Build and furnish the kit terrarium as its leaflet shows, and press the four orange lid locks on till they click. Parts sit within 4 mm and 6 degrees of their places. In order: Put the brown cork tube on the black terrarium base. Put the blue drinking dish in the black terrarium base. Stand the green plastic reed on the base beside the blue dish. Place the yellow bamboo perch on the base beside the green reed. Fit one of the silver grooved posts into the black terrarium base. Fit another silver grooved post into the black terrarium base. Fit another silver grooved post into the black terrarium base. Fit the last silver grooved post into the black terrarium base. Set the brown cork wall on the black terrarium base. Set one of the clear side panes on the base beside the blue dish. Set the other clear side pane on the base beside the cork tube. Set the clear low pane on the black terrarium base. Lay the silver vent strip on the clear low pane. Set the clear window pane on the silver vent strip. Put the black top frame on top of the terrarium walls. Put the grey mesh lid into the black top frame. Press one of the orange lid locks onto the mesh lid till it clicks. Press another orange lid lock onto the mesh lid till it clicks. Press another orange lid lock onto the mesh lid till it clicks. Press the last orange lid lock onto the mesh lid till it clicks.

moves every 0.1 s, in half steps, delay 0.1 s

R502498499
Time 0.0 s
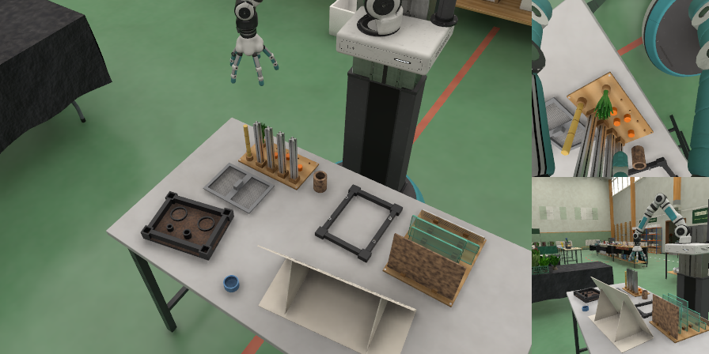C547 R469772638500600500585500448158t500410647i585472647m553573647r447573647l415472647e532630635

Ri502499499l498499499
Ri510497495l490497495
Ri519494489l481494489
Ri518494489l482494489
Ri516495489l484495489
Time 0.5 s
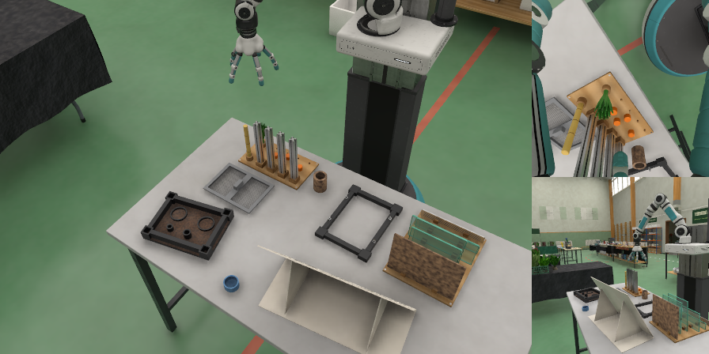C547 R469772638500600500585500448158t500410647i597468641m553573647r447573647l403468641e532630635

Ri512496491l488496491
Ri507498494l493498494
Ri504499496l496499496
hold
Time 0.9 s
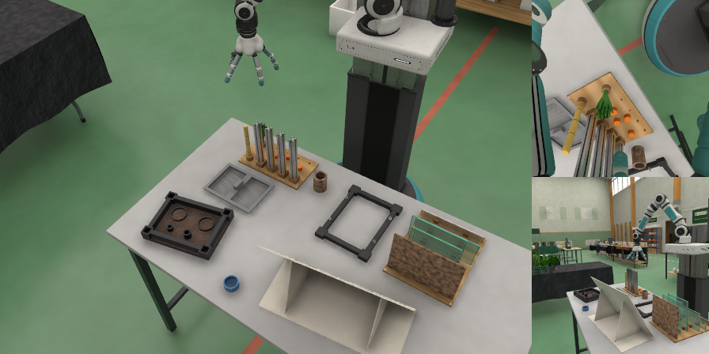C547 R468772638500600500585500448158t500410647i611464631m553573647r447573647l389464631e532630635

R502494501
R502480501e500482500
R502462499e500464500
R500450500e502454499
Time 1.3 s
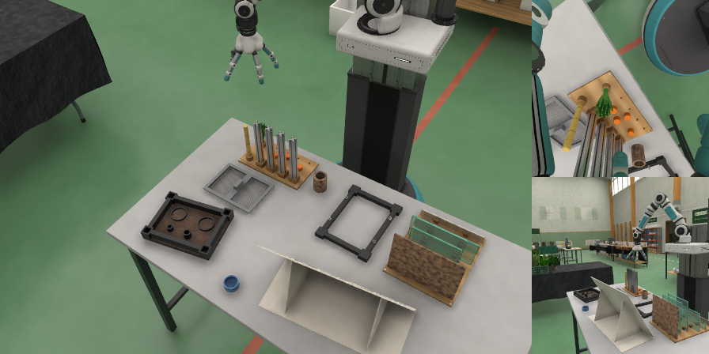C547 R469769638500600500585500448158t500410647i612464629m553573647r447573647l388464629e533628635

R502448499e506454500
R502454501e502458499
R502462499e496460501
R502474499e490468501
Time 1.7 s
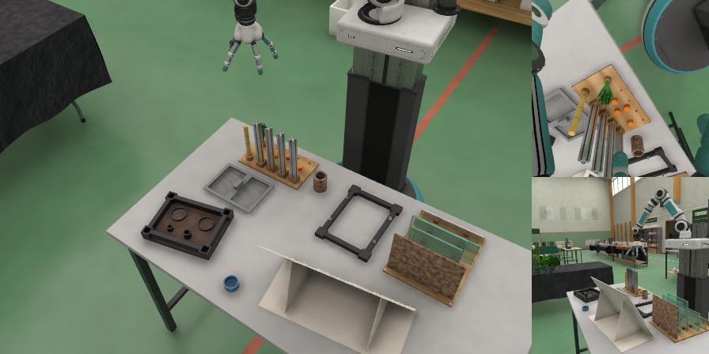C547 R469759638500600500585500448158t500410647i612464629m553573647r447573647l388464629e533619635

hold
hold
hold
hold
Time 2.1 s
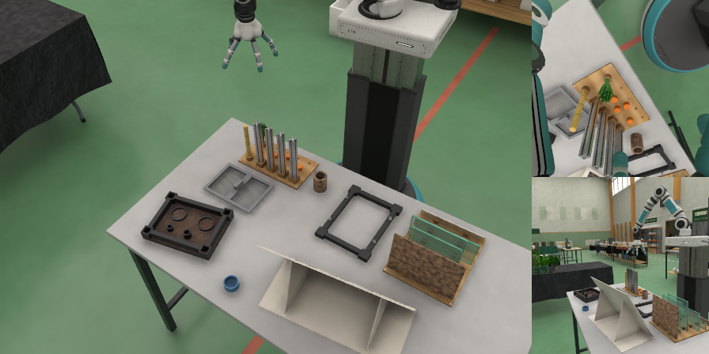C547 R468757638500600500585500448158t500410647i612464629m553573647r447573647l388464629e532615635

hold
R516492483500502500500
R533486460500504500500
R549478437500506500500
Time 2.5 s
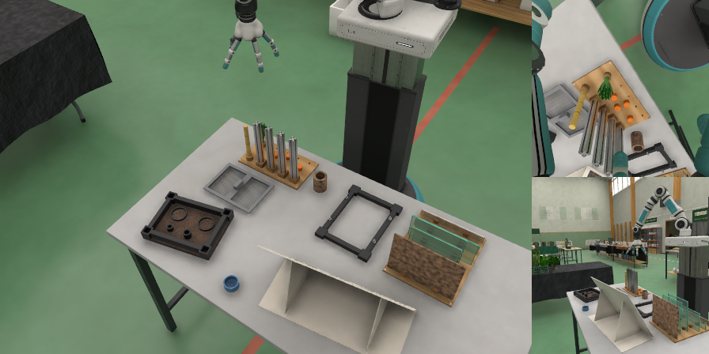C547 R470756635500600500585500447158t500410647i612464629m553573647r447573647l388464629e533614634

R560474422500508500500
R566472416500510500500
R566472414500510500500
R565472412498508501500
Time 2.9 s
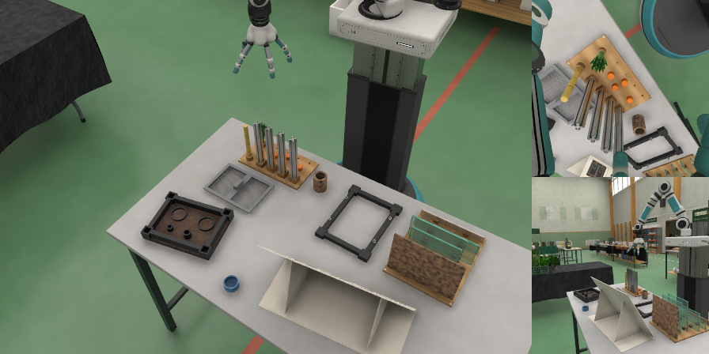C547 R483751619500600501581501442158t500410647i612464629m553573647r447573647l388464629e543608628

R563472412498508499500
R561472413499508498500
R561472411499508498500
R560474409498510499500
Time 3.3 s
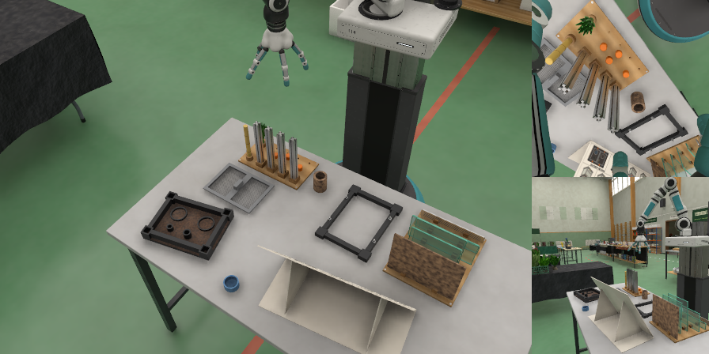C547 R496745599499600501578501437158t500410647i612464629m553573647r447573647l388464629e555604623

R558474410498510499500
R556474410498508499500
R559474411498508499500
R566474414498508499500
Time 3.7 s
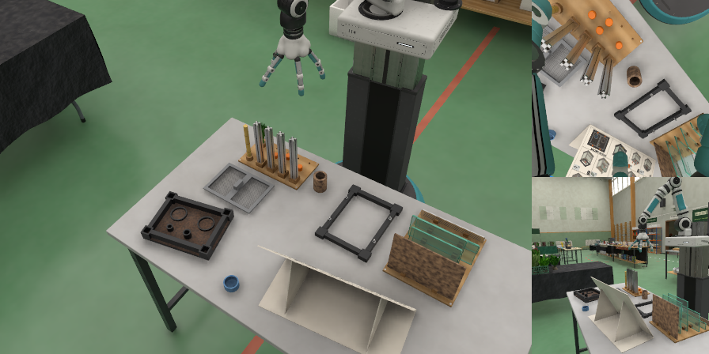C547 R508740580499600501573501432158t500410647i612464629m553573647r447573647l388464629e564602621

R574474420499508498500
R577474423499510498500
R575474424498510499500
R572474420498508499500
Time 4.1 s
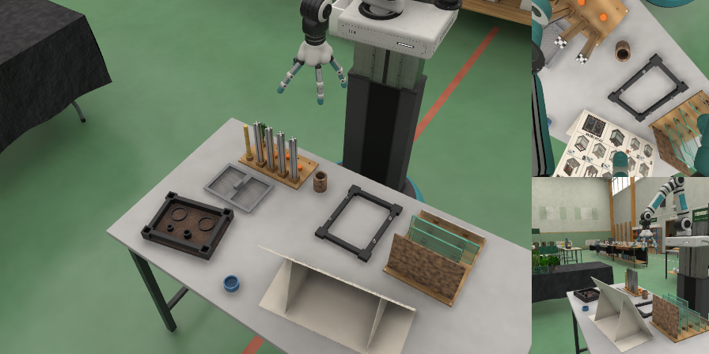C547 R524734562499600501568501427158t500410647i612464629m553573647r447573647l388464629e570602620

R569474419499508498500
R566476416499510498500
R566476414498510499500
R566476414497508497500
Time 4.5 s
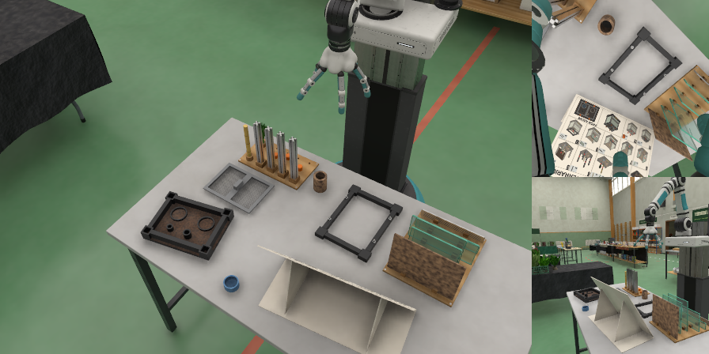C547 R539729544499600501563501422158t500410647i612464629m553573647r447573647l388464629e572602616

R564476414499508496500
R562476417499508498500
R559478420499508498500
R547482437498508499500
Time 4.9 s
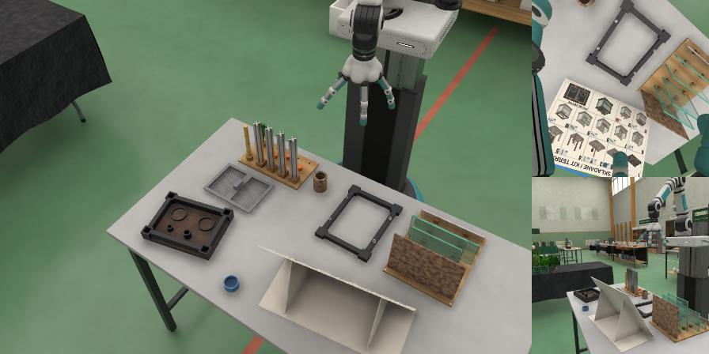C547 R553724526499600501558501418158t500410647i612464629m553573647r447573647l388464629e574604608

R532486458
R516492481
R505496496
hold
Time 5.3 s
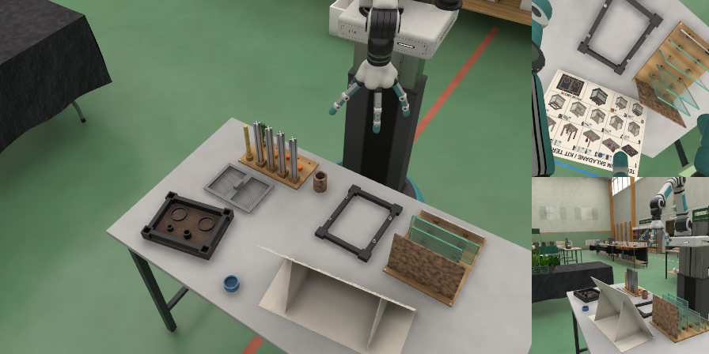C547 R559722517500600500556500417158t500410647i612464629m553573647r447573647l388464629e575605602

hold
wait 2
R497498505
R498496507
R498496507
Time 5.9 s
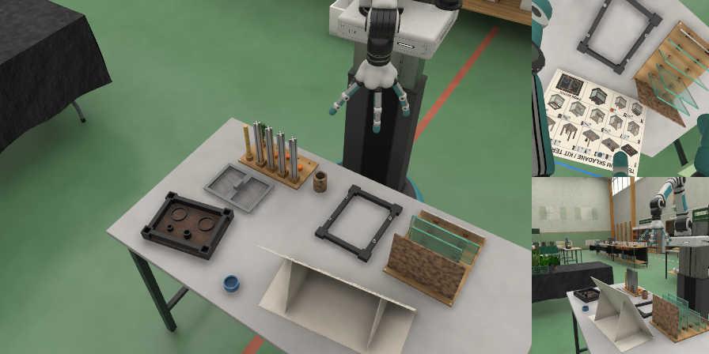C547 R559722517500600500556500417158t500410647i612464629m553573647r447573647l388464629e575605603

hold
hold
hold
R482498519500508500500
R463496539500514500500
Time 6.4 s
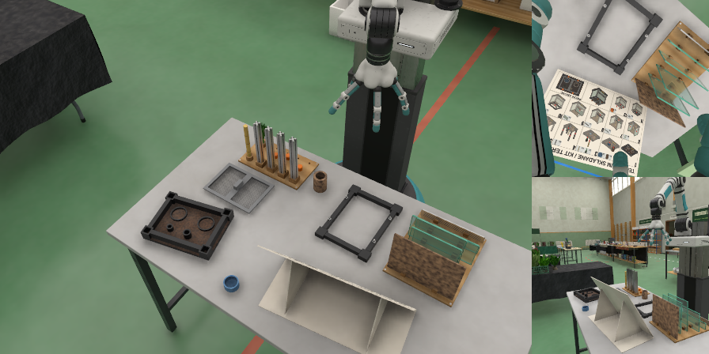C547 R558722518500600500556500417158t500410647i612464629m553573647r447573647l388464629e575605603

R442494561500522500500
R427494576500526500500
R421494582500530500500
R421496582500530500500
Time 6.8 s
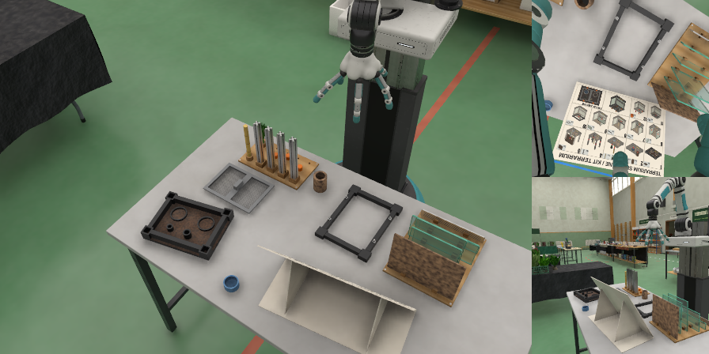C547 R547721529500600500543500410158t500410647i612464629m553573647r447573647l388464629e573603610

R422498579501530502500
R420498580502528501500
R421498582502528501500
R421498582501530502500
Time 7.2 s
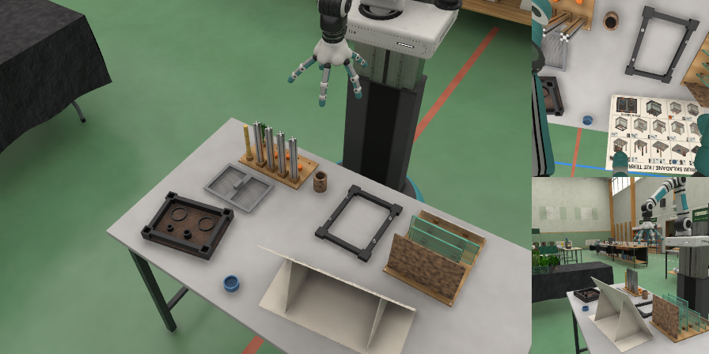C547 R531721546500600500522499402158t500410647i612464629m553573647r447573647l388464629e573601619

R421500582501530502500
R419502582502530501500
R420502580502530501500
R425502574501528502500
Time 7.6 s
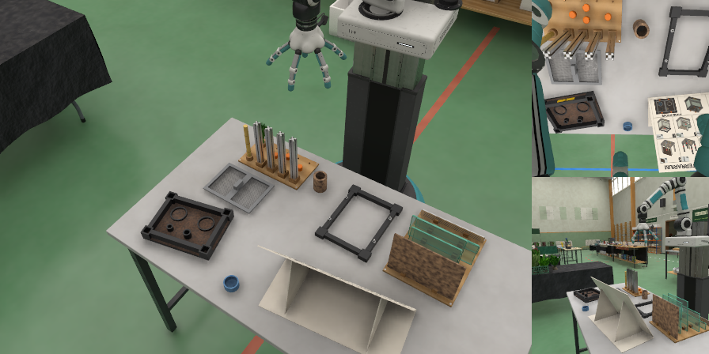C547 R514721563500600500500500400158t500410647i612464629m553573647r447573647l388464629e572601623

R440502560501522502500
R458502545502516501500
R479500522
hold
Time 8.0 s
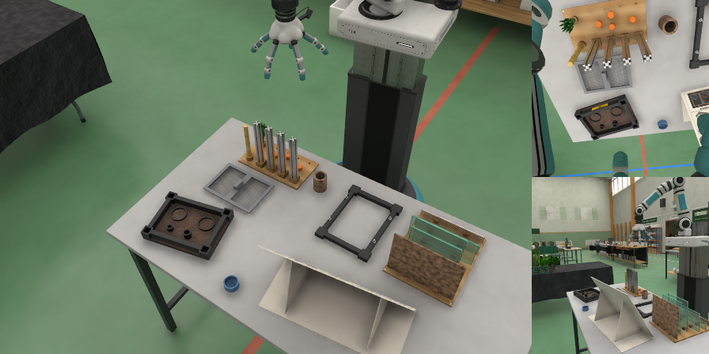C547 R501722576500600500483500401158t500410647i612464629m553573647r447573647l388464629e569601624

R500498500500500500500
hold
hold
hold
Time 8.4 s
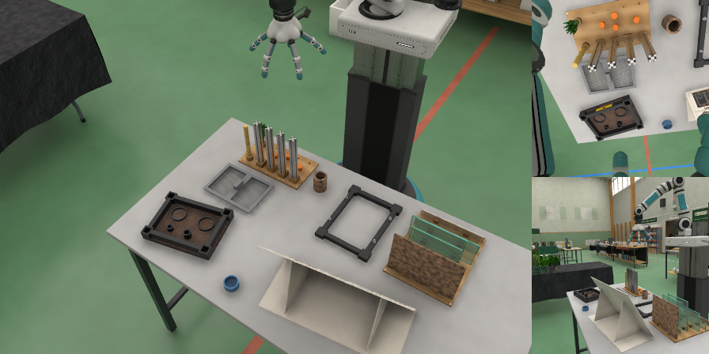C547 R500722576500600500482500402158t500410647i612464629m553573647r447573647l388464629e569601624

R501500502
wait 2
R500500500
hold
R501500502
hold
R501486502t500504500m498497500r502497500
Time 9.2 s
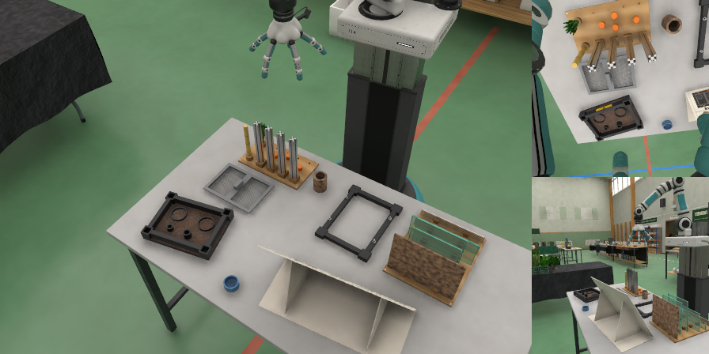C547 R500722576500600500482500402158t500410647i612464629m553573647r447573647l388464629e569601624

R501464502t500507500m496494500r504494500
R507462494500496500500t500510500m494492500r506492500
R518482483500488500500t500510500m494492500r506492500
R525520470500480500500t500509500m494492500r506492500
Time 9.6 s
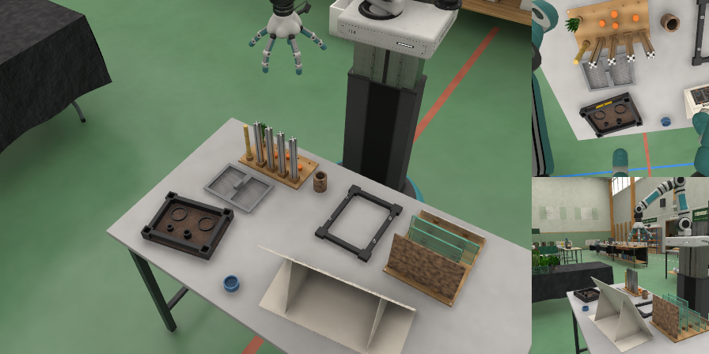C547 R501717576500600500483500401150t500417647i612464629m549567647r451567647l388464629e571601626

R527560464500478500500t500507500m494491500r506491500
R529588461500476500500t500505500m494491500r506491500
R529596463500476500500t500505500m494491500r506491500
R532594464500476500500t500506500m493491500r507491500
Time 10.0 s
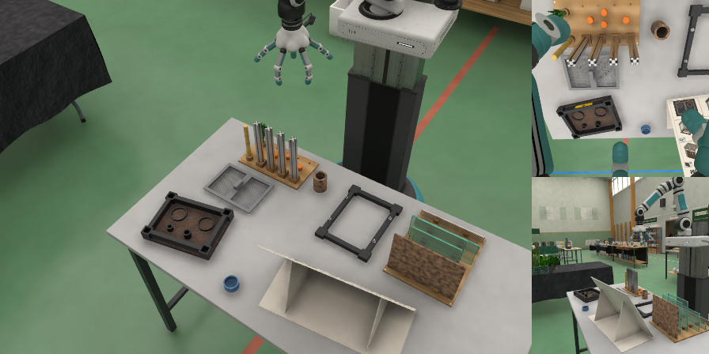C547 R507728568500600501499501400126t500427647i612464629m541557647r459557647l388464629e567602620

R533592462498476501500t500507500m493491500r507491500
R533592460498476499500t500508500m493491500r507491500
R533592460498474499500t500508500m494492500r506492500
R533590460498474501500t500508500m497496500r503496500
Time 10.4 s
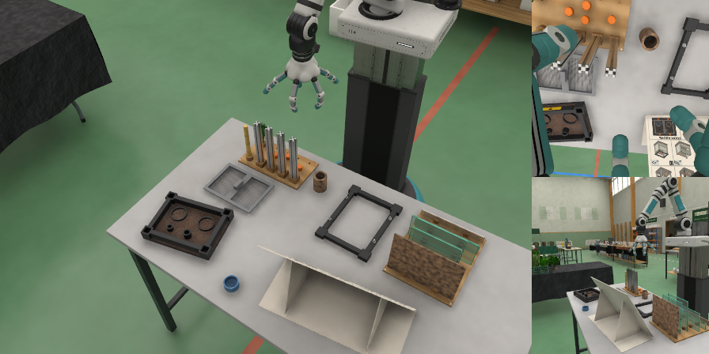C547 R513748559500600501517501401104t500435647i612464629m534546647r466546647l388464629e557607607

R535590460498474501500t500508500m498497500r502497500
R533590462498476501500t500508500
R528594467498478501500t500502499m497496499r503496499
R524596473498482501500t500509498i499500502m494491498r506491498l501500502
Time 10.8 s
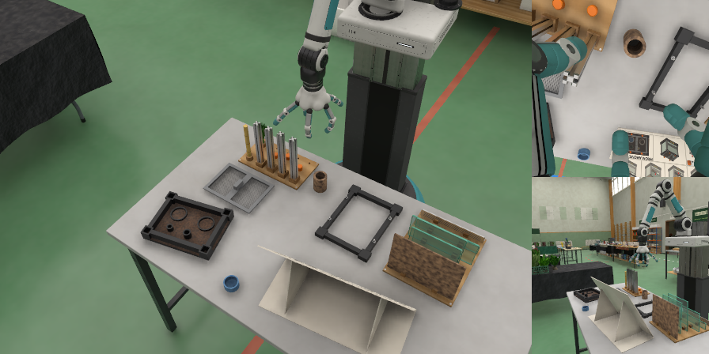C547 R520768550500600501535501406089t500445647i612464629m530542647r470542647l388464629e550617590

R520596476498484501500t500502500i501500500m500500499r500500499l499500500
R514592484498488501500t500502500m502503500r498503500
R510584491498492501500t500499501m503505501r497505501
R504574499
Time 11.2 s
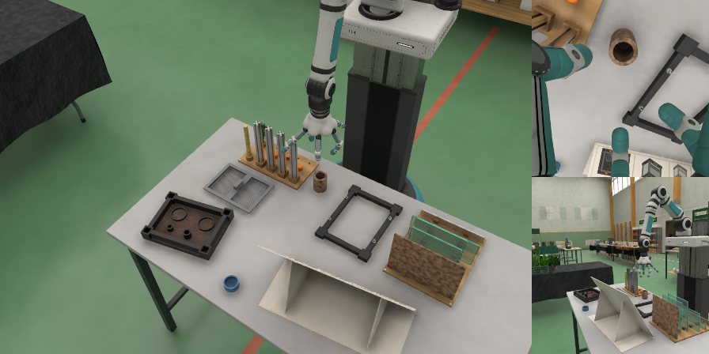C547 R525789544500600501546501411082t500449646i613463629m528539646r472539646l387463629e544631575

R501568502
R501560502
R501550502
R501534502
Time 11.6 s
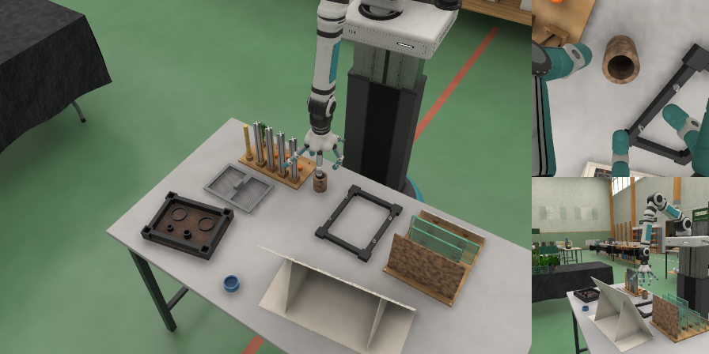C547 R525804544500600500548500412086t500449647i613464629m530541647r470541647l387464629e540644567

R499514502
hold
hold
hold
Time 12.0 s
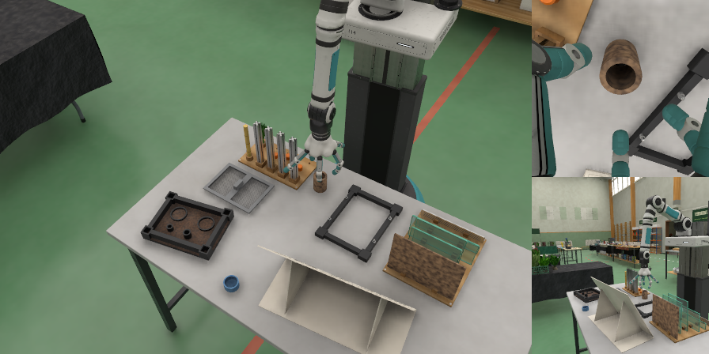C547 R525809544500600500548500412086t500449647i613464629m530541647r470541647l387464629e539648566

hold
hold
R499496502
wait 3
R501520502t500504500m498497500r502497500
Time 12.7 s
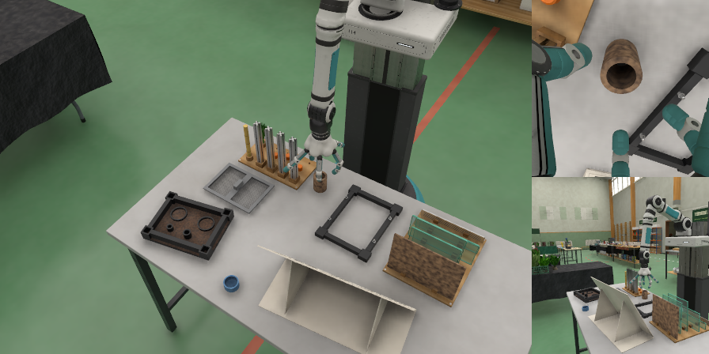C547 R525809544500600500548500412086t500449647i613464629m530541647r470541647l387464629e539647566

R503542503499500498500t500507500m496494500r504494500
R501554504t500510500m494492500r506492500
R499554502t500501500m498497500r502497500
R501546502500500500500t500505499i499500501m498496499r502496499l501500501
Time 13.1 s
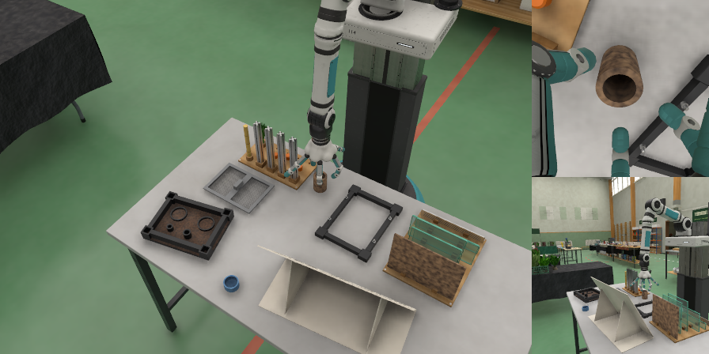C547 R526816544500600500548500412074t500456647i613464629m527537647r473537647l387464629e537654563

R501534502t500502500i499500500m499499500r501499500l501500500
R501518502t500505500m497496500r503496500
Rt500503500
Rt500505499i501499499m497496499r503496499l499499499
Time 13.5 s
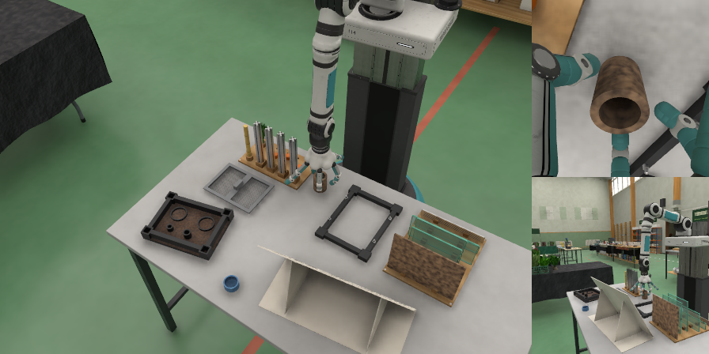C547 R526824544501600500548500412066t500460647i611464631m524534646r476534646l389464631e536662561

Rt500501500i504499497m500499500r500499500l496499497
Rt500502500m499499500r501499500
Rt500500501
Rt500504500m498497500r502497500
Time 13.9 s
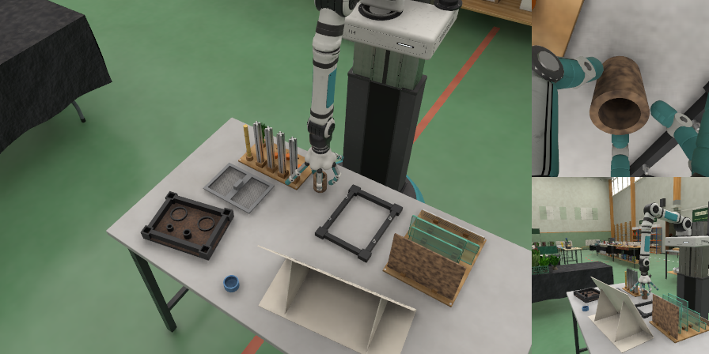C547 R526824544500600500548500412060t500463646i611464630m523531646r477531646l389464630e536662561

Rt500505500m497496500r503496500
Rt500505500
Rt500505500m497496500r503496500
Rt500505500m497496500r503496500
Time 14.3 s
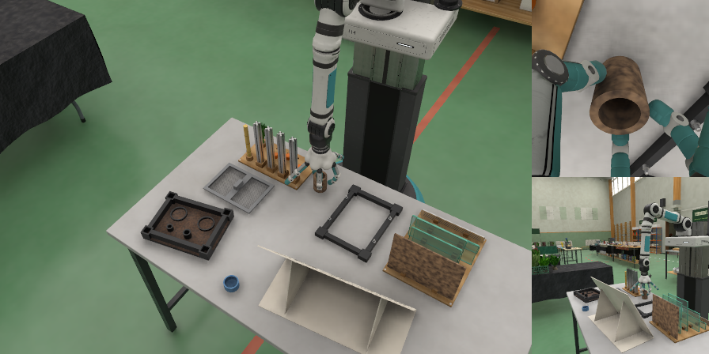C547 R526824544500600500548500412051t500467646i613464629m520528646r480528646l387464629e536662561

Rt500505500
Rt500500499m497496500r500500501
Rt500504498i499500501m498498499r502497499l501500501
Rt500509496i495501504m496494497r505493497l505501504
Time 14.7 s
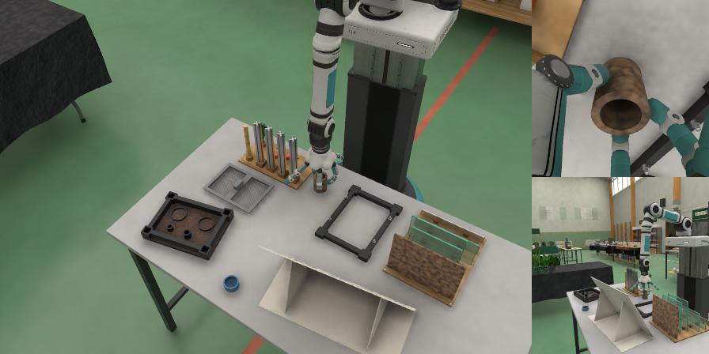C547 R526824544500600500548500412045t500470647i613464629m518525647r481526647l387464629e536662561

Rt500514494i494502505m494492495r508490494l506502505
R499494502i494502505m494491496r507490495l506502505
R499478502i494502505m493491496r507490495l506502505
R501458502i494502505l506502505
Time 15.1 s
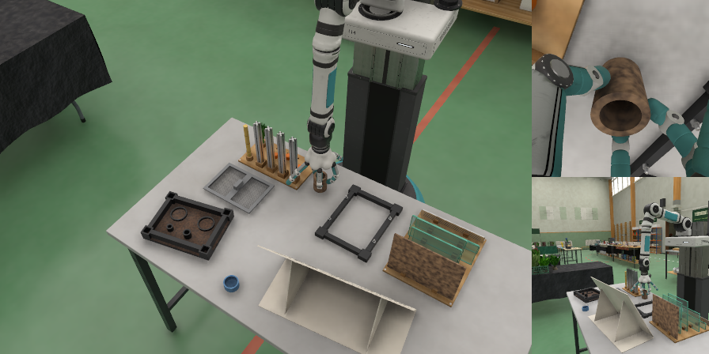C547 R526823544500600500548500412043t500472646i607465634m518524646r482525646l393465634e536661561

R501432502i494502505m493492496l506502505
R501412504i494502504l506502504
R499398502i494502504l506502504
R499390502
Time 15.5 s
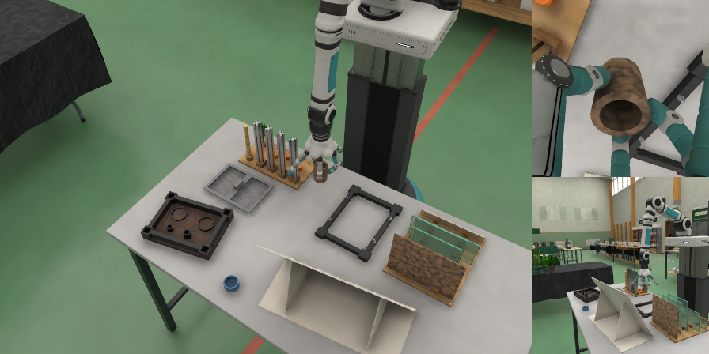C547 R526808544500600500548500412042t500472646i600468640m517524646r482525646l400468640e539649565

R501388502i495501503l505501503
R501394502
R501416502
R499440502
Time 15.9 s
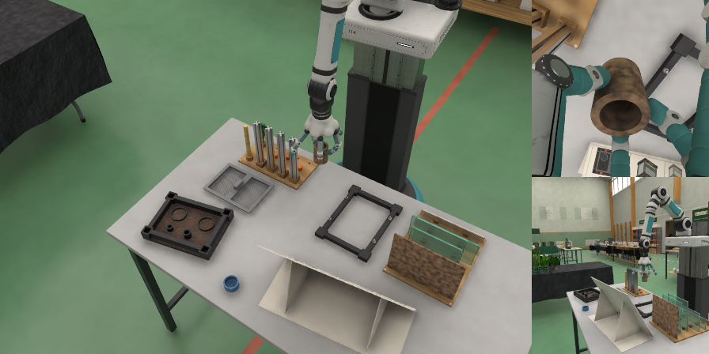C547 R526785544500600500547500412042t500472646i595469643m517524646r482525646l405469643e545630576

R499470502
R499490502
hold
R501498502
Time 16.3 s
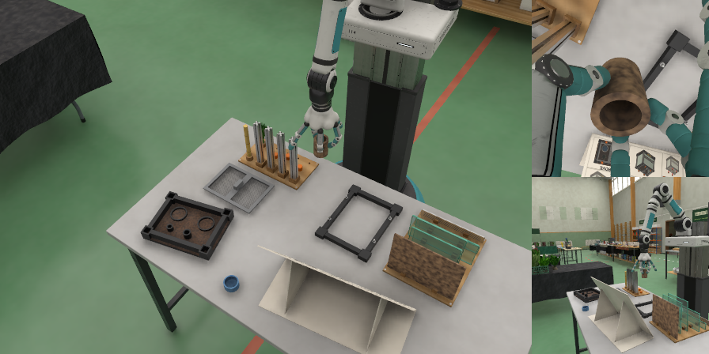C547 R526780544500600500548500412042t500472646i594469643m517524646r482525646l406469643e548625580

hold
B504500500
B510501500
B517502500
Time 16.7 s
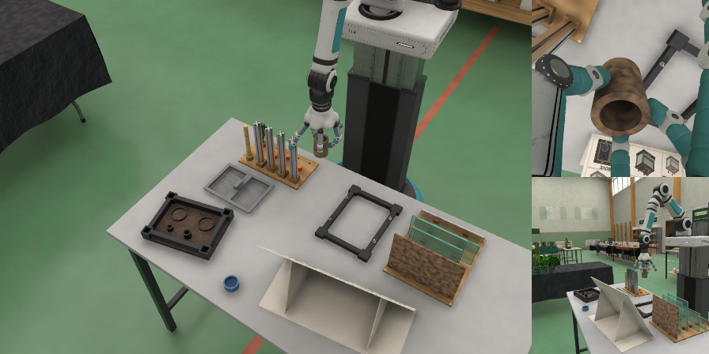C547 R526779543500600500548500412042t500472646i594469643m517524646r482525646l406469643e548625580

B524502500
B531502500
B537503500
B541504500
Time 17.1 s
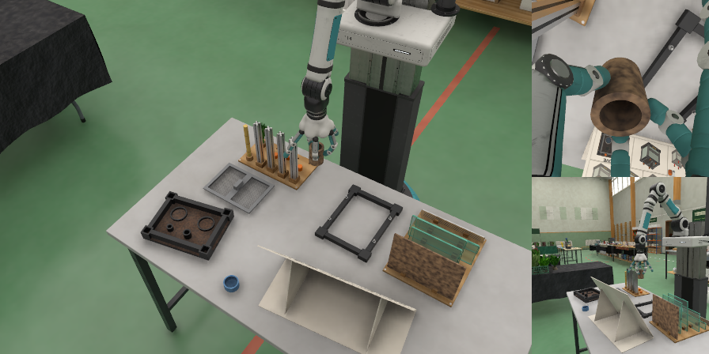C547 R520780533500600500548500412042t500472646i594469643m517524646r482525646l406469643e544625571

B545504500
B547504500
B549504500
B550505500
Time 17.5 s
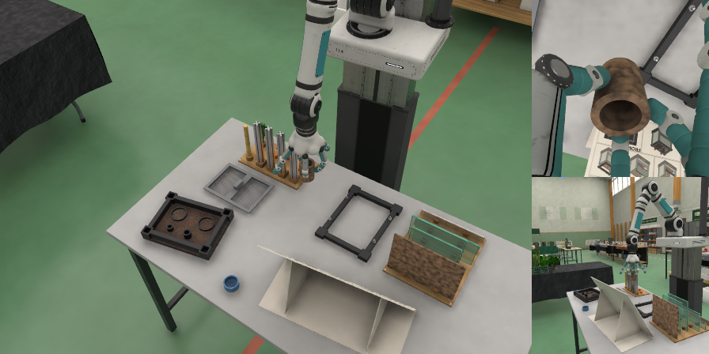C547 R512780515500600500548500412042t500472646i594469643m517524646r482525646l406469643e535625554

B550505500
Rt500512495i499501500m492492495l501501500 B548504500
B546504501
B542504501
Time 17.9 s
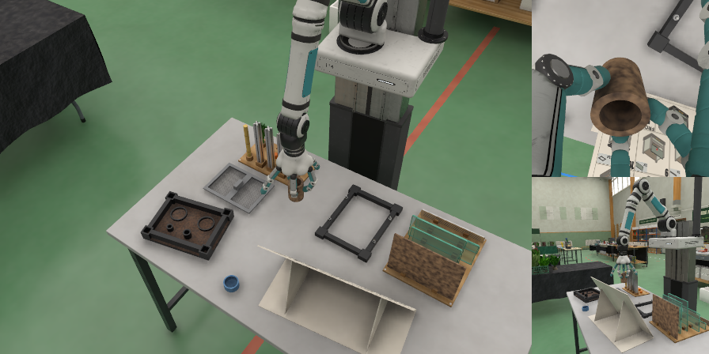C547 R502780496500600500548500412042t500472646i593470644m517524646r482524646l407470644e526625535

Ri497501501m493492496l503501501 B537503500
B532502500
B526502500
B519502500
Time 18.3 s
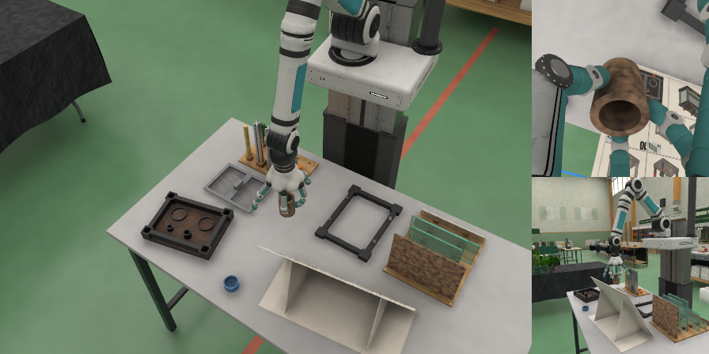C547 R496780483500600500548500412042t500472646i591471644m517524646r482524646l409471644e519624521

B512501500
hold
hold
hold
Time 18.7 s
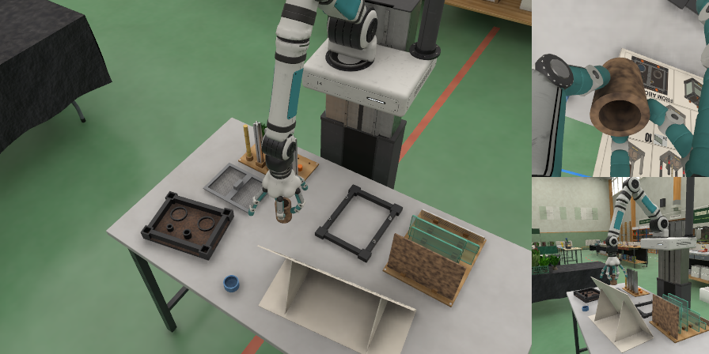C547 R494780479500600500548500412042t500472646i590471644m517524646r482524646l410471644e516624516

R478508510
R453518517
R427528528
R413534538500502500500
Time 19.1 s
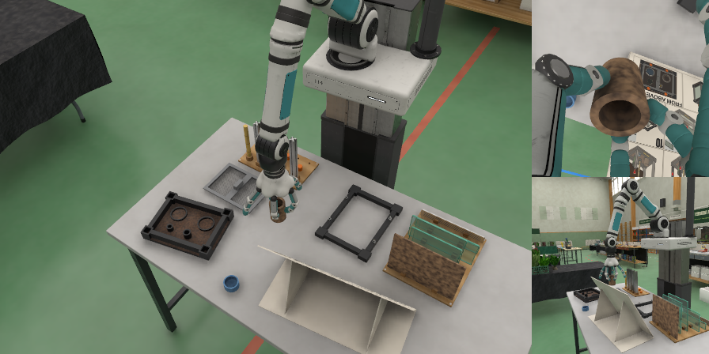C547 R487782481501600500548500412042t500472646i590471644m517524646r482524646l410471644e513626516

R406538542
R406538542
R405540540
R405540540499502502500
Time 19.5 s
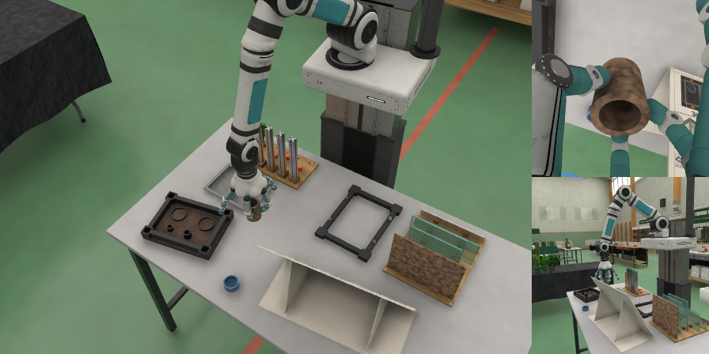C547 R467791490501600500547500412042t500472646i590471644m517524646r482524646l410471644e499634518

R405540540
R405538540
R403534541
R403530541501502502500
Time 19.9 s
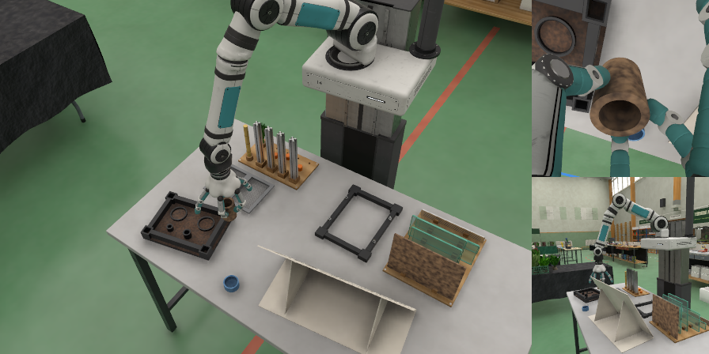C547 R447800498501600500546499411042t500472646i590471644m517524646r482524646l410471644e486644523

R407532540
R418536535
R448540522
R478540510
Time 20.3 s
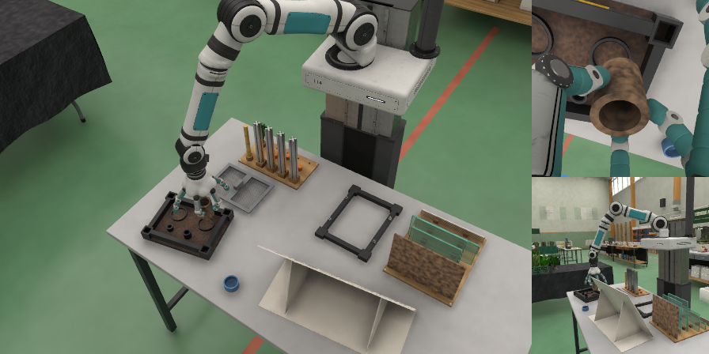C547 R428807506501600500546499411042t500472646i590471644m517524646r482524646l410471644e475656530

R497524503
R502506501
hold
R502498501
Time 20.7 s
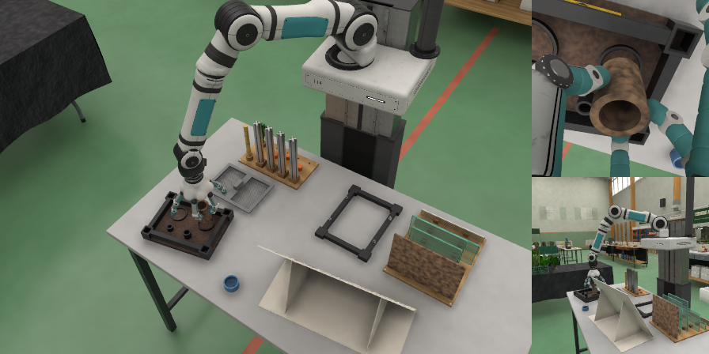C547 R426812507500600500546500411042t500472646i590471644m517524646r482524646l410471644e473662530

hold
hold
R502498499
R503498497
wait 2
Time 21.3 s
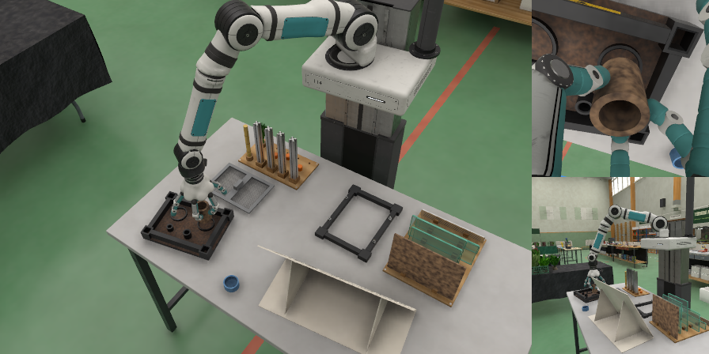C547 R427812506500600500546500411042t500472646i590471644m517524646r482524646l410471644e473662530

hold
R501516502
R501534502
R501536502
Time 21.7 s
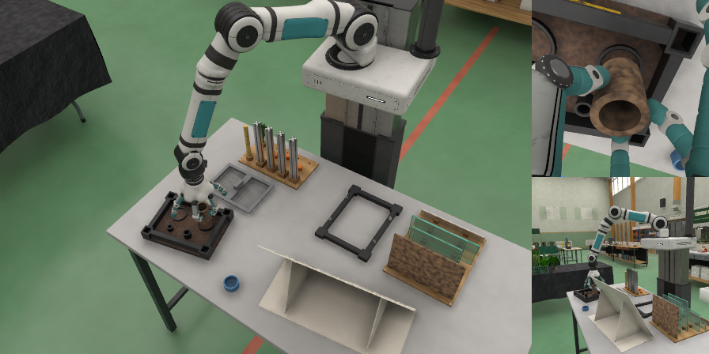C547 R427815506500600500546500411042t500472646i590471644m517524646r482524646l410471644e473663529

R500524500
R502518501
R502514501
R500508500i499500501r508490495l501500501
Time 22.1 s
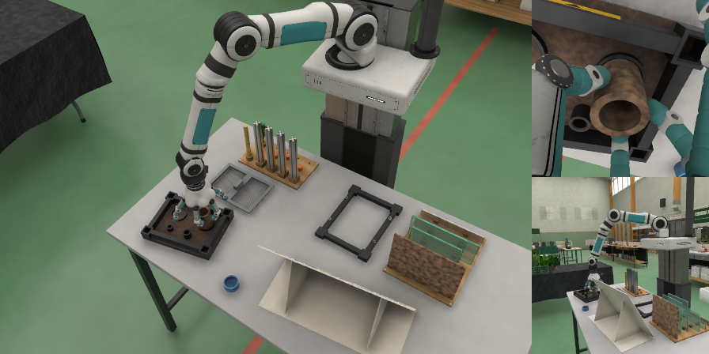C547 R427820506500600500546500411042t500472646i590471644m517524646r482524646l410471644e471668529

hold
R502500501
hold
Rt500509497m495494497r506493496
Rt500503499m498498499r502497499
R502498501t500499500m500501500r500501500
hold
R502498501t500499500m500501500r500501500
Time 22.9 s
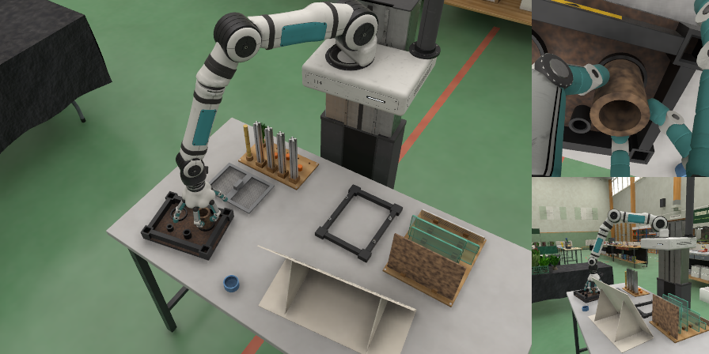C547 R426821506500600500546500411045t500470646i589471645m518525646r481526646l411471645e471669529

Rm501501500r499501500
Rt500497500m502502500r498502500
R502496501t500492500i508497496m504505500r496506500l492497496
R502494501t500493500i513496492r497505500l487496492
R502478501i513496492r498503500l487496492
R501458502i512496492l488496492
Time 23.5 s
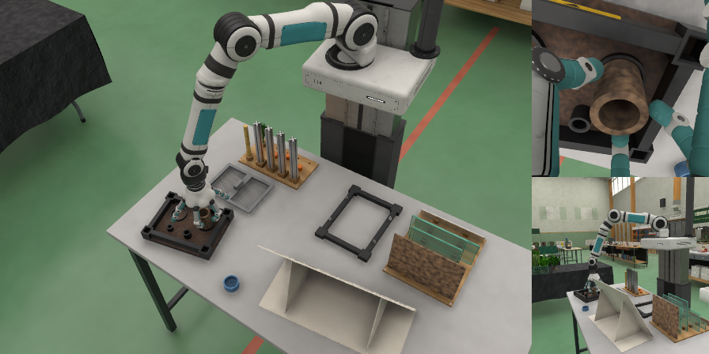C547 R427820506500600500546500411058t500463646i598468641m521529646r478531647l402468641e471669529

R500442500i512496491l488496491
R505438495i509497492l491497492
R516450469
R529468438i503499497l497499497
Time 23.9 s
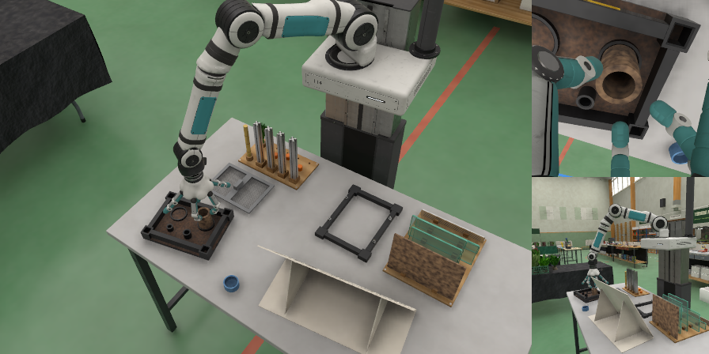C547 R427808505500600500546500411059t500462646i610464632m522530646r477531647l390464632e474660530

R538492413
R542508402
R544512401500498500500
R544508401i504499497l496499497
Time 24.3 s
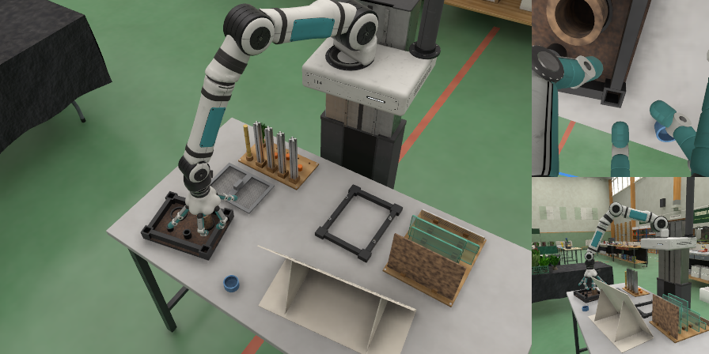C547 R435808486500600500546500411059t500462646i610464632m522530646r477531647l390464632e479659520

R544502401
R545498401i502499498l498499498
R543490399498498501500i501500499
R542490404
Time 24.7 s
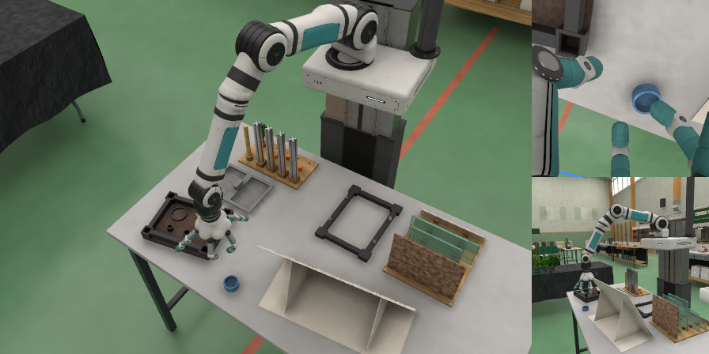C547 R444808464500600500546501411059t500462646i613463629m522530646r477531647l387463629e487664509

R536506420499498498500
R527524439
R514538469
R504540493498500501500
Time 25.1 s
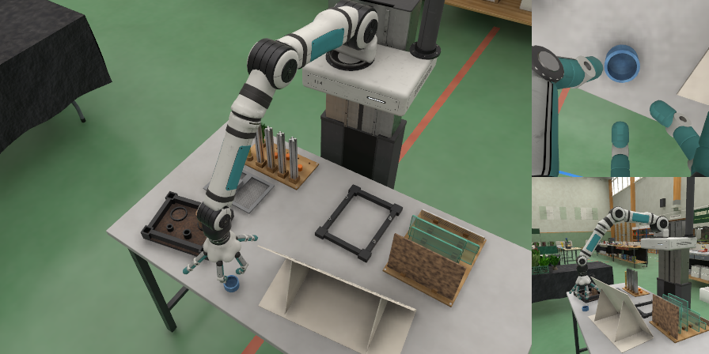C547 R451811448500600501548501412059t500462646i613464629m522530646r477531647l387463629e493671501

R499526502
hold
hold
hold
hold
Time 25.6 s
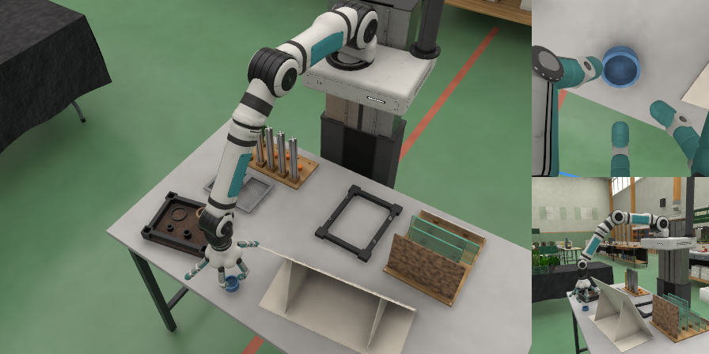C547 R450816447500600500547500412059t500462646i613464629m522530646r477531647l387463629e493676500

hold
hold
R499498504
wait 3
R501518502
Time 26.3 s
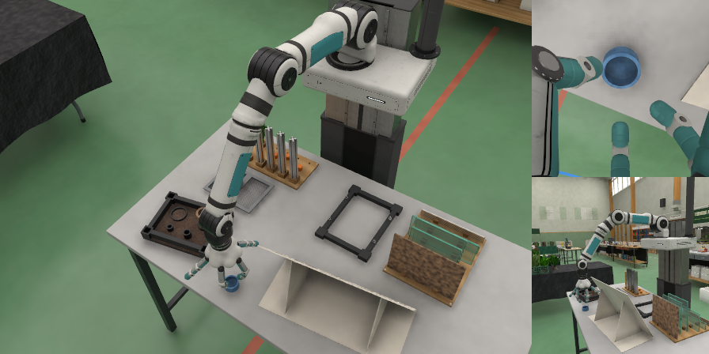C547 R450816448500600500547500412059t500462646i613464629m522530646r477531647l387463629e493676500

R502540501
R502554501
R500554500
R501546502
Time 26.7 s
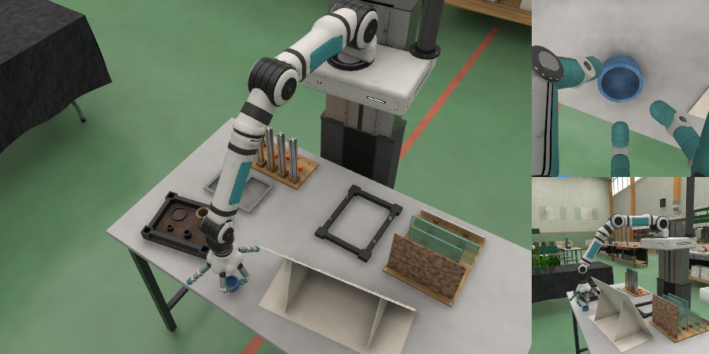C547 R450825447500600500548500412059t500462646i613464629m522530646r477531647l387463629e492683499

R501534502
R501516502
hold
hold
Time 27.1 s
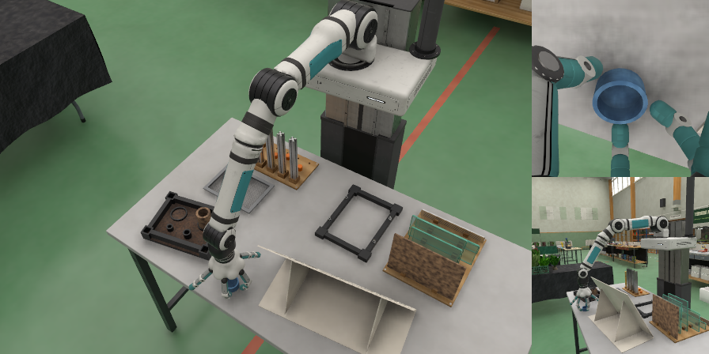C547 R451831448500600500548500412059t500462646i613464629m522530646r477531647l387463629e492691499

hold
Rt500501500m499499500r501499500
Rt500505500m497497500r503496500
hold
Rt500505500m498497500r503496500
Rt500505500m498496500r503496500
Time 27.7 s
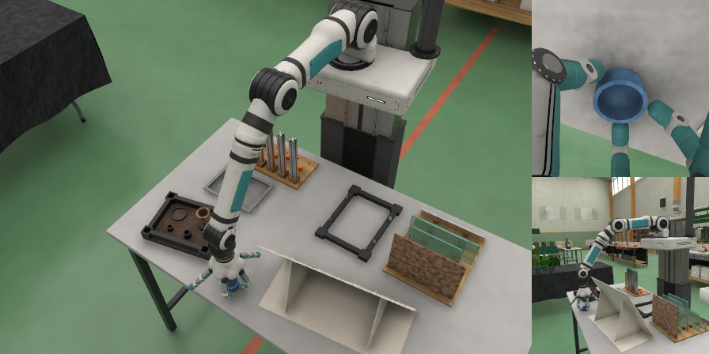C547 R451831448500600500547500412053t500466646i613464629m520528646r479528647l387463629e492690499

Rt500505500m498496500r503496500
Rt500505500m498497500r503496500
Rt500499500m499499500r501500500
Rt500505498i498500501m498497499r503496498l501501501
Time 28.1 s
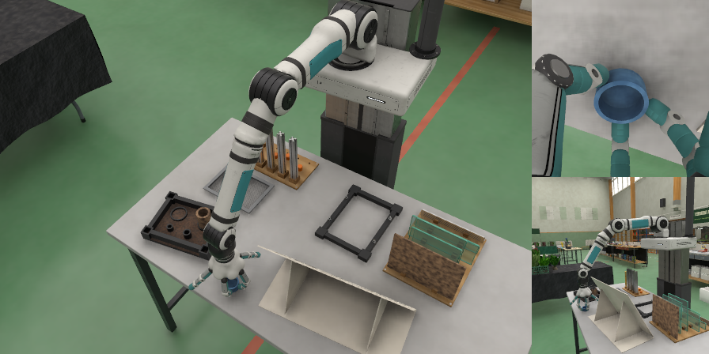C547 R450831448500600500547500412045t500470647i613464629m519525647r482525647l387463629e492690499

Rt500510495i494502505m495493496r505493496l504502504
R501496502t500514494m493491495r507490495l507502506
R501474502i494502505l506502505
R496452507i494502505m493491496l506502505
R481440528i494502505l506502505
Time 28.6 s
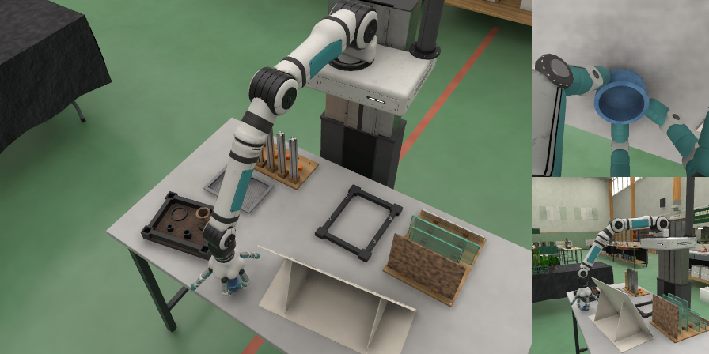C547 R451829448500600500547500412043t500472646i607465633m518524646r482524646l393465634e492688499

R465440553i494502504l506502505
R449452572i494502504r507491496l506502504
R442466584i493502504l503501502
R439472589i493502504
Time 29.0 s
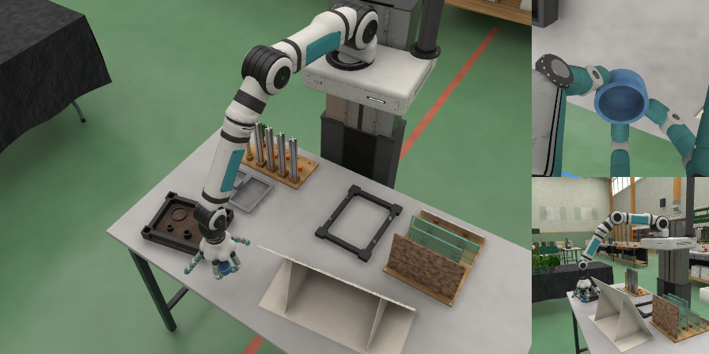C547 R444818457500600500547500412043t500472646i600468639m518524646r482524646l399467639e488675504

R439472589500502500500i493502504l503501502
R439472589i494502503
R439472589i495502503
R439472589
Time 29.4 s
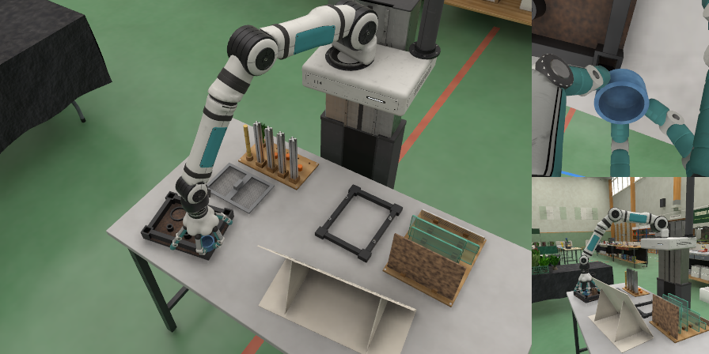C547 R431812476500600499547499412043t500472646i593470643m518524646r482524646l402468641e480669515

R439472589
R439476589502502499500
R437482590
R437496590
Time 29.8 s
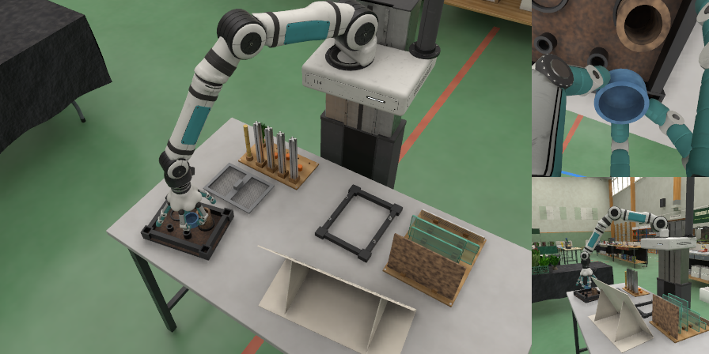C547 R417807495500600500546499411042t500472646i590471645m518524646r482524646l404469642e474665526

R441512587
R450534574501502502500
R460550560
R478552535
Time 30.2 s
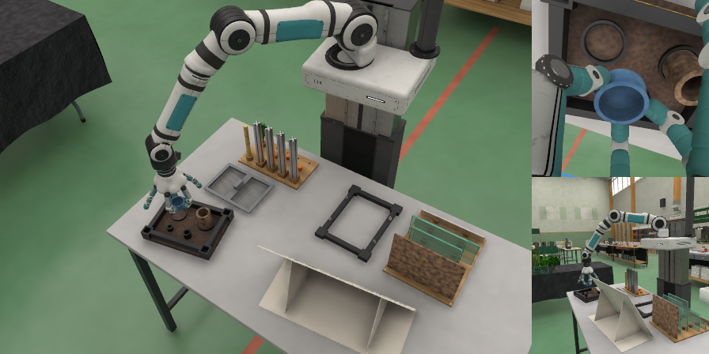C547 R404809513501600500546499411042t500472646i590471645m518524646r482524646l404469642e467670537

R494544514r508492496
R501526502
hold
hold
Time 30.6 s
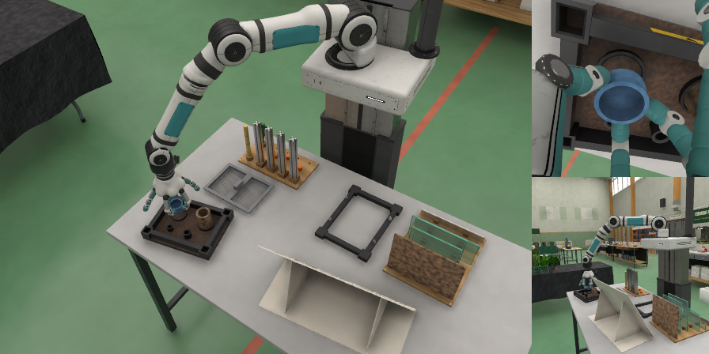C547 R401819518500600500545500411043t500472646i590471645m518524646r483524646l404469642e465680539

R504496501
R504500501
R502514501
R502530501
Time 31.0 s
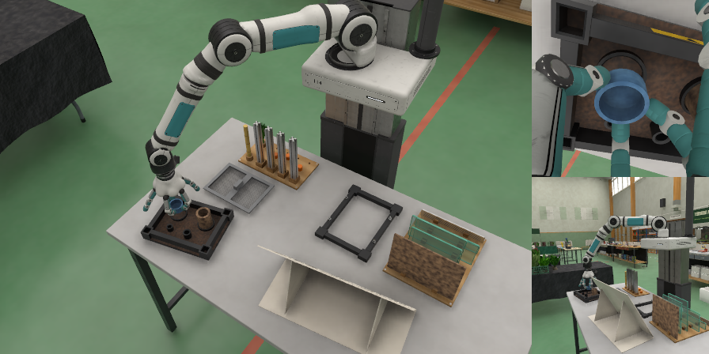C547 R401819518500600500545500411043t500472646i590471645m518524646r483524646l404469642e465680539

R502532501
R502522501
R502516501
R502514501
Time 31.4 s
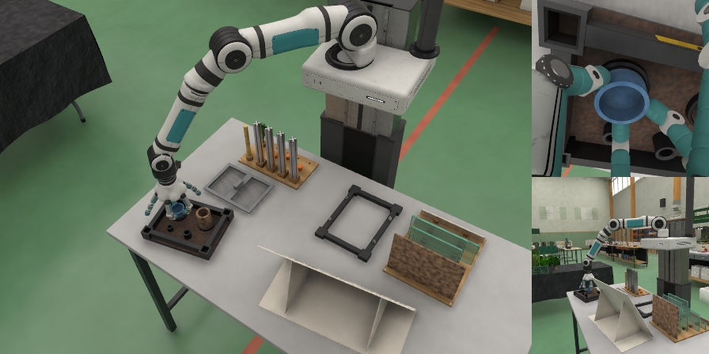C547 R401826518500600500545500411043t500472646i590471645m518524646r483524646l404469642e464685539

hold
hold
hold
Rt500508497m495492497r506493497
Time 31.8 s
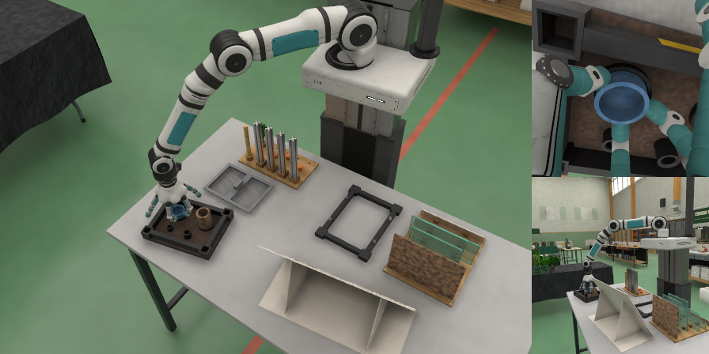C547 R401828518500600500545500411043t500472646i590471645m518525646r483524647l404469642e464687539

Rt500503499m498497499r502498499
R502496501t500499500m500501500r500501500
Rr500501500
Rt500499500m501501500r500501500
R502496499r500501500
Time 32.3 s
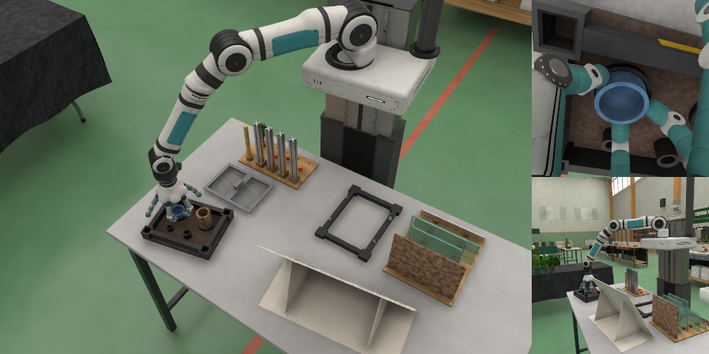C547 R401827518500600500545500411046t500471646i590471645m518526647r481526647l404469642e464687539

Rt500497500m502502500r499502500
R502492499r498502500
R502474501t500497500i502499499l499500499
R503452503t500498500i512496493l492497494
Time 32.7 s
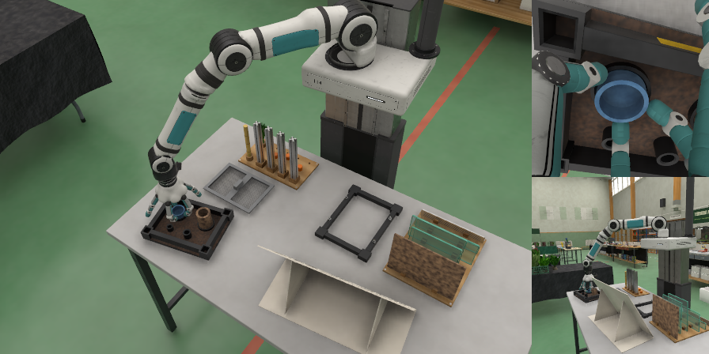C547 R401826518500600500545500411051t500468646i590471645m520528647r480528647l404469642e464687539

R509434512t500498500i515495491l488496491
R518426526i515495490
R531434552i512496491l490497492
R545450575t500499500i509497492
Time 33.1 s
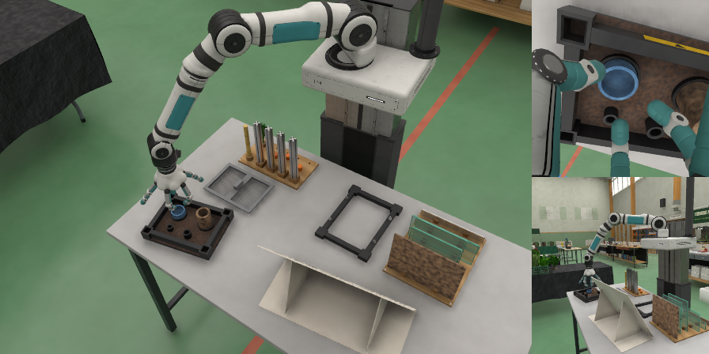C547 R403813522499600500545500411053t500466646i604466636m520528647r479528647l393465634e465673541

R552460585500502500500i507498494l496499496
R555462587l498499498
R556460584
R556460584501502498500
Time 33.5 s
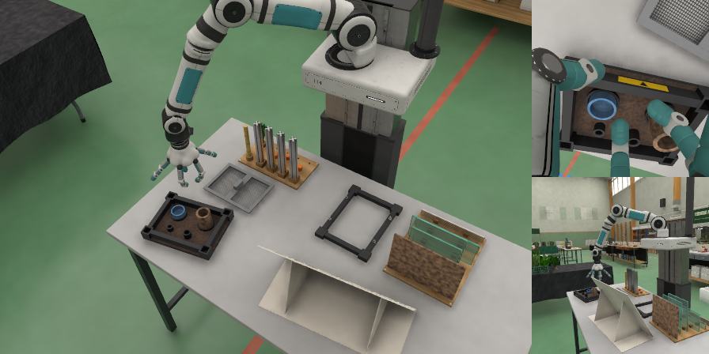C547 R414804539499600500545500410054t500465646i612464629m520528647r479528647l388464630e468657550

R557458582
R561456579
R562454576500502500500
R564454576
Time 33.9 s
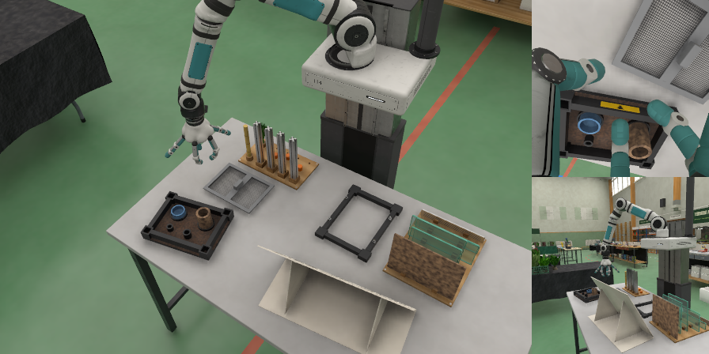C547 R427795557500600500544500410054t500465646i613464629m520528647r479528647l387463629e472644560

R566456575
R569458572501502498500
R573460569
R575462569
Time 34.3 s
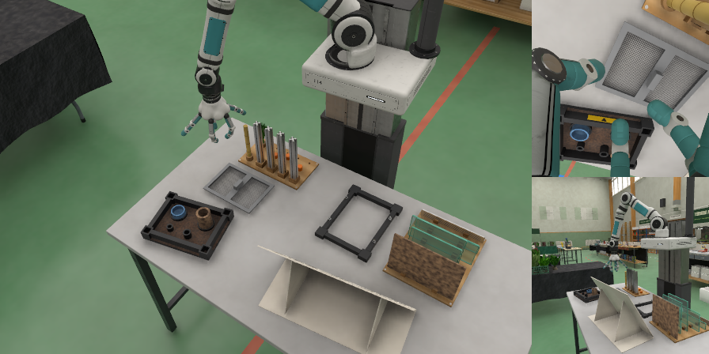C547 R441786572500600499542500409054t500465646i613464629m520528647r479528647l387463629e481632570

R577462568
R578466566500502500500
R582484565
R582504565502502499500
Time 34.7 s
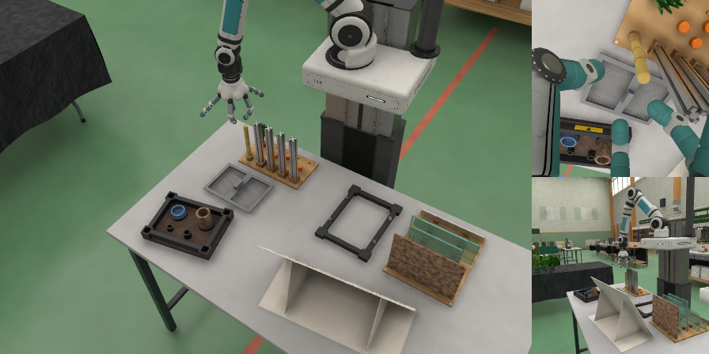C547 R457779587499600499541499409054t500465646i613464629m520528647r479528647l387463629e491622579

R578526560
R567542550
R546556533
R526562518
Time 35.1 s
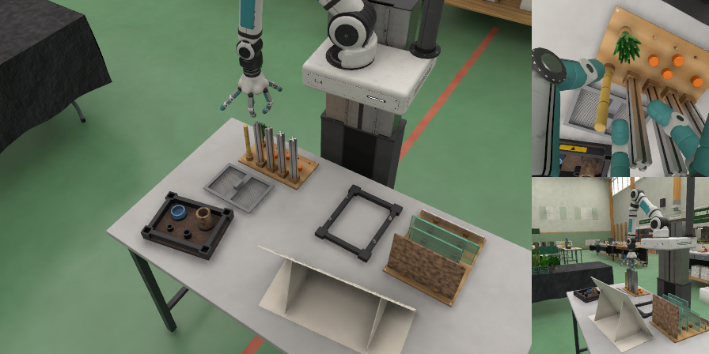C547 R473786599500600500541500409054t500465646i613464629m520528647r479528647l387463629e493623589

R510558506
R502546501500502500500
R501526498
hold
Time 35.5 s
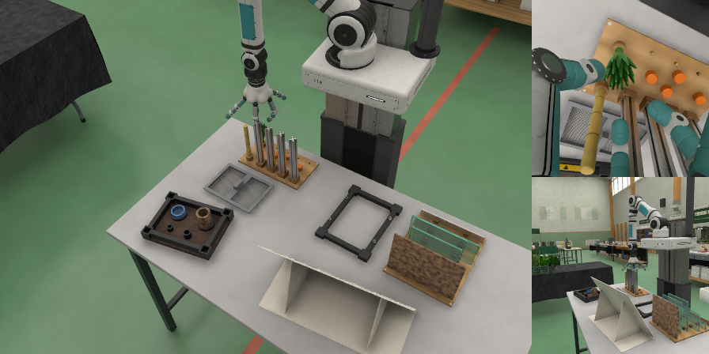C547 R475797600500600500540500408054t500465646i613464629m520528647r479528647l387463629e485633595

hold
R502498499
hold
hold
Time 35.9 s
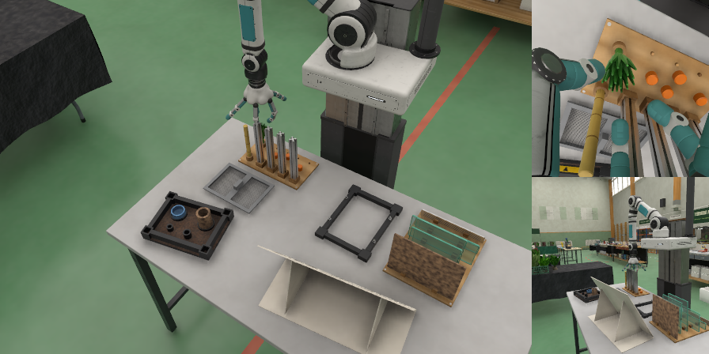C547 R475798600500600500540500408054t500465646i613464629m520528647r479528647l387463629e485634596

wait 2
R499520498t500501500m500499500r501499499
R497544497
R499558496
R499558498
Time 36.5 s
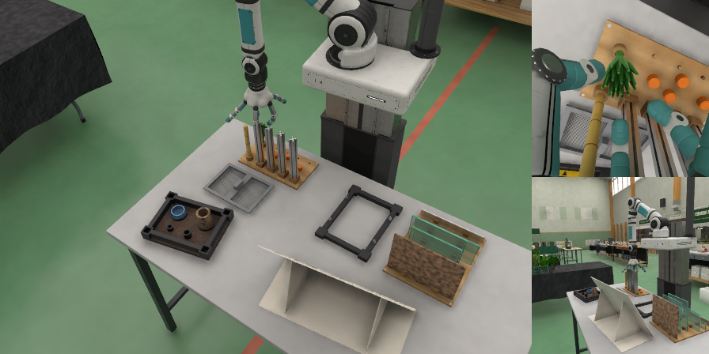C547 R474802600500600500540500408053t500466646i613464629m520528647r480527646l387463629e482638597

R501550498
R502536499
R502518499
hold
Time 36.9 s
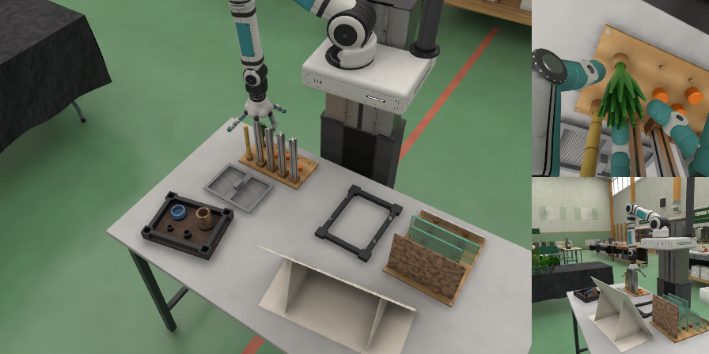C547 R474813600500600500540500408052t500466646i613464629m520528647r480527646l387463629e476649599

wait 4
R501500498
hold
hold
R501498498
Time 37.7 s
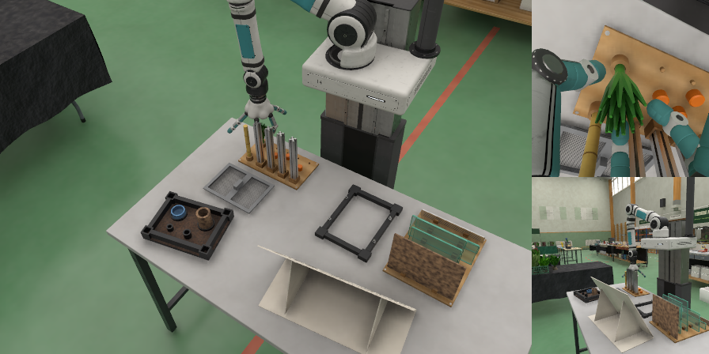C547 R474814599500600500540500408052t500466646i613464629m520528647r480527646l387463629e475650599

hold
Rt500501500m499499500r501499500
Rt500504500m497496500r503497500
hold
Rt500504500m497496500r502497500
Rt500504500m497496500r502496500
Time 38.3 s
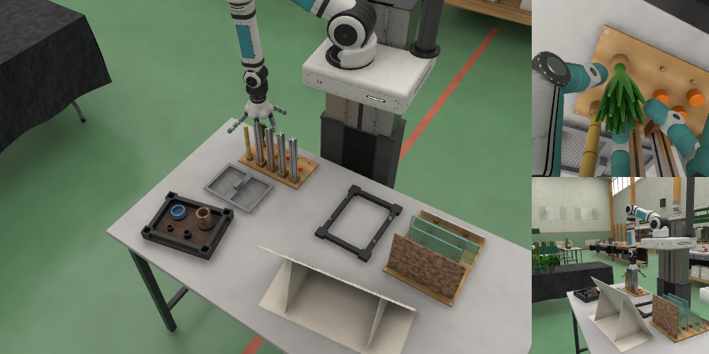C547 R474814599500600500540500408045t500469646i613464629m518524647r482525646l387463629e475649599

Rt500504500m497496500r502496500
Rt500504500m497496500r502497500
Rt500504500m497496500r503497500
Rt500504500m497496500r503497500
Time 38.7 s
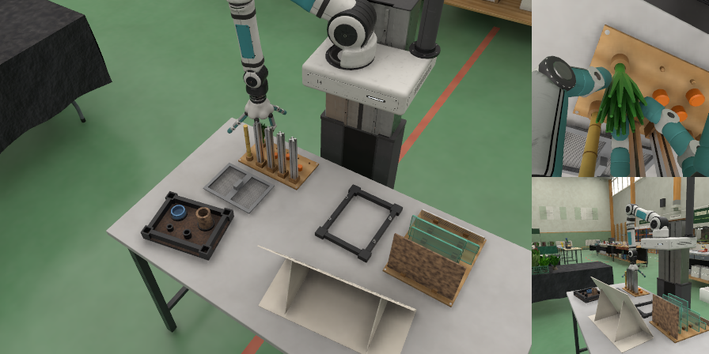C547 R474814599500600500540500408035t500474646i613464629m515520647r484521646l387463629e475649599

Rt500504500m497496499r503497500
Rt500499500m499499499r503496500
Rt500503498i499500501m497497498r502498499
Rt500508496i496501504m495494497r503495497l503501503
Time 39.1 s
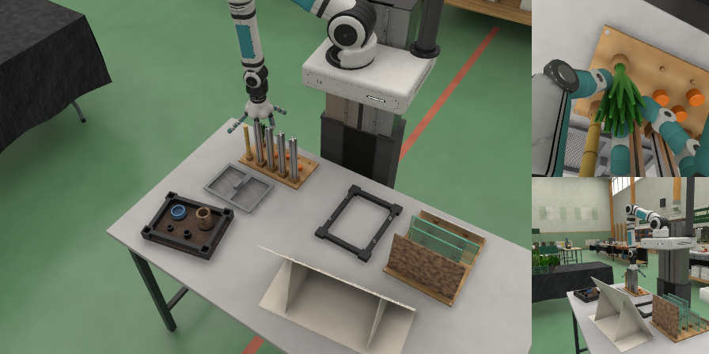C547 R474814599500600500540500408031t500475647i613464629m514518647r486519647l387463629e475649599

Rt500512494i494502505m494492495r505493495l507502506
R502496499t500511495i494502505
R502480499i494502505m495492496l506502505
R502462499i494502505l506502505
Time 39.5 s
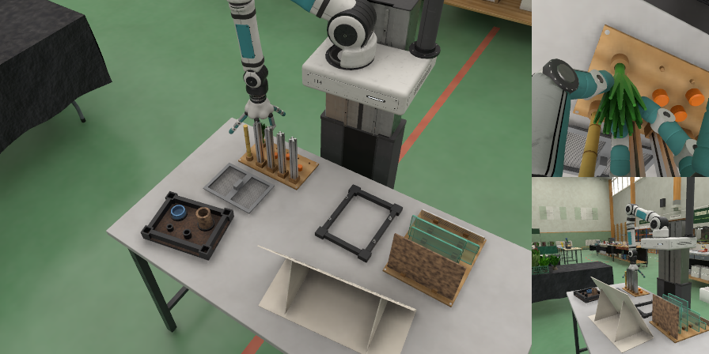C547 R474813599500600500540500408029t500477646i607466634m512518646r487518646l393465634e475649599

R501448498i494502505l506502505
R501436498i494502504l506502505
R502418499i494502504l503501502
R499404498
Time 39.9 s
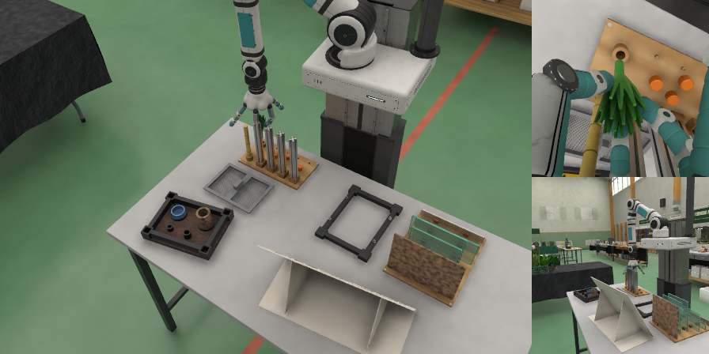C547 R474801599500600500540500408029t500477646i600468640m512518646r487518646l400467640e481639596

R484402488i495501503m496492496l501501500
R466412474500502500500l502501502
R441434460500504500500l504502502
R422458449499506498500i498501501l505502503
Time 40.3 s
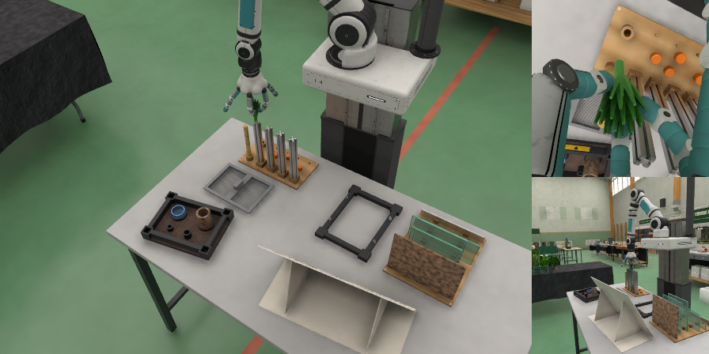C547 R469782596499600500539501408029t500477646i595469643m513517646r487518646l401468641e494622588

R412480443499506498500i498501501l503501502
R411494441500506500500l504501502
R415510438498506501500
R418522435498508501500i498501501l501500500
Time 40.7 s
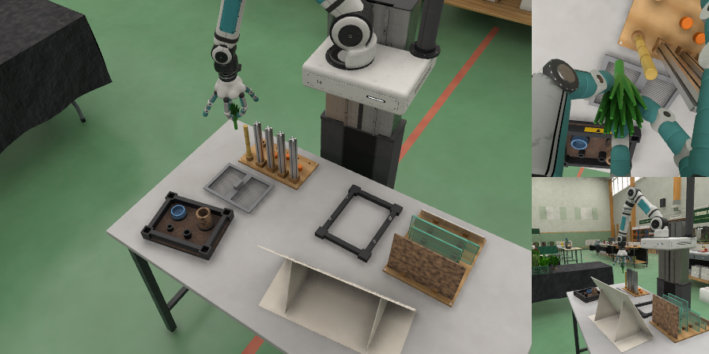C547 R450778584500600501535501406029t500477646i593470644m513517646r487518646l406470644e491622578

R422528434498508501500m496492496l501500500
R423526432501506502500l502501501
R426522427501506502500
R430520424499508502500
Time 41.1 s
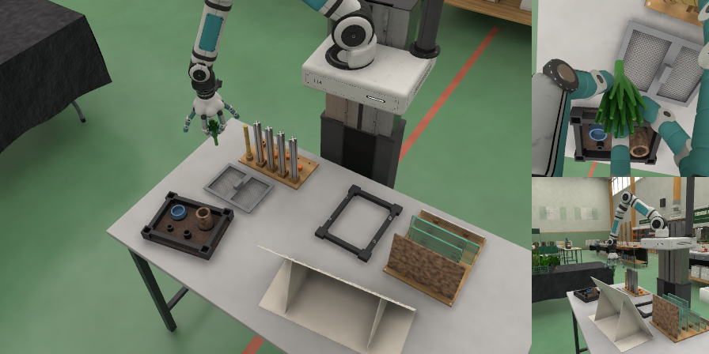C547 R433784569501600501530501405029t500477646i592471644m513517646r487518646l409470644e482630570

R435520420498508501500
R440520417498506501500
R443520414499506502500
R447518413501508502500
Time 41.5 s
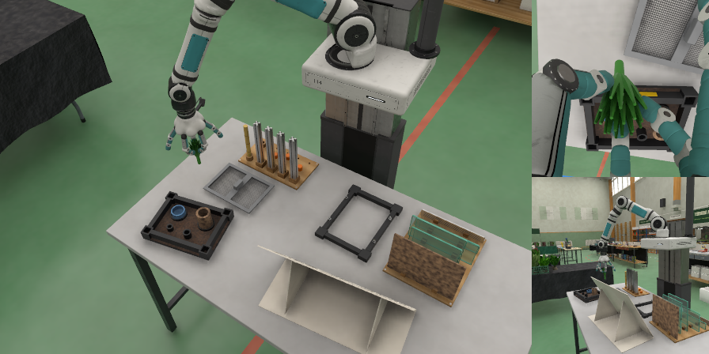C547 R419789552501600500525500403029t500477646i591471644m513517646r487518646l410471645e475640560

R453516409500508500500
R456512406498506501500
R457512404499506502500
R461510403499506502500
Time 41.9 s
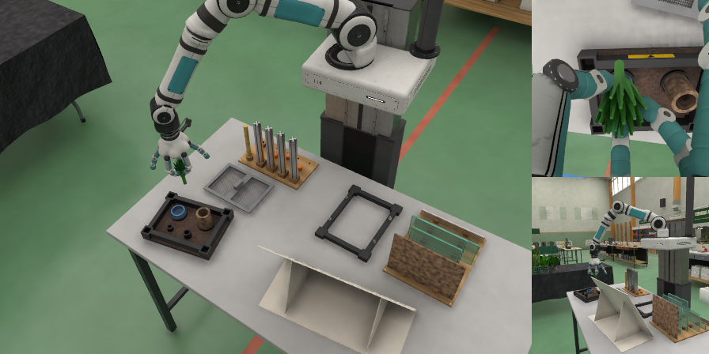C547 R408793532501600500520500402029t500477646i591471644m513517646r487518646l410471645e471650549

R465512402498506501500
R467514403498508501500
R470522406501506502500
R474530418501506502500
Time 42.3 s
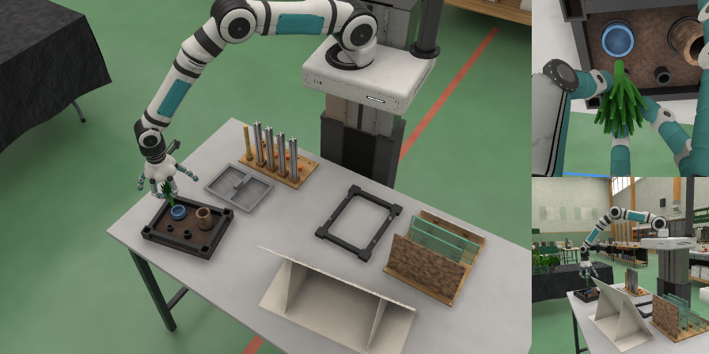C547 R399796511501600500514500401029t500477646i591471644m513517646r487518646l410471645e469662539

R483536446
R494536477
R501522496
hold
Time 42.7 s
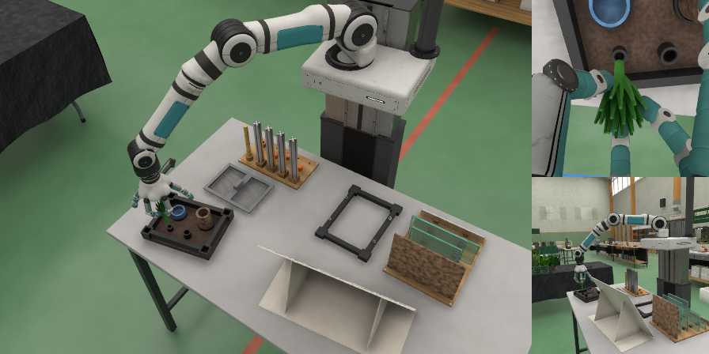C547 R396804501501600501512501401029t500477646i591471644m513517646r487518646l410471645e468675532

R502498501
hold
hold
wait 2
R503496503
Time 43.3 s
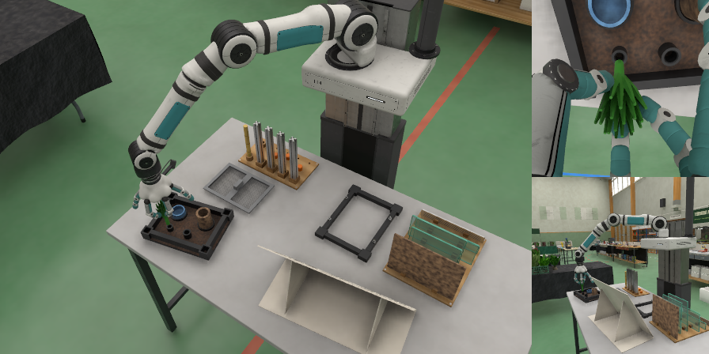C547 R396804501500600501512501401029t500477646i591471644m513517646r487518646l410471645e468676532

hold
hold
hold
R502510501498500501500
R504520501
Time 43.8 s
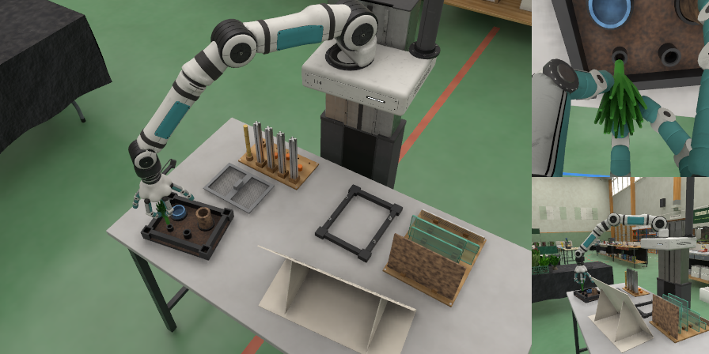C547 R396804501500600501512501401029t500477646i591471644m513517646r487518646l410471645e468676532

R505522503
R502518501
R501518502
R500516500
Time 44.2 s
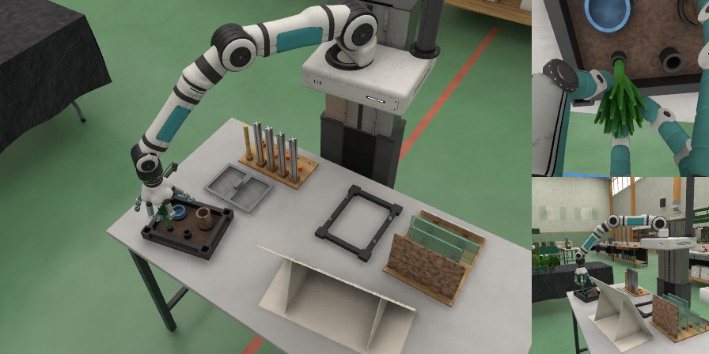C547 R396809501500600500512500401029t500477646i591471644m513517646r487518646l410471645e467679532

R501518502
R501514502
R502508501
hold
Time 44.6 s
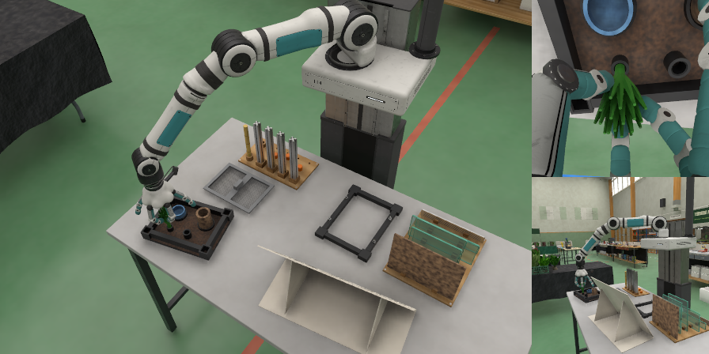C547 R396813501500600500512500401029t500477646i591471644m513517646r487518646l410471645e467683532

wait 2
R502500501t500505498i499500500m498496498r502496498
R502498501t500499500i501500500m499500500r500500501
Ri501500500m500501500r500501500
Rm501501500r500501500
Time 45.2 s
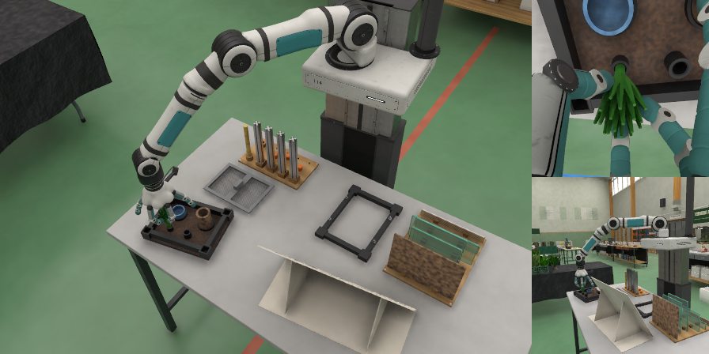C547 R396813501500600500512500401030t500476646i591471645m513518646r487518646l410471645e467683532

R502498501t500500499i499500500r499501500
Rt500499500m501501500r499501500
R502496501t500495500i501500499m503504500r497504500l499500499
R502492501t500491501i511496493m506508500r495507500l488496493
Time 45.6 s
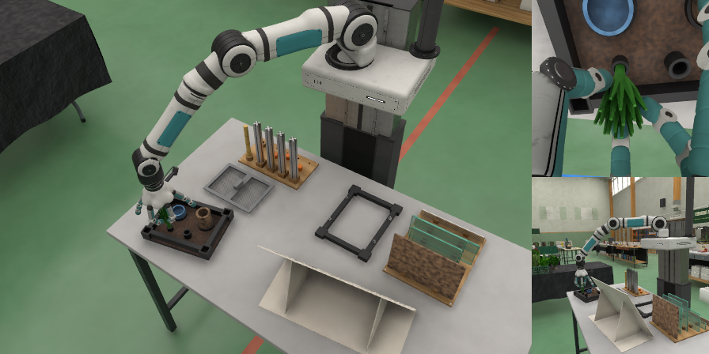C547 R396813501500600500512500401033t500475646i591471645m514519646r486520646l410471645e467683532

R502476499i513496492r495507500l483494489
R502460499i513496492m504506500l482494488
R502444499i512496491l488496491
R505436505i509497492l493498494
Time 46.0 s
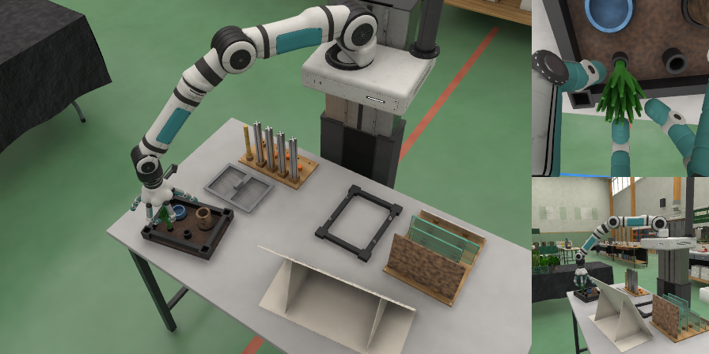C547 R396809501500600500512500401050t500466647i603467637m519526646r481526646l395466636e467680532

R512422515500496500500i505498495
R525418531500492500500i504498496l498499498
R544440554500484500500i502499498l496499496
R562470574501478498500l496499496
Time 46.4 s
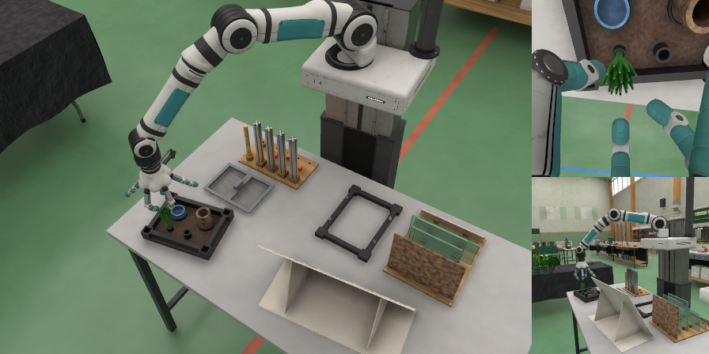C547 R398793504499600499515500401052t500466647i608465633m520528646r481527646l390465632e470664535

R571486584501476498500i504499496
R571488586500476500500i504499496l497499497
R569486585500476500500i504499496
R569484585502476499500
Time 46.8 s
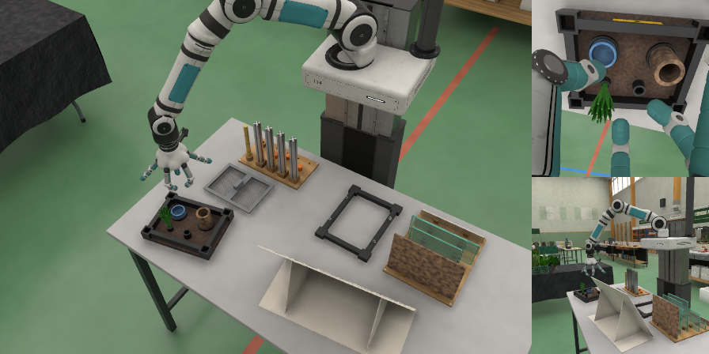C547 R412789521500600499532500405052t500466647i609465633m520528646r481527646l389464631e474648542

R569480585502476499500l498499498
R569478585502476499500
R569476585501476498500
R568476583501476498500
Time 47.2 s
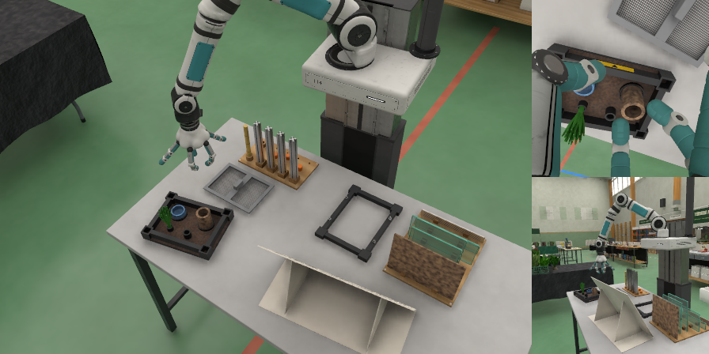C547 R426785539499600500548500412052t500466647i609465633m520528646r481527646l388464630e479636551

R568474583500476500500
R568472583500476500500
R568470583502478499500
R566468582502478499500
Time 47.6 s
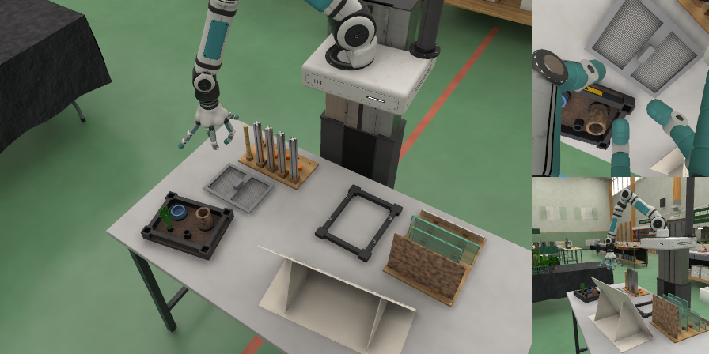C547 R441780557500600500563500423052t500466647i609465633m520528646r481527646l387463629e486626562

R568468581501476498500
R566472582499476498500
R559492573500480500500
R547514560502484499500
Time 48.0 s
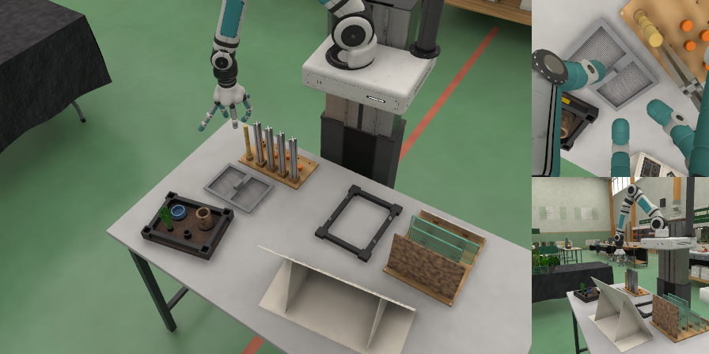C547 R455774574500600499576500435052t500466647i609465633m520528646r481527646l387463629e495618572

R528534534502490499500
R509540512
R502526499
hold
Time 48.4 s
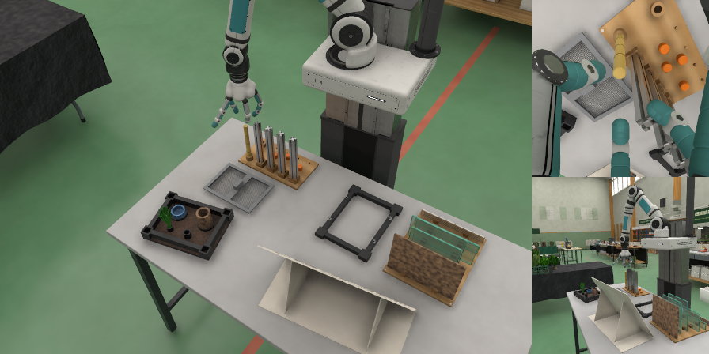C547 R462779583500600500581500441052t500466647i609465633m520528646r481527646l387463629e493620577

hold
hold
R502520499t500504500m498498500r501498500
R502542499t500505500m496495500r503495500
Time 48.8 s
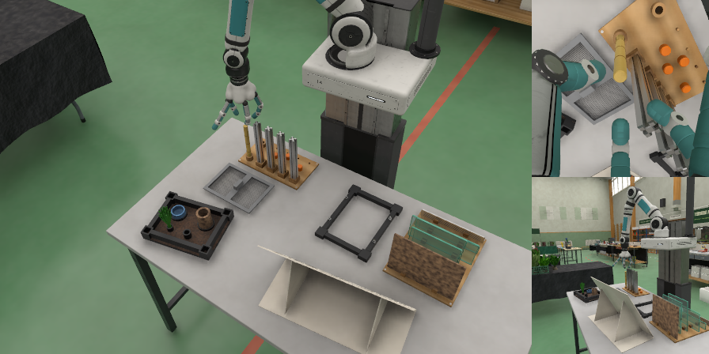C547 R462781583500600500581500441052t500466647i609465633m520528646r481527646l387463629e492621577

R500556500t500505500m494492500r505492500
R500556500t500505500m497496500r502497500
R502546499t500505500m497496500r503496500
R502532499t500502499m499499499r501499499
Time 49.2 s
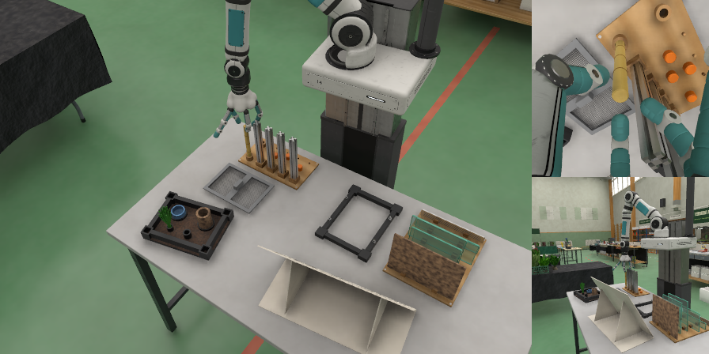C547 R461791583500600500581500441039t500472647i609465633m516522647r484522646l387463629e483629579

R502516499t500506497i502499498m496495498r504495498l502501502
Rt500502500i504498496m499499500r501499500l501500500
Rt500503499i504499497m499498499r501498499
Rt500506498i501500499m497496498r503496498l502500502
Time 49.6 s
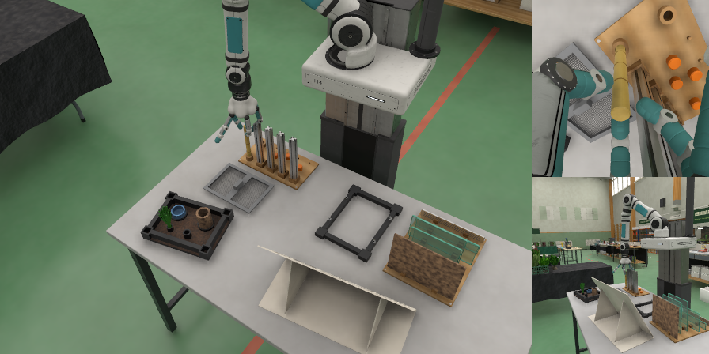C547 R462796583500600500581500441030t500477645i608465633m513519645r486519645l389464631e480633579

Rt500500501i503499497m500499501r500500501l497499497
Rt500501502m499499502r501499502
Rt500500502m499499502
Rt500503501m498497501r502497501
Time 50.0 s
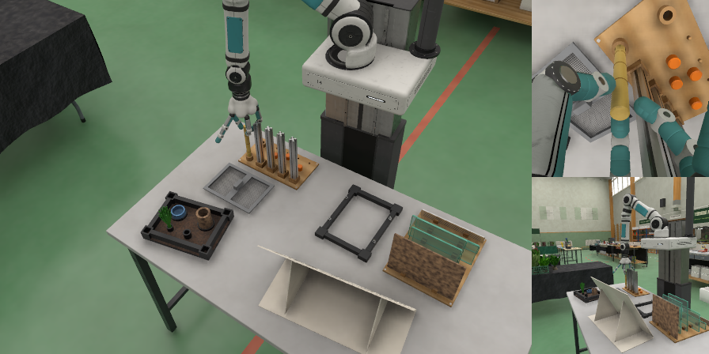C547 R462796583500600500581500441027t500479646i611464630m513517646r487518646l389464631e480633579

Rt500505500m497495500r503496500
Rt500505500m497495500r503495500
Rt500505500m496495500r504495500
Rt500505500m496495500r504495500
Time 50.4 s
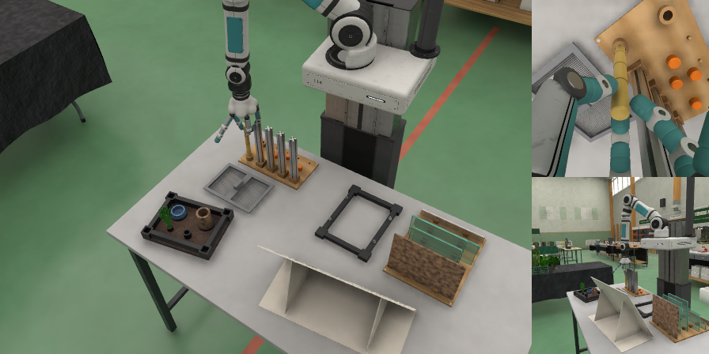C547 R462796583500600500581500441018t500483647i612463629m510514647r489514647l387463629e480633579

Rt500505500m496495499r504495499
Rt500503498m498497498r502497498
Rt500508495i497501503m495494495r505494495l504501503
Rt500512492i494502505m493490493r507491493l506502505
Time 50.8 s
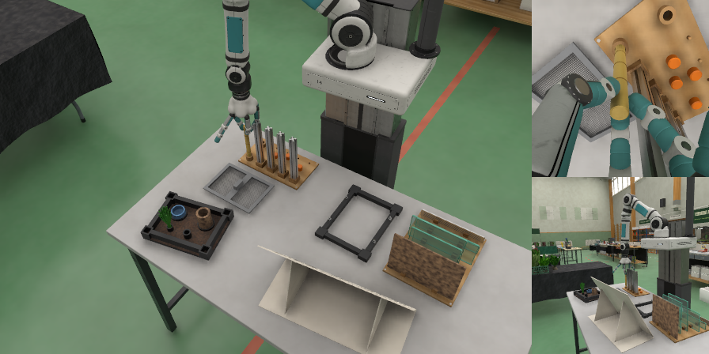C547 R462796583500600500581500441012t500486648i612463629m508511648r491512648l387463629e480633579

R500496500t500513492m492490493r507490493l506502505
R502480499i494502505l506502505
R502462501i494502505l506502505
R502448501i494502505m493490493l506502504
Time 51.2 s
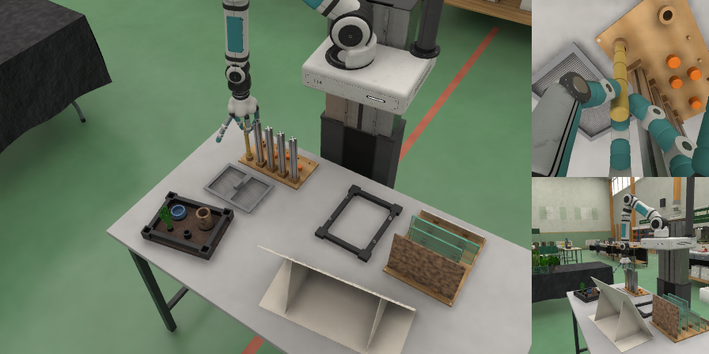C547 R462794583500600500581500441011t500487646i606465635m508510647r492511647l393465634e481632579

R501438498i494502504l506502504
R497422490i494502504l506502504
R490414478l506502504
R474434451i495502503l507502504
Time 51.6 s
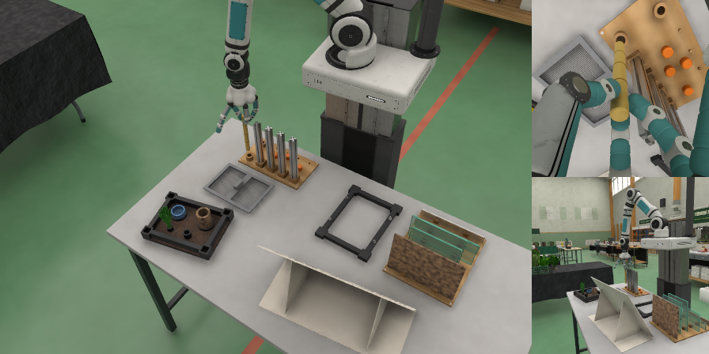C547 R461781582500600500581500441010t500487646i599468640m508510647r492511647l401467639e492621577

R459464424499498498500l507502504
R450488408i496501502l506502503
R447498405500498500500i497501502l505502502
R450500406500498500500
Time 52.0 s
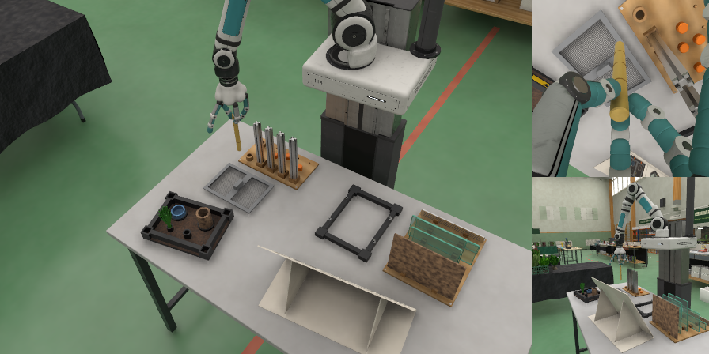C547 R453772568500600500581500441010t500487646i595469643m508510647r492511647l408470644e496617567

R450500408i497501501
R450498408498498501500i499500500
R450496408
R452494407498498501500i498501501
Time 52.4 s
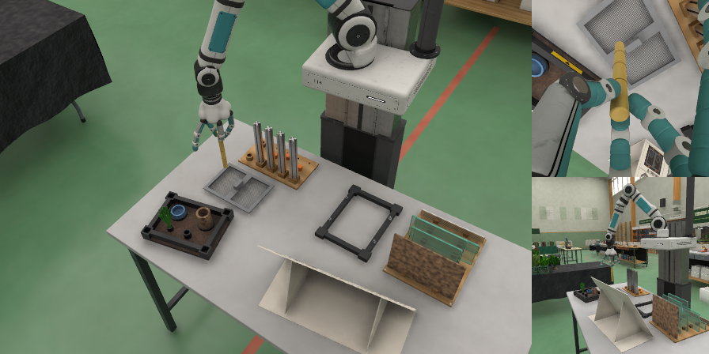C547 R442772548500600501582500443010t500487646i591470644m508510647r492511647l411471645e492621557

R452492407498498501500
R450490408
R450490408498498501500
R450488408
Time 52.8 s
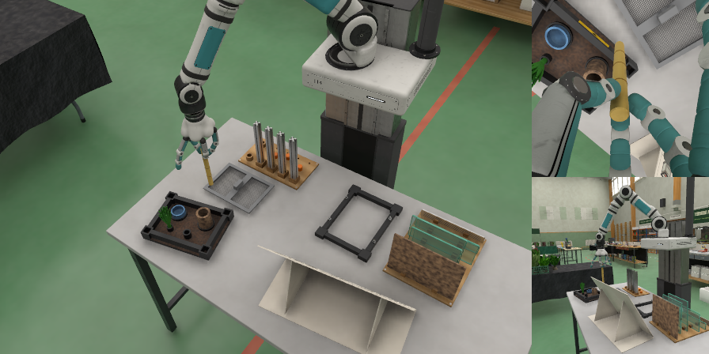C547 R431770527501600501583500444010t500487646i590471645m508510647r492511647l411471645e489626547

R451490410498498501500
R454506413
R457528416
R461548424501498502500
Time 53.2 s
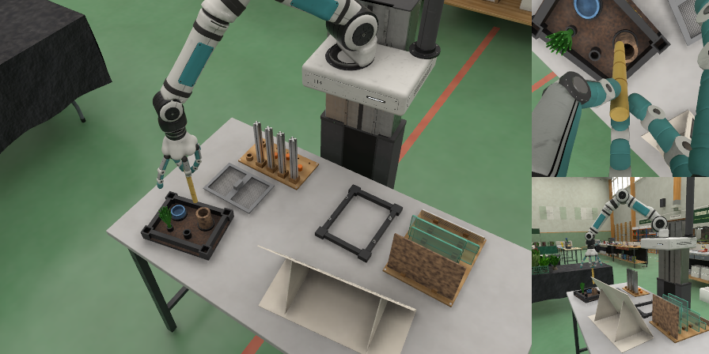C547 R420770508501600500583500445010t500487646i590471645m508510647r492511647l411471645e485635538

R466556437
R479554462
R492542486
R500524500
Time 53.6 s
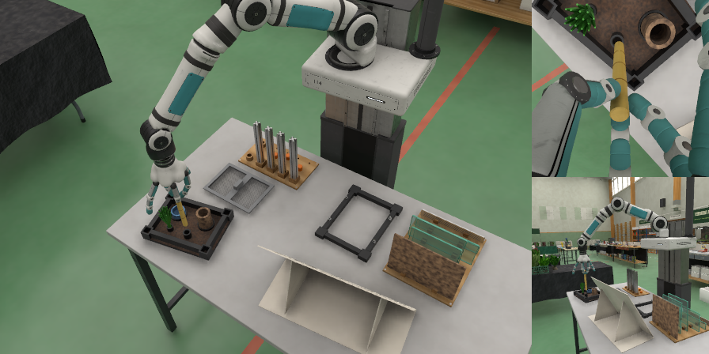C547 R412781494501600501584500445010t500487646i589471645m508510647r492511647l411471645e478649530

hold
R502498501498500501500
hold
hold
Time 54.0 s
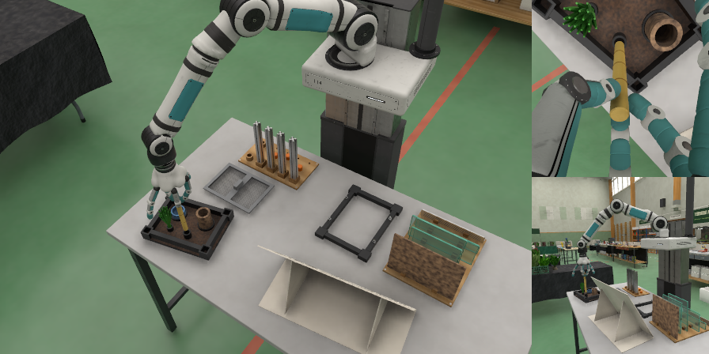C547 R412784494500600500584500445010t500487646i589471645m508510647r492511647l411471645e477652529

R501510504
R503520503
R503522503
R502516501
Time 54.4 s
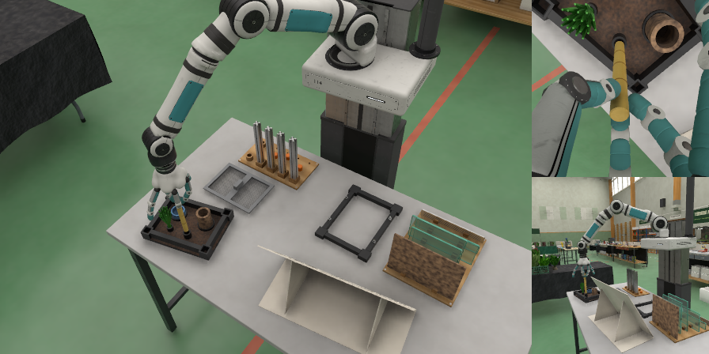C547 R412787494500600500584500445010t500487646i589471645m508510647r492511647l411471645e477653529

R501514502
R500514500
R501518502
R501520502
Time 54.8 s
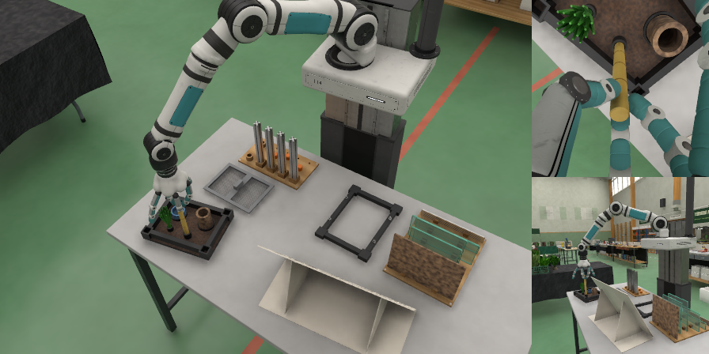C547 R412791494500600500584500445010t500487646i589471645m508510647r492511647l411471645e476656528

R501518502
R502514501
hold
hold
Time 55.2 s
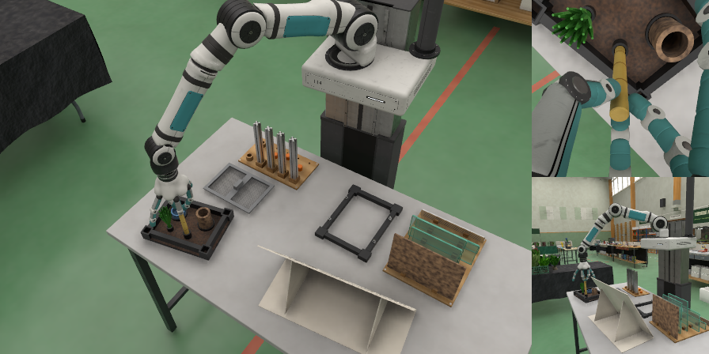C547 R412795494500600500584500445010t500487646i589471645m508510647r492511647l411471645e475659528

R502502501t500496499m502503500r498503500l503501501
Ri495501502l508503503
Rt500495499i492502503
Rt500495500i492502503m502503500r498503500l508503503
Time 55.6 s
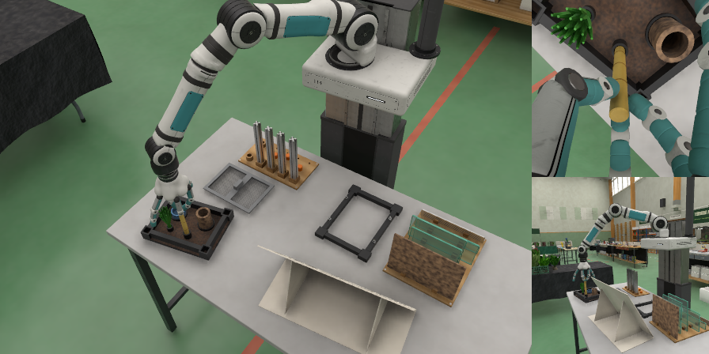C547 R412795494500600500584500445014t500484645i589471646m509511646r491512646l414472646e475659528

Rt500494500i492503503m502503500r498503500l508502503
Rt500494500i492503503m502503500r498503500l508502502
Rt500493501i492503502m502503500r498503500l508502502
Rt500492502i492503502m502503500r498503500l508503502
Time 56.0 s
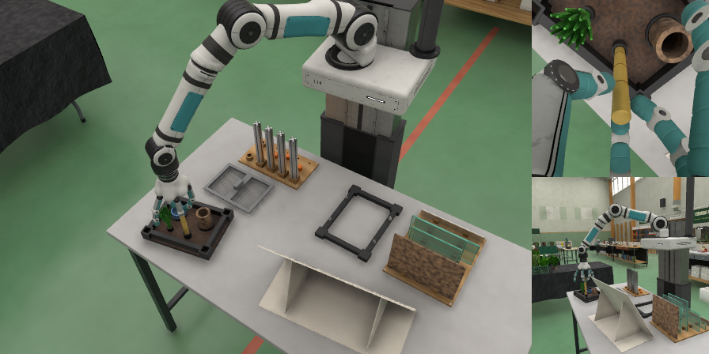C547 R412795494500600500584500445024t500477645i579474649m511514646r489515646l424475649e475659528

Rt500494501i492503502m502503500r498503500l508503502
Ri492503502m502503500r498503500l508503501
Ri492502502m502503500l508503501
Ri492502501l508503501
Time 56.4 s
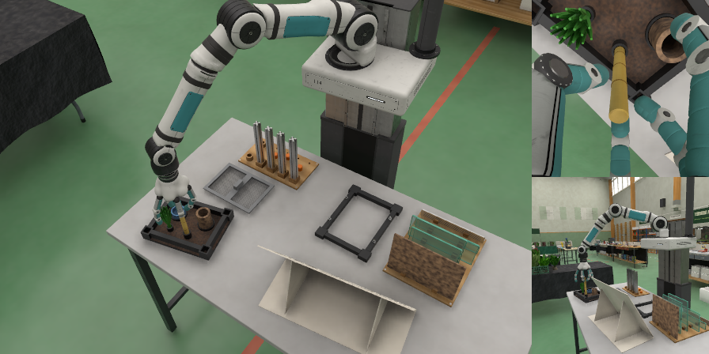C547 R412795494500600500584500445034t500470646i570478652m513518646r487518646l433478651e475659528

R502496501i492502501l508503501
R502478501i492503501l508502501
R502458501i492503501l508502500
R502442501i492503500l508502500
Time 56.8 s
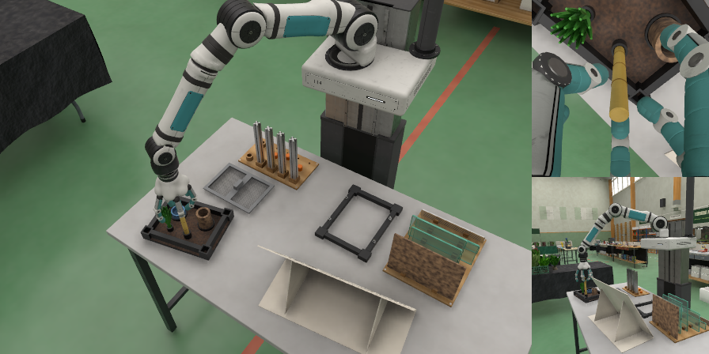C547 R412794494500600500584500445037t500470646i561480653m515520646r486520646l442481652e475658528

R506436507i492503500l508503500
R523440531i492503500l508503500
R544450556i492502500l508503499
R560470577500502500500i492502500l508503499
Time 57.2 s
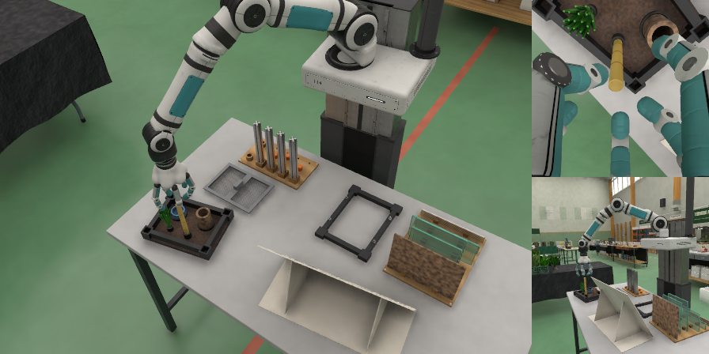C547 R414781497500600500584500445037t500470646i552484653m515520646r486520646l451484652e479648531

R567488585i492502499l508502499
R568498589i492503499l508502499
R568498589500502500500i492503499l508502499
R570494589i492503499l508503498
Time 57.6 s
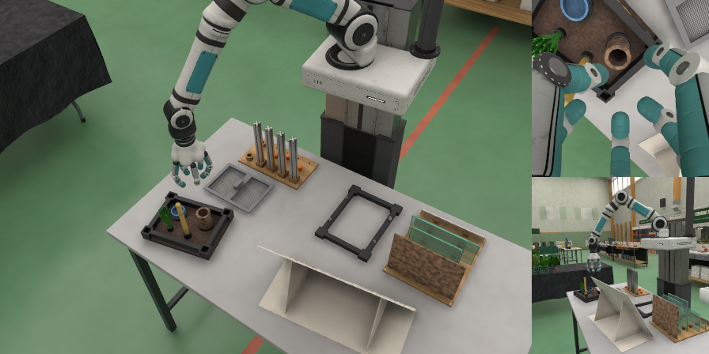C547 R427778514500600500583500445037t500470646i542486653m515520646r486520646l460487651e484634539

R570490589501502498500i492503498l508503498
R568486589i493502498l508503498
R568486589502502499500l507502498
R568486589i496501498l505502498
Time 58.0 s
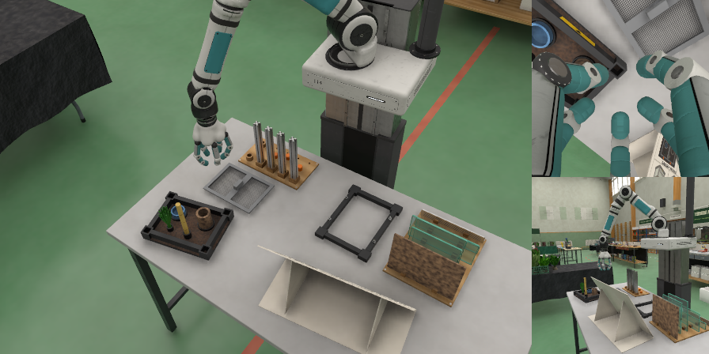C547 R442776533500600500583500444037t500470646i533489651m515520646r486520646l469490649e490625549

R568484589500502500500i496501498
R566478590l502501499
R566474590502502499500i497501498
R565474588i497501498
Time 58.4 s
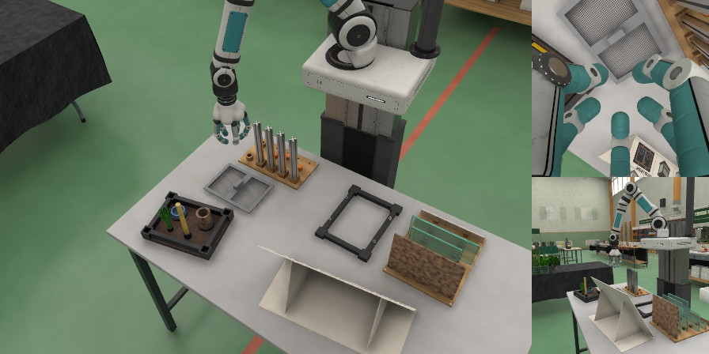C547 R456773552500600499582500442037t500470646i529491649m515520646r486520646l474492647e497617559

R567478585i497501498
R562496574
R552518561501502498500
R530536535
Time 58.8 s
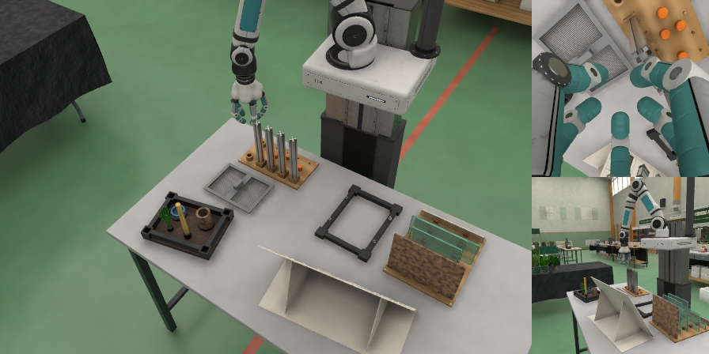C547 R470769569499600500581500442037t500470646i526492647m515520646r486520646l474492647e506611569

R510540514
R501526502
hold
R502500499501500502500
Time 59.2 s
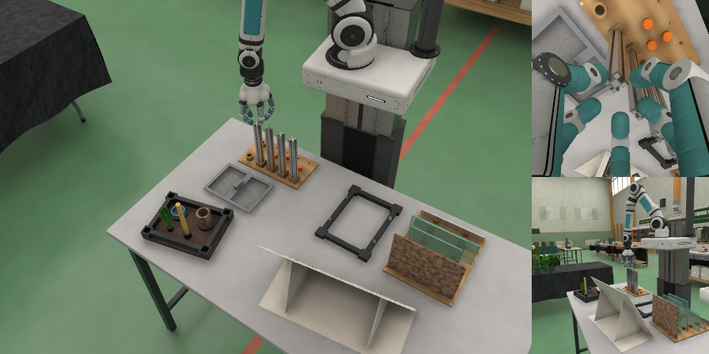C547 R474776574501600500581499441037t500470646i526492647m515520646r486520646l474492647e499615572

hold
hold
hold
hold
R499500498
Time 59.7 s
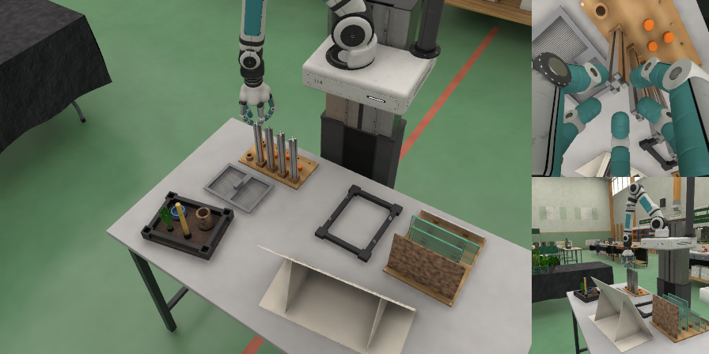C547 R474776574500600500581500441037t500470646i526492647m515520646r486520646l474492647e499615572

R498500499
hold
hold
hold
R504520499
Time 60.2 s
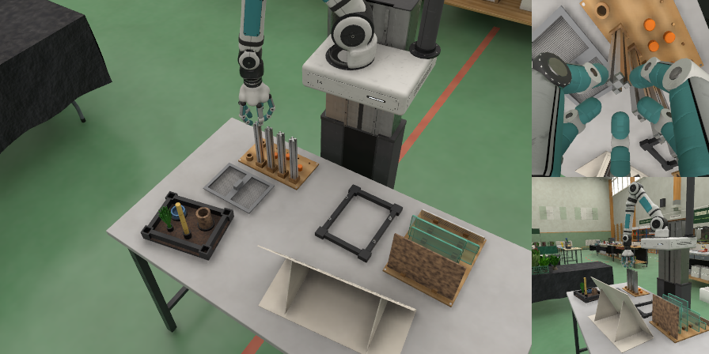C547 R473776574500600500581500441037t500470646i526492647m515520646r486520646l474492647e499615572

R506540498
R502552499
R500556500498502501500
R502558499
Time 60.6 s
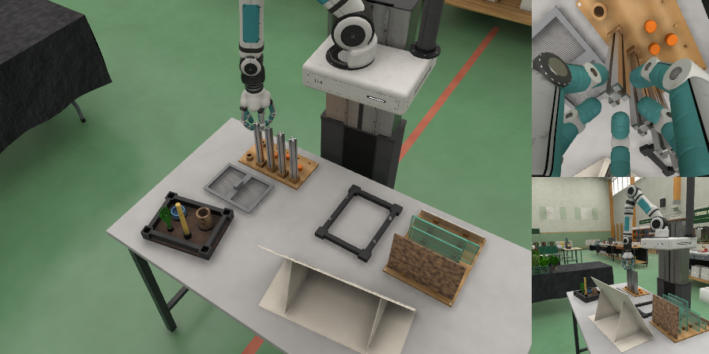C547 R474784574500600500581500441037t500470646i526492647m515520646r486520646l474492647e492621572

R502556499500500500500
R502546499
R502532499
R502516499
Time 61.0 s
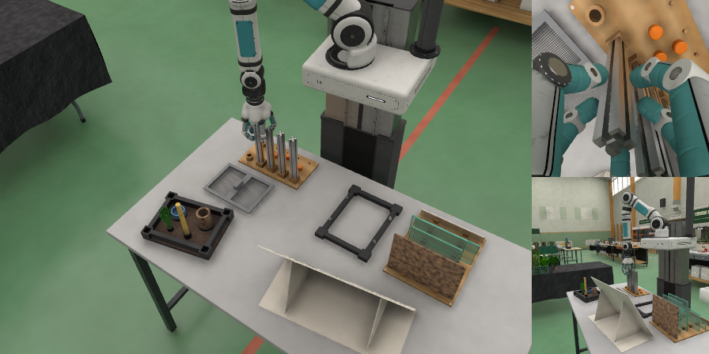C547 R474796574501600500581499441037t500470646i526492647m515520646r486520646l474492647e481631573

hold
hold
R502498501
Rt500505501i496501500m497497500r502497500l504501500
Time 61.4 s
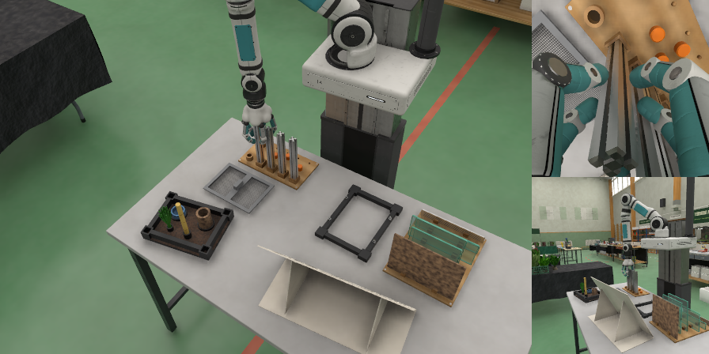C547 R474798573500600500581500441037t500470646i526492647m515520646r486520646l474492647e479634573

Rt500507500m495494497r504494497l505501499
Rt500507500i493502498m495494497r504494497l508502497
Rt500508500i492503497m495493497r505494497l508503496
Rt500508500i492503497m496494498r504495498l508503497
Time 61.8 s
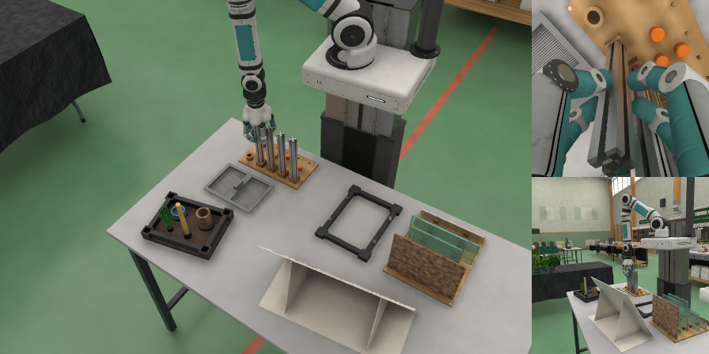C547 R474798574500600500581500441024t500476647i521493646m510514644r489515644l480493645e479633573

Rt500508499i493502497m496495497r504495498l507502497
Rt500508499i493502497m496494496r504495497l506502498
Ri492502496m496493496r503494497l507501497
Rt500508499
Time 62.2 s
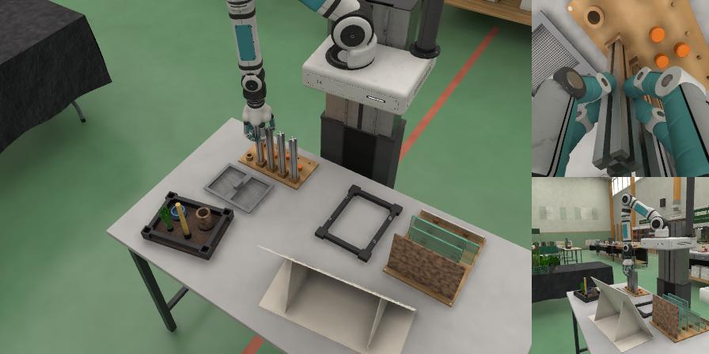C547 R474798574500600500581500441017t500481648i516495644m508512643r492513643l484496644e479633573

Rt500509498i493501497
Rm498494496
hold
hold
R502480499
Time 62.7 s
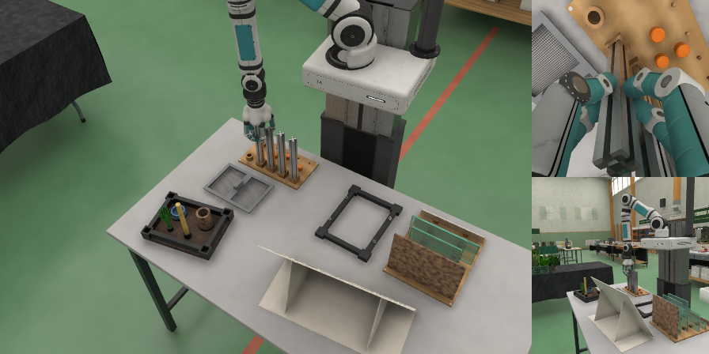C547 R474798574500600500581500441016t500481650i516495645m508512643r492512644l484496644e479633573

R502460499
R502444499
R502434499
R500414500
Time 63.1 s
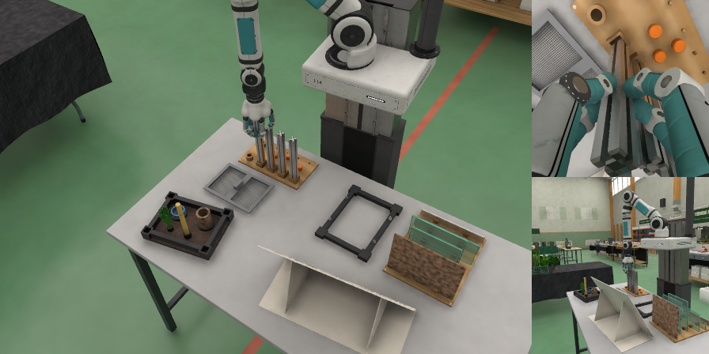C547 R474791574500600500581500441016t500481650i516495645m508512643r492512643l484495644e485627573

R502398499
R502392499
R502390499
R502390499
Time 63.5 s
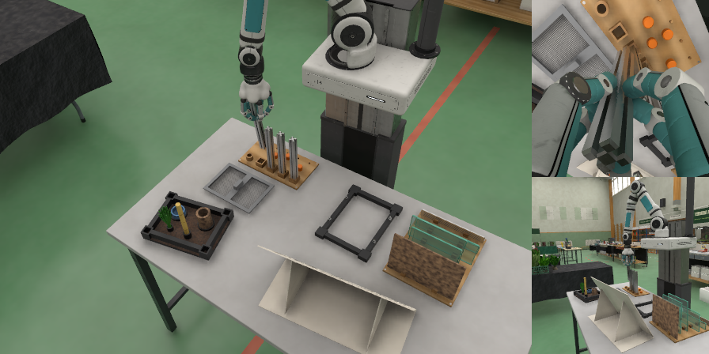C547 R474770573500600500581500441015t500481650i516495645m508512643r492512643l484495644e506611571

R498390501
R491394496
R475408492
R445456482500496500500
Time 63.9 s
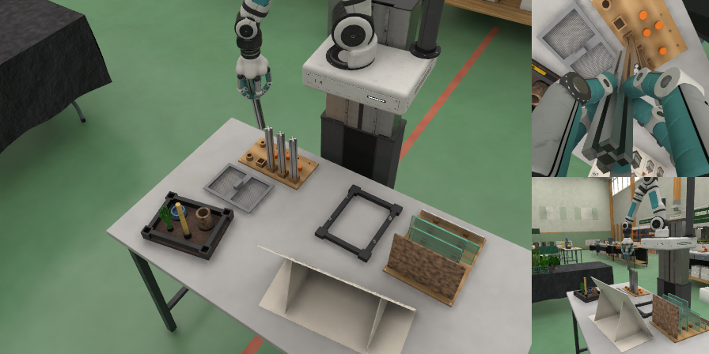C547 R474747573500600500581500441015t500481650i516495645m508512643r492512643l484495644e533602569

R414506472500494500500
R399536465500494500500
R399542463501496502500
R405542462501496504500
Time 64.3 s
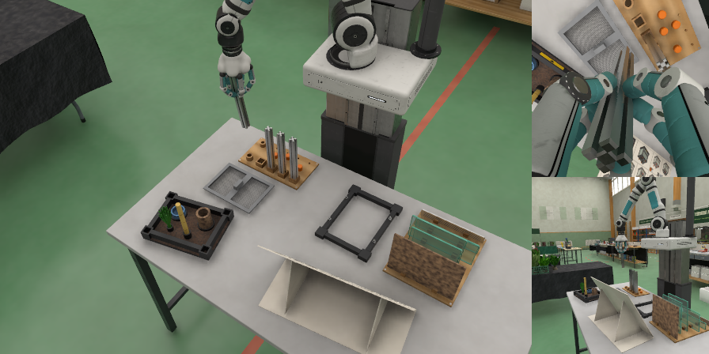C547 R458745568500600501583500444015t500481650i516495645m508512643r492512643l484495644e523604568

R410542460501494504500
R411540456501494504500
R410538452501494504500
R411536447501494504500
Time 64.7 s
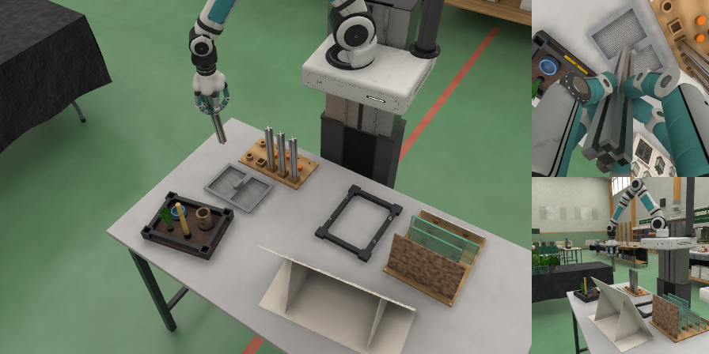C547 R438754559499600502585502447015t500481650i516495645m508512643r492512643l484495644e503612564

R414534445501494504500
R417534440501494504500
R420534435499494504500
R425532431499494504500
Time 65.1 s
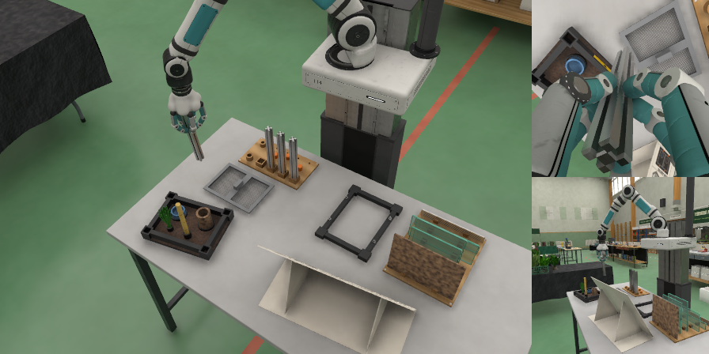C547 R419762547497600503587504451015t500481650i516495645m508512643r492512643l484495644e489624557

R429530428501496504500
R433528423501496504500
R437526420499494504500
R440524417499494504500
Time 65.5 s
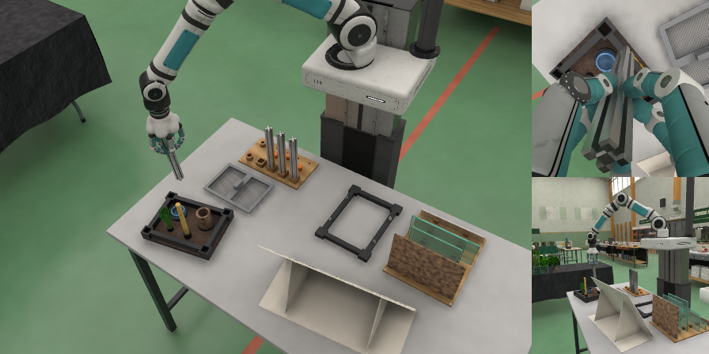C547 R403769532496600504589506454015t500481650i516495645m508512643r492512643l484495644e478638549

R441522414501494504500
R445522411501494504500
R447522411499494504500
R452526414499494504500
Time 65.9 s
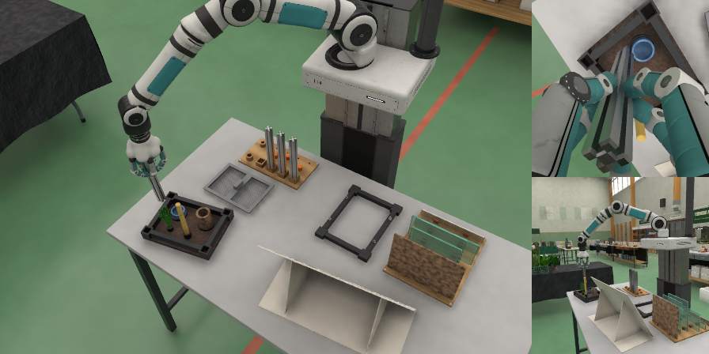C547 R389775513494600504591508458015t500481650i516495645m508512643r492512643l484495644e472653539

R458530422
R472536450
R488538478499498502500
R499522496
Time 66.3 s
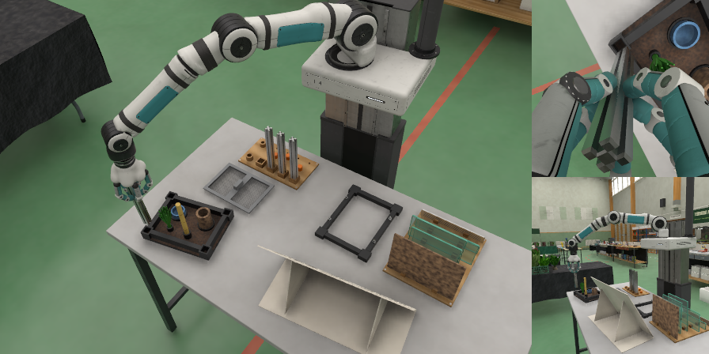C547 R380782497492600504592509461015t500481650i516495645m508512643r492512643l484495644e468674532

R502504501
hold
hold
hold
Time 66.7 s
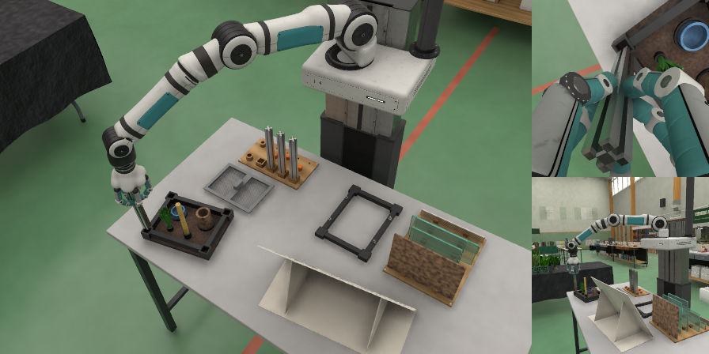C547 R379785497492600504592509461015t500481650i516495645m508512643r492512643l484495644e468677532

hold
hold
R504496501
hold
R504496501
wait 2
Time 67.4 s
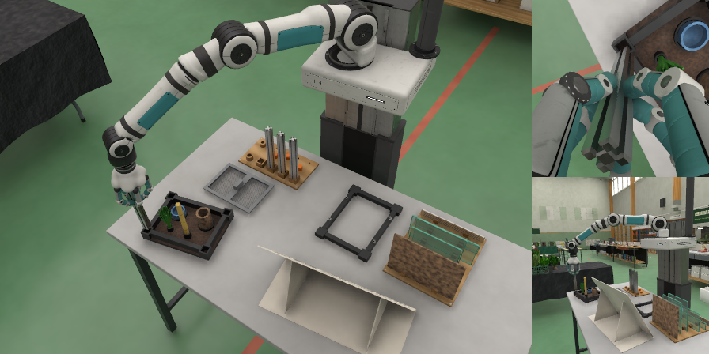C547 R380785497491600504592509461015t500481650i516495645m508512643r492512643l484495644e468676532

R502508501501502504500
R501520504502502508500
R502522501
R502516501
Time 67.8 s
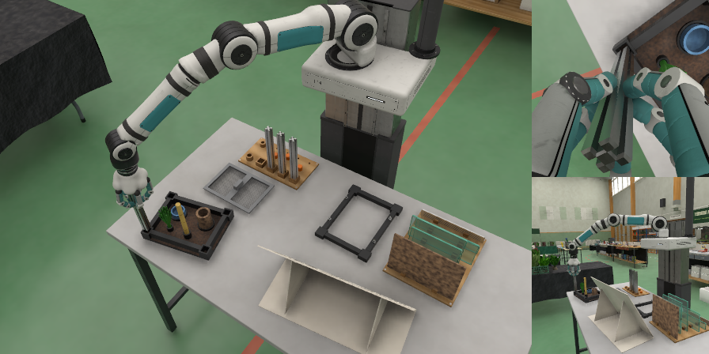C547 R379788497489599505591512461015t500481650i516495645m508512643r492512643l484495644e468677531

R502516501
R502518501
R502520501
R502520501
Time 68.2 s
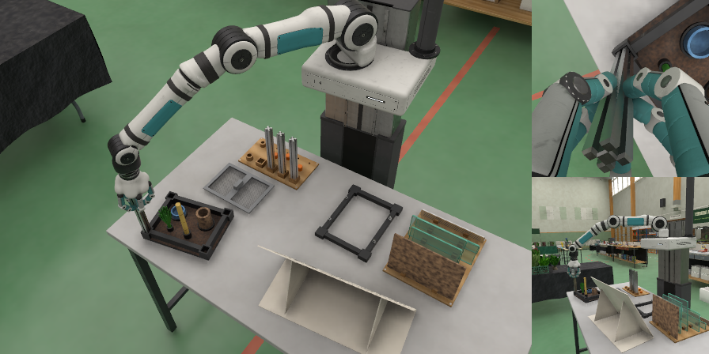C547 R379792497488599505591513461015t500481650i516495645m508512643r492512643l484495644e468680531

R502518501
R502512501
R504506501
hold
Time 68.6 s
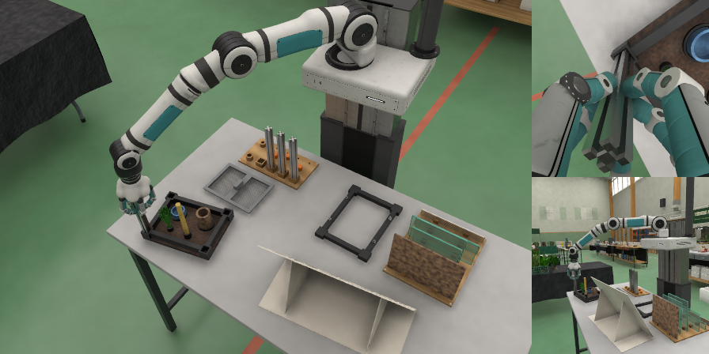C547 R379796497488599505591513461015t500481650i516495645m508512643r492512643l484495644e468684531

hold
R502500501
Rt500495499i504499500m502503500r498503500l496499500
hold
Rt500494499r497503500
Rt500494499i504499500m503503500r497503500l496499500
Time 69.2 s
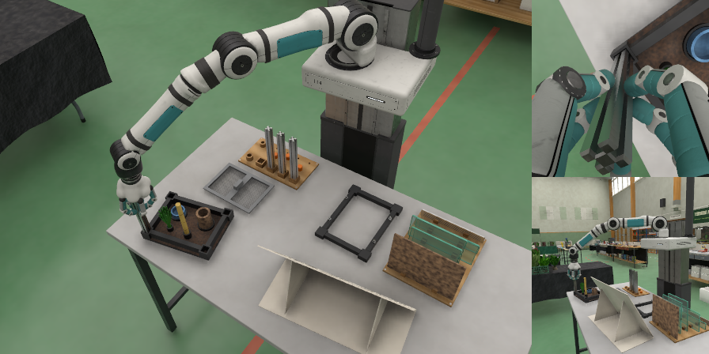C547 R379797497488599505591513461021t500477649i518494644m509513642r491514643l482495644e468684531

Rt500494499i505498500m503504500r497504501l495498501
Rt500494499i506498502m505506503r496506503l494498502
Rt500495498m503504503r497504503l496498502
Rt500498498m502502502
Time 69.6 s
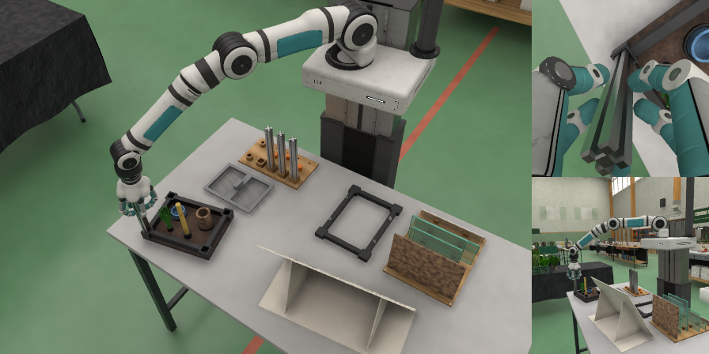C547 R379797497488599505591513461034t500470648i524493645m513518644r487518645l476493645e468684531

Rt500500499m501501502r499501501
hold
hold
R502480501
R502460501
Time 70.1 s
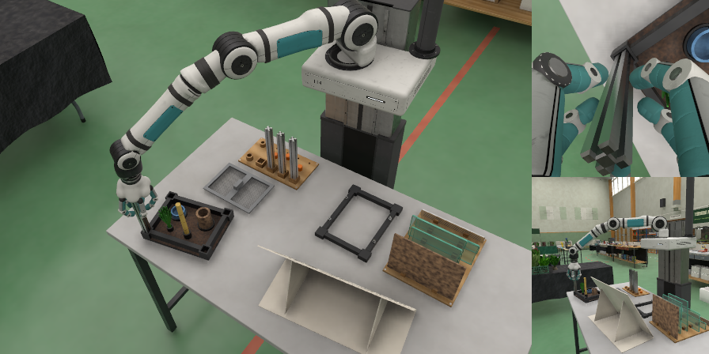C547 R379796497488599505591513461037t500469647i525492646m514520646r486520646l475492646e468684531

R502444501
R504438501
R504422499
R504412499
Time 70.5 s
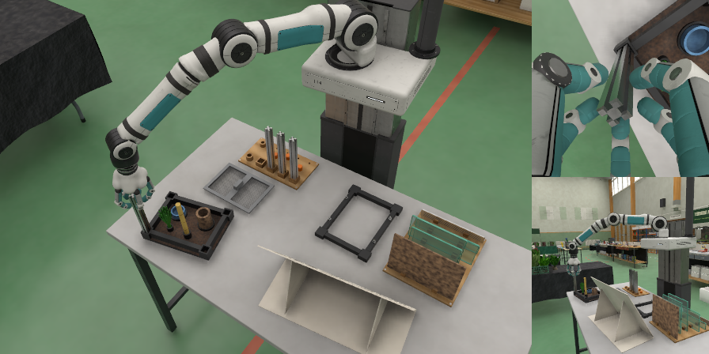C547 R379785497488599505591513461037t500469647i525492646m514520646r486520646l475492646e468675531

R502422501
R502446501
R502472501
hold
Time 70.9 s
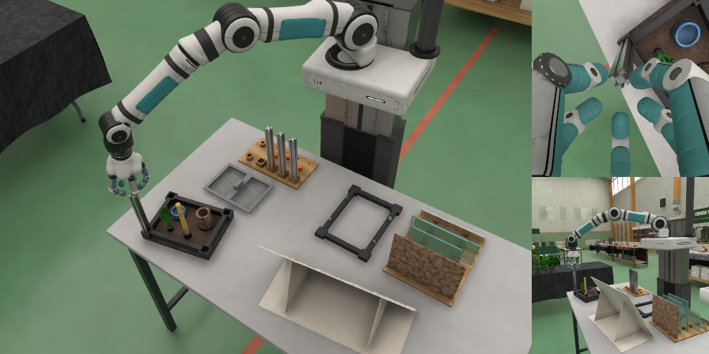C547 R379771497488599504591513461037t500469647i525492646m514520646r486520646l475492646e471665532

hold
hold
hold
B492503500
B478509500
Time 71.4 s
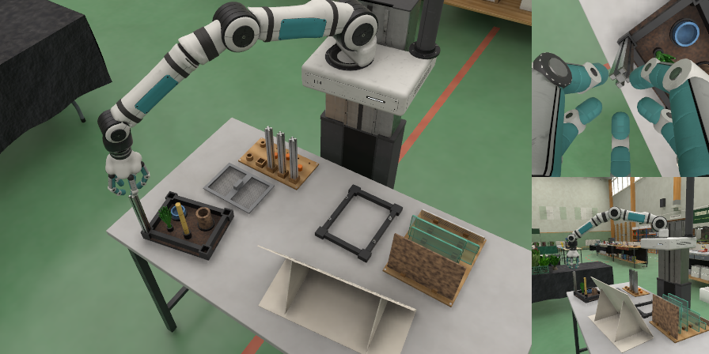C547 R379770497488599505591513461037t500469647i525492646m514520646r486520646l475492646e471664532

B463514500
B453518500
B449519500
B452518500
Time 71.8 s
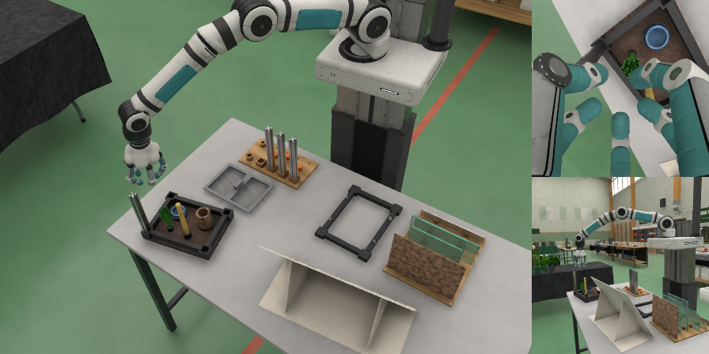C547 R394770508488599505591513461037t500469647i525492646m514520646r486520646l475492646e483663542

B461514500
B475510500
hold
hold
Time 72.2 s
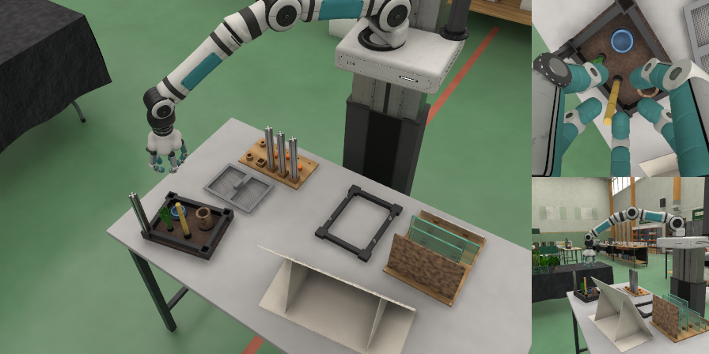C547 R406770518488599504591513461037t500469647i525492646m514520646r486520646l475492646e496665552

hold
hold
hold
R510494506
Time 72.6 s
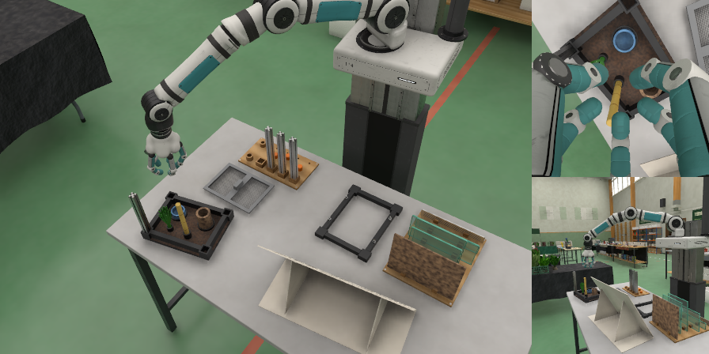C547 R405771517488599505591513461037t500469647i525492646m514520646r486520646l475492646e497665552

R522496513500502500500
R542498524499504498500
R565496540499504498500
R583494552499506496500
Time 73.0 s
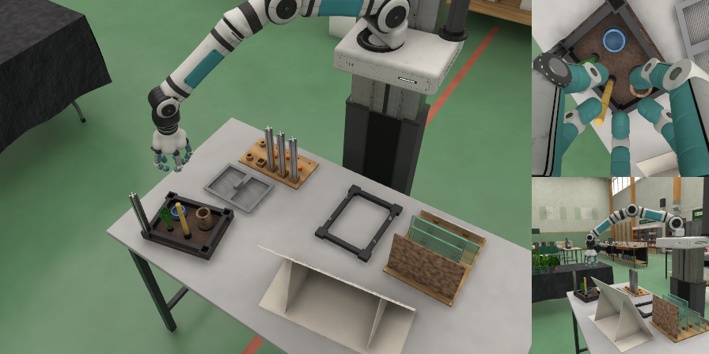C547 R411771520489599505590512459037t500469647i525492646m514520646r486520646l475492646e498659553

R590492558497508497500
R593494560497508497500
R593498560498508494500
R592498558498508494500
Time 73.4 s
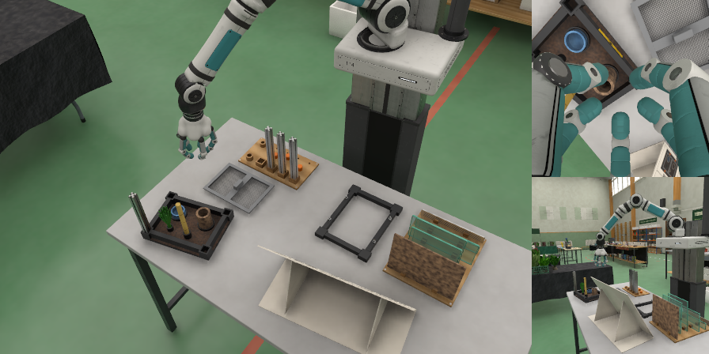C547 R430770532491600503588509454037t500469647i525492646m514520646r486520646l475492646e505641559

R590498558498506494500
R591498560498506494500
R593498560499508496500
R592498558499508496500
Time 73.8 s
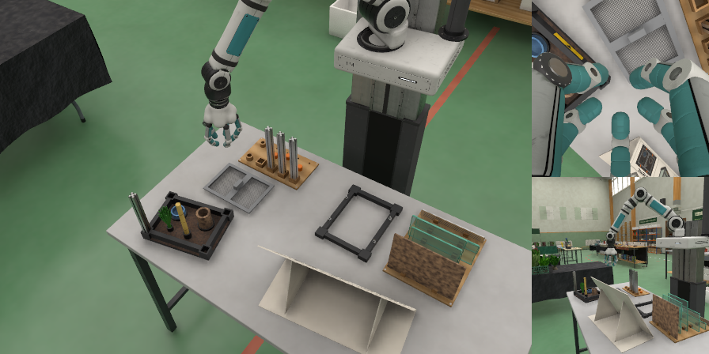C547 R449770545495600502586506449037t500469647i525492646m514520646r486520646l475492646e512629565

R592494558498508494500
R590490558498508494500
R590486558499506496500
R588488557499506496500
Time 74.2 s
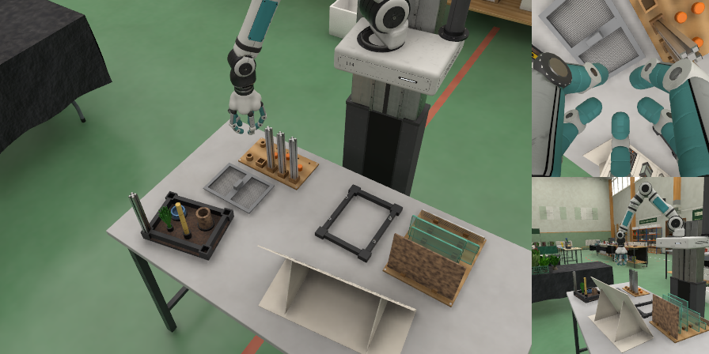C547 R469769557497600501583503444037t500469647i525492646m514520646r486520646l475492646e521620571

R578506549499506496500
R560528540499506496500
R535542524
R513542509
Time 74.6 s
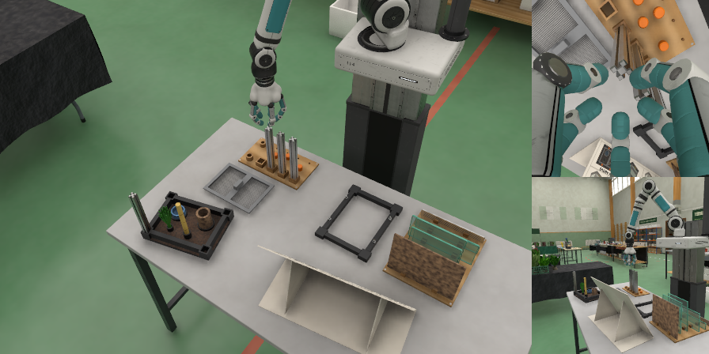C547 R484772566499600500581500441037t500469647i525492646m514520646r486520646l475492646e526616576

R502526501
hold
hold
hold
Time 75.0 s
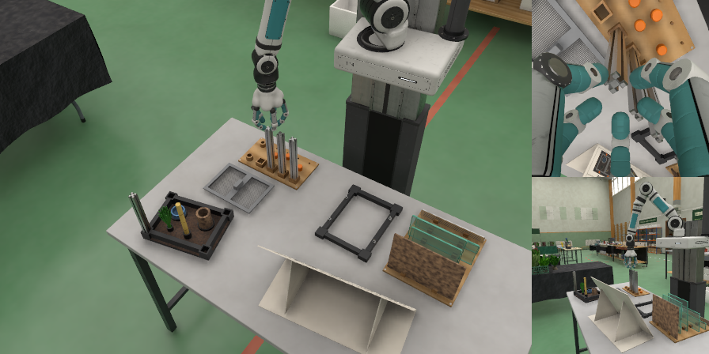C547 R485776567500600500581500441037t500469647i525492646m514520646r486520646l475492646e521619575

R498518499
R497540497
R498554499
R500556500
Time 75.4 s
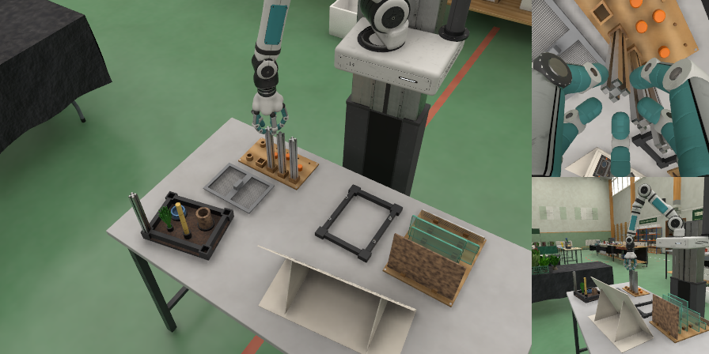C547 R484782566500600500581500441037t500469647i525492646m514520646r486520646l475492646e517622574

R501556502500500500500
R502554501
R502546501
R502534501
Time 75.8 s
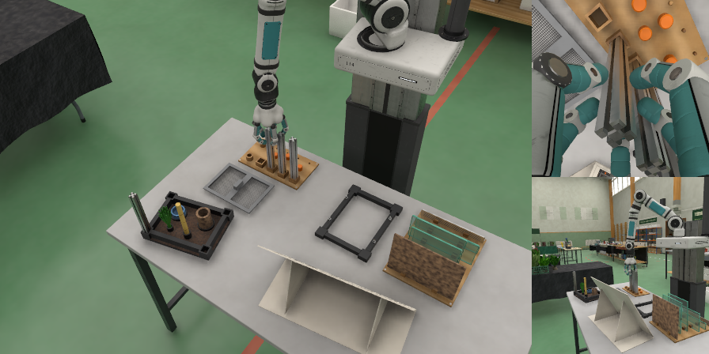C547 R484794566500600500581500441037t500469647i525492646m514520646r486520646l475492646e508632572

R501516502
hold
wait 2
Rt500506501i496501500m498496500r502497500l504501500
Rt500507500i495501499m496495498r504494498l505502499
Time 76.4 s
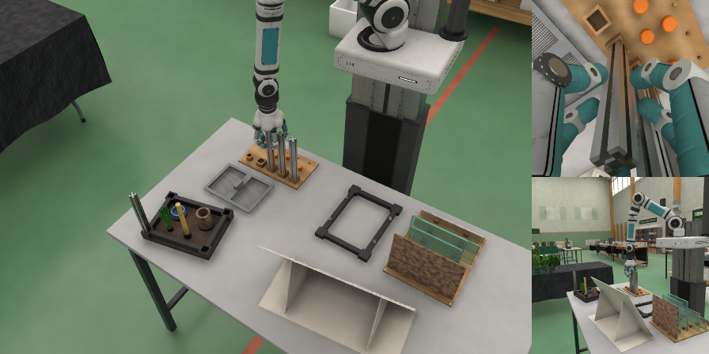C547 R484798566500600500581500441037t500469647i525492646m514520646r486520646l475492646e505635571

Rt500508500i493502498m495494497l507502498
Rt500508500i493502497m495493496r504494497l507502497
Rt500508499i493502497m496494497r504494497l507502497
Rt500509499i494502498m496494498r504494498l506502498
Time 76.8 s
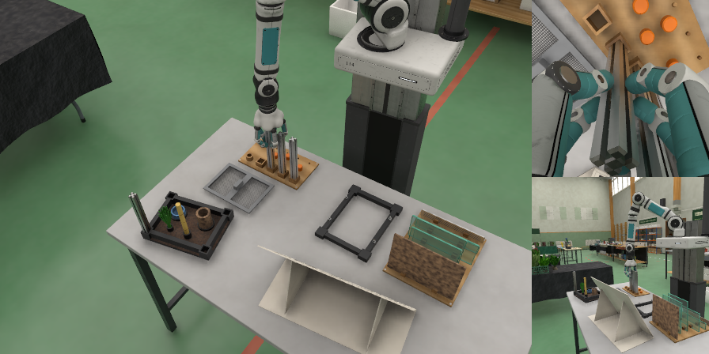C547 R484797566500600500581500441022t500478647i519494645m510514644r490514644l481494645e505635571

Rt500508499i494502498m497494498r504495498l506502498
Ri494502498r504495497l506502498
Rt500508499i493501497l507502497
Rt500510497m497494497r503494497l506501497
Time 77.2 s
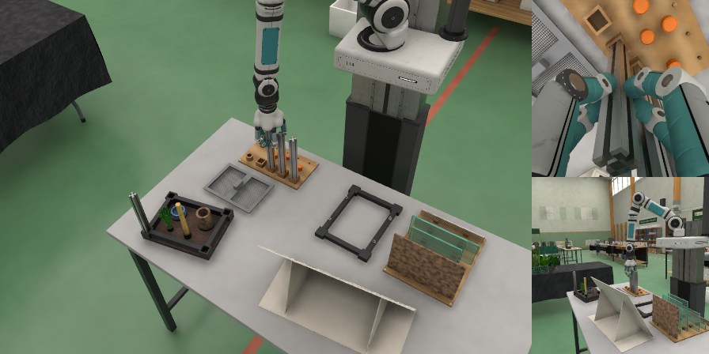C547 R484797566500600500581500441017t500481649i516495644m508513644r492513644l484495644e505635571

Rr502494497
hold
R502498499
R502480499
R502460499
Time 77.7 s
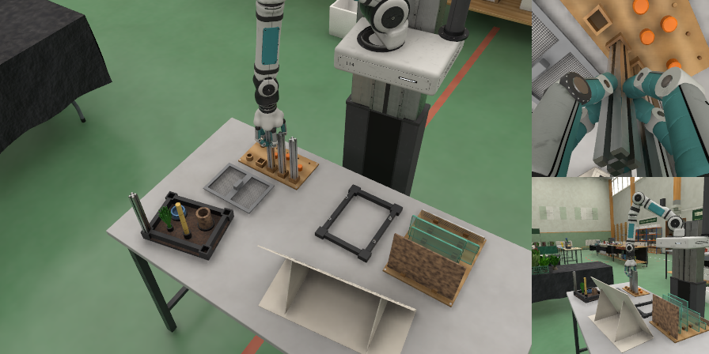C547 R484797566500600500581500441017t500482650i516496644m508513644r492513644l484496644e506635571

R502442501
R502428501
R502410501
R502396501
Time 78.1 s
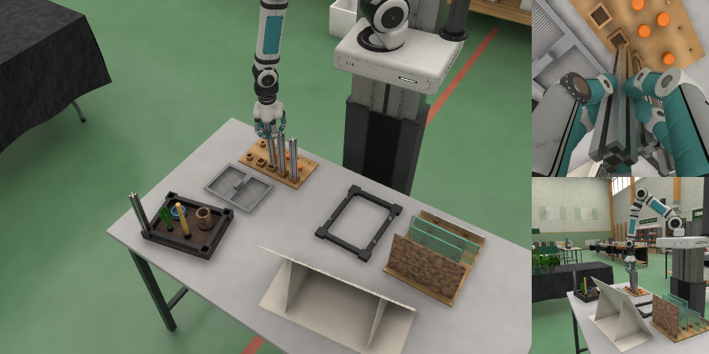C547 R484786566500600500581500441016t500482650i516495644m508513644r492513644l484496644e513626573

R502388501
R502386501
R501386502
R499388498
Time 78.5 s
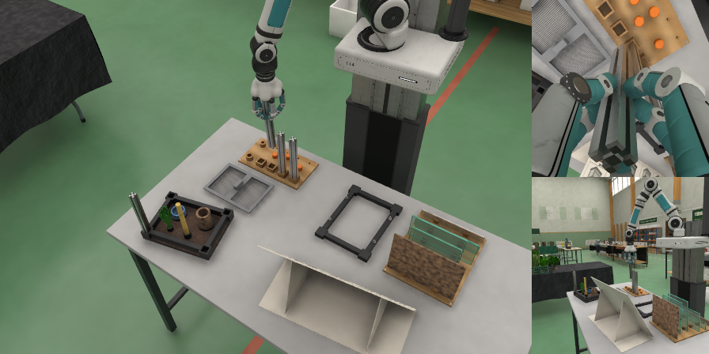C547 R484763566500600500581500441016t500482650i516495644m508513644r492513644l484496644e532611578

R492396488
R481414470500498500500
R466464443500496500500
R452514422502494501500
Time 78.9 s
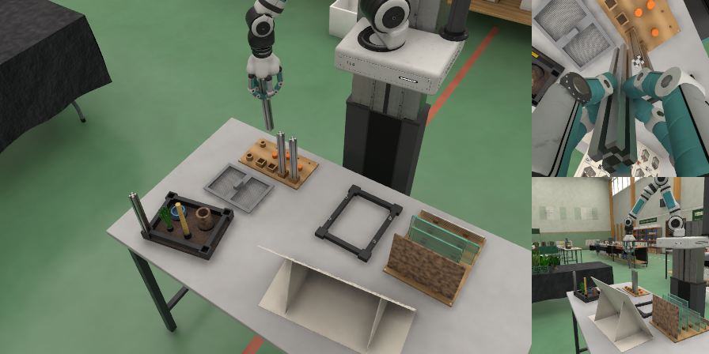C547 R483741563499600500581501441016t500482650i516495644m508513644r492513644l484496644e549604581

R445544411502492501500
R445548411501492502500
R449548412501494502500
R452548414499494504500
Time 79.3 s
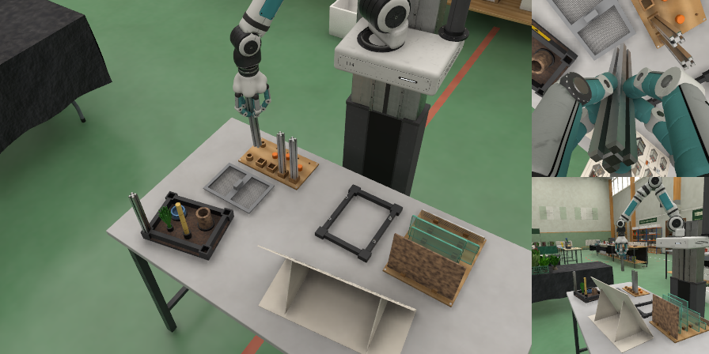C547 R471748545499600502584502446016t500482650i516495644m508513644r492513644l484496644e536610571

R449546412499494504500
R447542413499494504500
R447540413499494504500
R449540412499494504500
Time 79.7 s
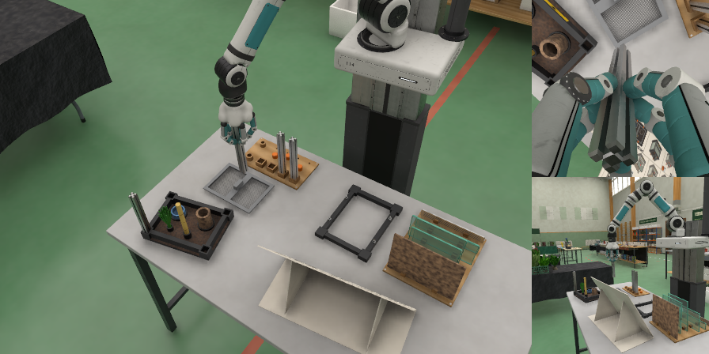C547 R460758526497600503586504449016t500482650i516495644m508513644r492513644l484496644e524622559

R449540410501492504500
R449538410501492504500
R447536411499494504500
R447532411499494504500
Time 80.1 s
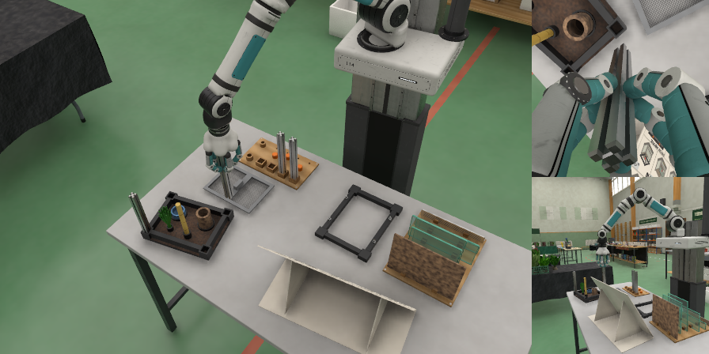C547 R449767507495600504589506454016t500482650i516496644m508512644r492513644l484496644e515636547

R446530409499494502500
R449530410499494502500
R453532418499494504500
R457534427499494504500
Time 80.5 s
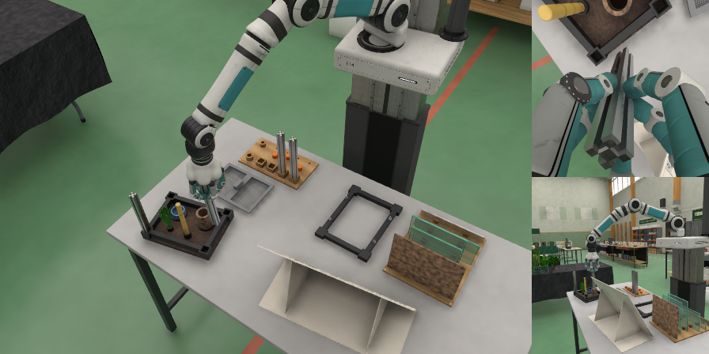C547 R437774487493600504590508458015t500482650i516496644m507512644r492512644l484496644e509656537

R470538450
R485542475499498502500
R494530493
R500512500
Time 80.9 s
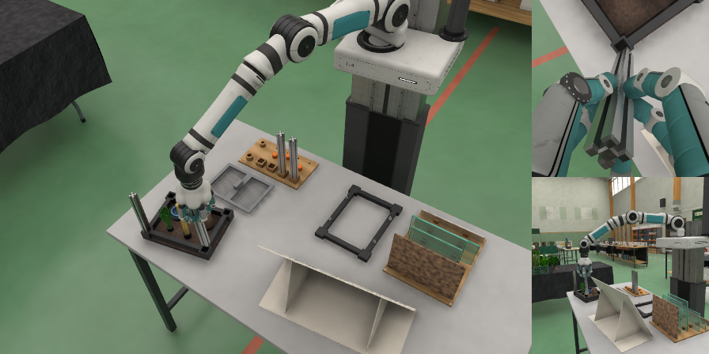C547 R430783476492600504592509461015t500482650i516496644m507512644r492512644l484496644e506676532

hold
hold
hold
hold
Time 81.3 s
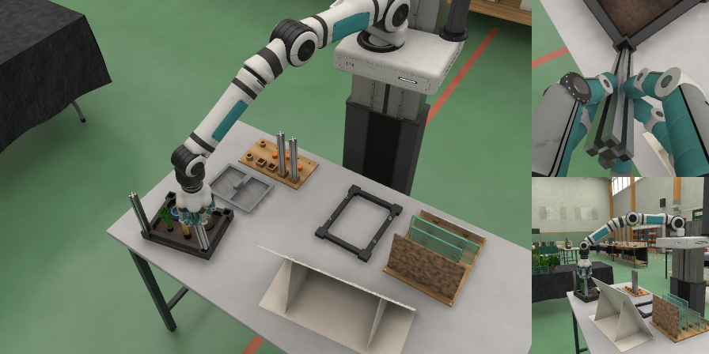C547 R430785475491600503592509461015t500482650i516496644m507512644r492512644l484496644e506677532

hold
R501498504
hold
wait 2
R502508501503500503500
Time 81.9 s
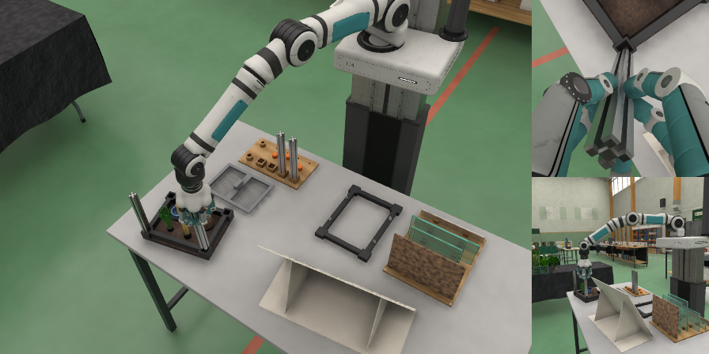C547 R430785475491600503592509461015t500482650i516496644m507512644r492512644l484496644e506677532

R502520501504498505500
R502522501504498505500
R501516502
R502514501
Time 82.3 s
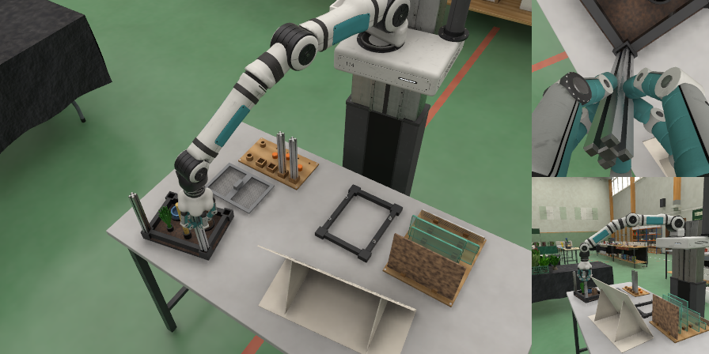C547 R430789475488599506592513462015t500482650i516496644m507512644r492512644l484496644e507680531

R502516501
R502518501
R501520502
R501518502
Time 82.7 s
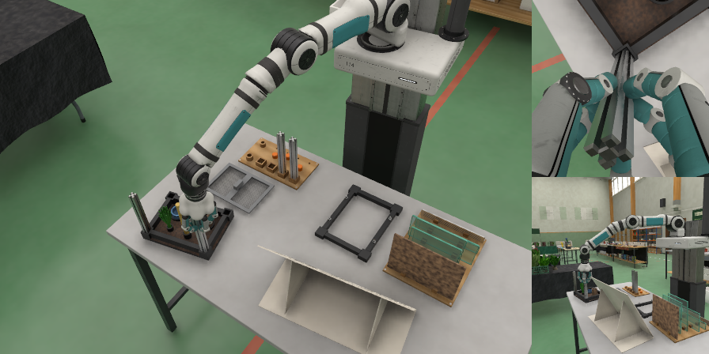C547 R430793475488599506592513462015t500482650i516496644m507512644r492512644l484496644e507683531

R502514501
R502506501
hold
R503502503
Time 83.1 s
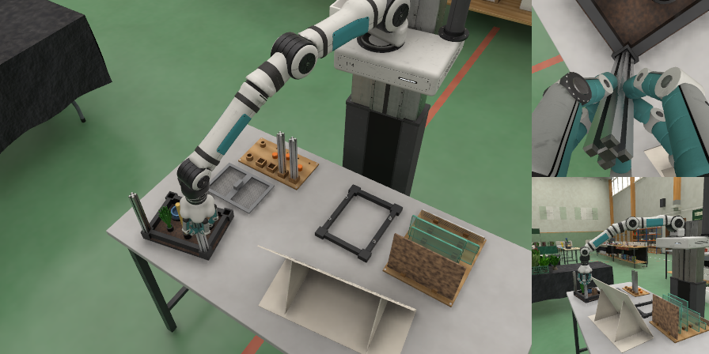C547 R430796475488599506591513462015t500482650i516496644m507512644r492512644l484496644e506686530

hold
Rt500496499i504499500m502503500r498503500l496499500
Rt500494499
hold
Rt500494499i504499500m503503500r497503500l496499500
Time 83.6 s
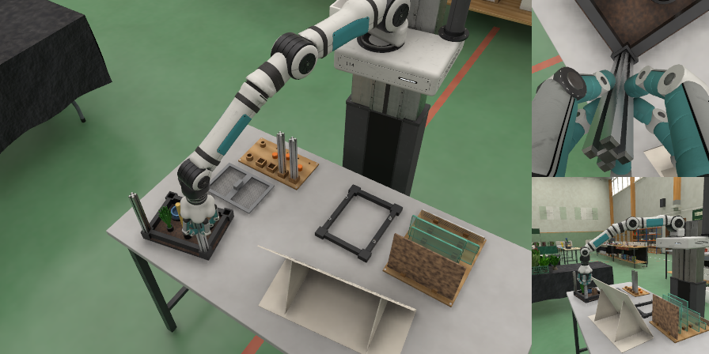C547 R430796475488599506592513462021t500478649i518495644m509514644r491514643l482495644e506687530

R501496502t500494499i504498500m503503500r497503500l496498500
Rt500494499i506497502m504505502r495505502l494497502
Rt500495499m504504503r496504503
Rr498502502
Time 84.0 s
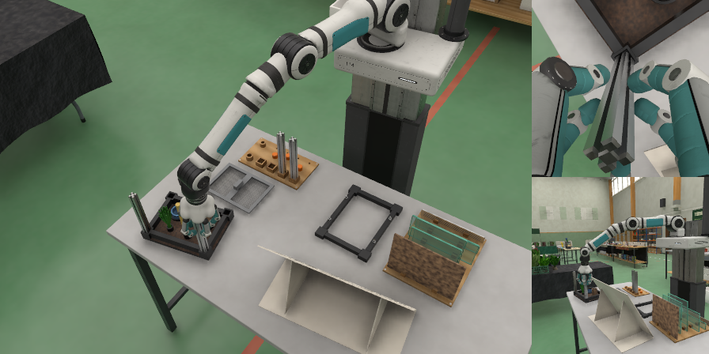C547 R430796475488599506591513462033t500471648i523493645m512518645r487518644l477493645e506687530

Rt500499499r499501502l499499501
Ri500500501
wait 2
R502478501
R502456501
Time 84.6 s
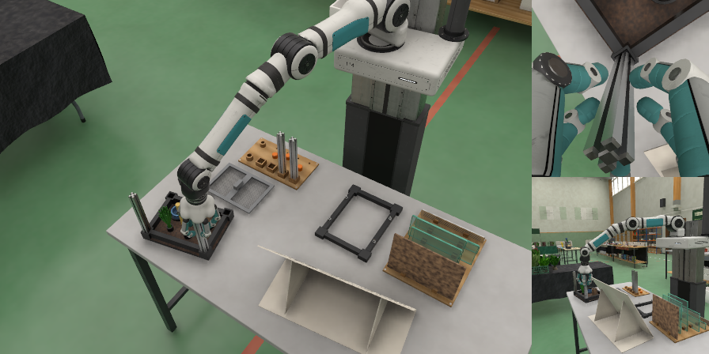C547 R430796476488599506592513462037t500469647i525492647m514520646r485520647l475492646e506687530

R502438501
R503430503
R504410505
R507400511500502500500
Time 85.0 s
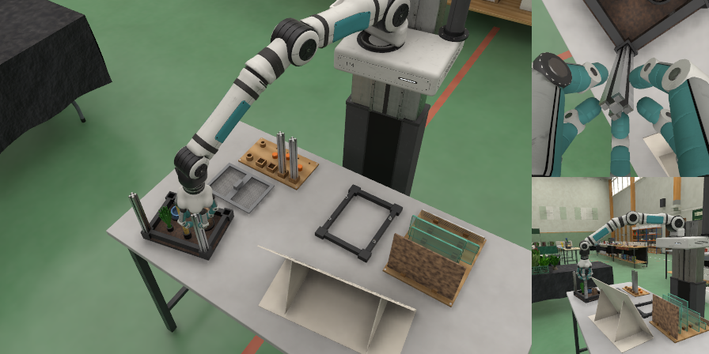C547 R430783475488599506591513462037t500469647i525492647m514520646r485520647l475492646e507676531

R524424535499504498500
R545460560499504496500
R558486577499506496500
R565500586499508496500
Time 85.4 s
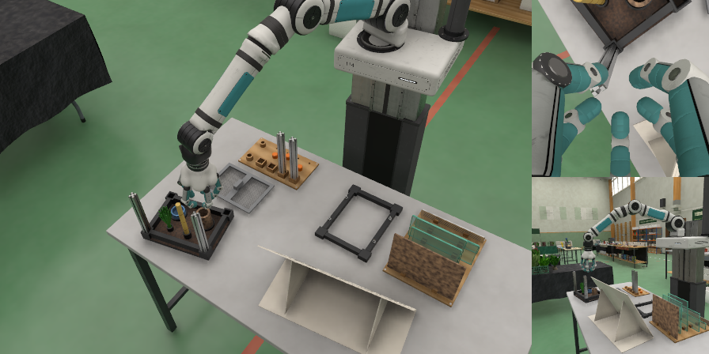C547 R436769484489599505591512459037t500469647i525492647m514520646r485520647l475492646e510657535

R568508591499508496500
R571508593499506496500
R571504593498506494500
R570500591498508494500
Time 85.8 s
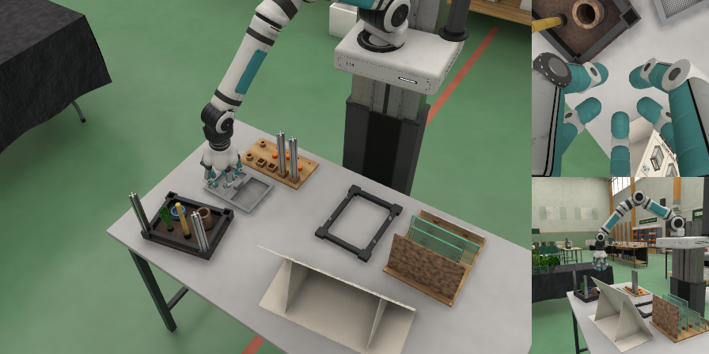C547 R451771503491600504589509455037t500469647i525492647m514520646r485520647l475492646e515640543

R568498591499508496500
R568498591499508496500
R569496593499506496500
R570494591498506494500
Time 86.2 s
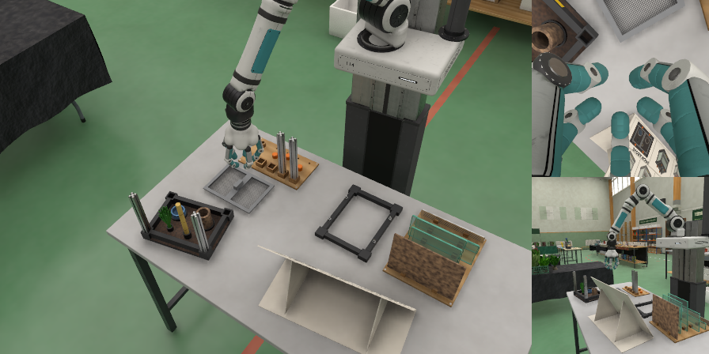C547 R466771522494600503586506449037t500469647i525492647m514520646r485520647l475492646e520628552

R570492591498508494500
R568488591499508496500
R568486591499506496500
R568484591499506496500
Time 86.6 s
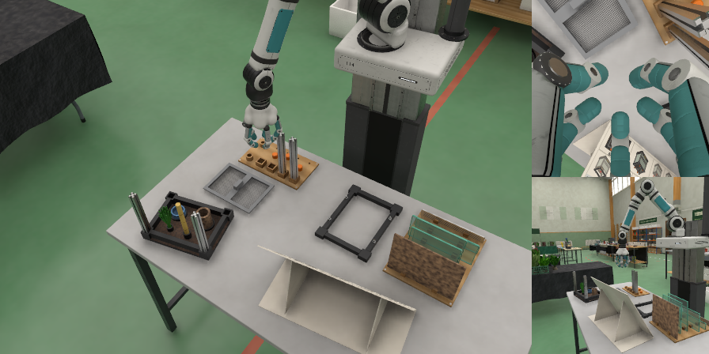C547 R481769541497600501583503445037t500469647i525492647m514520646r485520647l475492646e526619562

R562498583499506496500
R554518570499506496500
R536536548
R516544521
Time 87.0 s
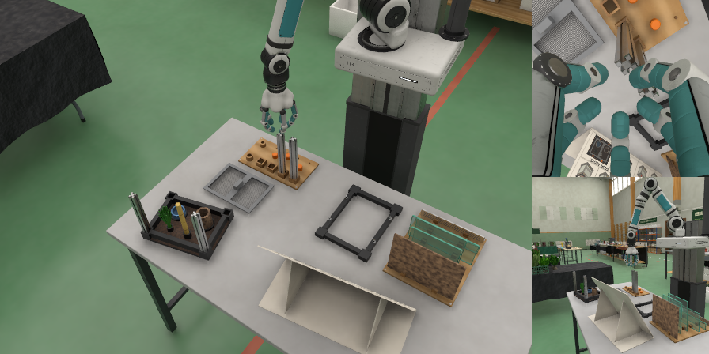C547 R493771558500600500581500441037t500469647i525492647m514520646r485520647l475492646e530614571

R504534505
R500514500500502500500
hold
hold
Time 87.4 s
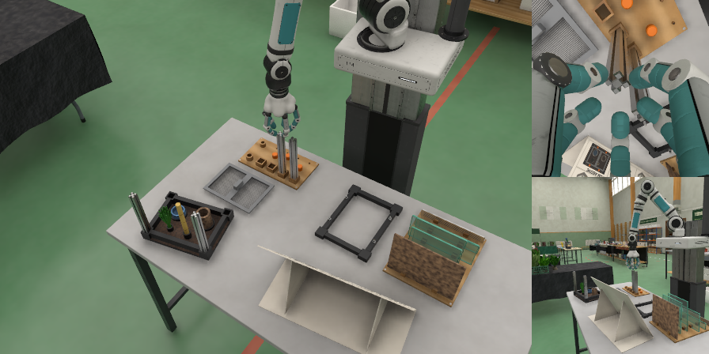C547 R494777559500600500581500441037t500469647i525492647m514520646r485520647l475492646e525617570

R502518501
R502540501500498500500
R501552502
R498556501
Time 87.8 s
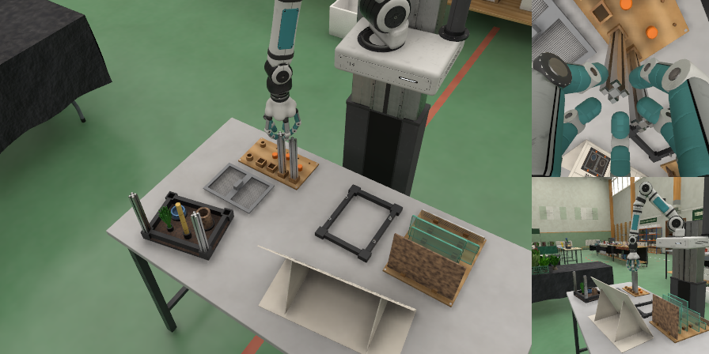C547 R494782559500600500581500441037t500469647i525492647m514520646r485520647l475492646e521620569

R501558502
R502554501
R502544501
R502532501
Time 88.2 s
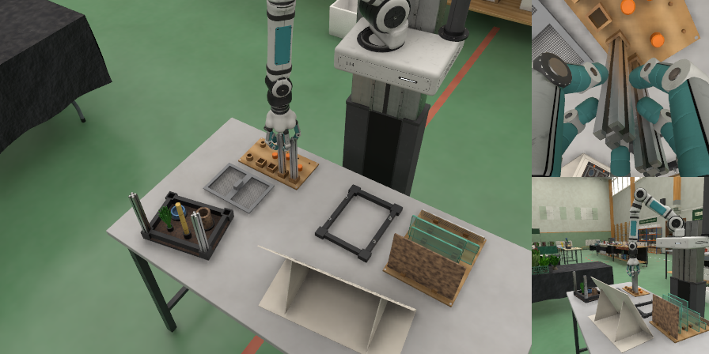C547 R494794559500600500581500441037t500469647i525492647m514520646r485520647l475492646e511630565

R501516502
hold
R502498501
hold
hold
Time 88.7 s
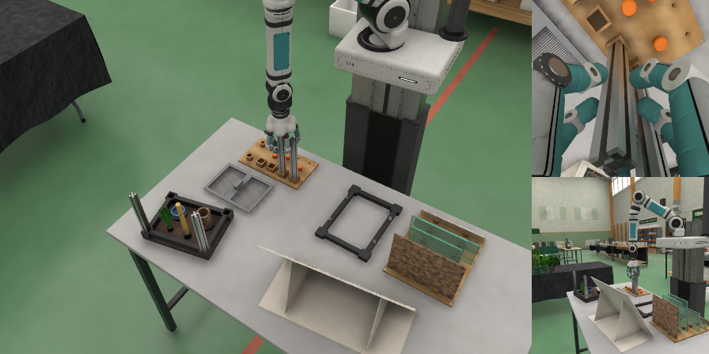C547 R494798559500600500581500441037t500469647i525492647m514520646r485520647l475492646e508634564

hold
Rt500506501i496501500m498497500r503497500l504501500
Rt500507500i493502498m495493497r505493497l506502498
Rt500508500i493502497l507502498
Rt500508500i492503497m495493496r505493496l507503497
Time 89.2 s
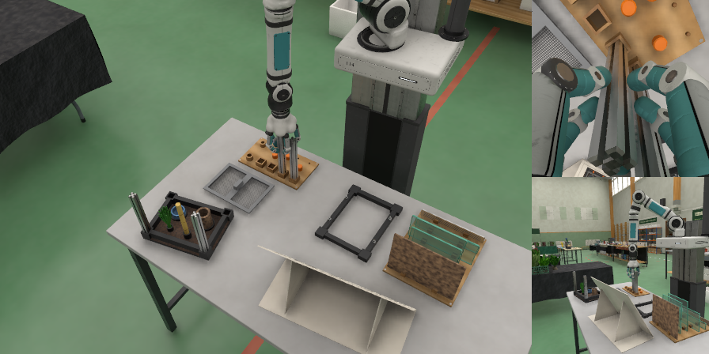C547 R494798559500600500581500441027t500475647i521493646m511516645r489516646l479493646e508634564

Rt500508500i493502497m496494497r505494497l506502498
Rt500509499i494502498m496494497r504494497l506502498
Rt500509498i493502497m496494497r504494496l506502498
Rt500509498r504494496l506502498
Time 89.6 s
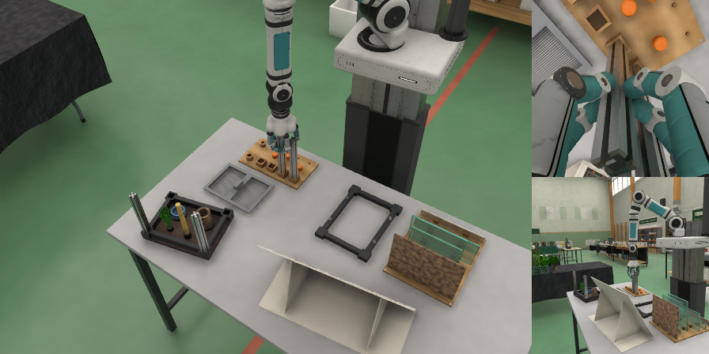C547 R494797559500600500581500441016t500480649i516495644m508512643r492512644l483495644e508634564

Rt500510497m497494497r503494496
Rl506501497
Rt500510496
Ri494500497l506500497
R502496501
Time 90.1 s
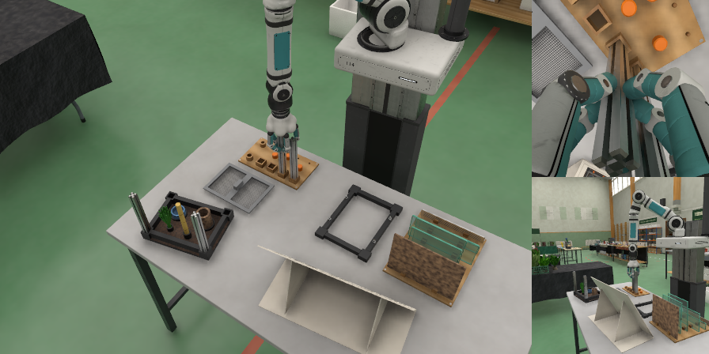C547 R494797559500600500581500441016t500481649i516496644m508512644r492512644l484496644e509634564

R502480501
R501460502
R500444500
R502432499
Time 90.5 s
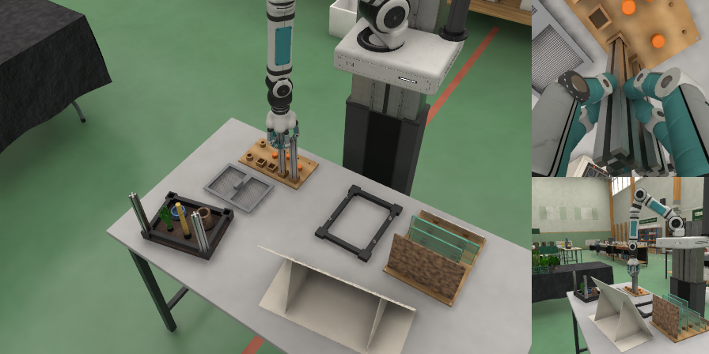C547 R494792559500600500581500441016t500481649i516496644m508513644r492512644l484496644e511631565

R502414499
R501398502
R501390502
R502388501
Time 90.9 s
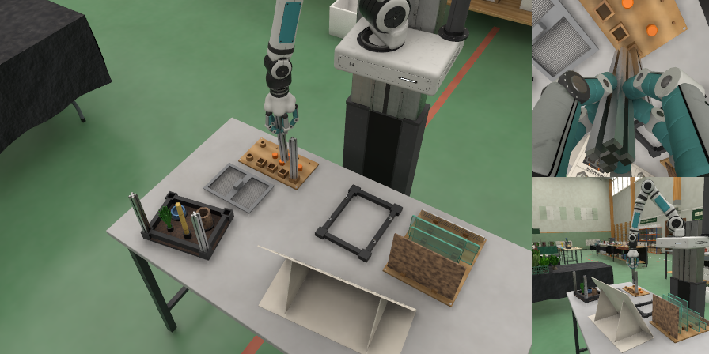C547 R494773559499600500581500441015t500481650i515496644m508512644r492512643l484495644e525617570

R501388502
R498390501
R487396497
R471412493502498499500
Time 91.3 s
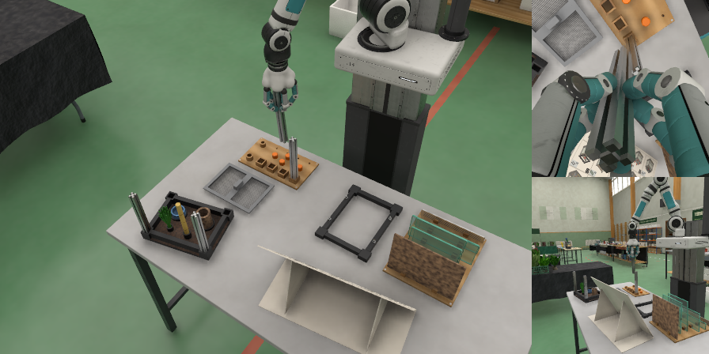C547 R494749559499600500581500441015t500481650i515496644m508512644r492512643l484495644e548605578

R442464487502496499500
R416520479502494499500
R402550475502494501500
R400552475501494504500
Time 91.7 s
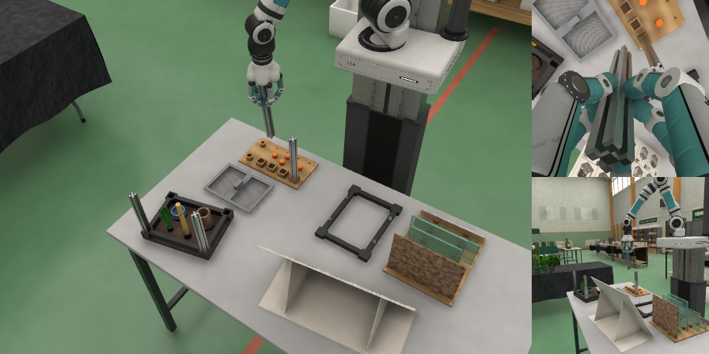C547 R481745556499600501583501444015t500481650i515496644m508512644r492512643l484495644e547605578

R404548476501494504500
R407546478501494504500
R404544476501494504500
R402542475501492504500
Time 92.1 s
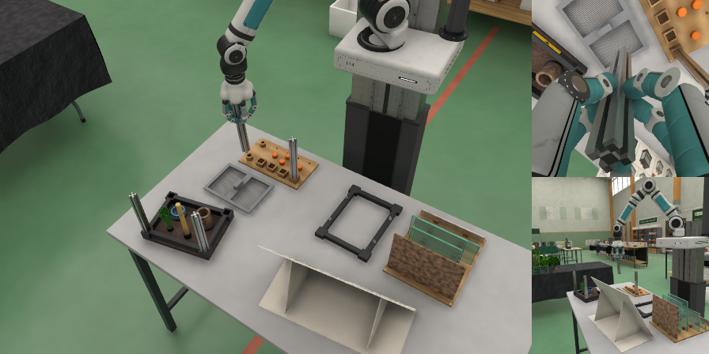C547 R460756550498600502585503448015t500481650i515496644m508512644r492512643l484495644e527615571

R402542475499492504500
R402540477500494506500
R402538477502494506500
R402536475501494504500
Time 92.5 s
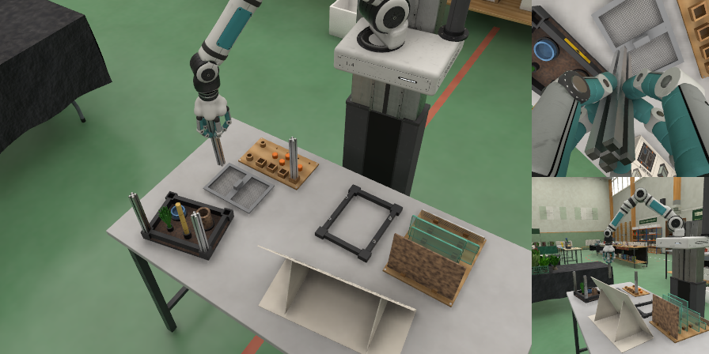C547 R438765545496600503588505452015t500481650i515496644m508512644r492512643l484495644e512629567

R400534475499494504500
R398532476499492504500
R400530475502492506500
R402528475502494506500
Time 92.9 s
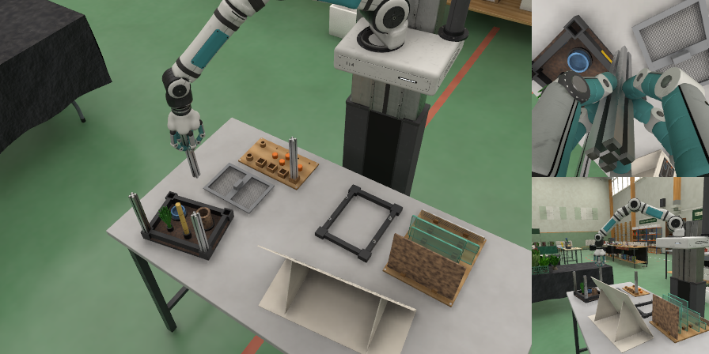C547 R416773540495600503590506457015t500481650i515496644m508512644r492512643l484495644e500648563

R415526477499494504500
R427528483499494504500
R442530487
R466536491501498504500
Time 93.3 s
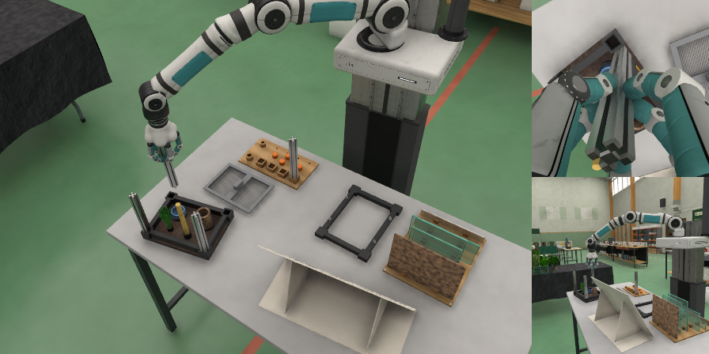C547 R398780535493600504592508461015t500481650i515496644m508512644r492512643l484495644e492670561

R488534495
R499518498
hold
hold
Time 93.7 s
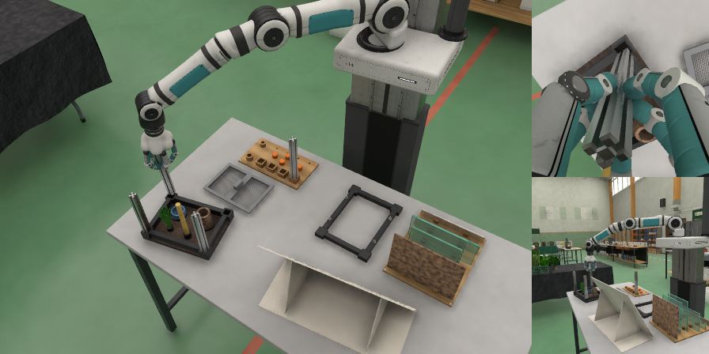C547 R395785534491600504592509461015t500481650i515496644m507512644r493512643l484495644e490683561

hold
hold
hold
R504496499
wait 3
R504504501501498504500
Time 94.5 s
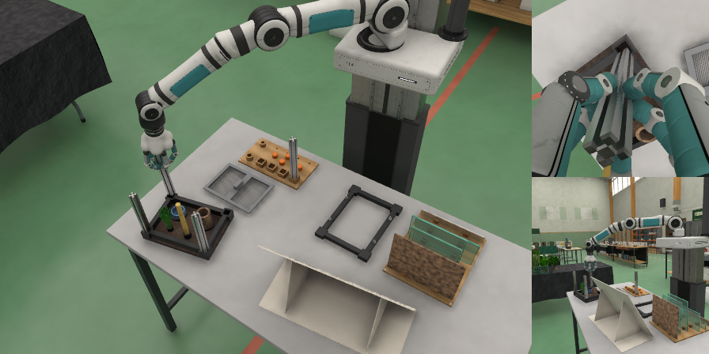C547 R395785534491600504592510461015t500481650i515496644m507512644r493512643l484495644e490683560

R506512500502496508500
R506514498
R504514499501500504500
R502516499
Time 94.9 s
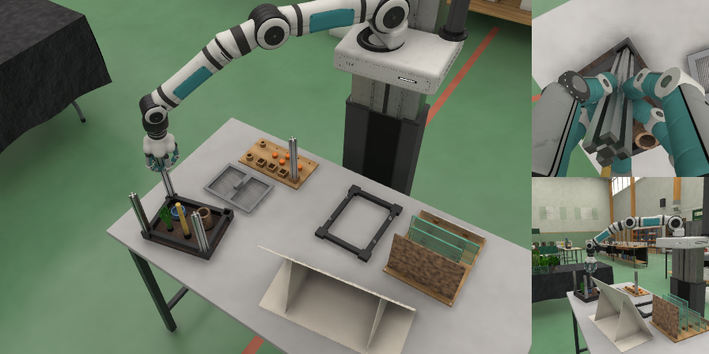C547 R395788534488599505592513463015t500481650i515496644m507512643r493512643l484495644e490682560

R502516501
R504518501
R504520501
R504518501
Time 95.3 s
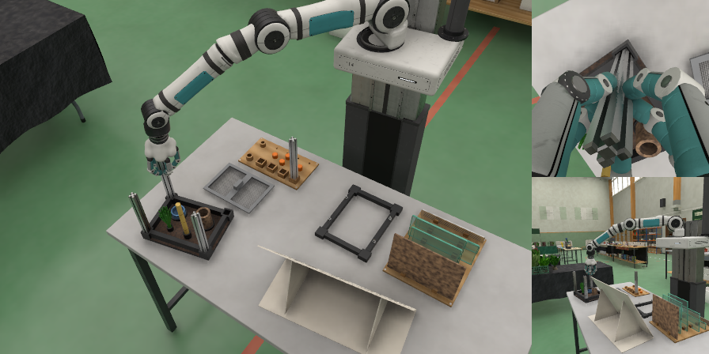C547 R395793534487599505592514463015t500481650i515496644m507512643r493512643l484495644e490685560

R502516501
hold
R504500501
hold
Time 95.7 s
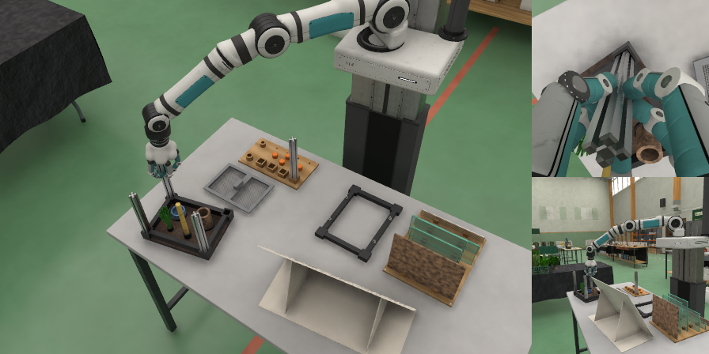C547 R395796534487599505592514463015t500481650i515496644m507512643r493512643l484495644e490689560

hold
Rt500496499i504499500m502503500r498503500l496499500
Rt500495499
Rt500494499m503503500r497503500
Rt500494499i504499500m503503500r497503500l496499500
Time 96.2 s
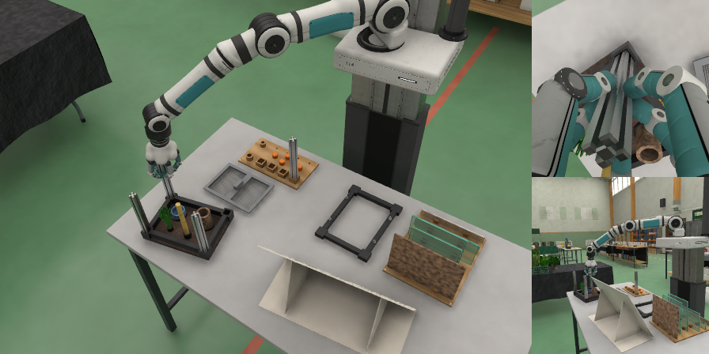C547 R395796534487599505592514463019t500478649i517495644m508513643r492513642l482495644e490689560

R502498501t500494499i504498500m503503500r497503500l495498501
Rt500494498i506497502m505505502r495506502l494498502
Rm504505503r496504503l496498502
Rm502503502r498502502
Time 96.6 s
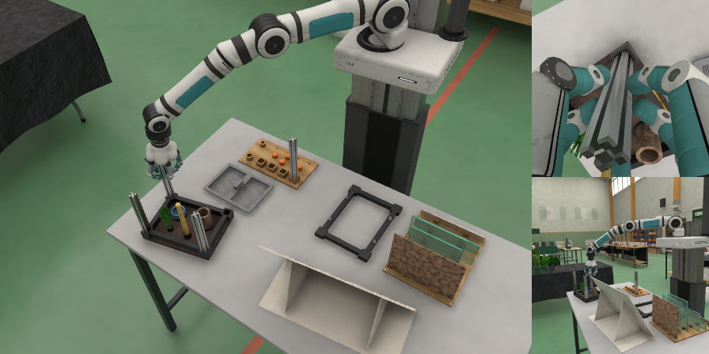C547 R395796534487599505592514463030t500471647i522493644m512517643r489517643l477493645e490689560

Ri501499501m501501502r499500502
Rr500500501
Rr499501502
Ri500500501
R504494501r500500501
R504478501
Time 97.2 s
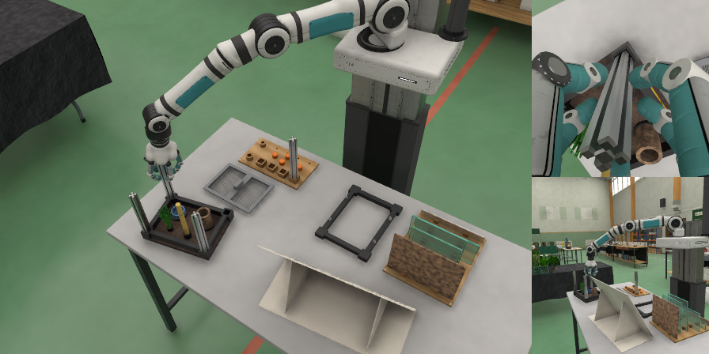C547 R395796534487599505592514463038t500469646i525491647m514520647r485520647l475492646e490689560

R502458499
R502442499
R504434501
R504416501
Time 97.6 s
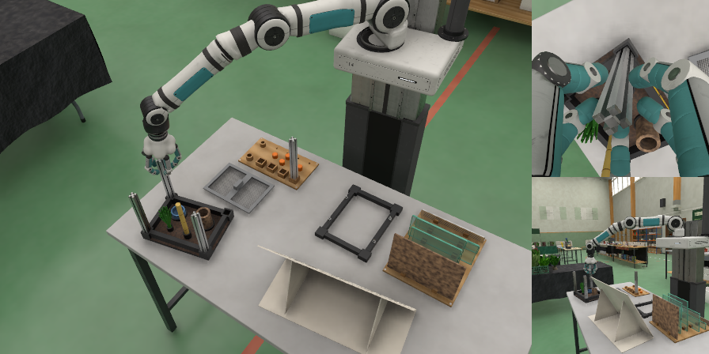C547 R395787534487599505592514463037t500469646i525491647m514520647r486520647l475492646e490682560

R511406503
R539422506499502498500
R570452512499504496500
R592480517499506496500
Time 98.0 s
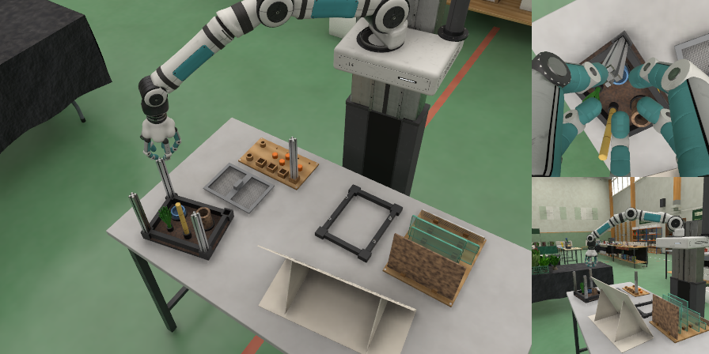C547 R400771535488599505591513462037t500469646i525491647m514520647r486520647l475492646e493665560

R602498518499506496500
R609506518499506496500
R610506518499508496500
R609504518498508494500
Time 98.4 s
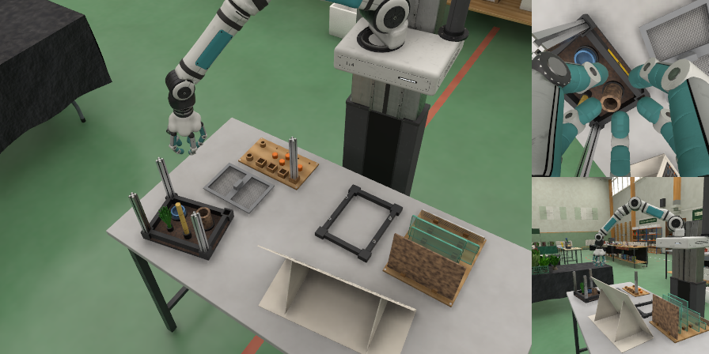C547 R422771538490599504590511457037t500469646i525491647m514520647r486520647l475492646e501646562

R609502520498508494500
R609498520498508494500
R609496518499506496500
R609496518499506496500
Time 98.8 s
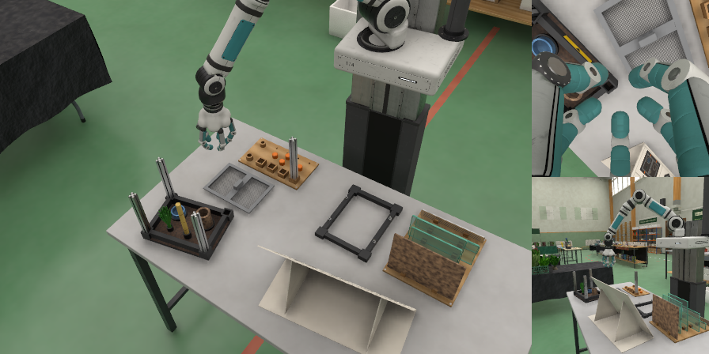C547 R445771542493600504587508452037t500469646i525491647m514520647r486520647l475492646e510633563

R609496518498506494500
R607494519498508494500
R607492519499508496500
R609488520499506496500
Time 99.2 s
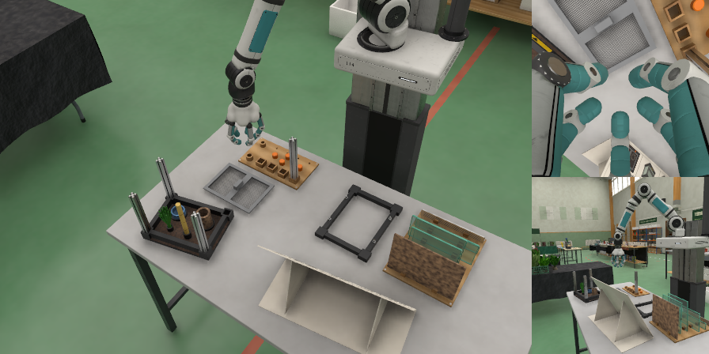C547 R468771545496600503585505447037t500469646i525491647m514520647r486520647l475492646e519623565

R607486521496506495500
R607484519496508495500
R605486519498508494500
R594502518499506496500
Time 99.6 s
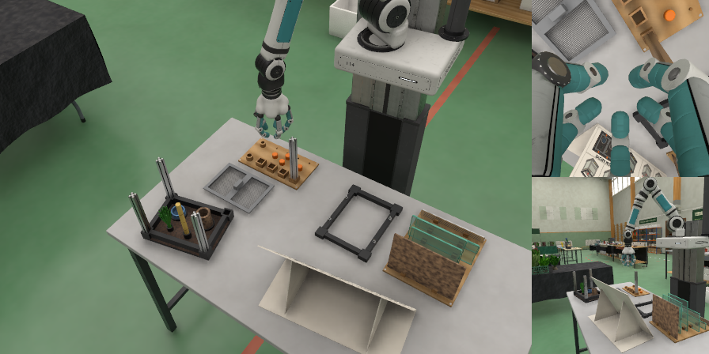C547 R491768549498600501582502443037t500469646i525491647m514520647r486520647l475492646e530614567

R576524514497504497500
R548538510
R518542505
R502530501
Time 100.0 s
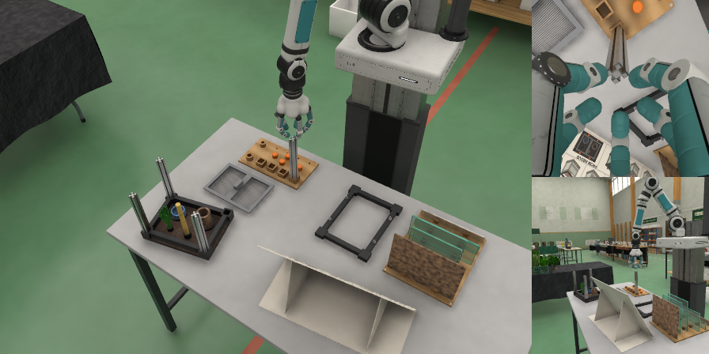C547 R505773551500600500581500441037t500469646i525491647m514520647r486520647l475492646e533613566

hold
hold
hold
hold
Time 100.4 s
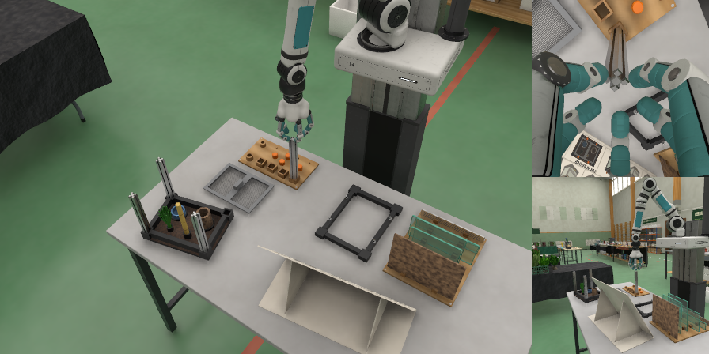C547 R505776551500600500581500441037t500469646i525491647m514520647r486520647l475492646e530616564

hold
hold
R499500502
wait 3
R501520502
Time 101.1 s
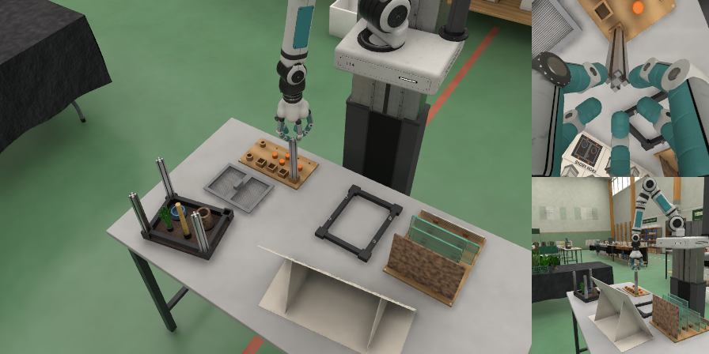C547 R504776551500600500581500441037t500469646i525491647m514520647r486520647l475492646e529616565

R499540502
R499554502
R501558502
R501558502
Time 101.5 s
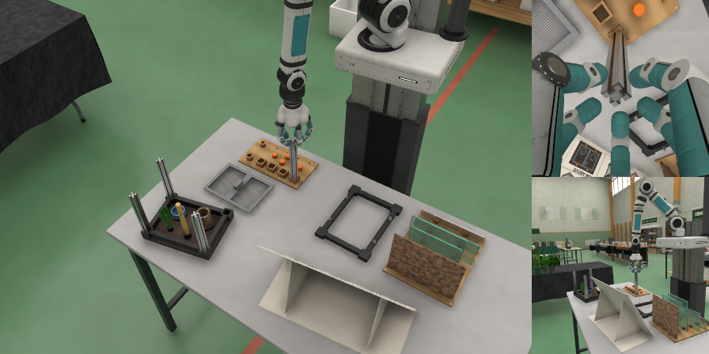C547 R504784551500600500581500441037t500469646i525491647m514520647r486520647l475492646e523621561

R501554502
R501546502
R502534501
R502516501
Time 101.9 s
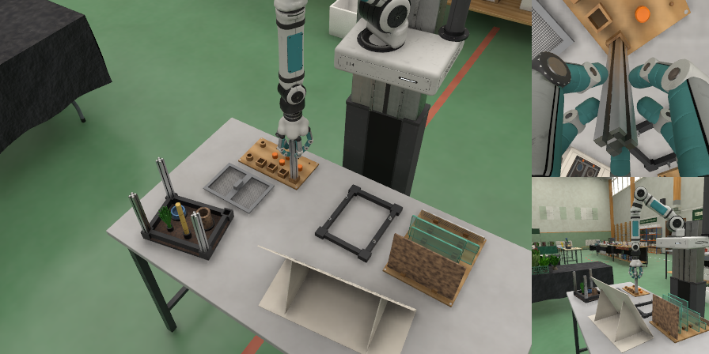C547 R504795551500600500581500441037t500469646i525491647m514520647r486520647l475492646e514632557

hold
hold
hold
hold
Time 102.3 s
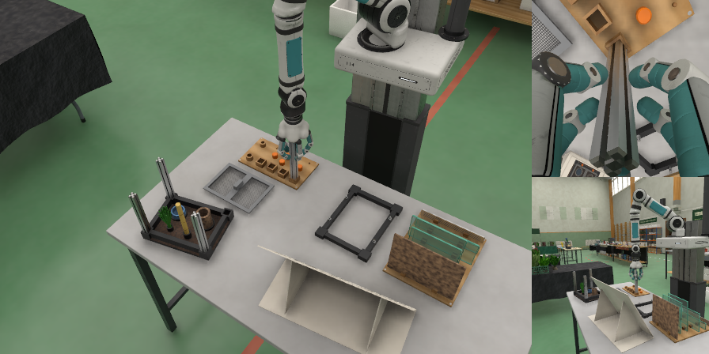C547 R504798551500600500581500441037t500469646i525491647m514520647r486520647l475492646e512634556

Rt500506501i496502500m498497500r503497500l504501500
Rt500507500i493503497m495493497r505493496l506502498
Rt500507500i492503497r505493496l506502498
Rt500508500i492503496m495493496r505493496l507502498
Rt500508500i493502498m496494497r504494497l506502498
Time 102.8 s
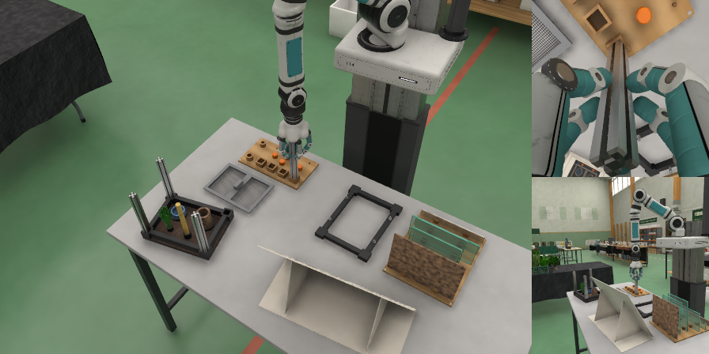C547 R504798551500600500581500441024t500475647i519494645m511515645r490514644l480493645e512634556

Rt500508499i494502498m496494497r504495497l506502498
Rt500508499i494502498m496494497r504494497l506502498
Rt500508499i493501497l506502497
hold
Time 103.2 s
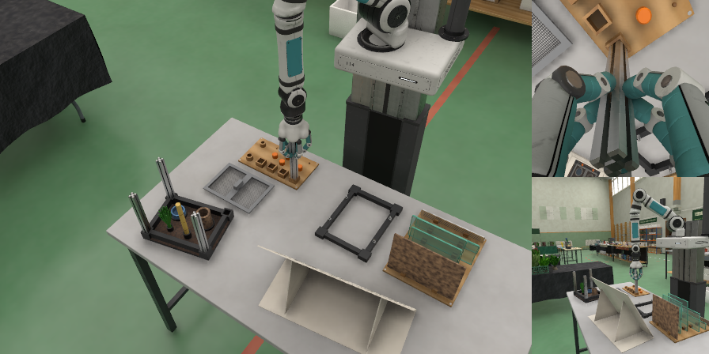C547 R504798551500600500581500441016t500480648i516496644m508512643r492512643l483495644e512634556

Rt500509498l506501497
Rt500510497
Rr502494497
R501498502
R501482502
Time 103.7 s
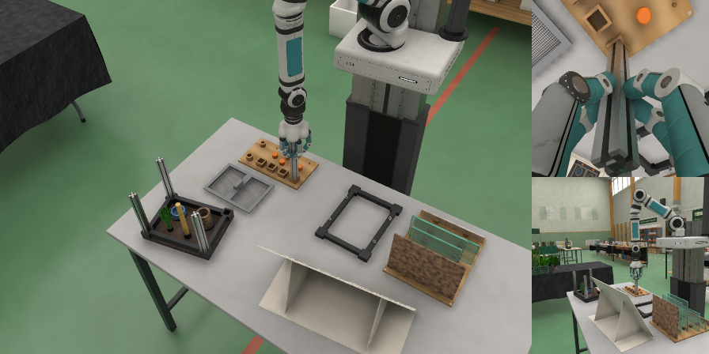C547 R504797551500600500581500441016t500481650i515496644m508512644r492512644l484495644e513634556

R501460502
R501442502500500500500
R495438497
R467452478502496501500
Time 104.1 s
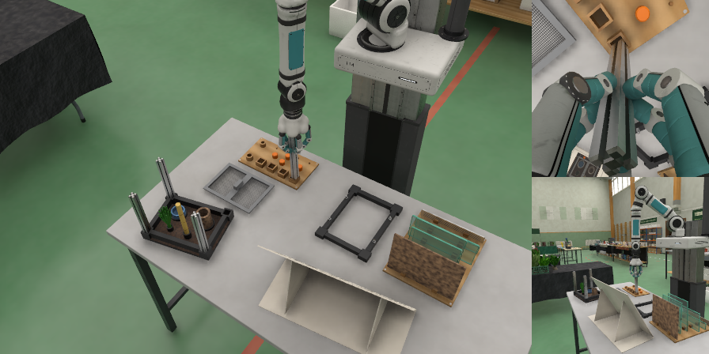C547 R504790552500600500581500441015t500481650i515496644m507512644r492511644l484495644e517627559

R436472455502492501500
R416492442502490501500
R411504439503490503500
R409506440501490504500
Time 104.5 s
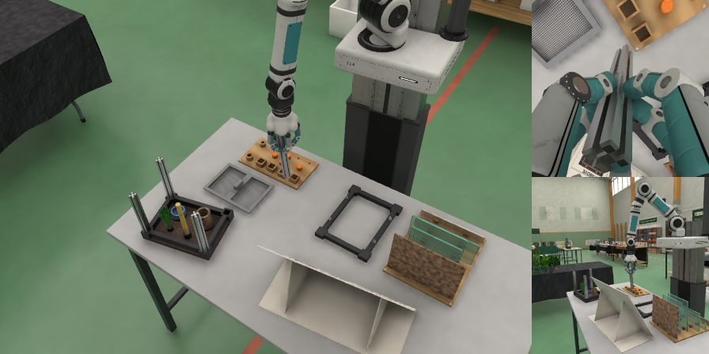C547 R492784544499600502583502445015t500481650i515496644m507512643r492511643l484495644e521624558

R409500440501490504500
R409494440502490506500
R411490439502490506500
R411486439501490504500
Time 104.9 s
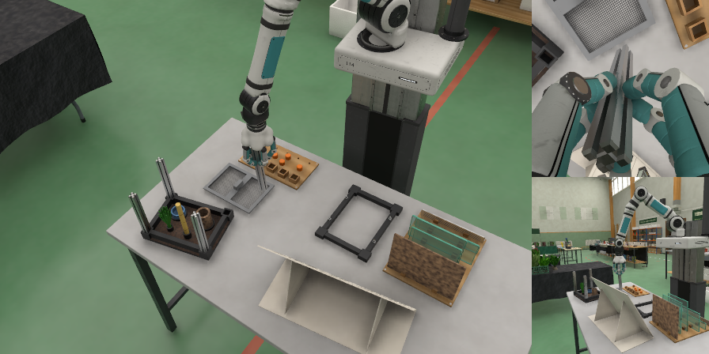C547 R472785530496600503587505451015t500481650i515496644m507512643r492511643l484495644e516632553

R411482441501490504500
R414482443500490506500
R421488447500490506500
R449508464
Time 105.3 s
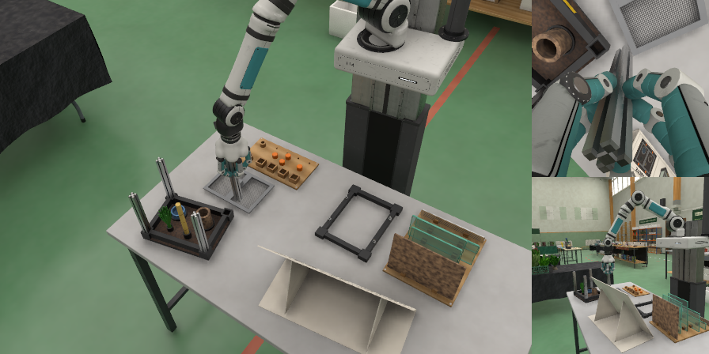C547 R453782517493600504590508458015t500481650i515496644m507512643r492511643l484495644e512639549

R475528484501498502500
R493524498
hold
hold
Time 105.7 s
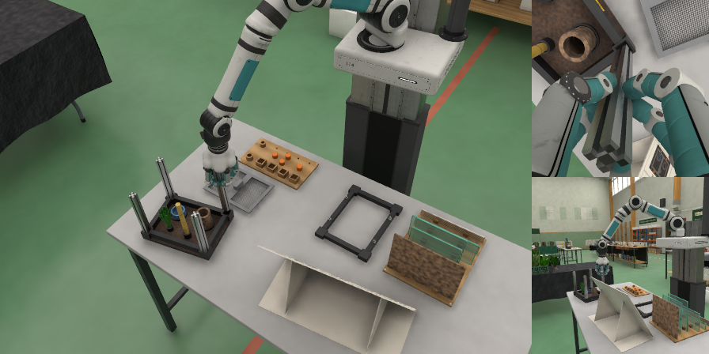C547 R445786512492600504592509461015t500481650i515496644m507512643r492511643l484495644e508647546

hold
hold
hold
R502508501499496502500
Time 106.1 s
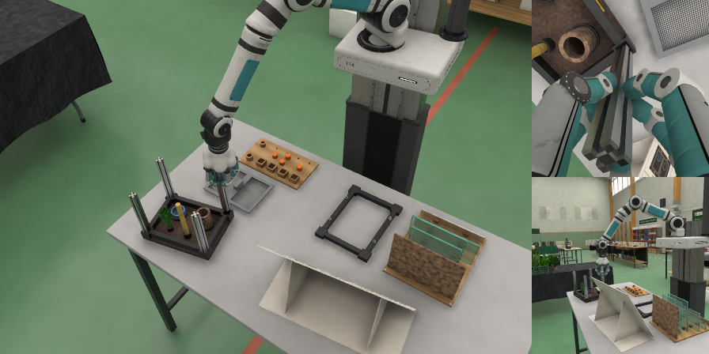C547 R445785512491600504591510461015t500481650i515496644m507512643r492511643l484495644e508647546

R504518501497494503500
R504520501
R501516502
R501516502500498500500
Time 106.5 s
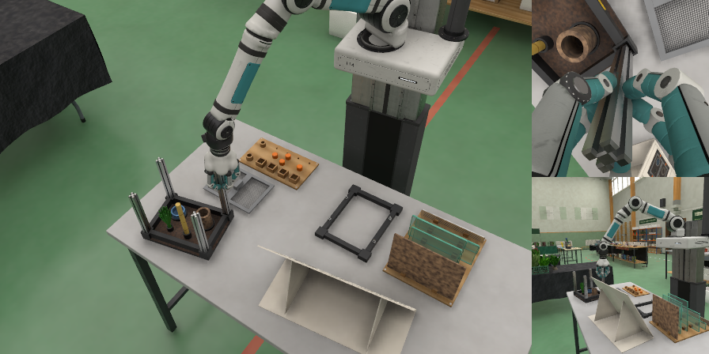C547 R445789512490599502592510463015t500481650i515496644m507512643r492511643l484495644e507648546

R502518501
R502518501
R502520501
R502518501
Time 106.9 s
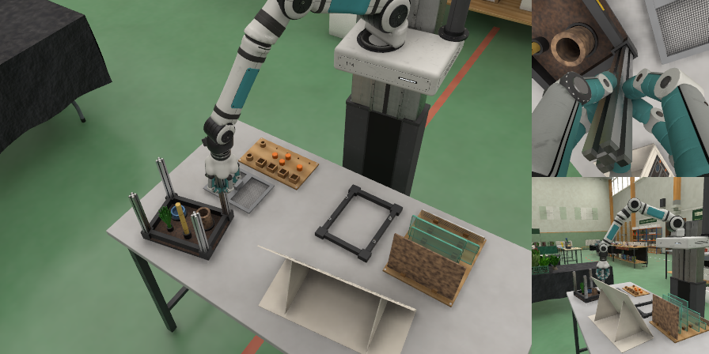C547 R445794512490599503593510464015t500481650i515496644m507512643r492511643l484495644e506651545

R501514502
R501506502
R502502501
hold
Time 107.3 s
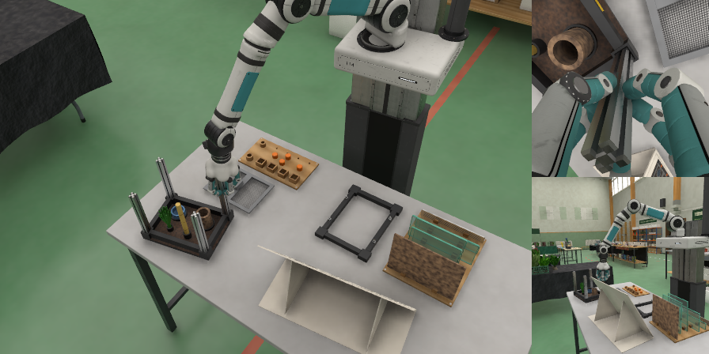C547 R445796512490599502593510464015t500481650i515496644m507512643r492511643l484495644e505654544

hold
Rt500496499i504499500m502503500r498503500l496499500
Rt500494499
hold
Rt500494499i504499500m503503500r497503500l496499500
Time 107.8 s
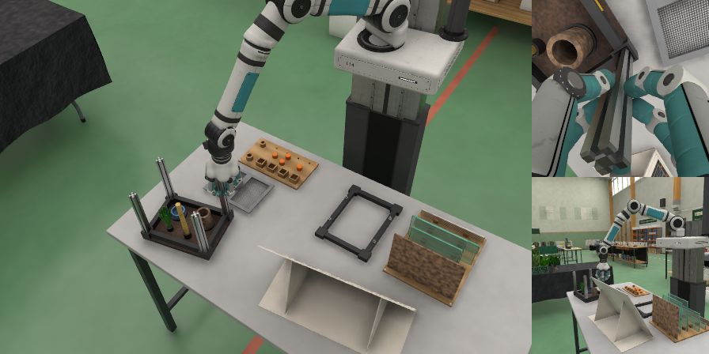C547 R445797512490599502593510464021t500477649i518495644m508514643r491513643l481494644e505654544

Rt500494499i504498500m503503500r497503500l496498500
Rt500494499i506498501m504504501r496505502l495498501
Rt500495499i505498502m504505503r496505503l496498502
Rt500498499m503503503r498503503
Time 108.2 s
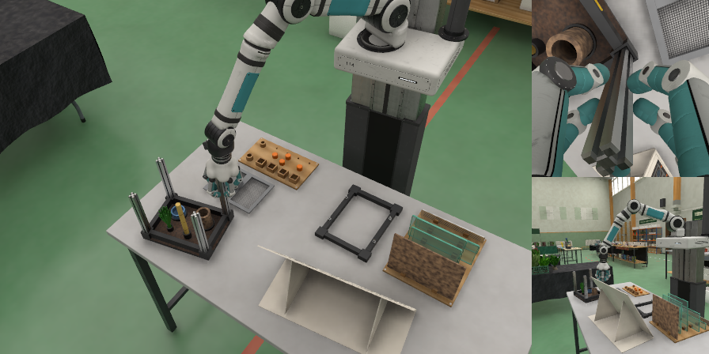C547 R445797512490599502593510464032t500470648i523493644m512517644r487517644l476493645e505654544

Rt500500499i502499502r499502502
Rl500500501
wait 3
R502480501
R502458501
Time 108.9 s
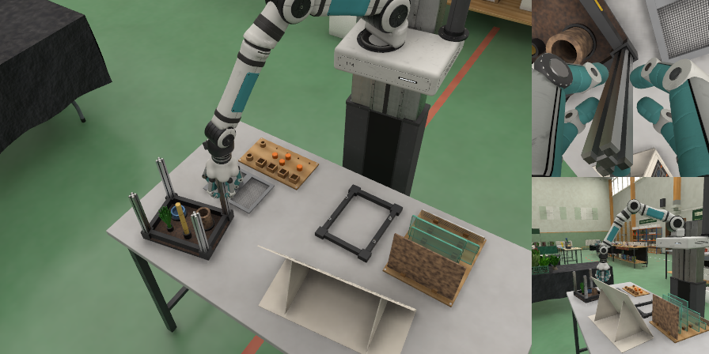C547 R446796512490599502593510464037t500469647i526492647m514520646r486520647l475492647e505654544

R501442502
R501436502
R502418501
R508406498500502500500
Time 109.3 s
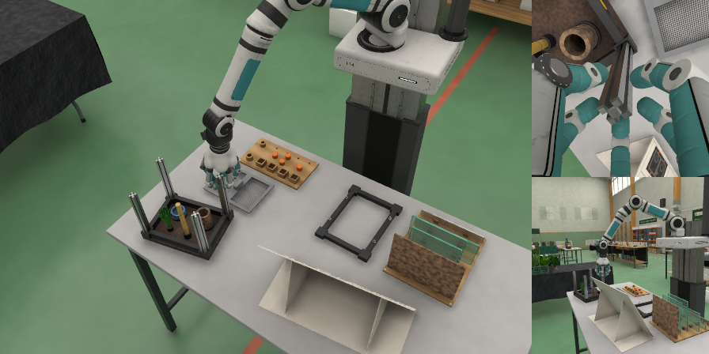C547 R446784512490599502593510464037t500469647i526492647m514520646r486520647l475492647e508646546

R537422484500514500500
R569452471499526498500
R589482461501532498500
R596502457501534498500
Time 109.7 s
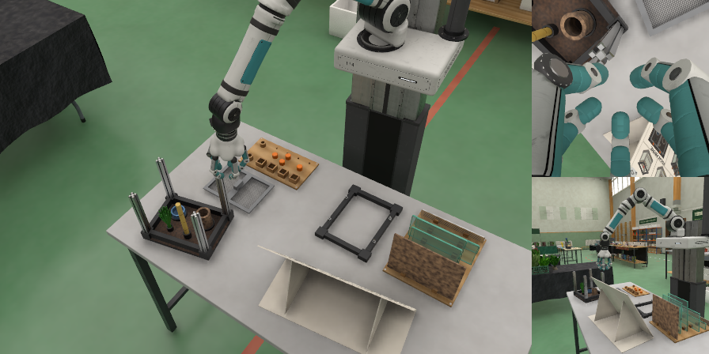C547 R455770508490599503587510452037t500469647i526492647m514520646r486520647l475492647e517634547

R598510457499536496500
R599510459497536497500
R599508459498536499500
R598508457499536498500
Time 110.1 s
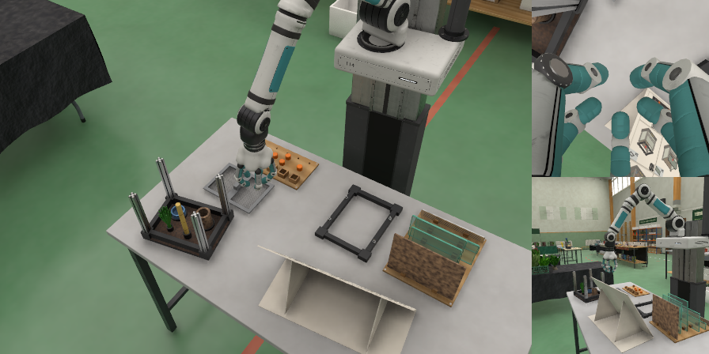C547 R476772498493600505572509431037t500469647i526492647m514520646r486520647l475492647e525631541

R598508457499536496500
R599508459497536497500
R599504459497536497500
R599502459498536499500
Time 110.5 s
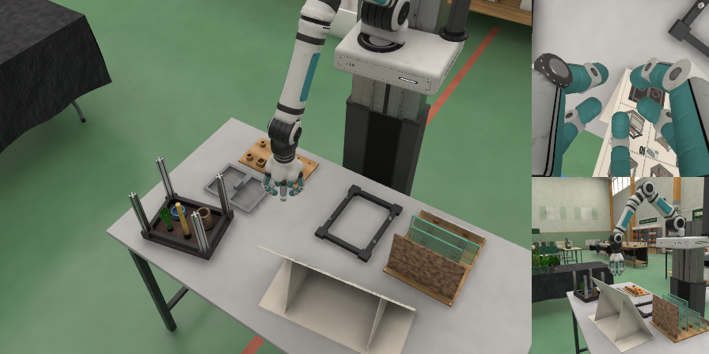C547 R497774489495600506551507414037t500469647i526492647m514520646r486520647l475492647e534630535

R599500459498538499500
R599500459497536497500
R596500457497536497500
R596500457498536499500
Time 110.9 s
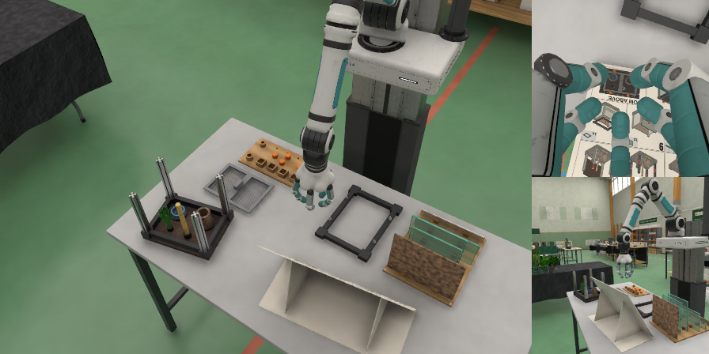C547 R519775479498600505526506404037t500469647i526492647m514520646r486520647l475492647e544629529

R597500459498536499500
R597500459498536499500
R597498459498536499500
R597496459496536499500
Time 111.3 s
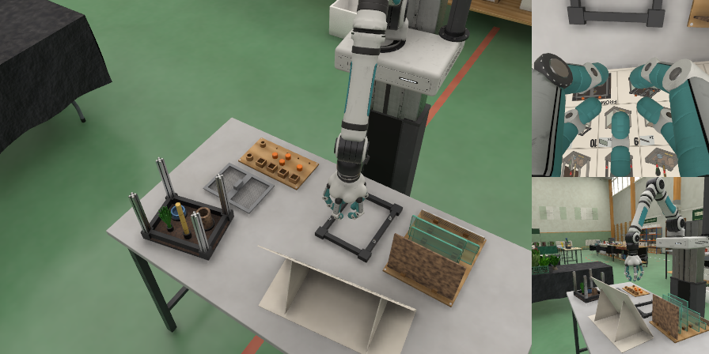C547 R540775469499600504499504400037t500469647i526492647m514520646r486520647l475492647e555629524

R597494459496536499500
R597492459497536497500
R597492459498536499500
R597492459496536499500
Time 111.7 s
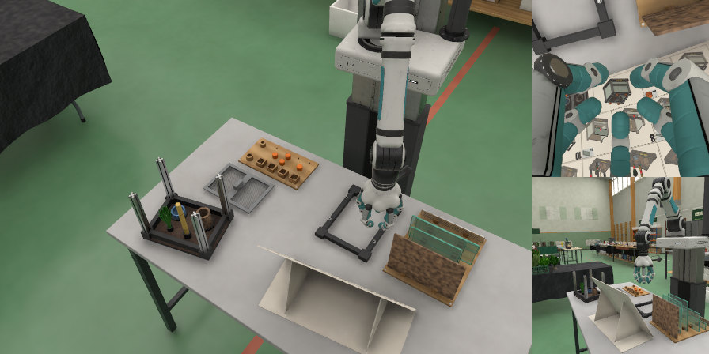C547 R561774459500600503472503404037t500469647i526492647m514520646r486520647l475492647e566631521

R599492459496536499500
R595494462498536499500
R582512465498532499500
R564532474498524501500
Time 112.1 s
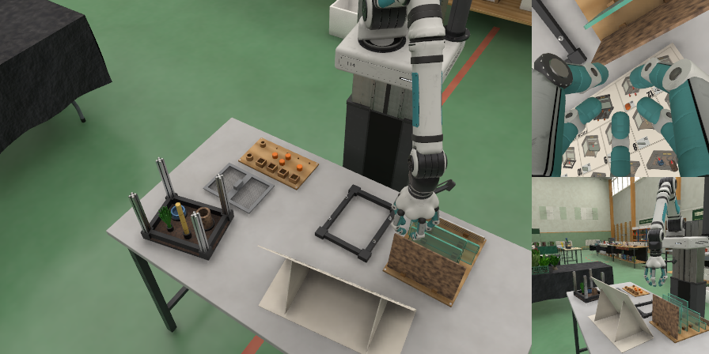C547 R581773450500600501448501415037t500469647i526492647m514520646r486520647l475492647e577634518

R534544487500514500500
R512540497
R499524502498500499500
hold
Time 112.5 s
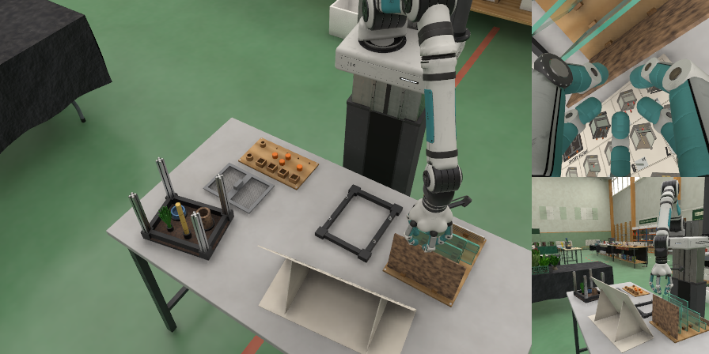C547 R588782447500600501441501420037t500469647i526492647m514520646r486520647l475492647e581641513

hold
hold
hold
hold
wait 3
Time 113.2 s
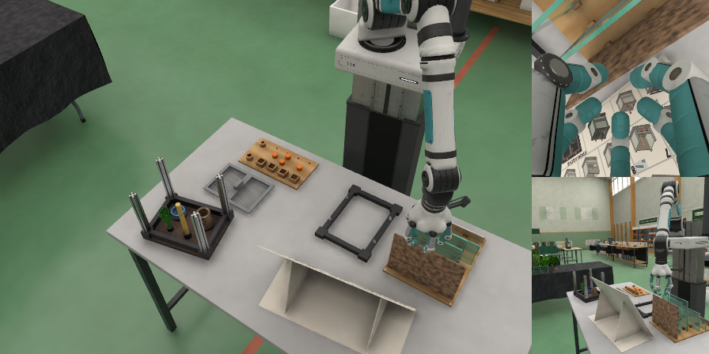C547 R588783447500600500441500419037t500469647i526492647m514520646r486520647l475492647e581642513

Rt500505501i504498499m499498500r501498500l496499499
hold
Rt500506501
Rt500508500i505498500l495498500
Rt500509499i506498500l494498500
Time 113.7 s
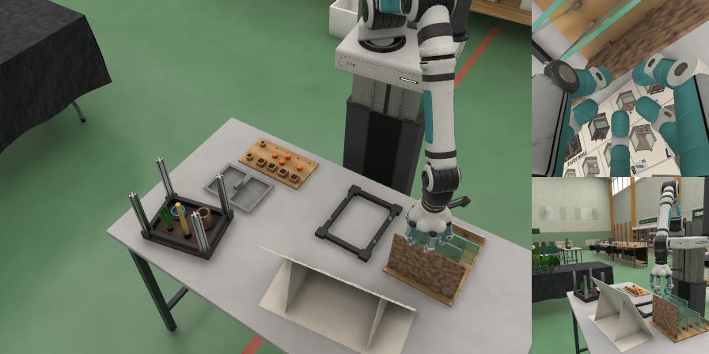C547 R588783447500600500441500419031t500475648i529490646m513518646r487518647l471491646e581642513

Rt500508498i506498500l494498501
Ri506498501l494498501
Ri507498501l493498501
Rl494498500
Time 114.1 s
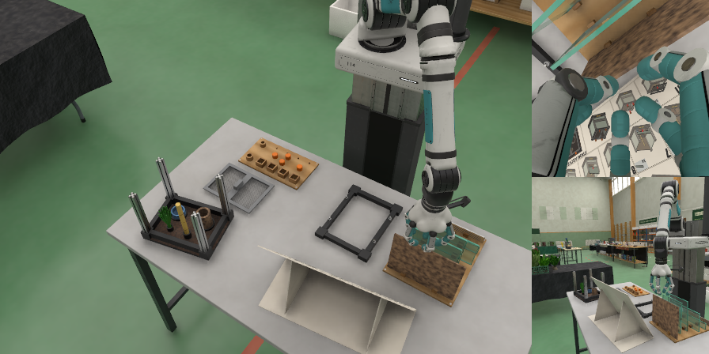C547 R588783447500600500441500419025t500484647i536488646m513518646r487518647l465489646e581642513

hold
hold
R500514508
R499532513
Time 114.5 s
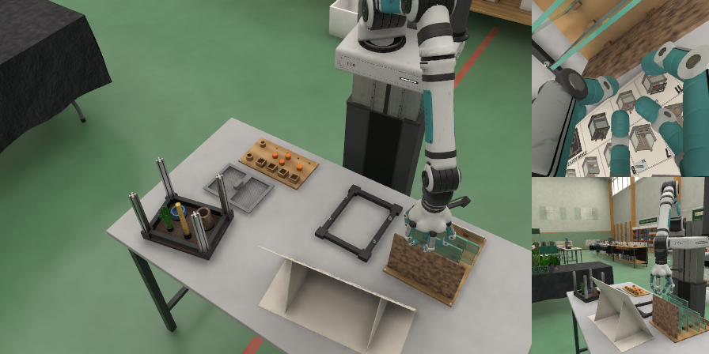C547 R588783447500600500441500419024t500484646i540487647m513518646r487518647l460487646e581642513

R499544513
R500544508
R502536506
R501526502
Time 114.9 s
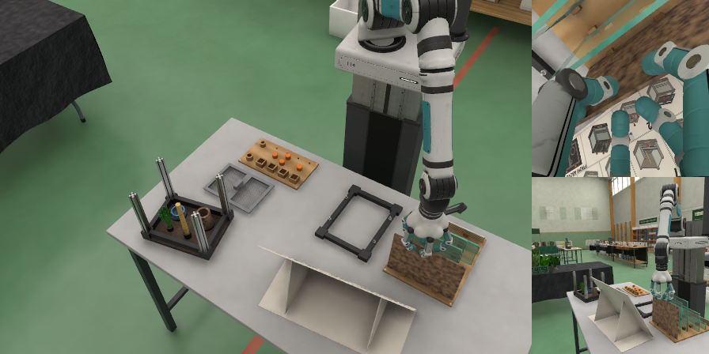C547 R588792449500600500441500419024t500484646i540487647m513518646r487518647l460487646e582647510

R499512502
hold
R499498502
hold
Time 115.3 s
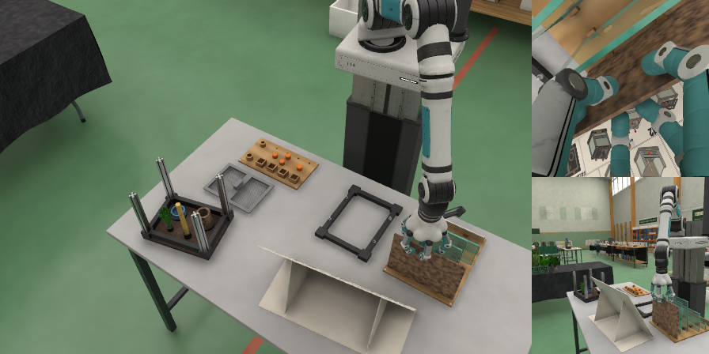C547 R588795449500600500441500419024t500484646i540487647m513518646r487518647l460487646e582649508

Rt500510499i493502500m496495500r504495500l506502501
Rt500511498i495502502m493491495r507491495l505502502
Rt500512497i495502502m493491495r507490495l505502502
Ri495502501m493490494r507490494l505502501
Rt500506497i494502501m494491494r506491494l506502501
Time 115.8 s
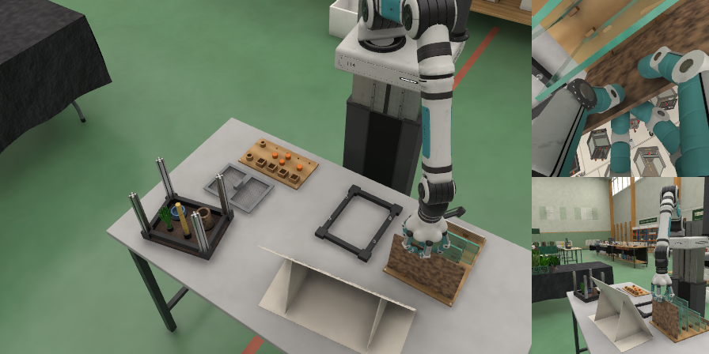C547 R588795449500600500441500419007t500494645i536488648m508511643r492511644l464488648e582650508

Rt500508496i494502501m494491494r507490493l506502501
Rt500510494i493502500l506502500
Rt500512493i492503499l508502499
Rt500514492i491503498l509503498
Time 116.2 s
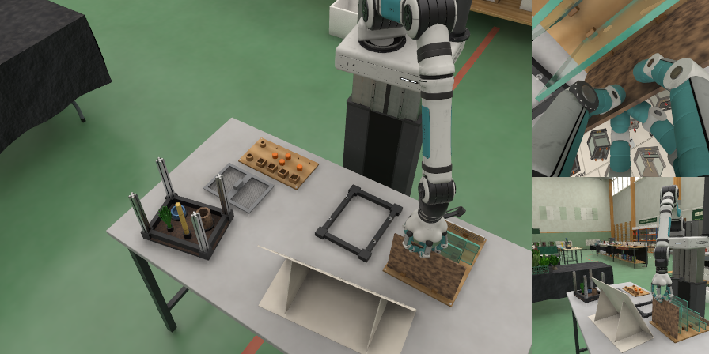C547 R588795449500600500441500419003t500494646i529491649m507509643r493509643l470491649e582650508

Rt500515491i491503498r505492494l509503498
hold
hold
R499478502
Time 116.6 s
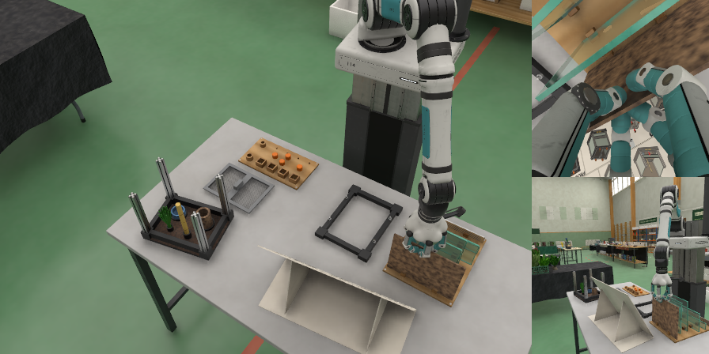C547 R588795449500600500441500419003t500496645i520493648m507510643r493510643l479493647e582650508

R499458502
R499446504
R499442504
R501428502
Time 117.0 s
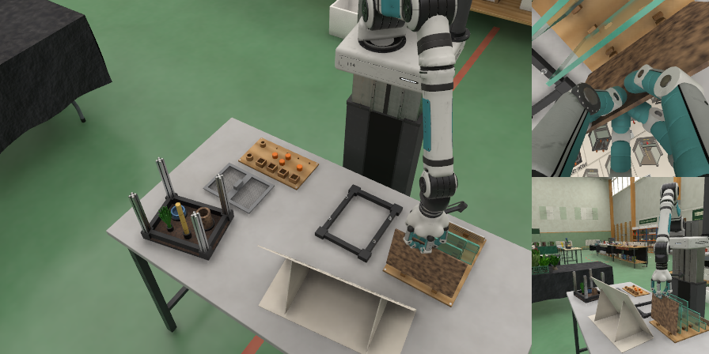C547 R588788449500600500441500419003t500496645i519494647m507510643r493510643l480494647e582644511

R501418502
R499426502
R499446502
R499472502
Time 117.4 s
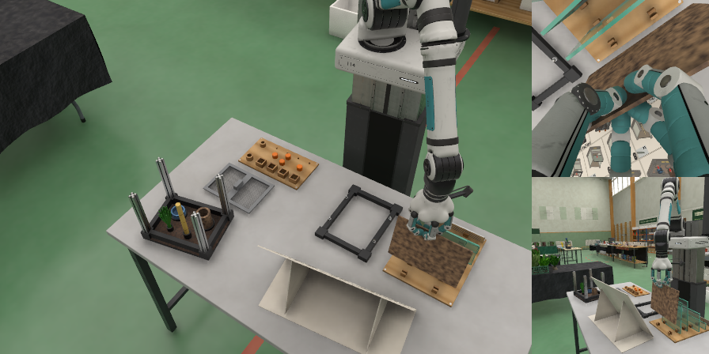C547 R588773449500600500441500419003t500496645i519494647m507510643r493510643l480494647e581635518

hold
hold
B501499500
R499496504 B506493500
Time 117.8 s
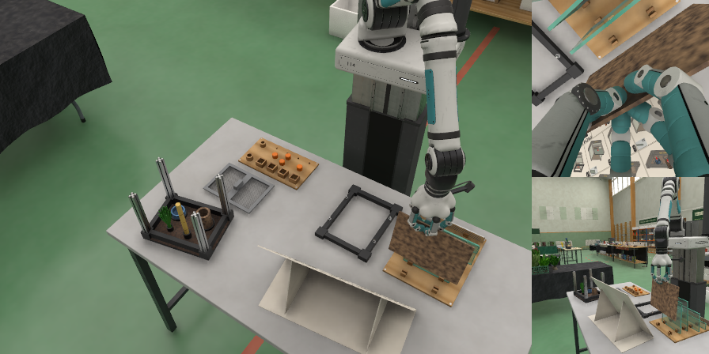C547 R588770449500600500441500419003t500496645i519494647m507510643r493510643l480494647e581633519

B516482500
B525470500
B532462500
B534459500
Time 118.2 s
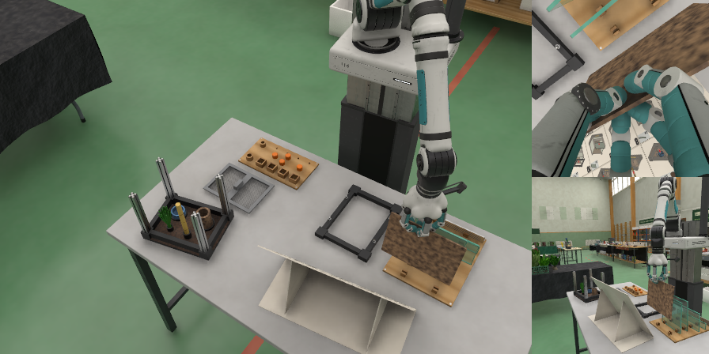C547 R580769448499600500441500419003t500496645i519494647m507510643r493510643l480494647e572633518

B531463500
B524471500
B514483500
hold
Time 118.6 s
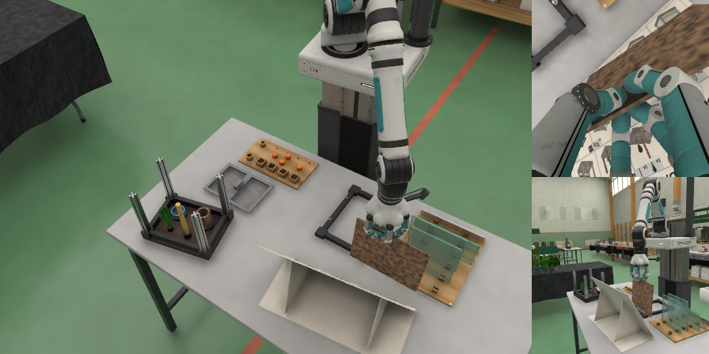C547 R558770444500600500441500419003t500496645i519494647m507510643r493510643l480494647e552633515

hold
hold
hold
hold
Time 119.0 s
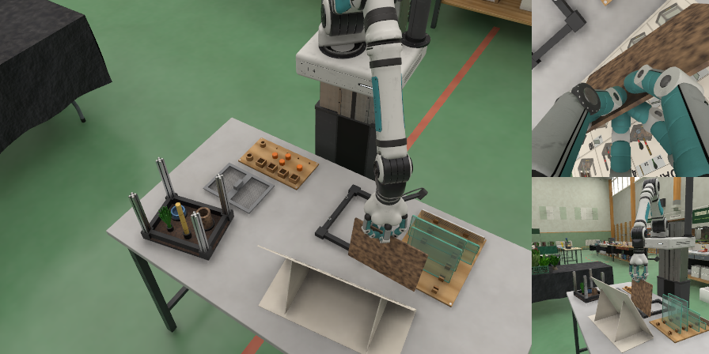C547 R558770444500600500441500419003t500496645i519494647m507510643r493510643l480494647e551633514

hold
hold
hold
R478490510
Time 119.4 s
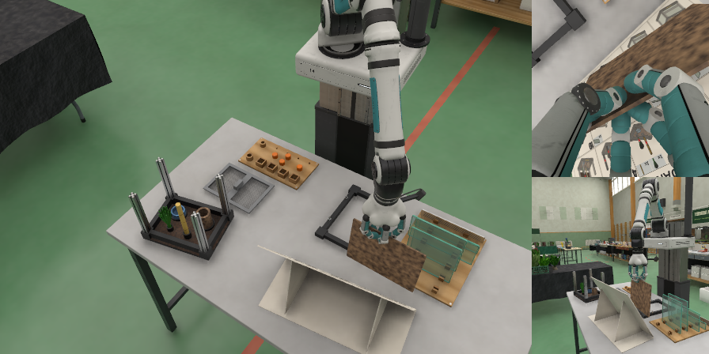C547 R557770444500600500441500419003t500496645i519494647m507510643r493510643l480494647e550633514

R451484518500498500500
R423476523499496498500
R408470529
R399468532502496499500
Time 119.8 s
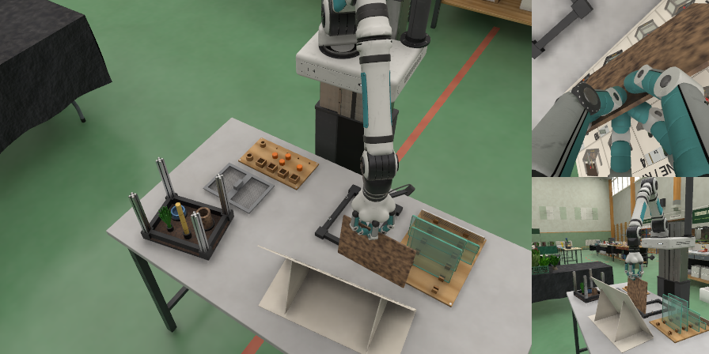C547 R548767447500600500442500418003t500496645i519494647m507510643r493510643l480494647e545630517

R399468532502496499500
R399468532502496499500
R399468532500496500500
R397468532500496500500
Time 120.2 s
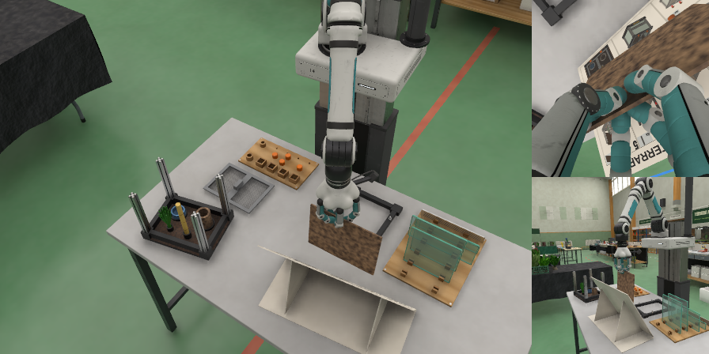C547 R526761453502600501444502417003t500496645i519494647m507510643r493510643l480494647e535624523

R397468532502496499500
R397468532502496499500
R397468532500496500500
R397468532500496500500
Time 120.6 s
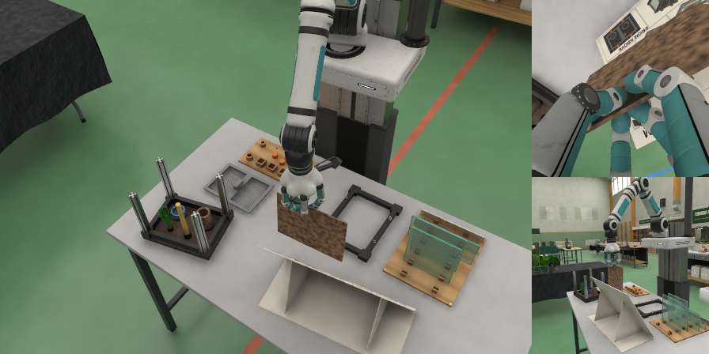C547 R504754460503600501447503415003t500496645i519494647m507510643r493510643l480494647e526621529

R399470532502496499500
R399470532502496499500
R397470532502496499500
R397470532500496500500
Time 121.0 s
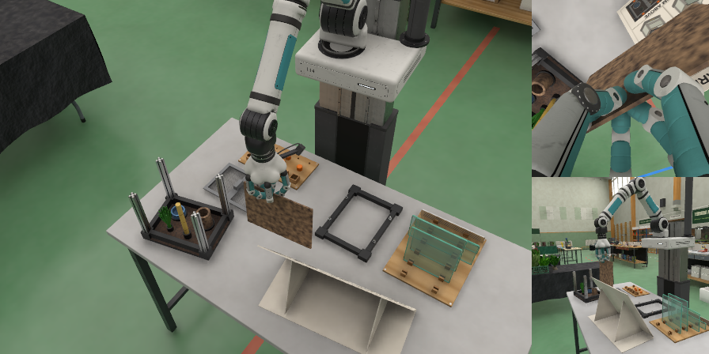C547 R483748466504600502450504414003t500496645i519494647m507510643r493510643l480494647e517620534

R397470532500496500500
R397470532502496499500
R397472532502496499500
R399474532501496502500
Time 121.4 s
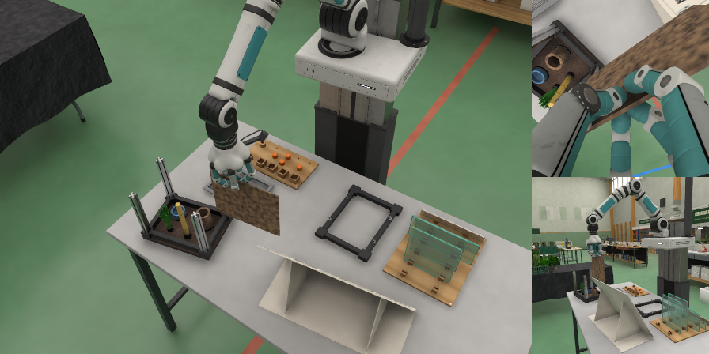C547 R460742473504600503453504412003t500496645i519494647m507510643r493510643l480494647e509621538

R397474532501496502500
R397474534502496499500
R397476532502496499500
R397480532500494500500
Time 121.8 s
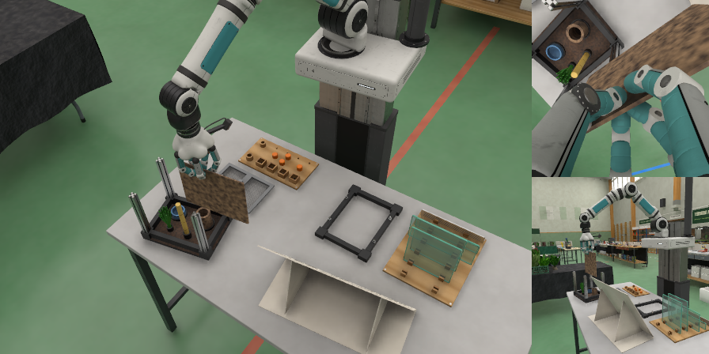C547 R438737479505600504455505411003t500496645i519494647m507510643r493510643l480494647e499625540

R397482532500494500500
R397484532502496499500
R397490532502496499500
R403504531
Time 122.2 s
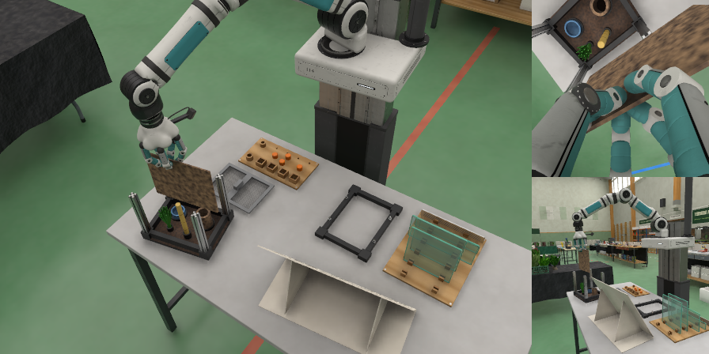C547 R416733486505600505459506409003t500496645i519494647m507510643r493510643l480494647e488634541

R416516527500498500500
R451530518
R481538507501498502500
R499524502
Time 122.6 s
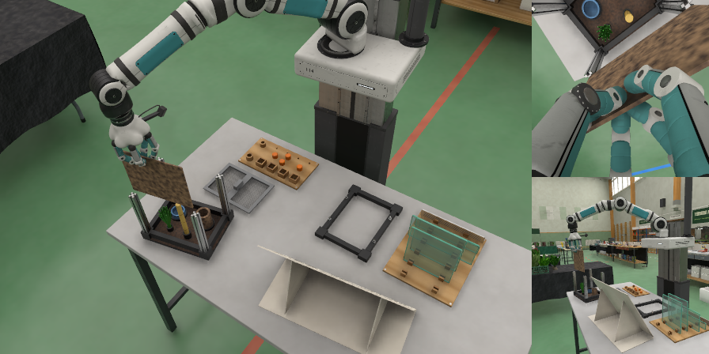C547 R398736491507600505460507408003t500496645i519494647m507510643r493510643l480494647e478647541

R502506501
hold
hold
hold
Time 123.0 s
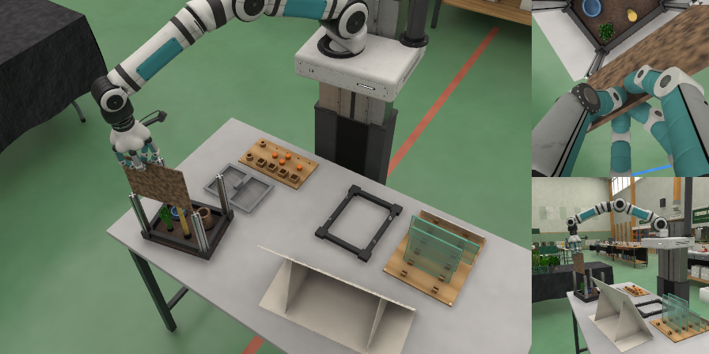C547 R398740491505600505461507408003t500496645i519494647m507510643r493510643l480494647e477648541

hold
R504498501
R506496500
hold
hold
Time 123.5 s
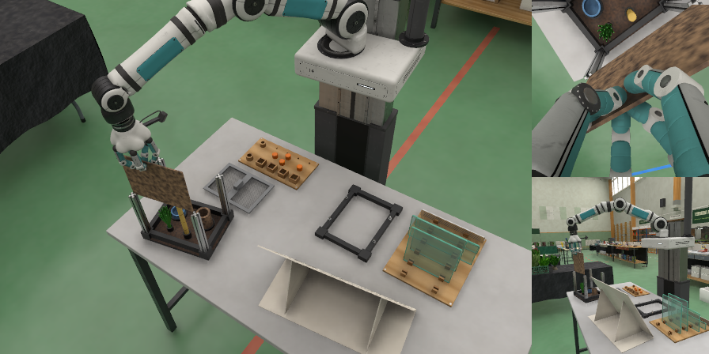C547 R398740491505600505461507408003t500496645i519494647m507510643r493510643l480494647e477648541

hold
R500500500
R499502496502498499500
R499504496
R501508496
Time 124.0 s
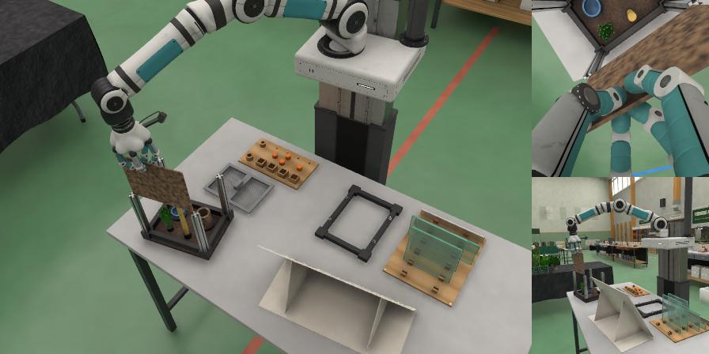C547 R398740490506600506462508408003t500496645i519494647m507510643r493510643l480494647e477649540

R501508498
R502508499
R502506501
R502508501
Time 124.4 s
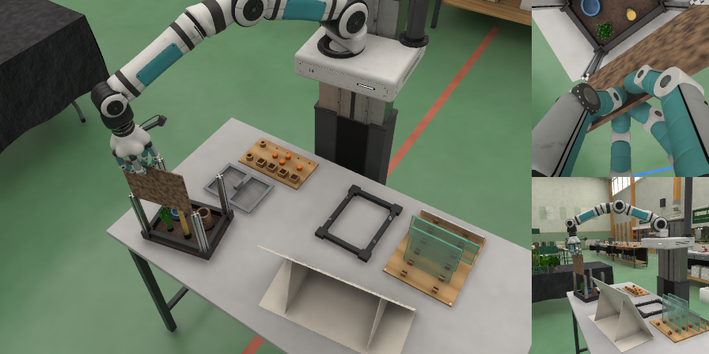C547 R398743490506600507462508408003t500496645i519494647m507510643r493510643l480494647e476651539

R502508501
R502508501
hold
hold
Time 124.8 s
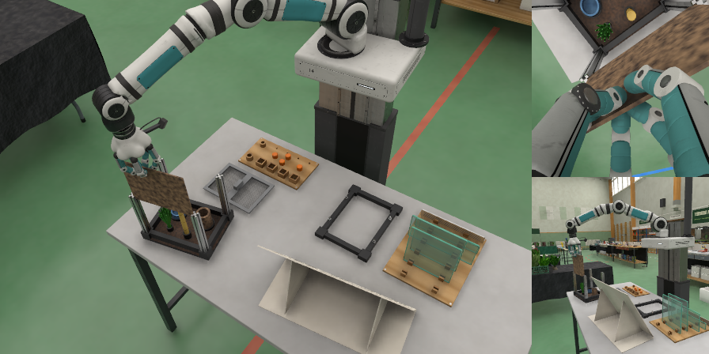C547 R398745490506600506462508408003t500496645i519494647m507510643r493510643l480494647e476652539

hold
hold
R502522501
R502548501
R502570501
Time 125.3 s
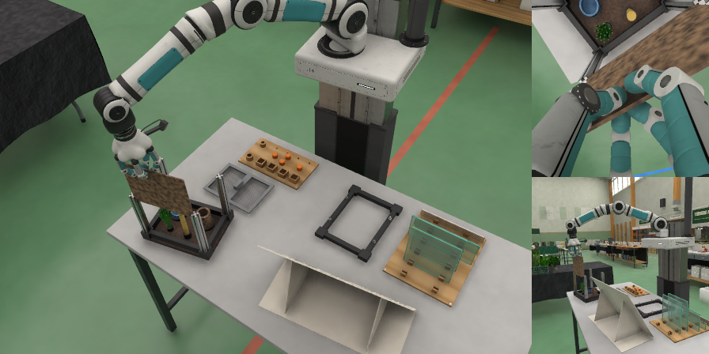C547 R398748490506600507462508408003t500496645i519494647m507510643r493510643l480494647e476652539

R501580502
R502586501
R502586501
R502584501
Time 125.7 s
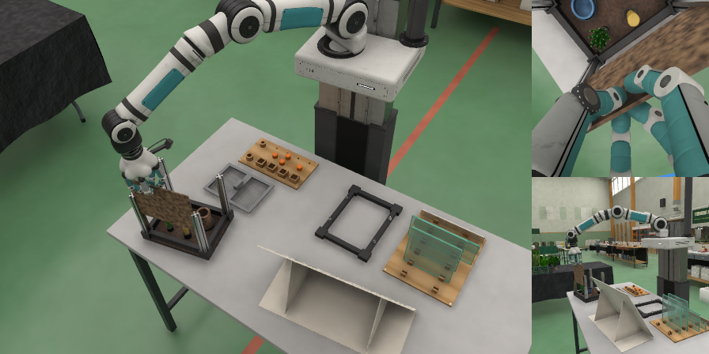C547 R398766490506600507462508408003t500496645i519494647m507510643r493510643l480493647e473661537

R502582501
R502570501
R502556501
R502538501
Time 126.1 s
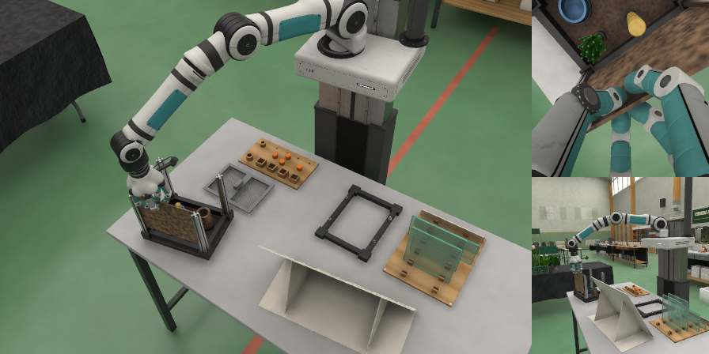C547 R398783490506600507462508408003t500496645i519494647m507510643r493510643l480493647e470672535

R503524503
R502510501
hold
hold
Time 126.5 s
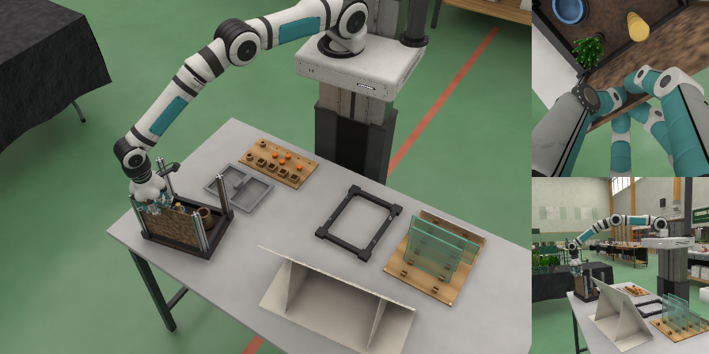C547 R398787490506600506462508408003t500496645i519494647m507510643r493510643l480493647e470677535

Rt500492500i506498500m503505500r497505500l494498500
hold
Rt500492500m504505500r496505500
Rt500491501i506498499m504505500r496505500l494498499
Rt500495501i506498499m505506501r495506501l494498499
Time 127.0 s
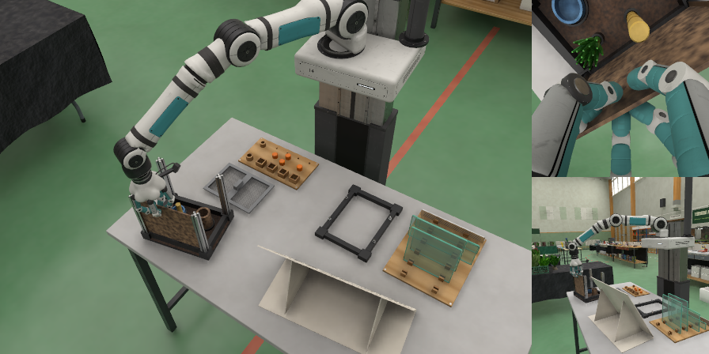C547 R398788490506600506462508408014t500489645i523492647m509514643r491514643l476492647e470677535

Rm504504503r496504503l494498499
Rt500500501i507498500m501501503r499501503l493498500
Ri508498500l492498501
Ri508498500m500499502r501499502l491497501
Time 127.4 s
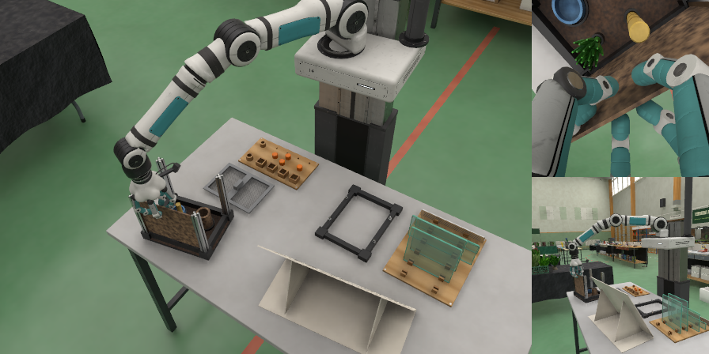C547 R398788490506600506462508408026t500484646i529490646m514519645r486519645l469490646e470677535

Ri508498500l492498500
Ri506498500m500500501
hold
R501496502
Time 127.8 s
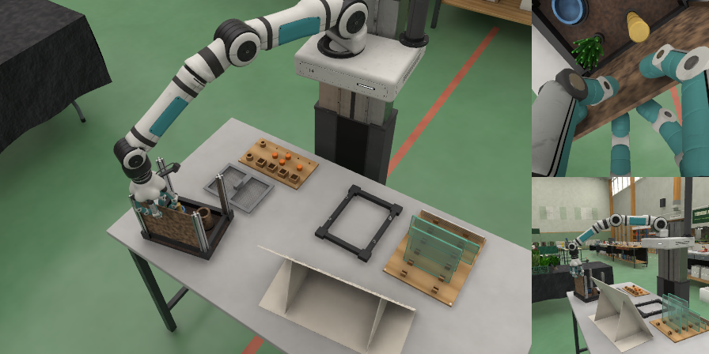C547 R398788490506600506462508408025t500484646i538488646m514518647r487518647l460487646e470677535

R501478502
R502458501
R504440501
R513438501
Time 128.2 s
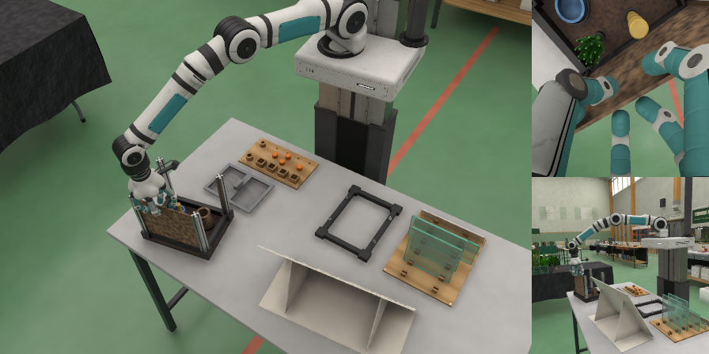C547 R397783490506600506462508408025t500484646i540487646m513518647r487518647l459487646e470674535

R543442497498502501500
R579454493498504501500
R603472489498504501500
R611490488498504501500
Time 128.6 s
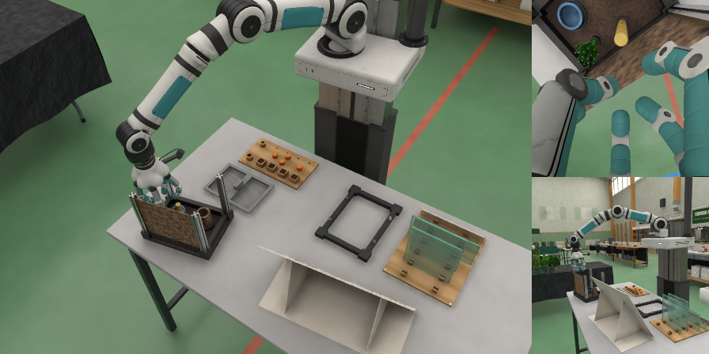C547 R406772489505600505461507408025t500484646i540487646m513518647r487518647l459487646e475657536

R613498488498502501500
R611498488496502501500
R611500488496504501500
R613504488496504501500
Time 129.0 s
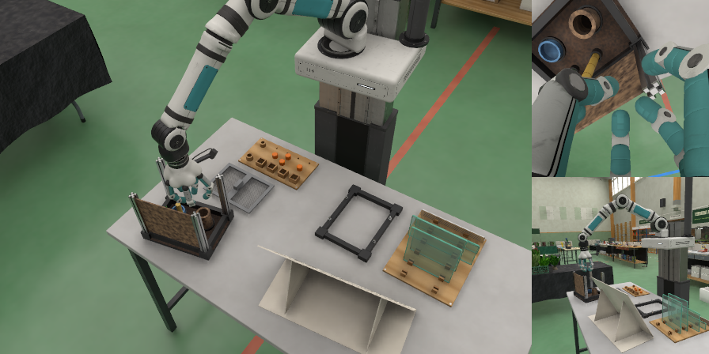C547 R430771485504600503459504409025t500484646i540487646m513518647r487518647l459487646e486642534

R613506488498504501500
R611506488498504501500
R611506488496504501500
R611504488
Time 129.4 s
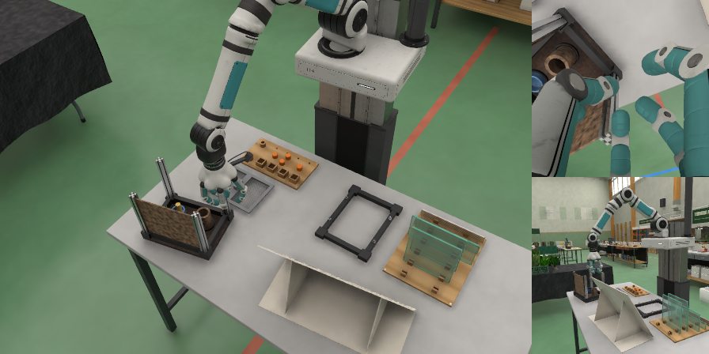C547 R453773482502600501456502410025t500484646i540487646m513518647r487518647l459487646e497633532

R611504488496502501500
R611502488496504501500
R611500488496504501500
R609500491496504501500
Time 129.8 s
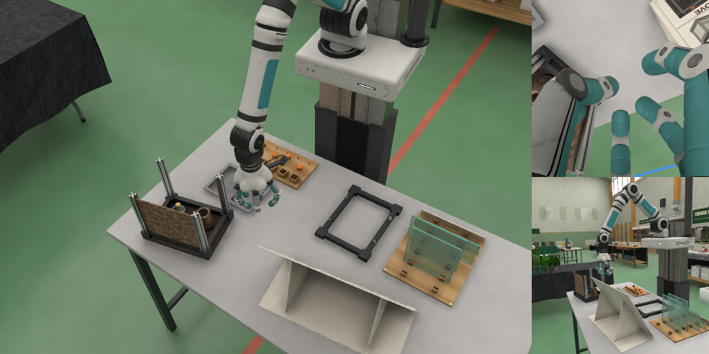C547 R477774479500600498453499412025t500484646i540487646m513518647r487518647l459487646e509627529

R609500489496504501500
R609502489
R611502488496502501500
R611500490496504501500
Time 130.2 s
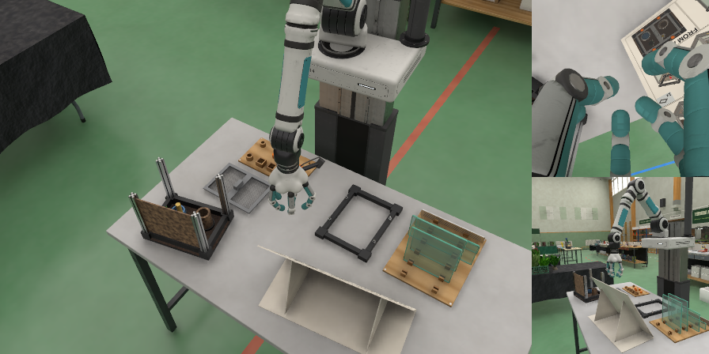C547 R501774476499600496451496413025t500484646i540487646m513518647r487518647l459487646e521624527

R609500491496504501500
R609500489496504501500
R609500489
R611498488498504499500
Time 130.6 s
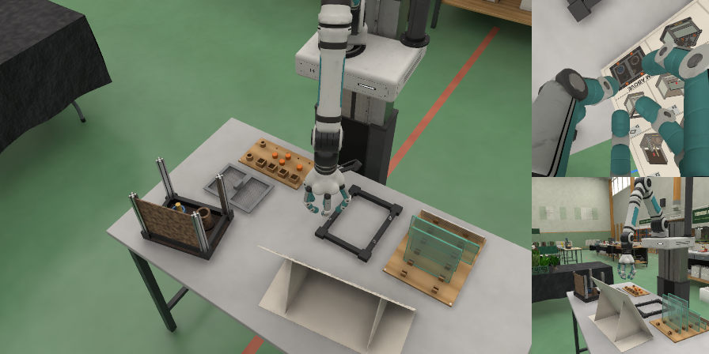C547 R525775473497600494449493414025t500484646i540487646m513518647r487518647l459487646e534623525

R609498489496504501500
R609496489496504501500
R611494488496504501500
R609494489
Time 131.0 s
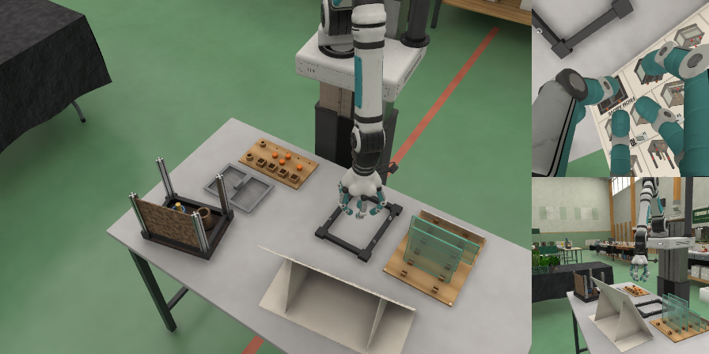C547 R549775470495600492447491416025t500484646i540487646m513518647r487518647l459487646e548623524

R609494491496502501500
R609494489496504501500
R611494490496504501500
R609494489498504501500
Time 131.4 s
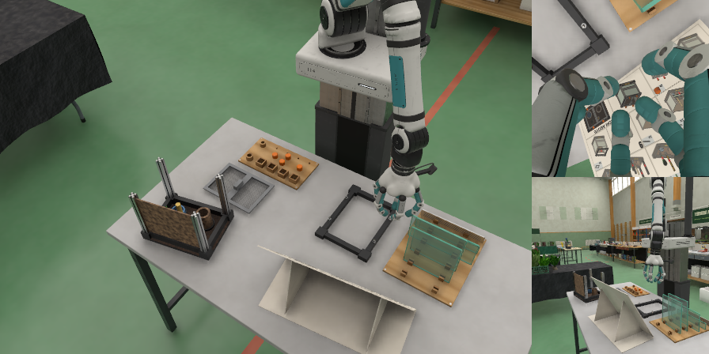C547 R573774466493599490445488418025t500484646i540487646m513518647r487518647l459487646e561625524

R609492489498502501500
R607496490496502501500
R593512491496504501500
R573532495
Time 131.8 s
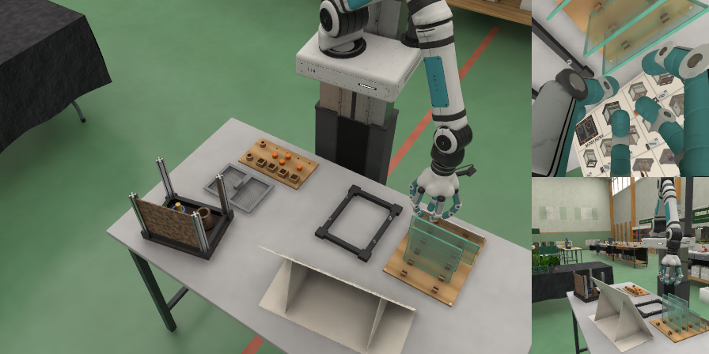C547 R596773463491599488443485419025t500484646i540487646m513518647r487518647l459487646e573629525

R541544497
R515542500
R501526502
hold
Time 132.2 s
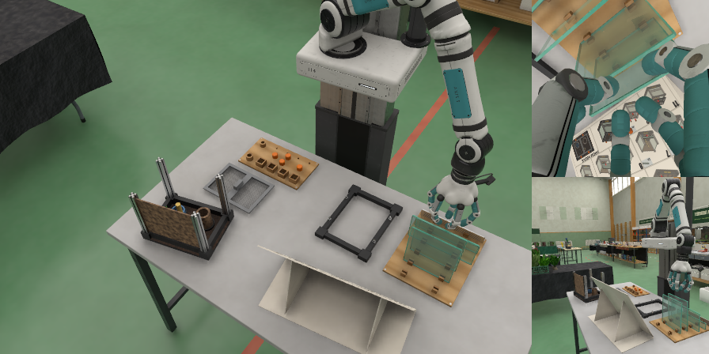C547 R607781462490599488442485420025t500484646i540487646m513518647r487518647l459487646e581637521

hold
hold
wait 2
R497498503
R495498504
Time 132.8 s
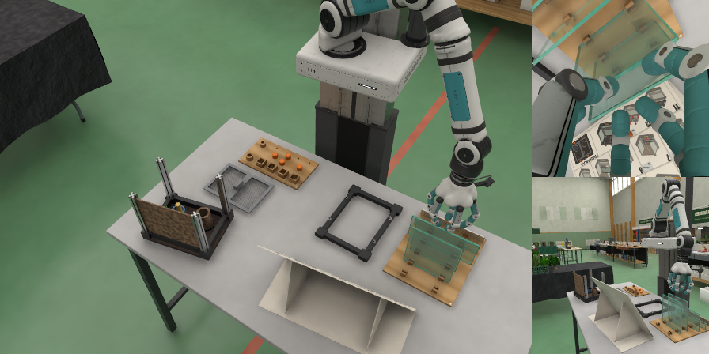C547 R607782462491599488442485420025t500484646i540487646m513518647r487518647l459487646e581637521

hold
hold
hold
R499516502
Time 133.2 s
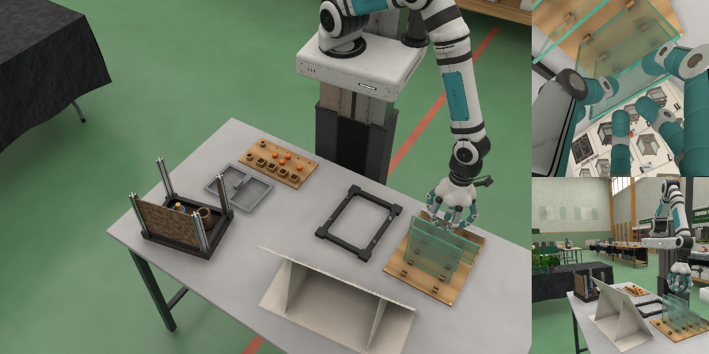C547 R606782462491599488442485420025t500484646i540487646m513518647r487518647l459487646e581637521

R499534502498500501500
R496544501
R497544503
R499538502
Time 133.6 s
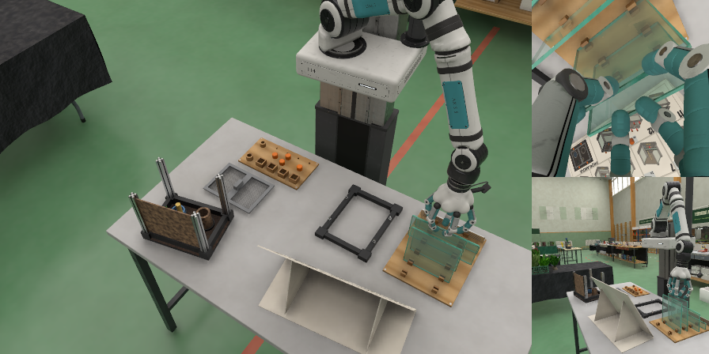C547 R606790462491599487442484420025t500484646i540487646m513518647r487518647l459487646e582642519

R499526502
R499512502
hold
hold
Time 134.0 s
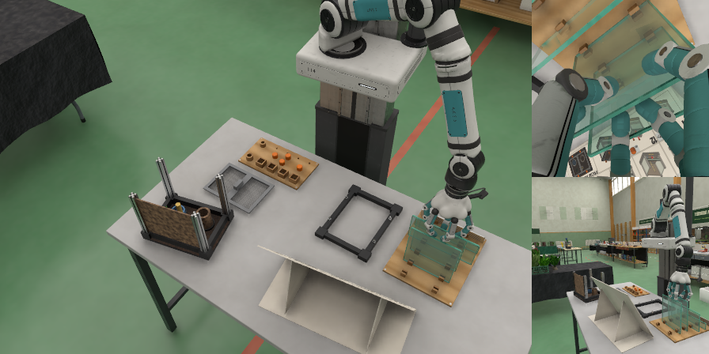C547 R606795462491599487442484420025t500484646i540487646m513518647r487518647l459487646e584646516

hold
hold
hold
hold
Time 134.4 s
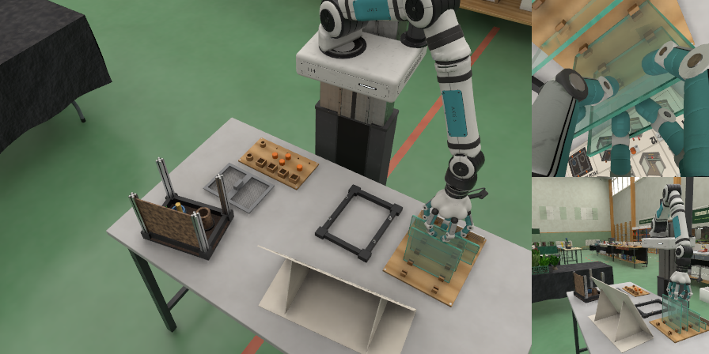C547 R606795462491599487442484420025t500484646i540487646m513518647r487518647l459487646e584646516

Rt500507500i493502501m497495500r503495500l507502500
Rt500511498i495502502m494491496r506491495l505501502
Rt500512497i495502502m493490494r507490494l505501502
Rt500508497i495502501m493490494r507490494l505502501
Rt500506497i494502501m493491493r507491493l505502501
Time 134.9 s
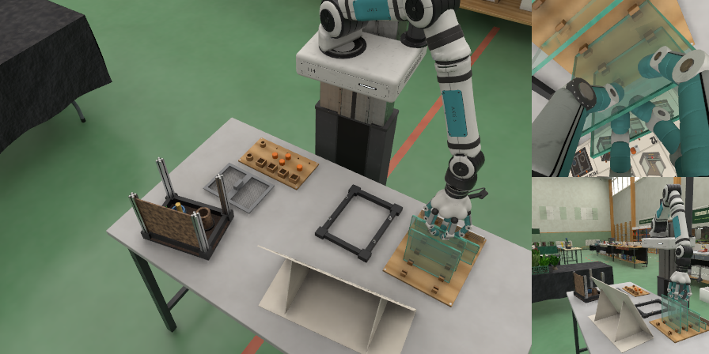C547 R606795462491599487442484420008t500493645i536488648m509512644r492511644l463488648e584646516

Rt500509496m493491493r507490493l505502501
R499498502t500511494i494502500m493491493l506502501
Rt500513492i492502499l507502500
Rt500514491i492502499m494491493l508502499
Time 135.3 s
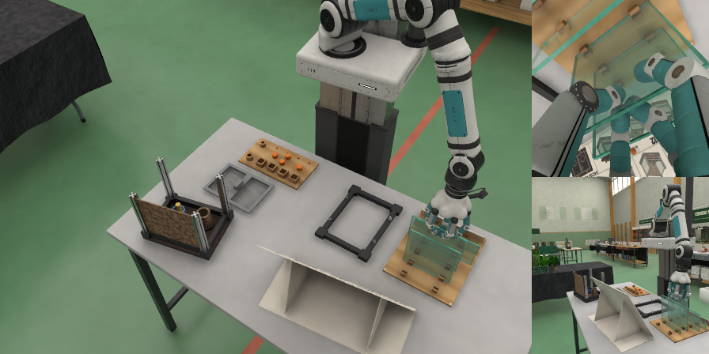C547 R606795462491599487442484420004t500494646i530490649m507510643r493510643l469490649e584646516

Rt500515489i492503499r506491493l509503498
hold
hold
R501478502
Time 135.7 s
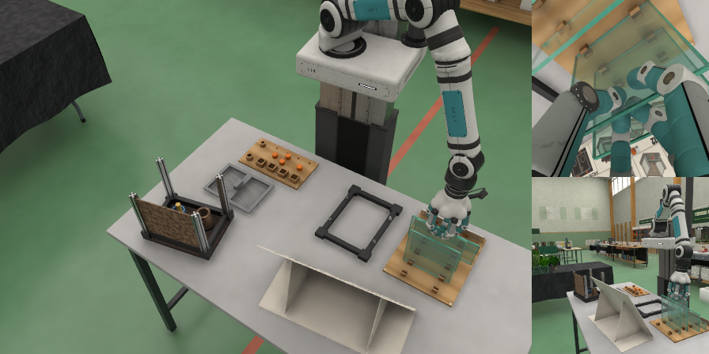C547 R606795462491599487442484420004t500495645i522492648m507511643r493511643l478492648e584646516

R501456502
R499442502
R499434502
R499416502
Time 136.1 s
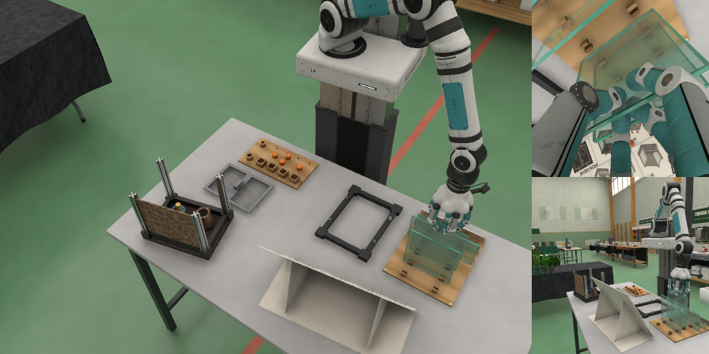C547 R606788462491599487442484420003t500495644i521493648m507510643r493510643l479493647e582641519

R501398502
R499388502
R499386502
R496386501
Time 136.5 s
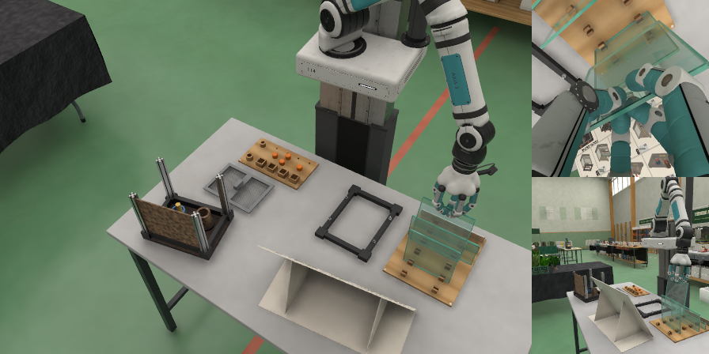C547 R606768462491599487442484420003t500495644i521493648m507510642r493510642l479493647e577628527

R488392503500498500500
R458416512502490499500
R421448522504482499500
R397476526504478499500
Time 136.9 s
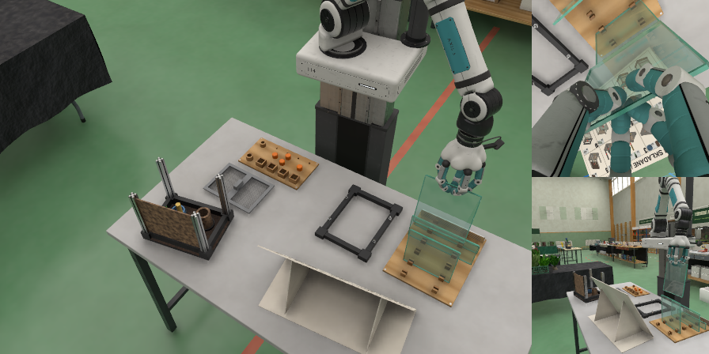C547 R602746463492599486444484418003t500495644i521493648m507510642r493510642l479493647e569617538

R389490526502476499500
R389496528502474499500
R389496528504474501500
R389496528504474501500
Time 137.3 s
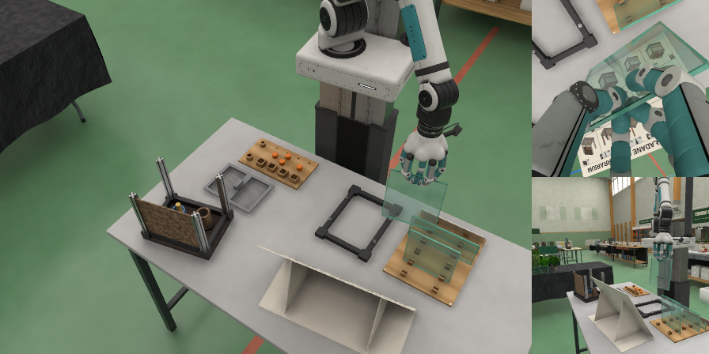C547 R580743468496599487460487409003t500495644i521493648m507510642r493510642l479493647e557610545

R389496528504474499500
R389496528502474499500
R388496530502474501500
R390496530502474501500
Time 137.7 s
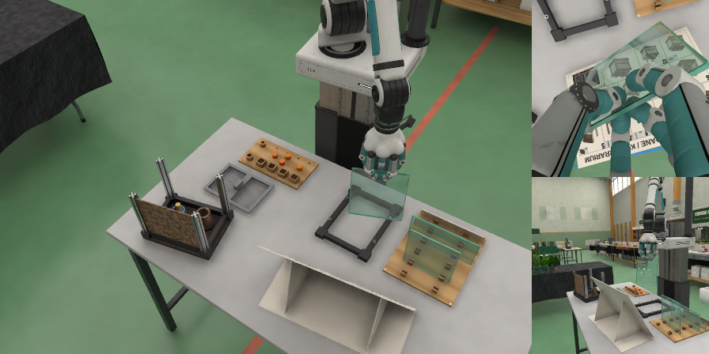C547 R556743474499599489478489403003t500495644i521493648m507510642r493510642l479493647e548606550

R389496528504474501500
R389494528504474501500
R389494528503476503500
R390492530503476503500
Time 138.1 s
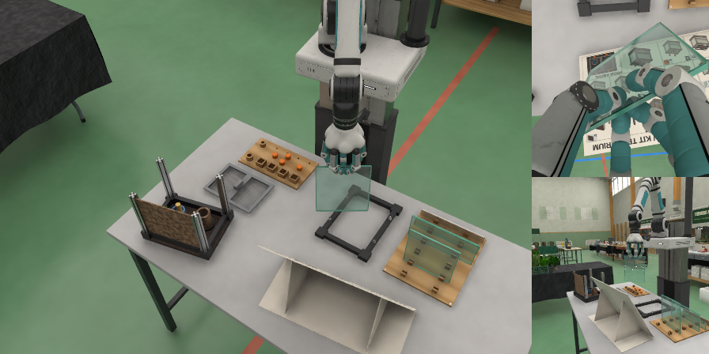C547 R533743480501600492497492400003t500495644i521493648m507510642r493510642l479493647e540605554

R390490530502474501500
R389490528502474501500
R389490528505474503500
R389490526505474503500
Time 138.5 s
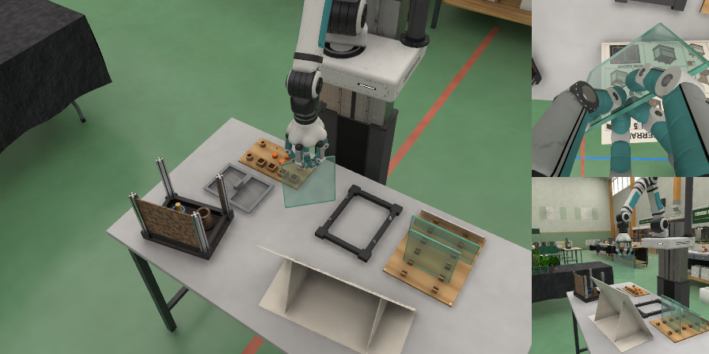C547 R509741486502600494515493401003t500495644i521493648m507510642r493510642l479493647e533605556

R389490528503474503500
R388490529503474503500
R389490528503474503500
R389490528505474503500
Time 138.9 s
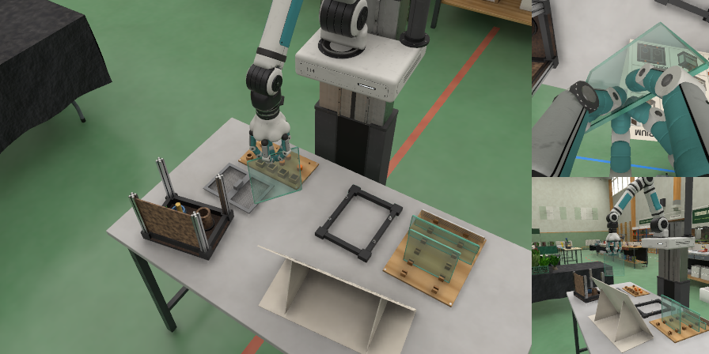C547 R486739492502600496534496406003t500495644i521493648m507510642r493510642l479493647e525607555

R389490528503474503500
R389490528503474503500
R389490528503474503500
R391488527503474503500
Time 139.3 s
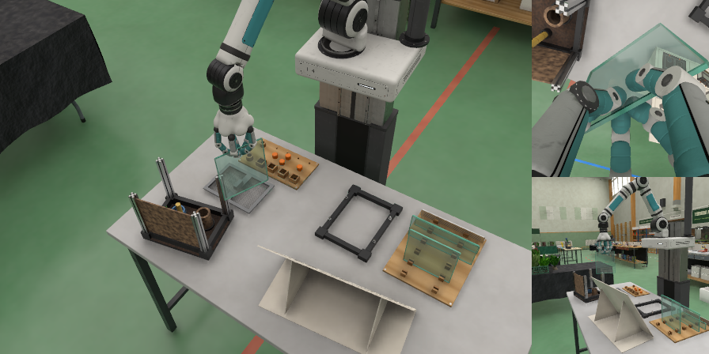C547 R462738497502600499551498414003t500495644i521493648m507510642r493510642l479493647e515610554

R391486527503474503500
R391486527504474505500
R391486527504476505500
R392488529503476503500
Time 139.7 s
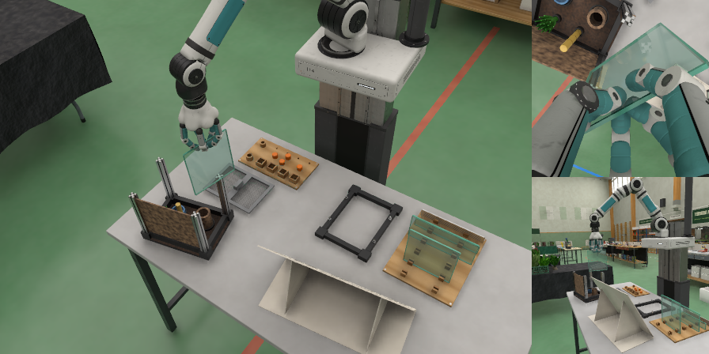C547 R438736503500600501567501426003t500495644i521493648m507510642r493510642l479493647e505615553

R392488529501474504500
R391490527501474504500
R393490527501476504500
R394490529501476504500
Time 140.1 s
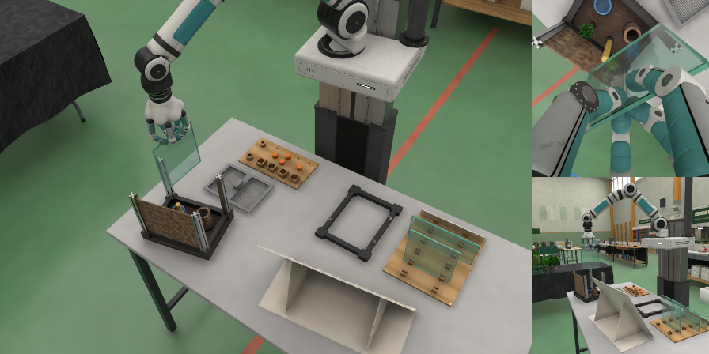C547 R415733509498600503580503440003t500495644i521493648m507510642r493510642l479493647e493622553

R396492528502474506500
R402504527502476506500
R413516524501480504500
R446530515501486502500
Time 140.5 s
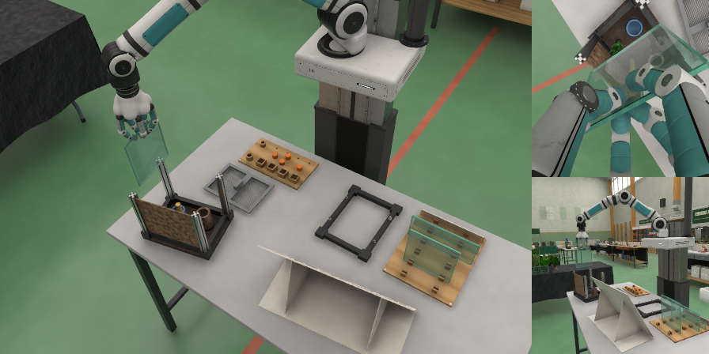C547 R392733515495600503589506455003t500495644i521493648m507510642r493510642l479493647e481633554

R479538506
R498526501
R504506501
hold
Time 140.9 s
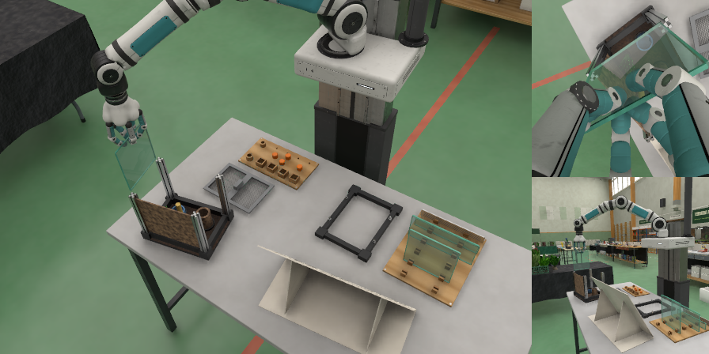C547 R384740517495600503592506461003t500495644i521493648m507510642r493510642l479493647e475641553

hold
hold
hold
R504496501
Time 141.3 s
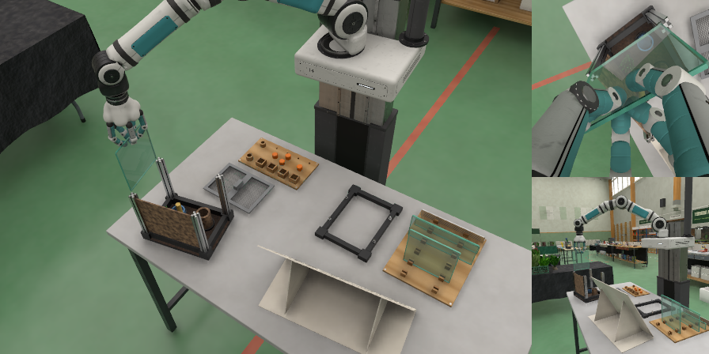C547 R384740517494600503592506461003t500495644i521493648m507510642r493510642l479493647e475641553

R506496500
hold
hold
hold
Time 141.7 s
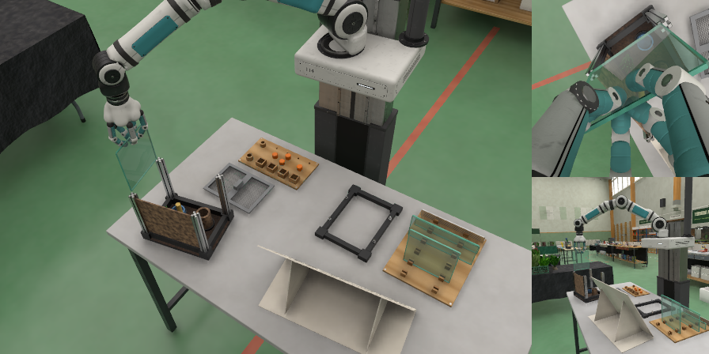C547 R385740517494600503592506461003t500495644i521493648m507510642r493510642l479493647e475640553

hold
R504498501498498499500
R506502500
R506506500
R506508500
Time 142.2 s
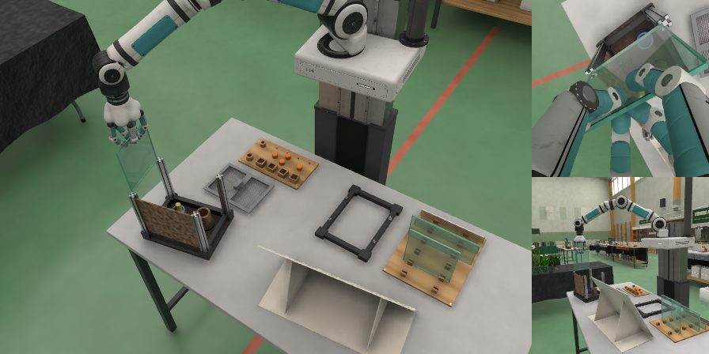C547 R385740516495600502592505462003t500495644i521493648m507510642r493510642l479493647e475640553

R506508500
R504506501
R502510501
R502514501
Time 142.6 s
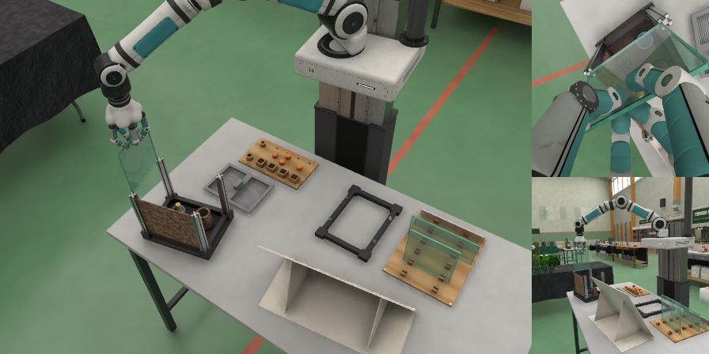C547 R385742516495600502592506462003t500495644i521493648m507510642r493510642l479493647e475640553

R502518501
hold
Rt500503499i496501498l504502499
Rt500504498i493502497l507503498
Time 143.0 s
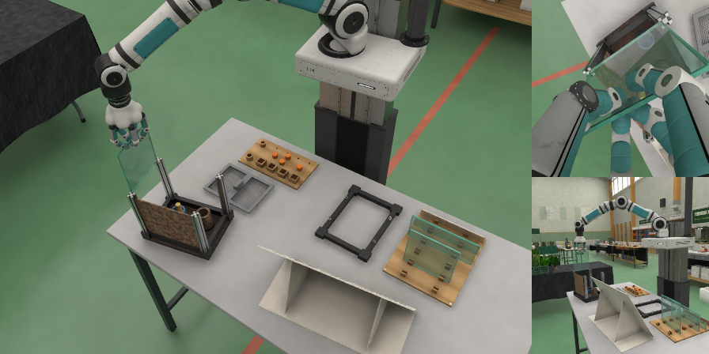C547 R385742516494600502592506462003t500496644i520493648m506510642r494510642l480493647e475641553

Rt500504498i491503496l508503498
Rt500507497i491505496l508505498
R505512503t500509496i493506496l507506497
R505502503t500511495i495507497l505507497
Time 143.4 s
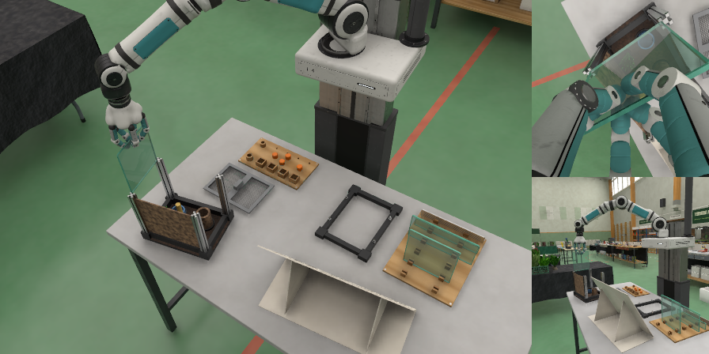C547 R385742516494600502592506462002t500494645i515493646m506509641r494509641l484493647e475641553

R503492503
R499486504502502499500
R497482505502502501500
hold
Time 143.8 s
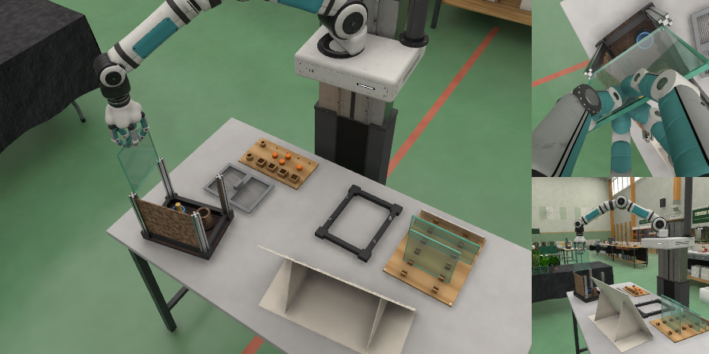C547 R385741516495600502592506461003t500495646i515494646m506510642r494510642l485494647e475641553

hold
R502496501
R502496501
hold
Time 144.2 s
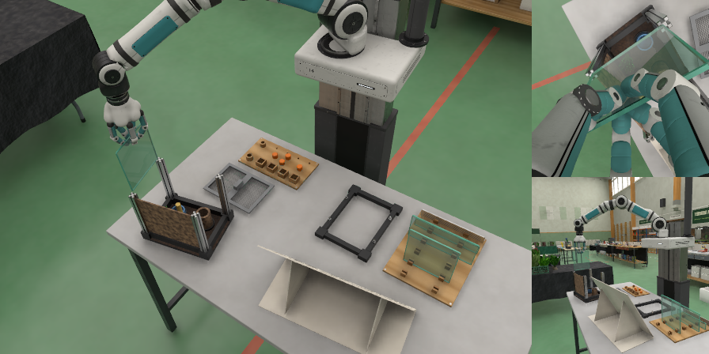C547 R385740517494600503592506461003t500495646i515494646m506510642r494510642l485494647e475640553

R504498501499500502500
hold
R506502498
R506506498
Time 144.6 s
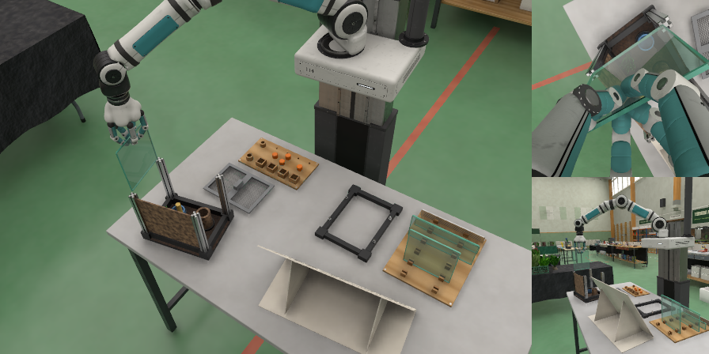C547 R385740517493600503592507461003t500495646i515494646m506510642r494510642l485494647e476640553

R506510498
R504508501
R504506501
R502506501
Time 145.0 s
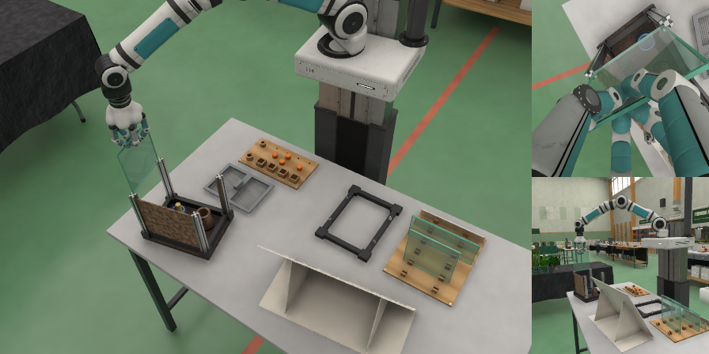C547 R385742516493600503592507461003t500495646i515494646m506510642r494510642l485494647e476640553

R502508501
R502508501
hold
hold
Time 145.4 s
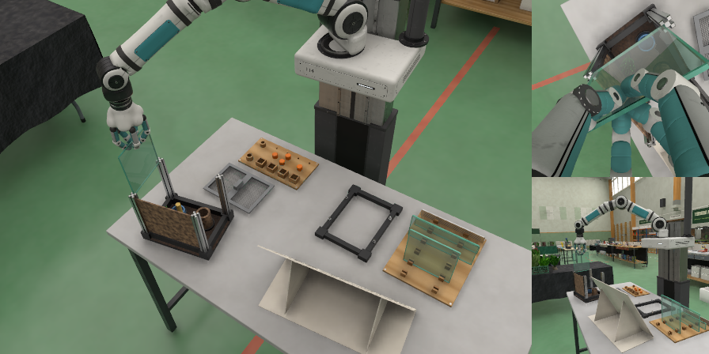C547 R385745516493600503592507461003t500495646i515494646m506510642r494510642l485494647e475641553

hold
R502520501
R502546501
R502570501
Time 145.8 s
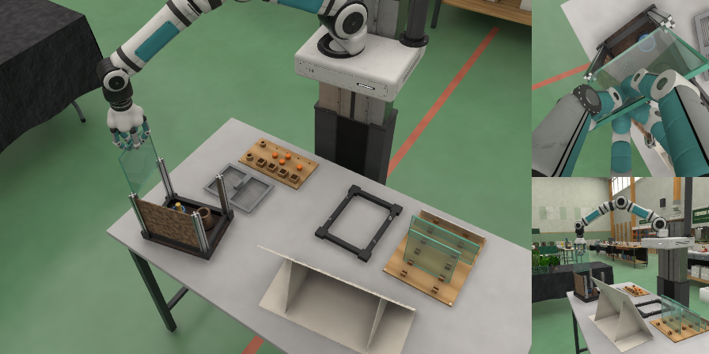C547 R385746516493600502592507461003t500495646i515494646m506510642r494510642l485494647e475642552

R502580501
R502586501
R502584501
R502584501
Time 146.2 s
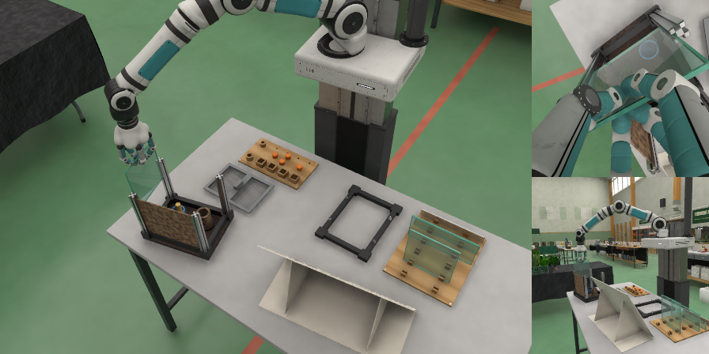C547 R385763516494600503592507461003t500495646i515494646m506510642r494510642l485495647e470650551

R504582501
R504570501
R502554501
R502536501
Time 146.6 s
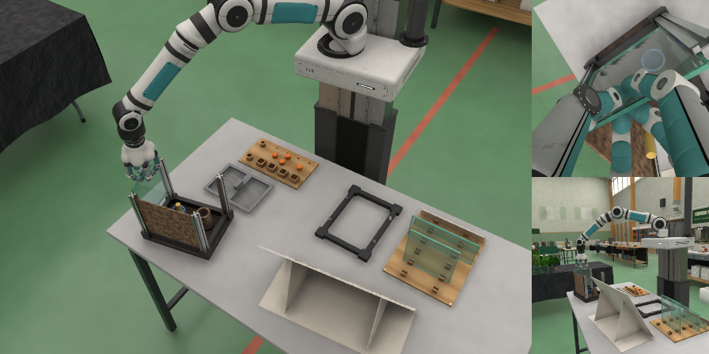C547 R385781516494600503592507461003t500495646i515494646m506510642r494510642l485495647e466661549

R502524501
R502512501
R502502501
R502498501498500501500
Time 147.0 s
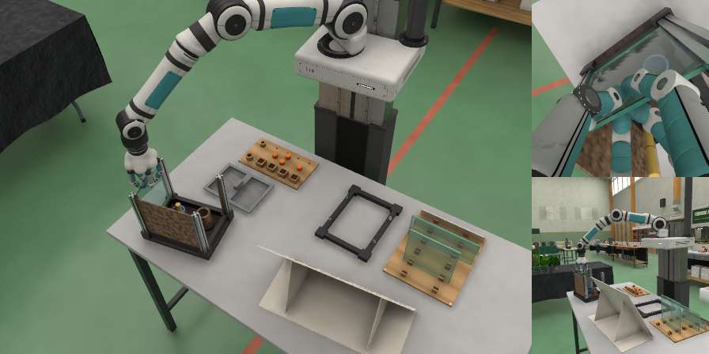C547 R385788516494600503592507461003t500495646i515494646m506510642r494510642l485495647e465665548

hold
R502498501
Rt500492500i506498500m503505500r497505500l494498500
hold
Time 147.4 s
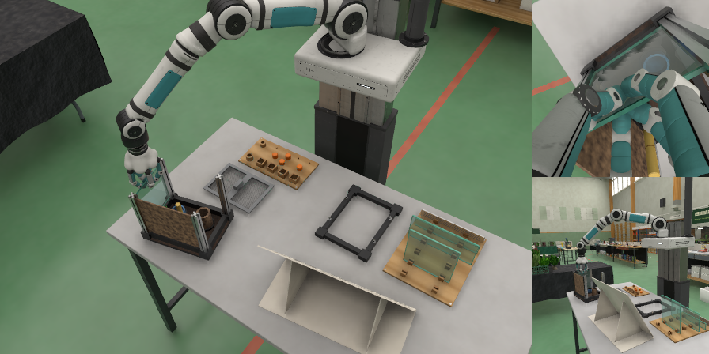C547 R385788516493600502592507461003t500495646i515494646m506510642r494510642l485495647e465665549

Rt500492500m504505500r496504500
Rt500492501i506499500m504504500r496504500l494499500
R502498501t500496501i506499499m506506502r494506502l494499499
Ri506499499m504504503r496505503l494499499
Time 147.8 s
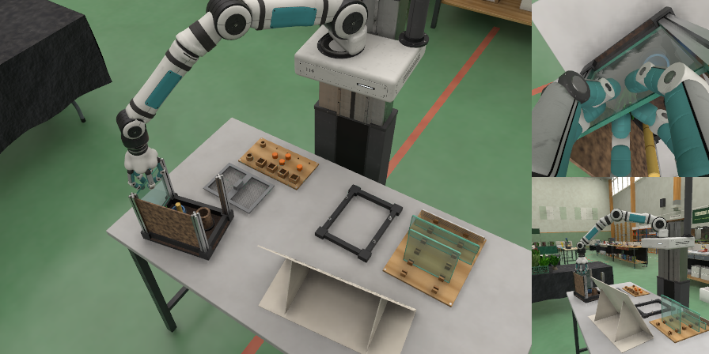C547 R385788516493600502592507461018t500485646i521493646m511515642r490515642l478493647e465665549

Ri506498500m501501503r499502503l494498499
Ri508498501r501499502l493498500
Ri509497501m499499502r501499502l493497500
Ri509497501l492497501
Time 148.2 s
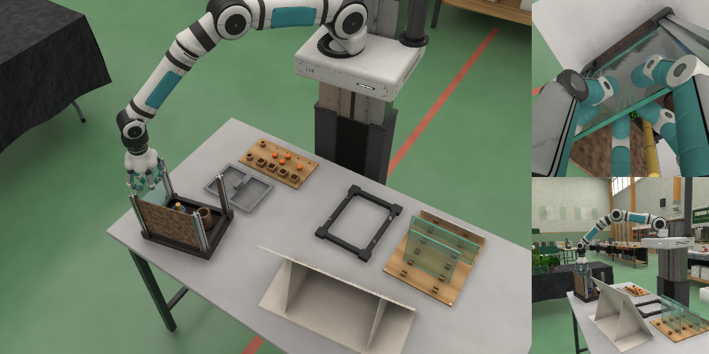C547 R385788516493600502592507461024t500484647i529491646m513518645r487518645l471491646e465665549

Ri509497501m500500501r499500501l491497501
Ri508497501l491497501
hold
R502494501i503499500
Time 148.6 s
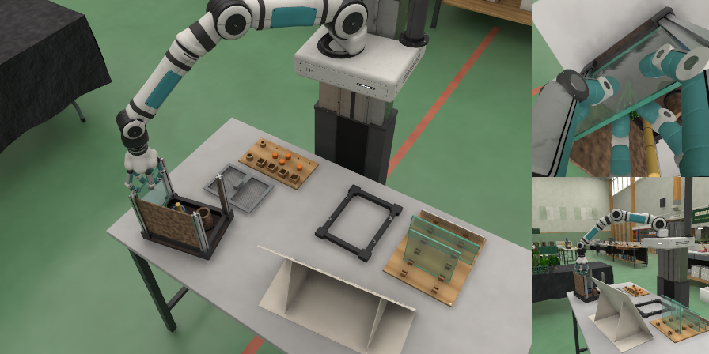C547 R385788516493600502592507461024t500484647i539487647m513518646r487518646l462487647e465665549

R502478501
R504458501
R506442500
R514436496500502500500
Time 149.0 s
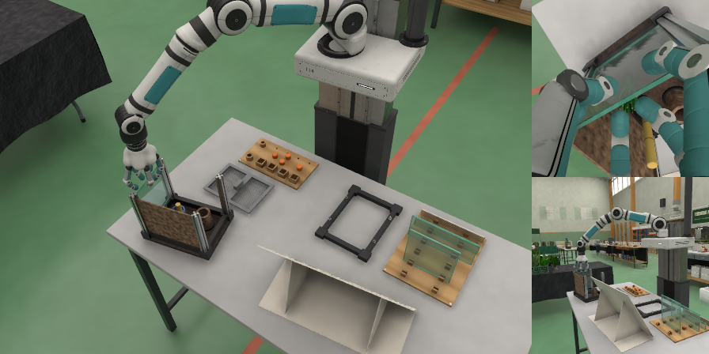C547 R385782516493600502592507461024t500484647i541487647m513518646r487518646l459487647e466662549

R544444488500510500500
R577458479500518500500
R600476473501522498500
R609490473501526498500
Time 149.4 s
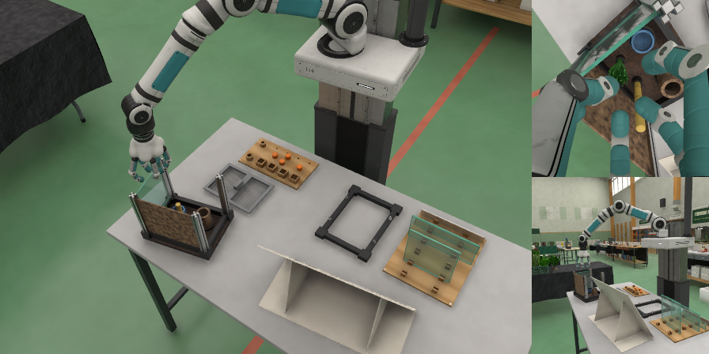C547 R396772513493600502588507453024t500484647i541487647m513518646r487518646l459487647e472649548

R610496470499526498500
R610498470499526498500
R611500472499526498500
R611500472499526498500
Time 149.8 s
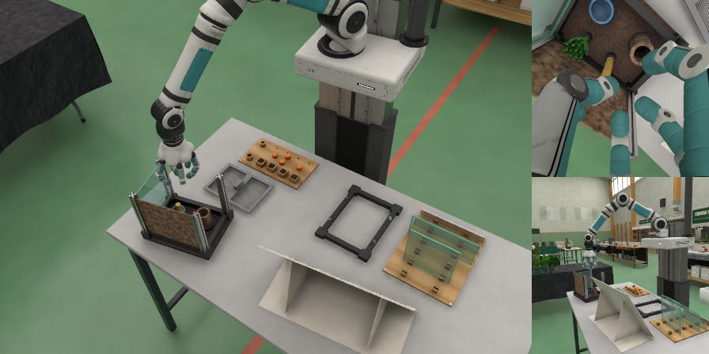C547 R420771506495600504577506437024t500484647i541487647m513518646r487518646l459487647e482638544

R609500473499526498500
R608502471499526498500
R608502471499526498500
R609502473499526498500
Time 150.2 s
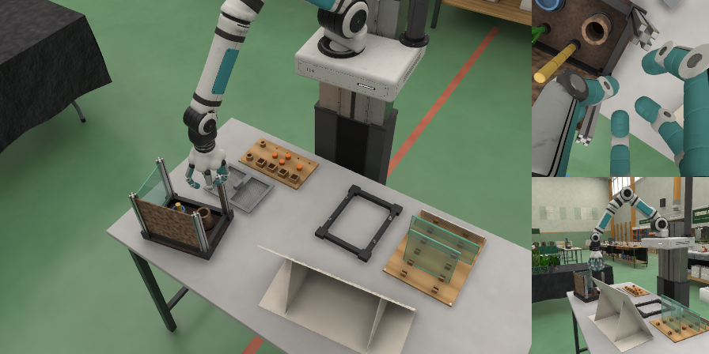C547 R443772500496600504563506423024t500484647i541487647m513518646r487518646l459487647e492631540

R609502473498526499500
R609502473498524499500
R609502473499524496500
R607502473499526496500
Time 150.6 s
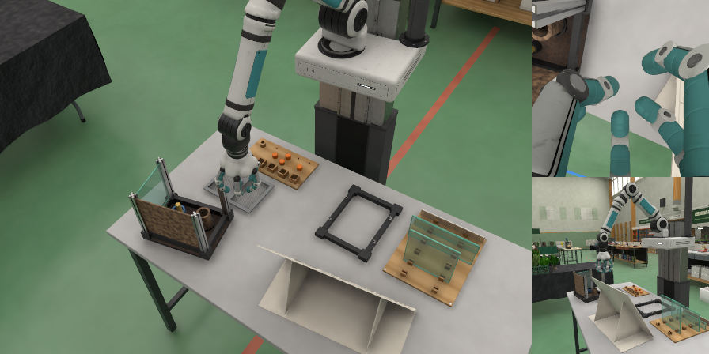C547 R466773493497600504548505412024t500484647i541487647m513518646r487518646l459487647e503626535

R606502471498526499500
R607500473498526499500
R609500473498526499500
R607502473499526498500
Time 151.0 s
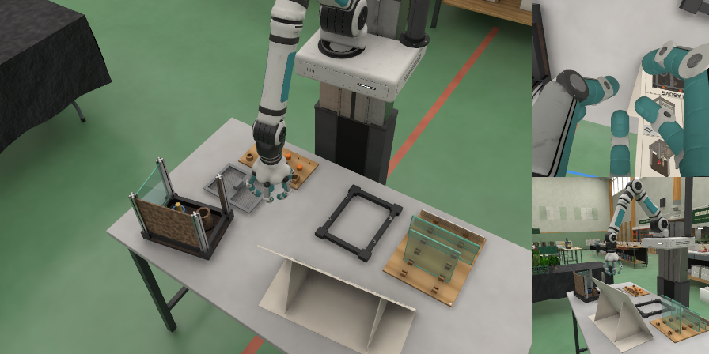C547 R489773486498600504530504405024t500484647i541487647m513518646r487518646l459487647e514623531

R607502473499526498500
R606502471498526499500
R606502471498526499500
R607502473498526499500
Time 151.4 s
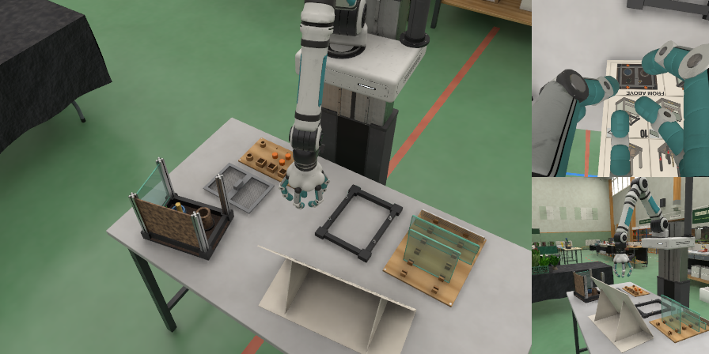C547 R513774480498600503511503401024t500484647i541487647m513518646r487518646l459487647e526623526

R607500473498526499500
R607498473499526496500
R607496473499526496500
R606496471498526499500
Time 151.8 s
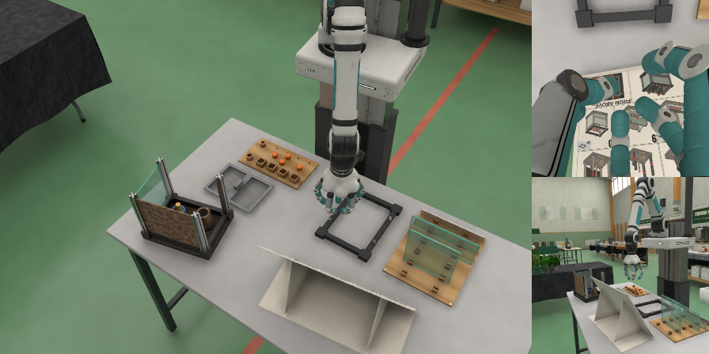C547 R536774473500600503491503400024t500484647i541487647m513518646r487518646l459487647e538623523

R607496473498526499500
R607496473498526499500
R607494473499526498500
R606494471499524498500
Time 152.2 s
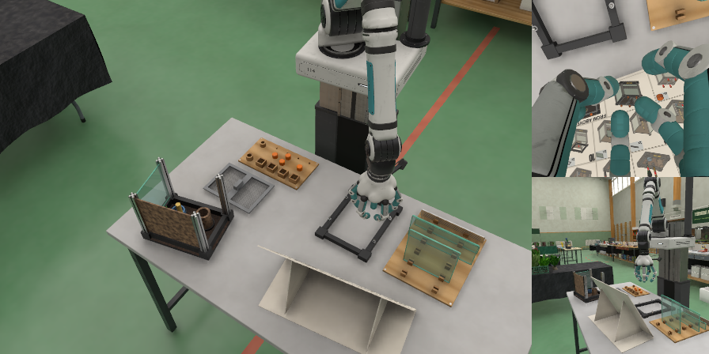C547 R559774466499600502472501404024t500484647i541487647m513518646r487518646l459487647e550625521

R607494473498524499500
R607494473498526499500
R607494473498526499500
R603498474500526500500
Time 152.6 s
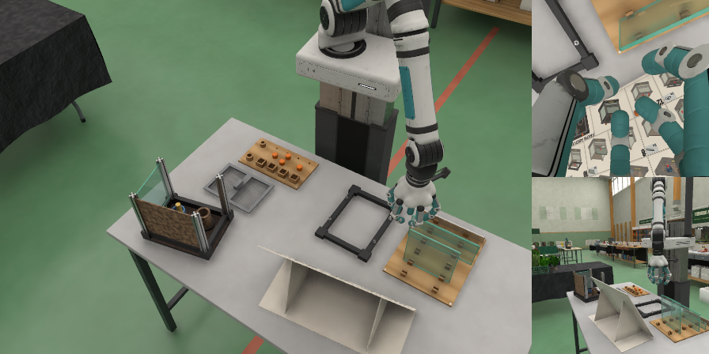C547 R582773460500600501454501411024t500484647i541487647m513518646r487518646l459487647e562629520

R589514478500522500500
R572532483498518499500
R541544491
R514542498
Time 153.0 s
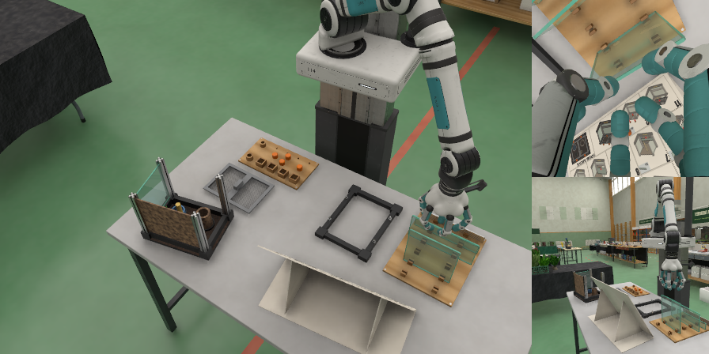C547 R600778455499600500441500419024t500484647i541487647m513518646r487518646l459487647e572637517

R499526502499500498500
hold
hold
hold
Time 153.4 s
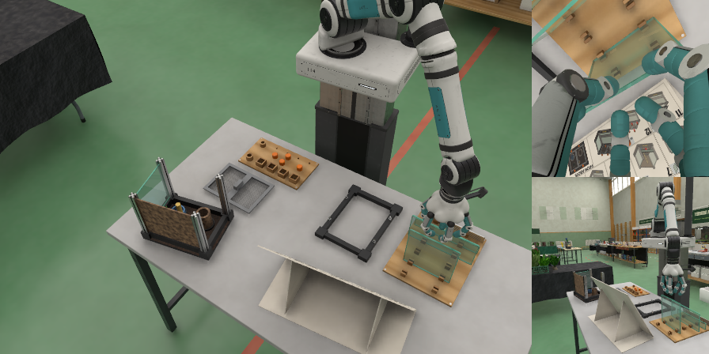C547 R601783454500600500441500419024t500484647i541487647m513518646r487518646l459487647e574642514

hold
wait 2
R497498505
hold
hold
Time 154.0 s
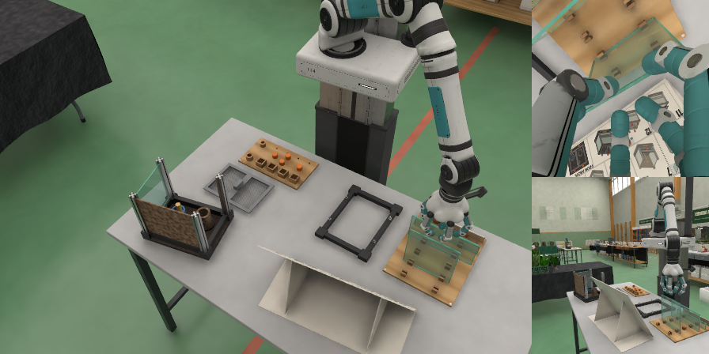C547 R601783455500600500441500419024t500484647i541487647m513518646r487518646l459487647e574641514

hold
R493514496
R487530491
R489542491
R495544495
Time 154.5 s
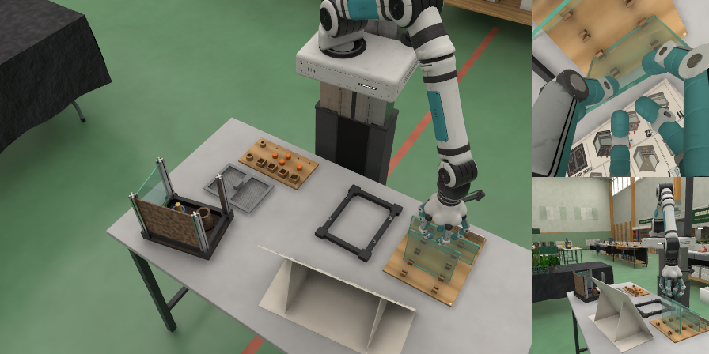C547 R599786453500600500441500419024t500484647i541487647m513518646r487518646l459487647e574644512

R498538501
R499526502
R499512502
R499502502
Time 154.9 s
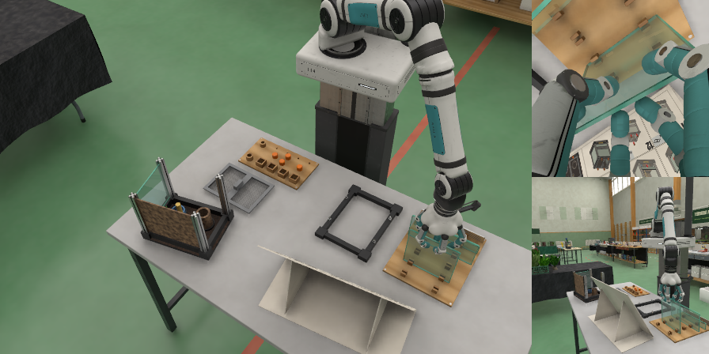C547 R599795452500600501441500419024t500484647i541487647m513518646r487518646l459487647e574650509

hold
hold
Rt500512497i495502502m497495500r504495500l505502502
Rm494491495r507491495
Rt500511497i495502502m493491495r507491495l505502502
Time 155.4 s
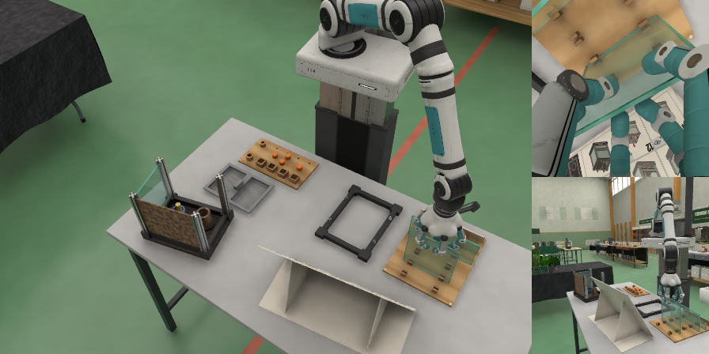C547 R599795452500600500441500419022t500486647i540487647m513517647r487517647l460487647e574651509

Rt500505498i495502501m493490493r507490493l505502501
Rt500505497i494502501m494491494r506491494l506502501
Rt500507496i494502501m494491493r506490493l507502500
Rt500508496i493502500m493491493r507490493l508502499
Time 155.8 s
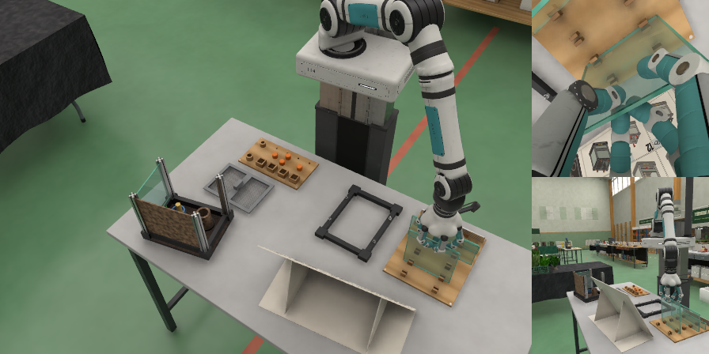C547 R599795452500600500441500419005t500494645i534489649m507510643r493510643l466489649e574651509

Ri491503499m493491493l509503499
Ri490503498l509503498
R499498502i490503498m494491493r506491493l509503498
hold
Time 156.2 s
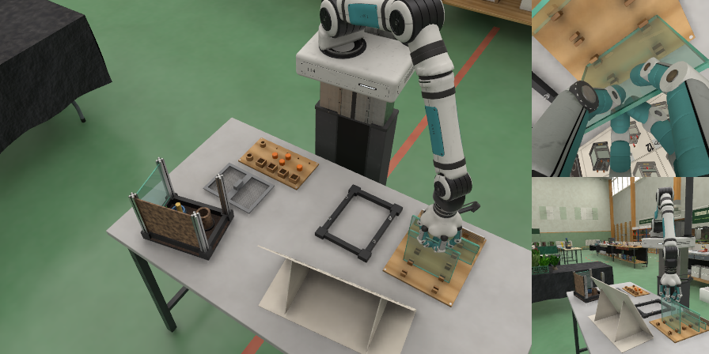C547 R599795452500600500441500419003t500494645i525492649m507509642r493509643l475492649e574651509

hold
R499474502
R497448505498502501500
R483428507498506501500
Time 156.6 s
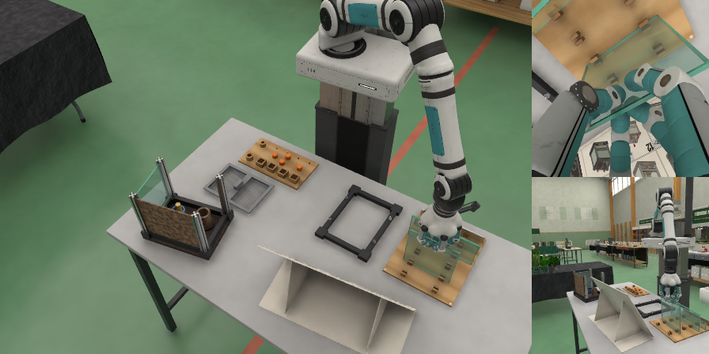C547 R599794452500600501441501419003t500494645i520493648m507509642r493509643l480492648e574650509

R462424514500510500500
R431440519502516499500
R405460526502522499500
R394472529502524499500
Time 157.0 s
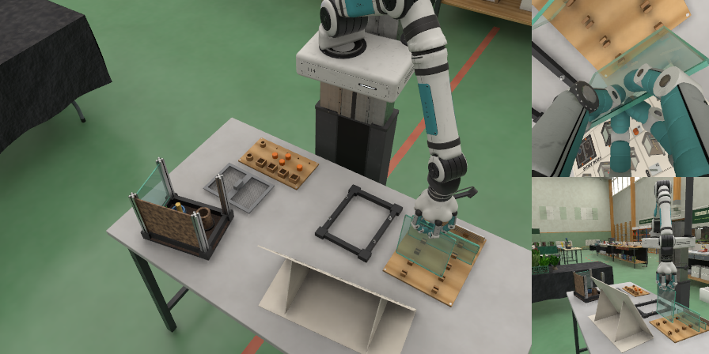C547 R591780455500600500435500424003t500494646i519493648m507509642r493509642l480493647e568637515

R394472529502524499500
R394472529502526499500
R394472531500526500500
R392472531500524500500
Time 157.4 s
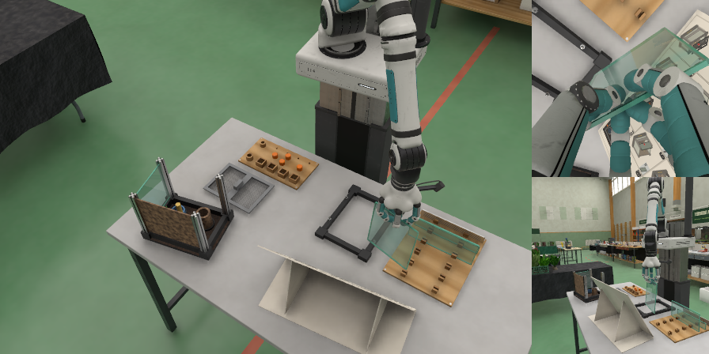C547 R568774460502600501422502437003t500494646i519493648m507509642r493509642l480493647e556629519

R392472531502524499500
R394470529502526499500
R396470528501526502500
R396468530501524502500
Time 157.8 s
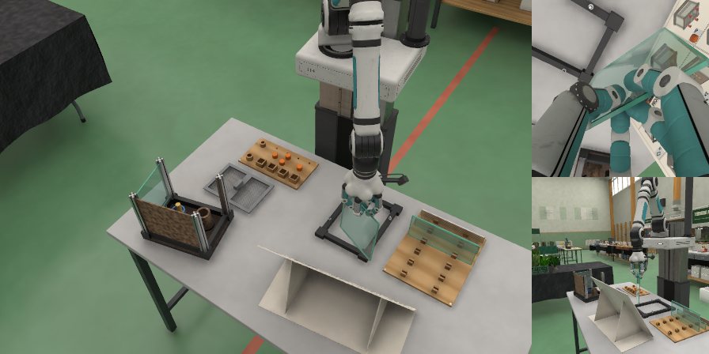C547 R545769466503600501412503453003t500494646i519493648m507509642r493509642l480493647e543622524

R396466530502524499500
R394464529502526499500
R394464529500526500500
R394466531500524500500
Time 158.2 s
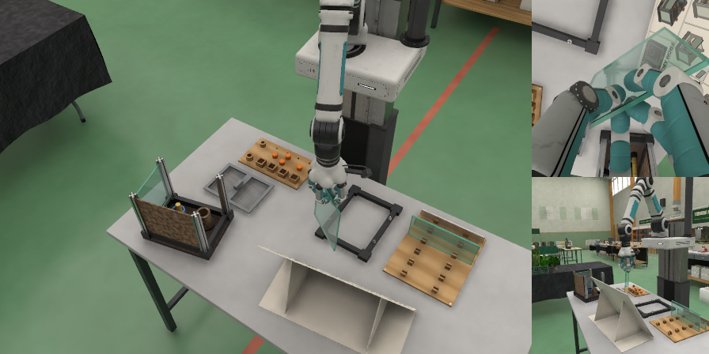C547 R523762472504600501405504470003t500494646i519493648m507509642r493509642l480493647e533617531

R396466530500524500500
R396464528500524500500
R396464528502526499500
R396464528502526499500
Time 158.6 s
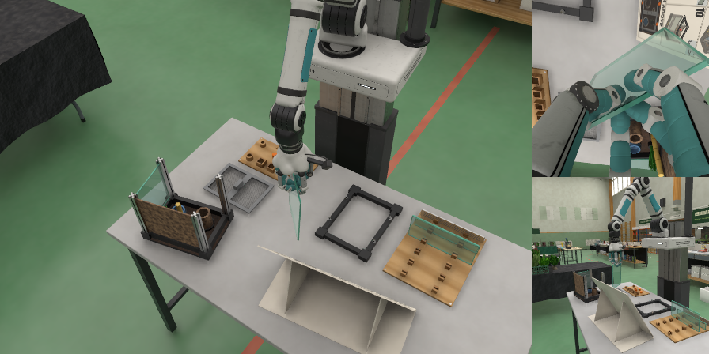C547 R500755478505600500401505488003t500494646i519493648m507509642r493509642l480493647e524614539

R396462528500524500500
R396460530501524502500
R398458530501524502500
R398458528500524500500
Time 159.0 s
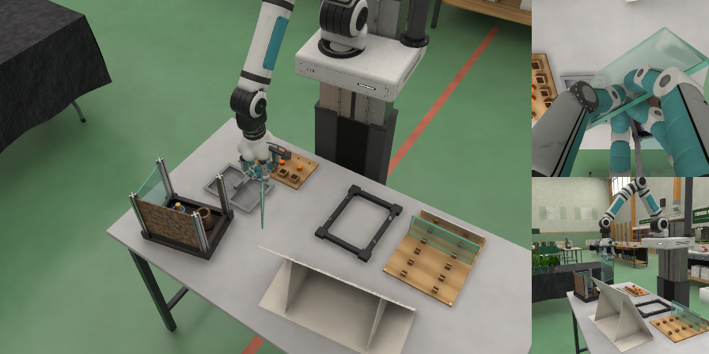C547 R478747484506600499400506506003t500494646i519493648m507509642r493509642l480493647e517613545

R398458528500524500500
R398460528500524500500
R398460530500524500500
R402470529500524500500
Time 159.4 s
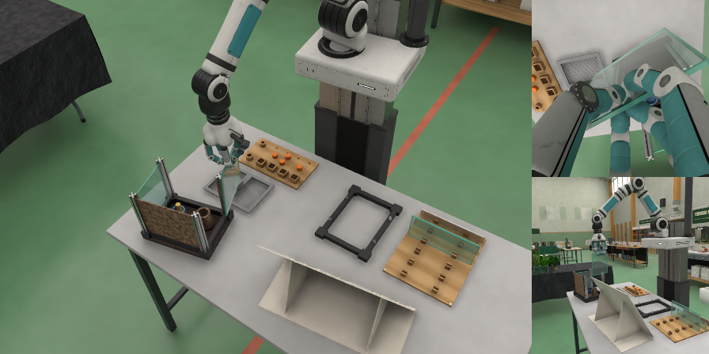C547 R456738490506600498403506524003t500494646i519493648m507509642r493509642l480493647e510614549

R412486526500522500500
R443514518500514500500
R475532507500506500500
R496524501
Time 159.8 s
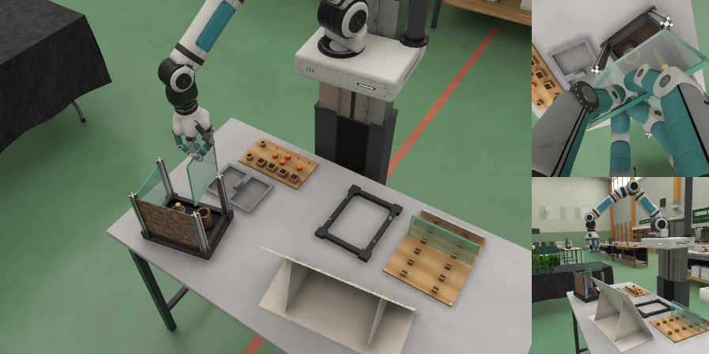C547 R438736495507600497408507539003t500494646i519493648m507509642r493509642l480493647e501618550

hold
R503496503
hold
hold
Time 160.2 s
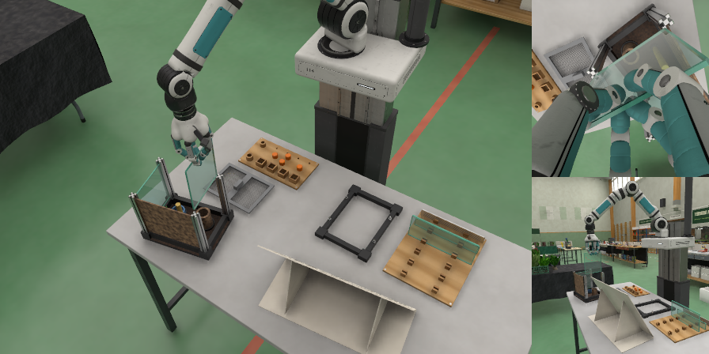C547 R437740495507600497408507539003t500494646i519493648m507509642r493509642l480492647e500620549

hold
R502500501
hold
R502498501
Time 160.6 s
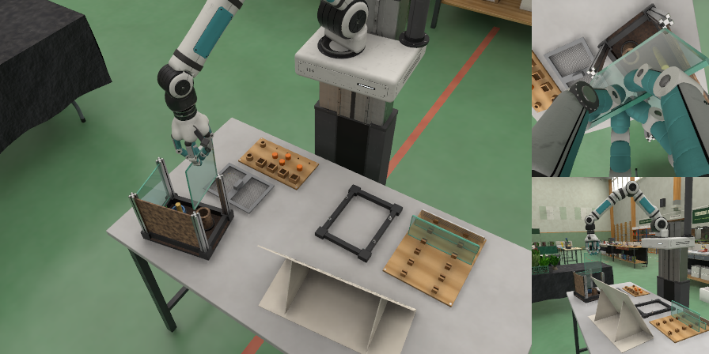C547 R438740495507600497408507539003t500494646i519493648m507509642r493509642l480492647e500620549

hold
hold
R501498502499500496500
R498498501498500494500
R498498499498500494500
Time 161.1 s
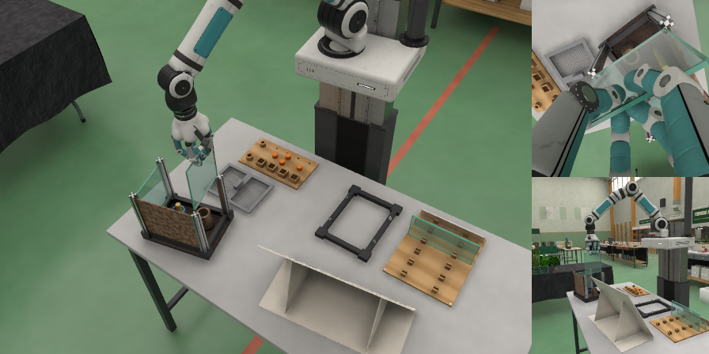C547 R438740495508600497408508539003t500494646i519493648m507509642r493509642l480492647e499620549

R498500501499500496500
R499504502
R497506505
R499506502
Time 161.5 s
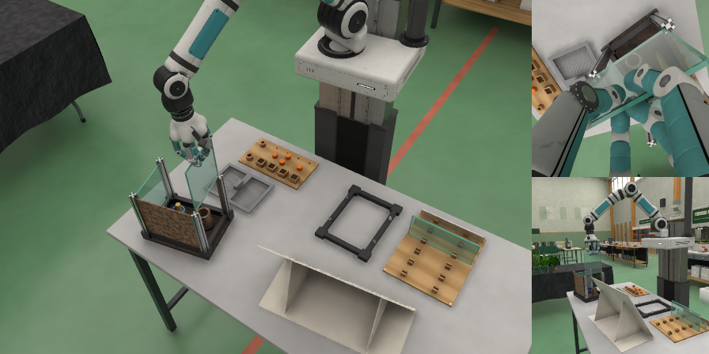C547 R437740494511599496409511539003t500494646i519493648m507509642r493509642l480492647e498621548

R499508502
R501508502
R501508502
R502508501
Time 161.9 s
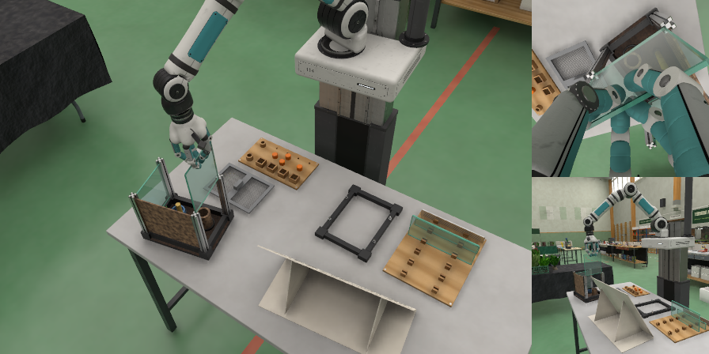C547 R436743494511599496409511539003t500494646i519493648m507509642r493509642l480493647e497622548

R502508501
hold
hold
hold
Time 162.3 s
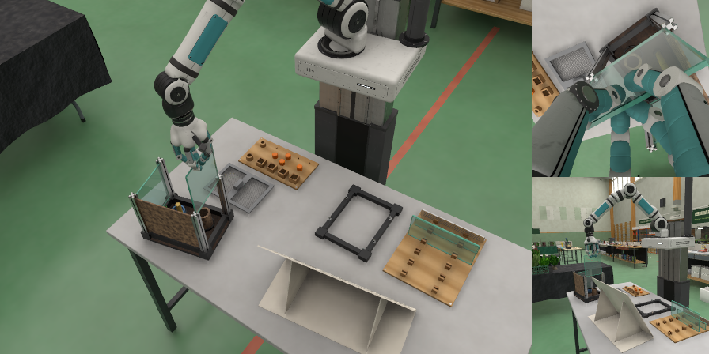C547 R437744494511599496409511539003t500494646i519493648m507509642r493509642l480493647e496623547

R501520504
R501548504
R501570502
R500580500
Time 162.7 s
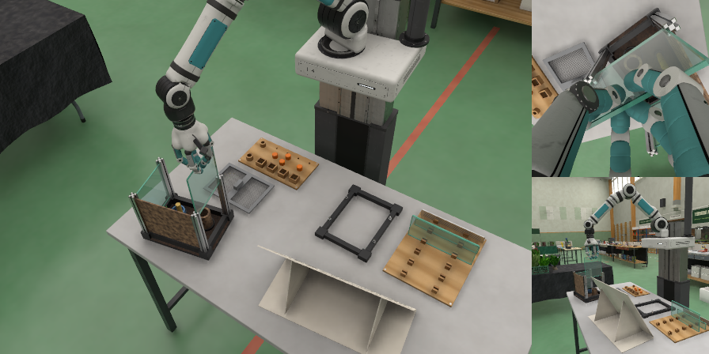C547 R437749495511599496409511539003t500494646i519493648m507509642r493509642l480493647e494625546

R501586502
R503586503
R501584504
R501582502
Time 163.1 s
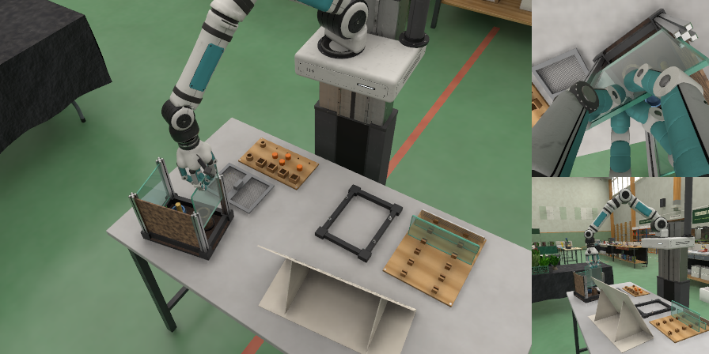C547 R437768494511599496409511539003t500494646i519493648m507509642r493509642l480493647e488634541

R501570502
R502554501
R502538501
R503526503
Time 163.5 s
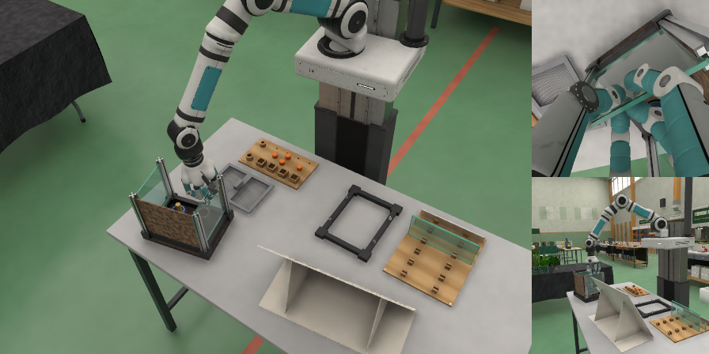C547 R436784494511599496409511539003t500494646i519493648m507509642r493509642l480493647e483644537

R501510502
R501500502
hold
hold
Rt500492500i506498500m503505500r497505500l494498500
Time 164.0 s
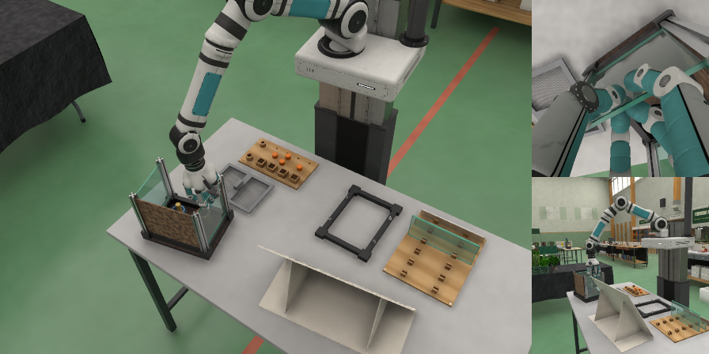C547 R437787494511599496409511539003t500494646i519493648m506509642r493509642l480492647e482646536

hold
Rt500492500m503505500r497505500
Rt500491501i506499499m504505500r496505500l494499499
Rt500496501i506499499m505507503r495507503l494499499
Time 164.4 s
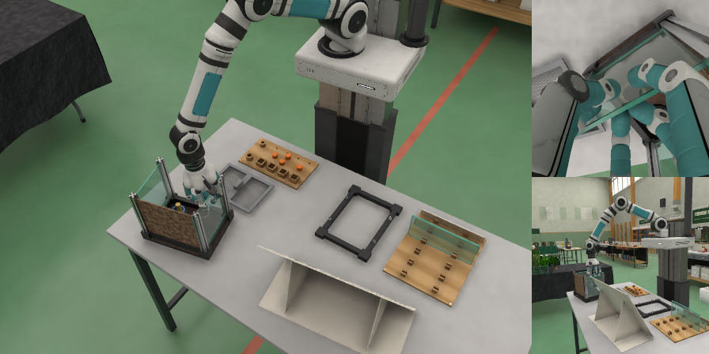C547 R437787494511599496409511539015t500486646i525491648m509513642r491513642l475491647e482646536

Rt500499501i506499499m504505504r496505504l494499499
Ri506499499m501501503r499502503l493498500
Ri507498500m500500502r500500502l492498500
R501500502i508498500m500499501l492498500
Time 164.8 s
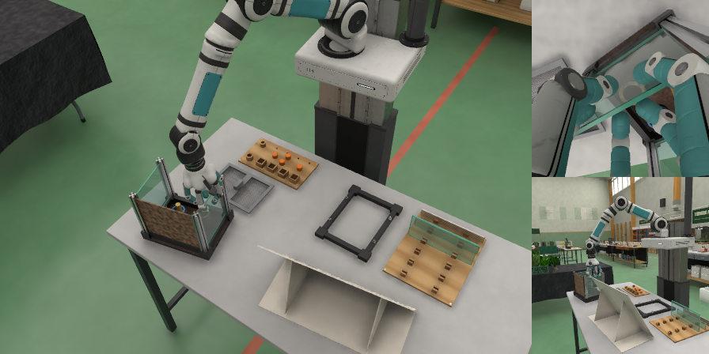C547 R437787494511599496409511539025t500483647i531490646m513518645r487519645l468489646e482646536

Ri508497500m500500501r500500501l492498500
Ri506498500m500500501
hold
R502494501
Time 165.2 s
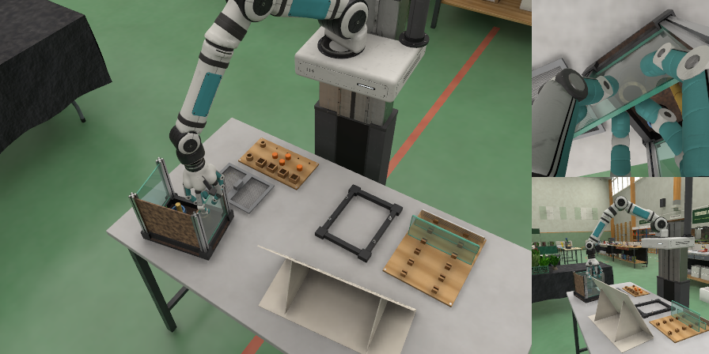C547 R437787494511599496409511539025t500484647i539487647m513518646r487518646l460487646e481646536

R502478501
R502458501
R504444501
R513440501500496500500
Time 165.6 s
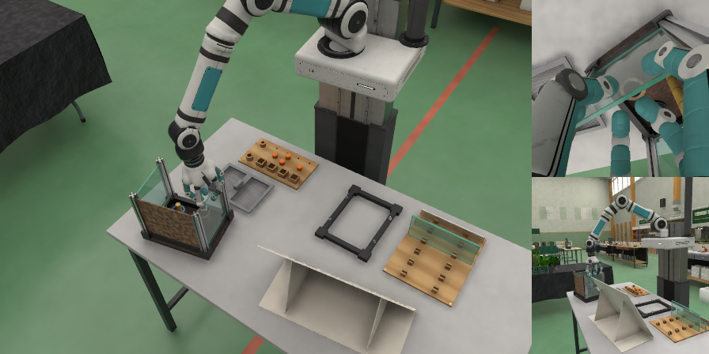C547 R437782494510599496409511539025t500484647i540487647m513518647r487518646l459487646e483643537

R545454498501490502500
R582476496501484504500
R605498496503478503500
R611512495503476503500
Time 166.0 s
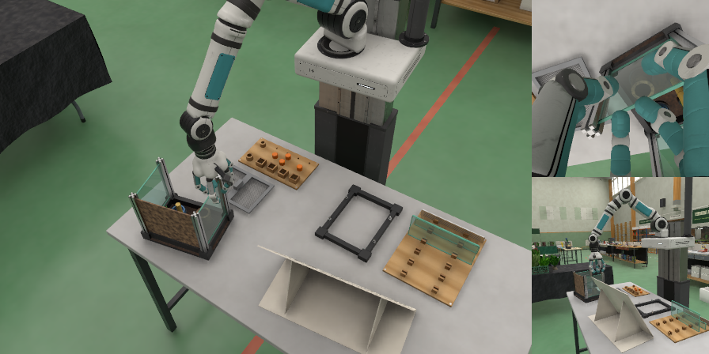C547 R449774494509600497405509531025t500484647i540487647m513518647r487518646l459487646e490634538

R611520495501478504500
R611520495500478506500
R609520497499478504500
R609520495501478504500
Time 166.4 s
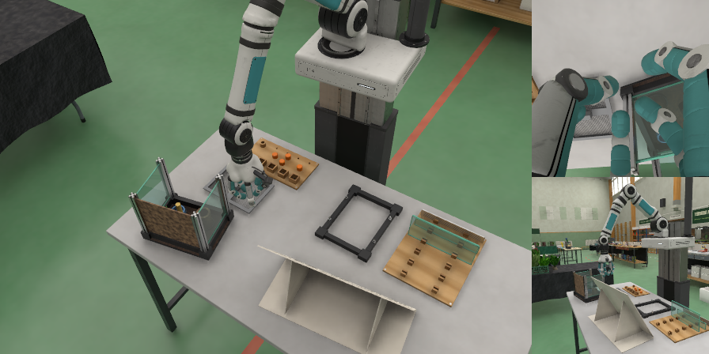C547 R472778492505600500401505514025t500484647i540487647m513518647r487518646l459487646e501629533

R609520495501478504500
R609520495499478504500
R609518497499478504500
R609518497499476504500
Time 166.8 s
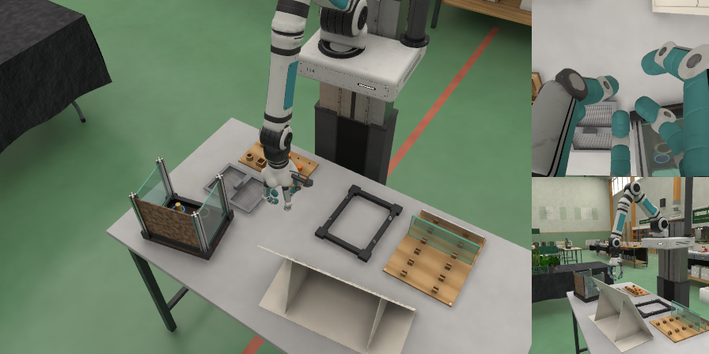C547 R496783490501600501400501498025t500484647i540487647m513518647r487518646l459487646e512627527

R609516497499476504500
R609514497497478505500
R609514495497478505500
R609514497499478504500
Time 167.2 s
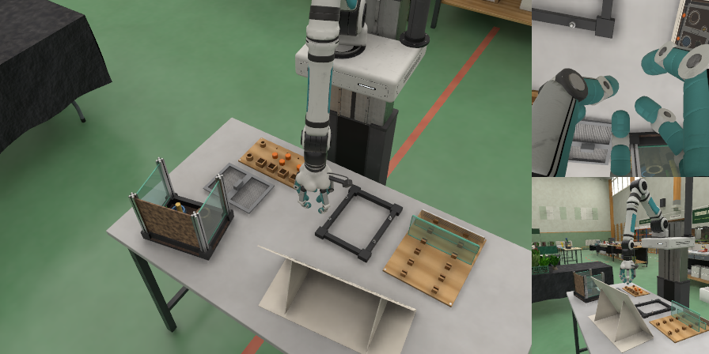C547 R519787489496600500402496481025t500484647i540487647m513518647r487518646l459487646e527627521

R609514497499478502500
R609516497497476503500
R609516497497476503500
R609514497497478503500
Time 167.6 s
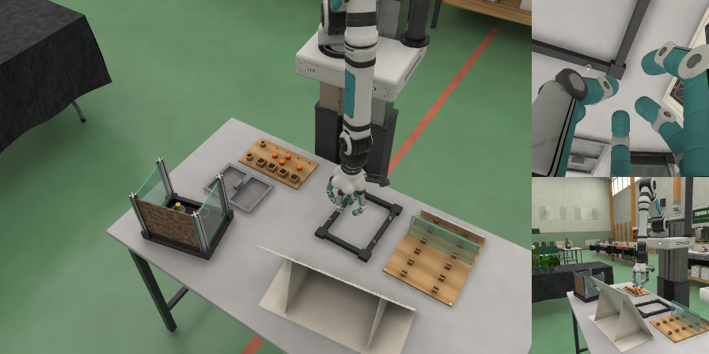C547 R543790487493600498407492464025t500484647i540487647m513518647r487518646l459487646e544629517

R609514497497478505500
R609512497497478505500
R610510499497476503500
R609508497497476503500
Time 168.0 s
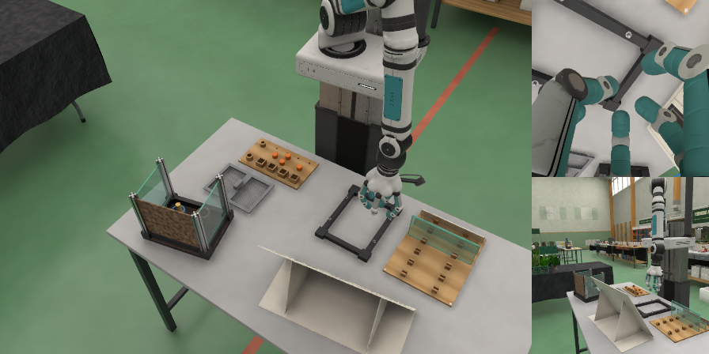C547 R566793486489599495415488449025t500484647i540487647m513518647r487518646l459487646e562633517

R609508497497478503500
R609508497497478503500
R609508497497476503500
R609508497496476501500
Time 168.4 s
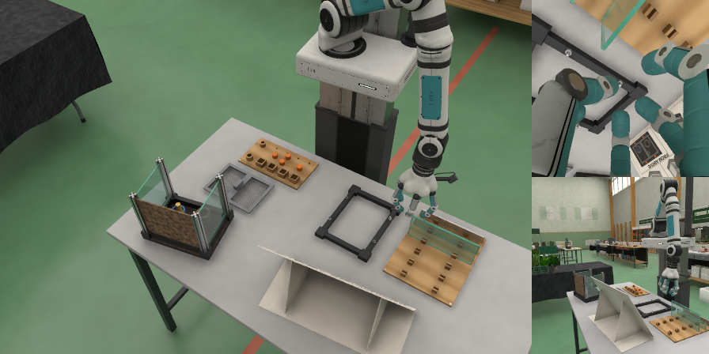C547 R590795484487599490425484436025t500484647i540487647m513518647r487518646l459487646e578637520

R607506498494476502500
R605508496495478504500
R592522496497480503500
R572540499498484501500
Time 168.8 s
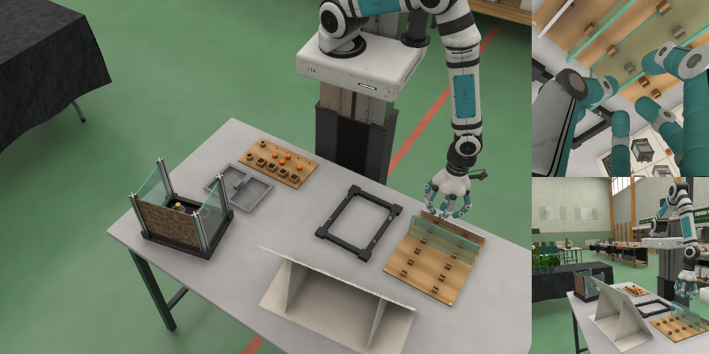C547 R613798483487598485438480424025t500484647i540487647m513518647r487518646l459487646e592642525

R541556499
R515562500
R498558501
R496546501
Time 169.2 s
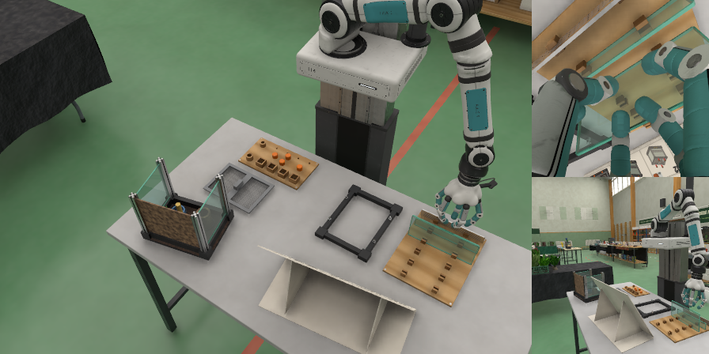C547 R621810482487598484442479421025t500484647i540487647m513518647r487518646l459487646e600654524

R498526501
hold
R499498502
hold
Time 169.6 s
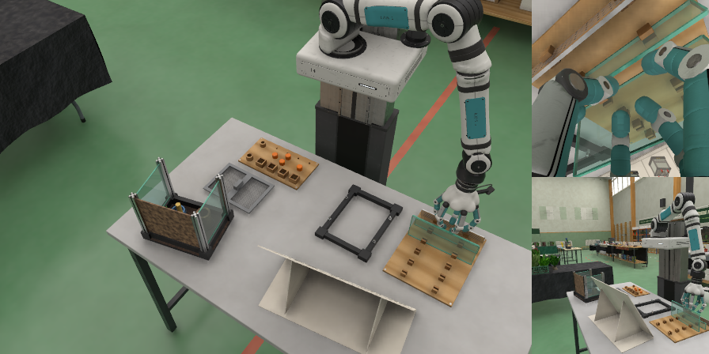C547 R621815482488598484442479421025t500484647i540487647m513518647r487518646l459487646e601660522

hold
hold
R498498501
R496498501
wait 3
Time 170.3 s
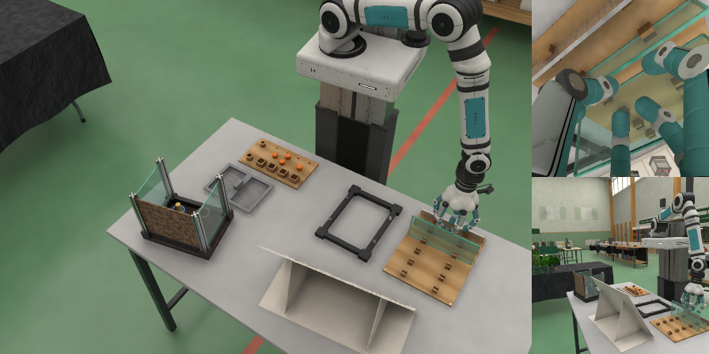C547 R621815482488598484442480421025t500484647i540487647m513518647r487518646l459487646e601659522

R499514502498498501500
R499532502
R499544502
R499544502
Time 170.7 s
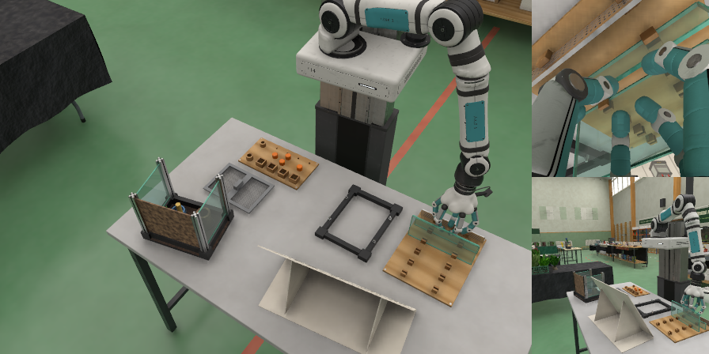C547 R621819482487598483442479421025t500484647i540487647m513518647r487518646l459487646e602662521

R499538502
R499528502
hold
R497502503
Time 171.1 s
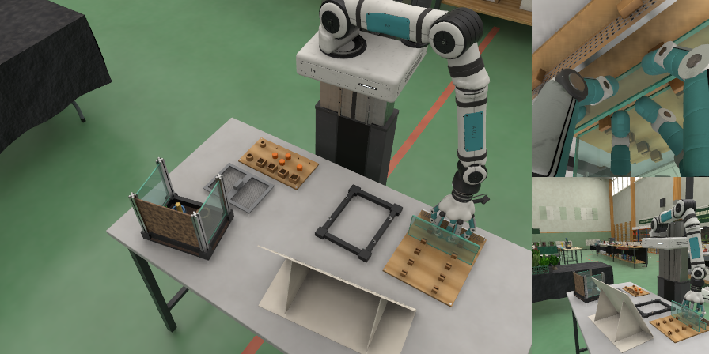C547 R621827482487598483442479421025t500484647i540487646m513518647r487518646l459487646e603670520

Ri502500500
hold
Rt500510499i494502501m497495500r503495500
Rt500511498i495502502m493491495r506491495l506502501
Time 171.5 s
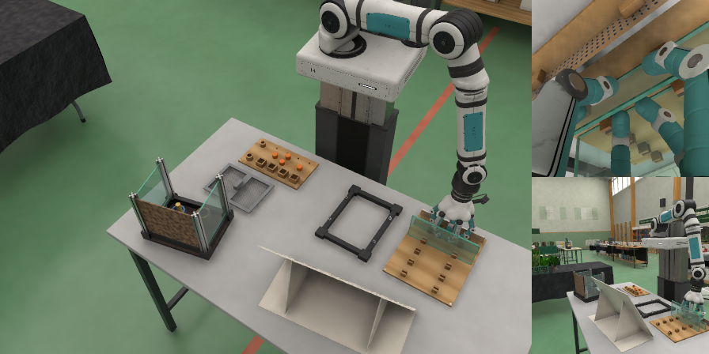C547 R621827483487598483442479421024t500484647i540487646m513518647r487518646l460487646e603670520

Rt500512497i495501502m493490495r507491495l505502502
Rt500507497i494502501m493490494r507490494
Rt500511494i494502501m494492494r506492495
Rt500514492m493491493r506492495
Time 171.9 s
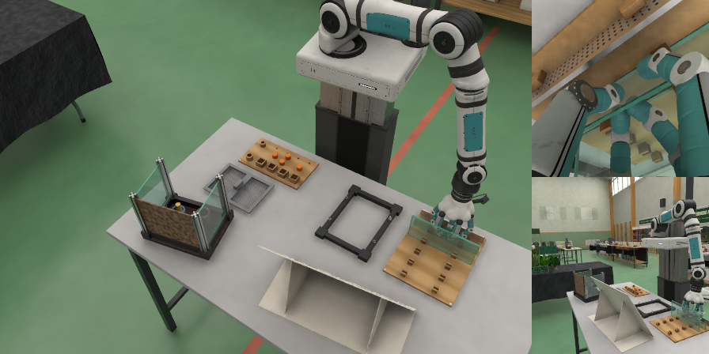C547 R621827483487598483442479421005t500492646i534489648m507510643r493510643l464489648e603670520

Rt500516490i494502500r506491493
R498498501t500518489i492502499
Rt500518488i492503499
Rt500519488i492503499m495491494
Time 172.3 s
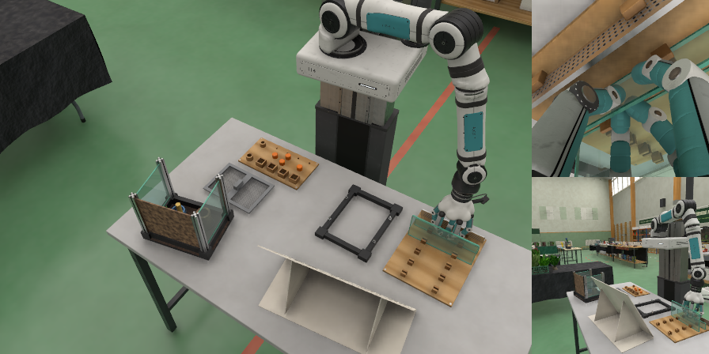C547 R621827483488598483442479421003t500494646i527491649m506510643r493510642l465489648e603670520

Rt500519487i493503499
hold
hold
R498478499
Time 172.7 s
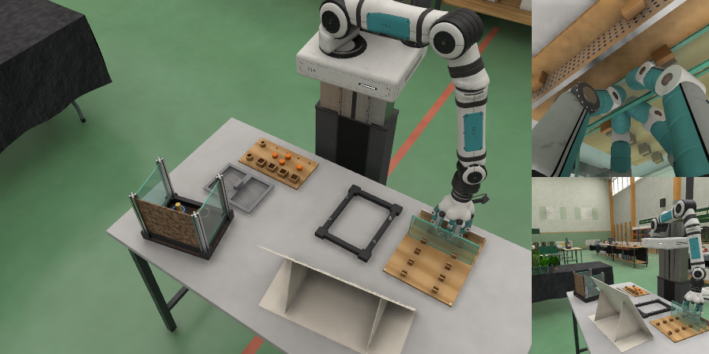C547 R621827483488598483442479421004t500495645i521492648m507510643r493510643l465489648e603670520

R498456499
R498442499
R496436499
R496418501t500504496i498501499
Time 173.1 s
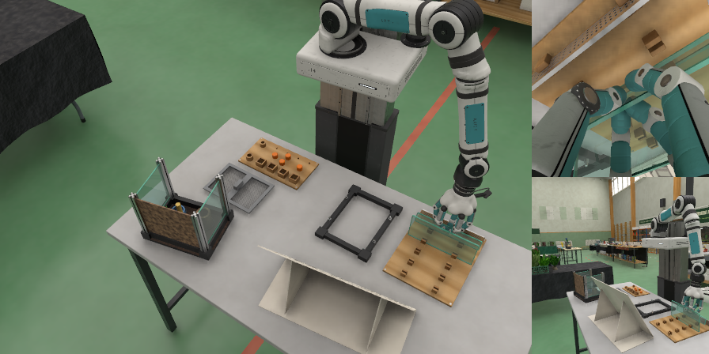C547 R621818482488598483442479421003t500495645i520493648m507510643r494510642l465489648e602664521

R492404502500498500500t500505495i497502499
R469408508t500506494i496502498
R438424515502498499500t500510493i496503498r506494495
R412446518504498499500t500512492l501500500
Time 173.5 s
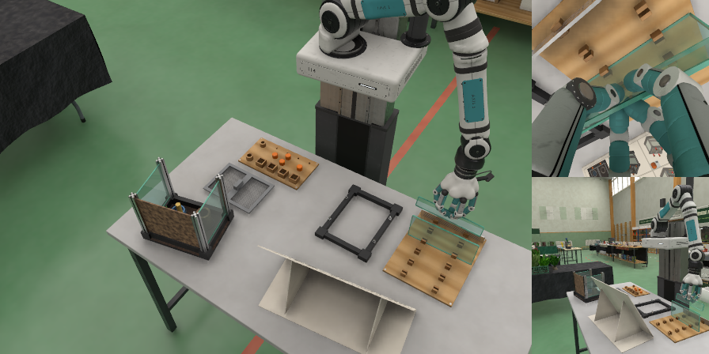C547 R616800483488598483443479420002t500492645i519492648m506508642r493507641l465489648e597647525

R398466520503498497500t500512493l502501500
R390476522503498497500
R389476520506496498500
R390478513506496498500
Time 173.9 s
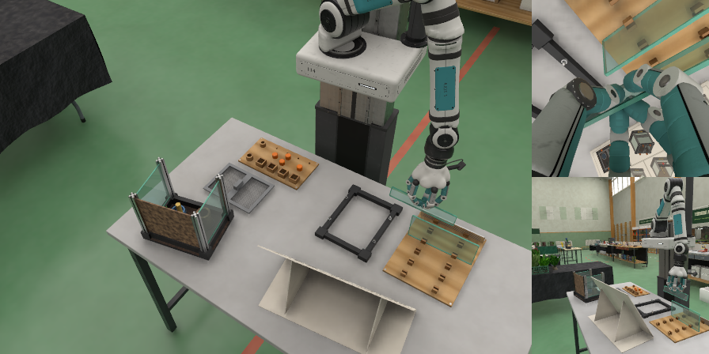C547 R595792488491598485444483419002t500493645i519493648m506508642r493507641l466489648e584635525

R389482503504498499500
R387486496504496499500
R388486491504496499500
R388484493504498499500
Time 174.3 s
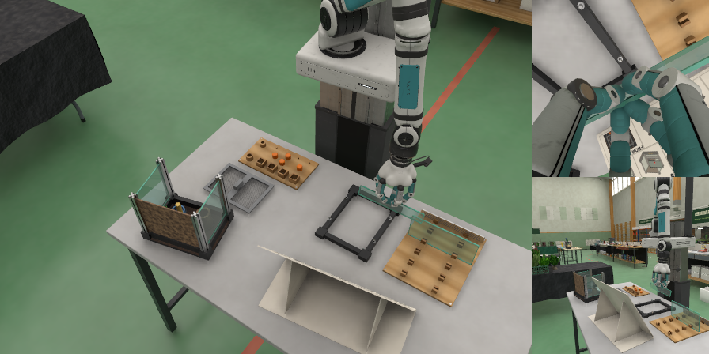C547 R571789488493599488447487416002t500493645i517493647m506509642r494508641l467489648e568629522

R389484495504498499500
R388484501504496499500
R389480505502496499500
R389480512502496499500
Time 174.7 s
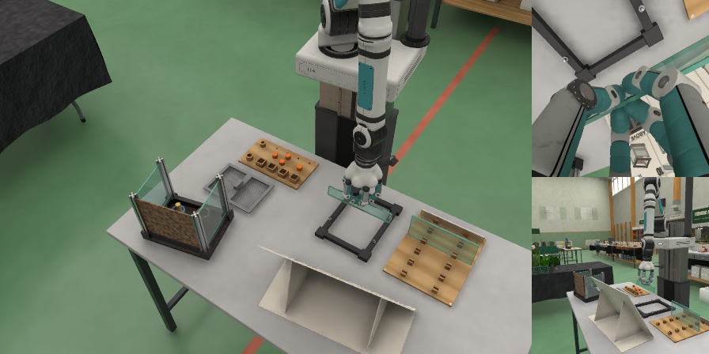C547 R547786487495599491448490415002t500493645i517493647m506509642r494508641l467489648e550626520

R390480513504496499500
R389480512504496499500
R390480515504496499500
R394480529504496499500
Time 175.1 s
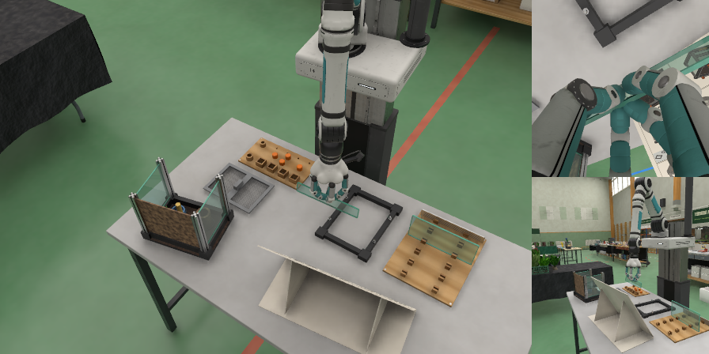C547 R524783490497600493450493414002t500493645i517493647m506509642r494508641l467489648e533623524

R398480542504496499500
R401480554504496501500
R404480557504496501500
R404480559504496499500
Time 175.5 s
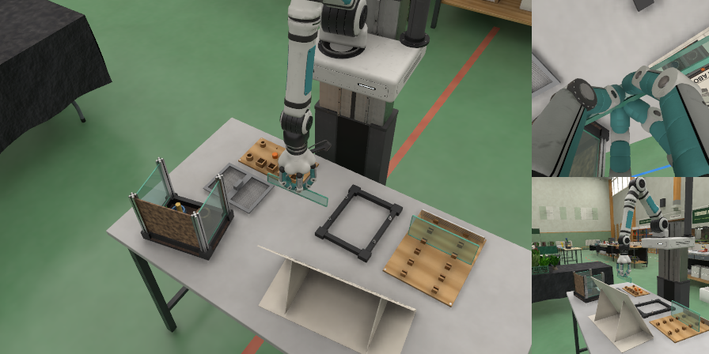C547 R502779499498600496452495413002t500493645i517493647m506509642r494508641l467489648e520621531

R403480555504496499500
R399478548504496499500
R397476540504494501500
R395476535506494500500
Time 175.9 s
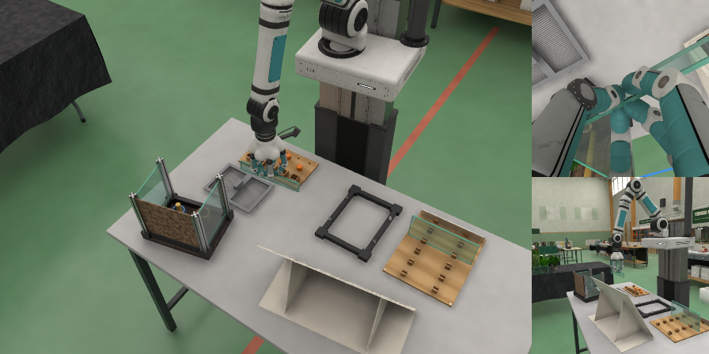C547 R481774510500600498454498411002t500493645i517493647m506509642r494508641l467489648e509619541

R394474529506496500500
R393474527506496498500
R393476527
R391478526504496501500
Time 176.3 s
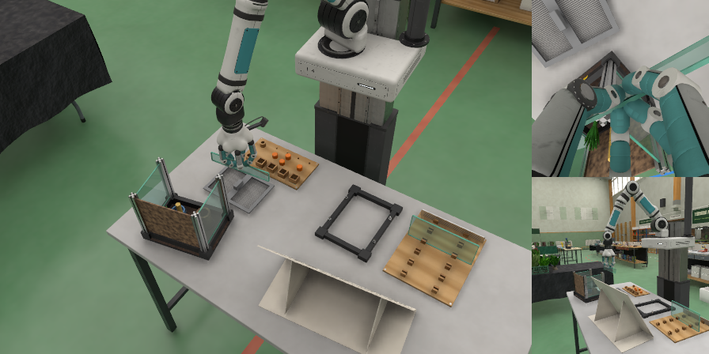C547 R458769516502600501457502410002t500493645i517493647m506509642r494508641l467489648e500620548

R391482526506496500500
R392484523506496498500
R394488523504496499500
R400498521504498499500
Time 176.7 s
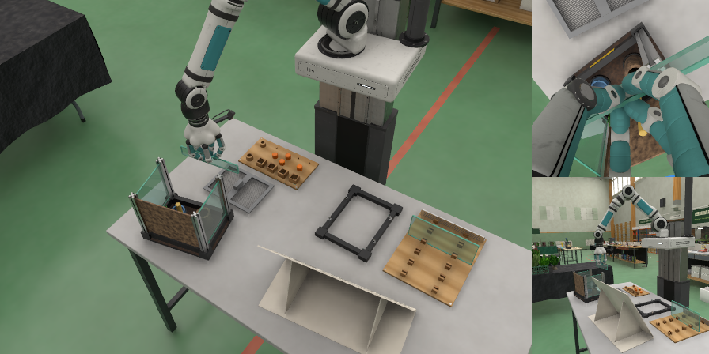C547 R435766521503600504460505409002t500493645i517493647m506509642r494508641l467489648e491625551

R412512520504498501500
R444530513502498501500
R477538506
R498526501
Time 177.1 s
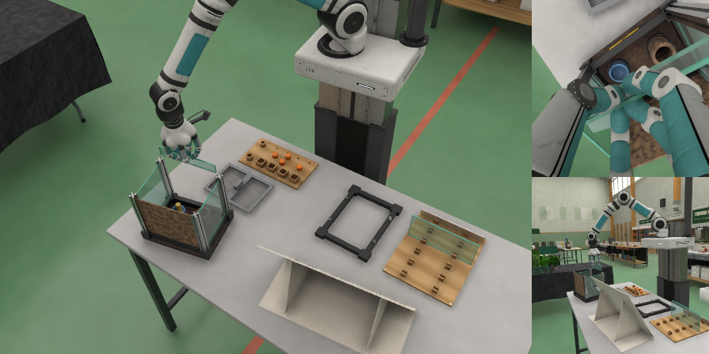C547 R419770525504600507461508408002t500493645i517493647m506509642r494508641l467489648e481634552

hold
hold
hold
hold
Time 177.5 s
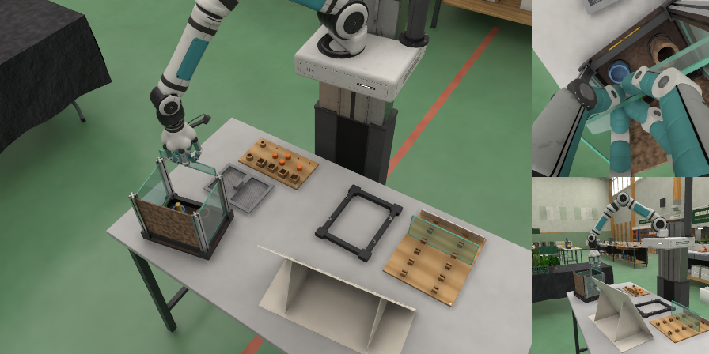C547 R419772524503600507461507408002t500493645i517493647m506509642r494508641l467489648e480636551

hold
R502498501
R505498503
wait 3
R502494499499494498500
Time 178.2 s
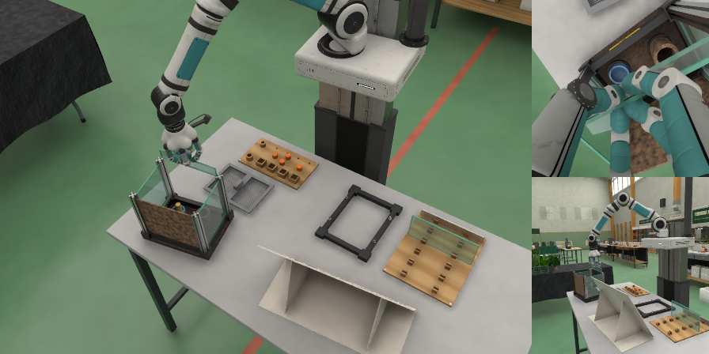C547 R419772525503600507461507408002t500493645i517493647m506509642r494508641l467489648e480636552

R501492498501488496500
R499496496501490496500
R499504496
R501508498
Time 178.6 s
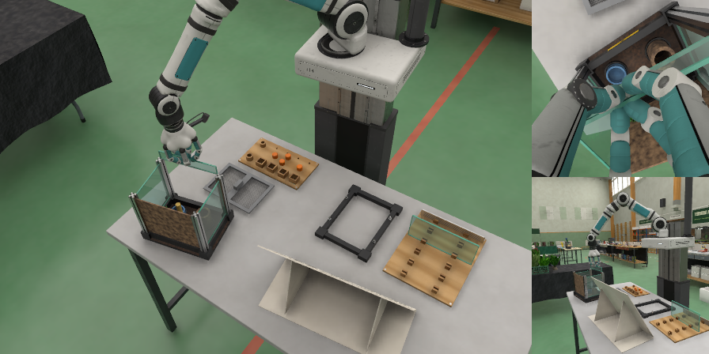C547 R419772524505600507466508406002t500493645i517493647m506509642r494508641l467489648e480636551

R502510499
R502508501
R501508502
R501508502
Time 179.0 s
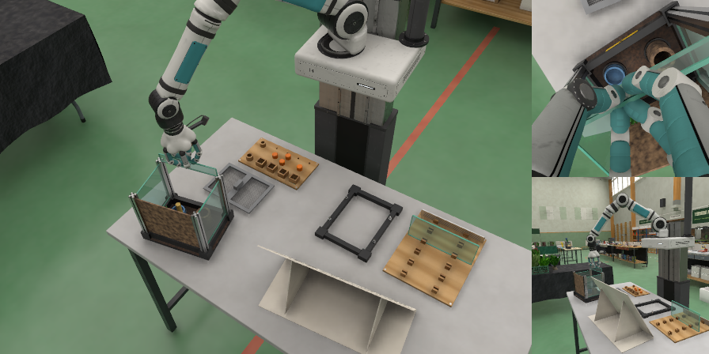C547 R419774523505600507467509406002t500493645i517493647m506509642r494508641l467489648e479638550

R502508501
R502504501
hold
hold
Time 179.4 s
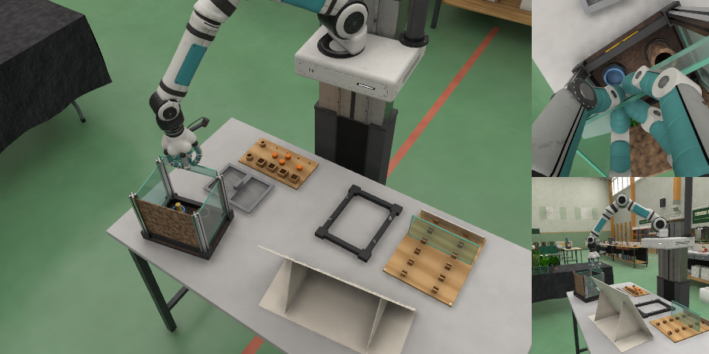C547 R419776523505600507467509406002t500493645i517493647m506509642r494508641l467489648e478639550

R502522501
R502548501
R502570501
R501580502
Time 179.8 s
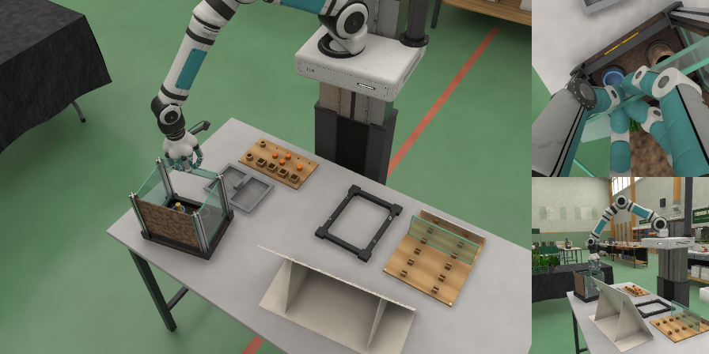C547 R419781524505600507467509406002t500493645i517493647m506509642r494508641l467489648e476642549

R502586501
R502586501
R502586501
R502582501
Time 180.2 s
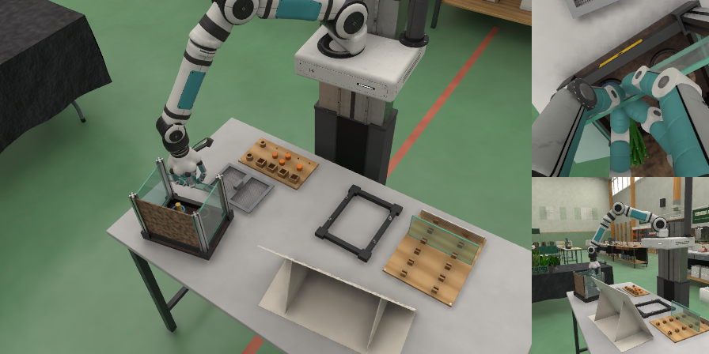C547 R419799523506600507467509406002t500493645i517493647m506509642r494508641l467489648e470655546

R502570501
R502554501
R502538501
R502526501
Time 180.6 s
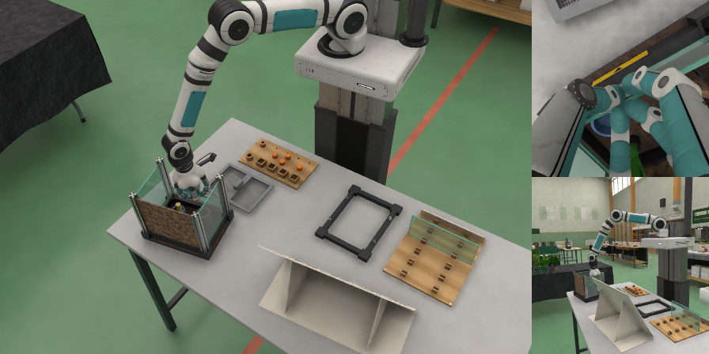C547 R419815524506600507467509406002t500493645i517493647m506509642r494508641l467489648e466668544

R502512501
hold
hold
Rt500492500i506498500m503505500r497505500l495498499
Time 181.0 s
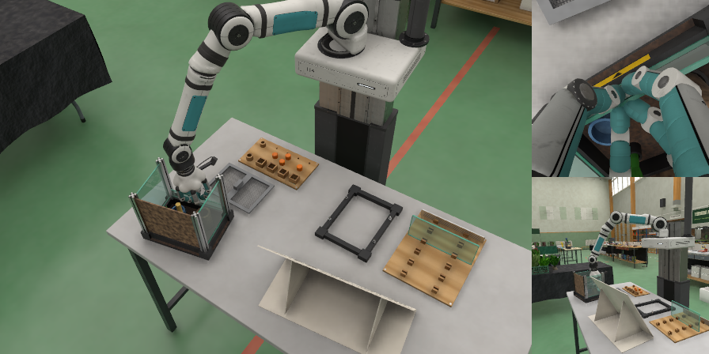C547 R419818523505600507467508406002t500493645i516493647m506509642r494508641l467489648e466671544

hold
Rt500492500i506499500m503505500r497505500l494498499
Rt500494501i506499499m503505500r497505500l495498499
Rt500498501i506499499m505507502r494508503
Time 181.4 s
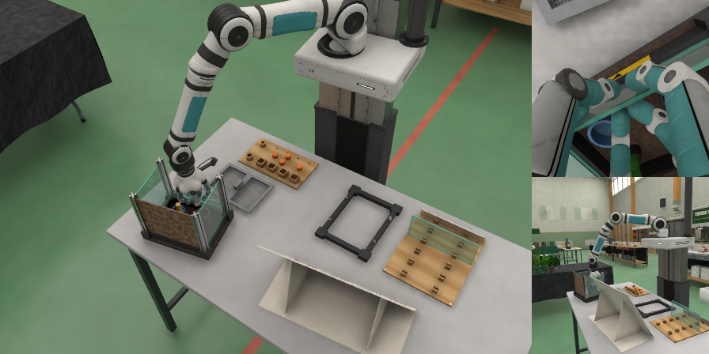C547 R419819523505600507467509406014t500486645i522492646m509513642r491512641l462488647e466671544

Ri506499499m505505503r496506504
Rt500500501i507498500m502502503r498502503l499500500
Rt500500501i508498501r500499502
Ri509497501m500500502r500499502
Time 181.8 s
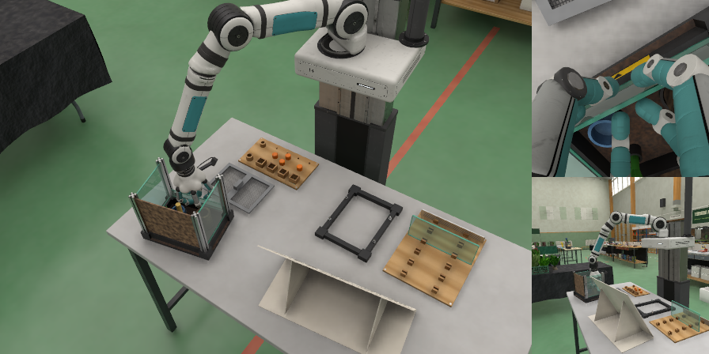C547 R419819524505600507467509406024t500484646i529490645m513518645r487518644l459487647e466671544

Ri509497501r500500502
Ri508498501
hold
R502496501
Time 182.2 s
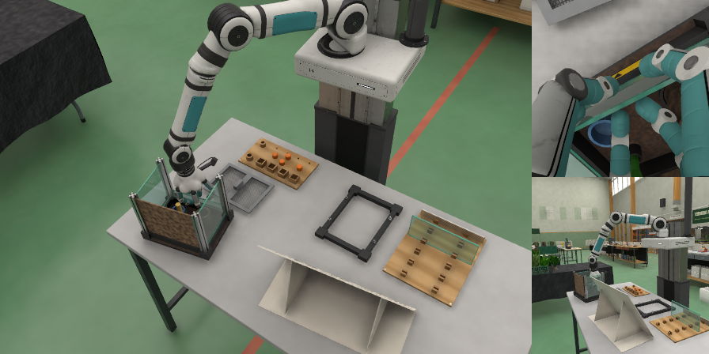C547 R419819524505600507467509406025t500484646i538487647m513518646r487518646l459487647e466671544

R502478501
R501458502
R501442502
R502434501
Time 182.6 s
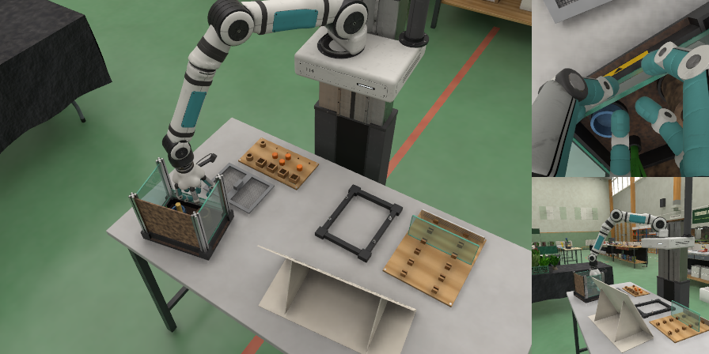C547 R419813524505600507467508406024t500484646i540487647m513518646r487518647l459487647e466667545

R502414499
R502398499
R502388501
R508390500
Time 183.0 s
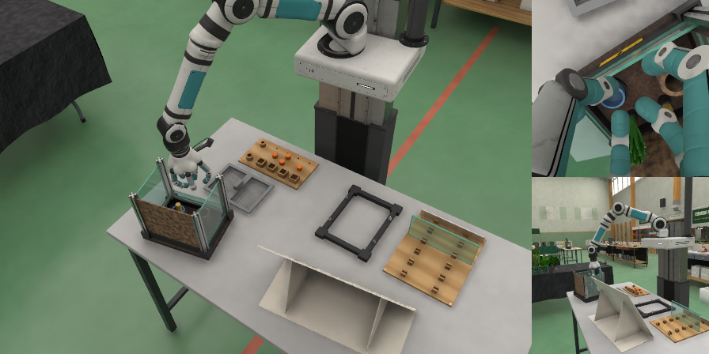C547 R419794523505600507467508406024t500484646i540487647m513518646r487518647l459487647e471653547

R532404495500502500500
R562422491
R588444488500504500500
R604462486498504501500
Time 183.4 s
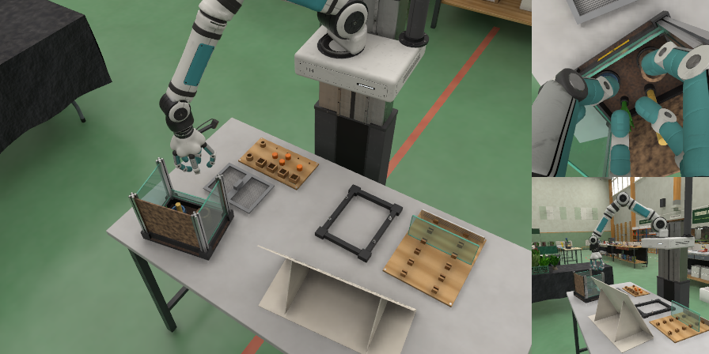C547 R428775522504600507466508406024t500484646i540487647m513518646r487518647l459487647e481636549

R610474487498504499500
R608476487499504498500
R608488487499504498500
R608502487500504500500
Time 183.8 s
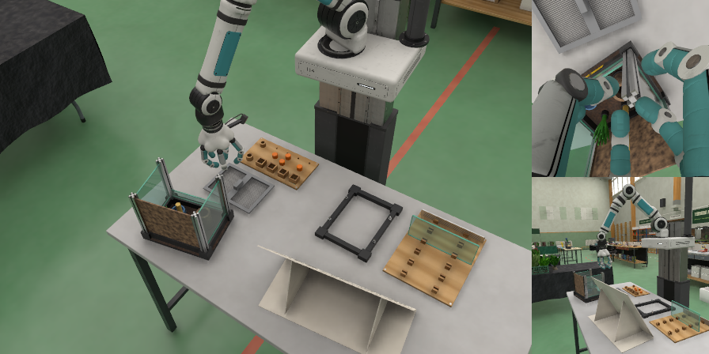C547 R451770519504600506463507408024t500484646i540487647m513518646r487518647l459487647e493624549

R608516487500504500500
R608522485498504499500
R608526485498504499500
R606526486498506501500
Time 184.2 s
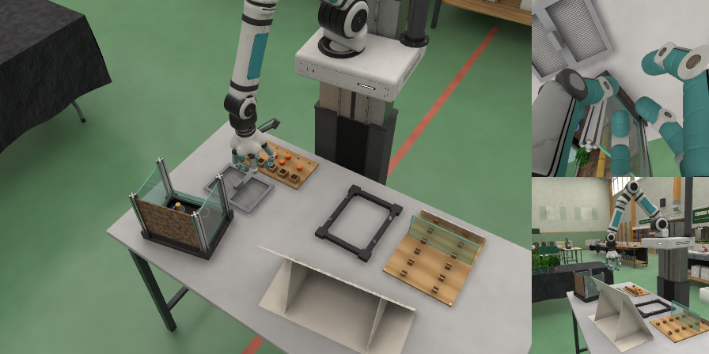C547 R474774515504600505460506409024t500484646i540487647m513518646r487518647l459487647e503620545

R604524478
R603524468498504499500
R601522460498504499500
R598522455498504499500
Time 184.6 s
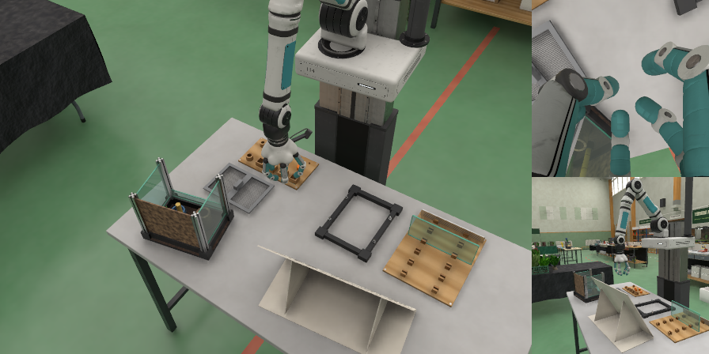C547 R496779509503600504456505410024t500484646i540487647m513518646r487518647l459487647e511620536

R597520451498504501500
R597520453498504501500
R600520463498504499500
R603518474498504499500
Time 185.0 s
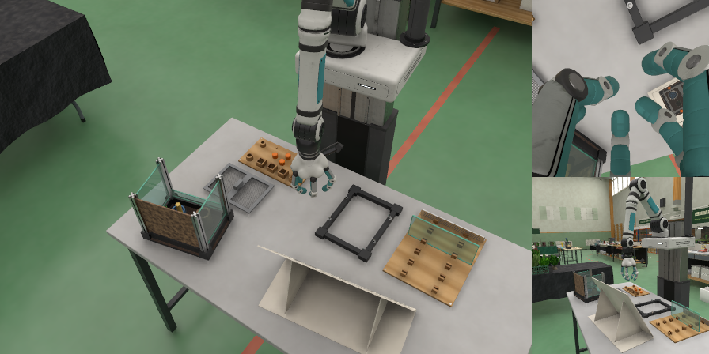C547 R517784498502600504454504411024t500484646i540487647m513518646r487518647l459487647e523624526

R606518486498504499500
R608518491498504499500
R609518495499504498500
R609518495499504498500
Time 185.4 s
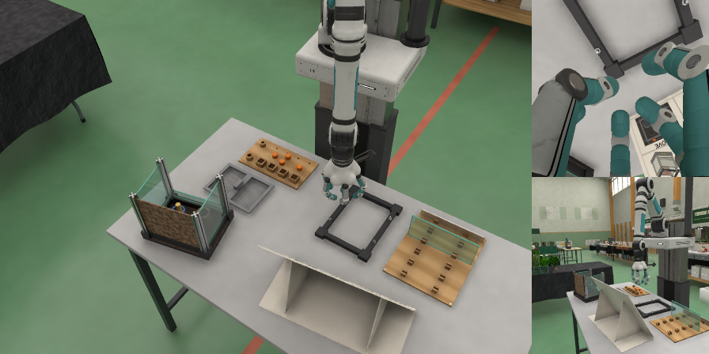C547 R540788495502600503451503413024t500484646i540487647m513518646r487518647l459487647e538627520

R609518497498504499500
R610516499498504501500
R609516506498504501500
R609516512499504498500
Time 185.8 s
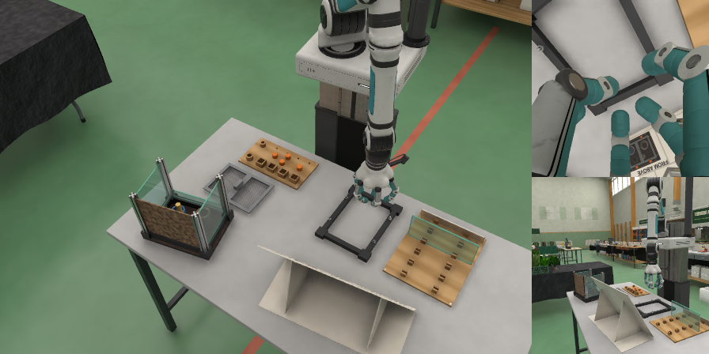C547 R564793494501600502448502414024t500484646i540487647m513518646r487518647l459487647e555630517

R609514512499504498500
R609514512500504500500
R610516509498504501500
R609520504498504499500
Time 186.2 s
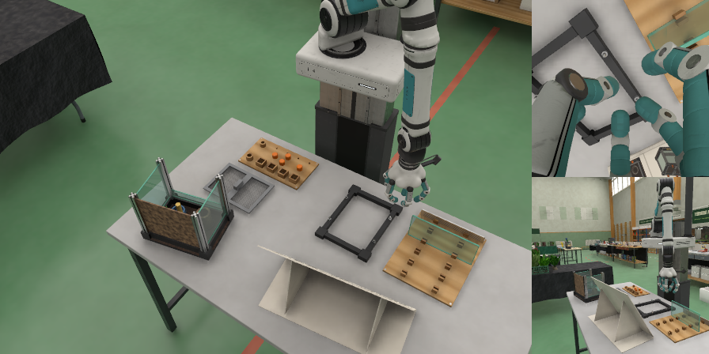C547 R587796496501600502446502416024t500484646i540487647m513518646r487518647l459487647e573635519

R607520496499504498500
R607522490499504498500
R606522486498504501500
R602526487498504501500
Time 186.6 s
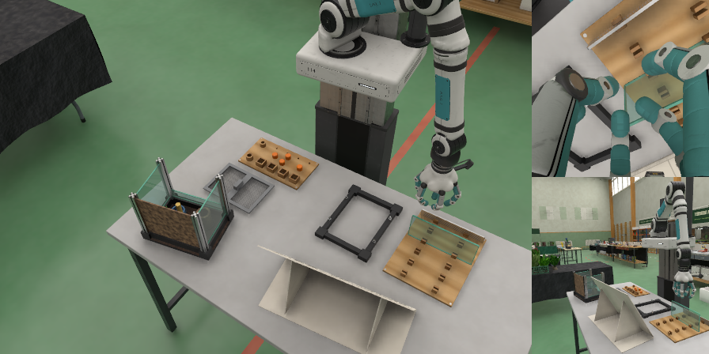C547 R611801495500600501443501418024t500484646i540487647m513518646r487518647l459487647e588642522

R586538489499504498500
R564552493499504498500
R534554497
R512546499
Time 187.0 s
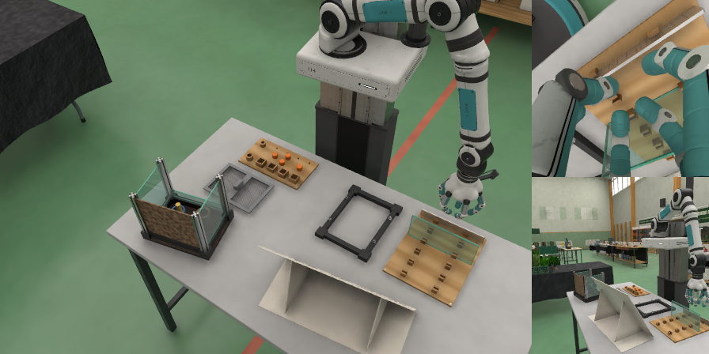C547 R628811493500600500441500419024t500484646i540487647m513518646r487518647l459487647e598653523

R500526500
hold
hold
hold
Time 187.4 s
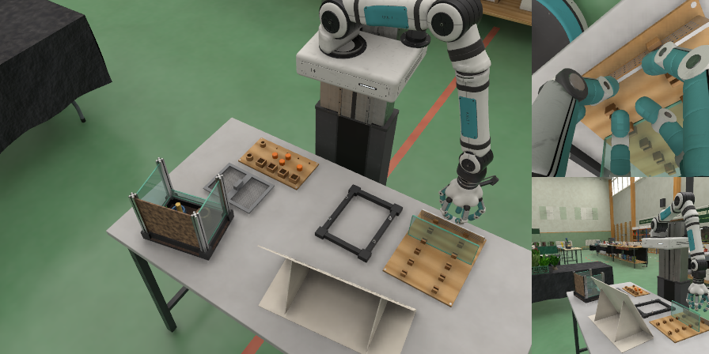C547 R628816492500600500441500419024t500484646i540487647m513518646r487518647l459487647e601659522

hold
hold
R496498501
hold
R496498501
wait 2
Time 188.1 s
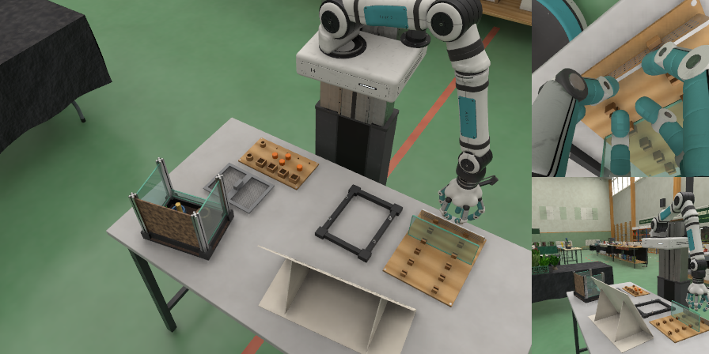C547 R628816492500600500441500419024t500484646i540487647m513518646r487518647l459487647e600659522

hold
R499516502
R499536502
R498546501
R498546501
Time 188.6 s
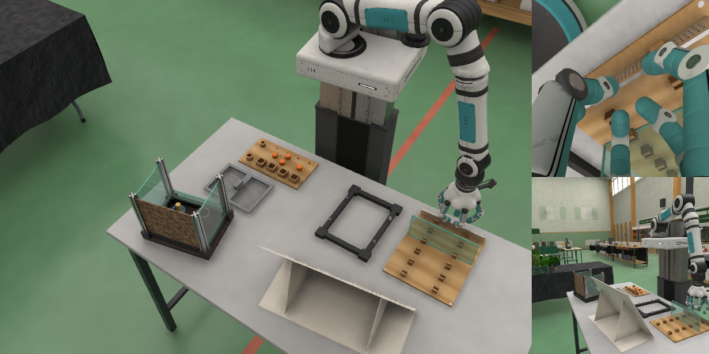C547 R628821492500600500441500419024t500484646i540487647m513518646r487518647l459487647e601662521

R499540502
R499528502
R499514502
hold
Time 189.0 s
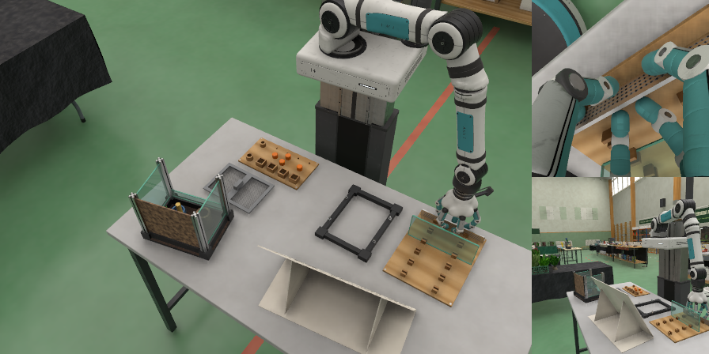C547 R628829492500600500441500419024t500484646i540487647m513518646r487518647l459487647e603670519

Ri502500500
hold
Rt500510499i492503500m497495500r504495500l507503500
Rt500510498i495502502m494491496r507491495l505502502
Rt500512497i495503502m494491495r507490494l505502502
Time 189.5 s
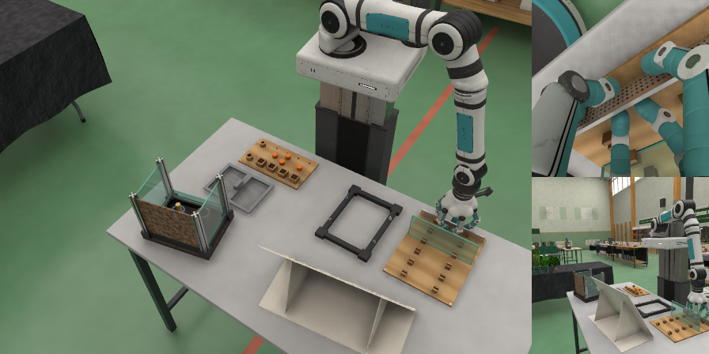C547 R628829493500600500441500419019t500488646i538487647m512517646r488516647l461487647e603671519

Ri495502501m493491494r507490493l505503501
R498498501t500506497i495502501m494492495r506491494l505503501
Rt500508496i495502501m494492495r506491494l505503501
Rt500510494i494502501m494492494r506490492l506502501
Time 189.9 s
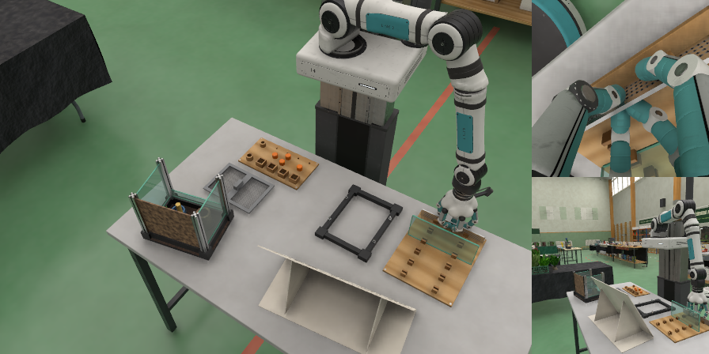C547 R628829492500600500441500419004t500494645i532490649m507509642r493509642l467490649e603671519

Rt500513493i492502499m494492494l507502500
Rt500514492i491503498l509502499
Rt500516490i490503497r506491493l510502498
hold
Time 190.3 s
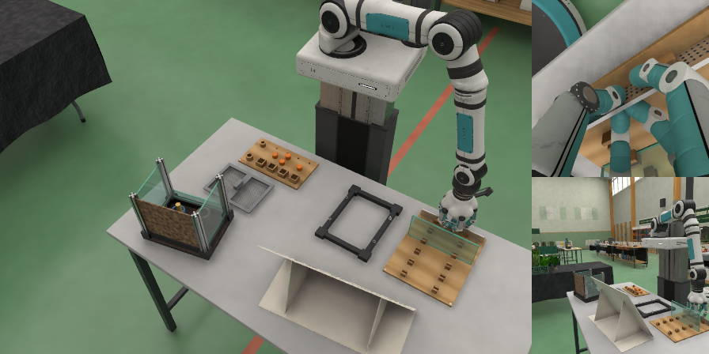C547 R628829493500600500441500419003t500494646i524492648m507509642r493509642l475492649e603671519

hold
R498474501
R496448499
R484428502
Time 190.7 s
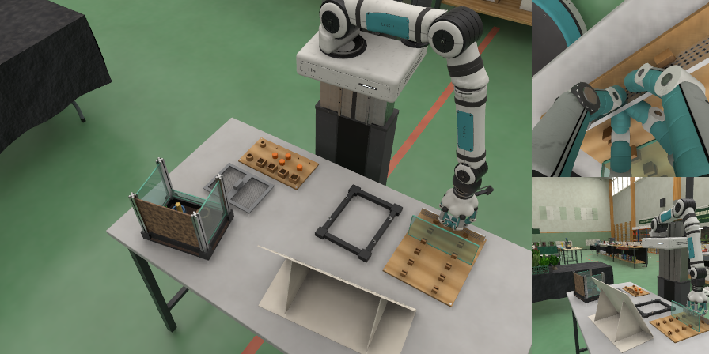C547 R628825492501600500441500419003t500495645i520493647m507509642r494509642l480493648e602669519

R466422505500498500500
R439428510
R413442515500498500500
R399452517502496501500
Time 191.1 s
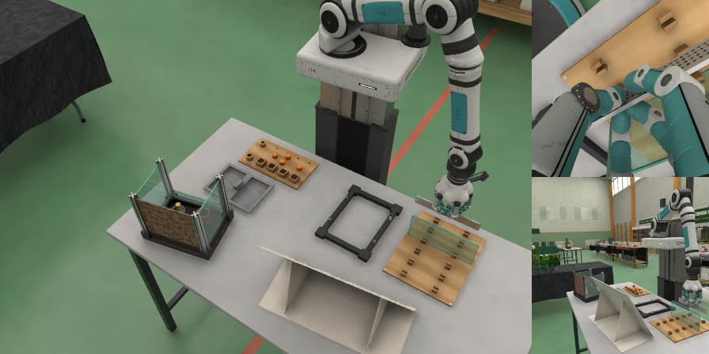C547 R618811494501600500442500419003t500495645i519493647m506510642r494510642l481493648e597654521

R396454516t500503497i498502500l503502499
R395456512502498499500t500504496i497503499l504503498
R395460510500496500500t500505495i496504499l506505497
R391466503500496500500t500508493l506506496
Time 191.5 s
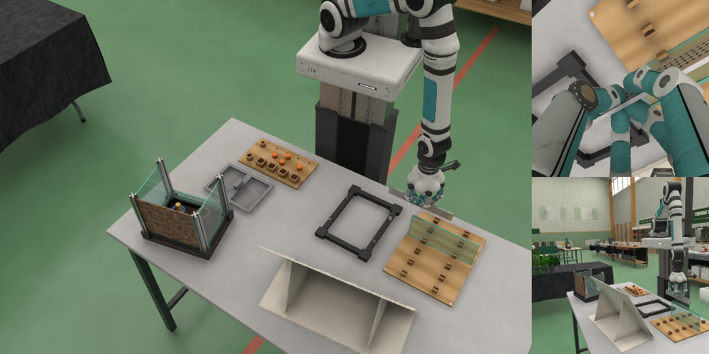C547 R596801497501600501444502417003t500493645i518493647m506509642r494509642l482493647e583641519

R391472494502496499500t500510493i496506498l506508495
R389476489i496506497l506508495
R389478489501496502500
R390480493501496502500
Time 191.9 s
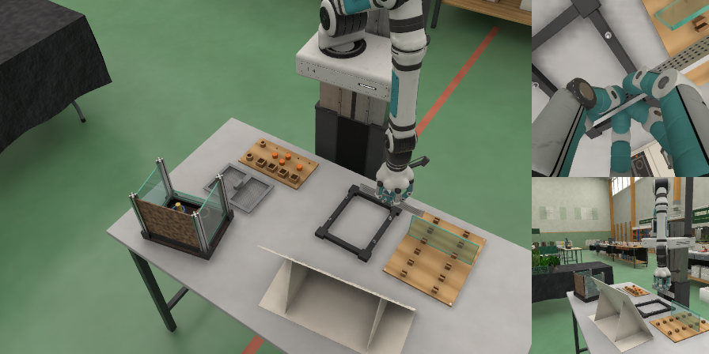C547 R573795495502600502446503416003t500494644i517494647m506509642r494509642l484494646e567634517

R391480494501496502500
R388480499
R387480504500496500500
R388480508
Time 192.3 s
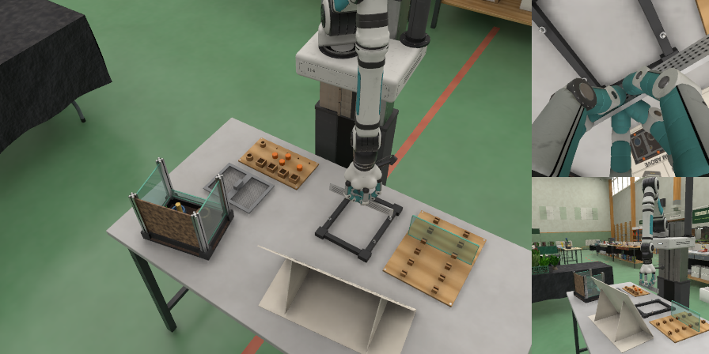C547 R549791494502600502448503415003t500494644i517494647m506509642r494509642l484494646e549630517

R388480508501496502500
R389480510502496501500
R390480515
R393478527501498502500
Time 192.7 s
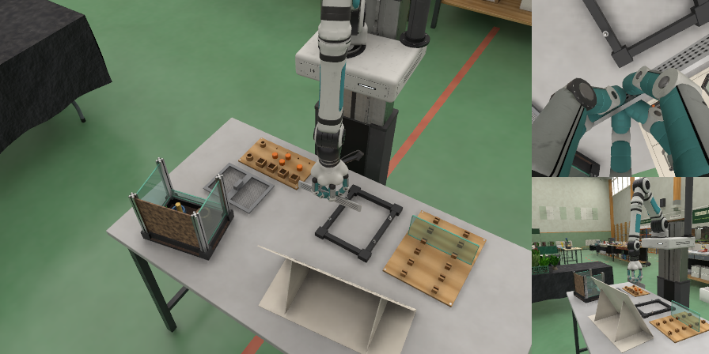C547 R526787496503600503450504413003t500494644i517494647m506509642r494509642l484494646e532627520

R397478540501496502500
R399478548
R400478550501496502500
R400478550502496501500
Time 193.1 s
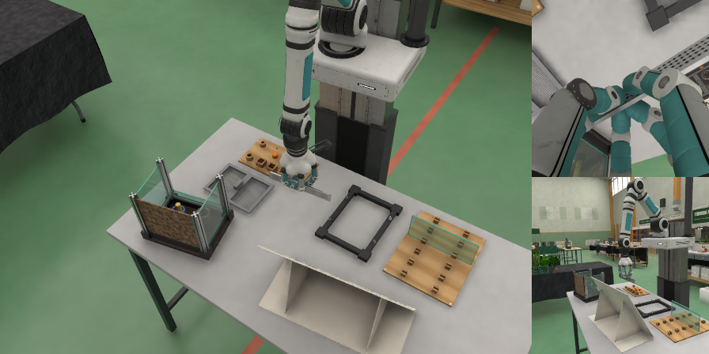C547 R504783504503600503452504412003t500494644i517494647m506509642r494509642l484494646e518624529

R399478546502496499500
R396476539
R394472531502496501500
R391470526
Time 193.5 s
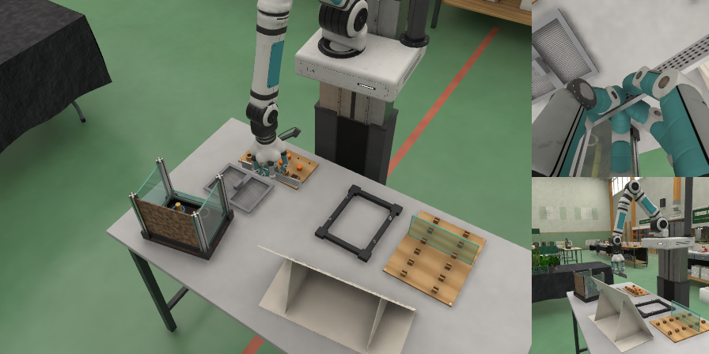C547 R482778513503600504454505411003t500494644i517494647m506509642r494509642l484494646e506621539

R390472522502496501500
R391472519
R391472519501496502500
R391476519501496502500
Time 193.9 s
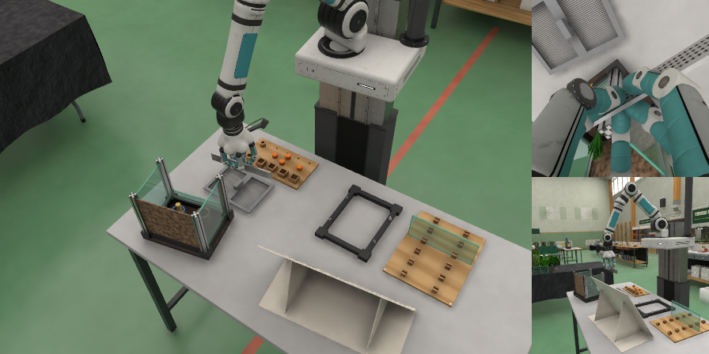C547 R459772518503600505457506410003t500494644i517494647m506509642r494509642l484494646e499622546

R391478519502496501500
R391480517502496501500
R393482517
R399494517500498500500
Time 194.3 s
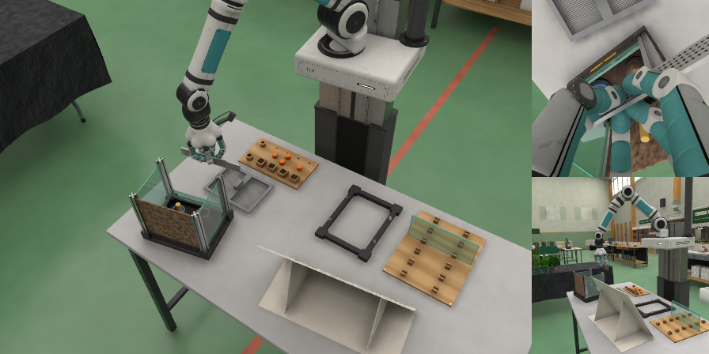C547 R435768522503600506460506409003t500494644i517494647m506509642r494509642l484494646e490626551

R411508516502496499500
R442526509
R476536504
R496524501
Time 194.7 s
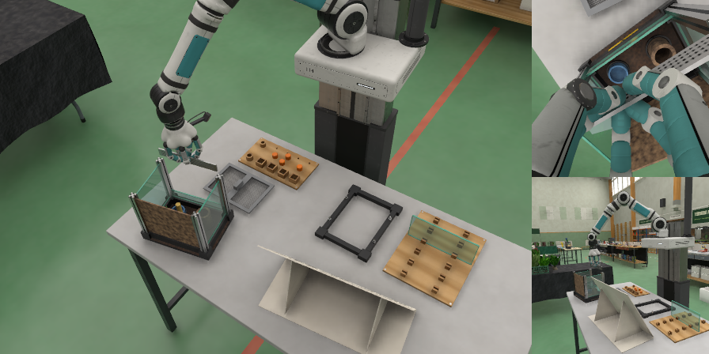C547 R419771524504600507461508408003t500494644i517494647m506509642r494509642l484494646e481634552

R502506501
R504498501
hold
hold
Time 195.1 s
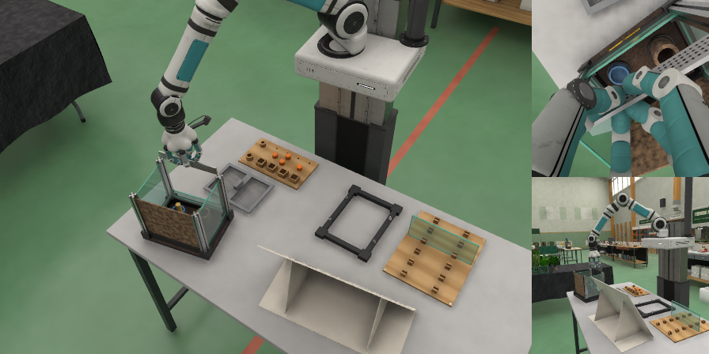C547 R419774525503600507461507408003t500494644i517494647m506509642r494509642l484494646e479636551

hold
R504498501
hold
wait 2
R502498501498500499500
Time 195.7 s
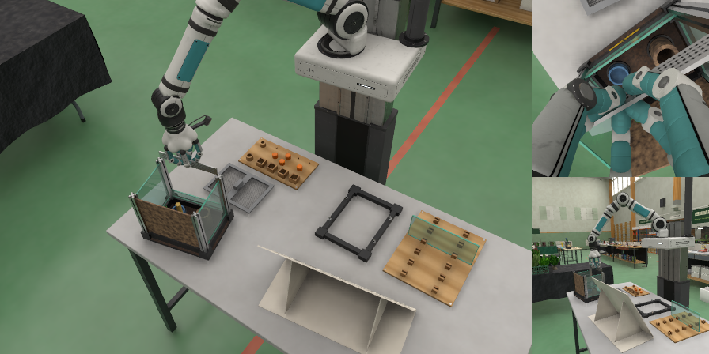C547 R419774524503600507461507408003t500494644i517494647m506509642r494509642l484494646e479636551

R501500502495502497500
R500504500495502497500
R499506498
R501508498
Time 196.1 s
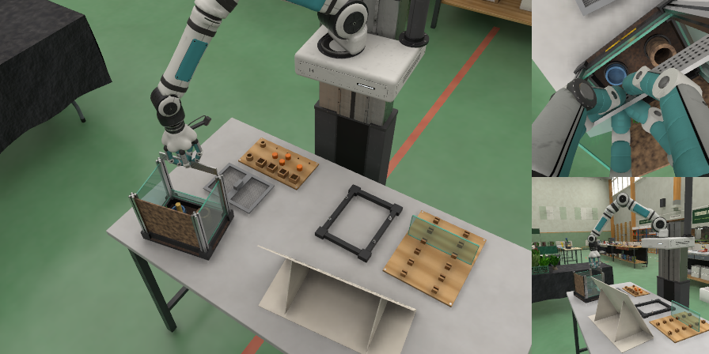C547 R419775524505600504461506408003t500494644i517494647m506509642r494509642l484494646e479637552

R502508499
R502508499
R501506502
R502508501
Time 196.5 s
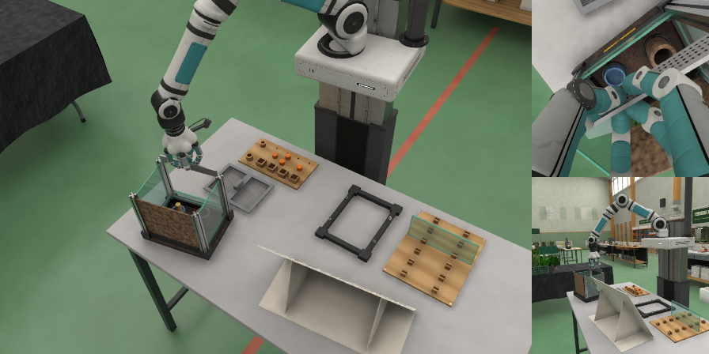C547 R419777524505600504461506408003t500494644i517494647m506509642r494509642l484494646e478638551

R502508501
R502506501
hold
hold
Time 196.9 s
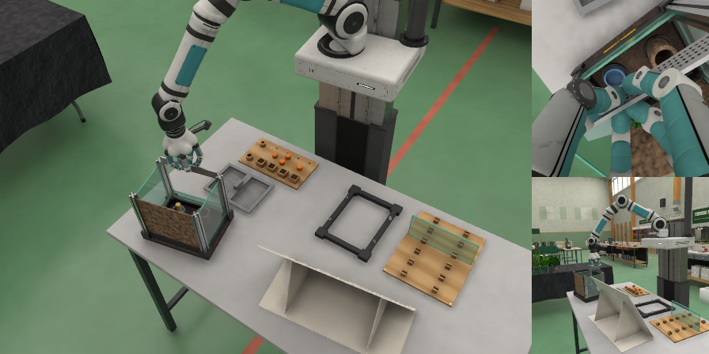C547 R419779524505600504461506408003t500494644i517494647m506509642r494509642l484494646e477640551

hold
R502520501
R502548501
R502570501
R500582500
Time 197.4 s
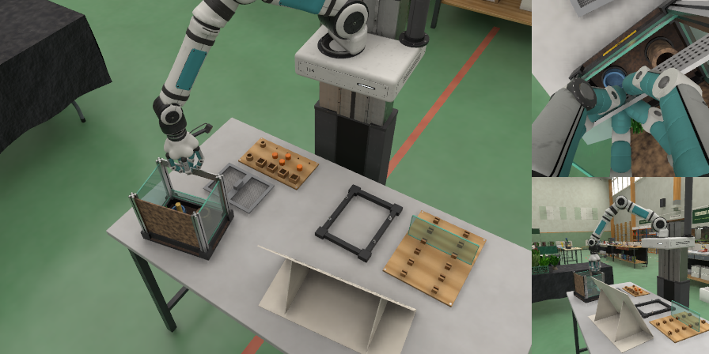C547 R419784524505600504461506408003t500494644i517494647m506509642r494509642l484494646e475643550

R502588501
R502584501
R502570501
R502556501
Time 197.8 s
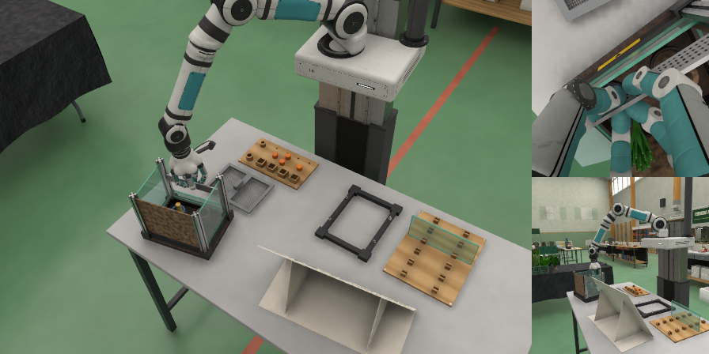C547 R419802524505600504461506408003t500494644i517494647m506509642r494509642l484494646e469656547

R502540501
R502526501
hold
R502502501
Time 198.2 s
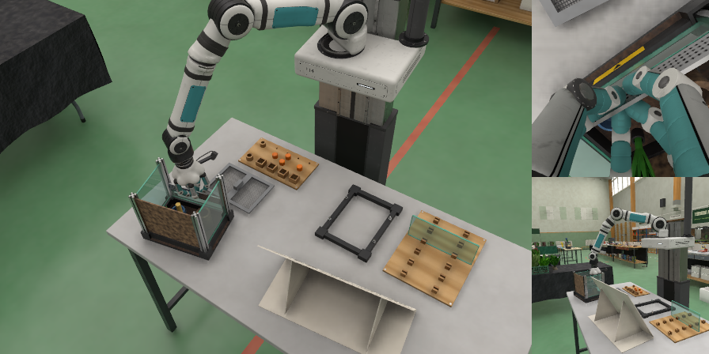C547 R419812524505600504461506408003t500494644i517494647m506509642r494509642l484494646e467664546

hold
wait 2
Rt500493500i506498500m503505500r497505500l494498500
Rt500492500
Rt500492500m504505500r496504500
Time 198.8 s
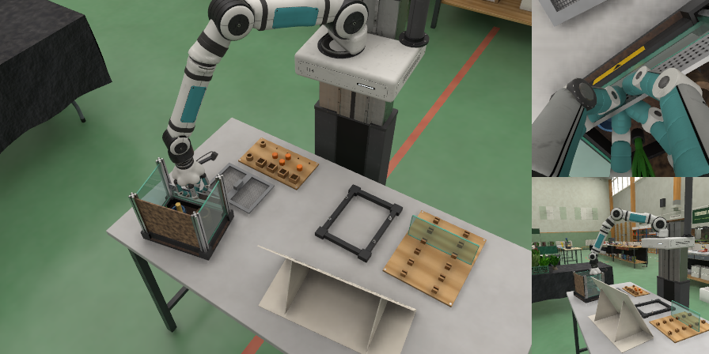C547 R419812524505600504461505408004t500494644i517494646m506510642r494510641l483494645e467664546

Rt500495501i506499499m504505500r496504500l494499499
Rt500499501i506499499m505506501r495506501l494499499
Rt500499502i506499499m504505503r496505503l494499499
Rt500499502i507498500m501501503r498502503l492498501
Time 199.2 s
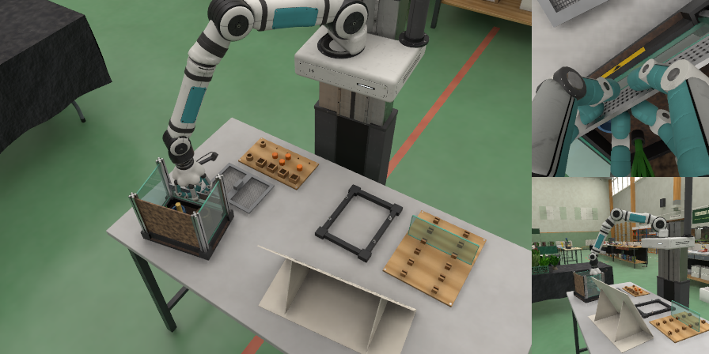C547 R419812524505600504461506408019t500486644i524492645m511516642r489515641l477492644e467665546

Ri508497501r500499502l490497502
Rt500499501i509497501m500499502r501499502l490497502
Ri509497501r500500502l490497502
Ri508498501l492497501
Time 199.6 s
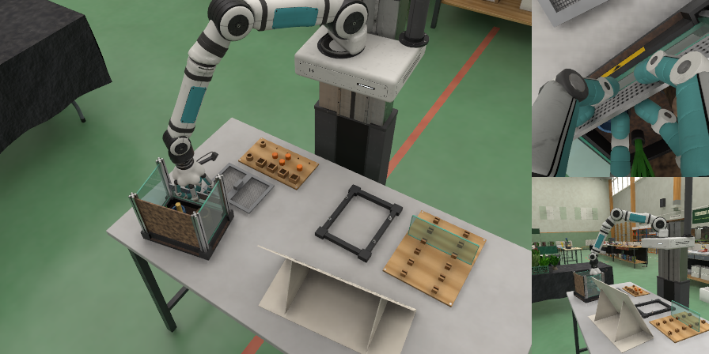C547 R419812524505600504461506408023t500485646i533489646m513518645r487517645l467489646e467664546

Rm500500501
R502494499i503499500
R502478499l499500500
R501458502
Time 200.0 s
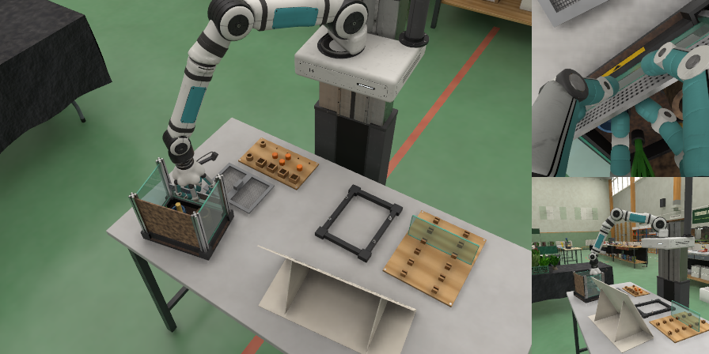C547 R419812524505600504461506408024t500484647i540487647m513518647r487518646l459487647e467664546

R501442502
R502430501
R502412501
R502396501
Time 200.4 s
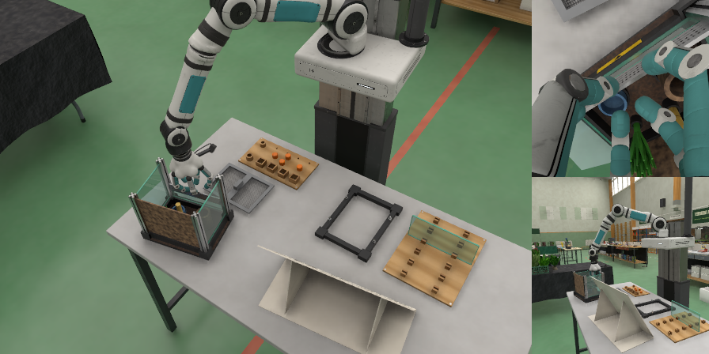C547 R419801524505600504461505408024t500484647i540487647m513518647r487518646l459487647e470655547

R510388499
R522394496
R555420487500502500500
R587448478
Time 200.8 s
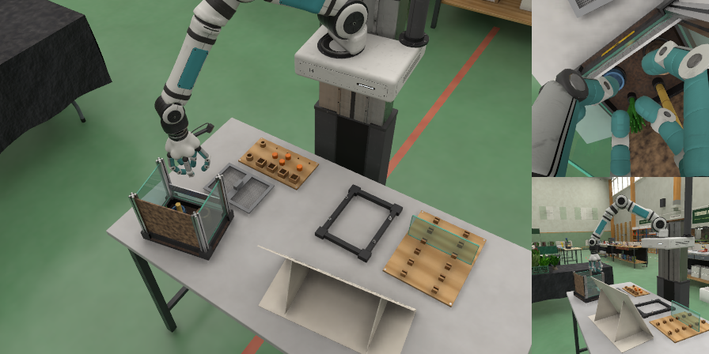C547 R421779523504600504460505408024t500484647i540487647m513518647r487518646l459487647e478639551

R605468474500504500500
R607474475
R610482476499504498500
R609490474
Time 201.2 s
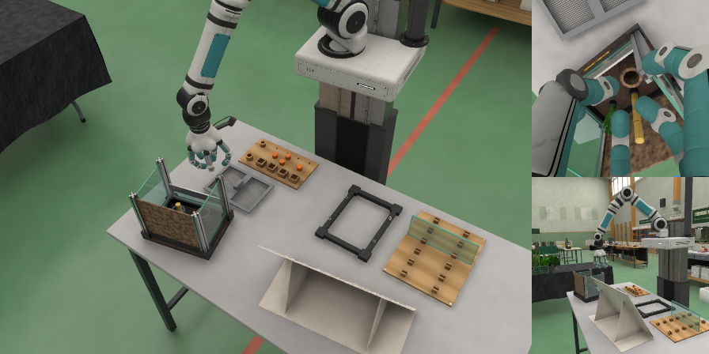C547 R441770518504600504458505409024t500484647i540487647m513518647r487518646l459487647e491626549

R609502474500504500500
R609512474
R609518474498504499500
R607518475498504499500
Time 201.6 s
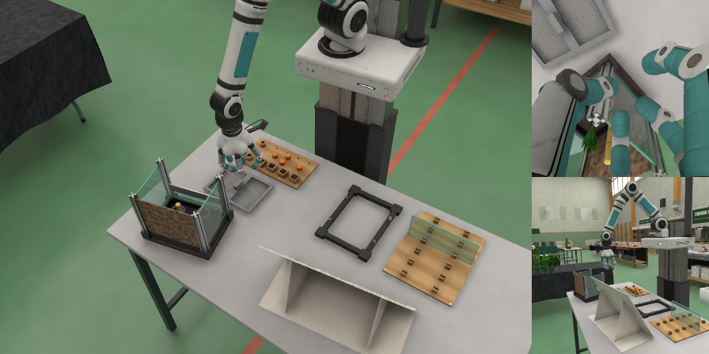C547 R465770512503600504456505410024t500484647i540487647m513518647r487518646l459487647e501621545

R607518475
R609516473500502500500
R609514473498504501500
R606512471498504499500
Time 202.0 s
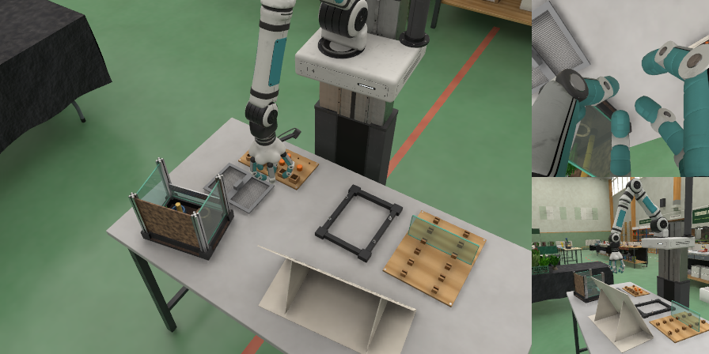C547 R488775506503600503454504411024t500484647i540487647m513518647r487518646l459487647e511619538

R606512471498504499500
R606512471
R609512473498504501500
R607512475
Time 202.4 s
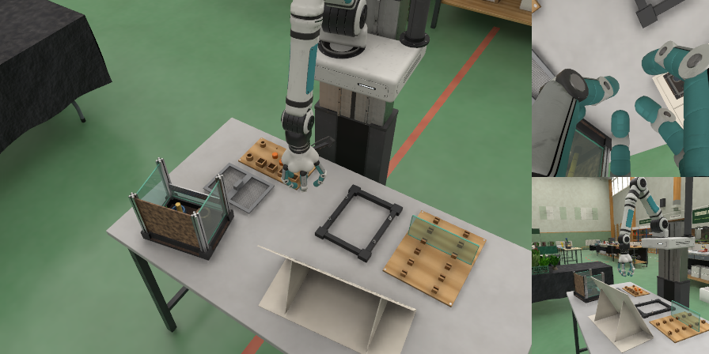C547 R511778499502600502451503413024t500484647i540487647m513518647r487518646l459487647e523620531

R608512479499504498500
R608514479499504498500
R608512477498504499500
R610510476498504499500
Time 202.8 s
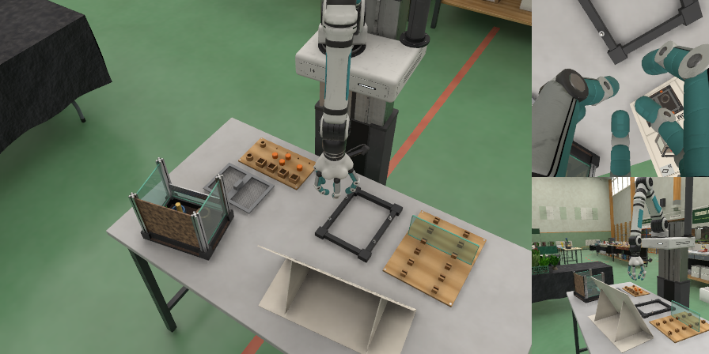C547 R534781493502600502449503414024t500484647i540487647m513518647r487518646l459487647e537622525

R610510476
R609508474500504500500
R607508475
R609506474498504499500
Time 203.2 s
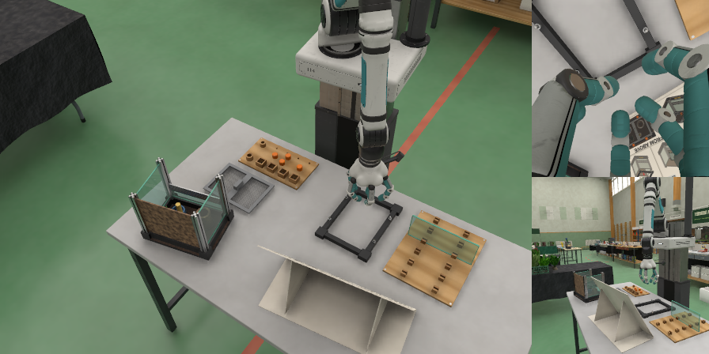C547 R558783488501600502446502416024t500484647i540487647m513518647r487518646l459487647e552625522

R609506474498504499500
R609506474
R607508475499502498500
R607510475498504499500
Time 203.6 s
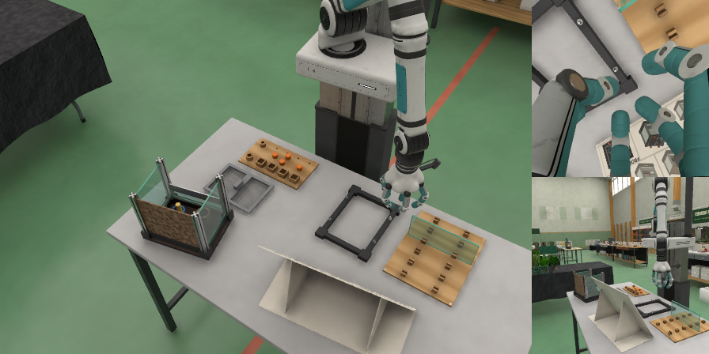C547 R581785482500600501444501417024t500484647i540487647m513518647r487518646l459487647e566629521

R607510475498504501500
R605512476500504500500
R589528478
R568544484499502498500
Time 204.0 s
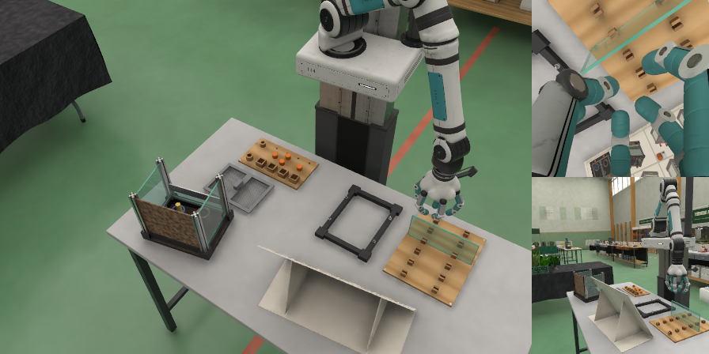C547 R604788476500600500442500419024t500484647i540487647m513518647r487518646l459487647e579637520

R537550492
R514544498
R501526502
hold
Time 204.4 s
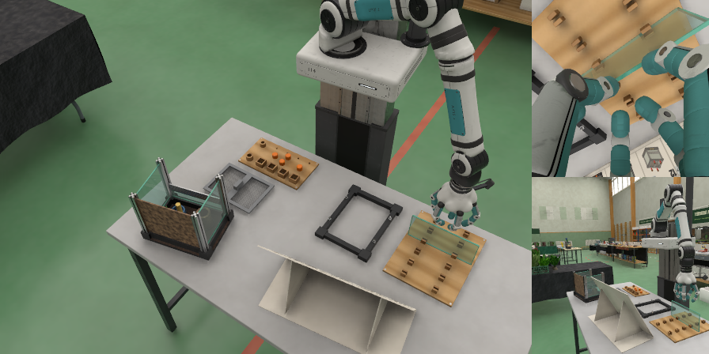C547 R614798473500600500441500419024t500484647i540487647m513518647r487518646l459487647e586647517

hold
hold
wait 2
R497498503
hold
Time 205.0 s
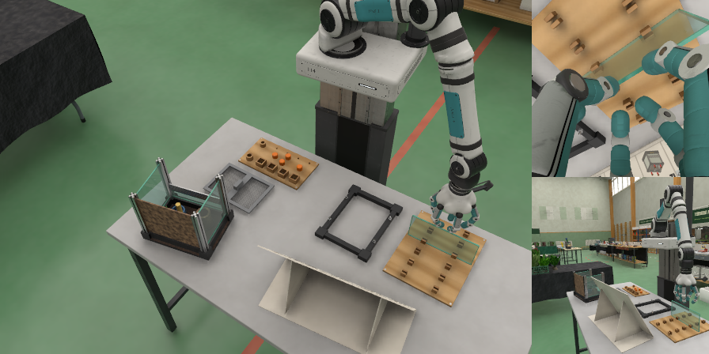C547 R614799473500600500441500419024t500484647i540487647m513518647r487518646l459487647e586648517

R497498503
hold
hold
hold
R498516501
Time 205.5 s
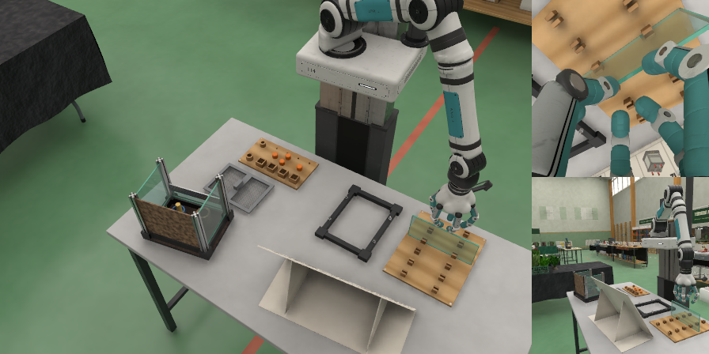C547 R614799473500600500441500419024t500484647i540487647m513518647r487518646l459487647e586648517

R498534499498500501500
R498546499
R500544500
R497538503
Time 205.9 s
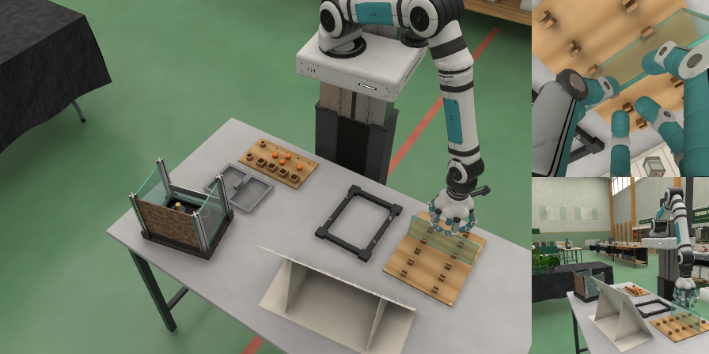C547 R614805473500600500441500419024t500484647i540487647m513518647r487518646l459487647e587653514

R499526502
R499514502
hold
R499498502
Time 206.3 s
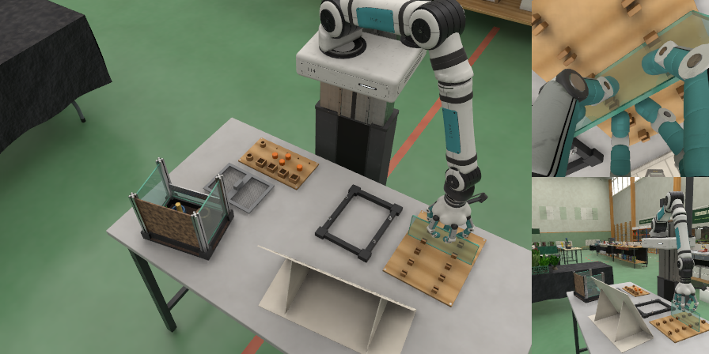C547 R614812473500600500441500419024t500484647i540487647m513518647r487518646l459487647e588658513

hold
Rt500510498i493502501m497495500r503495500l508502500
Rt500511498i495502502m493491495r506491496l505502502
Rt500512497i495502502m493490494r507491495l505502502
Rt500506498i495502501m493490494r507490494l505502501
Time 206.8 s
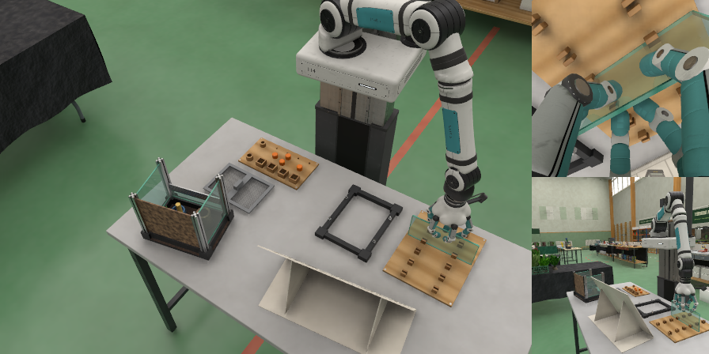C547 R614812473500600499441500419014t500491645i537488648m511515646r489515646l463488647e588658513

Rt500505497i494502501m494491494r507491494l506502501
Rt500507496i494502501m493491493r507491493l506502501
Rt500510495i493502500m494491493r507491493l506502500
Rt500511494i492503499l508502499
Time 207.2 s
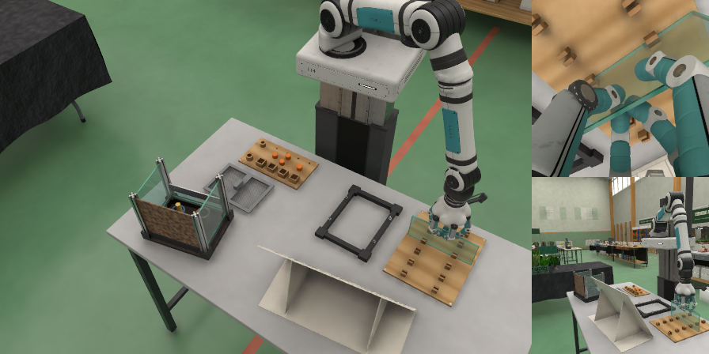C547 R614812473500600500441500419004t500493645i531490649m507509643r493509643l468490649e588658513

Ri491503498l509503498
Ri491503498r506491493l509503498
hold
hold
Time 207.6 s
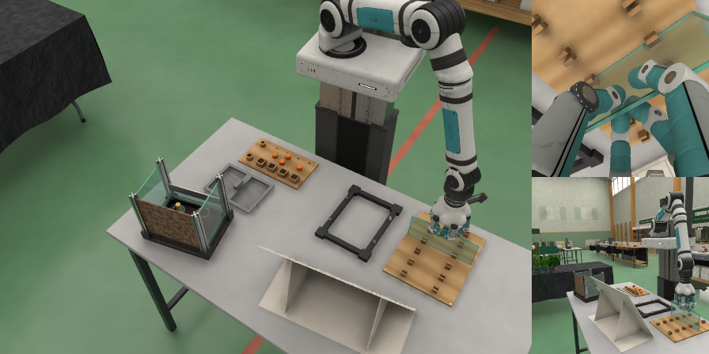C547 R614812473500600500441500419003t500494646i523492648m507509643r494509642l477492648e588658513

R499474502
R497448503
R483428505
R463426510
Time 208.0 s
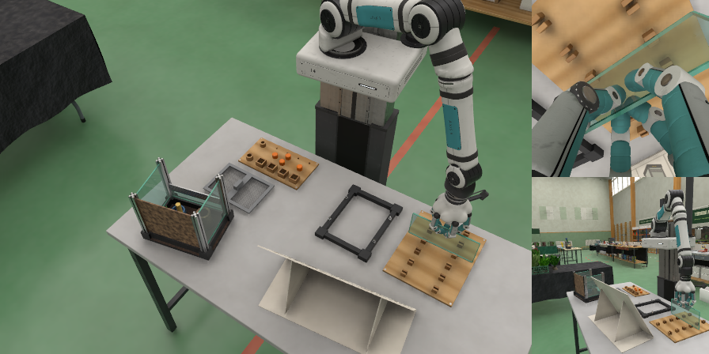C547 R614807473500600499441500419003t500494645i520493648m507509643r494509642l479493648e587654514

R432440518502498499500
R408460527
R396472528502496499500
R394474529
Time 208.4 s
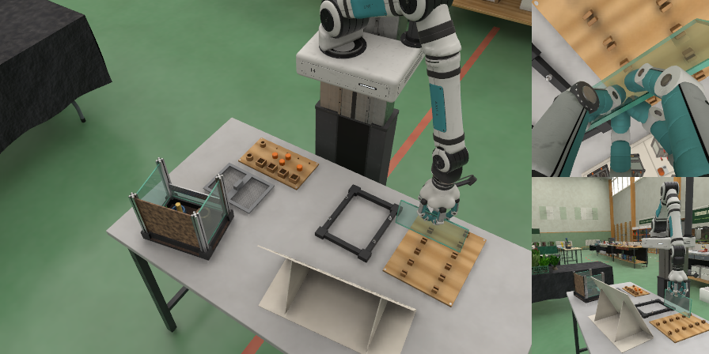C547 R600795476501600500442500419003t500494646i520493648m507509643r494509642l480493648e578641517

R394472531501496502500
R394472531501496502500
R394472529502496499500
R394472529502496499500
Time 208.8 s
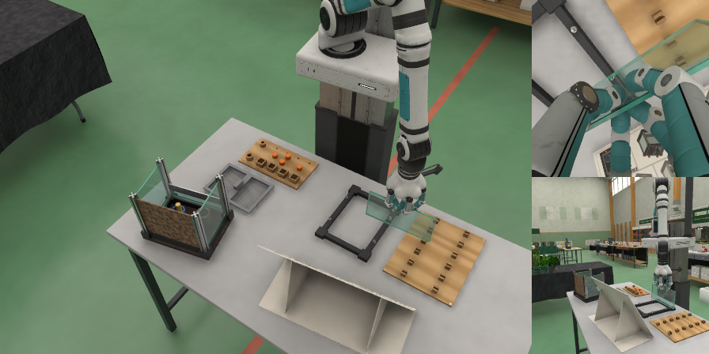C547 R578789482501600500445501417003t500494646i520493648m507509643r494509642l480493648e565632518

R394472531
R394472531501496502500
R394470529502496501500
R395470526502496501500
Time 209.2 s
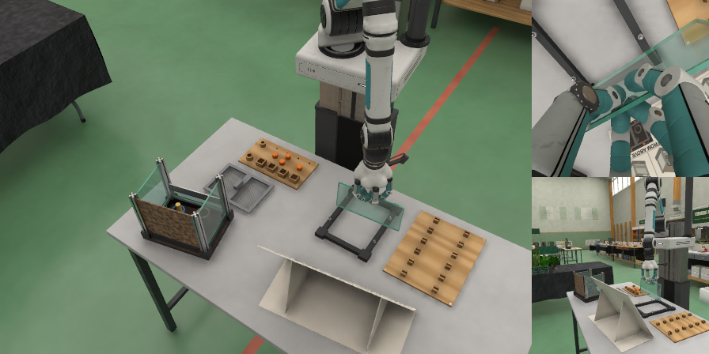C547 R555784488502600501447502415003t500494646i520493648m507509643r494509642l480493648e550625522

R395468524500496500500
R395466524500496500500
R393466527
R395466524502496501500
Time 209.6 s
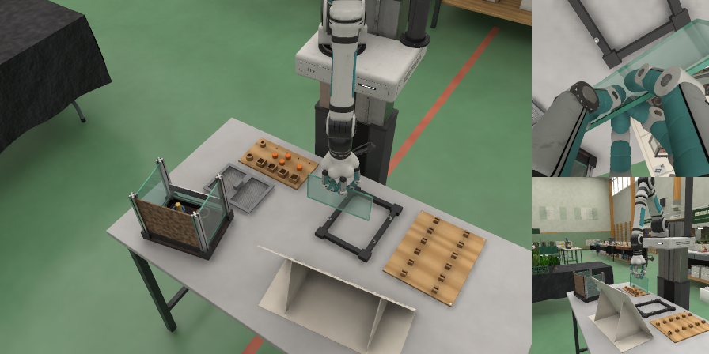C547 R533777494503600502449503414003t500494646i520493648m507509643r494509642l480493648e536619528

R395466526
R396466528502496501500
R395466533
R395466533501496502500
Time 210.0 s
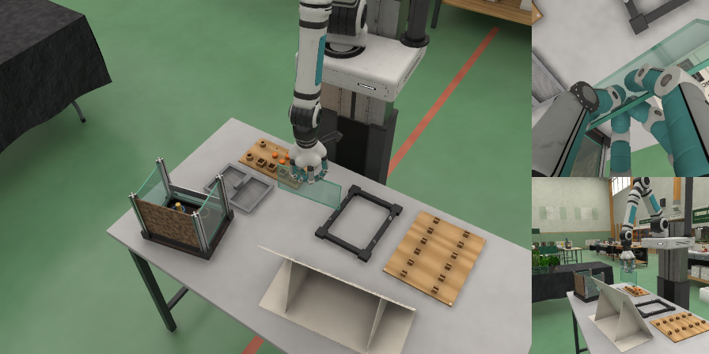C547 R510770499503600503451504413003t500494646i520493648m507509643r494509642l480493648e525615537

R395466533501496502500
R397466532502496501500
R396464530
R396464528502496501500
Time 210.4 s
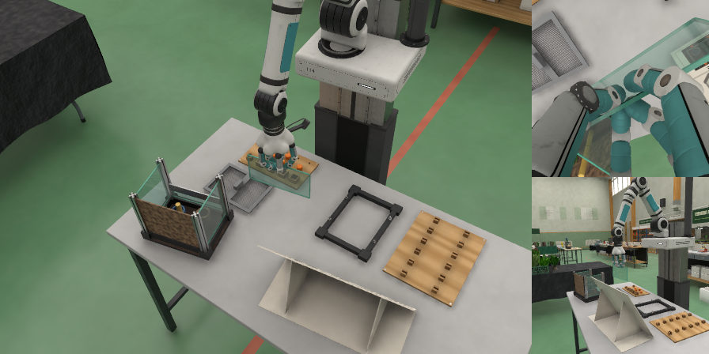C547 R489763506503600504454505411003t500494646i519493647m506509642r494509642l480493647e517613546

R396464528
R396462528502496501500
R396462528
R396466528502496499500
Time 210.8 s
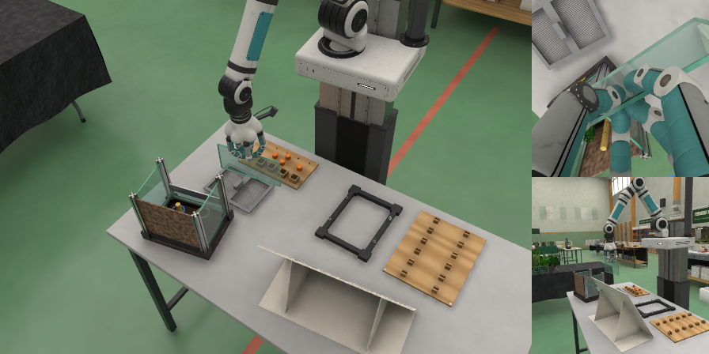C547 R466756512503600505456505410003t500494646i519493647m506509642r494509642l480493647e510613552

R394472529
R394478529502496501500
R394484529
R394488529501496502500
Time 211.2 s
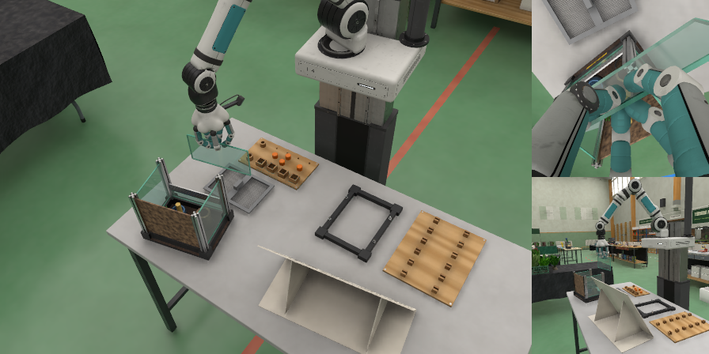C547 R444750518504600506459507409003t500494646i519493647m506509642r494509642l480493647e502616555

R400500529
R414514526502498499500
R446532517502498499500
R477538508501498502500
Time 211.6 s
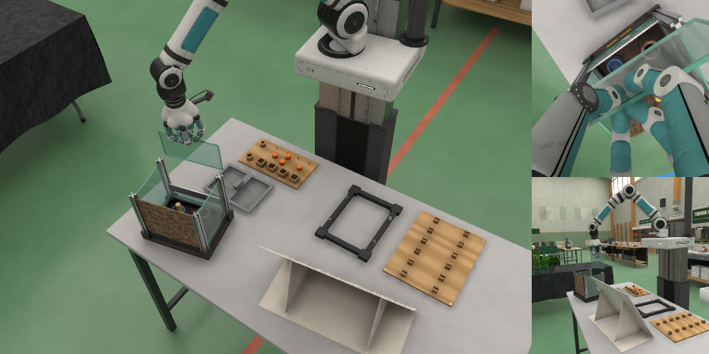C547 R422750524504600506460507408003t500494646i519493647m506509642r494509642l480493647e490623556

R499524502
R504506501
hold
hold
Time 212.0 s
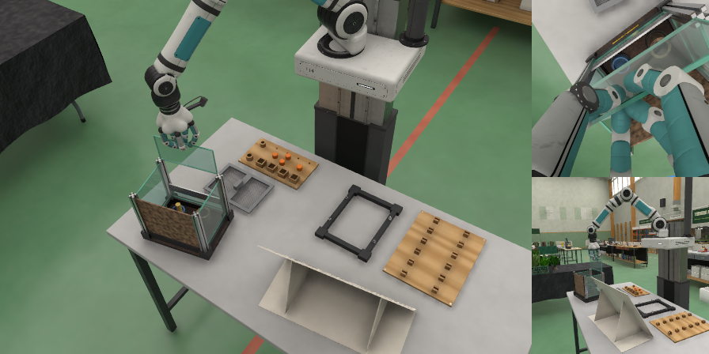C547 R419756525503600507461508408003t500494646i519493647m506509642r494509642l480493647e486627555

hold
hold
R504498501
hold
hold
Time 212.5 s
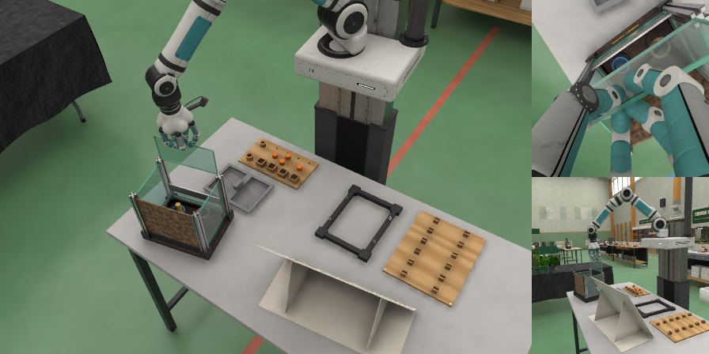C547 R419756525503600507461507408003t500494646i519493647m506509642r494509642l480493647e487627555

hold
R501494498502500499500
R500494494506500498500
R500500494
R499506496
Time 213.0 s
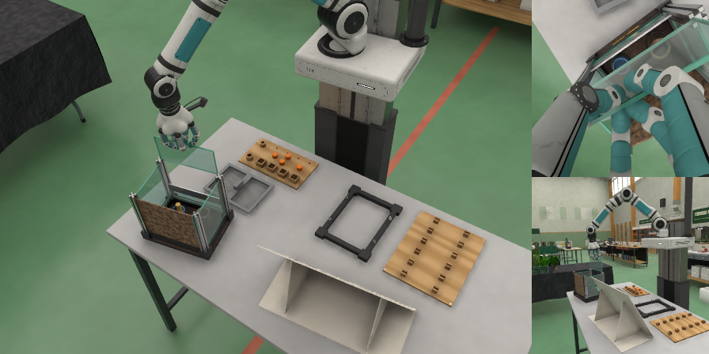C547 R419756524504600509461510408003t500494646i519493647m506509642r494509642l480493647e487627554

R500508500
R500508500
R502506501
R502506501
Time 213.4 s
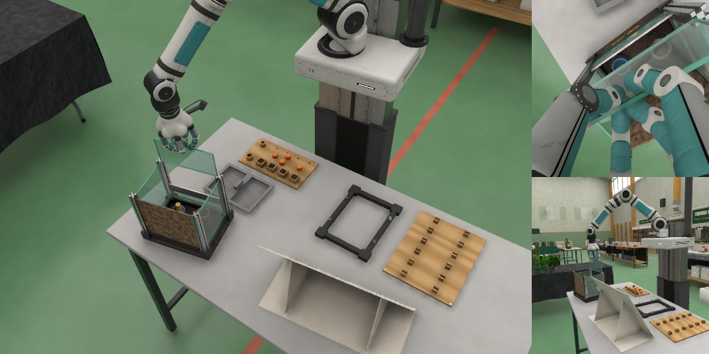C547 R419758523504599509461510408003t500494646i519493647m506509642r494509642l480493647e485629553

R502508501
R501508502
R501504502
hold
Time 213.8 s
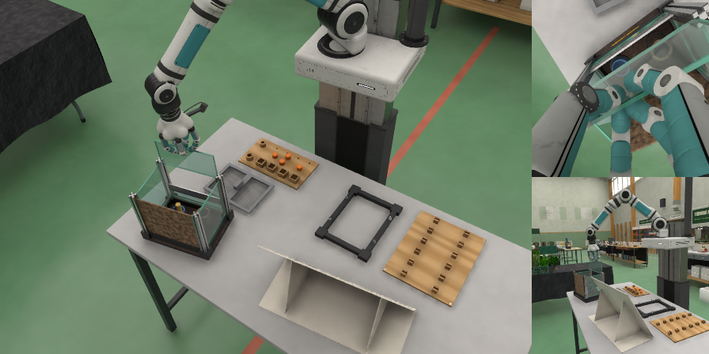C547 R419760523504599509461510408003t500494646i519493647m506509642r494509642l480493647e485630553

hold
R502516501
R502536501
R502556501
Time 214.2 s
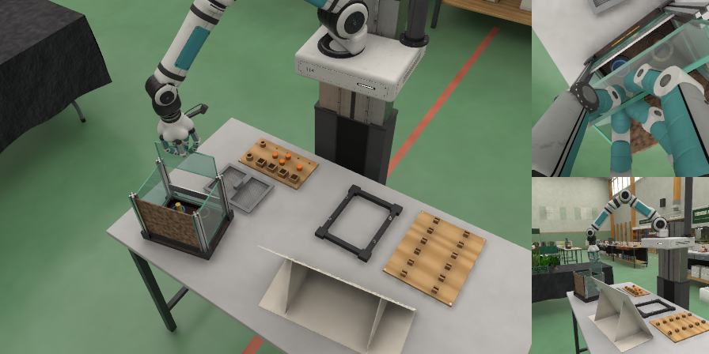C547 R419763524504599509461510408003t500494646i519493647m506509642r494509642l480493647e484631552

R502566499
R502570501
R502564501
R502552501
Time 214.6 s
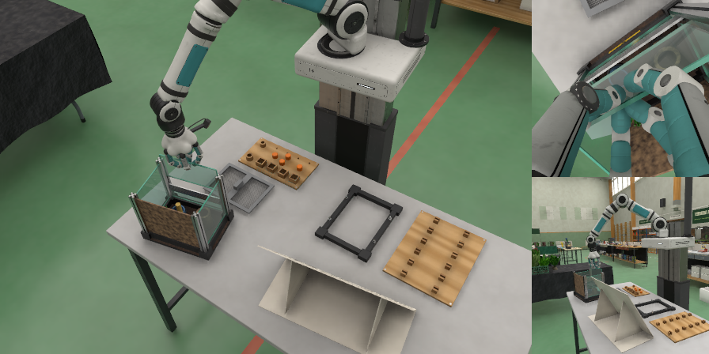C547 R419777523504599510461510408003t500494646i519493647m506509642r494509642l480493647e479638549

R502540501
R502528501
R502518501i498502499l503502499
R502508501i496504498l505504498
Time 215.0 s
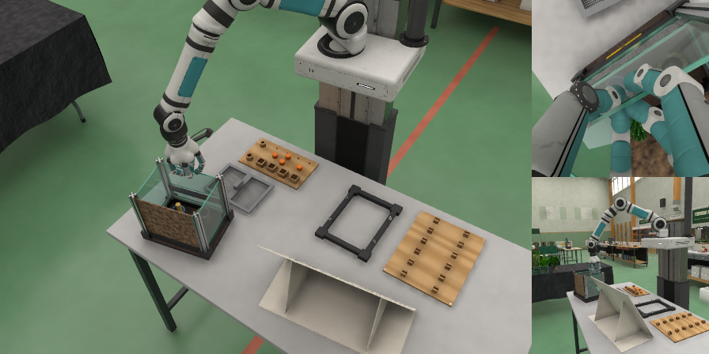C547 R419786523504599509461510408003t500494646i519493647m506509642r494509642l480493647e475645548

Ri495505497l507505497
Ri494506497l508506497
Ri494507496l508507496
Rt500508495i497505498m496494495r504493495l503504498
Rt500503499i499502499m499498499r501497499l501502499
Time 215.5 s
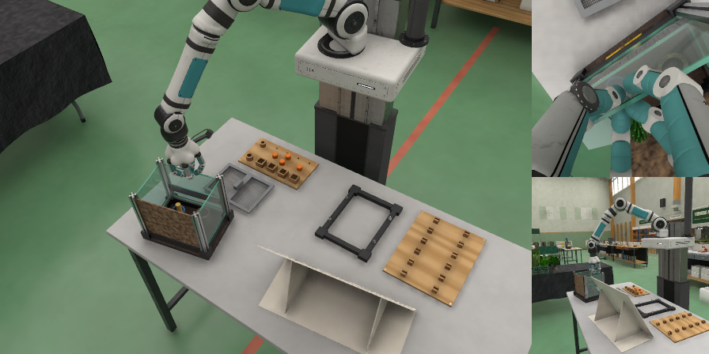C547 R419786523504600509461510408003t500494646i518494647m506509642r494509642l484494647e475645548

R501500502t500499500i500499500m501500500r499500500l499500500
R501498502m501500500r499500500
Rt500499500m501501500r499501500
Rt500499500i500501500
Rt500494500i527492506m503504501r496504501l472492506
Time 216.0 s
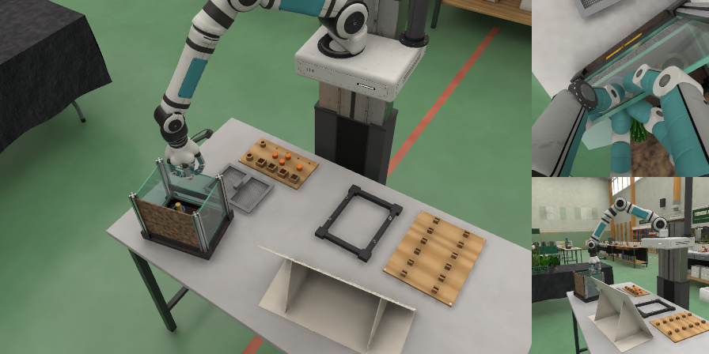C547 R419786523504599509461510408006t500493646i518492647m508511642r493511642l483493647e475645548

Rt500485500i563481502m508510503r492510503l436481502
R502496501t500485501i579476490m509513504r490513504l417474488
Ri559482486m506509503r493509503l439481486
R502494501i534489485m503504501r497504501l466489485
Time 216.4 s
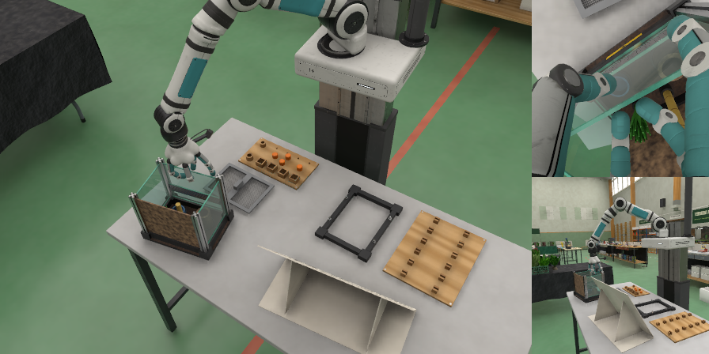C547 R419786523504599509461510408032t500479647i581474649m515520645r485520645l418473649e475645548

R502478501m500500501r500500501l487496492
R502458501i513496491m499498501r501498501l492497494
R502442501i511497491l492498494
R510436499500504500500i509497492m498497500r502497500l493498494
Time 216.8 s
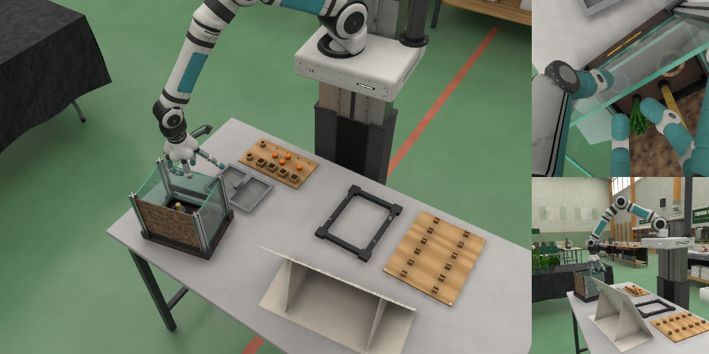C547 R419780524504599509461510408035t500476647i606466636m516522647r484522647l395466636e476642548

R540442493500514500500
R575456486500524500500l496499496
R599476481498532501500
R606494479498536501500
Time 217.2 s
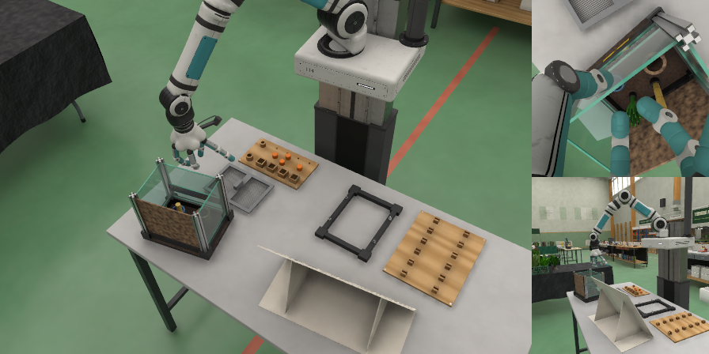C547 R430769521504600508450509414032t500476647i612463630m514519647r486519647l391465633e484632550

R609510481498536501500l498499498
R608518479498536501500
R609522481498536499500
R609526481498536499500l496499496
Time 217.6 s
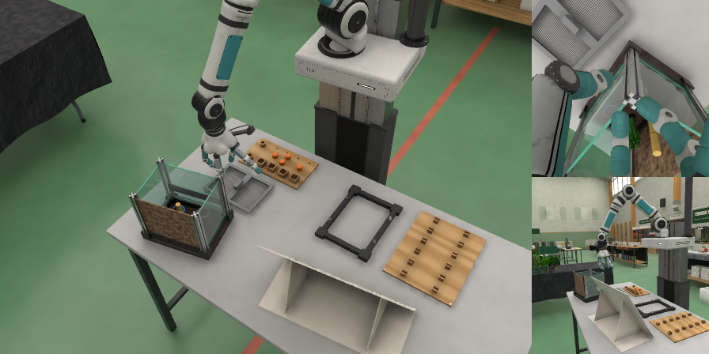C547 R453772516505600506429508430031t500476647i612463629m514519647r486519647l392465634e494625547

R607528481498536501500
R606528479498536501500
R606528479498536501500l498499498
R604530480498536501500
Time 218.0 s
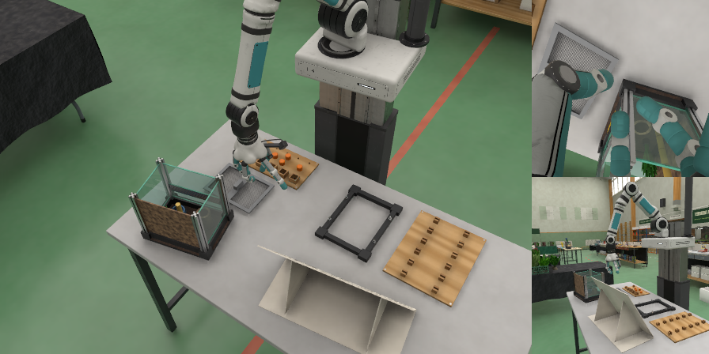C547 R476778511505600504412506452031t500476647i612463629m514519647r486519647l392465634e501623541

R604530478498536501500
R603528474498536501500
R601528466498534501500
R599530459498534501500
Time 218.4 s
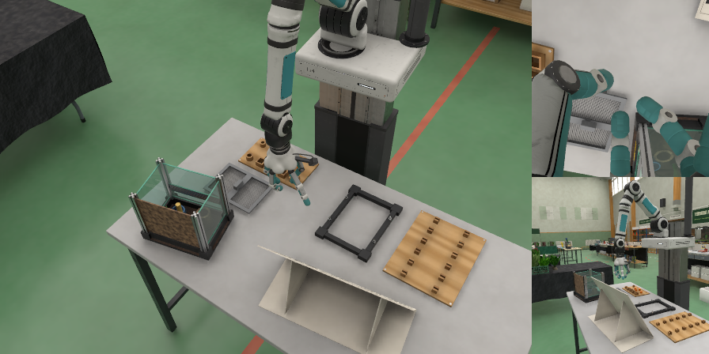C547 R498785505505600502403505477031t500476647i612463629m514519647r486519647l392465634e510625532

R598530455499536502500
R596528455499536502500
R600524464498534501500
R605522474498534501500
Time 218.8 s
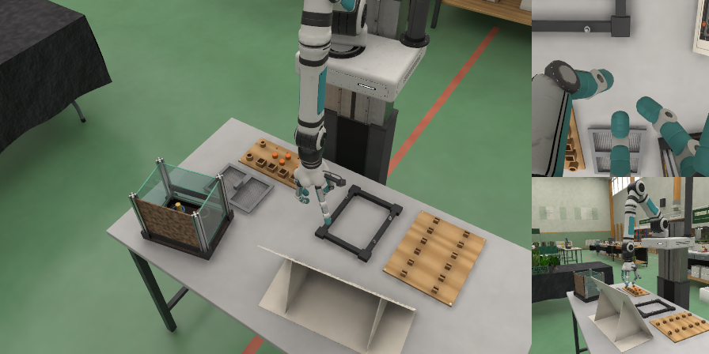C547 R519792496502600500400502503031t500476647i612463629m514519647r486519647l392465634e522629520

R607520481500534500500
R607520483500534500500
R609520489500534500500
R609518495500536500500
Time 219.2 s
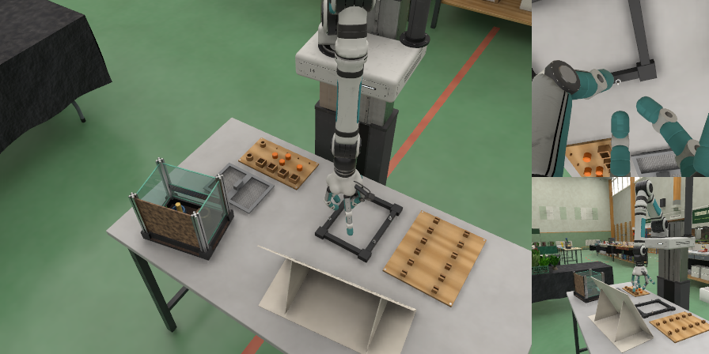C547 R542797491501600500404501528031t500476647i612463629m514519647r486519647l392465634e539634513

R610518499500536500500
R606522500498536501500
R590536504500532500500
R568550504500524500500
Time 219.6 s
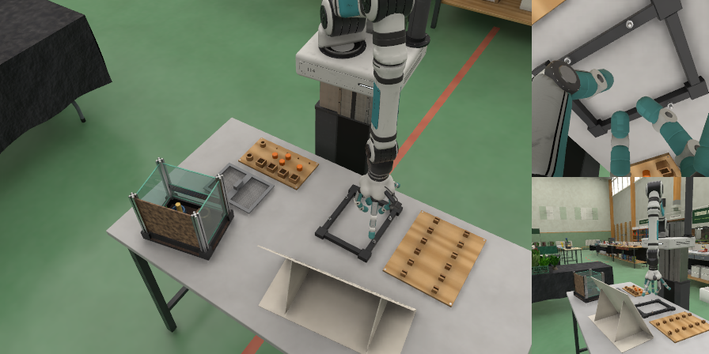C547 R565802491500600500415500552031t500476647i612463629m514519647r486519647l392465634e558638511

R536554503500514500500
R513546503
R501526502
hold
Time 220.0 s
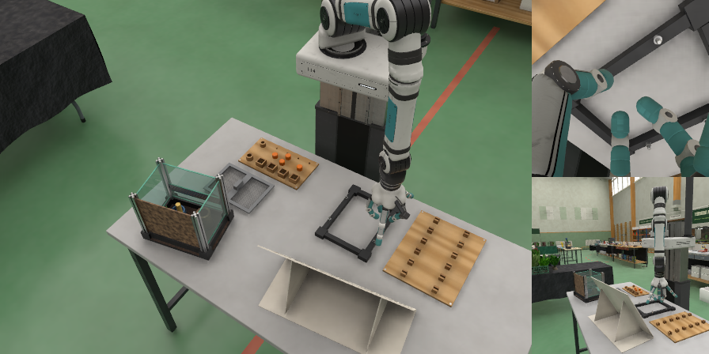C547 R572813491500600501420500559031t500476647i612463629m514519647r486519647l392465634e567649507

hold
hold
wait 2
R497498503
hold
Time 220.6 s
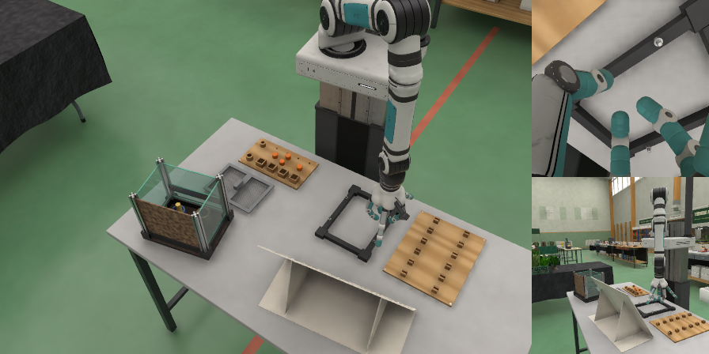C547 R572813491500600500419500559031t500476647i612463629m514519647r486519647l392465634e567650507

hold
hold
R499516504
R498536507
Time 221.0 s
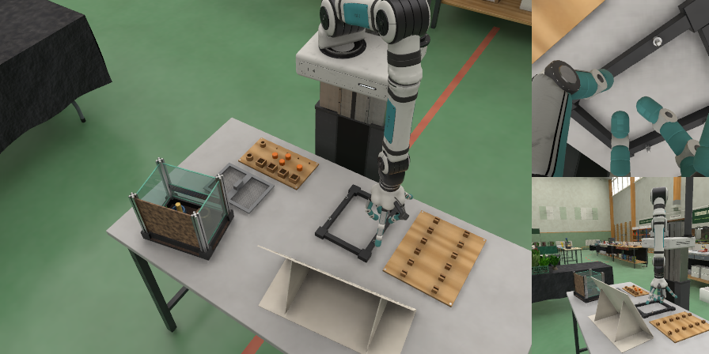C547 R572813491500600500419500559031t500476647i612463629m514519647r486519647l392465634e567650507

R498552507
R497556505
R497554505
R499550502
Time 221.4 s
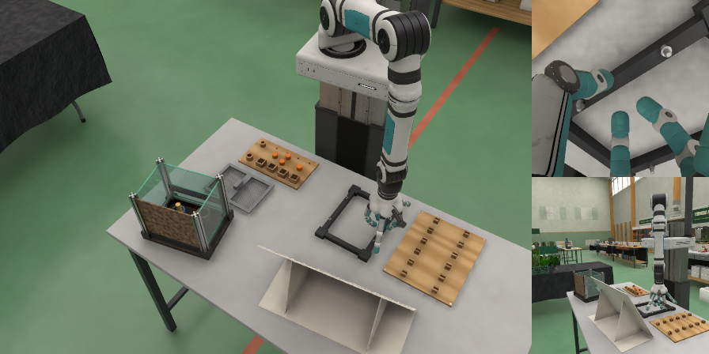C547 R571825492500600501419500559031t500476647i612463629m514519647r486519647l392465634e568659503

R499540502
R499528504
R499514504
R501504502
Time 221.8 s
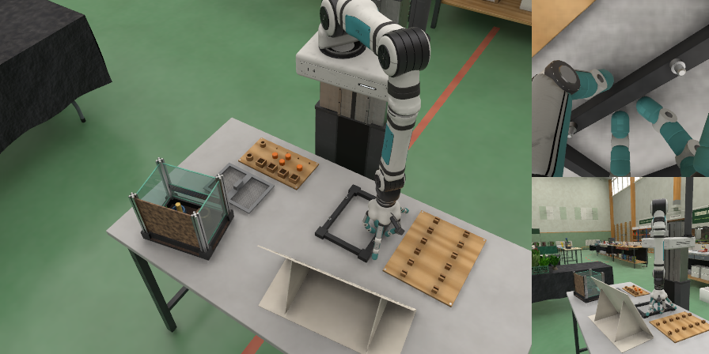C547 R571833492500600500419500559031t500476647i612463629m514519647r486519647l392465634e568668500

hold
hold
Rt500503500m499498500r501499500l495498495
Rt500506500m497496500r503496500
Rm497496500
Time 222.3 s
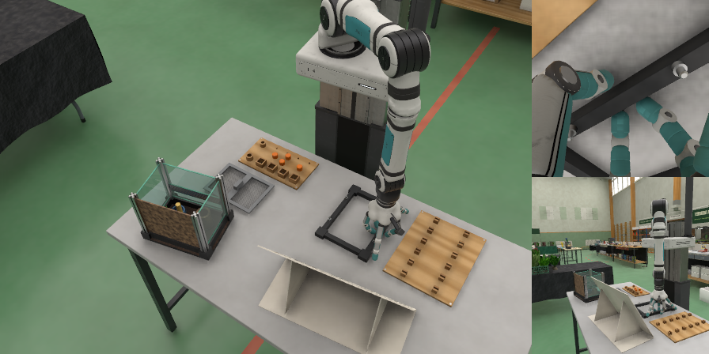C547 R571833492500600500419500559030t500478647i612463629m514519647r486519647l392465634e569669500

Rt500506500m497496500r503496500
Rt500506500m497495500r503496500l496499496
Rt500506500m497495500r503496500
Rt500501499m496495500r503495500
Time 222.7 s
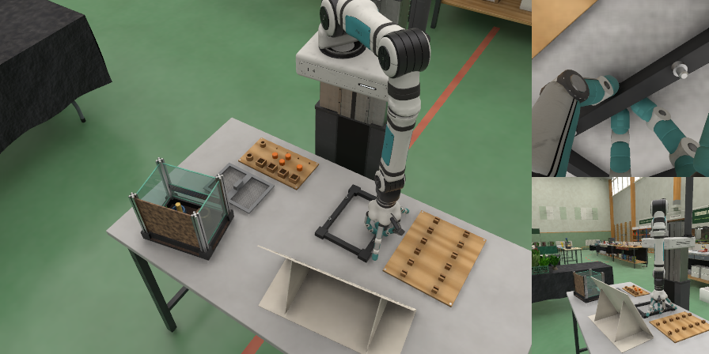C547 R571833492500600500419500559018t500484648i612463629m510514647r490514647l391464633e569669500

Rt500506497m497496498r503496498
Rt500515491i497501503m493490492r507490493l499500499
Rt500524485i495502505m489485487r511485488l501501501
R499494502t500525483i494502505m488483486r511483487l504502503
R499478502t500524484i494502505m489482487l505502504
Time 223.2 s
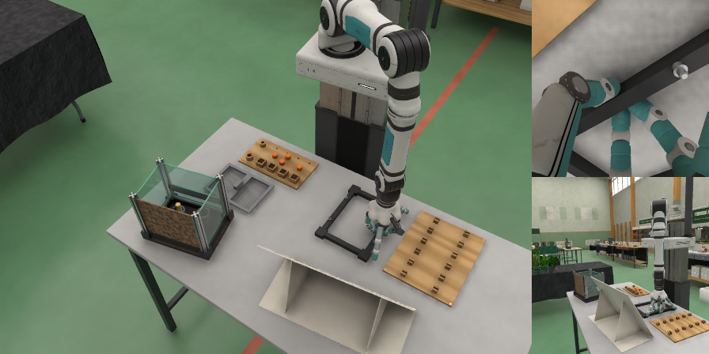C547 R571833492500600500419500559013t500486647i610464631m508513646r492513646l393465634e569669500

R499460502i494502505m490482487l504501503
R499446502i494502505l502500501
R493436504500496500500t500522485i494502504m491481487r510482487
R471426502500490500500t500521486i494502504m490480486r510480486
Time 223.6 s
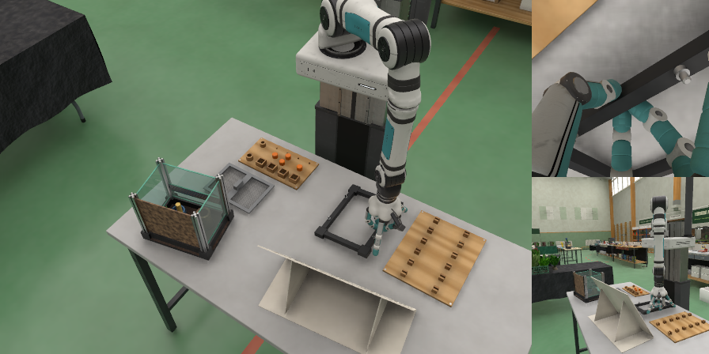C547 R571826492500600500419500559013t500488646i604466637m507514647r492514647l401468640e568662502

R447420502502482501500i495502503m491479486l498499499
R426424502502476501500i494502504
R414432503502472501500
R411436501501470504500
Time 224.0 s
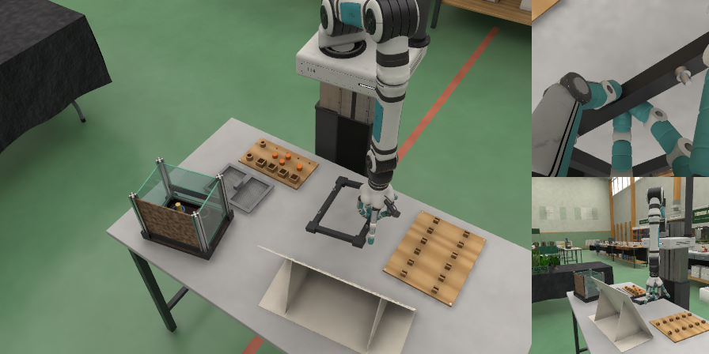C547 R561810492500600500413500549013t500488646i597469641m508514647r492514647l402468641e558647506

R411438501501470504500
R410438504501470504500t500520487m491478486r509479486
R408440504501470504500
R407442507503472503500
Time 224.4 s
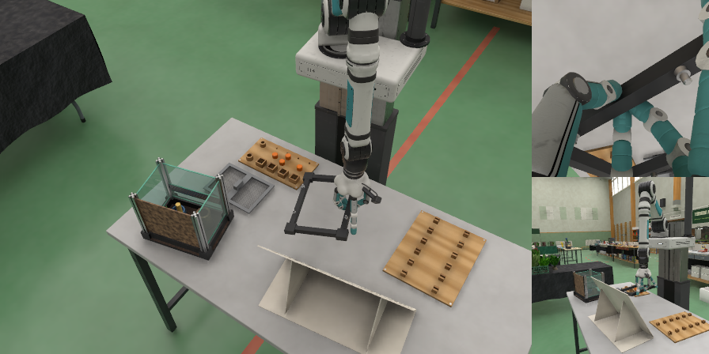C547 R542798492498600500404498529013t500488646i594470644m508514647r492514647l401467640e543635512

R407442507501472504500
R408442511501470504500
R409442514501470504500
R408442521501472504500i500500499m491477484r508478485
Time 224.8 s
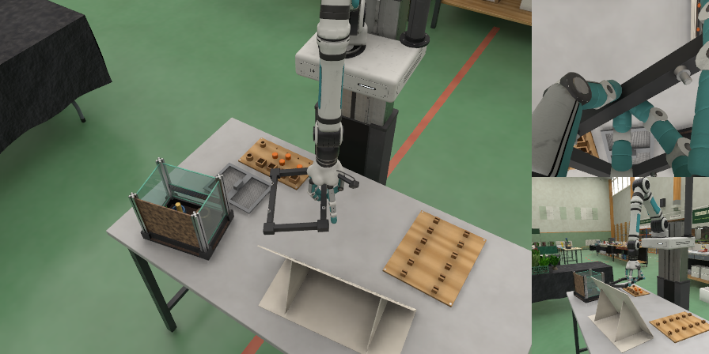C547 R522786494497600500400497507013t500488646i593470644m508514647r492514647l401467640e530625522

R410444527499472504500
R409444531499470504500
R409446533499470504500t500520488i497501501m492477485
R406458536499468504500
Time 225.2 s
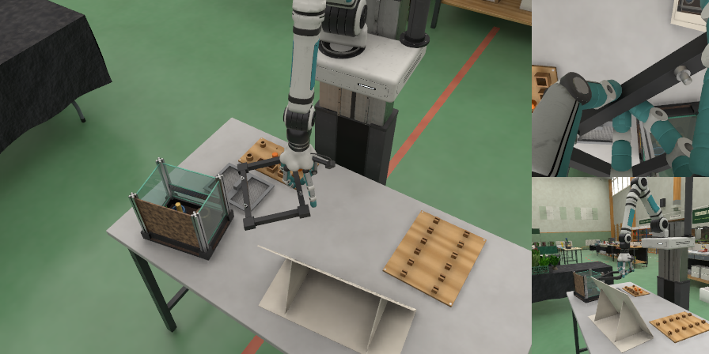C547 R503774499496600499401496486013t500488646i593470643m508514647r492514647l401467640e521617535

R403470539501466504500
R401484539499464504500
R401492541499464504500
R399496540500464506500
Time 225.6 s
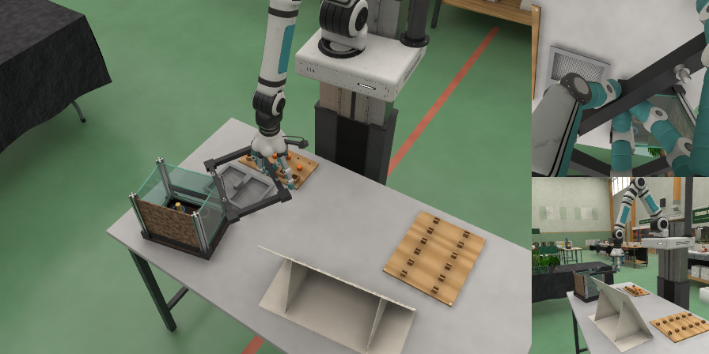C547 R482768507495600497408494462013t500487646i590471644m508513647r492513647l401467640e514614545

R396494537500462506500
R394492529497462505500
R395492524497464505500
R394490523497464505500
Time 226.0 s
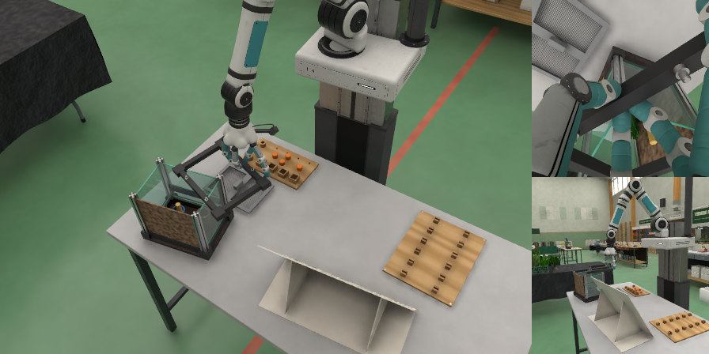C547 R461767515494600494422492438013t500487646i590471644m508513647r492513647l401467640e504616551

R394490523499464502500
R394490523499464502500i499500501m493477485r507478486
R396494522497466505500
R399500523497466505500
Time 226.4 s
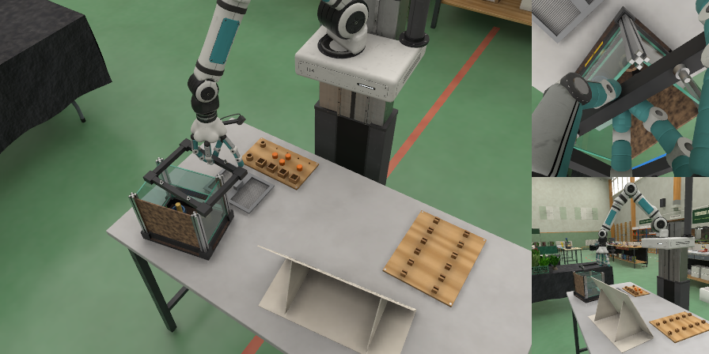C547 R438765519495600492441490420013t500487646i590471645m508513647r492513647l401467640e494621555

R408508521497468503500
R440522514497480503500
R475532507499492502500
R496522501
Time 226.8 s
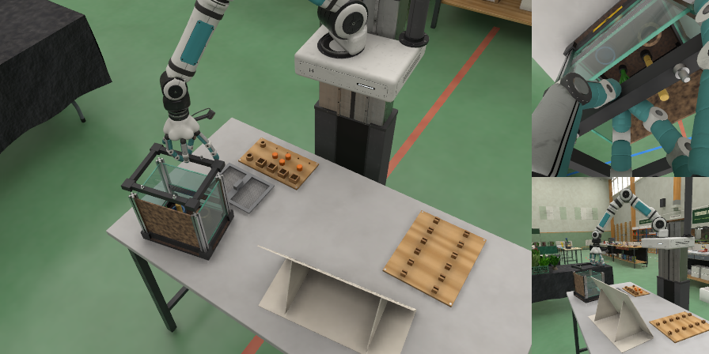C547 R419768523496599489460488409013t500487646i589471645m508513647r492513647l401467640e483629557

hold
hold
R503496503498500501500
hold
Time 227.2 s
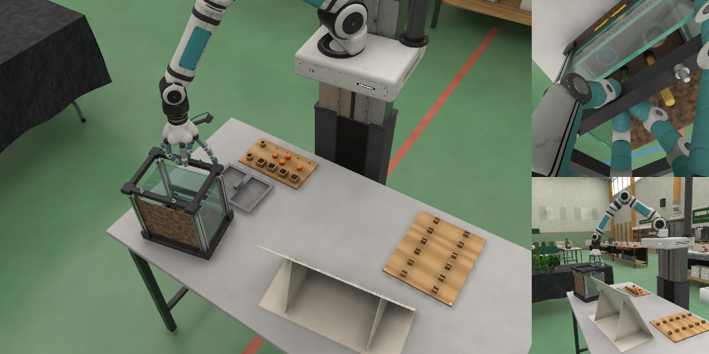C547 R418771523496599489461488409013t500487646i589471645m508513647r492513647l401467640e482631556

hold
R502496499t500520488r506478486
hold
R504496499
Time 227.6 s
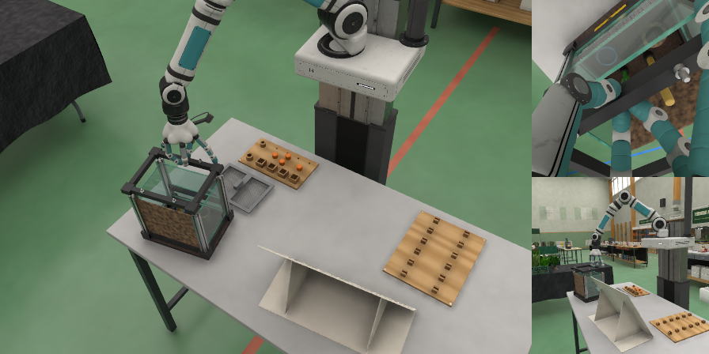C547 R418771523496599489461488409013t500487646i589471645m508513647r492513647l401467640e481631556

R504496499
hold
R502496501
hold
Rm494477485r506478486
R503506503496500501500
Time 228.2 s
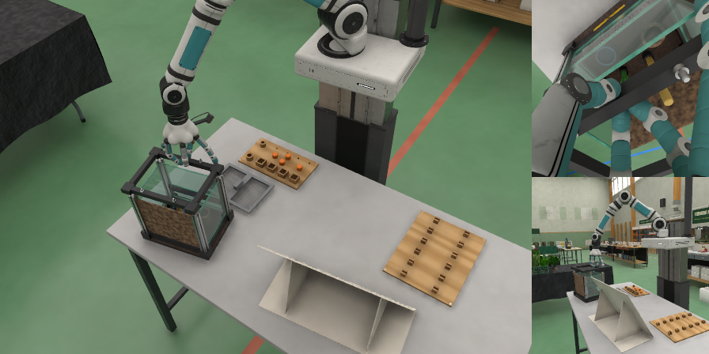C547 R418771523496599489461488409013t500487647i589471645m508513647r492513647l401467640e482631556

R505522505
R506530507497500503500
R503526503
R503518503
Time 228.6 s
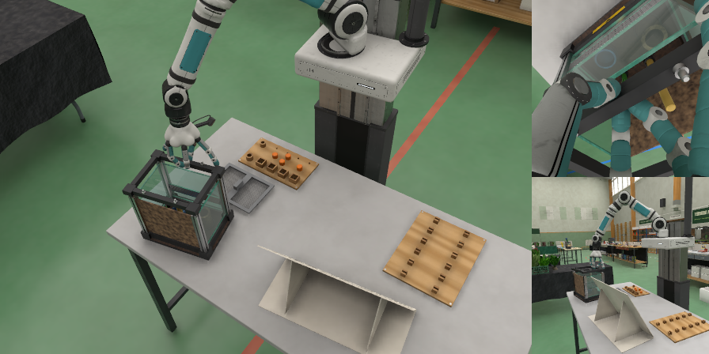C547 R419775523495599487461487409013t500487647i589471645m508512647r492513646l401467640e480633556

R502514501
R502512501502500499500
R502508499504500499500
R501504498508500498500
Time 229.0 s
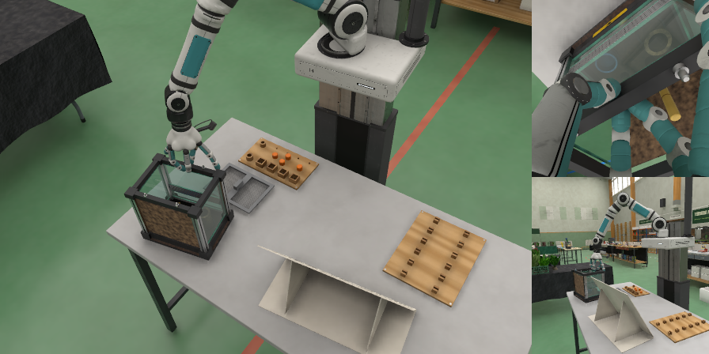C547 R419779524495599488461487409013t500487647i589471645m508512647r492512646l401467640e478636555

R501504498511500495500
R501504498513500494500
R501502498513500494500m495477485r505478486
R502502499509500495500
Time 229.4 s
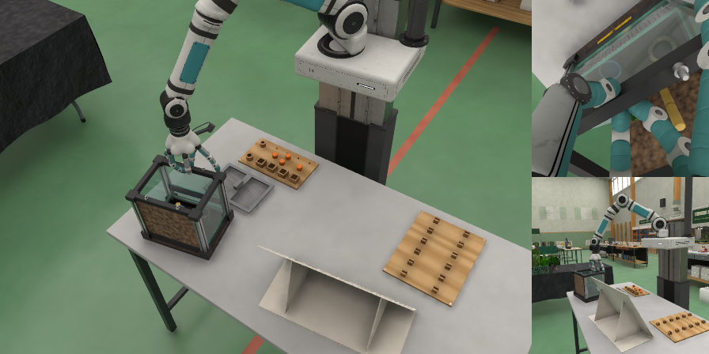C547 R419781523499600496461496408012t500486647i589471645m508512646r492512646l401467640e477638552

hold
Rt500522486m496478486r504480487
R502500501
hold
R502502501500500500500t500512494m496490495r503490495
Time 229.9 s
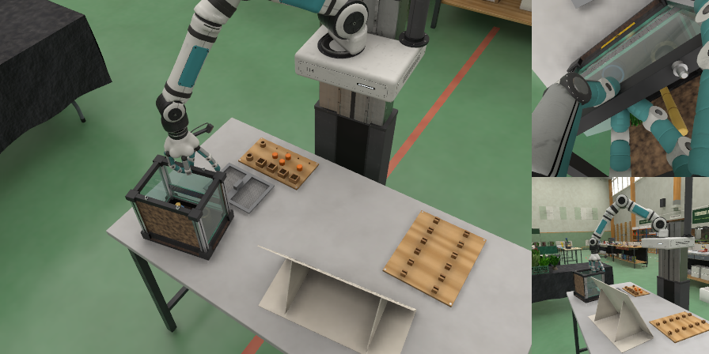C547 R419781523501600500461501408012t500485647i589471645m508511646r492511645l401467640e477640551

R502500501t500501500m499500500r500500501
Rt500499500m500501500r500501500
R502500501m501500500r499500500
Rt500500499m501500499r499500499
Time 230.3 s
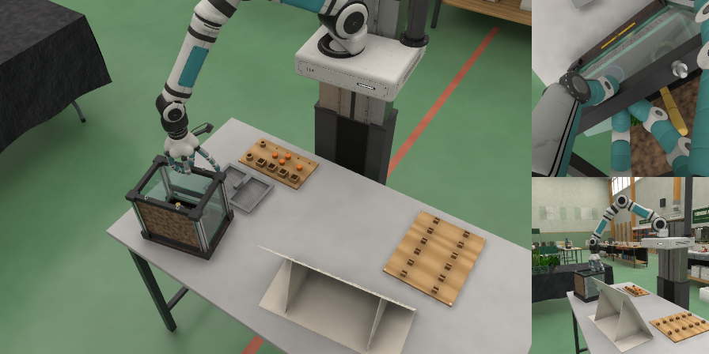C547 R419781523501600501461501408015t500483648i589471645m508513646r492513646l401467640e477640551

Rt500499499m502500499r499500499
Rt500495499i502500499m504504499r496504499l499500499
R502496501t500491499i512496493m507508500r493508500l493498495
Ri515495491m506508501l492498494
Rt500497499i515495490m503504501r497505501l492498493
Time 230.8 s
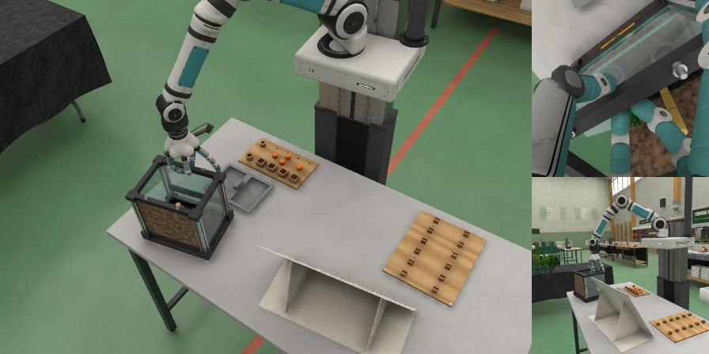C547 R419781523501600501461501408024t500479647i592470644m511516645r488516645l399467639e477640551

R501486502i512496491r500501501l493498493
R501464502t500501500i510497492l493498494
R505444505500496500500l492497493
R513434509500488500500
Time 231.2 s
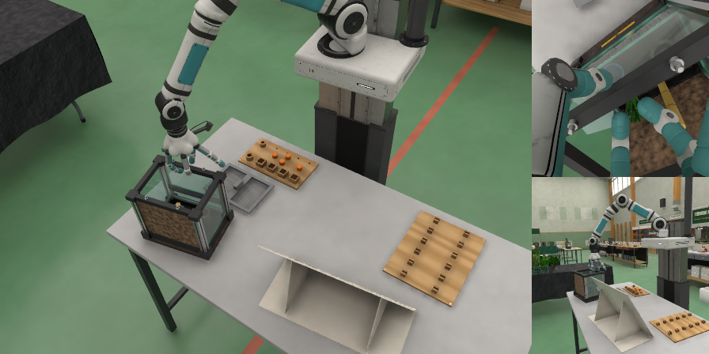C547 R419778523501600500461501408033t500476646i609465633m514520646r486520646l393465634e478637552

R521448515500480500500l497499497
R526476520500470500500i501500499
R531502523500464500500
R533512524500464500500
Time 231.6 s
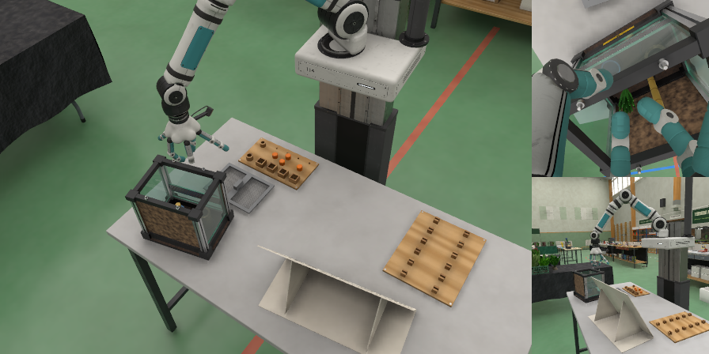C547 R422768526501600500475501403033t500476647i612464630m514520646r486520646l388464630e484629555

R534514526500464500500l498499498
R534516526500462500500
R534516526500462500500
R533514524500464500500l499500499
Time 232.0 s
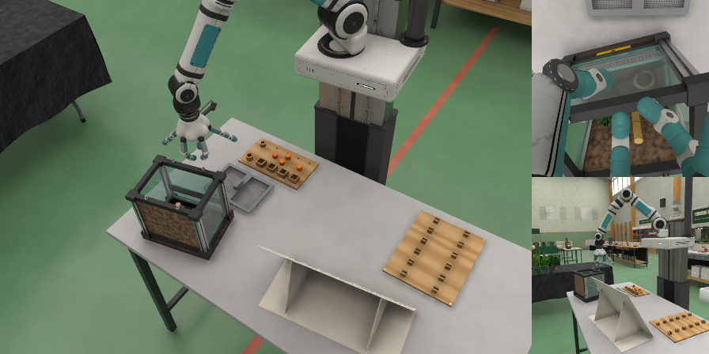C547 R429771531500600500502500400033t500476647i613464629m514520646r486520646l388463630e485627556

R533514524500464500500
R533514524500464500500
R536514525500464500500
R536512525500464500500l498499498
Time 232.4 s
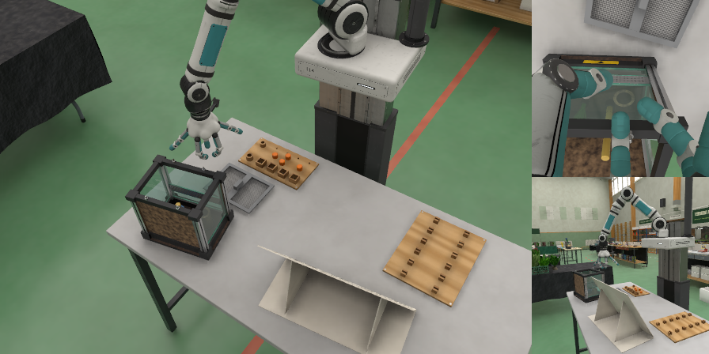C547 R436775536500600500529500404033t500476647i613464629m514520646r486520646l389464631e486626558

R534510526500462500500
R533508524500462500500
R533516524500464500500l499500499
R533532524500464500500
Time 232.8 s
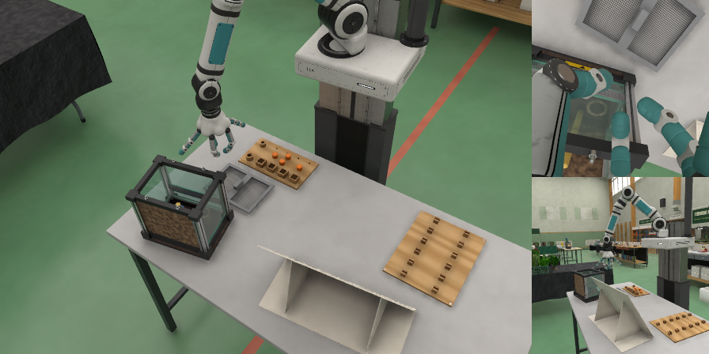C547 R443777541500600500555500416033t500476647i613464629m514520646r486520646l387463629e487624559

R532556525500464500500
R531578523500466500500
R526590520500472500500
R518588514498480501500l498499498
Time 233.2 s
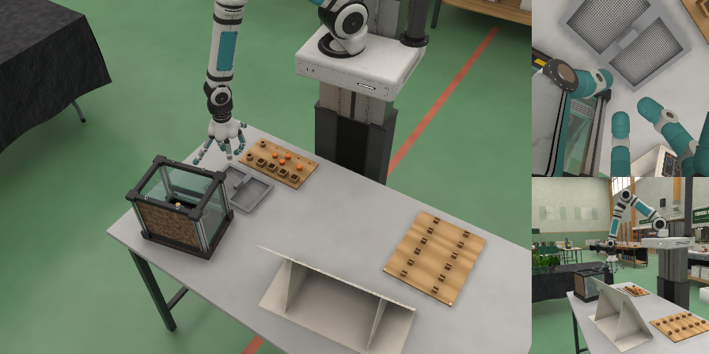C547 R450789545500600500575500434033t500476647i613464629m514520646r486520646l389464631e482630558

R511574509498490501500
R508556506500496500500
R503536503l499500499
hold
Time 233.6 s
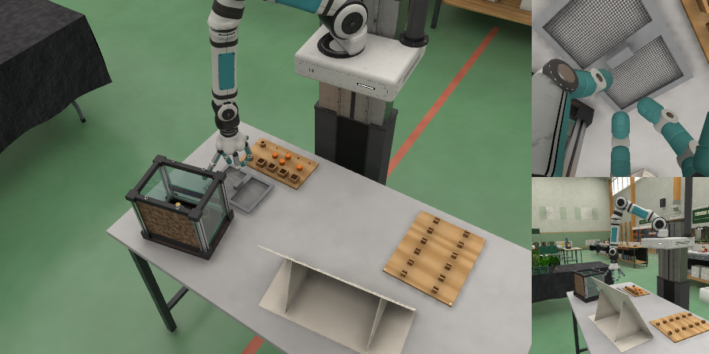C547 R452805547501600500581499441033t500476647i613464629m514520646r486520646l387463629e473643555

hold
hold
R502498499
R502510499
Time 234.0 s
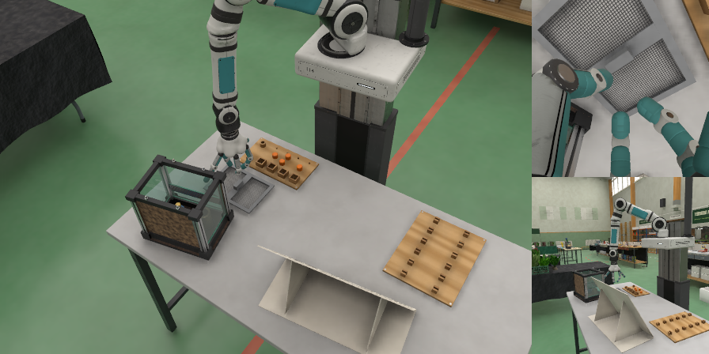C547 R453807548501600500581500441033t500476647i613464629m514520646r486520646l389464631e472645555

R500530500t500504498i499500501m498498499r502497499l499500499
R500550500t500501500i500499500m500500501r500499500l498499498
R500560500t500502499i499500500m499499499r501498499l499499498
R502562501t500506498i497501503m497496498r503496498l501500500
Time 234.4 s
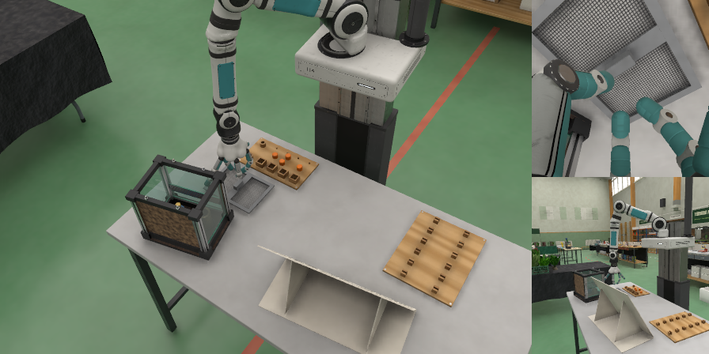C547 R452813547501600500581500441029t500478646i613463629m514519646r487518646l389464631e469651554

R502562501499500502500t500500501i501500500m500499501r500500501l499500499
R502554501t500501500i501500500m499499500r501499500
R502540499t500496502i501500499m501502502r498502502
R502524501
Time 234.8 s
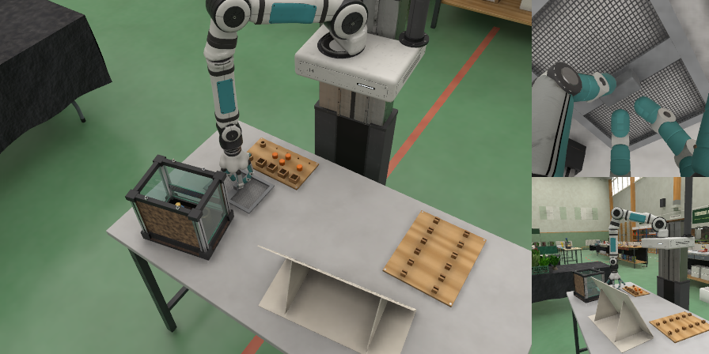C547 R452827547500600500581500441026t500479646i612463630m513518646r488517646l391465633e464663552

R501510502l496499496
R501500502r500501500
hold
Rl496498496
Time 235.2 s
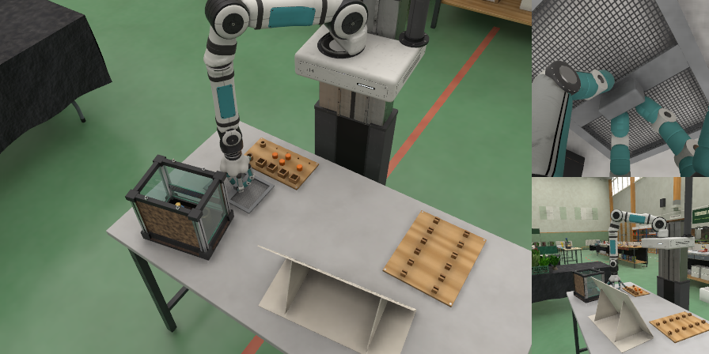C547 R452830547500600500581500441030t500477647i612464630m513519647r486518647l390465632e464666552

Rt500504500m498496500r502497500l497499497
Rt500505500m497495500r503496500l498499498
Rt500505500r503496500
Rt500505500m496495500r503495500
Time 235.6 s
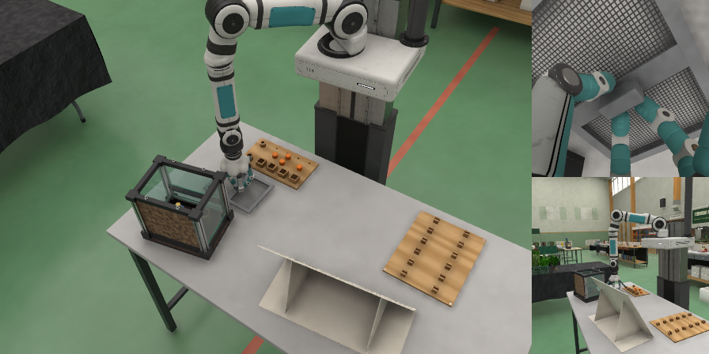C547 R452830547500600500581500441025t500480647i612464629m512517647r488517647l387464629e464666552

Rt500505500m496495500r503495500
Rt500505500m496495500r503495500
Rt500504497m497496497r503496497
Rt500513492i496501503m493489492r507490493l503501502
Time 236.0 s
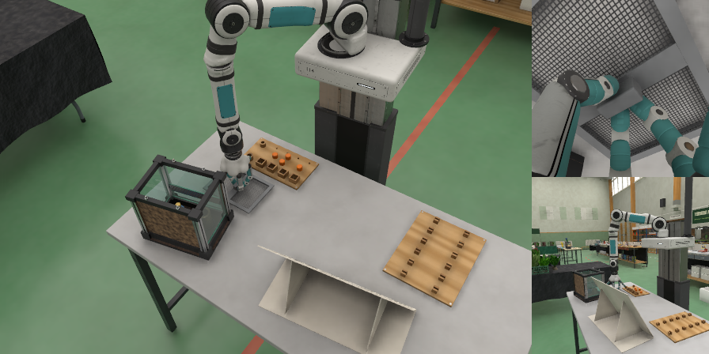C547 R452830547500600500581500441016t500484648i612464629m509513648r491513648l387463629e464666552

Rt500521486i494502505m489484487r511485488l506502505
Rt500524484i494502505m488483486r511484487l506502505
R502488501i494502505m489483487l506502505
R502468501i494502505l506502505
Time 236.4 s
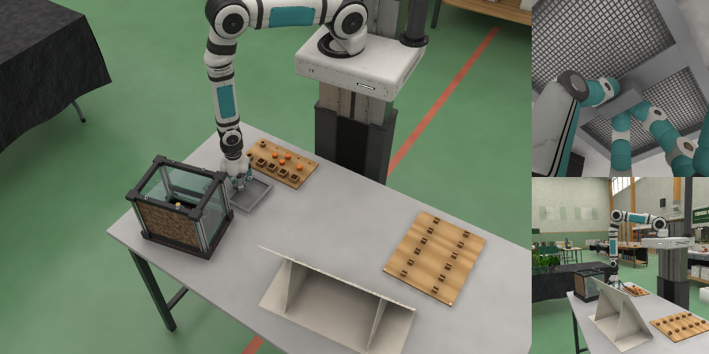C547 R452830547500600500581500441012t500485646i608465633m507512646r493512646l392465633e464666552

R500450500i494502504m490483488r509484489l506502505
R500438500i494502504l506502504
R502422501i494502504m491483488l506502504
R502404501i493502504m493482489r507483489l506502504
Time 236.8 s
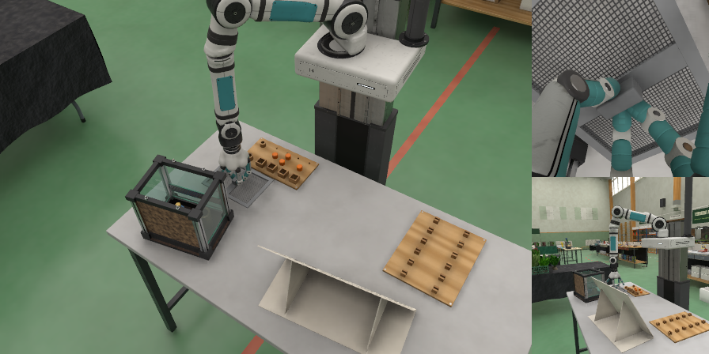C547 R452821547500600500581500441011t500486646i601467639m506512646r494511645l398467639e466658553

R501390502i493502504l507502504
R501386502i493502504
R500388500i494502503m494482489
R502388499r506483489l503501501
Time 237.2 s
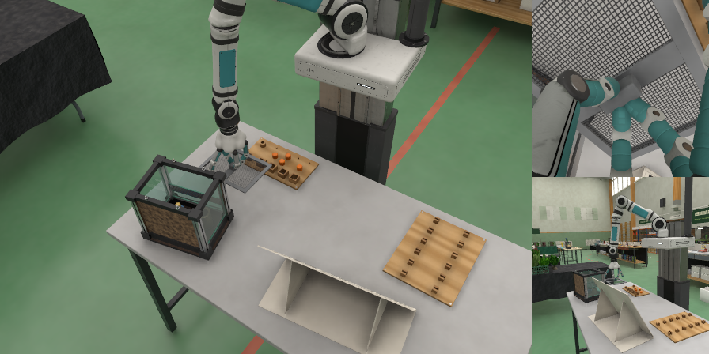C547 R452799547499600499581500441011t500485646i593470643m506511646r494511645l406470643e476637557

R495390495
R482392488502498499500m495481489l503501501
R462408475500494500500
R441430458499490498500
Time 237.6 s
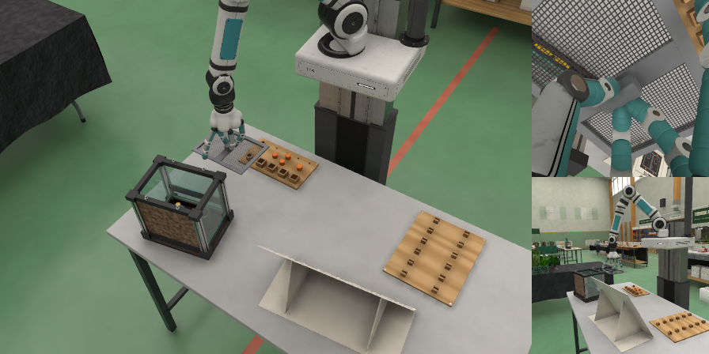C547 R451775546499600500581501442011t500485646i589471645m506511646r494511645l409471644e491620562

R425456444499486498500r505482490
R412476437500484500500
R410488437500486500500
R410488437500486500500m496481488r504482489
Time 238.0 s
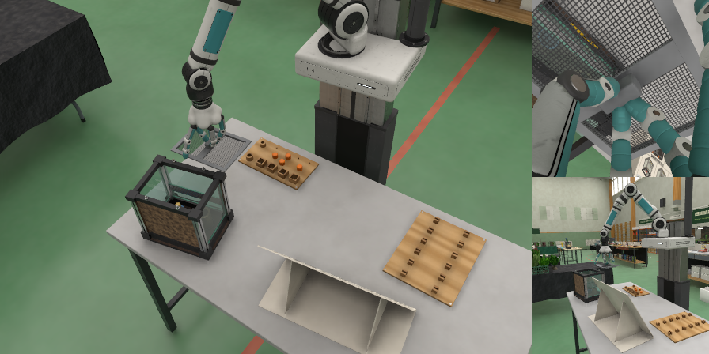C547 R435765535500600500586500450011t500485646i589471645m506511646r494511645l410471645e492621560

R415488438500486500500
R422494442498486501500
R443510459498490501500m497481489r503482490
R474530482
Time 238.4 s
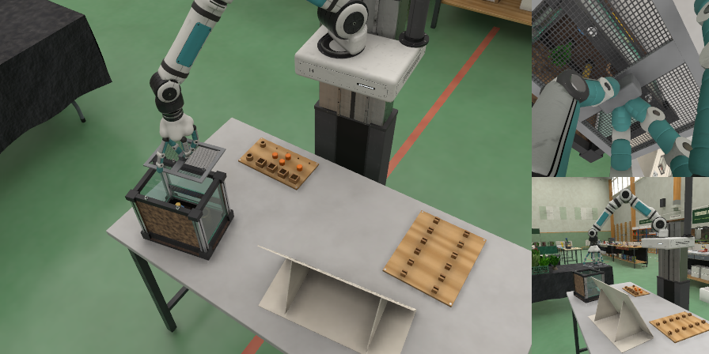C547 R417763521500600500591500459010t500485646i589471645m506511646r494511645l410471645e483630554

R497532497
hold
R502500501t500524484m498481490r502482490
hold
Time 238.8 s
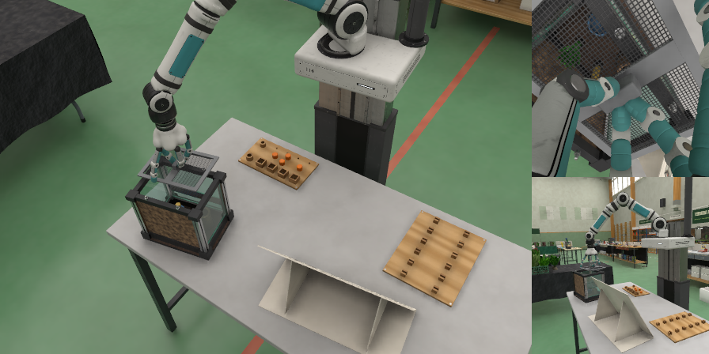C547 R413769519501600500592499461010t500485646i589471645m506511646r493511645l410471645e480636552

hold
R502498501500498500500
R501498498m499480490r501482491
R501498479501500502500
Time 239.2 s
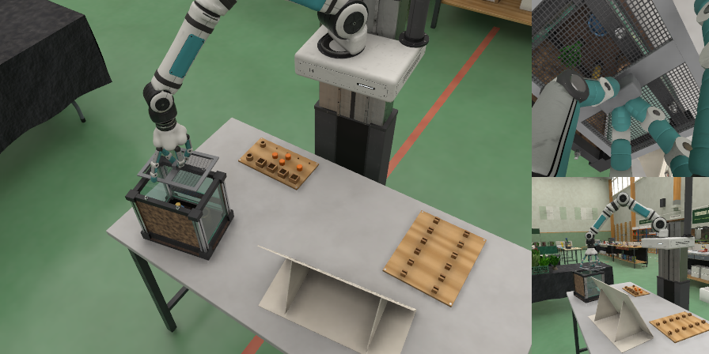C547 R413769519500600500592500461011t500485646i589471645m506511646r493511645l410471645e480636552

R499498459
R499498442503500503500
R498502438503498503500
R499510457t500524483m500480490r500482491
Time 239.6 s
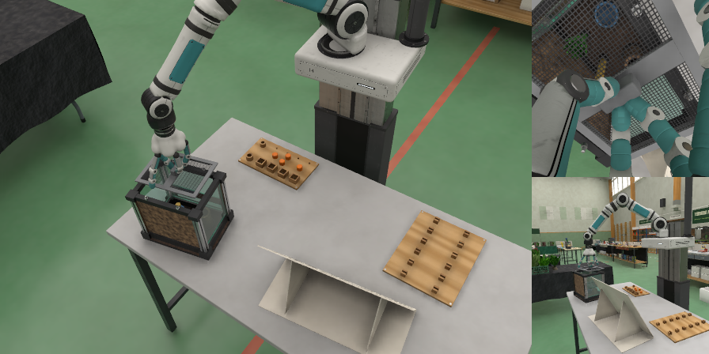C547 R412769511499600501592501461011t500485646i589471645m506511646r493511646l410471645e480638548

R501520479
R501520496
R502516501
R501508502m501480490r499482491
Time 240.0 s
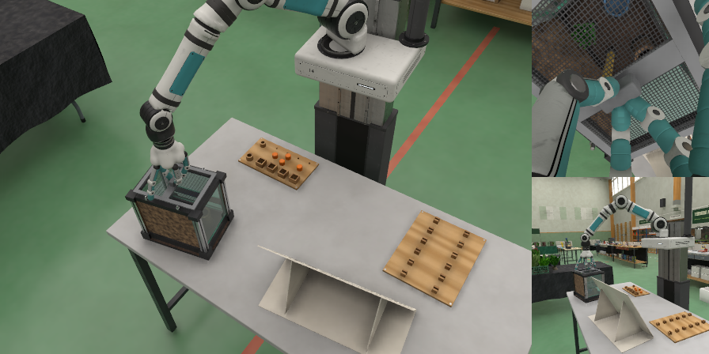C547 R412772505498600502592502462011t500485646i589471645m506510646r493510646l410471645e479643544

hold
R502500501
hold
Rt500519488m498487493r503489494
Rt500507496m500495498r500495498
R502498501t500499500m501500500r499500500
Rm501500500r499500500
Rm501501500r499501500
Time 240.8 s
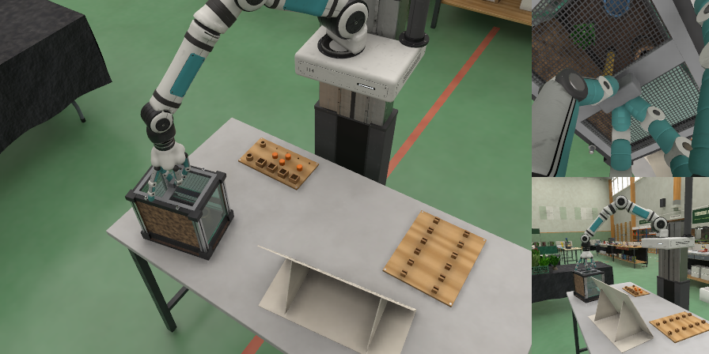C547 R412773505498600501592502462013t500483647i589471645m507511646r493511646l410471645e478643544

R501498502t500500499
Rt500498499m502502499r498502499
Rt500493500i508497496m506507500r495506500l492497496
Rt500493500i515495491m507508500r494507501l487496493
Rt500496500i518494489m505505500r495505501l487496492
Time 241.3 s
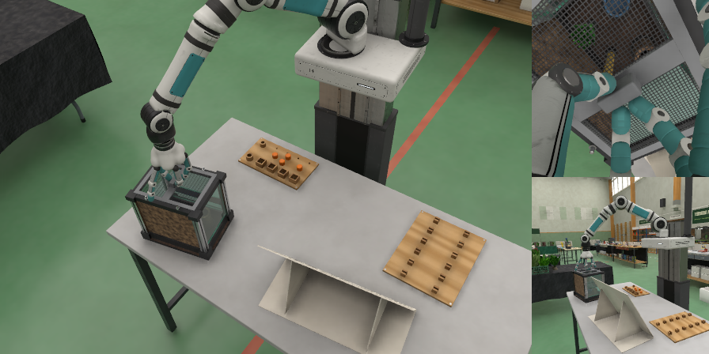C547 R412773505498600501592502462023t500478646i593470644m510515646r490515645l407470643e478643544

R502492501t500501500i514496490m502502501r498502501l487496491
R502476501t500502500i510497492l488496491
R502458501t500501500
R502452501l495498495
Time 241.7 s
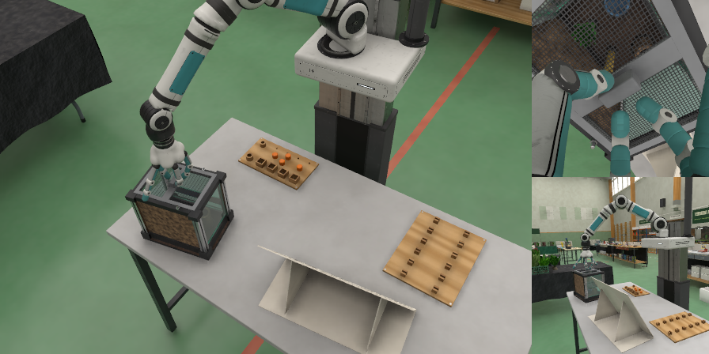C547 R412770505498600501592502462030t500477646i608465634m514519647r487518647l391465633e479642544

R502456501l498499498
R501472502
Ri504499496
hold
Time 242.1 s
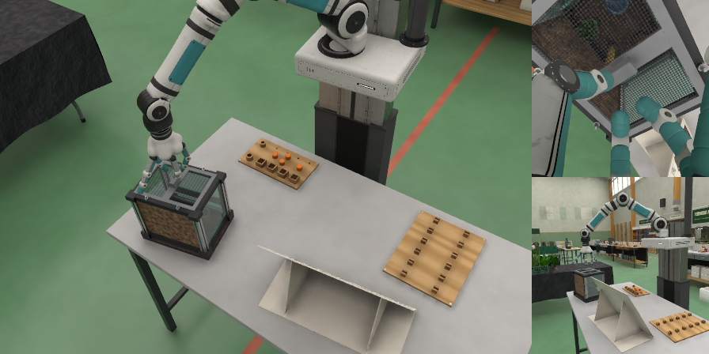C547 R412763505498600501592502462030t500477646i609465633m514519647r487518647l387463629e482637546

hold
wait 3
R501498504
hold
hold
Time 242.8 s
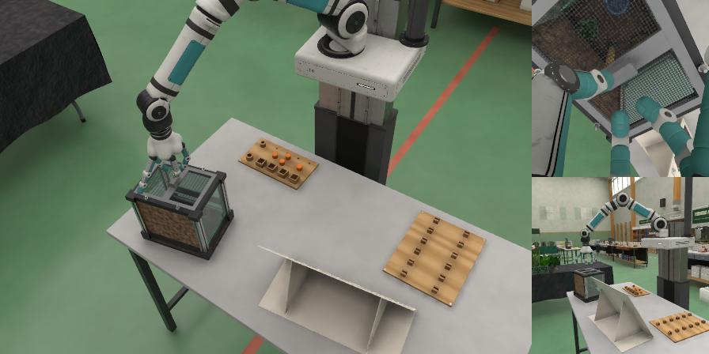C547 R412763505498600501592502462030t500477646i609465633m514519647r487518647l387463629e482637546

hold
B500504500
B499514500
B497528500
B495541500
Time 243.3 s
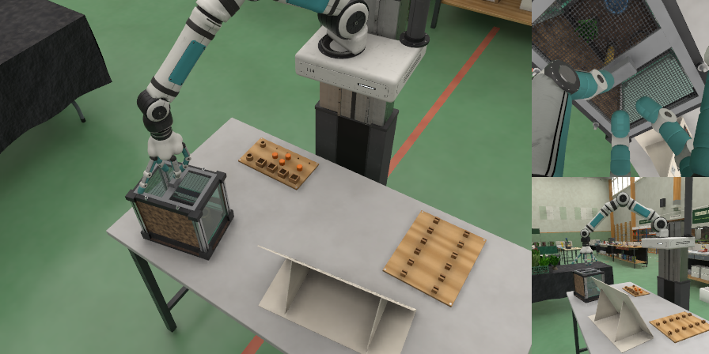C547 R413763504499600501592502462030t500477646i609465633m514519647r487518647l387463629e484637545

B494550500
R506498500 B494554499
B495552499
B495545500
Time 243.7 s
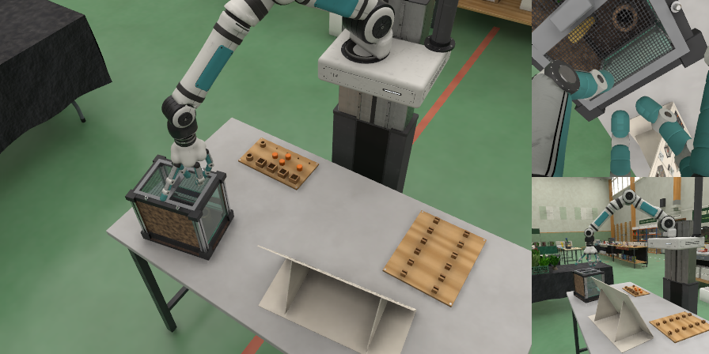C547 R432763495498600501592502462030t500477646i609465633m514519647r487518647l387463629e502637536

B496534500
R497498505500500500500 B498521500
hold
R495500504
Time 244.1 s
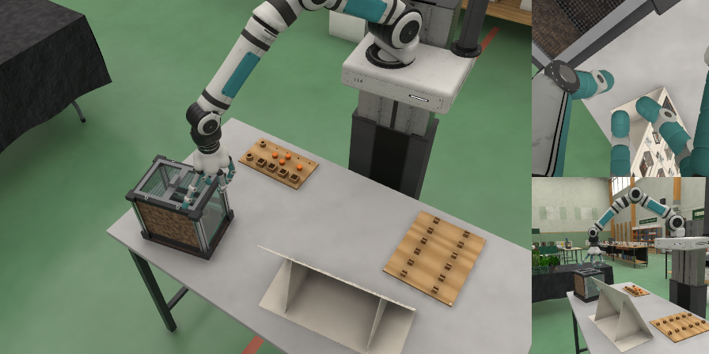C547 R447763489498600502592503462030t500477646i609465633m514519647r487518647l387463629e516637530

hold
hold
hold
hold
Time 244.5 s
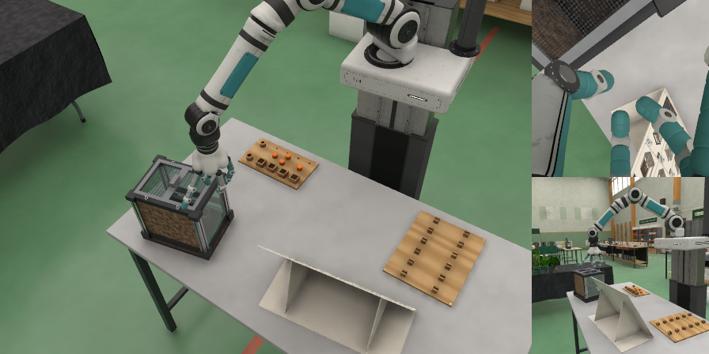C547 R445763489498600502592502462030t500477646i609465633m514519647r487518647l387463629e516637530

hold
hold
R509502516500508500500
R519504532500518500500
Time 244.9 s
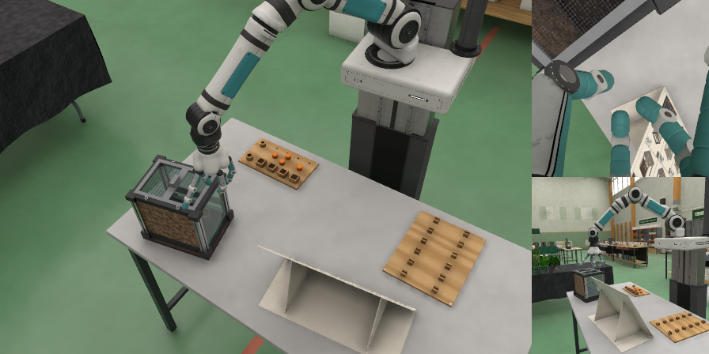C547 R446763489498600502592502462030t500477646i609465633m514519647r487518647l387463629e516637529

R528508550500528500500
R535510561500534500500
R539512566500538500500
R537512567500538500500
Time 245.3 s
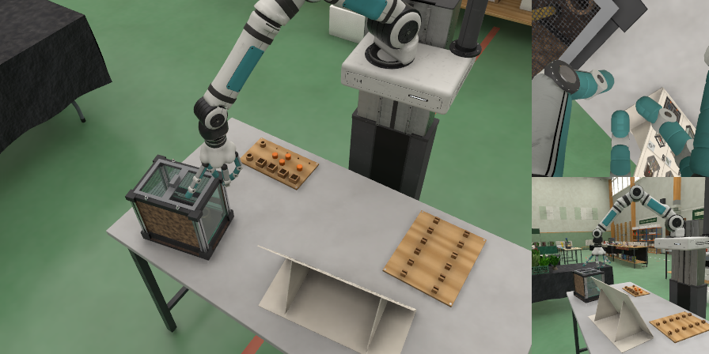C547 R451765498498600502584502445030t500477646i609465633m514519647r487518647l387463629e517633533

R537514567499538498500
R539514566499540498500
R539516566500540500500
R537518567500538500500
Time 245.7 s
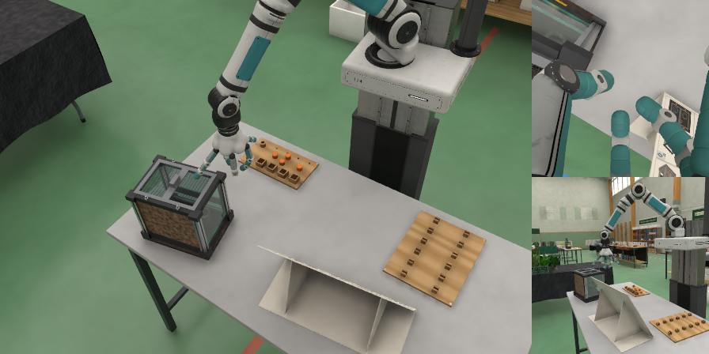C547 R459768512500600502564501423030t500477646i609465633m514519647r487518647l387463629e519628539

R537526567500538500500
R537534569500538500500
R539538566500538500500
R539540566500538500500
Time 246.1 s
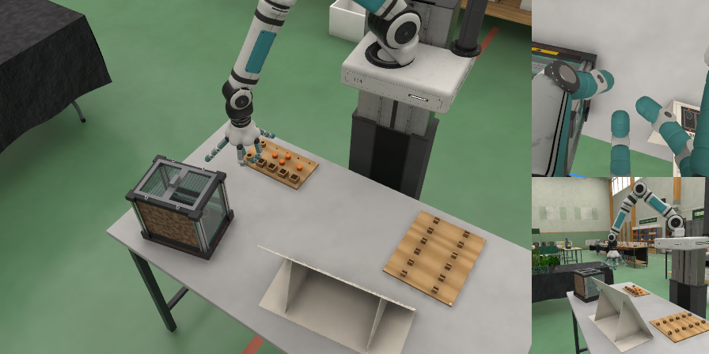C547 R467774526500600501540501408030t500477646i609465633m514519647r487518647l387463629e519626545

R539542566500538500500
R539542568500538500500
R539542566500538500500
R539542566500538500500
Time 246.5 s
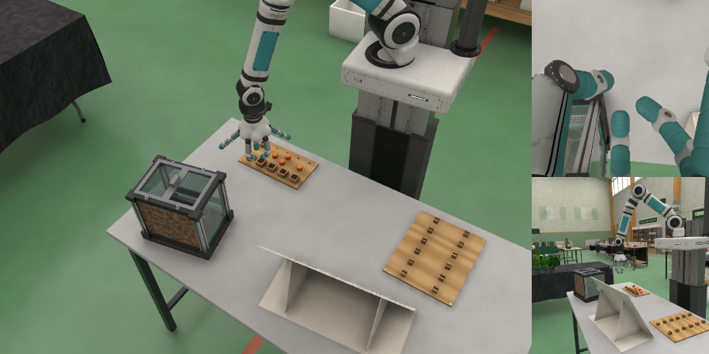C547 R475783540500600501512501401030t500477646i609465633m514519647r487518647l387463629e515628550

R537540567500538500500
R537538567500538500500
R539538566500540500500
R539536566501540502500
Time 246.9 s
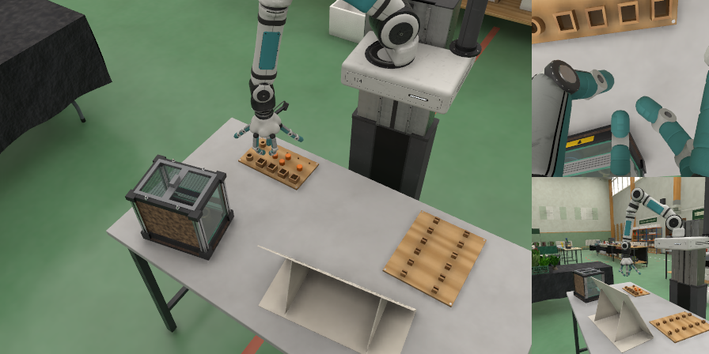C547 R483793554501600500483500401030t500477646i609465633m514519647r487518647l387463629e510632558

R539534566501538502500
R539534566500538500500
R539534566500538500500
R536536565500538500500
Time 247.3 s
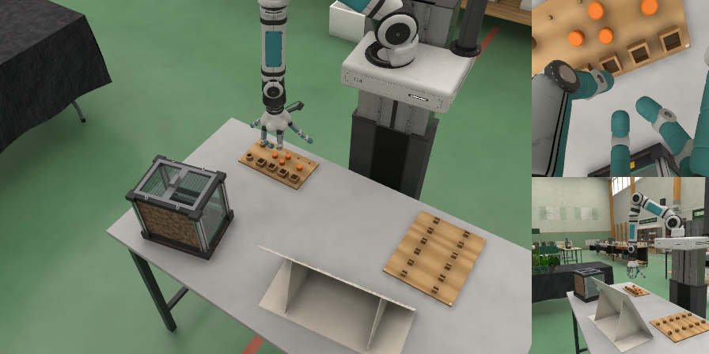C547 R491801568500600500456500410030t500477646i609465633m514519647r487518647l387463629e505637568

R532548556500532500500
R526560543500526500500
R515558523500514500500
R506548509
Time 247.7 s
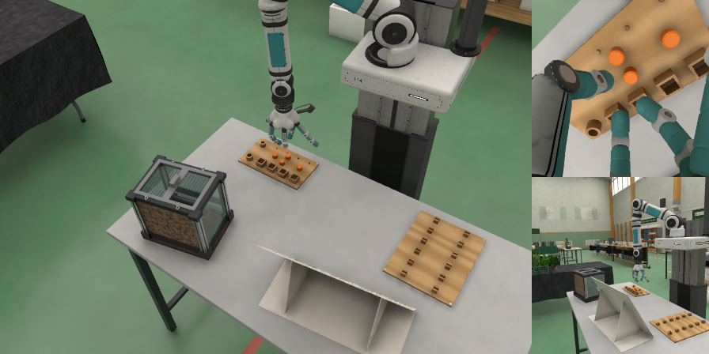C547 R497811580500600500435500424030t500477646i609465633m514519647r487518647l387463629e501647580

R502528499
hold
R502498499501500502500
hold
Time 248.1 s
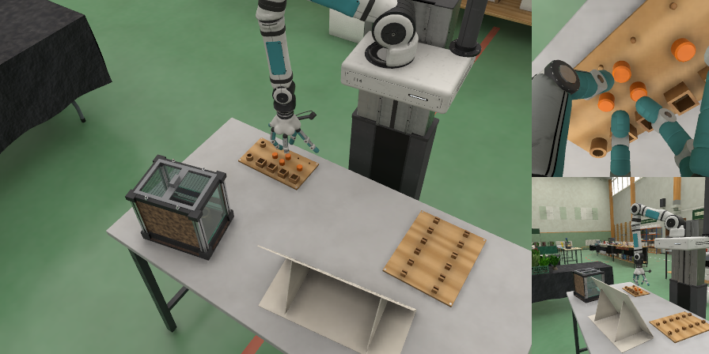C547 R498818581501600500434500425030t500477646i609465633m514519647r487518647l387463629e498654582

hold
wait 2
R501500498
hold
hold
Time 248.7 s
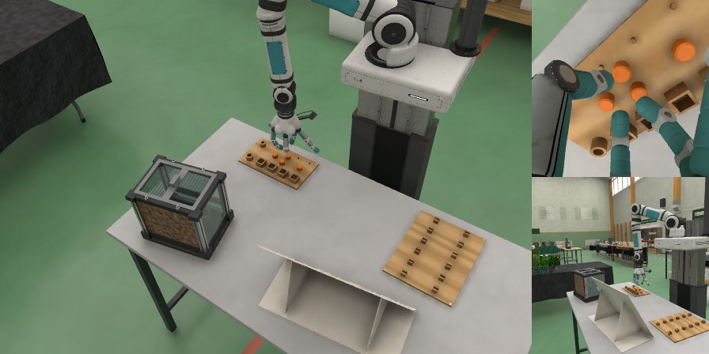C547 R498818581500600500434500425030t500477646i609465633m514519647r487518647l387463629e498654581

hold
R501516498
R501532498
R501544498
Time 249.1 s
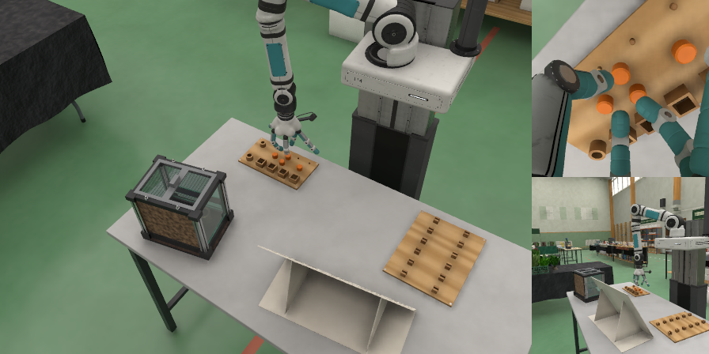C547 R498821581500600500434500425030t500477646i609465633m514519647r487518647l387463629e497655581

R502544499
R504538499
R502526499
R502514499
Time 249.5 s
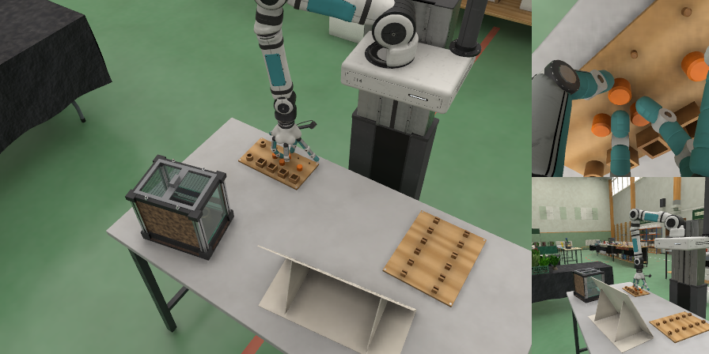C547 R498829581500600500434500425030t500477646i609465633m514519647r487518647l387463629e494664582

hold
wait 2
Rt500503500m498497500r502497500
Rt500505500m497495500r503496500
Rm497495500r503496500
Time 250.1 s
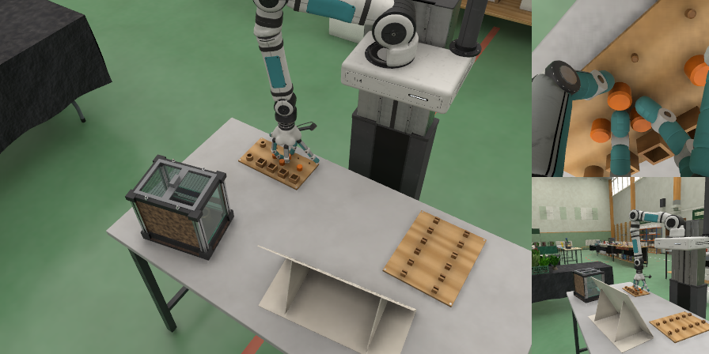C547 R498830581500600500434500425027t500478646i609465633m513518647r487517647l387463629e493666582

Rt500505500m496495499r503496500
Rt500505500m496495499r503496500
Rt500499500m499499500r502497500
Rt500508495i503499497m495493495r505493495l502501501
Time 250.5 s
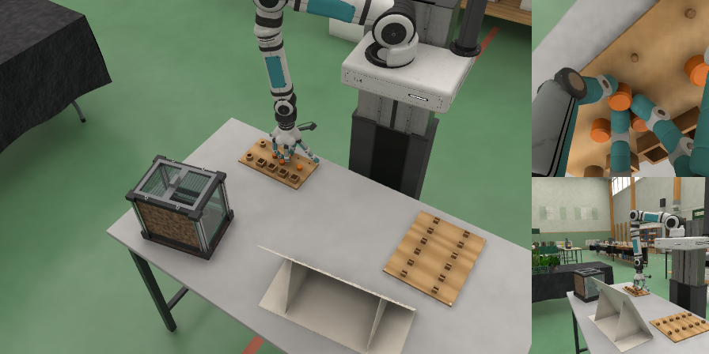C547 R498830581500600500434500425019t500483647i609465633m510514648r490514648l387463629e493666582

Rt500517489i500499500m490487490r509487490l504502504
Rt500524485i497501503m487483487r512484487l506502505
Rt500522486i495501504m488484488l506502505
R502488499i494502505l506502505
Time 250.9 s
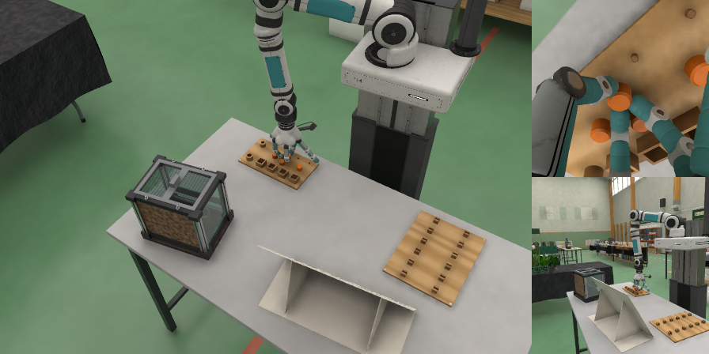C547 R498830581500600500434500425015t500484646i607465634m509513646r491512646l392465633e493666582

R502470499i495502504l506502505
R496446495500502500500i496501503l506502504
R492424488500506500500i497501502l506502504
R478418471502512499500l506502504
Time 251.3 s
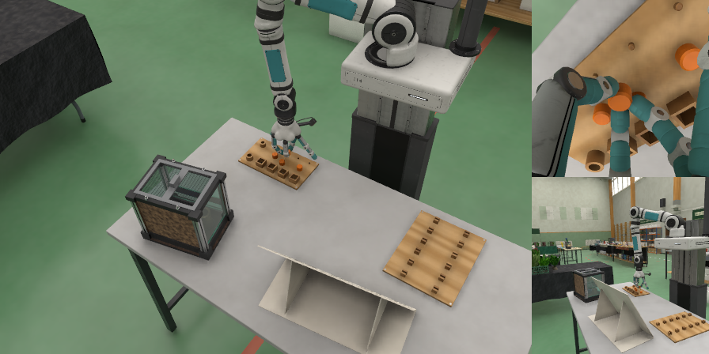C547 R497822580500600500433500426015t500484646i601467639m509513646r491512646l399467639e495660581

R461428448500520500500l507502504
R449438433499526498500i498501501m489483488
R444444430499528498500
R442446431500528500500i497501502l504501502
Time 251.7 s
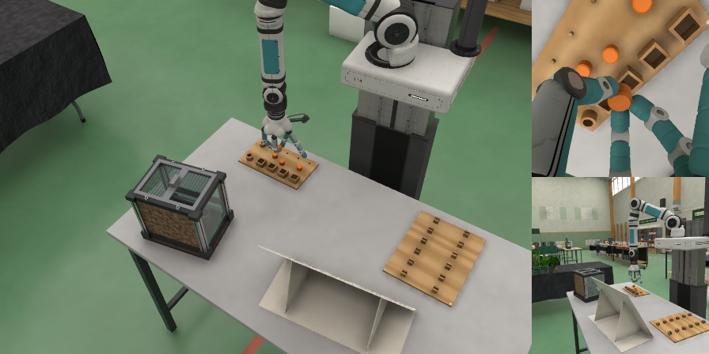C547 R489808569500600500422500437015t500484646i599468641m509513646r491512646l406469643e501645570

R441448429500528500500i496501502
R443448428500530500500
R441446427500530500500l502501501
R441444429498530501500i497501501l502501501
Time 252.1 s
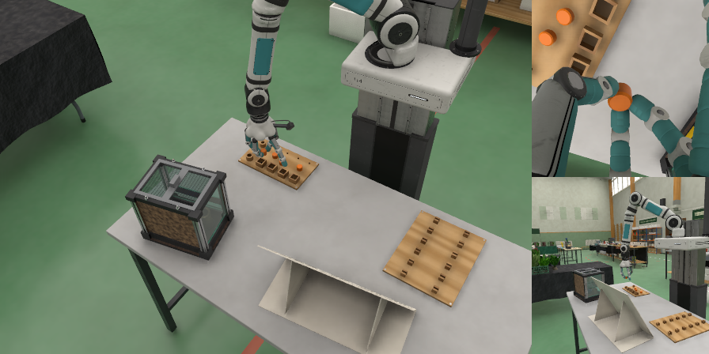C547 R476796554500600501411501455015t500484646i594469643m509512646r491512646l409470644e506638559

R443442428498530501500
R444442430500528500500i497501502
R444442430500528500500i497501501
R444442430498530501500
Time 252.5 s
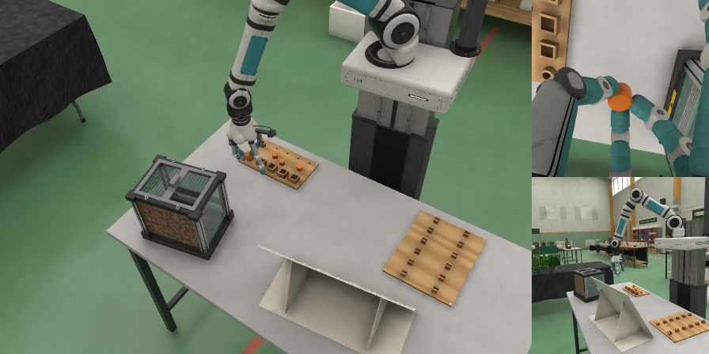C547 R463784538501600501403501476015t500484646i592470644m509512646r491512646l410471645e510633551

R443444428498530501500
R441450427500530500500
R441454427500530500500
R438458426500530500500
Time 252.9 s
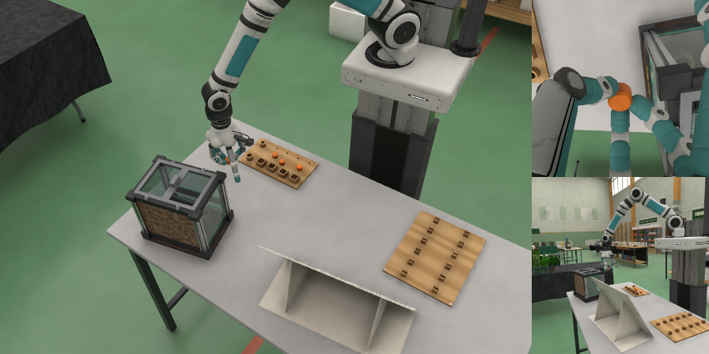C547 R450773522501600501400501498015t500484646i589471645m509512646r491512646l410471645e512633545

R435466422499532502500
R437476420499534502500
R435482420498534501500
R434486418500532500500
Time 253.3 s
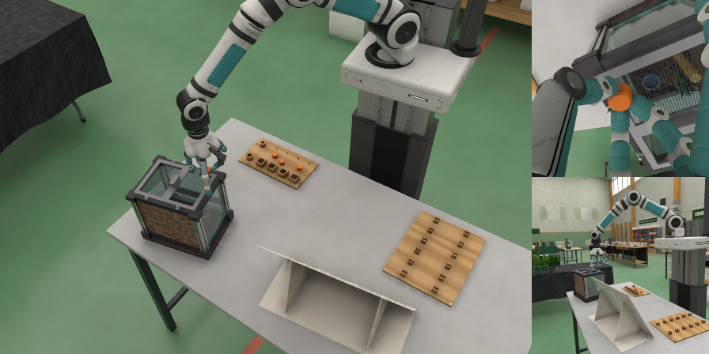C547 R436767505500600501403500523015t500484646i589471645m509512646r491512646l410471645e510639538

R434488418500532500500
R439492421499532502500
R444496432499528502500
R453502442499524502500
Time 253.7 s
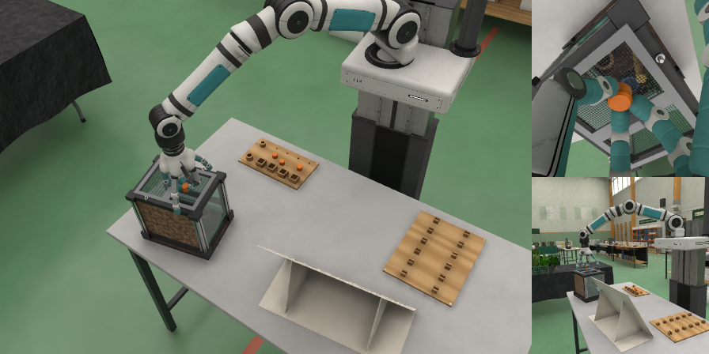C547 R422765488501600501411500545015t500484646i589471645m509512646r491512646l411471645e504656530

R467516461499518502500m490483489
R484530479
R496526493498502501500
hold
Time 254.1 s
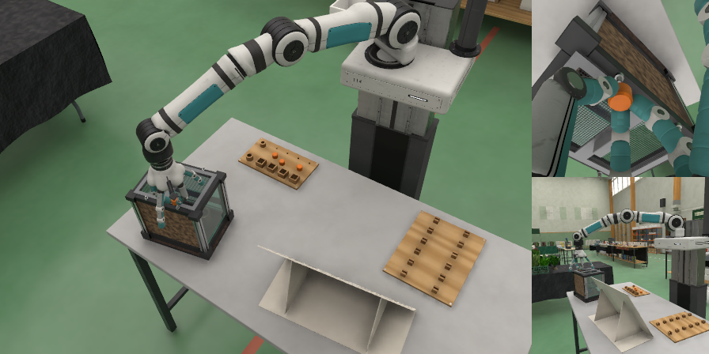C547 R415770481501600501416500554015t500484646i589471645m510512646r491512646l411471645e501672526

hold
R502496501501500502500
hold
hold
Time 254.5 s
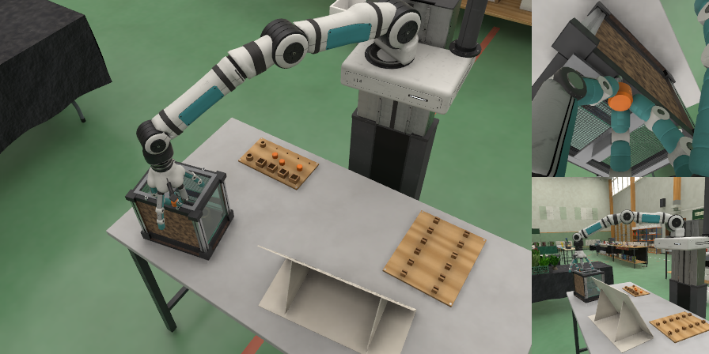C547 R415770481500600500416500555015t500484646i589471645m510512646r491512646l411471645e500674526

hold
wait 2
R505496503
hold
hold
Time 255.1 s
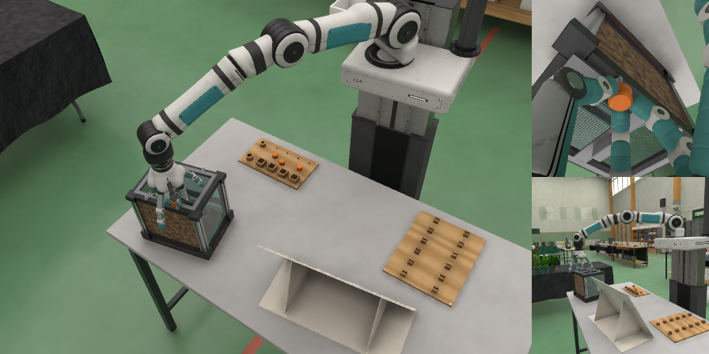C547 R415770481500600500416500555015t500484646i589471645m510512646r491512646l411471645e500674526

R502498501
hold
R502500501
R505508503
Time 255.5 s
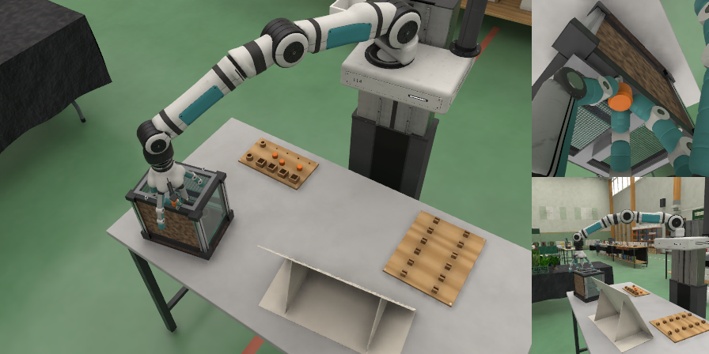C547 R415770481500600500416500555015t500484646i589471645m510512646r491512646l411471645e500673526

R507514502
R507514502m489483487r510485489
R504512501
R504512501
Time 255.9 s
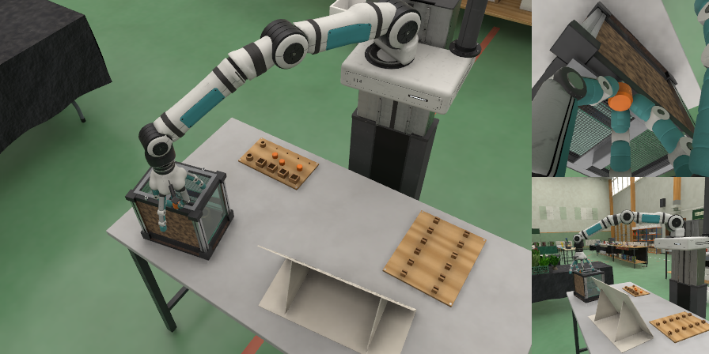C547 R416773481500600500416500555015t500484646i589471645m510512646r491512646l411471645e500674526

R502508501
R502502501
hold
hold
R502506501
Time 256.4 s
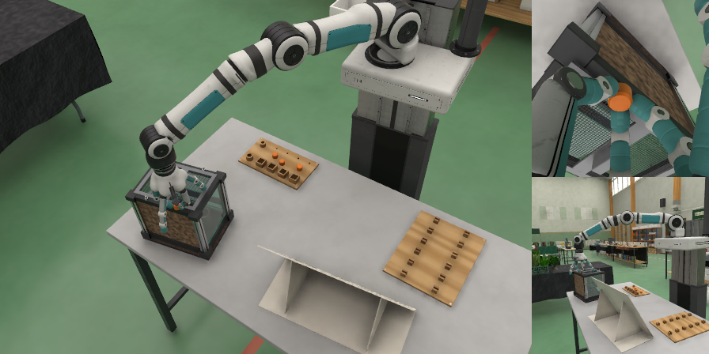C547 R416774481500600500416500555015t500484646i589471645m510512646r491512646l411471645e500676526

R502510501
R502514501
R502516501
R503518503
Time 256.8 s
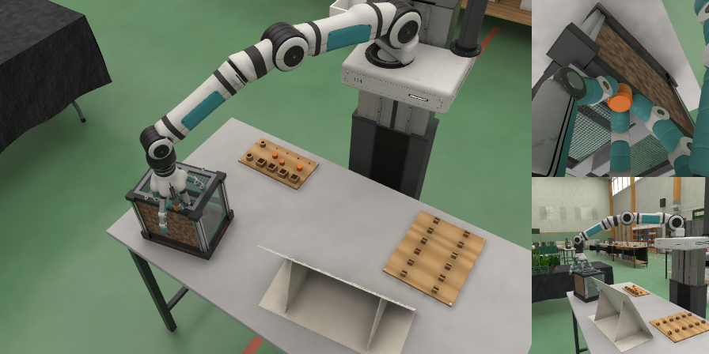C547 R416775481500600500416500555015t500484646i589471645m509512646r491512646l411471645e500677526

R505518503
R505518503t500521486m490484489
Rm488484489r511485489
R503510503
R503502503
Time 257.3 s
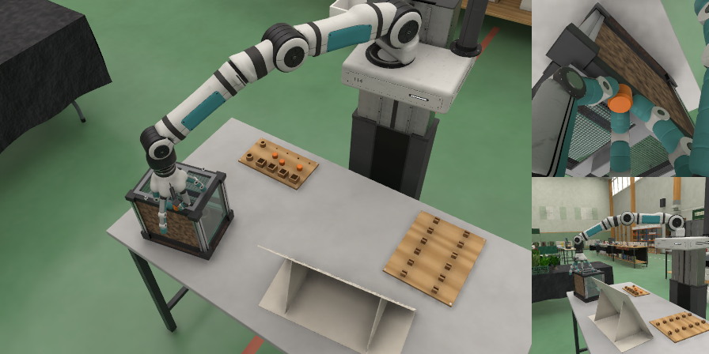C547 R416775481499600500416500555015t500484645i589471645m509512645r491512645l411471645e500677525

R503494503
R505490503
R503490503
hold
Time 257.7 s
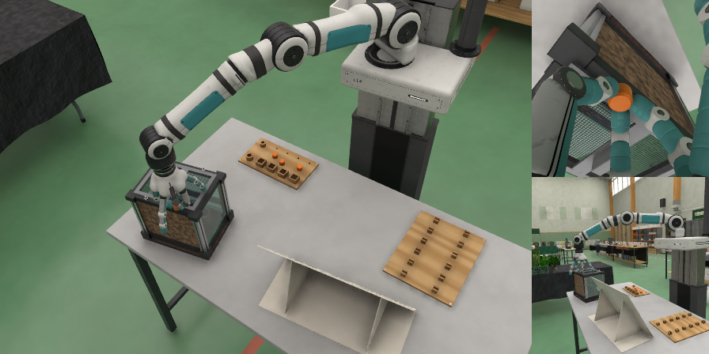C547 R416775481500600501416500555015t500484645i589471645m509513646r491513646l411471645e500676526

hold
hold
R504500501t500520487m488483487r511484488
R504502501
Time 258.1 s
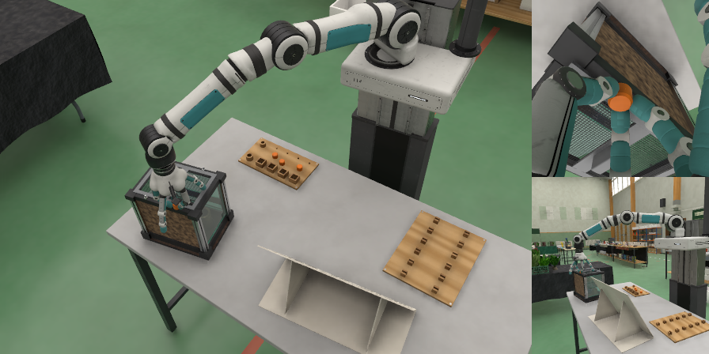C547 R416774481500600500416500555015t500484645i589471645m509513646r491513646l411471645e500675526

R502502501
hold
hold
hold
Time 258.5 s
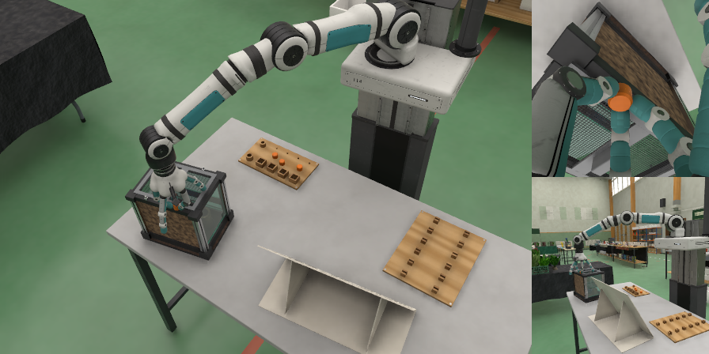C547 R416775481500600500416500555015t500484645i589471645m509513646r491512646l411471645e500676526

hold
Rt500511494m494491494r506492494
R504496501t500500501m500499500r500499500
Rt500499500m500501500r500501500
R502496501m500501500r500501500
Rt500500498m500501499r500501499
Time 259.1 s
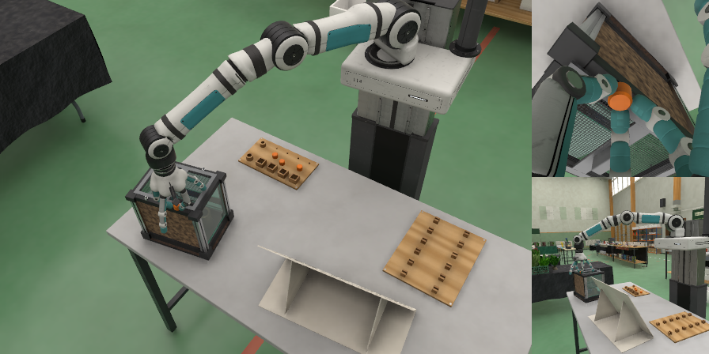C547 R416774481500600500416500555019t500482646i589471645m510514647r490514646l411471645e500675526

R502496501t500499499i502500499m501501499r499501499l498500499
Rt500497499m502503499r498503499
Rt500497500
Ri503499499m502503500r498502500l497499498
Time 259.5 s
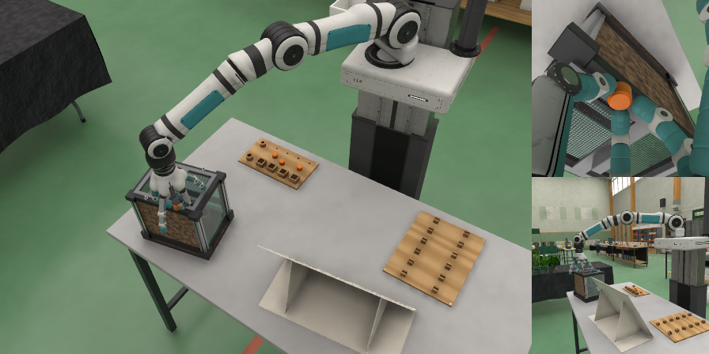C547 R416774481500600500416500555023t500480645i590471644m511516646r489516645l409471645e500675526

R502492501t500499501i510496494m501502501r498502501l488496493
R503472503i513495492m501501501l487495492
R507452504t500499501i513496492m501501501l487495492
R524444520500504500500i510497493l488496491
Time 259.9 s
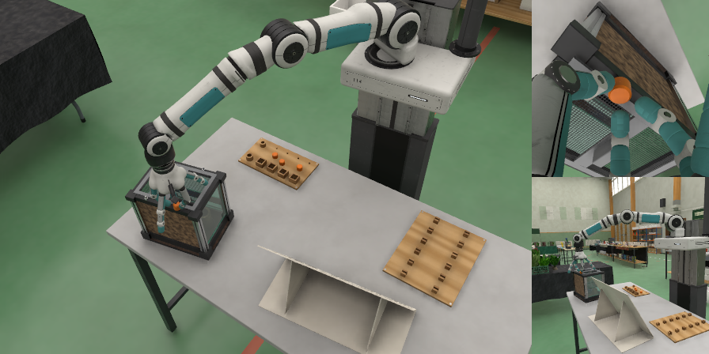C547 R416771481500600500416500555028t500478646i600467638m513518646r487518646l398467638e500674526

R543450538500506500500i508497494l491497493
R558472555500508500500i507498494
R572498565499512498500l497499497
R580514572499512498500i503499497
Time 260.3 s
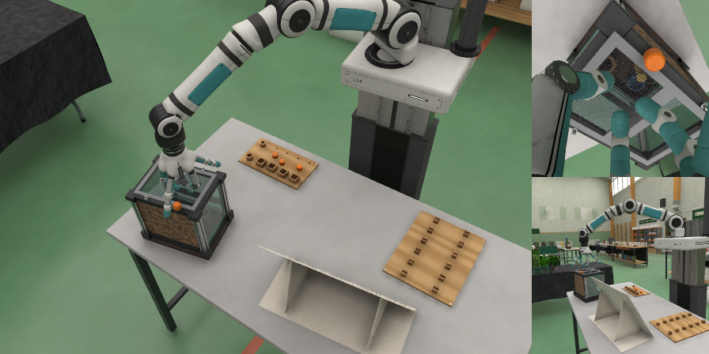C547 R425763490500600500419500559029t500477646i610464631m513518647r487518646l389464631e505654529

R583518575500512500500
R583520577502512499500l497499497
R583520577501512498500
R583526575499512498500
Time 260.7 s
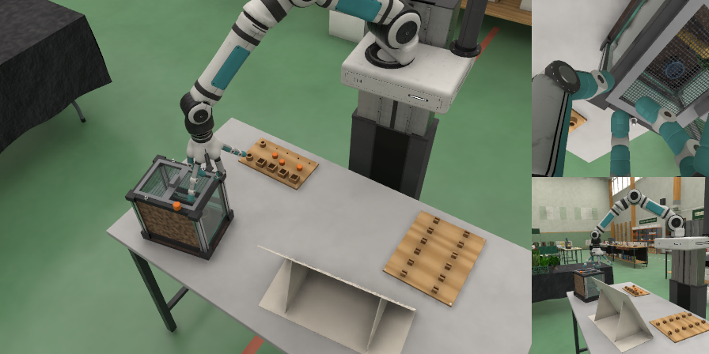C547 R442768505500600500425500566029t500477646i613463629m513518647r487518646l389464631e511638536

R582532573500514500500
R580536574502512499500
R578538572502512499500
R578544572500512500500
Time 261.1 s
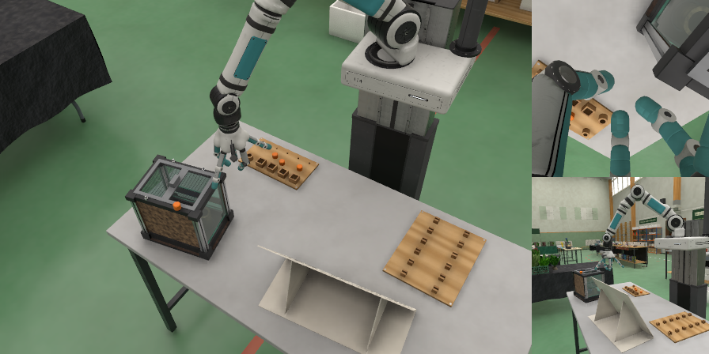C547 R459775521500600500431500572029t500477646i613463629m513518647r487518646l388464630e516630542

R577550570500512500500
R575550569501510498500
R575550569501510498500
R575548571500512500500
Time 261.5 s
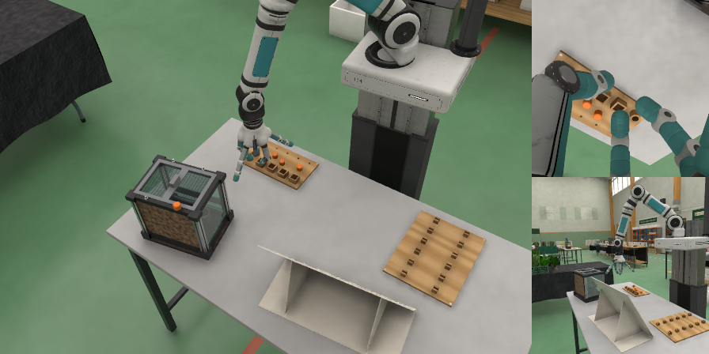C547 R475786536501600500437500578029t500477646i613463629m513518647r487518646l388464630e515629547

R577546570500512500500
R577546570500512500500
R577546570500512500500
R577546570500512500500
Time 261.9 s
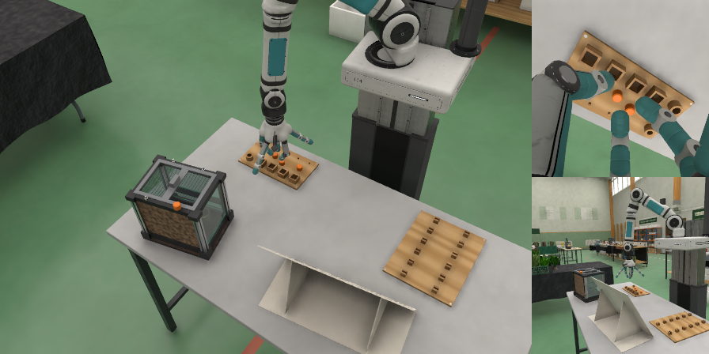C547 R492796550501600500445501583029t500477646i613463629m513518647r487518646l388464630e510633553

R575548569500510500500
R566554559500510500500
R552562546500508500500
R531562529
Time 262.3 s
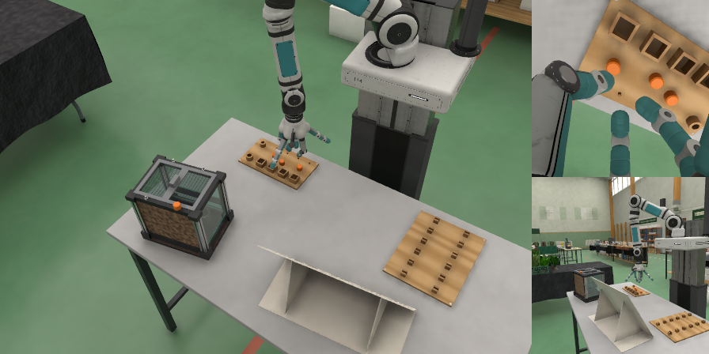C547 R506808564501600500452501588029t500477646i613463629m513518647r487518646l388464630e503641563

R513554511
R502534501
R502514499
hold
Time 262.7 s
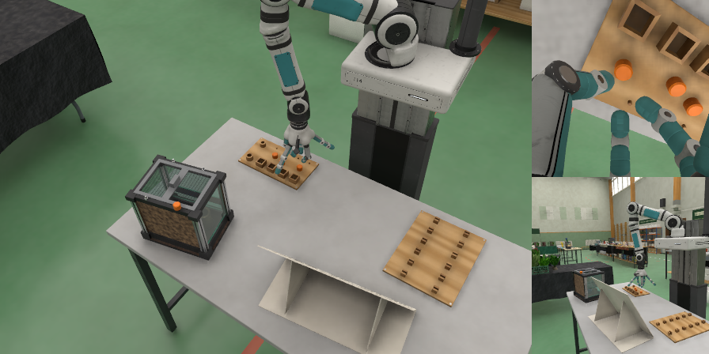C547 R509817566501600500452501588029t500477646i613463629m513518647r487518646l388464630e496654566

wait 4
R500500500
hold
hold
R500516500
R499534498501500502500
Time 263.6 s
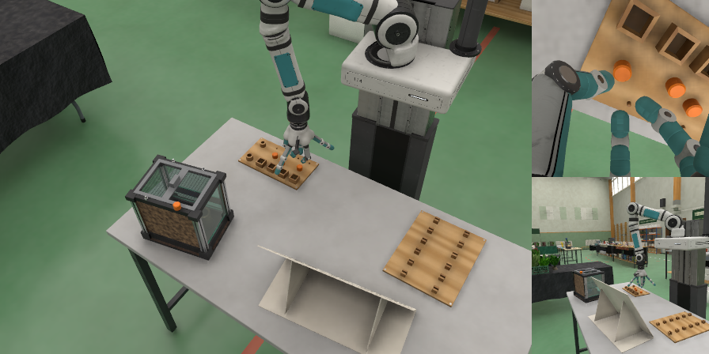C547 R509818566501600500452500588029t500477646i613463629m513518647r487518646l388464630e496654566

R499546498
R500546500
R500538500
R500528500
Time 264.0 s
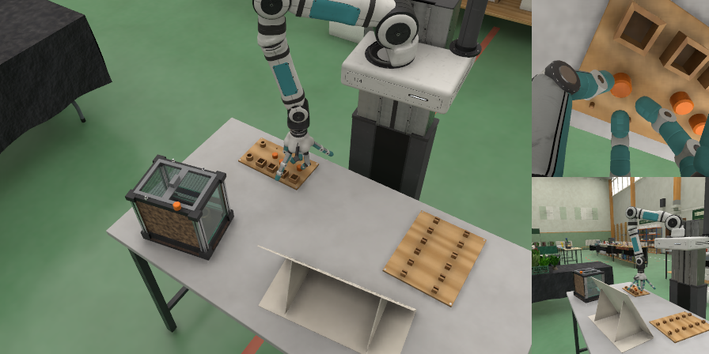C547 R508827566500600500452500588029t500477646i613463629m513518647r487518646l388464630e493663566

R502514499
R502504501
hold
hold
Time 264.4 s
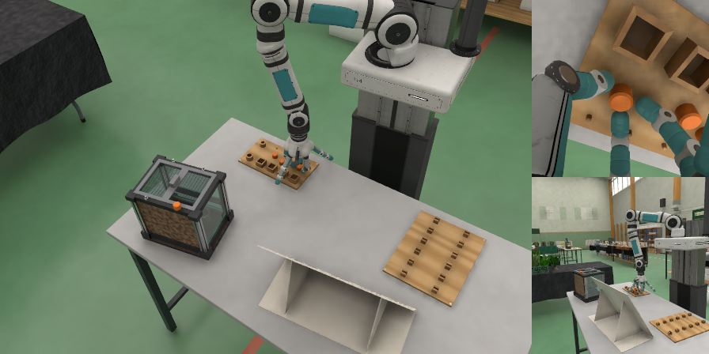C547 R508831566500600500452500588029t500477646i613463629m513518647r487518646l388464630e492668566

Rt500501500m499499500l499500499
Rt500505500m497496500r502497500
hold
Rt500505500m497496500r503497500l498499498
Rt500505500m497496500r503497500
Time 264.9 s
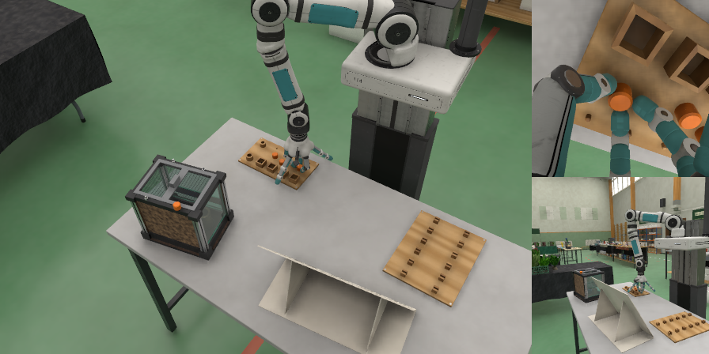C547 R508831566500600500452500588022t500482646i613463629m511515647r488516646l389464631e492668566

Rt500505500m497496500r503497500
Rt500501499m499499499r499500500
Rt500509495i498501502m495493495r504494496l501500500
Rt500517489i496502504m490486490r509488491l504501503
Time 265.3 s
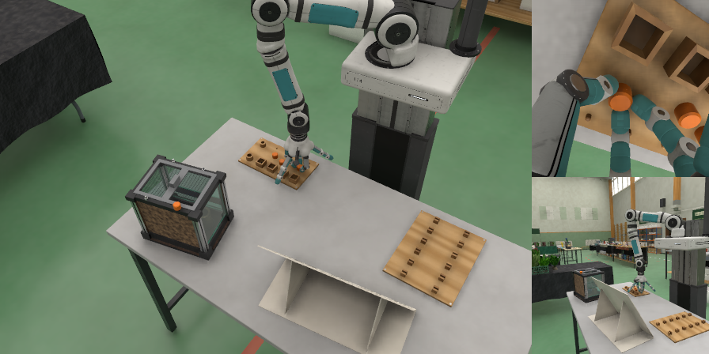C547 R508830566500600500452500588019t500483647i613463629m510514647r489515647l388463630e492667566

Rt500523485i494502505m487482487r513483488l506502506
R502496499i494502505m488483487r512484488l506502505
R502484499i494502505l505502504
R502470499i494502505l505502503
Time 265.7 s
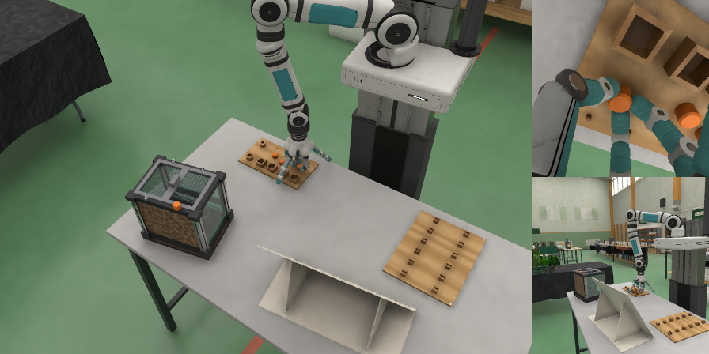C547 R508830566500600500452500588016t500485646i607466634m509513646r490514646l396466637e492667566

R502458501i494502504l505502503
R502452501i494502504m488484488l504501503
R502456499i493502504l506502504
R500466500i493502504
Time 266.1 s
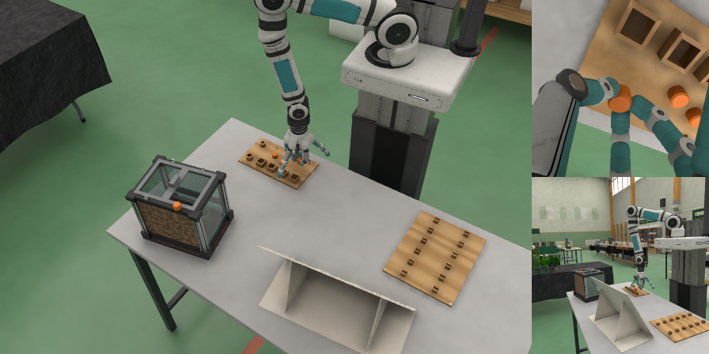C547 R508821566500600500452500588016t500485646i600468639m509513646r490514646l400468640e494659566

R500480500i493502504l501500501
Ri493502503l501500500
hold
Ri496501502l499500499
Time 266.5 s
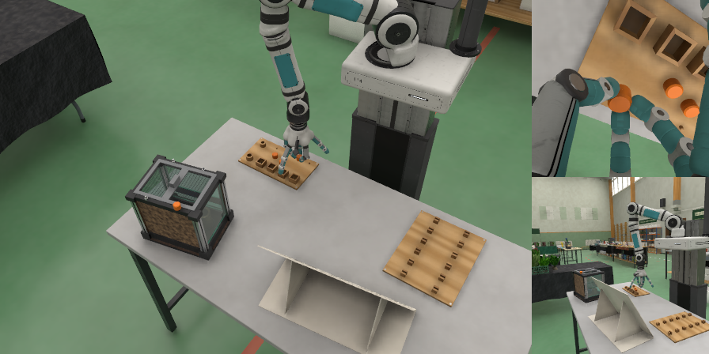C547 R508818566500600500452500588016t500485646i591470644m509513646r490514646l404469643e496654566

Rl502501501 B501499500
B508495500
B519488500
Rl503501501 B530482500
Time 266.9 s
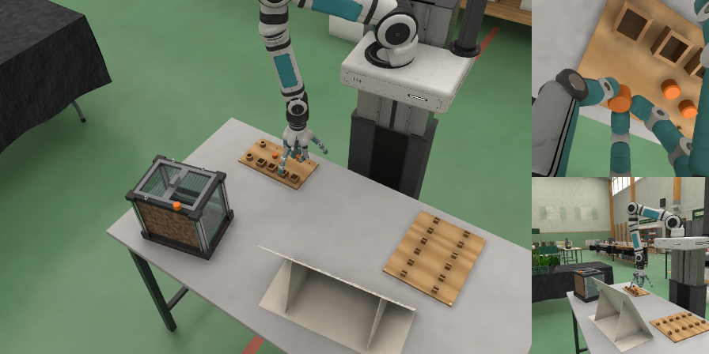C547 R507818565500600500452500588016t500485646i589471645m509513646r490514646l406470643e495654565

B534479500
B530481500
Rl503501501 B519488500
hold
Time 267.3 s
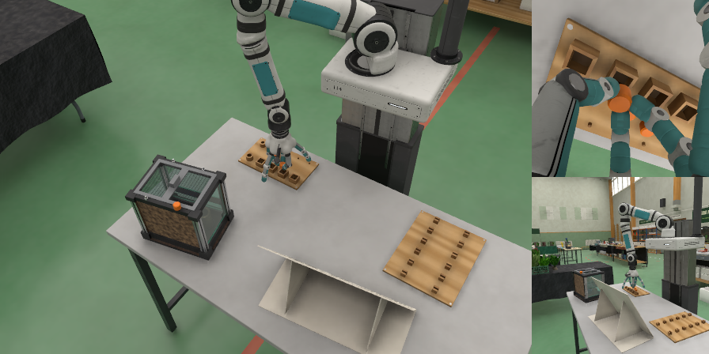C547 R491818557500600500452500588016t500485646i589471645m509513646r490514646l409470644e481654558

hold
hold
hold
hold
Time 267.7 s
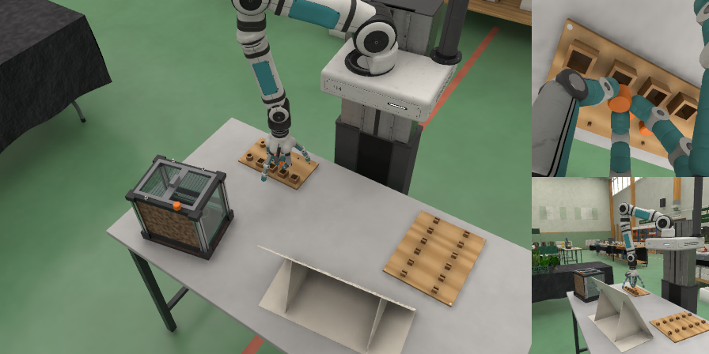C547 R492818558500600500452500588016t500485646i589471645m509513646r490514646l411471645e480654558

hold
hold
hold
R488480495
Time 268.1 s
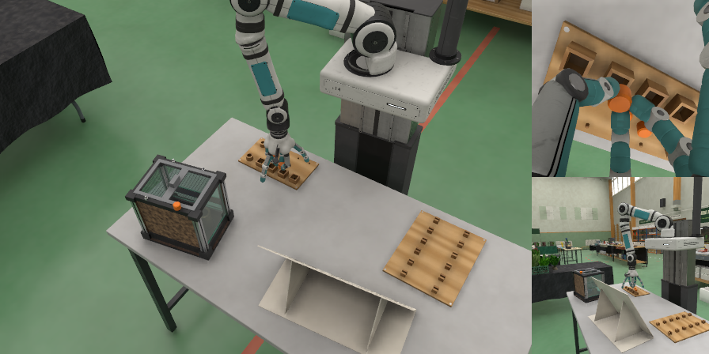C547 R492818557500600500452500588016t500485646i589471645m509513646r490514646l411471645e479654557

R474460488
R457440481
R446428477
R439418475
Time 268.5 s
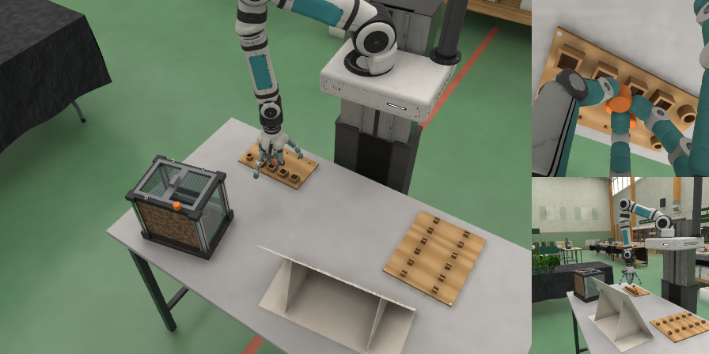C547 R485808554500600500452500588016t500485646i589471645m509513646r490514646l411471645e483646555

R439416475
R439418473
R438420471500502500500
R436420470
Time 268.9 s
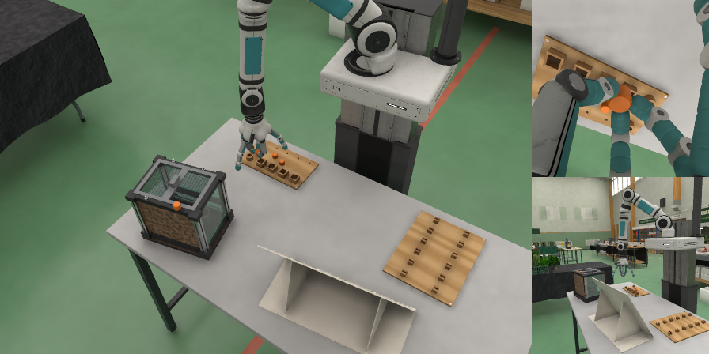C547 R471791549500600500452500588016t500485646i589471645m509513646r490514646l411471645e494631552

R435420468
R433424466
R428430466
R422446459
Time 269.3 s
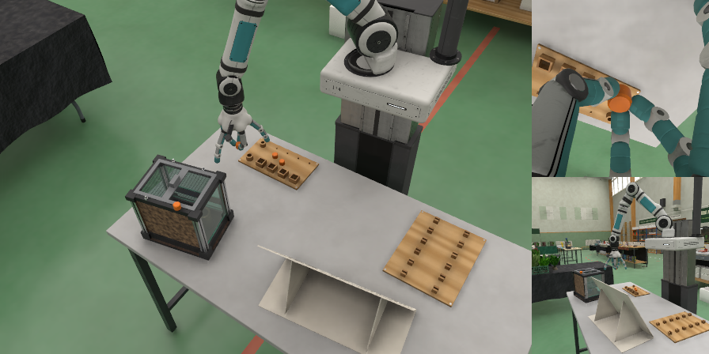C547 R457774542500600500453500588016t500485646i589471645m509513646r490514646l411471645e503622549

R417460452
R413472447
R413478445500502500500
R416482442
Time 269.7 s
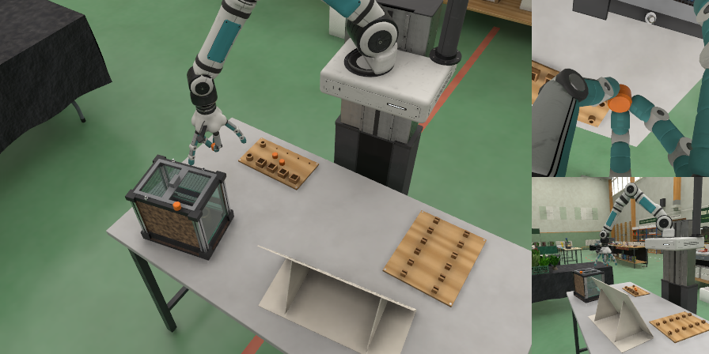C547 R438766531500600500453500588016t500485646i589471645m509513646r490514646l411471645e502624546

R417486440
R419486437
R418486435
R421486432
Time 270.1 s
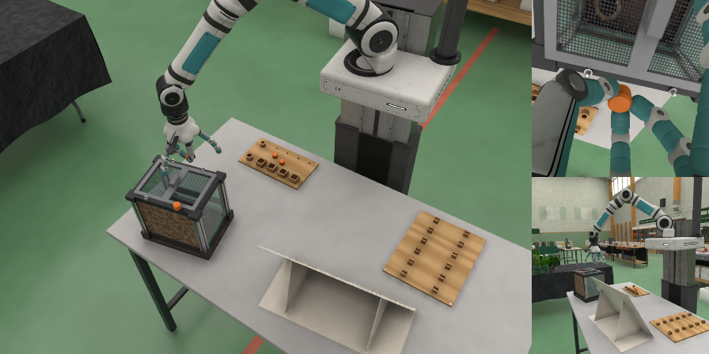C547 R420763518500600501454500589016t500485646i589471645m509513646r490514646l411471645e495633540

R423488432
R423494430499502502500
R425500431
R435508435
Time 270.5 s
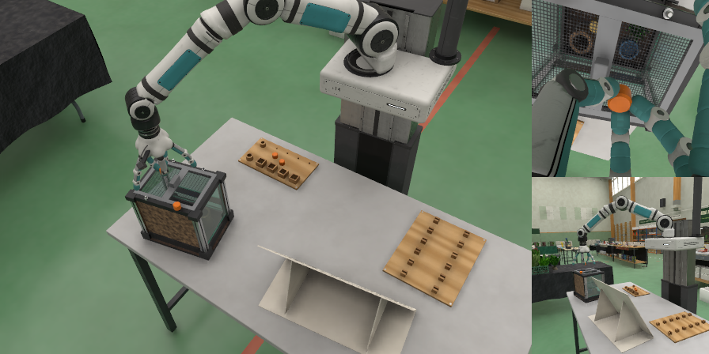C547 R403762503500600501455500589016t500485646i589471645m509513646r490514646l411471645e487647533

R443516443
R460524459
R477534477
R492526492
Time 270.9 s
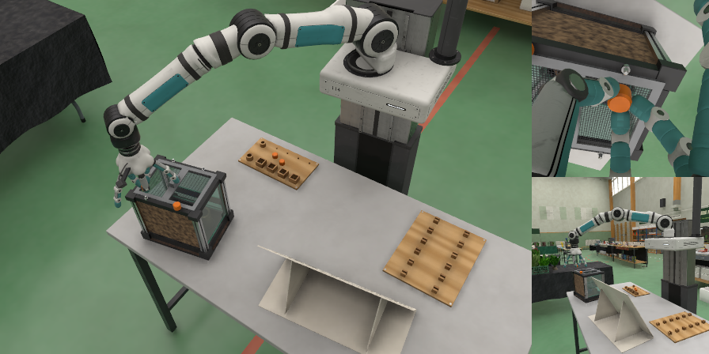C547 R391767492500600500455500589016t500485646i589471645m509513646r490514646l411471645e481667527

R500512500
hold
hold
hold
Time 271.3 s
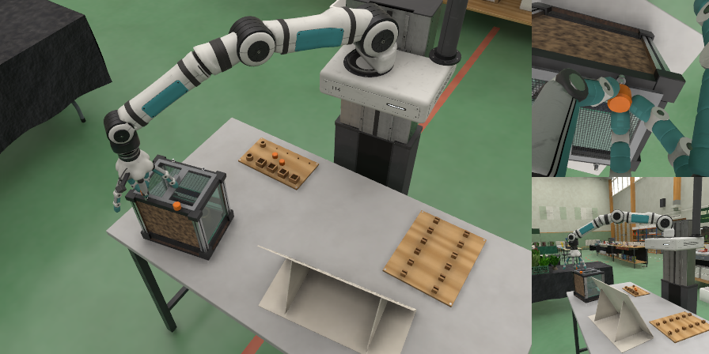C547 R391770492500600500455500589016t500485646i589471645m509513646r490514646l411471645e480672527

hold
R504496501
hold
R504496501
hold
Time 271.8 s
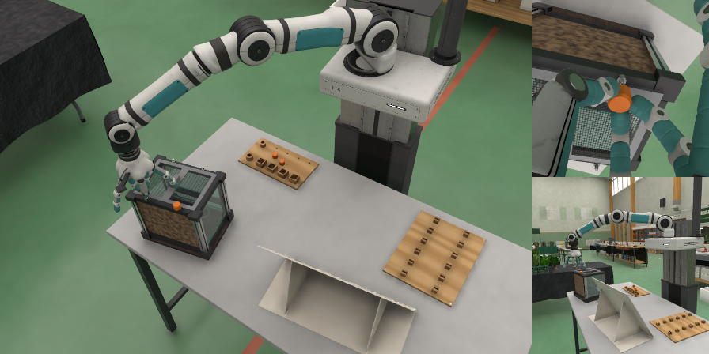C547 R391770492500600500455500589016t500485646i589471645m509513646r490514646l411471645e480671527

hold
R500506500
R499514498499500498500
R502518499
R502514499
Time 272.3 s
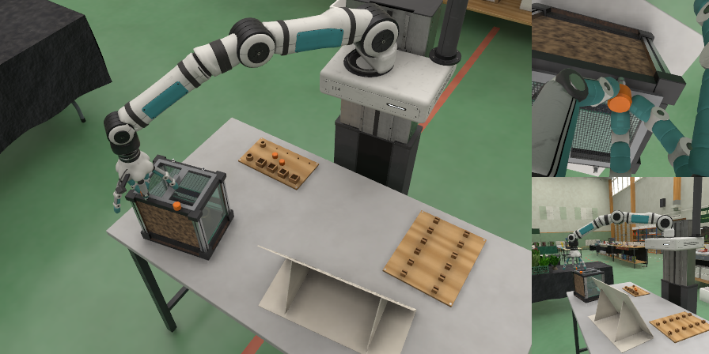C547 R391771491500600500455500589016t500485646i589471645m509513646r490514646l411471645e480674527

R502510501
R502510501
hold
Rt499521486m489484489r511483488
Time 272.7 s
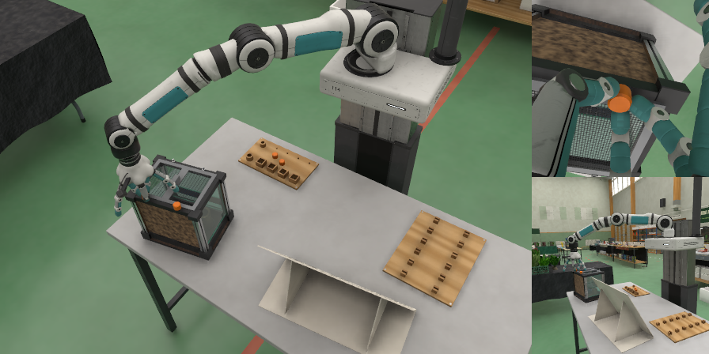C547 R390774491501600500455500589016t500485646i589471645m509513646r490514645l411471645e479677526

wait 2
R504504501
R504508501
R504512501
R504516501
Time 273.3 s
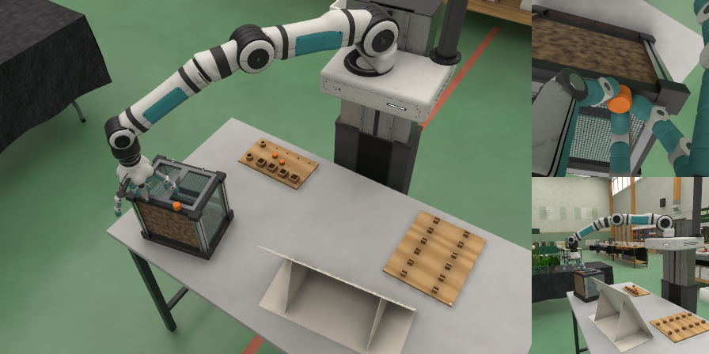C547 R390775491500600500455500589016t500485646i589471645m509513646r490514645l411471645e479677526

R504518501
R505518503
R505518503
R505516503
R505508503m488484488r512485489
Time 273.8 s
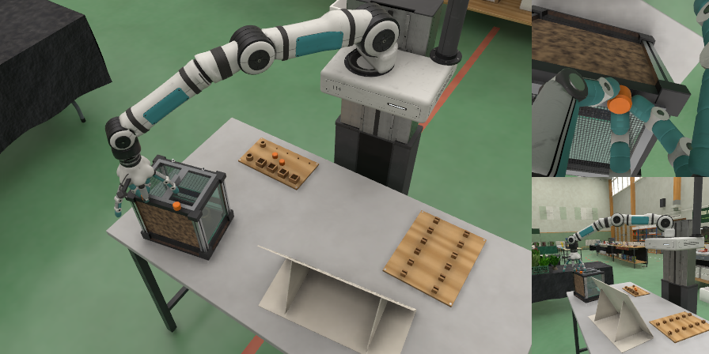C547 R390775491500600500455500589015t500485646i589471645m509513646r490513645l411471645e479678526

R505500503
R504494501
R504490501
R505488503
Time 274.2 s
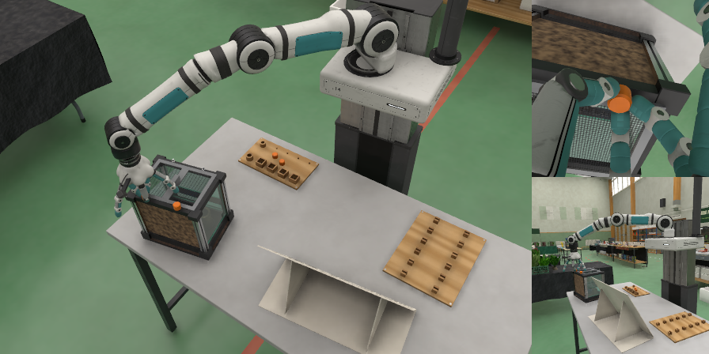C547 R390775491501600500455500589016t500485646i589471645m509513646r490514645l411471645e479677526

R503490503
hold
hold
R504500501
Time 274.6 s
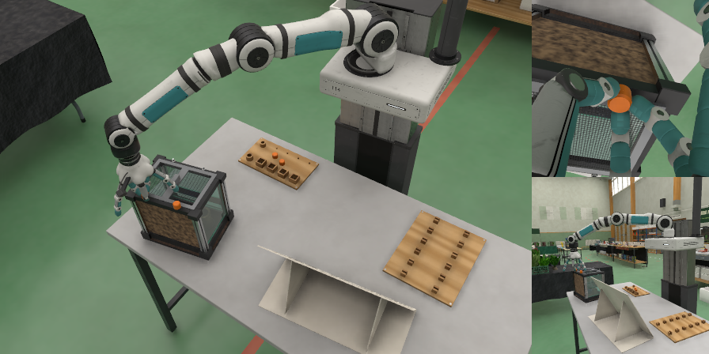C547 R390774491501600500455500589016t500485646i589471645m509513646r490514646l411471645e479676527

R504502501
R504502501
hold
hold
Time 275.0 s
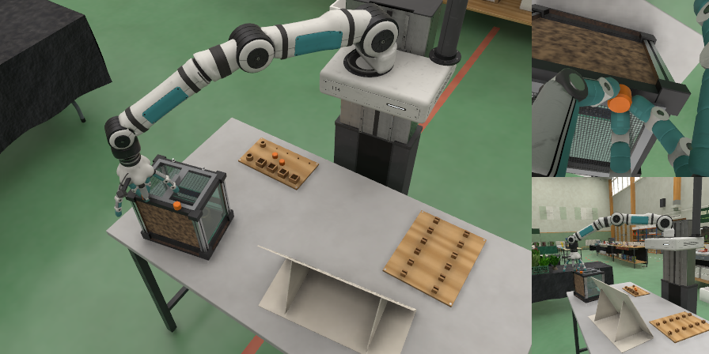C547 R390775491501600500455500589016t500485646i589471645m509513646r490514646l411471645e479676526

hold
R502496501t500516490m491487491r509487492
R502494501t500506497m497495497r503496497
Rt500499500m500501500r500501500
hold
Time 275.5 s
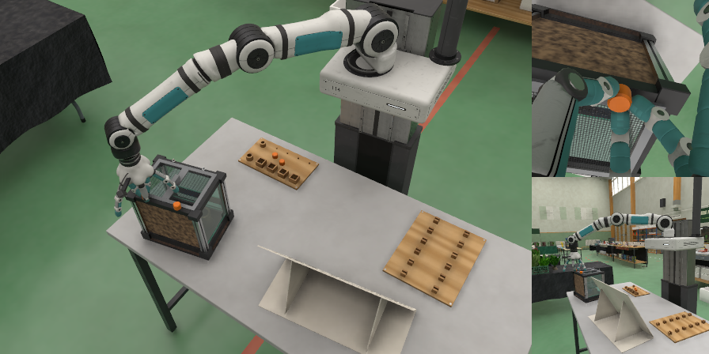C547 R390774491501600500455500589017t500484646i589471645m509513646r490514646l411471645e479676526

Rm500501500r500501500
Rt500500499
Rt500497499i502499499m502502499r498502499l498499499
R504494501t500496499m503503499r497503499
Rt500496500r498502500
R504492499i510497495l490497495
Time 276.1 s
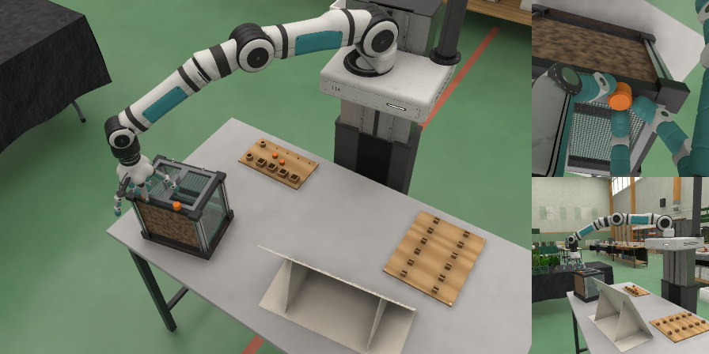C547 R390774491501600500455500589025t500480645i590470644m512516646r487517645l410471644e479676527

R502474501i515495491m501501501l487496492
R505452505t500499501i515495490l487496492
R524438518i512496491r500500501l488496491
R544438534500498500500i509497493l491497493
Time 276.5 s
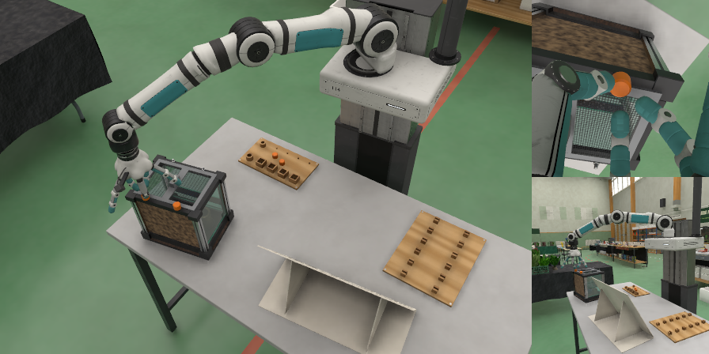C547 R391768492500600500455500589029t500478646i604466636m513518647r487518646l398467637e480672527

R561458548500496500500i507498495l493498494
R573482557500496500500l495498496
R582496565500496500500
R585500570500496500500i501500499l498499498
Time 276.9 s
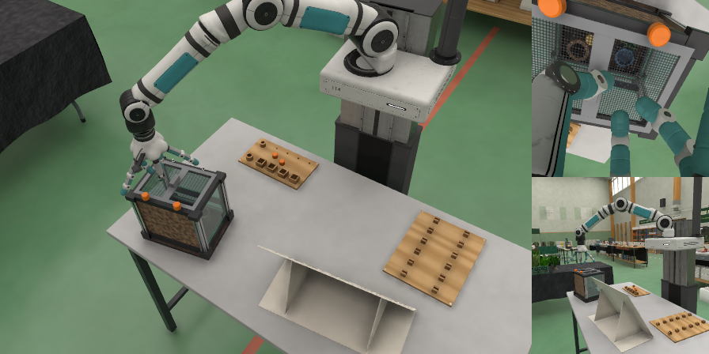C547 R404761502500600500452500588029t500477647i611464631m513518647r487518647l389464630e486649531

R588506571501496498500
R590508571501494498500i502499498
R590510571500494500500
R590510571500496500500
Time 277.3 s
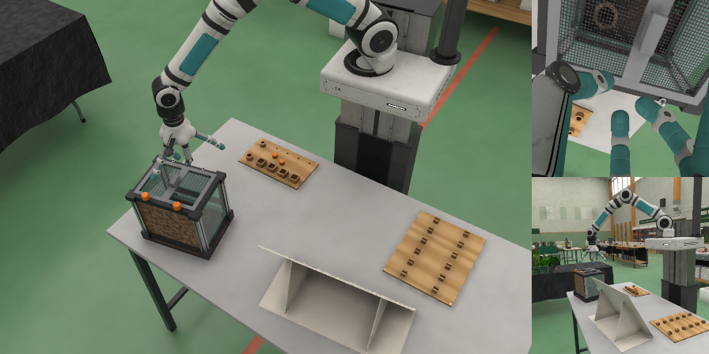C547 R422762517500600500449500586029t500477647i611464631m513518647r487518647l388463629e495633538

R588512571502496499500i501500499m500501500
R588516571502494499500
R585524570
R582534567499496498500
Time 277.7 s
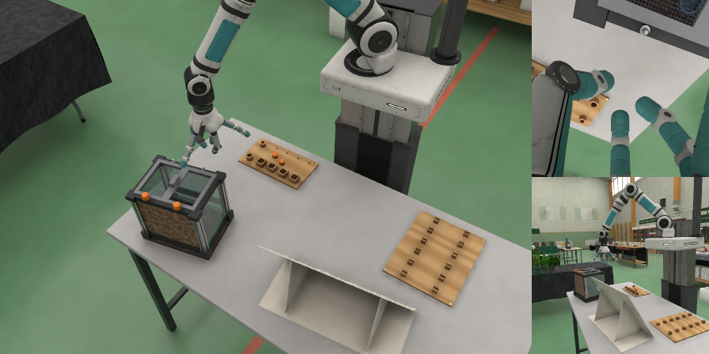C547 R441766532499600500446500584029t500477647i611464630m513519647r487518647l388463629e502624545

R580542565499496498500i502499498
R580548565502496499500
R577552564502496499500
R575558561500496500500i501500499
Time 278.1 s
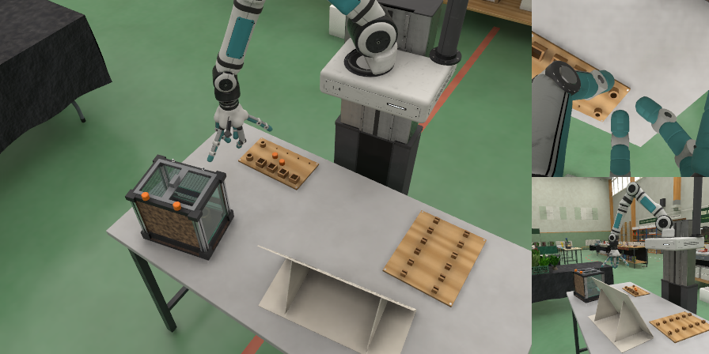C547 R458776546500600500443500582030t500477647i612463630m513519647r487518647l388463629e504622551

R574560559500496500500
R574562559502496499500
R572564559502496499500
R570564558500496500500i502499498
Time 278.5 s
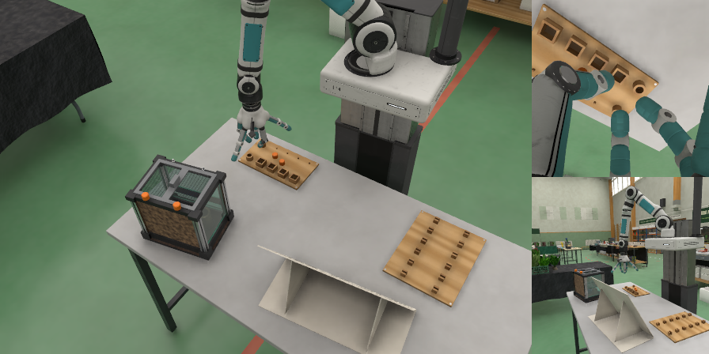C547 R474789559500600500441500581030t500477647i611464631m513519647r487518647l388463629e498626558

R569564556500496500500
R571566555500496500500
R560570546500496500500i501500499
R545574535
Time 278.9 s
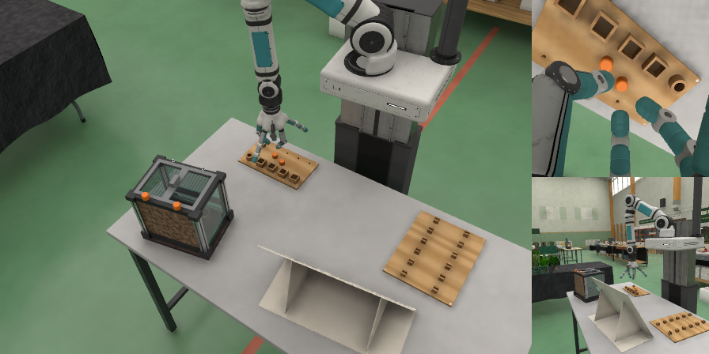C547 R488804571500600499439501579030t500477647i613463629m513519647r487518647l388463629e490637569

R524568520
R510554508
R504532499
R501512498
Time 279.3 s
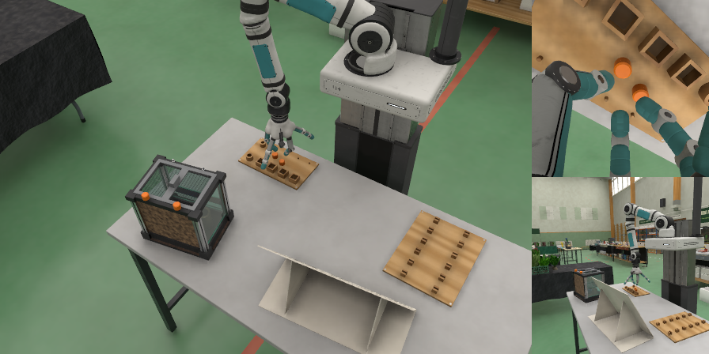C547 R493817574500600500438501579030t500477647i613463629m513519647r487518647l388463629e483652577

hold
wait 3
R502500499
R499500498
hold
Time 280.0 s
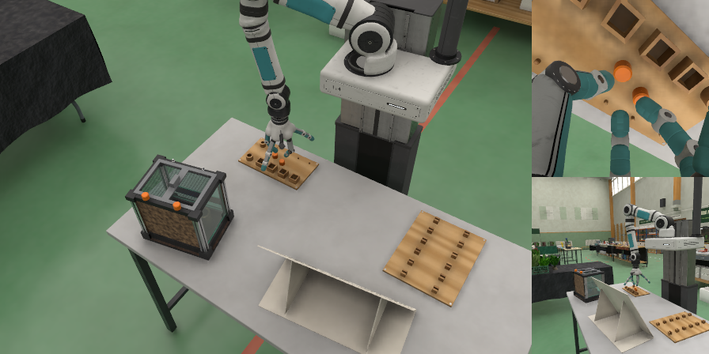C547 R493818574500600500438500579030t500477647i613463629m513519647r487518647l388463629e482654577

hold
hold
R500516500
R500534500
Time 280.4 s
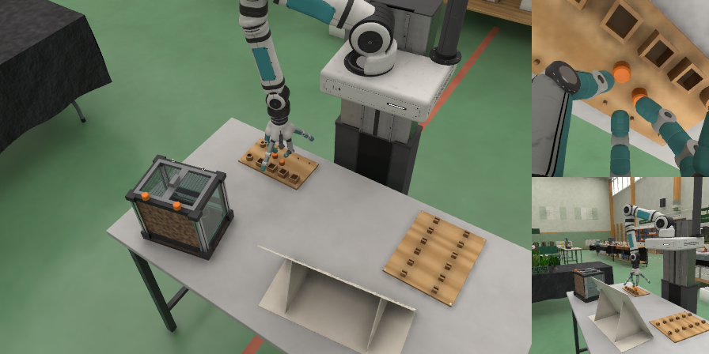C547 R492818574500600500438500579030t500477647i613463629m513519647r487518647l388463629e482654577

R500546500
R500546500
R502538499
R502528499
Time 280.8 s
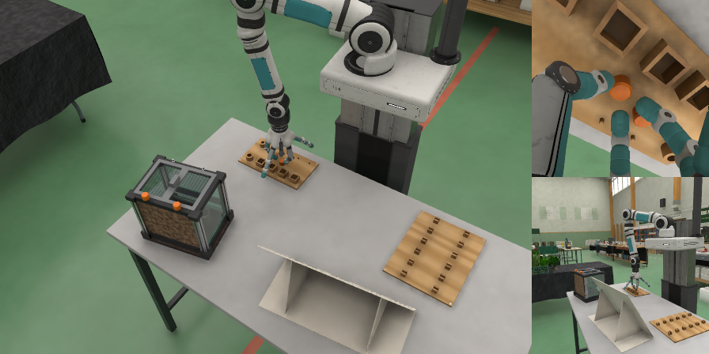C547 R492828574500600500438500579030t500477647i613463629m513519647r487518647l388463629e478663577

R502514499
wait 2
Rt500502500m499498500r502498500
Rt500505500m497496500r504496500
Rt500505500m497496500r504495500
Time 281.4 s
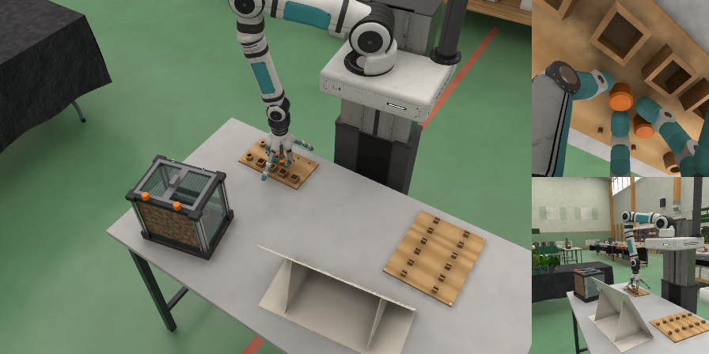C547 R492831574500600500438500579029t500478647i613463629m513519647r487518647l388463629e477667578

Rt500505500m497495500r503495500
Rt500505500m497495500r503495500
Rt500501500m498497500r501499499
Rt500509495i498501502m495493496r506493495l501501501
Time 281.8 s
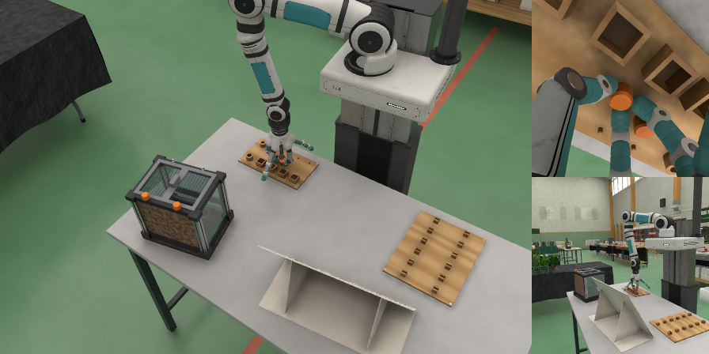C547 R492830574500600500438500579019t500483647i613463629m510515647r490514648l388463629e477667577

Rt500517489i495502505m491487490r510486490l503501503
R502498499t500523484i494502505m488483486r513482486l505502504
R500478500i494502505l506502505
R500456500t500521486i494502505l506502505
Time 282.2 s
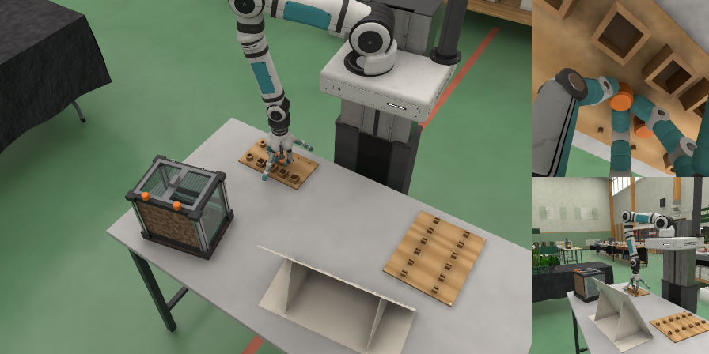C547 R492830574500600500438500579016t500484646i609465632m510514646r491513647l390464631e477667578

R493430496i494502505l506502505
R482414488i494502505l506502504
R456414477i494502504l506502504
R435424466i497501502l506502504
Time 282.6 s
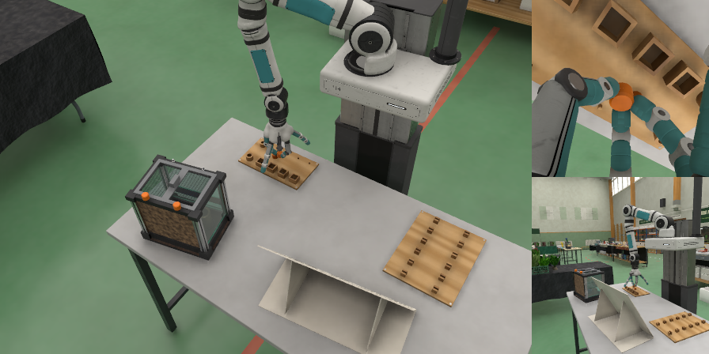C547 R490817573500600500438500579015t500485646i603467638m510514646r492513646l397466637e482653575

R422432459500500500500l506502504
R420434457i497501502l506502503
R420434457m488484487l506502503
R422432457r511483487l505502503
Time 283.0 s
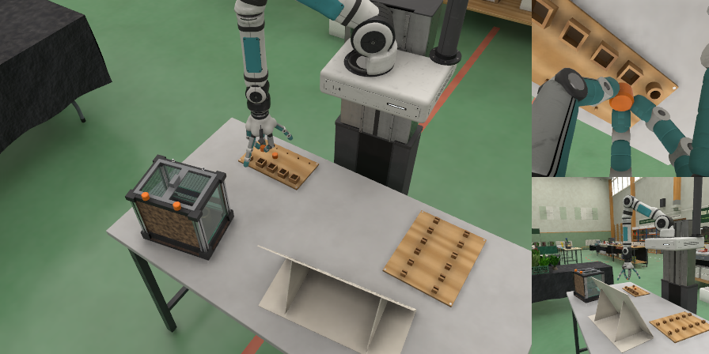C547 R475802565500600500438500579015t500485646i599468640m510514646r492513646l404469641e489638564

R424430456
R424430456498502501500
R424430458m488484488r511483488l503501502
R422432459
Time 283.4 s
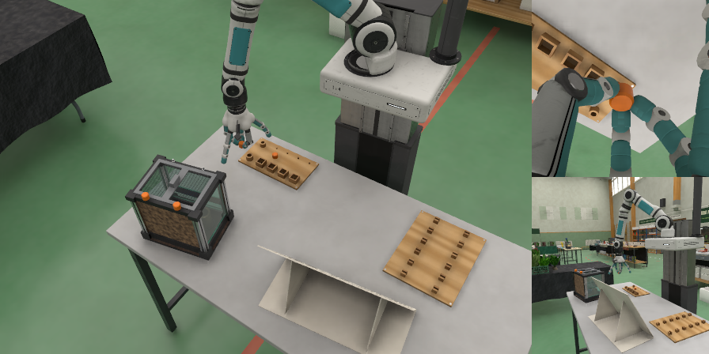C547 R458787556500600500439500579015t500485646i596469642m510514646r492513646l409470644e495630557

R420436457500500500500
R417444454
R413450453
R411458454
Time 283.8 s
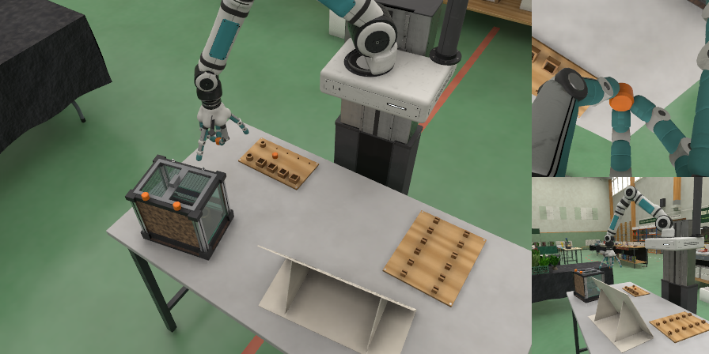C547 R440774547500600500439500579015t500485646i596469642m510514646r492513646l411471645e498627552

R408464452
R408470450
R408480450501502502500
R415492455
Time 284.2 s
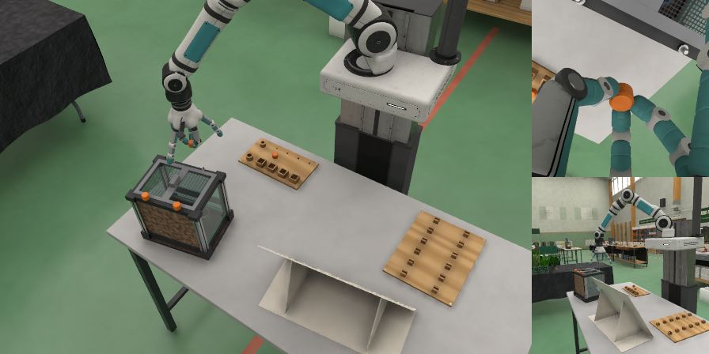C547 R420766536500600500439500579015t500485646i596469642m510514646r492513646l411471645e493633548

R444514470
R475530486
R496524499
hold
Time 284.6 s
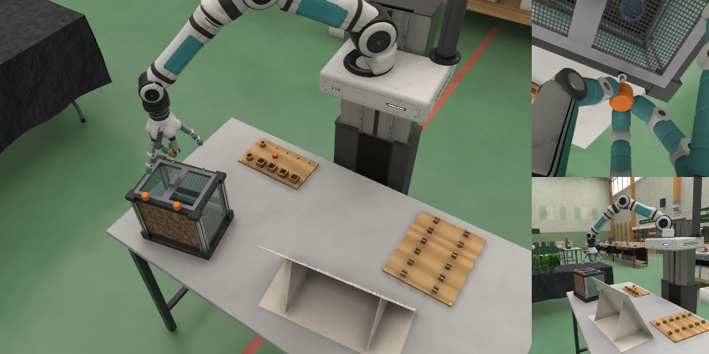C547 R407768529500600501440500580015t500485646i596469642m510514646r492513646l411471645e486643544

R504498501498500501500
hold
R502498501
hold
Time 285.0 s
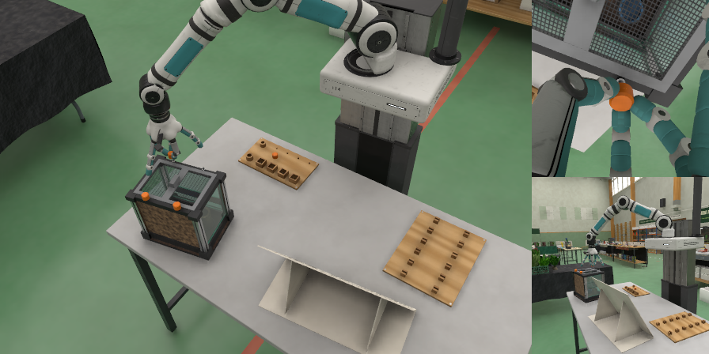C547 R407770529500600500440500580015t500485646i596469642m510514646r492513646l411471645e486644544

hold
R504496501
R505496503
hold
hold
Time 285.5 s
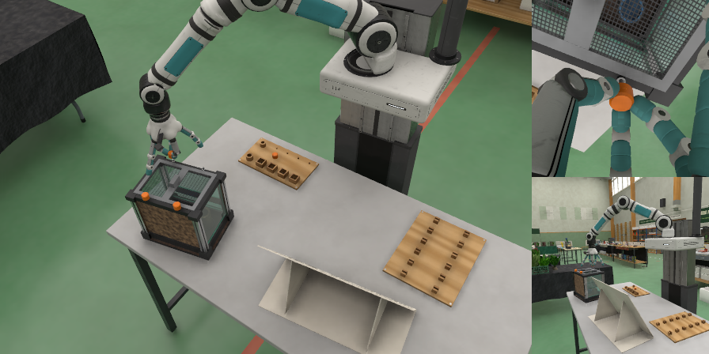C547 R407769530500600500440500580015t500485646i596469642m510514646r492513646l411471645e486644544

hold
R504508499
R504516499
R502518501
R501514502
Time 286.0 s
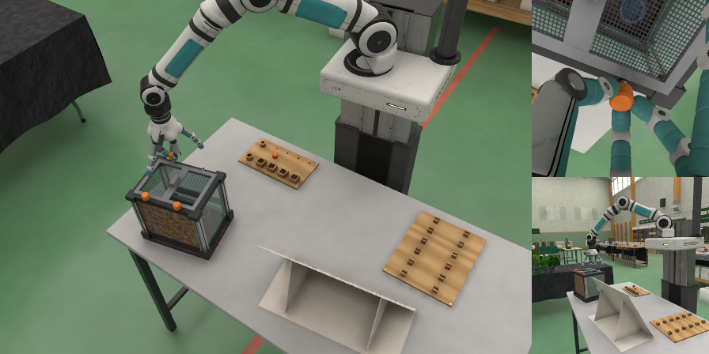C547 R407771529500600500440500580015t500485646i596469642m510514646r492513646l411471645e485645544

R502512501
R504510501
Rm487484488r510482488
hold
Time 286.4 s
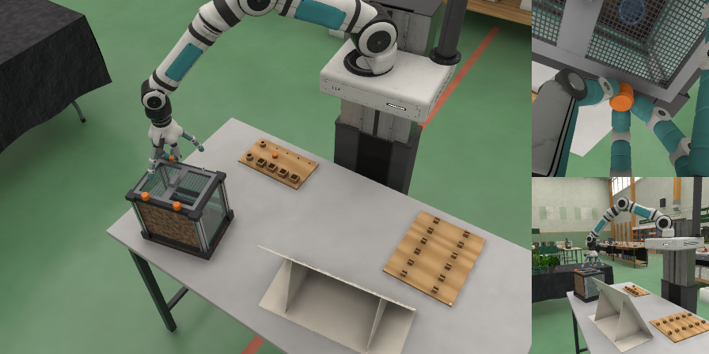C547 R407775530500600500440500580015t500485646i596469642m510514646r492513646l411471645e484647544

hold
R504504501
R504508501
R504512501
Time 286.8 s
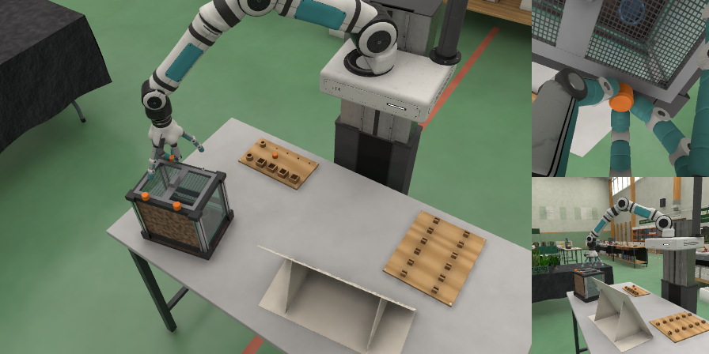C547 R407775530500600500440500580015t500485646i596469642m509514646r491512646l411471645e484647544

R504516501
R504516501
R504518501
Rm489483488r512483487
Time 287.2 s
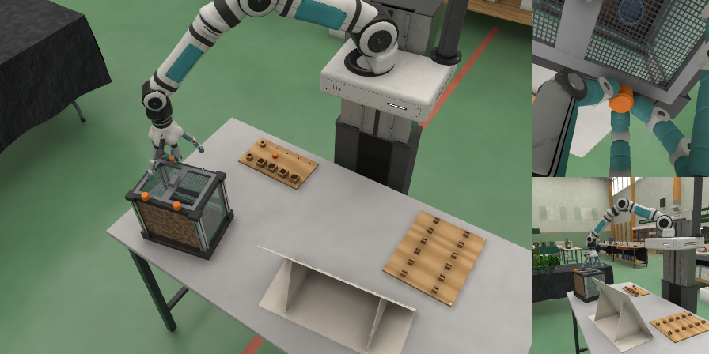C547 R407775530499600500440500580015t500485645i596469642m509514646r491512646l411471645e484648544

R504516501
R504508501
R504500501
R504494501
R504488501
hold
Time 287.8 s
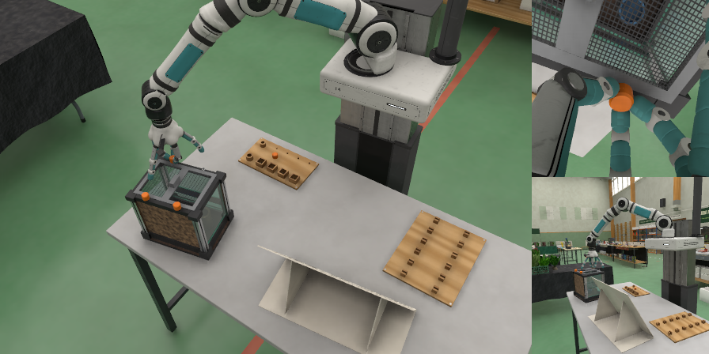C547 R407775530500600500440500580015t500484646i596469642m509514646r491512646l411471645e484647544

hold
hold
hold
R502500501
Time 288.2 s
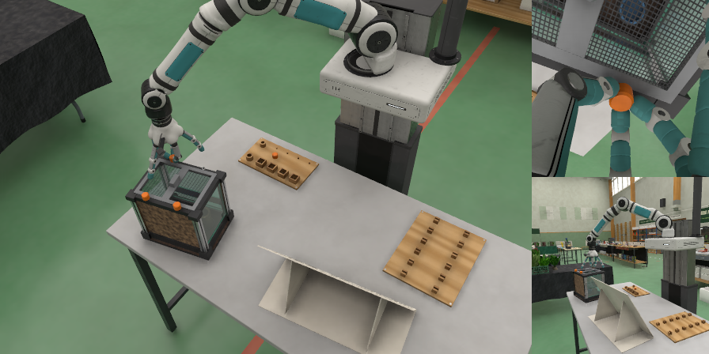C547 R407774530500600500440500580015t500484646i596469642m509514646r491512646l411471645e485646544

R502502501
R502502501
hold
hold
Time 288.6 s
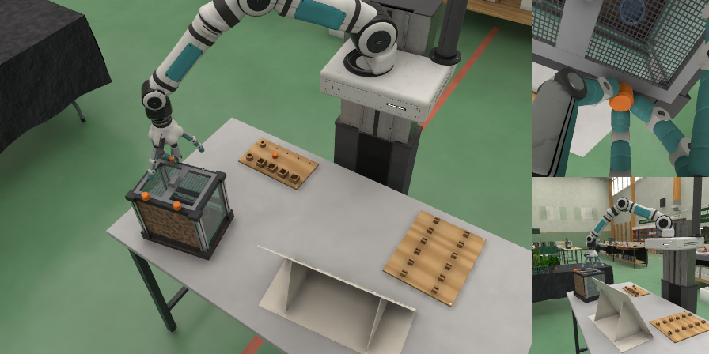C547 R407775530500600500440500580015t500484646i596469642m509514646r491512646l411471645e484647544

hold
Rt500511494m494491495r506491495
R502494499t500499500m500499500r500499500
Rm500501500r500501500
Rm500501499
R504496501t500500499m500501499r500501499
Rm501501499
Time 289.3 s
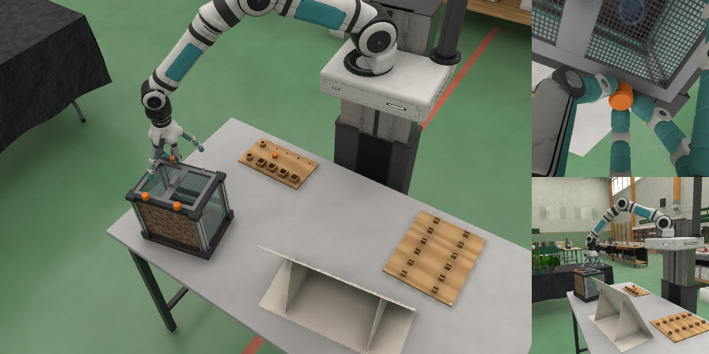C547 R407774530500600500440500580020t500482646i596469642m510515646r490514647l411471645e484647544

Rt500497499m502503499r498503499
Rt500496500m502502500
R502496501t500498500r498502500
R502492501t500499501i508497494r498502501l488496494
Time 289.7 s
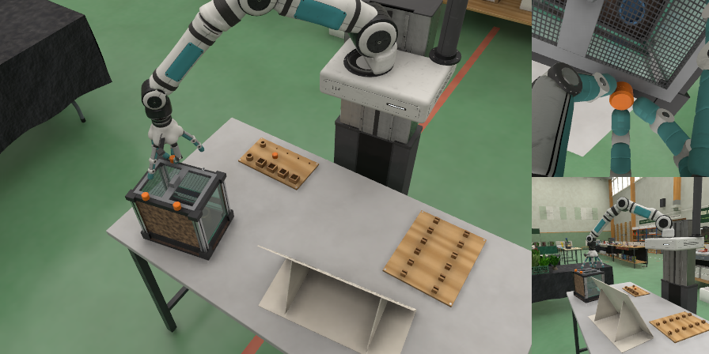C547 R407774530500600500440500580024t500480645i596469642m512517645r489516646l411471645e484647544

R502474501t500499501i509497493m501501501r498502501l487496492
R507454502i509497493l487496492
R525448516i510496492l493497494
R548456532t500499500i508497493l493498495
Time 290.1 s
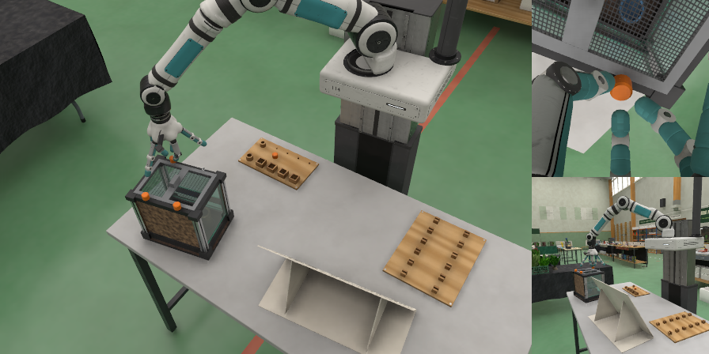C547 R407769530500600500440500580028t500478646i604466637m513518646r487518647l400468640e486643545

R571486547i506498495l487496489
R583516554
R587534559i504499497
R584536558502498499500i502499498l496499496
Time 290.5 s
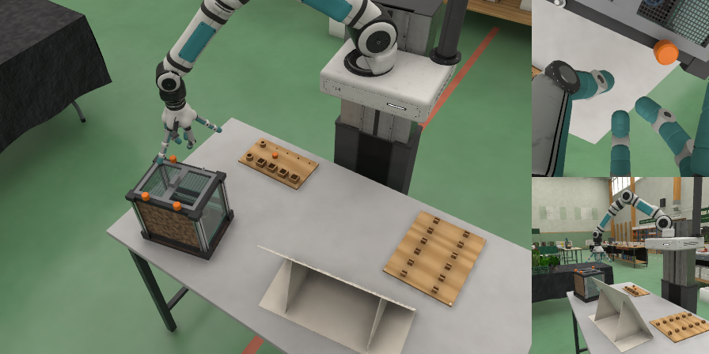C547 R420766539500600500440500580029t500477646i610464631m513518646r487518647l391465633e493633549

R584540558l497499497
R584546556
R581552555l496498496
R579554553
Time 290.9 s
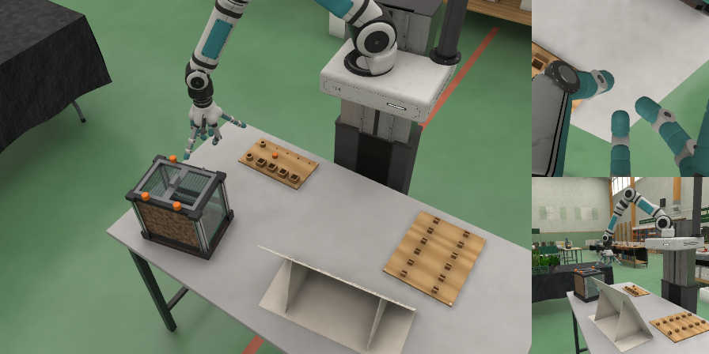C547 R438775551500600500439500579029t500477646i613463629m513518646r487518647l390465632e496629554

R579554553l498499498
R579556553
R581556553500498500500
R581552555
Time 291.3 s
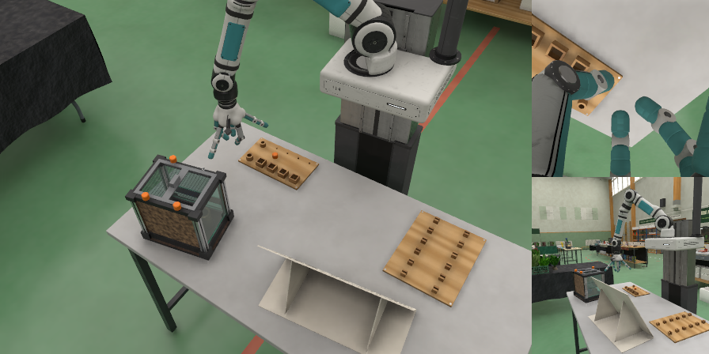C547 R454788562500600500439500579029t500477646i613463629m513518646r487518647l387463629e494631561

R581550555
R581548555
R581548555
R579548553
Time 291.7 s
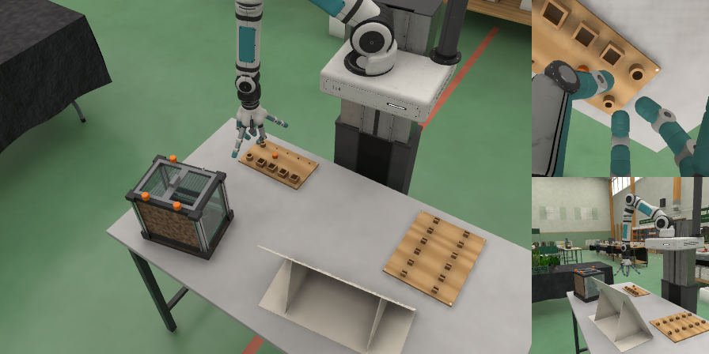C547 R472799574500600500438500579029t500477646i613463629m513518646r487518647l387463629e491636570

R565556542
R545564529
R523560517
R510546506
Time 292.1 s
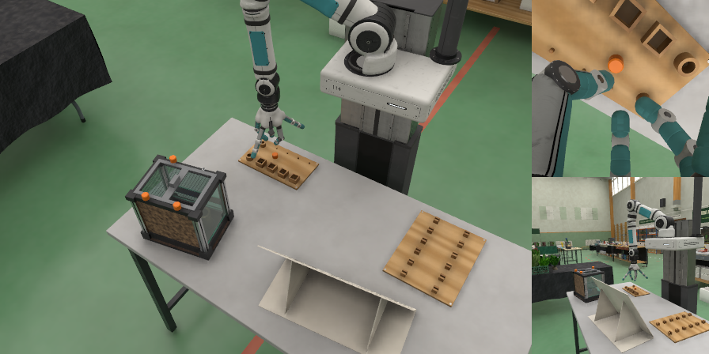C547 R485811583500600500438500579029t500477646i613463629m513518646r487518647l387463629e487647582

R502526499
hold
hold
hold
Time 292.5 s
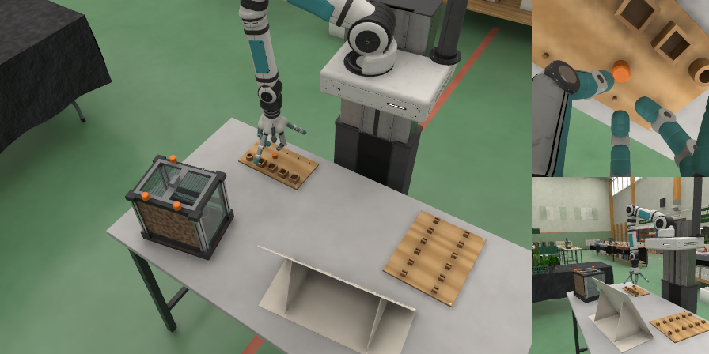C547 R486818584500600500438500579029t500477646i613463629m513518646r487518647l387463629e484654584

hold
hold
R501500498
hold
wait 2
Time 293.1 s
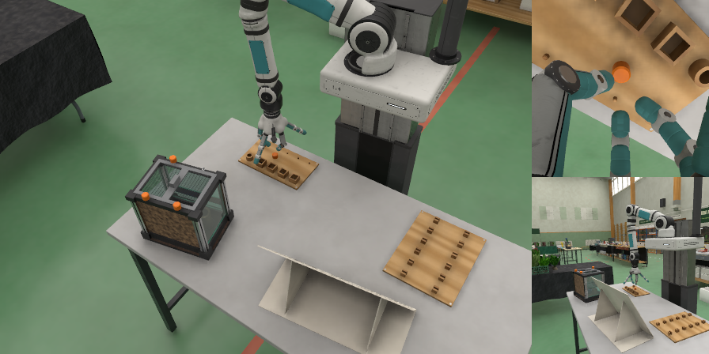C547 R486818583500600500438500579029t500477646i613463629m513518646r487518647l387463629e484654584

R499514498
R499532498
R499544498
R500544500
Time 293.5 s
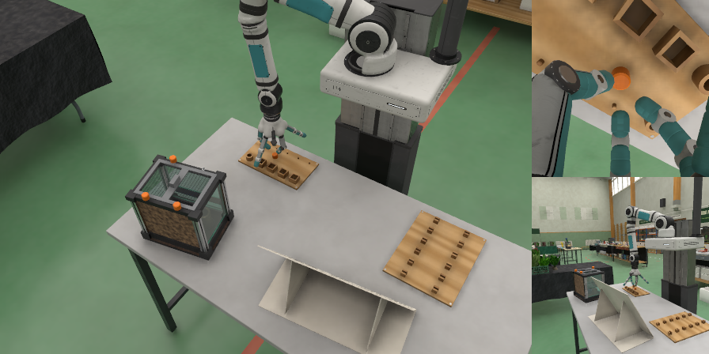C547 R486823583500600500438500579029t500477646i613463629m513518646r487518647l387463629e482657584

R500536500
R502526499
R502514499
hold
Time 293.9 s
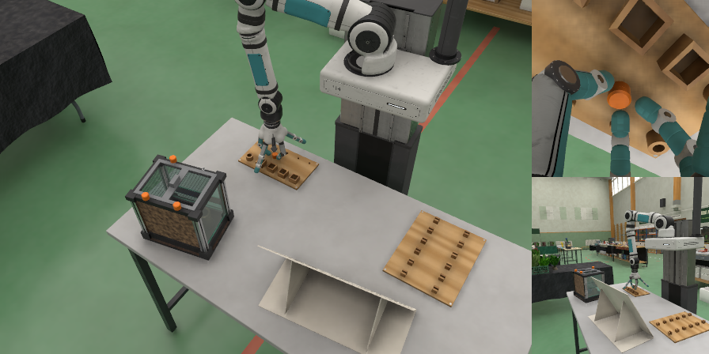C547 R486830583500600500438500579029t500477646i613463629m513518646r487518647l387463629e480666585

hold
Rt500501500m499499500r501498500
Rt500505500m498496500r503496500
hold
Rt500505500m497496500r503496500
Rt500505500m497496500r503496500
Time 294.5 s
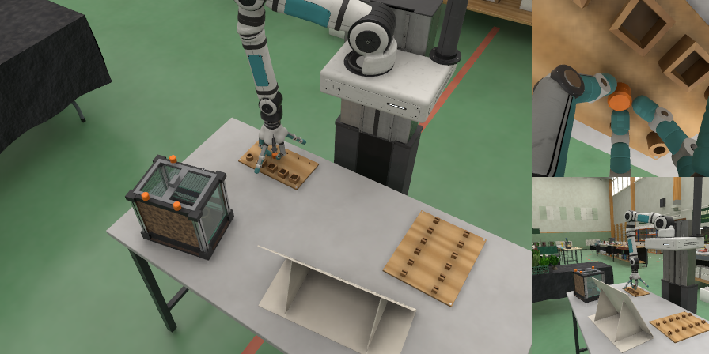C547 R486830583500600500438500579022t500481647i613463629m511515647r489515647l387463629e480666585

Rt500503500m497496500r503495500
Rt500504498m498497498r503496498
Rt500512492i498501502m493491493r507490492l503501503
Rt500521486i495502505m489485488r511485487l506502505
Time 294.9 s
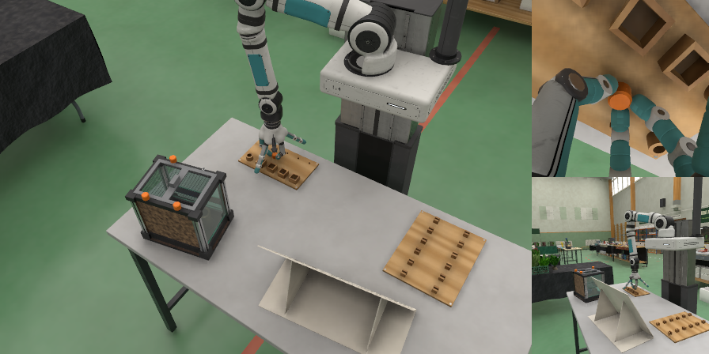C547 R486830583500600500438500579018t500483647i613463629m510513647r490514648l387463629e480666585

Rt500523485i493503506m488484488r512483487l508503507
R502496499t500522486i493502506
R501474498i494502505l506502505
R497450497i494502505l506502505
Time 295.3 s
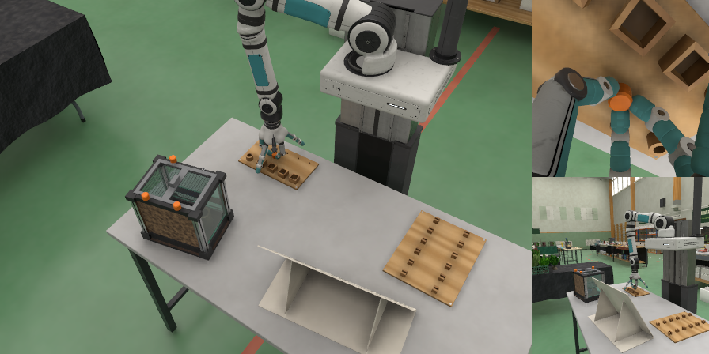C547 R486830583500600500438500579016t500484646i606466635m509513646r491513646l394466635e480666585

R486430485l506502504
R473422470
R456422452
R446428440i499500501l504501503
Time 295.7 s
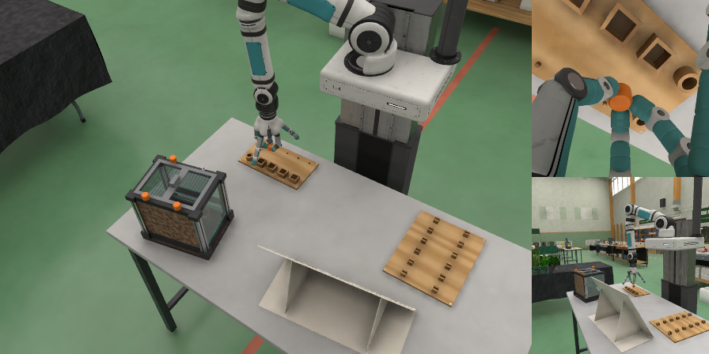C547 R481815579500600500438500579016t500484646i601467640m509513646r491513646l401468640e483652580

R447428434l506502503
R451426433l505501503
R453424434l501500500
R453422434l502501501
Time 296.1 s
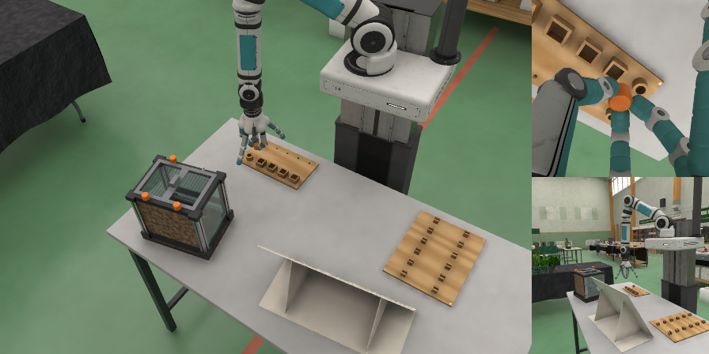C547 R470799565500600500438499579016t500484646i598468641m509513646r491513646l406469643e489638565

R454422436498502499500
R452422436
R450424437
R448426438500500500500
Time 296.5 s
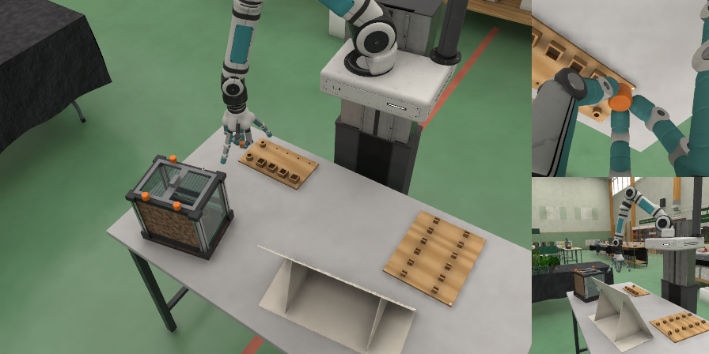C547 R459783551500600500439500579016t500484646i598468641m509513646r491513646l408470644e497627555

R445430434
R443438428
R438452424498502501500
R435464420
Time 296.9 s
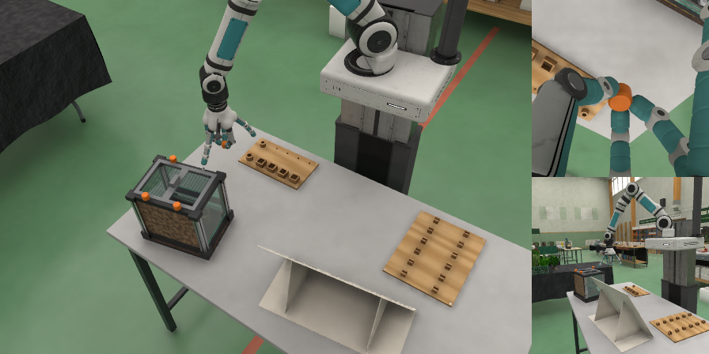C547 R447769536500600500439500579016t500484646i598468641m509513646r491513646l408470644e503622548

R435478420
R440490425
R460514451
R482530478
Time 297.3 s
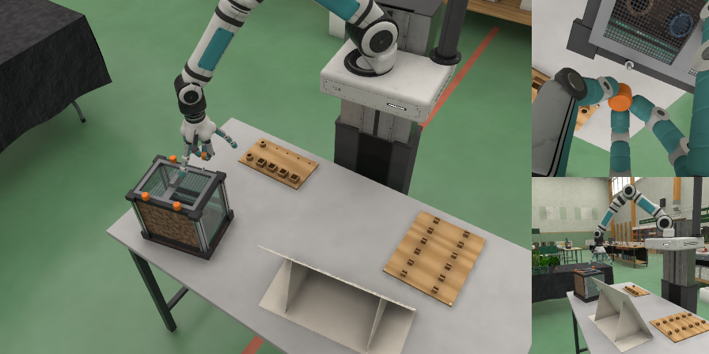C547 R433765520500600500440500580016t500484646i598468641m509513646r491513646l408470644e500627541

R497524497
hold
R502498501
Rm490483488r512485489l502500500
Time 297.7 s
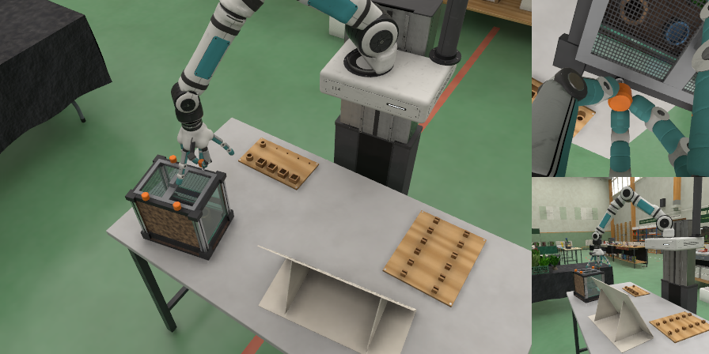C547 R432769519500600500440500580016t500484646i598468641m509513646r491513646l408470644e497631539

R502500499
R502508501
R505516503m489484488r511484489l501500501
R505516503
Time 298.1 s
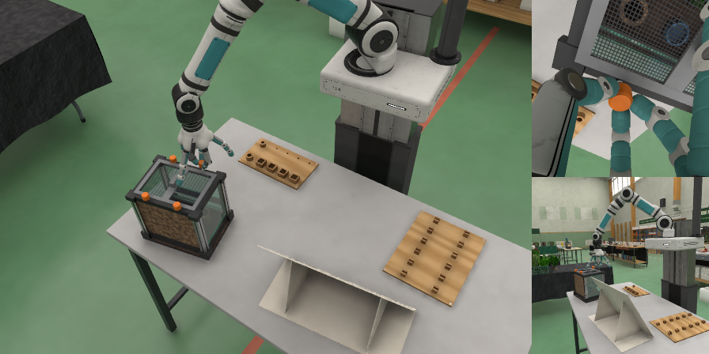C547 R432771518500600500440500580016t500484646i598468641m510513646r491513646l410471644e496631539

R502514501502500501500
R502512499
R502510499
R502504501
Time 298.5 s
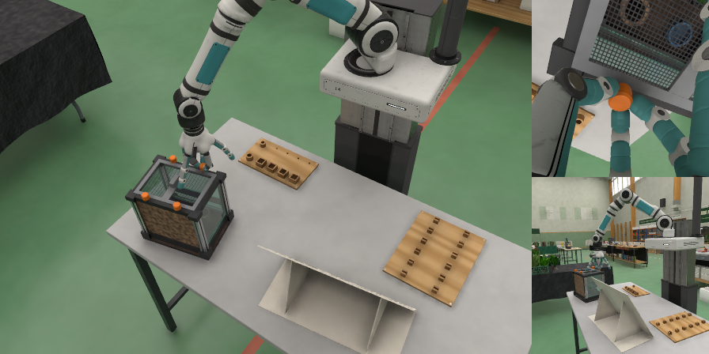C547 R432774518500600501440499580016t500484646i598468641m510513646r491513646l411471645e495633538

hold
hold
hold
R502506501
R502510501
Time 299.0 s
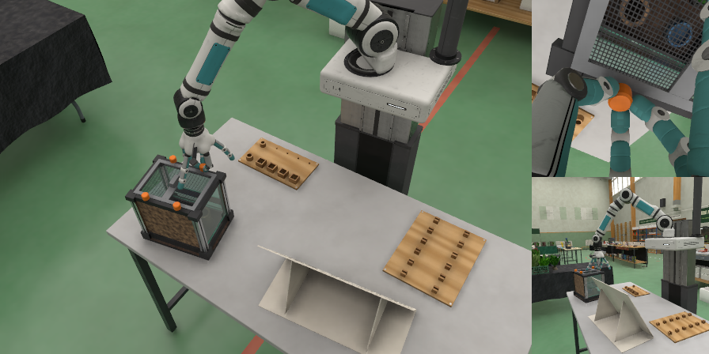C547 R432774518499600501440499580016t500484646i598468641m509513646r491513646l411471645e495634538

R502512501
R502516501
R502518501
Rm489484489r512484488
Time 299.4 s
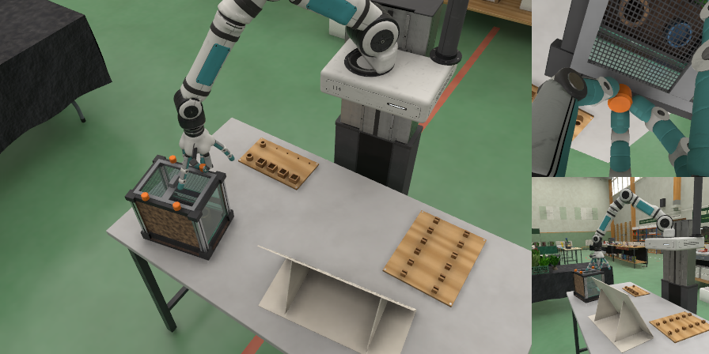C547 R432775518499600501440499580015t500484646i598468641m509513645r491513646l411471645e494634538

R502518501499500498500
hold
R504510501
R504500501
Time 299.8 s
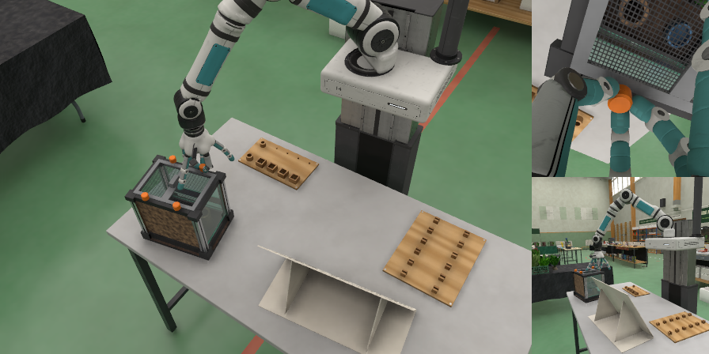C547 R432775518499600500440499580015t500484646i598468641m509513645r491513646l411471645e494635538

R502494501
R502490501
R502490501
hold
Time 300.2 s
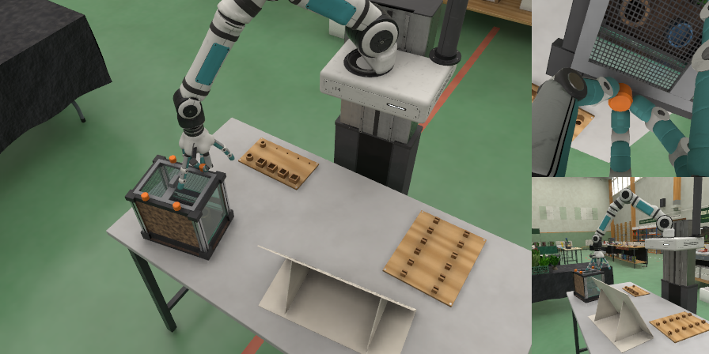C547 R432774518500600500440500580016t500484646i598468641m509513646r491513646l411471645e495634538

hold
hold
R502500501
R502504501
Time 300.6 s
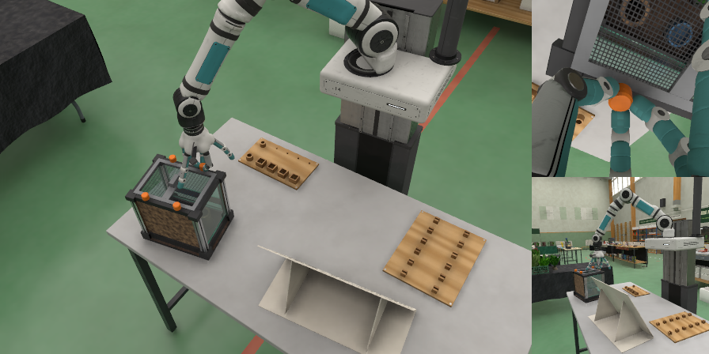C547 R432774519500600500440500580016t500484646i598468641m510513646r491513646l411471645e495633538

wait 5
Rm488484488
R503498503
hold
hold
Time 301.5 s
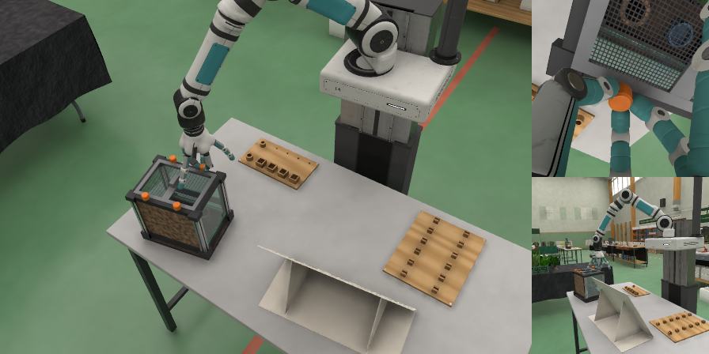C547 R432775519500600500440500580016t500484646i598468641m509513646r491513646l411471645e495634538

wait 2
R502496501t500511494i501500500m493491495r506491495
R502494501t500499500m500499500r500499500
Rm500501500r500501500
Rm500501499r500501499
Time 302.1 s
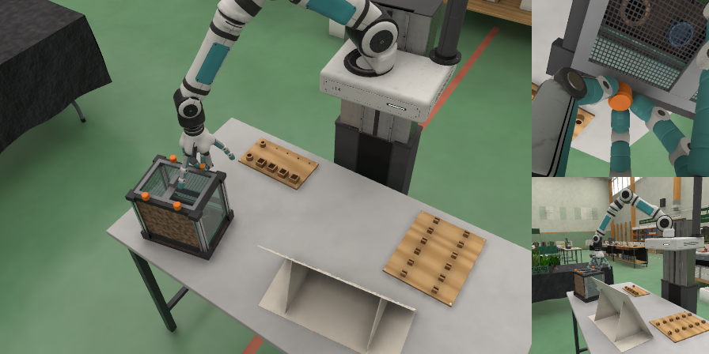C547 R432774519500600500440500580018t500482646i598468641m510514647r490514647l411471645e495634538

Rt500500499i499500501m500501499r500501499
R502496499m500501499
Rt500496500i500499500m503504500r497504500l498500499
Rt500490500i507498495m505507500r495507500l488496493
Rt500488501i507498495m507509501r493509501l487496492
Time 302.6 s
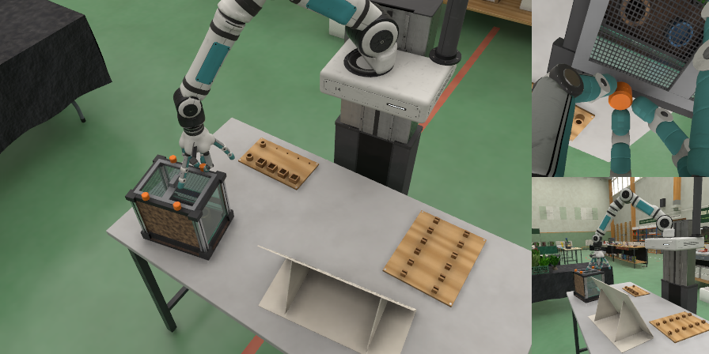C547 R432774519500600500440500580024t500480646i598467641m512517646r489516646l410471645e495633538

R502494501t500488501i511497491m508510501r492510501l487496492
R502480501t500489500m508510500r492510500l488496491
R502464501t500489500i507498494m507510500r492510500l489496491
R502448499t500490500i507498494m506508500r494509500
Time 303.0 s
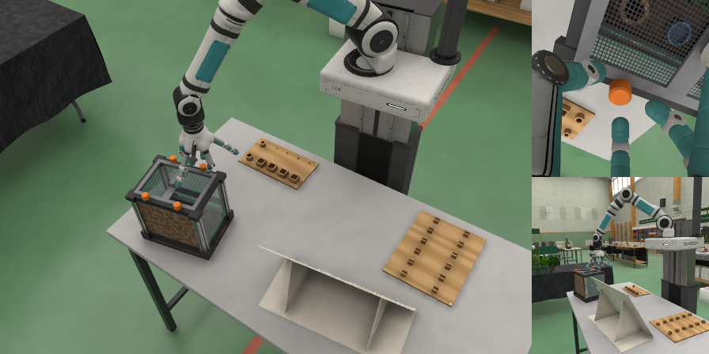C547 R432771519500600500440500580053t500465647i606465635m520528646r480527647l394466635e496632538

R501438496i506498494m504506500r496506500
R495424489i503499497l497499498
R491412482i502499498
R488408478i502499498
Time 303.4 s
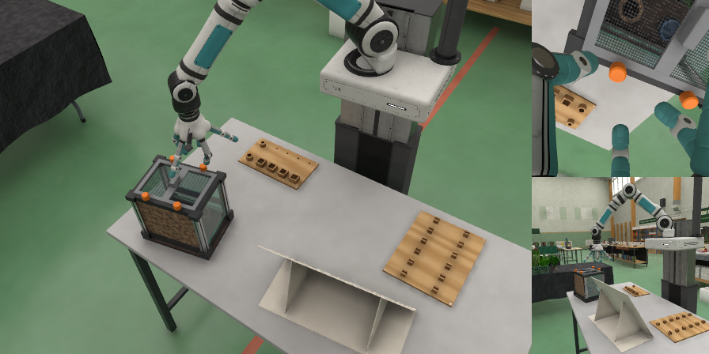C547 R431757517500600500440500580069t500457647i610464632m525535646r475534647l387463629e501626540

R488414480i503499497
R492434486i501500499l499500499
R495454489
R498476494
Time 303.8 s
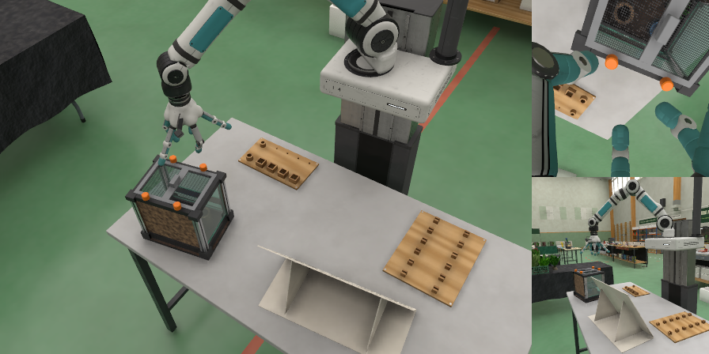C547 R428741513500600500440500580070t500457647i613463629m525535646r475535646l389464631e508621540

hold
hold
hold
hold
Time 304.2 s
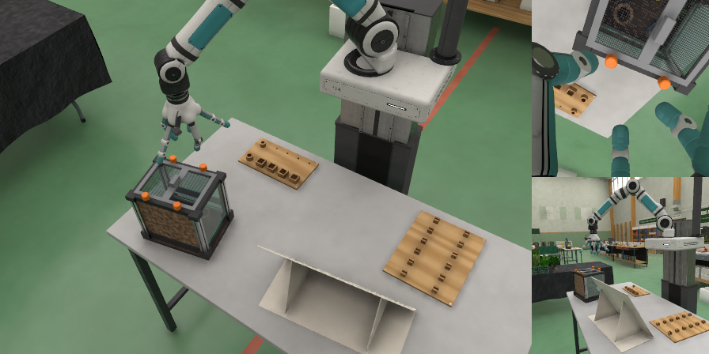C547 R428739512500600500440500580070t500457647i612463629m525535646r475535646l389464631e508620540

hold
hold
hold
hold
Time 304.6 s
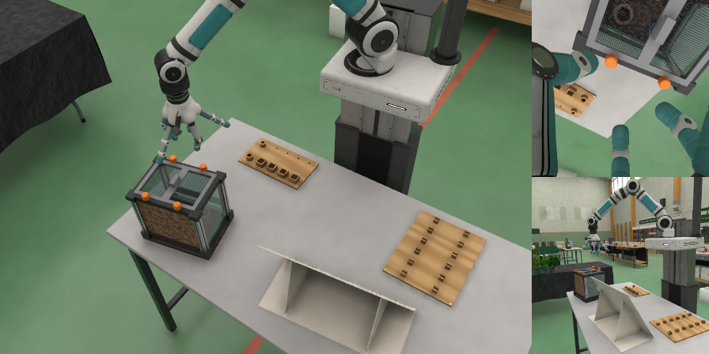C547 R428739512500600500440500580070t500457647i612463629m525535646r475535646l389464631e508620540

hold
hold
hold
hold
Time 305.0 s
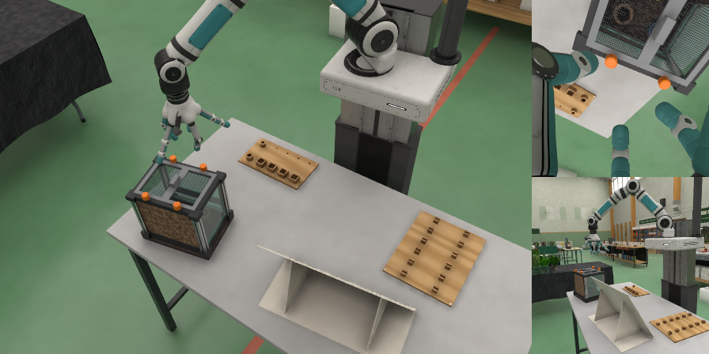C547 R428739512500600500440500580070t500457647i612463629m525535646r475535646l389464631e508620540

done
